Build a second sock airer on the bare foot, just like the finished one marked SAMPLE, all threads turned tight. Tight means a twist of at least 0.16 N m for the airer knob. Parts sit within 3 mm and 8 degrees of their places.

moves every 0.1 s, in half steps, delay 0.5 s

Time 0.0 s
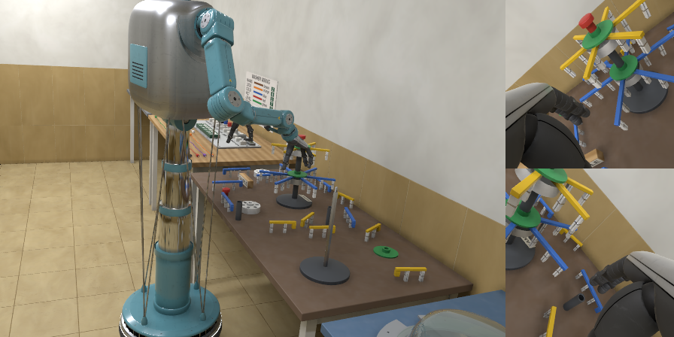C517 R554628687500600500583500556096t515488623i521606624m504606625e484562624 L496621746500600500417500444096t515512623i521394624m504394625e415577774

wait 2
R500500504498496500500
R501502512498490502500
R503502520496482504500e524500509
R505502526494476504500e531502514
R505500530492468506500e539498516
R504498532490462506500e551494517
R508494532488454505500e557488519
R510490533488448505500e563484521
R515484529490442506500
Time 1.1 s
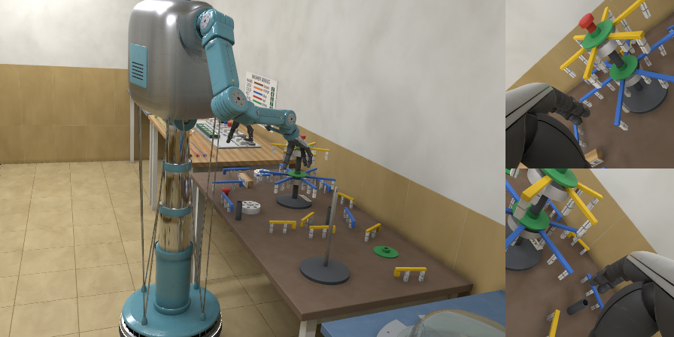C517 R555628690498600497576503565096t515488623i521606624m504606625e489562625 L496621746500600500417500444096t515512623i521394624m504394625e415577774

R517478523490438506500
R523468517490436504500e571466521
R529460511494434502500e571458519
R534452504496432502500e569450517
R538442496500432500500e565442515
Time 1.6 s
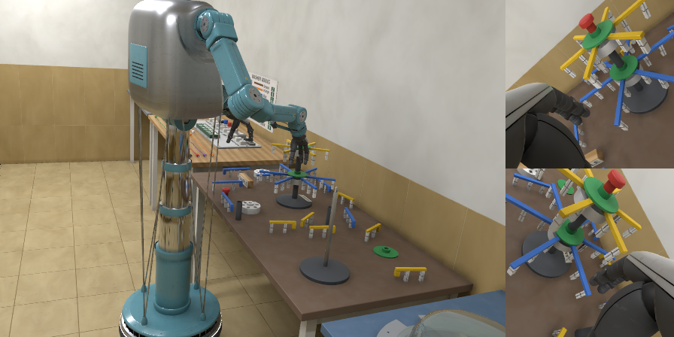C517 R557626698498599485542514590096t515488623i521606624m504606625e504559630 L496621746500600500417500444096t515512623i521394624m504394625e415577774

R543432490506434498500e559438513
R545424486512436499500e554434509
R547416484516440497500e548432506
R549410482520444493500e540432502
R547404480526448491500e530434497
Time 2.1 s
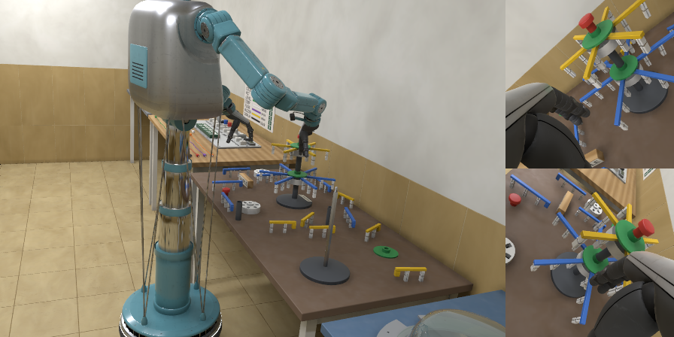C517 R565615700507598481484520597096t515488623i521606624m504606625e522547635 L496621746500600500417500444096t515512623i521394624m504394625e415578774

R545400480531452489500e522436493
R543398480535458488500e516438491
R539400480537464484500e513446489
R535402482537470482500e507450486
R531408481537474480500e505454486
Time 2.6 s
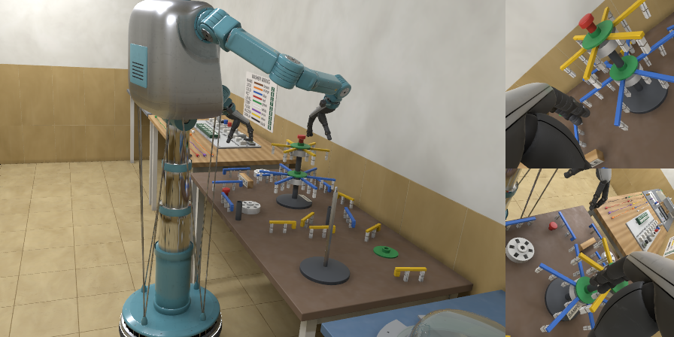C517 R578593697517598503438508578096t515488623i521606624m504606625e533530636 L496621746500600500417500444096t515512623i521394624m504394625e415577774

R527416481535478480500e501460486
R523424483531482481500e497468488
R519436485527486483500e494478490
R515448487521490485500e494480490
R510462490515494489500
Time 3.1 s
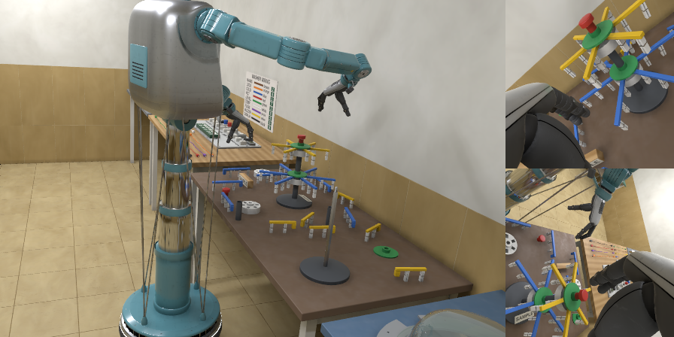C517 R588567693525588541417498555096t515488623i521606624m504606625e536516633 L496621746500600500417500444096t515512623i521394624m504394625e415577774

R506476494510496492500
hold
hold
hold
L493486516500504500500
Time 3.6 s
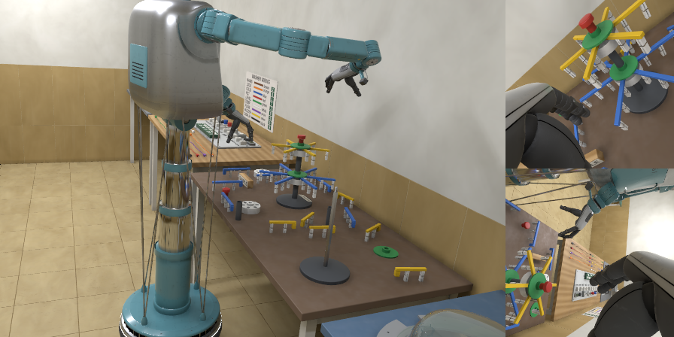C517 R593550690531572562410500544096t515488623i521606624m504606625e535509630 L496621746500600500417500444096t515512623i521394624m504394625e415577774

L484468535500510500500
L475452555500518500500
L469442567500524500500
L464436574500530500500e465478596
L464432578500534500500
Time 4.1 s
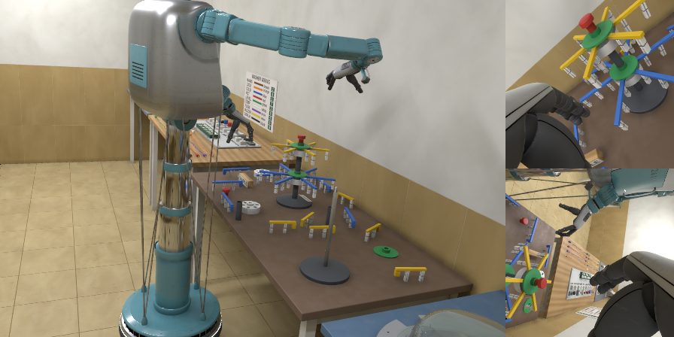C517 R593549690531571564410500544096t515488623i521606624m504606625e535509630 L496620747500600500416500445096t515512623i521394624m504394625e415577775

L464432580500536502500
L462432580500536502500
L462430580500538500500
L462430580500540500500
L462430578500540502500
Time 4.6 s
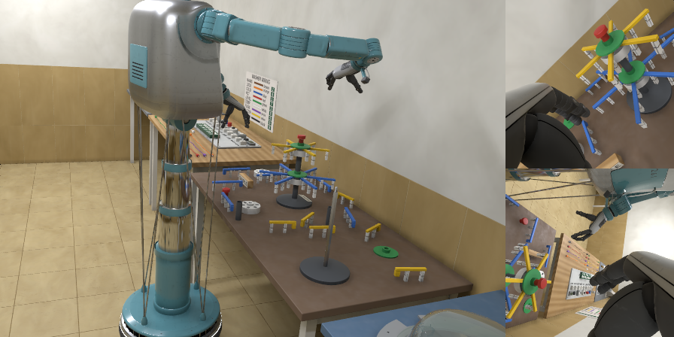C517 R593549690531571564410500544096t515488623i521606624m504606625e535509630 L488604764501600500406501466096t515512623i521394624m504394625e406573797

L464430578500538502500
L464430580500536500500
L462430580498534500500
L462430580498532502500
L464430580498528502500
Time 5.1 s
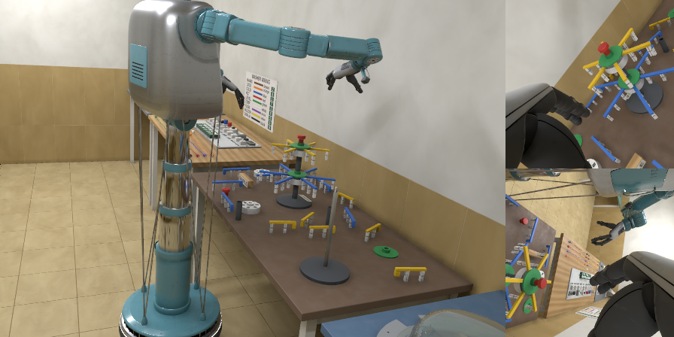C517 R593549690531571564410500544096t515488623i521606624m504606625e535509630 L478586785500600500400500500096t515512623i521394624m504394625e393554823

L464430580498520500500
L464430578500512500500
L462430578500506500500
L462430578
L462430578
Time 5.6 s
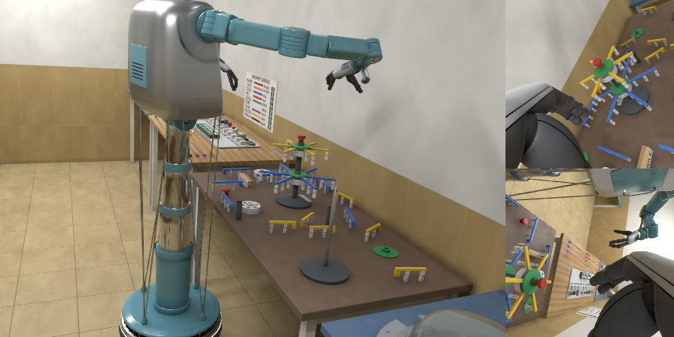C517 R593549690531571564410500544096t515488623i521606624m504606625e535509630 L468568805500600500405500530096t515512623i521394624m504394625e378524836

L462430578
L462430578
L462432578
L462432578
L464434576
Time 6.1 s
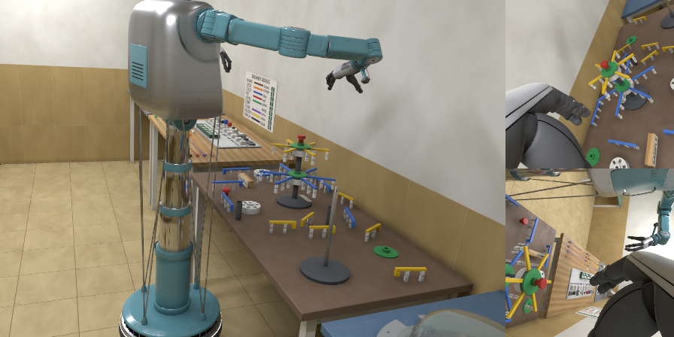C517 R593549690531571564410500544096t515488623i521606624m504606625e535509630 L458547828501600500407500536096t515512623i521394624m504394625e366498834

L469442569t500495501i500503501m500502500
L473454555500500502500t500498501i500502501
L484474531t500492502i500506502m500504500
Lt500502500i500499500m500501500
hold
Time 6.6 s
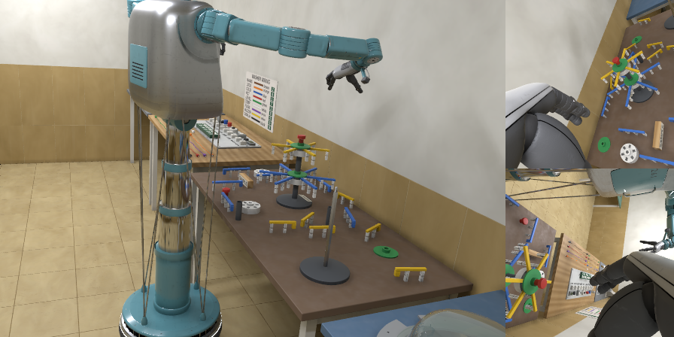C517 R593549690531571564410500544096t515488623i521606624m504606625e535509630 L449531846501600500407501536096t515512623i521394624m504394625e362491831

Li500497499m500499500
Lm500499500
R500502502 L500502500e502508502
R500510500e500516500 L500510500e502518502
R500520500e500536502 L500520500e502526502
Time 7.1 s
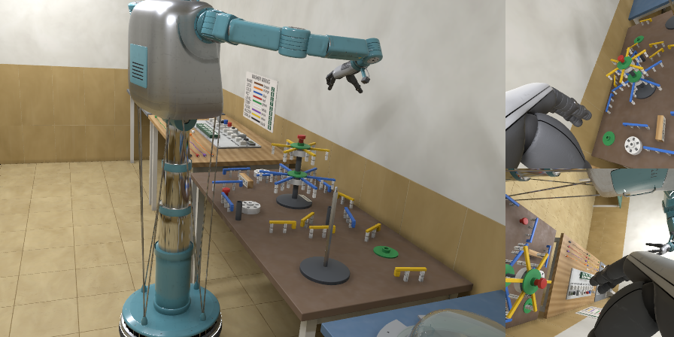C517 R593549690531571564410500544096t515488623i521606624m504606625e535509630 L445524854500600500407500536096t515509624i521398625m504397625e364495832

R500532500e498550502 L500532500e502534502
R500540500e498556502 L500540500e500536500
R500550500e500560502 L500550500e498534498
R500552502e500562504 L500552500e498536498
R500546502e500558502 L500546500e500538500
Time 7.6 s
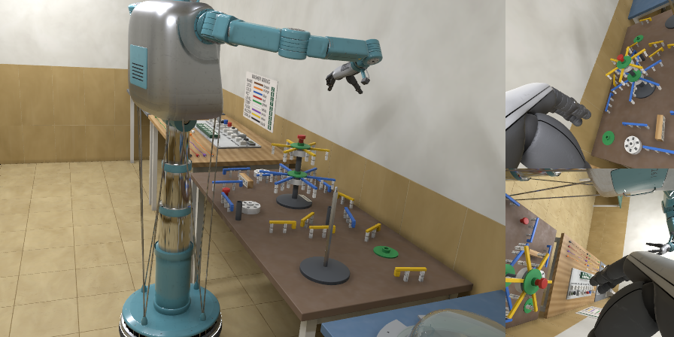C517 R593551690531571564410500544096t515488623i521606624m504606625e535513630 L445527854500600500407500536096t515510624i521397625m504396625e364498833

R500544500e500556502 L500544500e500540500
R500542500e500552502 L500542500e500540500
R500540500e500548502 L500538500e502538500
R500540500e500548502 L500540500e500534500
R500538500e500546502 L500538500e500532500
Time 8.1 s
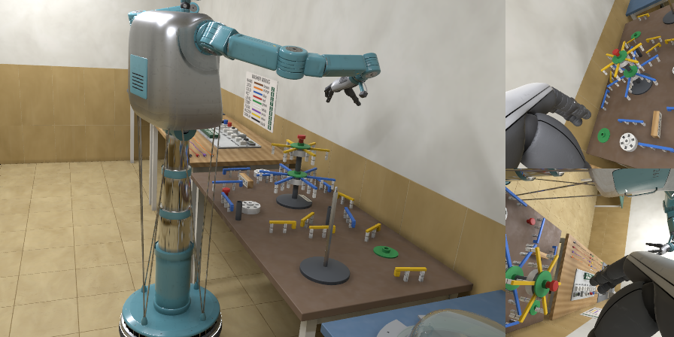C517 R593563690531571564410500544096t515488623i521606624m504606625e535528631 L445539854500600500407500536096t515510624i521397625m504396625e364507832

R500534500e502542500 L500534500e502532500
R500540500e502548500 L500540500e500536500
R500542500e502552502 L500544500e502542500
R500542500e502550502 L500540502e502540500
R500540500e502550502 L500540500e502536500
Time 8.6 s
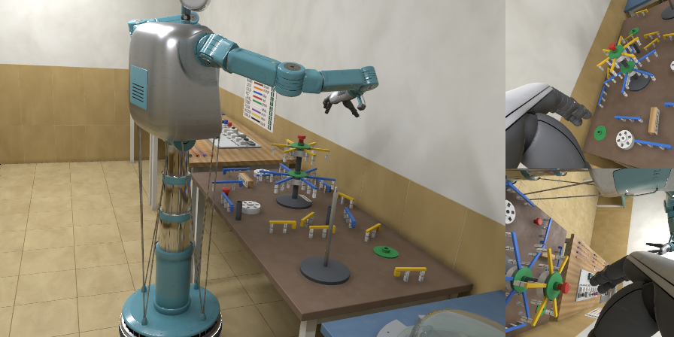C517 R593575690531571564410500544096t515488623i521606624m504606625e535541631 L445550854500600500407500536096t515510624i521397625m504396625e364517832

R500544500e502550502 L500542500e500536500
R500540500e502548502 L500540500e500534500
R500538500e502546502 L500538500e500532500
R500534500e502544502 L500534500e502532500
R500536500e502546502 L500536500e502532500
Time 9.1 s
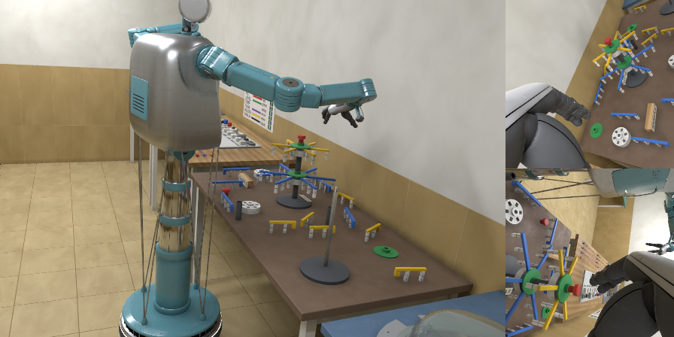C517 R593585690531571564410500544096t515488623i521606624m504606625e535554631 L445560854500600500407500536096t515510624i521397625m504396625e364527832

R500538500e502548502 L500538500e500534500
R500538502e502548502 L500538500e500534498
R500536502e502552502 L500536500e500534498
R500532500e502554504 L498532500e502540500
R500524498e502546504 L500524500e502534500
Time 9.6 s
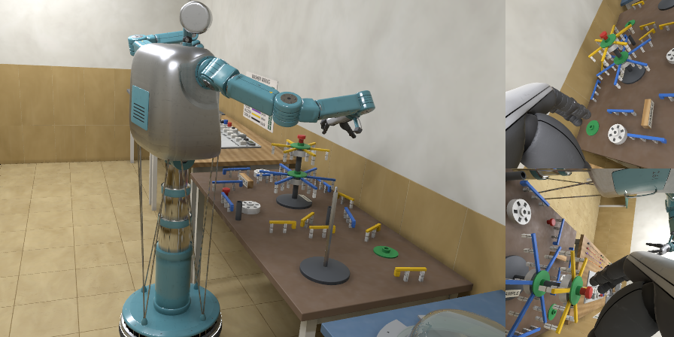C517 R593594690531571564410500544096t515488623i521606624m504606625e535566632 L446570854500600500407500536096t515510624i521397625m504396625e364535832

Re502530506 L500512498e500518502
hold
hold
hold
hold
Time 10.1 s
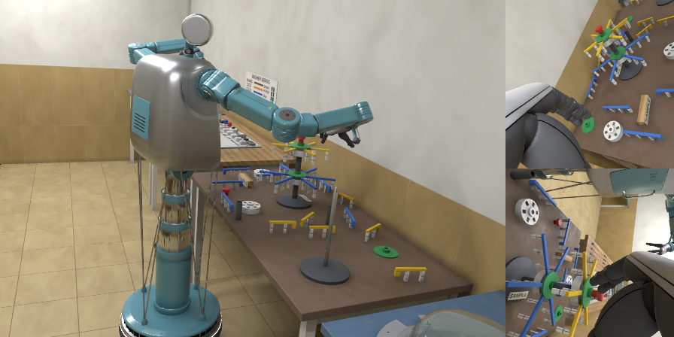C517 R593603690531571564410500544096t515488623i521606624m504606625e536579632 L446578854500600500407500536096t515510624i521397625m504396625e364545832

hold
R500502500
R500508500e500514504 L500506500e502508500
R500518500e502530508 L500518502e502518502
R500528502e502542508 L502530502e502526500
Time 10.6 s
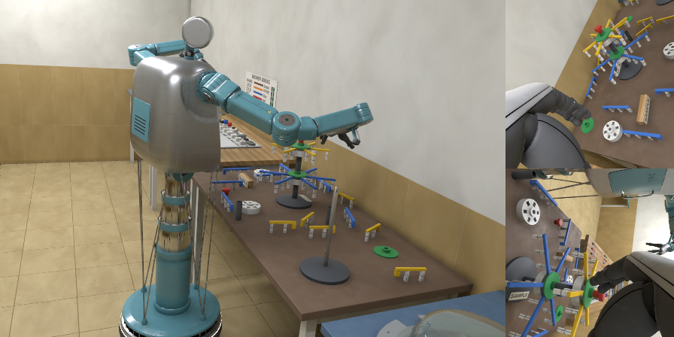C517 R593603690531571564410500544096t515488623i521606624m504606625e536581633 L445579854500600500407500536096t515510624i521397625m504396625e364545832

R500538502e502550508 L502538500e502534500
R500548500e502556506 L500546500e500534498
R502552500e502558506 L500552500e500534498
R502552500e502556504 L500552500e500536498
R500546502e502552502 L500546500e502538498
R500542500e502550502 L500542500500500502500e502536498
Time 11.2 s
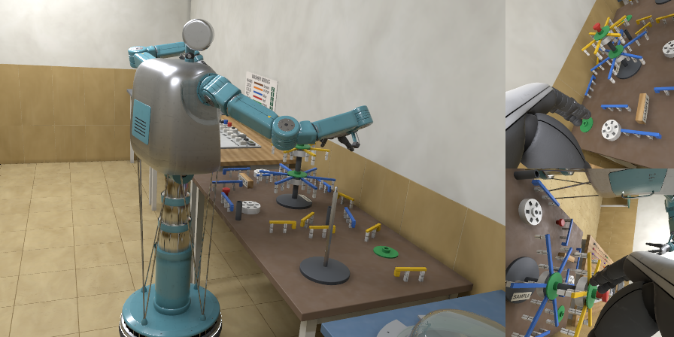C517 R593608690531571564410500544096t515488623i521606624m504606625e536589635 L446583854500600500407500536096t515510624i521397625m504396625e364550832

R500544500e502550502 L500542500e502534500
R500542500e504548502 L500540500e502534498
R500540500e504546500 L500540502e502534498
R500542500e504548502 L500542502e502536498
R500542500498500502500e504548502 L500542500e502536498
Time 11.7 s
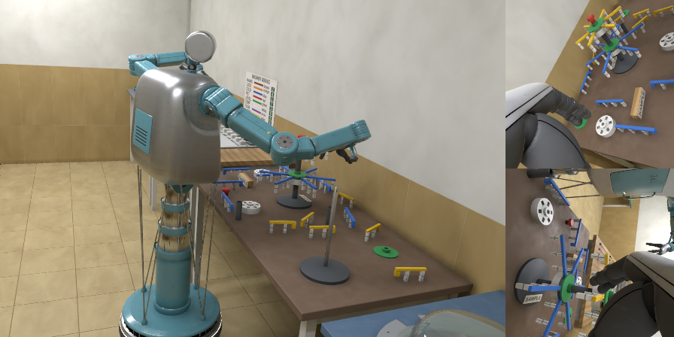C517 R593622690531571564410500544096t515488623i521606624m504606625e537603636 L446597854500600500407500536096t515510624i521397625m504396625e364560831

R500544500e504550502 L502542500e502536496
R500544500500500500500e502552500 L500544500e502538496
R500542500e502550500 L500542500e502538496
R500540500e502548500 L500542500e502538498
R500540500e504548502 L500542500e502536496
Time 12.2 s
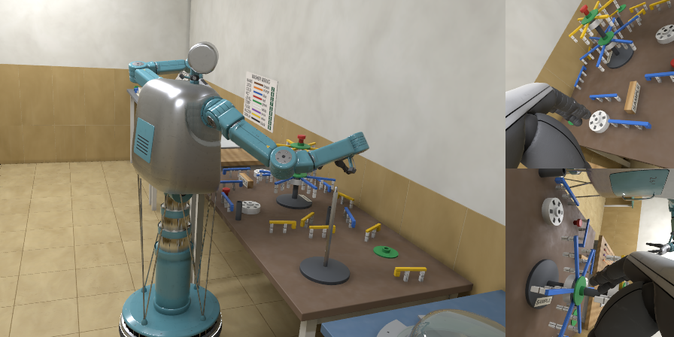C517 R593632690531571563410500544096t515488623i521606624m504606625e537615636 L446607854499600500407499536096t515510624i521397625m504396625e364569830

R500542500e504550502 L500540500e502536496
R500542500e504550502 L500540500e502538496
R500542500e504550502 L500542500e502540496
R500542502e502552502 L498544500e502540496
R500540500e504552504 L498540500e502542496
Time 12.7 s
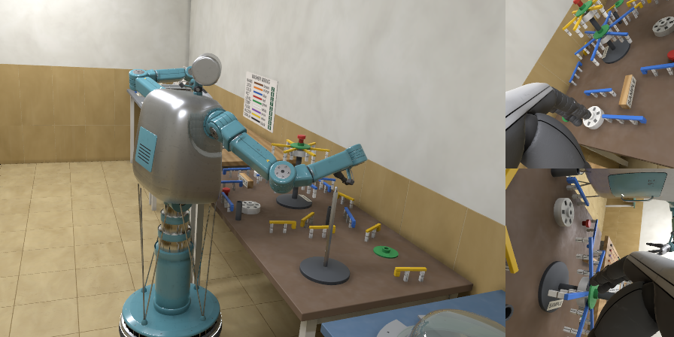C517 R593643690531571563410500544096t515488623i521606624m504606625e538628636 L446618854499600500407499536096t515510624i521397625m504396625e365578830

R500534500e504550504 L498534498e502542494
R498524500e506544502 L500524498500500498500e502538496
R498512500e504530504 L500514498e500526498
R500502498500500498500 L498504500
hold
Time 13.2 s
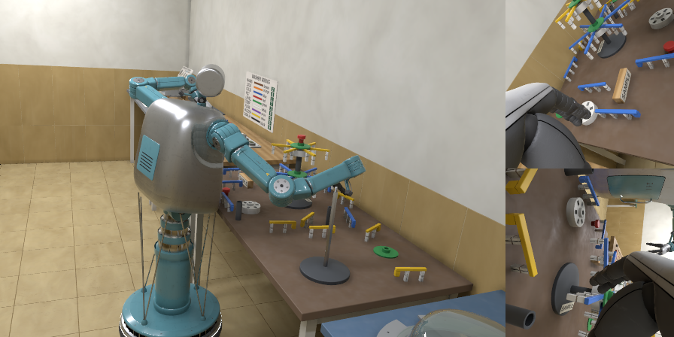C517 R593653690531571563410500544096t515488623i521606624m504606625e539642637 L446629854499600500407499536096t515510624i521397625m504396625e365589828

hold
R500504502
hold
E501499
E517484
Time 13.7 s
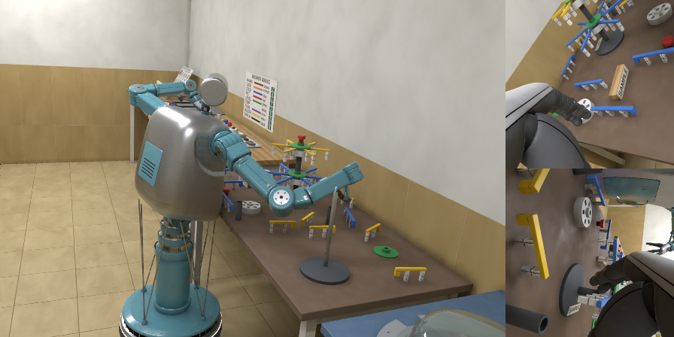C517 R593657690532571563410501544096t515488623i521606624m504606625e539648637 L445633854500600500407500536096t515510624i521397625m504396625e365594827

E545456
E577426
E598406
E599405
E579424
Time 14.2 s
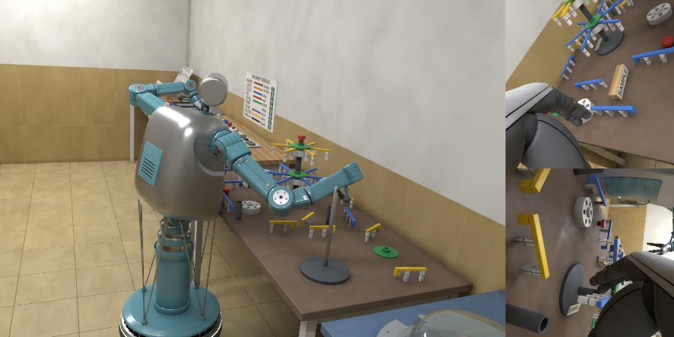C517 R593657690531571563410500544096t515488623i521606624m504606625e539648637 L445633854500600500407500536096t515510624i521397625m504396625e365594828

hold
hold
hold
hold
hold
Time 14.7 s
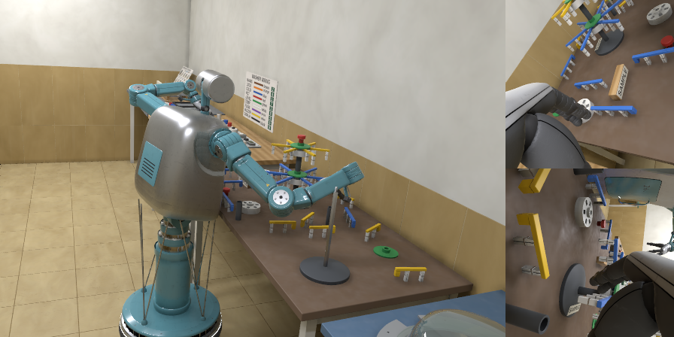C517 R593657690531571563410500544096t515488623i521606624m504606625e539648637 L445633854500600500407500536096t515510624i521397625m504396625e365594828

hold
hold
R500480500e504482491
R500456500e508462481
R500430500e510438471
R500418500t500502501i500498501m500498500e511420466
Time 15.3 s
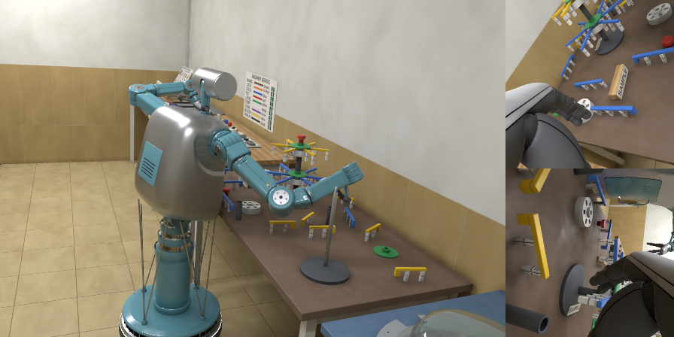C517 R593657690531571563410500544096t515488623i521606624m504606625e539648637 L445633854500600500407500536096t515510624i521397625m504396625e365594828

R500416500t500505501i500497501e510418471
R498428499t500501500i500499500e510440485
R500458500e507472497
Ri500501500
R501500498t500499500
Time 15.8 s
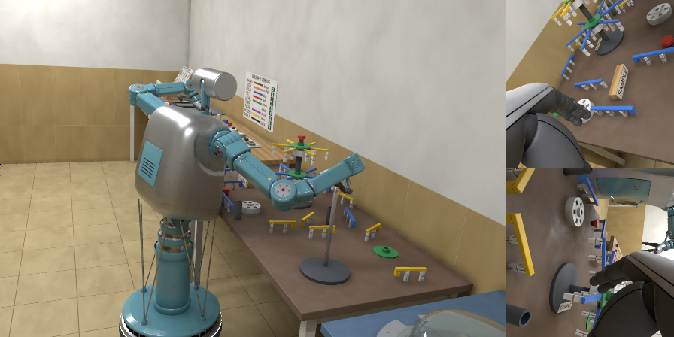C517 R593645690531571563410501544096t515488623i521605624m504606625e541636632 L445633854500600500407500536096t515510624i521397625m504396625e365594828

hold
hold
R501498503
R501492506497504498500
R503480514493510496500e500478493
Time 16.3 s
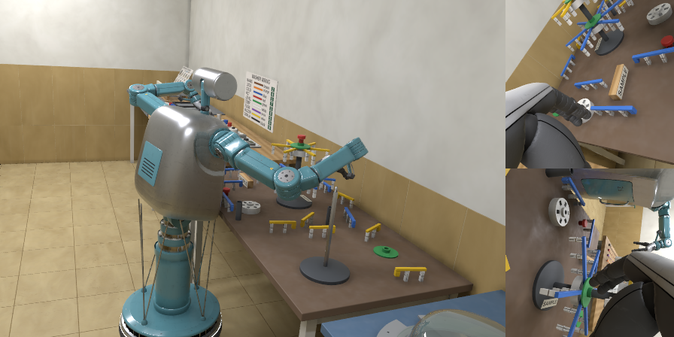C517 R593635690531571563410500544096t515489623i521605625m504605625e542628630 L445633854500600500407500536096t515510624i521397625m504396625e365594828

R503464521490516493500e499460487
R501452527488522492500e494450484
R498448528488530492500e489444481
R494448523493536493500e475438469
R489454517497540493500e465442462
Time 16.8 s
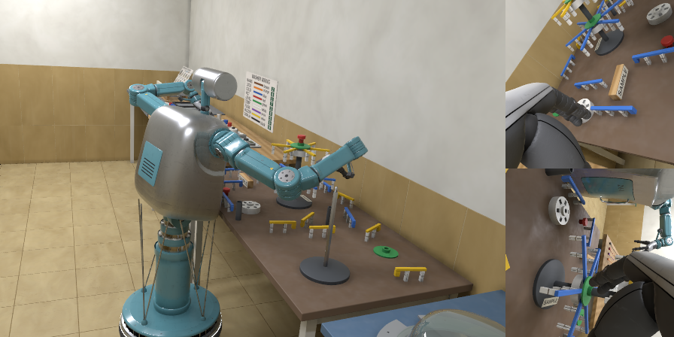C517 R593633691534572560412503547096t515489624i521604625m504605625e543627630 L445633854500600500407500536096t515510624i521397625m504396625e365594828

R484460509502542497500e456448461
R482468502508542498500e449456461 Le500500500
R479478498512540501500e446468462
R480484494517536504500e447476467
R483494493517528504500e455486474
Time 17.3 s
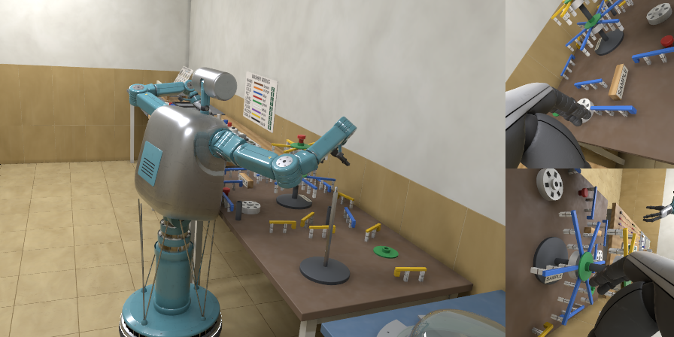C517 R593620697555573540431513571096t515489624i521604625m504605625e538613624 L445633854500600500407500536096t515510624i521397625m504396625e365594828

R486498496514518504500e466494482
R492498497509510504500e479498488
R497498498504504501500e490502493
R498500499
R499500502500500500500
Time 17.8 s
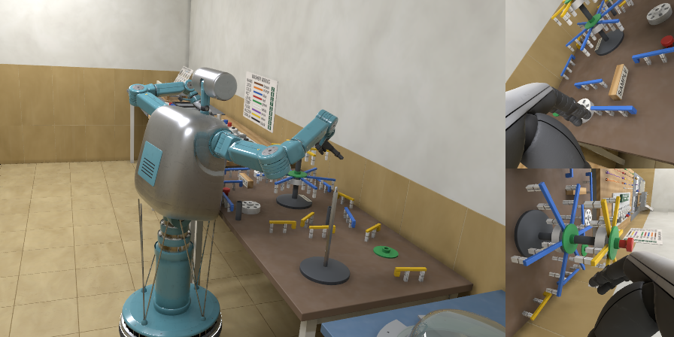C517 R589615695564571529455504589096t515489624i521604625m504605625e525605615 L445633854500600500407500536096t515510624i521397625m504396625e365594828

hold
R500500500
Rm500499500
Ri498500500m500488501
Rt500499500i496501500m500458487
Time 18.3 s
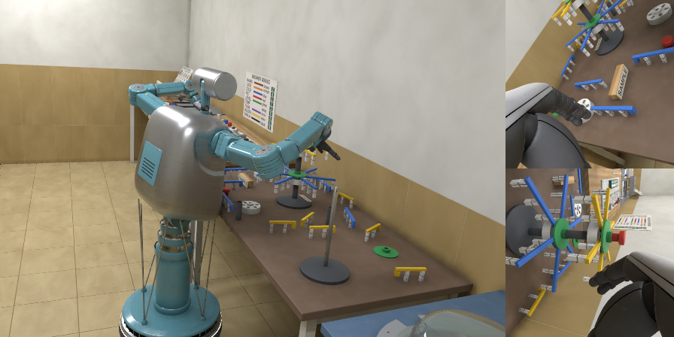C517 R587615695565571529460500591096t515489624i521604625m504605625e523605613 L445633854500600500407500536096t515510624i521397625m504396625e365594828

Ri495501499m501443463
Ri496501499m502456455
Rt500499500m502480466
Rm501496485
Rm500498493
Rm500500495
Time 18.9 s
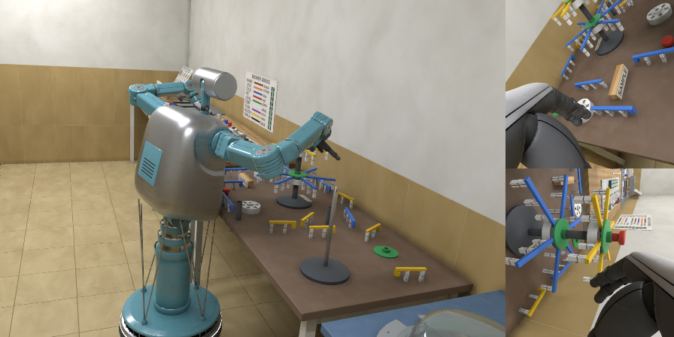C517 R587615695565571529460500591079t515489623i518604625m504563612e523605613 L445633854500600500407500536096t515510624i521397625m504396625e365594828

R500510500t500505501i500495500
R500530500t500511501i500490500
R500554500t500515501i500490500
R500576500t500513501
R500592500t500512500i500493499
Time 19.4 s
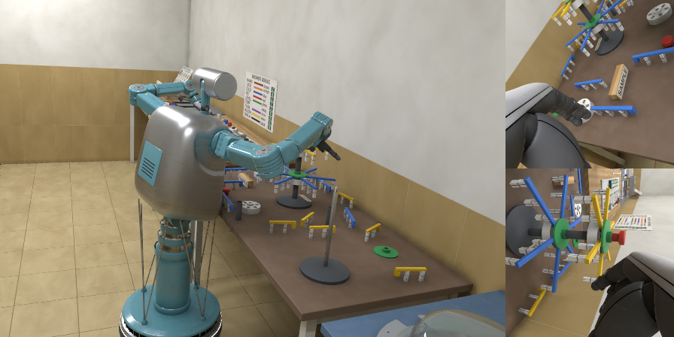C517 R587615695565571529460500591069t515488623i515602625m506543575e523605613 L445633854500600500407500536096t515510624i521397625m504396625e365594828

R498602499t500504500i499500500
R498608499t500510500i500490500m500500499
R500608500t500501500i500498500m500499500
R500604500t500503500i500496500m500500501
R500598500t500503500i500496500m500500501
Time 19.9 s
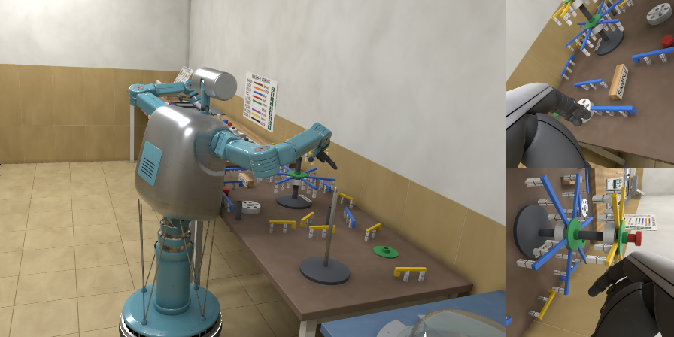C517 R588630695565571529460500591046t515505625i515589625m506544574e519604611 L445633854500600500407500536096t515510624i521397625m504396625e365594828

R498584499t501520497i502479497m500500498
R498566499t500502500i500498500m500500499
R500542500
R500520500m500500501
hold
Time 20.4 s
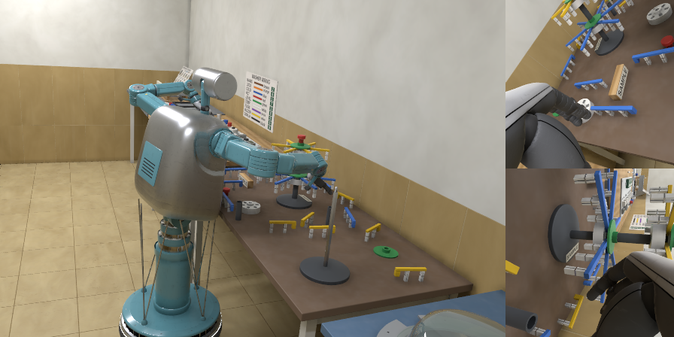C517 R588658695565571529460500591036t515511625i515583626m506543575e519606612 L445633854500600500407500536096t515510624i521397625m504396625e365594828

hold
hold
R511512505t500506500i500495500
R525526510
R533536512t500506500i500495500
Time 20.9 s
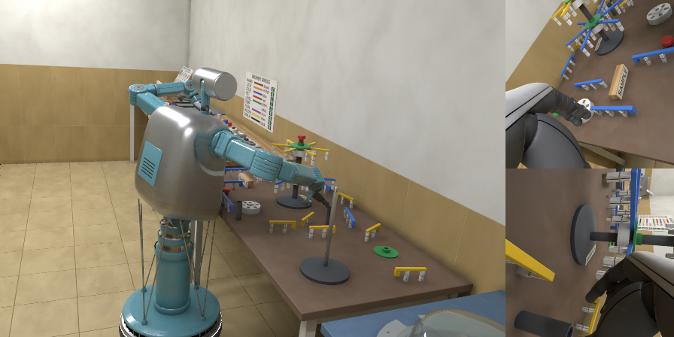C517 R587668695565571529460500591033t515514625i515580626m506543574e521608612 L445633854500600500407500536096t515510624i521397625m504396625e365594828

R534536513t500505500i500494500
R528530512t500503499i500496499
R520522509t500507499i500492499m500500498
R511512505t500504500i500495500m500501500
R503506502t500508500i500491500
Rt499510500i500491500m500500501
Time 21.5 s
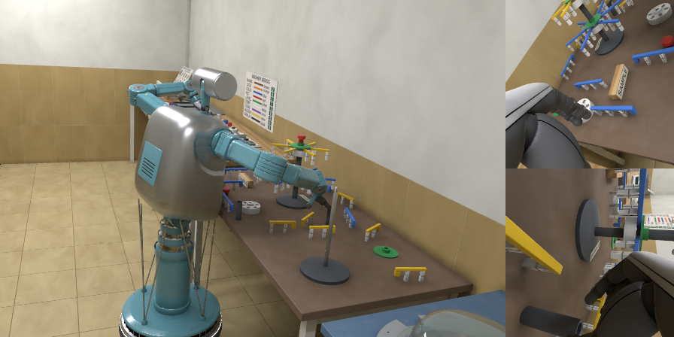C517 R593673697565571529459500591025t515519625i515575626m506543574e528611616 L445633854500600500407500536096t515510624i521397625m504396625e365594828

Rt500504499i500496499
Rt500507498i501492498m500500497
Rt501511496i502488496m500500497
Rm500500497
Rt501512497i502488496m500500497
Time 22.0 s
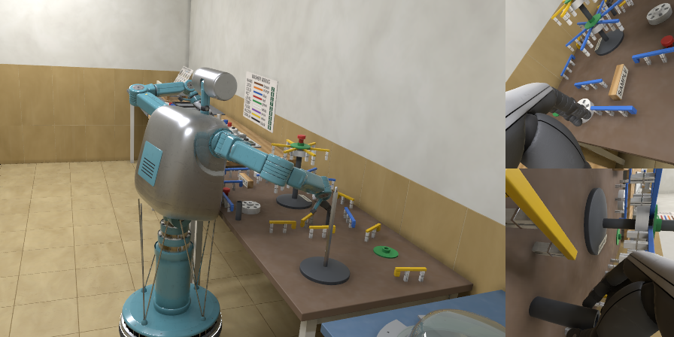C517 R596677699565571529459500591011t515528624i515565626m506544574e531613618 L445633854500600500407500536096t515510624i521397625m504396625e365594828

Rm500500497
Rm500500497
Rm500500497
R500488500
R500468500m500500497
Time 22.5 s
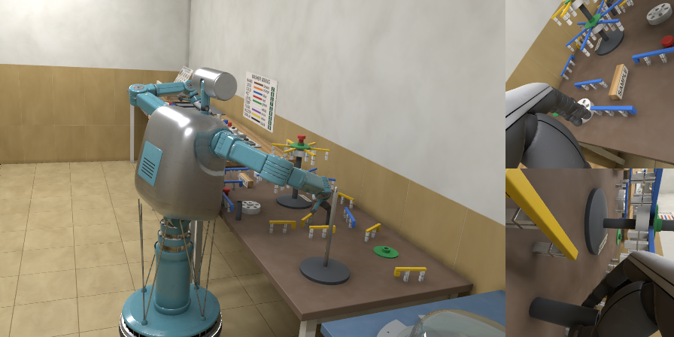C517 R596677699565571529460500591009t515529624i515564625m506544571e531613618 L445633854500600500407500536096t515510624i521397625m504396625e365594828

R502442501
R504420505500498500500m500500497
R509406511
R515398520500496500500
R521398526502496501500
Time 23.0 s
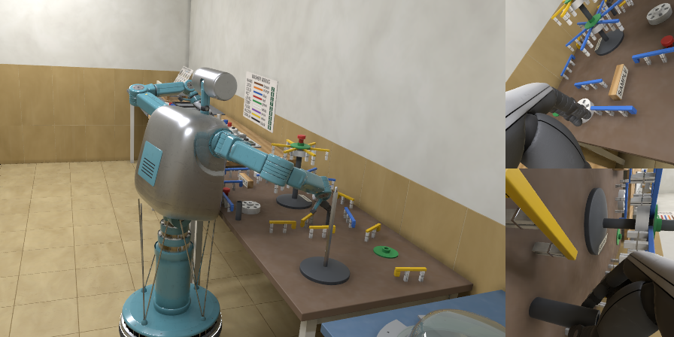C517 R596675699565571529460500591009t515529624i516564625m506544567e530612617 L445633854500600500407500536096t515510624i521397625m504396625e365594828

R523398530502496501500
R527400532500496500500
R527400532500496500500
R527400535502496501500
R525398534502496501500
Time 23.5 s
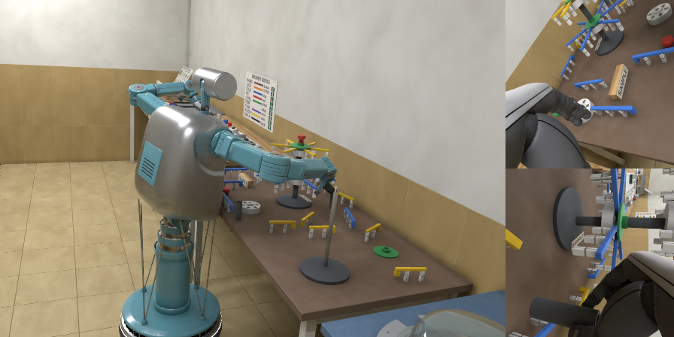C517 R598653702564571530458500591009t515529624i516564625m507544563e530610617 L445633854500600500407500536096t515510624i521397625m504396625e365594828

R525400534500496500500
R525400534501496498500e553478562
R525400534501496498500
R527400532
R523408530500498500500
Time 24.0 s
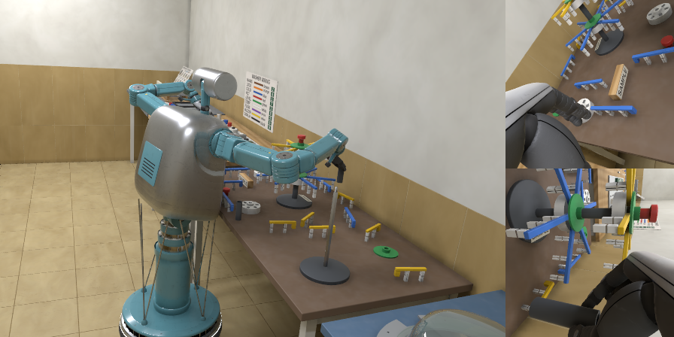C517 R605627710562571533454499589009t515529624i516564625m507544563e543611628 L445633854500600500407500536096t515510624i521397625m504396625e365594828

R519420525500498500500
R513444516
R506474509
R502494501t502512497m500501499
hold
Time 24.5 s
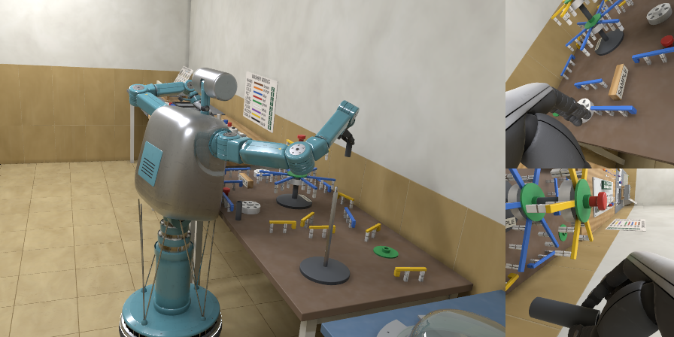C517 R612601719561571535451498587009t515529624i516564625m507544563e555604645 L445633854500600500407500536096t515510624i521397625m504396625e365594828

hold
B500500499
B496496492
B488489478
B479481463
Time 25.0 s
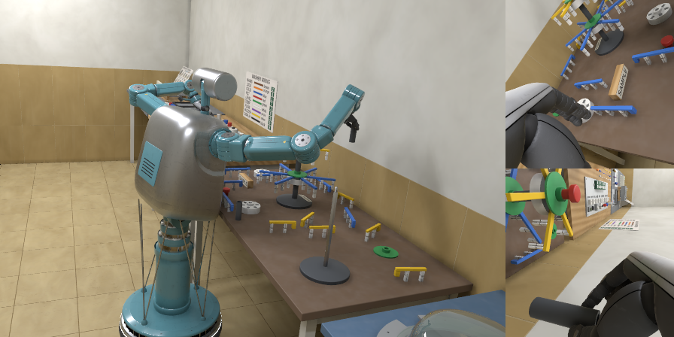C517 R614591722560571536450498587010t516529624i516564625m506545563e557600651 L445633854500600500407500536096t515510624i521397625m504396625e365594828

B472475449
B466471439
B463468433
B461467430
B462468431
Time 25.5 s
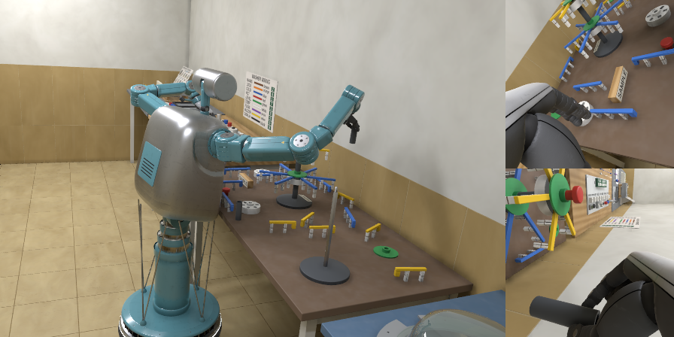C517 R613591710562571533454499589010t516529624i516564625m506545562e551600638 L450634849500600500408500540096t515510624i521397625m504396625e371594825

B464470436
B469474445
B476479456
B484486470
B493493485
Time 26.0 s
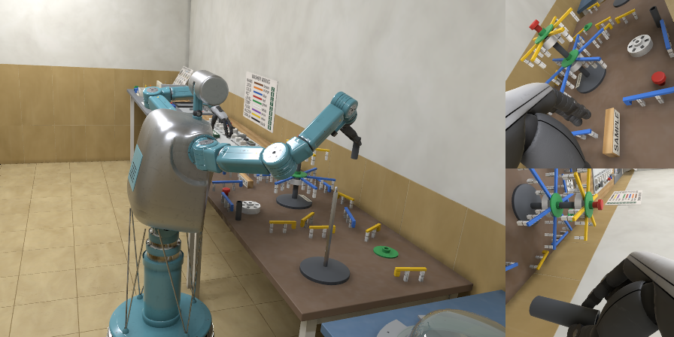C517 R598591642568571517477498597010t516529624i516564625m506545562e519600586 L474633816500600500420500561096t515510624i521397625m504396625e391594813

hold
hold
hold
hold
hold
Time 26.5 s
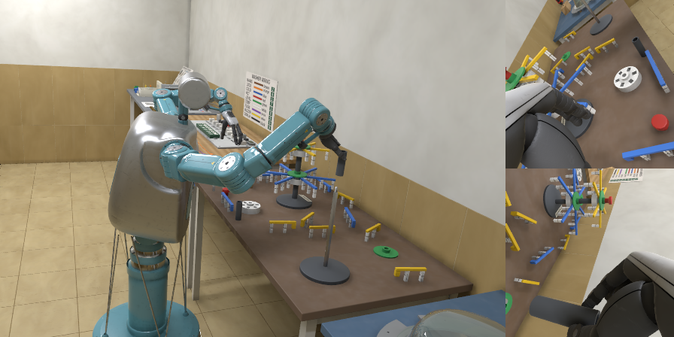C517 R577591597570571506494498600010t516529624i516564625m506545562e495600560 L485633791500600500432500573096t515510624i521397625m504396625e401594803

hold
R497516504500500498500
R495530505502498498500
R496532503502498498500
R500524500
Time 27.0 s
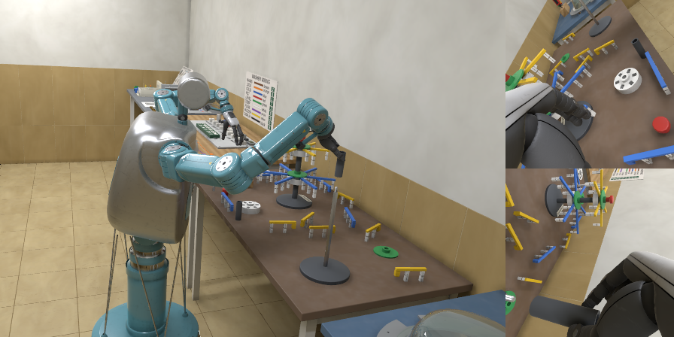C517 R578591598570571505494498600010t516529624i516564625m506545562e495600560 L485633791500600500432500573096t515510624i521397625m504396625e401594803

R500514500
hold
hold
hold
R500502502
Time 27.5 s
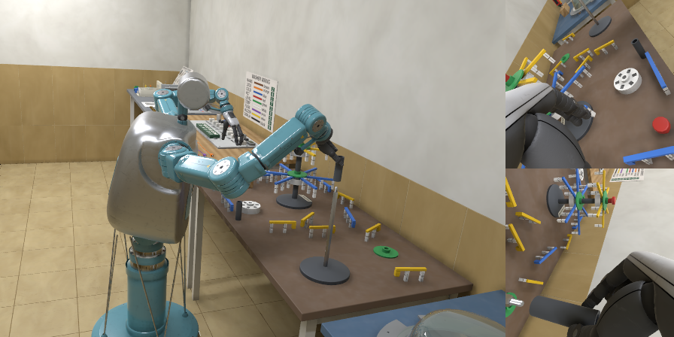C517 R577596599571570507493497600010t516529624i516564625m506545562e493604557 L485633791500600500432500573096t515510624i521397625m504396625e401594803

R502508502496500499500
R504510501494500501500
R502512500494500501500
R500512500
R500512500
R500512500
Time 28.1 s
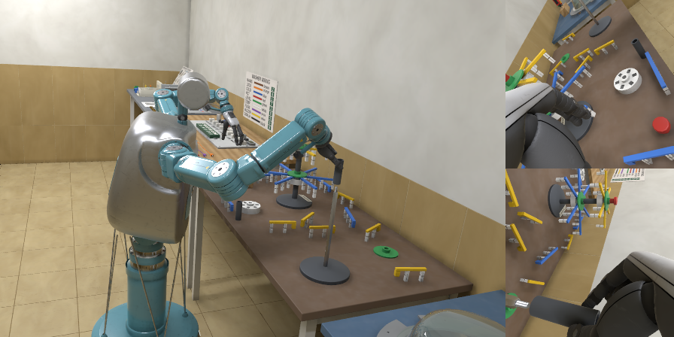C517 R577598599571570506493498600010t516529624i516564625m506545562e493604557 L485633791500600500432500573096t515510624i521397625m504396625e401594803

R500512500
R500512500
R500512500
R500512500
Rt500512497
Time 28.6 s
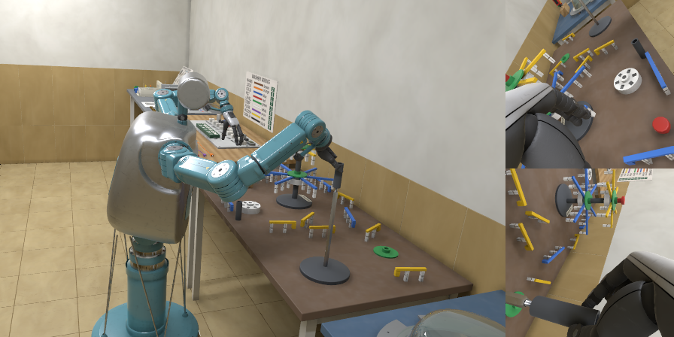C517 R577601599571570504493501600010t516529624i516564625m506545562e493605557 L485633791500600500432500573096t515510624i521397625m504396625e401594803

hold
hold
hold
R500518500
R500540500
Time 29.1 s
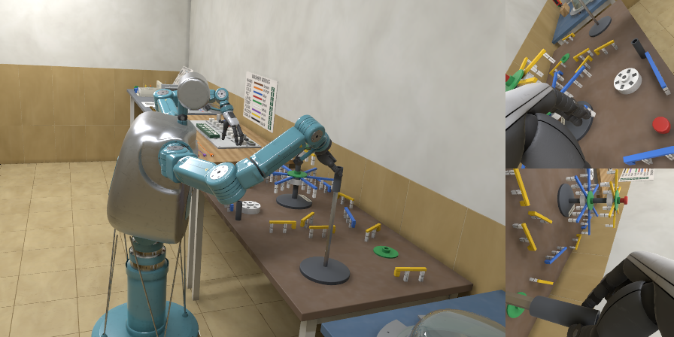C517 R578604599571570504493501600010t516529624i516564625m506545562e492607556 L485633791500600500432500573096t515510624i521397625m504396625e401594803

R500560500
R500574500
R500590500
R500604500e470524482
R500612500e472522484
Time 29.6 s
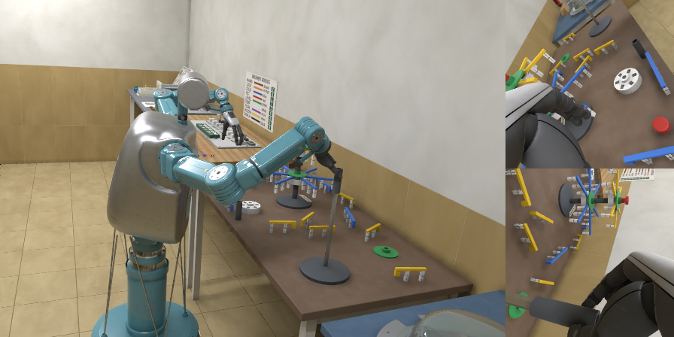C517 R577608599571570504493501600010t516529624i516564625m506545562e490608555 L485633791500600500432500573096t515510624i521397625m504396625e401594803

R500616500e474524486
R500618500
R500616500
R498606500
R498596500
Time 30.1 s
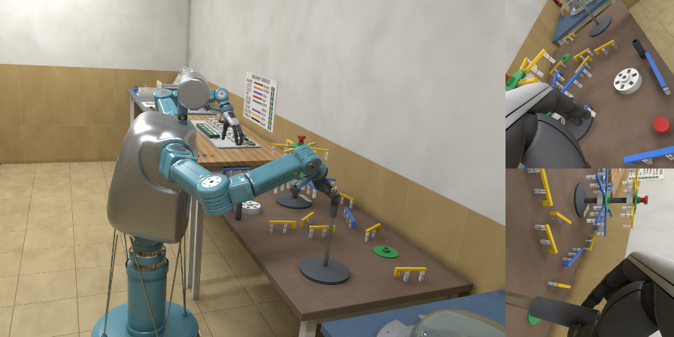C517 R578635599571570504493501600010t516529624i516564625m506545562e484615551 L485633791500600500432500573096t515510624i521397625m504396625e401594803

R500580500
R500566500
R500546500
R500532500
R500516500
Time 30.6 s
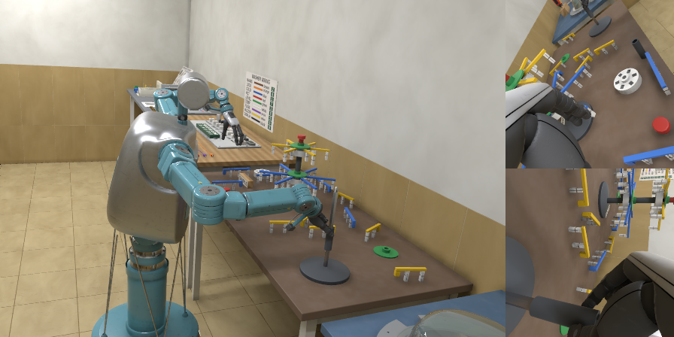C517 R578661599571570504493501600010t516529624i516564625m506545562e481622550 L485633791500600500432500573096t515510624i521397625m504396625e401594803

hold
hold
Rt500506499i501494499
Rt501500500i501500500
Rt500499500i500501500
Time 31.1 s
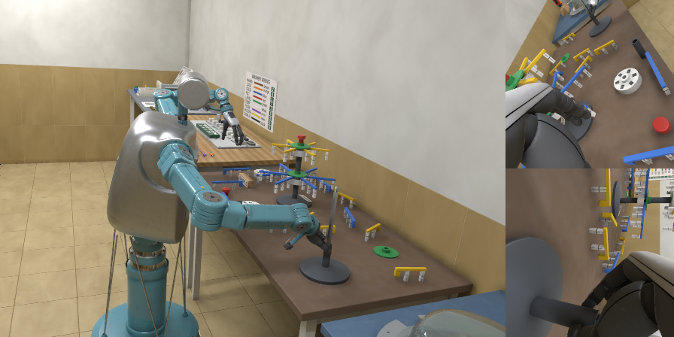C517 R578672599571570504493501600010t515529624i516564625m506545562e481626550 L485633791500600500432500573096t515510624i521397625m504396625e401594803

Rt500498500i500501500
Rt500498500i500502500
Rt500498500i500503500
Rt500494500i500507500m500499504
Rm500498507
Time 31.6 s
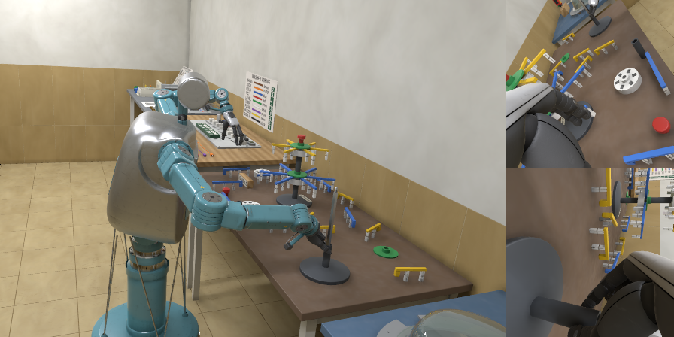C517 R578672599571570504493501600012t515528624i516565625m506545562e481626550 L485633791500600500432500573096t515510624i521397625m504396625e401594803

Rm500499509
Rt500498500
R490490499m500500505 L505506491498498502500
R476474499 L514520474496496503500
R456454496499504504500m500500502 L526534453493494507500
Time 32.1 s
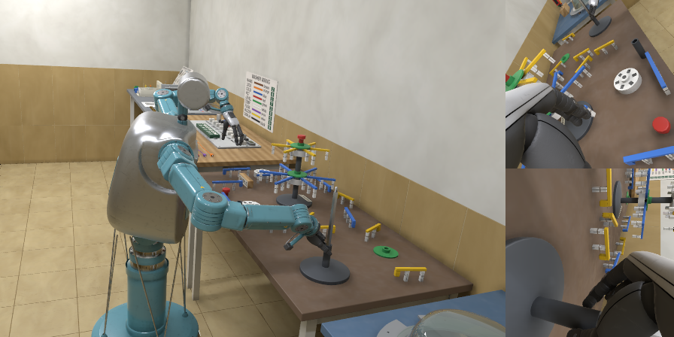C517 R578672599571570504493501600020t515522624i516572625m507543567e481626550 L485633791500600500432500573096t515510624i521397625m504396625e401594803

R440440494501508510500 L535548436488490513500
R427432490501514520500 L542556425486486516500
R420434483500518528500 L547560420481484518500
R415440474501524536500 L547562418480482517500
R411446468505526541500 L548564416478480517500
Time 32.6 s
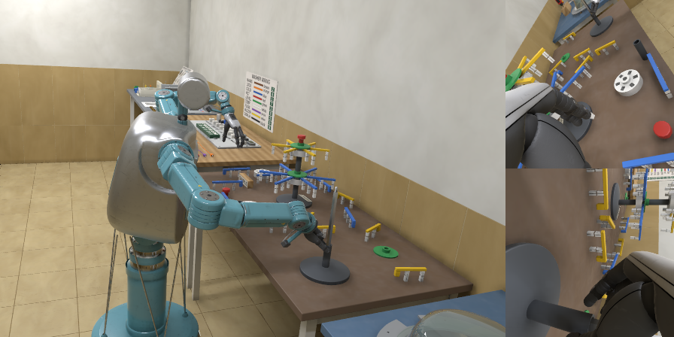C517 R573667598570571503494501600022t515521624i516573625m506543574e477622548 L488637786497600497430500571096t515510624i521397625m504396625e404595804

R408450464506528543500 L548564416478480517500
R408452462508528543500 L548562416476480517500
R410452462510530544500e444482493 L547562418476482515500
R410454462513528542500 L545564417476482513500
R412456462515526538500 L545562419478482511500
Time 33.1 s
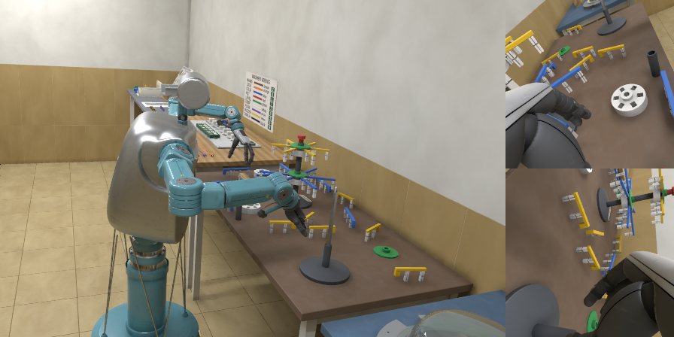C517 R548650592546588493514500599022t515521624i516573625m506543574e462612542 L500654762482596477419499559096t515510624i521397625m504396625e421605810

R416458463514522532500 L543560423481484510500
R428462468511518526500 L537552434485488508500
R445470476510512519500 L527540449489492505500
R466480485507508511500 L516526468494494501500
L508512485
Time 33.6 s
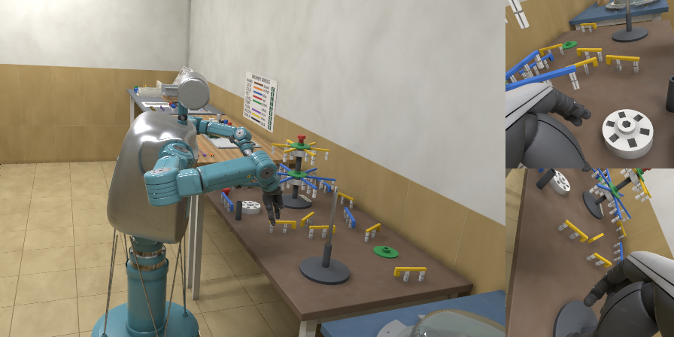C517 R526640583514599494537500593022t515521624i516573625m506543574e447606541 L511669742475586456412498547096t515510624i521397625m504396625e439626810

R496498499
L500500500500500500500
hold
L500502500t500501500i500498499m500499500
L497514492t500502500i500497499m500498500
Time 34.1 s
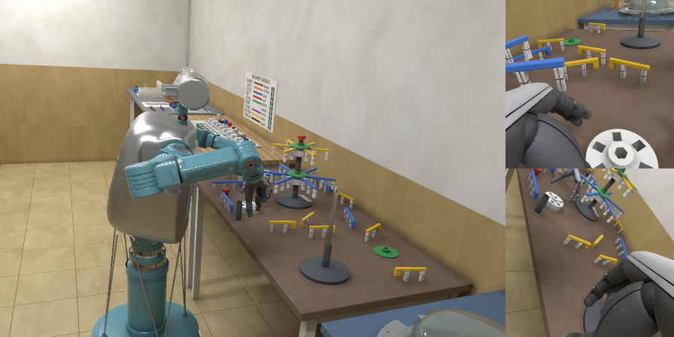C517 R513633578501600500546500589022t515521624i516573625m506543574e437603542 L517677730475581447409498541096t515510624i521397625m504396625e447637805

L490528481
L488538472
L488542472e503516492
L489536476e505512495
L492524483t500492502i500503501m500503500
L495514491t500490502i500508501m500508500
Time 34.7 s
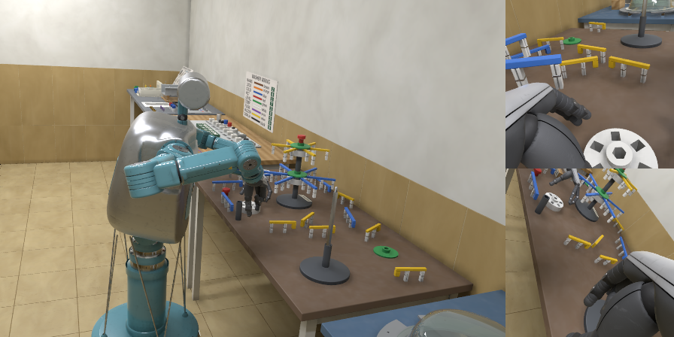C517 R513633578500600500546500589022t515521624i516573625m506543574e438603542 L516680728475581447409498541096t515512623i521396625m504394625e447639805

L499506496t500491501i500511501m500512500
Lt500499500i500511500m500511500
Lt500495501i500501501m500498500
L500500500t500483502i500503502m500498500
Lt501472503i500508503m500500501
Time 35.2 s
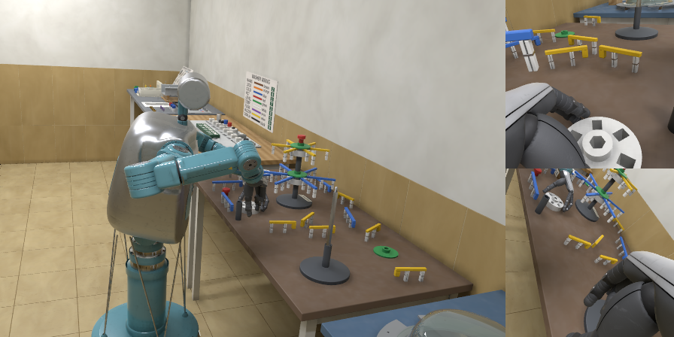C517 R513633578500600500546500589022t515521624i516573625m506543574e438603542 L514688723475581447409498541094t516507624i521398625m504397625e448642803

Lt501477502i499514503m500506501
Lt501478501i499518502m500509501
Lt500479500i499520502m500510500
Li499519502
Li499516502m500508500
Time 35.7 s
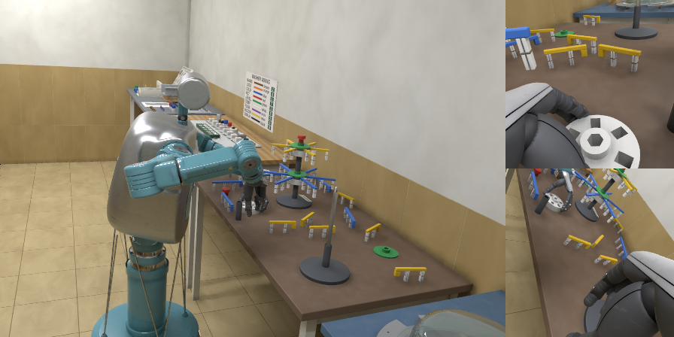C517 R513633578500600500546500589022t515521624i516573625m506543574e438603542 L514688722475581447409498541086t515501625i521400626m504400625e448642803

hold
hold
L500478500
L498452498
L497424494
L491408489500502500500t502476501m500507500
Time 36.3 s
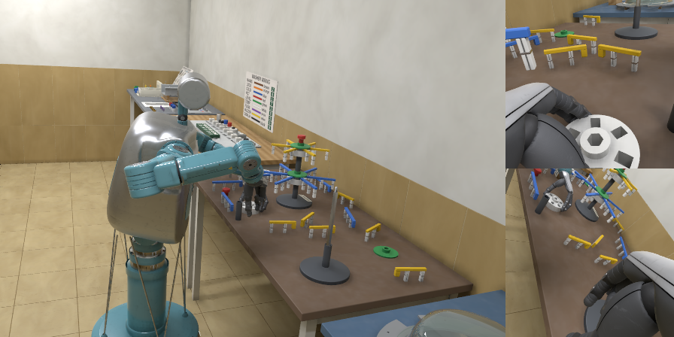C517 R513633578500600500546500589022t515521624i516573625m506543574e438603542 L514688722475581447409498541085t515502625i521402626m504402626e448642803

L488396484
L484392482500504500500
L481392477
L479394477500504500500
L479394475
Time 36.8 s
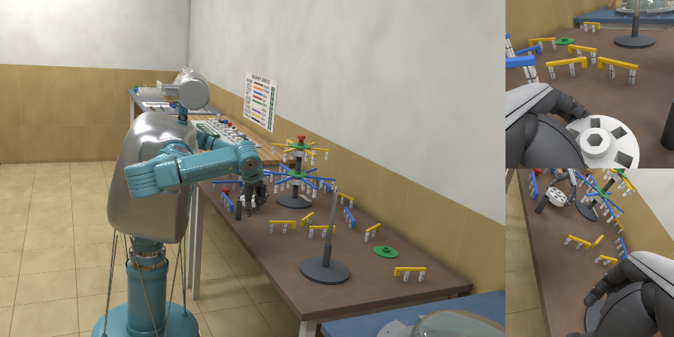C517 R513633578500600500546500589022t515521624i516573625m506543574e438603542 L513674721475581447409498541085t515502625i521402626m504402626e449638805

L479392475498504500500e539468493
L479392473498504500500e546464490
L477394473500504500500e552462485
L477396473500504502500e557460479
L480394471500504502500e560454476
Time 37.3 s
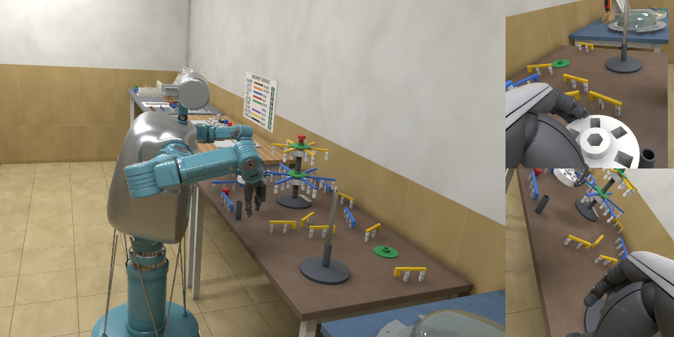C517 R513633578500600500546500589022t515521624i516573625m506543574e438603542 L508647716474581448410498543085t515502625i521402626m504402626e455630805

L482394467500504500500
L486396466500506500500
L491396462
L498398457498504500500
L507402448498504500500
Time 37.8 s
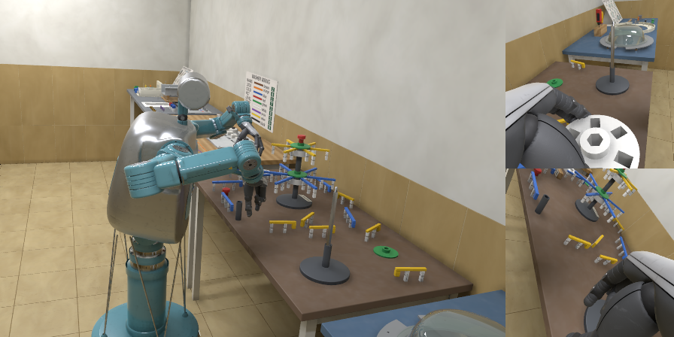C517 R513633578500600500546500589022t515521624i516573625m506543574e438603542 L502619709472581449411498546085t515502625i521402626m504402626e468620801

L518408442500504500500
L533418436500504500500
L546432429498504500500
L560452425498504500500
L573472425
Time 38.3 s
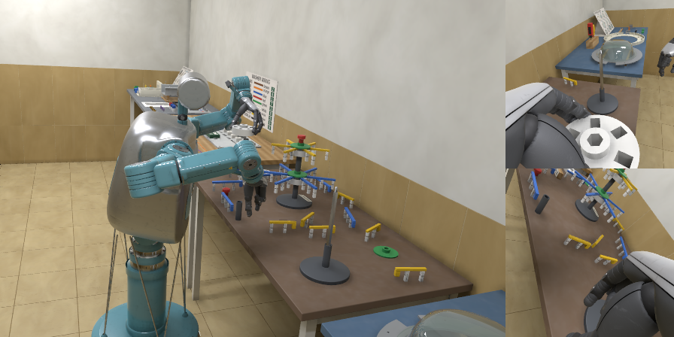C517 R513633578500600500546500589022t515521624i516573625m506543574e438603542 L500592698470581450413498550085t515502625i521402626m504402626e484603788

L582492428498502498500
L588506433498504498500
L594518444
L597530456498502500500e518504444
L596546478498502498500
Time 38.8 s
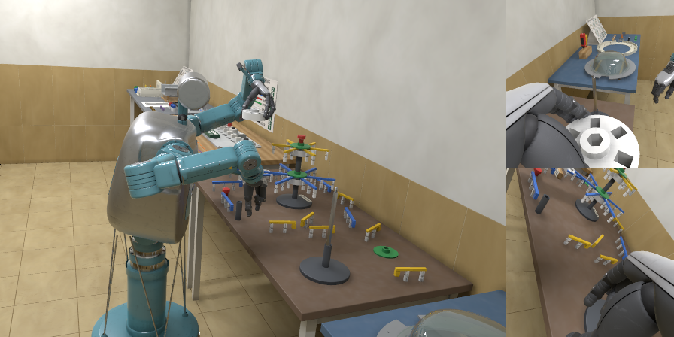C517 R513633578500600500546500589022t515521624i516573625m506543574e438603542 L515576678467581452415498553085t515502625i521402626m504402626e496589767

L592560504500502498500
L581572529
L567576545498502500500
L561574555498502498500
L561566555500502498500
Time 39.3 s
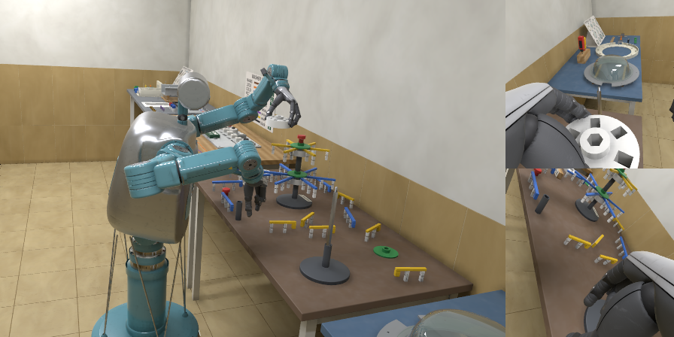C517 R513633578500600500546500589022t515521624i516573625m506543574e438603542 L537582667466581452417498556085t515502625i521402626m504402626e501589750

L562540536
L556512518
L534498504
L512498502500500500500
hold
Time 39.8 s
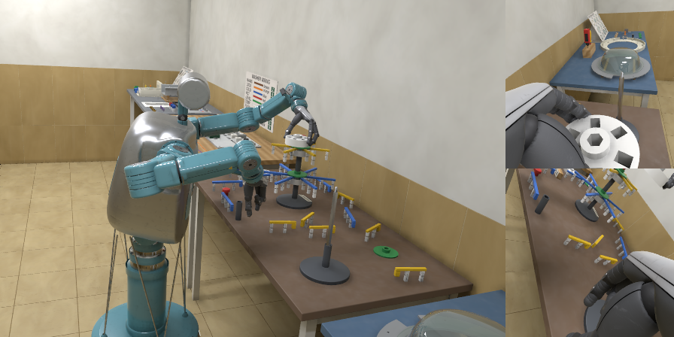C517 R513633578500600500546500589022t515521624i516573625m506543574e438603542 L555601678465581453418498558085t515502625i521402626m504402626e504601751

hold
hold
B502497498
B505488491
B510474481
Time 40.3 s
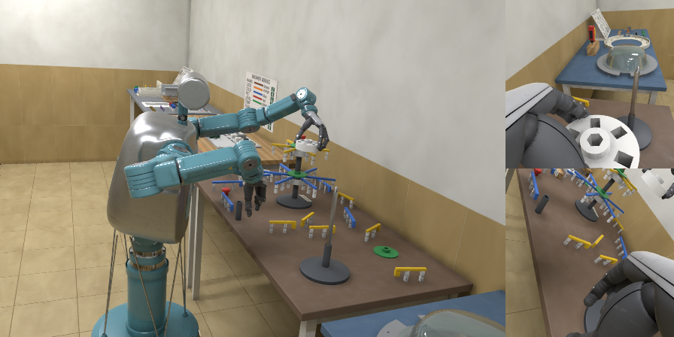C517 R513633578500600500546500589022t515521624i516573625m506543574e438603542 L563603680465581453419498558085t515502625i521402626m504402626e504598746

B514461471
B518452464
B520446460
B520444459
B519447460
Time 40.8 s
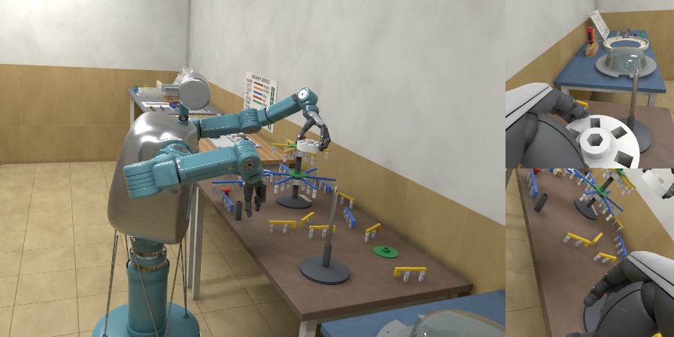C517 R513633568500600500550500587022t515521624i516573625m506543574e437603536 L567602668463581454421499561085t515502625i521402626m504402626e509599738

B517453465
B514462472
B509474480
B504488490
hold
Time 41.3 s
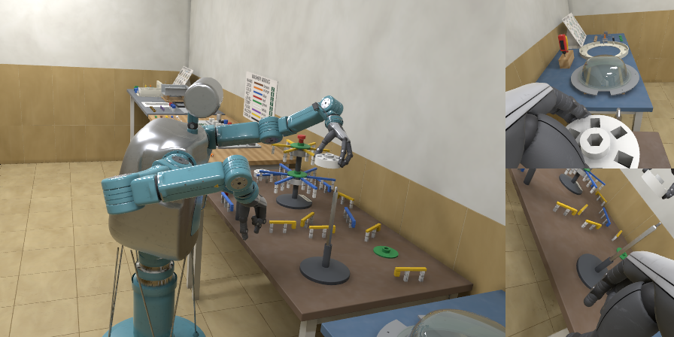C517 R510634529500600500561500579022t515521624i516573625m506543574e429603507 L577603621457581460430498571085t515502625i521402626m504402626e531598696

hold
hold
L500500496
hold
hold
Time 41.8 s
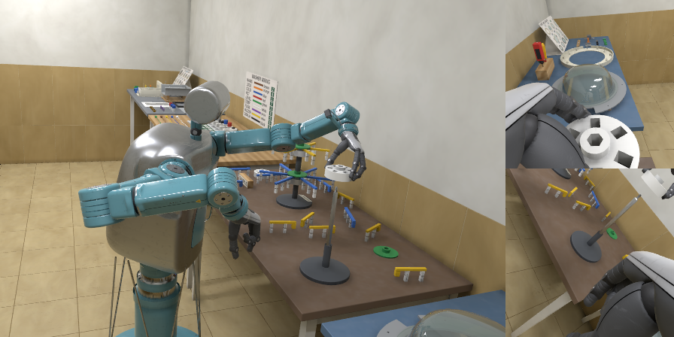C517 R507633512500600500566499575022t515521624i516573625m506543574e425603495 L579602599455581463435498576085t515502625i521402626m504402626e538598677

hold
L498514498
L496528498
L498532498500502498500
L500524498
L500512500500500500500
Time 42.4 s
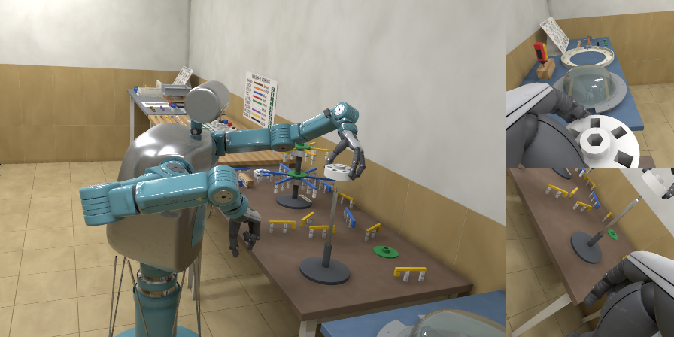C517 R507633512500600500566500575022t515521624i516573625m506543574e425603495 L579602600455581463435498576085t515502625i521402626m504402626e538598677

hold
hold
hold
hold
L500504500
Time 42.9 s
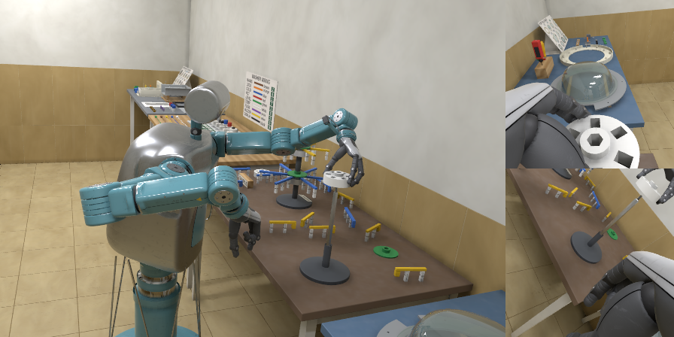C517 R507633512500600500566500575022t515521624i516573625m506543574e425603495 L579609599455581463435499576085t515502625i521402626m504402626e539603679

L500508500
L500512500
L500512500
L500512500
L500510500
L500510500
L500512500t500476501i500514502
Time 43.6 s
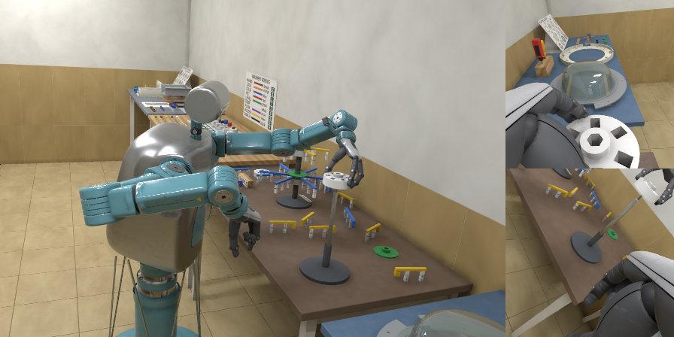C517 R507633512500600500566500575022t515521624i516573625m506543574e425603495 L579610599455581463435499576085t515502625i521402626m504402626e539605680

L500512500
L500512500
L500508500
hold
hold
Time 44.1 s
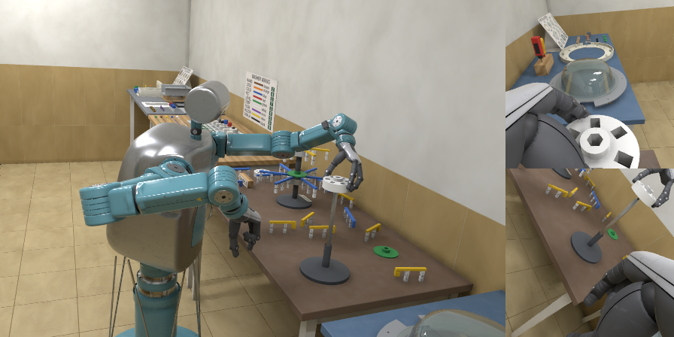C517 R507633512500600500566500575022t515521624i516573625m506543574e425603495 L579613599455581463435499576085t515502625i521402626m504402626e539607681

L500516500
L500534500
L500552502
L500562500
L500578500
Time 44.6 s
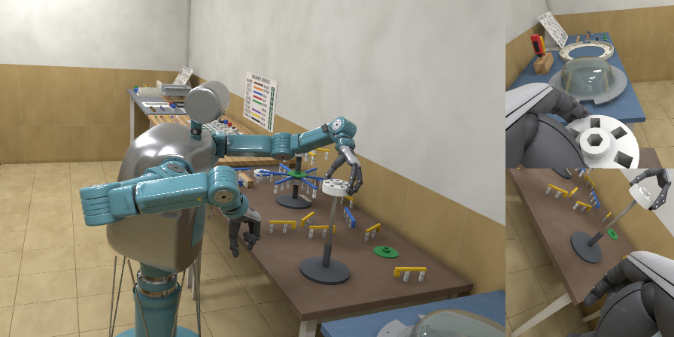C517 R507633512500600500566500575022t515521624i516573625m506543574e425603495 L579615599455581463435499576085t515502625i521402626m504401626e539608681

L500590500t502476501e496550519
L500598500
L500598500
L500592500
L500582500
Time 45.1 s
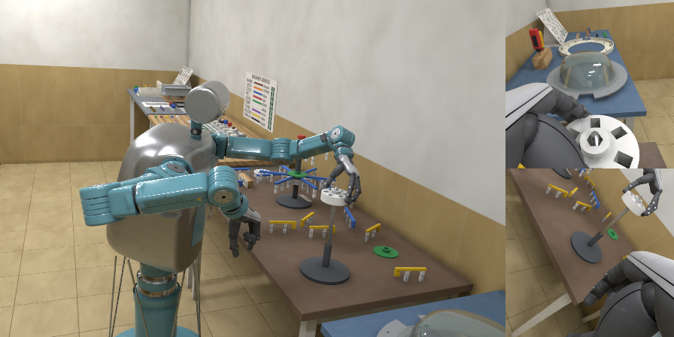C517 R507633512500600500566500575022t515521624i516573625m506543574e425603495 L579627599455581463435499576085t515502625i521402626m504401625e539618684

L500566500
L500554500
L500538500
L500528500
hold
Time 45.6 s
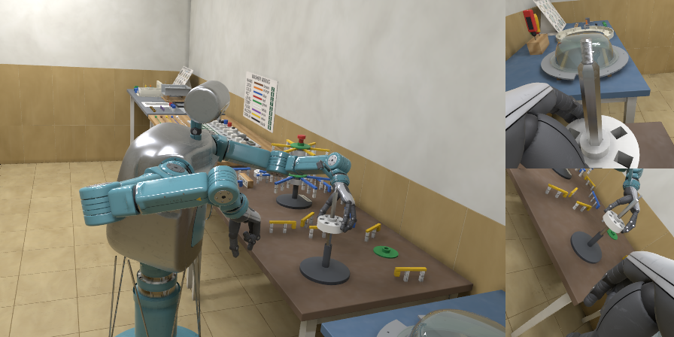C517 R507633512500600500566500575022t515521624i516573625m506543574e425603495 L579651599455581463435499576085t515502625i521402626m504401625e537631687

L500504500
L500502500
hold
hold
Lt501488501i499507501m500503500
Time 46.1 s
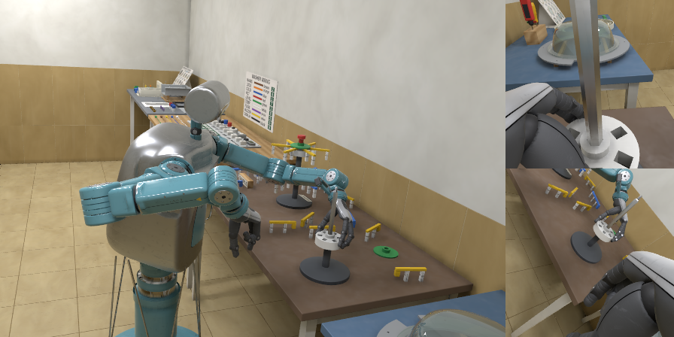C517 R507633512500600500566500575022t515521624i516573625m506543574e425603495 L579663599455581463435499576085t515502625i521402626m504401625e536636687

Lt499500500i500501500m500501500
Lt500501500i500499500m500499500
Lt500502500i500499500m500498500
Lt500501500i500498500m500498500
Lt500502500i500498500m500497500
Lt500503500i500497499m500497500
L500500500
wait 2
L505490506t500503499i500497499m500497500
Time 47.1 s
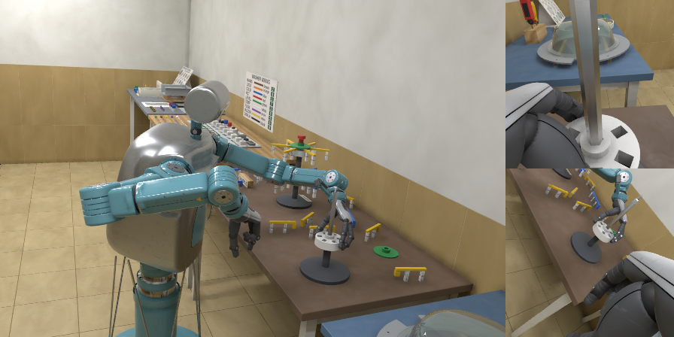C517 R507633512500600500566500575022t515521624i516573625m506543574e425603495 L579663599455581463435499576092t516506624i521398625m504399625e536636687

L515470512t500504499i500495499
L531446525502498498500t500502499i500494498m500499500
L542428536504496496500i500498499m500501500
L550436553509492491500t500491501i500506501m500505500e512444517
L554464575514486484500t499486501i500513501m500510500
L554498589518482482500t499487501i500515501m500512500
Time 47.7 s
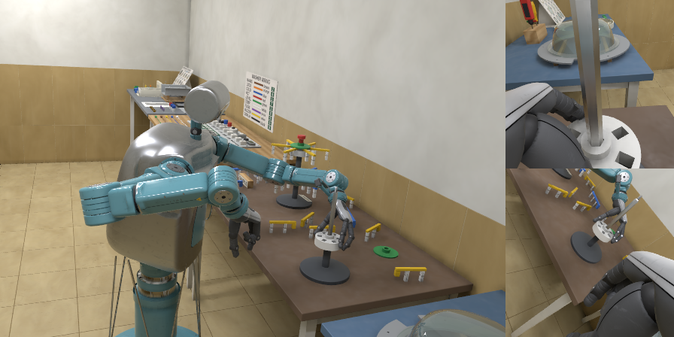C517 R507633512500600500566500575022t515521624i516573625m506543574e425603495 L579662600455581463435499576096t516510624i521399626m504395625e536635687

L548524593520482480500i500512500m500512500
L546538594522480480500i500512500m500512500
L544544594524480479500t500498498i500511500m500512500
L544544594526480479500t500492499i500512500m500512500
L546546592526480481500t500489500i500511500m500512500e488498541
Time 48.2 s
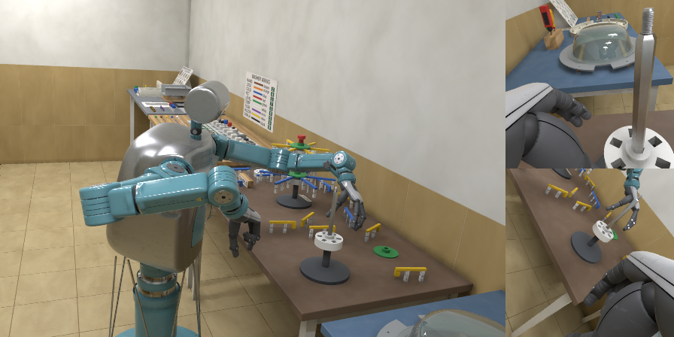C517 R507633512500600500566500575022t515521624i516573625m506543574e425603495 L592649614465587466429499571085t515503624i521404625m504401625e538624693

L546544592524480483500t500488500i500505500m500507500
L546542594525482485500t500489500i500504500m500505500
L544540588521484488500t500499500i500502500m500501500
L538532576517488490500t501494499i500508499m500505499
L528520553511492493500t500498500i500501500m500502500
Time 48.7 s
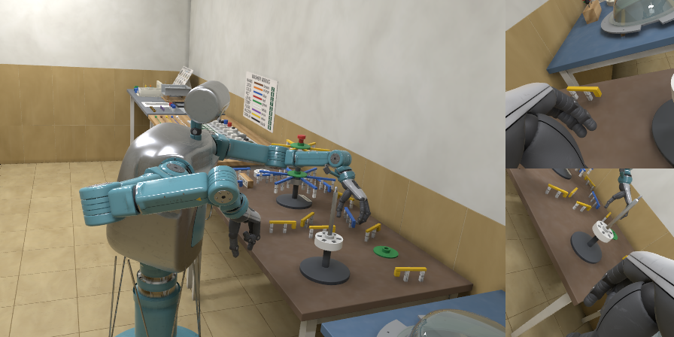C517 R507633512500600500566500575022t515521624i516573625m506543574e425603495 L606661641488598484417499555052t515490624i521425626m504422626e535626706

L513510525t500496500
Lt500494500i500502500m500502500
Lt500499500i500498500m500501500
Lt500499500m500499500
Lt500501500i500497500m500499500 B500500501
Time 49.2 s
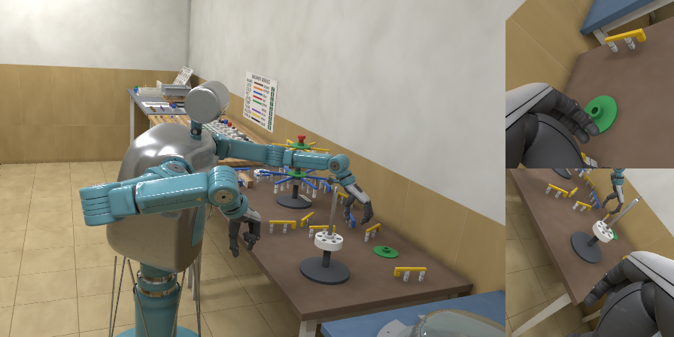C517 R507633512500600500566500575022t515521624i516573625m506543574e425603495 L616669662499600498410500544036t515481624i521431625m504428625e534627711

B503495507
B509485518
B516474531
B523465543
L502500498 B529458552
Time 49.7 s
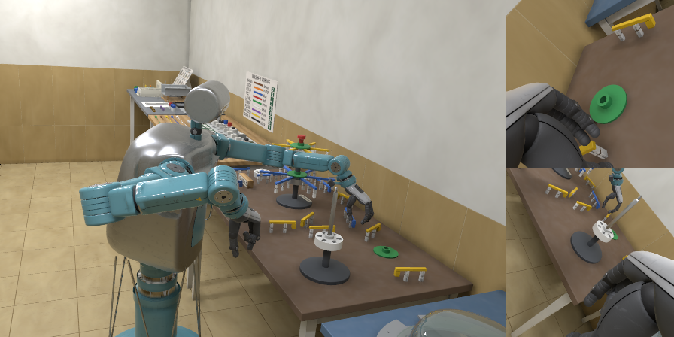C517 R507633512500600500566500575022t515521624i516573625m506543574e425603495 L617670663500600500410500544033t515477624i521429625m504429625e533627711

B533452559
B535449564
B536448566
B535449565
B533451561
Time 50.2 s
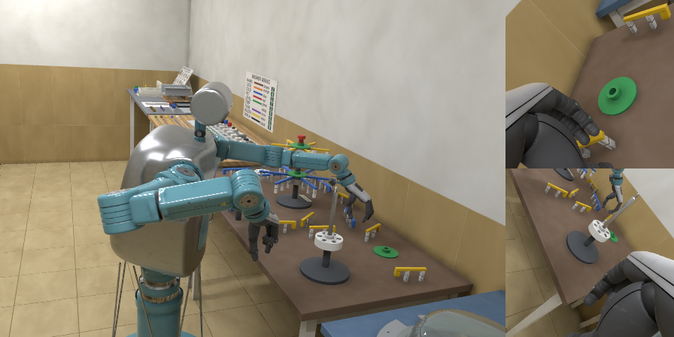C517 R525633508500600500557500582022t515521624i516573625m506543574e450603480 L619670670500600500406500534034t515477624i521429625m504429625e530627708

B530456555
B525463547
B519472536
B512481524
B505491511
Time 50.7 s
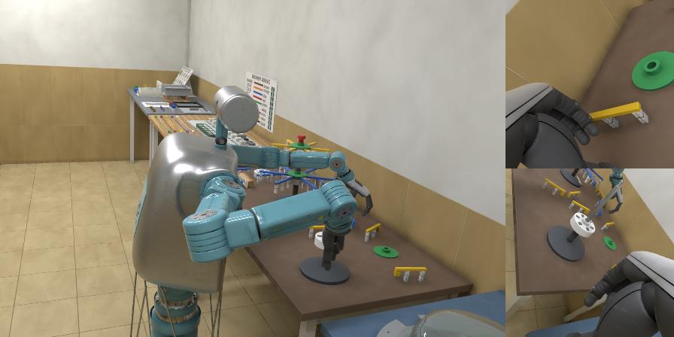C517 R570633506500600500536500593022t515521624i516573625m506543574e504603460 L621670685500600500401500510034t515477624i521429625m504429625e526627701

hold
hold
hold
hold
hold
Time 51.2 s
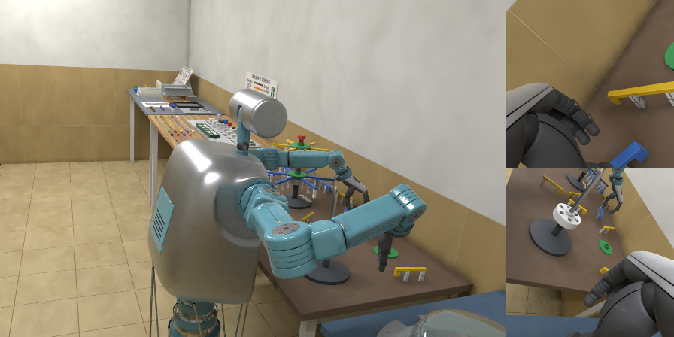C517 R595633509500600500522500598022t515521624i516573625m506543574e531603455 L621670695500600500400500496034t515477624i521429625m504429625e525627697

hold
L497516501t500499500i500501500m500502500
L497532501t500496500i500505500m500505500
L497542501
L498544499t500496500i500505500m500505500
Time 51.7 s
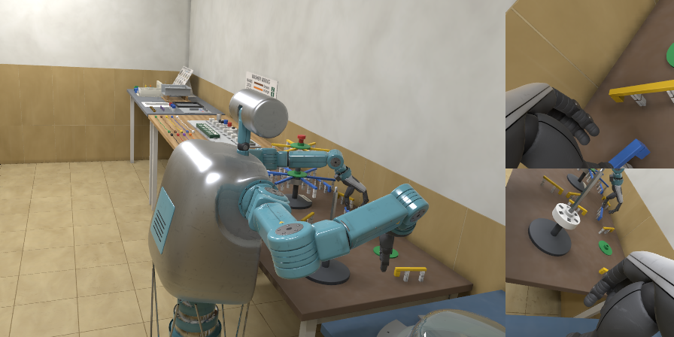C517 R595633509500600500522500597022t515521624i516573625m506543574e531603455 L620670695500600500400500496034t515477624i521429625m504429625e524627697

L498536499t500501500i500501500m500501500
L500526500t500497499i500503499m500501499
L502514501t500499500i500502500m500502500
L500508500t500497500i500504500m500505500
Lt500497501
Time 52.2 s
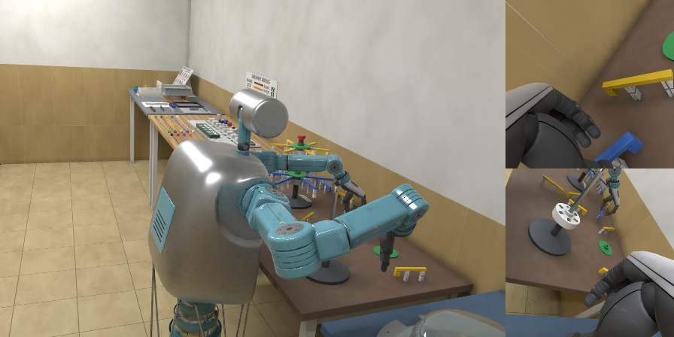C517 R595633509500600500522500597022t515521624i516573625m506543574e531603455 L620677695500600500400500496025t515474624i521433625m504434625e524630697

Lt500497500i500504500m500505500
Lt500496500i500504500m500505500
Lt500495500i500504500m500505500
Li500504500m500505500
Lt499498500i500505500m500501500
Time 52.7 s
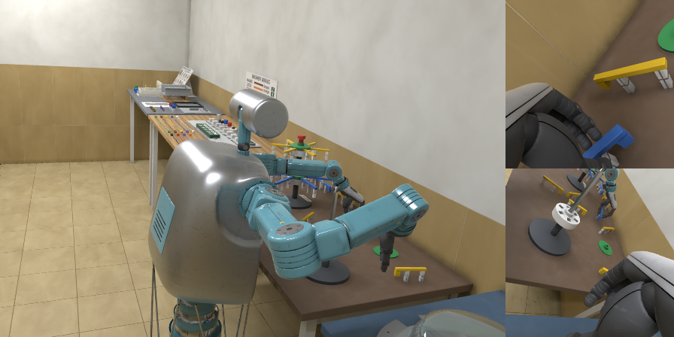C517 R595633509500600500522500597022t515521624i516573625m506543574e531603455 L620681695500600500400500496018t516471624i521437625m504438625e524632696

Lt499501500i500503500
Lt500493498i500503499m500502499
Lt501486496i500505497m500505498
L500488500t502482494i499508496m500506497
L501464498500502500500
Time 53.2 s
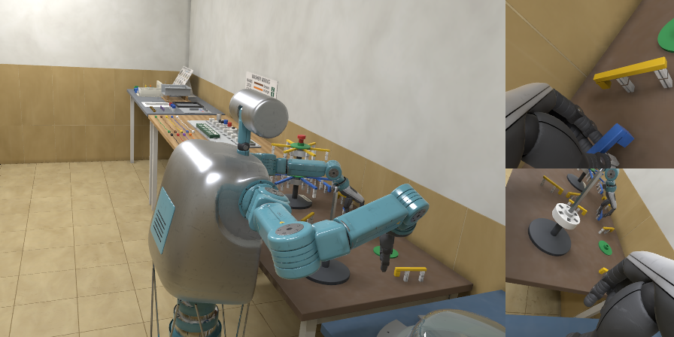C517 R595633509500600500522500597022t515521624i516573625m506543574e531603455 L620681695500600500400500496010t516467625i521442626m504443626e524632696

L503440488500510500500i499509497m501507497
L507422468500524500500
L512424440500534500500t501486495
L518438414500540500500
L517456399500546500500e539476468
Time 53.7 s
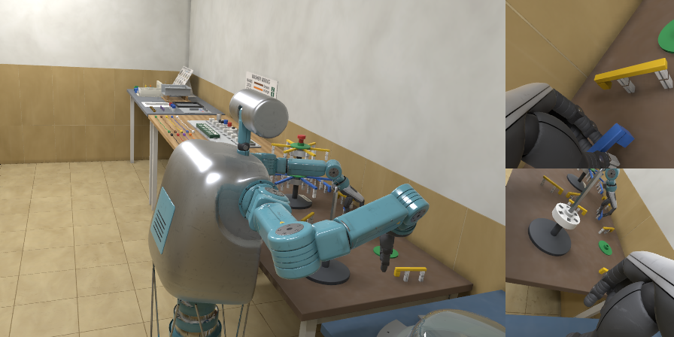C517 R595633509500600500522500597022t515521624i516573625m506543574e531603455 L620678695500600500400500497007t516465624i521443625m504443625e524631696

L516466392499550502500
L510470390499552502500
L503472387500554500500
L493472389500554500500
L484472390500556500500
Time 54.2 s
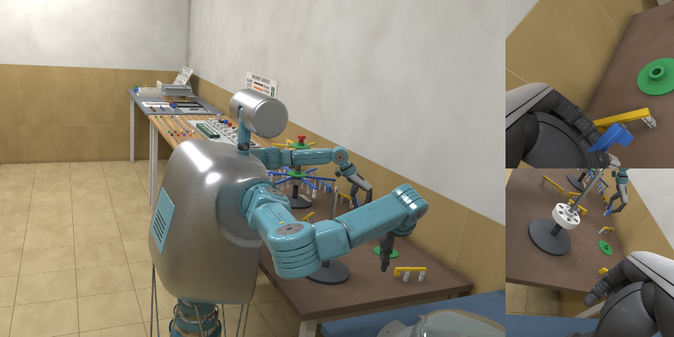C517 R595633509500600500522500597022t515521624i516573625m506543574e531603455 L623662678500600500404500527007t516465624i521443625m505444625e530624692

L477470391500558500500
L473470392502558501500
L465472395501556503500
L460472397499556502500e523480453
L452472401500556500500
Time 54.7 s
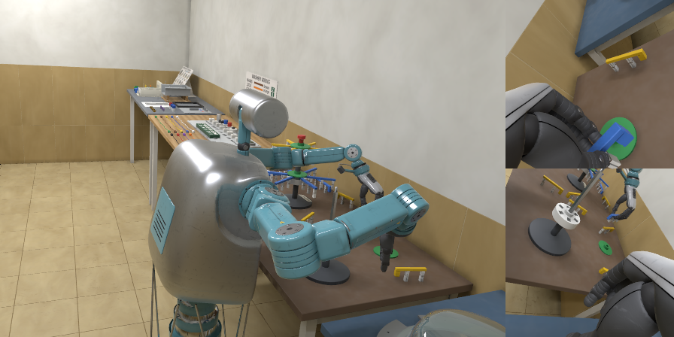C517 R595633509500600500522500597022t515521624i516573625m506543574e531603455 L623654649499600500427499569007t516465624i521443625m505444625e539621681

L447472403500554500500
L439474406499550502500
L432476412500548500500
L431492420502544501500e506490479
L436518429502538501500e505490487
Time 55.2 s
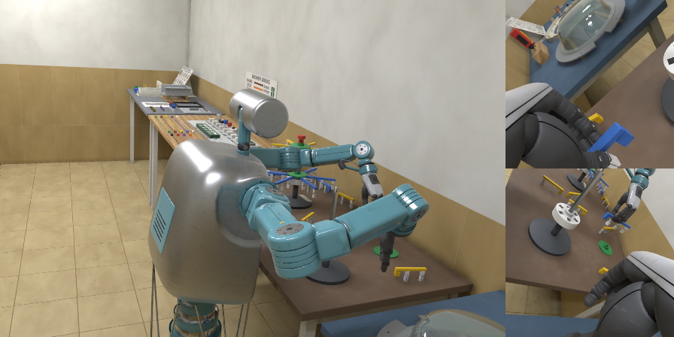C517 R595633509500600500522500597022t515521624i516573625m506543574e531603455 L613647622500600502471498596007t516465624i521443625m505444625e546617669

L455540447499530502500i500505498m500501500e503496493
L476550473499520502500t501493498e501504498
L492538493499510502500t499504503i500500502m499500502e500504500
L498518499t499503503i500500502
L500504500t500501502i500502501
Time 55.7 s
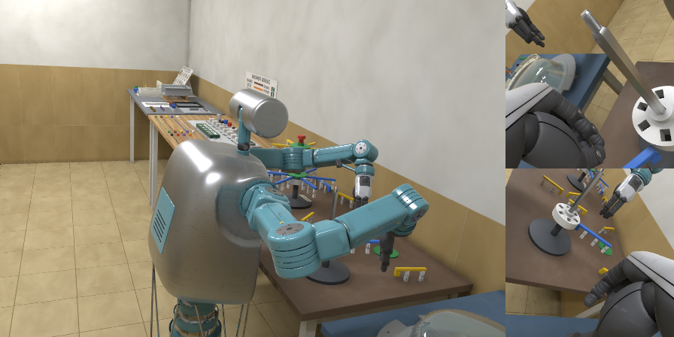C517 R595633509500600500522500597022t515521624i516573625m506543574e531603455 L597644600501600503512497599000t516457621i521447624m505449623e548615662

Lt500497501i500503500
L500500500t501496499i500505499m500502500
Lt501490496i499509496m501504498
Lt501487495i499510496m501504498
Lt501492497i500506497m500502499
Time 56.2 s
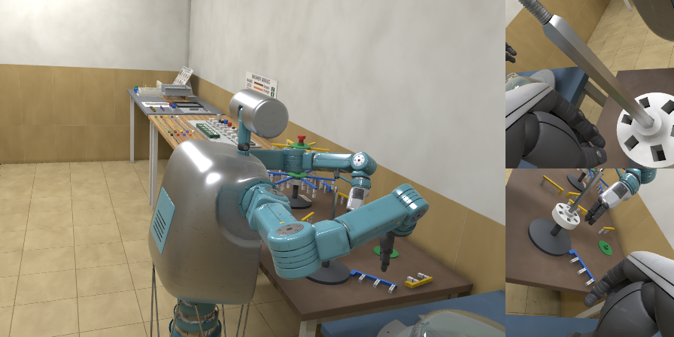C517 R595633509500600500522500597022t515521624i516573625m506543574e531603455 L593651596500600503522497598000t515460624i521447626m504449625e548616661

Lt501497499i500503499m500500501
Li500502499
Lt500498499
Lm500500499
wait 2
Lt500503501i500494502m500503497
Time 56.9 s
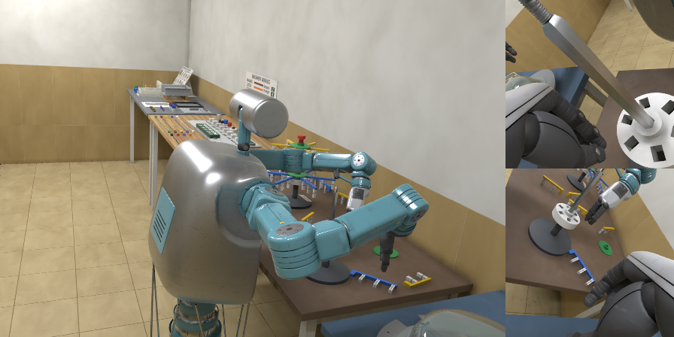C517 R595633509500600500522500597022t515521624i516573625m506543574e531603455 L593651596500600503522498598000t515459624i521449625m504451625e548616661

Lt500519503i501479504m501510485
Lt498540502i499460502m502512466
Lt499545499i495455497m502504458
Lt501533497i495471496m501496467
Lt502518497i495482495
Lt501510498
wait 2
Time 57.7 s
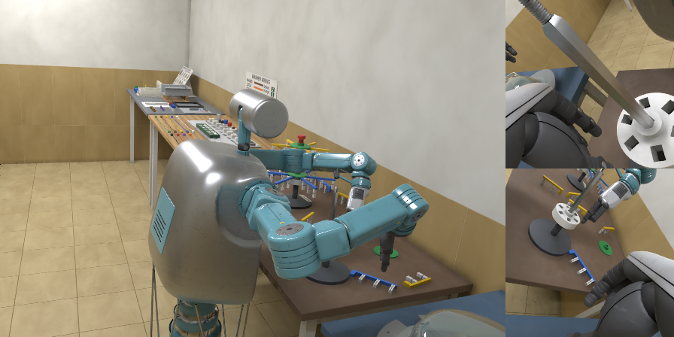C517 R595633509500600500522500597022t515521624i516573625m506543574e531603455 L593651596500600503522498598040t513492627i520412629m506463591e548616661

hold
hold
hold
hold
L511510505500488504500t500491502i499510502e500494500
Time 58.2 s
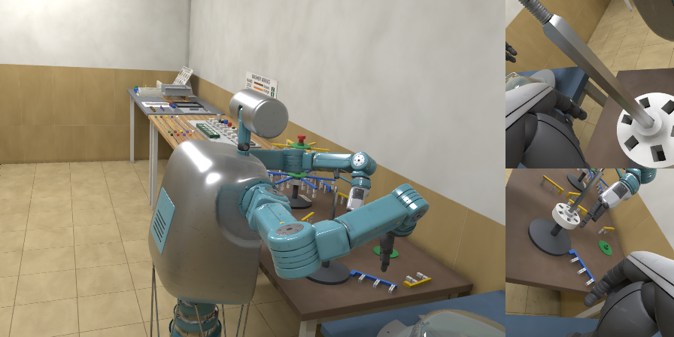C517 R595633509500600500522500597022t515521624i516573625m506543574e531603455 L593651596500600503522498598072t515512623i515394624m506457575e548616661

L522522509502476512500t500486502i500515502e501490498
L531530513501462518500t500484501i500516501e502488496
L537534515499454523500t500489500i500512500e502498494
L540534518497448524500t500491500i500511500e502508496
L538536518496444526500t500489500i500512500
L537534520492442525500t500488500i500512500
L536534519489442526500t500490500i500512500
L535534521488444525500t500491500i500505500
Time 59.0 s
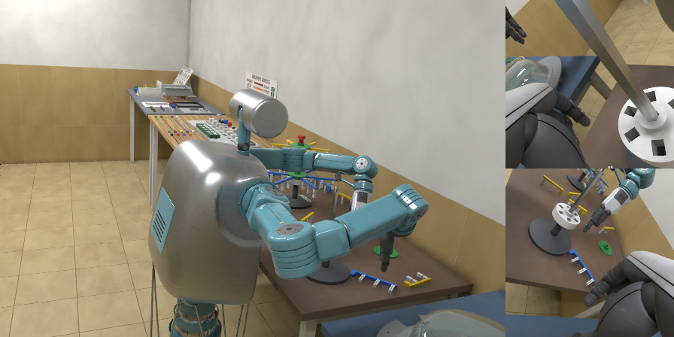C517 R595633509500600500522500597022t515521624i516573625m506543574e531603455 L598656598490599502502498600049t515497625i515410625m506457575e549614660

L533534520485444522500t500499500i500501500
L535536521484444519500t500497499i500506499m500500499
L536536523482444518500i500503500
L533536520481452514500i500501500
L529532518485460509500t501492499i501505499m500500499
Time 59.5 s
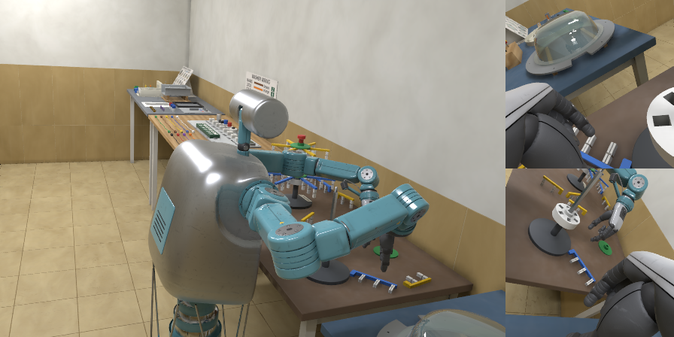C517 R595633509500600500522500597022t515521624i516573625m506543574e531603455 L607665602469594485454499589025t515483625i515428626m506457575e548621661

L517520511491476505500t500499500i500499500m500499500
L507508503t500499500i500502500
L501502498t500495499i500506499m500500499
Lt499500500i500501500m500500501
Li499497501
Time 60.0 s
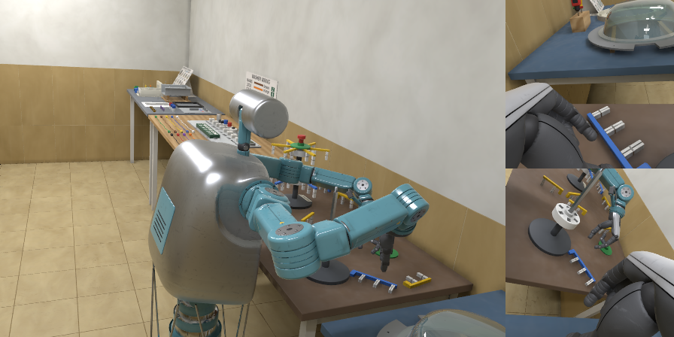C517 R595633509500600500522500597022t515521624i516573625m506543574e531603455 L615673606468584455419500558020t515479624i515431625m506457574e545629667

Li499495501 B500496500
Lt500501501 B499483499
B498469499
B497460498
B498462498
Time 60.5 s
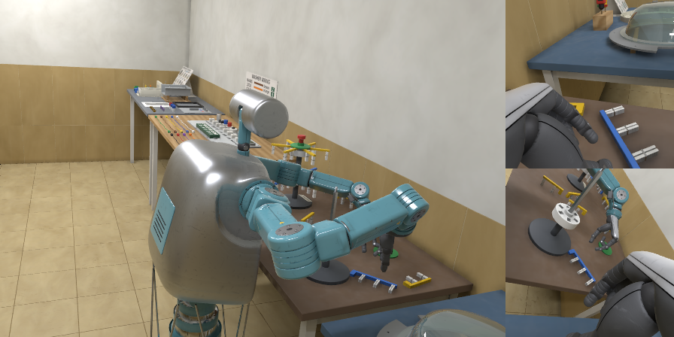C517 R595633509500600500522500597022t515521624i516573625m506543574e531603455 L617675607470582451415500552013t515474623i516435625m507457574e544630667

B499475499
hold
hold
hold
hold
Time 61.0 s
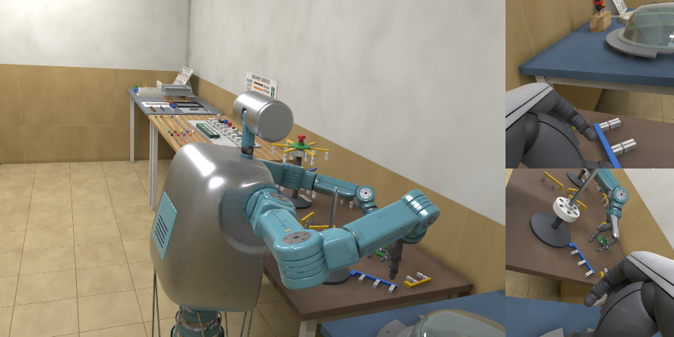C517 R599633496500600500523500597022t515521624i516573625m506543574e535603440 L621675593470582451415500553017t515476624i515431626m506456575e550630652

hold
hold
L500522500t500498500i500502500
L501544496t500496499i500504499m500500499
L493558484t501491498i501509498m500500497
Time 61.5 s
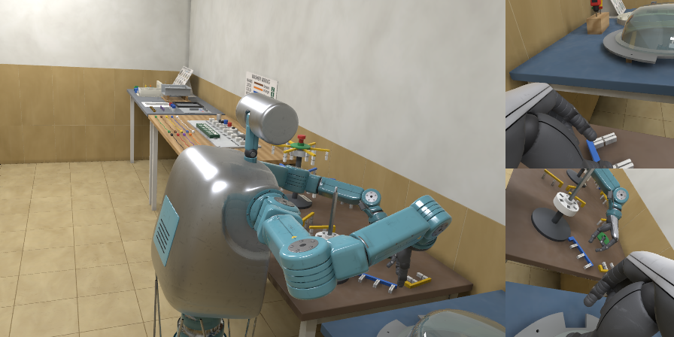C517 R600633492500600500523500597022t515521624i516573625m506543574e536603439 L623675590470582451415500553017t515476624i515431626m506456575e551630650

L485558473t500497500i500503500m499500500
L483548472t501495499i501505499m500500499
L487534480t499503501i499498501m500500502
L492520488t500498501i500503501m500500501
hold
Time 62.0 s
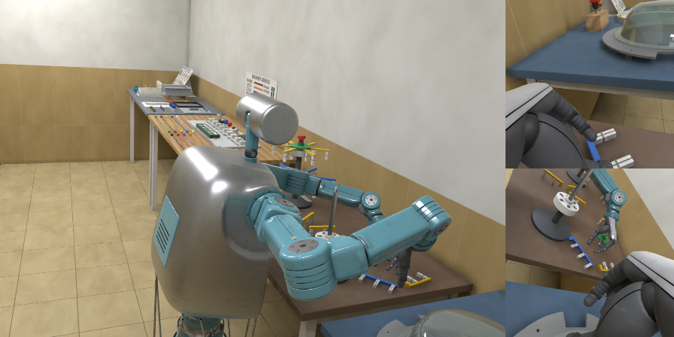C517 R600633492500600500523500597022t515521624i516573625m506543574e536603439 L623681589469582451415500553013t515473624i515434625m507456574e550634648

L498504499500502500500t499496500i500505500
Lt499495500i500505500
L500504500t499495500
Lt500496499i501504499
Lt500490497i502511496m500500498
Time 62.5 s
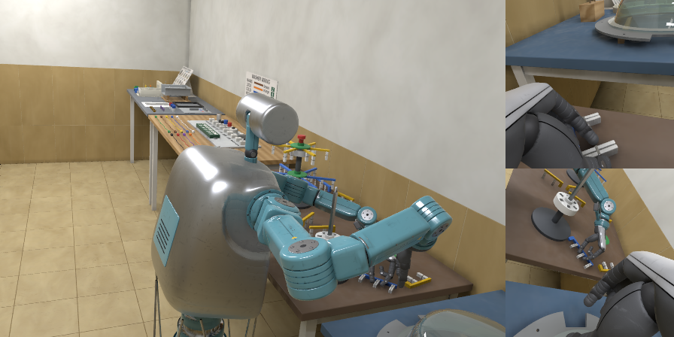C517 R600633492500600500523500597022t515521624i516573625m506543574e536603438 L620690584470582451415500553008t516470624i515438626m506457574e549639646

Lt500486495i502514495m500500497
Li502512496m500500497
Lt500485495i503513495m500500497
Lm500500497
Lt500486496i502513495m500500497
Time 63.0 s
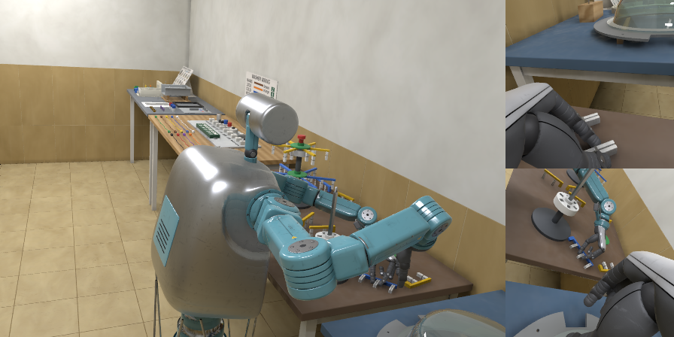C517 R600633492500600500523500597022t515521624i516573625m506543574e536603438 L620690584469582452416500553001t517466625i516444625m506456574e549639646

Lt500487496i501512495m500500497
L500490500
L500468500t500488496i501511496m500500497
L502440501503500497500t500491497i500509497m500500497e505460526
L502418501509500495500t500494498i500505498m500500497
L509412516520500487500t500495498m500499499
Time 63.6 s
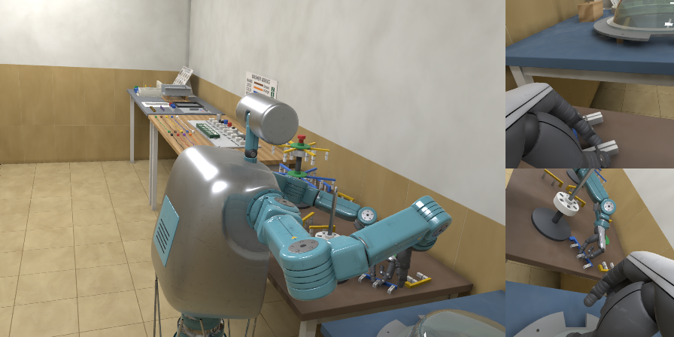C517 R600633492500600500523500597022t515521624i516573625m506543574e536603438 L620690583469582452416500553000t517465624i517445625m506456568e549639646

L519420538533502477500t501494498i501506498
L530444559544504470500t501491497i501508497
L531472573549504468500t502487496i502511496m500500499
L524492579550502466500t502489497i502510497e491442527
L510500582550502466500t501493498i501506498e483444536
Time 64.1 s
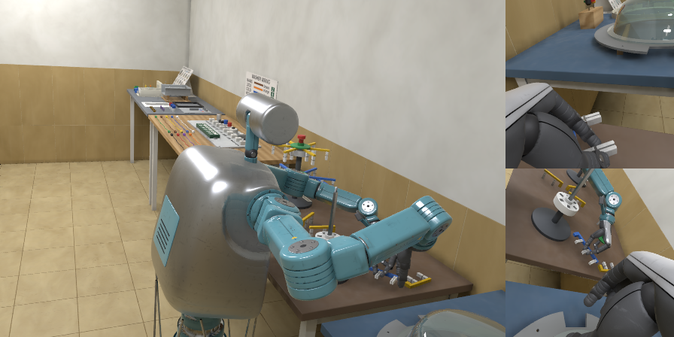C517 R600633492500600500523500597022t515521624i516573625m506543574e536603438 L620677584472585456415500553001t516465624i516444625m506456564e550628652

L496502580550502466500e477446540
L481504579551504464500t501492498i501508497e471450545
L464506574551504464500t501490497i501510496
L449508568548504466500t501489497i502511496
L437510561548504466500t501487496i502512496
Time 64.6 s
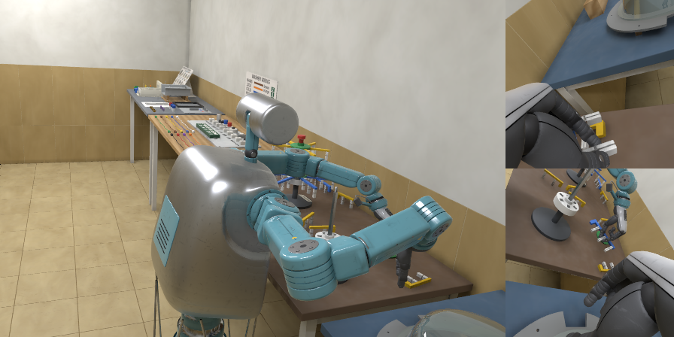C517 R600633492500600500523500597022t515521624i516573625m506543574e536603438 L627668602497600495417501555000t516465624i516444625m506455564e549611659

L426512556549504464500t501485495i502514495m500500499
L426528546548504466500t502485495
L439550534543502468500i503515494
L460562519534502475500i503514494e505556498
L480558507522502483500e512548487
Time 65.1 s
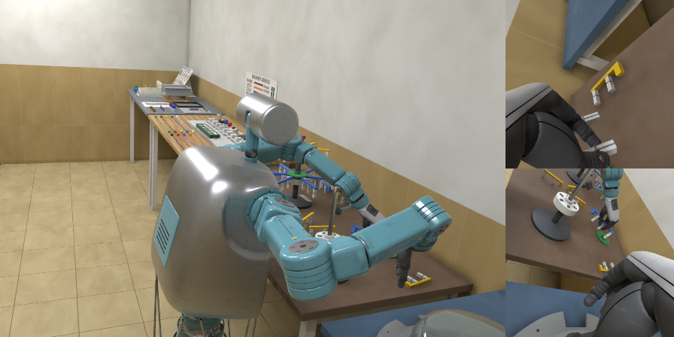C517 R600633492500600500523500597022t515521624i516573625m506543574e536603438 L620669623528588537419501558000t516465624i516444625m506455564e540603672

L492540499512502492500
L498520499505500498500t500490497i500510497
Lt500494498i499506498
Li500506498
Lm500500501
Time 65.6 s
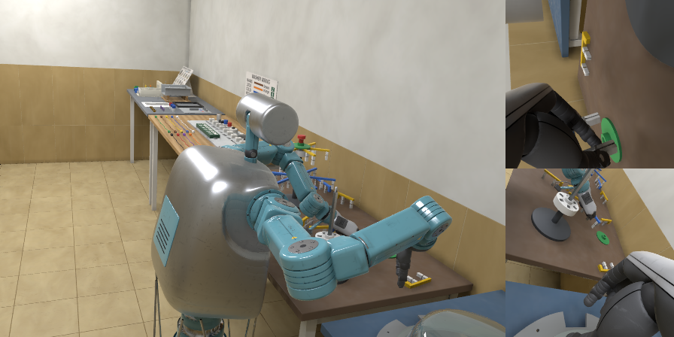C517 R600633492500600500523500597022t515521624i516573625m506543574e536603438 L606679634550559563421502561000t517465624i517444625m506455563e537614676

L500500500
L500504500
L500510500501500498500
L500512500
L500512500
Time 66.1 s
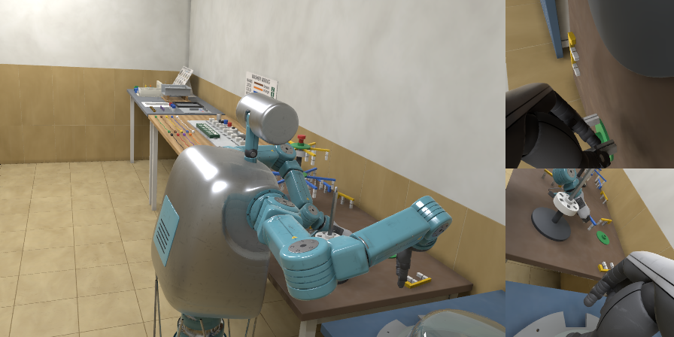C517 R600633492500600500523500597022t515521624i516573625m506543574e536603438 L606683634552556565421502561001t517465624i516444625m506455563e538617675

L500512500
L500512500
L500512500
L500512500
L498510499
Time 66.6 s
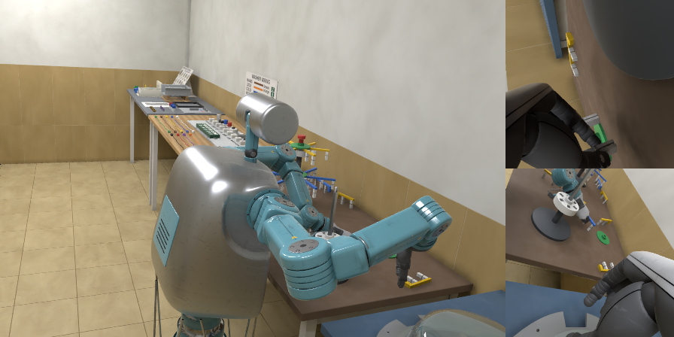C517 R600633492500600500523500597022t515521624i516573625m506543574e536603438 L606685634552555565421502561001t517465624i516444625m506455563e538618675

hold
hold
hold
Lt500497499i500503499
Lt500501500i500499500
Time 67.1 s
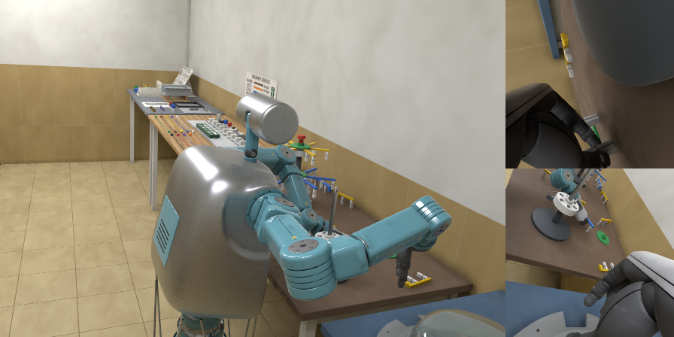C517 R600633492500600500523500597022t515521624i516573625m506543574e536603438 L606687634552555565421502561001t517465624i516444625m506455563e538621674

hold
Lt500502500i500499500
Lt501502500i500498500
Lt500503500i499497500
Lt500506500i499492500m500502503
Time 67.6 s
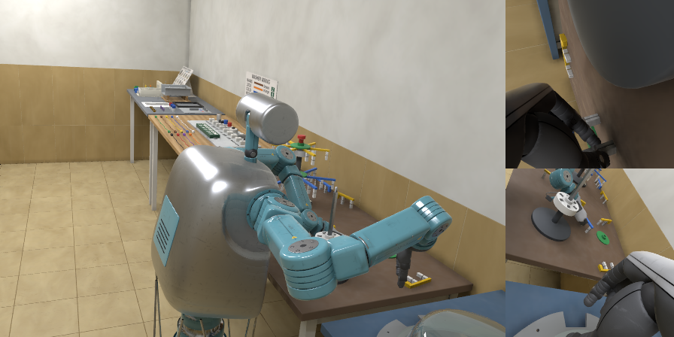C517 R600633492500600500523500597022t515521624i516573625m506543574e536603438 L605688634552555565421502561002t516466624i516443626m506455563e538621674

Lt499505500m500502504
Lm500501507
hold
Lm500500504
hold
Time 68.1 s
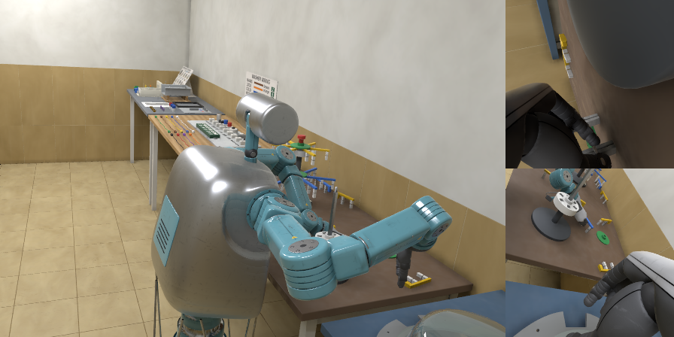C517 R600633492500600500523500597022t515521624i516573625m506543574e536603438 L605688634552555565421502561007t516470624i515439626m506456564e538621674

Lm500500502
Lm500500502
hold
Lm500499502
hold
R501496503 L499498497
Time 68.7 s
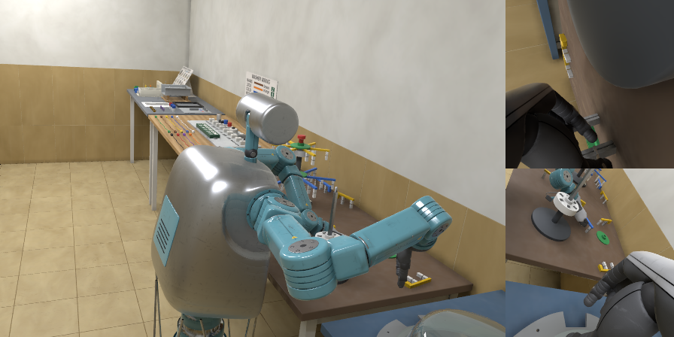C517 R600633492500600500523500597022t515521624i516573625m506543574e536603438 L605688634552555565421502561013t515473624i515433626m507458573e538621674

R500482511 L487486484
R502464522500502500500 L480470470e510484491
R501446535 L482450469e513468490
R502432544500504500500 L497438480t500503500i500497500
R503422551500506500500 L528432511t500505500i500495500
R503418553500506500500 L556430538i500496500
R502416555500506500500 L571432554e480446518
R503418553500506500500 L573436555e481448514
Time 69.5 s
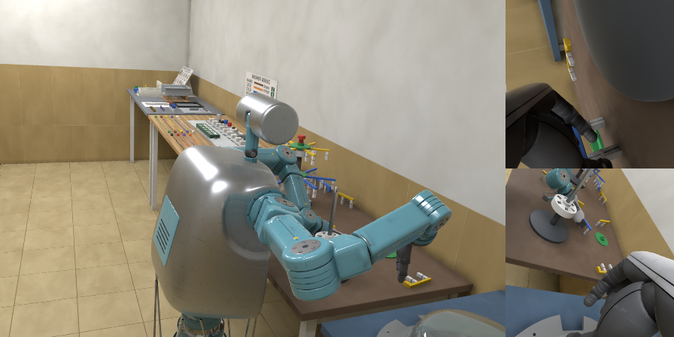C517 R600628495500600500524500597022t515521624i516573625m506543574e540604439 L603684630552555565421502562013t515473624i515433626m507457574e540617673

R503424551500506500500 L575438556e486458509
R501432546e587486567 L574438558e490464504
R501448535499502502500e552474547 L573436559e494466498
R499464523e526472528 L572434557e499468493
R500482511 L568432555497496501500e502462486
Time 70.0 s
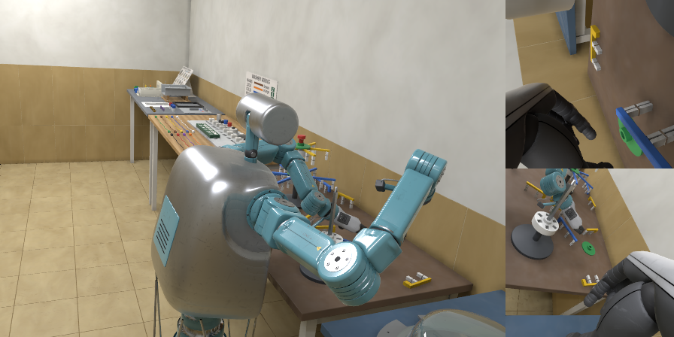C517 R601607508501600500528500596022t515521624i516573625m506543574e566609449 L614666636552555565421502561020t515478624i515429626m507457574e536605676

L557428551495492502500
L521422534492488503500
R500500500 L480428511491484505500
L439454484491480507500
L414482461489480506500e474462507
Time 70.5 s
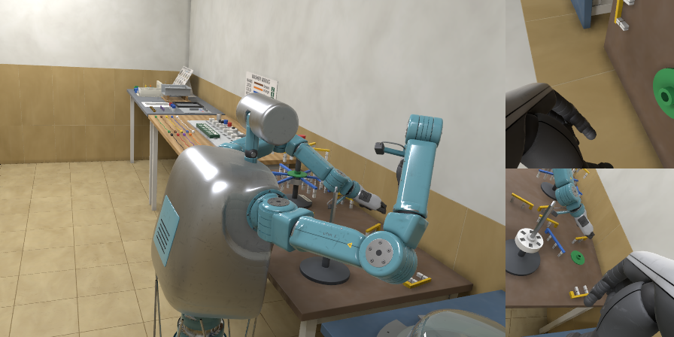C517 R601593518500600500531501595022t515521624i516573625m506543574e580604460 L633650651552555565421502561020t515478624i515429626m507457574e535595675

L405502451487478506500e478472506
L403512451487476506500e487480501
L406530449486476507500e496492499
L412542452486476507500e505496493
L421558455487476506500e518508488
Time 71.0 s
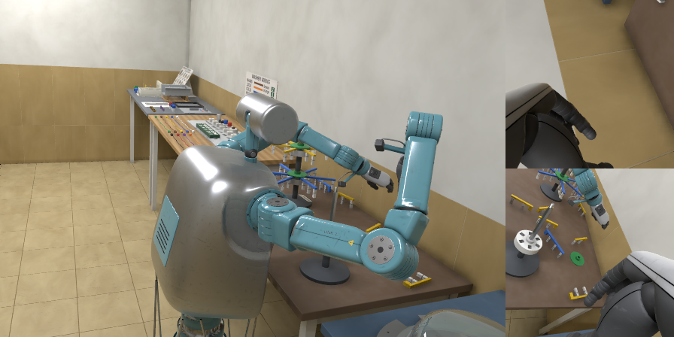C517 R601593518500600500531500595022t515521624i516573625m506543574e579604460 L629634655540563567413502550020t515478624i515429626m507457574e531585675

L432574460487478506500e528520483
L444590467487480506500
L455592473488482504500
L461582480490484503500
L467562485493490501500
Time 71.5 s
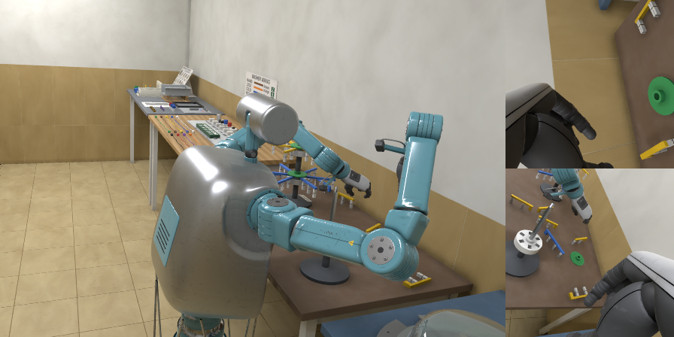C517 R601593518500600500531500595022t515521624i516573625m506543574e580604460 L605641642524572565405503531020t515478624i515429626m507457574e530582674

L482534491497494501500
L493512497
hold
hold
hold
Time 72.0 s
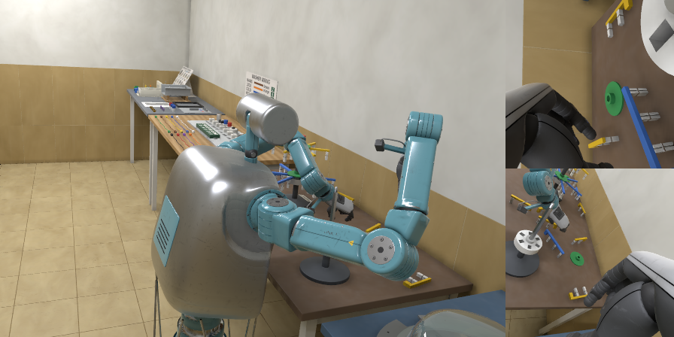C517 R601593518500600500531500595022t515521624i516573625m506543574e580604460 L592662635511579560401502515020t515478624i515429626m507457574e538593671

Lt500501500i500497500m500500501
Lt500509502i501488502m499499512
Lt500521502i502479501m498488534
Lt500529500i502472499m497458547
Lt500525497i504479497m498445536
Li504486498m500451517
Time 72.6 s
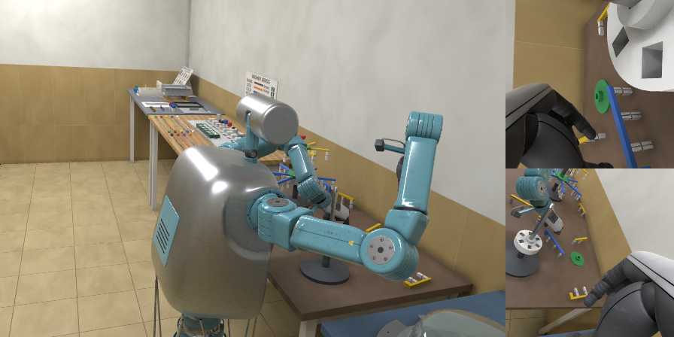C517 R601593518500600500531500595022t515521624i516573625m506543574e580604460 L590665634510579560401502514021t515478624i515428626m507457575e539594671

Lt500507498m501473502
Lm500488499
Li501500500m500495500
Lm500498500
B499503503
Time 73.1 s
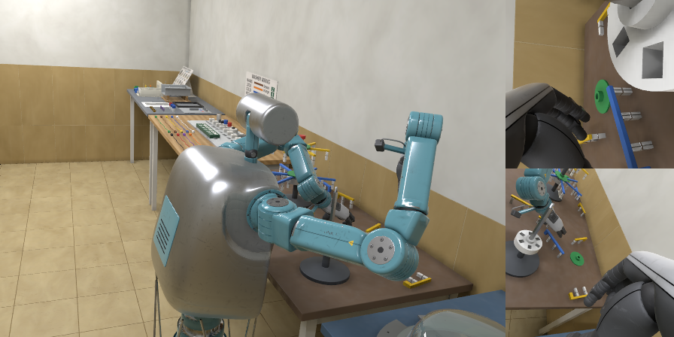C517 R601593518500600500531500595022t515521624i516573625m506543574e580604460 L590665634510579560401502514094t515510624i519396625m504406626e539594671

B497512511
B493523522
B489533532
B485542541
B482550549
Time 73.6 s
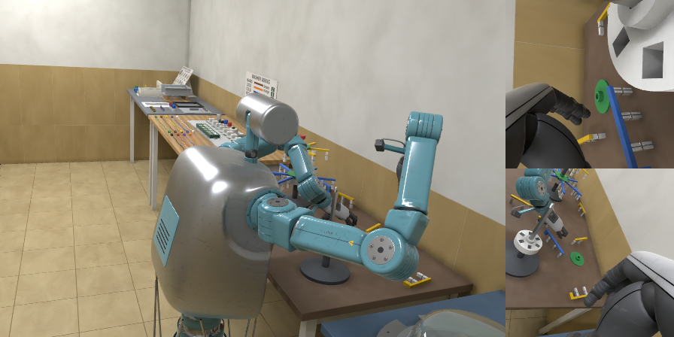C517 R601593518500600500530500595022t515521624i516573625m506543574e580604461 L590665634510579560401502513096t515513623i521396625m504394625e538594671

B480556555
B479559559
B478561560
B478560560
B479558557
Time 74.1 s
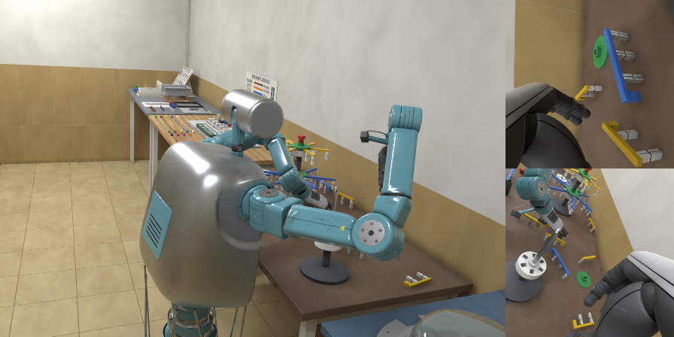C517 R592593549500600500518500598022t515521624i516573625m506543574e578604489 L565665663502579561400502500096t515512623i521396625m504394625e509594693

B480553553
B483547547
B486539539
B490529529
B494519518
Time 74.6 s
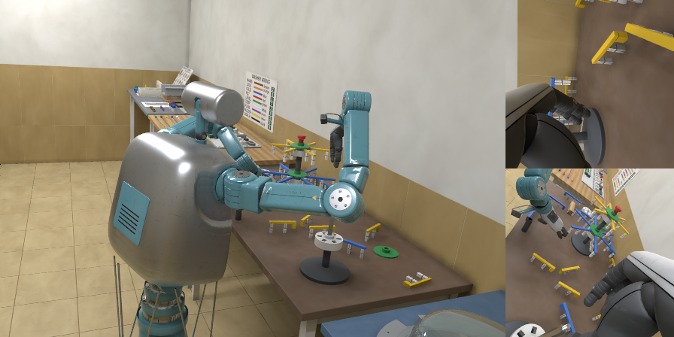C517 R566593600500600499495501600022t515521624i516573625m506543574e567604538 L515665704488580559402502478096t515512623i521396625m504394625e454594721

B498508508
hold
hold
L502500499
hold
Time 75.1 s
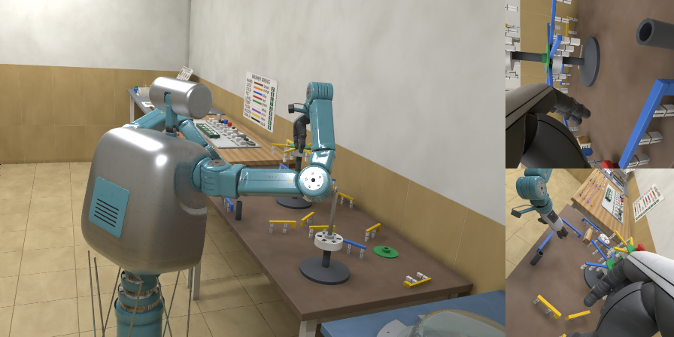C517 R546593626500600499482501598022t515521624i516573625m506543574e555604565 L481665723481580557406502465096t515512623i521396625m504394625e419594731

hold
hold
L505502527492486496500t500498501i500502501m500503500
L509502555482470491500t500492501i500508500m500508500
L510504572476458486500t500488501i500511500m500512500
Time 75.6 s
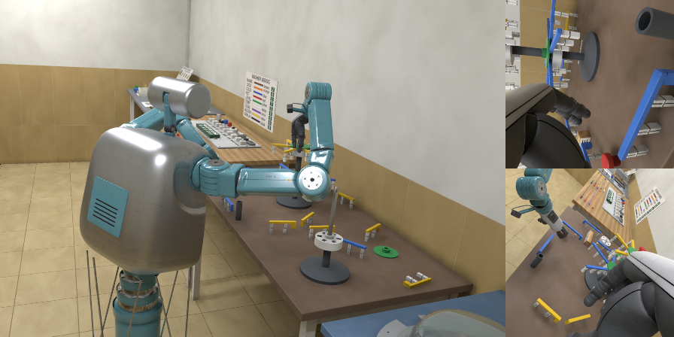C517 R546593626500600500482500598022t515521624i516573625m506543574e555604565 L481665723480579558406502465096t515512623i521396625m504394625e419594731

L512504576473452483500t500487501i500511500m500512500
L510504575472448479500t500490501i500511500m500512500e482518510
L509502573475448476500i500512500m500512500
L508502569478448474500t500497498i500511500m500512500
L507504567478448471500t500493499i500512500m500512500
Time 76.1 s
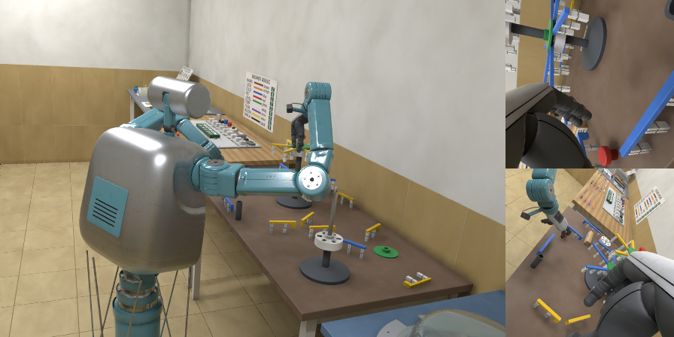C517 R546593626500600500482500598022t515521624i516573625m506543574e554604565 L483666733475587541417502445085t515505624i521406625m504404625e415597733

L505506566482448469500t500490500i500510500m500512500
L504506564486448467500t500489500i500505500m500505500
L504506561489448468500t500489500i500504500m500505500e493518504
L506506563493448467500t500494500i500501500m499500500e494516502
L505506566496448464500t500498500i500505500m500503500e497520503
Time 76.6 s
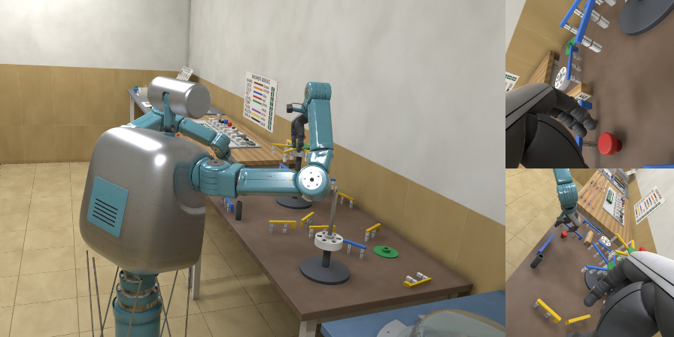C517 R546593626500600500482500598022t515521624i516573625m506543574e554604565 L485667749482598512448501415058t515494625i521421626m504420625e410603736

L505508566499448464500t500499500i500501500m500501500e501522502
L505506566502450467500t500498500i500501500
L506506563504456471500t500491499i500503499m500502500
L505506553504464476500t500497500i500499500m500501500
L503506541504474483500m500499500
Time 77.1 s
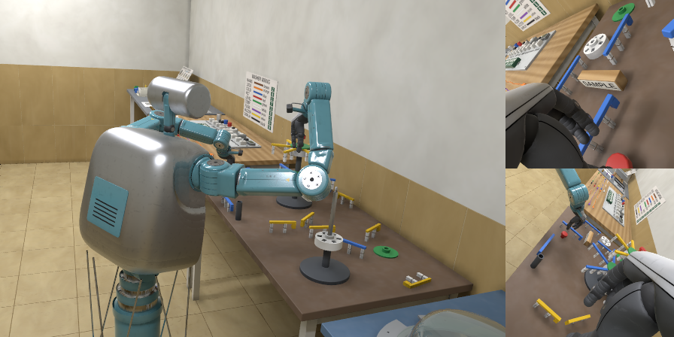C517 R546593626500600500482500598022t515521624i516573625m506543574e554604565 L487669765510600500493501400039t515482625i521429626m504427625e408608737

L502502524504486492500m500499500
hold
L501500502502500499500
hold
hold
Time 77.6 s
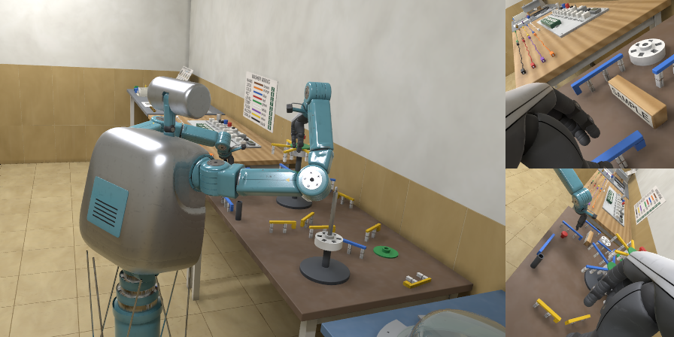C517 R546593626500600500482500598022t515521624i516573625m506543574e554604565 L489670781531594509530499404032t515477624i521430625m504429625e411614736

L504514499t500494500i500505500m500505500
L511530501
L515540503t500494500i500505500m500505500
L514540504m500501500
L511532504t501493498i500505498m500502499
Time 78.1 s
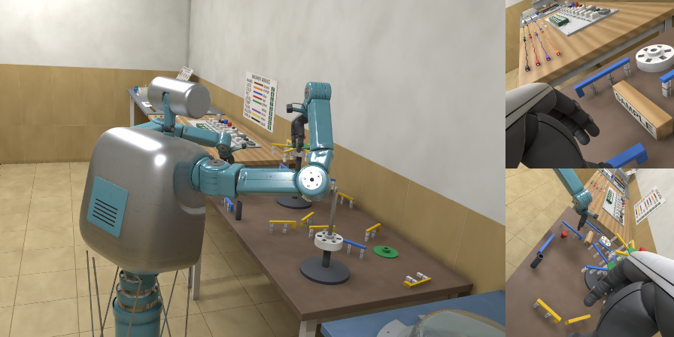C517 R546593626500600500482500598022t515521624i516573625m506543574e554604565 L490670782533594511531500405034t515478625i521429626m504428625e411614736

L507524502t500498500i500502500m500501500
L506512501t500494498i500504499m500502499
L503506500t499498501i500502501m500504501
Li500504500
Lt500499501m500504501
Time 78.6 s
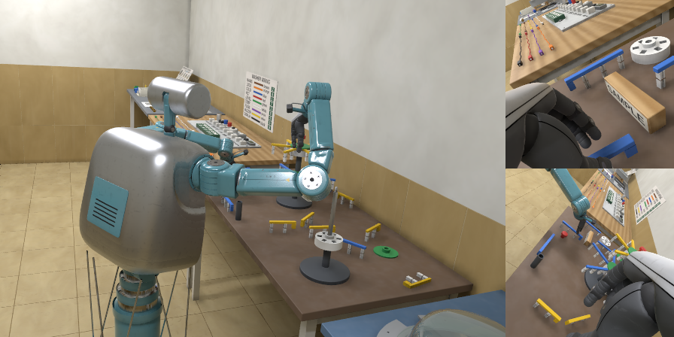C517 R546593626500600500482500598022t515521624i516573625m506543574e554604565 L493679782533594511531500405021t515470624i521435625m504434625e416619734

Lt500496500i500505500m500505500
Lt500495500m500506500
Lt500500499i500499500m500506500
Lt500495499i500503499m500502499
Lt501489497i500506498m500502498
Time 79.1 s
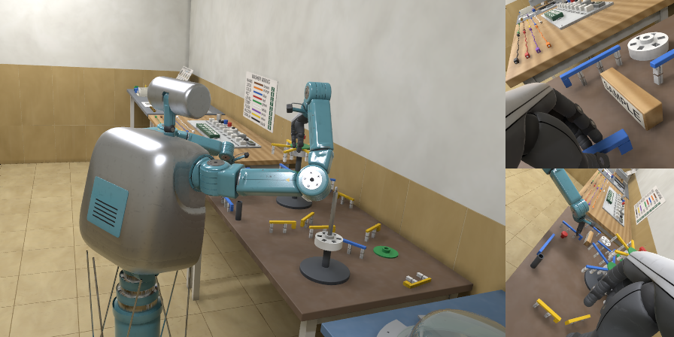C517 R546593626500600500482500598022t515521624i516573625m506543574e554604565 L494681783533594511531500405012t515466625i521440625m504439626e417620734

Lt501483494i499510496m500503497
Lt501483494i499510496m500505497
L500490500i499511496m500506497e498488501
L500472500e497478503
L497458513
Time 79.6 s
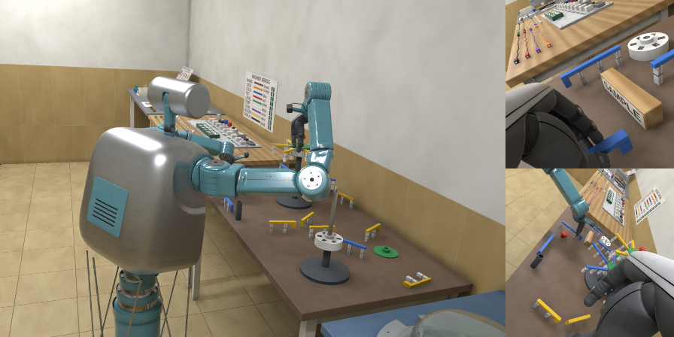C517 R546593626500600500482500598022t515521624i516573625m506543574e554604565 L493681783533594511531500405008t515465625i521442625m504442626e417620734

L497456534501498502500
L498468554
L498482564503498503500
L498504554503498503500
L499522530
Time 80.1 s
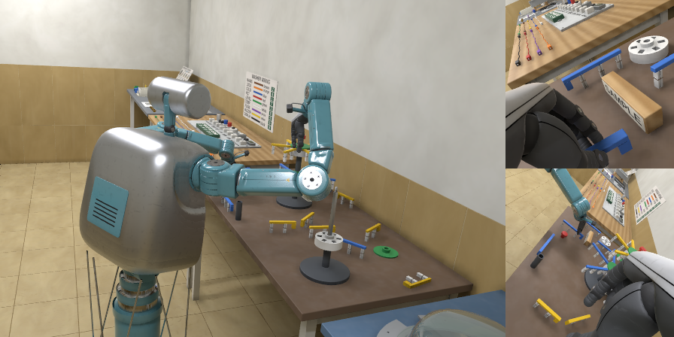C517 R546593626500600500482500598022t515521624i516573625m506543574e554604565 L493676783533594511531500405007t515464624i521442625m504442625e416617734

L501526510
hold
L500504500
L500500500
hold
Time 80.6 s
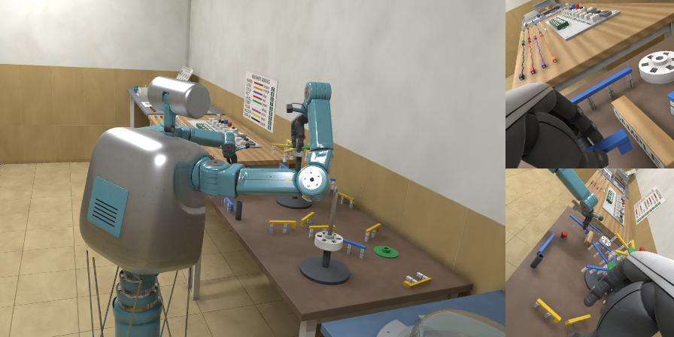C517 R546593626500600500482500598022t515521624i516573625m506543574e554604565 L493674796531594512533502406007t515464624i521442625m504442625e422618732

L500500500
L502504499
L500510500501500502500
L499512498
L499512498
L499512498
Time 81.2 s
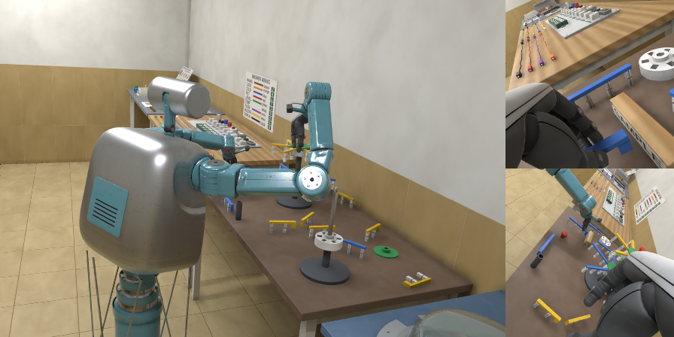C517 R546593626500600500482500598022t515521624i516573625m506543574e554604565 L493676796531594513533502406007t515464624i521442625m504442625e422619732

L500512500
L500512500
L500512500
L500512500
L500508500
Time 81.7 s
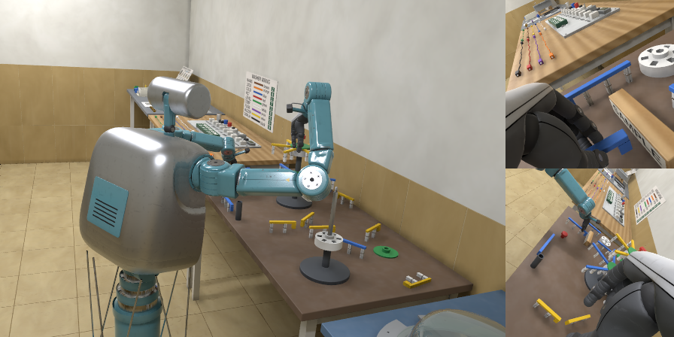C517 R546593626500600500482500598022t515521624i516573625m506543574e554604565 L492679796530594513533503406007t515464624i521442625m504442625e423621731

hold
hold
Lt501489497i500508498m501504499
Lt500497499i500502499m500501499
Lt500501500i500499500m500499500
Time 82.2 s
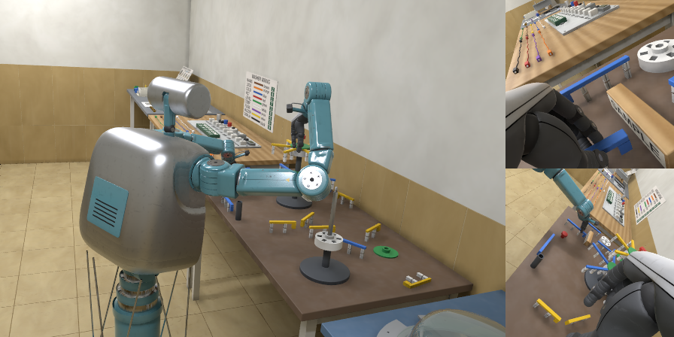C517 R546593626500600500482500598022t515521624i516573625m506543574e554604565 L493681796530594514533503406007t515464624i521442625m504442625e423622731

Lt500501500i500498500m500499500
Lt500502500i500498500m500498500
Lt500502500i500498500m500497500
Lt500507500i500494500m500494500
Li500494500m500494500
hold
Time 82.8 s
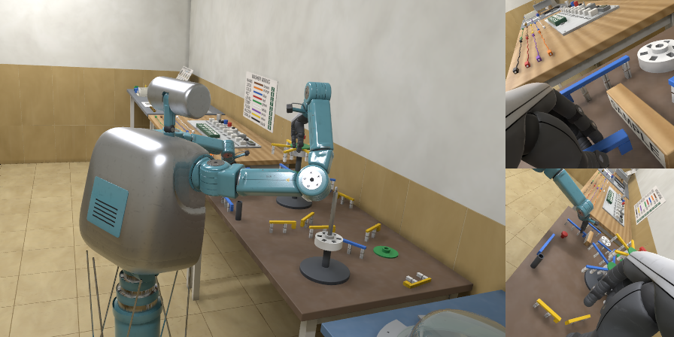C517 R546593626500600500482500598022t515521624i516573625m506543574e554604565 L492681796530594513533503406011t515466625i521440626m504440625e423622731

hold
hold
hold
hold
hold
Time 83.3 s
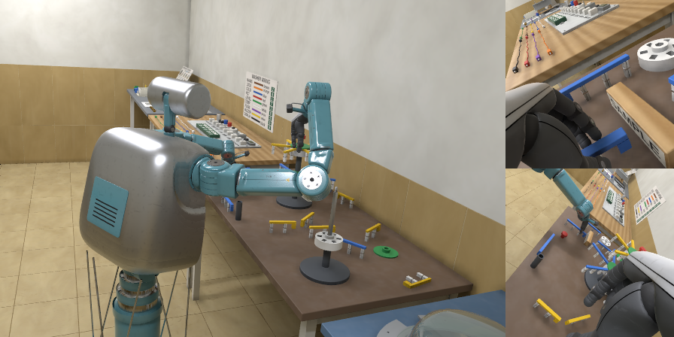C517 R546593626500600500482500598022t515521624i516573625m506543574e554604565 L492682796530594513533503406023t515472625i521434625m504434625e423622731

L500482500
L496460498498500501500t500502500i500498500m500498500
L486444493495500509500t500505500i500495500m500495500e491460508
L473444486491500520500e494454505
L451462476486498530500
L433486467484498534500
L433496467486498533500
L443498472488498526500
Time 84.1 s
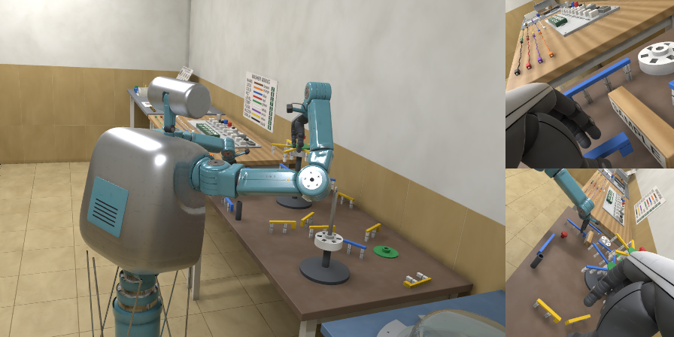C517 R546593626500600500482500598022t515521624i516573625m506543574e554604565 L492676796529595513533503406026t515474625i521432625m504432625e422618732

L467498483
L486500493497500505500
hold
hold
hold
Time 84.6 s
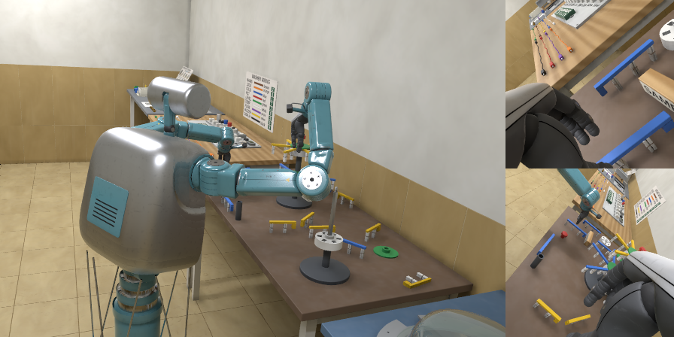C517 R546593626500600500482500598022t515521624i516573625m506543574e554604565 L477670788504600502534501406034t515478625i521429625m504428625e416612734

hold
B504498500
B516493500
B530488499
B539484499
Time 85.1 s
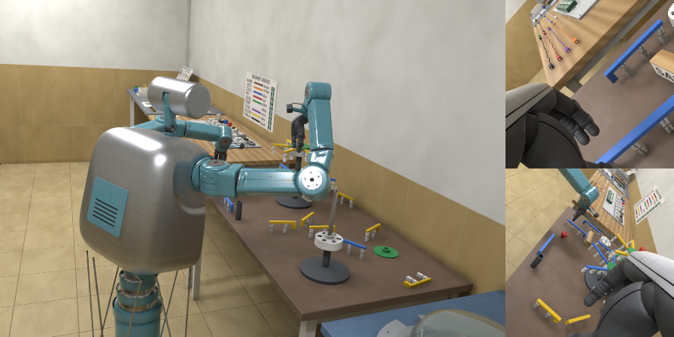C517 R546593626500600500482500598022t515521624i516573625m506543574e554604565 L474670787500600500534500406034t515478625i521429625m504428625e415611735

B539484499
B529488500
B514495500
hold
hold
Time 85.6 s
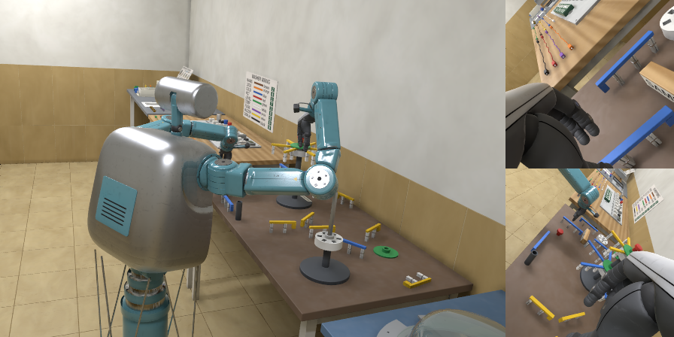C517 R557593632500600500482500598022t515521624i516573625m506543574e565604570 L485670792500600500533500406034t515478625i521429625m504428625e426612740

L500500500
hold
hold
hold
hold
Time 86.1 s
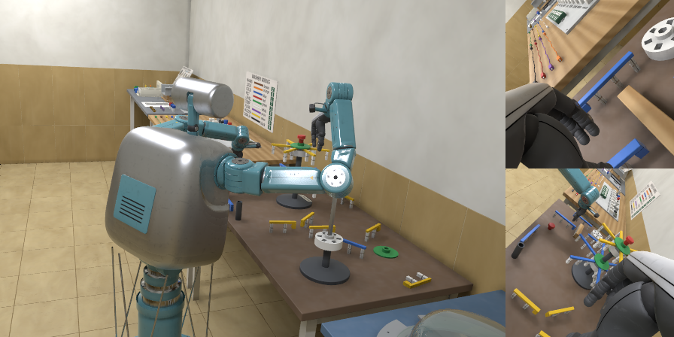C517 R564593635500600500482500598022t515521624i516573625m506543574e572604575 L492669796500600500534500406034t515478625i521429625m504428625e433611744

hold
L500516500t501494500i500505500m500505500
L500530500
L502542499i500505500m500505500
L502542499t500497499m500501499
L500536500t500492498i500505499m500502499
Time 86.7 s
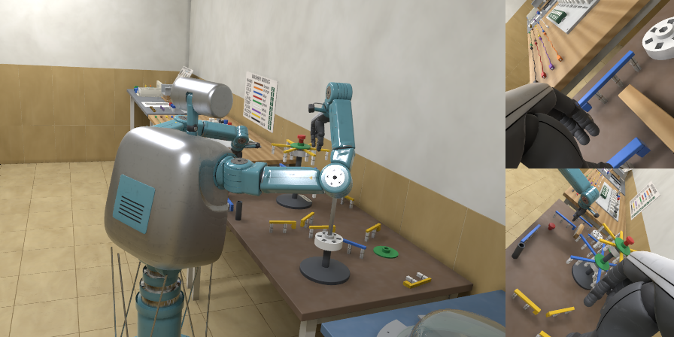C517 R564593635500600500482500598022t515521624i516573625m506543574e572604574 L492670796500600500534500406034t515478625i521429625m504428625e433612744

L498524501t500499500i500502500m500501500
L500514500t500495499i500504499m500502500
L500506500t500500501i500503501m500503501
Lt500498500i500504500m500504500
Lt500499501i500504500m500504500
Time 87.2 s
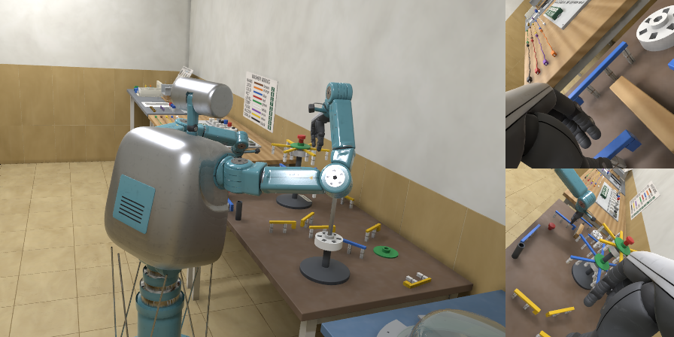C517 R564593635500600500482500598022t515521624i516573625m506543574e572604574 L493678796500600500533500406022t515471624i521434625m504434625e435617744

Lt500497501i500506500m500505500
Lt500497500m500504500
Lt500501500i500499500m500505500
L500502500i500499499m500505500
Lt500494498i500505498m500501499
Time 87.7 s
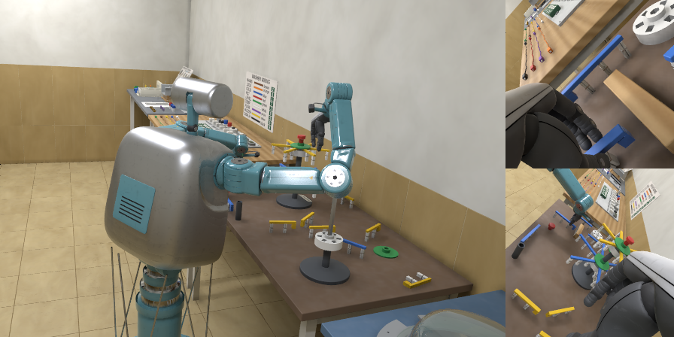C517 R564593635500600500482500598022t515521624i516573625m506543574e572604574 L493681796500600500534500406013t515467624i521440625m504438625e435618744

Lt501486497i499510498m500501499
Lt501481494i499512496m500502498
L500488500i499512496m501504498
L500466500500502500500t502483494
L498438494500506500500m501505498
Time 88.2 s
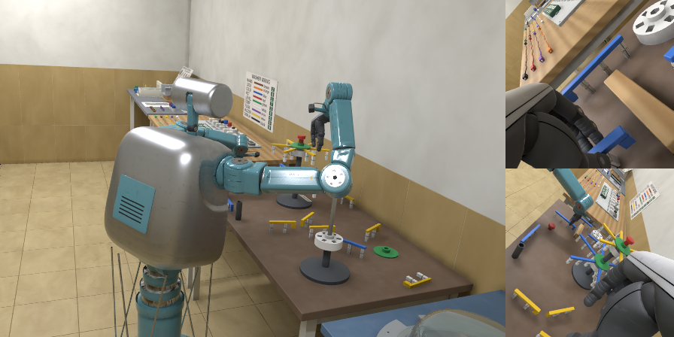C517 R564593635500600500482500598022t515521624i516573625m506543574e572604574 L493681796500600500534500406010t515468625i521442625m504444626e435618744

L494416484500516500500e463450512
L486416462500524500500e442446515
L476432431500530500500e425454516
L468448409498532501500e417466512
L466456400498534501500e423472507
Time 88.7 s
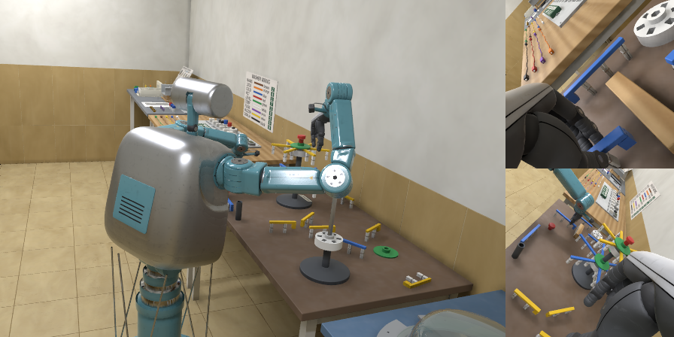C517 R564593635500600500482500598022t515521624i516573625m506543574e572604574 L493676796500600500532500405007t514465624i521444626m505442625e433614745

L466458400497534500500e432476502
L466460400497532500500e439478499
L468462409498528501500
L474462422498522501500t504484494i499512495m500506497
L482472447498514501500
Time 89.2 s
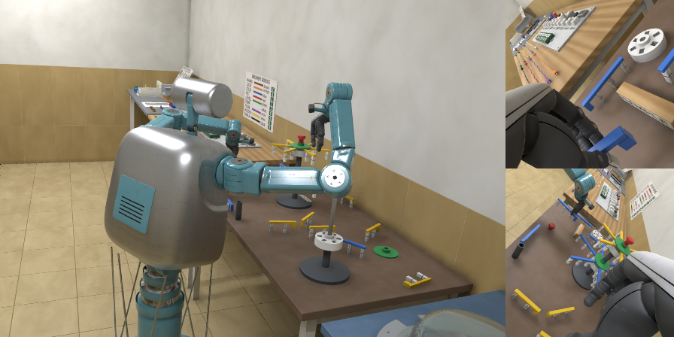C517 R564593635500600500482500598022t515521624i516573625m506543574e572604574 L487659781500600501509501400007t515465624i521444626m505442625e414603748

L491488474
hold
hold
hold
hold
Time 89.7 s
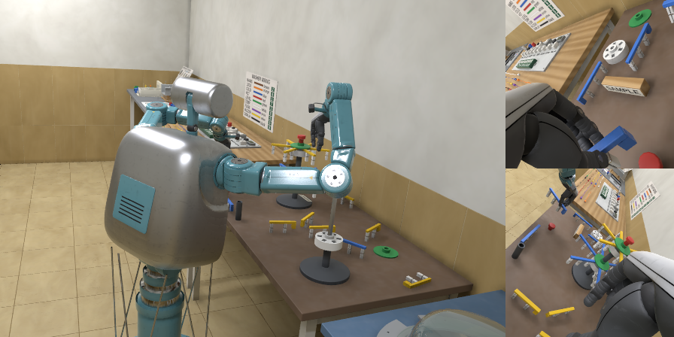C517 R564593635500600500482500598022t515521624i516573625m506543574e572604574 L479648758501600501484501401007t515465624i522444626m505442625e403599747

B498496494
B495490483
B491482471
B487475460
B484469449
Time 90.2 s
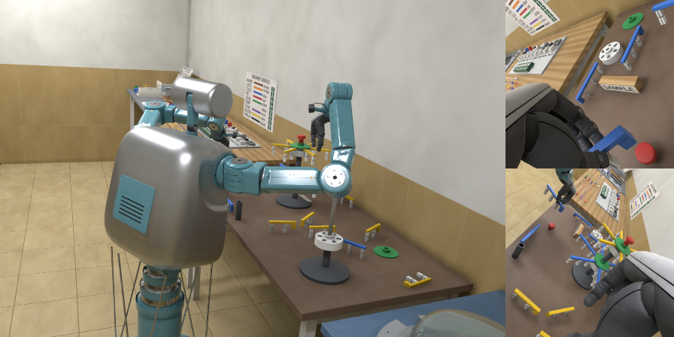C517 R564593635500600500482500598022t515521624i516573625m506543574e572604574 L479648756500600500483500401007t515465624i522444626m505442625e403599747

B481465441
L501498499 B479461434
B477458429
B476455425
B475454423
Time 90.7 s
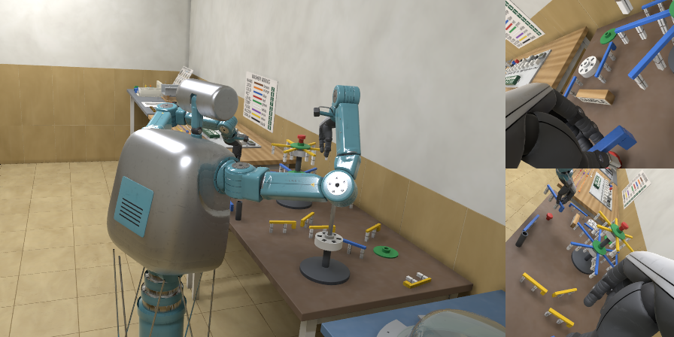C517 R570593609500600499494501600022t515521624i516573625m506543574e571604547 L500648739500600500471500404007t515465624i522444626m505442625e423599739

B475455424
B476457426
B478459431
B480463437
B482467444
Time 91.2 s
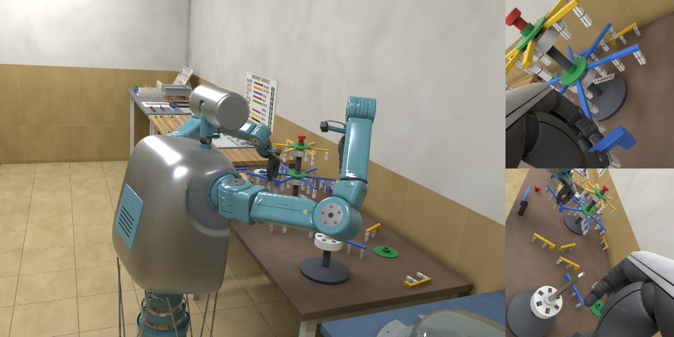C517 R572593548500600500521500598022t515521624i516573625m506543574e556604488 L540648692500600500446500416007t515465624i522444626m505442625e466599713

B486473453
Lt504484495i498513495m500505498 B489479465
B493485476
B497492488
L500500502
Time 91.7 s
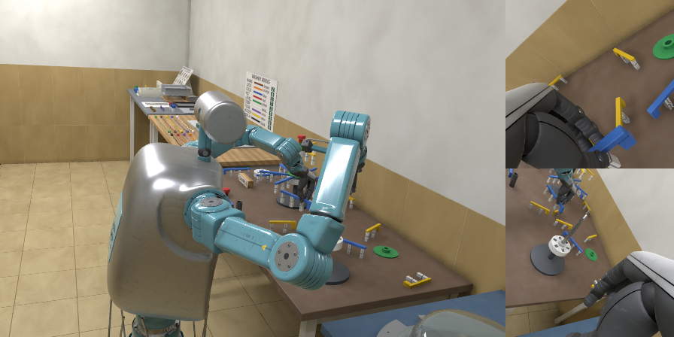C517 R558593492500600500545500589022t515521624i516573625m506543574e528604439 L564647640500600500427500432007t515465624i522444626m505442625e498599679

hold
hold
hold
hold
Lt502484495m500503499
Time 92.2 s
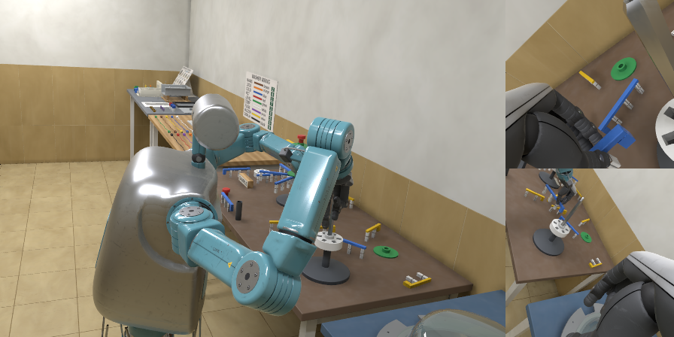C517 R551593476500600500552500585022t515521624i516573625m506543574e517604425 L568647623500600500422500438007t516465624i520444626m504443625e506599667

hold
hold
L509500483502512500500
L519502464504524499500
L523504455505530497500
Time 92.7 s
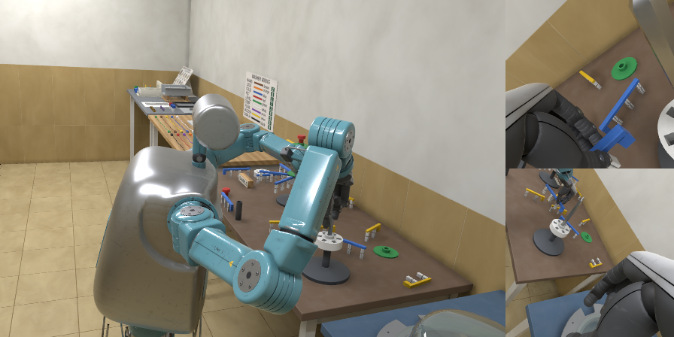C517 R551593477500600500552500585022t515521624i516573625m506543574e517604425 L568648623500600500422500438007t516465624i520444626m504443625e505599667

L520508458503532496500
L514518474502524498500
L506524489502514498500
L501518496500506500500
L500508500
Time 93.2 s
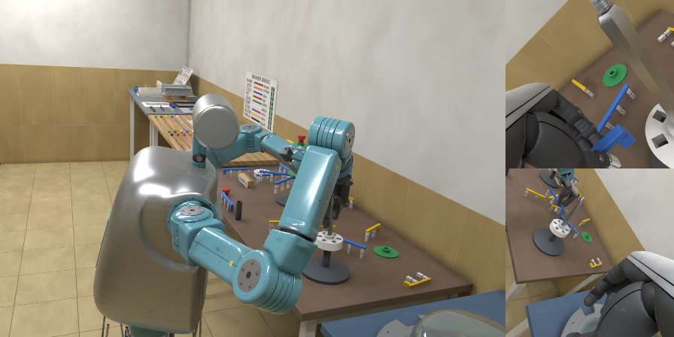C517 R551593476500600500552500585022t515521624i516573625m506543574e517604425 L571648617501600502414502449007t516465625i520444626m504443625e508599665

hold
L500500500
hold
L500500500500504500500
L500504502500510500500
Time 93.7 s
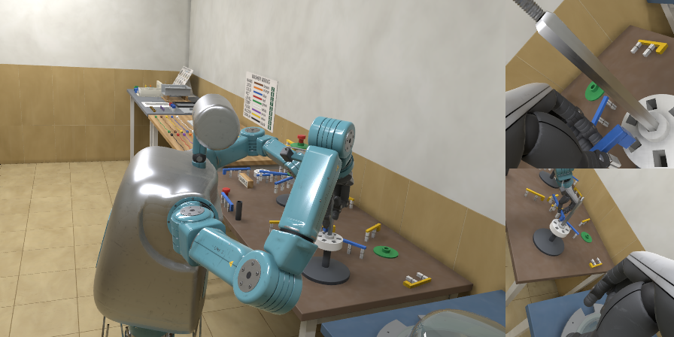C517 R551593476500600500552500585022t515521624i516573625m506543574e517604425 L573652614502600503408503460007t516465625i520444626m504443625e509601664

L500508502500512500500
L498512502
L500512500
L500512500
L500512500
L500512500
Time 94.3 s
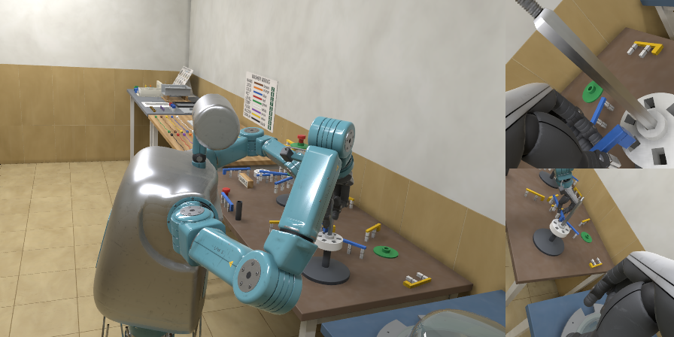C517 R551593476500600500552500585022t515521624i516573625m506543574e517604425 L573653614502600503406503465007t516465625i520444626m504443625e508602666

L500512500e500498500
L500512498
L500512498
L500512500
L500508500
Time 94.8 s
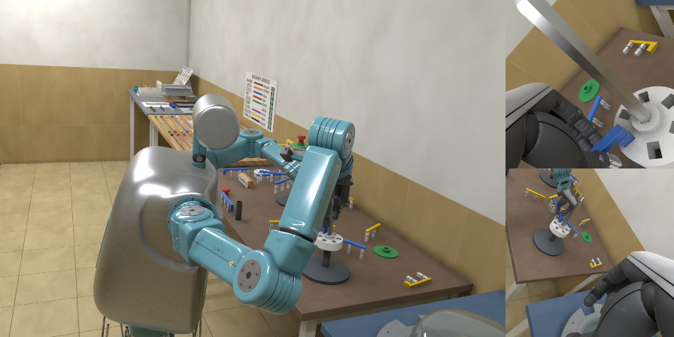C517 R551593476500600500552500585022t515521624i516573625m506543574e517604425 L573656614502600503406503466007t516465625i520444626m504443625e508604666

L500504500
hold
hold
Lt501489497i500510497m500502499
Lt500497499i500503499m500501500
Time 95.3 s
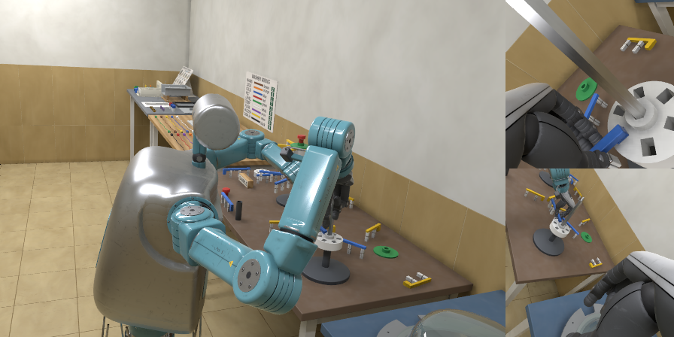C517 R551593476500600500552500585022t515521624i516573625m506543574e517604425 L573659614502600503406503466007t516465625i520444626m504443625e509604666

Lt500501500i500499500m500499500
Lt500501500i499498500m500499500
Lt501501500i500498500m500498500
Lt501502500i500498500m500497500
Lt501506500i500493500m500494500
L500500500500502500500t500506500i500492500m500493500
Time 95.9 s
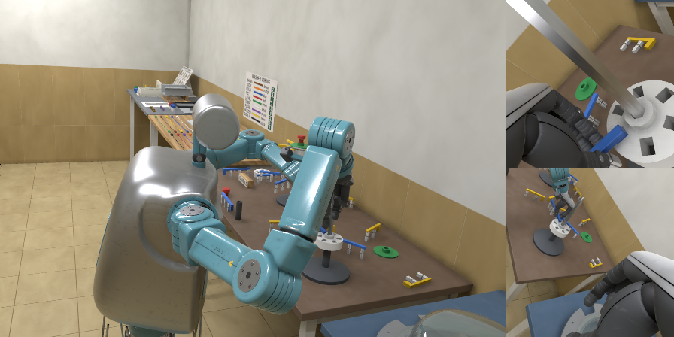C517 R551593476500600500552500585022t515521624i516573625m506543574e517604425 L573659614502600503406503466009t515467625i521443626m504442626e509604666

hold
Lt499501500
Li501499500
hold
L500494500
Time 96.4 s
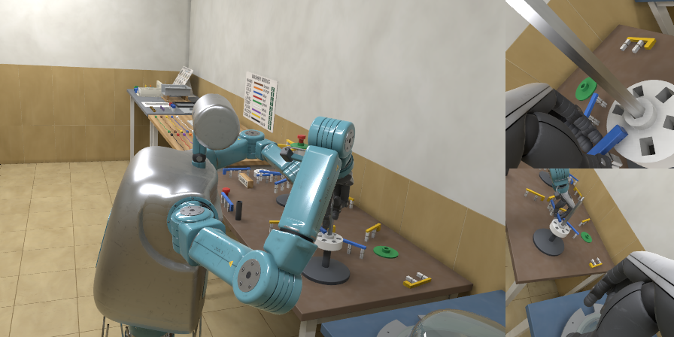C517 R551593476500600500552500585022t515521624i516573625m506543574e517604425 L573659614502600503406503466021t516472625i520436626m504436625e509604666

L500474500500498500500
L504448503t500502500i500498500m500498500
L514426514t500505500i500496500m500495500
L527422534
L546448561e482480510
L563478580500496500500
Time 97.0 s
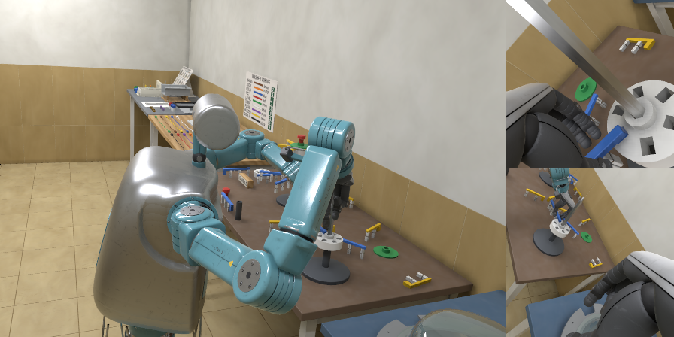C517 R551593476500600500552500585022t515521624i516573625m506543574e517604425 L573657614502600503406503466025t515473625i521433626m504433626e508604666

L572500591500484500500
L570516587498468500500
L555552569498454500500
L538584546498446500500e539526471
L521602525498444500500
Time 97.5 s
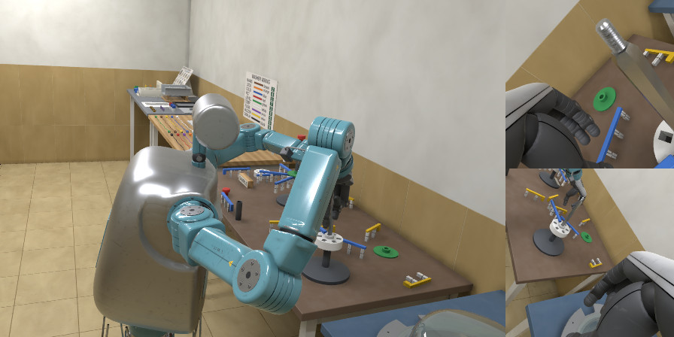C517 R551593476500600500552500585022t515521624i516573625m506543574e517604425 L582643625502600503406503465034t515478625i521429626m504429626e506598667

L510600514498450500500
L506582511500464500500
L508556513500478500500
L507526507500490500500
L504508503500496498500
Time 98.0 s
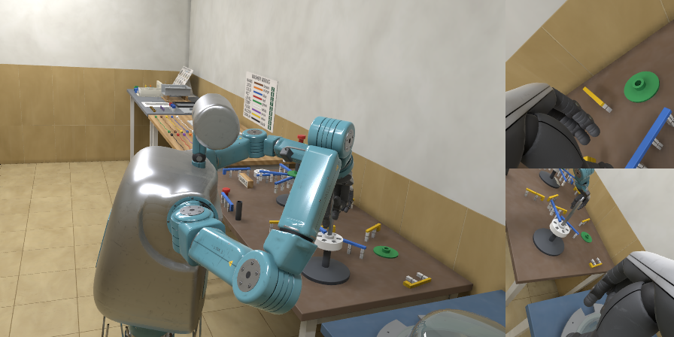C517 R551593476500600500552500585022t515521624i516573625m506543574e517604425 L595660641500600500430500428034t515478625i521429626m504428626e513604661

hold
hold
L500516500t500494500i500505500m500504500
L500532500t500493500i500506500m500506500
L498542500
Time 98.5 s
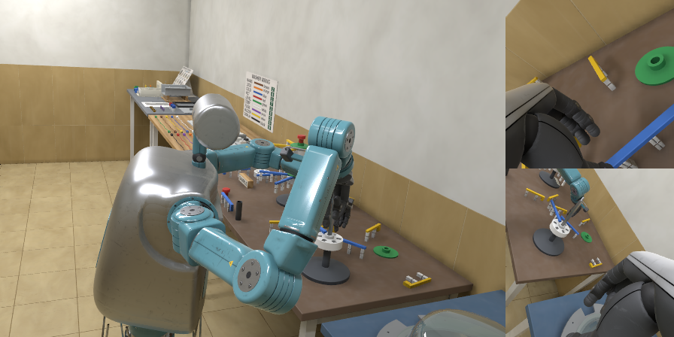C517 R551593476500600500552500585022t515521624i516573625m506543574e517604425 L596670643500600500442500419034t515478625i521429626m504428626e517611658

L500542500t501495499i500504499m500502499
L500536500t500499500i500501500m500502500
L500526500t500497500i500504500m500503500
L500514500t500496500i500505500m500505500
L500506500t500494500i500507500m500505500e502496498
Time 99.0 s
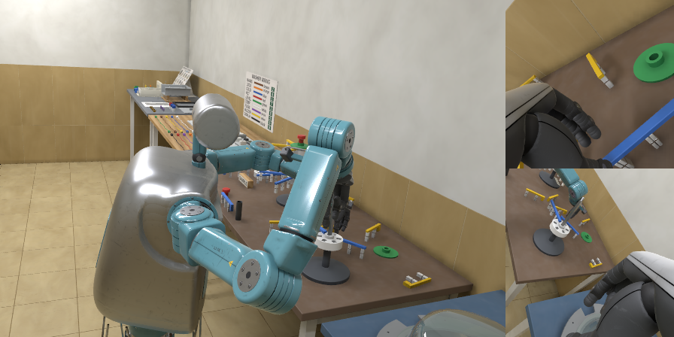C517 R551593476500600500552500585022t515521624i516573625m506543574e517604425 L596676643500600500442500419022t515472625i521435626m504434626e518613657

Lt500494500i500506500m500505500
Lt500495500i500506500m500505500
Lt500500499i500501499m500505500
Lt500495498i499505498m500501499
Lt501488496i499508497m500502498
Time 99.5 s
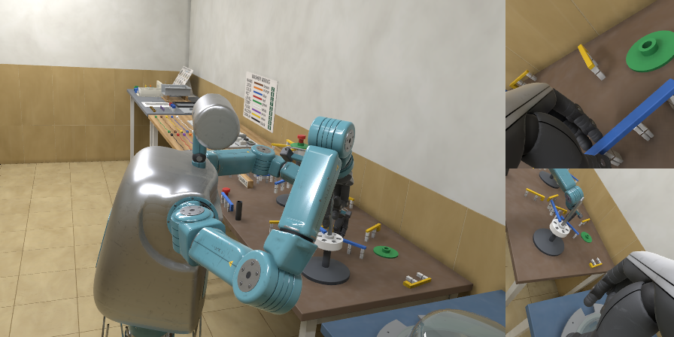C517 R551593476500600500552500585022t515521624i516573625m506543574e517604425 L596681643500600500442500419013t515467625i521440626m504439625e518616657

Lt502482494i499511496m500503498
Lt502481494i499512496m500504498
hold
Lt502483495m500505498
L500488500
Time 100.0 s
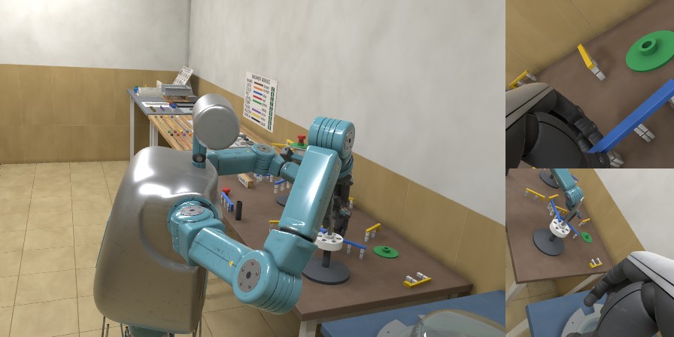C517 R551593476500600500552500585022t515521624i516573625m506543574e517604425 L596681643500600500442500419009t515466625i521443626m504442625e518616657

L500466500500502500500
L492438503500510500500
L476418511500522500500
L459410520500534500500
L445410528500542500500e420456565
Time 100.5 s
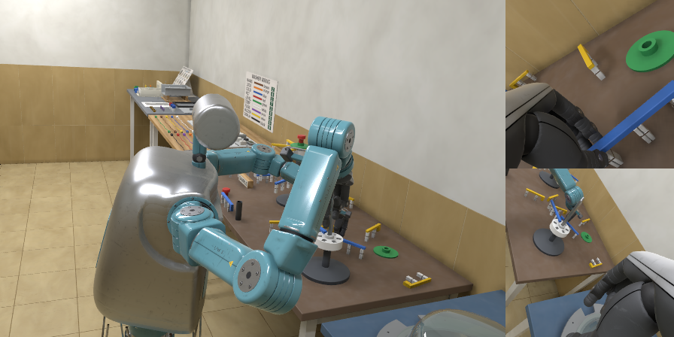C517 R551593476500600500552500585022t515521624i516573625m506543574e517604425 L596680643500600500442500419007t515464625i521443626m504441625e518615657

L437414533500546500500
L430416534500550500500
L426420536500552500500
L424422537500554500500
L422426535498556500500
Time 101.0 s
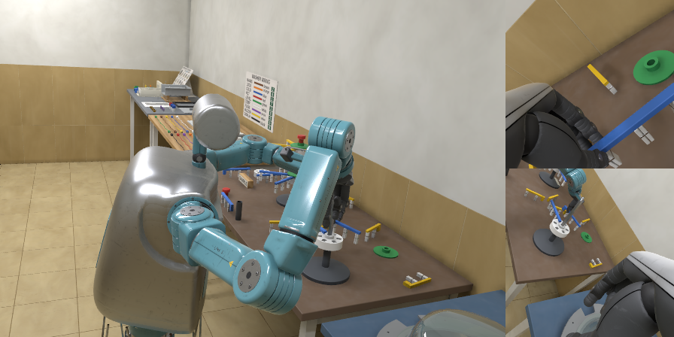C517 R551593476500600500552500585022t515521624i516573625m506543574e517604425 L589660647501600500425501434007t515464625i521443626m504442625e506606668

L419426529498556500500
L415428514498556500500
L409432497500556500500
L411440475500556500500
L414450455498554500500
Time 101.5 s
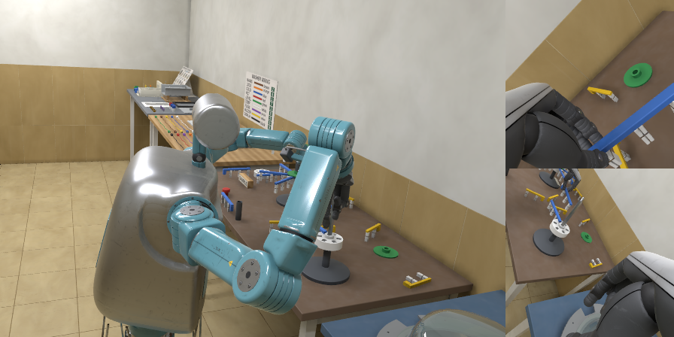C517 R551593476500600500552500585022t515521624i516573625m506543574e517604425 L569640656502600500403502475007t515464625i521443626m504442625e479604681

L421464434498552502500
L429476417498550502500
L439488406498546502500
L448496399498542502500
L459504393498532502500
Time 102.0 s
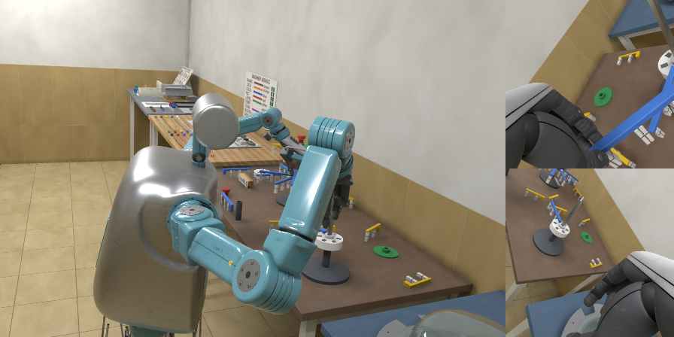C517 R551593476500600500552500585022t515521624i516573625m506543574e517604425 L547623653504600499403504524007t515464625i521443626m504442625e461607684

L474510387498518502500
Re500500498 L494516388e556466492
L518522391e573456486
L540528403
L563534414
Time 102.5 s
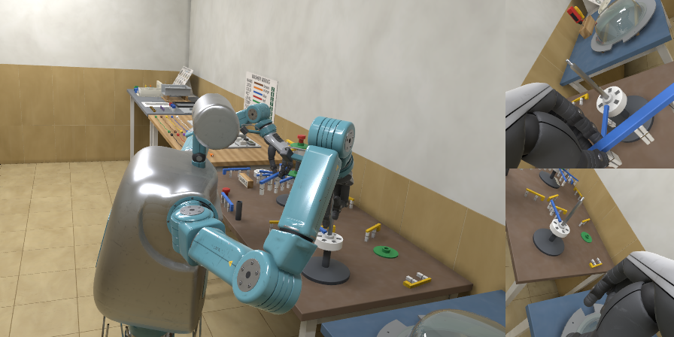C517 R551593476500600500552500585022t515521624i516573625m506543574e517604425 L531620629503600497419504558007t515464625i521443626m504442625e461606684

L581538429
L592540441
L594546449
L594552453
L587560458e573510454
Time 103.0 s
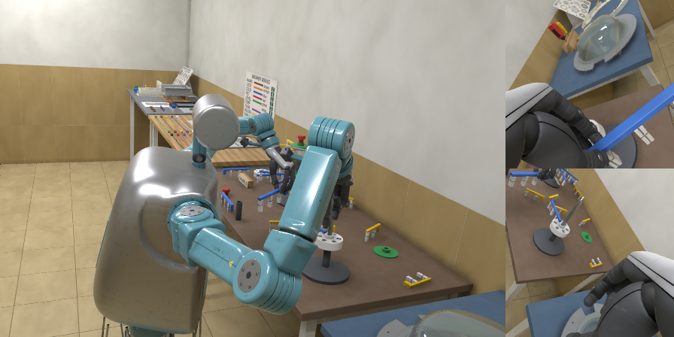C517 R551593476500600500552500585022t515521624i516573625m506543574e517604425 L538626603502600497420503560007t515464625i521443626m504442625e481596679

L574568464
L552568475
L528562488t501484494i500513495
L513544496
L504522499500500500500
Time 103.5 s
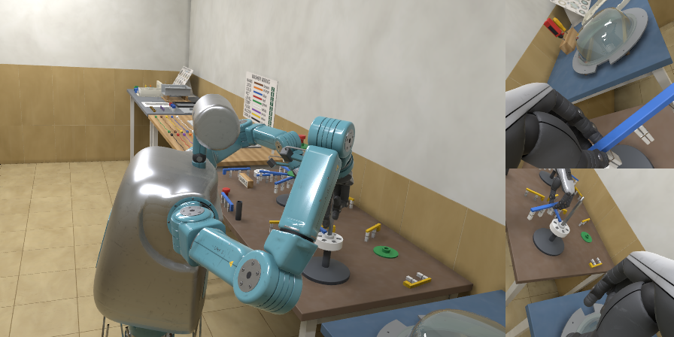C517 R551593476500600500552500585022t515521624i516573625m506543574e517604425 L560639589502600497421503561007t515464625i521443626m504442625e503596668

hold
hold
hold
L500502502498498500500
L500506502496496501500
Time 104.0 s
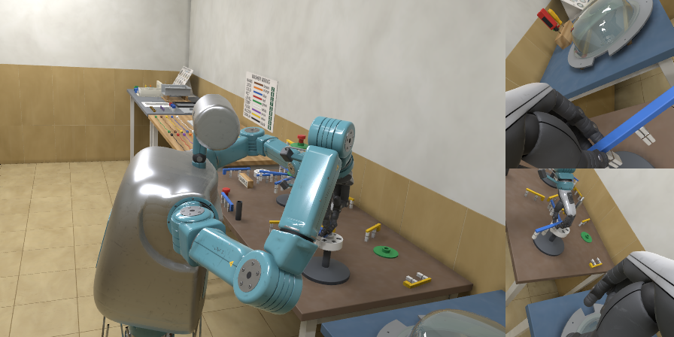C517 R551593476500600500552500585022t515521624i516573625m506543574e517604425 L568651586502600497421504561007t514464625i522443626m504441625e509602665

L500510500493494503500
L500512500495496503500
L500512500
L500512502
L500512500
L500512500
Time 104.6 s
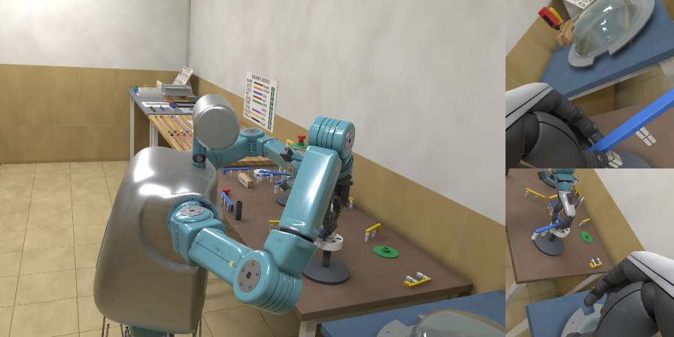C517 R551593476500600500552500585022t515521624i516573625m506543574e517604425 L568653586501600494419504559007t514464625i522444626m504441625e509603665

L500512498
L500512500
L500512500t503483494
L500512500502500500500
L500510500
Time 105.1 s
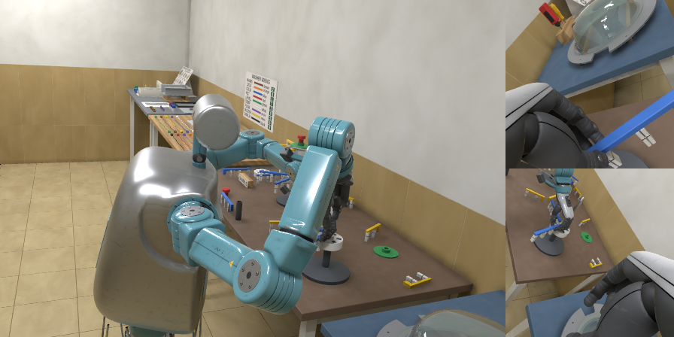C517 R551593476500600500552500585022t515521624i516573625m506543574e517604425 L568656586500600493419504558007t514464625i522443626m504441625e509604665

hold
hold
hold
Lt502490497i499507498m500503499
Lt500498500i500501500m500501500
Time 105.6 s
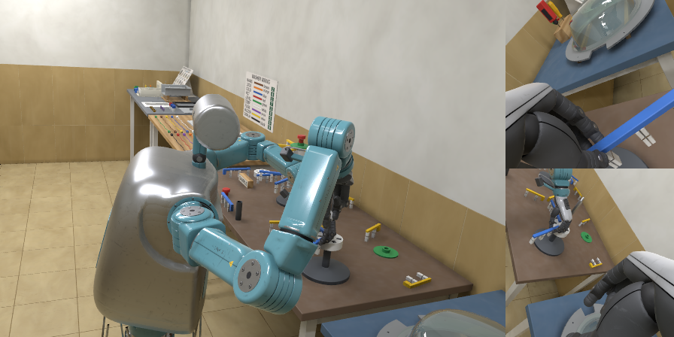C517 R551593476500600500552500585022t515521624i516573625m506543574e517604425 L568659586500600494419503558007t514464625i522443626m504441625e510606665

Lt500501500i500499500m500499500
Lt500501500i500499500m500498500
Lt500502500i500498500m500497500
Li500498500m500497500
Lt500506499i500492499m500493500
Lt501506499i500492499
Lm500496500
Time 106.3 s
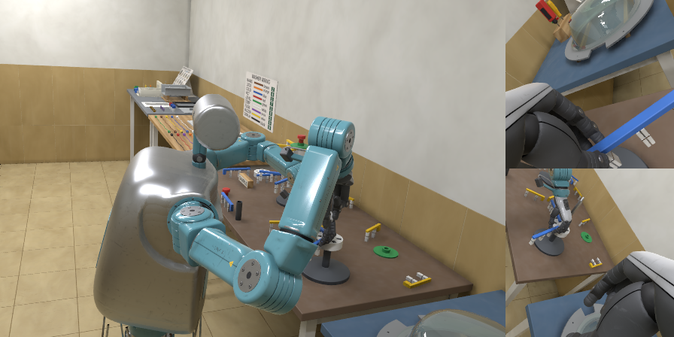C517 R551593476500600500552500585022t515521624i516573625m506543574e517604425 L568659586500600494419503558010t514466625i522442626m504441625e510606665

Li499497500
R504506501t500504500i499497500 L500492500
R516518504502504502500t501503500i500498500 L500472500i499500500e498480498
R529534506503508505500t500501500i499500500 L497448504e492472503
R541548510505510509500t500501500i500499500 L490430515500502500500e480464509
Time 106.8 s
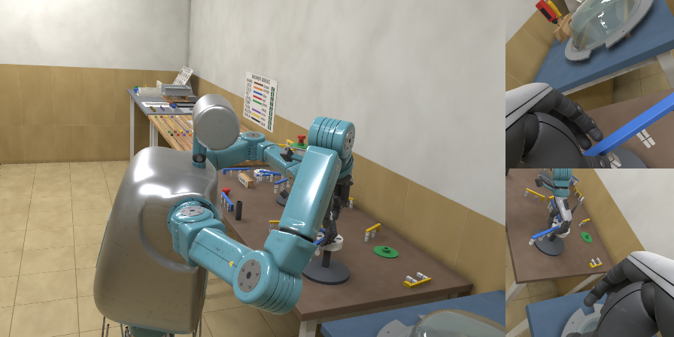C517 R551593476500600500552500585022t515521624i516573625m506543574e517604425 L568659586500600494419503558023t515472624i522434625m504433625e510606665

R549558513506514511500t500505499i500494499m500500499 L477426533502504500500
R557566514508516511500t500501500i500498500m499500500 L461434557502504500500
R555564514509516509500t500504499i500496499 L449450575502506500500
R549556513507514507500t500498501i500501501m500500501 L443466585502506500500
R537542509505510505500 L441478586502506500500
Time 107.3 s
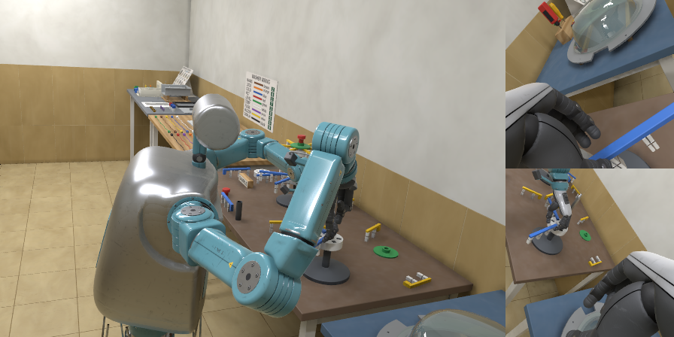C517 R555598477497600501555500583019t515523624i515572625m507543574e516607425 L567652587500600494419504558026t515473624i521433625m504433625e508601666

R520522505 L439484588502506502500
L438486590502508502500
R498500500 L438490590504508503500
L438494590504506501500
L438496590502506500500
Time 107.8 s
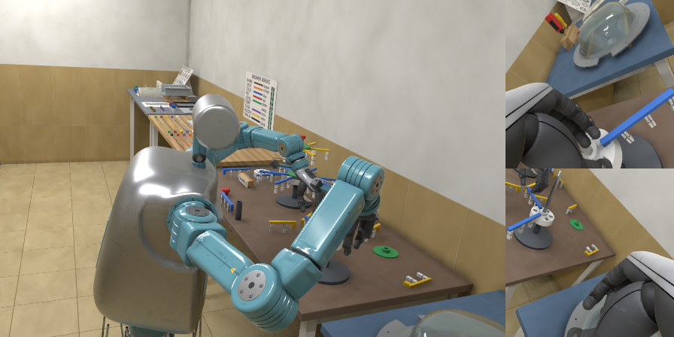C517 R569614481488599509566501575016t515525624i515569626m506543574e517612425 L554638606501600496422503562026t515473624i521433625m504433625e488601677

R500500500 L438498590502508502500
L438500590504508503500
L438500590504506503500
L438500590502506500500e428528492
L440500590502506500500e439528491
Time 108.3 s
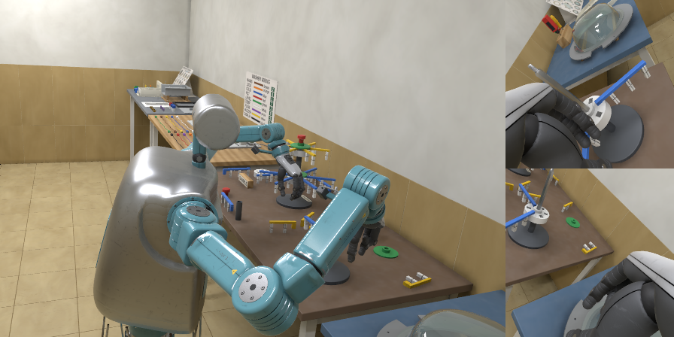C517 R570615481488599510566500575017t515524625i515569626m506543574e517613425 L538635629501600497426503567026t515473624i521433625m504433625e463608684

L443498583e453524491
L451496572502504502500e463516491
L462494555e477510493
L476494539e490506497
L489496519
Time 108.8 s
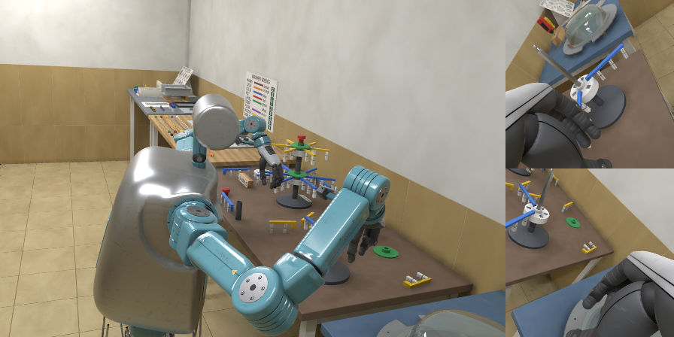C517 R570615481488599510566500575017t515524625i515569626m506543574e517613425 L522634652501600499430502571026t515473624i521433625m504433625e443615682

hold
L500500500502500500500
hold
hold
B504504504
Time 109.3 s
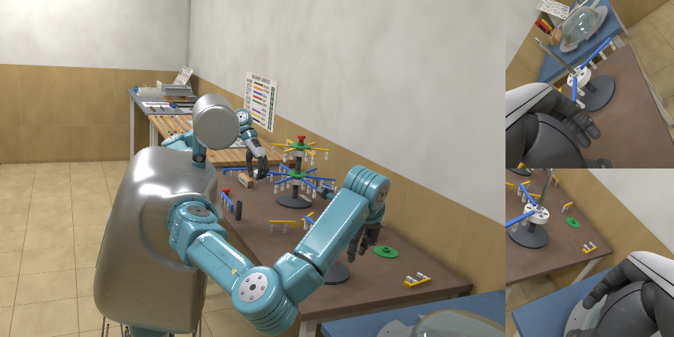C517 R570615481488599510566500575017t515524625i515569626m506543574e517613425 L514633664501600499431501573026t515473624i521433625m504433625e437618680

B512513512
B522524522
B531533530
B536540536
B539544539
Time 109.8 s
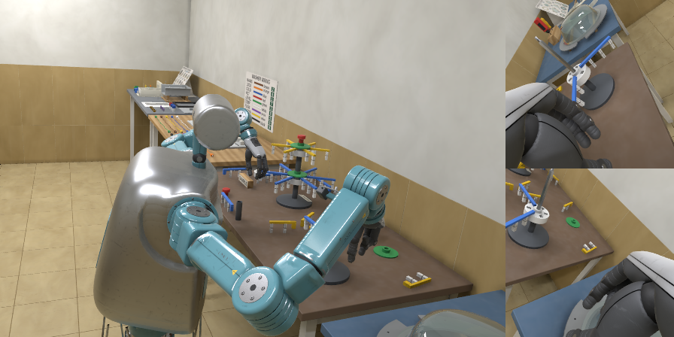C517 R570615482488599510566500575017t515524625i515569626m506543574e518613426 L513633665500600500431500573026t515473624i521433625m504433625e437618681

B540544540
B538542538
B533537534
B526529527
B518519518
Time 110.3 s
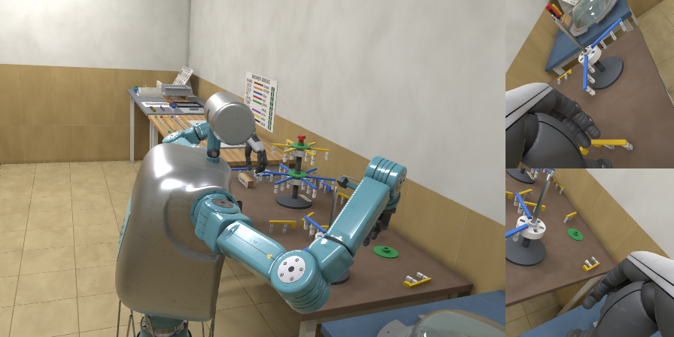C517 R588615513487599509558500582017t515524625i515569626m506543574e544613456 L513633690500600500424500565026t515473624i521433625m504433625e434618700

B508508508
hold
hold
hold
hold
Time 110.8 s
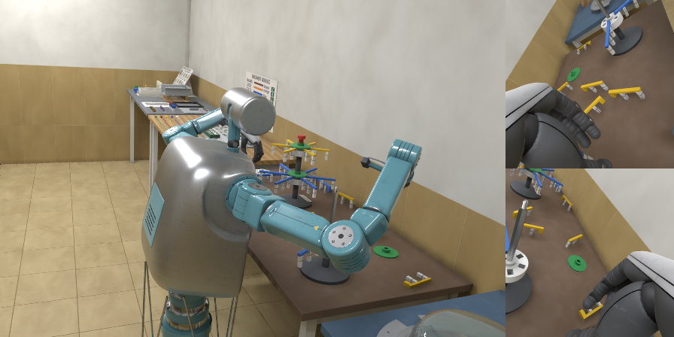C517 R605615555486599507547501588017t515524625i515569626m506543574e567613489 L508633721500600500416501555026t515473624i521433625m504433625e430618719

hold
hold
R515522517
R528546537
R533564557
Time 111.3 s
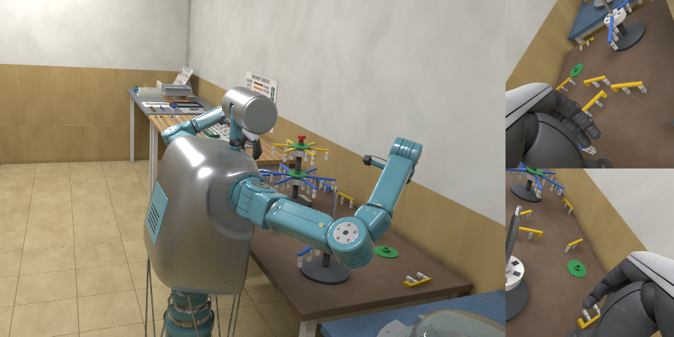C517 R605615557486599507546500589017t515524625i515569626m506543574e567613489 L508633722500600500416500554026t515473624i521433625m504433625e430618719

R530570570
R529574578
R531576577
R540580568501504503500
R550582557504510506500
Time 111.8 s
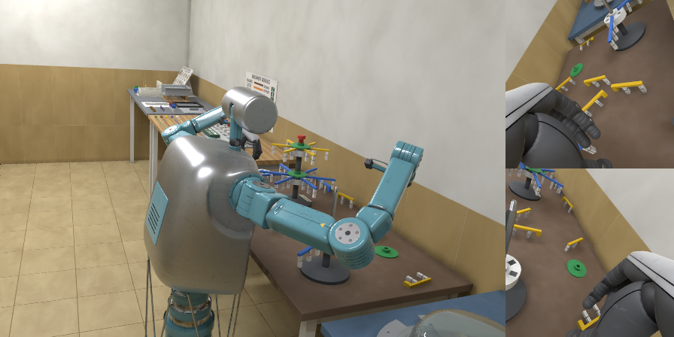C517 R609621562486599507546500589017t515524625i515569626m506543574e570616493 L508633722500600500416500554026t515473624i521433625m504433625e430618719

R559584545510520513500
R568586534514528519500
R574586519518532520500e508534529
R579584508520534521500
R585580493522536522500
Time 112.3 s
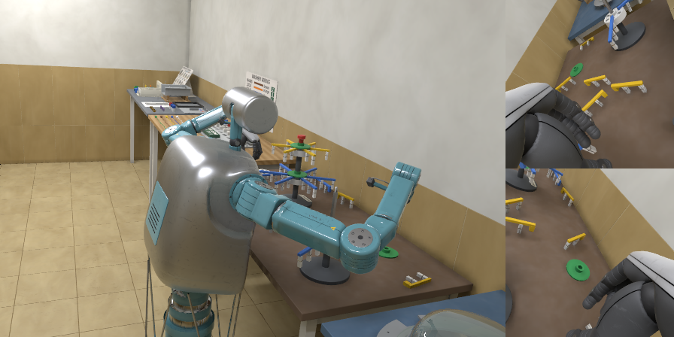C517 R619643582484598508549501587017t515524625i515569626m506543574e578625504 L508633722500600500416500554026t515473624i521433625m504433625e430618719

R587578483522536520500
R583574482519532516500
R574568487517528511500
R557554497514520508500
R539540500509514504500
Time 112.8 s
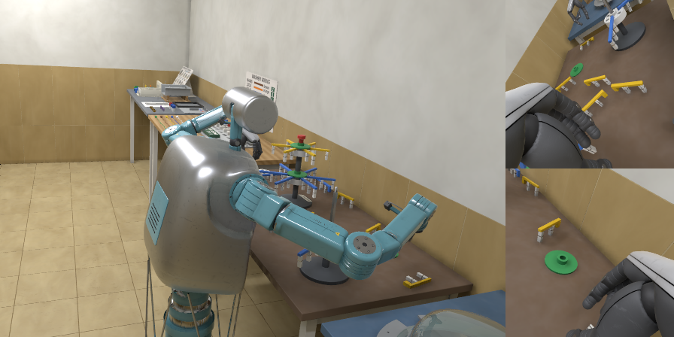C517 R636663588471592526568500573017t515524625i515569626m506543574e580634513 L508633722500600500416500554026t515473624i521433625m504433625e430618719

R521520502504508501500
hold
hold
hold
hold
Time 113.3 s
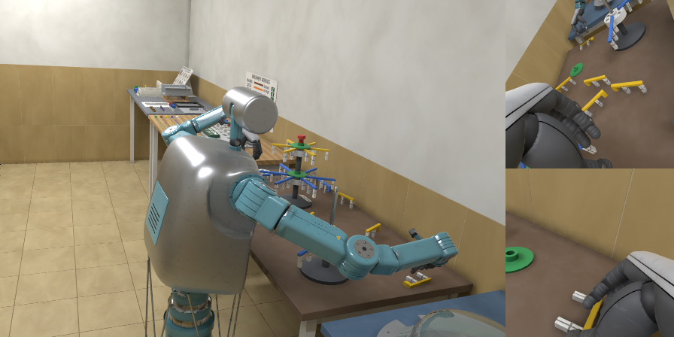C517 R654680586468583547583500556017t515524625i515569626m506543574e583640526 L508633722500600500416500554026t515473624i521433625m504433625e430618719

hold
hold
hold
hold
R496512505t500504499i500496499
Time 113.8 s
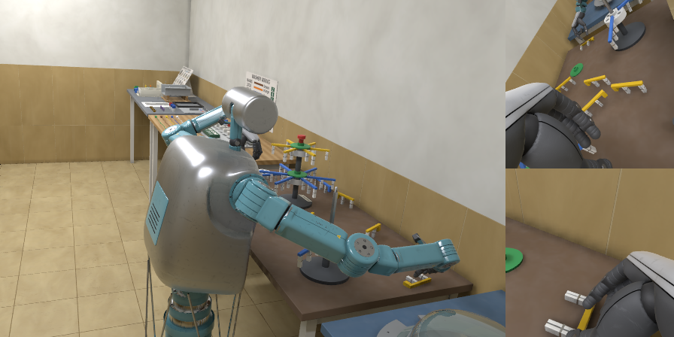C517 R655681586469582548584500554017t515524625i515569626m506543574e583640527 L508633722500600500416500554026t515473624i521433625m504433625e430618719

R491526511502500501500t501509498i501491498m500500498
R486536518t500504499i500496499m500501500
R487536521t500507499i500494499m500500498
R489528517t500511497i501490497m500500497
R493520512t499498501i499502501m500500501
R495512507t500499502i500501502
Rt500496501i500504501
Rt501507498i501493498m500500499
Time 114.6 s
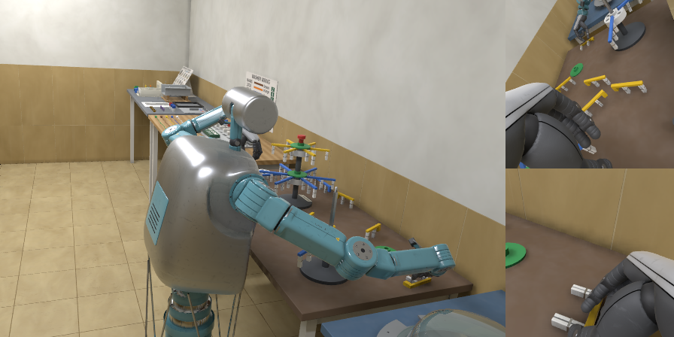C517 R653687589469582549584500554008t516530623i516563624m506544573e582643528 L508633722500600500416500554026t515473624i521433625m504433625e430618719

Rt501514496i502486496m500500497
Rt501515496i502486496
Rt500507498i501493498m500500497
Rt500503499i500498499m500500497
Rm500500497
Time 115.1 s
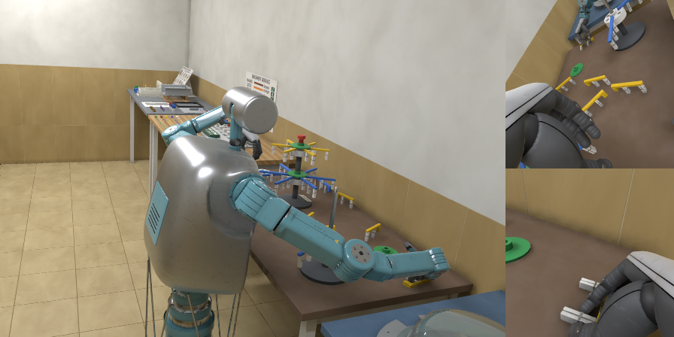C517 R652690591469582549584500554003t516533623i516560624m506544574e581645528 L508633722500600500416500554026t515473624i521433625m504433625e430618719

Ri500497499m500500497
Rm500500497
hold
Rm500500497
hold
R500488500
R500466500
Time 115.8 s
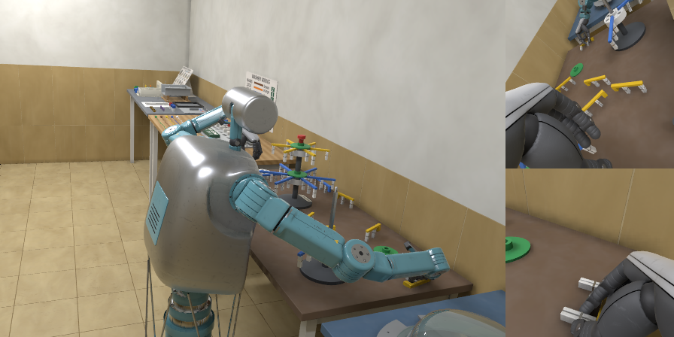C517 R652690591469582549584500554000t516536623i516558624m507544567e581645528 L508633722500600500416500554026t515473624i521433625m504433625e430618719

R502442501495496496500
R501428503487492490500e513460484
R502434512475484481500t500504499i501495499m500501499e517454494
R503450520466476473500e519456512
R504472532460472465500e517466526
R507486537460470460500
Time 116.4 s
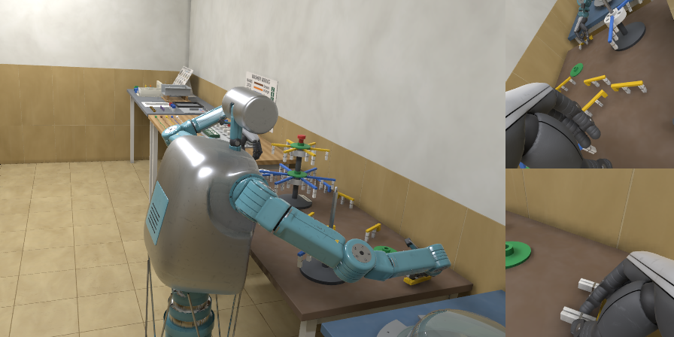C517 R652684591469583547584500555000t516536623i516558624m507544564e581643526 L508633722500600500416500554026t515473624i521433625m504433625e430618719

R507496537461470458500
R507500537463470457500
R506502535467470454500
R504504534469470453500
R504504534473470450500
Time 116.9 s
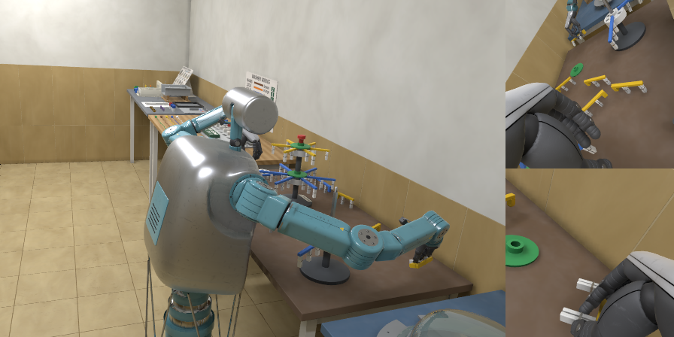C517 R654674596487598516571498571001t515536623i516558625m507545563e586633530 L508633722500600500416500554026t515473624i521433625m504433625e430618719

R504504534475470449500
R504506532478470448500
R505510530480470449500
R503518525484470448500
R501528518488472450500
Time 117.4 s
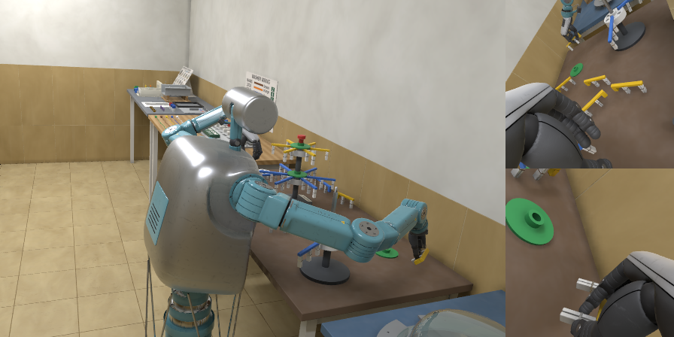C517 R657674604528595487548498588001t515536623i516558625m507545563e587632534 L508633722500600500416500554026t515473624i521433625m504433625e430618719

R500536511490476460500t501505499i500495498
R498536506492482471500
R497526501497490481500e492518493
hold
hold
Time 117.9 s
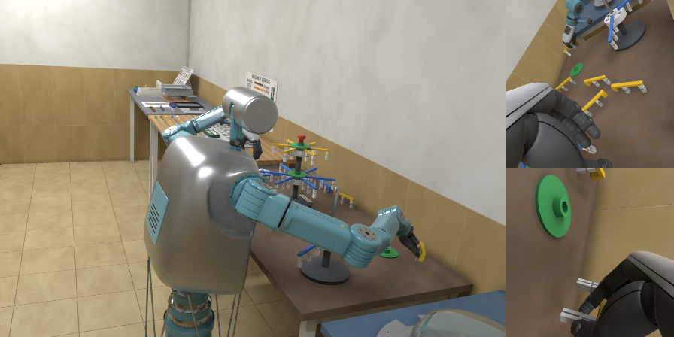C517 R659677611571570486522497597001t515536623i516558625m507545563e585638532 L508633722500600500416500554026t515473624i521433625m504433625e430618719

hold
hold
R500502500
R500506500
R500510500501500498500
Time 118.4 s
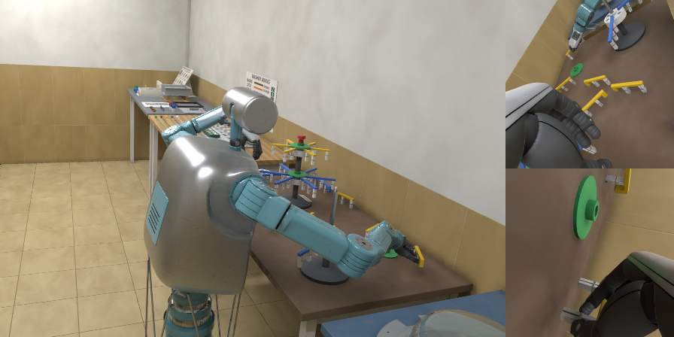C517 R659682612581558491513497599001t516536624i516558624m507545563e583642531 L508633722500600500416500554026t515473624i521433625m504433625e430618719

R498512499501500496500
R498512499501500496500
R497512501
R500512500
R500512500
R500512500
R499510502
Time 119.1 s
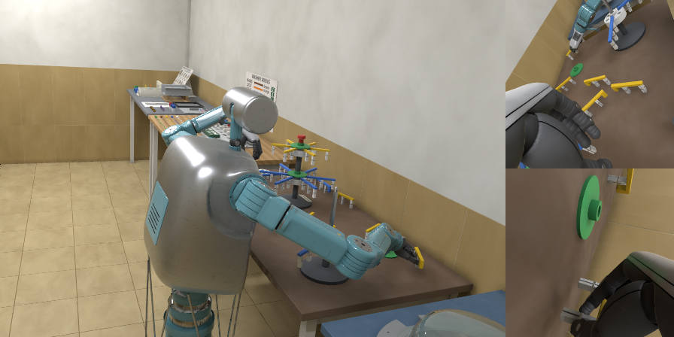C517 R659684611582557491513497599001t516536624i516558624m507545563e582644531 L508633722500600500416500554026t515473624i521433625m504433625e430618719

hold
hold
hold
Rt500502499i500498499
Rt501500500i500499500
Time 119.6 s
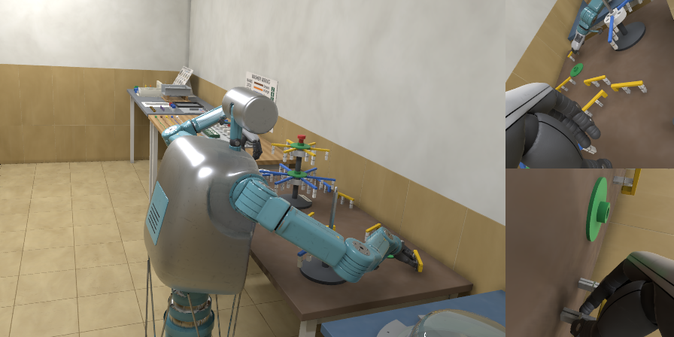C517 R659687612582556491513496599001t516536624i516558624m507545563e581646531 L508633722500600500416500554026t515473624i521433625m504433625e430618719

Rt500499500i500501500
Rt500498500i500502500
Rt500498500i500502500
Rt501497500i500503500
Rt500495500i499504500m500500502
Rt500495501i499505501m500499505
Rt500496501m500499504
Ri500503501m499499507
Ri500501500
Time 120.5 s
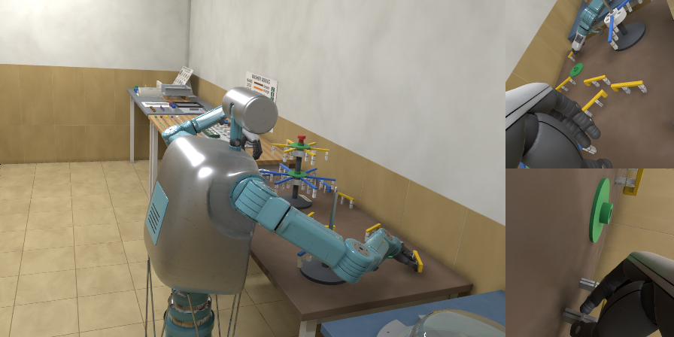C517 R659687612582556491513496599004t515533624i516561625m507545563e581646531 L508633722500600500416500554026t515473624i521433625m504433625e430618719

Rt500499500m500500505
hold
hold
Rm500500501
R498498499 L503502499t500503500i500497500m500497500
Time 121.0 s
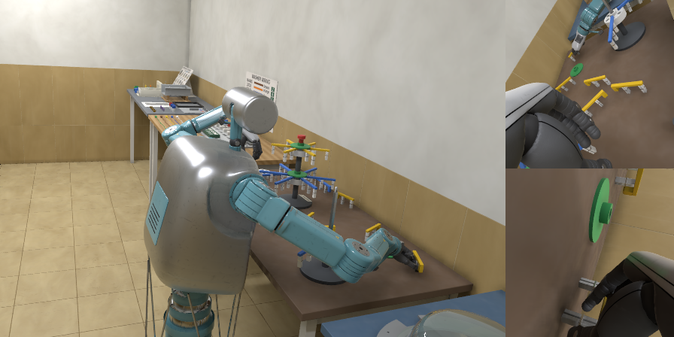C517 R659687612582556491513496599012t515528625i515567626m506543571e581646531 L508633722500600500416500554026t515473624i521433625m504433625e430618719

R482488501 L515508489500498500500t500504500i500496500m500496500
R464474505 L531516476500496500500
R442460505 L550524462500494500500
R427452499 L564532453500492500500
R421446481 L574536446500488500500
R424444459 L580538441501486498500
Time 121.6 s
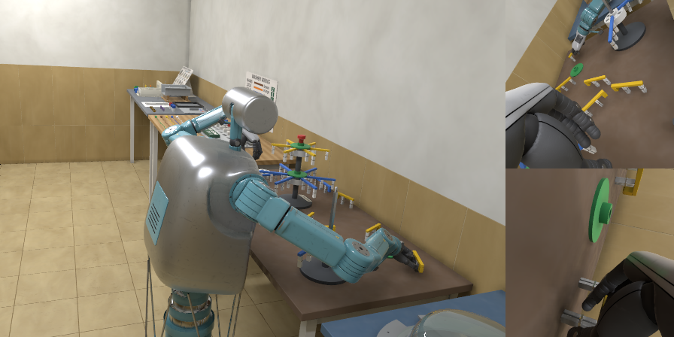C517 R659687612582556491513496599012t515527624i515566625m507543574e581646530 L508633722500600500416500554028t515475624i521431625m504431625e430618719

R433450436 L580538440499486497500
R441456422 L580538440499486497500
R446460414e469458410 L580540440500486500500
R448460410 L582540440500484500500
R450460409499500502500 L582538440501484498500
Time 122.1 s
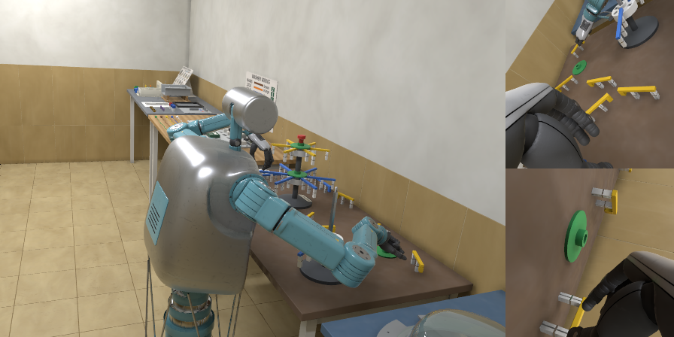C517 R640673608582556492513496599012t515527624i515566625m507543574e579644519 L525642709500600500411500546033t515477624i521429625m504429625e438614724

R450460411500500506500 L580538440499484497500e594484512
R452458410501502518500 L580538440499484497500e601486506
R454456410505504530500 L581538442501484498500e608490498
R457458409506504539500 L581540442501486498500e612496489
R457454409506504543500 L582538440501486498500
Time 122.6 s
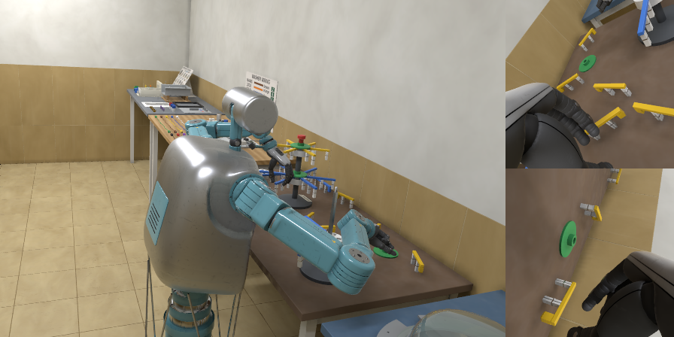C517 R625663587582556492513496599012t515527624i515566625m507543574e570634496 L546652693499600500406499534033t515477624i521429625m504429625e458610729

R455454409507504546500 L580538441501486498500
R457454409507504548500 L579538443501488498500
R459454410508504551500 L571534451501490498500
R459454410508504551500 L557526460501492498500
R459454410508504549500 L533514477
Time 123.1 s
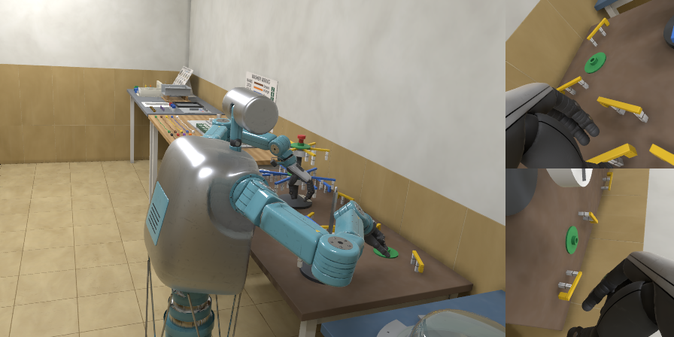C517 R614653566568573492516497599012t515527624i515566625m507543574e551615477 L565661680499600500403500523033t515477624i521429625m504429626e486608728

R458456412508504544500 L514506493
R457458418508502540500
R461462426506502535500e472496495
R468468440505502526500e480500496 Le500492500
R477476456504500517500
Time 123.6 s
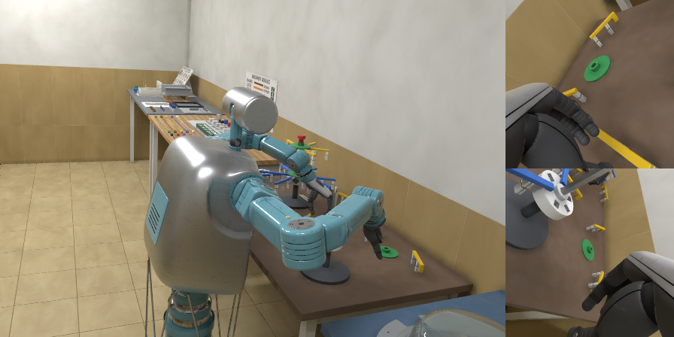C517 R601643543531595495520499598012t515527624i515566625m507543574e533605470 L582670667500600500401500515033t515477624i521429625m504429626e506611721

R488488476501500509500
R497496492
L500500500
hold
hold
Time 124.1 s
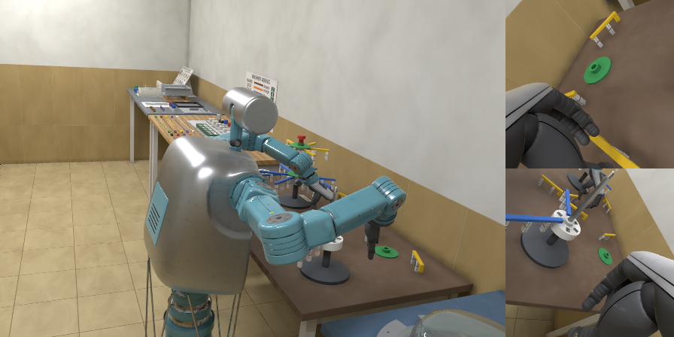C517 R590634524503600500522499598012t515527624i515566625m507543574e525603469 L583670667500600500401500514033t515477624i521429625m504429626e506610720

hold
B499500501
B496503508
B489508521
B482514536
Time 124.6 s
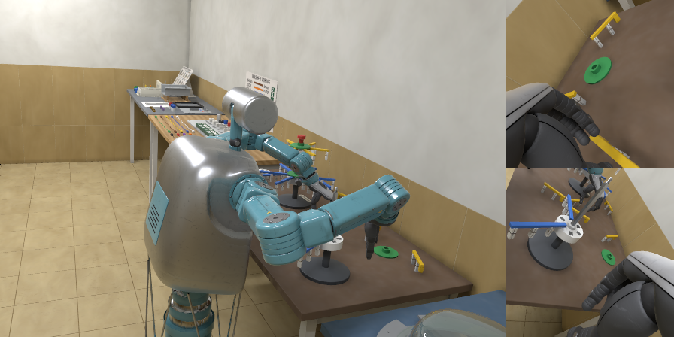C517 R589633522500600500522500598012t515527624i515566625m507543574e525603469 L583670666500600500401500514033t515477624i521429625m504429626e506610720

B475518550
B469522561
B465524567
B464525570
B464525571
B466524567
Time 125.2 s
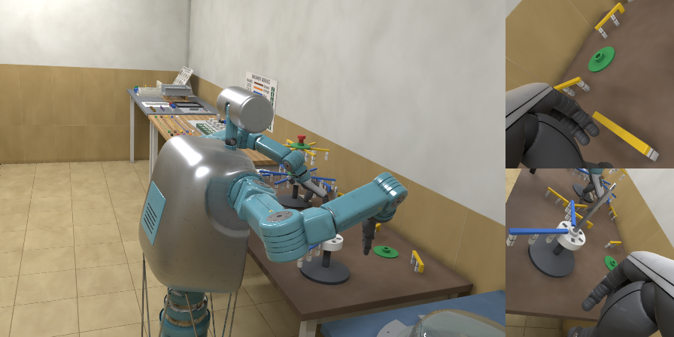C517 R587633534500600500514500599012t515527624i515566625m507543574e528603477 L570670677500600500400500507033t515477624i521429625m504429626e484610726

B470521560
B475518550
B482513537
B489508522
hold
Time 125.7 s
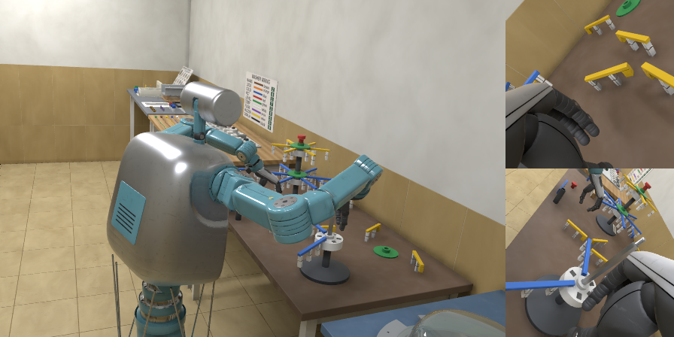C517 R574633571500600500488500599012t515527624i515566625m507543574e532603501 L521670705500600500402500481033t515477624i521429625m504429626e425611729

hold
hold
hold
hold
hold
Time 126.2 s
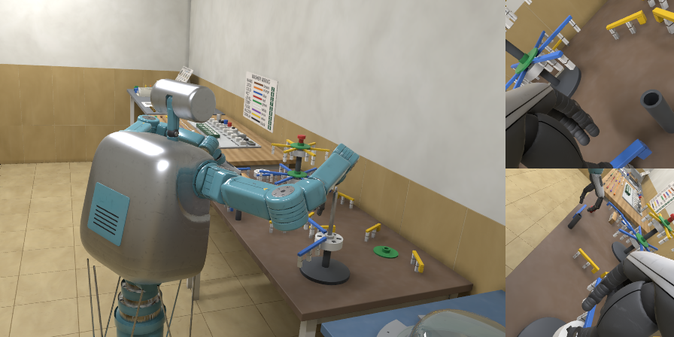C517 R562633589500600500474500597012t515527624i515566625m507543574e531603512 L490670714500600500406501467033t515477624i521429625m504429626e398611726

hold
L499516498t500497501i500504500m500504500
L499530496500498500500t500496501i500505500m500506500
L500542497t500495500i500505500
L500542497m500501499
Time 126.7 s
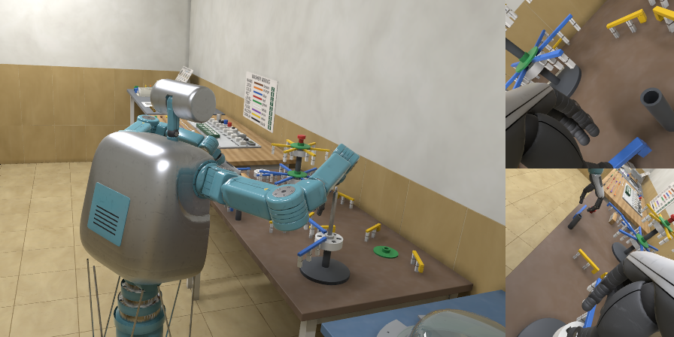C517 R563633589500600500474500597012t515527624i515566625m507543574e532603512 L491670714500600500406500467033t515477624i521429625m504429626e398610726

L500536500t501492498i500505499m501503499
L500526500t500498500i500501500m500501500
L500514500t500495499i500504499m500503500
L500506500t499499501i500503501m500503501
Lt500497500i500504500m500505500
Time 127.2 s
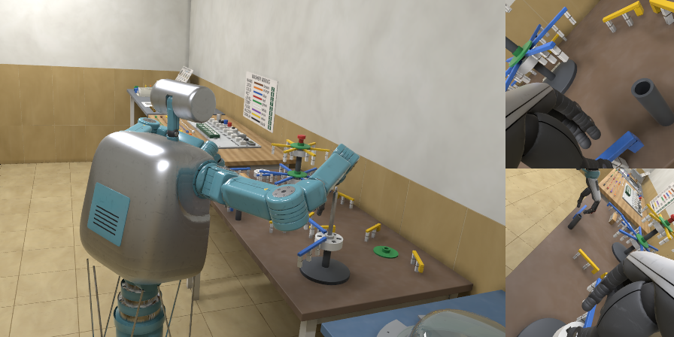C517 R563633589500600500474500597012t515527624i515566625m507543574e531603512 L491677713500600500406500466024t515473624i521434625m504434625e399615726

Li500504500m500505500
Lt500496500i500506500m500505500
Lm500505500
Lt500501500i500501500m500501500
Lt500494498i500503498m500501499
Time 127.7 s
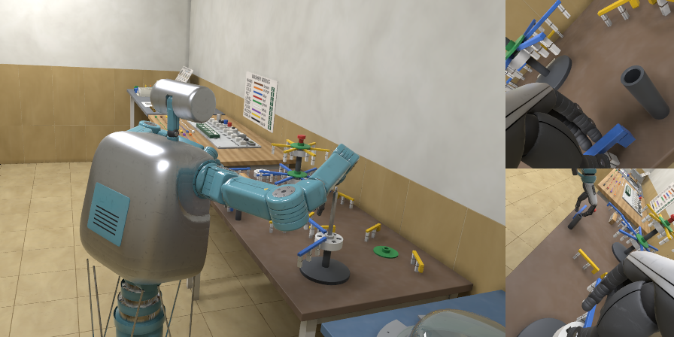C517 R563633589500600500474500597012t515527624i515566625m507543574e531603512 L491681713500600500406500466014t515468624i521439626m504438626e399617726

Lt501488496i500506497m500503498
Lt502484494i500509496m500504497
Lt502485495
R498504488 L500488500i499509497m501505498
R492512470500502500500 L500466500500502500500i499510497m501506498
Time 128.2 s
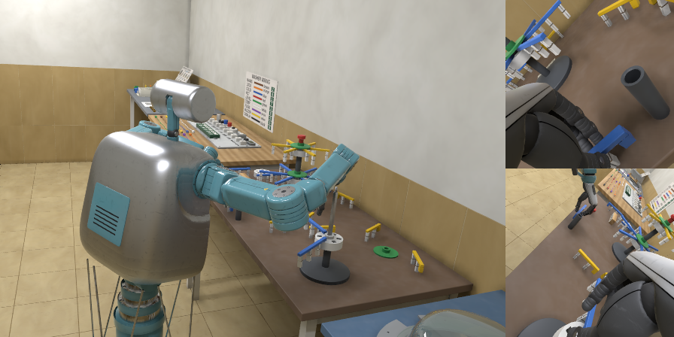C517 R563633589500600500474500597012t515527624i515566625m507543574e531603512 L491681713500600500406500466010t515467624i521443626m504442626e399617726

R489520447500506500500 L502440496500514500500e493462501
R486526428500508500500 L505418488500530500500e494448500
R484530419500508500500 L518414472501546502500
R484530419500508500500 L532424451501556502500
R484528429498508501500 L542438435500562503500
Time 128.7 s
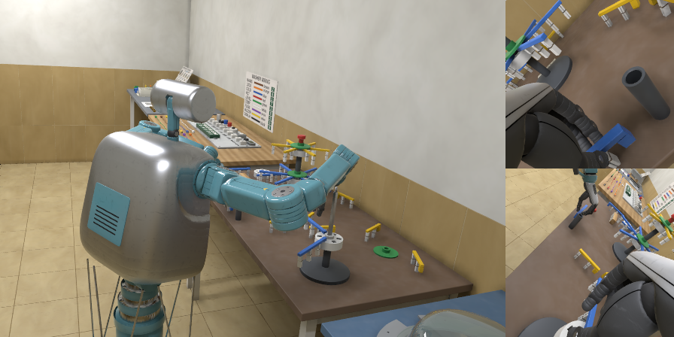C517 R562634586500600500475500597012t515527624i515566625m507543574e529603510 L491678713500600500406500467007t515465624i521443625m504442625e399615726

R489522444498506501500 L547444429500562503500
R494514465 L548448427500562500500
R498506486 L549448424500562500500
L545450430500554500500
R500500500 L539452441500542500500e564484477
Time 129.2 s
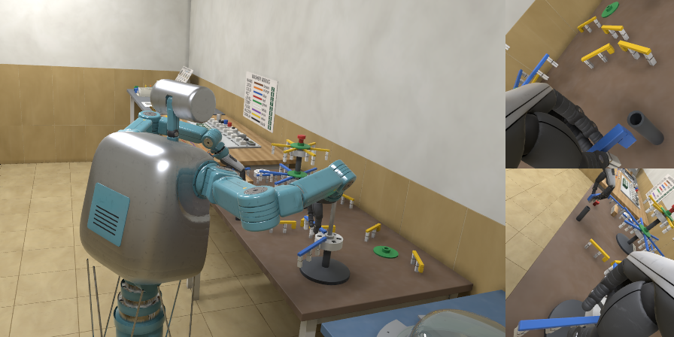C517 R558641567500600500482500598012t515527624i515566625m507543574e510601501 L497659704499600501400499507007t516465624i521443625m504442625e404605725

L526464459500528500500
L512482480
hold
hold
hold
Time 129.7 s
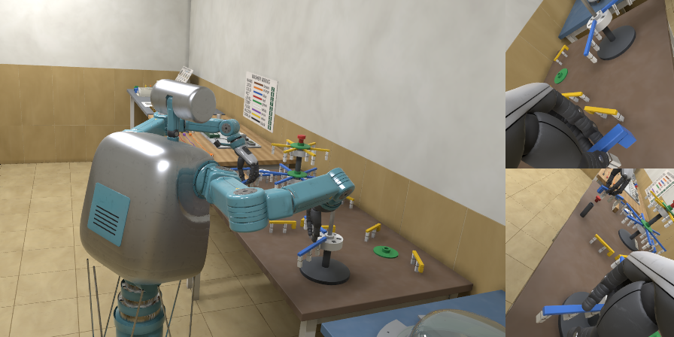C517 R558643562500600500483500599012t515527624i515566625m507543574e507602500 L509645686499600502416498554007t516465624i521443625m504442625e422602721

B501499499
B504495492
B509487478
L504500499 B516477463
B522467450
B526461440
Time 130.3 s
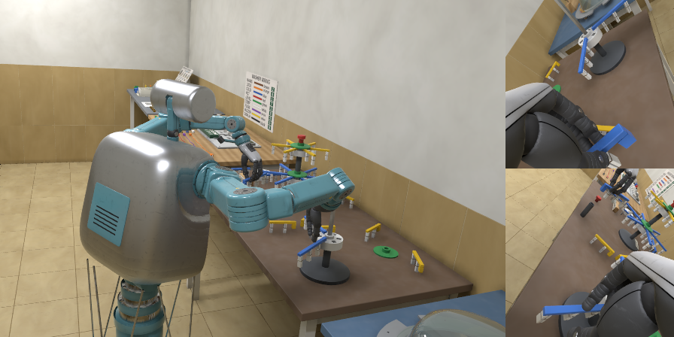C517 R558643562500600500483500599012t515527624i515566625m507543574e507602500 L510643683499600502419499558007t516465624i521443625m504442625e424601719

B528457433
B528455429
B528455430
B527458435
B524464443
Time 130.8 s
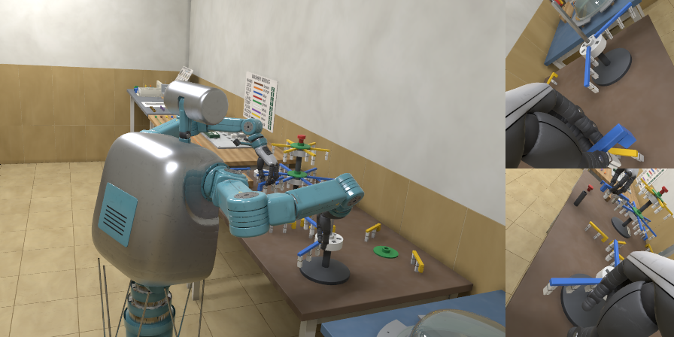C517 R567643544500600499495501600012t515527624i515566625m507543574e509602486 L535643670500600502426499568007t516465624i521443625m504442625e460601715

B519471454
L496498503501500498500 B513480467
B507489482
hold
hold
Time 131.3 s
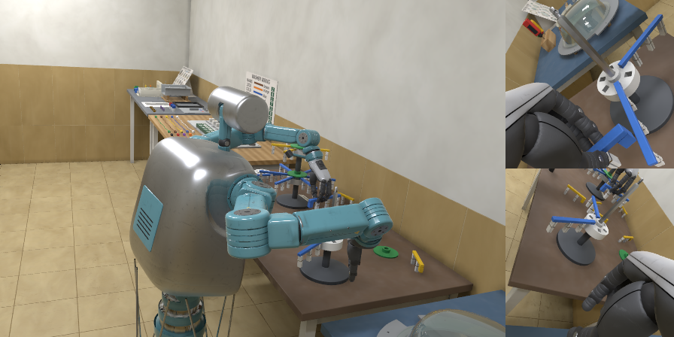C517 R578643503500600500521500598012t515527624i515566625m507543574e507602463 L579643633500600502446498584007t516465624i521443625m504442625e517601697

hold
hold
hold
hold
hold
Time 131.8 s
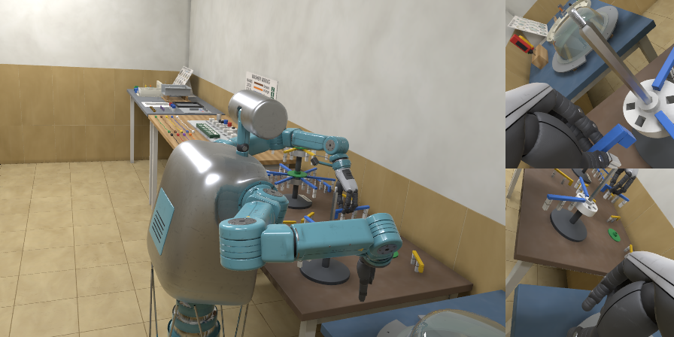C517 R578643490500600500529500596012t515527624i515566625m507543574e505602457 L591643619501600502453498589007t516465624i521443625m504442625e530601690

L526502485500510500500
L554504470498522499500
L573506459499534497500
L576504454497540497500
L539500438497546497500
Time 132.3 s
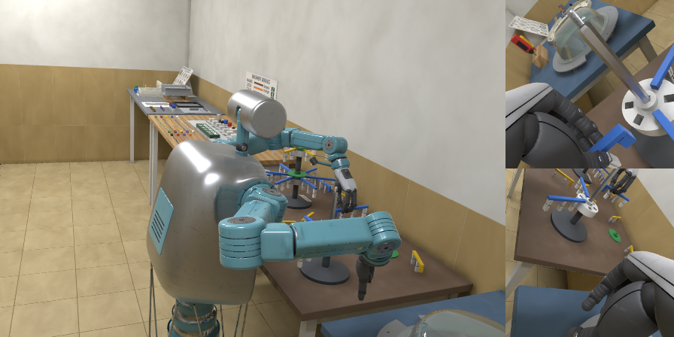C517 R578643490500600500529500596012t515527624i515566625m507543574e505602457 L591643619501600502453498589007t516465624i521443625m504442625e530601690

L489502422497550497500
L450510427497548497500e515510465
L436522445497542497500e506514492
L452532469496530498500
L476540485498518499500
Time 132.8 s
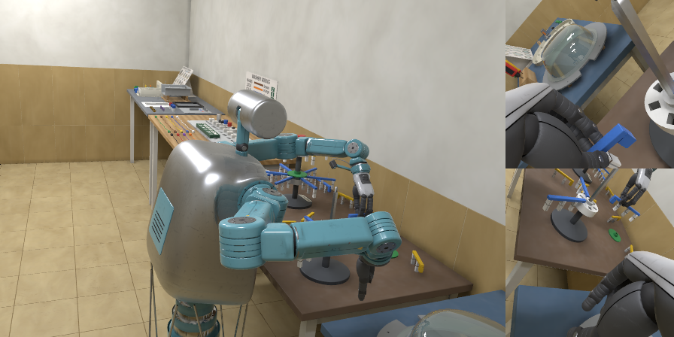C517 R579643490500600499529501596012t515527624i515566625m507543574e505602457 L605644608502600500482501598007t516465624i521443625m504442625e544607669

L493530497
L498514499
hold
hold
L500500500
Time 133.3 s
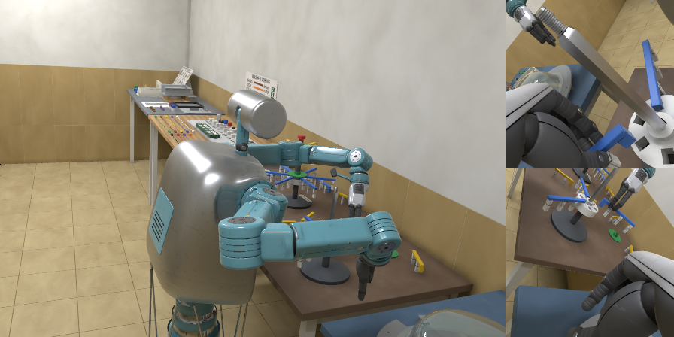C517 R578643490500600500529500596012t515527624i515566625m507543574e505602457 L594650596504600496515503599007t516465624i521443625m504442625e545612665

L501504503497502501500
L500508504
L501512503
L502512501
L500512500
L500512500
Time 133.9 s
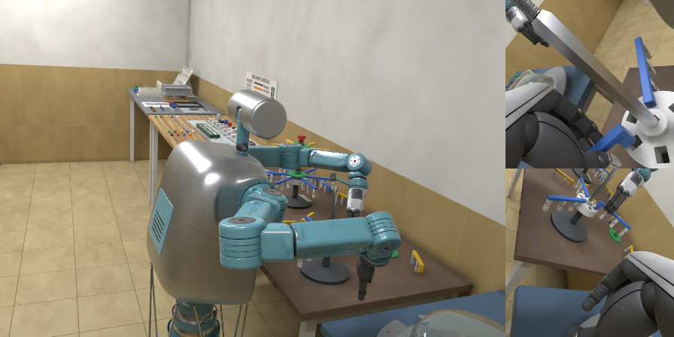C517 R578643490500600500529500596012t515527624i515566625m507543574e505602457 L594652596503600496516504599007t516465624i521443625m504442625e545613665

L500512500
L500512500499500502500
L500512500
L500512500
L500512500
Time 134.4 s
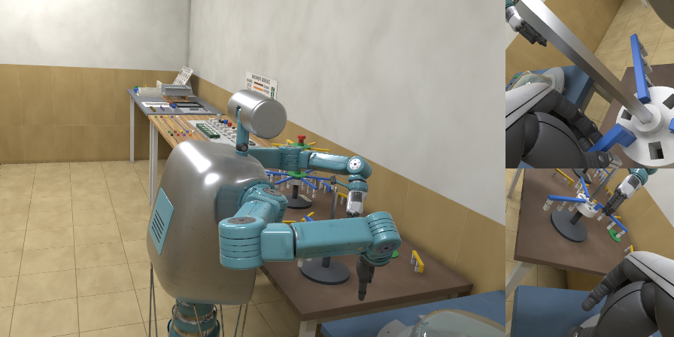C517 R578643490500600500529500596012t515527624i515566625m507543574e505602457 L594655596503600495516504599007t516465624i521443625m504442625e545615666

L500510500
L502506501t503487496i499511496
hold
hold
hold
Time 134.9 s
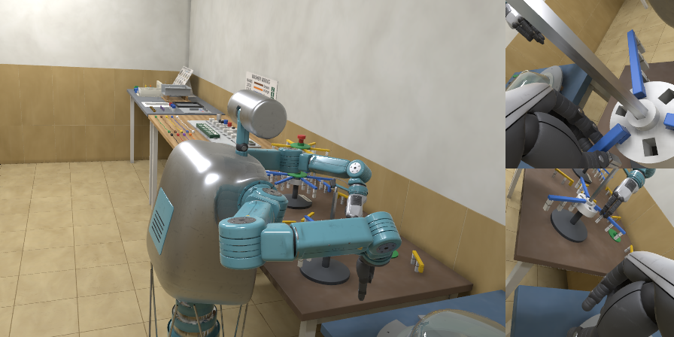C517 R578643490500600500529500596012t515527624i515566625m507543574e505602457 L594658596502600495516505599007t516465624i521443625m504442625e545617665

Lt501493498i499505498m500502499
Lt500499500i500499500m500499500
Lt500501500
Lt500502500i500499500m500498500
Lt500502500i500498500m500498500
L500502500501500503500t500503500i500497500m500497500
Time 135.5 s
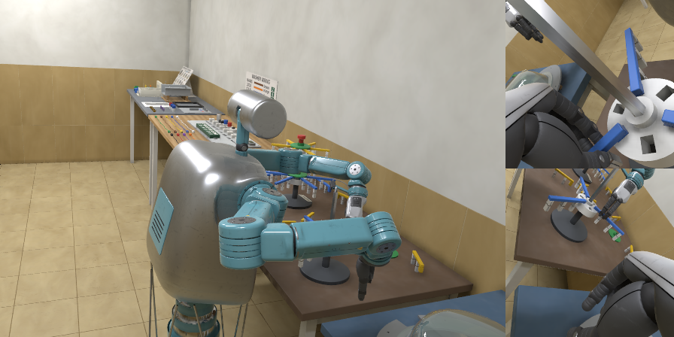C517 R578643490500600500529500596012t515527624i515566625m507543574e505602457 L594659596502600495516505599007t516465624i521443625m505443625e545618665

Lt500506500i500492500m500493500
L501500498500500500500t499505500
hold
L500500500
L500488500
L500468500
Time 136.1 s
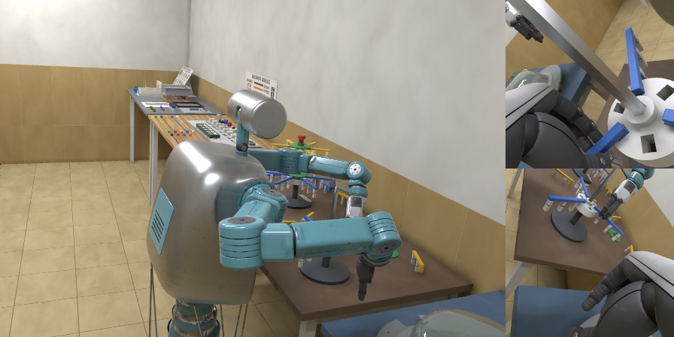C517 R578643490500600500529500596012t515527624i515566625m507543574e505602457 L594659596501600495516504599015t516469624i521440626m504439625e545618665

L501442507499498497500t500505500i500495500m500495500e499462508
L505424519499494497500
L507434546502488496500t500504500
L510464576502484496500i500499500
L503492597502482496500
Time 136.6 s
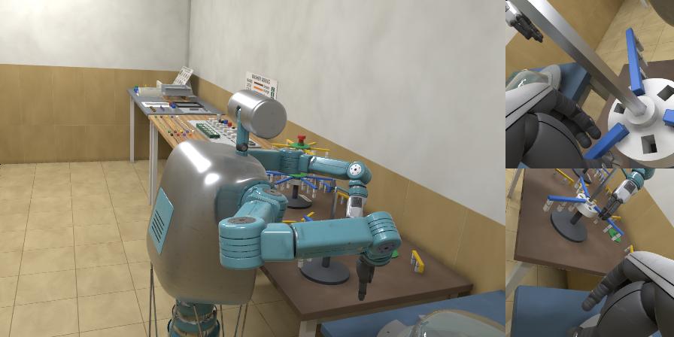C517 R579643490500600500529500596012t515527624i515566625m507543574e505602457 L594658596502600495516505599025t515473624i521433626m504434625e546616665

L484510602500482496500e451506590
L456518590502482496500e434506600
L430518573502482496500
L413518548502482496500
L401516524502482496500
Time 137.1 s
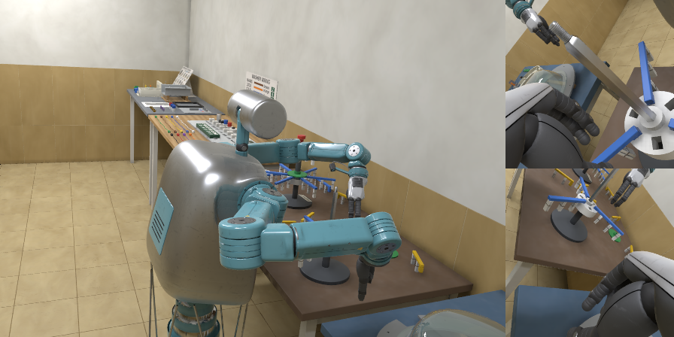C517 R578643490500600500529500596012t515527624i515566625m507543574e505602457 L596644608505600496507504600034t515478624i521429626m504429625e541610676

L402512511502486496500
L417506513501490498500e438492544
L443504513500494500500
L473502508
hold
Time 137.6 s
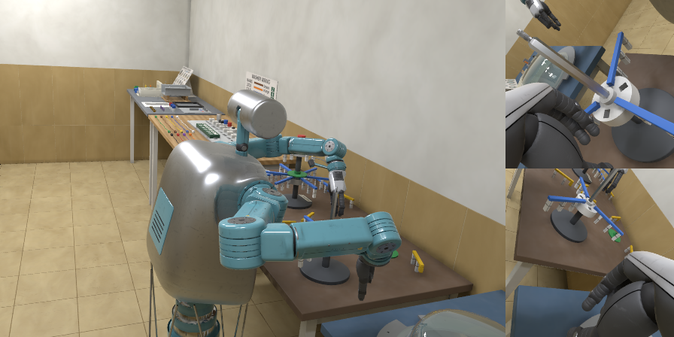C517 R578643490500600500529500596012t515527624i515566625m507543574e505602457 L581648626510599498490503599034t515478624i521429626m504429625e522611700

hold
hold
B500504500
B500510500
B500517500
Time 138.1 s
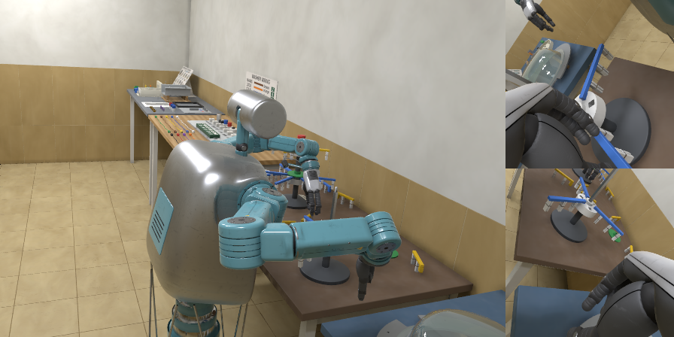C517 R578643490500600500529500596012t515527624i515566625m507543574e505602457 L565650629512599500483502599034t515478624i521429626m504429625e512611707

B500524500
B500531499
B500537499
B501543499
B501549499
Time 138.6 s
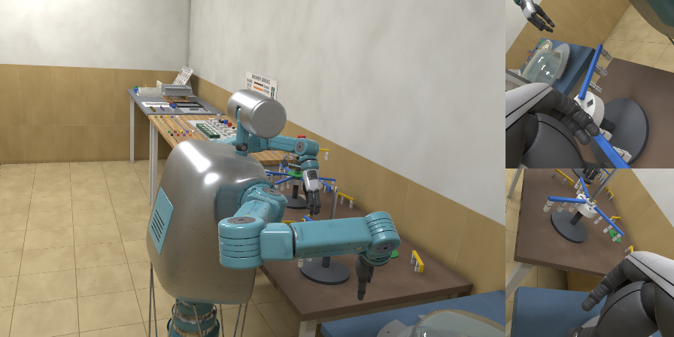C517 R577643492500600500529500596012t515527624i515566625m507543574e504602461 L564650631512599500484502599034t515478624i521429626m504429625e511611710

B501553499
B500558499
B500562499
B501565499
B501567499
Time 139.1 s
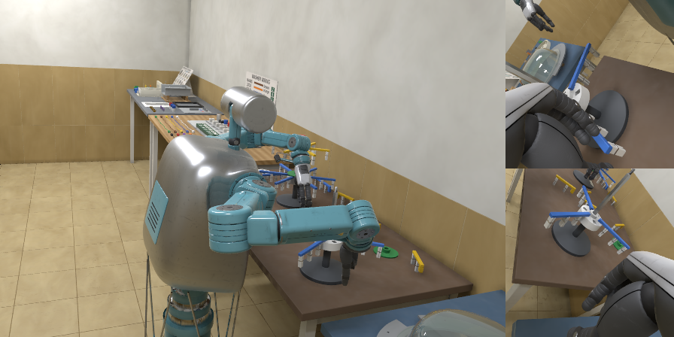C517 R570643510500600500529500596012t515527624i515566625m507543574e495602480 L557650649512599500484502599034t515478624i521429626m504429625e503611730

B501570499
B501571499
B501572499
B501572499
B501571498
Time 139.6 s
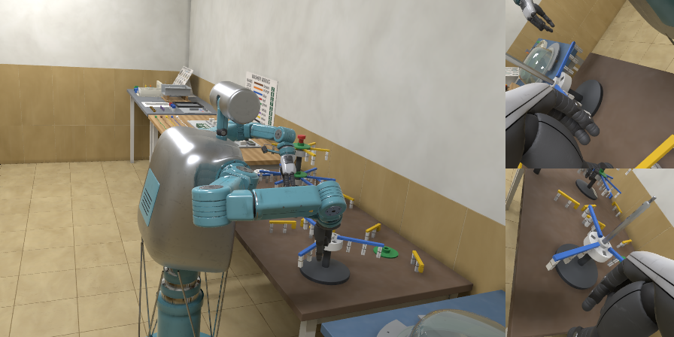C517 R556643544500600500530500595012t515527624i515566625m507543574e482602512 L544650683512599500484502599034t515478624i521429626m504429625e491611761

B501570498
B501568499
B501565499
B501561499
B500558499
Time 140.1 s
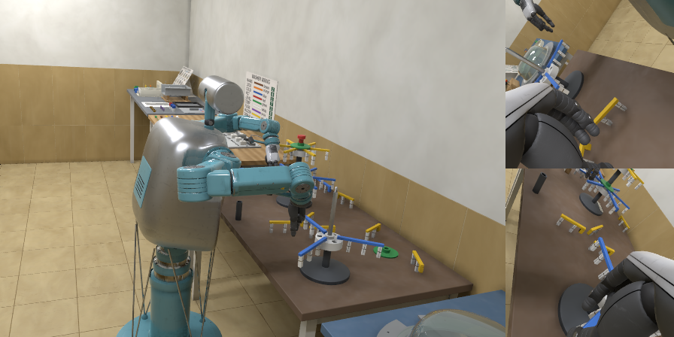C517 R541643580500600500530500595012t515527624i515566625m507543574e467602548 L529650720512599499485502599034t515478624i521429626m504429625e477611798

B500553499
B501548499
B501542499
B500537499
B500530500
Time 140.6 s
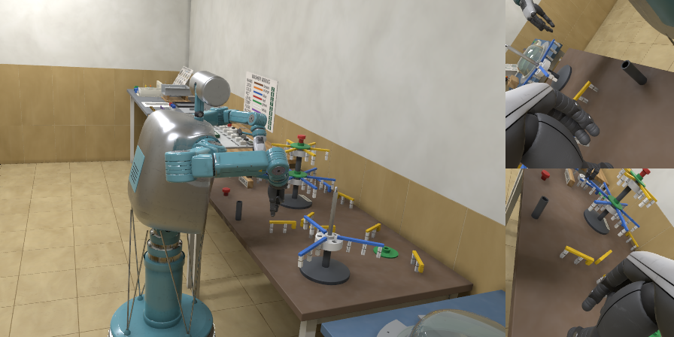C517 R529643610500600500531500595012t515527624i515566625m507543574e454602581 L518650749512599499485502599034t515478624i521429626m504429625e465611830

B500524500
B501517500
B500510500
hold
hold
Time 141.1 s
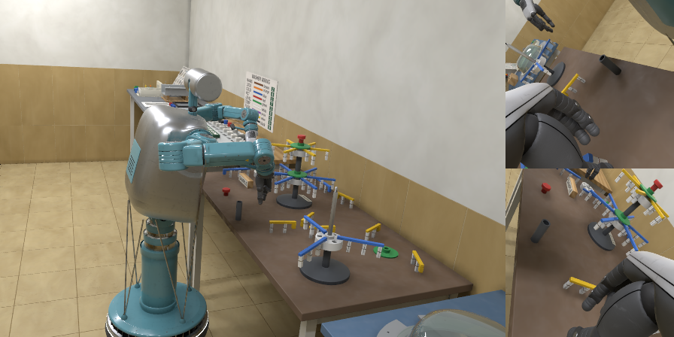C517 R520643632500600500531500595012t515527624i515566625m507543574e446602601 L510650771512599499486502599034t515478624i521429626m504429625e457611851

hold
hold
hold
hold
L516508519500498500500
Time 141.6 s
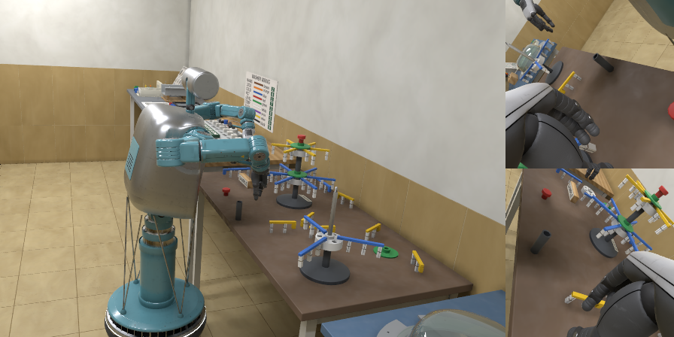C517 R518643637500600500531500595012t515527624i515566625m507543574e444602606 L507650777512599499485502599034t515478624i521429626m504429625e455611855

L534518544501496498500
L548526562501492498500
L556530570501490498500
L561532574501488496500
L560534576503488497500e497512501
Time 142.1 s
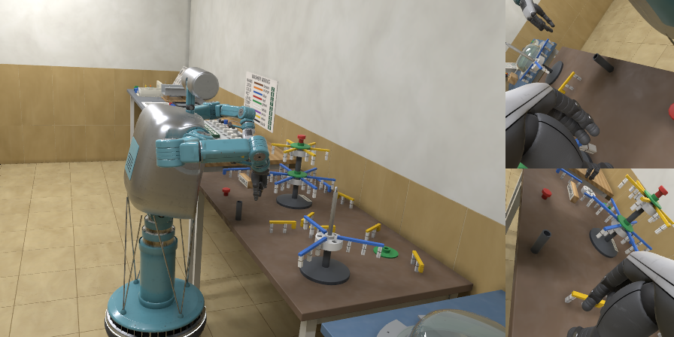C517 R518643637500600500531500595012t515527624i515566625m507543574e444602606 L508650778512599499485502599034t515478624i521429626m504429625e455611855

L560534577503488497500e503508497
L562532578503488497500
L562534576503488497500
L561534574503488497500
L556530570503488497500
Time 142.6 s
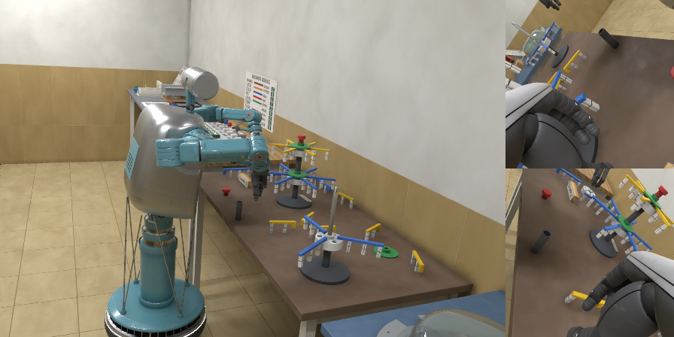C517 R518643637500600500531500595012t515527624i515566625m507543574e444602606 L521657794514599501478502597034t515478624i521429626m504429625e453616856

L548528562503490497500
L538522550
L529516535501496498500
L517508517
L506502507
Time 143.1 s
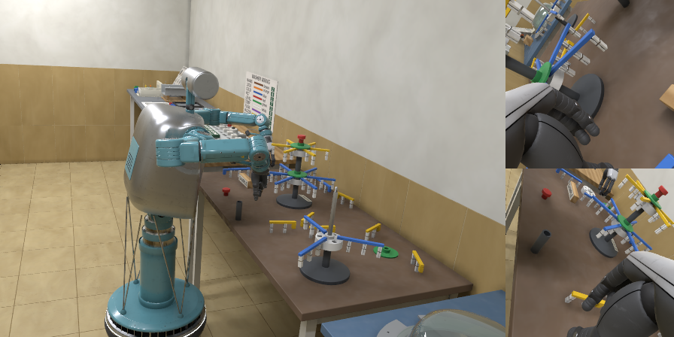C517 R518643637500600500531500595012t515527624i515566625m507543574e444601606 L538667816515599505467501594034t515478624i521429626m504429625e457620854

hold
hold
L504514501t500495500i500506500m500505500
L506530500e506506496
L508542501m500505500
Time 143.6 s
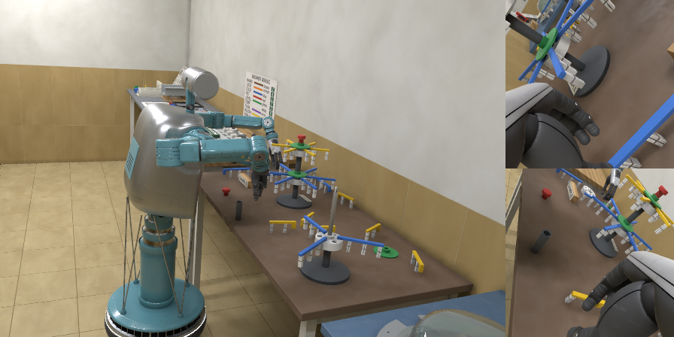C517 R518643637500600500531500595012t515527624i515566625m507543574e444601606 L545670824516599506464501593034t515478624i521429626m504429625e461622851

L507540503t500499500m500501500
L506534502t500496499i500504499m500502499
L504526501t500499500i500503500m500503500
L502514501t500497500i500505500m500505500
L502506501t500498500i500504500
Lt500497500i500505500m500505500
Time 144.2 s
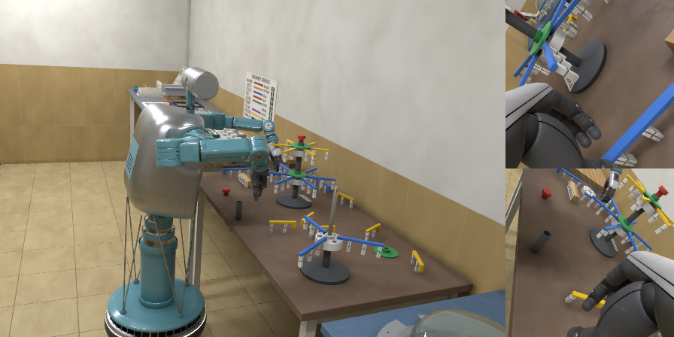C517 R518643637500600500531500595012t515527624i515566625m507543574e444602606 L546676824516599506463500593024t515473624i521434626m504434625e463625849

Lt500497500i500505500m500505500
Lt500497500i500505500m500505500
Lt500497501i500506500m500505500
Lt500501501i500501500m500505500
Lt500499500i500502500m500501500
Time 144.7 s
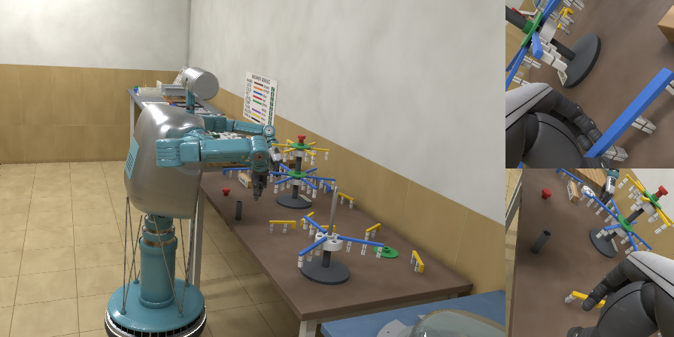C517 R518643637500600500531500595012t515527624i515566625m507543574e444602606 L547681824516599506464500593016t515470624i521440625m504439625e463627848

Lt500492498i499505498m500501499
L500502500t501485496i499509497m500502498
Lt501482494i499511495m500505497
hold
L500498500t502483494i499512495m500506497
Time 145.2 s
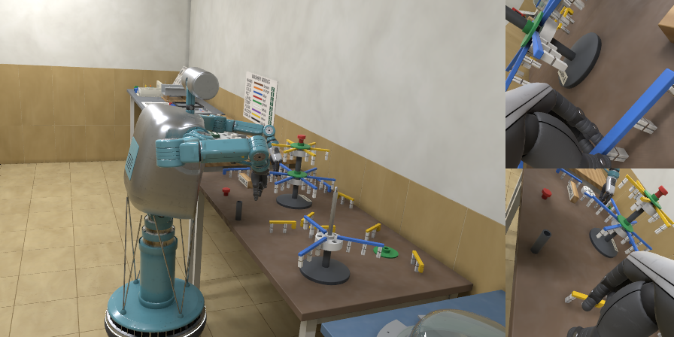C517 R518643637500600500531500595012t515527624i515566625m507543574e444602606 L547681824516599506463500593010t515470625i521445626m504445626e463627848

L500480500
L500456500
L494434493500498500500
L485422483
L466426465500496500500e473460526
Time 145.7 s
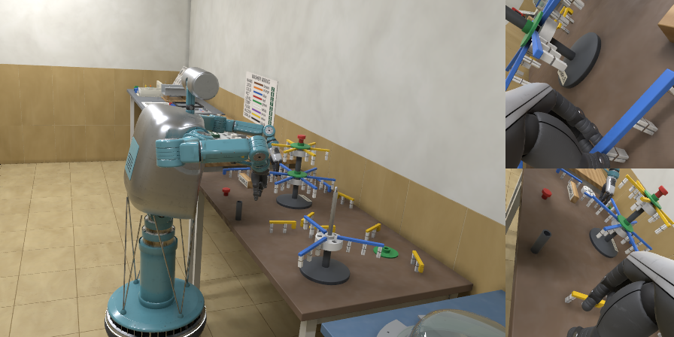C517 R518643637500600500531500595012t515527624i515566625m507543574e444602606 L547681824516599506463500593007t515467624i521445626m504444625e463627848

L449440450502496501500e460462531
L436454438501496503500e456470530
L432462432499496502500e460476525
L431464430499494502500
L430464432499494502500
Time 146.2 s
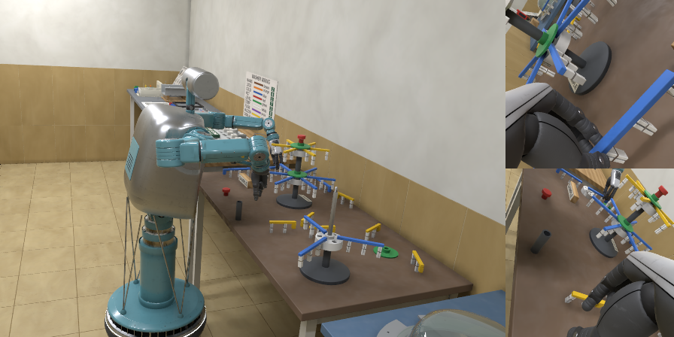C517 R518643637500600500531500595012t515527624i515566625m507543574e444602606 L545667822516598506462500593007t515467624i521445626m504445625e460619852

L430464432499496502500
L432464432500496500500
L432466432501496503500e493470502
L434464433499496502500e496466499
L444466441499496502500
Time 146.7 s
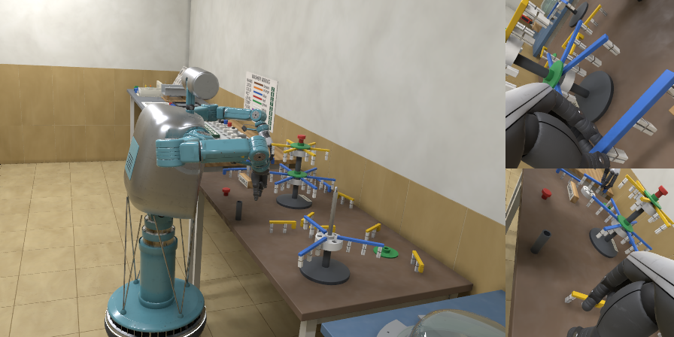C517 R518643637500600500531500595012t515527624i515566625m507543574e444601606 L526654804515599508457499590007t515467624i521445626m504445625e450612858

L456472454
L474484474
hold
hold
hold
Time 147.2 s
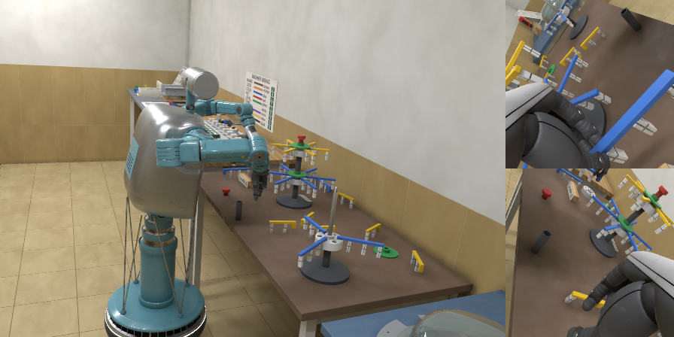C517 R518643637500600500531500595012t515527624i515566625m507543574e444601606 L511646788515598510454498589007t515467624i521445626m504445625e448605859

B500498497
B498492489
B496483477
B493474464
B491466453
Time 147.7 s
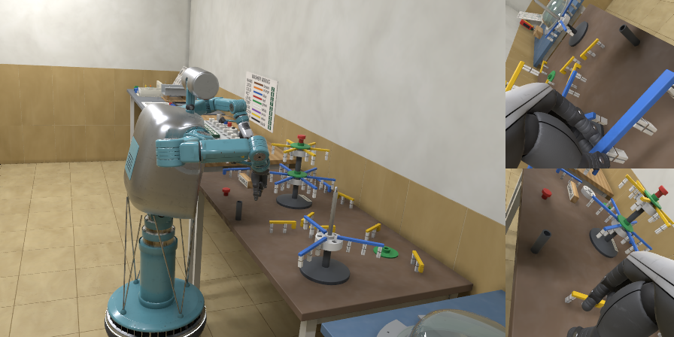C517 R518643637500600500531500595012t515527624i515566625m507543574e444601606 L506643784514599510454498589007t515467624i521445626m504445625e448603859

B489459444
B487454436
B486450430
B485447426
B484445424
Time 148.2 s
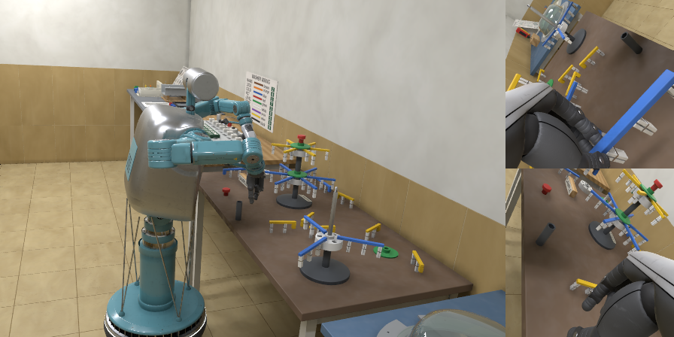C517 R511643620500600499539501592012t515527624i515566625m507543574e433601592 L512643767514599508461498592007t515467624i521445626m504445625e463604843

B483445424
B484447426
B485450429
B487455435
B489460444
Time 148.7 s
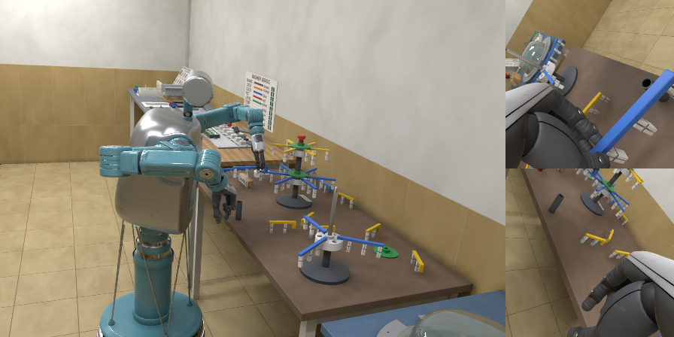C517 R482643571500600500561500579012t515527624i515566625m507543574e398601563 L520643713516599504486498599007t515467624i521445626m504445625e493604797

B491466453
Lt501484495i499513495m500506498 B493474463
B495483475
B498491488
hold
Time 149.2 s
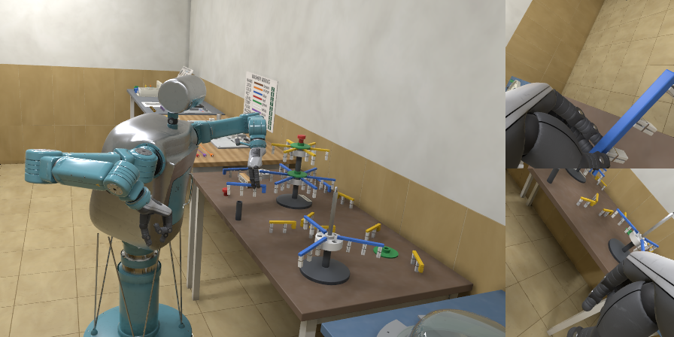C517 R439643529500600500580500560012t515527624i515566625m507543574e358601545 L513643656517599500513498599007t515467624i521445626m504445625e510603747

hold
hold
hold
hold
hold
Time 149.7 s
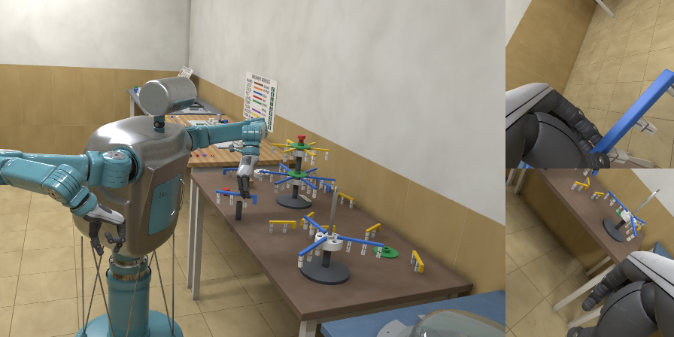C517 R421643517500600500586500552012t515527624i515566625m507543574e344601542 L507643636517599498523498597007t515467624i521445626m504445625e512603730

L504500499
L523500486
L545502470
L567500456501498502500
L579496447
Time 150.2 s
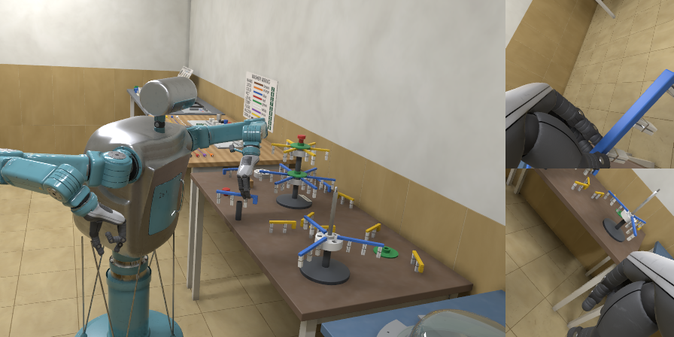C517 R421643517500600500585500552012t515527624i515566625m507543574e344601542 L507643636517599498523498597007t515467624i521445626m504445625e512604731

L584492443498496501500
L586490443e514496438
L587492445
L589492444500496500500
L588492442
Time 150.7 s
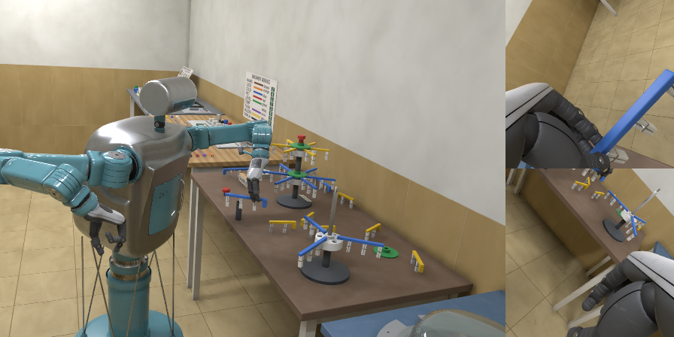C517 R421643517500600500586500552012t515527624i515566625m507543574e344601542 L520643628515599499522498598007t515467624i521445626m504445625e516605722

L586492443498496501500
L587494445
L583500446
L565526456499498498500t500483495
L545550470499496498500
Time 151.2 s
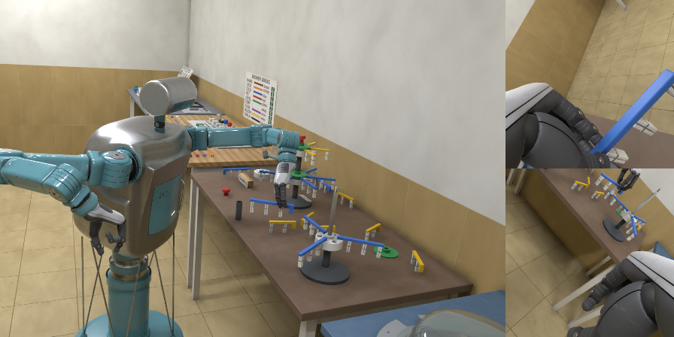C517 R421643517500600500586500552012t515527624i515566625m507543574e344601542 L543641613514599499519498598007t515467624i521445626m503445625e519605702

L526556485
L511546494
L502528499
hold
hold
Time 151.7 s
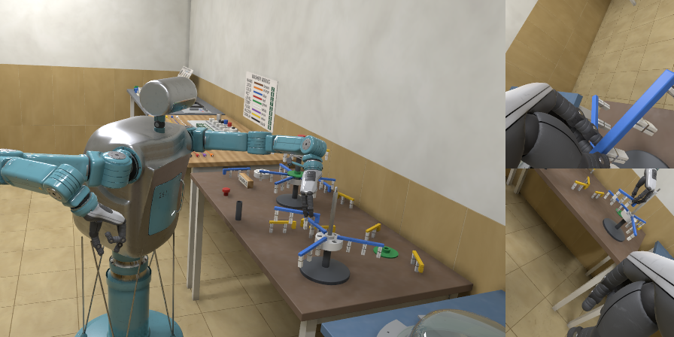C517 R421643517500600500586500552012t515527624i515566625m507543574e344601542 L560645601513599498517500598007t514467625i521446626m503445626e516608678

hold
L500502500500498500500e501492504
L498506501501494497500
L498508501501494496500
L498510501499496498500
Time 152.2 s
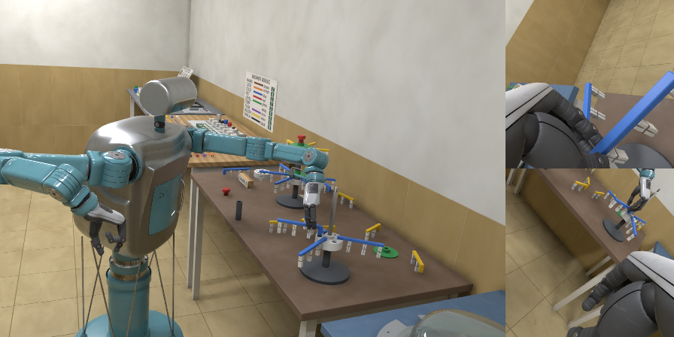C517 R421643517500600500586500552012t515527624i515566625m507543574e344601542 L562652600514599498517500599007t514467625i521446626m503445626e516611677

L500512500
L500514500
L500512500
L500512500t502482494i500511496
L500512500500502500500
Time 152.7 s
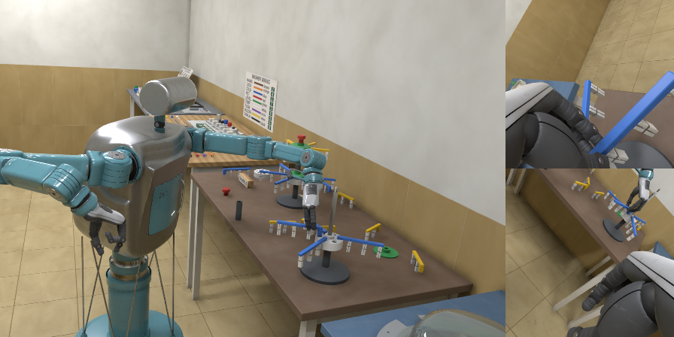C517 R421643517500600500586500552012t515527624i515566625m507543574e344601542 L562653601516599499513499599007t514467625i521446626m503445626e517611680

L500512500
L500512500
L500512500
L500510500
hold
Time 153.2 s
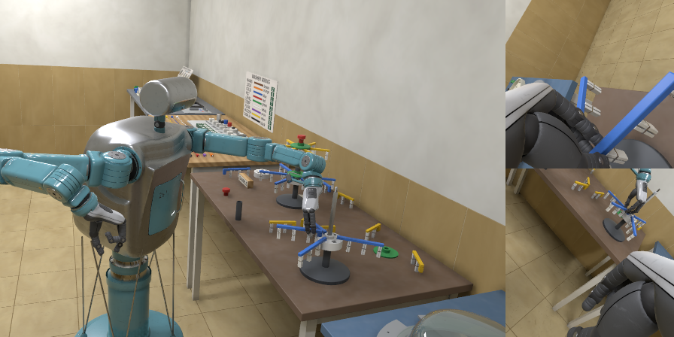C517 R421643517500600500586500552012t515527624i515566625m507543574e344601542 L562657601516599499514499599007t514467625i522446626m503445626e517613680

hold
hold
Lt501491498i499506498m501503499
Lt500499500i500501500m500501500
Lt500501500i500499500m500499500
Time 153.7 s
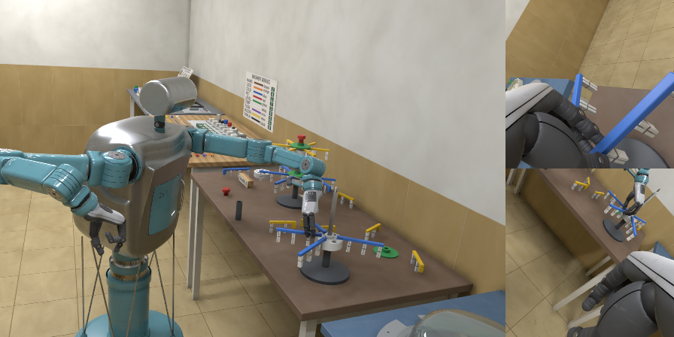C517 R421643517500600500586500552012t515527624i515566625m507543574e344601542 L562659601516599498514499599007t514467625i522446626m503445626e517614680

Lt500501500i500498500m499498500
Lt500502500i500498500m500497500
Li500497500m500497500
Lt500507499i500490499m500491499
Lt500505499i499490499m500491499
Lt501502500
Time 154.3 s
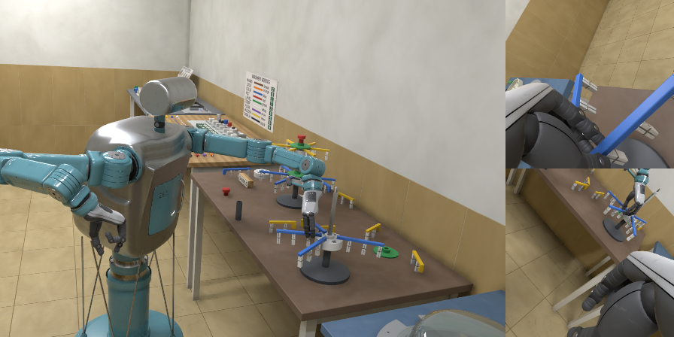C517 R421643517500600500586500552012t515527624i515566625m507543574e344601542 L562659601516599498514499599010t514469625i522444626m504444626e517614680

Lt501499500m501497500
L500488500
L500464500
L498438505498492501500t500504500i500496500m500496500
L495418516492480503500
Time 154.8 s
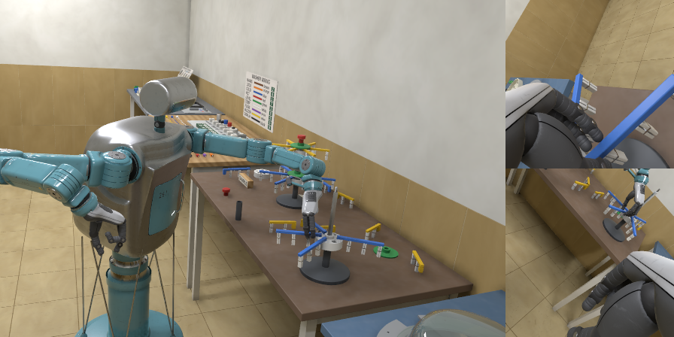C517 R421643517500600500586500552012t515527624i515566625m507543574e344601542 L562659601516599498514499599025t514475624i522435625m503434625e517614680

L492414543488470502500e514456588
L487426572486462503500
L486442594484456503500
L493450602482452502500
L509452600479450501500
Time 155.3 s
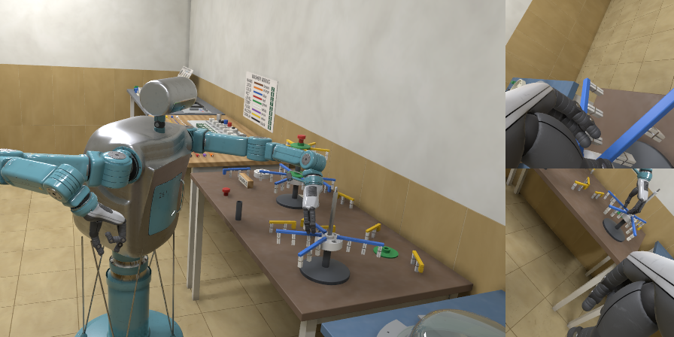C517 R421643517500600500586500552012t515527624i515566625m507543574e344601542 L561650601515599498510500599029t515475624i521431625m504431625e517609684

L530450593479448501500e473478598
L551450582480448498500
L568450569484450495500
L583456556485452493500
L593458542485454493500
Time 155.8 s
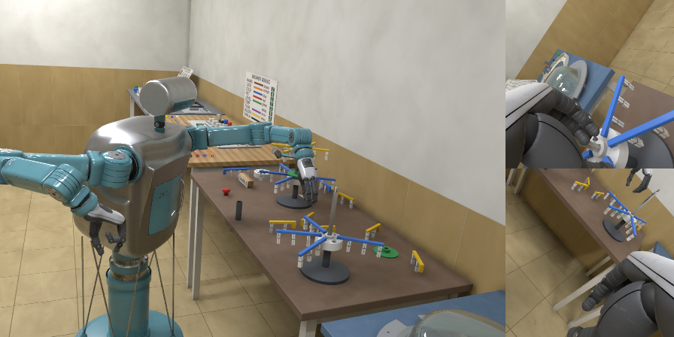C517 R421643517500600500585500552012t515527624i515566625m507543574e344601542 L560633622517598490473515595033t515477624i521429625m504429625e516601717

L586460534489460491500
L569460533491468493500
L546468529494480496500
hold
L505496502501498497500
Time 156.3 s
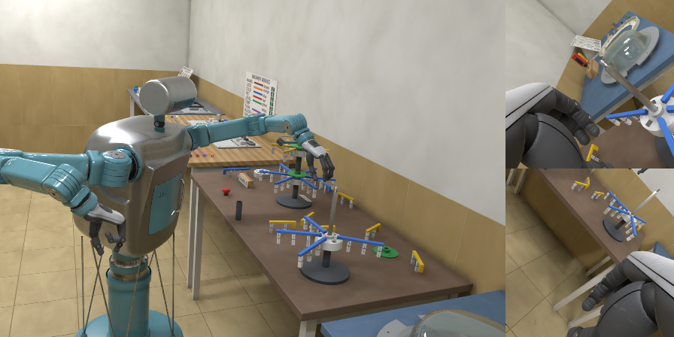C517 R421643517500600500586500552012t515527624i515566625m507543574e344601542 L579619641528594483433532567033t515477624i521429625m504429625e513598727

hold
hold
B500501500
B499506502
B498515506
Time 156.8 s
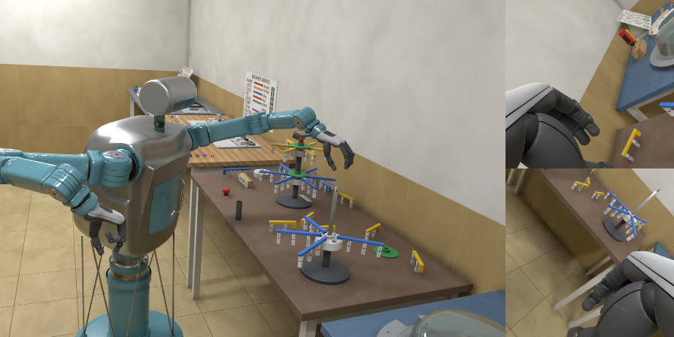C517 R421643517500600500586500552012t515527624i515566625m507543574e344601542 L589613647534593484424537554033t515477624i521429625m504429625e513596725

B496526510
B494536514
B493545517
B492552519
B490558522
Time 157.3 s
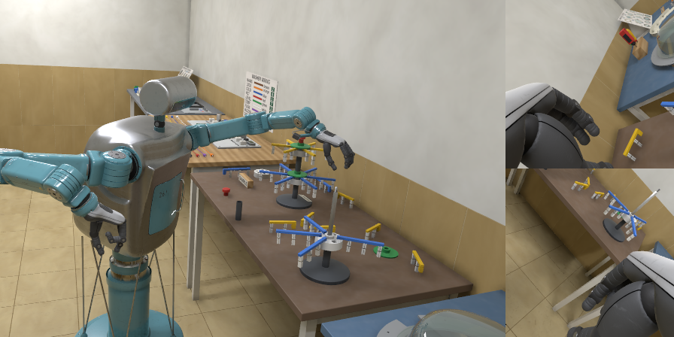C517 R422643519500600500585500552012t515527624i515566625m507543574e346601544 L590613649535593485424537554033t515477624i521429625m504429625e513596728

B489562524
B489565525
B489565525
B489564524
B490562523
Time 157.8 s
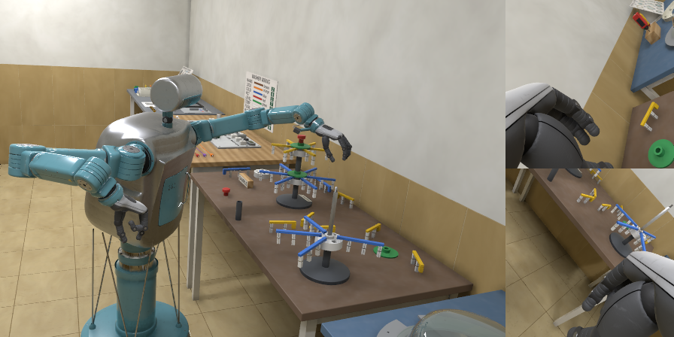C517 R434643544500600500582500557012t515527624i515566625m507543574e357601566 L593613684535593487421537549033t515477624i521429625m504429625e512596761

B490558522
B491551520
L500500498 B493543517
B495535513
B496525510
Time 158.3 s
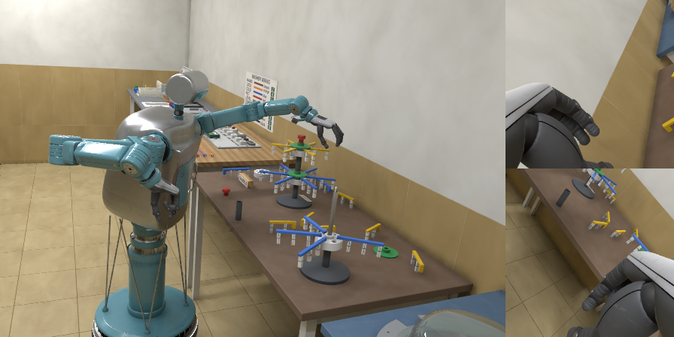C517 R449643583500600500576500565012t515527624i515566625m507543574e370601598 L594613738536593490417537542033t515477624i521429625m504429625e506596806

B498515506
hold
hold
hold
hold
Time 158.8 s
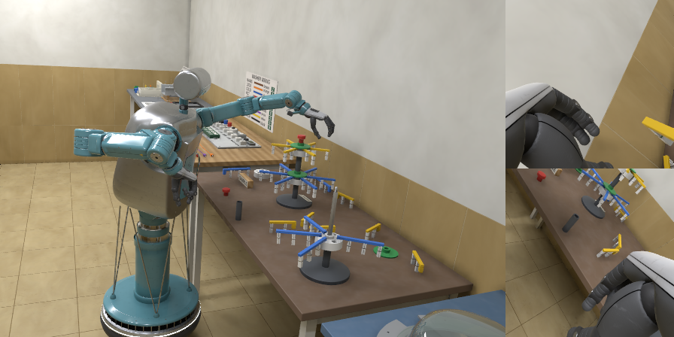C517 R457643611500600500572501570012t515527624i515566625m507543574e377601619 L592613775537593492415537536033t515477624i521429625m504429625e500596835

hold
hold
hold
L480512516498494504500
L455524533499488506500
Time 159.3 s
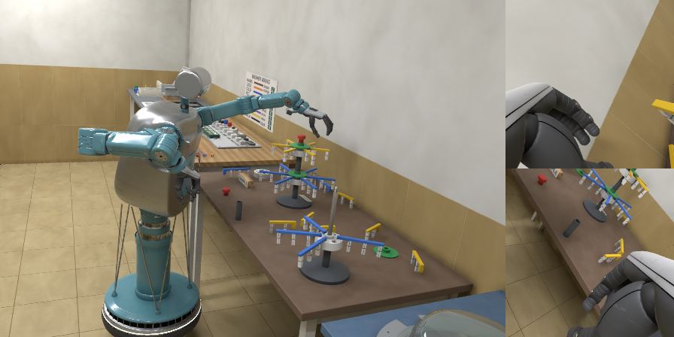C517 R458643613500600500571500570012t515527624i515566625m507543574e377601620 L592613778537593492414537536033t515477624i521429625m504429625e500596836

L426524542497480510500
L408514540495476515500
L397506537494472517500
L393504539494470519500e453490547
L396512545492468521500e450494543
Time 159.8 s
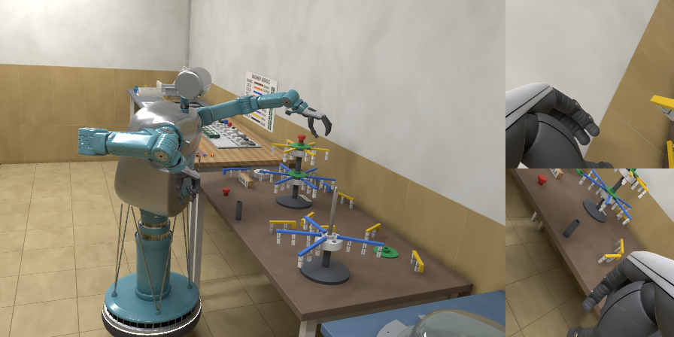C517 R458643614500600500571500570012t515527624i515566625m507543574e377601620 L588616781535593493412536532033t515477624i521429625m504429625e498597841

L403524550490468521500e450504541
L419546556490468519500e448518542
L438566565490468519500
L465582568488470517500
L487590568487472515500
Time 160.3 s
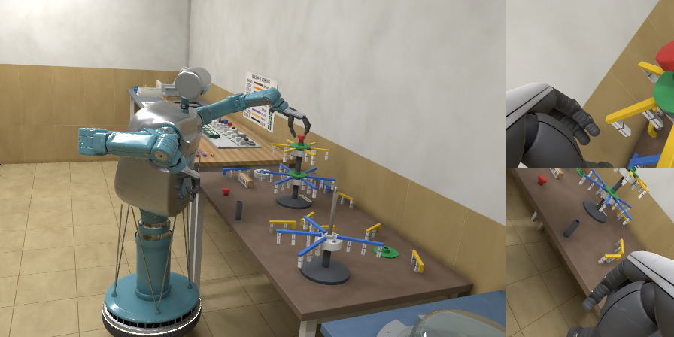C517 R458643614500600500571500570012t515527624i515566625m507543574e378601620 L559619793522597495403523504033t515477624i521429625m504429625e485597854

L507594564487474513500
L522596560489476513500
L538594554491482509500
L553590545494488505500
L573576529498494502500e538508480
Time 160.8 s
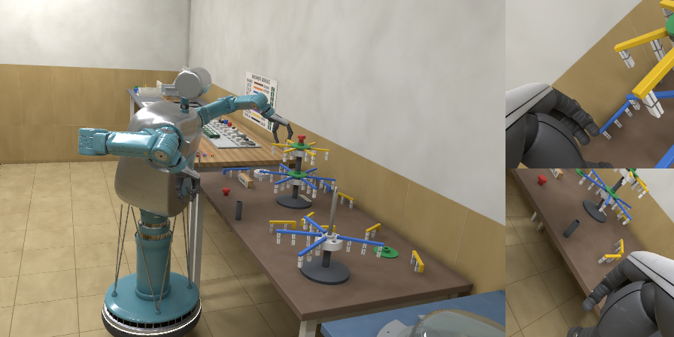C517 R458643614500600500571500570012t515527624i515566625m507543574e378601620 L548636808511599490403509478033t515477624i521429625m504429625e472605864

L592562511500498500500e561504466
L604540493e576504452
L610524479e582506439
L614508470e589502425
L613502464
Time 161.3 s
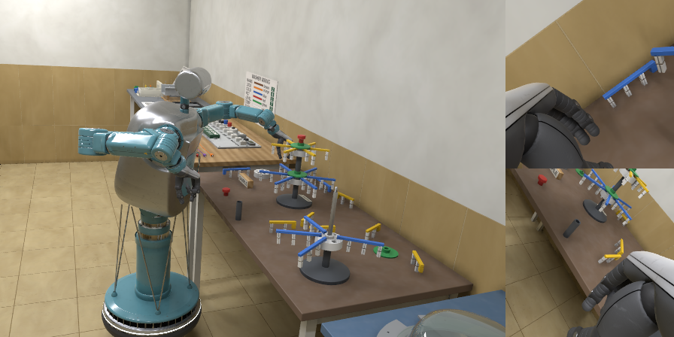C517 R458643614500600500571500570012t515527624i515566625m507543574e377601620 L559660821505599484407499464033t515477624i521429625m504429625e474611863

L607504467
L598510474
L575516486
L552518495
L526512499
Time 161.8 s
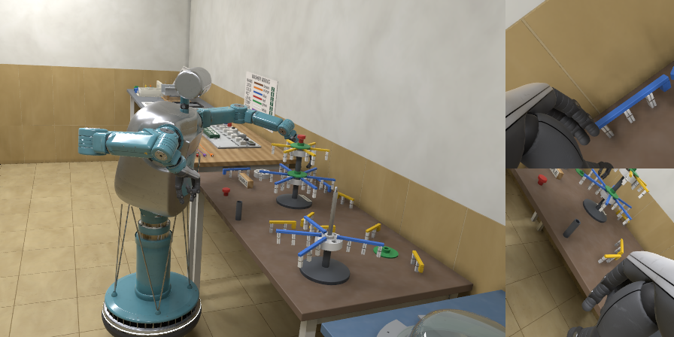C517 R458643614500600500571500570012t515527624i515566625m507543574e377601620 L586666816505599484407499464033t515477624i521429625m504429625e495612847

L510504499500500498500
hold
hold
hold
hold
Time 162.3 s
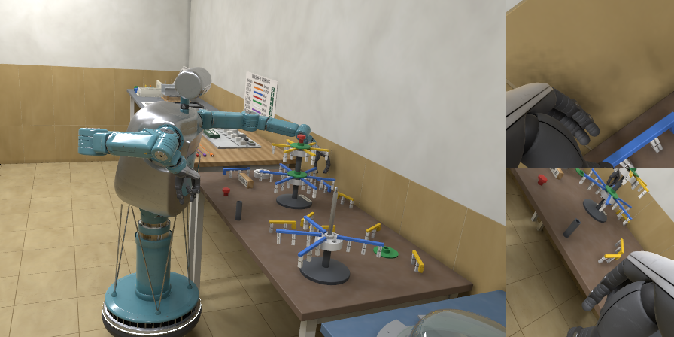C517 R458643614500600500571500570012t515527624i515566625m507543574e377601620 L603670813506599484407499464033t515477624i521429625m504429625e506616829

L502514496t500494500i500505500m500504500
L501530492
L503542490i500505500m500504500
L503540494i500501500m500501500
L502534496t500493498i500504499m500502499
L502526496t500497500i500504500m500504500
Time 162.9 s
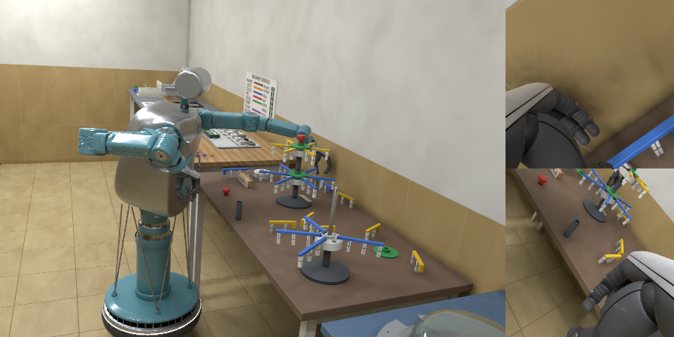C517 R458643614500600500571500570012t515527624i515566625m507543574e377601620 L604671813506598484407500464032t515476624i521430625m504430625e507617828

L502516498t500497500i500504500
Lt500499501i500503501m500504501
L500500500t500497500i500504500m500504500
Lt500496500i500505500m500505500
Lt500496500i500506500m500505500
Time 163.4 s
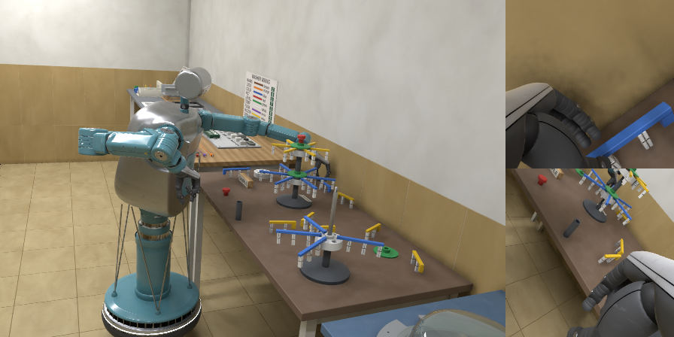C517 R458643614500600500571500570012t515527624i515566625m507543574e377601620 L604680811506598484407500464017t515468624i521436625m504435625e507622825

Lt500501500i500501500m500505500
Lt500498499i500502499m500500499
Lt501491497i499505498m500501499
Lt501484495i499509497m500502498
Lt501483494i499510496m500505498
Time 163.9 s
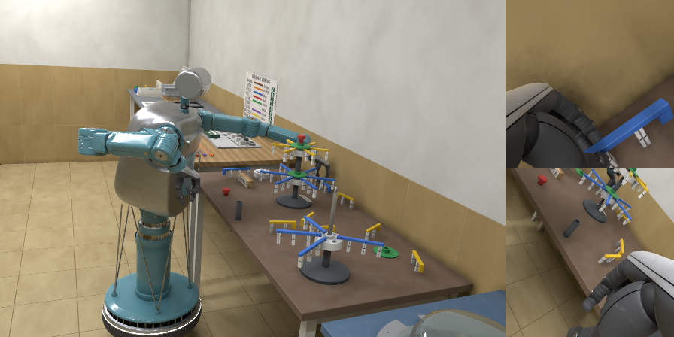C517 R458643614500600500571500570012t515527624i515566625m507543574e377601620 L604681811506598484407500464010t515466625i521442626m504441625e507622825

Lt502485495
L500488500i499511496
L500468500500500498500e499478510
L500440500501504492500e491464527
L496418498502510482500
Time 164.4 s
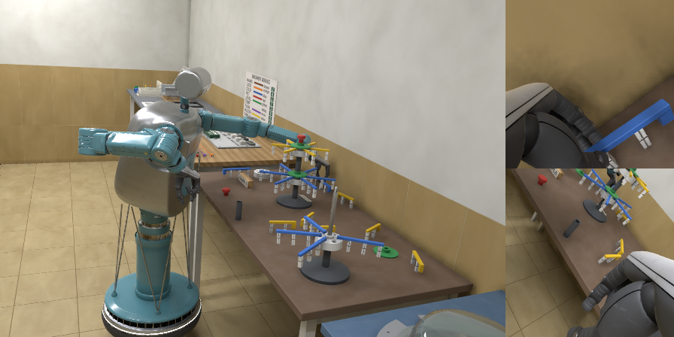C517 R458643614500600500571500570012t515527624i515566625m507543574e377601620 L604681811506598484407500464007t515464624i521443625m504441625e507622825

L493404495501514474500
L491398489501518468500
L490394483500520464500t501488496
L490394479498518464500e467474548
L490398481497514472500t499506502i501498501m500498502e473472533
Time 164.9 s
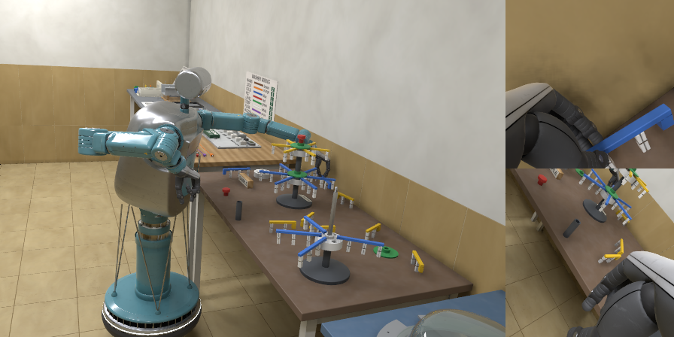C517 R458643614500600500571500570012t515527624i515566625m507543574e377601620 L604667811514598485406509468007t515465624i520443625m504442625e505616831

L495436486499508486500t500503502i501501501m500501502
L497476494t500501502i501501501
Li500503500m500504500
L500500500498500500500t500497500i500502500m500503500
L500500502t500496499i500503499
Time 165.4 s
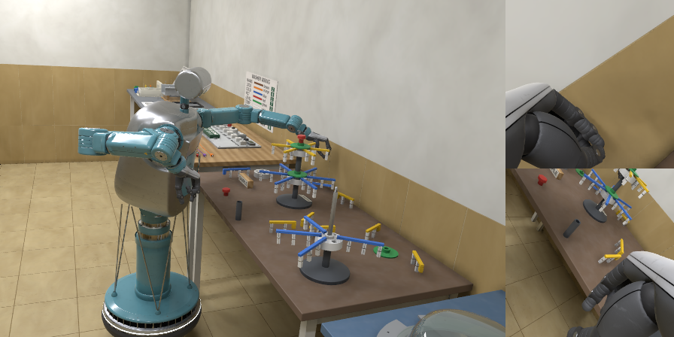C517 R458643614500600500571500570012t515527624i515566625m507543574e377601620 L603643807538591481408534481000t515458622i520447624m504446624e497609844

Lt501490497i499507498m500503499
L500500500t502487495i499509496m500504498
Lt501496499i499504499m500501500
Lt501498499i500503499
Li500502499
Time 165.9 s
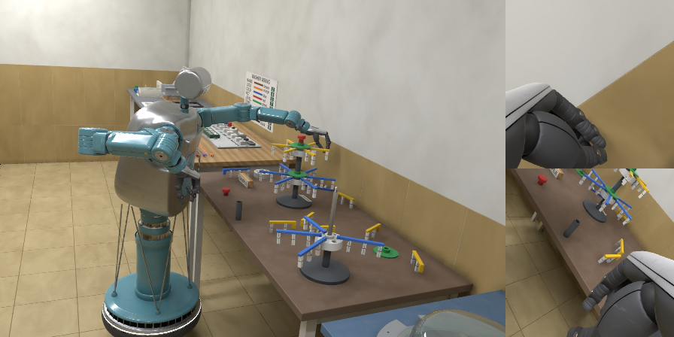C517 R458643614500600500571500570012t515527624i515566625m507543574e377601620 L602639806539590480408536482000t515459624i521448625m504449625e496608845

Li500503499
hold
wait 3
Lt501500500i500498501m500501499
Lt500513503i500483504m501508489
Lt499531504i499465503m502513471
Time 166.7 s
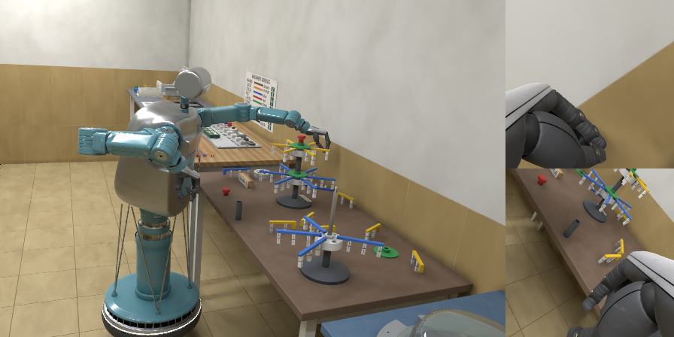C517 R458643614500600500571500570012t515527624i515566625m507543574e377601620 L602639806539590480408535482000t515458624i521449626m504450625e496608845

Lt498544500i496459499m502507457
Lt502535498i496467496m501499465
Lt501527495i495481496
Li497485496
Lt500508498m500498496
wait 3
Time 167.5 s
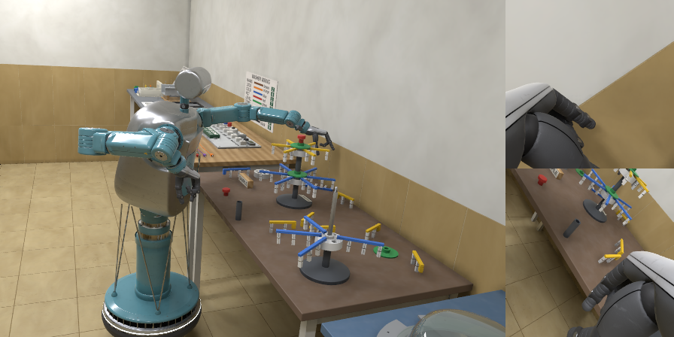C517 R458643614500600500571500570012t515527624i515566625m507543574e377601620 L602639806539590480408535482053t515501626i518407628m506459580e496608845

L498520502506504503500t500496501i500504501
L496542504515510509500t500490501i500510501
L495560509524518516500t500488501i500512501
L495566511532522519500t500487501i500510500
L493574511538524520500t500488500i500510500
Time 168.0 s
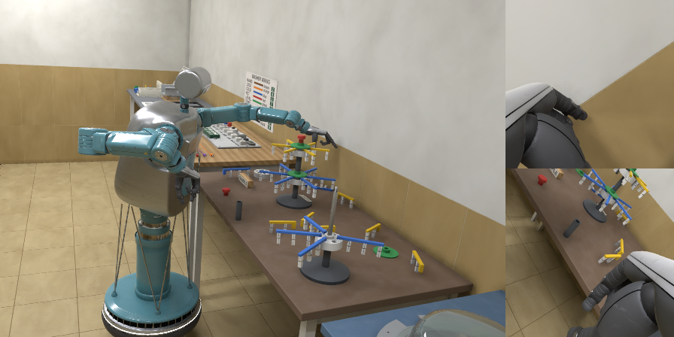C517 R458643614500600500571500570012t515527624i515566625m507543574e377601620 L602639806539590480408535482072t515512623i516395624m506456574e496608845

L493576509544524520500t500488500i500511500
L493578511546524519500t500489500i500511500e523506468
L493578511548522517500t500489500i500511500e524506463
L493578511546520513500t500490500i500511500
L491574509539516510500t500491500i500505500
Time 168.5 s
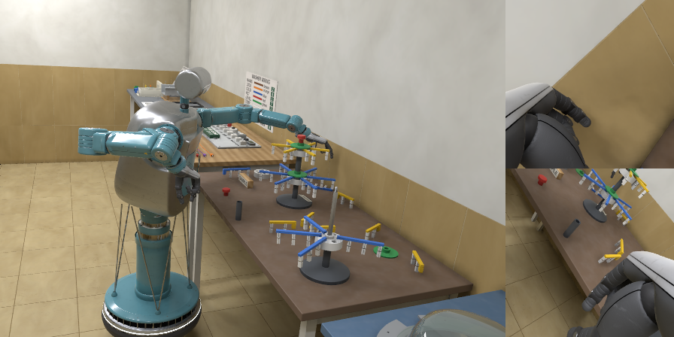C517 R458643614500600500571500570012t515527624i515566625m507543574e377601620 L601654809525597496403525503048t515496625i516410626m506456574e499610841

L493562507531512507500t500493500i500506500
L494544505521506504500t500497500i499504500
L496524502510502501500t500500499i500502499
Lt500495499i500507499m500500499
L500502500t500499500i500501500m500499500
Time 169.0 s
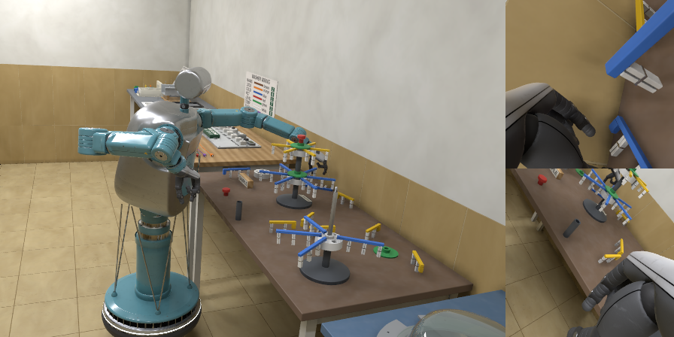C517 R458643614500600500571500570012t515527624i515566625m507543574e377601620 L598675813514594532404505528024t515480625i516427626m506456574e504613833

Lt500499500m500500501
Lm500500501
L500506504i500501500
L503520510t500496499i500506499m500500499
L504534516t500499500i500502500
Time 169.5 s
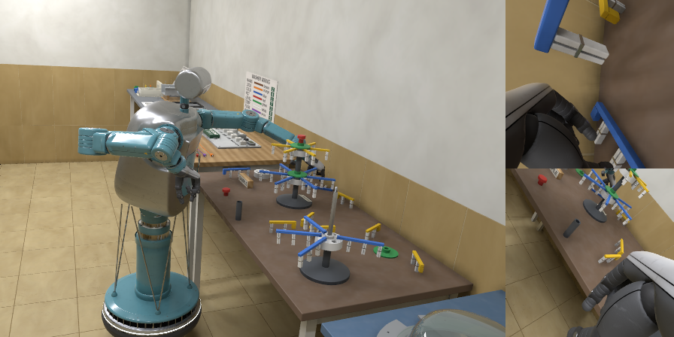C517 R458643614500600500571500570012t515527624i515566625m507543574e377601620 L597681814513591540405500531016t515475624i516432625m506456574e505616831

L506538518t500498500i500503499
L506536516t501493499i501507498m500500498
L505528512t500501500i499500500m500500501
L503518508t500498500i500503500m500500499
L500508504t499502501i499497501m500500501
Lt500498501i500502501m500500501
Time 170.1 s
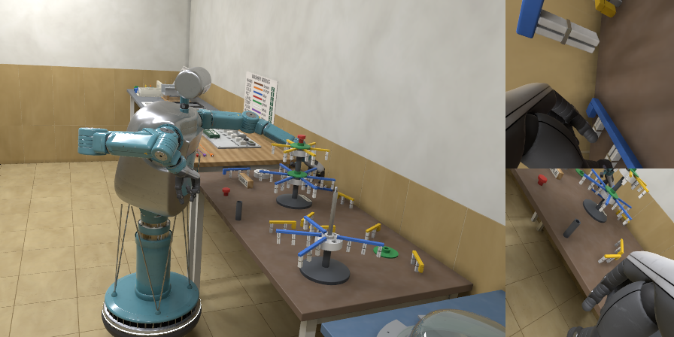C517 R458643614500600500571500570012t515527624i515566625m507543574e377601620 L598686816513591540405500531013t515474624i516435625m506456574e505619830

Lt500497501i500502501
L500506504t500496500i500504500
L500508504t500495500i500506500
Lt500495500
Lt500495500
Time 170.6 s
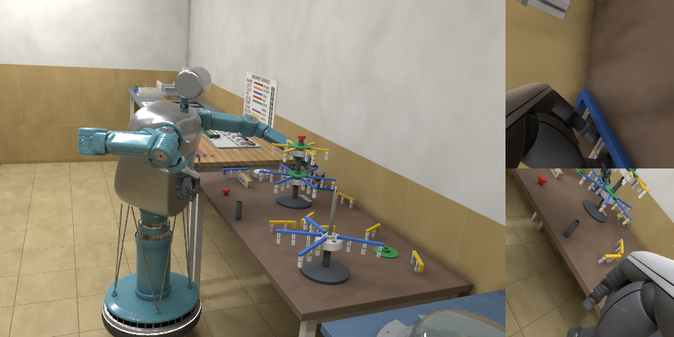C517 R457643614500600500571500570012t515527624i515566625m507543574e377601620 L599690818513591540405501531009t515471624i515437625m506457574e505622829

Li501505498
Lt501492497i502511496m500500498
Lt502488495i503516494m500500497
hold
Lt502487495i503516494m500500497
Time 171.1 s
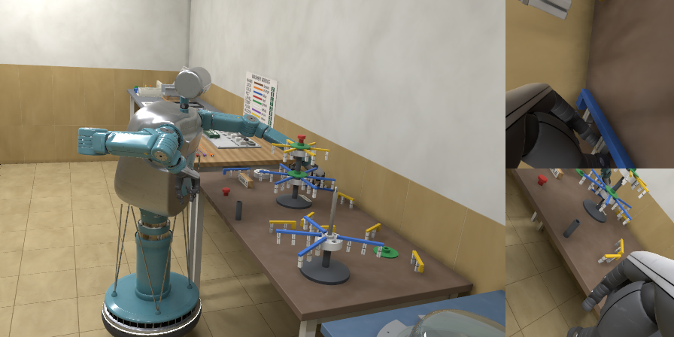C517 R457643614500600500571500570012t515527624i515566625m507543574e377601620 L599690818514591540405501531002t515466625i516441626m506457574e505622829

L496504500t502486495m500500497
L498484500m500500497
L500456498500500500500m500500497e497470510
L500424498t501488496i502513495m500500497e494454519
L488410501t501493498i501508497m500500497e487450529
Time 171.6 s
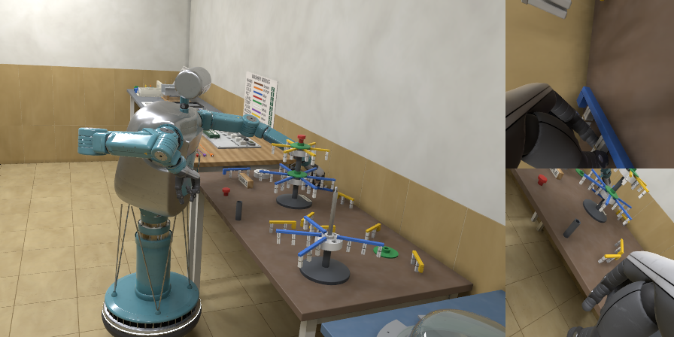C517 R458643614500600500571500570012t515527624i515566625m507543574e377601620 L599690818514591540405501531000t515464624i516443625m506456571e505622829

L456420504t500495499i500507498m500500497e467452556
L428438507t501494499i500508498m500500497e449456574
L419456510t501491498i501509497
L432466507t502489496i502511496m500499498
L460480504
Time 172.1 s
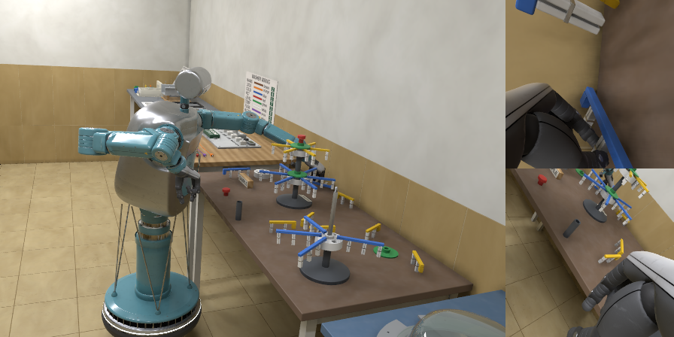C517 R458643614500600500571500570012t515527624i515566625m507543574e377601620 L599679818514590540405501531000t515464624i517444625m506456567e504614833

hold
L498500500
Lt501493498i501507498
Lt501494499i501506498
B498497502
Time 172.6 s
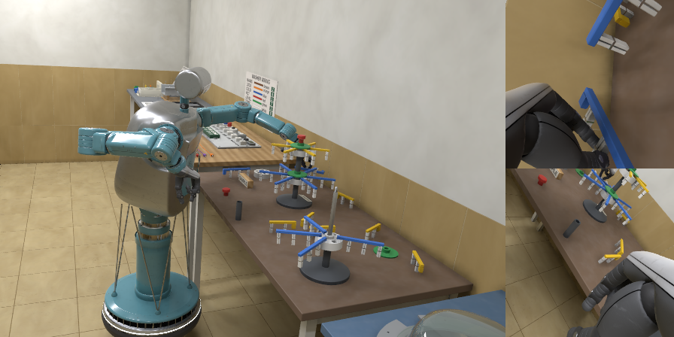C517 R458643614500600500571500570012t515527624i515566625m507543574e377601620 L582665820514590540405502531000t515465624i516444625m507455563e493607848

B494488509
B488475519
Lm500500501 B482463529
B477454536
Lt501494498i500506498 B474448540
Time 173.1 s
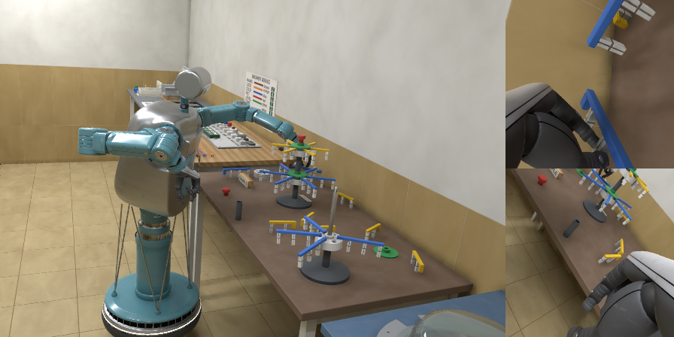C517 R458643614500600500571500570012t515527624i515566625m507543574e377601619 L582665820514591540405501531001t515465624i516443626m507455563e493607848

Lm500500501 B474446541
B475448540
Li501506498 B477454536
B481462530
Li501507498 B487473521
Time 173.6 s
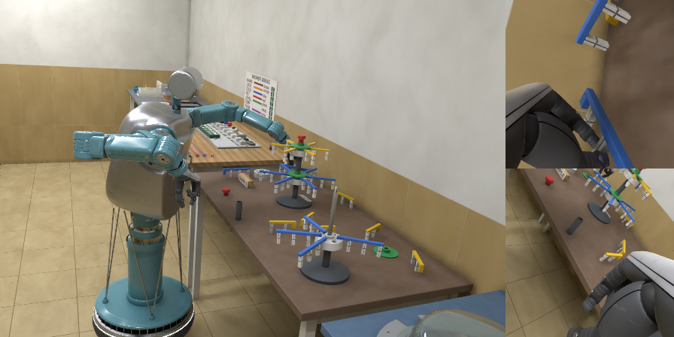C517 R459643602500600500564501577012t515527624i515566625m507543574e379601597 L563665820510591541402501521001t515465624i516443626m507455564e468607837

Lt501493498 B493486511
Lm500500499
hold
hold
hold
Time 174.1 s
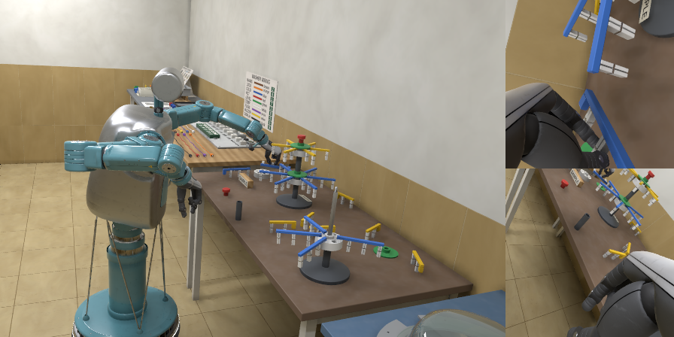C517 R463643586500600500553500585012t515527624i515566625m507543574e384601573 L536665816505591542400501508001t515465624i516443626m507455564e443607822

hold
hold
hold
L486484484494498501500t501494499i501506498m500500501
L470466471486494502500
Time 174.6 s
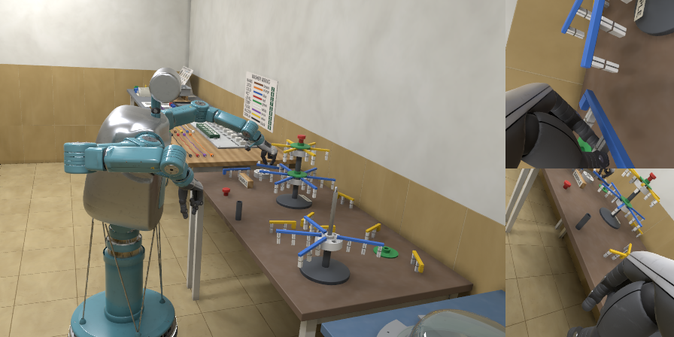C517 R464643585500600500552500585012t515527624i515566625m507543574e384601572 L535665815504591542400501507001t515465624i516443626m507455564e442607822

L458438480477490503500
L454416498471488502500
L453404503465488501500
L450404497463486503500t501493498i501508498m500500499
L447416474461486503500e457480516
L447434448460486500500i501508497e460482514
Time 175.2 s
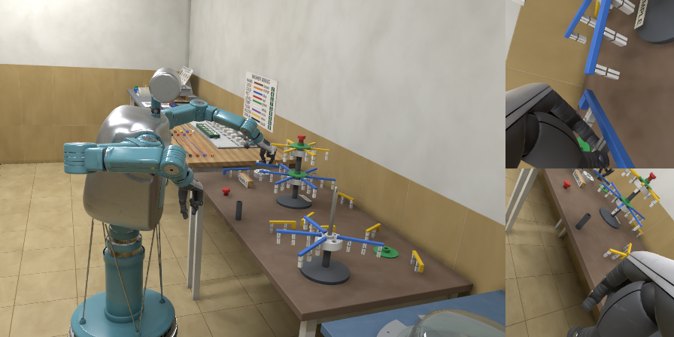C517 R464643585500600500552500585012t515527624i515566625m507543574e384601572 L531661812502593536400501504001t515465624i516443626m507455564e438605824

L450458428458484500500m500500499
L452478414456484498500t501495498i501505498
L459498405456484498500m500500501
L463510404456486496500t501492497i501508497
L469524403454486494500t501488496i502512496
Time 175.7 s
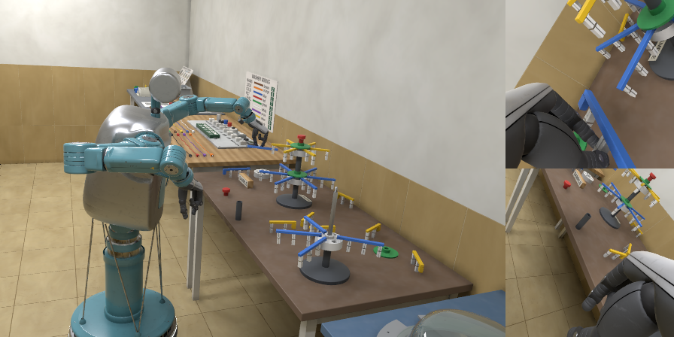C517 R464643585500600500552500585012t515527624i515566625m507543574e384601572 L518638807499600506400500493001t515465624i516443626m507455564e425600829

L473534405455484492500t502486495i503515494m500500499
L481546408455484492500t502485495
L484556411457486490500t501488496i502513495
L490564414457486488500t501489497i501511496
L494570416460486486500t501488496i501513495e521534495
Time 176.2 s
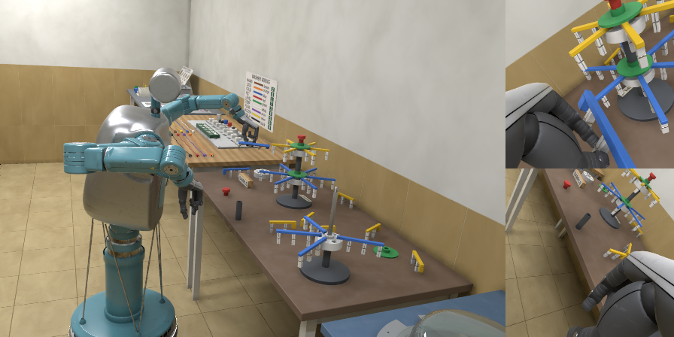C517 R464643585500600500552500585012t515527624i515566625m507543574e384601572 L507636783504595468402497479000t516465624i516443625m507455564e419603831

L495576419462488486500t502486495i502514495
L497580423462488486500t502485495i503515495
L500586427463488487500
L501588434466488485500i502515494
L500586445472490486500t501487496
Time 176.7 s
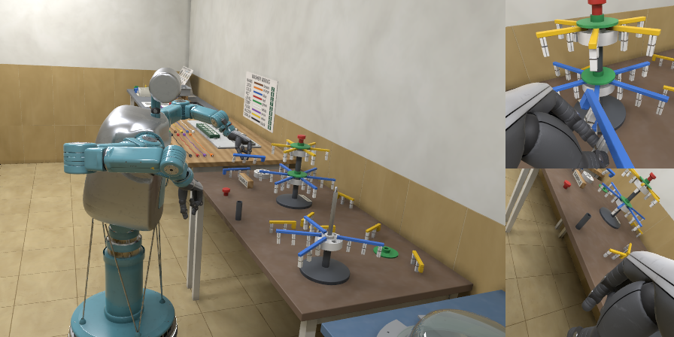C517 R464643585500600500552500585012t515527624i515566625m507543574e384601572 L503651756521573435406496466000t515464624i516444625m507455563e419611832

L498582459476492486500t501489496i501513495e491614464
L501570478483494490500t502491497i502510496e476598468
L501556492491494495500t502490497i502511496e471570476
L500530500496496497500i502510497e482536487
Lt501492498i501507498
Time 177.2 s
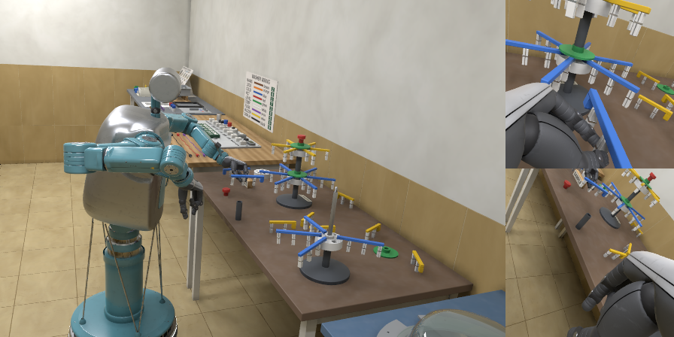C517 R464643585500600500552500585012t515527624i515566625m507543574e384601572 L503670738533549419409496460000t516464624i516444626m507455563e427634826

Lt500494498i501506498
hold
Lt500495499m500500501
L500502500500500498500
L498508498503500494500t501494498
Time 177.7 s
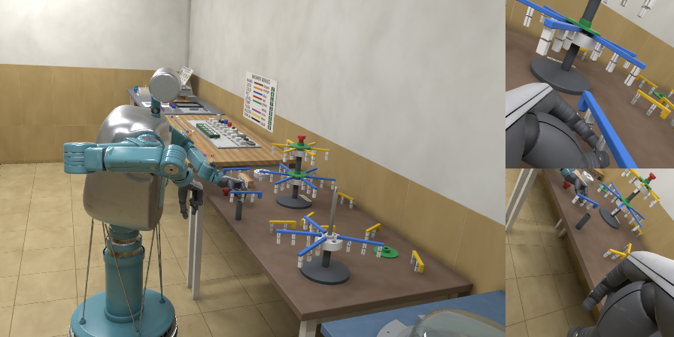C517 R464643585500600500552500585012t515527624i515566625m507543574e384601572 L503683734539538416410497456000t516464624i516443626m507455563e423649821

L498510498503500490500t501493498e485522490
L498512498504500488500e479528489
L498512500503500490500e481524489
L498512500e487518492
L500512500
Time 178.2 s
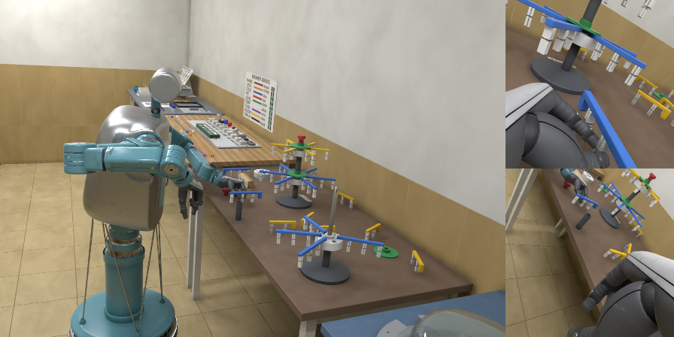C517 R464643585500600500552500585012t515527624i515566625m507543574e384601572 L503683734540538416410498456001t516465624i516443626m507455564e422650820

L500512500
L500512500
L498510500
hold
hold
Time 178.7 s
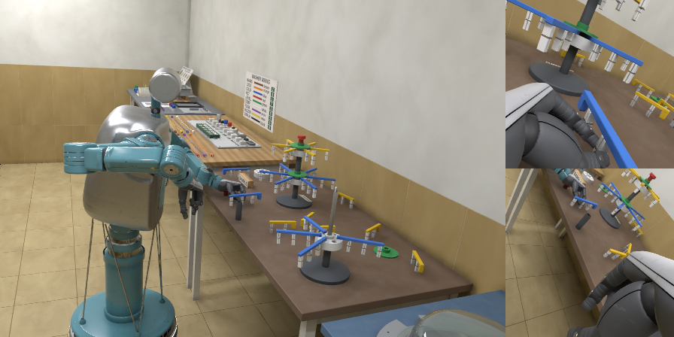C517 R464643585500600500552500585012t515527624i515566625m507543574e384601572 L503686733542537417410505456001t516465624i516443626m507455564e418656818

Lt500494498i501507498
Lt500497499i500503499
Lt500501500i500499500
hold
Lt500502500i500498500
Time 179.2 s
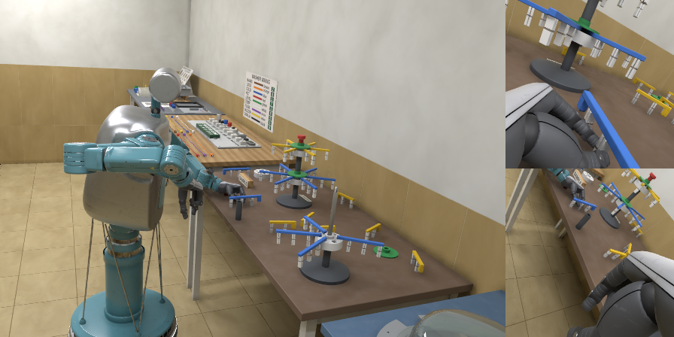C517 R464643585500600500552500585012t515527624i515566625m507543574e384601572 L503688733542537417410505456001t517465624i516443626m507455564e418657817

Lt500503500i500498500
Lt500504500i500496500
Lt499507500i499492499m500500502
Lt499505500m500503505
Li499496500m500501504
hold
Lm500500502
hold
Lm500500502
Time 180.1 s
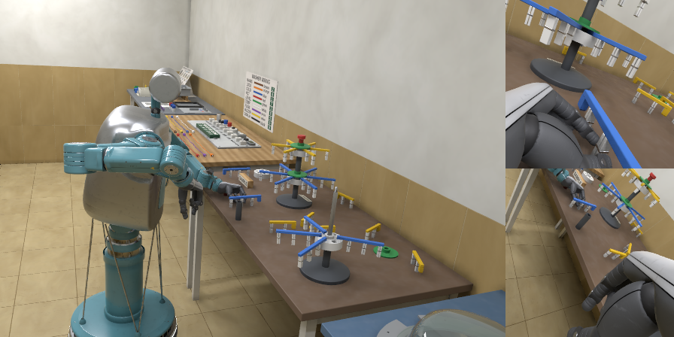C517 R464643585500600500552500585012t515527624i515566625m507543574e384601572 L503688733542537417410505456011t516471624i516436625m507455565e418657818

Lm500500502
Lm499500502
Lm499500502
Lm500500502
L502500500m500500502
hold
L502498500m500499502
Lm500499501
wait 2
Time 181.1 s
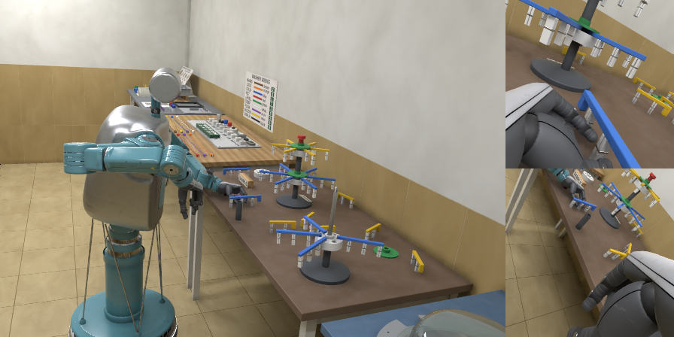C517 R464643585500600500552500585012t515527624i515566625m507543574e384601572 L503688733542537417410505456013t516473624i515433626m506457572e418657817

Ri500501500
Rt500494501i500508501m499501506
Rt500481502i500522502m498505525
Rt500469500i502528500m497528545
Rt500468497i503529497m499552543
Rt500477497i502518497m502552527
Ri502510498m499533507
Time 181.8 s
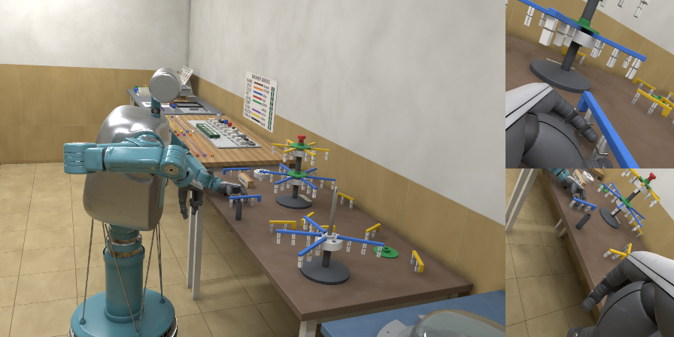C517 R464643585500600500552500585014t515526625i515568626m506543575e384601572 L503688733542537417410505456013t516473624i515433626m506456574e418657818

Ri502503499m499517500
Ri502501500m499510499
hold
hold
hold
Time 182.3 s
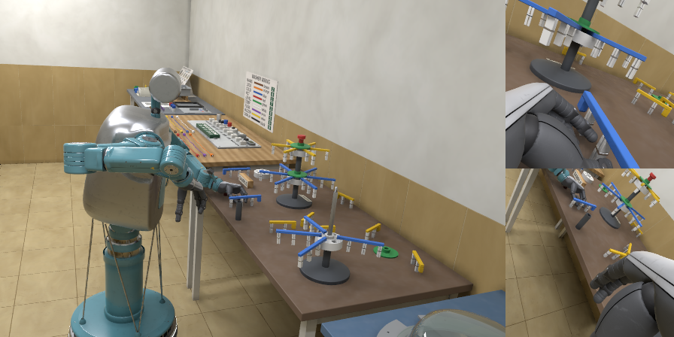C517 R464643585500600500552500585096t515488623i519605624m505597626e384601572 L503688733542537417410505456013t516473624i515433626m506456574e418657818

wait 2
R512506512t500506502i500498501m500498500 L491492519e478494511
R529514524t500513502i500493501m500493500 L482480540e460480523
R544522543t500516501i500489501m500488500 L471466563504504503500e446456539
R555524552500502500500t500512500i500487500m500488500 L468452570510510503500e449430549
R553524552t500509499i500489500m500488500 L471434559516520504500
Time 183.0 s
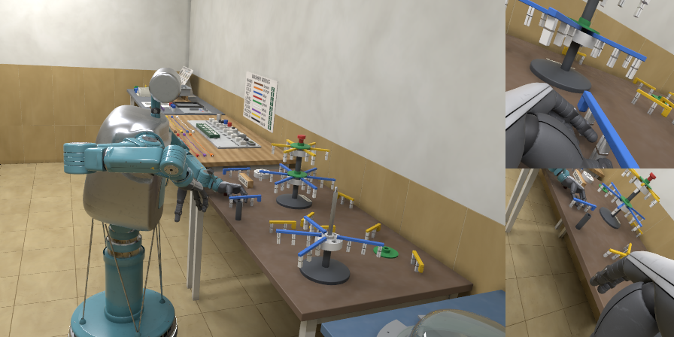C517 R464643585500600500552500585096t515488623i521606624m504606625e384601572 L503688733542537417410505456013t516473624i515433626m506456574e418657818

R546520545t500511500i500488500m500488500 L482416544522524505500
R530512529t500514500i500488500m500488500 L490414527522524505500e501392535
R512504512t500513500i501488500m500488500 L496422516520522505500e503418519
Rt500510500i501488500m500488500 L499430506520522505500e507438511
Rt500499500i500499500m500499500 L499432506520522505500
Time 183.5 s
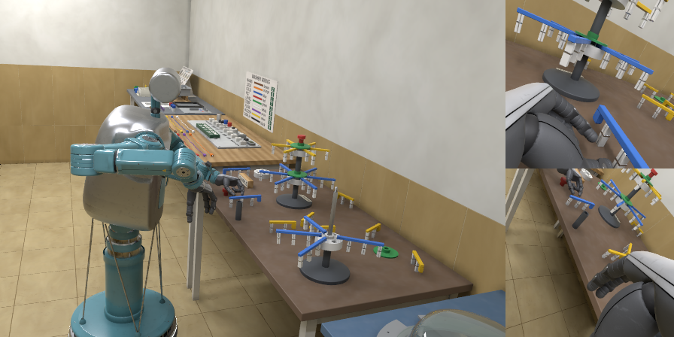C517 R473648594499600500553501585074t515504624i521592625m504594625e395601568 L497680746538542417408505461013t516473624i515433626m506456574e407642828

Rt501505499i500496499m500498499 L497434510520522505500
Rt500501500i500497500m500496500 L492434513522524503500
Ri500497500m500498500 L490434517522524501500
Rt500507499i500494500m500497500 L477434535528530500500
Rt500501500i500499500m500498500 L464436557534538501500
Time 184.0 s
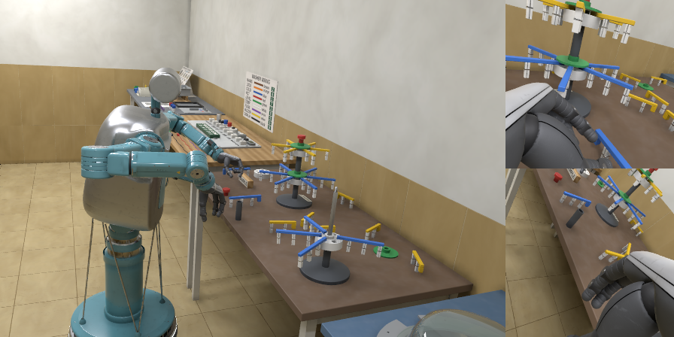C517 R479650599500600500553501585039t515521624i521574625m504575625e399601567 L495660752519558421402507481013t516473624i515433626m506456574e408621833

Rt500504499i500497499 L449446574539542497500
Rt500497500i500502500 L444460583539542495500
L441478587537542493500
Rt500497501 L439488588538542491500
L439496590536540489500
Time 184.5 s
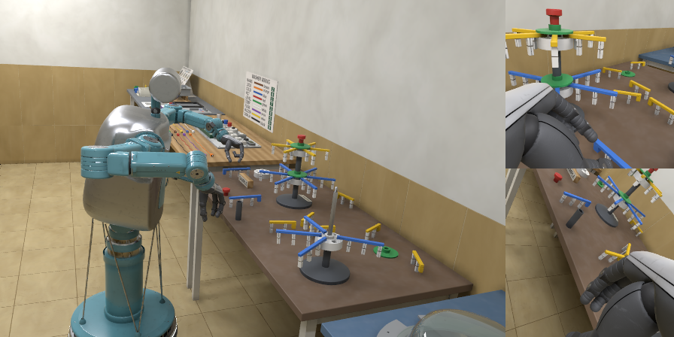C517 R479650599500600500553500585032t515524624i521570625m504573625e399601567 L490644759501575434400506505013t516473624i515433626m506456574e405613834

L438498592534538487500
L438500592532534486500
L436500592530532486500e441508490
L441496587528530486500e449506487
L446492579522524487500e453508487
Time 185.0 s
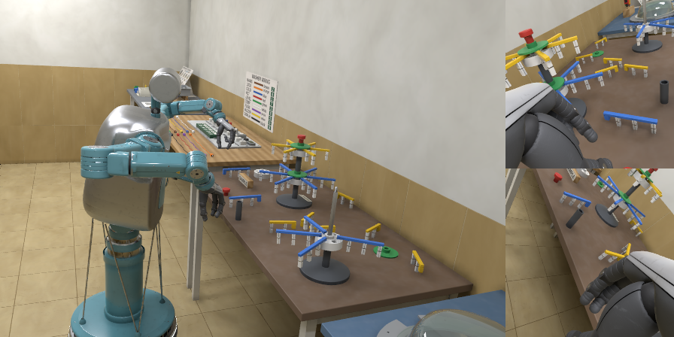C517 R479650599500600500553500585034t515522624i521571625m504571625e399601567 L473637784488594468411505546013t516473624i515433626m506456574e392610834

L459486563518518490500e467500489
L471480546511512493500e482504495
L484488524506506499500e496504499
L495494509e502500500
R500502500 Le502500500
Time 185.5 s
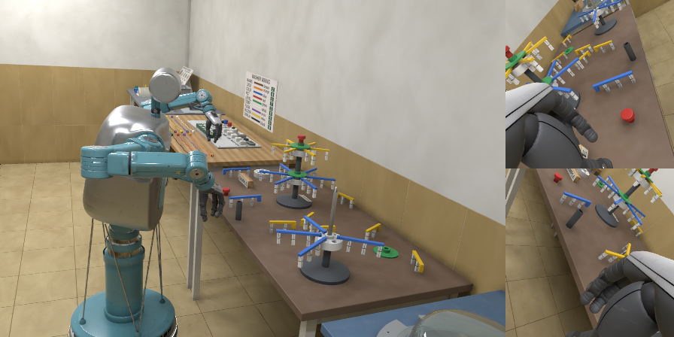C517 R479650599500600500553500585034t515522625i521571625m504571625e399602567 L458636807497600494428502569013t516473624i515433626m506456574e377611831

hold
hold
hold
hold
R502500502
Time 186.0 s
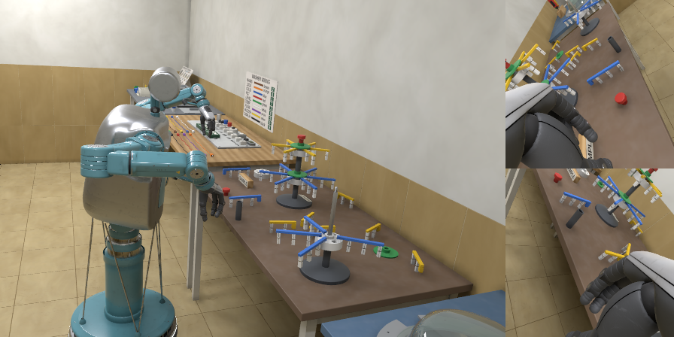C517 R478650599500600500553500585034t515522625i521571625m504571625e399601567 L454633814500600500432500573013t516473624i515433626m506456574e375612830

hold
hold
hold
B500501502
B501503508
B502506517
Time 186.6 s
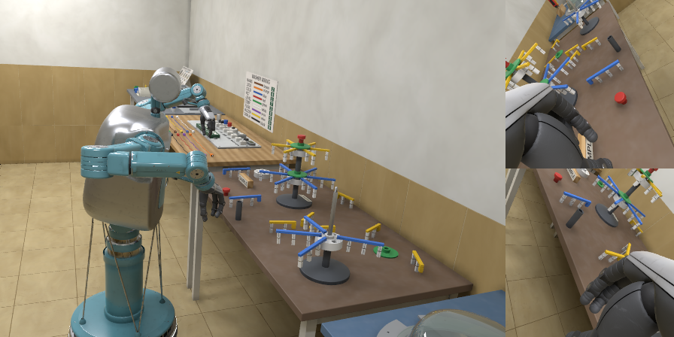C517 R479650600500600500553500585034t515522625i521571625m504571625e399601567 L454633814500600500432500573013t516473624i515433626m506456574e375612830

B502510527
B503513537
B503516545
B504519553
B504521560
B504523567
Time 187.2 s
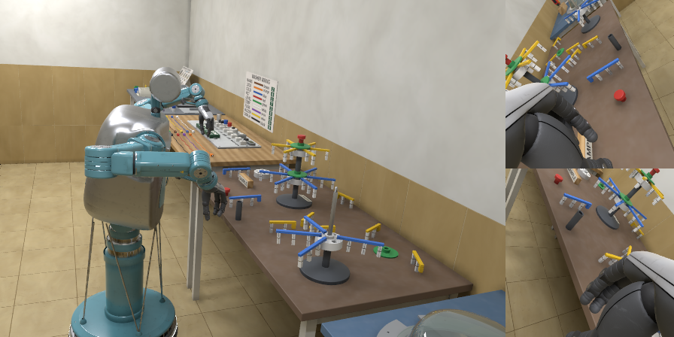C517 R482650605500600500550500587034t515522625i521571625m504571625e405601570 L450633818500600500429500571013t516473624i515433626m506456574e369612832

B504525572
B505527575
B505528578
B505528580
L500500500 B505528580
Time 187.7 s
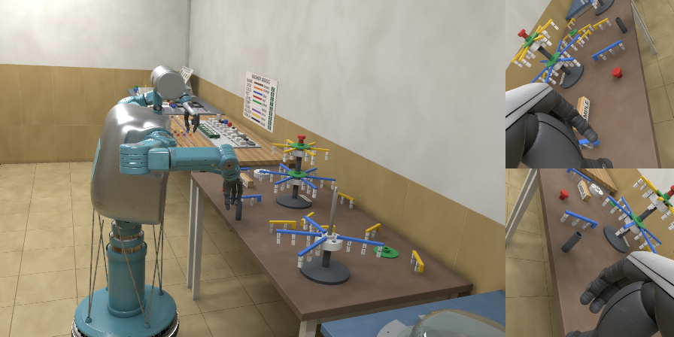C517 R498650636500600500532500595034t515522625i521571625m504571625e431601588 L425633839500600500417500555013t516473624i515433626m506456574e341612837

B505528579
B504527578
B504526575
B504524570
B504522564
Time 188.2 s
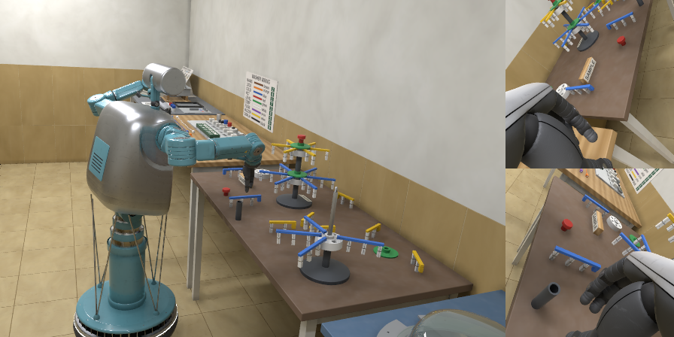C517 R510650688500600499503501600034t515522625i521571625m504571625e460601623 L381633860500600500404500529013t516473624i515433626m506456574e300612833

B504520558
B504518550
B503515542
B503512534
B502508525
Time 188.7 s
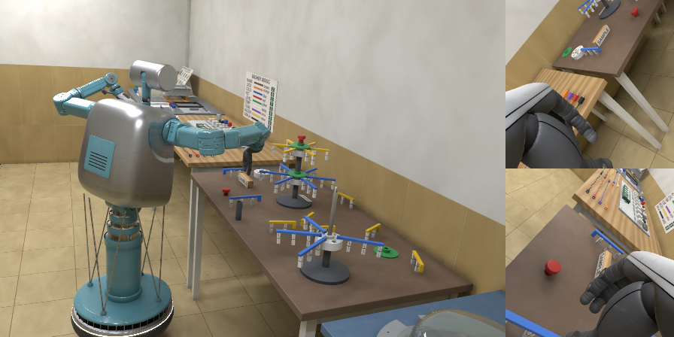C517 R505650742500600499473501596034t515522625i521571625m504571625e476601660 L330633867500600500400500498013t516473624i515433626m506456574e265612820

B501505515
hold
hold
hold
hold
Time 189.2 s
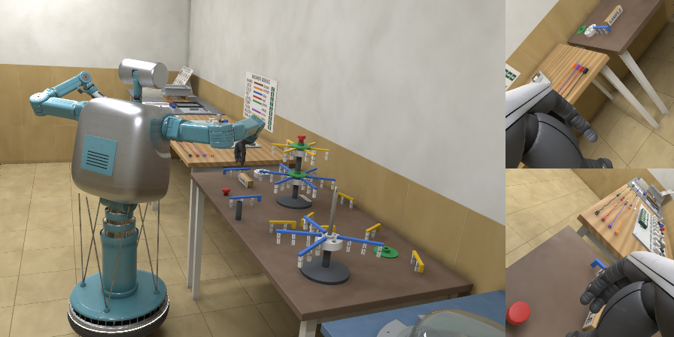C517 R497650768500600499459501591034t515522625i521571625m504571625e480601683 L305633865500600500401500483013t516473624i515433626m506456574e248612808

hold
R495508527
R490518555
R484526580500502500500
R483530592
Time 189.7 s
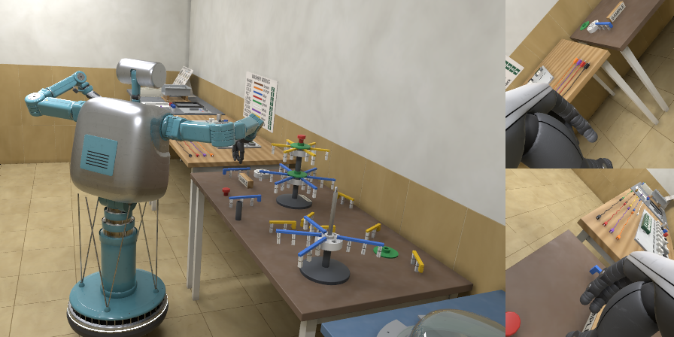C517 R496650769500600500458500591034t515522625i521571625m504571625e480601684 L303633865500600500402500483013t516473624i515433626m506456574e247612808

R482532599502502499500
R483532601502504499500
R483532601
R484532602502504499500
R484532602
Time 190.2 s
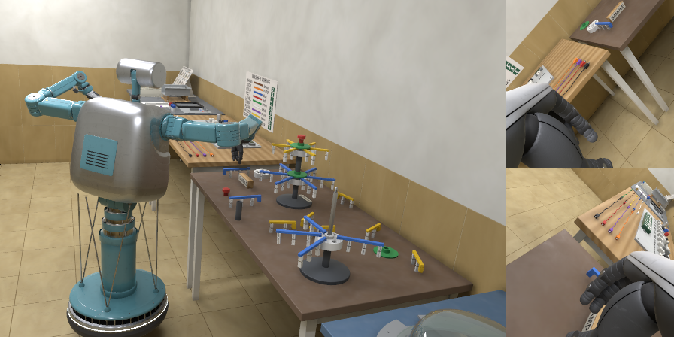C517 R494654781500600499459501591034t515522625i521571625m504571625e490604694 L303633865500600500402500483013t516473624i515433626m506456574e247612808

R483530601
R484530593500502500500
R486526584502504499500
R489520567e504520565
R491514548e501510546
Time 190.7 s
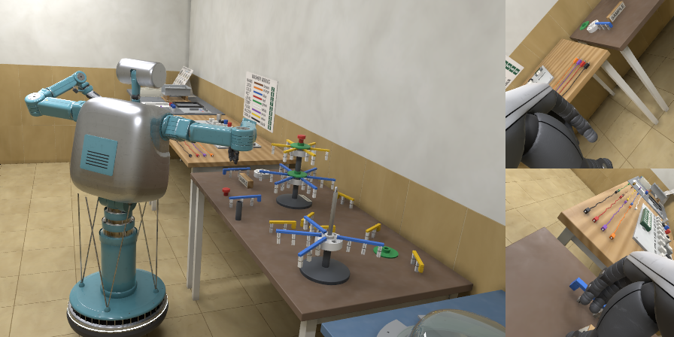C517 R489662807500600500461500592034t515522625i521571625m504571625e502615718 L303633865500600500402500482013t516473624i515433626m506456574e247612808

R497508526
hold
hold
hold
hold
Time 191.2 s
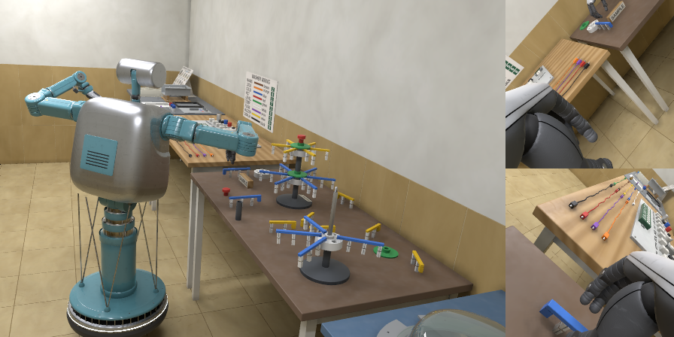C517 R486669829500600500463500593034t515522625i521571625m504571625e504622737 L303633865500600500402500483013t516473624i515433626m506456574e247612808

hold
hold
R502500499
hold
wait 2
R500514500t500506500i500496500m500495500
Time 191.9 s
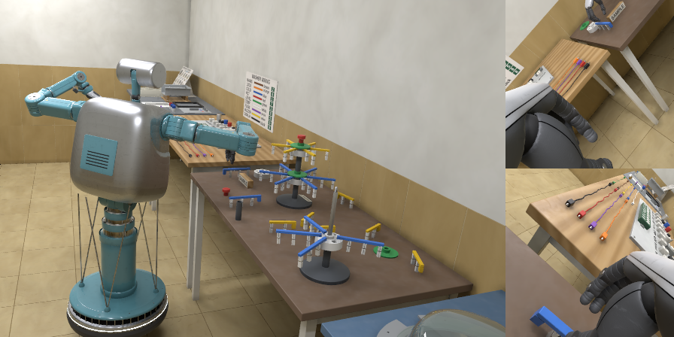C517 R485670831500600500463500593034t515522625i521571625m504571625e504623738 L303633865500600500402500482013t516473624i515433626m506456574e247612808

R502530499
R500542500t500506500i500496500m500495500
R500542500t500501500i499500500m499500500
R500536500t500505499i500497500m500499500
R500526500t500502500i500499500m500498500
R500514500t500504500i500496500m500495500
R500506500t500503500i500496500m500495500
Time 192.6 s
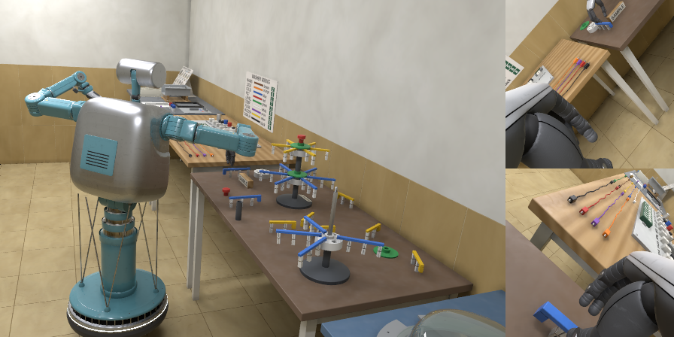C517 R486676831500600500463500593023t515528625i521567625m504566625e504624738 L303633865500600500402500482013t516473624i515433626m506456574e247612808

Rt500504500i500496500m500495500
Rt500504500i500496500m500495500
Rt500504500i500496500m500495500
Rt499504500i500496500m500495500
Rt499499500i500495500m500501500
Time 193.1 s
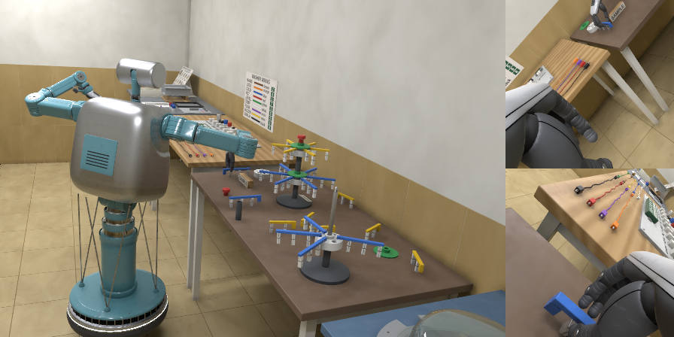C517 R486681831500600500463500593016t516532624i521564625m504563625e504626738 L303633865500600500402500482013t516473624i515433626m506456574e247612808

Rt500504498i500498499m500499499
Rt501511496i500496498m500497498
Rt502517495i500493497m500494498
Rt502516495i499491497
R500488500m500494497
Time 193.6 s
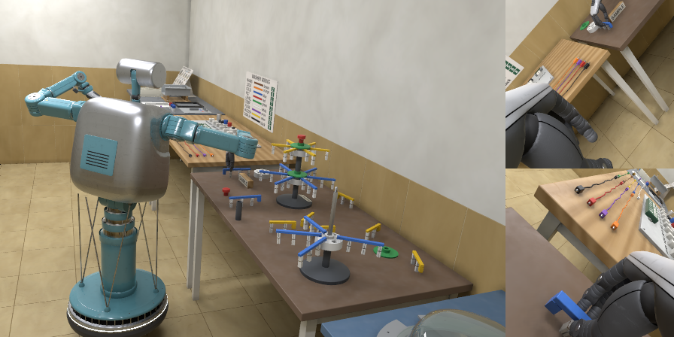C517 R486681831500600500463500593010t515534625i521558626m504559626e504626738 L303633865500600500402500482013t516473624i515433626m506456574e247612808

R499466498t501514495
R501436497504502498500
R500412496508504498500
R499398489512506497500
R500390480515506495500
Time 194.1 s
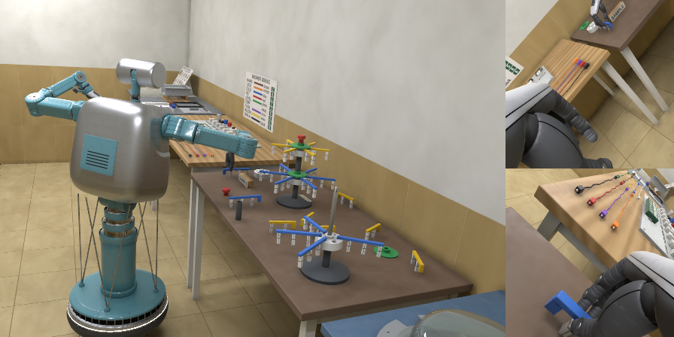C517 R486680830500600500463500593007t516537624i521559625m504558626e504626738 L303633865500600500402500482013t516473624i515433626m506456574e247612808

R500388476515508495500
R501388473517508494500
R500390471517508494500
R500390471517506494500
R500390471517506494500
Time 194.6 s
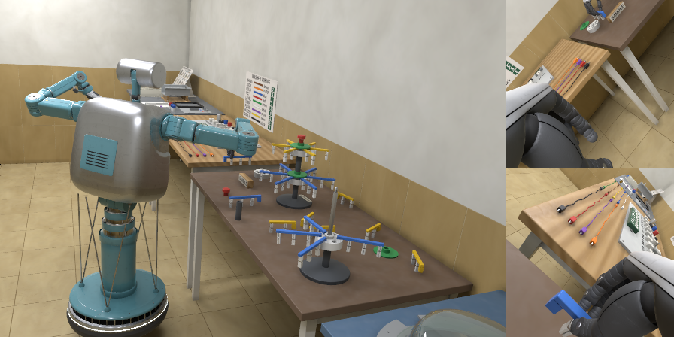C517 R486658828503600508466493594007t516537624i520559625m503558625e505619732 L303633865500600500402500483013t516473624i515433626m506456574e247612808

R502390471517506494500
R502390471516506492500
R501392473515506493500e500478496
R500400476513504494500
R500412480509504496500
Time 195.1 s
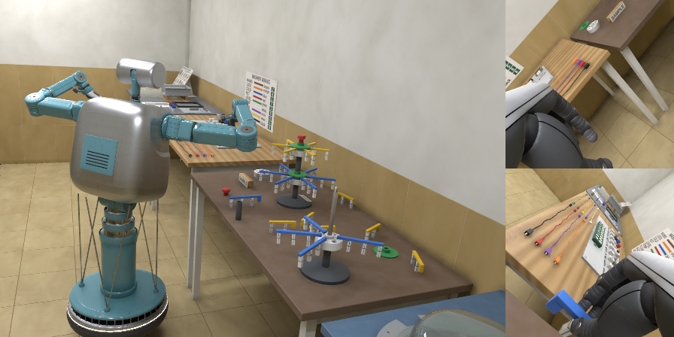C517 R486629822509597523472480594006t516537624i520559625m503558625e503612723 L303633865500600500402500482013t516473624i515433626m506456574e247612808

R500440487505502497500
R499472494
hold
R500500500
hold
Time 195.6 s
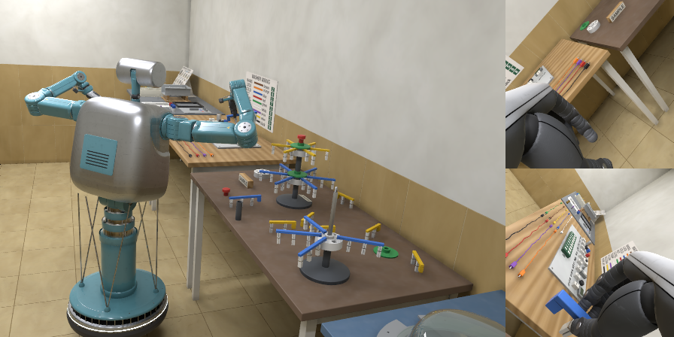C517 R486600815516592535475469592006t516537624i520559625m503558625e503607722 L303633865500600500402500483013t516473624i515433626m506456574e247611807

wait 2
Rt500514495i500490496m501495498 B500498498
B500493491
R502500499 B499486481
B499479471
B498472462
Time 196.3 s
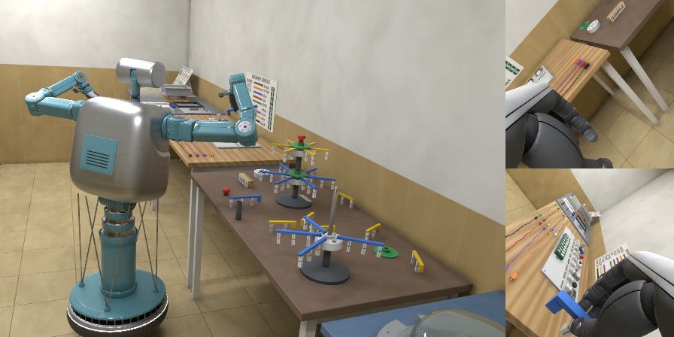C517 R486598814516592536475469592006t516537624i520559625m503558625e503607723 L303633865500600500402500482013t516473624i515433626m506456574e247611807

B497466453
B497460445
B496455439
B496451433
B495448428
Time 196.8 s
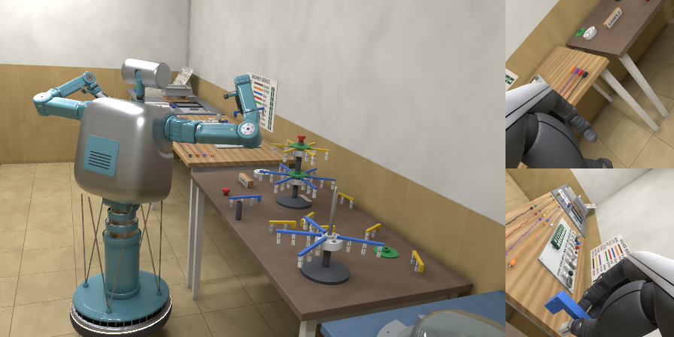C517 R502598797520592534484469594007t515536624i521558625m504558625e509607707 L325633865500600499400500493013t516473624i515433626m506456574e260611813

B494445424
B494443421
B494442420
B494443420
B494444422
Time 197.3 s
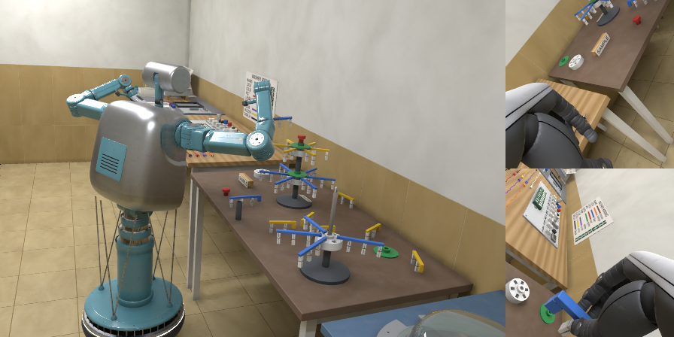C517 R531598752527592528505469595007t515536624i521558625m504558625e518607660 L374633858500600499401500515013t516473624i515433626m506456574e302611821

B494445424
B495447428
B495451433
B496456439
B497461446
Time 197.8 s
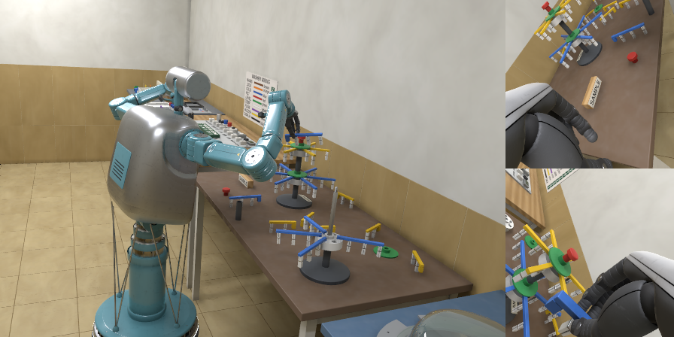C517 R553598683534592519533469589007t515536624i521558625m504558625e513607599 L434633832500600499410500544013t516473624i515433626m506456574e354611818

B498467454
B498473462
B498479471
B499486481
B500493491
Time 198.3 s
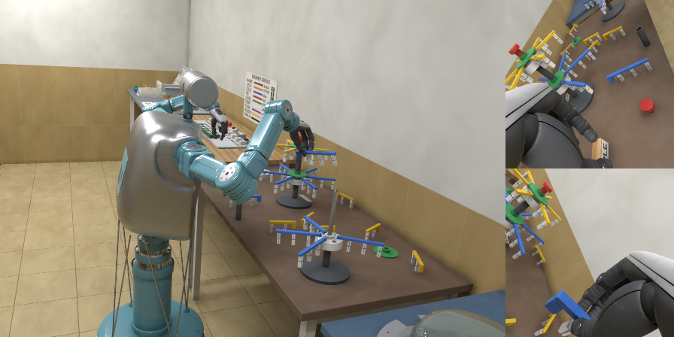C517 R554598624538592510554469578007t515536624i521558625m504558625e495607553 L475633797500600500423500564013t516473624i515433626m506456574e395611804

hold
hold
hold
hold
R513522484500504502500
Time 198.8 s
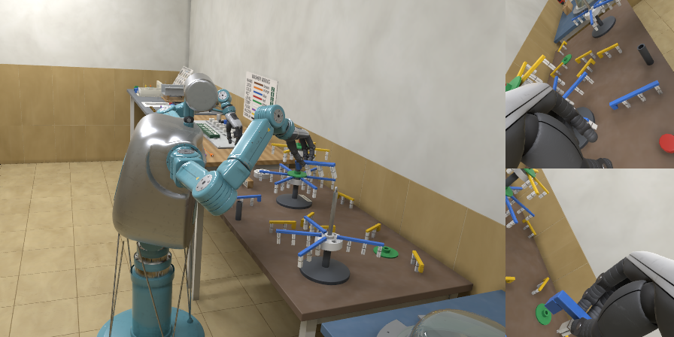C517 R551598601539592507561469573007t515536624i521558625m504558625e485607536 L489633781500600500430500571013t516473624i515433626m506456574e410611795

R524544467499508506500
R529558446500510510500
R532564430500514512500
R535568425500516514500
R538572427499518516500
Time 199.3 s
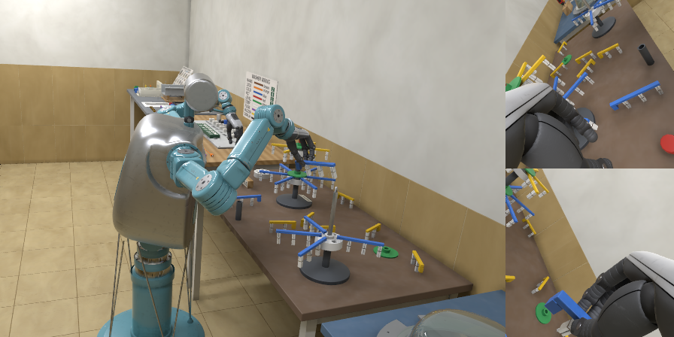C517 R552600600538592506562469572007t515536624i521558625m504558625e484607536 L489633781500600500430500571013t516473624i515433626m506456574e410611795

R545574435499518516500
R554576444499518516500
R564578458499518516500
R569576475501518516500
R572564508502518514500
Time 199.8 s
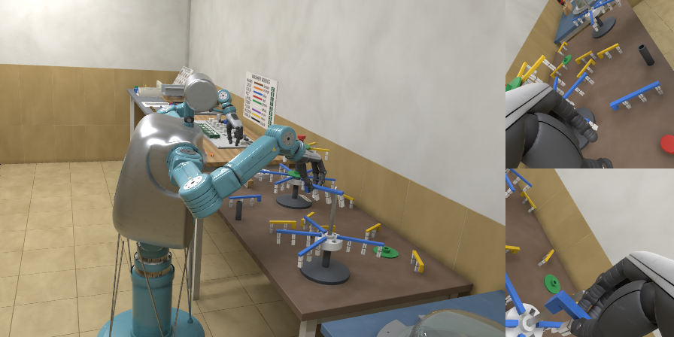C517 R561619582526596502575479562007t515536624i521558625m504558625e476609533 L489633781500600500430500571013t516473624i515433626m506456574e410611795

R570550540502516514500
R554552552500514512500e567518535
R535560546501512508500e542516525
R516558527501508504500e516512511
R506548511502504502500
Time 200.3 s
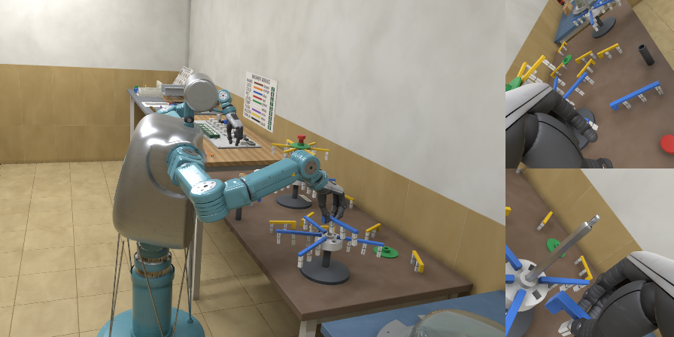C517 R576636575513599500585489551007t515536624i521558625m504558625e487613536 L489633781500600500430500571013t516473624i515433626m506456574e410611795

R502526502t502514495i499491497m500494497
R500510502500500500500
hold
hold
hold
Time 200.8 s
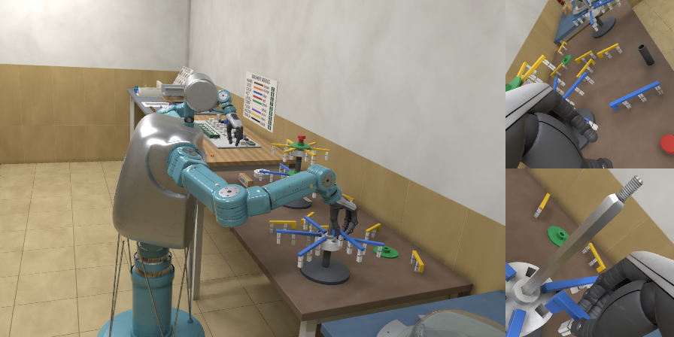C517 R584650584505600500590495543007t515536624i521558625m504558625e496617542 L489633781500600500430500571013t516473624i515433626m506456574e410611795

hold
hold
R500498502
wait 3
R500502500
R500506500498502502500
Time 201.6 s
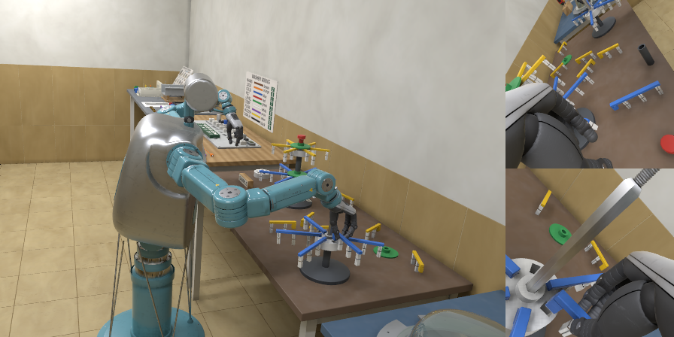C517 R584652584505600500590495543007t516536624i520559625m504558625e496618542 L489633781500600500430500571013t516473624i515433626m506456574e410611795

R500510498
R500510500498502500500
R500512500
R500512500
R500512500
R500512500
R500512500500500502500t500514496
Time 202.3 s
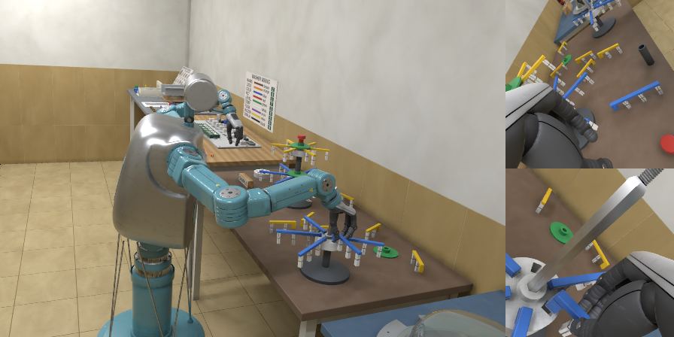C517 R584653584504600499591496542007t516536624i520559625m504558625e497618542 L489633781500600500430500571013t516473624i515433626m506456574e410611795

R500512500
R502512500
R502512500502500502500
R500510500
hold
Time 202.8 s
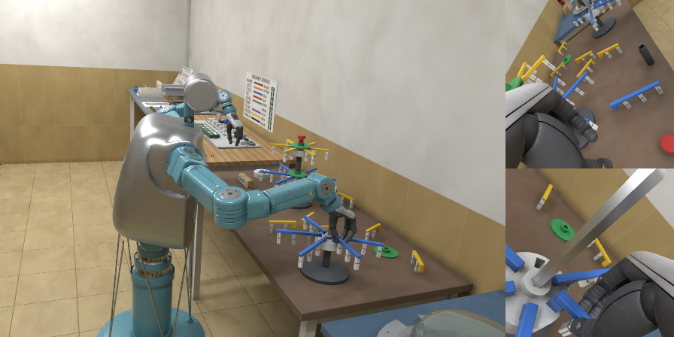C517 R584656584504600499591497542007t516536624i520559625m504558625e496619542 L489633781500600500430500571013t516473624i515433626m506456574e410611795

hold
hold
hold
Rt500509497i500494498m500497499
Rt500501500i500499500m500499500
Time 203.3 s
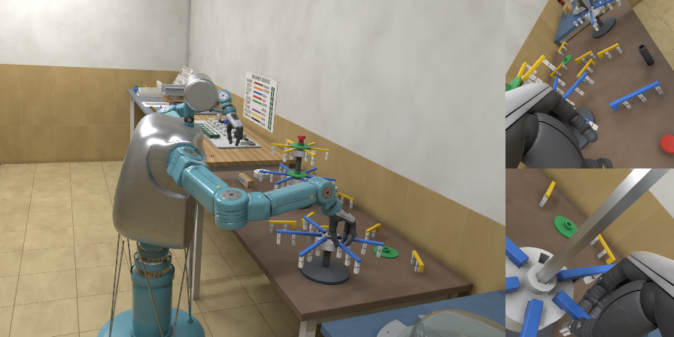C517 R584659584503600500591498542007t515536625i520558625m504558625e497620542 L489633781500600500430500571013t516473624i515433626m506456574e410611795

Rt500499500i500501500m500501500
Rt500499500i500502500m500502500
Rt500498500i500502500
Rt500498500i500503500m500503500
Rt500492500i500507500m500507500
Ri500506500
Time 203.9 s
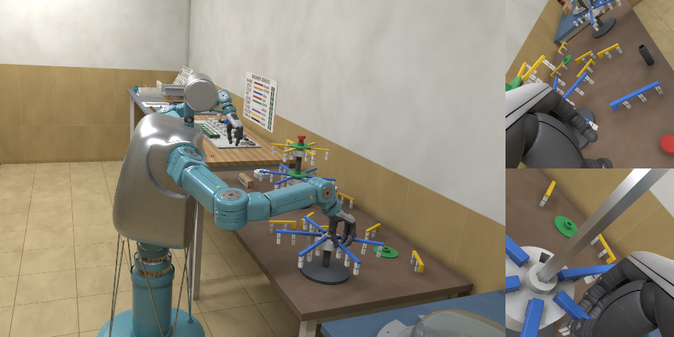C517 R584659584503600500591498542009t515535625i520559625m504559626e497620542 L489633781500600500430500571013t516473624i515433626m506456574e410611795

Rt500495499i500503500
hold
hold
hold
R500492500
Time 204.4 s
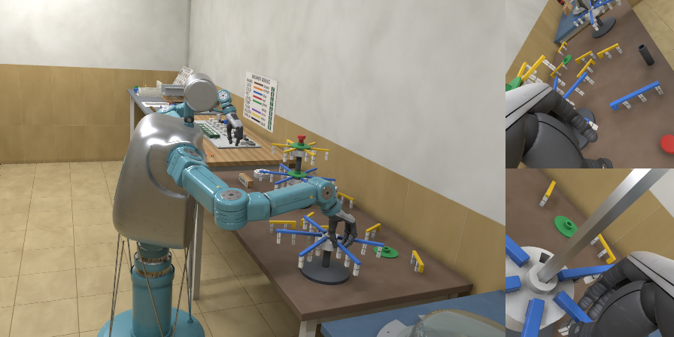C517 R584659584503600499591498542022t515528625i521566625m504565625e497620542 L489633781500600500430500571013t516473624i515433626m506456574e410611795

R500470500
R494444497500496500500t500496500i501505500m500504500
R477426490500488500500
R453426480500482500500
R424448467500476500500
R404476466500474502500
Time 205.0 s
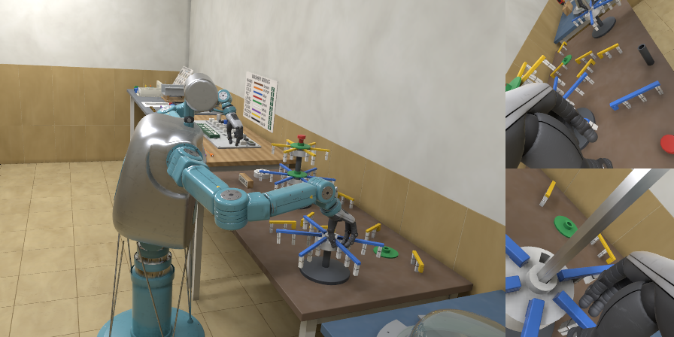C517 R584658584503600500591498542025t515527624i521566625m504567626e497619542 L489633781500600500430500571013t516473624i515433626m506456574e410611795

R393498482500472502500
R395510511500470502500
R405520545502466502500
R419526572502466502500
R433528588501466504500
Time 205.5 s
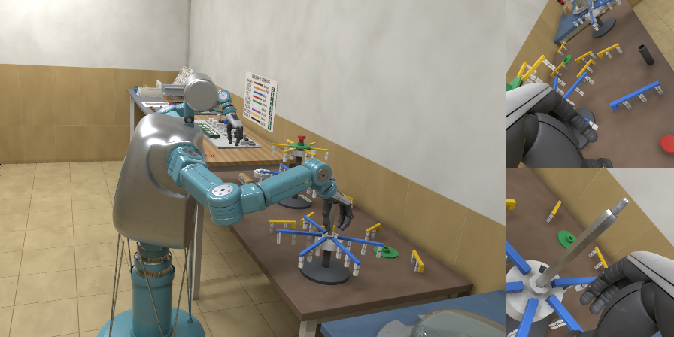C517 R572642579503600500584497554033t515523624i521571625m504571626e486613536 L489633781500600500430500571013t516473624i515433626m506456574e410611795

R441528598499464504500
R450528603500462502500
R456528604502462500500
R462528605502464502500
R468526608502464502500e576530531
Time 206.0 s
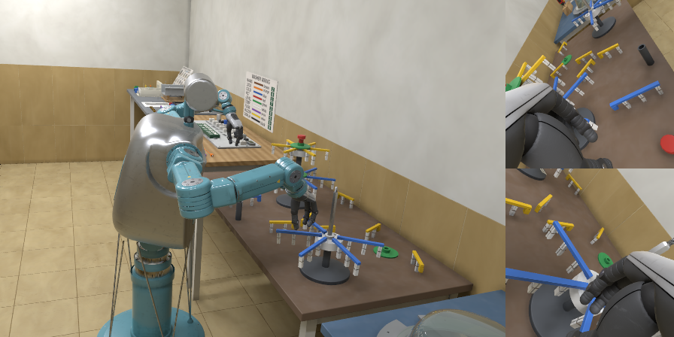C517 R548646588503600500566498575033t515523624i521571625m504571626e473609532 L489633781500600500430500571013t516473624i515433626m506456574e410611795

R476526609500462500500e588528543
R482524610500462500500e594534556
R488526611500464502500
R493524612500464500500
R500524611500464500500
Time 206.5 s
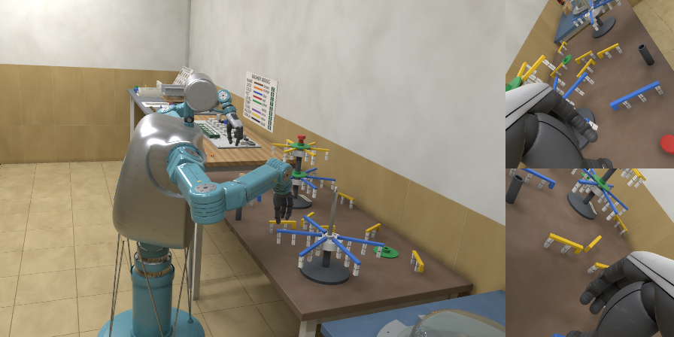C517 R536653615501600500538499593033t515523624i521571625m504571626e487616537 L489633781500600500430500571013t516473624i515433626m506456574e410611795

R506524612500466500500
R512522611502468500500
R514522612502468500500e559516609
R514522612500468498500
R510522611500470498500
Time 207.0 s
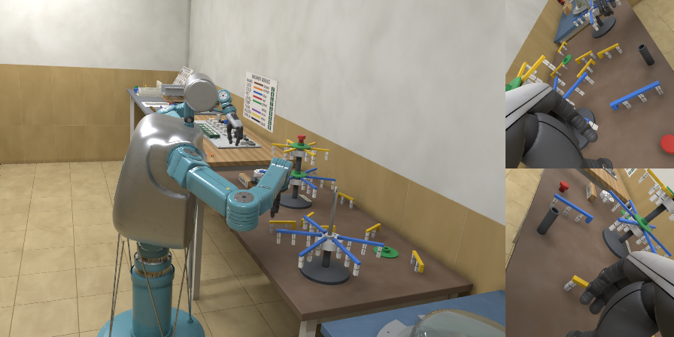C517 R533659644501600500505500600033t515523624i521571625m504571626e512626556 L489633781500600500430500571013t516473624i515433626m506456574e410611795

R506520610500474498500
R499518605500478500500
R491516592500480500500
R489512569502486498500
R494506534502494498500
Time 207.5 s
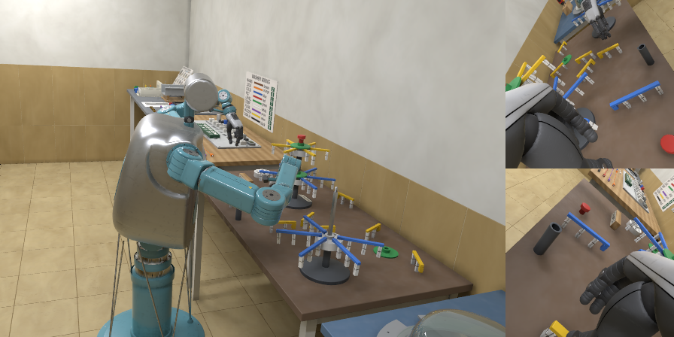C517 R536665673500600500476500597033t515523624i521571625m504571626e527630586 L489633781500600500430500571013t516473624i515433626m506456574e410611795

R499502508
R500500500
hold
B500501500
B498506500
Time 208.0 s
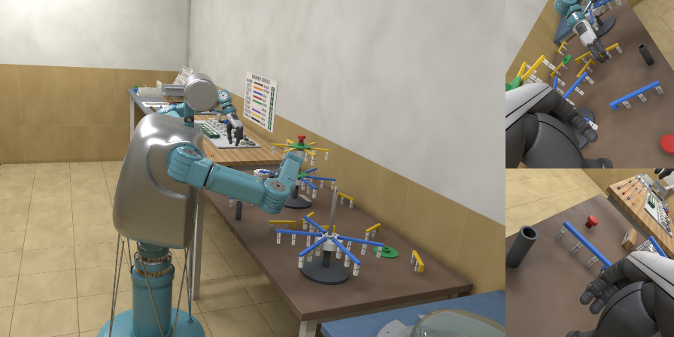C517 R534669696500600500459500591033t515523624i521571625m504571626e529632608 L489633781500600500430500571013t516473624i515433626m506456574e410611795

B495518499
B491532498
B488544497
B485552497
B484556496
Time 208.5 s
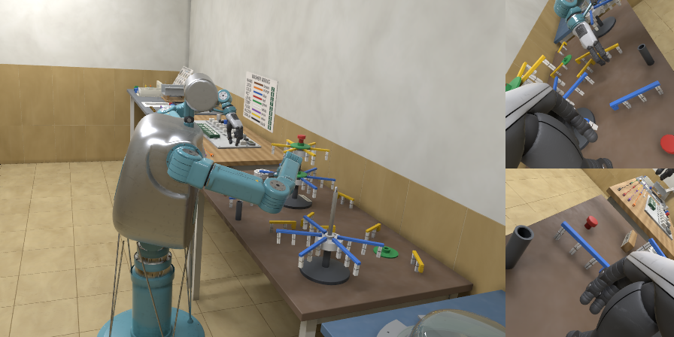C517 R534670696500600500459500591033t515523624i521571625m504571626e528632608 L489633781500600500430500571013t516473624i515433626m506456574e409611796

B485556496
B486551496
B488543497
B492531498
B496516499
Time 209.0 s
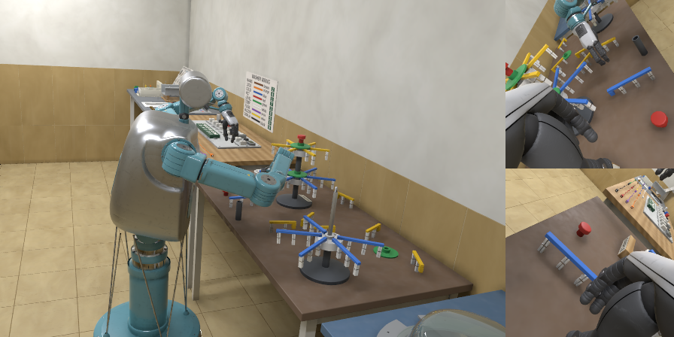C517 R525670715500600500460500592033t515523624i521571625m504571626e517632630 L481633801500600500431500572013t516473624i515433626m506456574e400611819

hold
hold
hold
hold
hold
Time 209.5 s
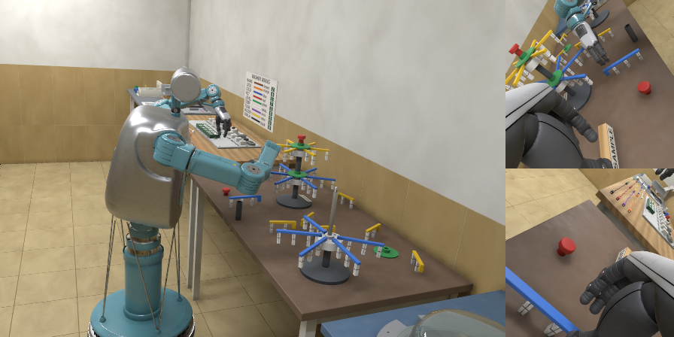C517 R515669737500600500461500592033t515523624i521571625m504571626e508632648 L472633823500600499431500573013t516473624i515433626m506456574e393611838

hold
R500516502t500502500i500498500m501496499
R501532504t500504500i500495500m500494499
R500542502m500495500
R500542500t500504500i500495500
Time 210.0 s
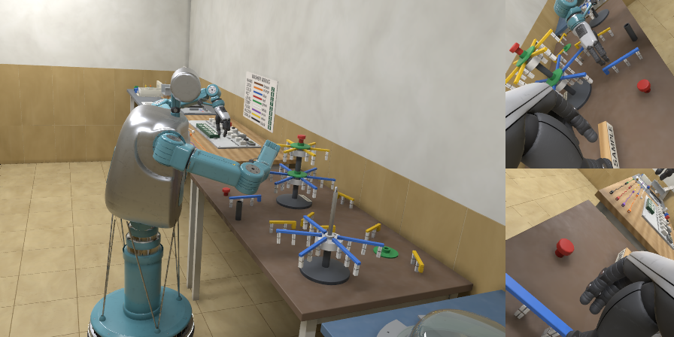C517 R516669736500600500461500592033t515523624i521571625m504571626e509632648 L472633822500600500431500573013t516473624i515433626m506456574e393611838

R500536500t500499500i499500500m500501500
R500526502t500504499i499497499m500499499
R500514500t500501500i500498500m500498500
R500506500t500503500i500496500m500496500
Rt500502501m500496501
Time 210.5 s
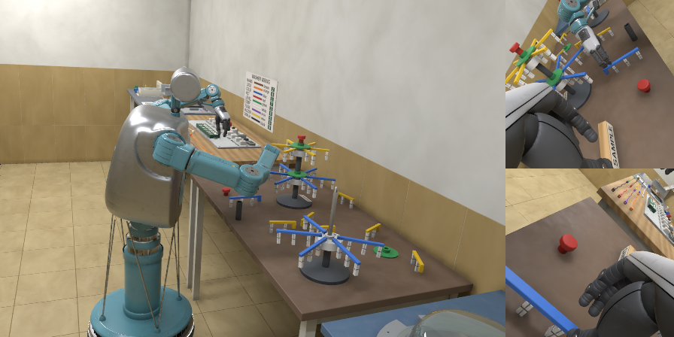C517 R516676737500600500461500592025t515526624i521567625m504566625e507636648 L472633822500600500431500573013t516473624i515433626m506456574e393611838

Rt500503500i500496500m500495500
Rt500503500i500496500m500495500
Rt500504500i500496500m500495500
Ri500496500m500495500
Rt500504500i500496500m500495500
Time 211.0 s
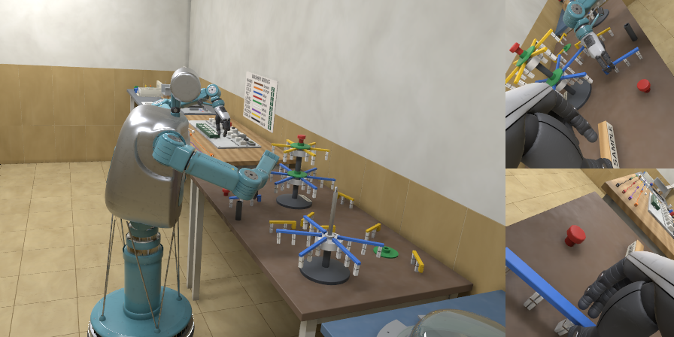C517 R516681737500600500461500592019t515529624i521563625m504563625e507638648 L472633822500600500431500573013t516473624i515433626m506456574e393611838

Rt500499500i500495500m500500499
Rt500504499i500498499m500498499
Rt500511497i500495498m501497498
Rt501518495i500493497m501495498
Rt501517495i499492497m501494498
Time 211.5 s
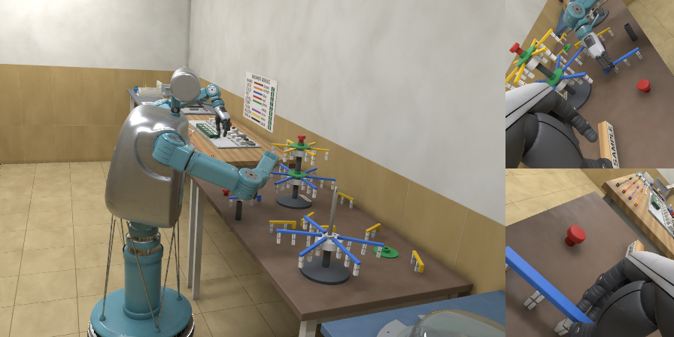C517 R516681737500600500461500592009t516532624i521558625m504557626e507638648 L472633822500600500431500573013t516473624i515433626m506456574e393611838

R500502498i499491496m500493497
R501502496i499490496
hold
hold
hold
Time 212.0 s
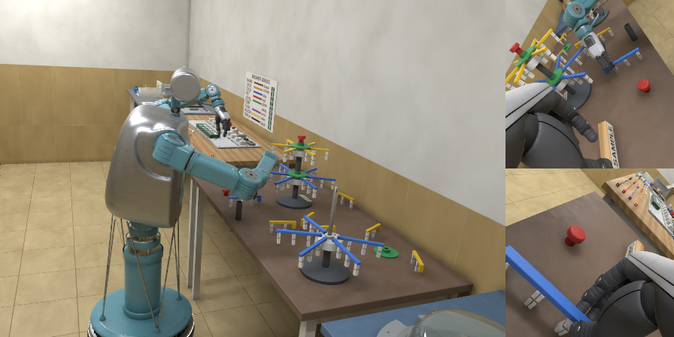C517 R516681737500600500461500592007t516534624i521556625m504556625e507638648 L472633822500600500431500573013t516473624i515433626m506456574e393611838

R500478500500502500500
R500452500500504500500
R502422500500514500500
R500406500500526500500e514448486
R500392500500534500500e514438484
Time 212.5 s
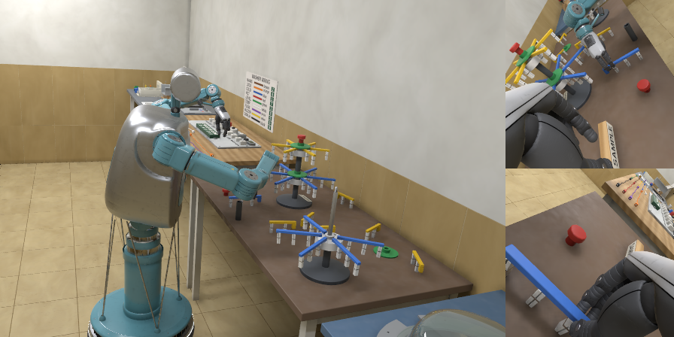C517 R516681736500600500461500592006t516534624i521556625m504555625e507638648 L472633822500600500431500573013t516473624i515433626m506456574e393611838

R503390496500538500500e512436486
R513398480500540502500e508442471
R526410457500544500500
R538434433500546500500
R549456416500548500500
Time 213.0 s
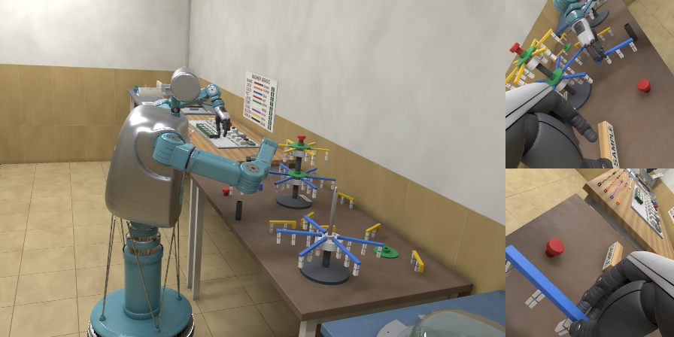C517 R516661736500600500477500597007t516534624i521556625m504555625e509628645 L472633822500600500431500573013t516473624i515433626m506456574e393611838

R556476407500548502500
R556486403500550502500
R556492403500552500500
R556496403500552500500
R556498403500554500500e471490435
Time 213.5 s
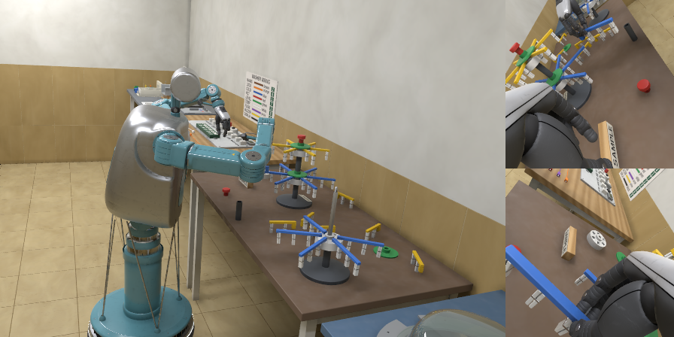C517 R525640721500600500521500598007t516534624i521556625m504555625e510616633 L472633822500600500431500573013t516473624i515433626m506456574e393611838

R556500403500554500500e470488441
R556498403498554500500
R557500401498554500500
R559500401500556500500
R558500403500554500500
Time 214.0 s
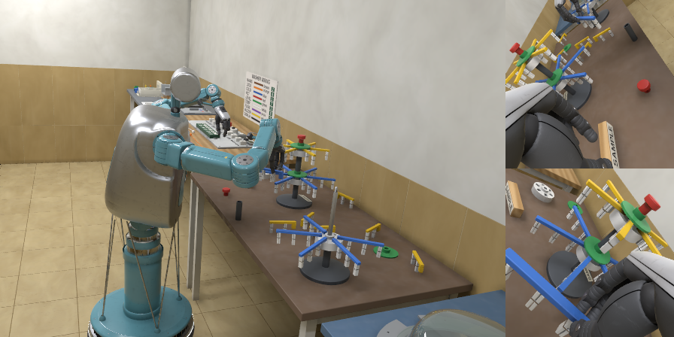C517 R538638698500600501559500580007t516534624i521556625m504555625e503614613 L472633822500600500431500573013t516473624i515433626m506456574e393611838

R556500403498554500500
R556500403498554500500
R556500403500554500500e488490484
R556500403500552500500
R556500403498550498500
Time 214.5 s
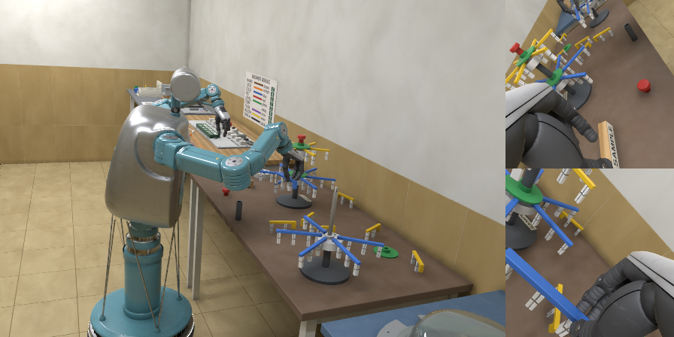C517 R553638673500600501591500542006t516534624i521556625m504555625e496613602 L472633822500600500431500573013t516473624i515433626m506456574e393611838

R556500403498548498500
R556502403498546500500
R558504403500546500500
R558510405498544500500
R556516407498540498500e515494520
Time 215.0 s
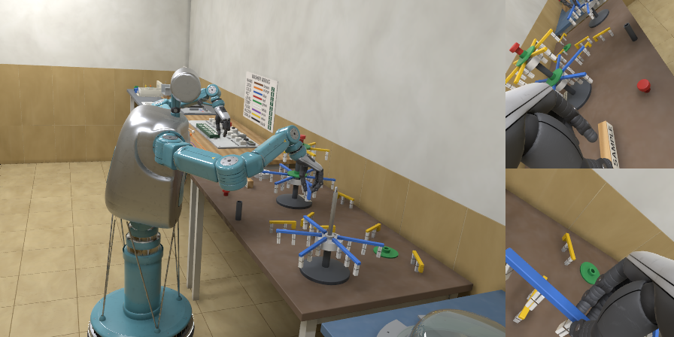C517 R568638647500600501600500496006t516534624i521556625m504555625e493612599 L472633822500600500431500573013t516473624i515433626m506456574e393611838

R551530416498536498500e513496520
R543542429498530498500e515506522
R529550456498522498500
R515548482500512498500
R505530497
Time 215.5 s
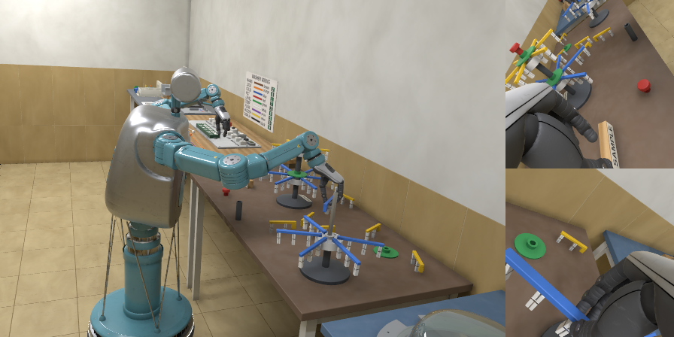C517 R583640622500600500590501457006t516534624i521556625m504555625e496611602 L472633822500600500431500573013t516473624i515433626m506456574e393611838

R502510502500502500500
R500502502
R500500502498500500500
Rt502516494i499491497
hold
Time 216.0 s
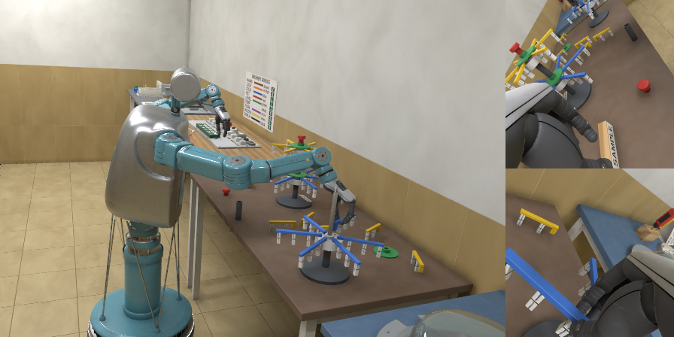C517 R589651611500600501582500442006t516534624i521556625m504555625e499614606 L472633822500600500431500573013t516473624i515433626m506456574e393611838

R500502500503500496500
R500508498505498493500
R498512498505498491500
R498512498503498492500
R498510502
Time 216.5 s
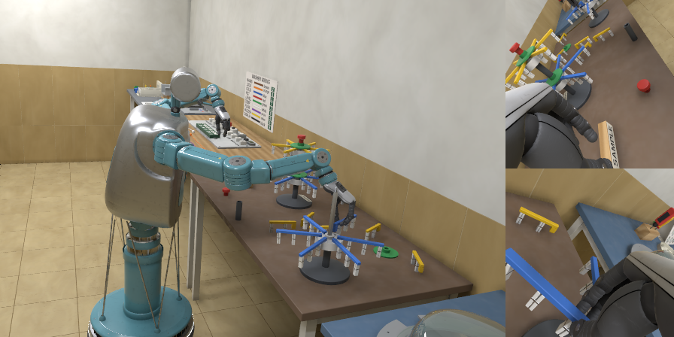C517 R589651612501600500581499442006t516535624i520557625m504555625e499614606 L472633822500600500431500573013t516473624i515433626m506456574e393611838

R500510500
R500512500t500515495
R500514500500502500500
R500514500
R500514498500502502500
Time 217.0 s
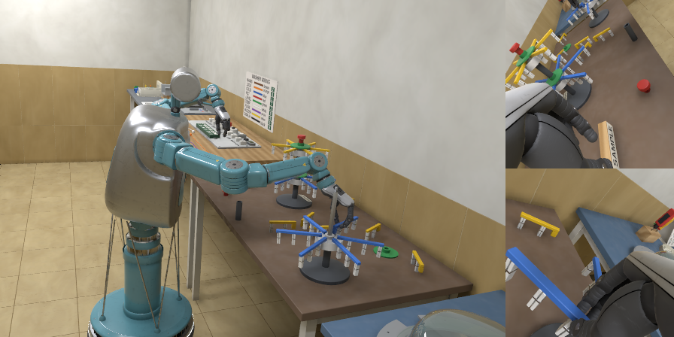C517 R589654611506600503582496443006t517535624i520557626m504555625e496616602 L472633822500600500431500573013t516473624i515433626m506456574e393611838

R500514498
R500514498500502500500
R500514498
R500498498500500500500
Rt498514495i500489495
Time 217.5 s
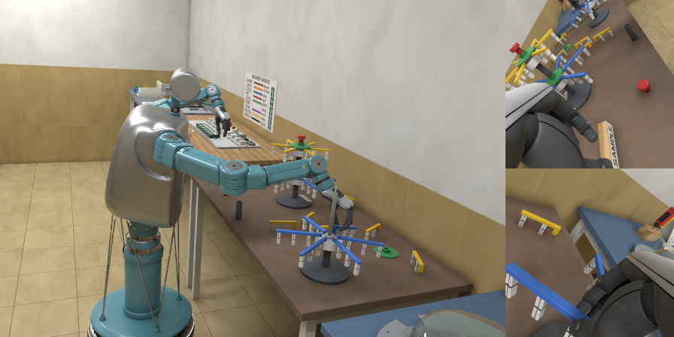C517 R589656611506600502581496442006t517535624i520557626m504555625e496618603 L472633822500600500431500573013t516473624i515433626m506456574e393611838

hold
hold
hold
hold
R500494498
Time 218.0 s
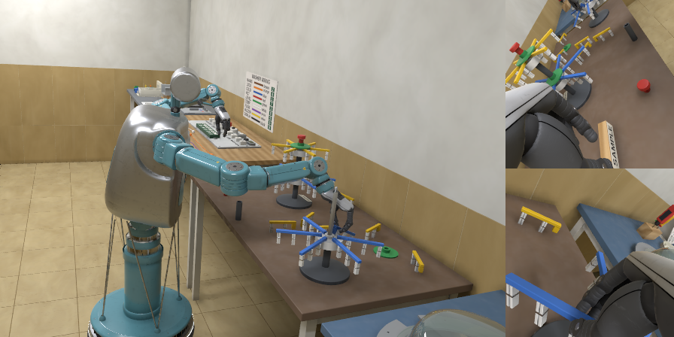C517 R589657611506600502581497442006t517535624i520557626m504555625e496618603 L472633822500600500431500573013t516473624i515433626m506456574e393611838

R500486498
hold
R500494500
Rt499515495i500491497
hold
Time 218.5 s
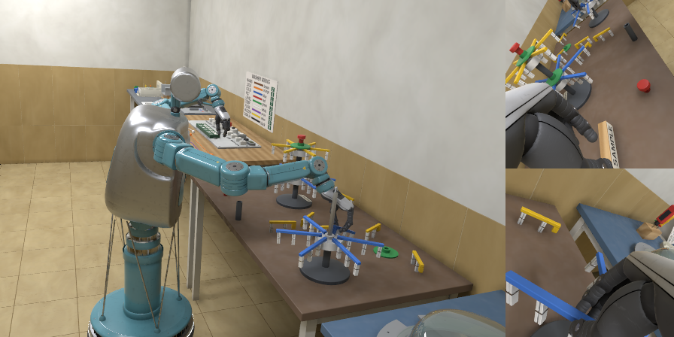C517 R589657611506600502581497441006t516534624i521557625m504555625e496618603 L472633822500600500431500573013t516473624i515433626m506456574e393611838

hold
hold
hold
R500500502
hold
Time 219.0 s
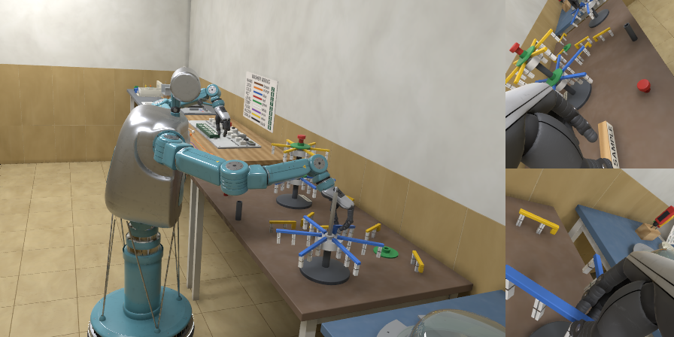C517 R589655611506600502581497441006t515534624i521556625m504555625e496617603 L472633822500600500431500573013t516473624i515433626m506456574e393611838

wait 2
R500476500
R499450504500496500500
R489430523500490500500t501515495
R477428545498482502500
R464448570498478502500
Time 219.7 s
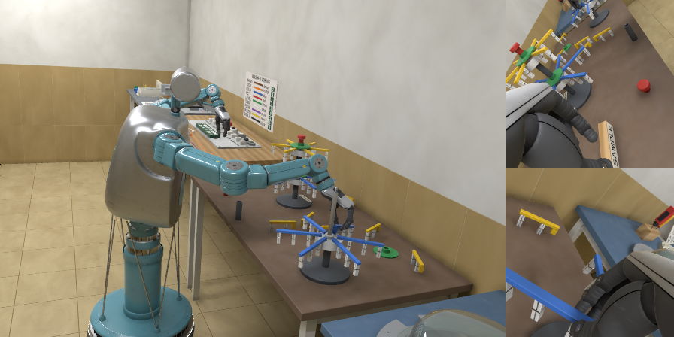C517 R589655611506600502581497442006t515534624i522556625m504556625e496617603 L472633822500600500431500573013t516473624i515433626m506456574e393611838

R455474590498474502500e492492489
R449492600497470504500e495498493
R449498602497468504500e498500498
R449500604499470504500e503502505
R449502604500470502500e508502511
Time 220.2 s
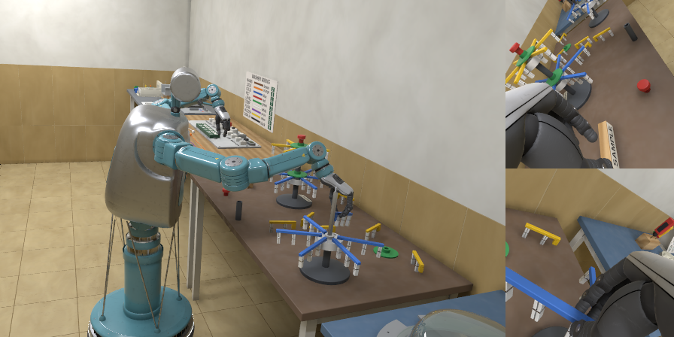C517 R586641618506600502586496449006t516534624i522556625m504555625e496612602 L472633822500600500431500573013t516473624i515433626m506456574e393611838

R448502606498472502500e512502516
R447504603498474502500
R449510604500480502500
R449518602500486502500
R449530598
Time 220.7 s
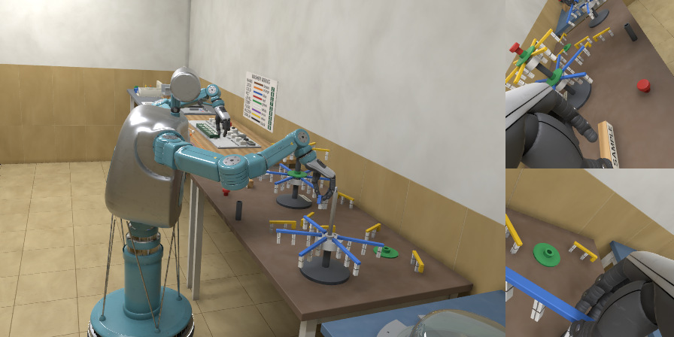C517 R573639643504600501596497473006t516534624i522556625m504555625e496612602 L472633822500600500431500573013t516473624i515433626m506456574e393611838

R452540596e527514552
R455552590e524518554
R457560585e523526554
R466574568e515538547
R477580549e507540533
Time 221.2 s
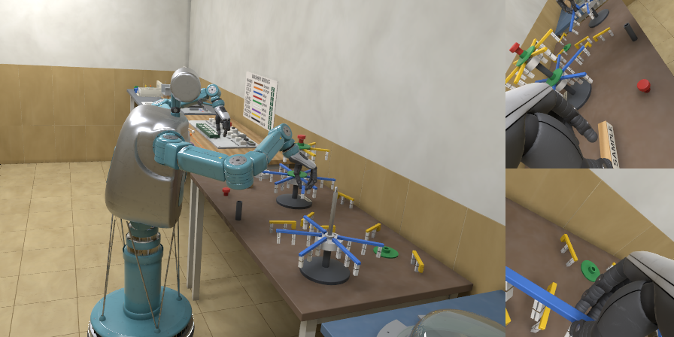C517 R559642670503600499600497491006t516534624i522556625m504555625e502615611 L472633822500600500431500573013t516473624i515433626m506456574e393611838

R486572528
R492556513
R498530502
R500510500
hold
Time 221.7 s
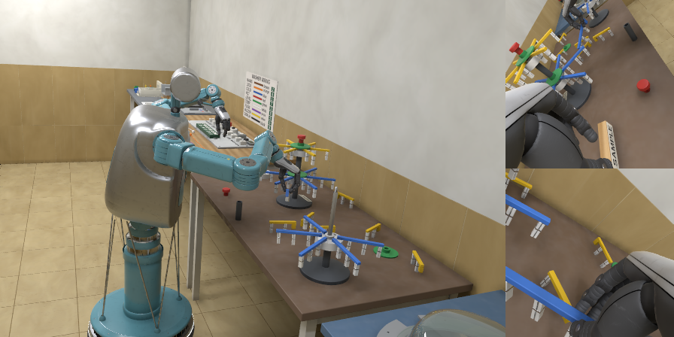C517 R549658691502600499600497491006t516534624i522556625m504555625e506622623 L472633822500600500431500573013t516473624i515433626m506456574e393611838

hold
hold
R500502498
R500508498
R500512500
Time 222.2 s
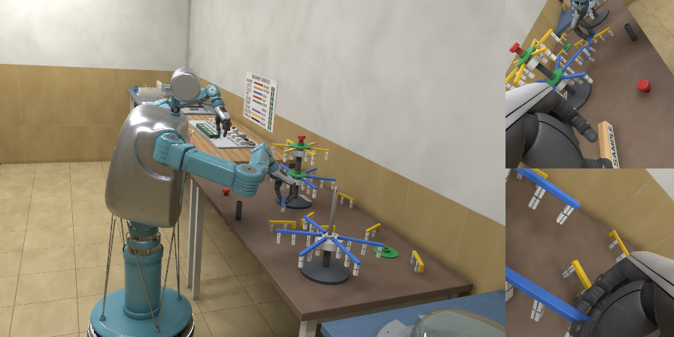C517 R547667694503600500600497491006t516534624i522556625m504555625e506626624 L472633822500600500431500573013t516473624i515433626m506456574e393611838

R500512500
R500510502
R500510500
R502512500
R502512500
R500510502
R498506500
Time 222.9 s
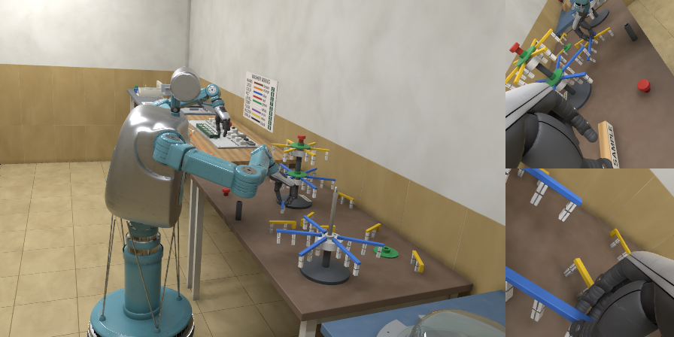C517 R547670694502600500600498491006t516534624i522556625m504555625e506627624 L472633822500600500431500573013t516473624i515433626m506456574e393611838

R498506498t502515495m501492496
R499508494
R499508492
R499508492
R499510494
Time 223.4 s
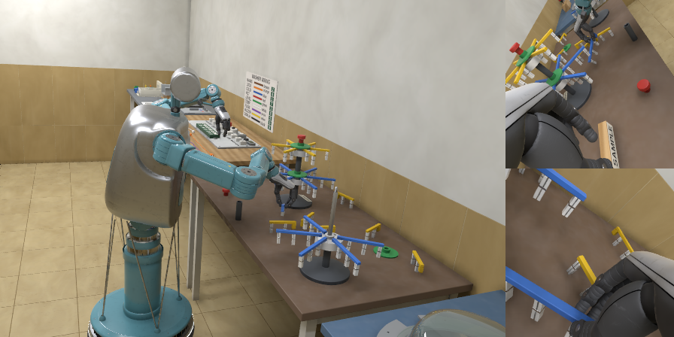C517 R547672694502600500600498491006t516534624i522556625m504555625e505629624 L472633822500600500431500573013t516473624i515433626m506456574e393611838

R499510494
R499510494
R499510492
R499510492
R499510492
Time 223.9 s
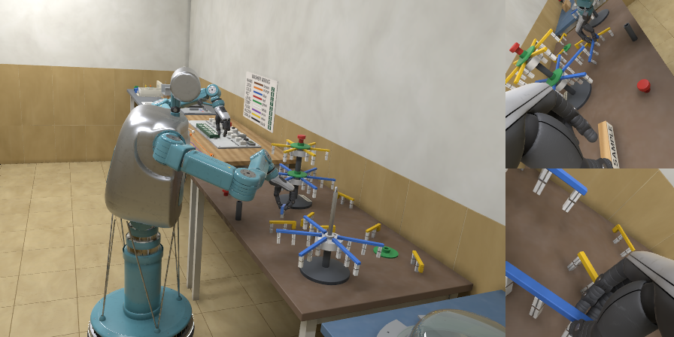C517 R547674692503600500600497491006t516534624i522556625m505555625e505630623 L472633822500600500431500573013t516473624i515433626m506456574e393611838

R499510494
R499510494
R499510494
R499512496
R499512496
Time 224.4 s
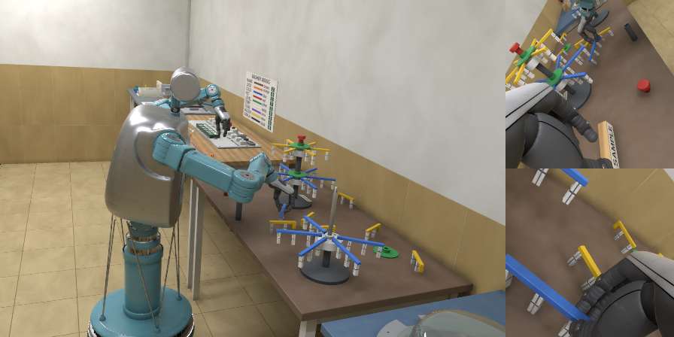C517 R547677690502600500600498491006t517534624i522556625m505555625e503631621 L472633822500600500431500573013t516473624i515433626m506456574e393611838

R499512494
R501508496
R500504498
hold
hold
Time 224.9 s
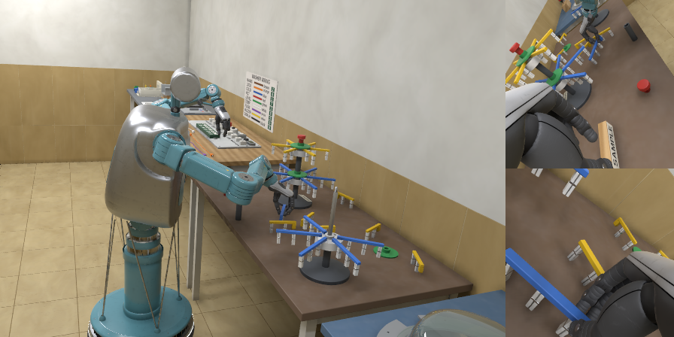C517 R547680689503600500600497491006t517534624i522556625m505555625e503632619 L472633822500600500431500573013t516473624i515433626m506456574e393611838

Ri499492497
Rt500507498i499496499m500496498
Rt500499500i500501500m500501500
hold
Rt500499500i500502500m500502500
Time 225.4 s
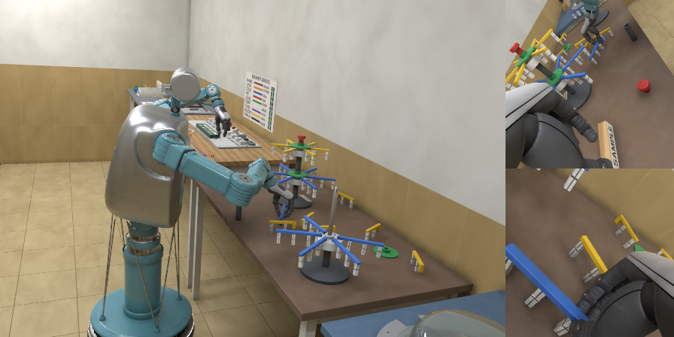C517 R546681688503600500600497491009t517532624i521557625m505556625e502633619 L472633822500600500431500573013t516473624i515433626m506456574e393611838

Rt500498500i500502500m500502500
Rt500497500i500503500m500503500
Rt499493500i500508500m500509500
Rt499496500
hold
hold
Rm499501500
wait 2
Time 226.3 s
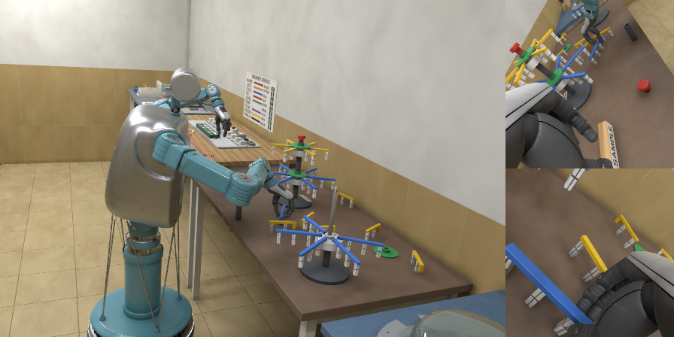C517 R547681688502600500600497491020t516527624i521563625m505563625e502633619 L472633822500600500431500573013t516473624i515433626m506456574e393611838

Li500499500
Lt499505501i500493501m500500505
Lt499517503i500480502m499494525
Lt499530501i503470501m497470545
Lt500533498i504473498m499447543
Lt501523496i503481496m500450526
Lm499464507
Li502495499m499482500
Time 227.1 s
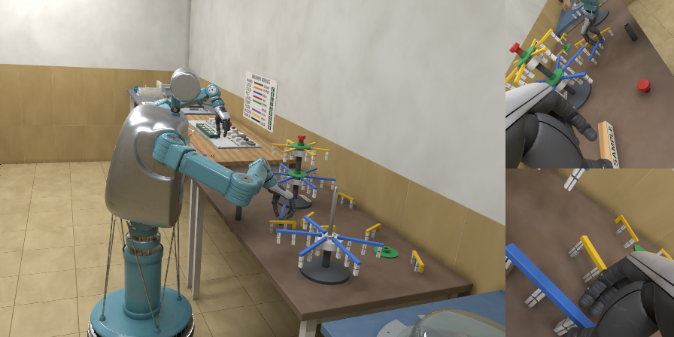C517 R547681688503600500600497491025t516526624i521566625m504567625e502633619 L472633822500600500431500573031t515483626i516420628m504455590e393611838

hold
hold
Lm500499500
hold
hold
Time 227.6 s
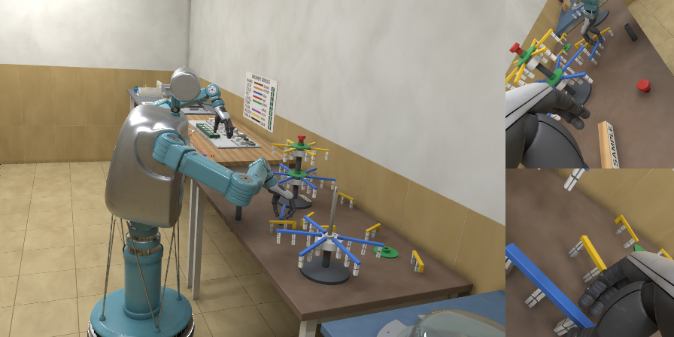C517 R547681688502600500600497491025t516526624i521566625m504567625e502633619 L472633822500600500431500573096t516511623i521395624m504397626e393611838

hold
R500478500e504482499 L513508494500496500500t500492502i500502501m500502500
R500454498500498500500 L526518486500492500500t500487501i500507501m500508500
R495430491500490500500 L540528475500486500500t500484501i500511501m500512500
R487420478500482500500 L549534469500480500500t500488500i500513500m500512500
R474422454500474500500 L549534467500482500500t499488500i500511500m500512500
R463436432500470502500 L543528470500486500500t499487500i500511500m500512500
R455450419500466502500 L527516482500492498500t500487500i500512500m500512500
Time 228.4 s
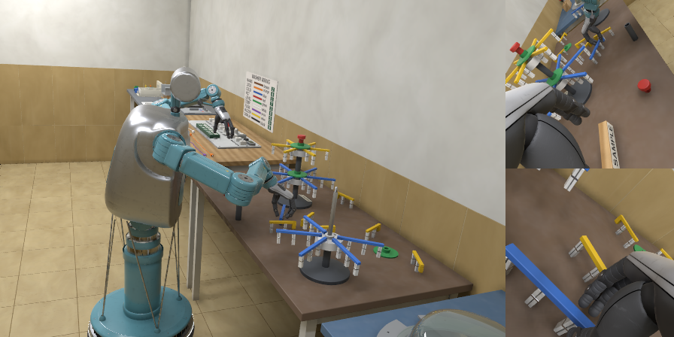C517 R547678688503600500600497491025t516526624i521566625m504567625e503630619 L474634821500600500430500572096t516508624i521396625m504395625e394611838

R450460412500462502500 L509506493500496498500t500489500i500512500m500512500
R448466410500460502500 Lt500497500i500512500m500512500
R448468410500460502500 Lt500498500i500505500m500505500
R450468410500458502500 Lt500498500i500505500m500505500
R450466410499458504500 Lt500497500m500503500
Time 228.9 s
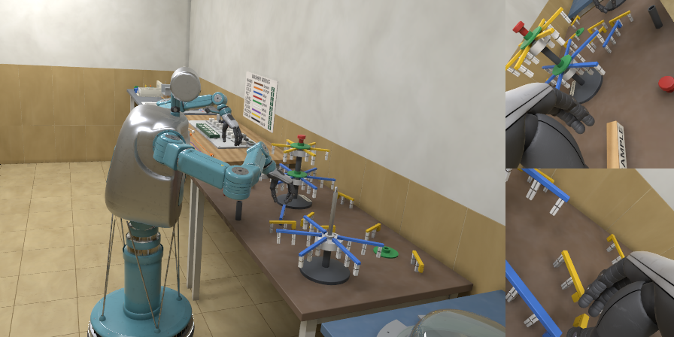C517 R541660677503600500599497512025t516526624i521566625m504567625e494621601 L485642814499600500421499561058t515487624i521414626m504414625e400610840

R451466408499458504500 Li500503500m500502500
R451466408500458502500 Li500501500m500501500
R451466408502458502500
R451466408502460502500e407486485
R451466408500462502500
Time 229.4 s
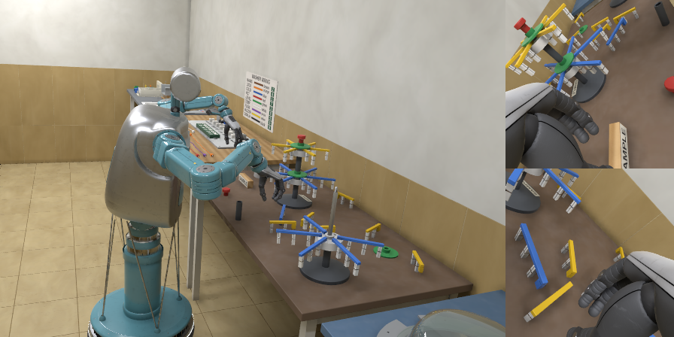C517 R527651654502600500589498546025t516526624i521566625m504567625e466613578 L486642814500600500420500560038t515480624i521427626m504427625e400610840

R450466410500464502500
R454466414500468502500
R459468423500474502500
R468474441500480502500
R478482456500486502500
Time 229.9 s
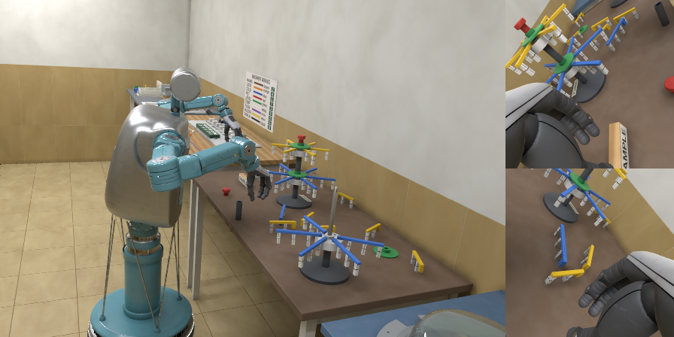C517 R513641628501600500564499577025t516526624i521566625m504567625e439608572 L486642814500600500420500560034t515478624i521429625m504428625e400610840

R487490476
hold
R500500498498500502500
hold
hold
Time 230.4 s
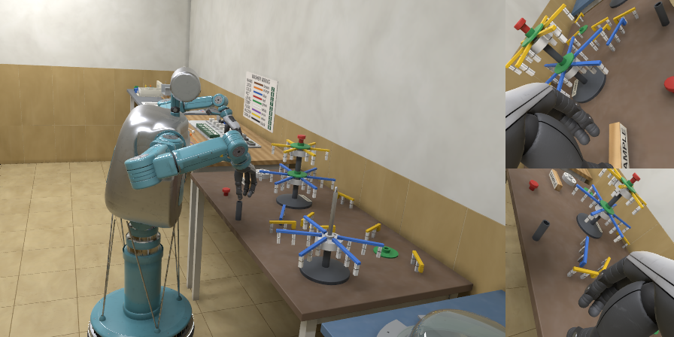C517 R504634612501600501547499589025t516526624i521566625m504567625e429607572 L486642814500600500420500560034t515478624i521429625m504428625e400610840

B500498500
B500491500
B501481500
B501471500
B502462500
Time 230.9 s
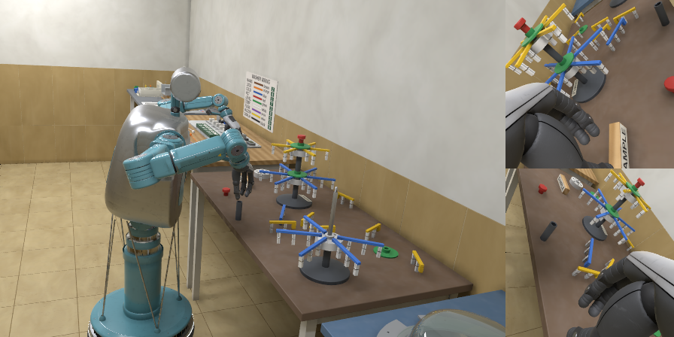C517 R503633610500600500545500589025t516526624i521566625m504567625e429607572 L486642814500600500420500560034t515478624i521429625m504428625e400610840

B502453500
B502446500
B502441500
B503437499
B503434499
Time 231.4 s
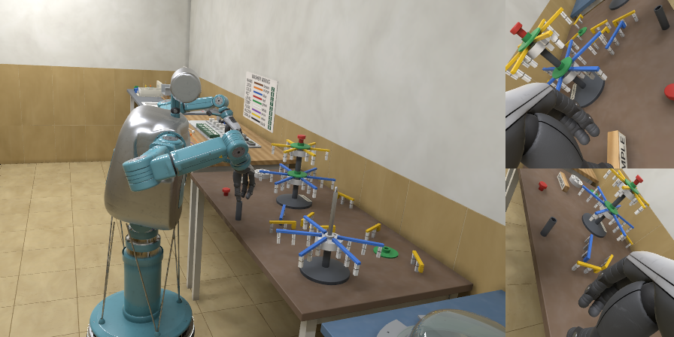C517 R505633598500600500545500589025t516526624i521566625m504567625e431607560 L488642802500600499420500560034t515478624i521429625m504428625e402610828

B503432500
B502432500
B502434500
B502437500
B503442500
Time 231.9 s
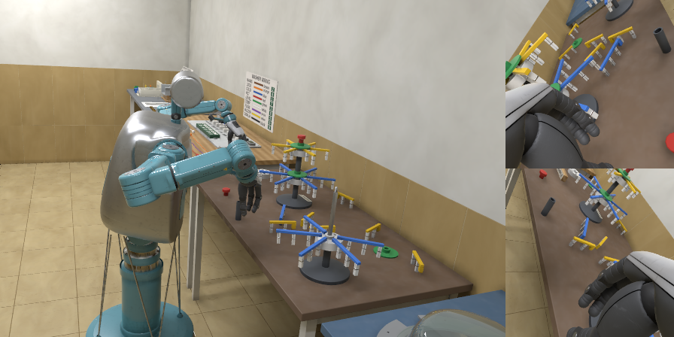C517 R510633569500600500545500589025t516526624i521566625m504567625e437607528 L493642773500600500420500561034t515478624i521429625m504428625e408610796

B502448499
B502455499
L500500502 B502462500
B501471500
B500481500
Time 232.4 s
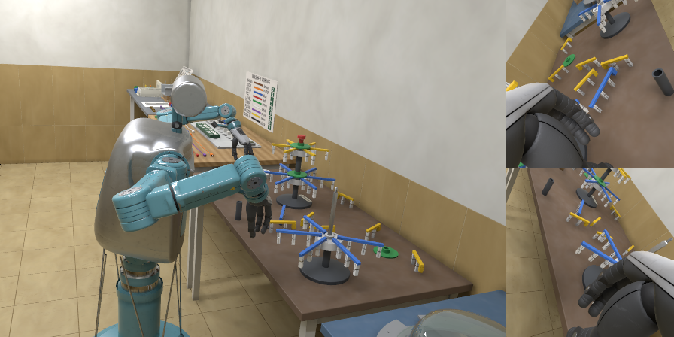C517 R516633534500600500545500589025t516526624i521566625m504567625e444607493 L500642738500600500420500561034t515478624i521429625m504428625e415610761

B500491500
hold
hold
hold
hold
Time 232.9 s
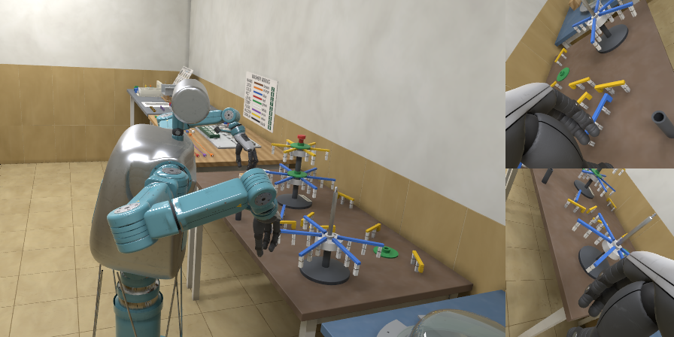C517 R520633512500600500545500589025t516526624i521566625m504567625e447607475 L504642716500600500421500561034t515478624i521429625m504428625e418610743

R500500500
hold
hold
L522514487500494500500
L547530470500488500500
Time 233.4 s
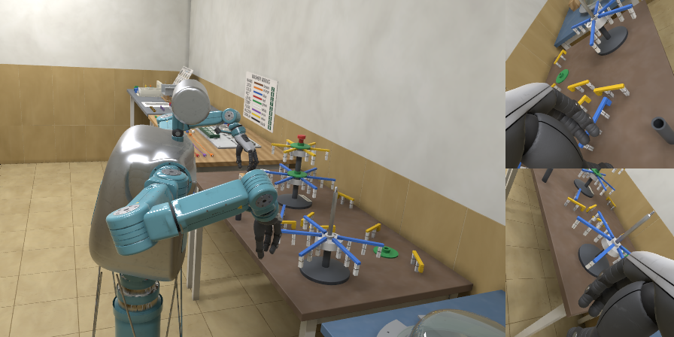C517 R520633512500600500545500589025t516526624i521566625m504567625e447607474 L504642716500600500421500561034t515478624i521429625m504428625e418610742

L567544457500480500500
L576550450500474500500
L580552447500472498500
L583554445500470498500
L583554445500468498500
L581554445500468498500
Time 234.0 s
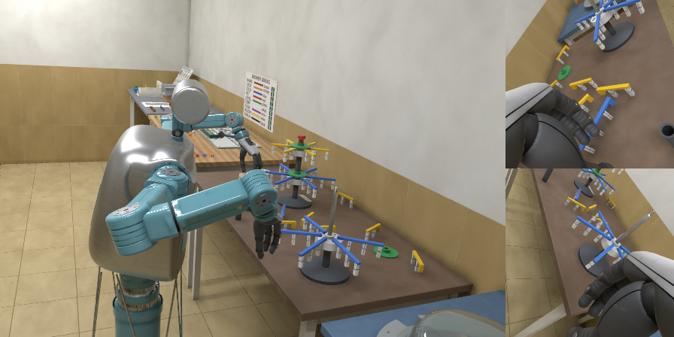C517 R520633512500600500545500589025t516526624i521566625m504567625e447607474 L514649709499600500415499552034t515478624i521429625m504428625e426610744

L576550448500472498500
L569546453500476498500e588518476
L556536463500482498500
L542526476502488498500
L522514487
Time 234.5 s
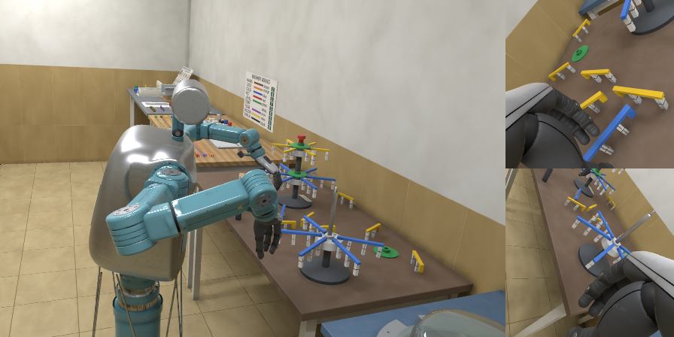C517 R520633512500600500545500589025t516526624i521566625m504567625e447607474 L533661696499600500405499530034t515478624i521429625m504428625e449614743

L509504495500498498500
L500500500
hold
hold
hold
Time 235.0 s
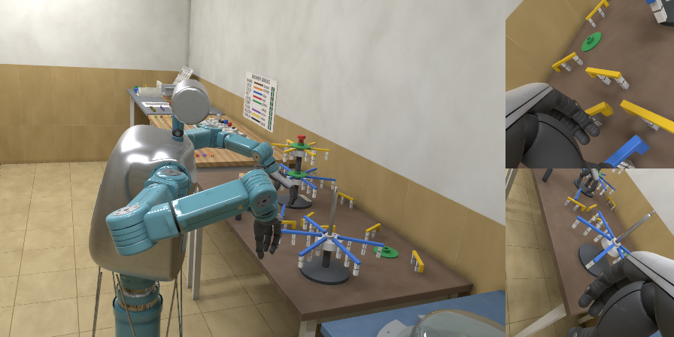C517 R520633512500600500545500589025t516526624i521566625m504567625e447607474 L546670688499600500401499516034t515478624i521429625m504428625e465618738

L500516500t500497500i500503500m500503500
L500532500t500495500i500505500m500505500
L500542500t500495500i500505500m500505500
L500542500t500499500i500501500m500501500
L500534500t500495499i500504499m500502499
L500526502t500498500i500503500m500502500
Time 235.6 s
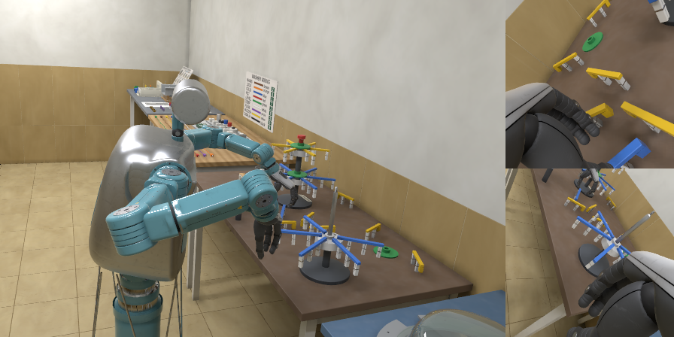C517 R520633512500600500545500589025t516526624i521566625m504567625e447607474 L546670688500600500401500516034t515478624i521429625m504428625e465618738

L500516500t500496500i500505500m500505500
Lt500497500i500504500
Lt500496500i500505500m500505500
Lt500496500i500505500m500505500
Lt500496500i500505500m500505500
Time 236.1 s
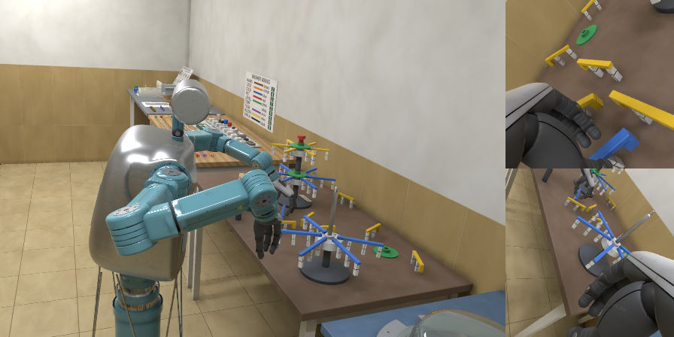C517 R520633512500600500545500589025t516526624i521566625m504567625e447607474 L546679688500600500401500516023t515472624i521435625m504433625e466622738

L500500500t500496500i500505500m500505500
Lt500501500i500500499m500505500
Lt500497499i500503499m500501499
Lt501490497i499506498m500501499
Lt501483495i499509497m500502498
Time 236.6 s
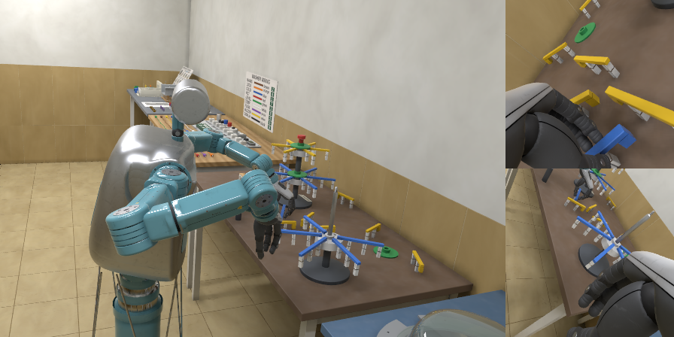C517 R520633512500600500545500589025t516526624i521566625m504567625e447607474 L546681688500600500401500516011t515467624i521442626m504440625e466622738

Lt501483494i499511496m500504498
Lm500505498
L500496500
L500476500t502485495
L504452499m501506497
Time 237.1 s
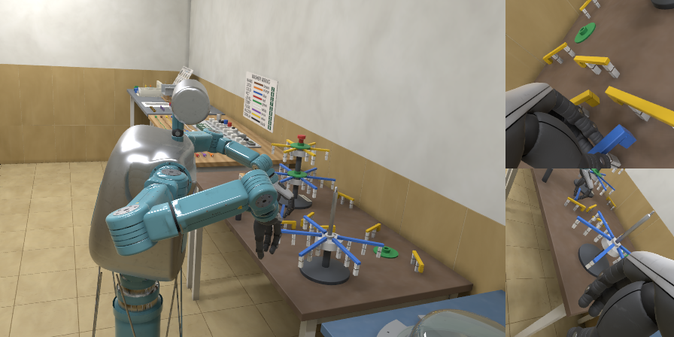C517 R520633512500600500545500589025t516526624i521566625m504567625e447607474 L546681688500600500401500516008t515466624i521444626m504443625e466622738

L520430491e519472495
L538420477e538472485
L562430462e565476469
L580446451
L587460440
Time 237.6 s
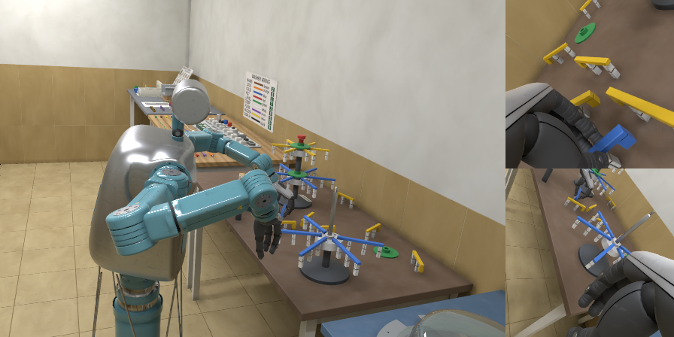C517 R520633512500600500545500589025t516526624i521566625m504567625e447607474 L546678688500600500401500516007t515465624i521444625m504443625e466621738

L584466431
L580466422500502498500
L572468417500506498500
L565468412500514498500e566480418
L558468407500520498500e558478417
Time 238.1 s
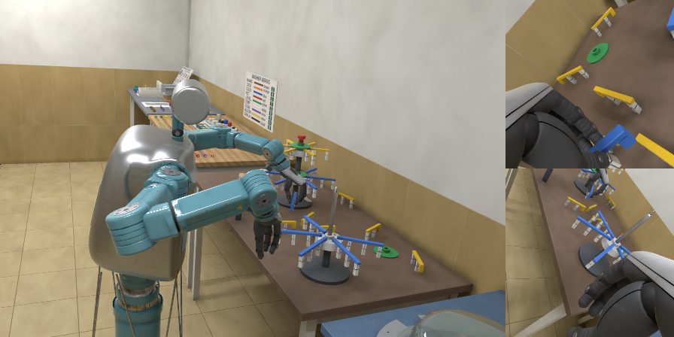C517 R520633512500600500545500589025t516526624i521566625m504567625e447607474 L560661679500600500401500516007t515465624i521444625m504443625e482615729

L550466402500524498500
L543468399500526498500
L533466396500528498500
L523468392500530498500
L511472391500528498500
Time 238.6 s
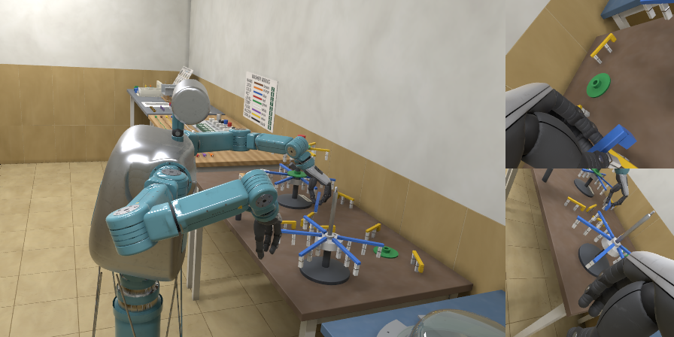C517 R520633512500600500545500589025t516526624i521566625m504567625e447607474 L581652656500600500403500525007t515465624i521444625m504443625e501611708

L505480392500526498500
L500502401500524498500
L498528417500522498500e506502432
L499546449500514500500e502506460
L501544480500508500500e500512484
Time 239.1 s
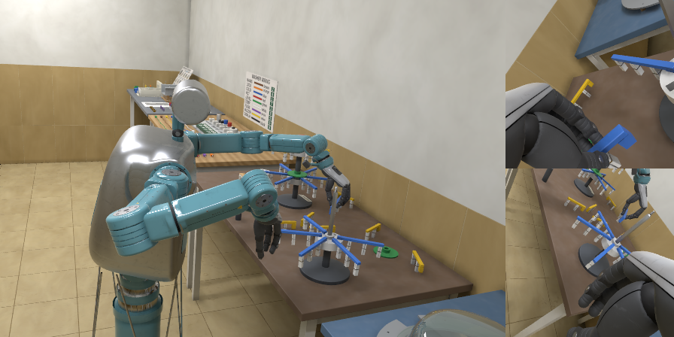C517 R520633512500600500545500589025t516526624i521566625m504567625e447607474 L588644631500600500411500546007t515465624i521444625m504443625e511608683

L501530496
hold
hold
hold
hold
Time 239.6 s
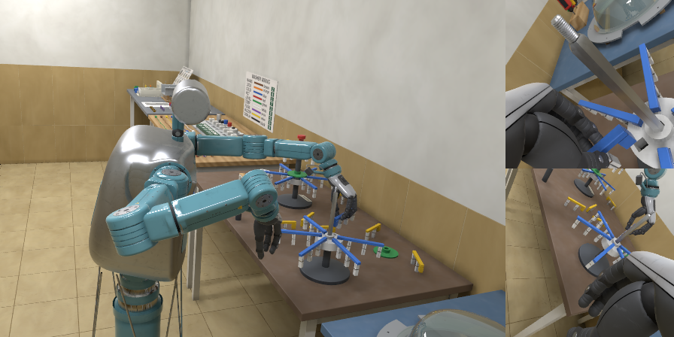C517 R520633511500600500545500589025t516526624i521566625m504567625e447607474 L588649611500600501421500561007t515465624i521444625m504443625e512608668

L500502500498500498500
L502508502497498493500
L501512504497496493500
L500512502
L500510500
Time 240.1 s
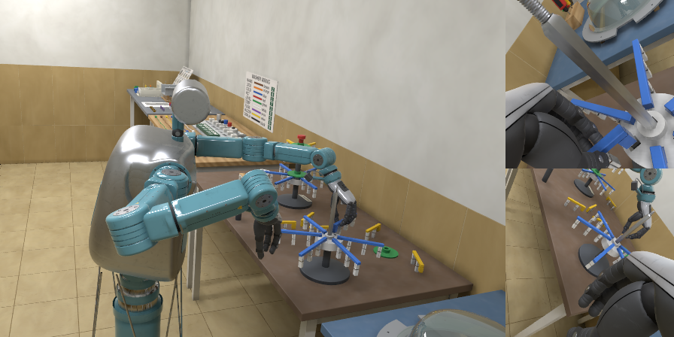C517 R520633512500600500545500589025t516526624i521566625m504567625e447607474 L588651611500600500422500562007t515465624i521444625m504443625e512609668

L500510498
L500512500
L500514500
L500512500500502500500
L500512498
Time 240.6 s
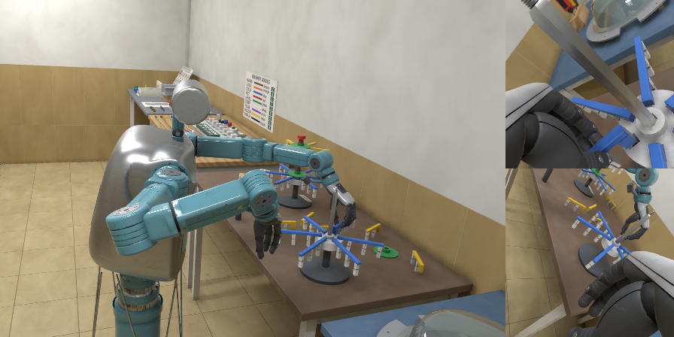C517 R520633512500600500545500589025t516526624i521566625m504567625e447607474 L589654611504600499421504561007t515465624i521444625m504443625e512611672

L502510498
L502512500500502500500
L500510500
L500508500
hold
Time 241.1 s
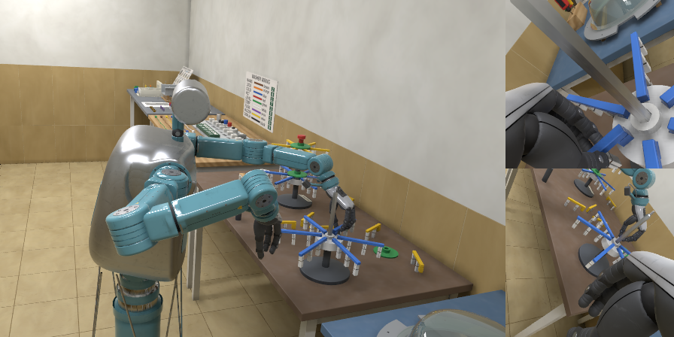C517 R520633512500600500545500589025t516526624i521566625m504567625e447607474 L589657611504600499421504562007t515465624i521444625m504443625e512613671

hold
hold
Lt501492498i500506498m500503499
Lt501500500i500501500m500501500
Lt500501500i500499500m500499500
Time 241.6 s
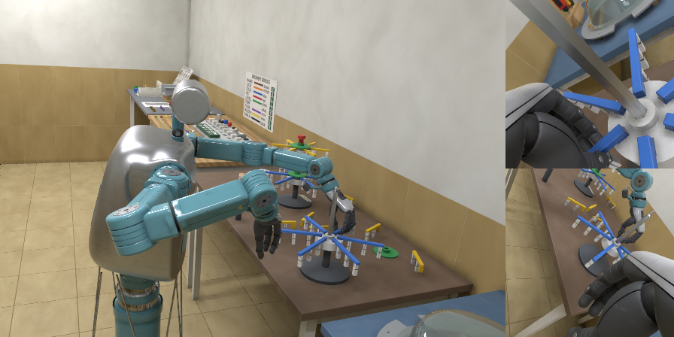C517 R520633512500600500545500589025t516526624i521566625m504567625e447607474 L589659611504600499422504562007t515465624i521444625m504443625e512614671

Lt500501500i500498500m500498500
Lt500501500i500497500m500497500
Lt500502500i500497500m500497500
Lt500507500i500491500m500493500
Lt500506500i500493500
Lt500503500m500495500
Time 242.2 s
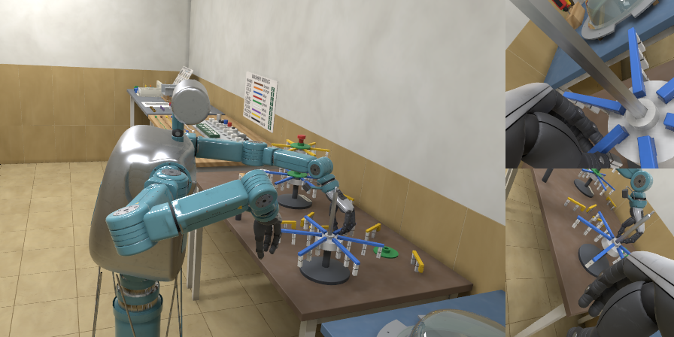C517 R520633512500600500545500589025t516526624i521566625m504567625e447607474 L589659611504600499422504562010t515468624i521443626m504442625e512614671

hold
hold
hold
L500486500
L502464500
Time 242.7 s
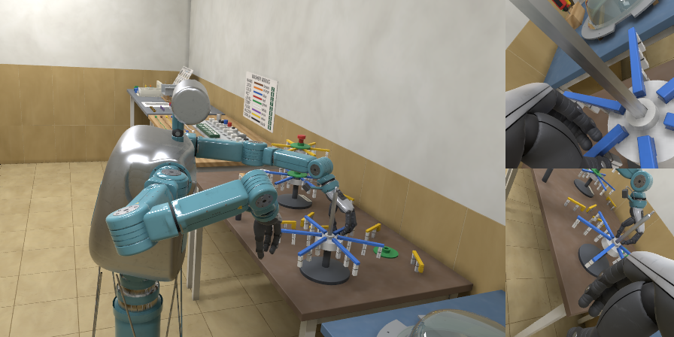C517 R520633512500600500545500589025t516526624i521566625m504567625e447607474 L589659611504600499422504562024t515473624i521434626m504435625e512614671

L503438507495492503500t500505500i500495500m500495500
L505418519489478508500t500510500i500489500m500490500
L513424548482464514500t500513500i500487500m500487500e496460528
L524456584475454517500e493478551
L530494605469448516500e490504573
L529520609466446511500
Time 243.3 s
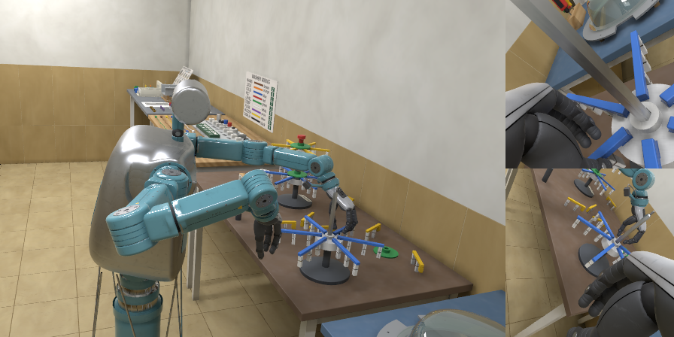C517 R520633512500600500545500589025t516526624i521566625m504567625e447607474 L589652611503600497421504561026t515474624i521433626m504432625e512611671

L523548596466446509500
L518576575465446507500
L512598558465448503500
L509606552468450499500
L507598548472456496500e474556541
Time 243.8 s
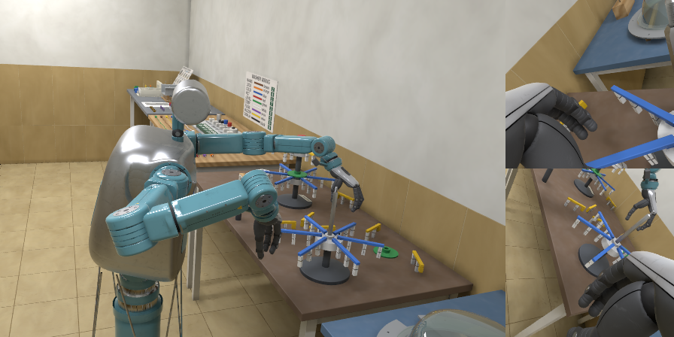C517 R520633512500600500545500589025t516526624i521566625m504567625e447607474 L594643628496597477404503528051t515486624i521420626m504420626e510608685

L508582544476466497500
L505554533484478498500
L503526519
hold
hold
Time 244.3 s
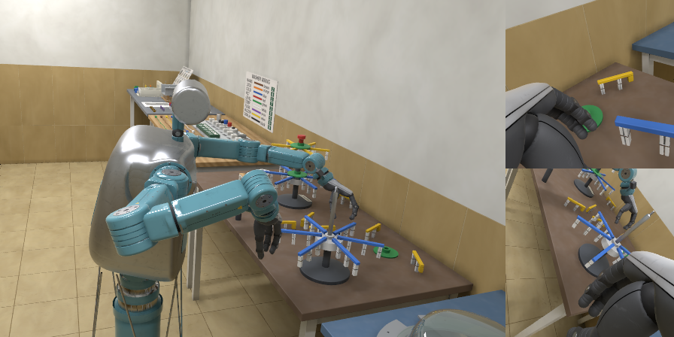C517 R520633512500600500545500589025t516526624i521566625m504567625e447607474 L598664645510586450402501481052t515486624i521420626m504419626e504624700

hold
hold
Lt500503500i499496500m500505498
Lt500511501i498488501m500518489
Lt500519500i496481500m501531471
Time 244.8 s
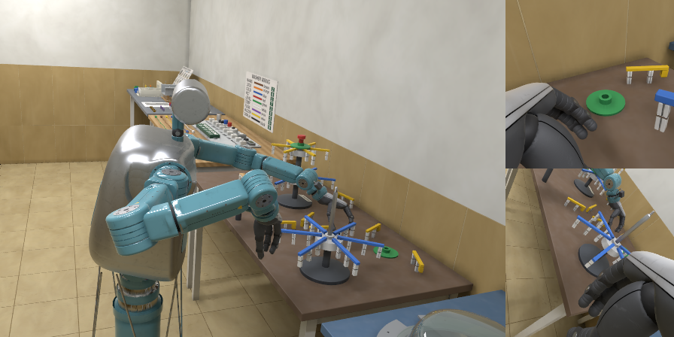C517 R520633512500600500545500589025t516526624i521566625m504567625e447607474 L600674651519581444405500468052t515486624i521420626m504419626e502628702

Lt500522498i495481498m502531458
Li496487497m502517464
Lm501506478
hold
Lm500501496
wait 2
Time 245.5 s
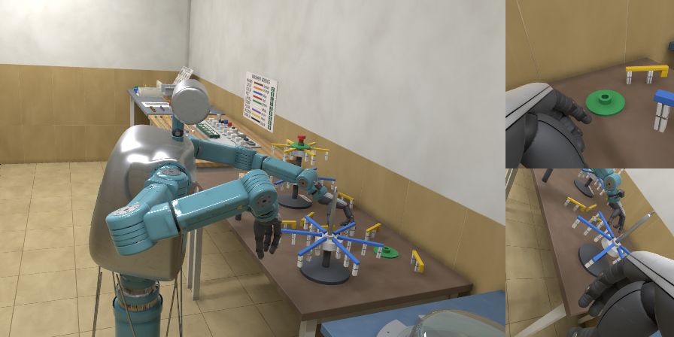C517 R520633512500600500545500589025t516526624i521566625m504567625e447607474 L600673651519581444405500468068t515509624i516397625m506455584e502628702

B506499500
B519498500
L502504500500498500500 B534496500
B546494500
B553492501
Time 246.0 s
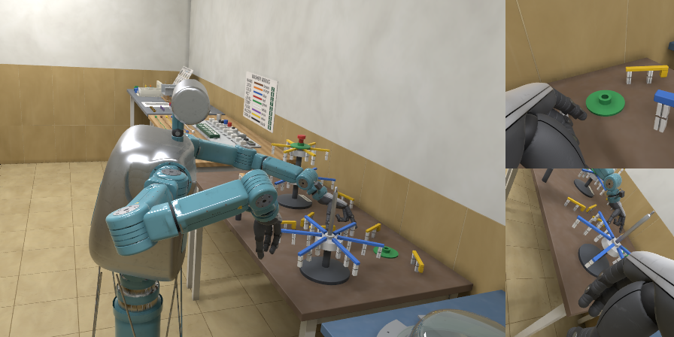C517 R520633512500600500545500589025t516526624i521566625m504567625e447607474 L600673650519581444405500468071t515512623i515395624m506457574e502628702

B556492501
B554492500
B546493500
B534495500
B520497500
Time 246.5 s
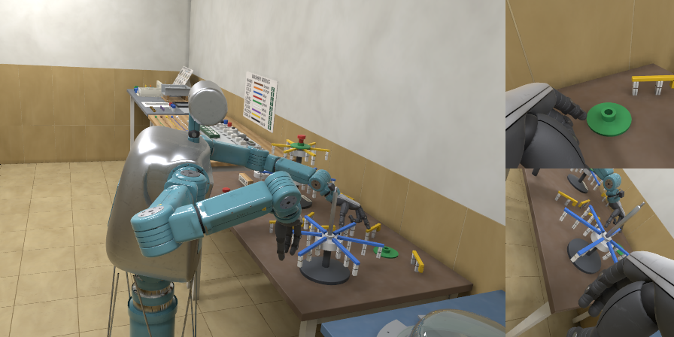C517 R539633512500600500545500589025t516526624i521566625m504567625e466607474 L619674651519581444405500468071t515512623i515395624m506457574e521628703

hold
hold
hold
hold
hold
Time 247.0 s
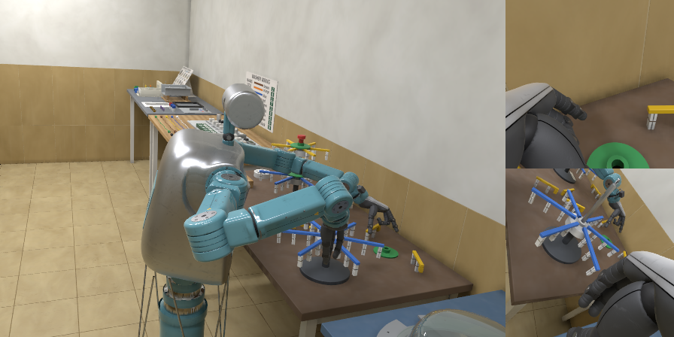C517 R563633512500600500545500589025t516526624i521566625m504567625e489607474 L641674651519581444405500468071t515512623i515395624m506457574e544628702

hold
hold
hold
hold
hold
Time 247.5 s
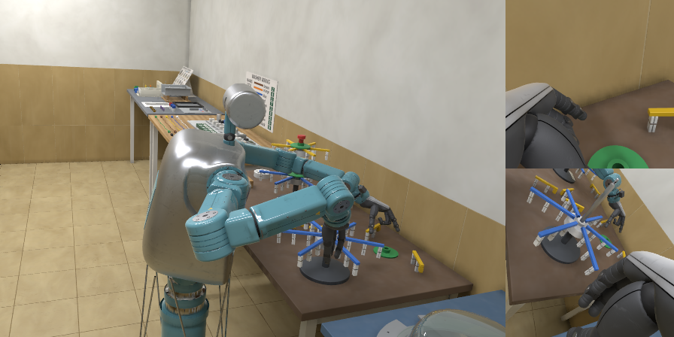C517 R562633512500600500545500589025t516526624i521566625m504567625e488607474 L641674651519581444405500467071t515512623i515395624m506457574e543628702

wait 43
L500522500t500492502i500507502
L500544498t500487502i500513502
L505560482t500484501i500516501
L510558469t500488500i500512500
L511548467t500490500i500510500
L509532477500500498500t500489500i500511500
L504518488t500487500i500511500
L503508496t500489500i500511500
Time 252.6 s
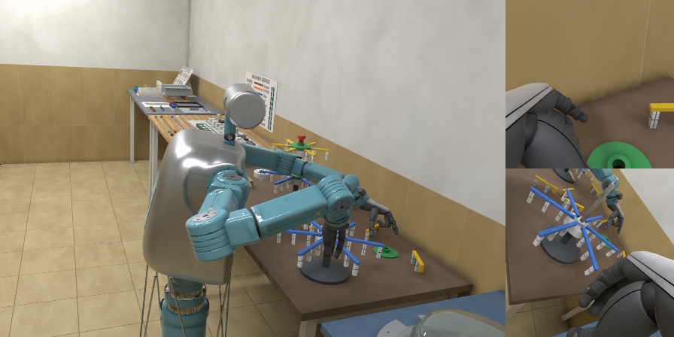C517 R562633512500600500545500589025t516526624i521566625m504567625e489607474 L641679651519581444405500467057t515503625i515405626m506457574e544632700

Lt500491500i500512500
Lt500491500i500513500
Lt500491500i500509500
Lt500489500i500507500
Lt500498499i500505499
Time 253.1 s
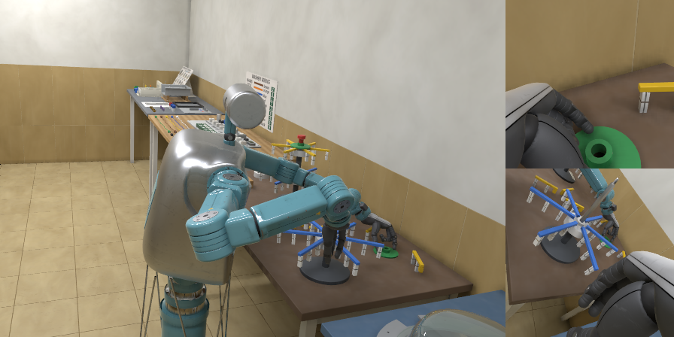C517 R562633512500600500545500589025t516526624i521566625m504567625e489607474 L643689645520581444405501468028t515483625i515424626m506457574e545636693

Lt500494498i501511497m500500497
Lt500491497i502515495
Lt500493498i501508497m500500497
Lt500494498i501505498m500500497
Li501504499m500500497
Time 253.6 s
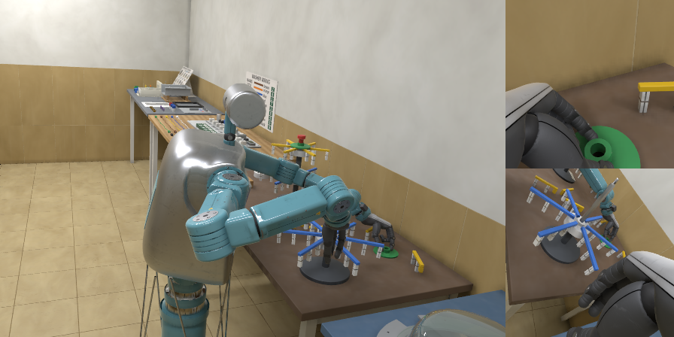C517 R562633512500600500545500589025t516526624i521566625m504567625e489607474 L643689644520581444405501468014t516475625i515434627m506457574e545636693

Lm500500497
Lm500500497
hold
Lt500495499i501506498m500500497
hold
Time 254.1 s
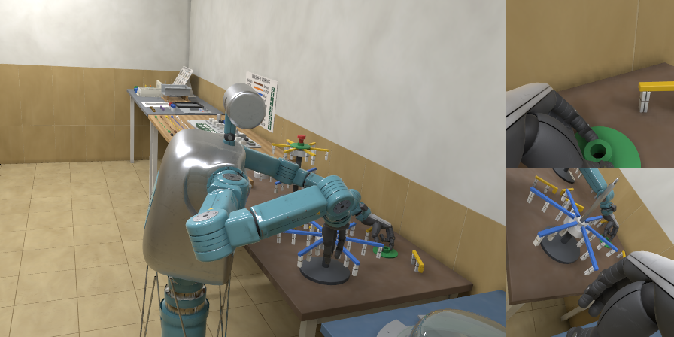C517 R562633512500600500545500589025t516526624i521566625m504567625e489607474 L643689645520581444405501468015t516476624i515436625m506457570e545636693

hold
hold
hold
hold
hold
hold
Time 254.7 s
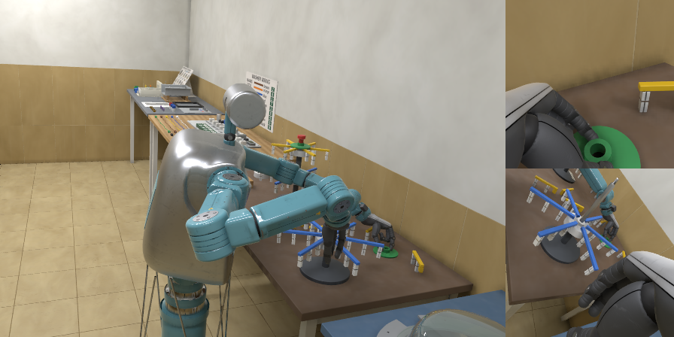C517 R562633512500600500545500589025t516526624i521566625m504567625e489607474 L643689644520581444405501468015t516476624i516436625m506456565e545636693

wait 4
L498500498
hold
L498502500
hold
hold
L500500500
L500486500
L500464500
L497436492500502500500e503466519
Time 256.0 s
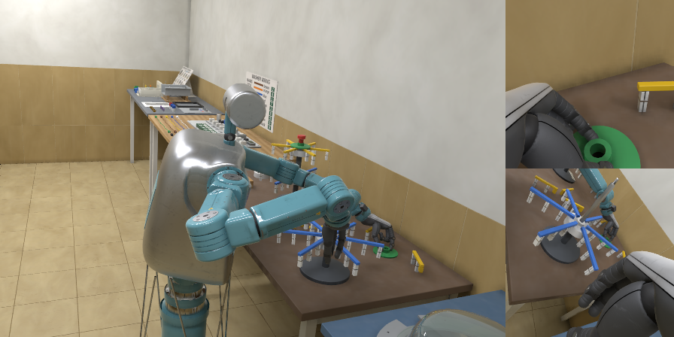C517 R562633512500600500545500589025t516526624i521566625m504567625e489607474 L643689644520581444405501468015t516476624i516436625m506457565e545636693

L491414478500504500500e505454521
L484404459500508500500e508452515
L478408442500508500500e509456505
L471414431500508502500
L464418424500510502500t500494499i500506499m500499499
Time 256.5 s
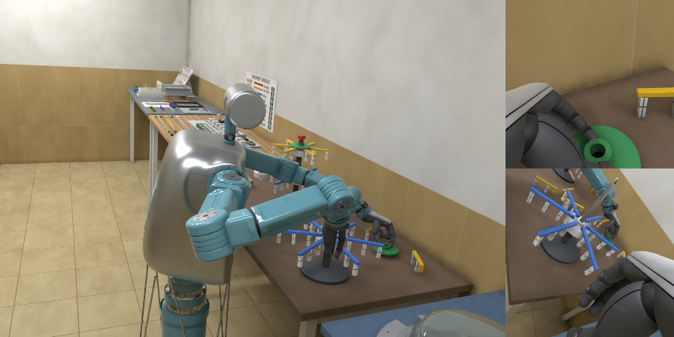C517 R562633512500600500545500589025t516526624i521566625m504567625e489607474 L643682644519581444405501468015t516476624i516436625m506457565e545633695

L458420423500512500500i500505499
L452422426500512500500i500506499
L447420432500512502500
L444418439500510502500e505452491
L439418445502510502500
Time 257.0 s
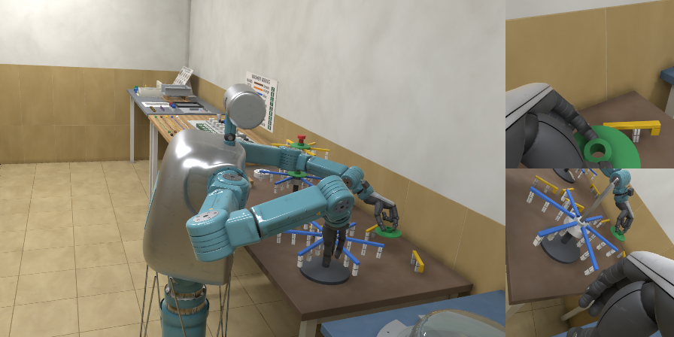C517 R562633512500600500545500589025t516526624i521566625m504567625e489607474 L636659629515581443403500475015t516476624i516436625m506456565e548622696

L434418450500512500500
L430420454500512500500t501494499
L427420459500512502500
L424418465502512502500t501492499i502508498e494448501
L421420473502512502500t501491498i502509497m500499499
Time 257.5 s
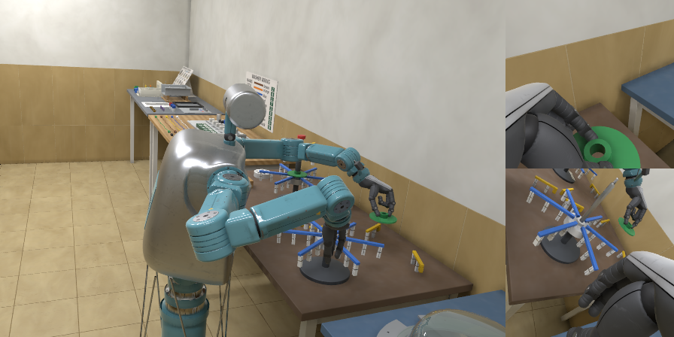C517 R562633512500600500545500589025t516526624i521566625m504567625e489607474 L622638612509581442401500484016t515476624i515436625m506456564e549611694

L418420480500510502500t501490498i502511497
L413424488500510502500t500488497i501512496
L412438493500510500500t500486497i501513496
L412464495500508500500e486468514
L430496498500506502500t501487497
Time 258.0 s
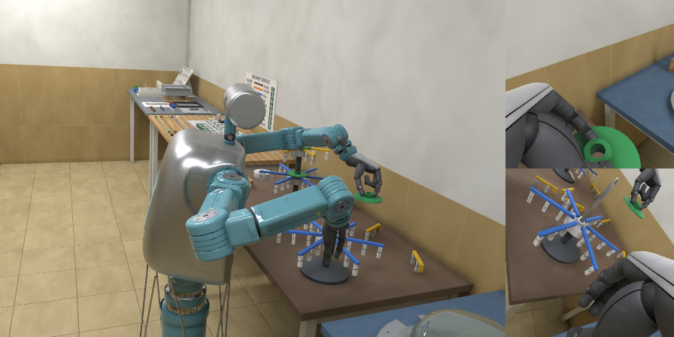C517 R562633512500600500545500589025t516526624i521566625m504567625e489607474 L600615601503582442400499495015t516476624i516436625m506455563e548599693

L460526498
L488534500
L498522500500502500500t501491498i502508498
L500506500500502500500t500495499i501505499
hold
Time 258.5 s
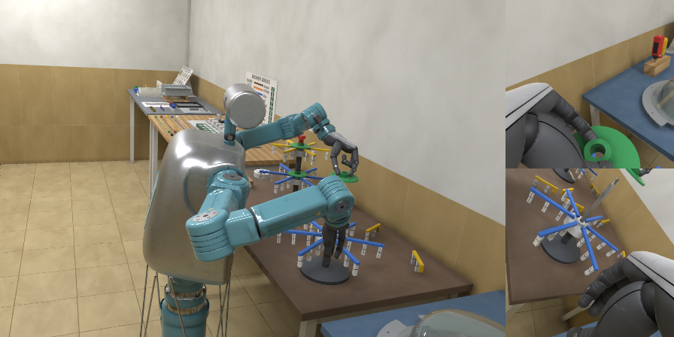C517 R562633512500600500545500589025t516526624i521566625m504567625e489607474 L580605600499581442400499501015t515476624i515437625m506455563e545591696

Lm500501501
hold
L500504500
L502508500
L502512500
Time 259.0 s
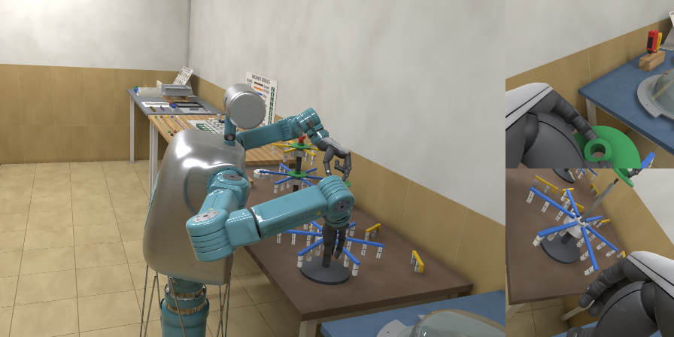C517 R562633512500600500545500589025t516526624i521566625m504567625e489607474 L579609600498581442400499502016t516476624i516436625m506455563e545594697

L502512500
L500512500
L500512500
L500512500
L500512500
L500512500
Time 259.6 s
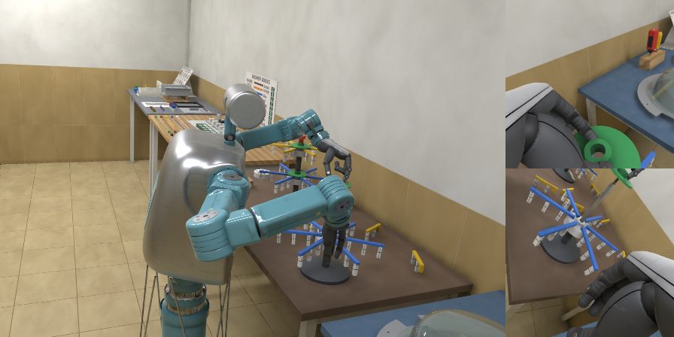C517 R562633512500600500545500589025t516526624i521566625m504567625e489607474 L579611600498581442400499502015t515476624i515436625m506456564e546595698

L500512500
L500512500
hold
hold
hold
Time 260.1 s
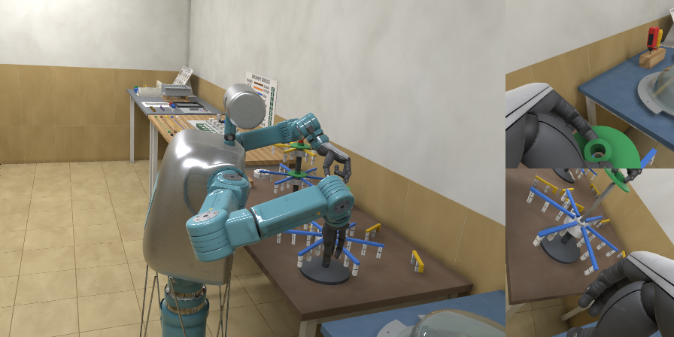C517 R562633512500600500545500589025t516526624i521566625m504567625e489607474 L579614600498581442400499502015t515476624i515436625m506456564e546597698

L500516500
L500534500
L500554500
L500568500e501532508
L500582500
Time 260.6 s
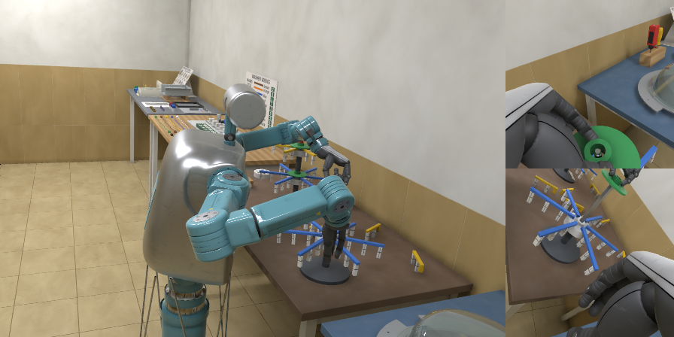C517 R562633512500600500545500589025t516526624i521566625m504567625e489607474 L579616600498581442400499502015t515476624i515436625m506456564e546598698

L500590500
L500590500
L500584500
L500572500e498540502
L500558500
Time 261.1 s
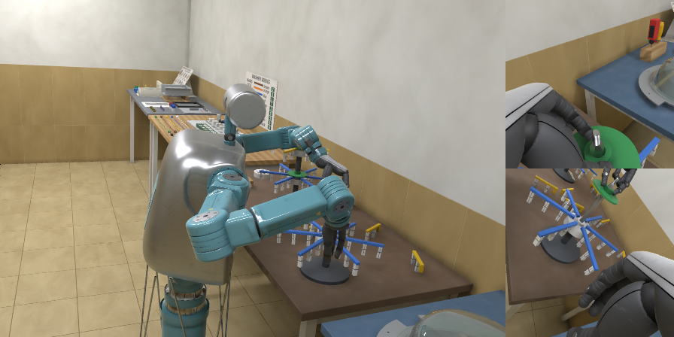C517 R562633512500600500545500589025t516526624i521566625m504567625e489607474 L579628600498581442400499502015t515476624i515436625m506456564e546605700

L500540502
L500528502
L500516500
L500506500
Lt501494499
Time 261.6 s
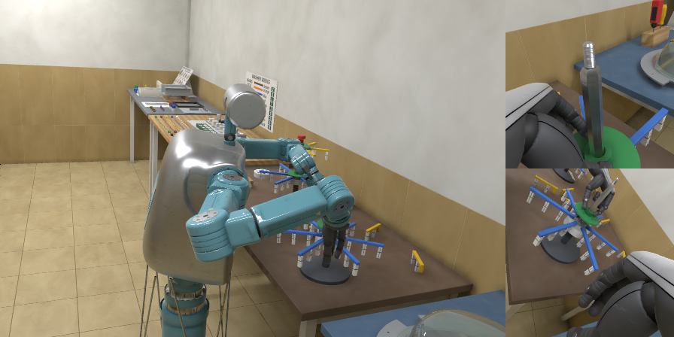C517 R562633512500600500545500589025t516526624i521566625m504567625e489607474 L579649600498581442400499502015t515476624i515436625m506456564e546618701

Lt501492499i501508498
L500502500t501491498i501509497
L500502500502500500500t500489498i501511497m500499499
Lt500495499i500505499
Lt500501500i500499500m500501500
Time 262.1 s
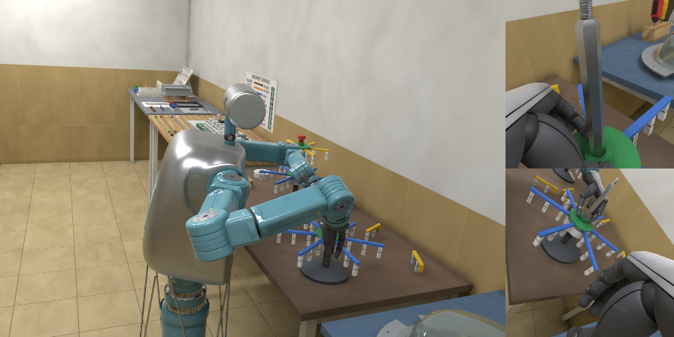C517 R562633512500600500545500589025t516526624i521566625m504567625e489607474 L579654600498581442400499502015t515476624i516436625m506456564e546621701

Lm500501501
Lt500502500i500498500
Lt500502500i500497500
Lt500503500i500496500
Lt499507500i500489500m500500504
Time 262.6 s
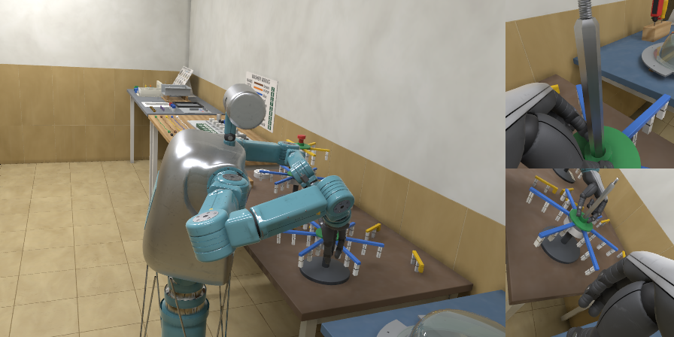C517 R562633512500600500545500589025t516526624i521566625m504567625e489607474 L579654600498582442400499502016t516476624i515436625m506455563e546620701

Lt499508500i500488500m500500506
Lt499508500i500488500m500501507
Li499492500m500500506
L501490508t499500500i499498500m500500505
L501470520498500500500t500493500i500504500m500500502
L503446537496504499500i500504500
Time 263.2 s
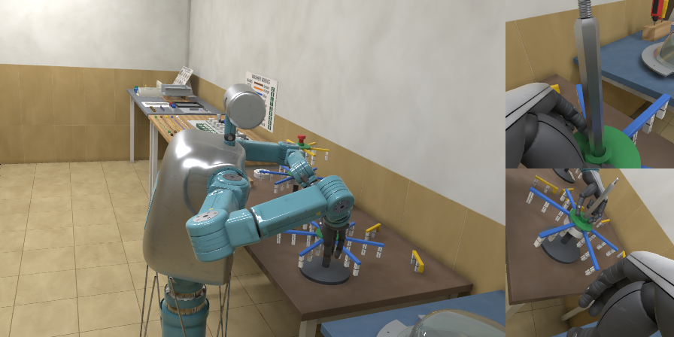C517 R562633512500600500545500589025t516526624i521566625m504567625e489607474 L579654600498582442400499502026t516483624i516427625m507456567e546620701

L503428551494508499500t500498500i500501500e469458558
L500430571490516501500t499504500i500497500m500500501e450464578
L491452588484524502500t499506500i500496500e425486598
L487482603481528503500
L484506611481528505500
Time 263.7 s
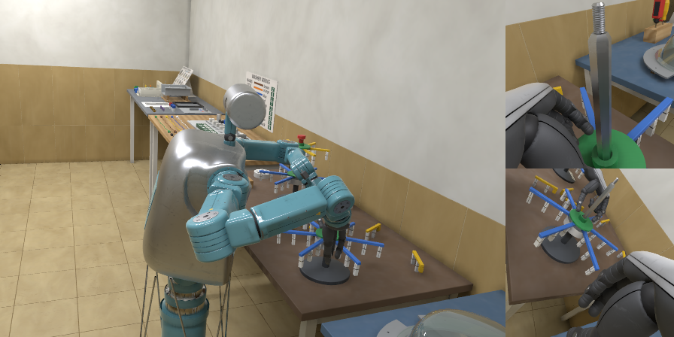C517 R562633512500600500545500589025t516526624i521566625m504567625e489607474 L579649604498581441400499503026t516481624i515424625m507457574e544618705

L484528609483524504500
L484552601486516502500
L485570591492510503500
L484580583
L485574575
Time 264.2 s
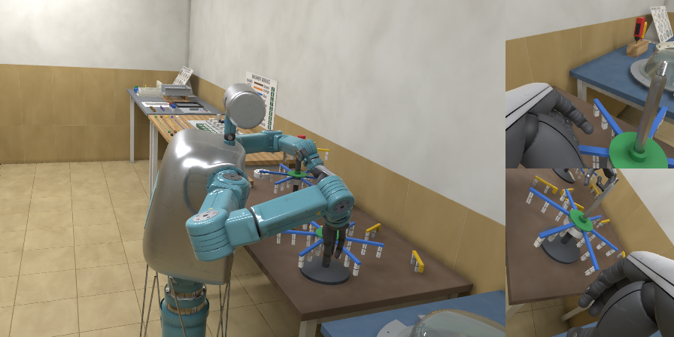C517 R562633512500600500545500589025t516526624i521566625m504567625e489607474 L576639627484573433403499523033t515486624i515420625m507457574e525615728

L486562569
L491538549
L497518524
hold
hold
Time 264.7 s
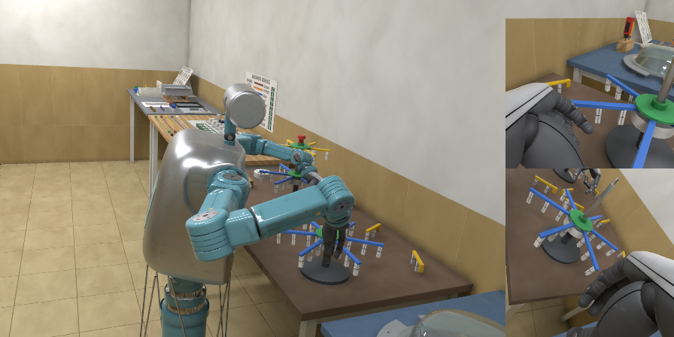C517 R562633512500600500545500589025t516526624i521566625m504567625e489607474 L572655650477568430405500531033t515486624i515420625m507457574e505623738

hold
B499500501
L500500500 B497498508
B494495521
B491491536
B487488549
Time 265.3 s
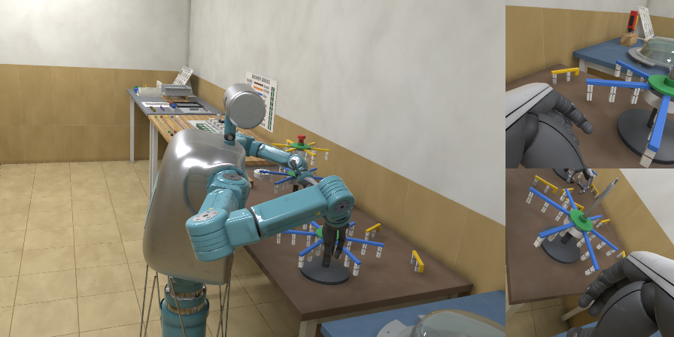C517 R562633512500600500545500589025t516526624i521566625m504567625e489607474 L571660656477568430405500531033t515486624i515420625m507457574e500624740

B484485560
B482483567
B482482571
B482482571
B482483567
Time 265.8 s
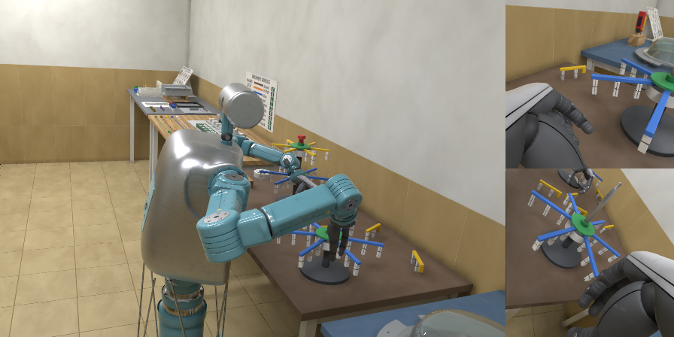C517 R568633518500600500536500593025t516526624i521566625m504567625e498607474 L562661663484568428402499521033t515486624i515420625m507457574e483624739

B484485561
B487487551
B490490539
B493494525
hold
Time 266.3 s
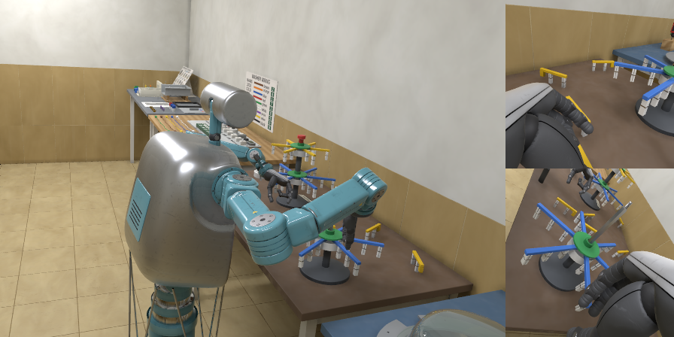C517 R579633538500600500511500599025t516526624i521566625m504567625e524607477 L536660676503568427400500495033t515486624i515420625m507457574e440624729

hold
hold
hold
hold
hold
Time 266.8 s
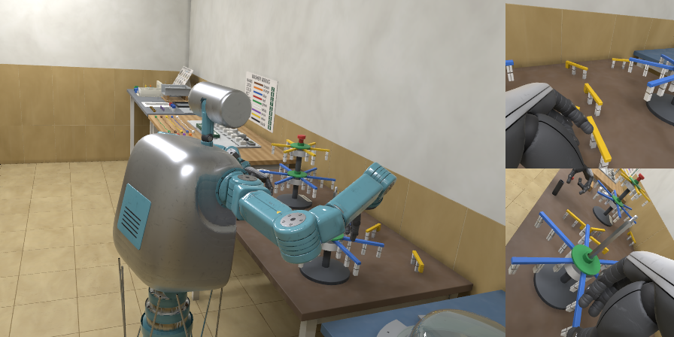C517 R582633548500600500498500600025t516526624i521566625m504567625e535607480 L522660680513568428402500482033t515486624i515420625m507457574e420624720

hold
L482508524497504500500
L461518551494510498500
L446526574490514497500
L439530584488518499500
L439528584487518498500
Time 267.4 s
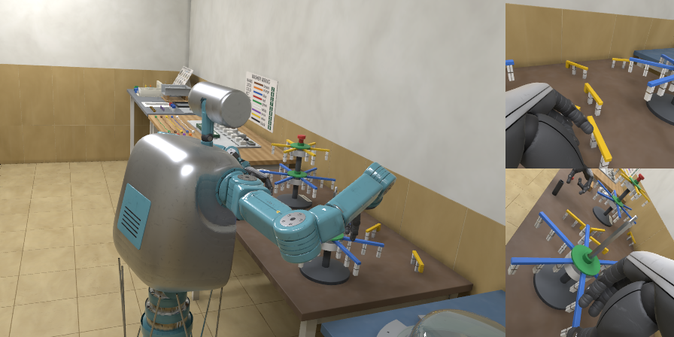C517 R582633548500600500498500600025t516526624i521566625m504567625e535607480 L522660680512568428402499483033t515486624i515420625m507457574e421624720

L443526578488518499500
L455520561491514499500
L468516544494510501500
L483510523
L494504508
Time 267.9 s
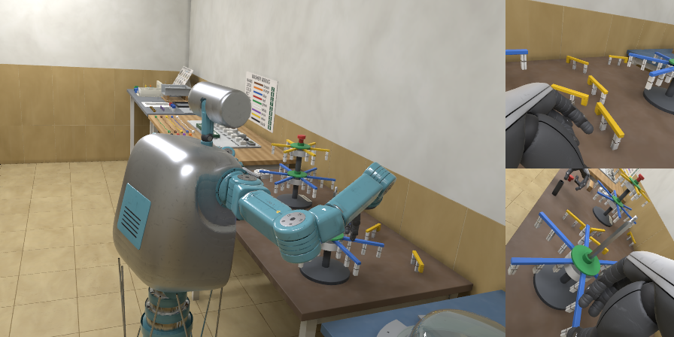C517 R582633548500600500498500600025t516526624i521566625m504567625e535607480 L510666695505562422400500493033t515486624i515420625m507457574e414627718

hold
hold
hold
hold
L502500501
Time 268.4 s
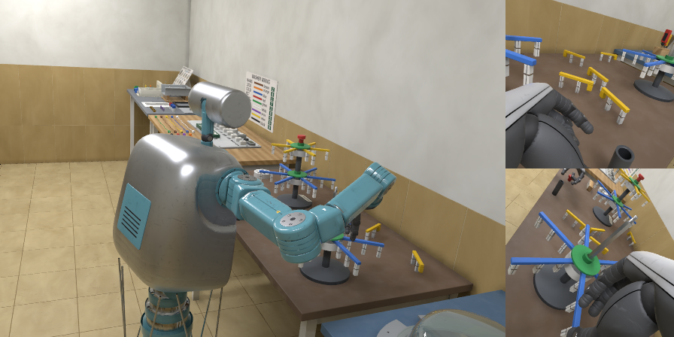C517 R582633548500600500498500600025t516526624i521566625m504567625e535607480 L501670707499557418400500502033t515486624i515420625m507457574e416629718

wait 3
L502510484t500494500i500505500
L504522468
L502528457e494502498
L499530457t500496500i500504500e494502498
L499524464t500497500i500504500e494502498
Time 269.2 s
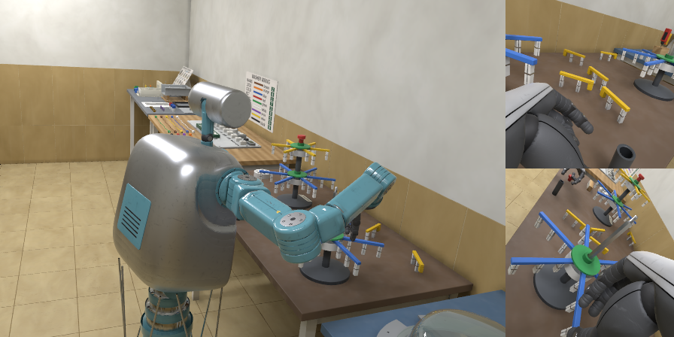C517 R582633548500600500498500600025t516526624i521566625m504567625e535607480 L502670707498558418400500502033t515486624i515420625m507457574e416629718

L499520474t500499500i500501500
L501510486t500495500i500505500m500500498
L500504493t500497500i500503500m499500500
L500502497t500492500i500508500
Lt500489500i500510500m500500501
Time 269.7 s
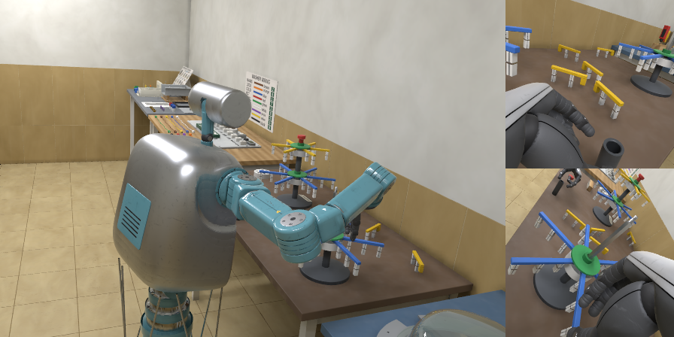C517 R582633548500600500498500600025t516526624i521566625m504567625e535607480 L502675699498557418400500502024t515480624i515426625m507457574e414630717

Lt500493500i500508500
Lt500496499i500503499m500500499
Lt500492497i501507497m500500497
Lt501488496i502510496
Lt501489497m500500497
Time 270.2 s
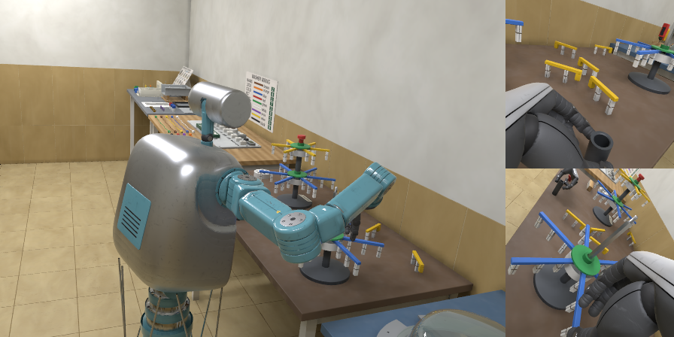C517 R582633548500600500498500600025t516526624i521566625m504567625e535607480 L502677696498558418400500502014t515474624i515433625m506457574e414630717

Lt501488497i501511497m500500497
Li501511497m500500497
L500488500m500500497
L500466500m500500497
L506442492
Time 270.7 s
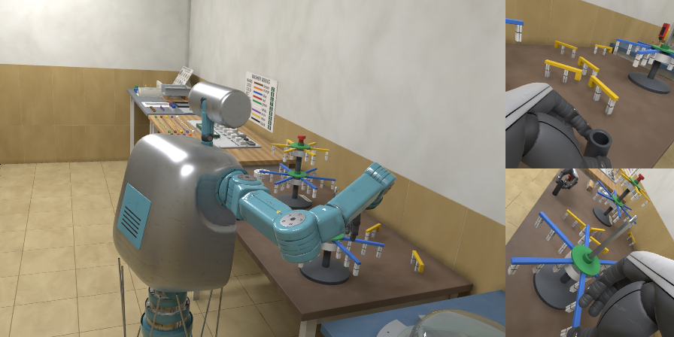C517 R582633548500600500498500600025t516526624i521566625m504567625e535607480 L502678696498558418400500502009t515470624i516436624m506457572e414630717

L517422480m500500497
L529414464
L541416448
L552424436m500499498
L556432430e543490512
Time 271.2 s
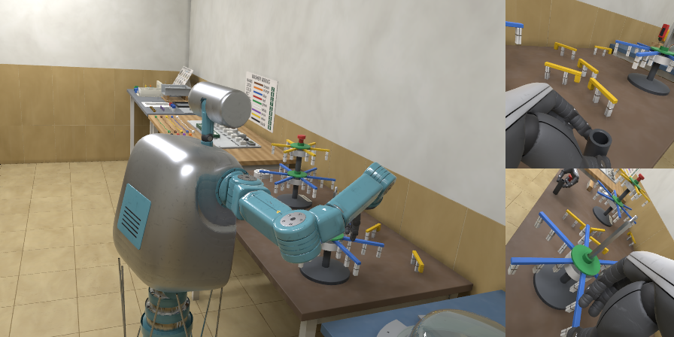C517 R582633548500600500498500600025t516526624i521566625m504567625e535607480 L502673696498558418400500502009t515470624i515435625m506457567e413628718

L557438428
L559440426
L560440425
L560440425
L560440425e578476505
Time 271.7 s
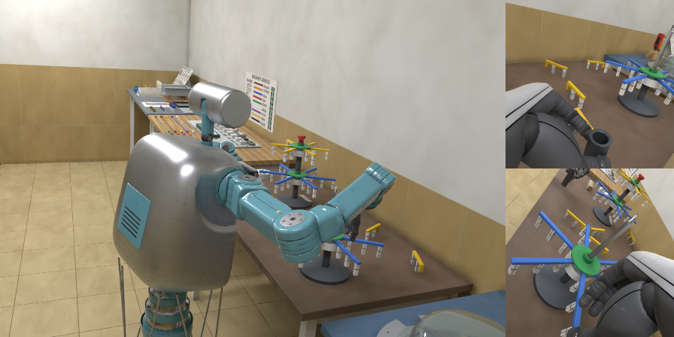C517 R582633548500600500498500600025t516526624i521566625m504567625e535607480 L512652684498558418400500502009t515470624i515435625m506456564e418624720

L559440426
L559440426
L560442425
L560442425
L559440426501500498500e588452475
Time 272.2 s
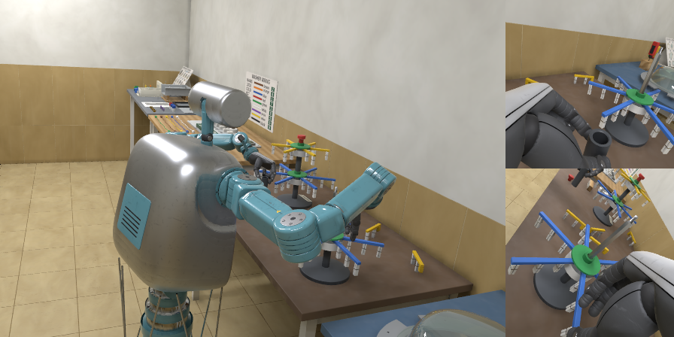C517 R582633548500600500498500600025t516526624i521566625m504567625e535607480 L529635662498558418400500502009t515470624i515435625m506456563e437621722

L559440426e581444470
L560440425e579448463
L560440425
L559440426
L559440426
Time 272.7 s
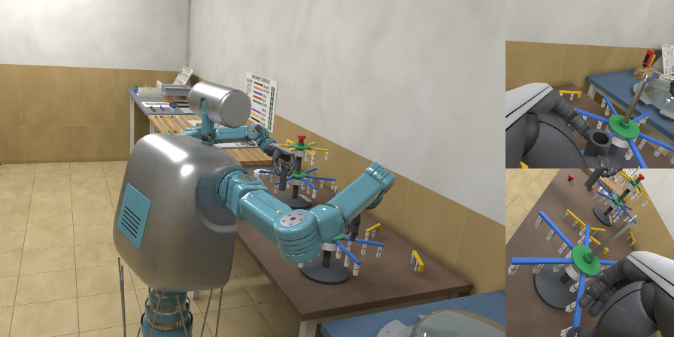C517 R582633548500600500498500600025t516526624i521566625m504567625e535607480 L543621645498558418400500502009t515470624i515435625m506456563e460612718

L559440426
L560442425e563452427
L561444423
L560460425500498497500
L557484428
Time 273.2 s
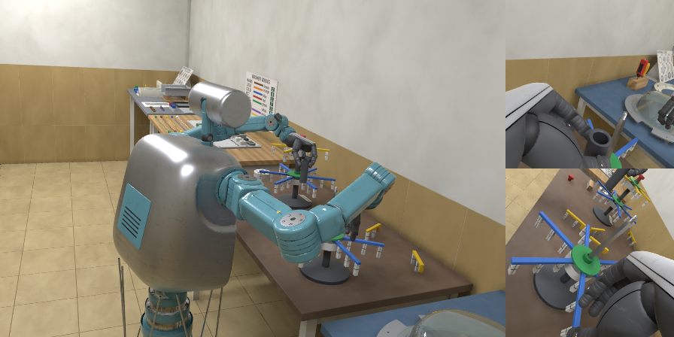C517 R582633548500600500498500600025t516526624i521566625m504567625e535607480 L558606625498558419400500503009t515470624i515435625m506456563e481599705

L545510446e531486444
L526532472e513494475
L510534493e501500498
Le499506504
hold
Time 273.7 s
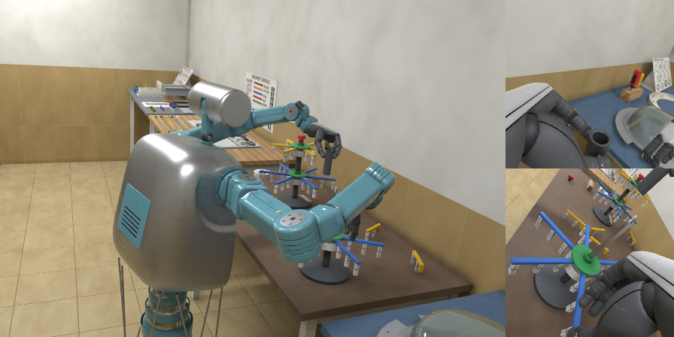C517 R582633548500600500498500600025t516526624i521566625m504567625e535607480 L575593604498558419400500503009t515470624i515435625m506456563e496590685

hold
hold
L499502502
L500506500
L500510500
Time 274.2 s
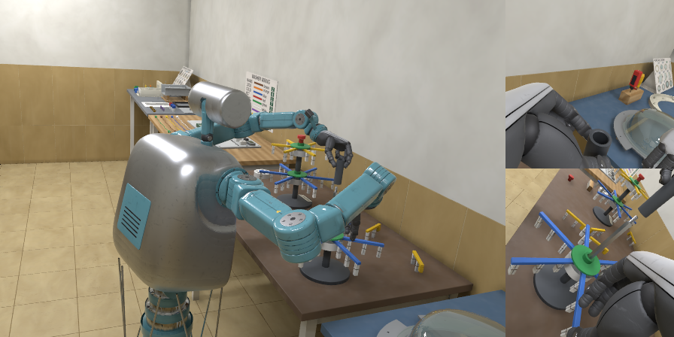C517 R582633548500600500498500600025t516526624i521566625m504567625e535607480 L579598600499558419400501502009t515470624i515435625m506456563e498590682

L498512499
L500512500
L500512500
L500512500
L500512500
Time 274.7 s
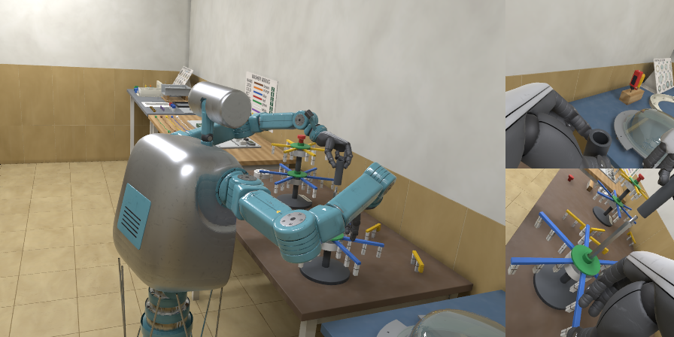C517 R582633548500600500498500600025t516526624i521566625m504567625e535607480 L578599600499558419400501502009t515470624i515435625m506456563e498591682

L500512500
L500512500
L499512502
L499508502
hold
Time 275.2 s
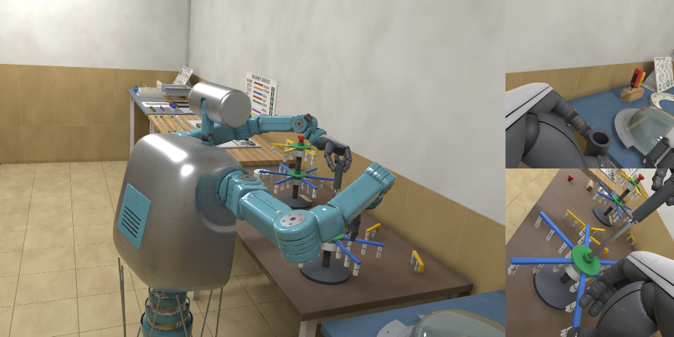C517 R582633548500600500498500600025t516526624i521566625m504567625e535607480 L578602600499558419400501502009t515470624i515435625m506456563e498592683

hold
L500516500
L500532500
L502548501
L501560498e502526507
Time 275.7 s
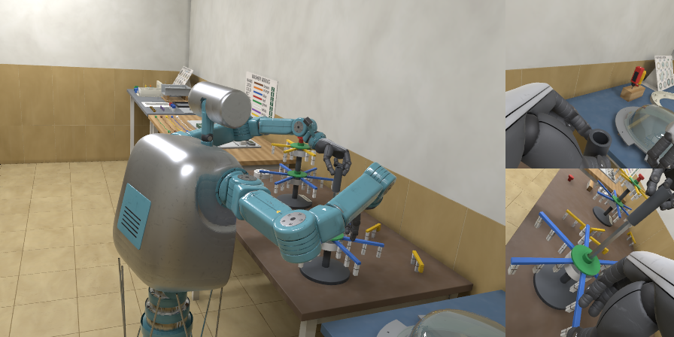C517 R582633548500600500498500600025t516526624i521566625m504567625e535607480 L578605600499558419400501502009t515470624i515435625m506456563e498593684

L501572498e497528510
L500580500e501536508
L499580502e502538507
L500576500e501536506
L500562500e500528503
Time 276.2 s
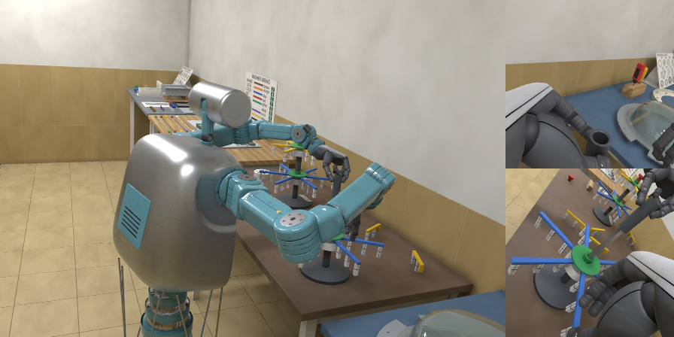C517 R582633548500600500498500600025t516526624i521566625m504567625e535607480 L578614600499558419400501502009t515470624i515435625m506456563e498598685

L500548500
L500536500
L500526500
L500514500
hold
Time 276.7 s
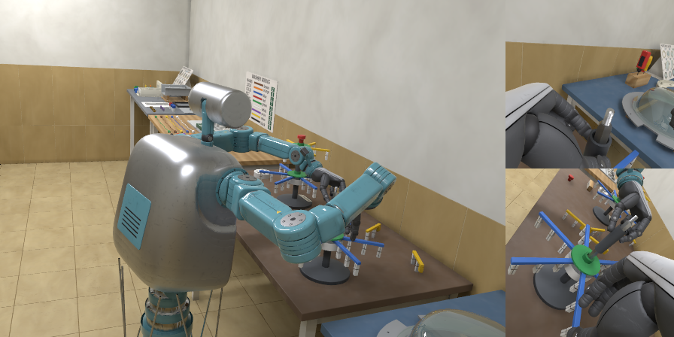C517 R582633548500600500498500600025t516526624i521566625m504567625e535607480 L578633600499558418400501502009t515470624i515435625m506456563e499607686

hold
L500502500500500500500t501494499i501506499
Lt499500500i500501500
Lt500501500i500499500
Lt500502500i500498500
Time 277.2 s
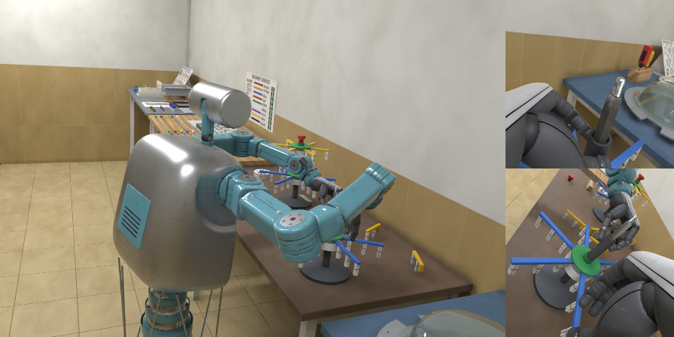C517 R582633548500600500498500600025t516526624i521566625m504567625e535607480 L578639600499558418400501502010t515470624i515435625m506456563e499610686

Lt500502500i500498500
Lt500503500i500497500
Lt500507500i500494500m500501504
Li500495500m500500506
Lt500505500m500500507
Lm500500506
R505494506t500495500i500506500m500506500 L500492510m500500505
R515480516500502500500t500489500i500512500m500511500 L502478528
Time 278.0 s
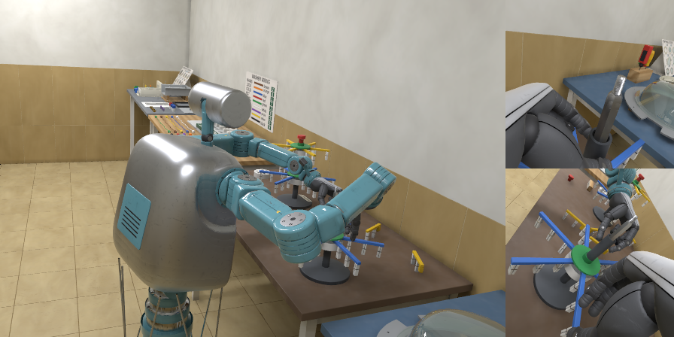C517 R582633548500600500498500600025t516526624i521566625m504567625e535607480 L578639600499558419400501502016t515474624i515431625m506456564e499610686

R528466530500506500500t500484500i500516500m500516500 L498464553503500500500m500500502
R538454540500510500500t500482500i500518500m500517500 L489454573506502499500
R543446546500512500500t500481500i500518500m500518500 L472456586510504500500e459482552
R548440550500514500500t500481500i500518500m500518500 L450468589512504501500e444478563
R546442549500512500500t500484499i500515500m500516500 L432480586514506501500e434478566
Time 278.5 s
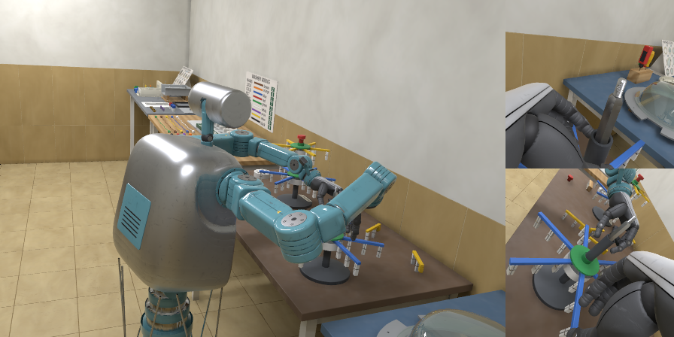C517 R584631549500600500499500600034t515522624i521572625m504572625e537607481 L578637602499558419400501502023t515479624i515427625m506456573e498610688

R538450543498510499500 L421490581516506499500e424482566
R526466529498508499500 L416498577518508499500e421488561
R512482514 L411502574520508500500e418490554
R503496502501500498500 L410502573520508500500e415492549
L411504571520508500500e412492542
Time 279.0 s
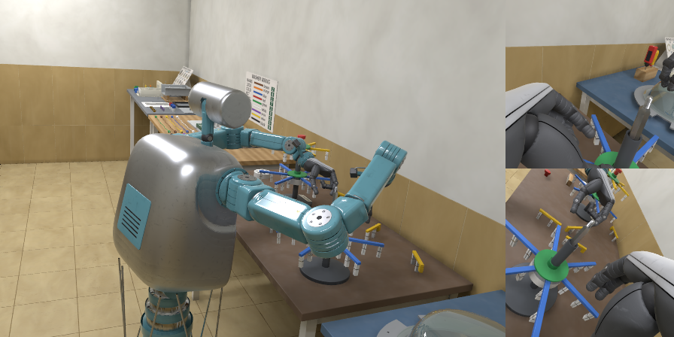C517 R595617561499600500509500600091t515494625i522600625m504599626e555607493 L569628624497565424400501504023t515479624i515427625m506456574e486605702

L413506572520508500500
L411504574521508498500
L411504574521508498500
L413504572523508499500
L411504571523508499500e403498511
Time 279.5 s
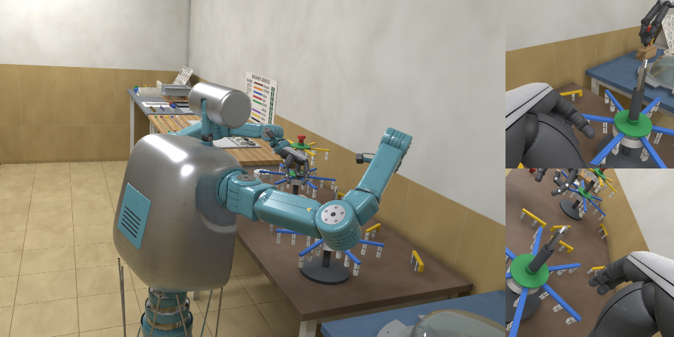C517 R598613565500600500512500599096t515490624i522604625m504604626e561607498 L546629644495577436401502510023t515479624i515427625m506456574e464602716

L410504573521508498500e398500505
L410504573521508498500
L413504572521508498500
L413504572522508497500
L410506573521508498500
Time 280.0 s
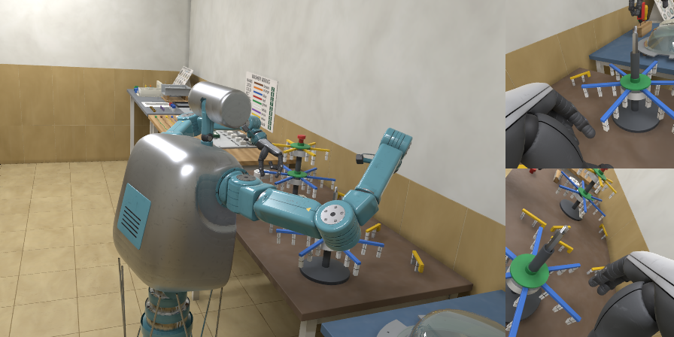C517 R598613565500600500512500599096t515490624i522604625m504604626e560607498 L523630663494588453401502517023t515479624i515427625m506456574e439603722

L411506574521508498500
L411504574521506498500
L411504574520506497500
L410504573520506497500
L411506574520506497500
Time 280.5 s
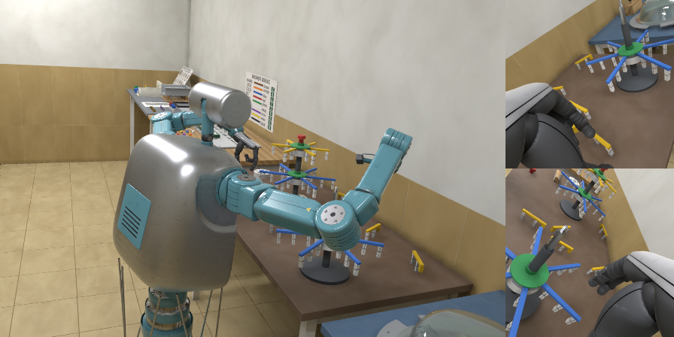C517 R598613565500600500512500599096t515490624i522604625m504604626e561607498 L500631683495595471403502523023t515479624i515427625m506456574e412606719

L411506574517506497500e436516456
L414504574515506496500e449518458
L419502570514506498500e459520465
L431502561511504498500e471512472
L449502547508502499500
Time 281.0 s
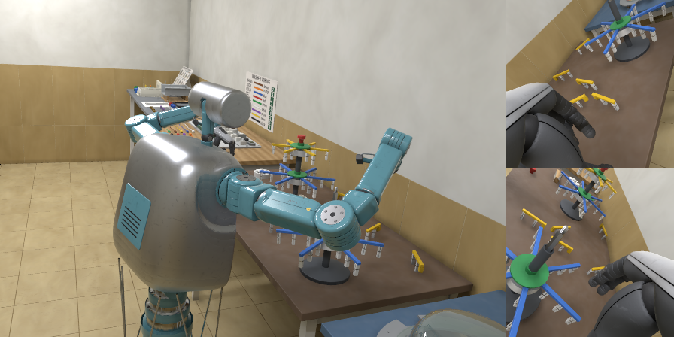C517 R598613565500600500512500599096t515490624i522604625m504604626e560607498 L477632702497599488404501528023t515479624i515427625m506456574e390609708

L468502531
L487500515
L498500503502500501500
hold
hold
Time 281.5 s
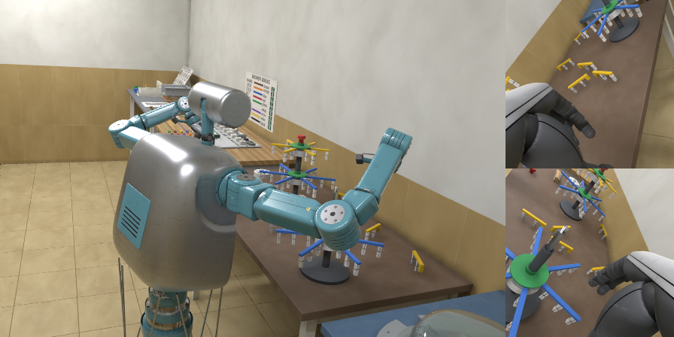C517 R598613565500600500512500599096t515490624i522604625m504604626e560607498 L458633719500600499405501532023t515479624i515427625m506456574e379613699

hold
B501503501
B504509504
B506516507
L499502504 B508522510
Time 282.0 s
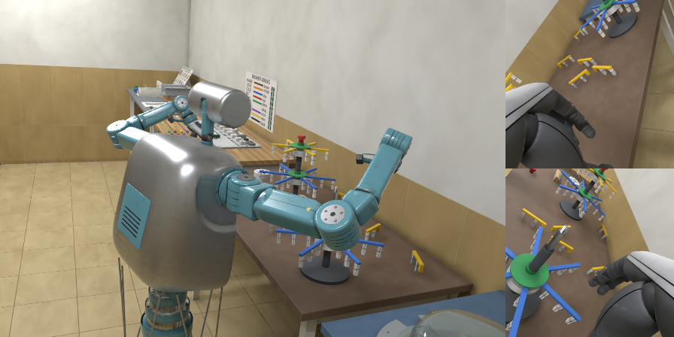C517 R598613565500600500512500599096t515490624i522604625m504604626e560607498 L456633721500600500405500532023t515479624i515427625m506456574e379613698

B511528513
B513534515
B515540518
B516545520
B518549522
B519553524
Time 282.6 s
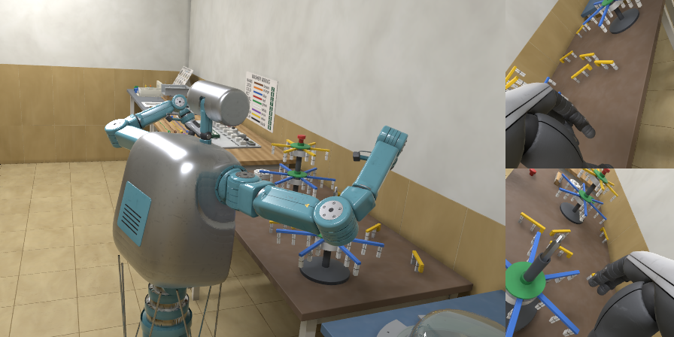C517 R596613576500600500509500600096t515490624i522604625m504604626e560607511 L450633729500600500405500530023t515479624i515427625m506456574e373613706

B520557526
B522561528
B523563529
B523565530
B523567530
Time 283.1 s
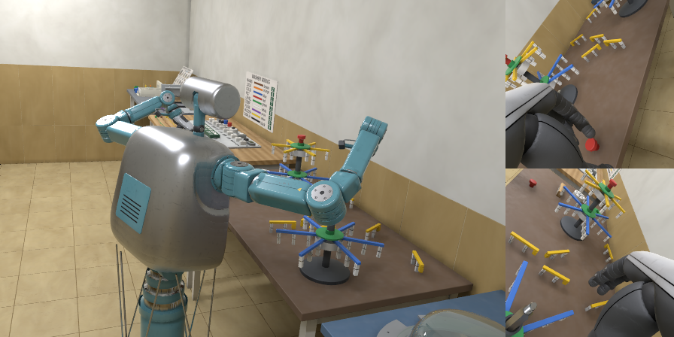C517 R589613611500600500502500600096t515490624i522604625m504604626e558607546 L432633753500600500403500523023t515479624i515427625m506456574e355613725

B524568530
B524568531
B524568531
B524567530
B524565529
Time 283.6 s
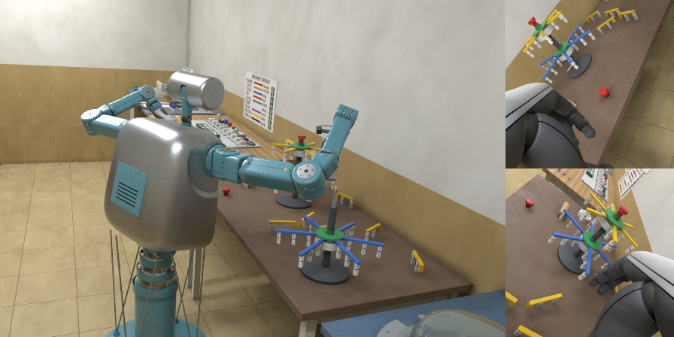C517 R574613661500600500491500600096t515490624i522604625m504604626e550607593 L403633785500600500401500512023t515479624i515427625m506456574e329613749

B523563529
B521560528
B520557526
B519553524
B518548522
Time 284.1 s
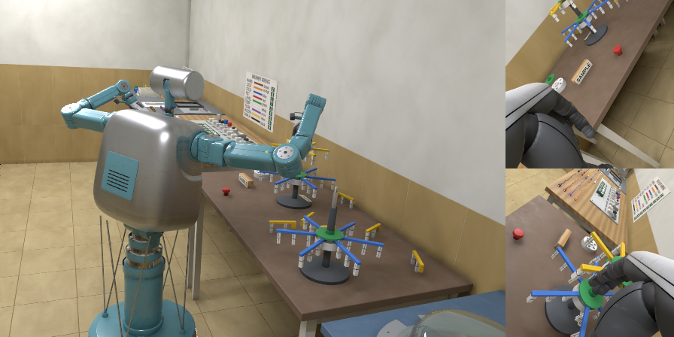C517 R551613713500600500479500598096t515490624i522604625m504604626e535607642 L367633815500600500400500500023t515479624i515427625m506456574e298613771

B516543520
B514538517
B512533515
B510527512
B508521509
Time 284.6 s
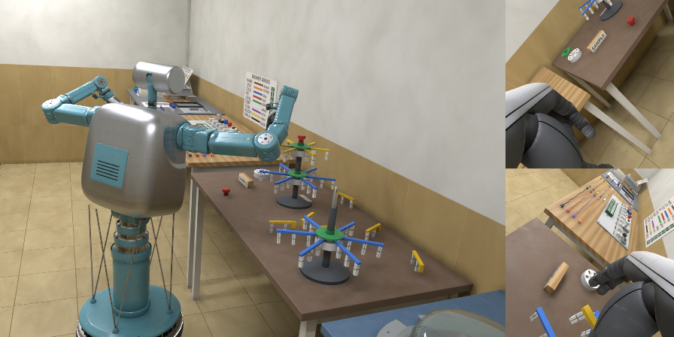C517 R528613754500600500470500595096t515490624i522604625m504604626e520607681 L334633838500600500400500490023t515479624i515427625m506456574e271613787

B506515507
B503509504
hold
hold
hold
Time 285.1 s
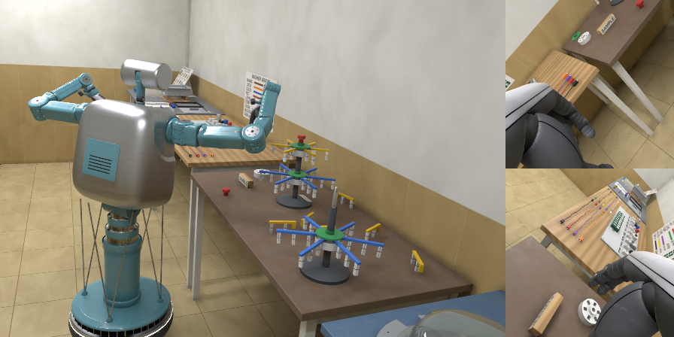C517 R512613777500600500464500593096t515490624i522604625m504604626e509607702 L314633850500600500401500485023t515479624i515427625m506456574e255613794

hold
hold
hold
hold
R506520522500502500500
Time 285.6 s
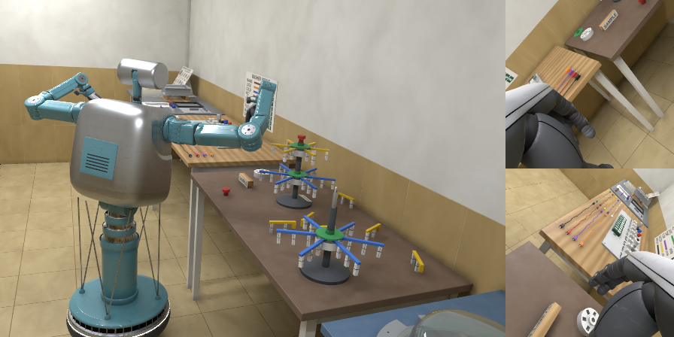C517 R509613781500600500463500593096t515490624i522604625m504604626e507607704 L310633851500600500401500484023t515479624i515427625m506456574e253613795

R513540545500506500500
R520558564500510500500
R522566574500512500500
R522572578500514500500
R523574580502516499500
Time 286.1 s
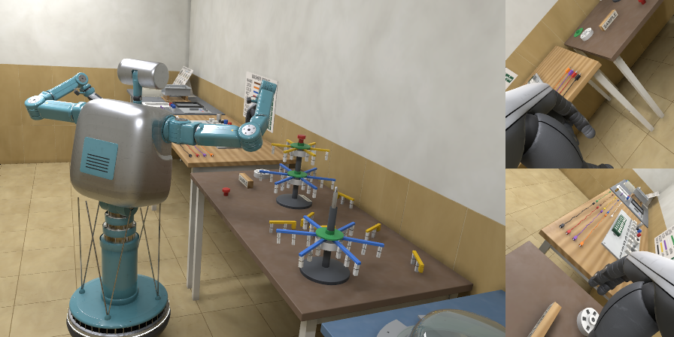C517 R510614782500600500464500593096t515490624i522604625m504604626e508607705 L310633851500600500401500484023t515479624i515427625m506456574e253613795

R525574579502518499500
R525574579502518499500
R524574582502518499500
R524574582501518497500e499520563
R523574580501518497500e496520566
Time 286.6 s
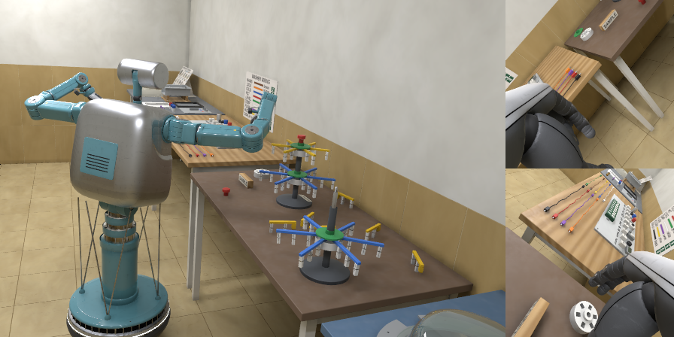C517 R515631801499600500474500597096t515490624i522604625m504604626e510611715 L310633851500600500401500484023t515479624i515427625m506456574e253613795

R525572579502516499500e492522566
R525572579502516499500
R525572579501516497500
R521568576501514497500
R520562570502512499500
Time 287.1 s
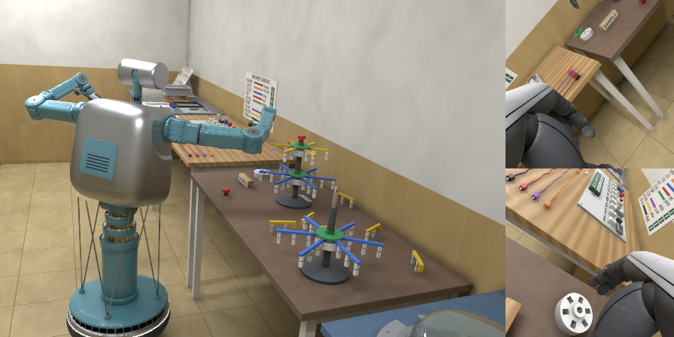C517 R521650822500600499490500599096t515490624i522604625m504604626e510617731 L310633851500600500401500484023t515479624i515427625m506456574e253613795

R517550554502508499500
R512536539501506497500
R506518522
hold
hold
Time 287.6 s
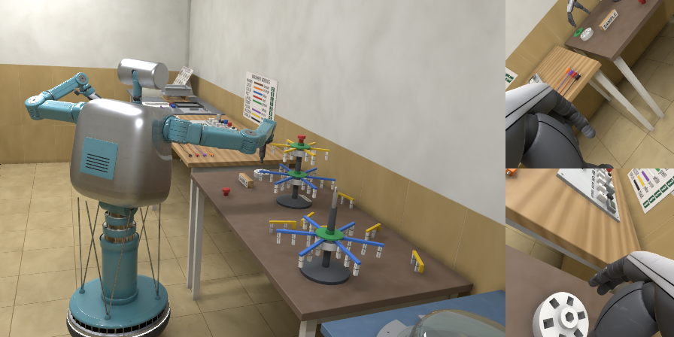C517 R527668841499600500502500600096t515490624i522604625m504604626e504623750 L310633851500600500401500484023t515479624i515427625m506456574e253613795

hold
hold
R501518502t500499500i500501500m500501500
R501536502t500498499i500502499m500502499
R501550502
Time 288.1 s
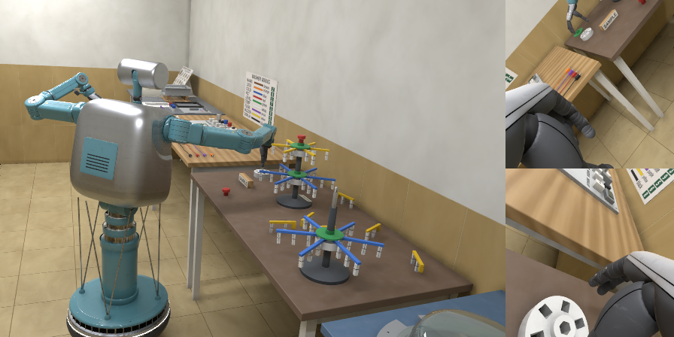C517 R529673846501600500505500600096t515490624i522604625m504604626e501625757 L310633851500600500401500484023t515479624i515427625m506456574e253613795

R500554500
R500544500
R500532500t500505502i500499500m500496501
R500518500t500511502i500494500m500490501
Rt500513501i500492499m500487500
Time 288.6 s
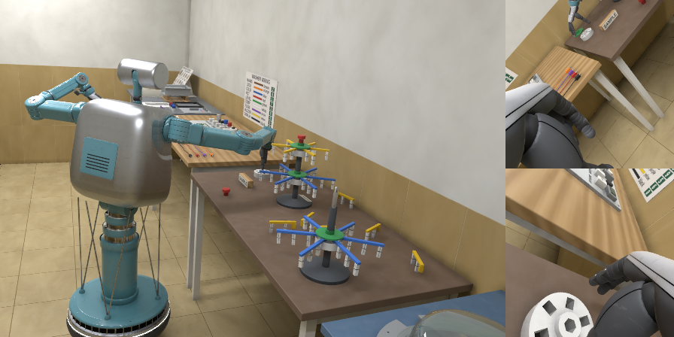C517 R529681847500600500505500600096t515488623i521602625m504606625e500628758 L310633851500600500401500484023t515479624i515427625m506456574e253613795

R500502500t500507501i500504499m500501500
Rt500506502i500500501m500503500
Rt500514504i499493503m501499501
Rt500518502i499484503m501493500
Rt501519502
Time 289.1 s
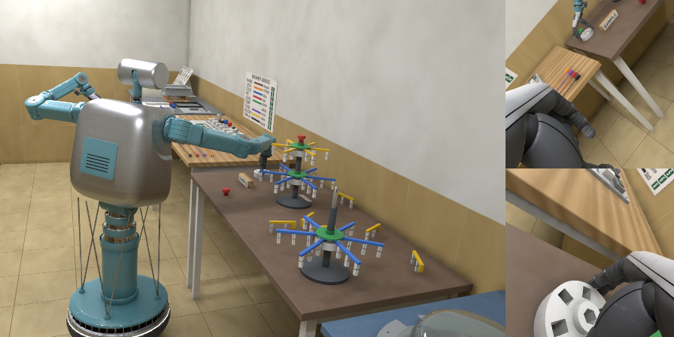C517 R529687847501600500505500600086t515495624i521597625m504597625e498631759 L310633851500600500401500484023t515479624i515427625m506456574e253613795

Ri499485503m500494500
Rt501519502
hold
hold
Rt500510501i500493501m500497500
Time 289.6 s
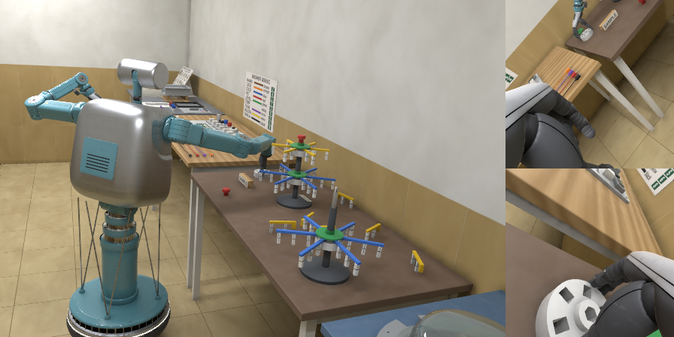C517 R529687847501600500505500600086t515497626i521599626m504599626e498631759 L310633851500600500401500484023t515479624i515427625m506456574e253613795

R502500499t500501500i500501500m500501500
Rt500499500
R500502500t500499500i500502500m500502500
R500502500t500499500m500503500
Rt500497499i500503499m500498500
Rm500496499
Rm500491499
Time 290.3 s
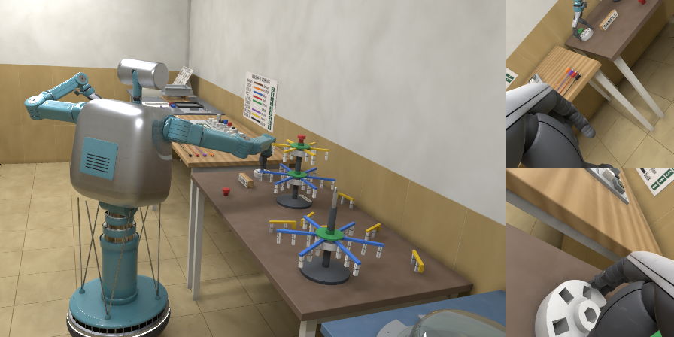C517 R529687847501600500505500600088t515496625i521600626m504599626e498631759 L310633851500600500401500484023t515479624i515427625m506456574e253613795

Rt500508502i500493502m500499500
Rt501519503i499486503m500498501
Rt501526503i499482503m501496501
Rt501522502m501492500
Rt500520502m501491500
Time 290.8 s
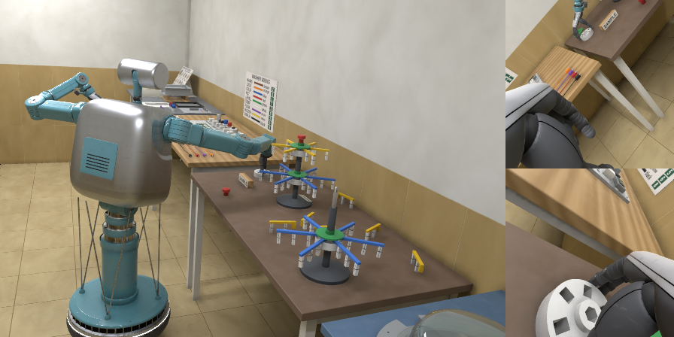C517 R529687847501600500505500600093t515492624i521603625m504598625e498631759 L310633851500600500401500484023t515479624i515427625m506456574e253613795

Rm500491500
hold
Rm500492500
hold
R500488500
R500468500
R500440500e514468491
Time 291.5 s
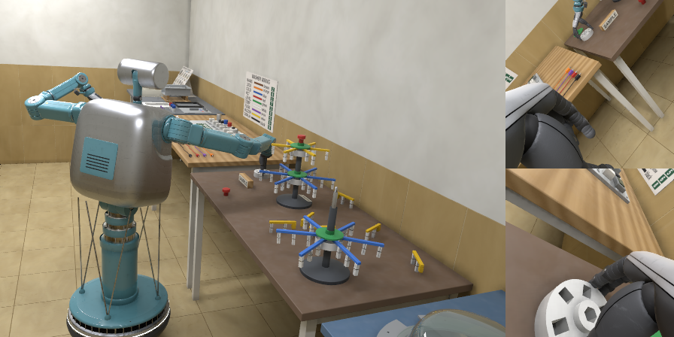C517 R529687847501600500505500600085t515496625i521597626m504597625e498631759 L310633851500600500401500484023t515479624i515427625m506456574e253613795

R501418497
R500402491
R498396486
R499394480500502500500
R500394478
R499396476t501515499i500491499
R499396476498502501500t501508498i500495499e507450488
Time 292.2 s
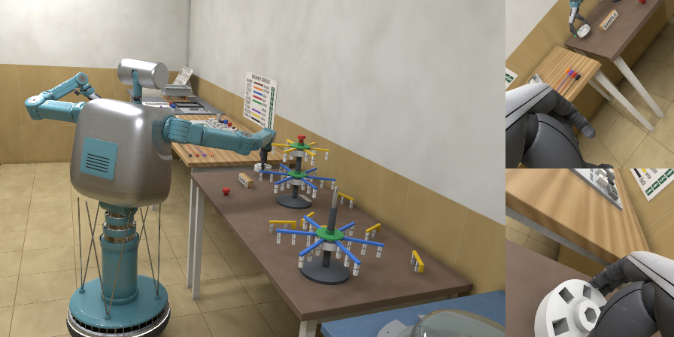C517 R529674846501600500505500600085t515496625i521597626m504597625e502624756 L310633851500600500401500484023t515479624i515427625m506456574e253613795

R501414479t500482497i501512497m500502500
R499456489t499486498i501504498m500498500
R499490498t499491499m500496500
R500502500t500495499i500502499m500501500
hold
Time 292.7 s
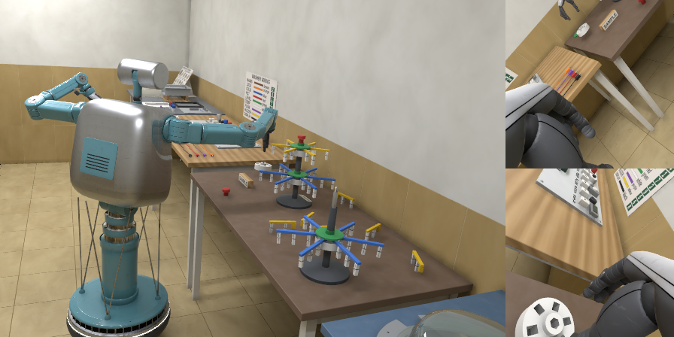C517 R529646841501600500506500600052t515519627i521582628m504589625e505612751 L310633851500600500401500484023t515479624i515427625m506456574e253613795

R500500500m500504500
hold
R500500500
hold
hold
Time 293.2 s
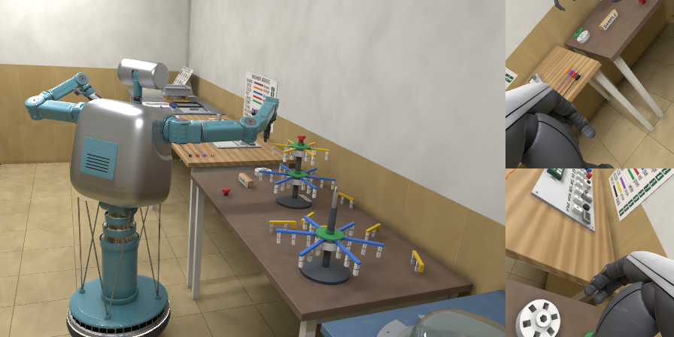C517 R529638839501600500507500600068t515505625i521589625m504588625e505610751 L310633851500600500401500484023t515479624i515427625m506456574e253614795

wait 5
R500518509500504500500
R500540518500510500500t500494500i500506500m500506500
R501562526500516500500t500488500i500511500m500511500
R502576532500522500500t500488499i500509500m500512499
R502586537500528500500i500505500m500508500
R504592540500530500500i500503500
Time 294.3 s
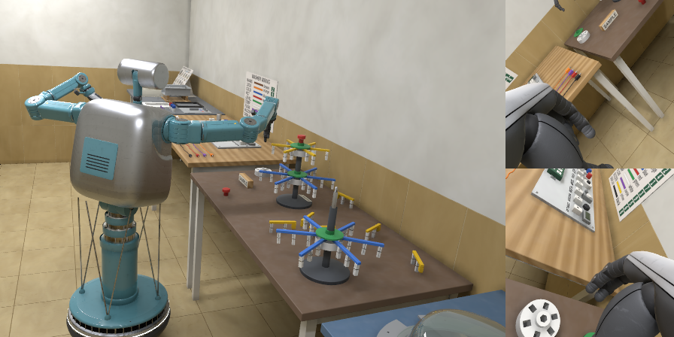C517 R529639839501600500508500600073t515503624i521591625m504591625e505610751 L310633851500600500401500484023t515479624i515427625m506456574e253614795

R505588538502530499500
R503578534502526499500
R501562526502518499500
R501546520502510499500
R501524511
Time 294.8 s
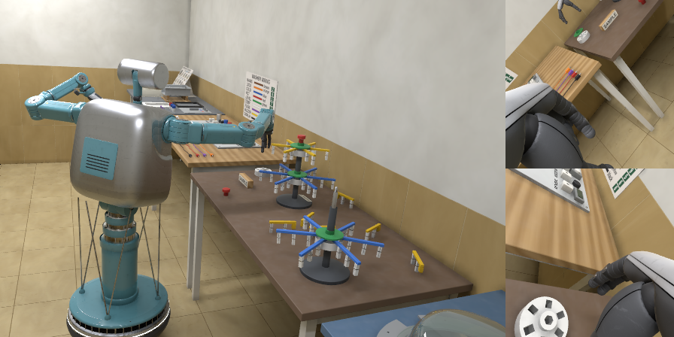C517 R529659848500600499528501596096t515490624i521603625m504604625e502618757 L310633851500600500401500484023t515479624i515427625m506456574e253614795

R500508504500502500500
hold
hold
R500518500t500499500i500502499m500501500
R500536500t500498500i500503499m500502500e498510501
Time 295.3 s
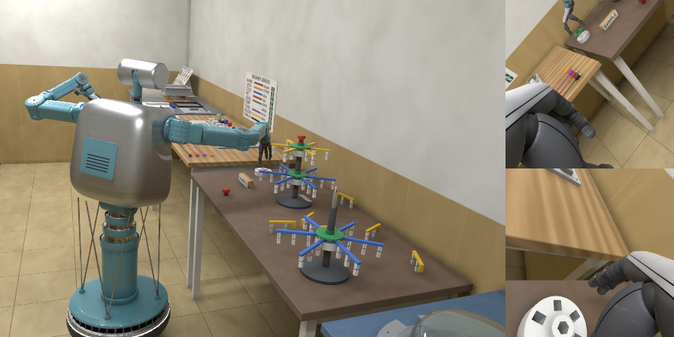C517 R530673854500600500542500591096t515490623i521603625m504605626e498624763 L310633851500600500401500484023t515479624i515427625m506456574e253614795

R499552498e495516503
R500552500500502500500e493518503
R500544500e492518506
R500532500t500507502i500497501m500497500e494516505
R500516500t500509501i500491501m500492499e496508502
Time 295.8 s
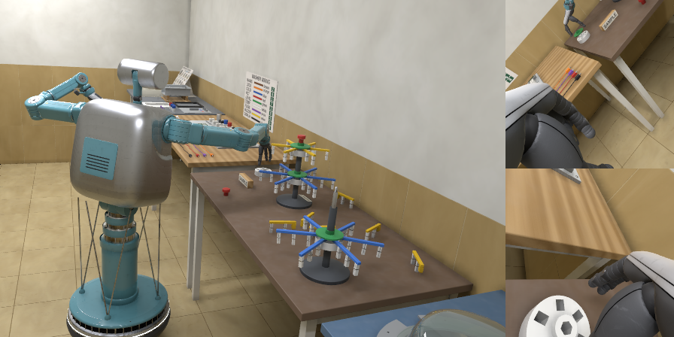C517 R530677854500600500542500591096t515488623i521602625m504605626e497625764 L310633851500600500401500484023t515479624i515427625m506456574e253614795

R499508498i500489501m500488500
Rt500505500i500490500m500488500
Rt500504501i500499500m500500501
Rt500515503i500496502m500501501
Rt501525502i499491502m500498500
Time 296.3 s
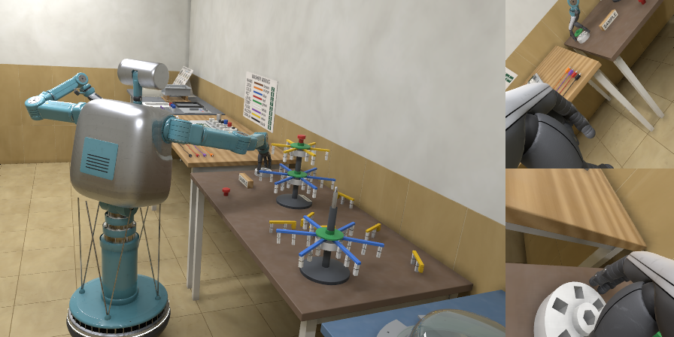C517 R530687854500600500543500590094t515493624i521602625m504603625e496629765 L310633851500600500401500484023t515479624i515427625m506456574e253614795

Rt501525502i499486503m500494500
Rt501522501i499484502m500492500
hold
hold
hold
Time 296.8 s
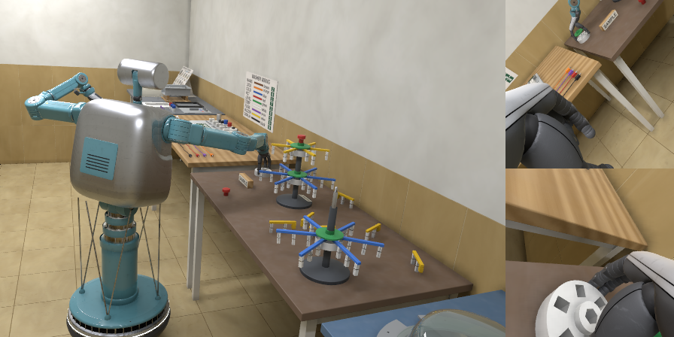C517 R530687854500600500543500590085t515498625i521599626m504599626e496629765 L310633851500600500401500484023t515479624i515427625m506456574e253614795

hold
R500502500
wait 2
R500480500
R499456498
R499426498
R496408495
R495396489
R493394486
R490392480e516450479
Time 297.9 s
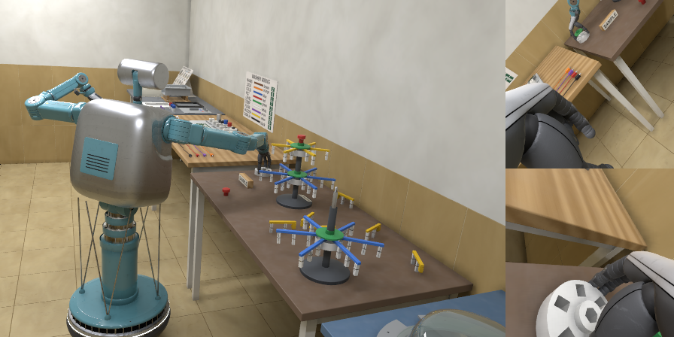C517 R530683854500600500543500590085t515498625i521598626m504598626e497627764 L310633851500600500401500484023t515479624i515427625m506456574e253614795

R490394478
R489394477
R489394477
R490394478
R489394477
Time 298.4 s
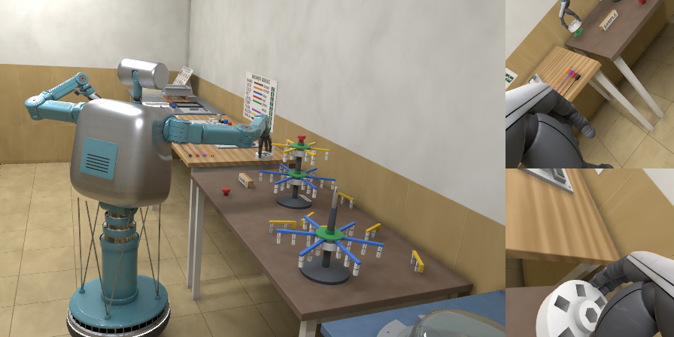C517 R528654850500600500543500590085t515498625i521598626m504598626e501617759 L310633851500600500401500484023t515479624i515427625m506456574e253614795

R489394477
R489394477e493446499
R488394479e488440503
R490398478
R491410482
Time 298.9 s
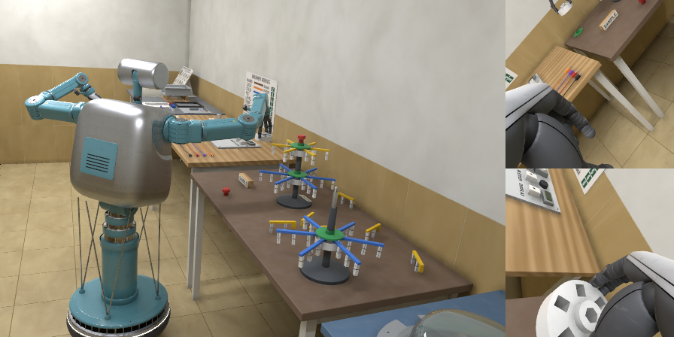C517 R525630845500600500543500590085t515498625i521598626m504598626e503605756 L310633851500600500401500484023t515479624i515427625m506456574e253613795

R491426486
R494456492
hold
hold
hold
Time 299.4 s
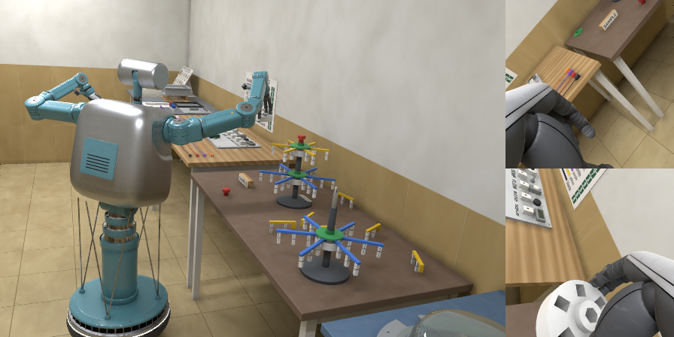C517 R523604839500600500543500590085t515498625i521598626m504598626e500592757 L310633851500600500401500484023t515479624i515427625m506456574e253614795

R500500500
B500499498
B499496491
B497491481
B496486471
B495482462
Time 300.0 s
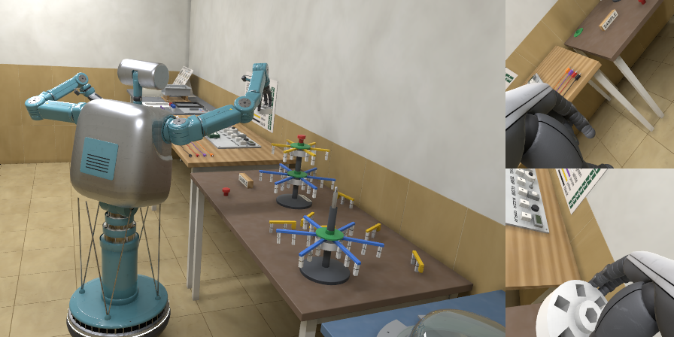C517 R522598838500600500543500590085t515498625i521598626m504598626e498589757 L310633851500600500401500484023t515479624i515427625m506456574e253614795

Rt499522501i500484502m501492500 B494478454
B492474446
B491471439
B490468433
B489466428
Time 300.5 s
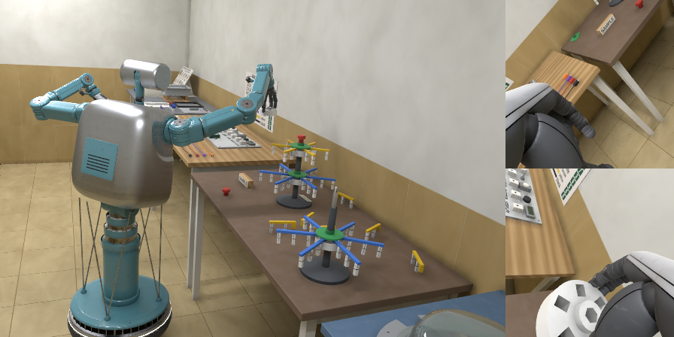C517 R533598824500600500549500587085t515498625i521598626m504598626e505589743 L322633852500600500400500490023t515479624i515427625m506456574e263614801

Rt502522501 B488464424
B488463422
B488462420
B488463420
B488463421
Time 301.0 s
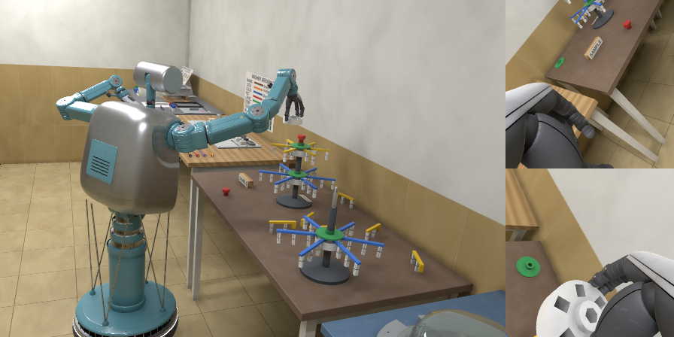C517 R562598774500600500567500574085t514498625i522598626m504598626e517589698 L363633848500600500401500513023t515479624i515427625m506456574e296614811

B488464424
B488466427
B489468432
B491470438
B493474445
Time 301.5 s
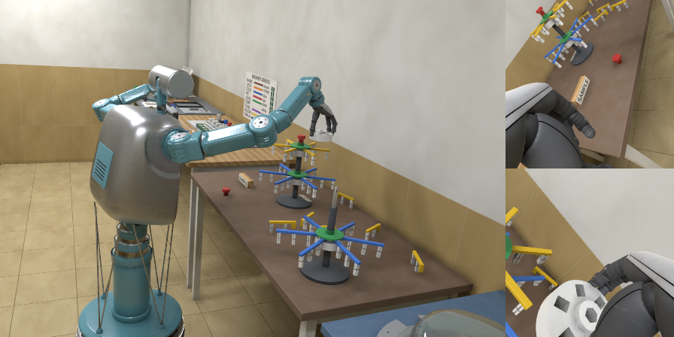C517 R582598698500600500586500551085t515498625i522598626m504598626e516589639 L414633828500600500409500542023t515479624i515427625m506456574e339614813

B494478452
B494481460
Rt503522501i499483502m500493500 B496485470
B497490479
B499495489
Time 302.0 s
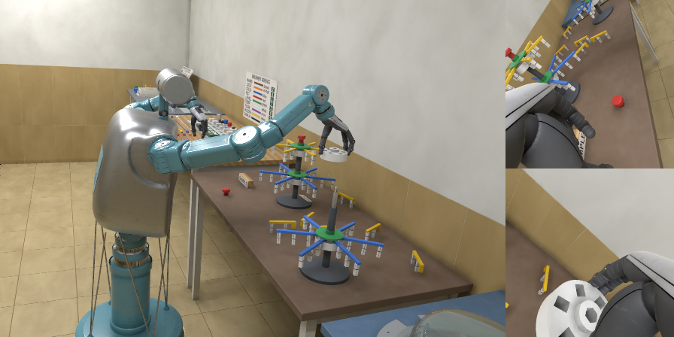C517 R579598625500600500597500525085t515498625i522598626m504598626e501589592 L453633796500600500424500565023t515479624i515427625m506456574e373614805

hold
hold
hold
hold
hold
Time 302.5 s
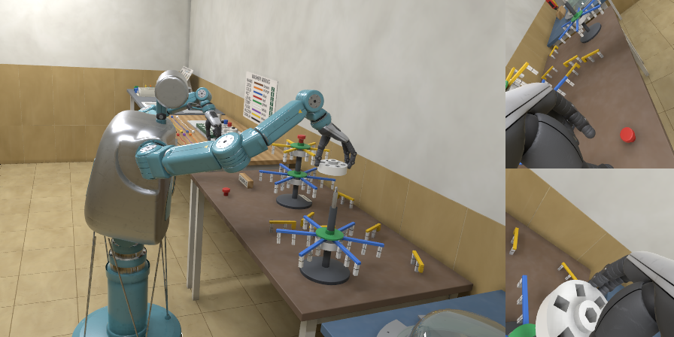C517 R572598599500600500599500515085t516498625i522598626m504598626e492589574 L465633783500600500431500573023t515479624i515427625m506456574e387614799

R520518499500498500500t500522501
R537536497
R533546497500498500500
R516540498500498500500
R504522499
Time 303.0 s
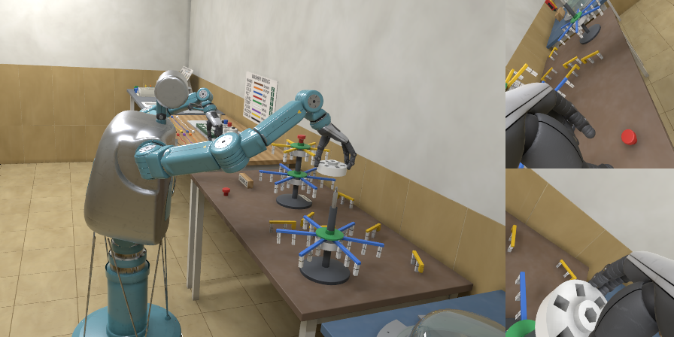C517 R572598600500600500599500515085t516498625i522598626m504598626e492589574 L465633783500600500431500573023t515479624i515427625m506456574e387614799

hold
R500500500
hold
hold
hold
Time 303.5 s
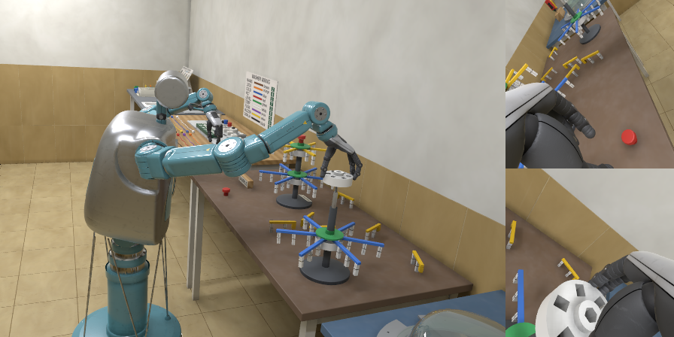C517 R578607599499600500599501517085t516498625i522598626m504598626e495593576 L465633783500600500431500573023t515479624i515427625m506456574e387614799

hold
R500496502
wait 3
R500500500t499522501
R500504500502498500500
R500508500
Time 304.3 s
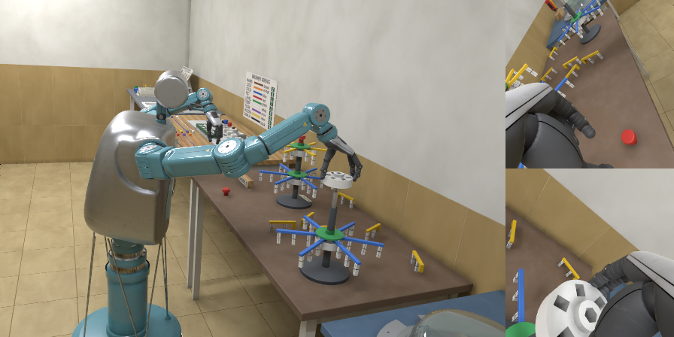C517 R578607599499600500599501517085t516498625i522598626m504598626e495593576 L465633783500600500431500573023t515479624i515427625m506456574e387614799

R500512500
R500512500
R500512500
R500510500
R500510500
R500510500
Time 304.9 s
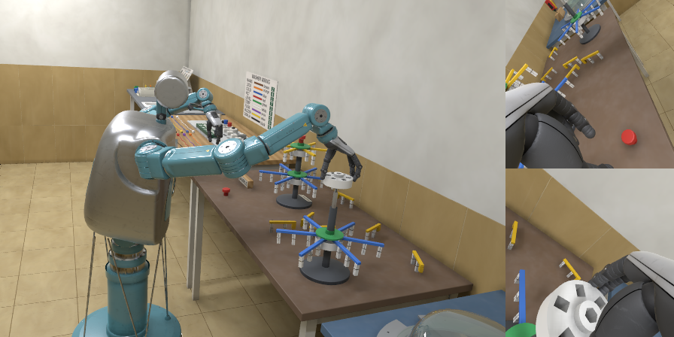C517 R578608599499600501598500517085t515498625i522598626m504598626e494594575 L465633783500600500431500573023t515479624i515427625m506456574e387614799

R500512500
R500512500
Rt502522501
hold
hold
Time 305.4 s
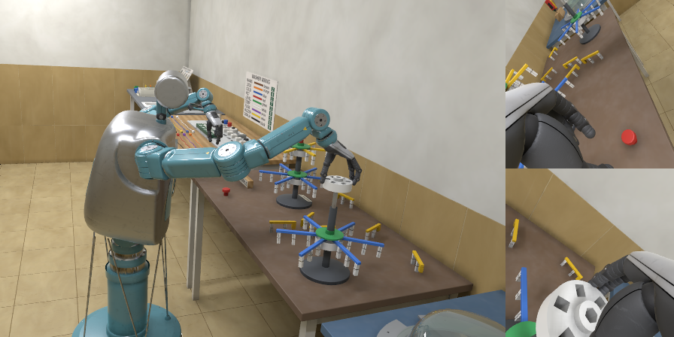C517 R578612599499600501598501517085t515498625i522598626m504598626e494596574 L465633783500600500431500573023t515479624i515427625m506456574e387614799

R500512500
R500526500
R500540500
R500546500
R500544500
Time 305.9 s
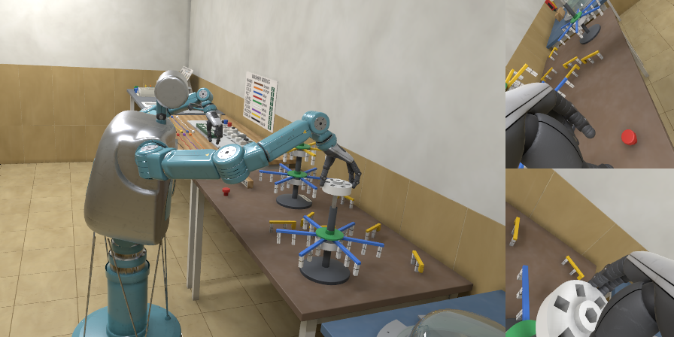C517 R578613599499600501598501517085t515498625i522598626m504598626e494597573 L465633783500600500431500573023t515479624i515427625m506456574e387614799

R500538500
R500528500
R500518500
R500510500
hold
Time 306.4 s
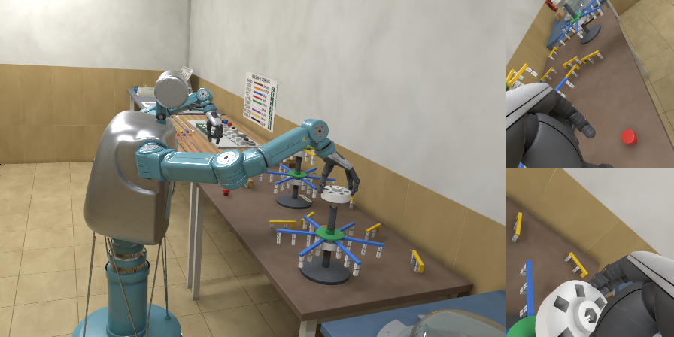C517 R578622599499600501598501517085t516498625i521597626m504598626e493603570 L465633783500600500431500573023t515479624i515427625m506456574e387614799

hold
Rt500517502i499488502m500495500
Rt500506501i500496501m500498500
Rt500499500i500501500m500501500
Rt500499500i500501500m500502500
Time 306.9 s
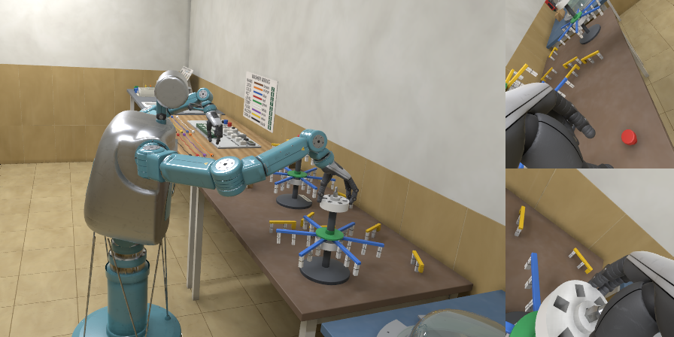C517 R578628599499600501598500517085t515497625i521598626m504598626e493605569 L465633783500600500431500573023t515479624i515427625m506456574e387614799

Rt500499500i500502500m500502500
Rt500499500i500502500m500503500
Rt500497500i500503500m500504500
Rm500503500
Rt500498500i500501500m500502500
Rt500498500
R500498500t500497499i500503499m500503500
R500478500t500496499i500503499e501482504
R502452500t500499500i500501500m500500499e506468515
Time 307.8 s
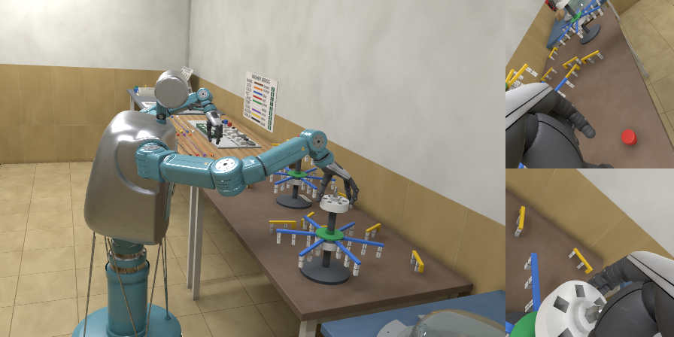C517 R578628599499600501598500517095t515492624i522602626m504603626e493605569 L465633783500600500431500573023t515479624i515427625m506456574e387614799

R502426500e506458525
R500412500i499498501m500498500e509450534
R498414500t500506501i499493500m500494500e509446536
R500426502t500511501i500489500m500488500
R500456500t500513501i500489500m500488500
R500482500t500511500i500489500m500488500
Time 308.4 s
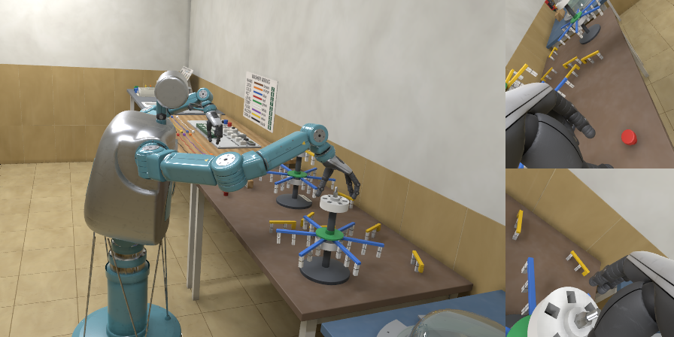C517 R579619599499600501598500517096t515489623i522603625m504604625e494600571 L465633783500600500431500573023t515479624i515427625m506456574e387614799

Rt500510499i500488500m500488500
Rt500510500i500489500m500488500
Rt500511500i500489500m500488500
Rt500511500i500490500m500488500
Rt500510500i500495500m500495500
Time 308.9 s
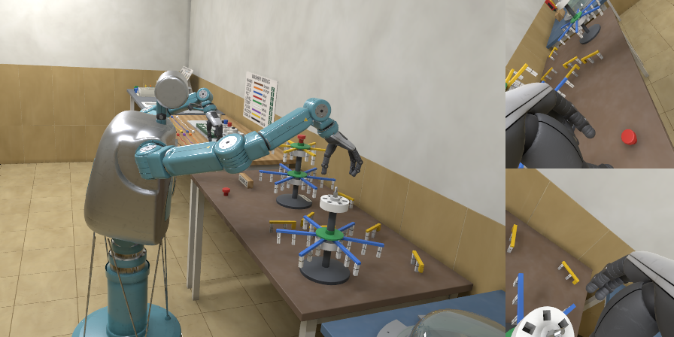C517 R578604599499600501598501518069t515504625i521588626m504589625e495590578 L465633783500600500431500573023t515479624i515427625m506456574e387614799

R500502498t500499500
Rt500503499i500495499m500498499
Rt500501500i500498500m500498500
Rt500504500i500497500m500499500
Rt500512498i500493499m500497500
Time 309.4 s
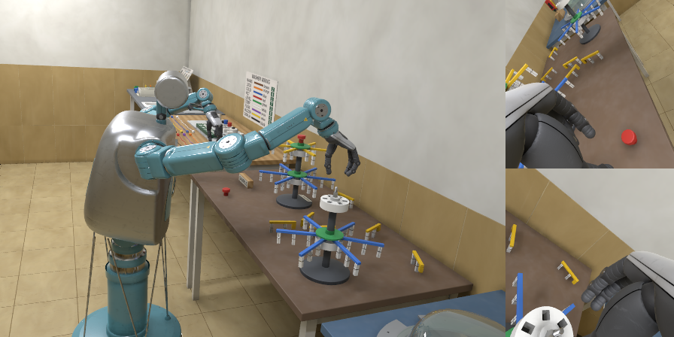C517 R578604599499600501598501517040t515518625i521573626m504573625e495590578 L465633783500600500431500573023t515479624i515427625m506456574e387614799

Rt500501500i500499500m500499500
Rt500499500i500502500 B502500504
B508497514
B517494529
B525491544
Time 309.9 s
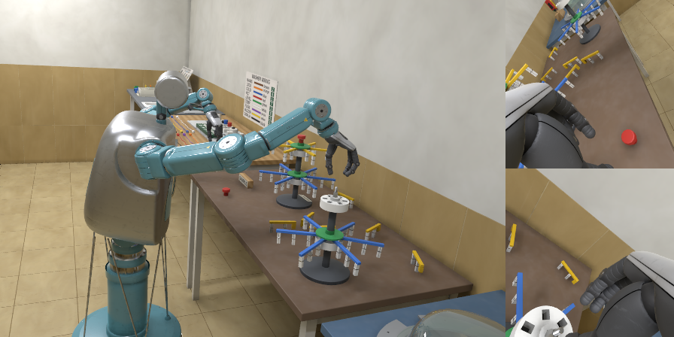C517 R579604599499600501598501517028t515526624i521567625m504571625e495590578 L465633783500600500431500573023t515479624i515427625m506456574e387614799

B532490556
B537488564
R501500502 B541487569
B542487571
B540488569
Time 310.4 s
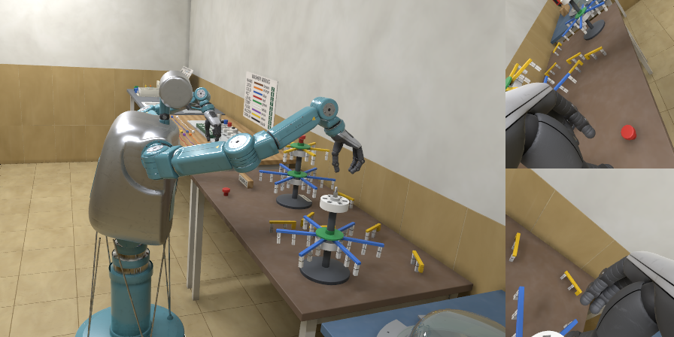C517 R590604613499600501597500525033t515522624i521571625m504571625e508591585 L462633787500600500426500567023t515479624i515427625m506456574e383614797

B536489564
B531490555
B525492543
B517494529
B508497515
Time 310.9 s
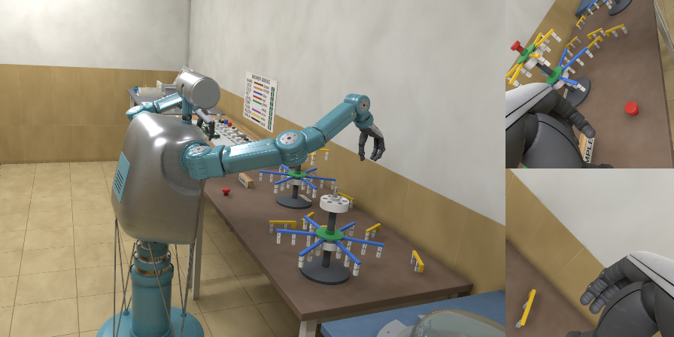C517 R620604663499600500587501549033t515522624i521571625m504571625e547590615 L452633798500600500411500546023t515479624i515427625m506456574e372614788

hold
hold
hold
hold
hold
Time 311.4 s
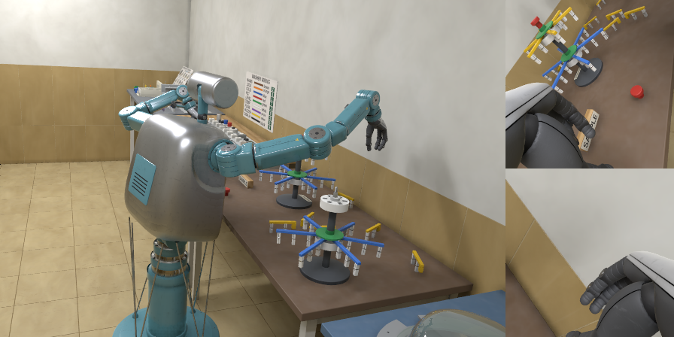C517 R630604694499600500579501561033t515522624i521571625m504571625e565590636 L444633803500600500405500533023t515479624i515427625m506456574e367614781

hold
R505526494502512501500
R509556484502526501500
R514582478503540502500
R514590473506550502500
R512592474508556503500
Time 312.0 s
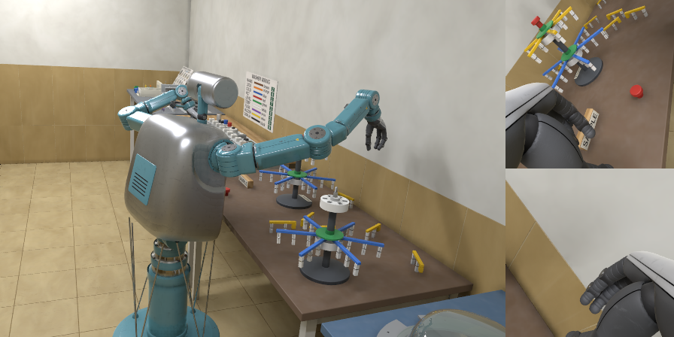C517 R629604693499600500579501561033t515522624i521571625m504571625e565590636 L444633803500600500405500533023t515479624i515427625m506456574e367614781

R512588474508558503500
R512586474507560500500e501532478
R512584477507560500500
R512584477507560500500
R512586477506558499500
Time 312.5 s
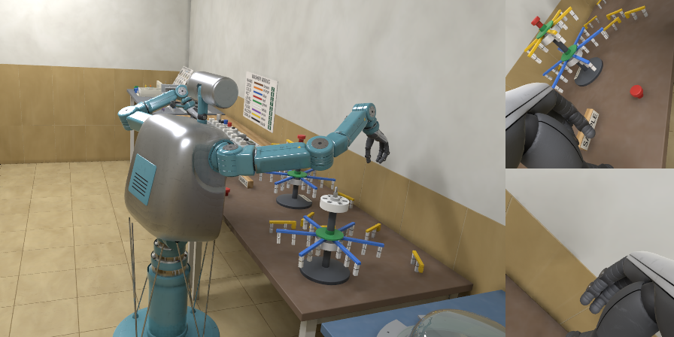C517 R632621689498600504594500534033t515522624i521571625m504571625e567602626 L444633803500600500405500533023t515479624i515427625m506456574e367614781

R510588475507558497500
R510588475508558496500
R510586475505554496500
R511582478504546498500e499528522
R508566481502534497500
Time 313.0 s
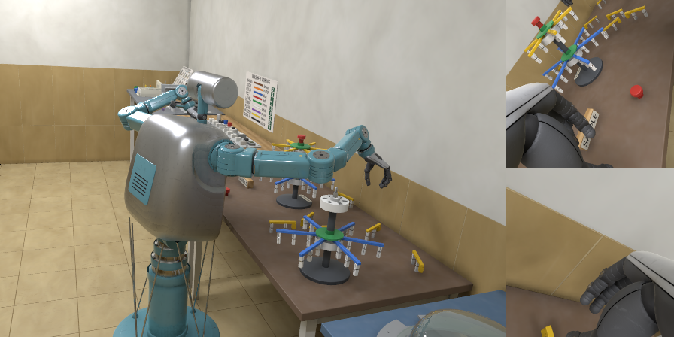C517 R635643682502599511598501481033t515522624i521571625m504571625e568611624 L444633803500600500405500533023t515479624i515427625m506456574e367614781

R505546486502522497500
R502524494501512498500
R501508498
hold
hold
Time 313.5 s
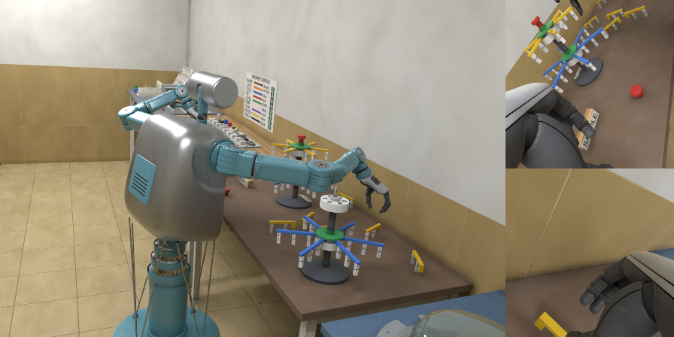C517 R638667676510599513578500437034t515522624i521571625m504571625e568619628 L444633803500600500405500533023t515479624i515427625m506456574e367614781

hold
hold
R498498499
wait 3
R502516501t500502500i500498500m500498500
R503532502t500504500i500495500m500496500
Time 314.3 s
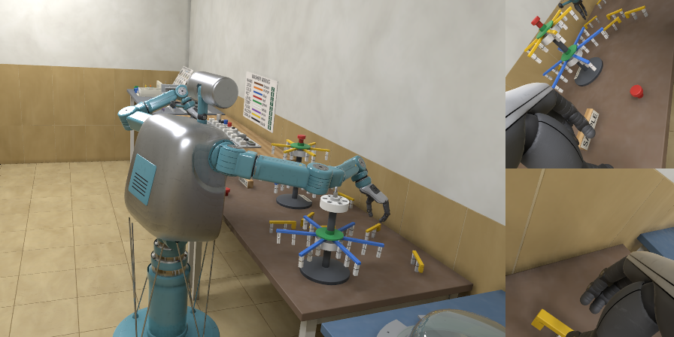C517 R639670675512598513574500433034t515522624i521571625m504571625e567621629 L444633803500600500405500533023t515479624i515427625m506456574e367614781

R504542505t500504500m500496500
R504540505t500504500i500496500m500496500
R504536505t500501500i501500500m500500501
R503526502t500503500i500498500m500499500
R500514503t500501500m500498500
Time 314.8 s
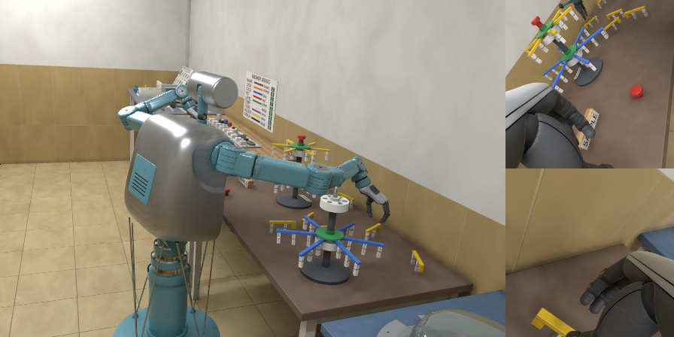C517 R639673675512598513574500433030t515524624i521569625m504569625e567622629 L444633803500600500405500533023t515479624i515427625m506456574e367614781

R502506501t499504500i500495500m500494500
Rt499504500i500495500
Ri500495500m500495500
Rt500504500i500495500m500494500
Rt500504500i500495500m500495500
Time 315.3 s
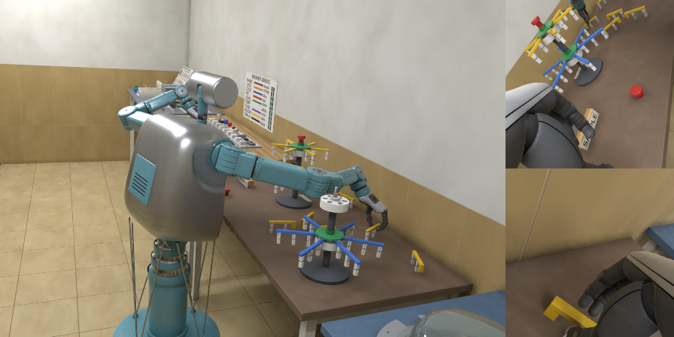C517 R640681676512598513574500433022t516528624i521565625m504566625e567626632 L444633803500600500405500533023t515479624i515427625m506456574e367614781

Rt500504500i500495500m500494500
Rt500501500i500498500m500499500
Rt501506498i500496498m500498498
Rt501513496i499493497m500497498
Rt502517494i499491496m500495497
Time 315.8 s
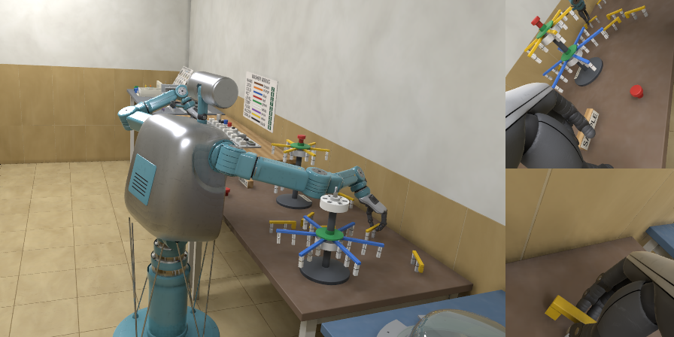C517 R640681676512598513574500433010t515533624i521558626m504558626e567626632 L444633803500600500405500533023t515479624i515427625m506456574e367614781

R500488500t501515495
R500466500500498500500t502515495i499490496m500494497
R499440504500488500500
R495420511500472500500t501515495e505462469
R485410524500458500500e504456464
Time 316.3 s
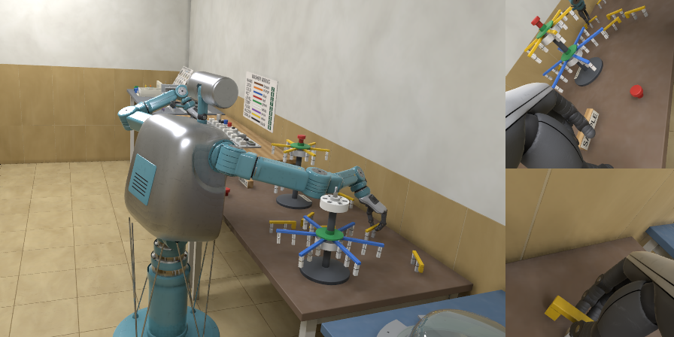C517 R640681676512598513574500433007t515534624i521556625m504557625e567626632 L444633803500600500405500533023t515479624i515427625m506456574e367614781

R476408540499448502500
R469412549500442503500
R465414549502440501500
R463414537502438501500
R462412525500438500500
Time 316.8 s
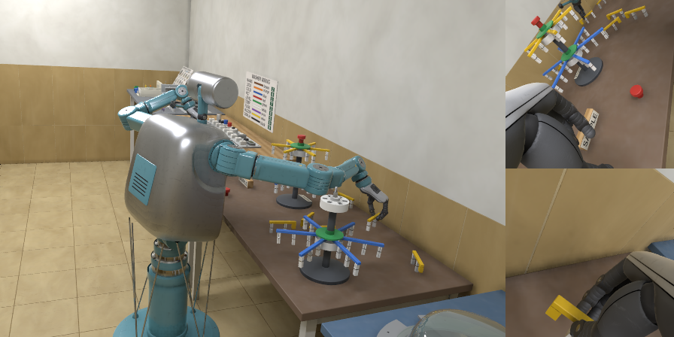C517 R638665679510598515585500447007t515534624i520556625m504556625e568619626 L444633803500600500405500533023t515479624i515427625m506456574e367614781

R464410509499438502500
R465410494499438502500
R468410477500438503500e490468463
R471412462502438501500e488468462
R473414448500440500500
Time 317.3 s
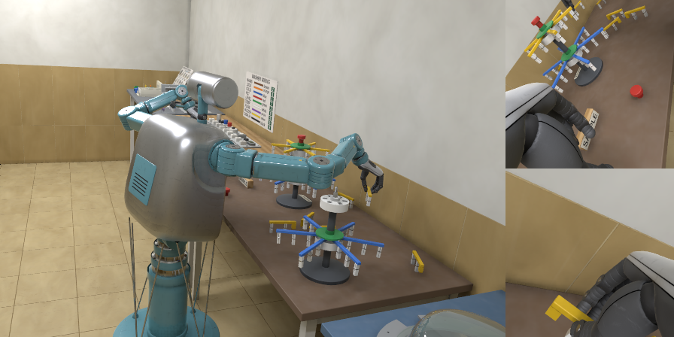C517 R629642689500599517600500499007t515534624i520556625m504556625e567611620 L444633803500600500405500533023t515479624i515427625m506456574e367614781

R475416440499442502500
R475422445499450502500
R478430462499460502500
R484448478499474502500
R493474493
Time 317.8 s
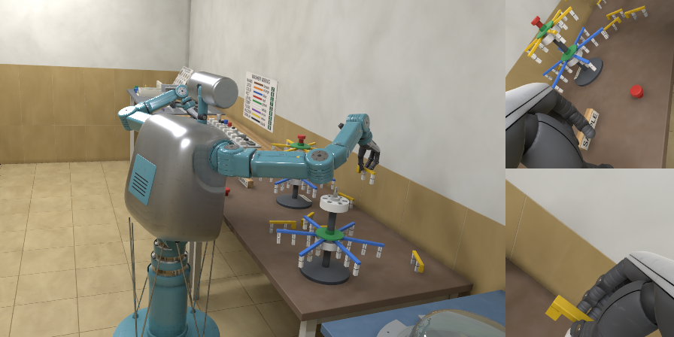C517 R620619682491599514586500551007t515534624i520556625m504556625e565604611 L444633803500600500405500533023t515479624i515427625m506456574e367614781

R498494499
hold
hold
B499500496
B496500485
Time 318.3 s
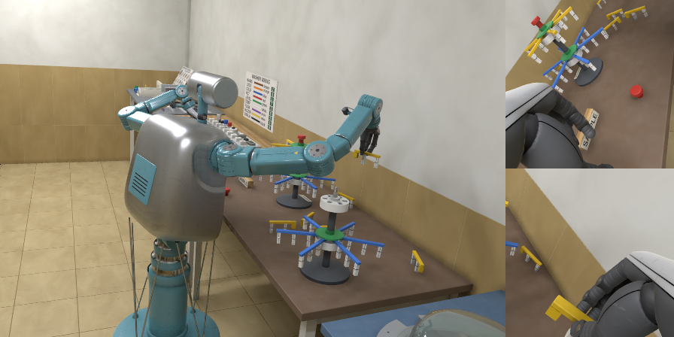C517 R615604673486598511566501575007t515534624i520556625m504556625e564598611 L444633803500600500405500533023t515479624i515427625m506456574e367614781

B492500470
B488500456
R499500497 B485500444
Rt500515495m501495498 B483500435
B482500430
B481500430
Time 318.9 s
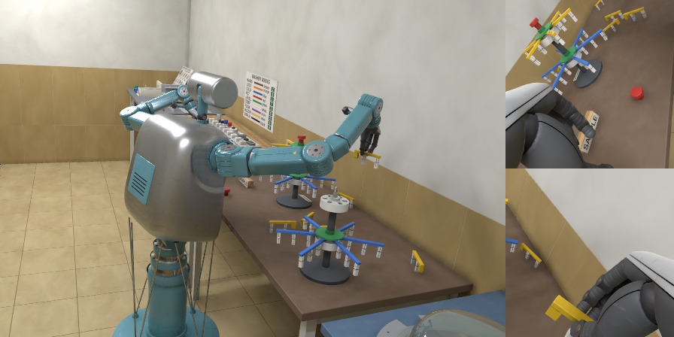C517 R614604665487599511570502572007t515534624i520556625m504556625e560598605 L449633802500600500407500537023t515479624i515427625m506456574e371614783

B482500433
B484500439
B487500448
B490500461
B493500476
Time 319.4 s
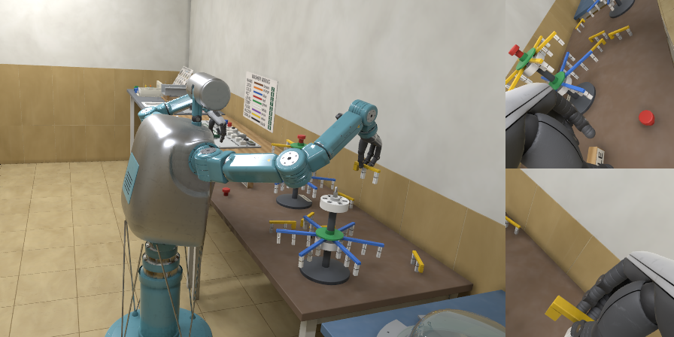C517 R599604611490598514586501550007t514534624i520556625m504557625e534598571 L476633788500600500420500560023t515479624i515427625m506456574e393614791

B497500491
hold
R502500500498500500500
hold
hold
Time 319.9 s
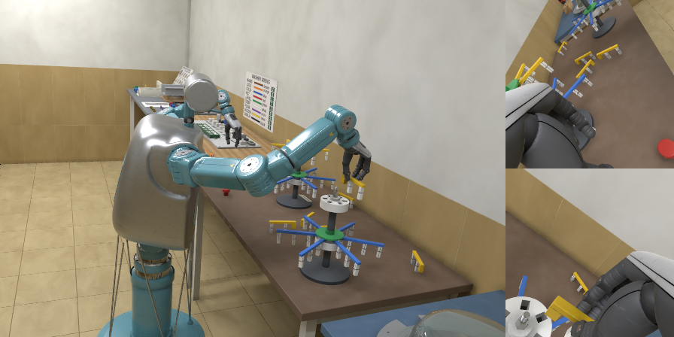C517 R584604584493598516593501537007t514534624i520556625m504557625e510598552 L489633777500600500430500571023t515479624i515427625m506456574e410614792

hold
hold
R500520500
R498540500500500498500
R498554498
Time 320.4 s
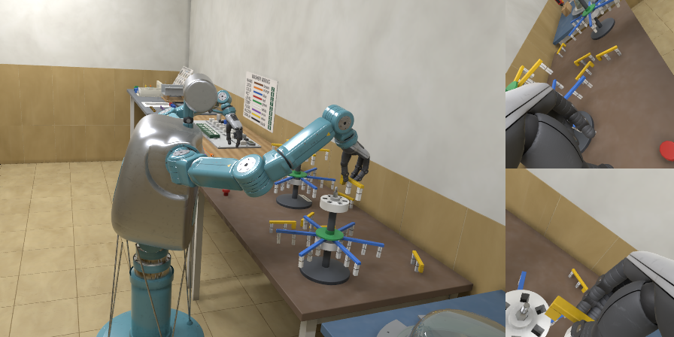C517 R584604584493599515593501537007t514534624i520556625m504557625e510598552 L489633777500600500430500572023t515479624i515427625m506456574e410614792

R498554498503500496500
R500546500
R500534500
R500518500
R500506500
hold
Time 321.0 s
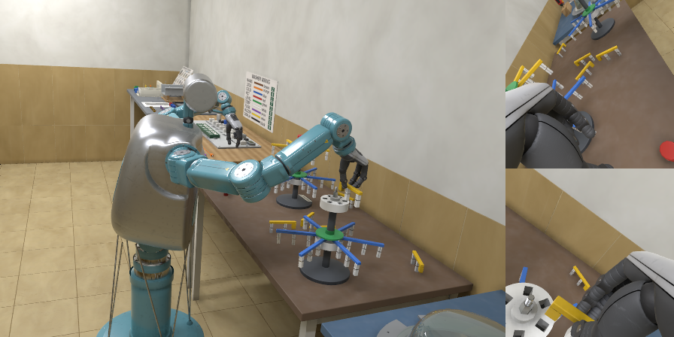C517 R584612584494599515593500537007t514534624i520556625m504557625e507604548 L489633777500600500430500572023t515479624i515427625m506456574e410614792

hold
hold
hold
R502500500
hold
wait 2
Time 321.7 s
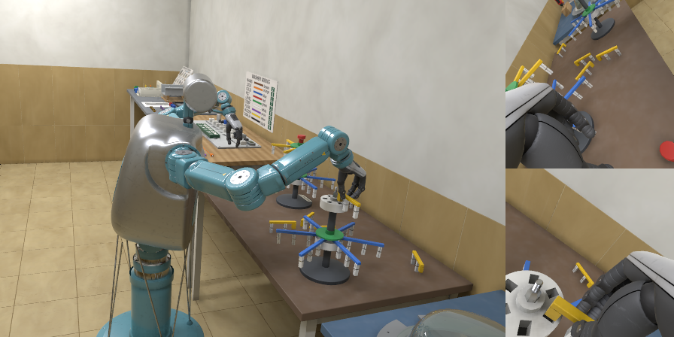C517 R584618584495599516593499537007t514534624i520556625m504557625e506606546 L489633777500600500430500572023t515479624i515427625m506456574e410614792

hold
R500504498498504500500
R500508498498506498500t502515495m500494498
R500512498498506498500
R500512500
R502512500
R500512500
R500512500
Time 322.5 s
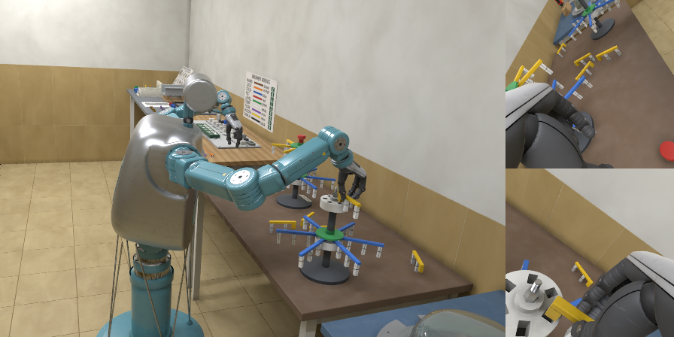C517 R584619584496599515594499535007t514534624i520556625m504557626e505606546 L489633777500600500430500572023t515479624i515427625m506456574e410614792

R500512500
R500512500
R500512500
R500512500
R500512500
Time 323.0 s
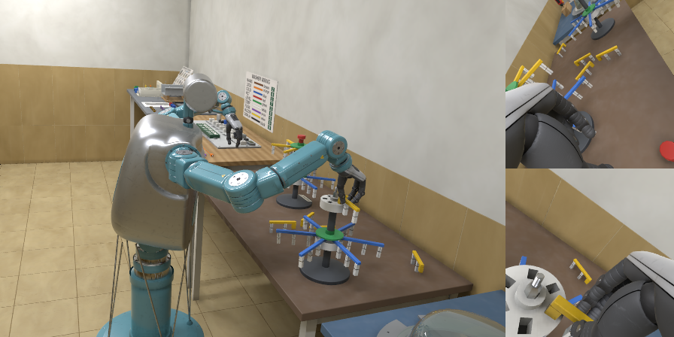C517 R584622584496599515594498534007t514534624i520556625m504557626e504608545 L489633777500600500430500572023t515479624i515427625m506456574e410614792

R500508500
hold
hold
Rt502513496i500492497m500495497
Rt501505499i500497499m500498499
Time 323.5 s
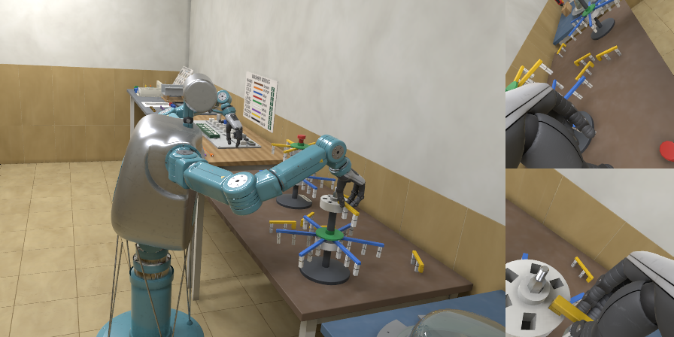C517 R584625584496599515594498534007t514534624i520556625m504557626e504609544 L489633777500600500430500572023t515479624i515427625m506456574e410614792

Rt500499500i500501500m500501500
Rt500499500m500501500
Rt500499500i500502500m500502500
Rt500498500i500502500m500502500
Rt500496500i500505500m500505500
Rt500493500i500508500m500508500
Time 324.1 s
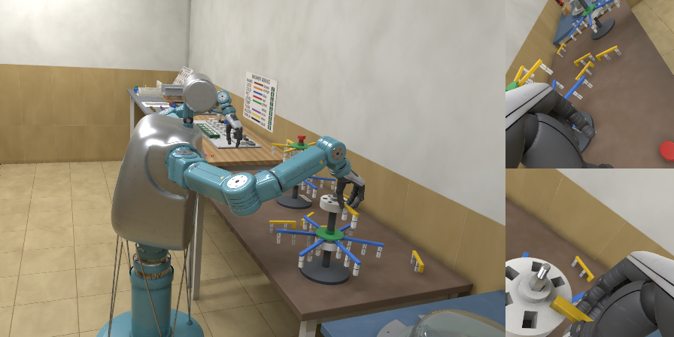C517 R584626584496599515594498534009t514533624i520557625m504557626e503609544 L489633777500600500430500572023t515479624i515427625m506456574e410614792

Rt501496500
Rm500504499
hold
hold
Ri501500500
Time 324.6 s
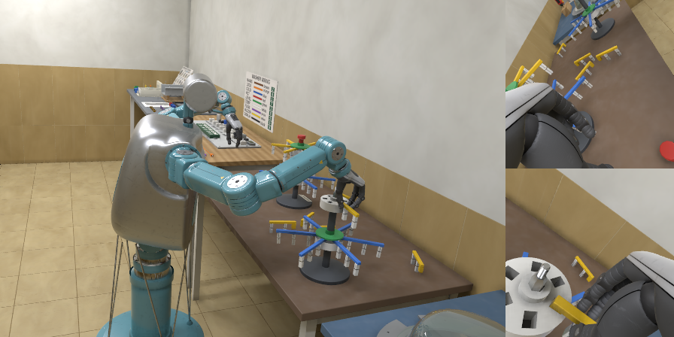C517 R584626584496599515594498533019t514529624i520562625m504563626e503609544 L489633777500600500430500572023t515479624i515427625m506456574e410614792

R500482500
R500458500t500499500i500502500m500502500
R500430500500492500500t500496500i500505500m500505500
R500412502498484500500e524454528
R488430535496476499500e522464528
R472464572496472499500e517486521
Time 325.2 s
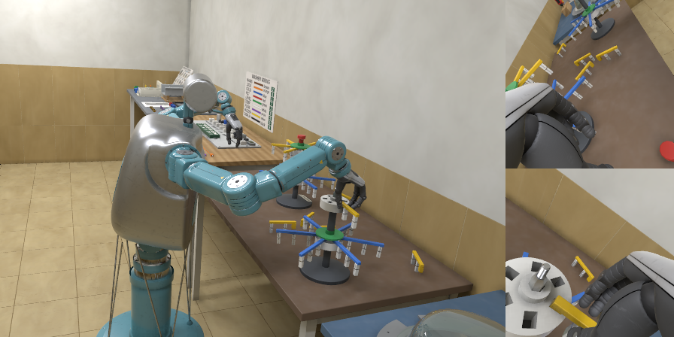C517 R585623584496599515594498533025t515527624i521566625m504567625e504609544 L489633777500600500430500572023t515479624i515427625m506456574e410614792

R462492597496468499500t500499500e516502517
R459500603496468499500e516500517
R459506605498466498500
R459510605498464498500
R457524600498462498500
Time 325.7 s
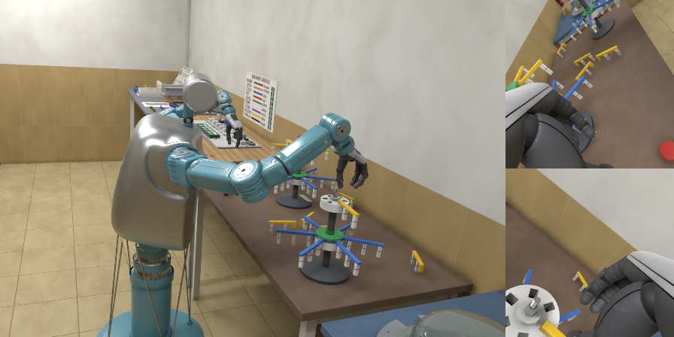C517 R582608591495599512588499548033t515523624i521571625m504572625e509601550 L489633777500600500430500572023t515479624i515427625m506456574e410614792

R460538597496460497500
R463552591498460498500
R466564586498460498500e520524526
R469574580498460498500
R470580574498460498500
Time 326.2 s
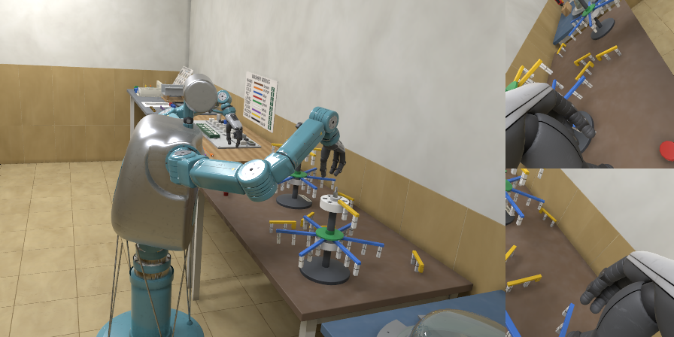C517 R571611618494600507569499573034t515522624i521571625m504572625e514603556 L489633777500600500430500572023t515479624i515427625m506456574e410614792

R473586567498462498500
R476588563499462496500
R474590561501462496500
R474592561501464496500
R476592561501466496500e514540537
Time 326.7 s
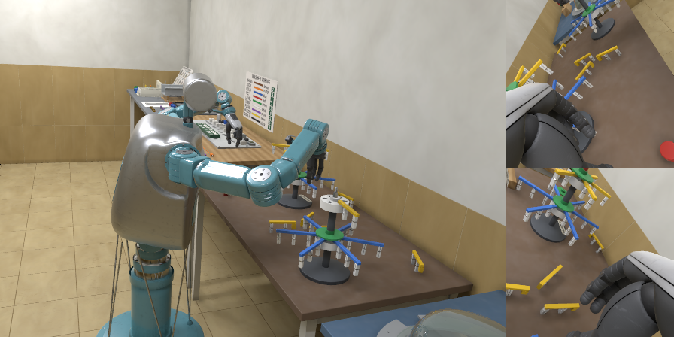C517 R562628639495600502538500592034t515522624i521571625m504572625e520610563 L489633777500600500430500572023t515479624i515427625m506456574e410614792

R476590563499468496500
R474584561498472498500
R474574559500476498500
R477558551500480498500
R483540542500486498500
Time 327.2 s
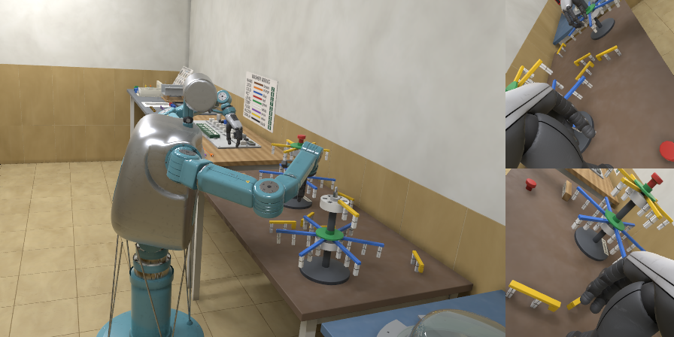C517 R555651656498600501506500600034t515522624i521571625m504572625e524622572 L489633777500600500430500572023t515479624i515427625m506456574e410614792

R490522527
hold
hold
hold
R500514500t500504500i500496500m500496500
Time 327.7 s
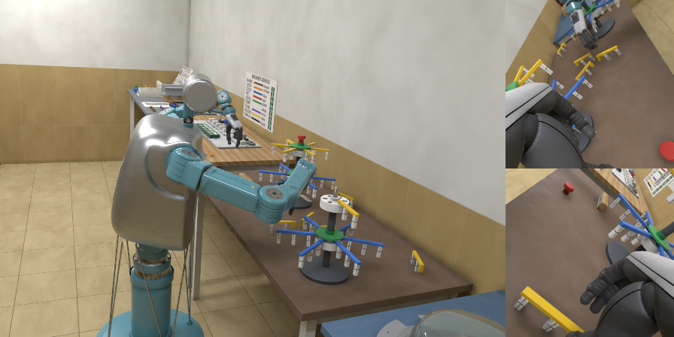C517 R550669670500600499485501599034t515522624i521571625m504572625e526631583 L489633777500600500430500572023t515479624i515427625m506456574e410614792

R500532502t500505500
R500542502i500495500m500496500
R500542502t501500500i500499500m501500500
R500536500t501504499i500497499m500499500
R500526498t500501500i500498500m500498500
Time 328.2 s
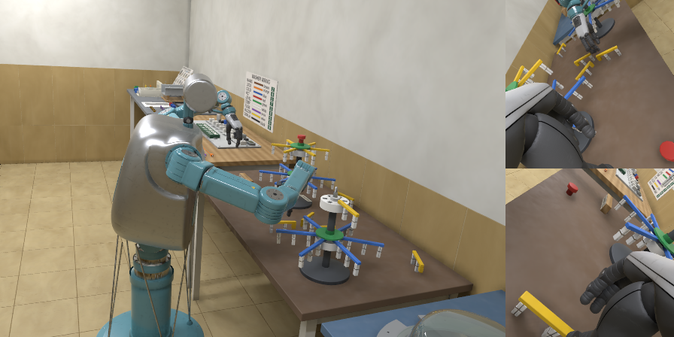C517 R549672671500600500485500599030t515524624i521570625m504570625e526632584 L489633777500600500430500572023t515479624i515427625m506456574e410614792

R500514500t500503500i500496500m500496500
R500506500t499503500m500496500
R500502500i500496500m500496500
Rt500503500i500496500m500495500
Rt500503500i500496500
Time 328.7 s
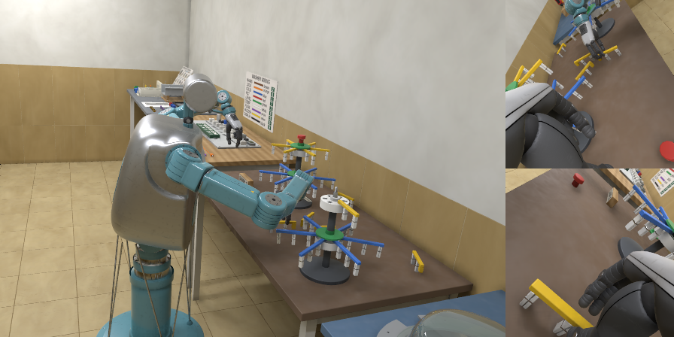C517 R549680671500600500485500599023t516528624i521565625m504567625e525636584 L489633777500600500430500572023t515479624i515427625m506456574e410614792

Ri500496500m500495500
Rt500503500i500496500m500495500
Rt500503500i500496500m500495500
Rt500499500i500499500m500499500
Rt501506499i500497499m500499499
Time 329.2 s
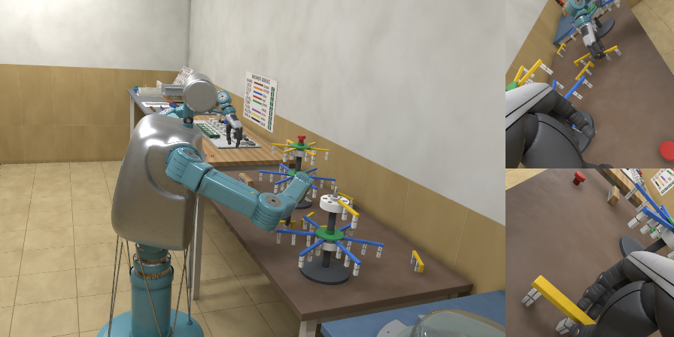C517 R549681671500600500485500599013t515532624i521560625m504561625e525637584 L489633777500600500430500572023t515479624i515427625m506456574e410614792

Rt501512496i499494497m500498498
R500488500t501516495i499491497m500496498
R500466500i499491497e507478497
R503440494500502500500t501514495i500490496m501494498e508466491
R505420483500504500500e507458485
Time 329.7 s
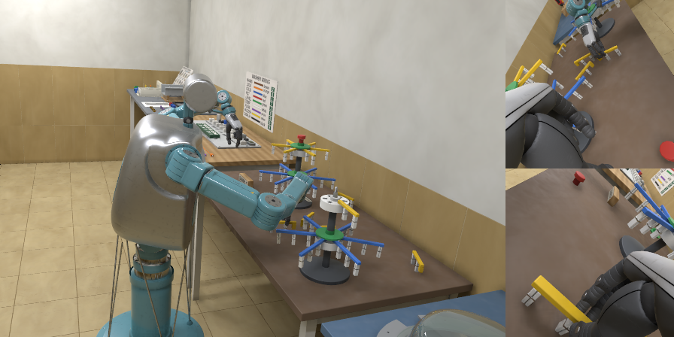C517 R549681671500600500485500599009t515533624i521557625m504557625e525637584 L489633777500600500430500572023t515479624i515427625m506456574e410614792

R505412466500506500500e503458472
R510412449500506502500e498458461
R513418433500508502500
R515424423500508502500
R516428417500508502500
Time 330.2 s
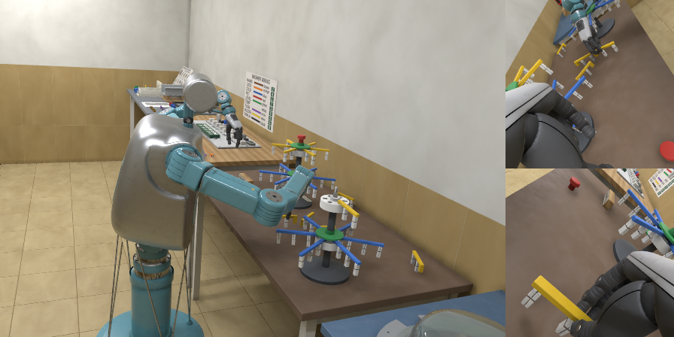C517 R550667669500600500487500599007t515535624i522556625m505557625e526631583 L489633777500600500430500572023t515479624i515427625m506456574e410614792

R516428417500508502500
R516430417500510502500
R517430418500510502500
R517430418500510502500e478464462
R517428418500510502500e479462466
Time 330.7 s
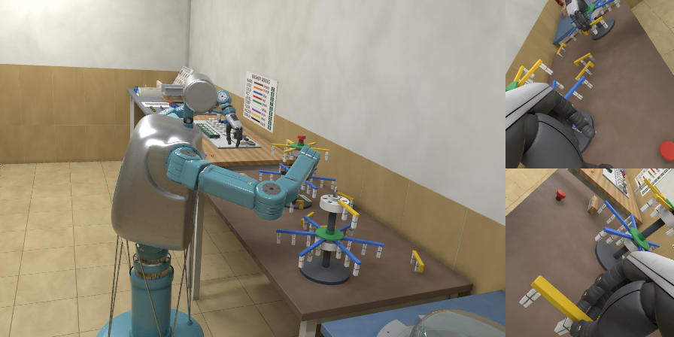C517 R553647650499600500494500600007t515535624i522556625m505557625e523621570 L489633777500600500430500572023t515479624i515427625m506456574e410614792

R516428417500508502500e482464473
R515430419500508502500
R515430419500508502500
R516428417500508500500
R515446419498508500500
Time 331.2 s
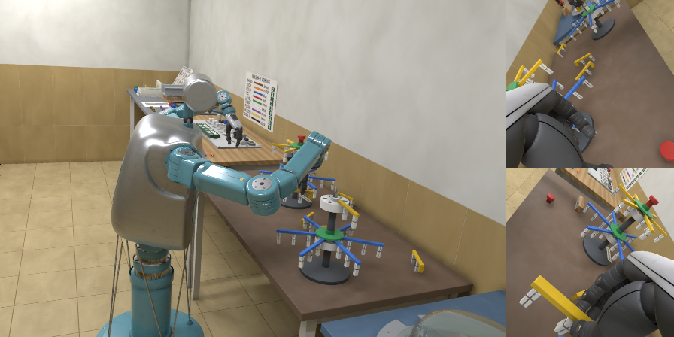C517 R557628629498600501503499600007t515535624i522556625m505557625e517613559 L489633777500600500430500572023t515479624i515427625m506456574e410614792

R517476424498508502500
R512510439t502514495i499491497
R507532469500502500500
R502534490
R500518500
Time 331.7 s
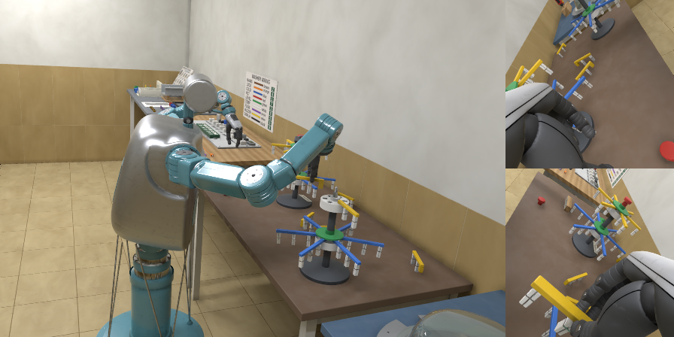C517 R561613609497600501509499600007t515535624i522556625m505557625e514605555 L489633777500600500430500572023t515479624i515427625m506456574e410614792

hold
hold
R500500500
R500502500500502500500
R500506500502504498500
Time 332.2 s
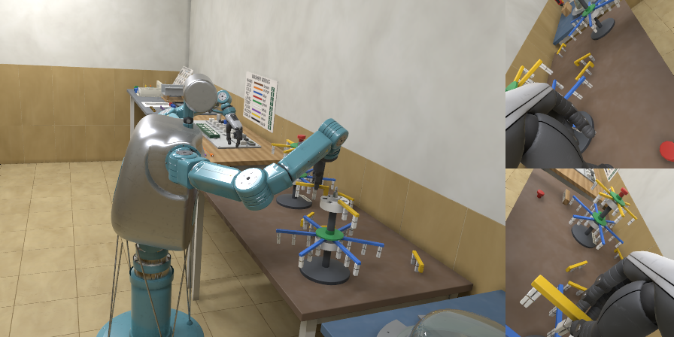C517 R563618601497600501512499599007t516535624i522557625m505557625e511608551 L489633777500600500430500572023t515479624i515427625m506456574e410614792

R498508502505506495500
R496510501507506495500
R498512502
R500512500
R500512500
R500512500e495500495
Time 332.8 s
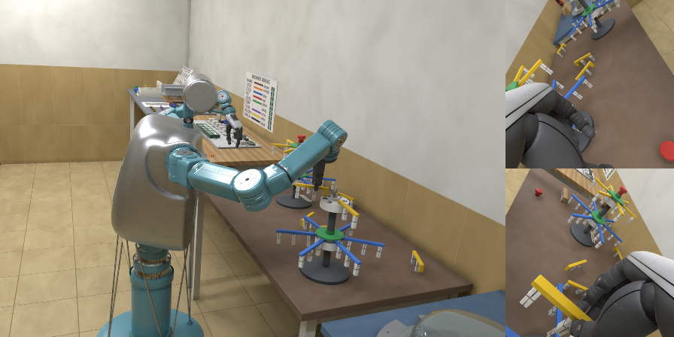C517 R562619602499600503515497599007t516535624i522557625m505557625e510609550 L489633777500600500430500572023t515479624i515427625m506456574e410614792

R500512500e495498495
R500512500
R500512500500502500500
R502512500
R502512500
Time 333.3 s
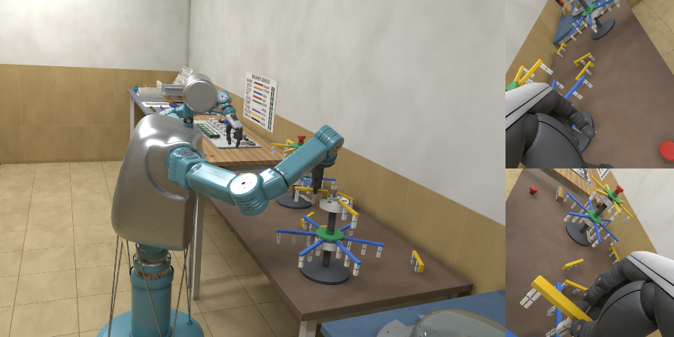C517 R562622602499600505516496599007t516535624i522557625m505557625e508610548 L489633777500600500430500572023t515479624i515427625m506456574e410614792

R500512500
hold
hold
hold
Rt502512496
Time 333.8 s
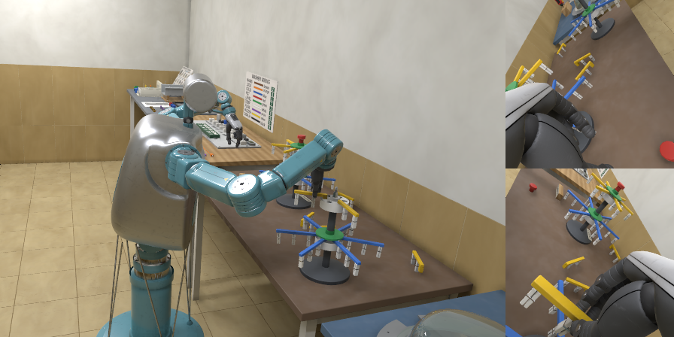C517 R563625602500600505517495599007t516535624i522557625m505557625e507611547 L489633777500600500430500572023t515479624i515427625m506456574e410614792

Rt501506499i499496499m500497499
Rt499500500i500501500m500501500
Rt500499500
Rt500499500i500502500m500502500
Rt500498500i500502500m500503500
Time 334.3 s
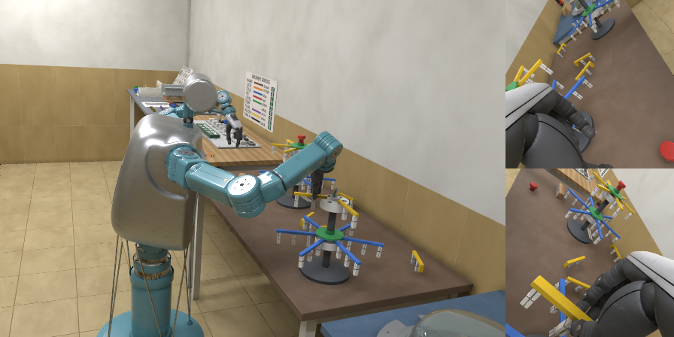C517 R562626602500600505516495599007t516535624i522556625m505557625e506611547 L489633777500600500430500572023t515479624i515427625m506456574e410614792

Rt500496500i500504500m500504500
Rt500493500i500508500m500508500
Rt500495500
Rt500498500
Ri500501500m500501500
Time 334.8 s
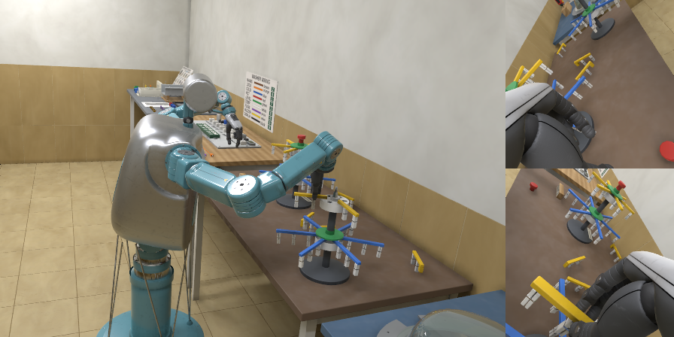C517 R562626602500600505516495599011t516532624i522559626m505559625e506611547 L489633777500600500430500572023t515479624i515427625m506456574e410614792

R500486500t500496500i500505500m499505500
R500468500
R500446500
R500430500
R500426500
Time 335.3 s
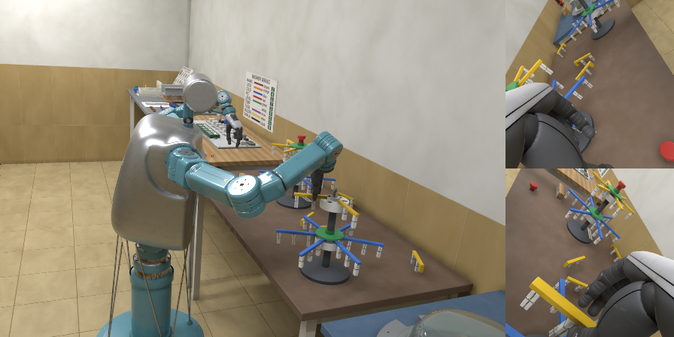C517 R562626602500600505516495599025t515527624i522567626m505567625e506611547 L489633777500600500430500572023t515479624i515427625m506456574e410614792

R500432500
R500456500
R500480500
hold
hold
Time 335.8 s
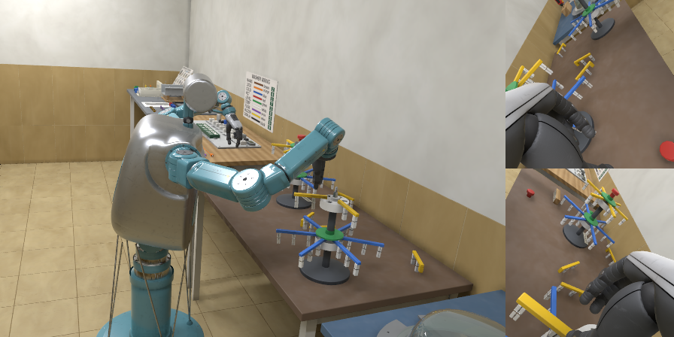C517 R562612602500600505517495599033t515523624i522571626m504571625e510606551 L489633777500600500430500572023t515479624i515427625m506456574e410614792

hold
B500500503
B501498511
B502497521
B504495531
B505494541
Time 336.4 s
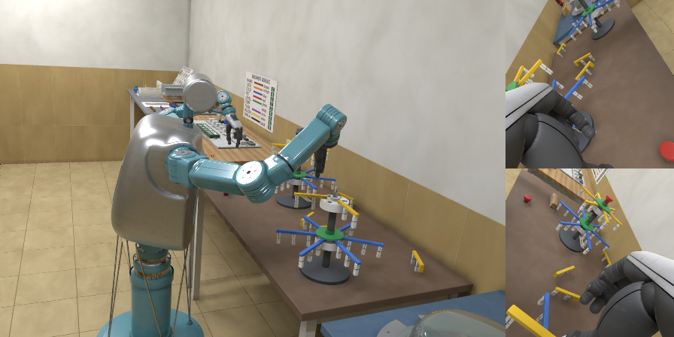C517 R562606602500600505516495599033t515523624i522571626m504571625e512603553 L489633777500600500430500572023t515479624i515427625m506456574e410614792

B505493549
B506492557
B507491563
B507490569
B508489574
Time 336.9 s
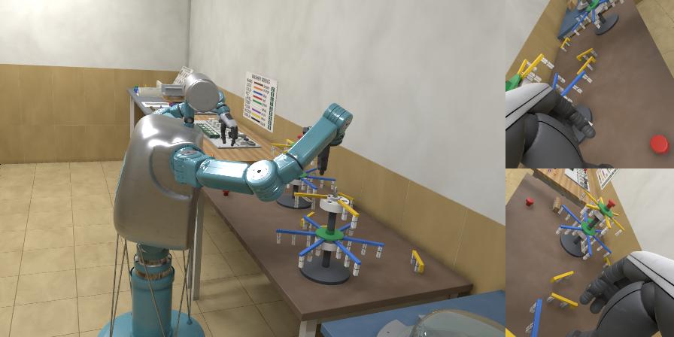C517 R569606613499600505507495600033t515523624i522571626m504571625e523603560 L479633781500600500424500565023t515479624i515427625m506456574e400614789

B509489577
B509489579
B508489580
B508489579
B509489577
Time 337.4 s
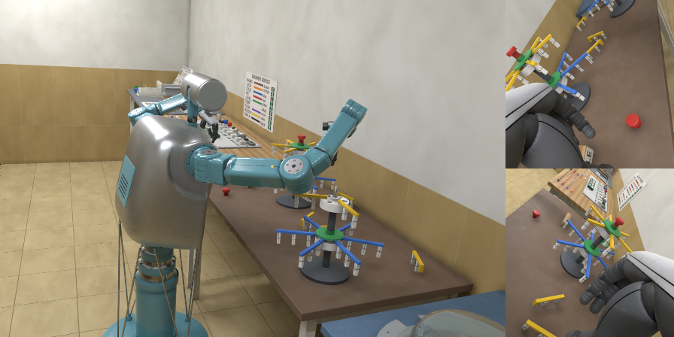C517 R580606647498600504483495598033t515523624i522571626m504571625e549603584 L452633788500600500410500544023t515479624i515427625m506456574e373614776

B509489574
B508490570
B506491565
B506492558
B505492550
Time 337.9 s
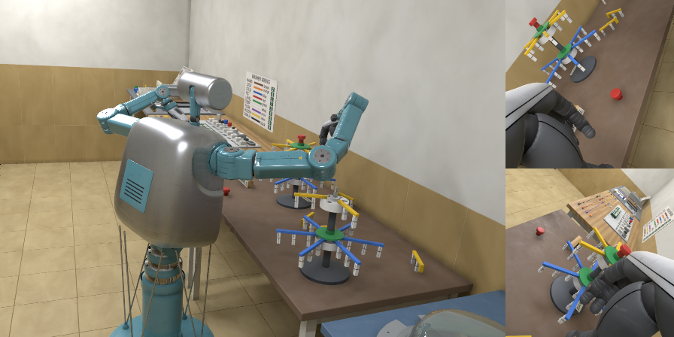C517 R582606690497600503454495589033t515523624i522571626m504571625e571603621 L418633787500600500401500515023t515479624i515427625m506456574e346614752

B504493542
B503495533
B503497523
B502498513
hold
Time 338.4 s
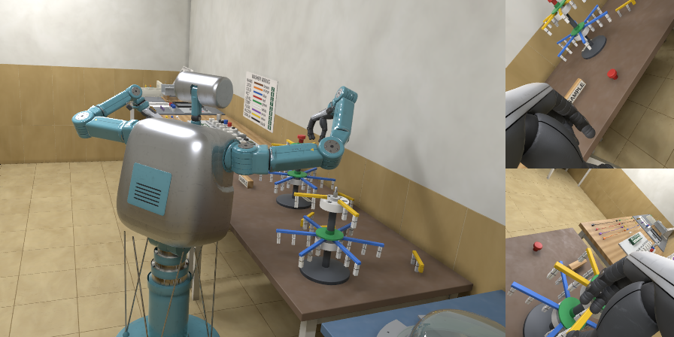C517 R574606726496600502433496575033t515523624i522571626m504571625e580603653 L391633778500600500400500490023t515479624i515427625m506456574e330614728

hold
hold
hold
hold
hold
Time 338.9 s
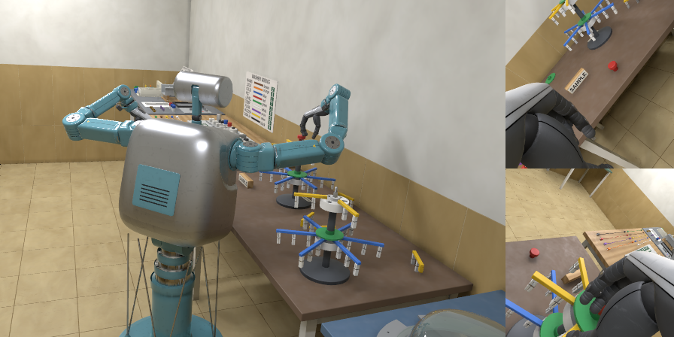C517 R571606734496600502429496570033t515523624i522571626m504571625e581603664 L385633775500600500401500484023t515479624i515427625m506456574e327614719

R520520504498510501500
R542540504496522502500
R563556496495536504500
R573562486495544507500
R579566479493550508500
R581568478494556510500
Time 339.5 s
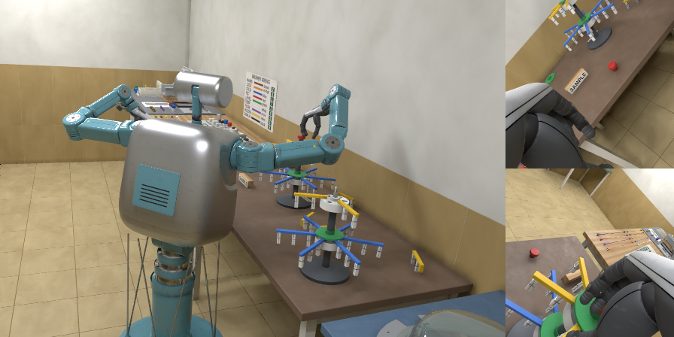C517 R572607734496600502431496572033t515523624i522571626m504571625e581603664 L385633775500600500401500484023t515479624i515427625m506456574e327614720

R578570486495558509500
R576570496497558508500
R571570508498558510500
R569570518499560512500
R564570526501560511500e500512496
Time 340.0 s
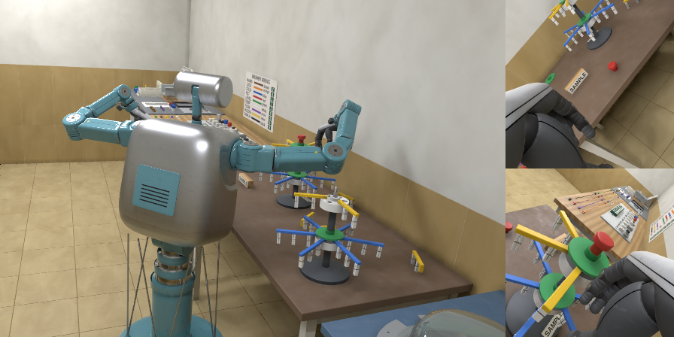C517 R590623730489599499465497594033t515523624i522571626m504571625e584610652 L385633775500600500401500484023t515479624i515427625m506456574e327614719

R561570533501560511500
R555570544503560510500
R550572556504558509500
R543570566504556509500
R541566569506554508500
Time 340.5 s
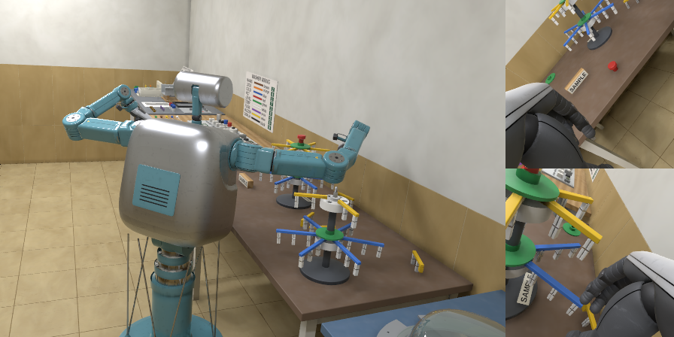C517 R608641733480598505518498598033t515523624i522571626m504571625e584615646 L385633775500600500401500484023t515479624i515427625m506456574e327614719

R537562567505548506500
R536558556504540505500
R531548541504530503500
R526536525504520500500
R513518514502510499500
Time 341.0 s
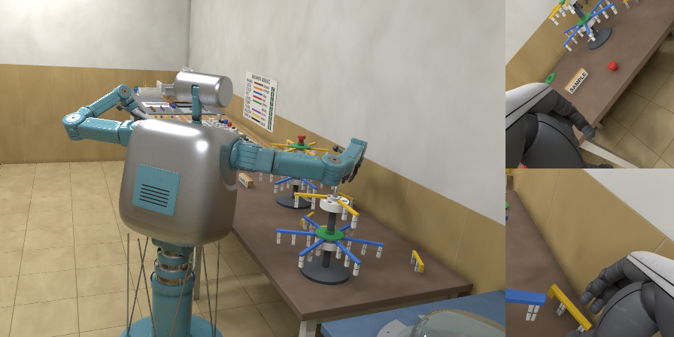C517 R621659747477595519564500577033t515523624i522571626m504571625e583621656 L385633775500600500401500484023t515479624i515427625m506456574e327614719

R509508505m500504500
hold
R507506501499500503500m500508501
Rm499510501
R504512505t500504500i500494500m499501501
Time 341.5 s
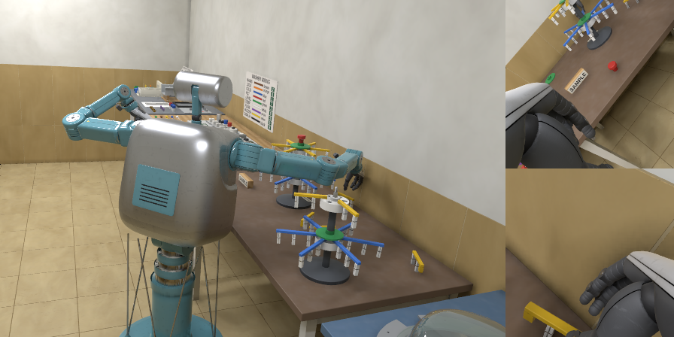C517 R628669757480594528580499559031t515523624i522571626m504566625e580625667 L384633775500600500401500484023t515479624i515427625m506456574e327614719

R502526508m499500501
R498542510t500504500i500494500
R495546512t499500500i499498499
R493538512t500504499i499496499m500501500
R492530511t501510498i499493498m500499499
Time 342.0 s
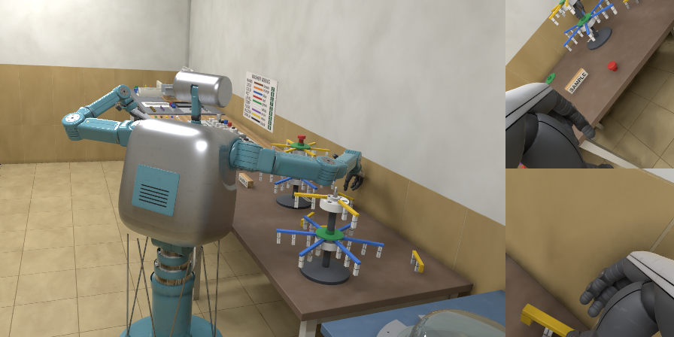C517 R628670757482594529581498559029t515523624i522570626m505565624e580625667 L384633775500600500401500484023t515479624i515427625m506456574e327614719

R495520507t501511498m500496499
R495508504t501512497i500493498m500495499
R496502502t500509497i500494498m500495499
R498502501500500500500i500493498m500496499
Rt500508498m500496499
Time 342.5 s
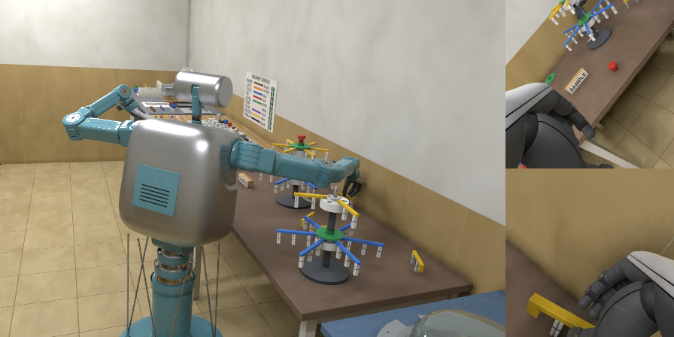C517 R627680759480594528581500559017t516530623i521562625m504563625e578629671 L385633775500600500401500484023t515479624i515427625m506456574e327614719

hold
hold
Rt501510497i500493498m500496499
hold
hold
R500478500e506482495
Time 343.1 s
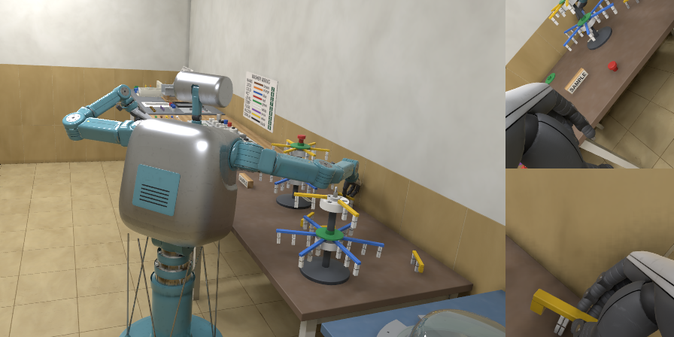C517 R627681760480594528581500559008t516536622i521558624m504559624e577630671 L385633775500600500401500484023t515479624i515427625m506456574e327614719

R500450500
R501418502
R500402500
R500390500
R500384500
R497382499500504500500
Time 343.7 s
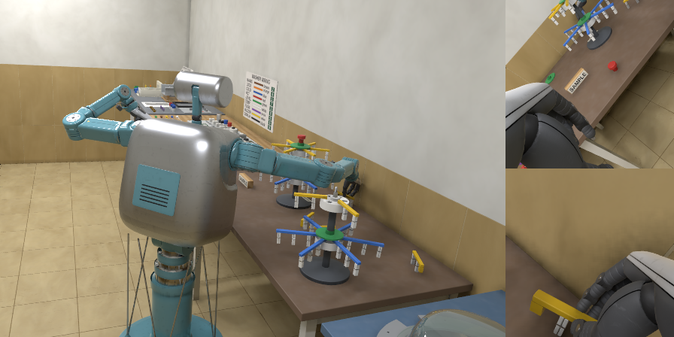C517 R627676760480594528581500559007t516535623i521558624m504558625e578627670 L385633775500600500401500484023t515479624i515427625m506456574e327614720

R493384495500510500500
R486388485500512500500e505450487
R479390475499514498500
R473392471499516498500
R472392469500516500500t501511497i499492498m501495499
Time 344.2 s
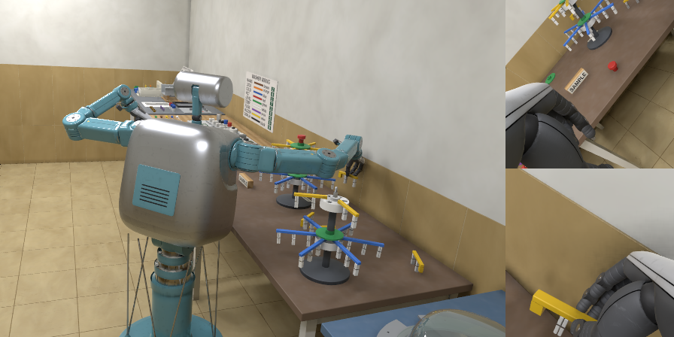C517 R626648760480594528581500558007t516536623i521558624m504558625e580616670 L385633775500600500401500484023t515479624i515427625m506456574e327614720

R472394469500514500500
R472396469500512500500
R474408475500510500500t501512496i500491497m500494498
R480424481500508500500
R488456490e494474501
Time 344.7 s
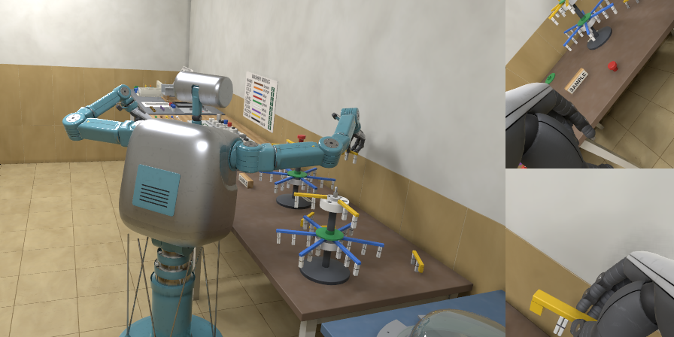C517 R621619754485594530588499547007t516536623i521558624m504558625e581604666 L385633775500600500401500484023t515479624i515427625m506456574e327614720

hold
hold
hold
R500500500
B499501498
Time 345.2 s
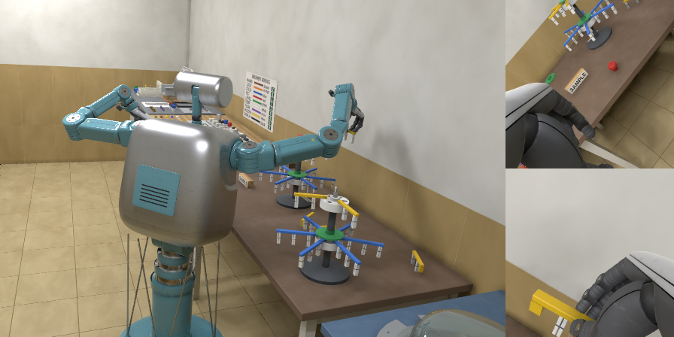C517 R615598748488594532592498539007t516535623i521557625m504557625e579595666 L385633775500600500401500484023t515479624i515427625m506456574e327614720

B498503491
B496506481
B494509471
B492512461
B490515453
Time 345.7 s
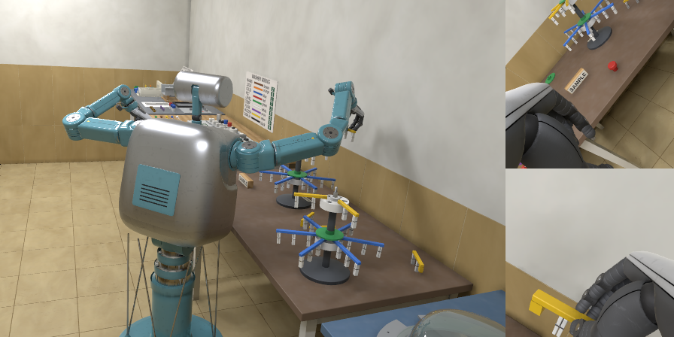C517 R616598748488594532592499539007t516535623i521557625m504557625e579595665 L385633775500600500401500485023t515479624i515427625m506456574e327614720

B489518445
B487521438
B486522432
B485524428
B485525424
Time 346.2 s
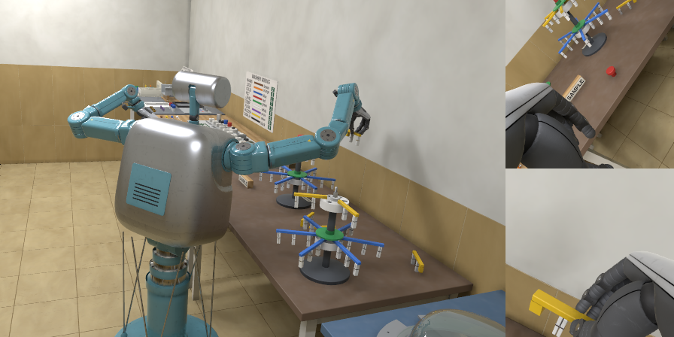C517 R620598725492594533596499528007t516535623i521557625m504557625e574595648 L394633780500600500400500497023t515479624i515427625m506456574e330614732

B485526421
B485526420
B484526421
B484525422
B485525424
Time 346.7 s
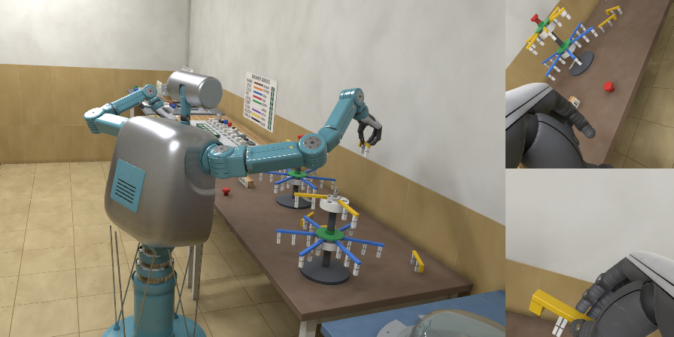C517 R619598676501594534600498502007t516535623i521557625m504557625e554595613 L415633788500600500403500523023t515479624i515427625m506456574e340614758

B486524428
B487522434
B488519440
B489517447
B491514455
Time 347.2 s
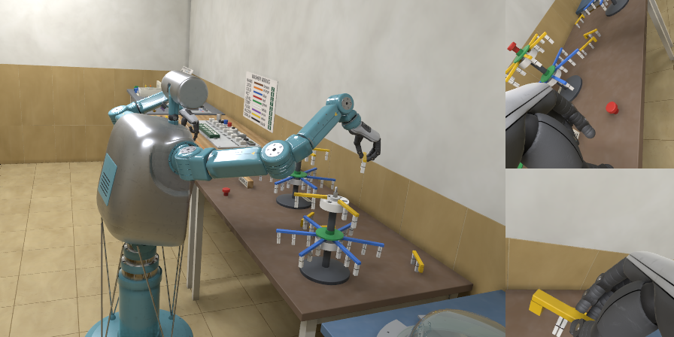C517 R602598623511594532596498472007t516535623i521557625m504557625e522595582 L441633790500600500414500551023t515479624i515427625m506456574e361614784

B492512464
B494509473
B496505483
B499502492
Rt501513496m500494497
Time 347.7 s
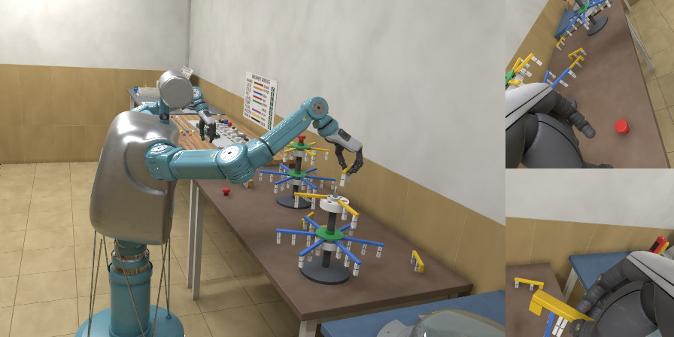C517 R580598588518594529588498452007t516535623i521557625m504557625e493595565 L459633786500600500427500568023t515479624i515427625m506456574e380614798

hold
hold
hold
hold
hold
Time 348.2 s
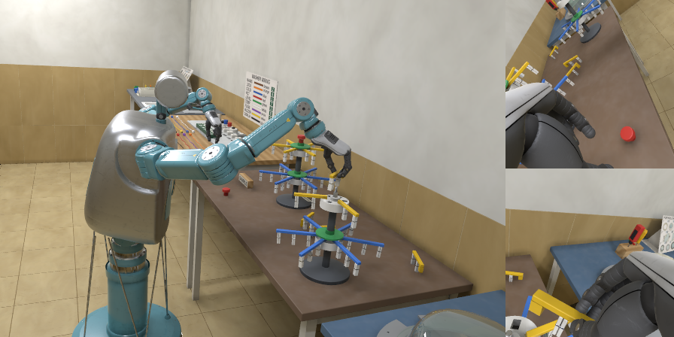C517 R574598580519594528585498447007t516535623i521557625m504557625e485595562 L464633785500600500431500572023t515479624i515427625m506456574e386614801

R483524505498506498500
R466548509497510495500
R456568509497516495500
R458572510497516495500
R472566508496512497500
R487550504498508500500
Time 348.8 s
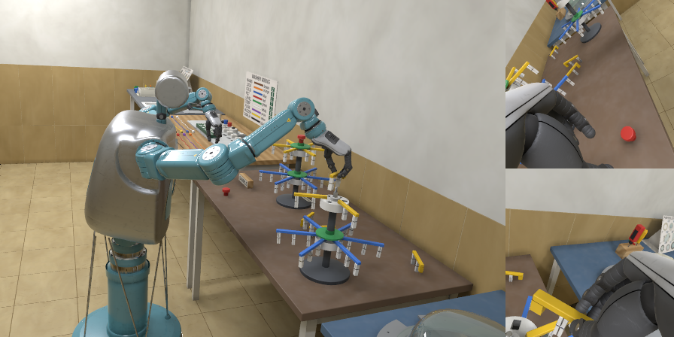C517 R573598580520594528585498447007t517535624i521557625m504557625e484596561 L464633785500600500431500572023t515479624i515427625m506456574e386614801

R498528502
hold
hold
hold
R500502500500498500500
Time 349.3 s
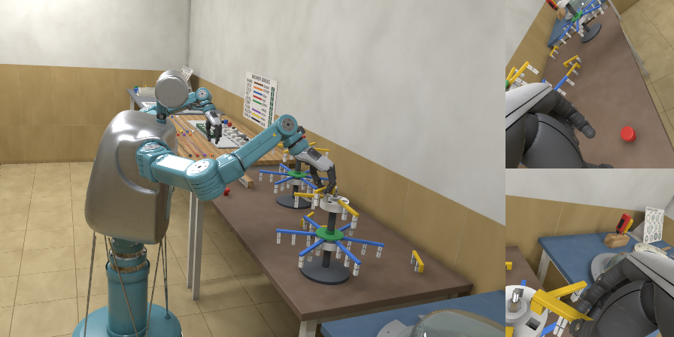C517 R565616582527594522577493436007t517535624i521557625m504557625e477605552 L464633785500600500431500572023t515479624i515427625m506456574e386614801

R498508498502494498500
R499512496504494499500
R501512496504496499500
R500510498
R500510500
R500512502
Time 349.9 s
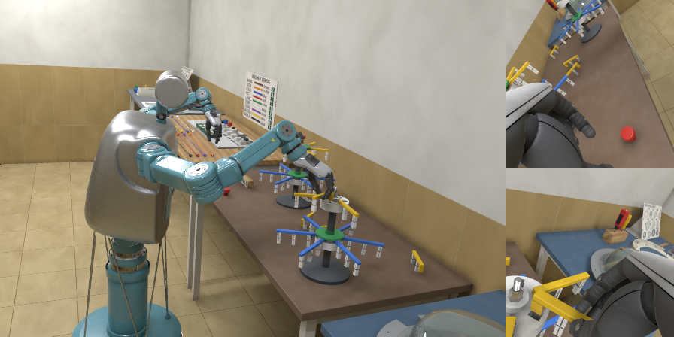C517 R565618582526594522577493437007t517535624i521557625m504557625e476606551 L464633785500600500431500572023t515479624i515427625m506456574e386614801

R500514502
R500512500
R500510500
R500512500
R500512502
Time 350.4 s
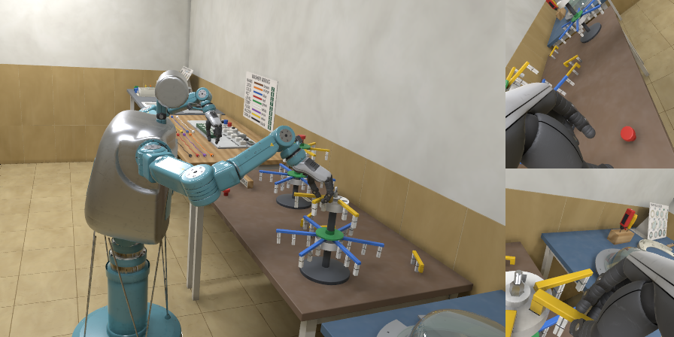C517 R565620582527593525579494439007t517535624i521557625m504557625e474607550 L464633785500600500431500572023t515479624i515427625m506456574e386614801

R500512500
hold
R500502500500502500500
hold
hold
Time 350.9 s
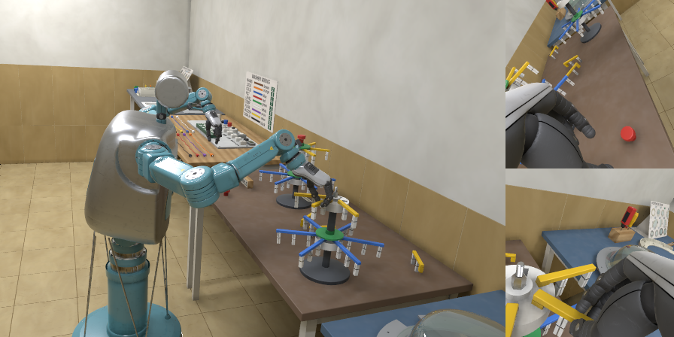C517 R565624582527593525579494439007t517535624i521557625m504557625e474608549 L464633785500600500431500572023t515479624i515427625m506456574e386614801

hold
Lt500502501i500497501m500500502
Lt500509501i501489502m499501512
Lt500520501i502481502m498486535
Lt500527499i502474499m497455547
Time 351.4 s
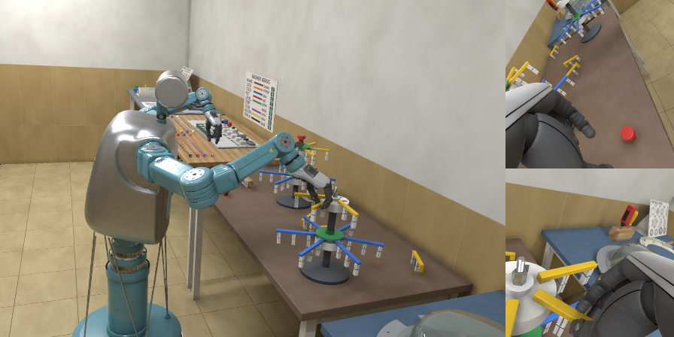C517 R565625582527593524578494438007t517535624i521557625m504557625e474609549 L464633785500600500431500572023t515479624i515427625m506456574e386614801

Lt500524498i502479497m498445537
Lt500515497i504487497m500453516
Lm501474502
Lm501488499
hold
Lm500498500
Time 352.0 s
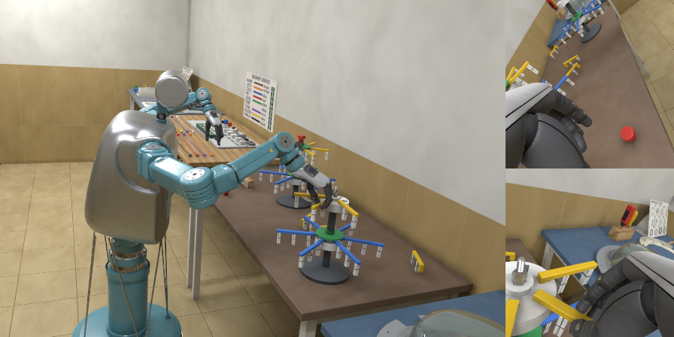C517 R565625582527593524578494438007t517535624i521557625m504557625e474609549 L464633785500600500431500572081t515506625i517399626m504421623e386614801

Li501498499
hold
hold
hold
Rt500507498i499495498m501497498 Lt500498501i500497499m500502500
Rt500501500i500499500m500499500
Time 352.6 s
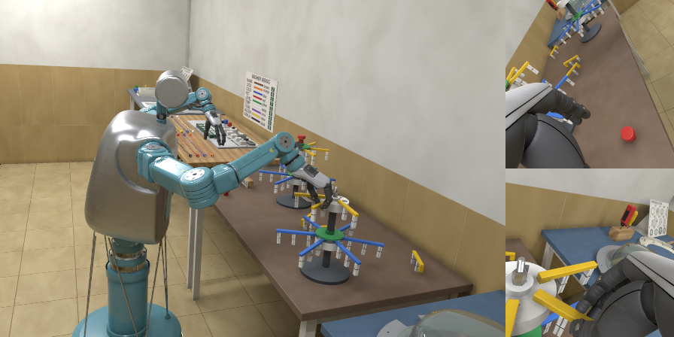C517 R565625582527593524578494438007t517535624i521557625m504557625e474609549 L464633785500600500431500572096t515512623i521397625m504394625e386614801

Rt500499500i500501500m500501500
Rt500499500i500502500m499502500
Rt500498500i500502500m500502500
Rt500498500i500503500m500503500
Rt500494500i500506500m500508500
Rt499496500i500506500m500507500
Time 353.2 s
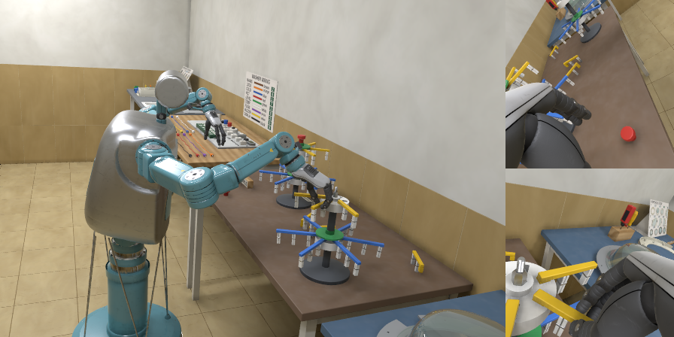C517 R565625582527593524578494438009t517533624i521558625m504558625e474609549 L464633785500600500431500572096t515511623i521398625m504395625e386614801

Rt499497500
hold
R500490500t499499500i500501500 L506504501500498500500t500493501i500503500m500505500
R502468500 L518512501500496500500t500487501i500509500m500511500
R494446501498490502500e503476505 L535522499500492500500t500487500i500509499m500512500
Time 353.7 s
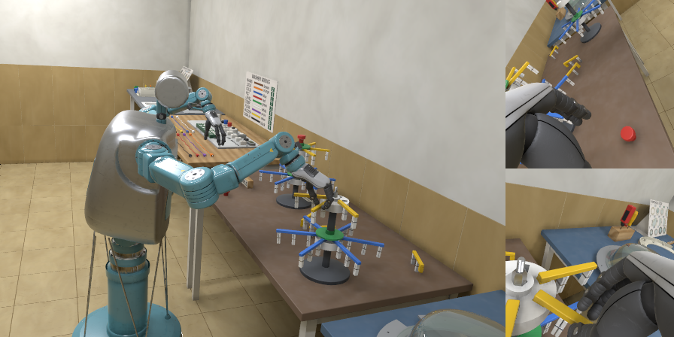C517 R565625582527593524578494438021t516529624i521564625m504565625e474609549 L464633785500600500431500572096t515510624i521398625m504395625e386614801

R480430499495472503500 L547532499500488500500t500490500i500506499m500512500
R458438494493456505500 L551534498500486500500t500490500i500507499m500512500
R435476490491444507500 L549532497500486500500t500487500i500511500m500512500
R421512488489440506500 L539524498500490498500t500488500i500511500m500512500
R419526488489438506500 L520512499t500490500i500512500m500512500
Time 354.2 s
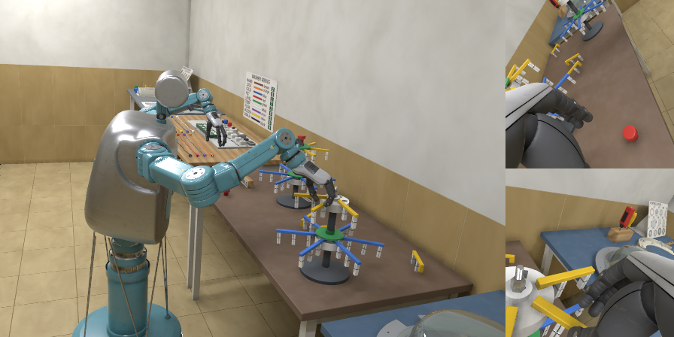C517 R564619582526593525580494440024t515527624i521566625m504566625e475606550 L468636785500600500429500570078t515499625i521407626m505405625e387613801

R423530490489438504500 Lt500501500i500504500m499500500
R427530491487438504500 L500500500t500497500i500503500m500501500
R427530491488438502500 Lt500501500i500502500m500502500
R426530493488438502500 Lt500496500i500505500m500505500
R426530493488438500500 Lt500495500i500505500m500505500
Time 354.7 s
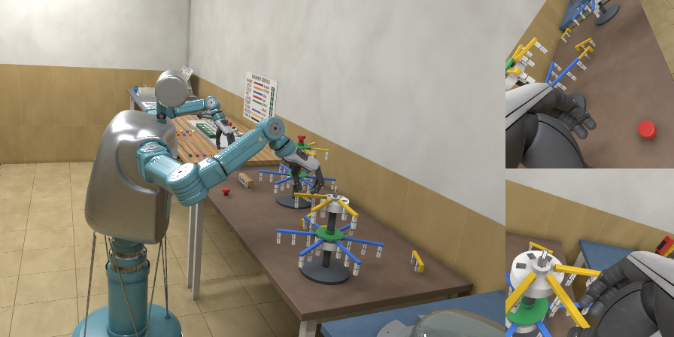C517 R547614580509597524599495484024t515527624i521566625m504567625e463606543 L478642784500600500422500563046t515483625i521421626m505423625e393612803

R424532492488438498500 Lt500494499m500501500
R422532492488438498500 Lt500498500m500501500
R418534492488438496500e447504490 Lt500499500m500501500
R414534491490440497500e443510491
R415532489493444495500
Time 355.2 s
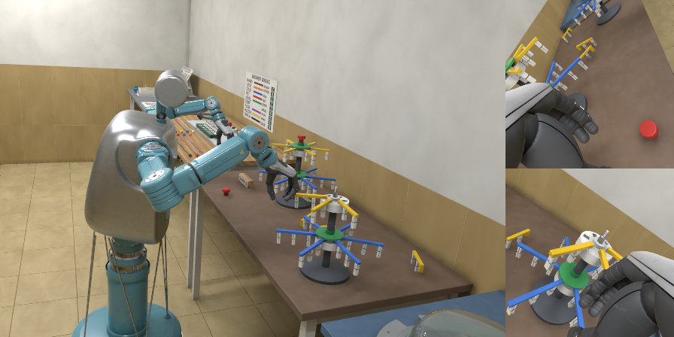C517 R528622577498599514592497539024t515527624i521566625m504567625e448608537 L478642784500600500422500563038t515480625i521427626m504427625e393612803

R421528490493452495500
R436522492494464497500
R458514496496478499500
R480506499
hold
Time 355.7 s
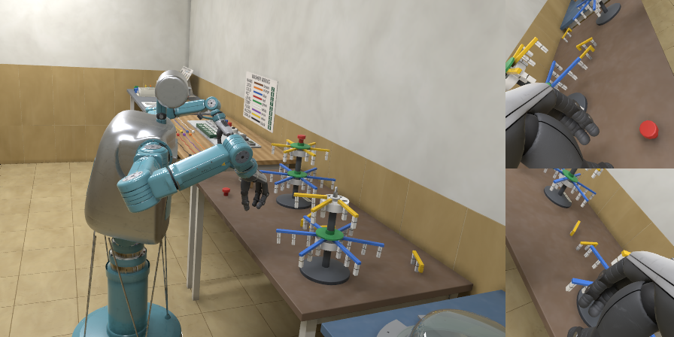C517 R507630574498600503559499580024t515527624i521566625m504567625e433609535 L478642784500600500422501563034t515478625i521428625m504429625e393612803

hold
hold
B501498499
B504490494
B508478487
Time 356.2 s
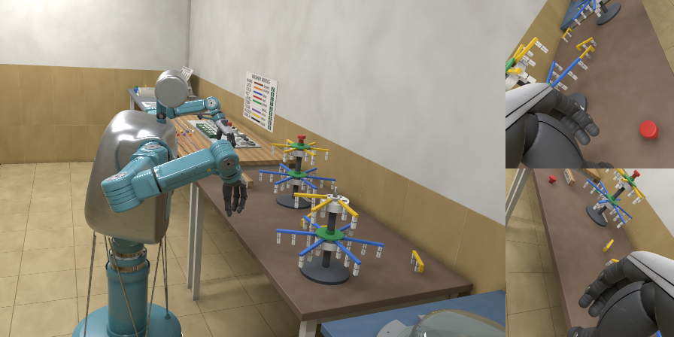C517 R497633573500600500544500590024t515527624i521566625m504567625e425610535 L478642784500600500422500563034t515478625i521428625m504429625e393612803

R503504494 B511466480
B515456475
B517448470
B519443466
B520441465
B520441465
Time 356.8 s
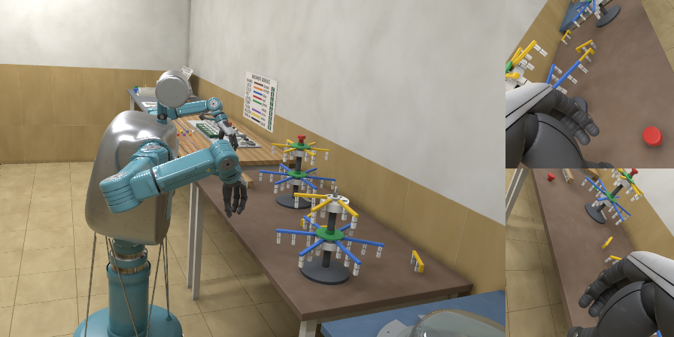C517 R498633565500600500547500588024t515527624i521566625m504567625e425610526 L485643777500600499424501565034t515478625i521428625m504429625e402612795

B519443466
B517448469
B514455474
B512465479
B508476486
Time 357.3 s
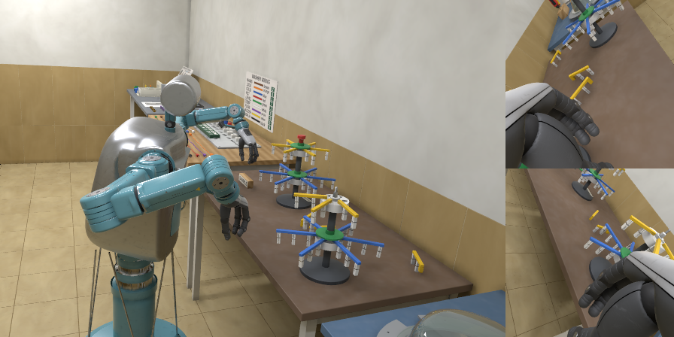C517 R499633524500600500557500582024t515527624i521566625m504567625e421610494 L511642736500600500433500574034t515478625i521428625m504429625e432612764

B504488493
hold
hold
hold
hold
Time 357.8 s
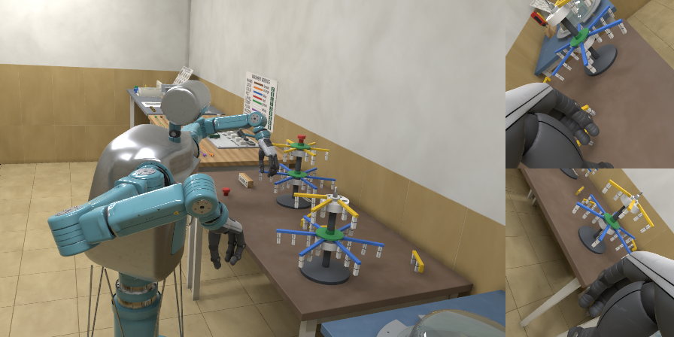C517 R495633491500600500565500576024t515527624i521566625m504567625e415610471 L529642700500600500440500580034t515478625i521428625m504429625e451612738

hold
hold
L504502500
L521514492500496500500
L543530485500490500500
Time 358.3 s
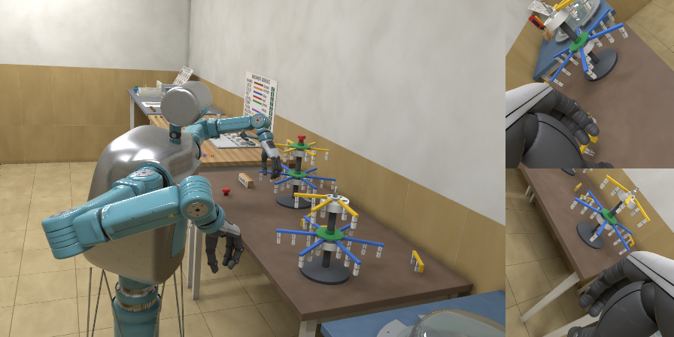C517 R494633489500600500566500575024t515527624i521566625m504567625e415610470 L530642698500600500441500581034t515478625i521428625m504429625e451612738

L564544481500484500500
L576550478500480500500
L580552476500476500500
L582554475500474498500
L582554475500474498500
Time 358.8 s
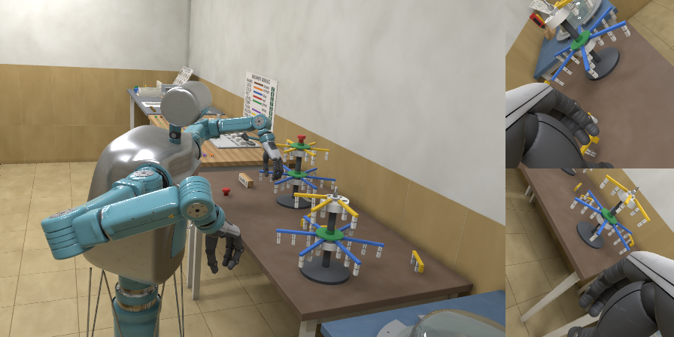C517 R494633489500600500566500575024t515527624i521566625m504567625e415610470 L534645697500600500438500579034t515478625i521428625m504429625e455611737

L582554475502476498500
L576550478502478498500
L568544481500482498500
L553536484500486500500e546502479
L539526488500490498500
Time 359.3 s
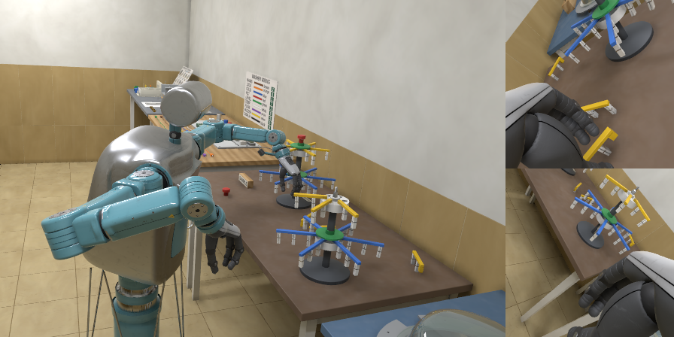C517 R494633489500600500566500575024t515527624i521566625m504567625e415610470 L554659691499600499424500564034t515477625i521428625m504429625e471611735

L521510494
hold
L500500502
hold
hold
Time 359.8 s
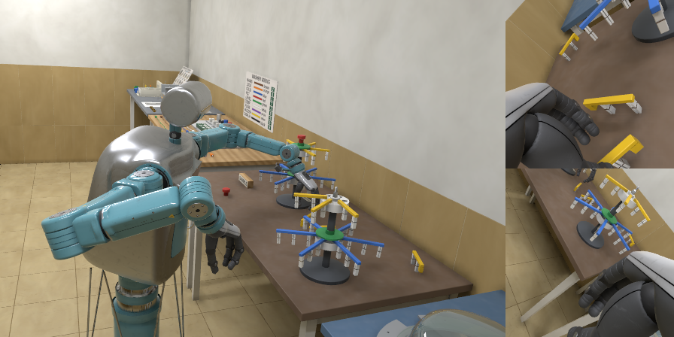C517 R495633489500600500566500575024t515527624i521566625m504567625e415610470 L570669686500600500415500553034t515477625i521428625m504429625e486613729

L500500500
hold
hold
L498500502
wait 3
L500514498t500497500i500503500m500503500
L500530498t500495500i500505500m500505500
L500542500t500495500i500505500m500505500
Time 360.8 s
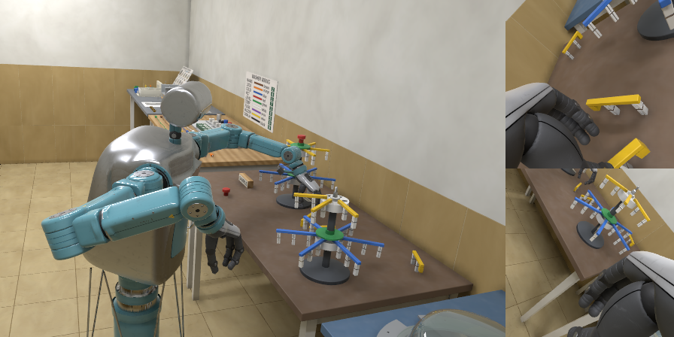C517 R494633489500600500566500575024t515527624i521566625m504567625e415610470 L571670686500600500415501552034t515477625i521428625m504429625e486613729

L500544502t500498500i500502500m500501500
L500536500t500493498i500505499m500502499
L500524500t500496500i500505500m500504500
L500514500t500496500i500505500
Li500504500m500504500
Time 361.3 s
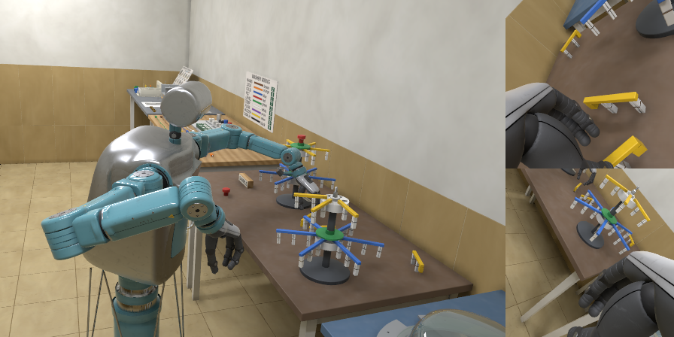C517 R494633489500600500566500575024t515527624i521566625m504567625e415610470 L571674686500600499415501552027t515474625i521432626m504432625e486614728

L502502498t500497500i500505500m500505500
Lt500496500i500505500m500505500
L500500500t500496500i500505500m500505500
Lt500501500i500501500m500505500
Lt500497499i500502499m500501499
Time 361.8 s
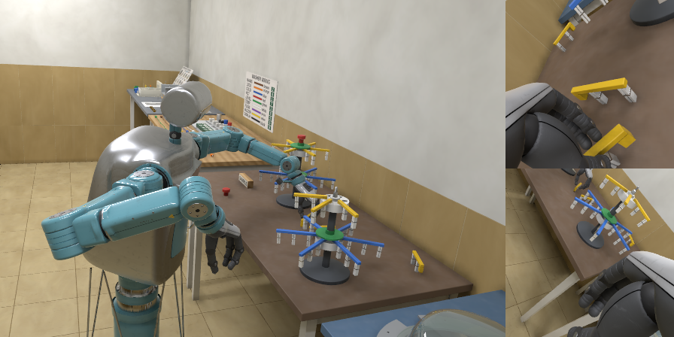C517 R494633489500600500566500575024t515527624i521566625m504567625e415610470 L571681686500600500415501552016t515469624i521438625m504437625e487616728

Lt500491497i500506498m500501499
Lt501484495i500509497m500502498
Lt501483494i499510496m500504498
Li499510496m500505498
L500488500t502485495
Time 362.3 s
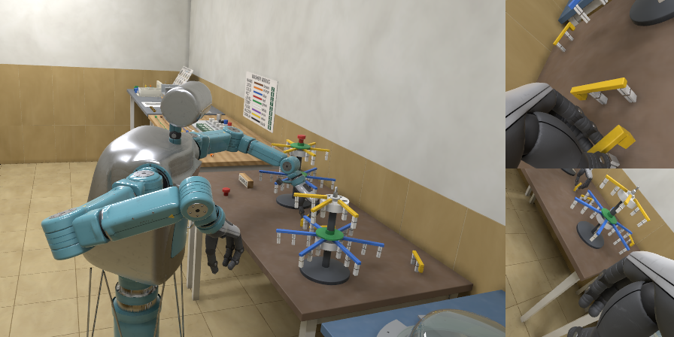C517 R494633489500600500566500575024t515527624i521566625m504567625e415610470 L571681686500600500415501552010t515468625i521442626m504443626e487616728

L500466500
L501438492
L504416479500502500500
L510408461502504500500
L514412440502504500500e534470480
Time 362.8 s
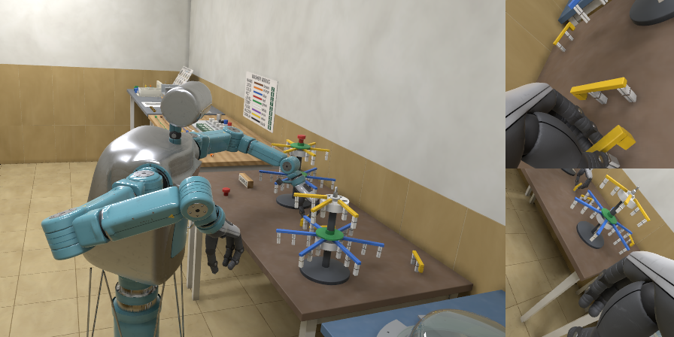C517 R494633489500600500566500575024t515527624i521566625m504567625e415610470 L571681686500600500415501552007t515465624i521443625m504442625e487616728

L516418424502504500500
L519424416502504500500
L521428411502504500500
L521430411502504500500
L519430412500506498500
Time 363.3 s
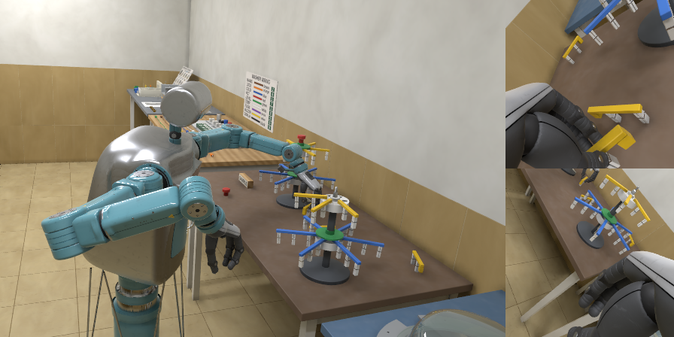C517 R494633489500600500566500575024t515527624i521566625m504567625e415610470 L572662680501600500416501554007t515465624i521443625m504442625e490611727

L519430412500506498500e550460442
L521428411502506498500
L521428411
L519430412502504500500
L519430414502504498500
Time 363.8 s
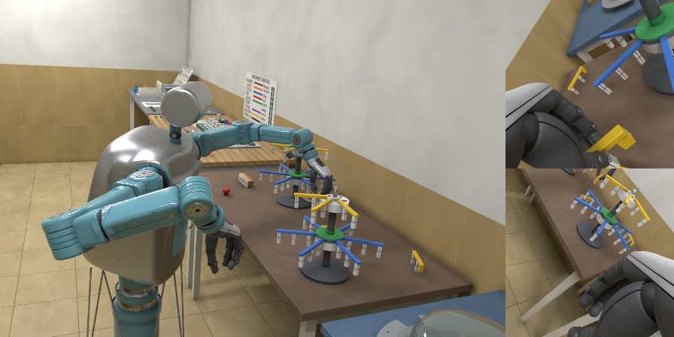C517 R494633489500600500566500575024t515527624i521566625m504567625e415610470 L577643658501600502418500557007t515465624i521443625m504442625e503603715

L521430413502504498500
L521430411500504498500
Re502500500 L519446412500504498500e520462407
L519474416502504498500
L515504436
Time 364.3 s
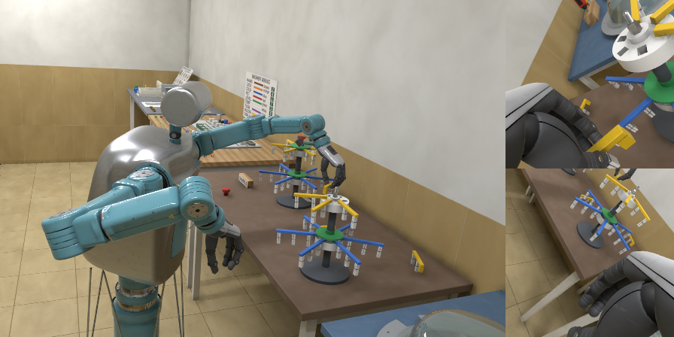C517 R494633489500600500566500575024t515527624i521566625m504567625e415610470 L582624635502600503420500560007t515465624i521443625m504442625e515593697

L508532465500502498500
L503536490
hold
L500504500
hold
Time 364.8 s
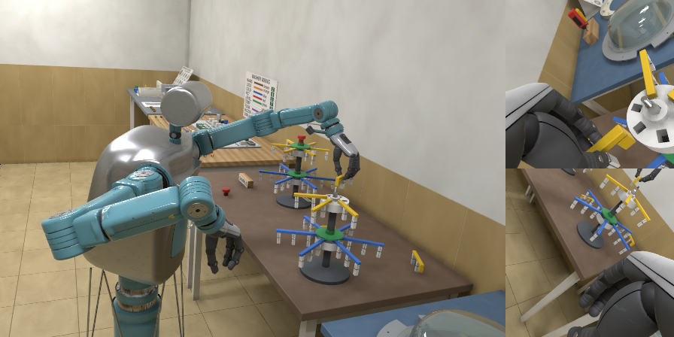C517 R494633489500600500566500575024t515527624i521566625m504567625e415610470 L587612613503600504422500563007t515465624i521443625m504442625e520586675

hold
hold
hold
L500502502
L500506504498498496500
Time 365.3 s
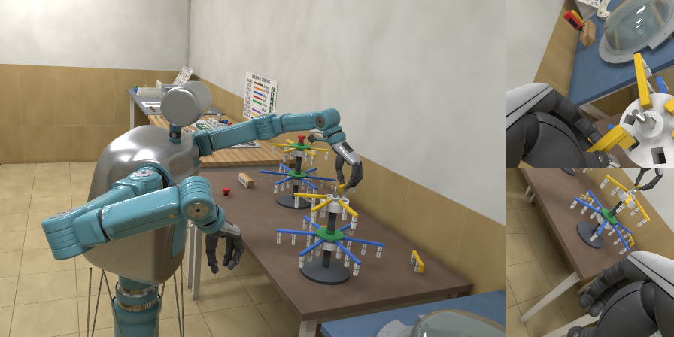C517 R494633489500600500566500575024t515527624i521566625m504567625e415610470 L588617610504600504423501563007t515465624i521443625m504442625e521589675

L503510506495496494500
L500512504
L500512502498498498500
L500512498
L500512498
L500512500
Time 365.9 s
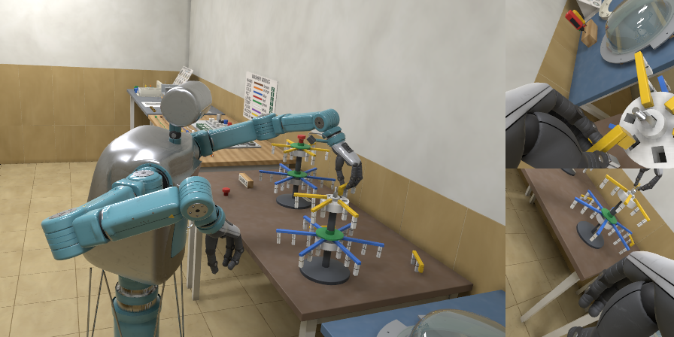C517 R494633489500600500566500575024t515527624i521566625m504567625e415610470 L589619611506600502422504562007t515465624i521443625m504442625e521589677

L500512502498500502500t503486495m500506497
L500512502
L500512502498500502500
L500512500498500502500
L502512500
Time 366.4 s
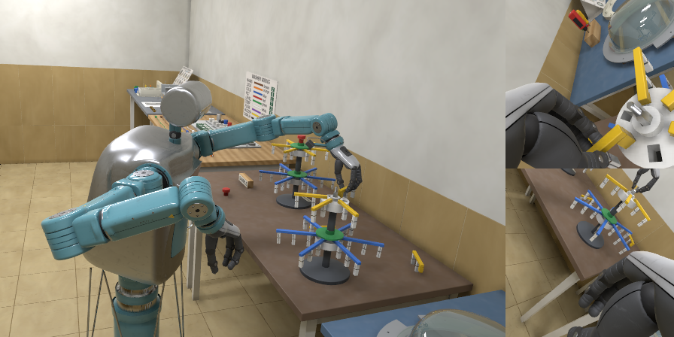C517 R494633489500600500566500575024t515527624i521566625m504567625e415610470 L589622611507600501421504562007t515465624i521443625m504442625e521591679

L502512500498500502500
hold
hold
hold
Lt501492498i500506498m500503499
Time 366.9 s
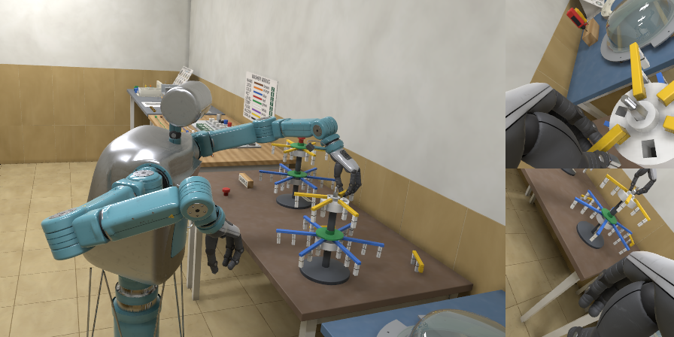C517 R494633489500600500566500575024t515527624i521566625m504567625e415610470 L589625611505600500421504562007t516465624i521443625m504443625e522593680

Lt500499500i500501500m500501500
Lt500501500i500499500m500499500
Lt500501500i500498500m500498500
Lt500502500i500498500m500497500
Lt500502500i500497500m500497500
Lt500506500i500492500m500493500
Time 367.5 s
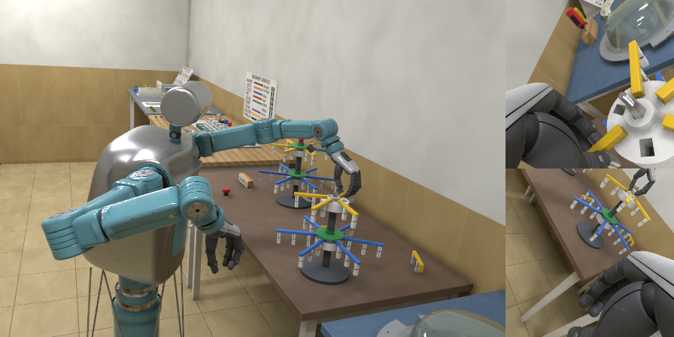C517 R494633489500600500566500575024t515527624i521566625m504567625e415610470 L589626611504600499421504562008t516466624i521443625m504443625e522594680

Lt500505500
hold
hold
L500490500
L498470500e497482494
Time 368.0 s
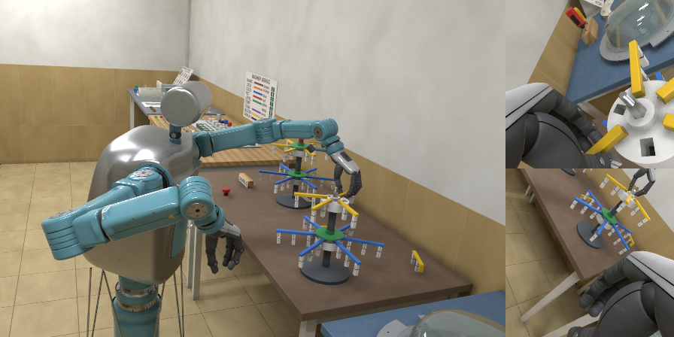C517 R494633489500600500566500575024t515527624i521566625m504567625e415610470 L589626611504600499421504562016t515470624i521439625m504438625e522594680

L493454507500490500500e492468499
L482450524498472502500e484464518
L472468541496454502500t500505500i500495500m501495500e480468538
L463508554496444502500e476482555
L464542556496440502500m500496500e478494555
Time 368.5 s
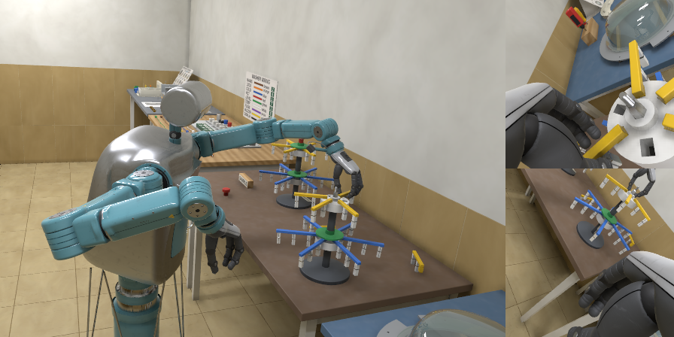C517 R494633489500600500566500575024t515527624i521566625m504567625e415610470 L589624611504600499421504562025t515473624i521433625m504433625e521592679

L465556554496438502500i500499500
L469554549496438502500
L475552547496438502500
L478552544494438503500
L483554546494438501500e501508506
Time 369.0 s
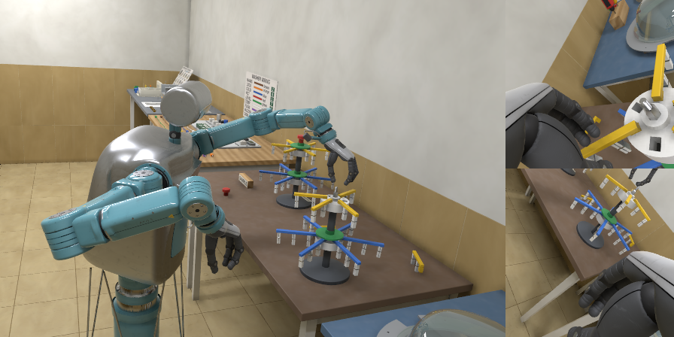C517 R494633489500600500566500575024t515527624i521566625m504567625e415610470 L582619620503600498405504532033t515477624i521429625m504429625e516586689

L485552546496438500500e504508498
L487550546496438500500e506512497
L488552543496440498500e508516495
L493554545496438498500
L495552545496438498500
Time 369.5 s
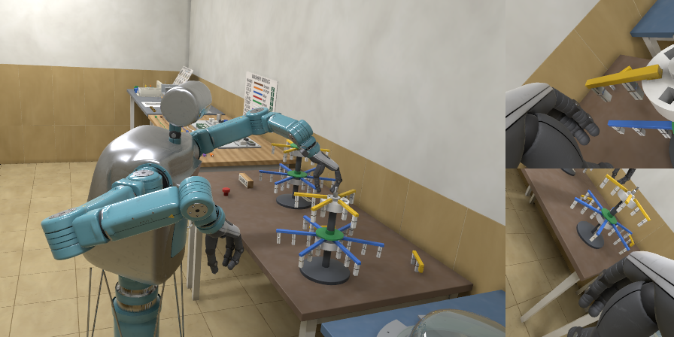C517 R494633489500600500566500575024t515527624i521566625m504567625e415610470 L575633632504600495403502477034t515478624i521429625m504429625e515588694

L495554547498438498500
L499554548498440496500
L503556550498440496500e511526489
L511556549498438496500
L523556548500438496500
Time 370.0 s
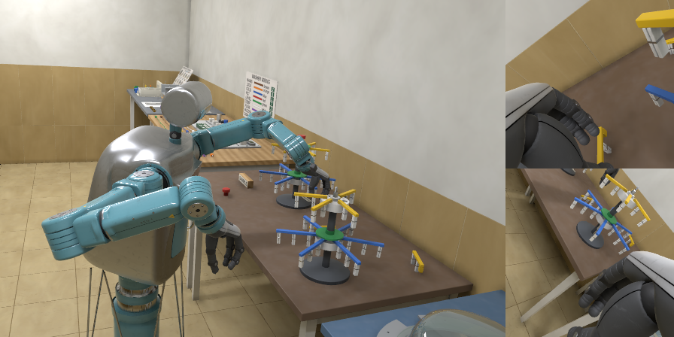C517 R494633489500600500566500575024t515527624i521566625m504567625e415610470 L572646644508599494430501428034t515478624i521429625m504429625e517593693

L539548542500440496500
L559532530500444496500
L561522522499452494500
L541522524502464496500
L521520524502478496500
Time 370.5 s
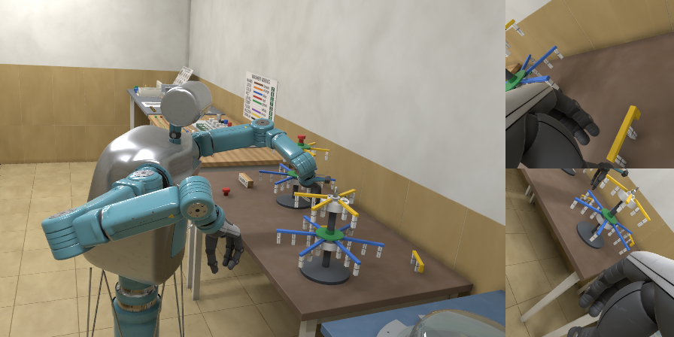C517 R494633489500600500566500575024t515527624i521566625m504567625e415610470 L574661657513599497478500402034t515478624i521429625m504429625e520602690

L508510515
L502504504500498498500
L500500500
hold
L500500500t500498500i500503500m500502500
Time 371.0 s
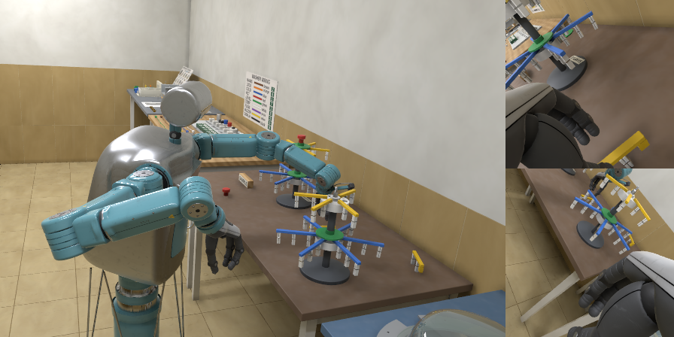C517 R494633489500600500566500575024t515527624i521566625m504567625e415610470 L586669665516599504521500402034t515478624i521429625m504429625e524609678

L502514500t500495500i500505500m500505500
L504530500i500505500
L506540501t500495500i500504500m500505500
L506540503t500498500m500501500
L504536502t500493498i500505498m500502499
L504526500t500497500i500503500m500503500
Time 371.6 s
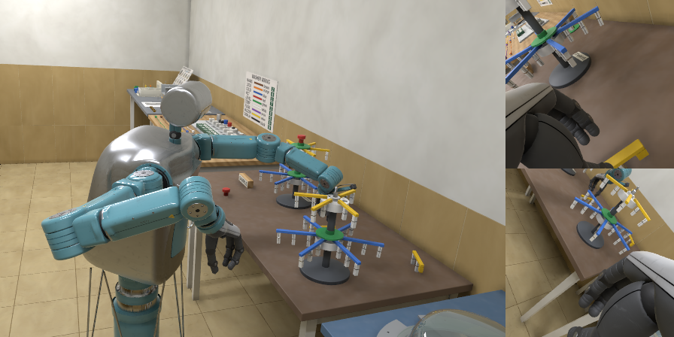C517 R494633489500600500566500575024t515527624i521566625m504567625e415610470 L586670667517598504523500403032t515477624i521430626m504430625e524610678

L504514500t500497500i500504500m500505500
L502506500
Lt500497500i500504500m500505500
L500502500i500504500m500505500
Lt500497500i500504500m500505500
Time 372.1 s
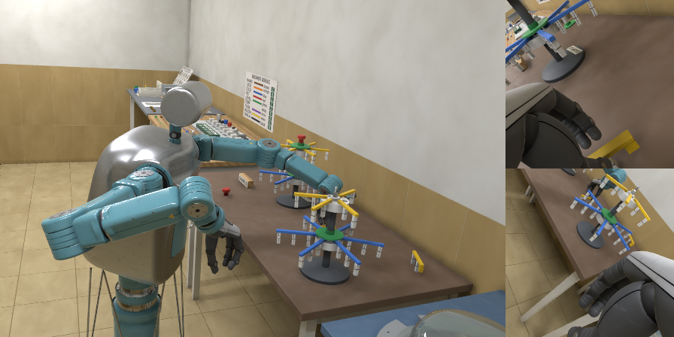C517 R494633489500600500566500575024t515527624i521566625m504567625e415610470 L588680667517598504523500403019t515470624i521437625m504435625e525616675

Lt500502500i500505500m500502500
Lt500497499i500502499
Lt500490497i499505498m500502499
Lt501484495i499507497m501504498
Li499508497
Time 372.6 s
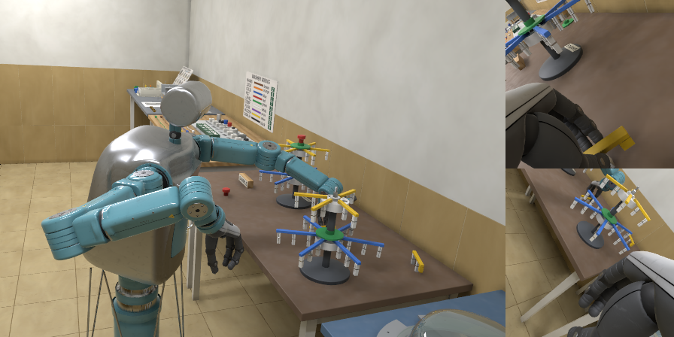C517 R494633489500600500566500575024t515527624i521566625m504567625e415610470 L588681667517598504523500403010t516467624i521441625m504442625e525617675

Lt501486496i500509497m500505498
L500490500e500486502
L500470500500502500500
L499444494500508500500m501506497
L497420486500520500500
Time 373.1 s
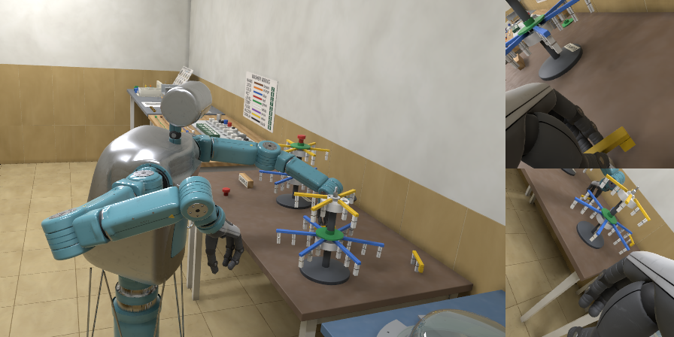C517 R494633489500600500566500575024t515527624i521566625m504567625e415610470 L588681667517598504523500403007t515465623i521443625m504443625e525617675

L491408475500534500500
L488406461500542500500
L484410445500546502500e486440520
L481414436500550502500e487442511
L481418432500554502500e487450509
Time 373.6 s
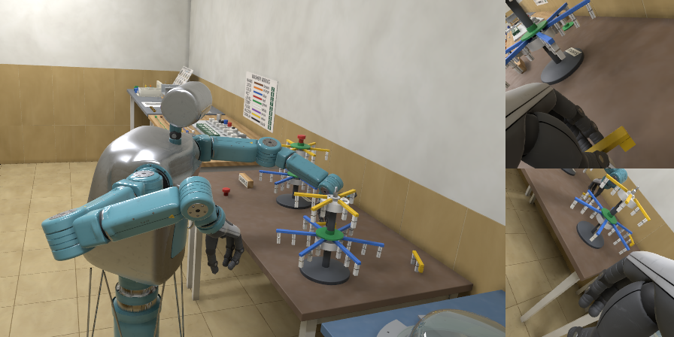C517 R494633489500600500566500575024t515527624i521566625m504567625e415610470 L588673666517598503519500402007t515465624i521443625m504443625e524610678

L481420430498556502500e487454507
L481418430498556500500e486452503
L481418430500556500500
L481418430500556500500
L481420430500556502500
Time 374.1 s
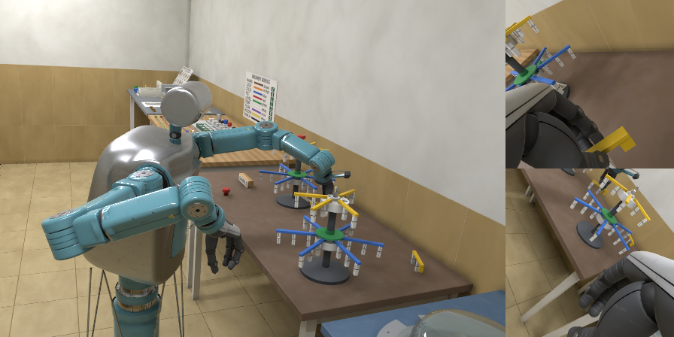C517 R494633489500600500566500575024t515527624i521566625m504567625e415610470 L584648651517598496474500404007t515465624i521443625m505443625e521595683

L481420430500554502500t502486495
L481420430500550500500
L483432429498546500500e492468479
L483462431498540500500
L484496445500532500500
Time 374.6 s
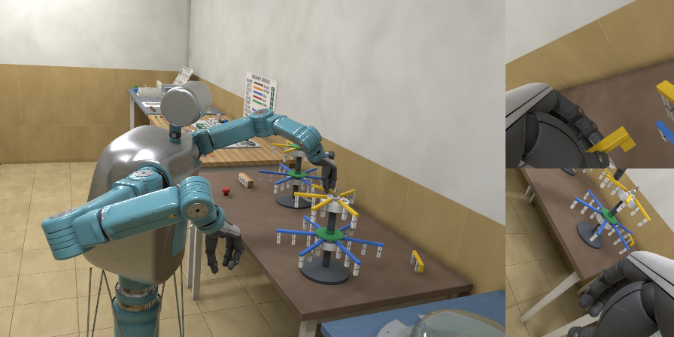C517 R494633489500600500566500575024t515527624i521566625m504567625e415610470 L579628634513599489434500425007t515465624i521443625m505443625e518584683

L491526471500522500500
L499534492
L500522502498504500500
L500506500
hold
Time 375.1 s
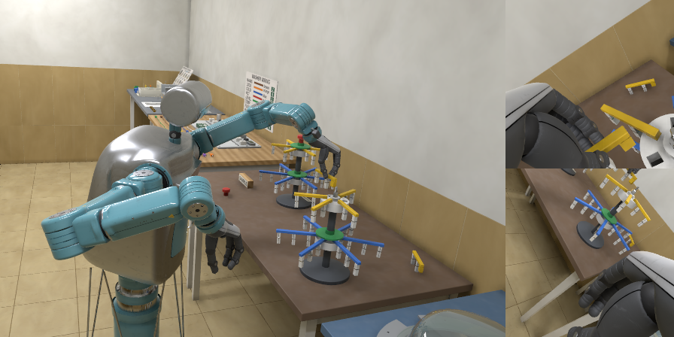C517 R494633489500600500566500575024t515527624i521566625m504567625e415610470 L573613615506599485408500461007t516465624i522443625m505443625e517579678

hold
hold
L498504502500500498500
L498508504500502496500
L498512504500502496500
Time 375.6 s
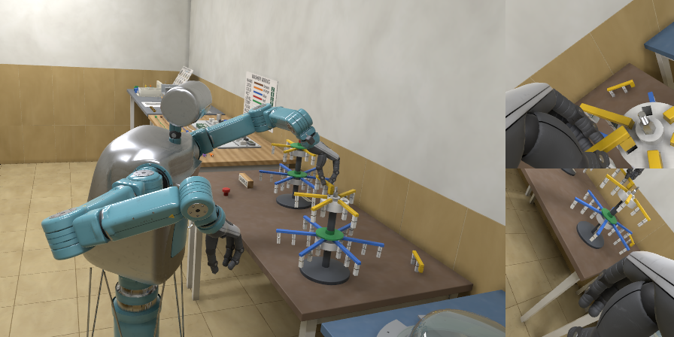C517 R494633489500600500566500575024t515527624i521566625m504567625e415610470 L573618614506599484406500466007t516465624i522443625m505443625e518581680

L500512502
L500512500
L500512500
L500512500
L500510500
L500510500
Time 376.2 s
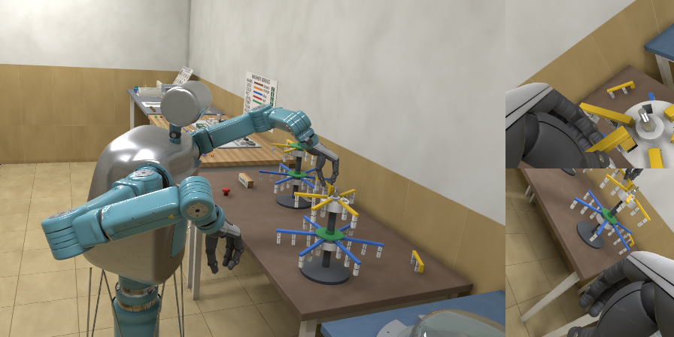C517 R494633489500600500566500575024t515527624i521566625m504567625e415610470 L573620614508598484406502466007t516465624i522443625m505443625e518583681

L500512500
L500514498
L500512498500498500500
L500508498
L500504500
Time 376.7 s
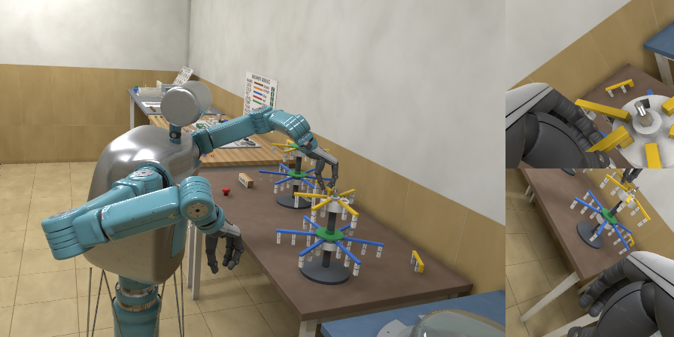C517 R494633489500600500566500575024t515527624i521566625m504567625e415610470 L573623614508598484406502466007t516465624i522443625m505443625e518584682

hold
hold
hold
Lt501492498i499505498m500503499
Lt500499500i500501500m500501500
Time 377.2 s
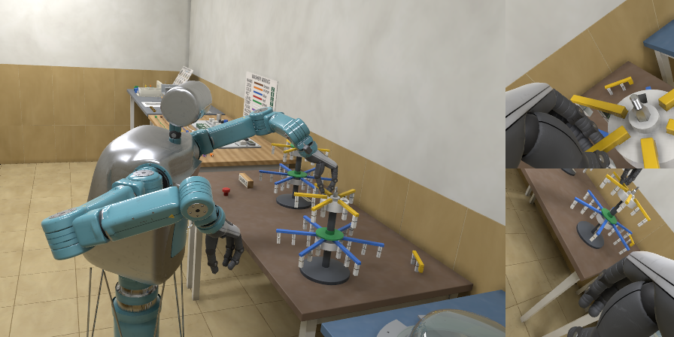C517 R494633489500600500566500575024t515527624i521566625m504567625e415610470 L573626614508598484406502466007t516465624i522443625m505443625e519585682

Lt500501500i500499500m500499500
Lt500501500i500498500m500498500
Lt500502500i500498500m500498500
Lt500502500i500497500m500497500
Lt500507500i500492500m500493500
Lt500505500i500493500m500493500
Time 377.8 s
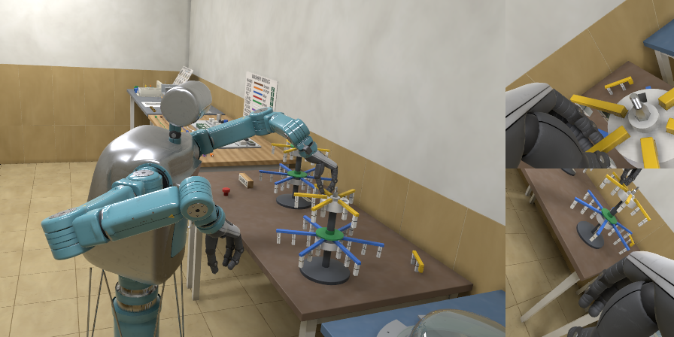C517 R494633489500600500566500575024t515527624i521566625m504567625e415610470 L573626614508598484406502466009t516467624i521442626m505442626e519585682

hold
hold
hold
hold
L500490500
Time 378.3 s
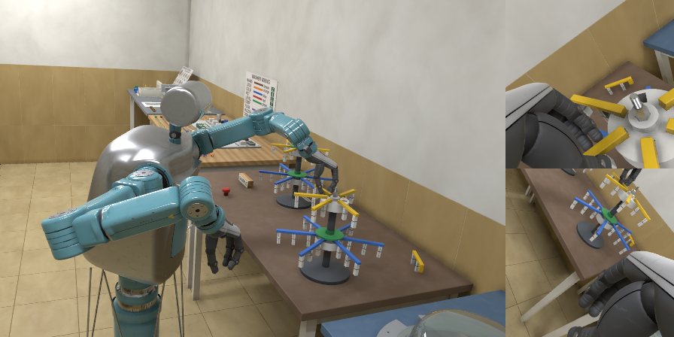C517 R494633489500600500566500575024t515527624i521566625m504567625e415610470 L573626614508598484406502466022t516472624i521435626m505435626e519585682

L498470500
L507452507e490478501
L521448524500502500500e489478507
L539470544500504500500t499505500i500495500m500495500e490492521
L553510563500504500500
L560546570500504500500
L560562570500504500500
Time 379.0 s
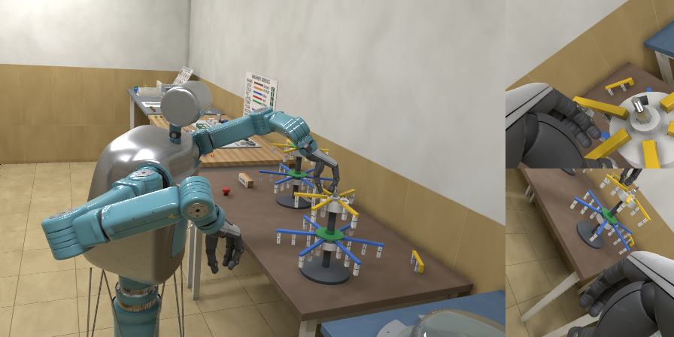C517 R494633489500600500566500575024t515527624i521566625m504567625e415610470 L573621614508598484406502466025t516473624i521433626m505433626e518583681

L554564571500506500500
L548566573500506500500
L544568576500506500500
L540570576500506500500e490536537
L536568577500506500500
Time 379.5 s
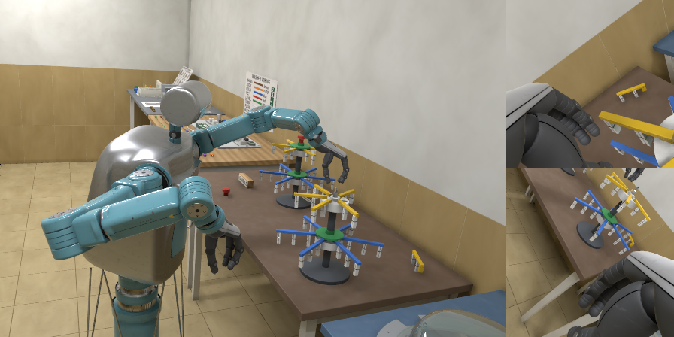C517 R495633489500600500566500575024t515527624i521566625m504567625e415610470 L585622628507598483405501469034t515477624i521429626m505428626e517588689

L530568579500506500500
L526570580500506500500
L523570582500506500500
L517568583500504500500
L509568586500504500500e481530530
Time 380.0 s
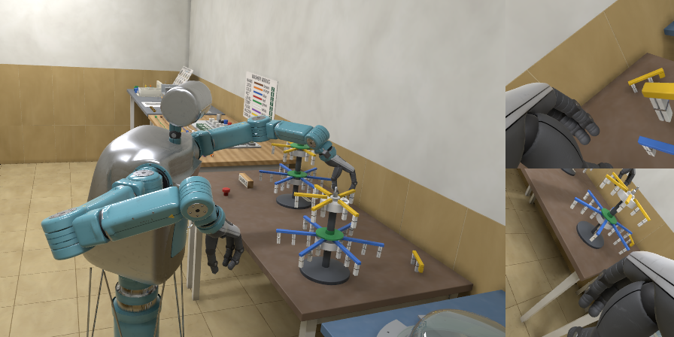C517 R494633489500600500566500575024t515527624i521566625m504567625e415610470 L596640647505598483403501474035t515478624i521428626m505428626e515598699

L490562581500504500500e472522539
L459546571500504500500
L444534562500504500500
L458530559500504500500
L479528546
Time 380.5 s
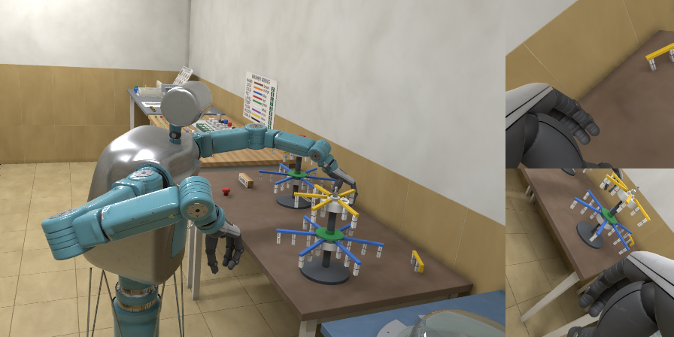C517 R494633489500600500566500575024t515527624i521566625m504567625e415610470 L602658668504598483402500479035t515478624i521428626m505428626e511608707

L494516523
L499504506
hold
hold
hold
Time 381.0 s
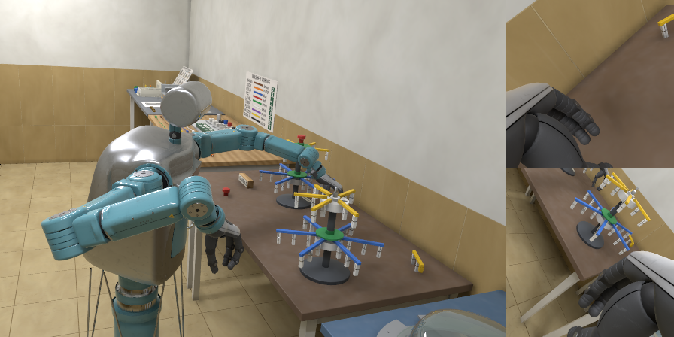C517 R494633489500600500566500575024t515527624i521566625m504567625e415610470 L593669686503599483401500483035t515478624i521428626m505428626e500612719

B506499497
B516495490
B529491483
B541487476
B550484471
B555481467
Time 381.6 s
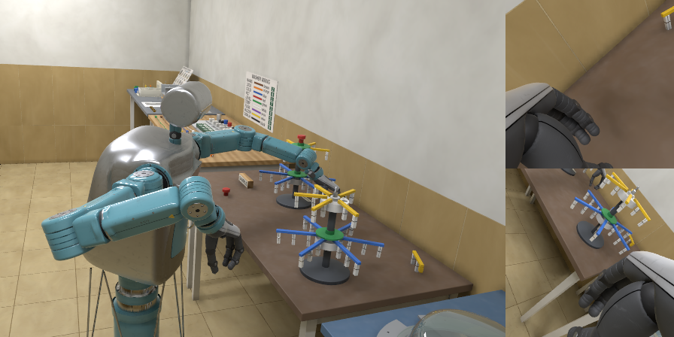C517 R494633489500600500566500575024t515527624i521566625m504567625e416610470 L593670688503599483401500483035t515478624i521428626m505428626e501612718

B558480465
B559480465
B557481466
B552483469
B544485474
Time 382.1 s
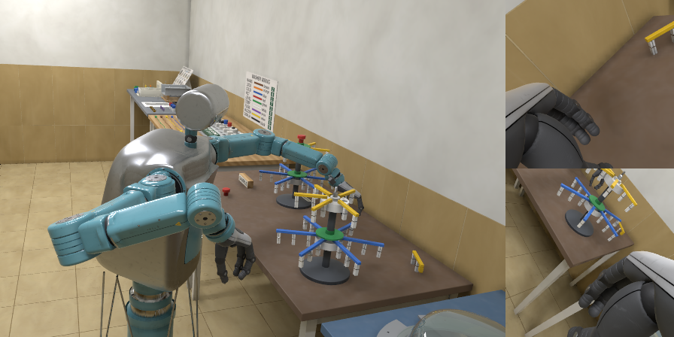C517 R504633474500600500572500570024t515527624i521566625m504567625e425610460 L618670664502599483400500491035t515478624i521428626m505428626e533612700

B534489480
B522493486
B510497493
hold
hold
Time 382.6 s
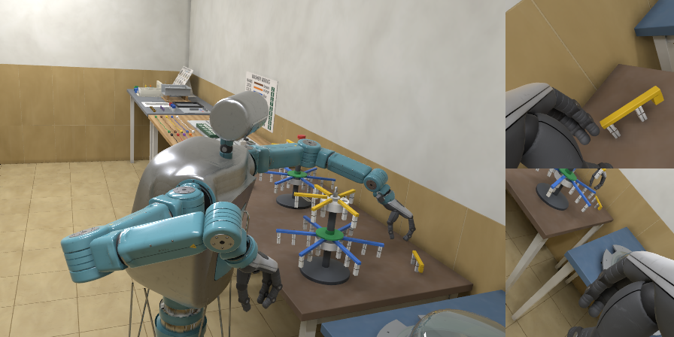C517 R516633450500600500580500560024t515527624i521566625m504567625e435610447 L653670624499599483400500504035t515478624i521428626m505428626e572612671

hold
hold
hold
hold
L501514497t500498500i500503499m500503499
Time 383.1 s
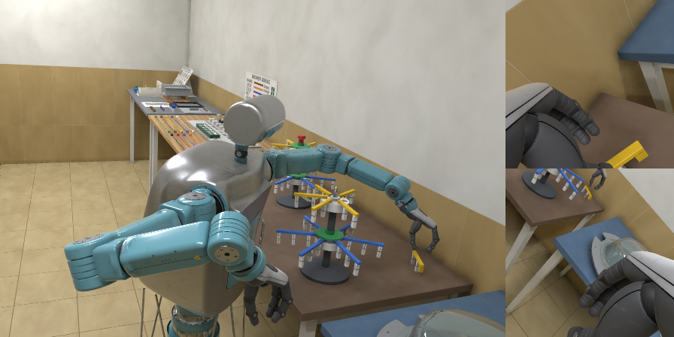C517 R518633443500600500582500557024t515527624i521566625m504567625e436610444 L661670612499599483400500507035t515478624i521428626m505428626e579612665

L502530495t500495500i500506499m500506499
L502542493498500501500i500505500
L499542492t500496500m500504500
L500534494t500499500i500499500m499500500
L501524496t501495499i500503499m500501500
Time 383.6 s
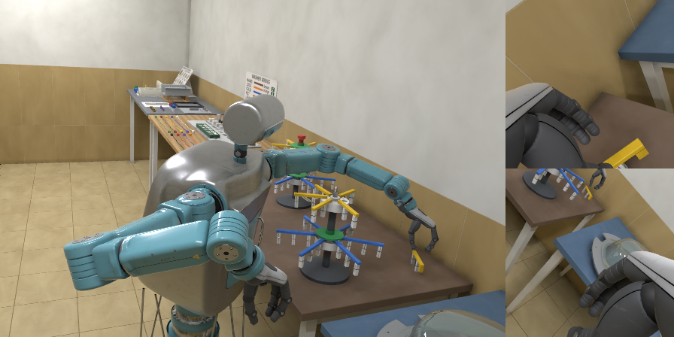C517 R518633443500600500582500557024t515527624i521566625m504567625e436610444 L662671612499599483400500507034t515478624i521429625m505429626e579612665

L499514498t500497500i500505500m500504500
L499508498t500497500i500503500
Lt500498501i500503501m500504501
Lt500497500i500504500m500504500
Lt500496500m500505500
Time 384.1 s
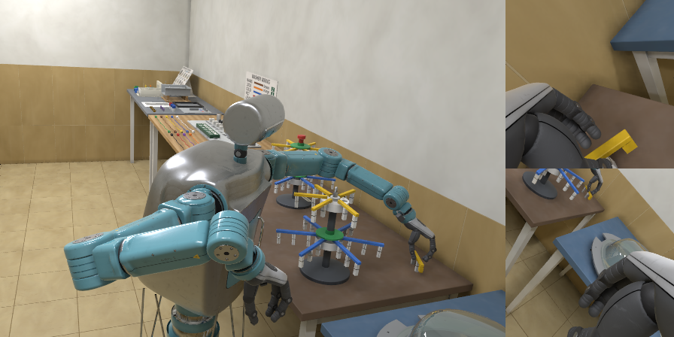C517 R518633443500600500582500557024t515527624i521566625m504567625e436610444 L662680610498598482400500507023t515472624i521434625m504434625e580616663

Lt500495500i500506500m500506500
Li500505500m500505500
Lt500501500i500503500m500500499
Lt500494498i499503499m500502499
Lt501487495i499506497m500503498
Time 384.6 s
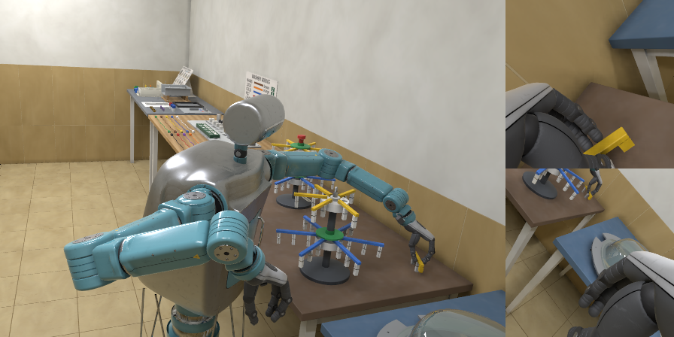C517 R518633443500600500582500557024t515527624i521566625m504567625e436610444 L662681610498598482400500507012t515467624i521440625m504441625e581617663

Lt501482494i499508496m500505498
L500488500500502500500
L500466500t501485495i499510496m500506497
L495440498500510500500
L486420497500522500500
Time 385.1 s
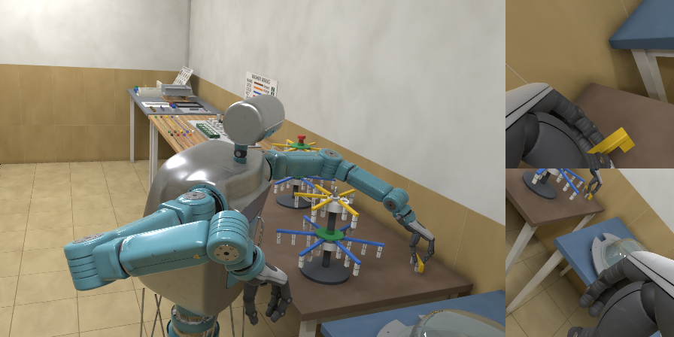C517 R518633443500600500582500557024t515527624i521566625m504567625e436610444 L662681610499598482400500507008t515466624i521443626m504443625e581617663

L470412494500534500500e482466526
L452412490501542502500
L436418487501548502500
L426422484501552502500
L421426482501556502500
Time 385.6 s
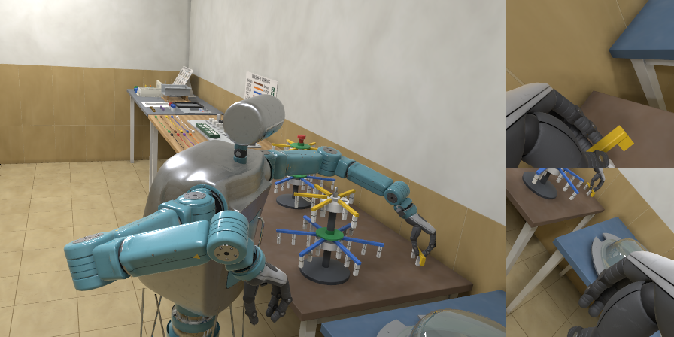C517 R518633443500600500582500557024t515527624i521566625m504567625e436610444 L660667610497598482402500518007t515465624i520443625m504443625e579613665

L421428482501558502500
L421430482501560502500
L419428483501560502500
L418428481501560502500
L418428481501560502500e505474492
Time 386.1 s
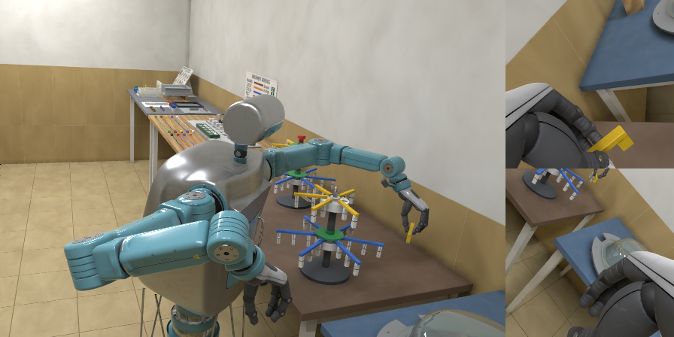C517 R518633443500600500582500557024t515527624i521566625m504567625e436610444 L644649606490599486416499555007t515465624i520443625m504443625e573607672

L418430481501560504500
L418428481501558504500
L418428481501556502500
L418430481503552501500
L420446480503548501500
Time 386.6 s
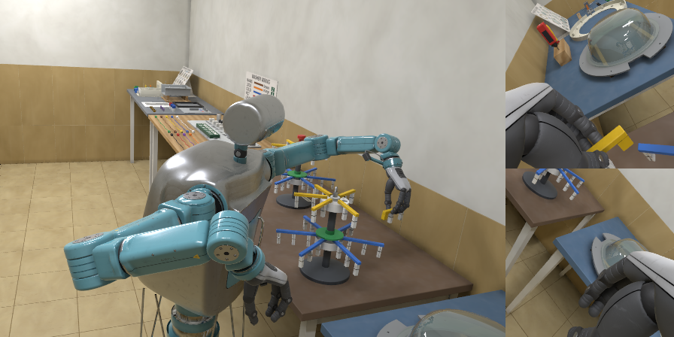C517 R518633443500600500582500557024t515527624i521566625m504567625e436610444 L623630602485599494456499590007t515465624i520443625m504443625e571603674

L425476481501542502500
L442508487501532502500
L468532495501520502500
L490534497501510502500
L499520498
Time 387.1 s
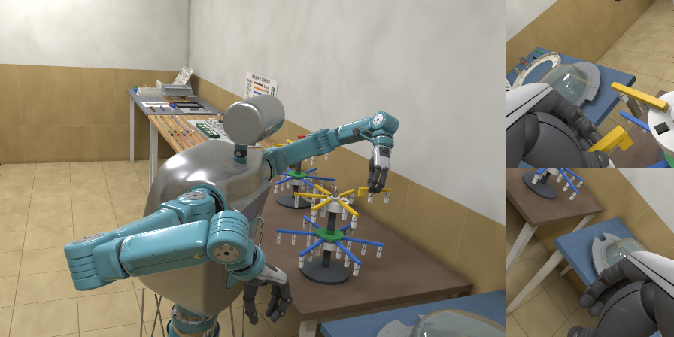C517 R518633443500600500582500557024t515527624i521566625m504567625e436610444 L600612597484599504507497600007t515465624i520443625m504443625e574597669

Lt500486495i500510497
hold
hold
L501500502498500501500
L501504502494502500500
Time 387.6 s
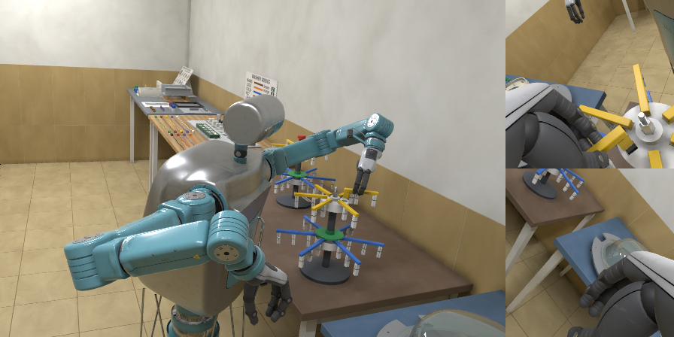C517 R518633443500600500582500557024t515527624i521566625m504567625e437610444 L594618596484599506520497598007t515465624i520443625m504443625e574600670

L501508504489504500500
L501512504489504500500
L501512502494504500500
L500512500e497498503
L500512500
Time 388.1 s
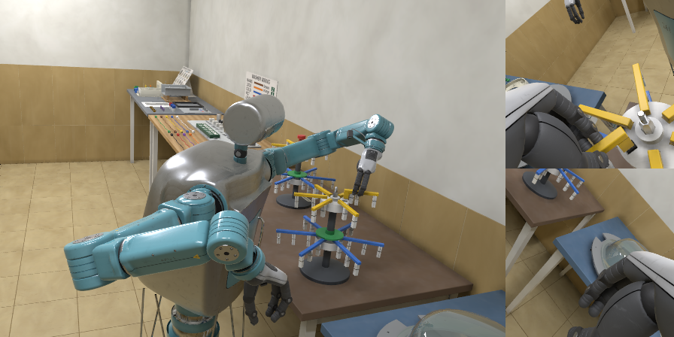C517 R518633443500600500582500557024t515527624i521566625m504567625e436610444 L594618596484599504520499598007t515465624i521443625m504443625e574600670

L500512500
L500514500
L500512500
L500512500
L500512500
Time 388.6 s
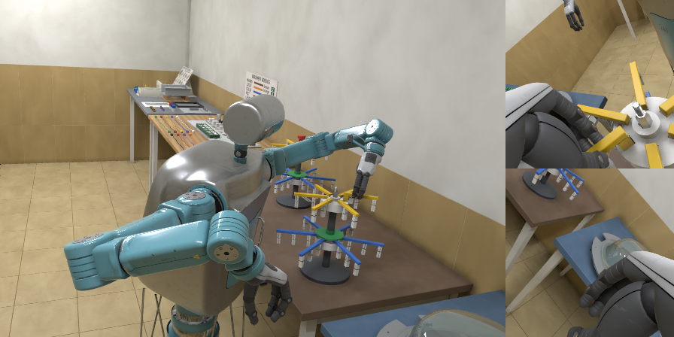C517 R518633443500600500582500557024t515527624i521566625m504567625e436610444 L594621596484599500523504597007t515465624i521443625m504443625e572601672

L500512500
L500510500
hold
hold
hold
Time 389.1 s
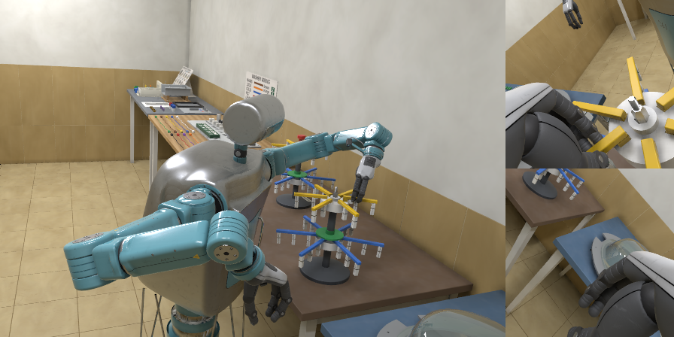C517 R518633443500600500582500557024t515527624i521566625m504567625e436610444 L594624596484599500523504597007t515465624i521443625m504443625e572603673

Lt500491498i500506498m500503499
Lt500498500i500501500m500501500
Lt500501500i500499500m500499500
Lt500501500i500498500m500498500
Lt500502499i500498499m500498499
Lt500502500i500497500m500497500
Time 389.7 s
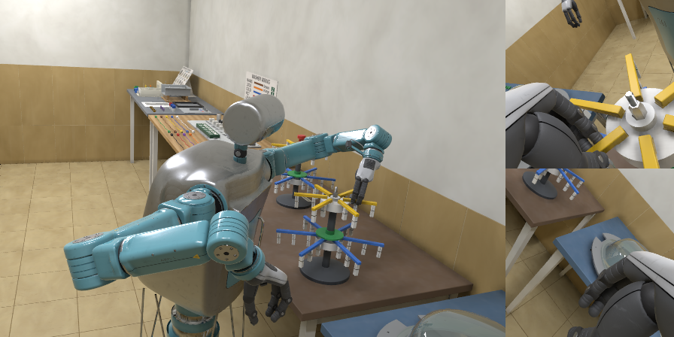C517 R518633443500600500582500557024t515527624i521566625m504567625e436610444 L594625596484599500523504597007t515465624i521443625m504443625e572603673

Lt500507500i500492500m500492500
Lt500506500i500493500
Lt500504500
hold
L500494500t500503500i500497500m501496500
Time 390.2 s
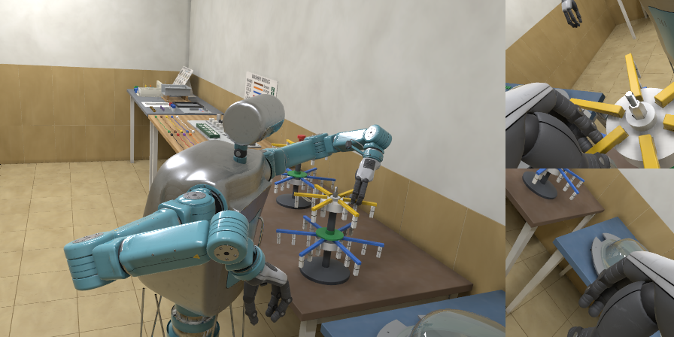C517 R518633443500600500582500557024t515527624i521566625m504567625e436610444 L594625596484599500523504597013t515468624i521440625m504440625e572603673

L500474500t500509500i500491500m501491500
L500452500t500513500i500487500m500487500
L500440500m500490500
L500444500
L500468500
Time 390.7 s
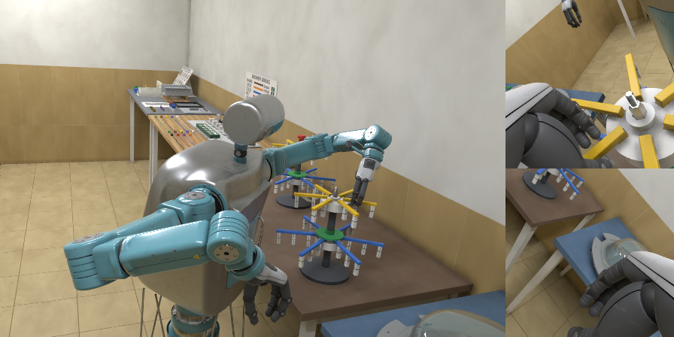C517 R518633443500600500582500557024t515527624i521566625m504567625e436610444 L594624596484599500523504597028t515474624i521432625m504431625e572603673

hold
hold
hold
hold
Lt501502501i500497501m500502499
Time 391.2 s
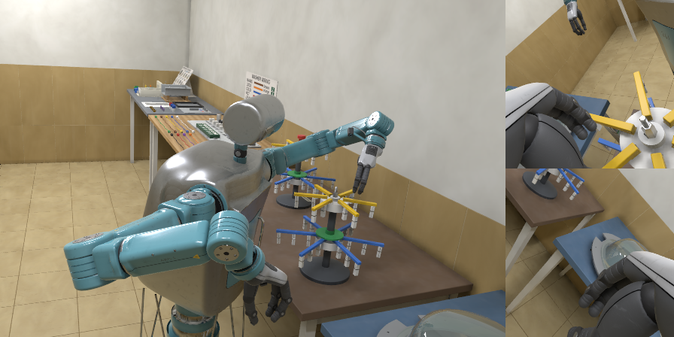C517 R518633443500600500582500557024t515527624i521566625m504567625e436610444 L594613596484599500523504597052t515486624i521420625m504420625e574599670

Lt500509501i498490501m500516491
Lt500517500i496482500m501532474
Lt500521499i495481499m502532457
Lt500517498i496485498m502520464
Li498492498m501506476
hold
Lm500500495
hold
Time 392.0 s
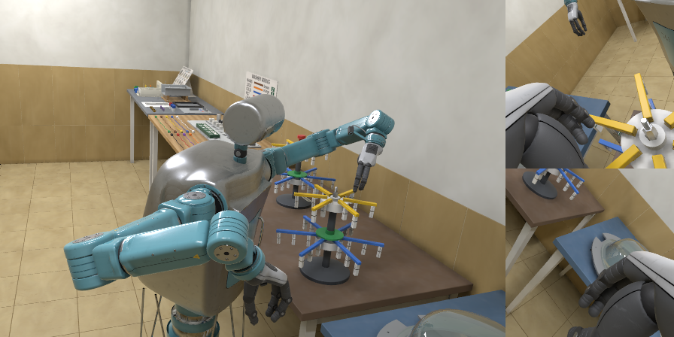C517 R518633443500600500582500557024t515527624i521566625m504567625e436610444 L594613596484599500523504597058t515498625i518406626m504445608e574599670

B498502501
B496507503
B493514506
B490520510
B486525513
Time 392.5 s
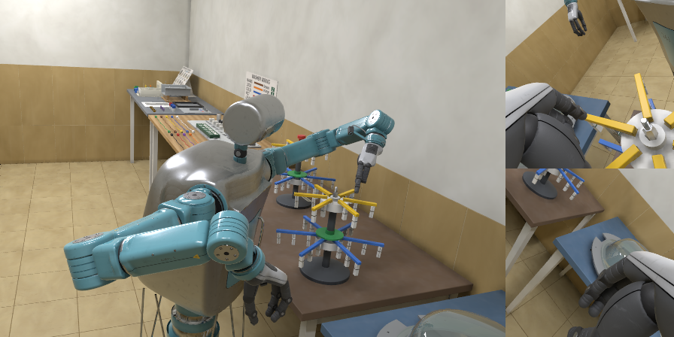C517 R518633443500600500582500557024t515527624i521566625m504567625e436610444 L594613596484599500523504597071t515512623i516394624m506457575e574599670

B483531515
B480536517
B478541519
B475545521
B473549523
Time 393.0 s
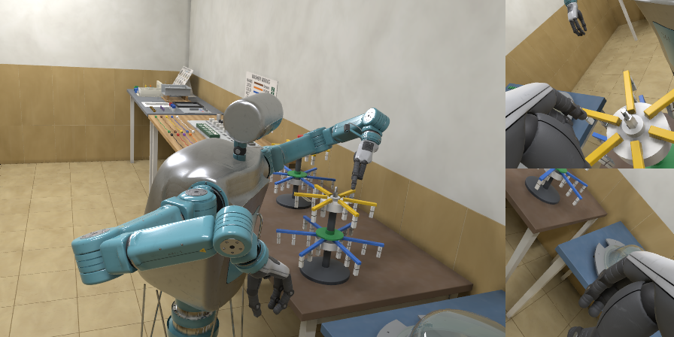C517 R520633454500600500580500560024t515527624i521566625m504567625e439610452 L592613609484599500520504598071t515512623i516394624m506457575e570599682

B471553526
B469556527
B468558528
B466560529
B465562530
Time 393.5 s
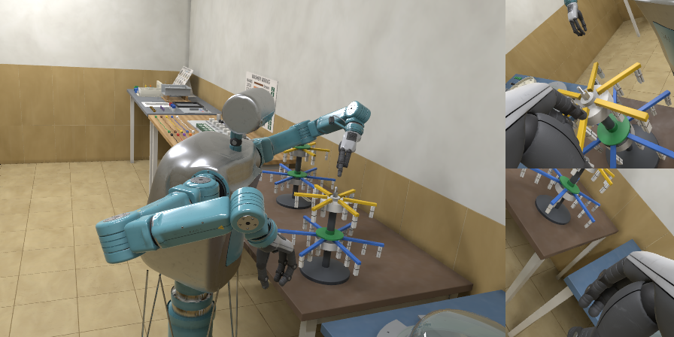C517 R524633484500600500576500565024t515527624i521566625m504567625e443610476 L584613644484599498512504599071t515512623i516394624m506457575e557599715

B465563530
B465563530
B465562530
B465562530
B466561530
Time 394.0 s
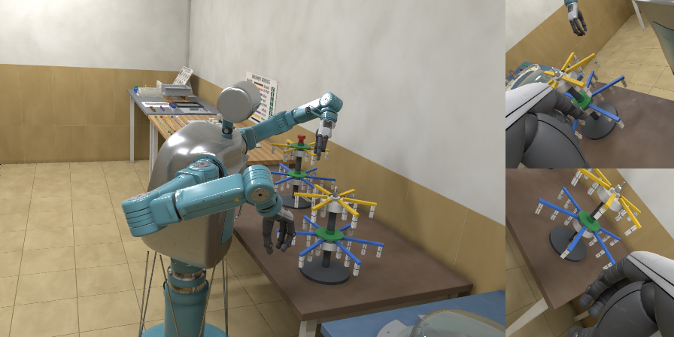C517 R527633526500600500568500573024t515527624i521566625m504567625e447610510 L569613692484599496501504600071t515512623i516394624m506457575e534599760

B467559528
B469556527
B471553526
B473549524
B475545522
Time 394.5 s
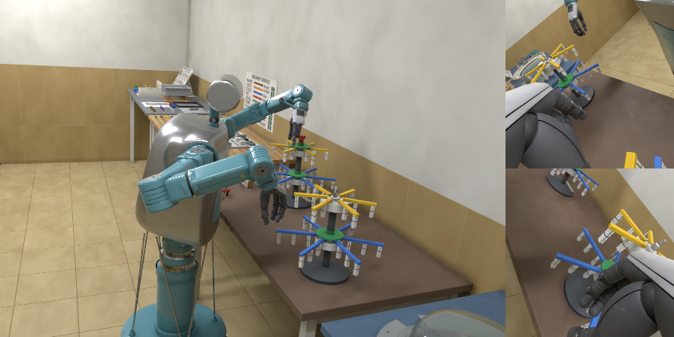C517 R524633576500600500558500581024t515527624i521566625m504567625e448610546 L545613746485599494489504599071t515512623i516394624m506457575e505599804

B477541520
B480537517
B483532515
B486526513
B489520510
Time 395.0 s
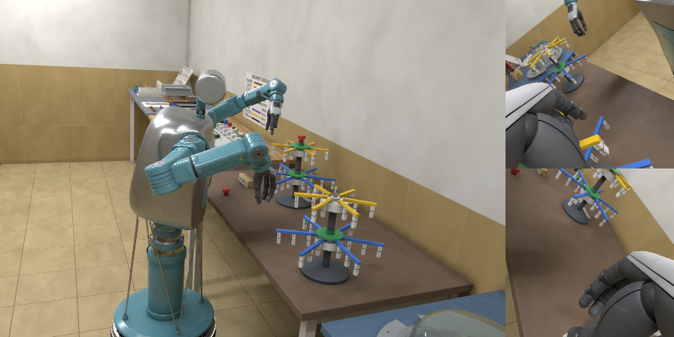C517 R519633609500600500551500586024t515527624i521566625m504567625e445610576 L526613779485599493481504598071t515512623i516394624m506457575e477599838

B492515507
B496509504
hold
hold
hold
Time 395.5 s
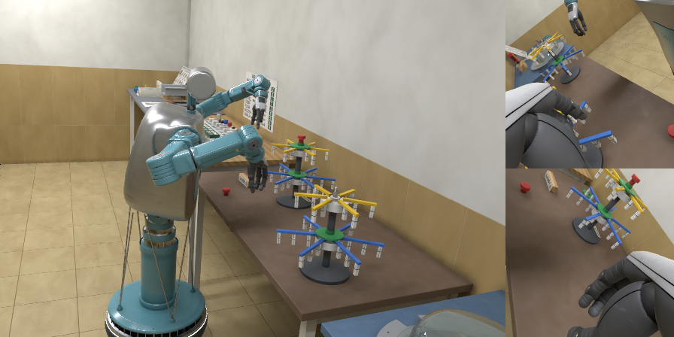C517 R514633630500600500546500589024t515527624i521566625m504567625e442610592 L511613801486599492475504597071t515512623i516394624m506457575e460599856

hold
hold
hold
L518518517500490500500i500501500
L537540537500478498500t500494501i499506501
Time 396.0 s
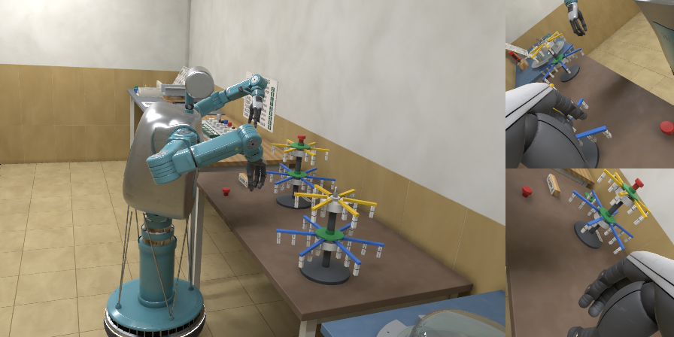C517 R514633632500600500546500589024t515527624i521566625m504567625e441610595 L510613802486599492475504597071t515512623i516394624m506457575e457599859

L553556552502468498500t500489501i499511501
L561564557503460496500t500488501i500515501
L565568559505452495500t500488500i500514500
L566568562505448495500t500488500i500513500
L566568562505444497500t500488500i500506500
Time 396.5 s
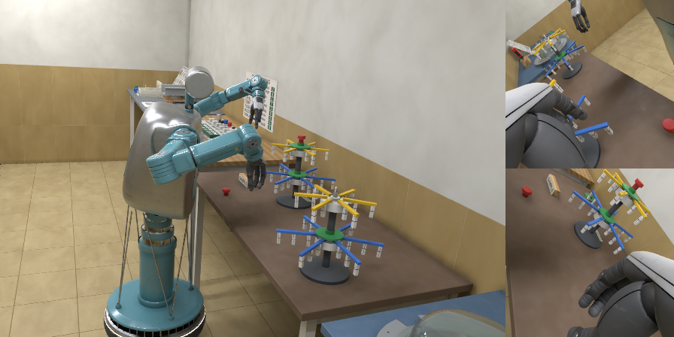C517 R513633632500600500546500589024t515527624i521566625m504567625e441610595 L513617806487599491468504595069t515510624i515397624m506457575e456601860

L568570562505442497500t500494500i500505500
L568568562507440495500t500496500e498508502
L569568560507440495500t500499500i500504500
L569568560506440497500t501494500i501508500m500500498
L569570560506440497500t500501500i500501500m500500499
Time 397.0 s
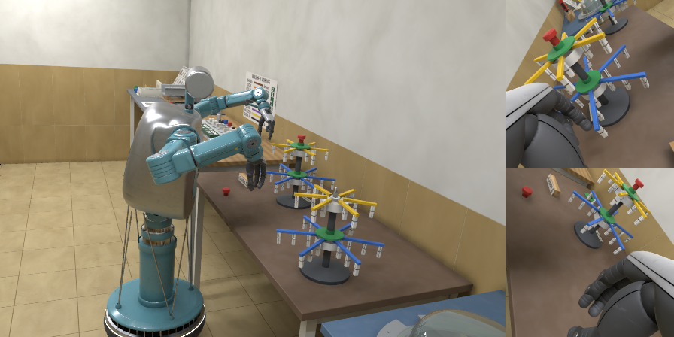C517 R513633632500600500546500589024t515527624i521566625m504567625e441610595 L530634822493599490432502573040t515491624i515417625m506457575e453606861

L569568560506440499500t500499500i500498500m501500500
L569568558506442499500t500501500m500500501
L569568558506444499500
L569570558506448499500e561512470
L567564556506454499500
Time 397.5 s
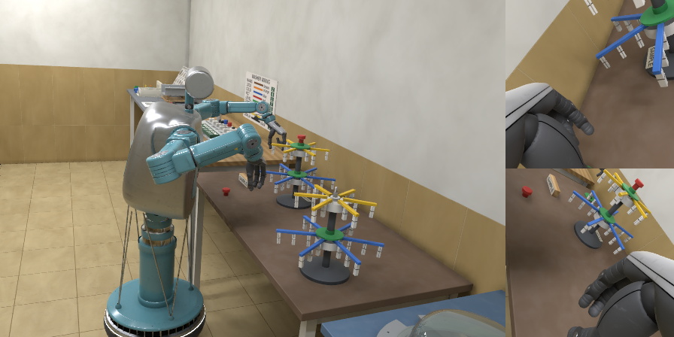C517 R513633632500600500546500589024t515527624i521566625m504567625e441610595 L548652838499600494404501528030t515486625i515424625m506457573e455609861

L562558551506460499500
L549548541504470501500
L534534529504480501500
L520516515502490498500
hold
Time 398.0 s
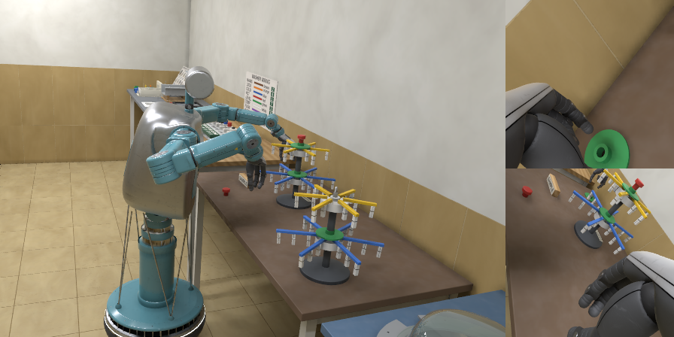C517 R514633632500600500546500589024t515527624i521566625m504567625e441610595 L565670853500600498402500481033t515486625i515420625m506457574e469613854

hold
hold
hold
hold
hold
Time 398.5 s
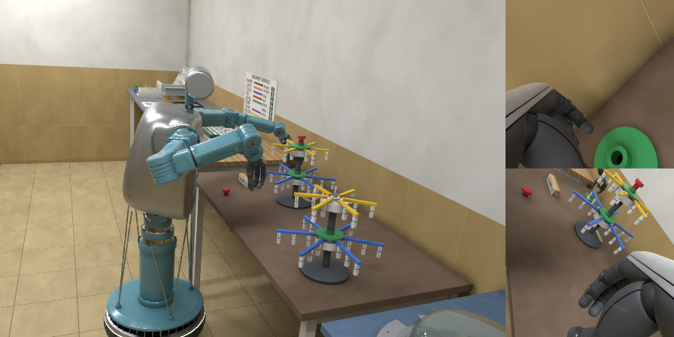C517 R514633632500600500546500589024t515527624i521566625m504567625e441610595 L573678860500600500406500466033t515486625i515420625m506457574e478617847

L502500498
hold
L502500498
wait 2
L500516500t500497500i500503500
L500530498t500494500i500505500
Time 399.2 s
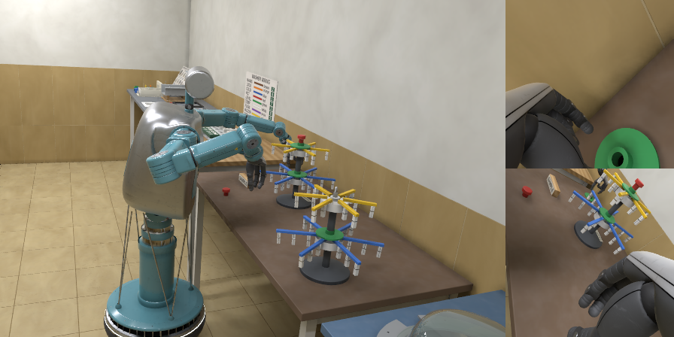C517 R514633632500600500546500589024t515527624i521566625m504567625e441610595 L573677860500600500406500466033t515486625i515420625m506457574e479617847

L500542498
L500542500t500495500i500504500
L500536500i500504500
L500526500t500499500i500501500
L500514500t500494500i500506500
L500506500t500489500i500511500
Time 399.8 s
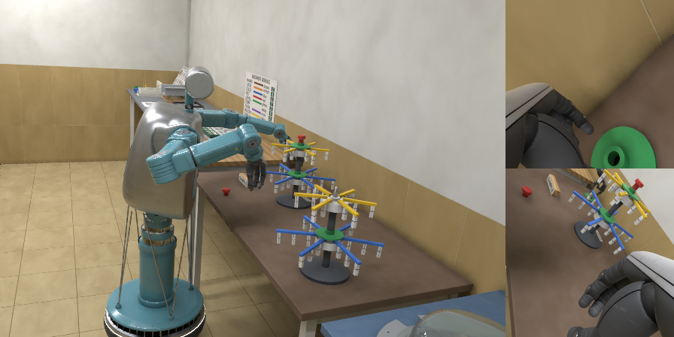C517 R514633632500600500546500589024t515527624i521566625m504567625e441610595 L573681859500600500406500466028t515483625i515423625m506457574e479620846

Lt500489500i500511500
Lt500497499i500502499
Lt500493498i501506498m500500498
Lt501488496i502511496m500500497
Lt501487496i502513497m500500497
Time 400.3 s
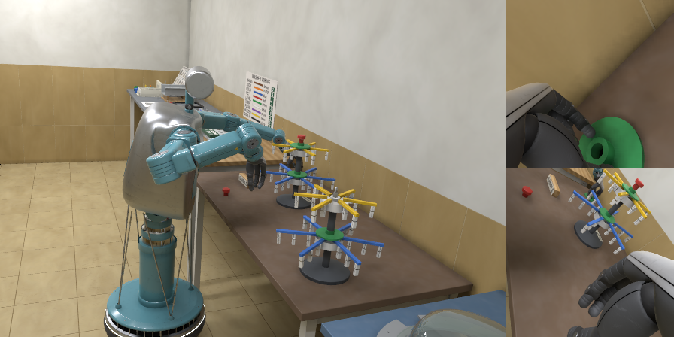C517 R513633632500600500546500589024t515527624i521566625m504567625e441610595 L573688859500600500406500466017t516475625i515431625m506457574e480623845

Lt501486496i502514496m500500497
Lm500500497
Lt501487497m500500497
Lm500500497
L500488500
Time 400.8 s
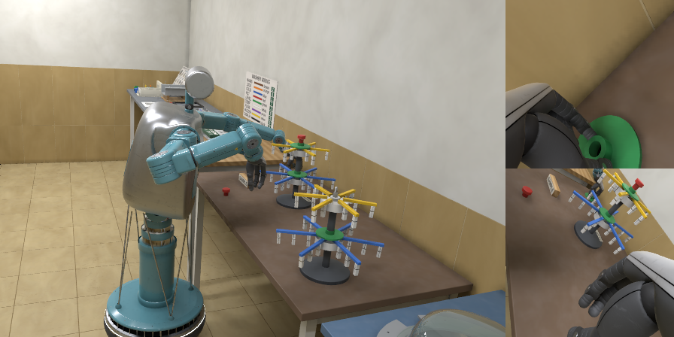C517 R514633632500600500546500589024t515527624i521566625m504567625e441610595 L573689859500600500406500466013t516472624i516433625m506456572e480623845

L500466500i501513497m500500497
L501438494501502496500
L502414486501502494500m500500497e483456520
L502402472503502492500e477450521
L502400456503504490500e481454518
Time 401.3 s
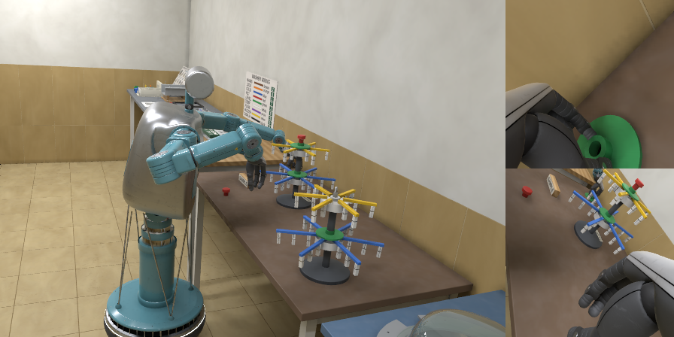C517 R514633632500600500546500589024t515527624i521566625m504567625e441610595 L573688859500600500406500466013t516472624i516433625m506456568e480622845

L504404442504506488500m500499499e486460512
L505406436502506488500
L505408432502506488500
L505410432502504486500
L506410430504504486500
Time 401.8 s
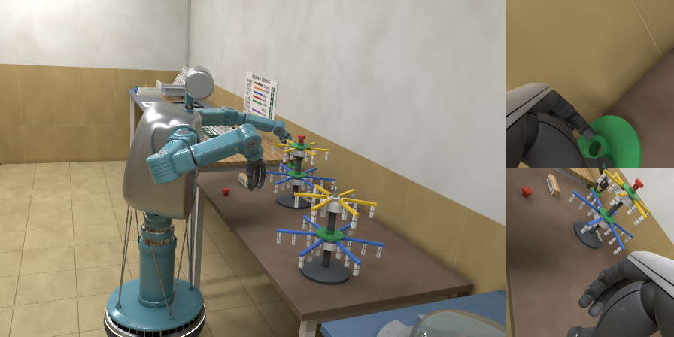C517 R513633632500600500546500589024t515527624i521566625m504567625e441610595 L574669855505600502406505468012t516472624i515433625m506456564e475612850

L504410430504506486500
L506408430502506486500e508466489
L506410430502506486500e510464485
L506410430502506486500e513462482
L506410430502506486500e515464478
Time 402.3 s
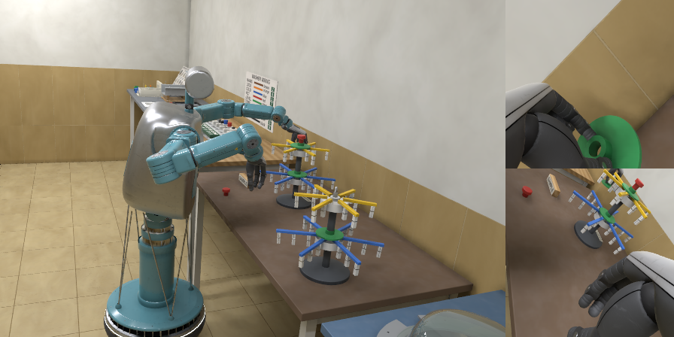C517 R514633632500600500546500589024t515527624i521566625m504567625e441610595 L576645838517598504406518472013t516472624i515433625m506455563e474604850

L505410432502506488500e518464474
L505408432502504488500e520460468
L504416438501504490500e518464468
L503426448501502492500e517464468
L503450466501502496500
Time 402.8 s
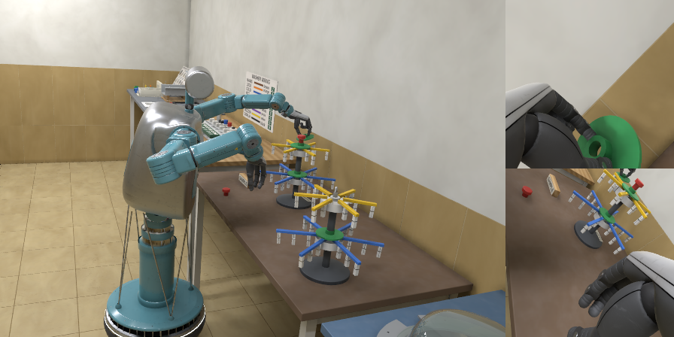C517 R513633632500600500546500589024t515527624i521566625m504567625e441610595 L577621820530595505407530478013t516472624i515433625m506455563e477595846

L502476484
L501494496500500498500
hold
hold
B500499500
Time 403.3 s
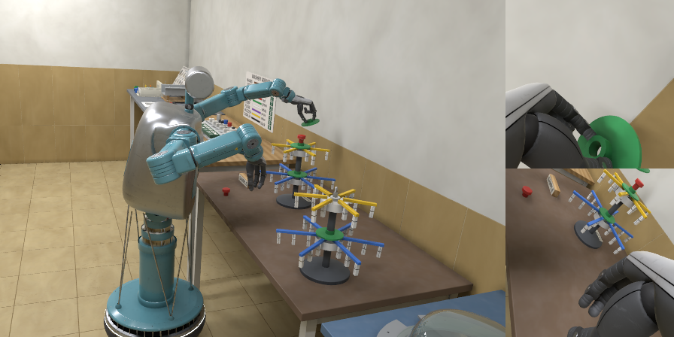C517 R513633632500600500546500589024t515527624i521566625m504567625e441610595 L579600805538592505410538481013t516472624i515433625m506455563e481586838

B500494496
B501485489
B501475482
B500464475
B500455469
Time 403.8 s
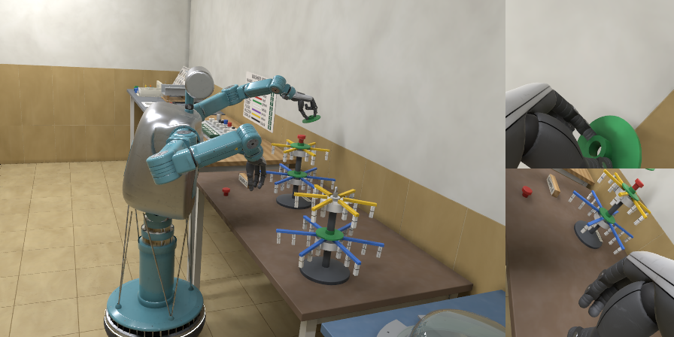C517 R514633632500600500546500589024t515527624i521566625m504567625e441610595 L579598804539592505410539481013t516472624i515433625m506455563e482586838

B500448463
Lt500487496i503514496 B500442459
B500437456
B500434454
B499433452
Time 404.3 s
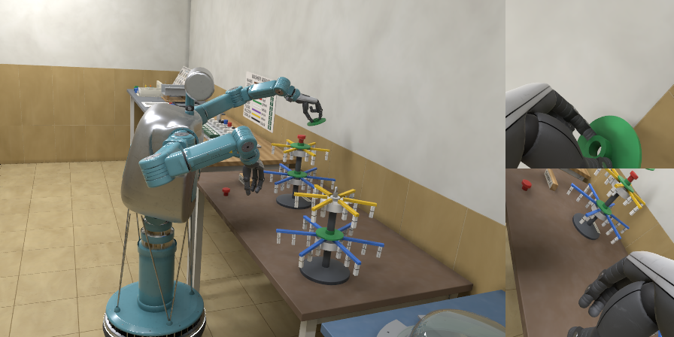C517 R509633614500600500551500586024t515527624i521566625m504567625e433610578 L585598781539592503409539487013t516472624i515433625m506455563e492586817

B499434453
B499436455
B500440458
B500446461
B500454466
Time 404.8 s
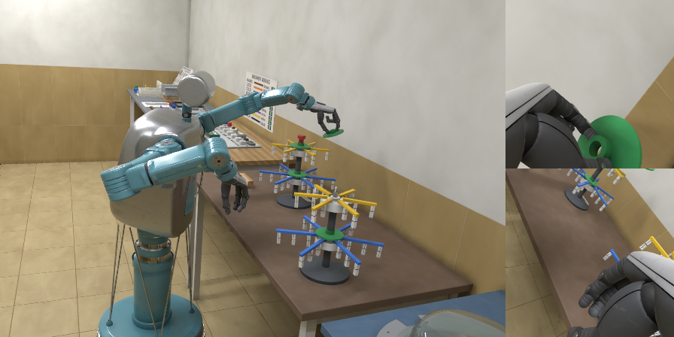C517 R493633566500600500565500576024t515527624i521566625m504567625e411610542 L595598718539592496408539502013t515472624i516433625m506455563e509586768

B500462472
B500471479
B501481487
B501491494
hold
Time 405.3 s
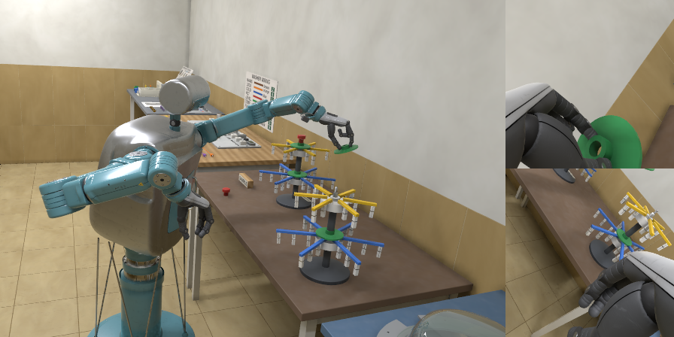C517 R468633522500600500576500565024t515527624i521566625m504567625e385610513 L594598655538592490410539517013t515472624i516433625m506455563e517586721

hold
Lt502487497i501513496
hold
hold
hold
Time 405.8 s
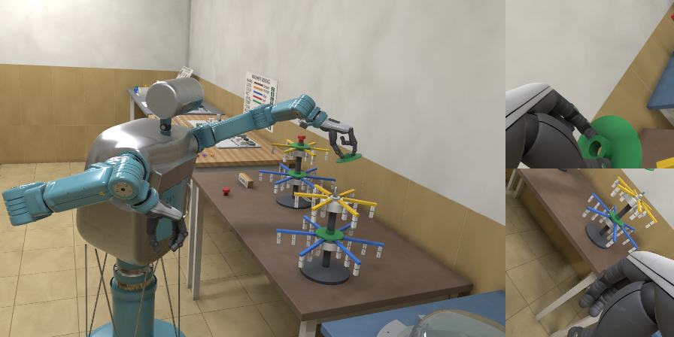C517 R458633508500600500580500560024t515527624i521566625m504567625e377610505 L591598634538592488411539522013t515472624i516433625m506455563e518586707

L491498471
L479498440
L468498414501500502500
L464498402502502506500
L466498395509506520500e498470396
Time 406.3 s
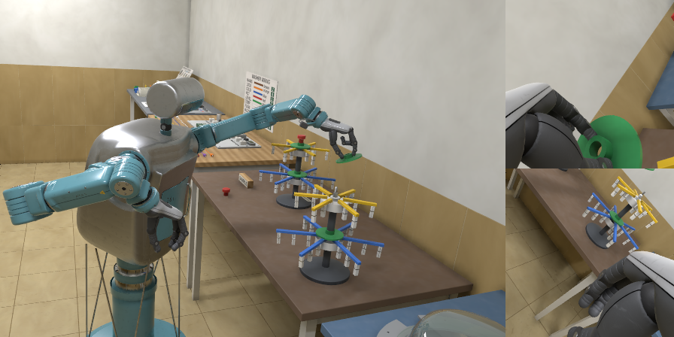C517 R458633508500600500580500560024t515527624i521566625m504567625e377610506 L591598635538592488411539522013t516473624i516434625m506455563e518586708

L468504395514510537500e490474371
L473522410516512543500e486490372
L480546431515512541500
L490552461511508528500
L495548485507504515500
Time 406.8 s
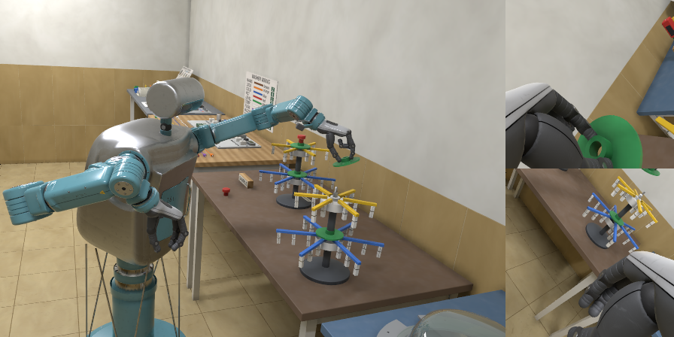C517 R458633508500600500580500560024t515527624i521566625m504567625e377610505 L585598616534593489410536523013t516473624i516434625m506455563e520582690

L502528499502502506500
hold
L501500502
hold
hold
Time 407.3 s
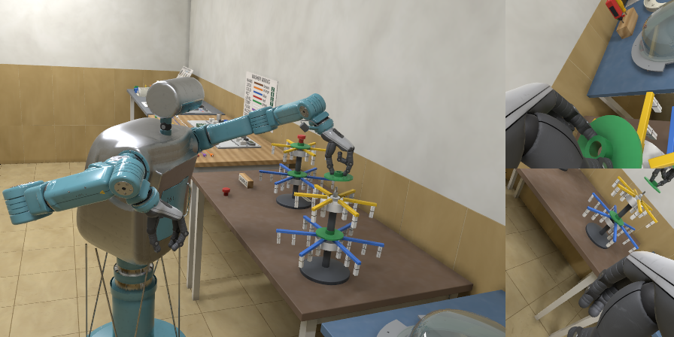C517 R458633508500600500580500560024t515527624i521566625m504567625e377610505 L578607598502600499406502534013t516473624i516434625m506455563e518583666

hold
hold
hold
L501500502
hold
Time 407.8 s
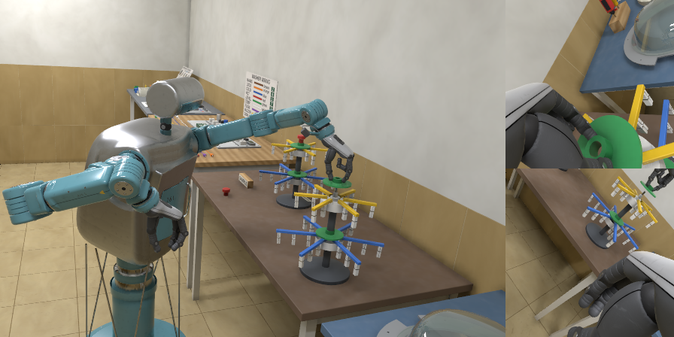C517 R458633508500600500580500560024t515527624i521566625m504567625e377610505 L578609599501600500406501535013t516473624i516434625m506455563e518584666

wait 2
L500502500
L501506502503500501500
L501510502
L501512502503500501500
L501512502
L500512500
L500512500
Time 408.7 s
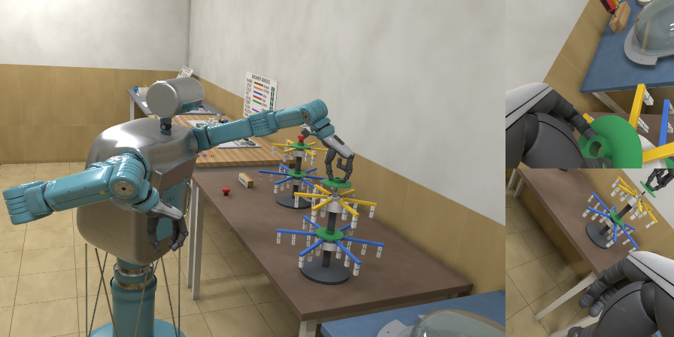C517 R458633508500600500580500560024t515527624i521566625m504567625e377610505 L578610599500600500406500535013t516473624i516434625m506455563e518584666

L500512500
L500512500
L500512500
L500512500
L500512500
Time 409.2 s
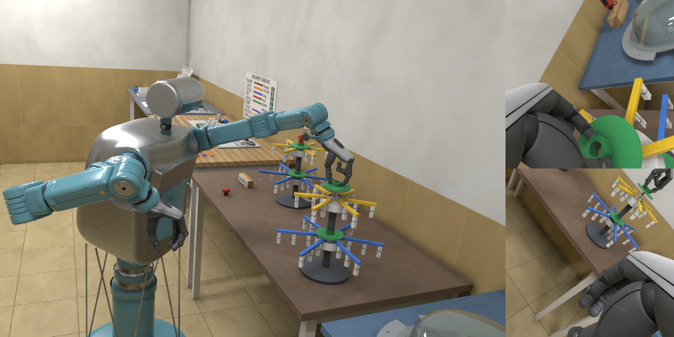C517 R458633508500600500580500560024t515527624i521566625m504567625e377610505 L578613599500600501406499535013t516473624i516434625m506455563e519586667

L500510500
L500510500
L500512500
L500512500
L500512500
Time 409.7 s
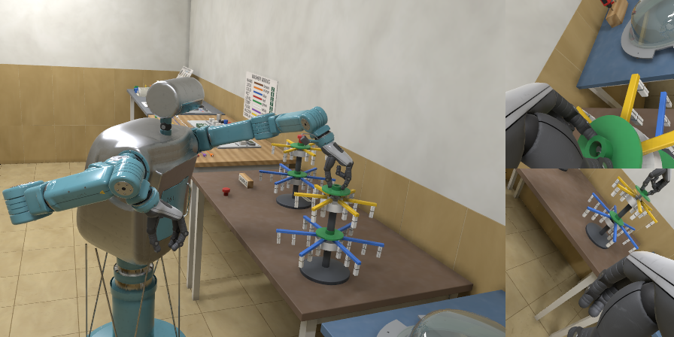C517 R458633508500600500580500560024t515527624i521566625m504567625e377610505 L578616599500600501406500535013t516473624i516434625m506455563e520587668

L500512500
L500512500
L500508500
L500504500
hold
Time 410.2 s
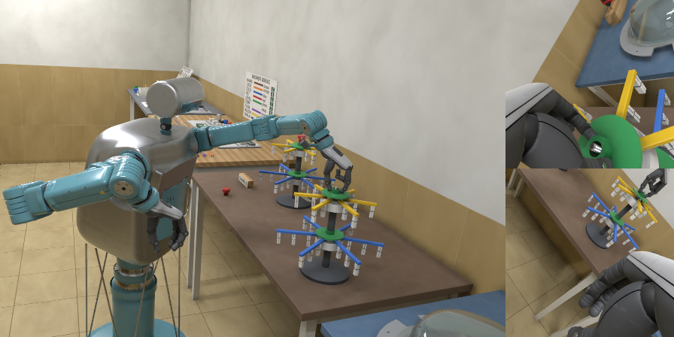C517 R458633508500600500580500560024t515527624i521566625m504567625e377610505 L578619599500600501406500535013t516473624i516434625m506455563e521589669

hold
Lt501490498i501509498
Lt500497499i500503499
Lt500501500i500499500
Lt500501500i500499500
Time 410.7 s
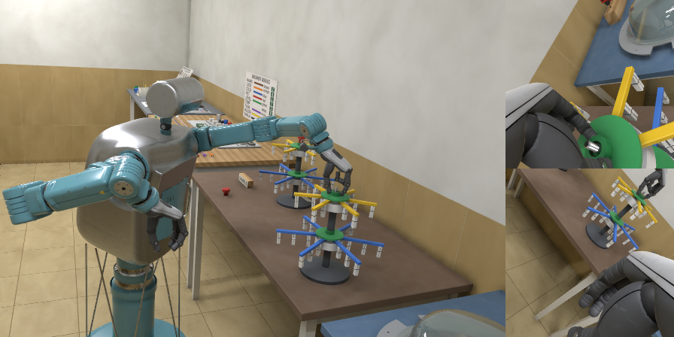C517 R458633508500600500580500560024t515527624i521566625m504567625e377610505 L578621599500600501406500535013t516473624i516434625m506455563e521590670

Lt500502500i500498500
Lt500503500i500498500
Lt499508500i500493500m500501502
Lt499509500i500491500m500501506
Lt499508500i500491501
Lt499506500i499493501m500500506
R503502503t500496500i500504500m500504500 L500496500m500500506
R514510517500496500500t500490500i500510500m500510500 L502476499t500502500
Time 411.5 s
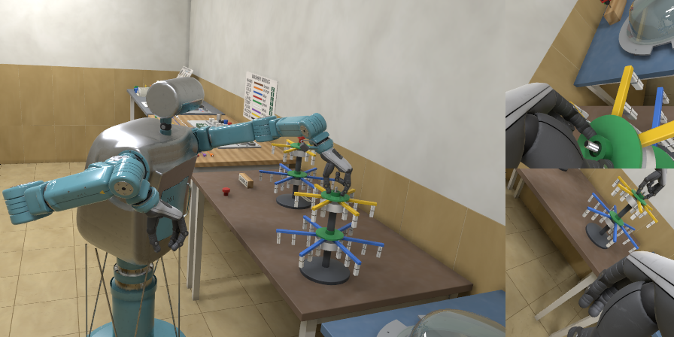C517 R458633508500600500580500560024t515527624i521566625m504567625e377610505 L578621599500600501406500535017t516476624i516431625m506455563e521590670

R527518533500490500500t500485500i500515500m500515500 L501452502t500496500i500503500
R539528550500484500500t500486500i500514500m500514500 L496426508500504500500t501489499i501510499m500500499
R549536562500478500500 L492418520500508500500t501484498i502515498m500500497e482456504
R556542570500472500500t500495500 L478438549500512500500t500499500i500502500m500500501
R560542575500470500500 L464470579500516500500t499506501i499496501
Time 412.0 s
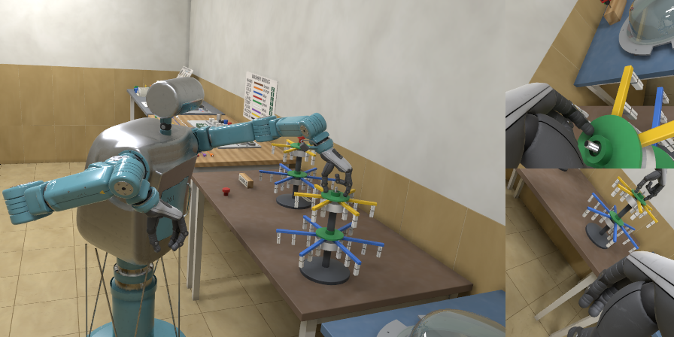C517 R459634509500600500579500561031t515524624i521570625m504570625e377610505 L579619599500600501406499535032t515485624i515420626m506457573e521589669

R561542579500468500500 L457500596500518500500i499493501
R561542579499466498500 L454518599500520500500
R562544575501466497500 L453530597501522502500
R562544575502468499500e602506490 L453530597499522503500
R562542575502470499500 L453532597499524503500
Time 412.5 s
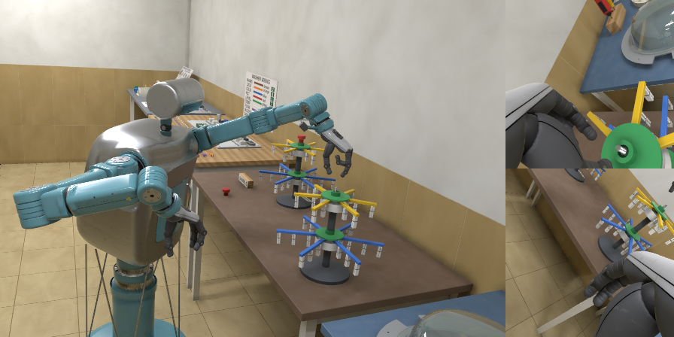C517 R471642523499600500567501574059t515510624i521584625m504584625e391610500 L575604606500600501409500541017t515475624i516430625m506457573e519581678

R557540574499474498500 L453530597501524502500
R550538564499478498500 L455532596501524502500
R541530550500484500500 L455530596501526502500
R522516529 L453530597501526502500
L453532597501526502500e440532587
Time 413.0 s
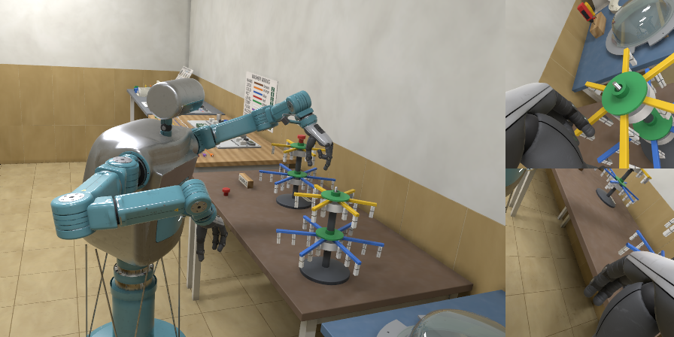C517 R487653543499600500542500591060t515509624i521584625m504584625e416612496 L563609631501600500418501557026t515482625i515425626m506457574e518589711

L453530595501526502500e430530583
R499498498 L455530596501526502500
L455530596501524502500
L455532596501524502500
L453530597501524502500
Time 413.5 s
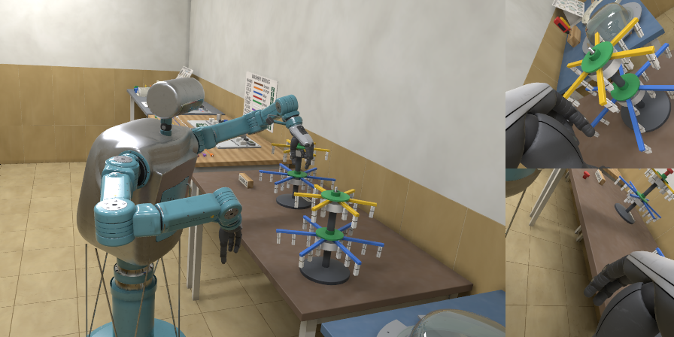C517 R497660556499600500529500596060t515509624i521584625m504584625e431615498 L552617656501600500432501574026t515482625i515425626m506457574e506599736

L453530597501522502500
L455530596501520502500
L457528594501520502500
L459524589501518502500
L462520579501514502500
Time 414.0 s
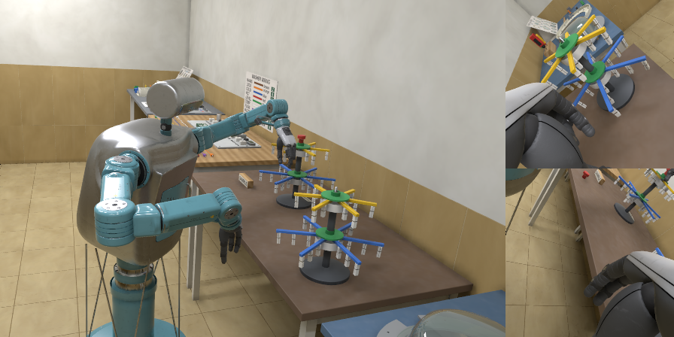C517 R497660556500600500529500596060t515509624i521584625m504584625e431615498 L540624681501600500450501587026t515482625i515425626m506457574e485607753

L470516562503510501500
L479512545503508501500e470510505
L491506524e488508502
Le498504501
L500500500
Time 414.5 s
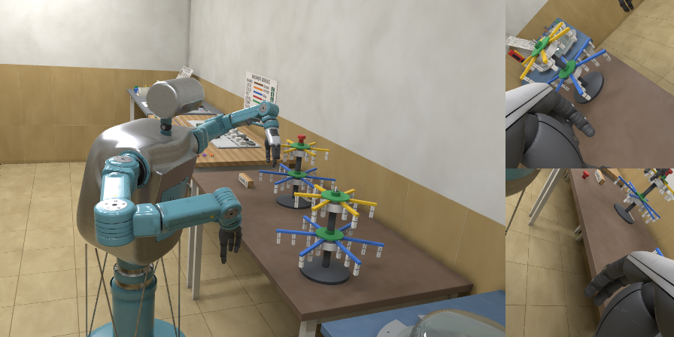C517 R497660556500600500529500596060t515509624i521584625m504584625e431615498 L528631705501600499466501594026t515482625i515425626m506457574e464611761

L499498498500500500500
L500500500
B500502502
L500500500 B499505508
B499508517
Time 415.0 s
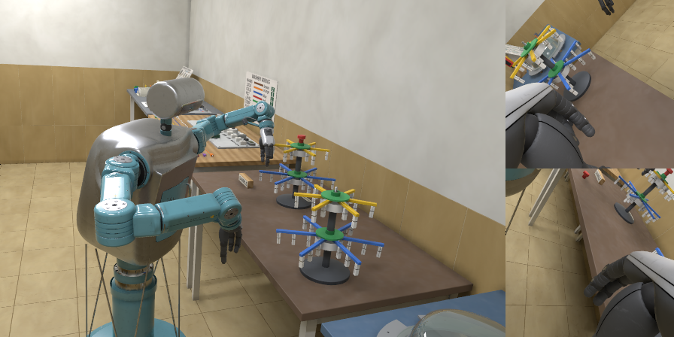C517 R497660556500600500529500596060t515509624i521584625m504584625e431615498 L525633713500600500471500596026t515482625i515425626m506457574e461613761

B498512526
B497517534
B496521542
B496525549
B495528556
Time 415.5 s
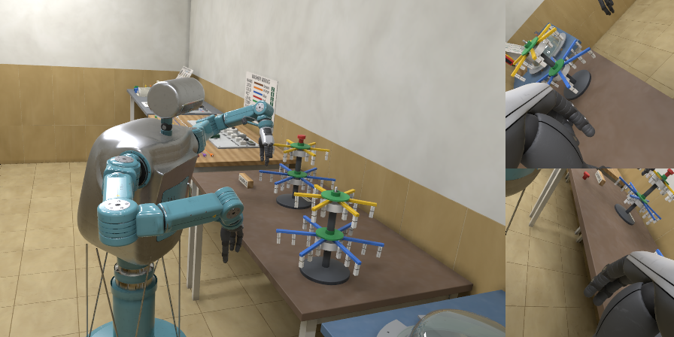C517 R499660560500600500526500596060t515509624i521584625m504584625e435615500 L523633717500600500468500595026t515482625i515425626m506457574e458613764

B494530562
B493532567
B493535571
B493537575
B492539578
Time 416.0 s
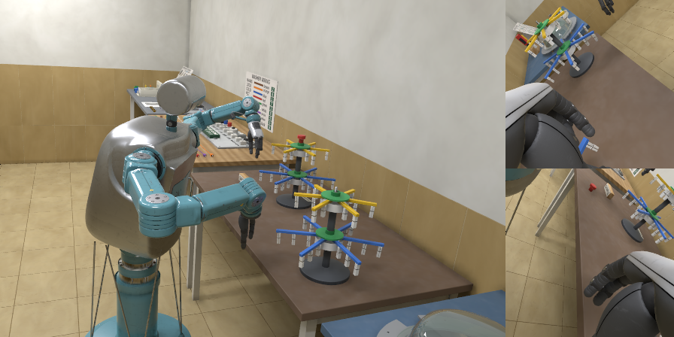C517 R512660588499600500510500600060t515509624i521584625m504584625e458615519 L509633748500600500453500588026t515482625i515425626m506457574e437613783

B491540581
B491540582
B491540582
B492540581
B492539580
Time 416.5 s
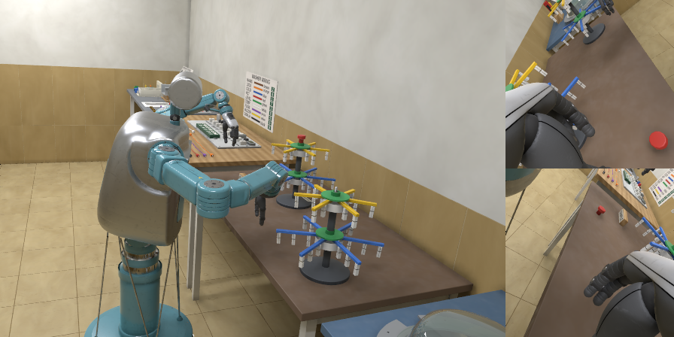C517 R522660639499600500482500598060t515509624i521584625m504584625e489615557 L476633791500600500431500572026t515482625i515425626m506457574e397613805

B492537577
B492536574
B493534570
B494532565
B495529559
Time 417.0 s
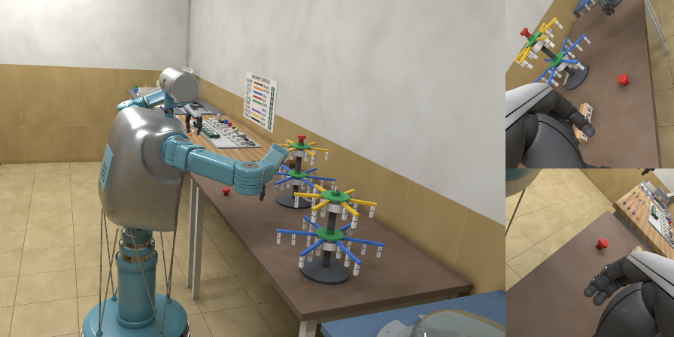C517 R515660702500600499450500587060t515509624i521584625m504584625e510615609 L420633830500600500410500545026t515482625i515425626m506457574e346613816

B495526553
B496523546
B497519538
B498515530
B498511522
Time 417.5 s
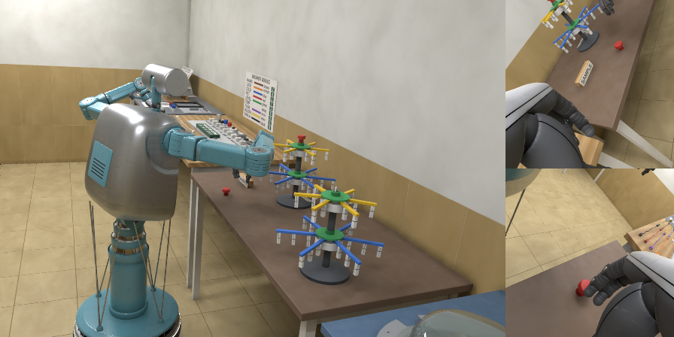C517 R498660741500600499432500573060t515509624i521584625m504584625e515615655 L377633844500600500403500523026t515482625i515425626m506457574e303613813

B499507514
hold
hold
hold
hold
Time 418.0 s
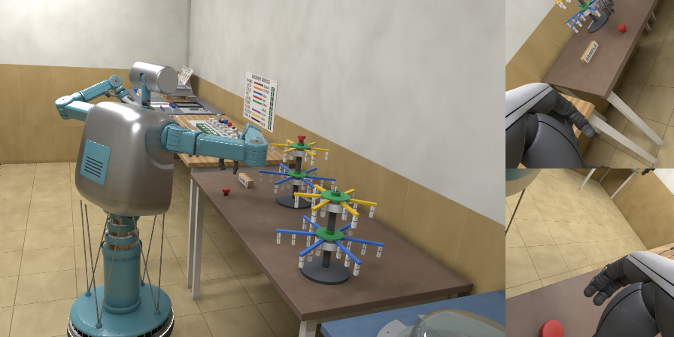C517 R484660762500600499423500563060t515509624i521584625m504584625e513615679 L350633848500600500400500510026t515482625i515425626m506457574e281613807

hold
hold
hold
R504520499
R509542498t500504500i500497500m500497500
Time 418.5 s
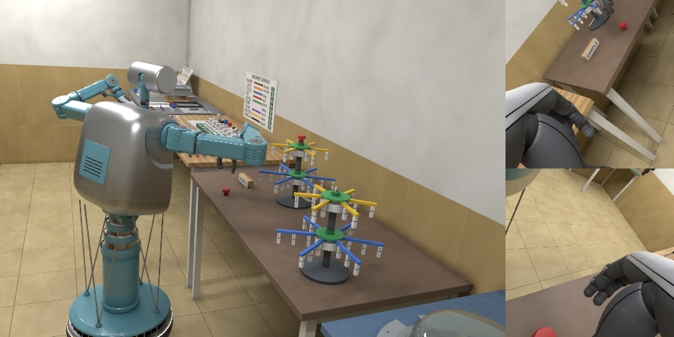C517 R483660763500600500422500563060t515509624i521584625m504584625e512615680 L349633848500600500400500509026t515482625i515425626m506457574e279613806

R509564498t500507500i500494500m500495500
R504576499502500499500t500506500
R500580500t500502500i500499500m500499500
R498572501t501507500i500496500m500498500
R500554500t500501500i500499500m500499500
R500538500t500507500i500494500m500496500
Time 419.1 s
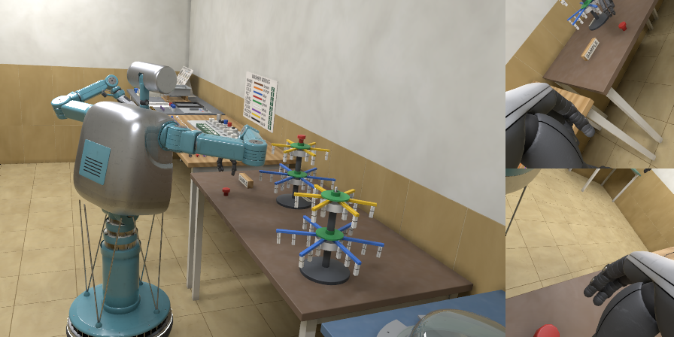C517 R484666763500600500422500563057t515511624i521583625m504583625e512618680 L348633848500600500400500509026t515482625i515425626m506457574e279613806

R500520500t500502500i500497500m500496500
R500508500t500508500i500492500m500491500
R500502500t500509500i500490500m500488500
Rt500504500i500498500m500499500
Rt501509498i500495499m500500499
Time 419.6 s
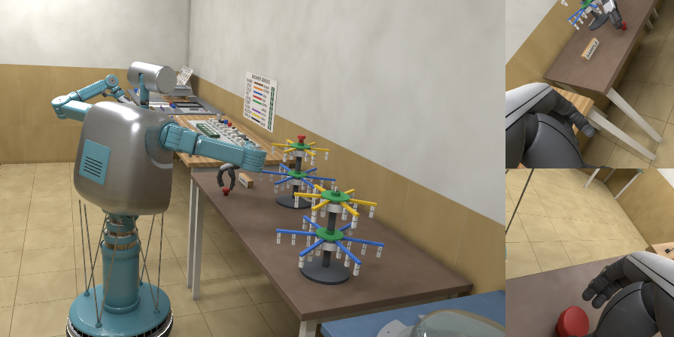C517 R485683763500600500422500563045t515518624i521577625m504579625e511624681 L348633848500600500400500509026t515482625i515425626m506457574e279613806

Rt501516495i499491497m501499498
Rt501516495i499489497m500496498
Rt501517496i499486497m500494499
Rt502516496
hold
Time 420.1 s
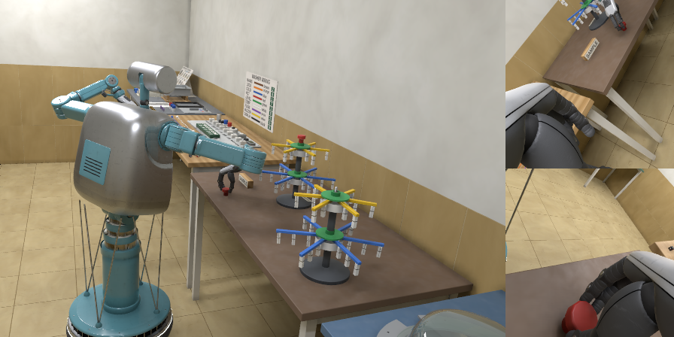C517 R485685763500600500422500563032t515523625i521571626m504571626e511624681 L348633848500600500400500509026t515482625i515425626m506457574e279613806

hold
R500476500e503484500
R500448500
R502420499500498500500
R502404496
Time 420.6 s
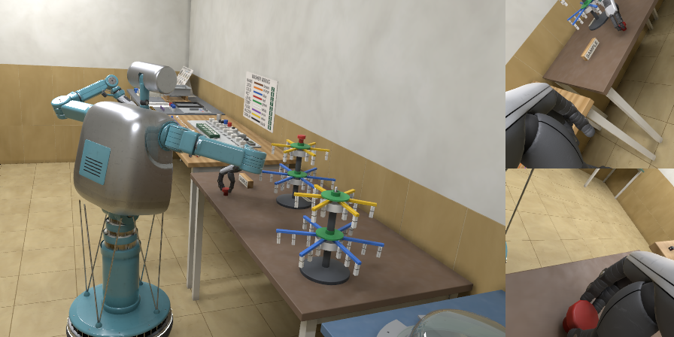C517 R485685763500600500422500563029t515525624i521570625m504570625e511624681 L348633848500600500400500509026t515482625i515425626m506457574e279613806

R499392493500496500500
R498386488500494500500
R497384484e500458497
R496386483498496501500e500458500
R496386483498494501500e500460503
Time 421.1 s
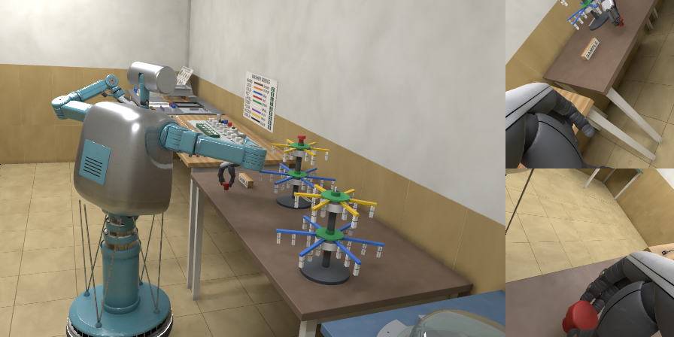C517 R485673763500600500422500562029t515525624i521570625m504570625e512619679 L348633848500600500400500509026t515482625i515425626m506457574e279613807

R497386484498494501500
R497386484500494500500
R497386484500494500500
R497386484
R497390484498496501500e498456525
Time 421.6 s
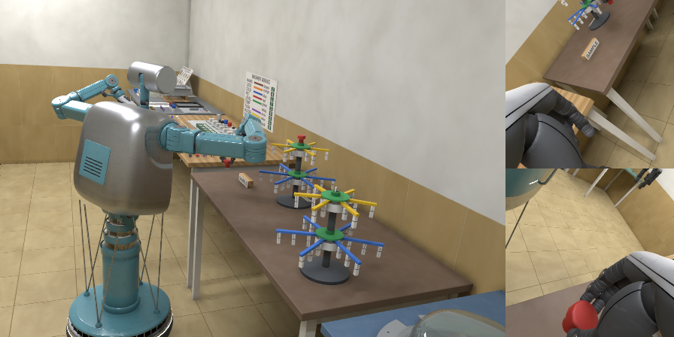C517 R484644759500600500419500559029t515525624i521570625m504570625e512609679 L348633848500600500400500509026t515482625i515425626m506457574e279612806

R497402487498496501500e496454527
R497420490e494460524
R498454494500498500500
R500484497
hold
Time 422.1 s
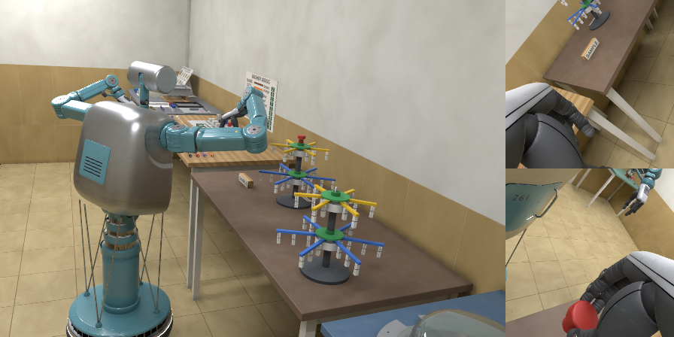C517 R483614755500600501417500555029t515525624i521570625m504570625e512599683 L348633848500600500400500509026t515482625i515425626m506457574e279612806

hold
hold
B500498499
B500493496
B501485493
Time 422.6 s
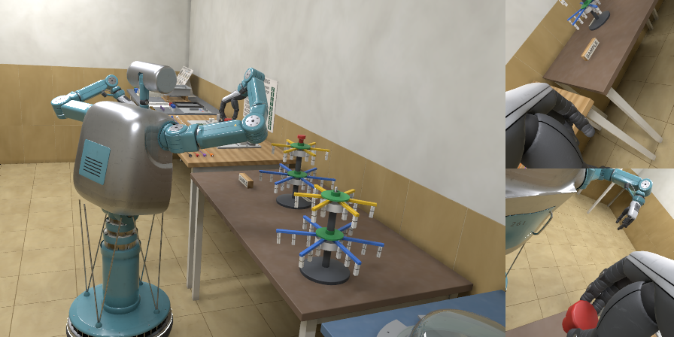C517 R483600753500600500415500553029t515525624i521570625m504570625e511594686 L348633848500600500400500509026t515482625i515425626m506457574e279612806

B502477489
B502469485
B502462482
B502455479
B502449476
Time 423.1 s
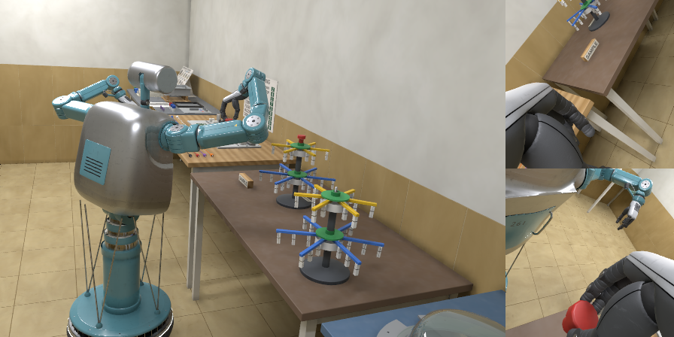C517 R485600750500600500416500554029t515525624i521570625m504570625e513594683 L352633846500600500400500510026t515482625i515425626m506457574e283612806

B502444473
B502440471
B503436469
B503433467
B502431466
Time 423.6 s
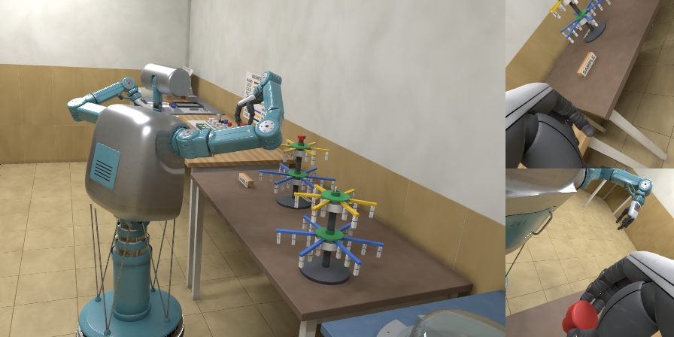C517 R508600725500600500421500561029t515525624i521570625m504570625e528594660 L383633832500600500402500518026t515482625i515425626m506457574e307612799

B502430466
B502429466
B503430466
B503432467
B503434468
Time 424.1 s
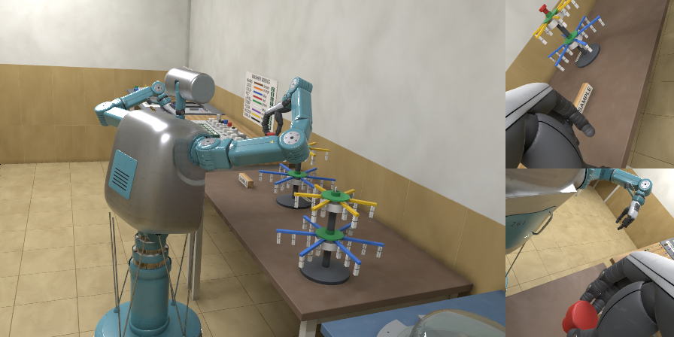C517 R534600690500600500428500569029t515525624i521570625m504570625e548594619 L422633810500600500404500529026t515482625i515425626m506457574e346612784

B502437470
B502442472
B502447474
B502453477
B502459480
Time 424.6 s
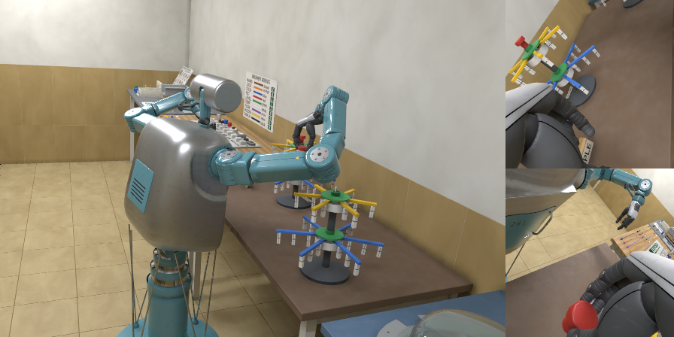C517 R560600646500600500437500578029t515525624i521570625m504570625e564594574 L463633779500600500409500541026t515482625i515425626m506457574e385612763

B502465483
B502472487
B501480491
B501488494
hold
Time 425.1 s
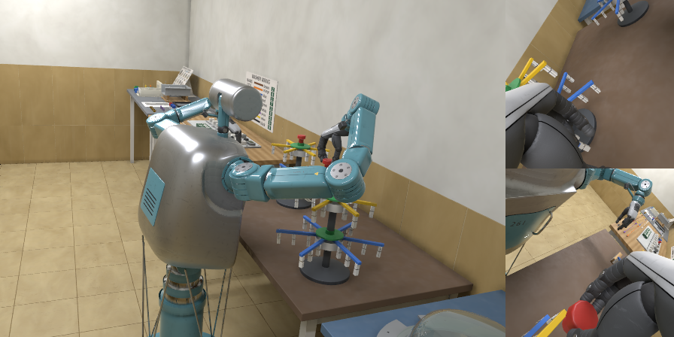C517 R575600608500600500445499584029t515525624i521570625m504570625e572594539 L493633751500600500413500550026t515482625i515425626m506457574e411612744

hold
hold
hold
hold
hold
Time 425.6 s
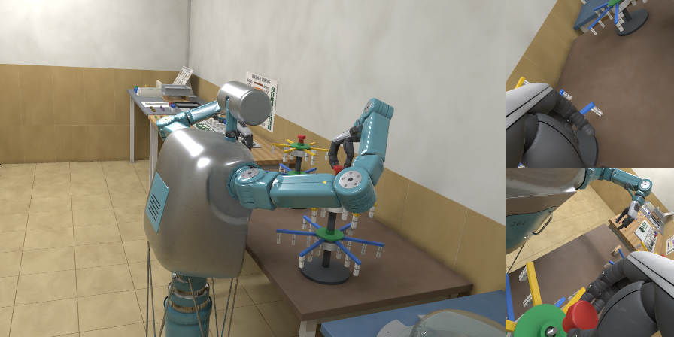C517 R579600598500600500448499585029t515525624i521570625m504570625e575594527 L500633743500600500415500552026t515482625i515425626m506457574e420612737

hold
R500514500
R499528497
R499530497
R501524498500502500500
R500514500
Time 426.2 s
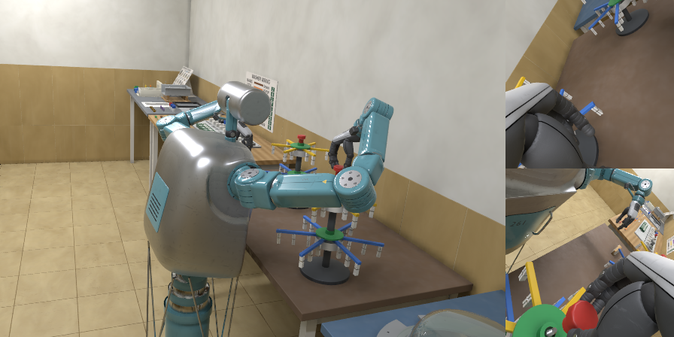C517 R579600599500600500448500585029t515525624i521570625m504570625e575594527 L500633743500600500414500552026t515482625i515425626m506457574e420612737

hold
hold
hold
R500502500
R500506500
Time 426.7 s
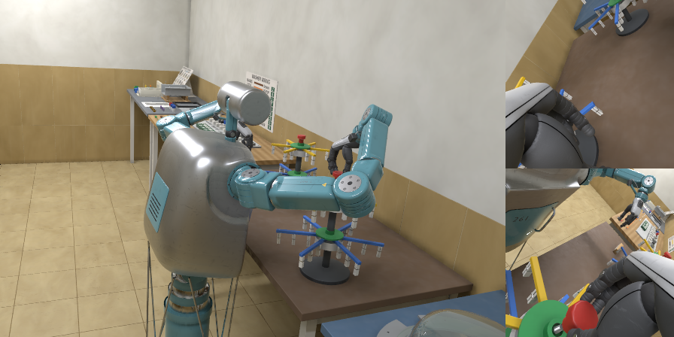C517 R579606599500600500448500586029t515525624i521570625m504570625e574597524 L500633743500600500414500552026t515482625i515425626m506457574e420612737

R499510502
R499512502
R500512500
R500512500
R500512500
R500512500
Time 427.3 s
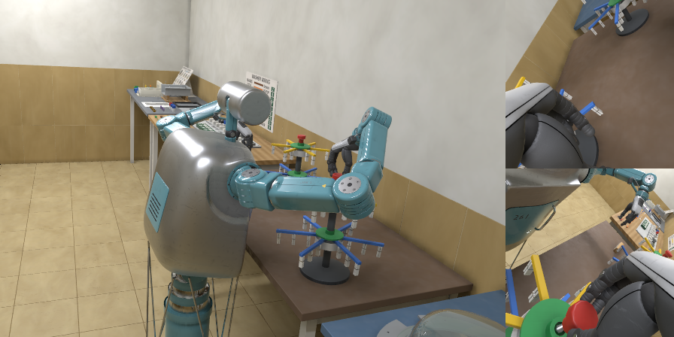C517 R579607599500600500448500586029t515525624i521570625m504570625e574597524 L500633743500600500414500552026t515482625i515425626m506457574e420612737

R500512500
R500512500
R500510500
R500500500
hold
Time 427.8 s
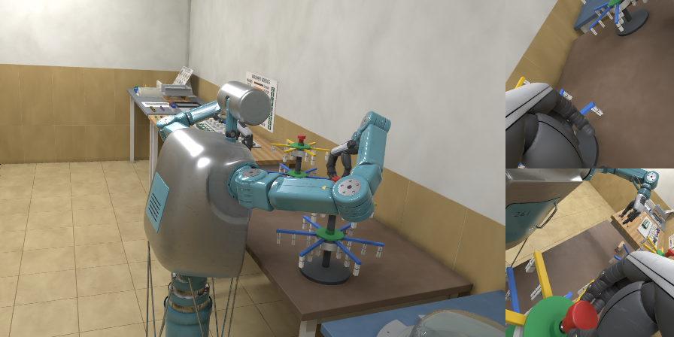C517 R578610599500600500448500586029t515525624i521570625m504570625e573599523 L500633743500600500414500552026t515482625i515425626m506457574e420612737

hold
hold
hold
hold
R499500502500508500500
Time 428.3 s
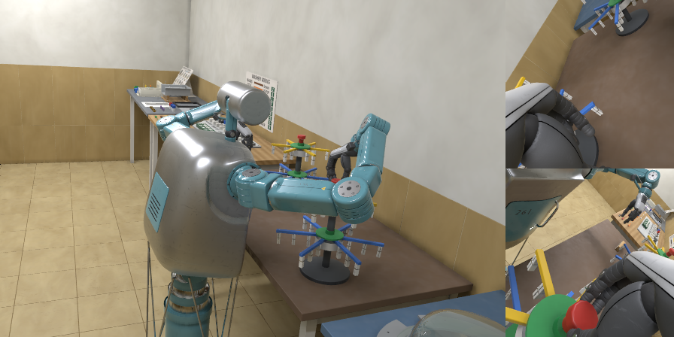C517 R578611599500600500448500586029t515525624i521570625m504569625e573599523 L500633743500600500414500552026t515482625i515425626m506457574e420612737

R499500502498544499500
R499502502498584499500
R499502502500606500500
R500502500501610498500
R501502503500610500500e477482479
R501500503500610500500
R502500501502610501500
R501502503502610501500
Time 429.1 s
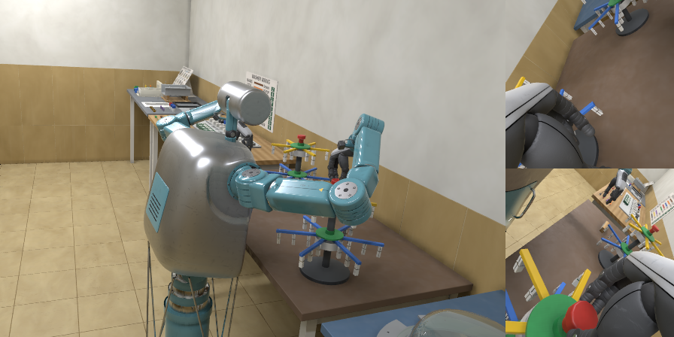C517 R578611599500600499486501599029t515525624i521570625m504569625e568599516 L500633743500600500415500552026t515482625i515425626m506457574e420612737

R501502503500610500500e526438560
R501500503500610500500e520422573
R501500503500610500500e501402577
R502502501500604500500t503513497i500491497m500498499e484398571
R503500499498568499500t501504499i500497499m500499499
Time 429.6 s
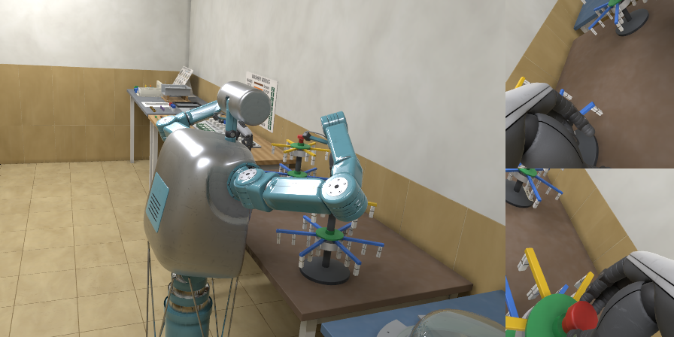C517 R578611599500600500581500559029t515525624i521569625m504569625e567592517 L500633743500600500414500552026t515482625i515425626m506457574e420612737

R502500501498520499500t501500500i500501500m500501500
R502500501499464502500t500499500i500501500m500501500
R500500500501422503500t501499500i500502500m500502500e489546432
R499502497500402500500t500498500i500503500m500503500
R499502497500398500500t500496500i500505500m500505500
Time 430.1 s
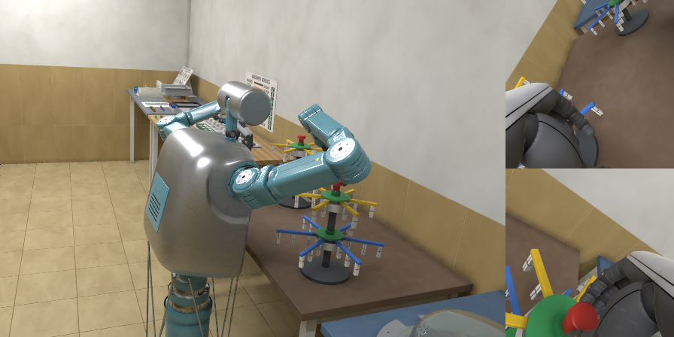C517 R578612599500600500598500480030t514524624i521569625m504569625e567571534 L500633743500600500414500552026t515482625i515425626m506457574e420612737

R500502500500396500500t500496500
R500500500502396501500
R499498497502396501500t500499500
R499500497502398501500e491534481
R501500498502398501500
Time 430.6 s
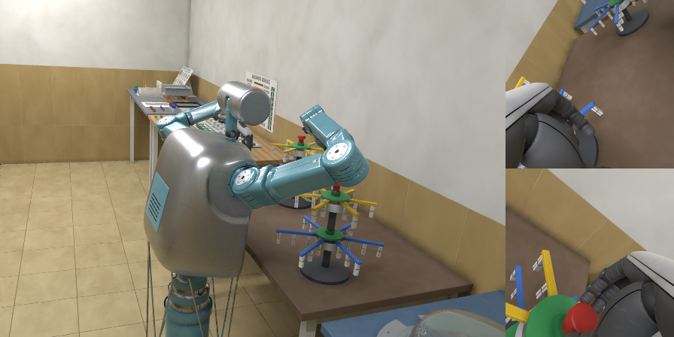C517 R578612599500600500596500529036t515521624i521572625m504572625e565582520 L500633743500600500415500552026t515482625i515425626m506457574e420612737

R503500499500398500500
R503500499500396500500
R502500501500396500500e539496546
R502500501500398500500
R500500500500398500500
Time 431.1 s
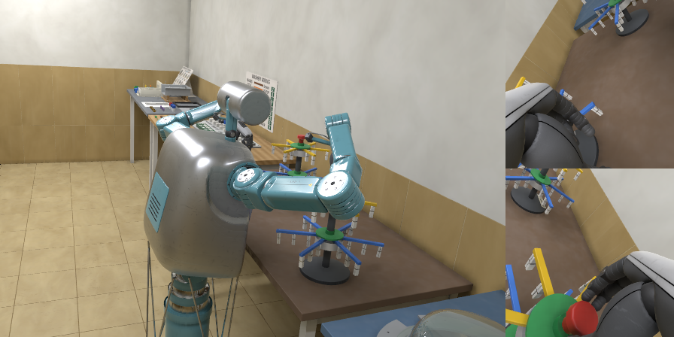C517 R578612599500600500535500594042t515518624i521576625m504575625e563594511 L500633743500600500414500552026t515482625i515425626m506457574e420612737

R500502500500396500500e544494572
R502502501500404500500
R502500501498438499500
hold
hold
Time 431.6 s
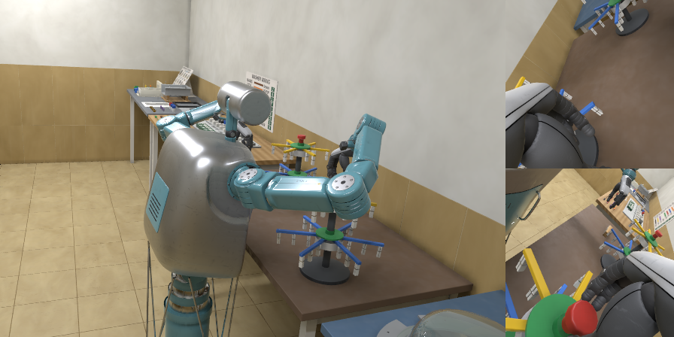C517 R578611599500600500447500585042t515518624i521576625m504575625e572595523 L500633743500600500414500552026t515482625i515425626m506457574e420612737

hold
hold
Rt500506500i500495500m501495500
R500500500500502500500t500512500i500489500m501490500
Rt500503500i500499500m501500500
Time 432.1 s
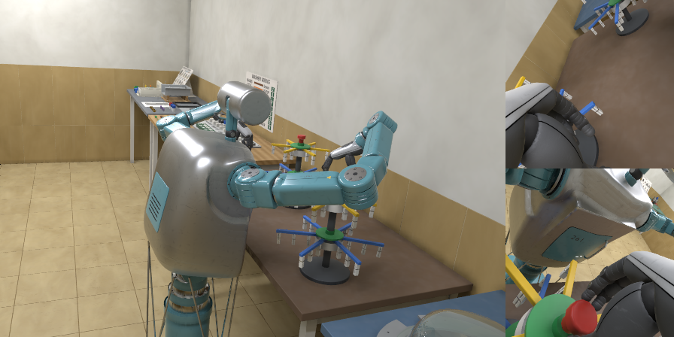C517 R579611599500600500410500544042t515518624i521576625m504575625e578594533 L500633743500600500415500552026t515482625i515425626m506457574e420612737

R500500500500510500500t501506499i500497499m500500499
R500502500500542500500t501513497i499493498m500499499
R498500499500576500500t502516496i499490498m500496499e464498438
R498500499501594498500t502512497i499492499m500497500
R497500501501600498500i500492499m500497500
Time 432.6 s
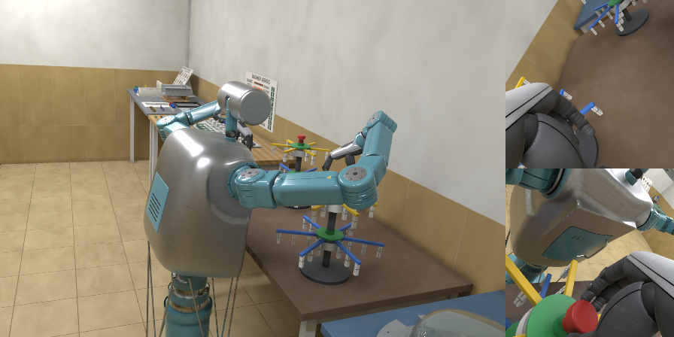C517 R579611599500600500410500544032t515524625i521571626m504570625e578594533 L500633743500600500415500552026t515482625i515425626m506457574e420612737

R499500502502602501500t502513497i500490498m500496499
R499500502502602501500t502515496i500489497m500496499
R499500502500602500500t503517496m500496499
R499500502500602500500e472488474
R499500502502602501500
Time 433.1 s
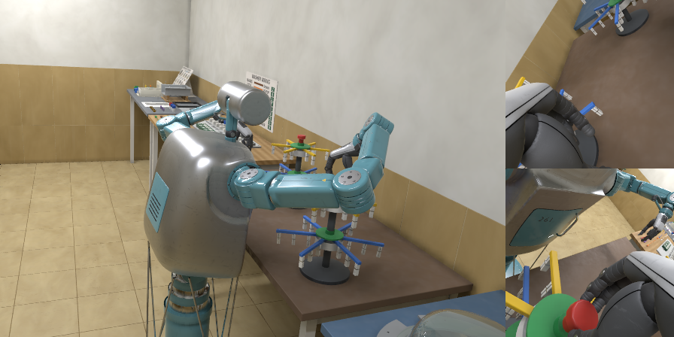C517 R578612599501600499447501585030t514525624i521571625m504570625e570594520 L500633743500600500415500552026t515482625i515425626m506457574e420612737

R499500502502604501500t503518495i499490498
R501500503500604500500
R501500503500604500500e514442541
R501500503500604500500
R501500503500602500500
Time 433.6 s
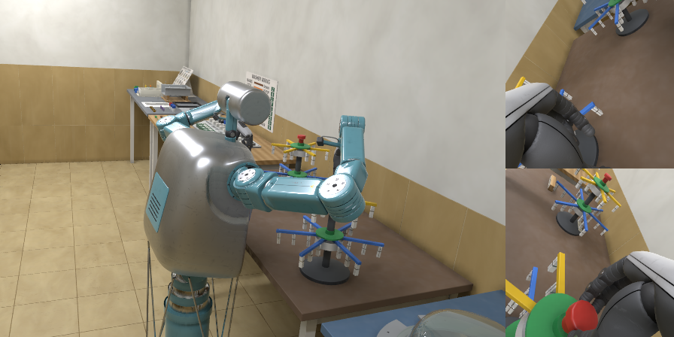C517 R578612599500600499535501594030t514524624i522570625m504569624e562593511 L500633743500600500414500552026t515482625i515425626m506457574e420612737

R503500503498602499500e516426582
R504500502498596499500t504513497i499492498m500497499
R502500501498562499500t502505500i500498500m500499500
R502500501500518500500t501500500i500501500m500501500
R502500501499464502500t501499500i500502500m500502500
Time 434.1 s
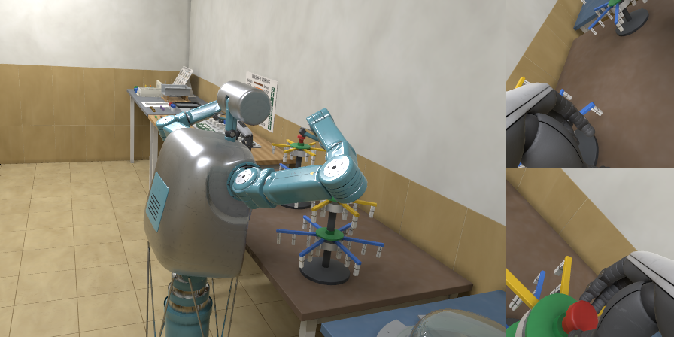C517 R578612599500600500596500529029t513525624i522570625m504569625e566579523 L500633743500600500414500552026t515482625i515425626m506457574e420612737

R500502500499424502500t501499500i500503500m500502500
R498502499499404502500t500499500i500503500m500503500e485562421
R499502497499398502500t499497500i500503500m500503500
R499500497500396500500t499497499
R501500498500396500500m500502500
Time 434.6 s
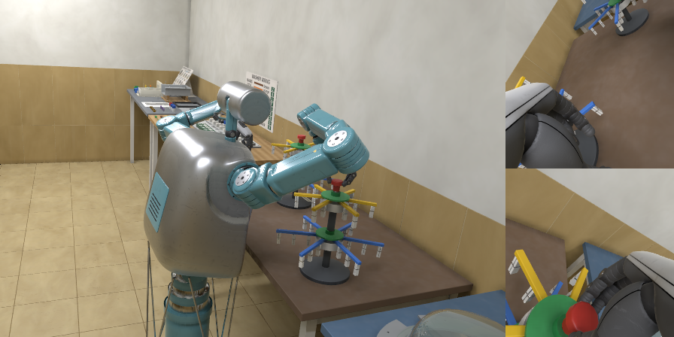C517 R578612599501600501599500486033t513522624i521571625m504570625e567572531 L500633743500600500415500552026t515482625i515425626m506457574e420612737

R501500498500396500500t501499500i500501500
R501500498499396502500m500501500
R501500498499398502500e502520495
R502500501502398501500t501500500m500501500
R500500500502398501500
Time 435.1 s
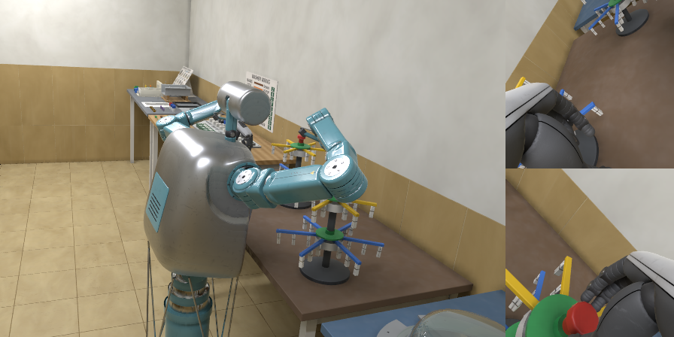C517 R578612599500600500579500561040t513519624i521574625m504574625e563589514 L500633743500600500415500552026t515482625i515425626m506457574e420612737

R501500498500396500500
R503500499500396500500
R502500501500398500500e545490566
R502502501500398500500
R500500500499404497500
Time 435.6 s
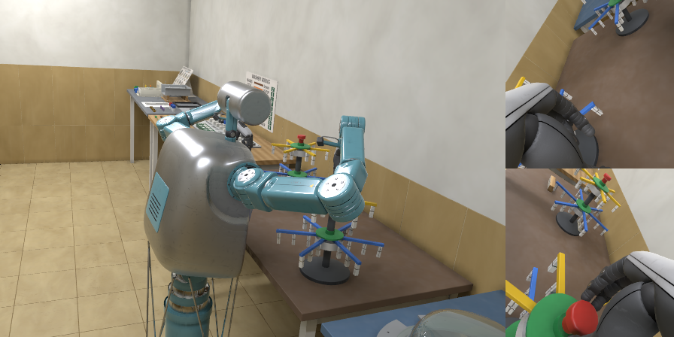C517 R578612599500600500499500600041t514518624i521575625m504575625e565595514 L500633743500600500414500552026t515482625i515425626m506457574e420612737

R500500500498438499500
R500500500498476499500
hold
hold
hold
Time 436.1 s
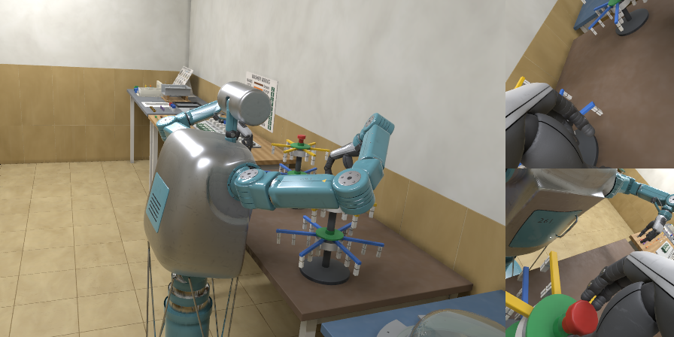C517 R579612599499600501420499560042t515518624i521575625m504576625e577594531 L500633743500600500414500552026t515482625i515425626m506457574e420613737

Rt500505500i500495500m500495500
R500500500500502500500t500511500i500489500m500490500
Rt500503500i500499500m500500501
R500500500500510500500t501506499i499497499m500501500
R500502500500542500500t501512497i499493498m500499499e481498465
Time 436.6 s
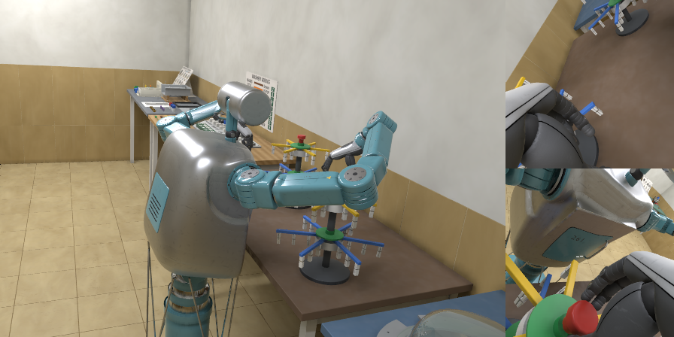C517 R579612599500600500410500544042t515518624i521575625m504576625e578594533 L500633743500600500415500552026t515482625i515425626m506457574e420613737

R500502500500576500500t502516496i499489497m500496498
R498500499501594498500
R500500500500600500500t502516496i499487497m500495499
R499500502500602500500e451502437
R499500502500602500500
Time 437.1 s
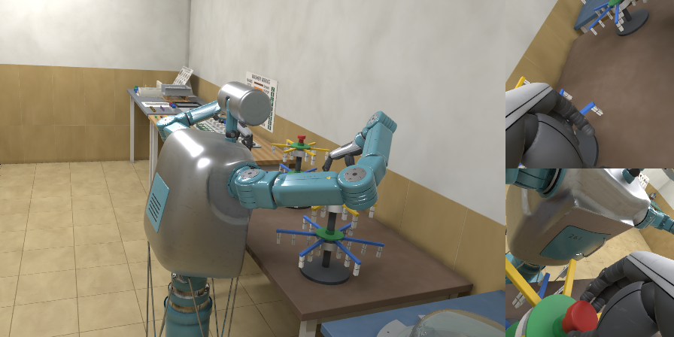C517 R579612599500600500416500555032t515524624i521571625m504572625e577594530 L500633743500600500415500552026t515482625i515425626m506457574e420613737

R499500502503602499500t503517496
R499500502502602501500
R499500502502604501500
R501500503500604500500e496468505
R501500503500602500500
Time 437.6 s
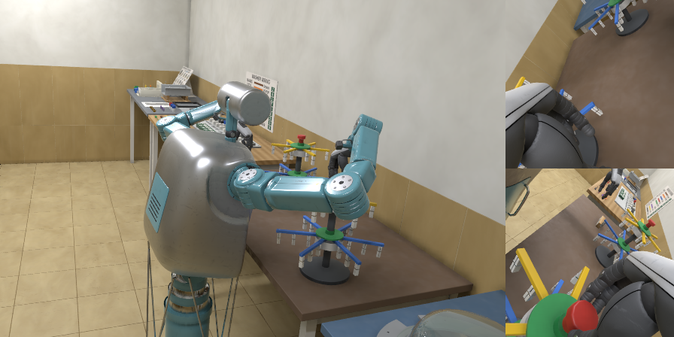C517 R578612599500600499490501599030t514525624i521570625m504569625e565594514 L500633743500600500414500552026t515482625i515425626m506457574e420613737

R501500503500602500500
R501500503500604500500e518432558
R502500501500604500500
R502500501500604500500
R502500501500598500500t502513497i500492498m500498499e511434584
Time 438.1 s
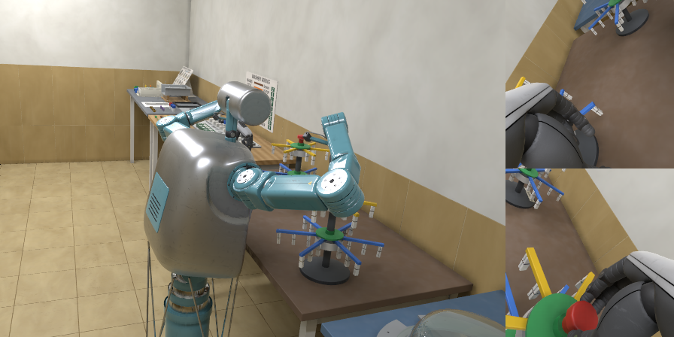C517 R578612599500600500573500569029t514525624i521570625m504569625e563589513 L500633743500600500414500552026t515482625i515425626m506457574e420612737

R502500501498562499500t501505500i500497500m500499500
R502500501498516499500t500499500i500501500m500501500
R502500501499464502500t501499500i500501500m500501500
R500502500499424502500t501499500i500502500m500502500
R499502497499404502500t501499500i500503500m500503500
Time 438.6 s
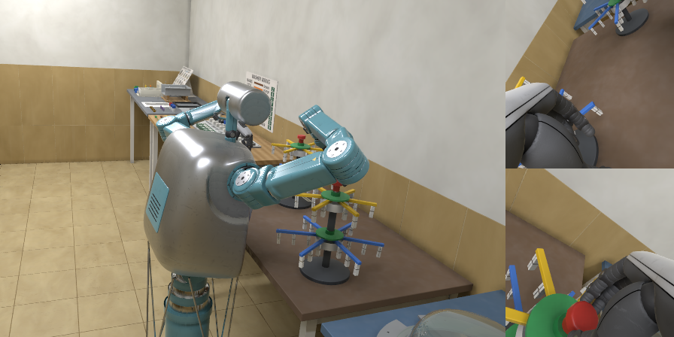C517 R578612599500600501598500479030t513524624i521569625m504569625e566572531 L500633743500600500414500552026t515482625i515425626m506457574e420612737

R499500497500398500500t500497500i500504500m500504500e480570421
R501500498500396500500i500502500
R498500499500396500500
R501502498500396500500i500501500
R501500498502396501500t501499500m500501500
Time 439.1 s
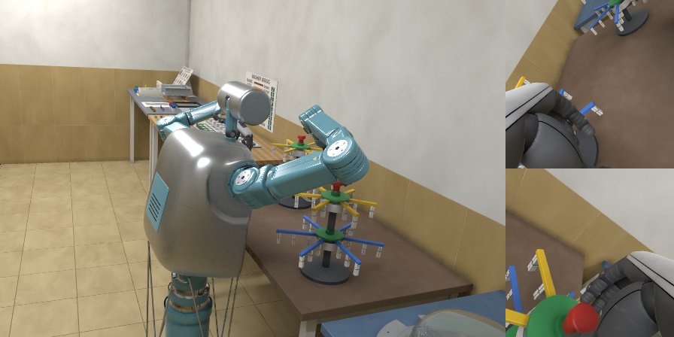C517 R578612599500600500596500528036t514521624i521572625m504572625e566579523 L500633743500600500415500552026t515482625i515425626m506457574e420612737

R501500498501398503500e502522495
R500500500500398500500i500501500
R500500500500396500500
R503500499500396500500
R503500499500398500500
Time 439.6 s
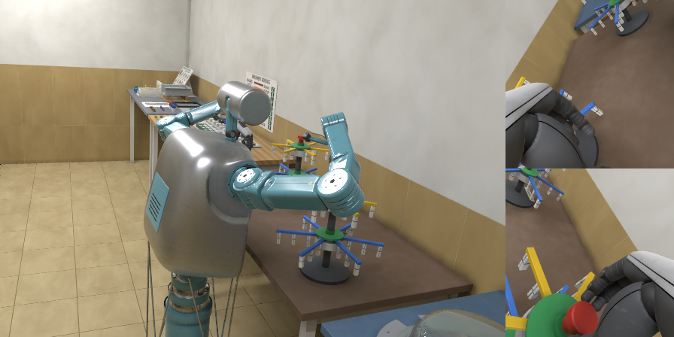C517 R578612599500600500543500590040t514519624i521575625m504575625e562594511 L500633743500600500414500552026t515482625i515425626m506457574e420612737

R502502501500398500500e542488563
R500502500500398500500
R500500500498404499500
R502500501498438499500
R502500501498476499500
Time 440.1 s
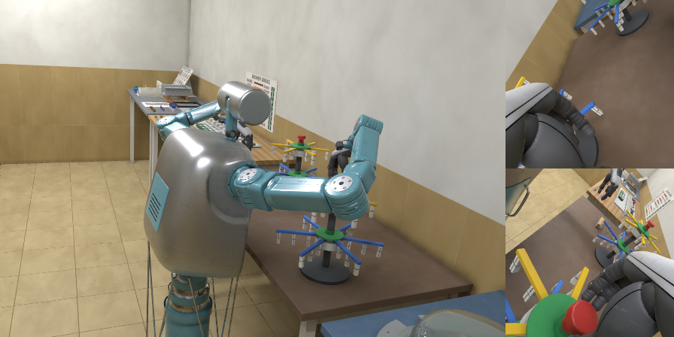C517 R578612599500600500454500589042t515518624i521575625m504575625e570595519 L500633743500600500414500552026t515482625i515425626m506457574e420612737

hold
R498500499500500500500
hold
hold
Rt500506500i500495500m501495500
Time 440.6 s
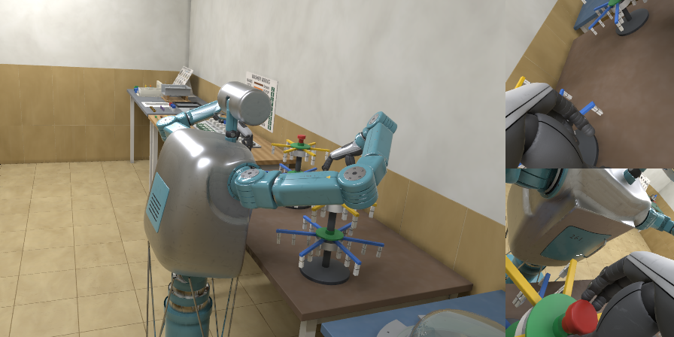C517 R579612599500600500410500544042t515518624i521575625m504575625e578593533 L500633743500600500414500552026t515482625i515425626m506457574e420613737

R500500500500502500500t500511500i500489500m501489500
R500500500500504500500t500504500i500499500m501500500
R500500500500510500500t501508498i500496499m500499499
R500502500500540500500t501515496i499492498m500498499
R500502500498574499500t502518495i499489497m500495498
R498500499499596497500t501512497i499492498m500497499e456502428
R499500502501602498500t502511498
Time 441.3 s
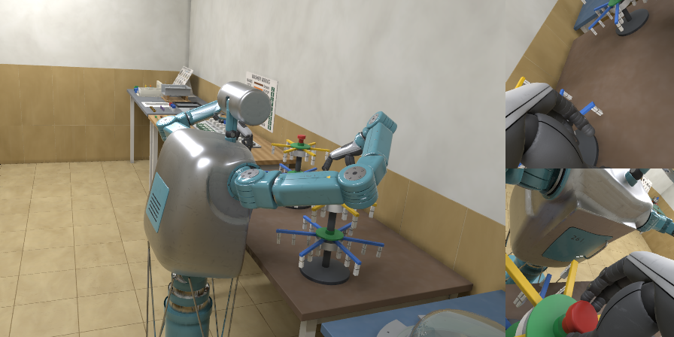C517 R578612599499600500410499544031t515523625i521571626m504569625e578593533 L500633743500600500414500552026t515482625i515425626m506457574e420613737

R499500502503602499500t502513497i500491498m500497500
R500500500502602501500t502515496i500490498m500496499
R499500502502602501500t502518495i499489497e462496461
R499500502500602500500i499489498m500496499
R499500502500602500500
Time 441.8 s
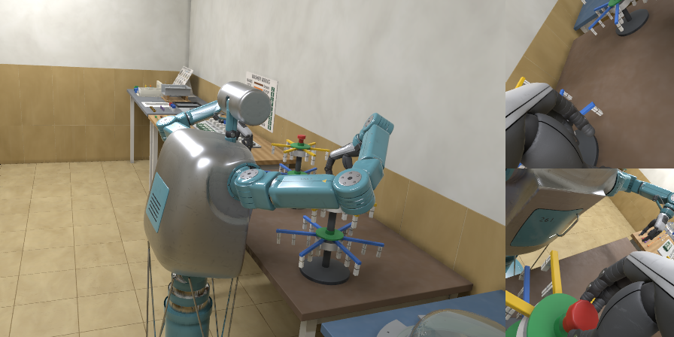C517 R578612599501600499447501585030t514525624i521570625m504570624e570594519 L500633743500600500415500552026t515482625i515425626m506457574e420612737

R501500503502604501500t503517496
R501500503502604501500e505454524
R501500503500604500500
R501500503500604500500
R503500503500604500500e520428573
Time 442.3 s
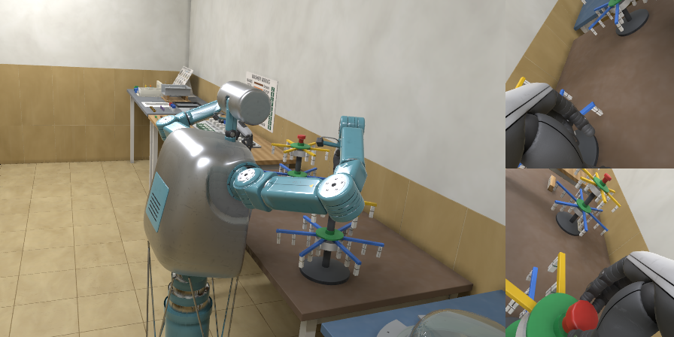C517 R578612599500600499535501594030t514525624i521570625m504570624e562593511 L500633743500600500414500552026t515482625i515425626m506457574e420612737

R504500502500602500500
R502500501498596499500t503514497i499492498m500497499
R502500501498562499500t501505499i500498500m500499500e503456556
R502500501497518501500t500499500i500501500m500501500
R500500500499464502500i500502500m500502500
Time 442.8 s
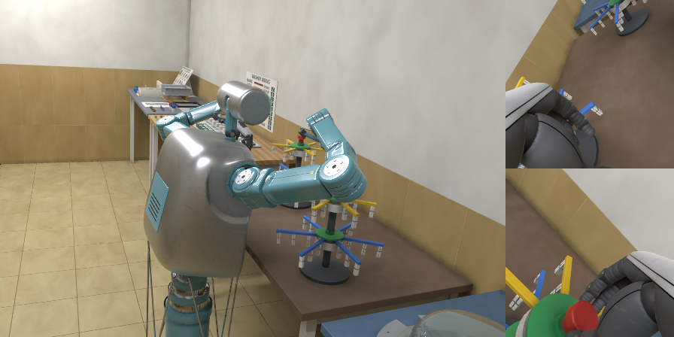C517 R578612599500600501598500520030t514524624i521569625m504569625e565578523 L500633743500600500414500552026t515482625i515425626m506457574e420612737

R500502500499424502500t501499500i500502500m500502500
R499502497499402502500t500498500i500503500m500503500
R499500497499398502500t500497500i500504500m500504500
R501500498500396500500t500496500i500503500m500502500e478570431
R500500500500396500500m500502500
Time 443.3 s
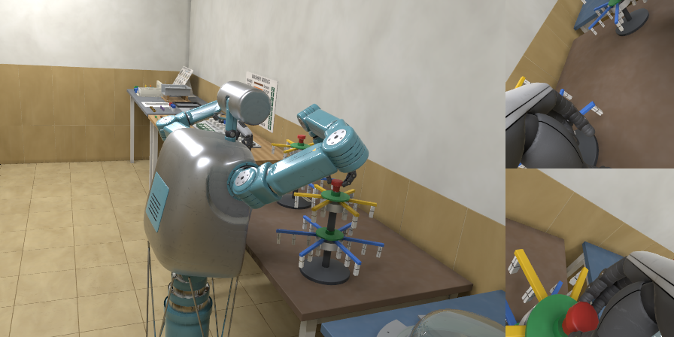C517 R578612599500600500598500479032t513523624i521570625m504570625e566571531 L500633743500600500414500552026t515482625i515425626m506457574e420612737

R501500498502396501500
R501500498502398501500t501500500
R501500498502398501500t501500500
R500500500500398500500e516508514
R502500501500398500500i500501500
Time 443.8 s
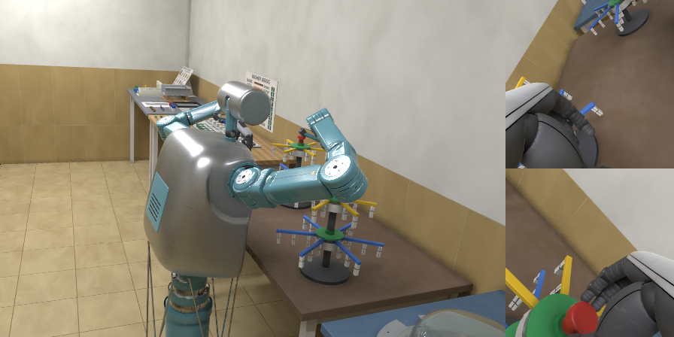C517 R578612599500600499579500561040t514519624i521575625m504574625e563589514 L500633743500600500415500552026t515482625i515425626m506457574e420612737

R503500499500396500500
R501502498500396500500
R500502500500398500500e544490563
R500500500498398499500
R502500501498404499500
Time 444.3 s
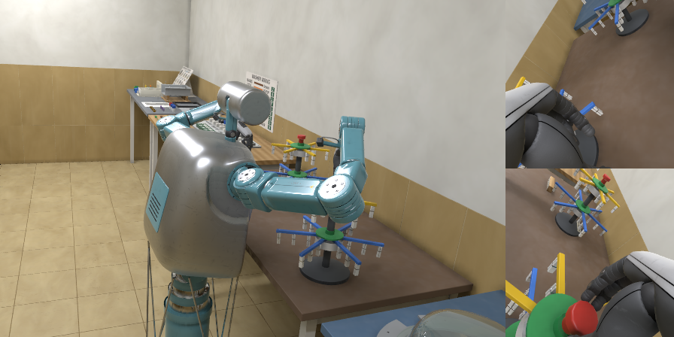C517 R578612599500600500499500600042t515518624i521575625m504575625e565595514 L500633743500600500414500552026t515482625i515425626m506457574e420612737

R502502501498438499500
R500500500500476500500
hold
R500500500
R502502501498500499500
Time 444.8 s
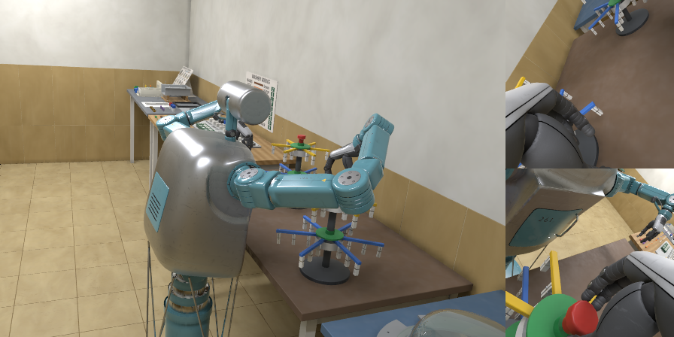C517 R578612599500600500420500560042t515518624i521576625m504575625e576594530 L500633743500600500414500552026t515482625i515425626m506457574e420612737

hold
hold
R500500500500502500500t500506500i500494500m500495500
Rt500511500i500489500m500490500
R500500500500502500500t500503500i500498500m500500501
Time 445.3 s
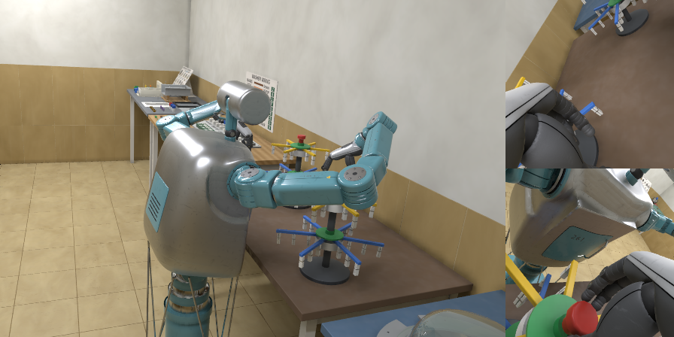C517 R578612599500600501410499544042t515518624i521576625m504575625e578594533 L500633743500600500415500552026t515482625i515425626m506457574e420612737

R500500500500510500500t501507499i500496499m500500499
R500500500501542498500t501514496i499492497m500499498
R498500499501576498500m500497499e465498441
R498500499500594500500t501507498i499495499m500499500
R499498502500600500500t502508498i500494499
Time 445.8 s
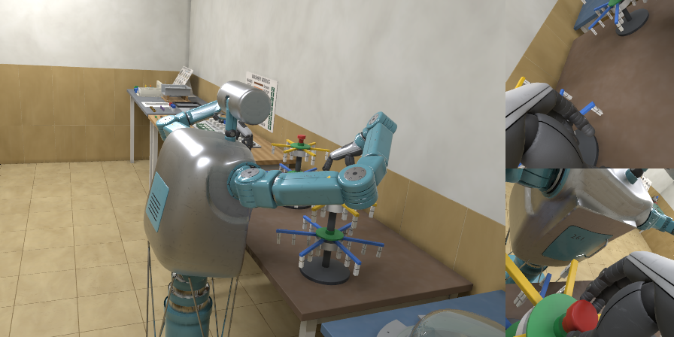C517 R578612599500600500410500545032t515523625i521571626m504570625e578594533 L500633743500600500414500552026t515482625i515425626m506457574e420612737

R499498502500602500500t503510498i500493499m500498500
R499500502502602501500t502512497i499492498
R499500502502602501500t502514497i499491498m500497499e462496461
R499500502500602500500t502515496i499490498
R499500502500602500500t502517496i499489498m501495499
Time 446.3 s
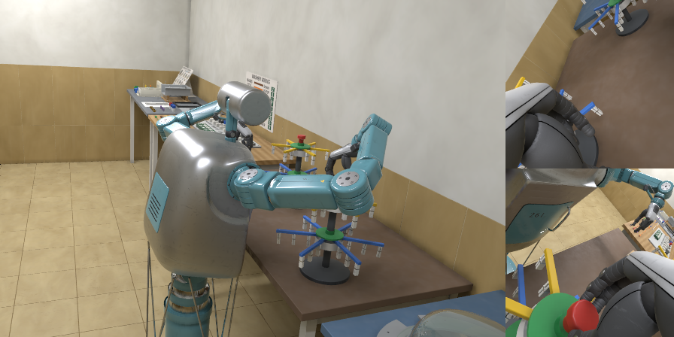C517 R578612599500600499455501589031t514524624i521571625m504571624e570594520 L500633743500600500414500552026t515482625i515425626m506457574e420612737

R499500502502604501500
R501498503502604501500e505454524
R501500503500604500500t503518496m500496499
R501500503500604500500
R501500503500602500500e518426574
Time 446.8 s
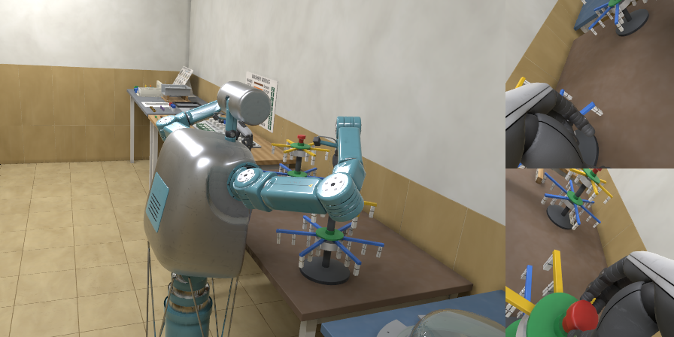C517 R578612599500600499543501590030t514525624i521570625m504569624e562593511 L500633743500600500414500552026t515482625i515425626m506457574e420612737

R502500501498602499500
R502500501498596499500t503514497i500492498m500497499
R502500501498562499500t501505499i500497499m500499499
R502500501500518500500t500499500i500501500m500501500
R502500501499464502500i500502500m500501500e493516471
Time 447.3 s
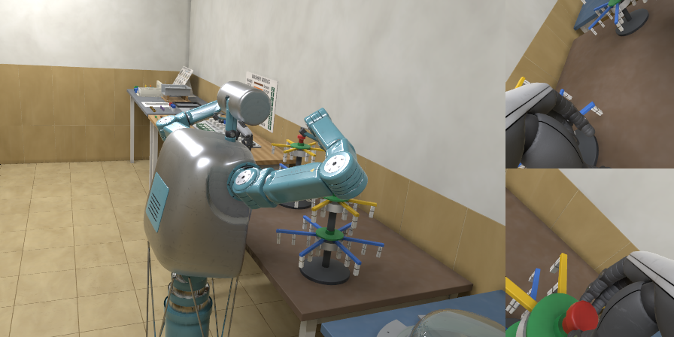C517 R578612599500600501598500520030t514524624i521570625m504569625e565578522 L500633743500600500414500552026t515482625i515425626m506457574e420612737

R500500500499424502500t501499500i500502500m500502500
R498500499499404502500t500498500i500503500m500503500
R499502497499398502500t499496500i500504500m500505500
R501502498500396500500i500503500m500503500
R501500498500396500500t500497500e479562445
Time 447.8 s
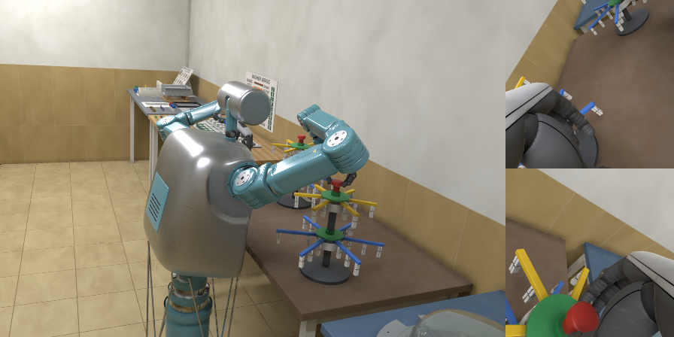C517 R578612599500600501599500486033t513522624i521571625m504570625e566571531 L500633743500600500415500552026t515482625i515425626m506457574e420612737

R499500497500396500500t501499500m500501500
R499500497502396501500
R501500498501398503500t501500500m500501501
R503500499500398500500t501500500
R502500501500398500500e527500527
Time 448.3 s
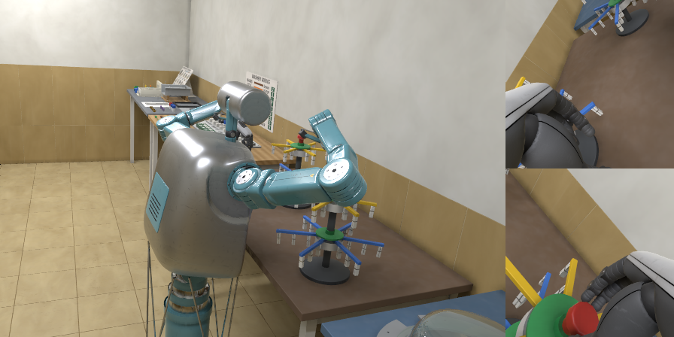C517 R578612599500600499573500568041t513518624i521575625m504574625e563589514 L500633743500600500415500552026t515482625i515425626m506457574e420612737

R502500501500398500500
R500500500500396500500
R500502500500396500500
R502502501500398500500e545488575
R502500501498404499500
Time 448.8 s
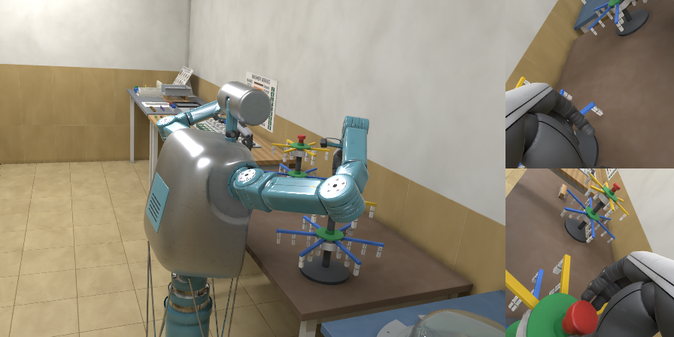C517 R578612599500600500481500598042t515518624i521575625m504576626e565595514 L500633743500600500414500552026t515482625i515425626m506457574e420612737

R500500500498438499500
hold
R501500498501496498500
hold
hold
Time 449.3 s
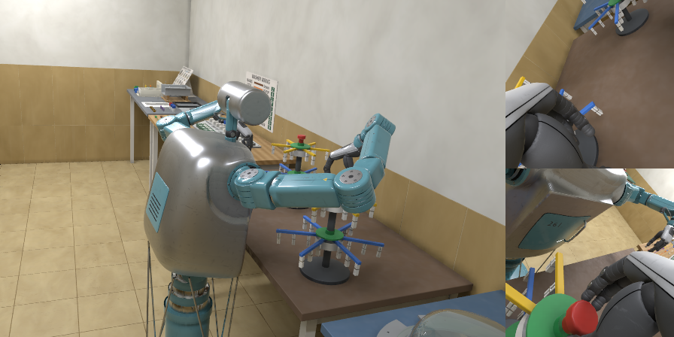C517 R579612599499600500415499553042t515518624i521575625m504576626e576593530 L500633743500600500414500552026t515482625i515425626m506457574e420612737

hold
R500500500498502499500t500506500i500495500m500494500
Rt500511500i500489500m500489500
R500500500500502500500t500505500i500498500m500498500
R500500500500510500500t501509498i500495499m501499499
R501502498500542500500t501515496i499491498m501498498
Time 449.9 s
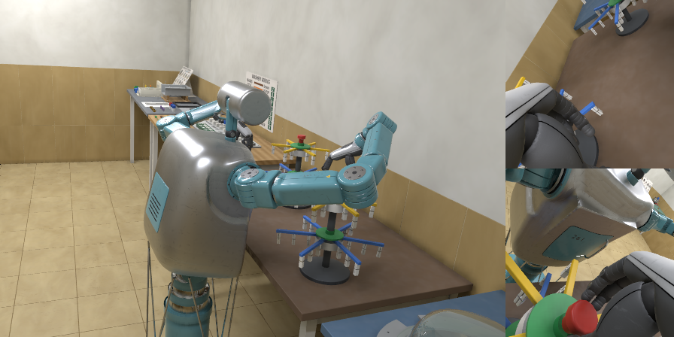C517 R579612599500600501410500543042t515518624i521575625m504576626e578593533 L500633743500600500415500552026t515482625i515425626m506457574e420612737

R498502499500576500500t502516496i499489498m500496498
R498500499500594500500t502517496i499487497m500493498e456504428
R499500502500600500500i499487497
R499500502500602500500
R500500500503604499500
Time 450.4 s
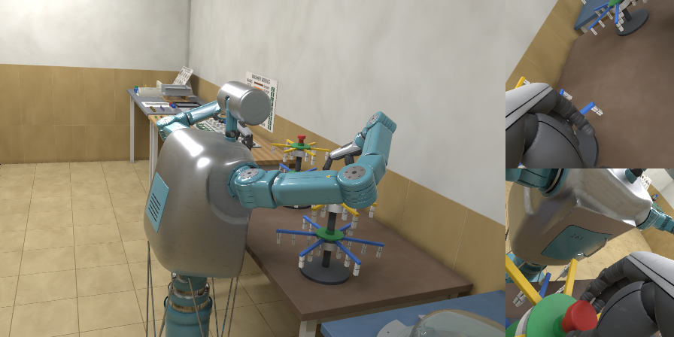C517 R579612599500600500413500549031t515524624i522571625m504571625e576593530 L500633743500600500414500552026t515482625i515425626m506457574e420612737

R500500500503604499500
R499500502502602501500e470488474
R499500502502602501500
R499500502500602500500
R501502503500602500500
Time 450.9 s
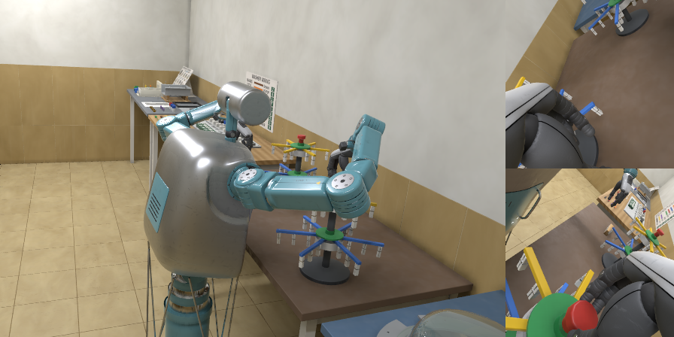C517 R578612599500600499481501598029t514525624i521570625m504569625e565595514 L500633743500600500414500552026t515482625i515425626m506457574e420613737

R501500503502604501500
R501500503502604501500t503518495m500495499e516430557
R501500503500604500500
R502500501498604499500
R502500501498596499500t503514497i500491498m500496499e509434583
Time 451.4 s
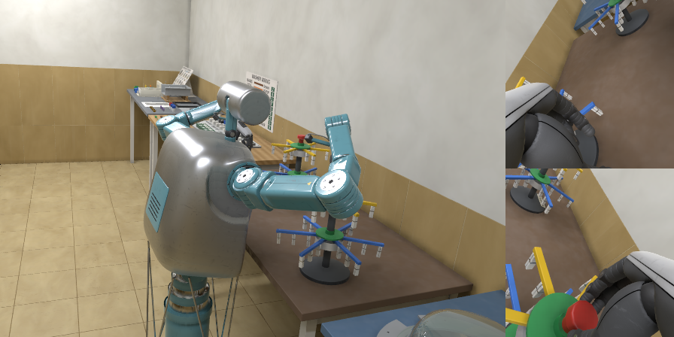C517 R578612599500600499566500575029t514525624i521570625m504569625e562589513 L500633743500600500414500552026t515482625i515425626m506457574e420612737

R502500501498562499500t501505499i500497499m500499499
R502500501500518500500t500499500i500501500m500501500
R502500501499464502500i500502500m500502500
R500502500499422502500t501499500i500502500m500502500
R498502499499402502500t500499500i500503500m500503500
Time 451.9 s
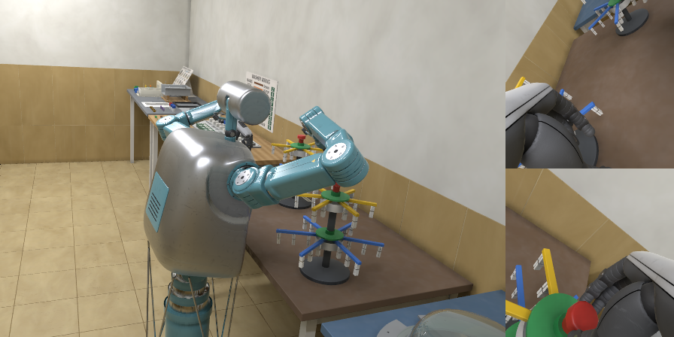C517 R578612599500600500599500485030t514524624i521569625m504569625e566571531 L500633743500600500414500552026t515482625i515425626m506457574e420612737

R499502497499398502500t500496500i500505500m500505500e482572418
R499500497500396500500t500495500i500504500
R498500499500396500500t501497500
R501500498501396503500
R503500499501398503500
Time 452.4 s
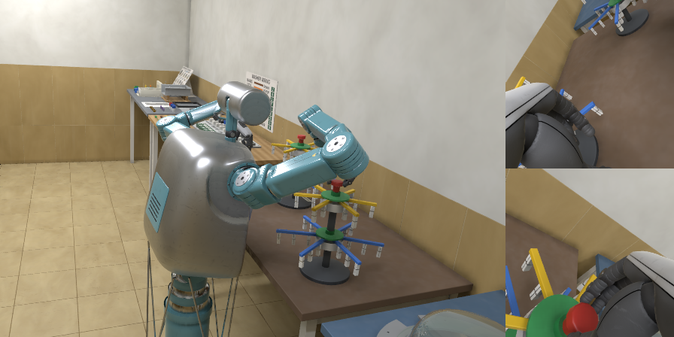C517 R578612599500600500598500520035t514521624i521572625m504571625e565578523 L500633743500600500415500552026t515482625i515425626m506457574e420612737

R501500498502398501500e503522497
R500500500500398500500
R500500500500398500500
R503500499500396500500
R503500499500396500500e542492554
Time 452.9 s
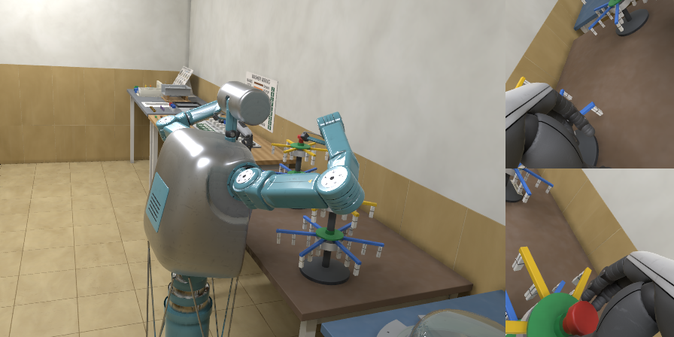C517 R578612599500600499552501586043t515518624i521576625m504576625e562593511 L500633743500600500414500552026t515482625i515425626m506457574e420612737

R502502501500396500500
R500500500500398500500
R500500500500404500500
R502500501500438500500
R502502501498476499500e507492523
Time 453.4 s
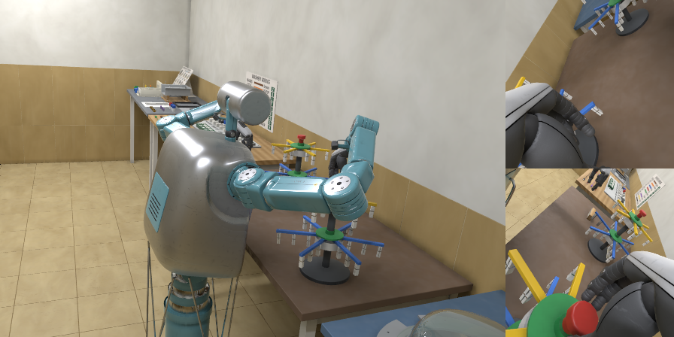C517 R578612599500600500463500593043t515518624i521576625m504576625e569594519 L500633743500600500414500552026t515482625i515425626m506457574e420612737

hold
hold
hold
R500500500
Rt500504500i500497500m501497500
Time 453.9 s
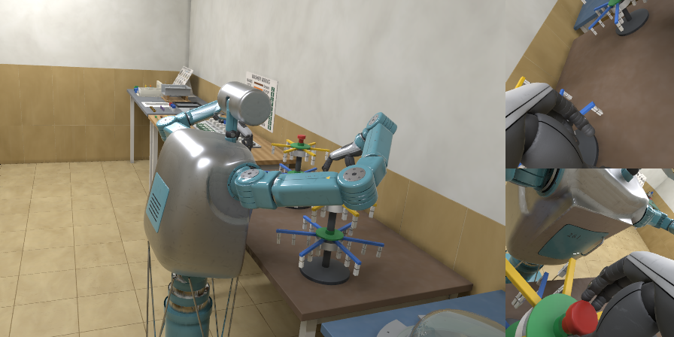C517 R579612599499600501410499544043t515518624i521576625m504576625e578593533 L500633743500600500414500552026t515482625i515425626m506457574e420613737

Rt500510500i500492500m501492500
R500500500500502500500t500503500i500497500m500498500
Rt500506499i500497499m500498499
R500500500500510500500t501511497i500494498m500498498
R500500500500542500500t501515496i499491498m500496499
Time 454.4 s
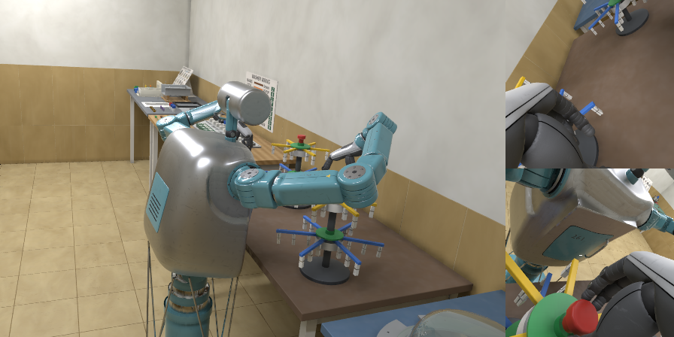C517 R579612599500600500410500544043t515518624i521576625m504576625e577593533 L500633743500600500415500552026t515482625i515425626m506457574e420612737

R500500500500576500500t501511498i499493499m500497500
R498500499500594500500i499492499m500497500
R499500502501600498500e452504431
R499500502501602498500t502512497m500496499
R499500502502602501500t502514497i500491498
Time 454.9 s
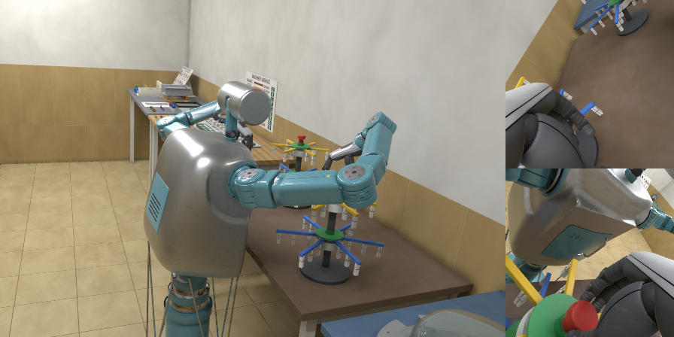C517 R579612599500600500413500550031t515525624i522571625m504571624e576593530 L500633743500600500414500552026t515482625i515425626m506457574e420612737

R499502502502602501500t502516496i500490498m500496499
R499500502500602500500t502517496e472490474
R499500502500602500500
R501502503502604501500
R501502503502604501500
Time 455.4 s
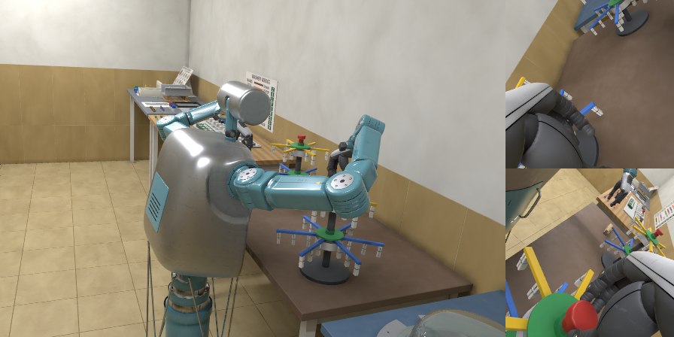C517 R578612599501600499481501598030t515525624i521570625m504570625e565595514 L500633743500600500414500552026t515482625i515425626m506457574e420612737

R501500503500604500500e514440541
R503500503500602500500
R504500502500602500500
R502502501500604500500e514424583
R504500502498598499500t503513497i499493498m500497499
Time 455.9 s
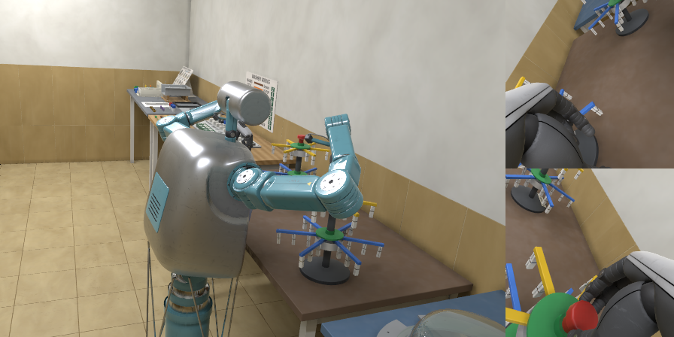C517 R578612599500600500567500575030t514525624i522570625m504569625e562589513 L500633743500600500414500552026t515482625i515425626m506457574e420612737

R502500501498562499500t501505499i500498499m500499499
R502500501499518502500t500499500i500501500m500501500
R503500499499464502500i500502500m500501500
R500502500499424502500t501499500i500502500m500502500
R498502499499402502500t500499500i500503500m500503500e487566420
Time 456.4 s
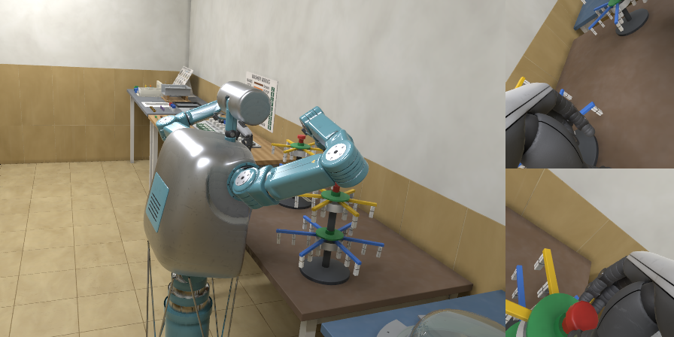C517 R578612599500600501600500493030t514525624i522569625m504569625e566571531 L500633743500600500414500552026t515482625i515425626m506457574e420612737

R499502497499396502500t500496499i500504500m500505500
R499500497500396500500t500495499
R501500498500396500500t501497500
R501500498500396500500
R501500498502396501500e493536482
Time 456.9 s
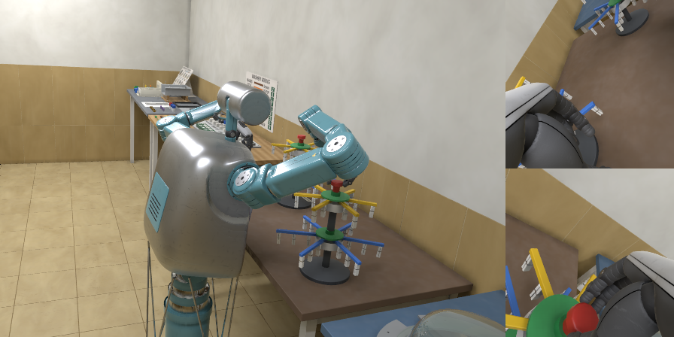C517 R578613600500600500599500510034t514522624i522572625m504571625e565578523 L500633743500600500415500552026t515482625i515425626m506457574e420612737

R500500500501398503500i499500500
R500500500502398501500
R500502500500398500500
R503500499500398500500e537498540
R503500499500396500500
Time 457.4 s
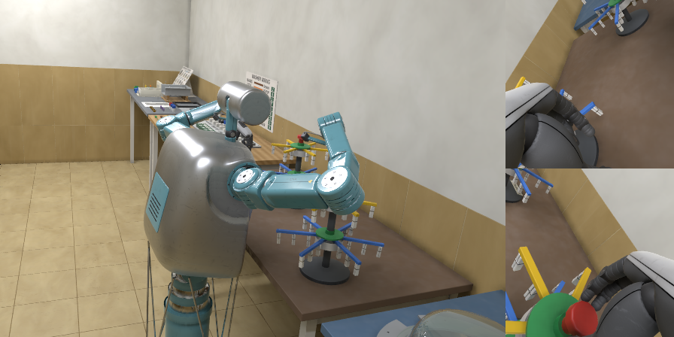C517 R578613599500600499551501586043t515517624i522575625m504576625e562593511 L500633743500600500414500552026t515482625i515425626m506457574e420612737

R502500501500396500500e544488563
R502502501500398500500
R502500501498404499500
R500500500498438499500
hold
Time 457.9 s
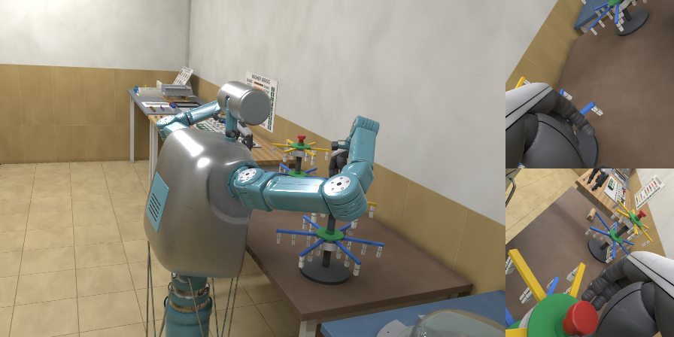C517 R578612599500600500463500593043t515517624i521575625m504576625e569594519 L500633743500600500414500552026t515482625i515425626m506457574e420612737

R499500497501496498500
hold
hold
R499500502498502499500t500506500i500495500m500495500
R500500500t500511500i500490500m500490500
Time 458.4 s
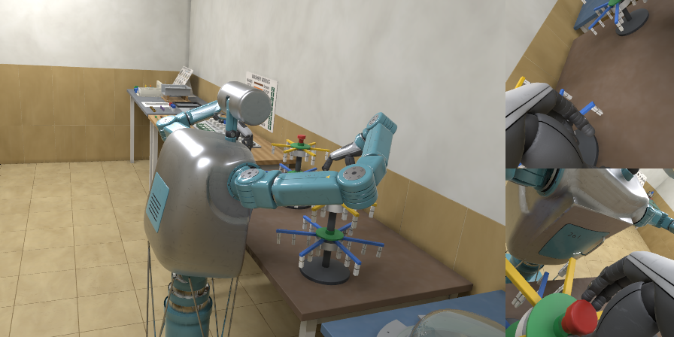C517 R579612599499600500410499544043t515517624i521575625m504576625e578593533 L500633743500600500414500552026t515482625i515425626m506457574e420612737

R500500500500504500500t500503500i500499500m500500501
R500500500500510500500t500507499i500497500m501500500
R500502500500540500500t501513497i500493498m500499499e481498465
R500502500500574500500t502516495i500489497m500495498
R500500500500596500500t502515496
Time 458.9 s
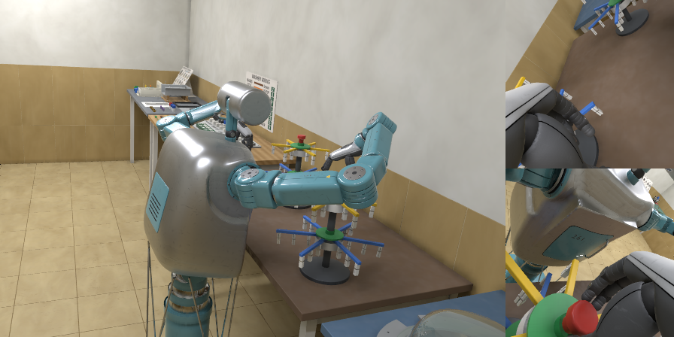C517 R578612599500600500410500544038t515520624i521573625m504573625e577593533 L500633743500600500415500552026t515482625i515425626m506457574e420612737

R499500502500602500500t503517496i499487497m500494499
R499500502502602501500
R499500502502602501500e457502450
R500500500500602500500m500496499
R499500502500602500500
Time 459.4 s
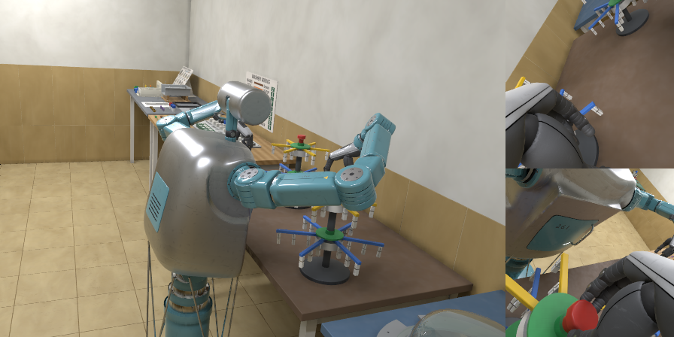C517 R578613599500600499432501574030t514525624i521571625m504570625e572593523 L500633743500600500415500552026t515482625i515425626m506457574e420612737

R499500502502602501500
R499500502502602501500e493468506
R501500503500604500500
R501500503500604500500
R501500503500604500500
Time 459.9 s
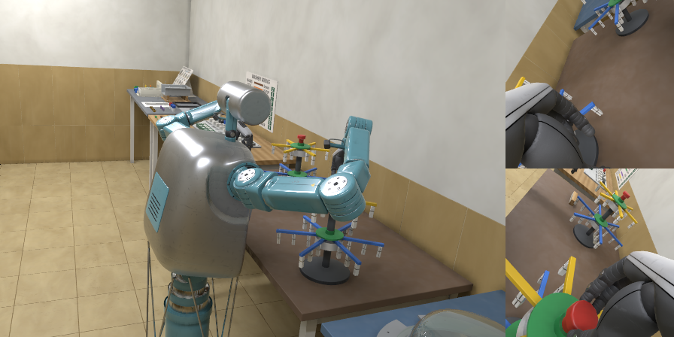C517 R578613599500600499517501599029t515525624i521570625m504569625e562594511 L500633743500600500414500552026t515482625i515425626m506457574e420612737

R502500501500604500500e516424573
R502500501500604500500
R502500501498596499500t502514497i499492498m501497499
R502500501498562499500t501505499i500497499m500499499
R502500501498518499500t500499500i500501500m500501500
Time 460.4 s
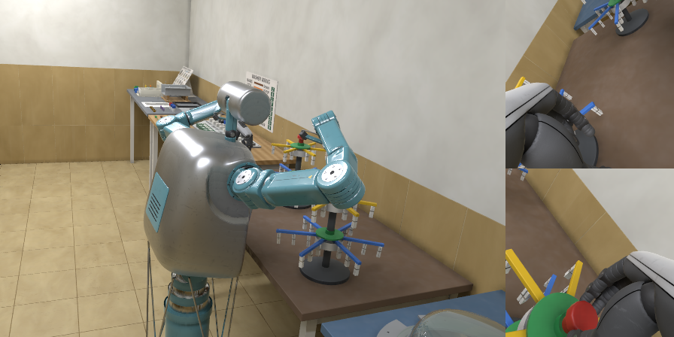C517 R578613599499600500593501538029t514524624i521569625m504569625e564582519 L500633743500600500414500552026t515482625i515425626m506457574e420612737

R500500500500464500500t501499500i500502500m500501500e494518469
R500502500499422502500t501499500i500502500m500502500
R498502499499402502500t500498500i500503500m500503500
R499502497499398502500t500496500i500504500m500505500e484574423
R501500498500396500500t500496500
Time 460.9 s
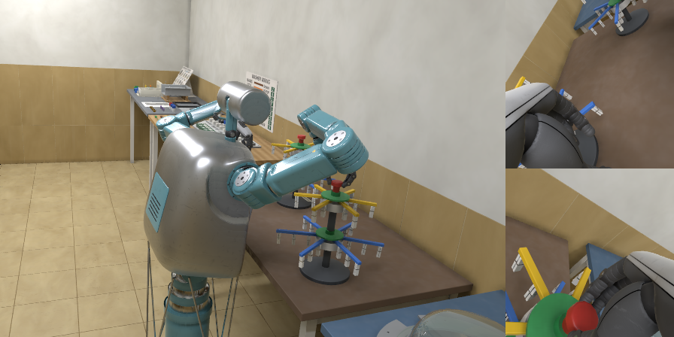C517 R578613599500600500597500475031t513523624i521570625m504569625e566570533 L500633743500600500414500552026t515482625i515425626m506457574e420612737

R500500500500396500500
R501500498502396501500t501499500
R501500498501398503500e492534479
R501500498500398500500
R500500500500398500500
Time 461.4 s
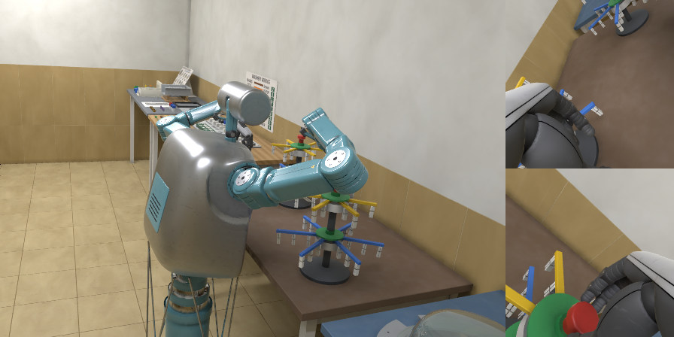C517 R578613599500600499584500554040t514519624i521575625m504574625e563585516 L500633743500600500415500552026t515482625i515425626m506457574e420612737

R500502500500396500500
R502500501500396500500
R502500501500398500500
R502500501500398500500e544488563
R501500498500398500500
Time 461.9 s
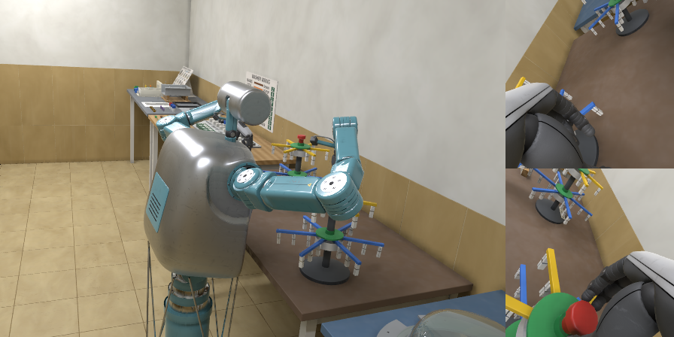C517 R578613599500600500517500598042t515518624i521575625m504575625e563594512 L500633743500600500414500552026t515482625i515425626m506457574e420612737

R501500498500404500500
R502500501500438500500
R502500501498476499500
R498500499
R498500499498500499500
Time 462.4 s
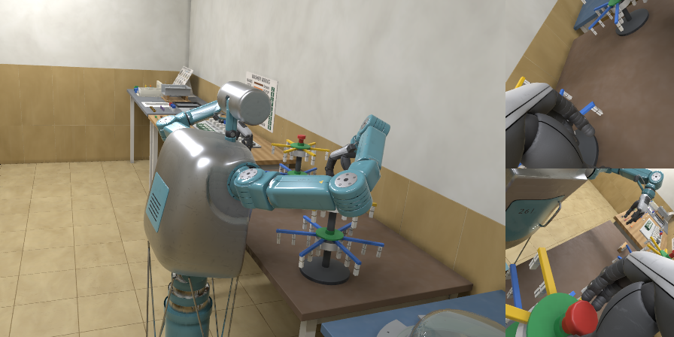C517 R578613599500600500432500573042t515518624i521575625m504575625e574593526 L500633743500600500414500552026t515482625i515425626m506457574e420612737

hold
Rt500506500i500495500m500495500
R500500500500502500500t500512500i500490500m500490500
Rt500503500i500499500m501500500
R501502498500504500500t500507498i500497499m500500499
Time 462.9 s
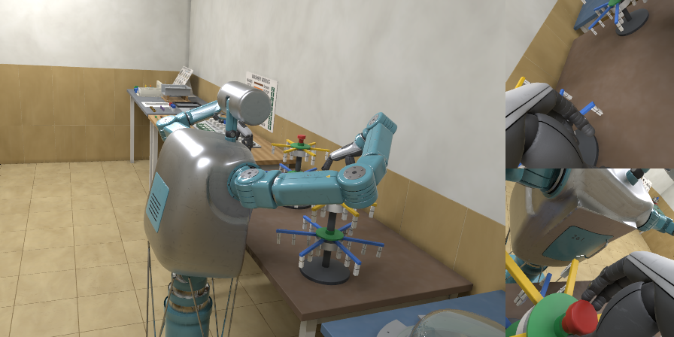C517 R578613599500600500410500544042t515518624i521575625m504575625e577593533 L500633743500600500415500552026t515482625i515425626m506457574e420612737

R501502498500522500500t501513496i500493498m500499499
R500500500500554500500t501517496i500489498m500495499e476498456
R499500502500578500500
R497500501501590498500t502516496i499488497m500495499
R499500502500592500500t503517496m500495499
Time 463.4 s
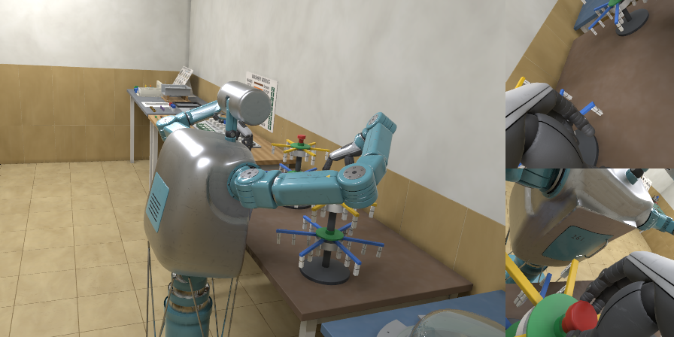C517 R578612599500600500410500544033t515523625i521571625m504571625e577593532 L500633743500600500414500552026t515482625i515425626m506457574e420612737

R499500502500592500500
R500500500500594500500
R500500500500594500500e462496461
R499500502502592501500
R499500502502592501500
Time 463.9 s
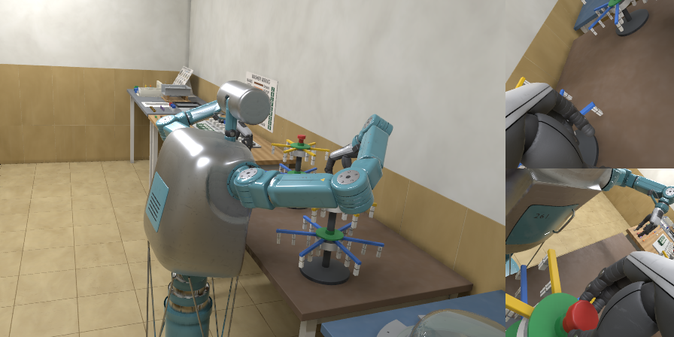C517 R578613599500600500450501586030t514525624i522570625m504570625e569594519 L500633743500600500415500552026t515482625i515425626m506457574e420612737

R501500503502584501500
R501500503500564500500
R501500503500550500500
R502500501500546500500
R502500501500544500500e502472514
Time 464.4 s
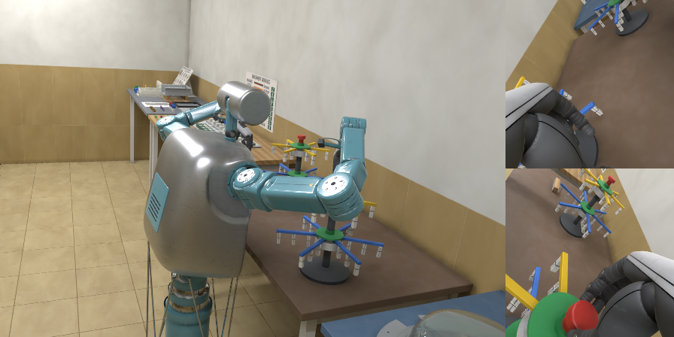C517 R578613599500600500530500595029t515525624i522570625m504569625e561593511 L500633743500600500414500552026t515482625i515425626m506457574e420612737

R502500501500544500500
R501500503500544500500
R501500503500544500500
R502500501500544500500
R502500501500546500500
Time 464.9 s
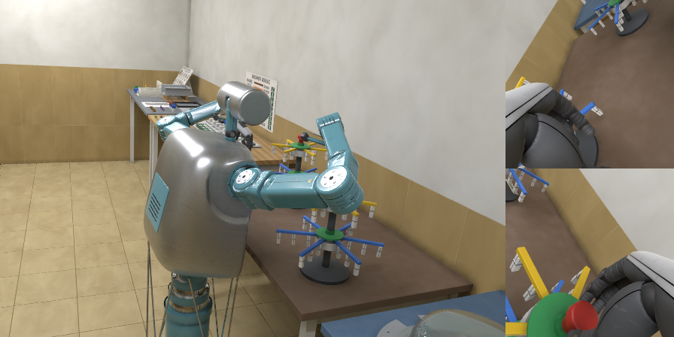C517 R578613599500600500574500567029t515525624i521570625m504569625e562588513 L500633743500600500414500552026t515482625i515425626m506457574e420612737

R502500501500546500500
R502500501499544502500e505464537
R502500501499544502500t504518496
R502500501498544499500
R502500501498544499500
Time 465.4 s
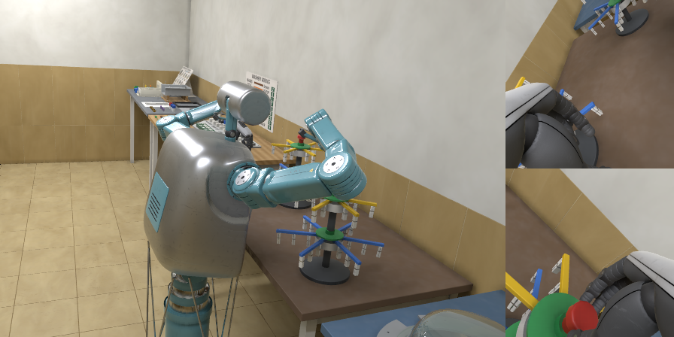C517 R578613599500600500594500533029t514525624i521569625m504569625e564580520 L500633743500600500415500552026t515482625i515425626m506457574e420612737

R502500501500546500500
R502500501500536500500
R502500501499518502500
R503500499499506502500t507518495i499490498m501495498
hold
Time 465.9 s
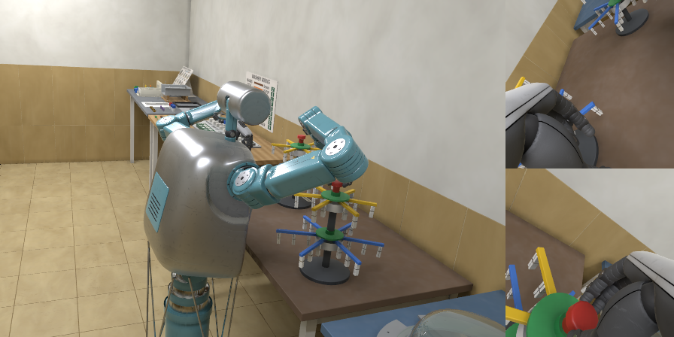C517 R578613599501600500600499494029t514525624i521569625m504569625e566572530 L500633743500600500414500552026t515482625i515425626m506457574e420612737

hold
R500500500500500500500t508519495
hold
hold
hold
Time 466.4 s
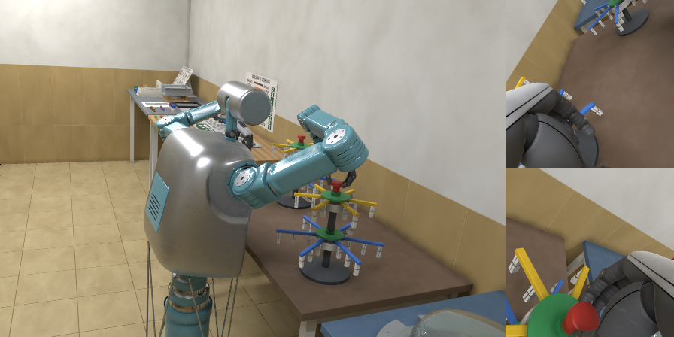C517 R578613599500600501597500475029t512524624i522569625m504569625e566569534 L500633743500600500414500552026t515482625i515425626m506457574e420612737

Rt509519495m500495498
R502500501499502502500
R502500501499508502500
R502500501499512502500
R502500501500514500500
R502500501500512500500
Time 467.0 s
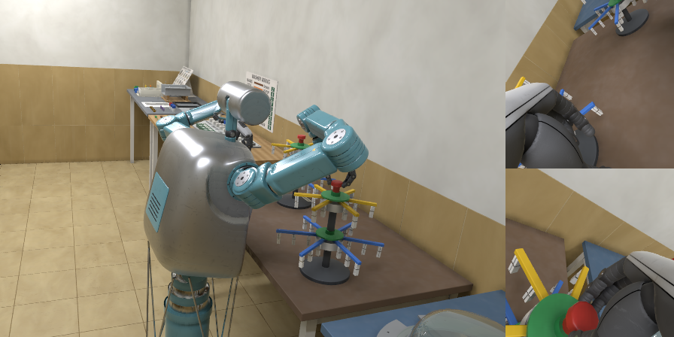C517 R578613599501600501597499475029t513524624i522569625m505569625e566569533 L500633743500600500414500552026t515482625i515425626m506457574e420612737

hold
Rt510519495i498490497
hold
hold
Rt506512498i499494499m500497499
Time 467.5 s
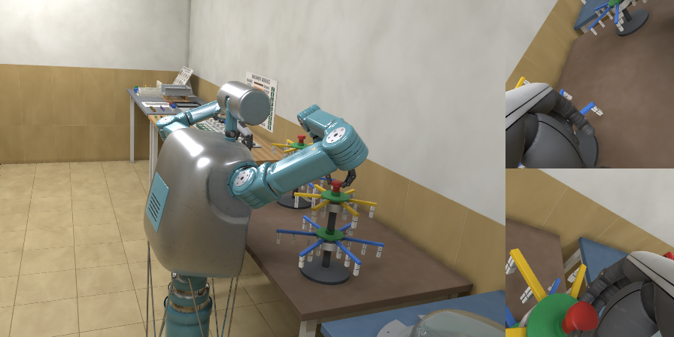C517 R578613599501600501595499468029t514524624i522569625m504569624e566568535 L500633743500600500414500552026t515482625i515425626m506457574e420612737

Rt501502500i500499500m500499500
Rt500499500i501501500m500501500
Rt500499500i501502500m500502500
Rt501499500i500502500m500503500
Rt501498500i500503500m500503500
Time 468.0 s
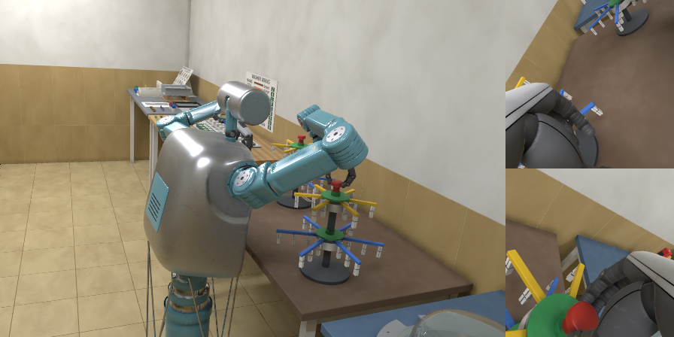C517 R578613599501600501594499466031t514523624i521569625m504569625e566568535 L500633743500600500414500552026t515482625i515425626m506457574e420612737

Rt501492499i500507500m500507500
Rt502491499i500508500m500507500
Rt501494500
hold
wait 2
R500492500m500501500
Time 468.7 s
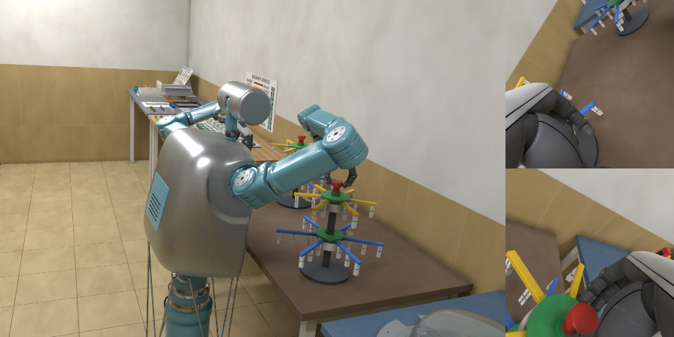C517 R579613599501600501594500466043t514517624i522575625m504575625e566568536 L500633743500600500414500552026t515482625i515425626m506457574e420612737

R498468499
R497442497500496500500t500496500i500504500m500505500
R498420490500486500500t500491500i500510500m500510500
R498428471500474500500t500486500i500515500m500515501
R494476436500462500500t501483500i500517500m500517500
R492526409500452500500t501484499i500515499m500515500
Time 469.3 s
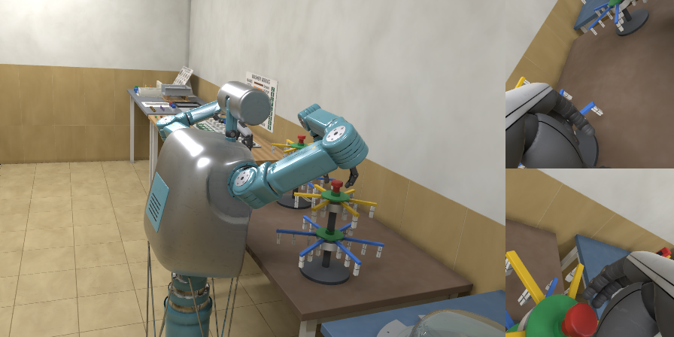C517 R579610599501600501594500466051t515513624i522580625m504580625e566567536 L500633743500600500414500552026t515482625i515425626m506457574e420612737

R492554400500444500500m500510500
R492564405500438500500
R490566408499436502500
R490566408497436501500
R491564408498436499500
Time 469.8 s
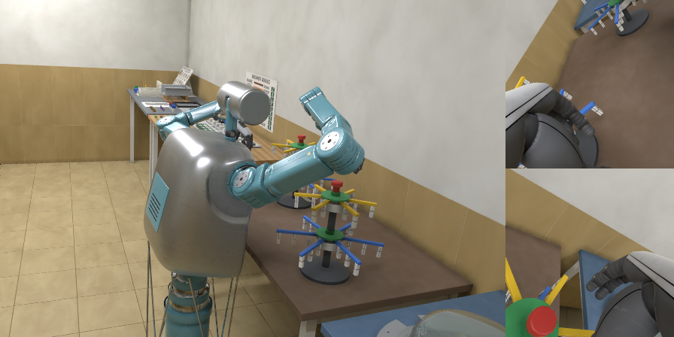C517 R577600587500600501600500492091t515494624i522600625m504600625e561575520 L500633743500600500415500552026t515482625i515425626m506457574e420612737

R491564408498436499500e385622458
R491564408500434500500e388606476
R491566406498436499500e401584491
R491566406498438499500e417560500
R492564409497442501500e436538502
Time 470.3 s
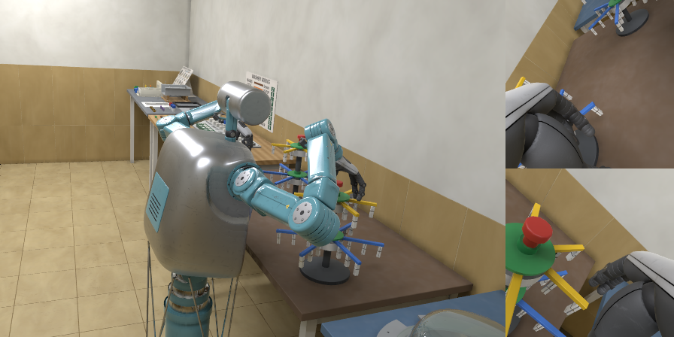C517 R575617563500600501588499547096t515489624i522604624m504604626e540613494 L500633743500600500415500552026t515482625i515425626m506457574e420612737

R491560413498448499500e445514502
R493552422498458499500e457500498
R495538438498470499500e467488496
R496524459498482499500e482484496
R498510479498492499500e490490498
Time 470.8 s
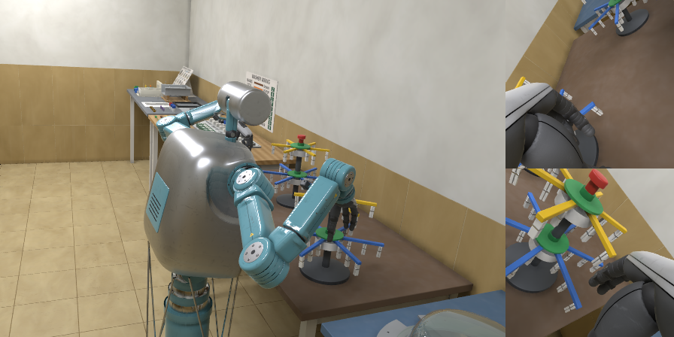C517 R572634539500600501550499586096t515489624i522604624m504604626e516633492 L500633743500600500414500552026t515482625i515425626m506457574e420612737

hold
hold
hold
hold
hold
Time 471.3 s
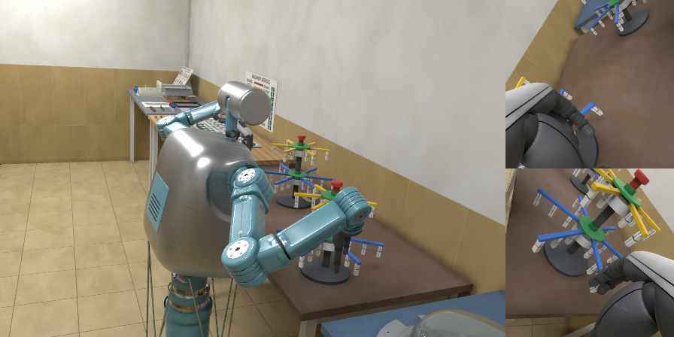C517 R571643525500600501528499596096t515489624i522604624m504604626e508631491 L500633743500600500414500552026t515482625i515425626m506457574e420612737

hold
hold
hold
hold
hold
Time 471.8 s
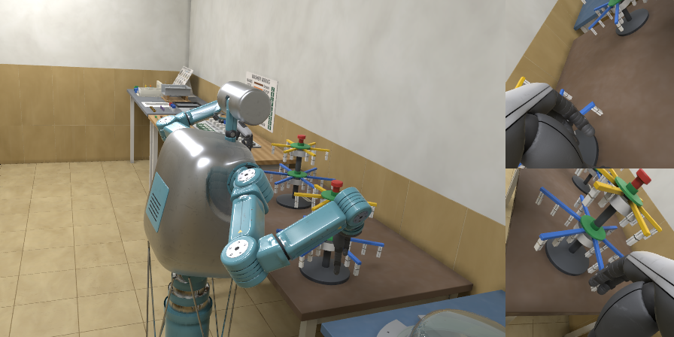C517 R571643525500600500528500596096t515489624i522604624m504604626e508631491 L500633743500600500414500552026t515482625i515425626m506457574e420612737

hold
hold
hold
hold
hold
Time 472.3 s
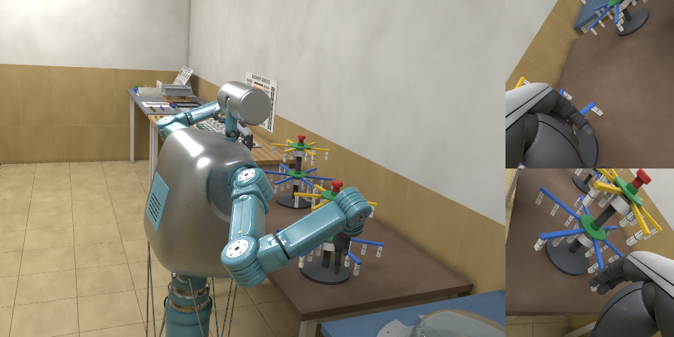C517 R571643525500600500528500596096t515489624i522604624m504604626e508631491 L500633743500600500414500552026t515482625i515425626m506457574e420612737

done
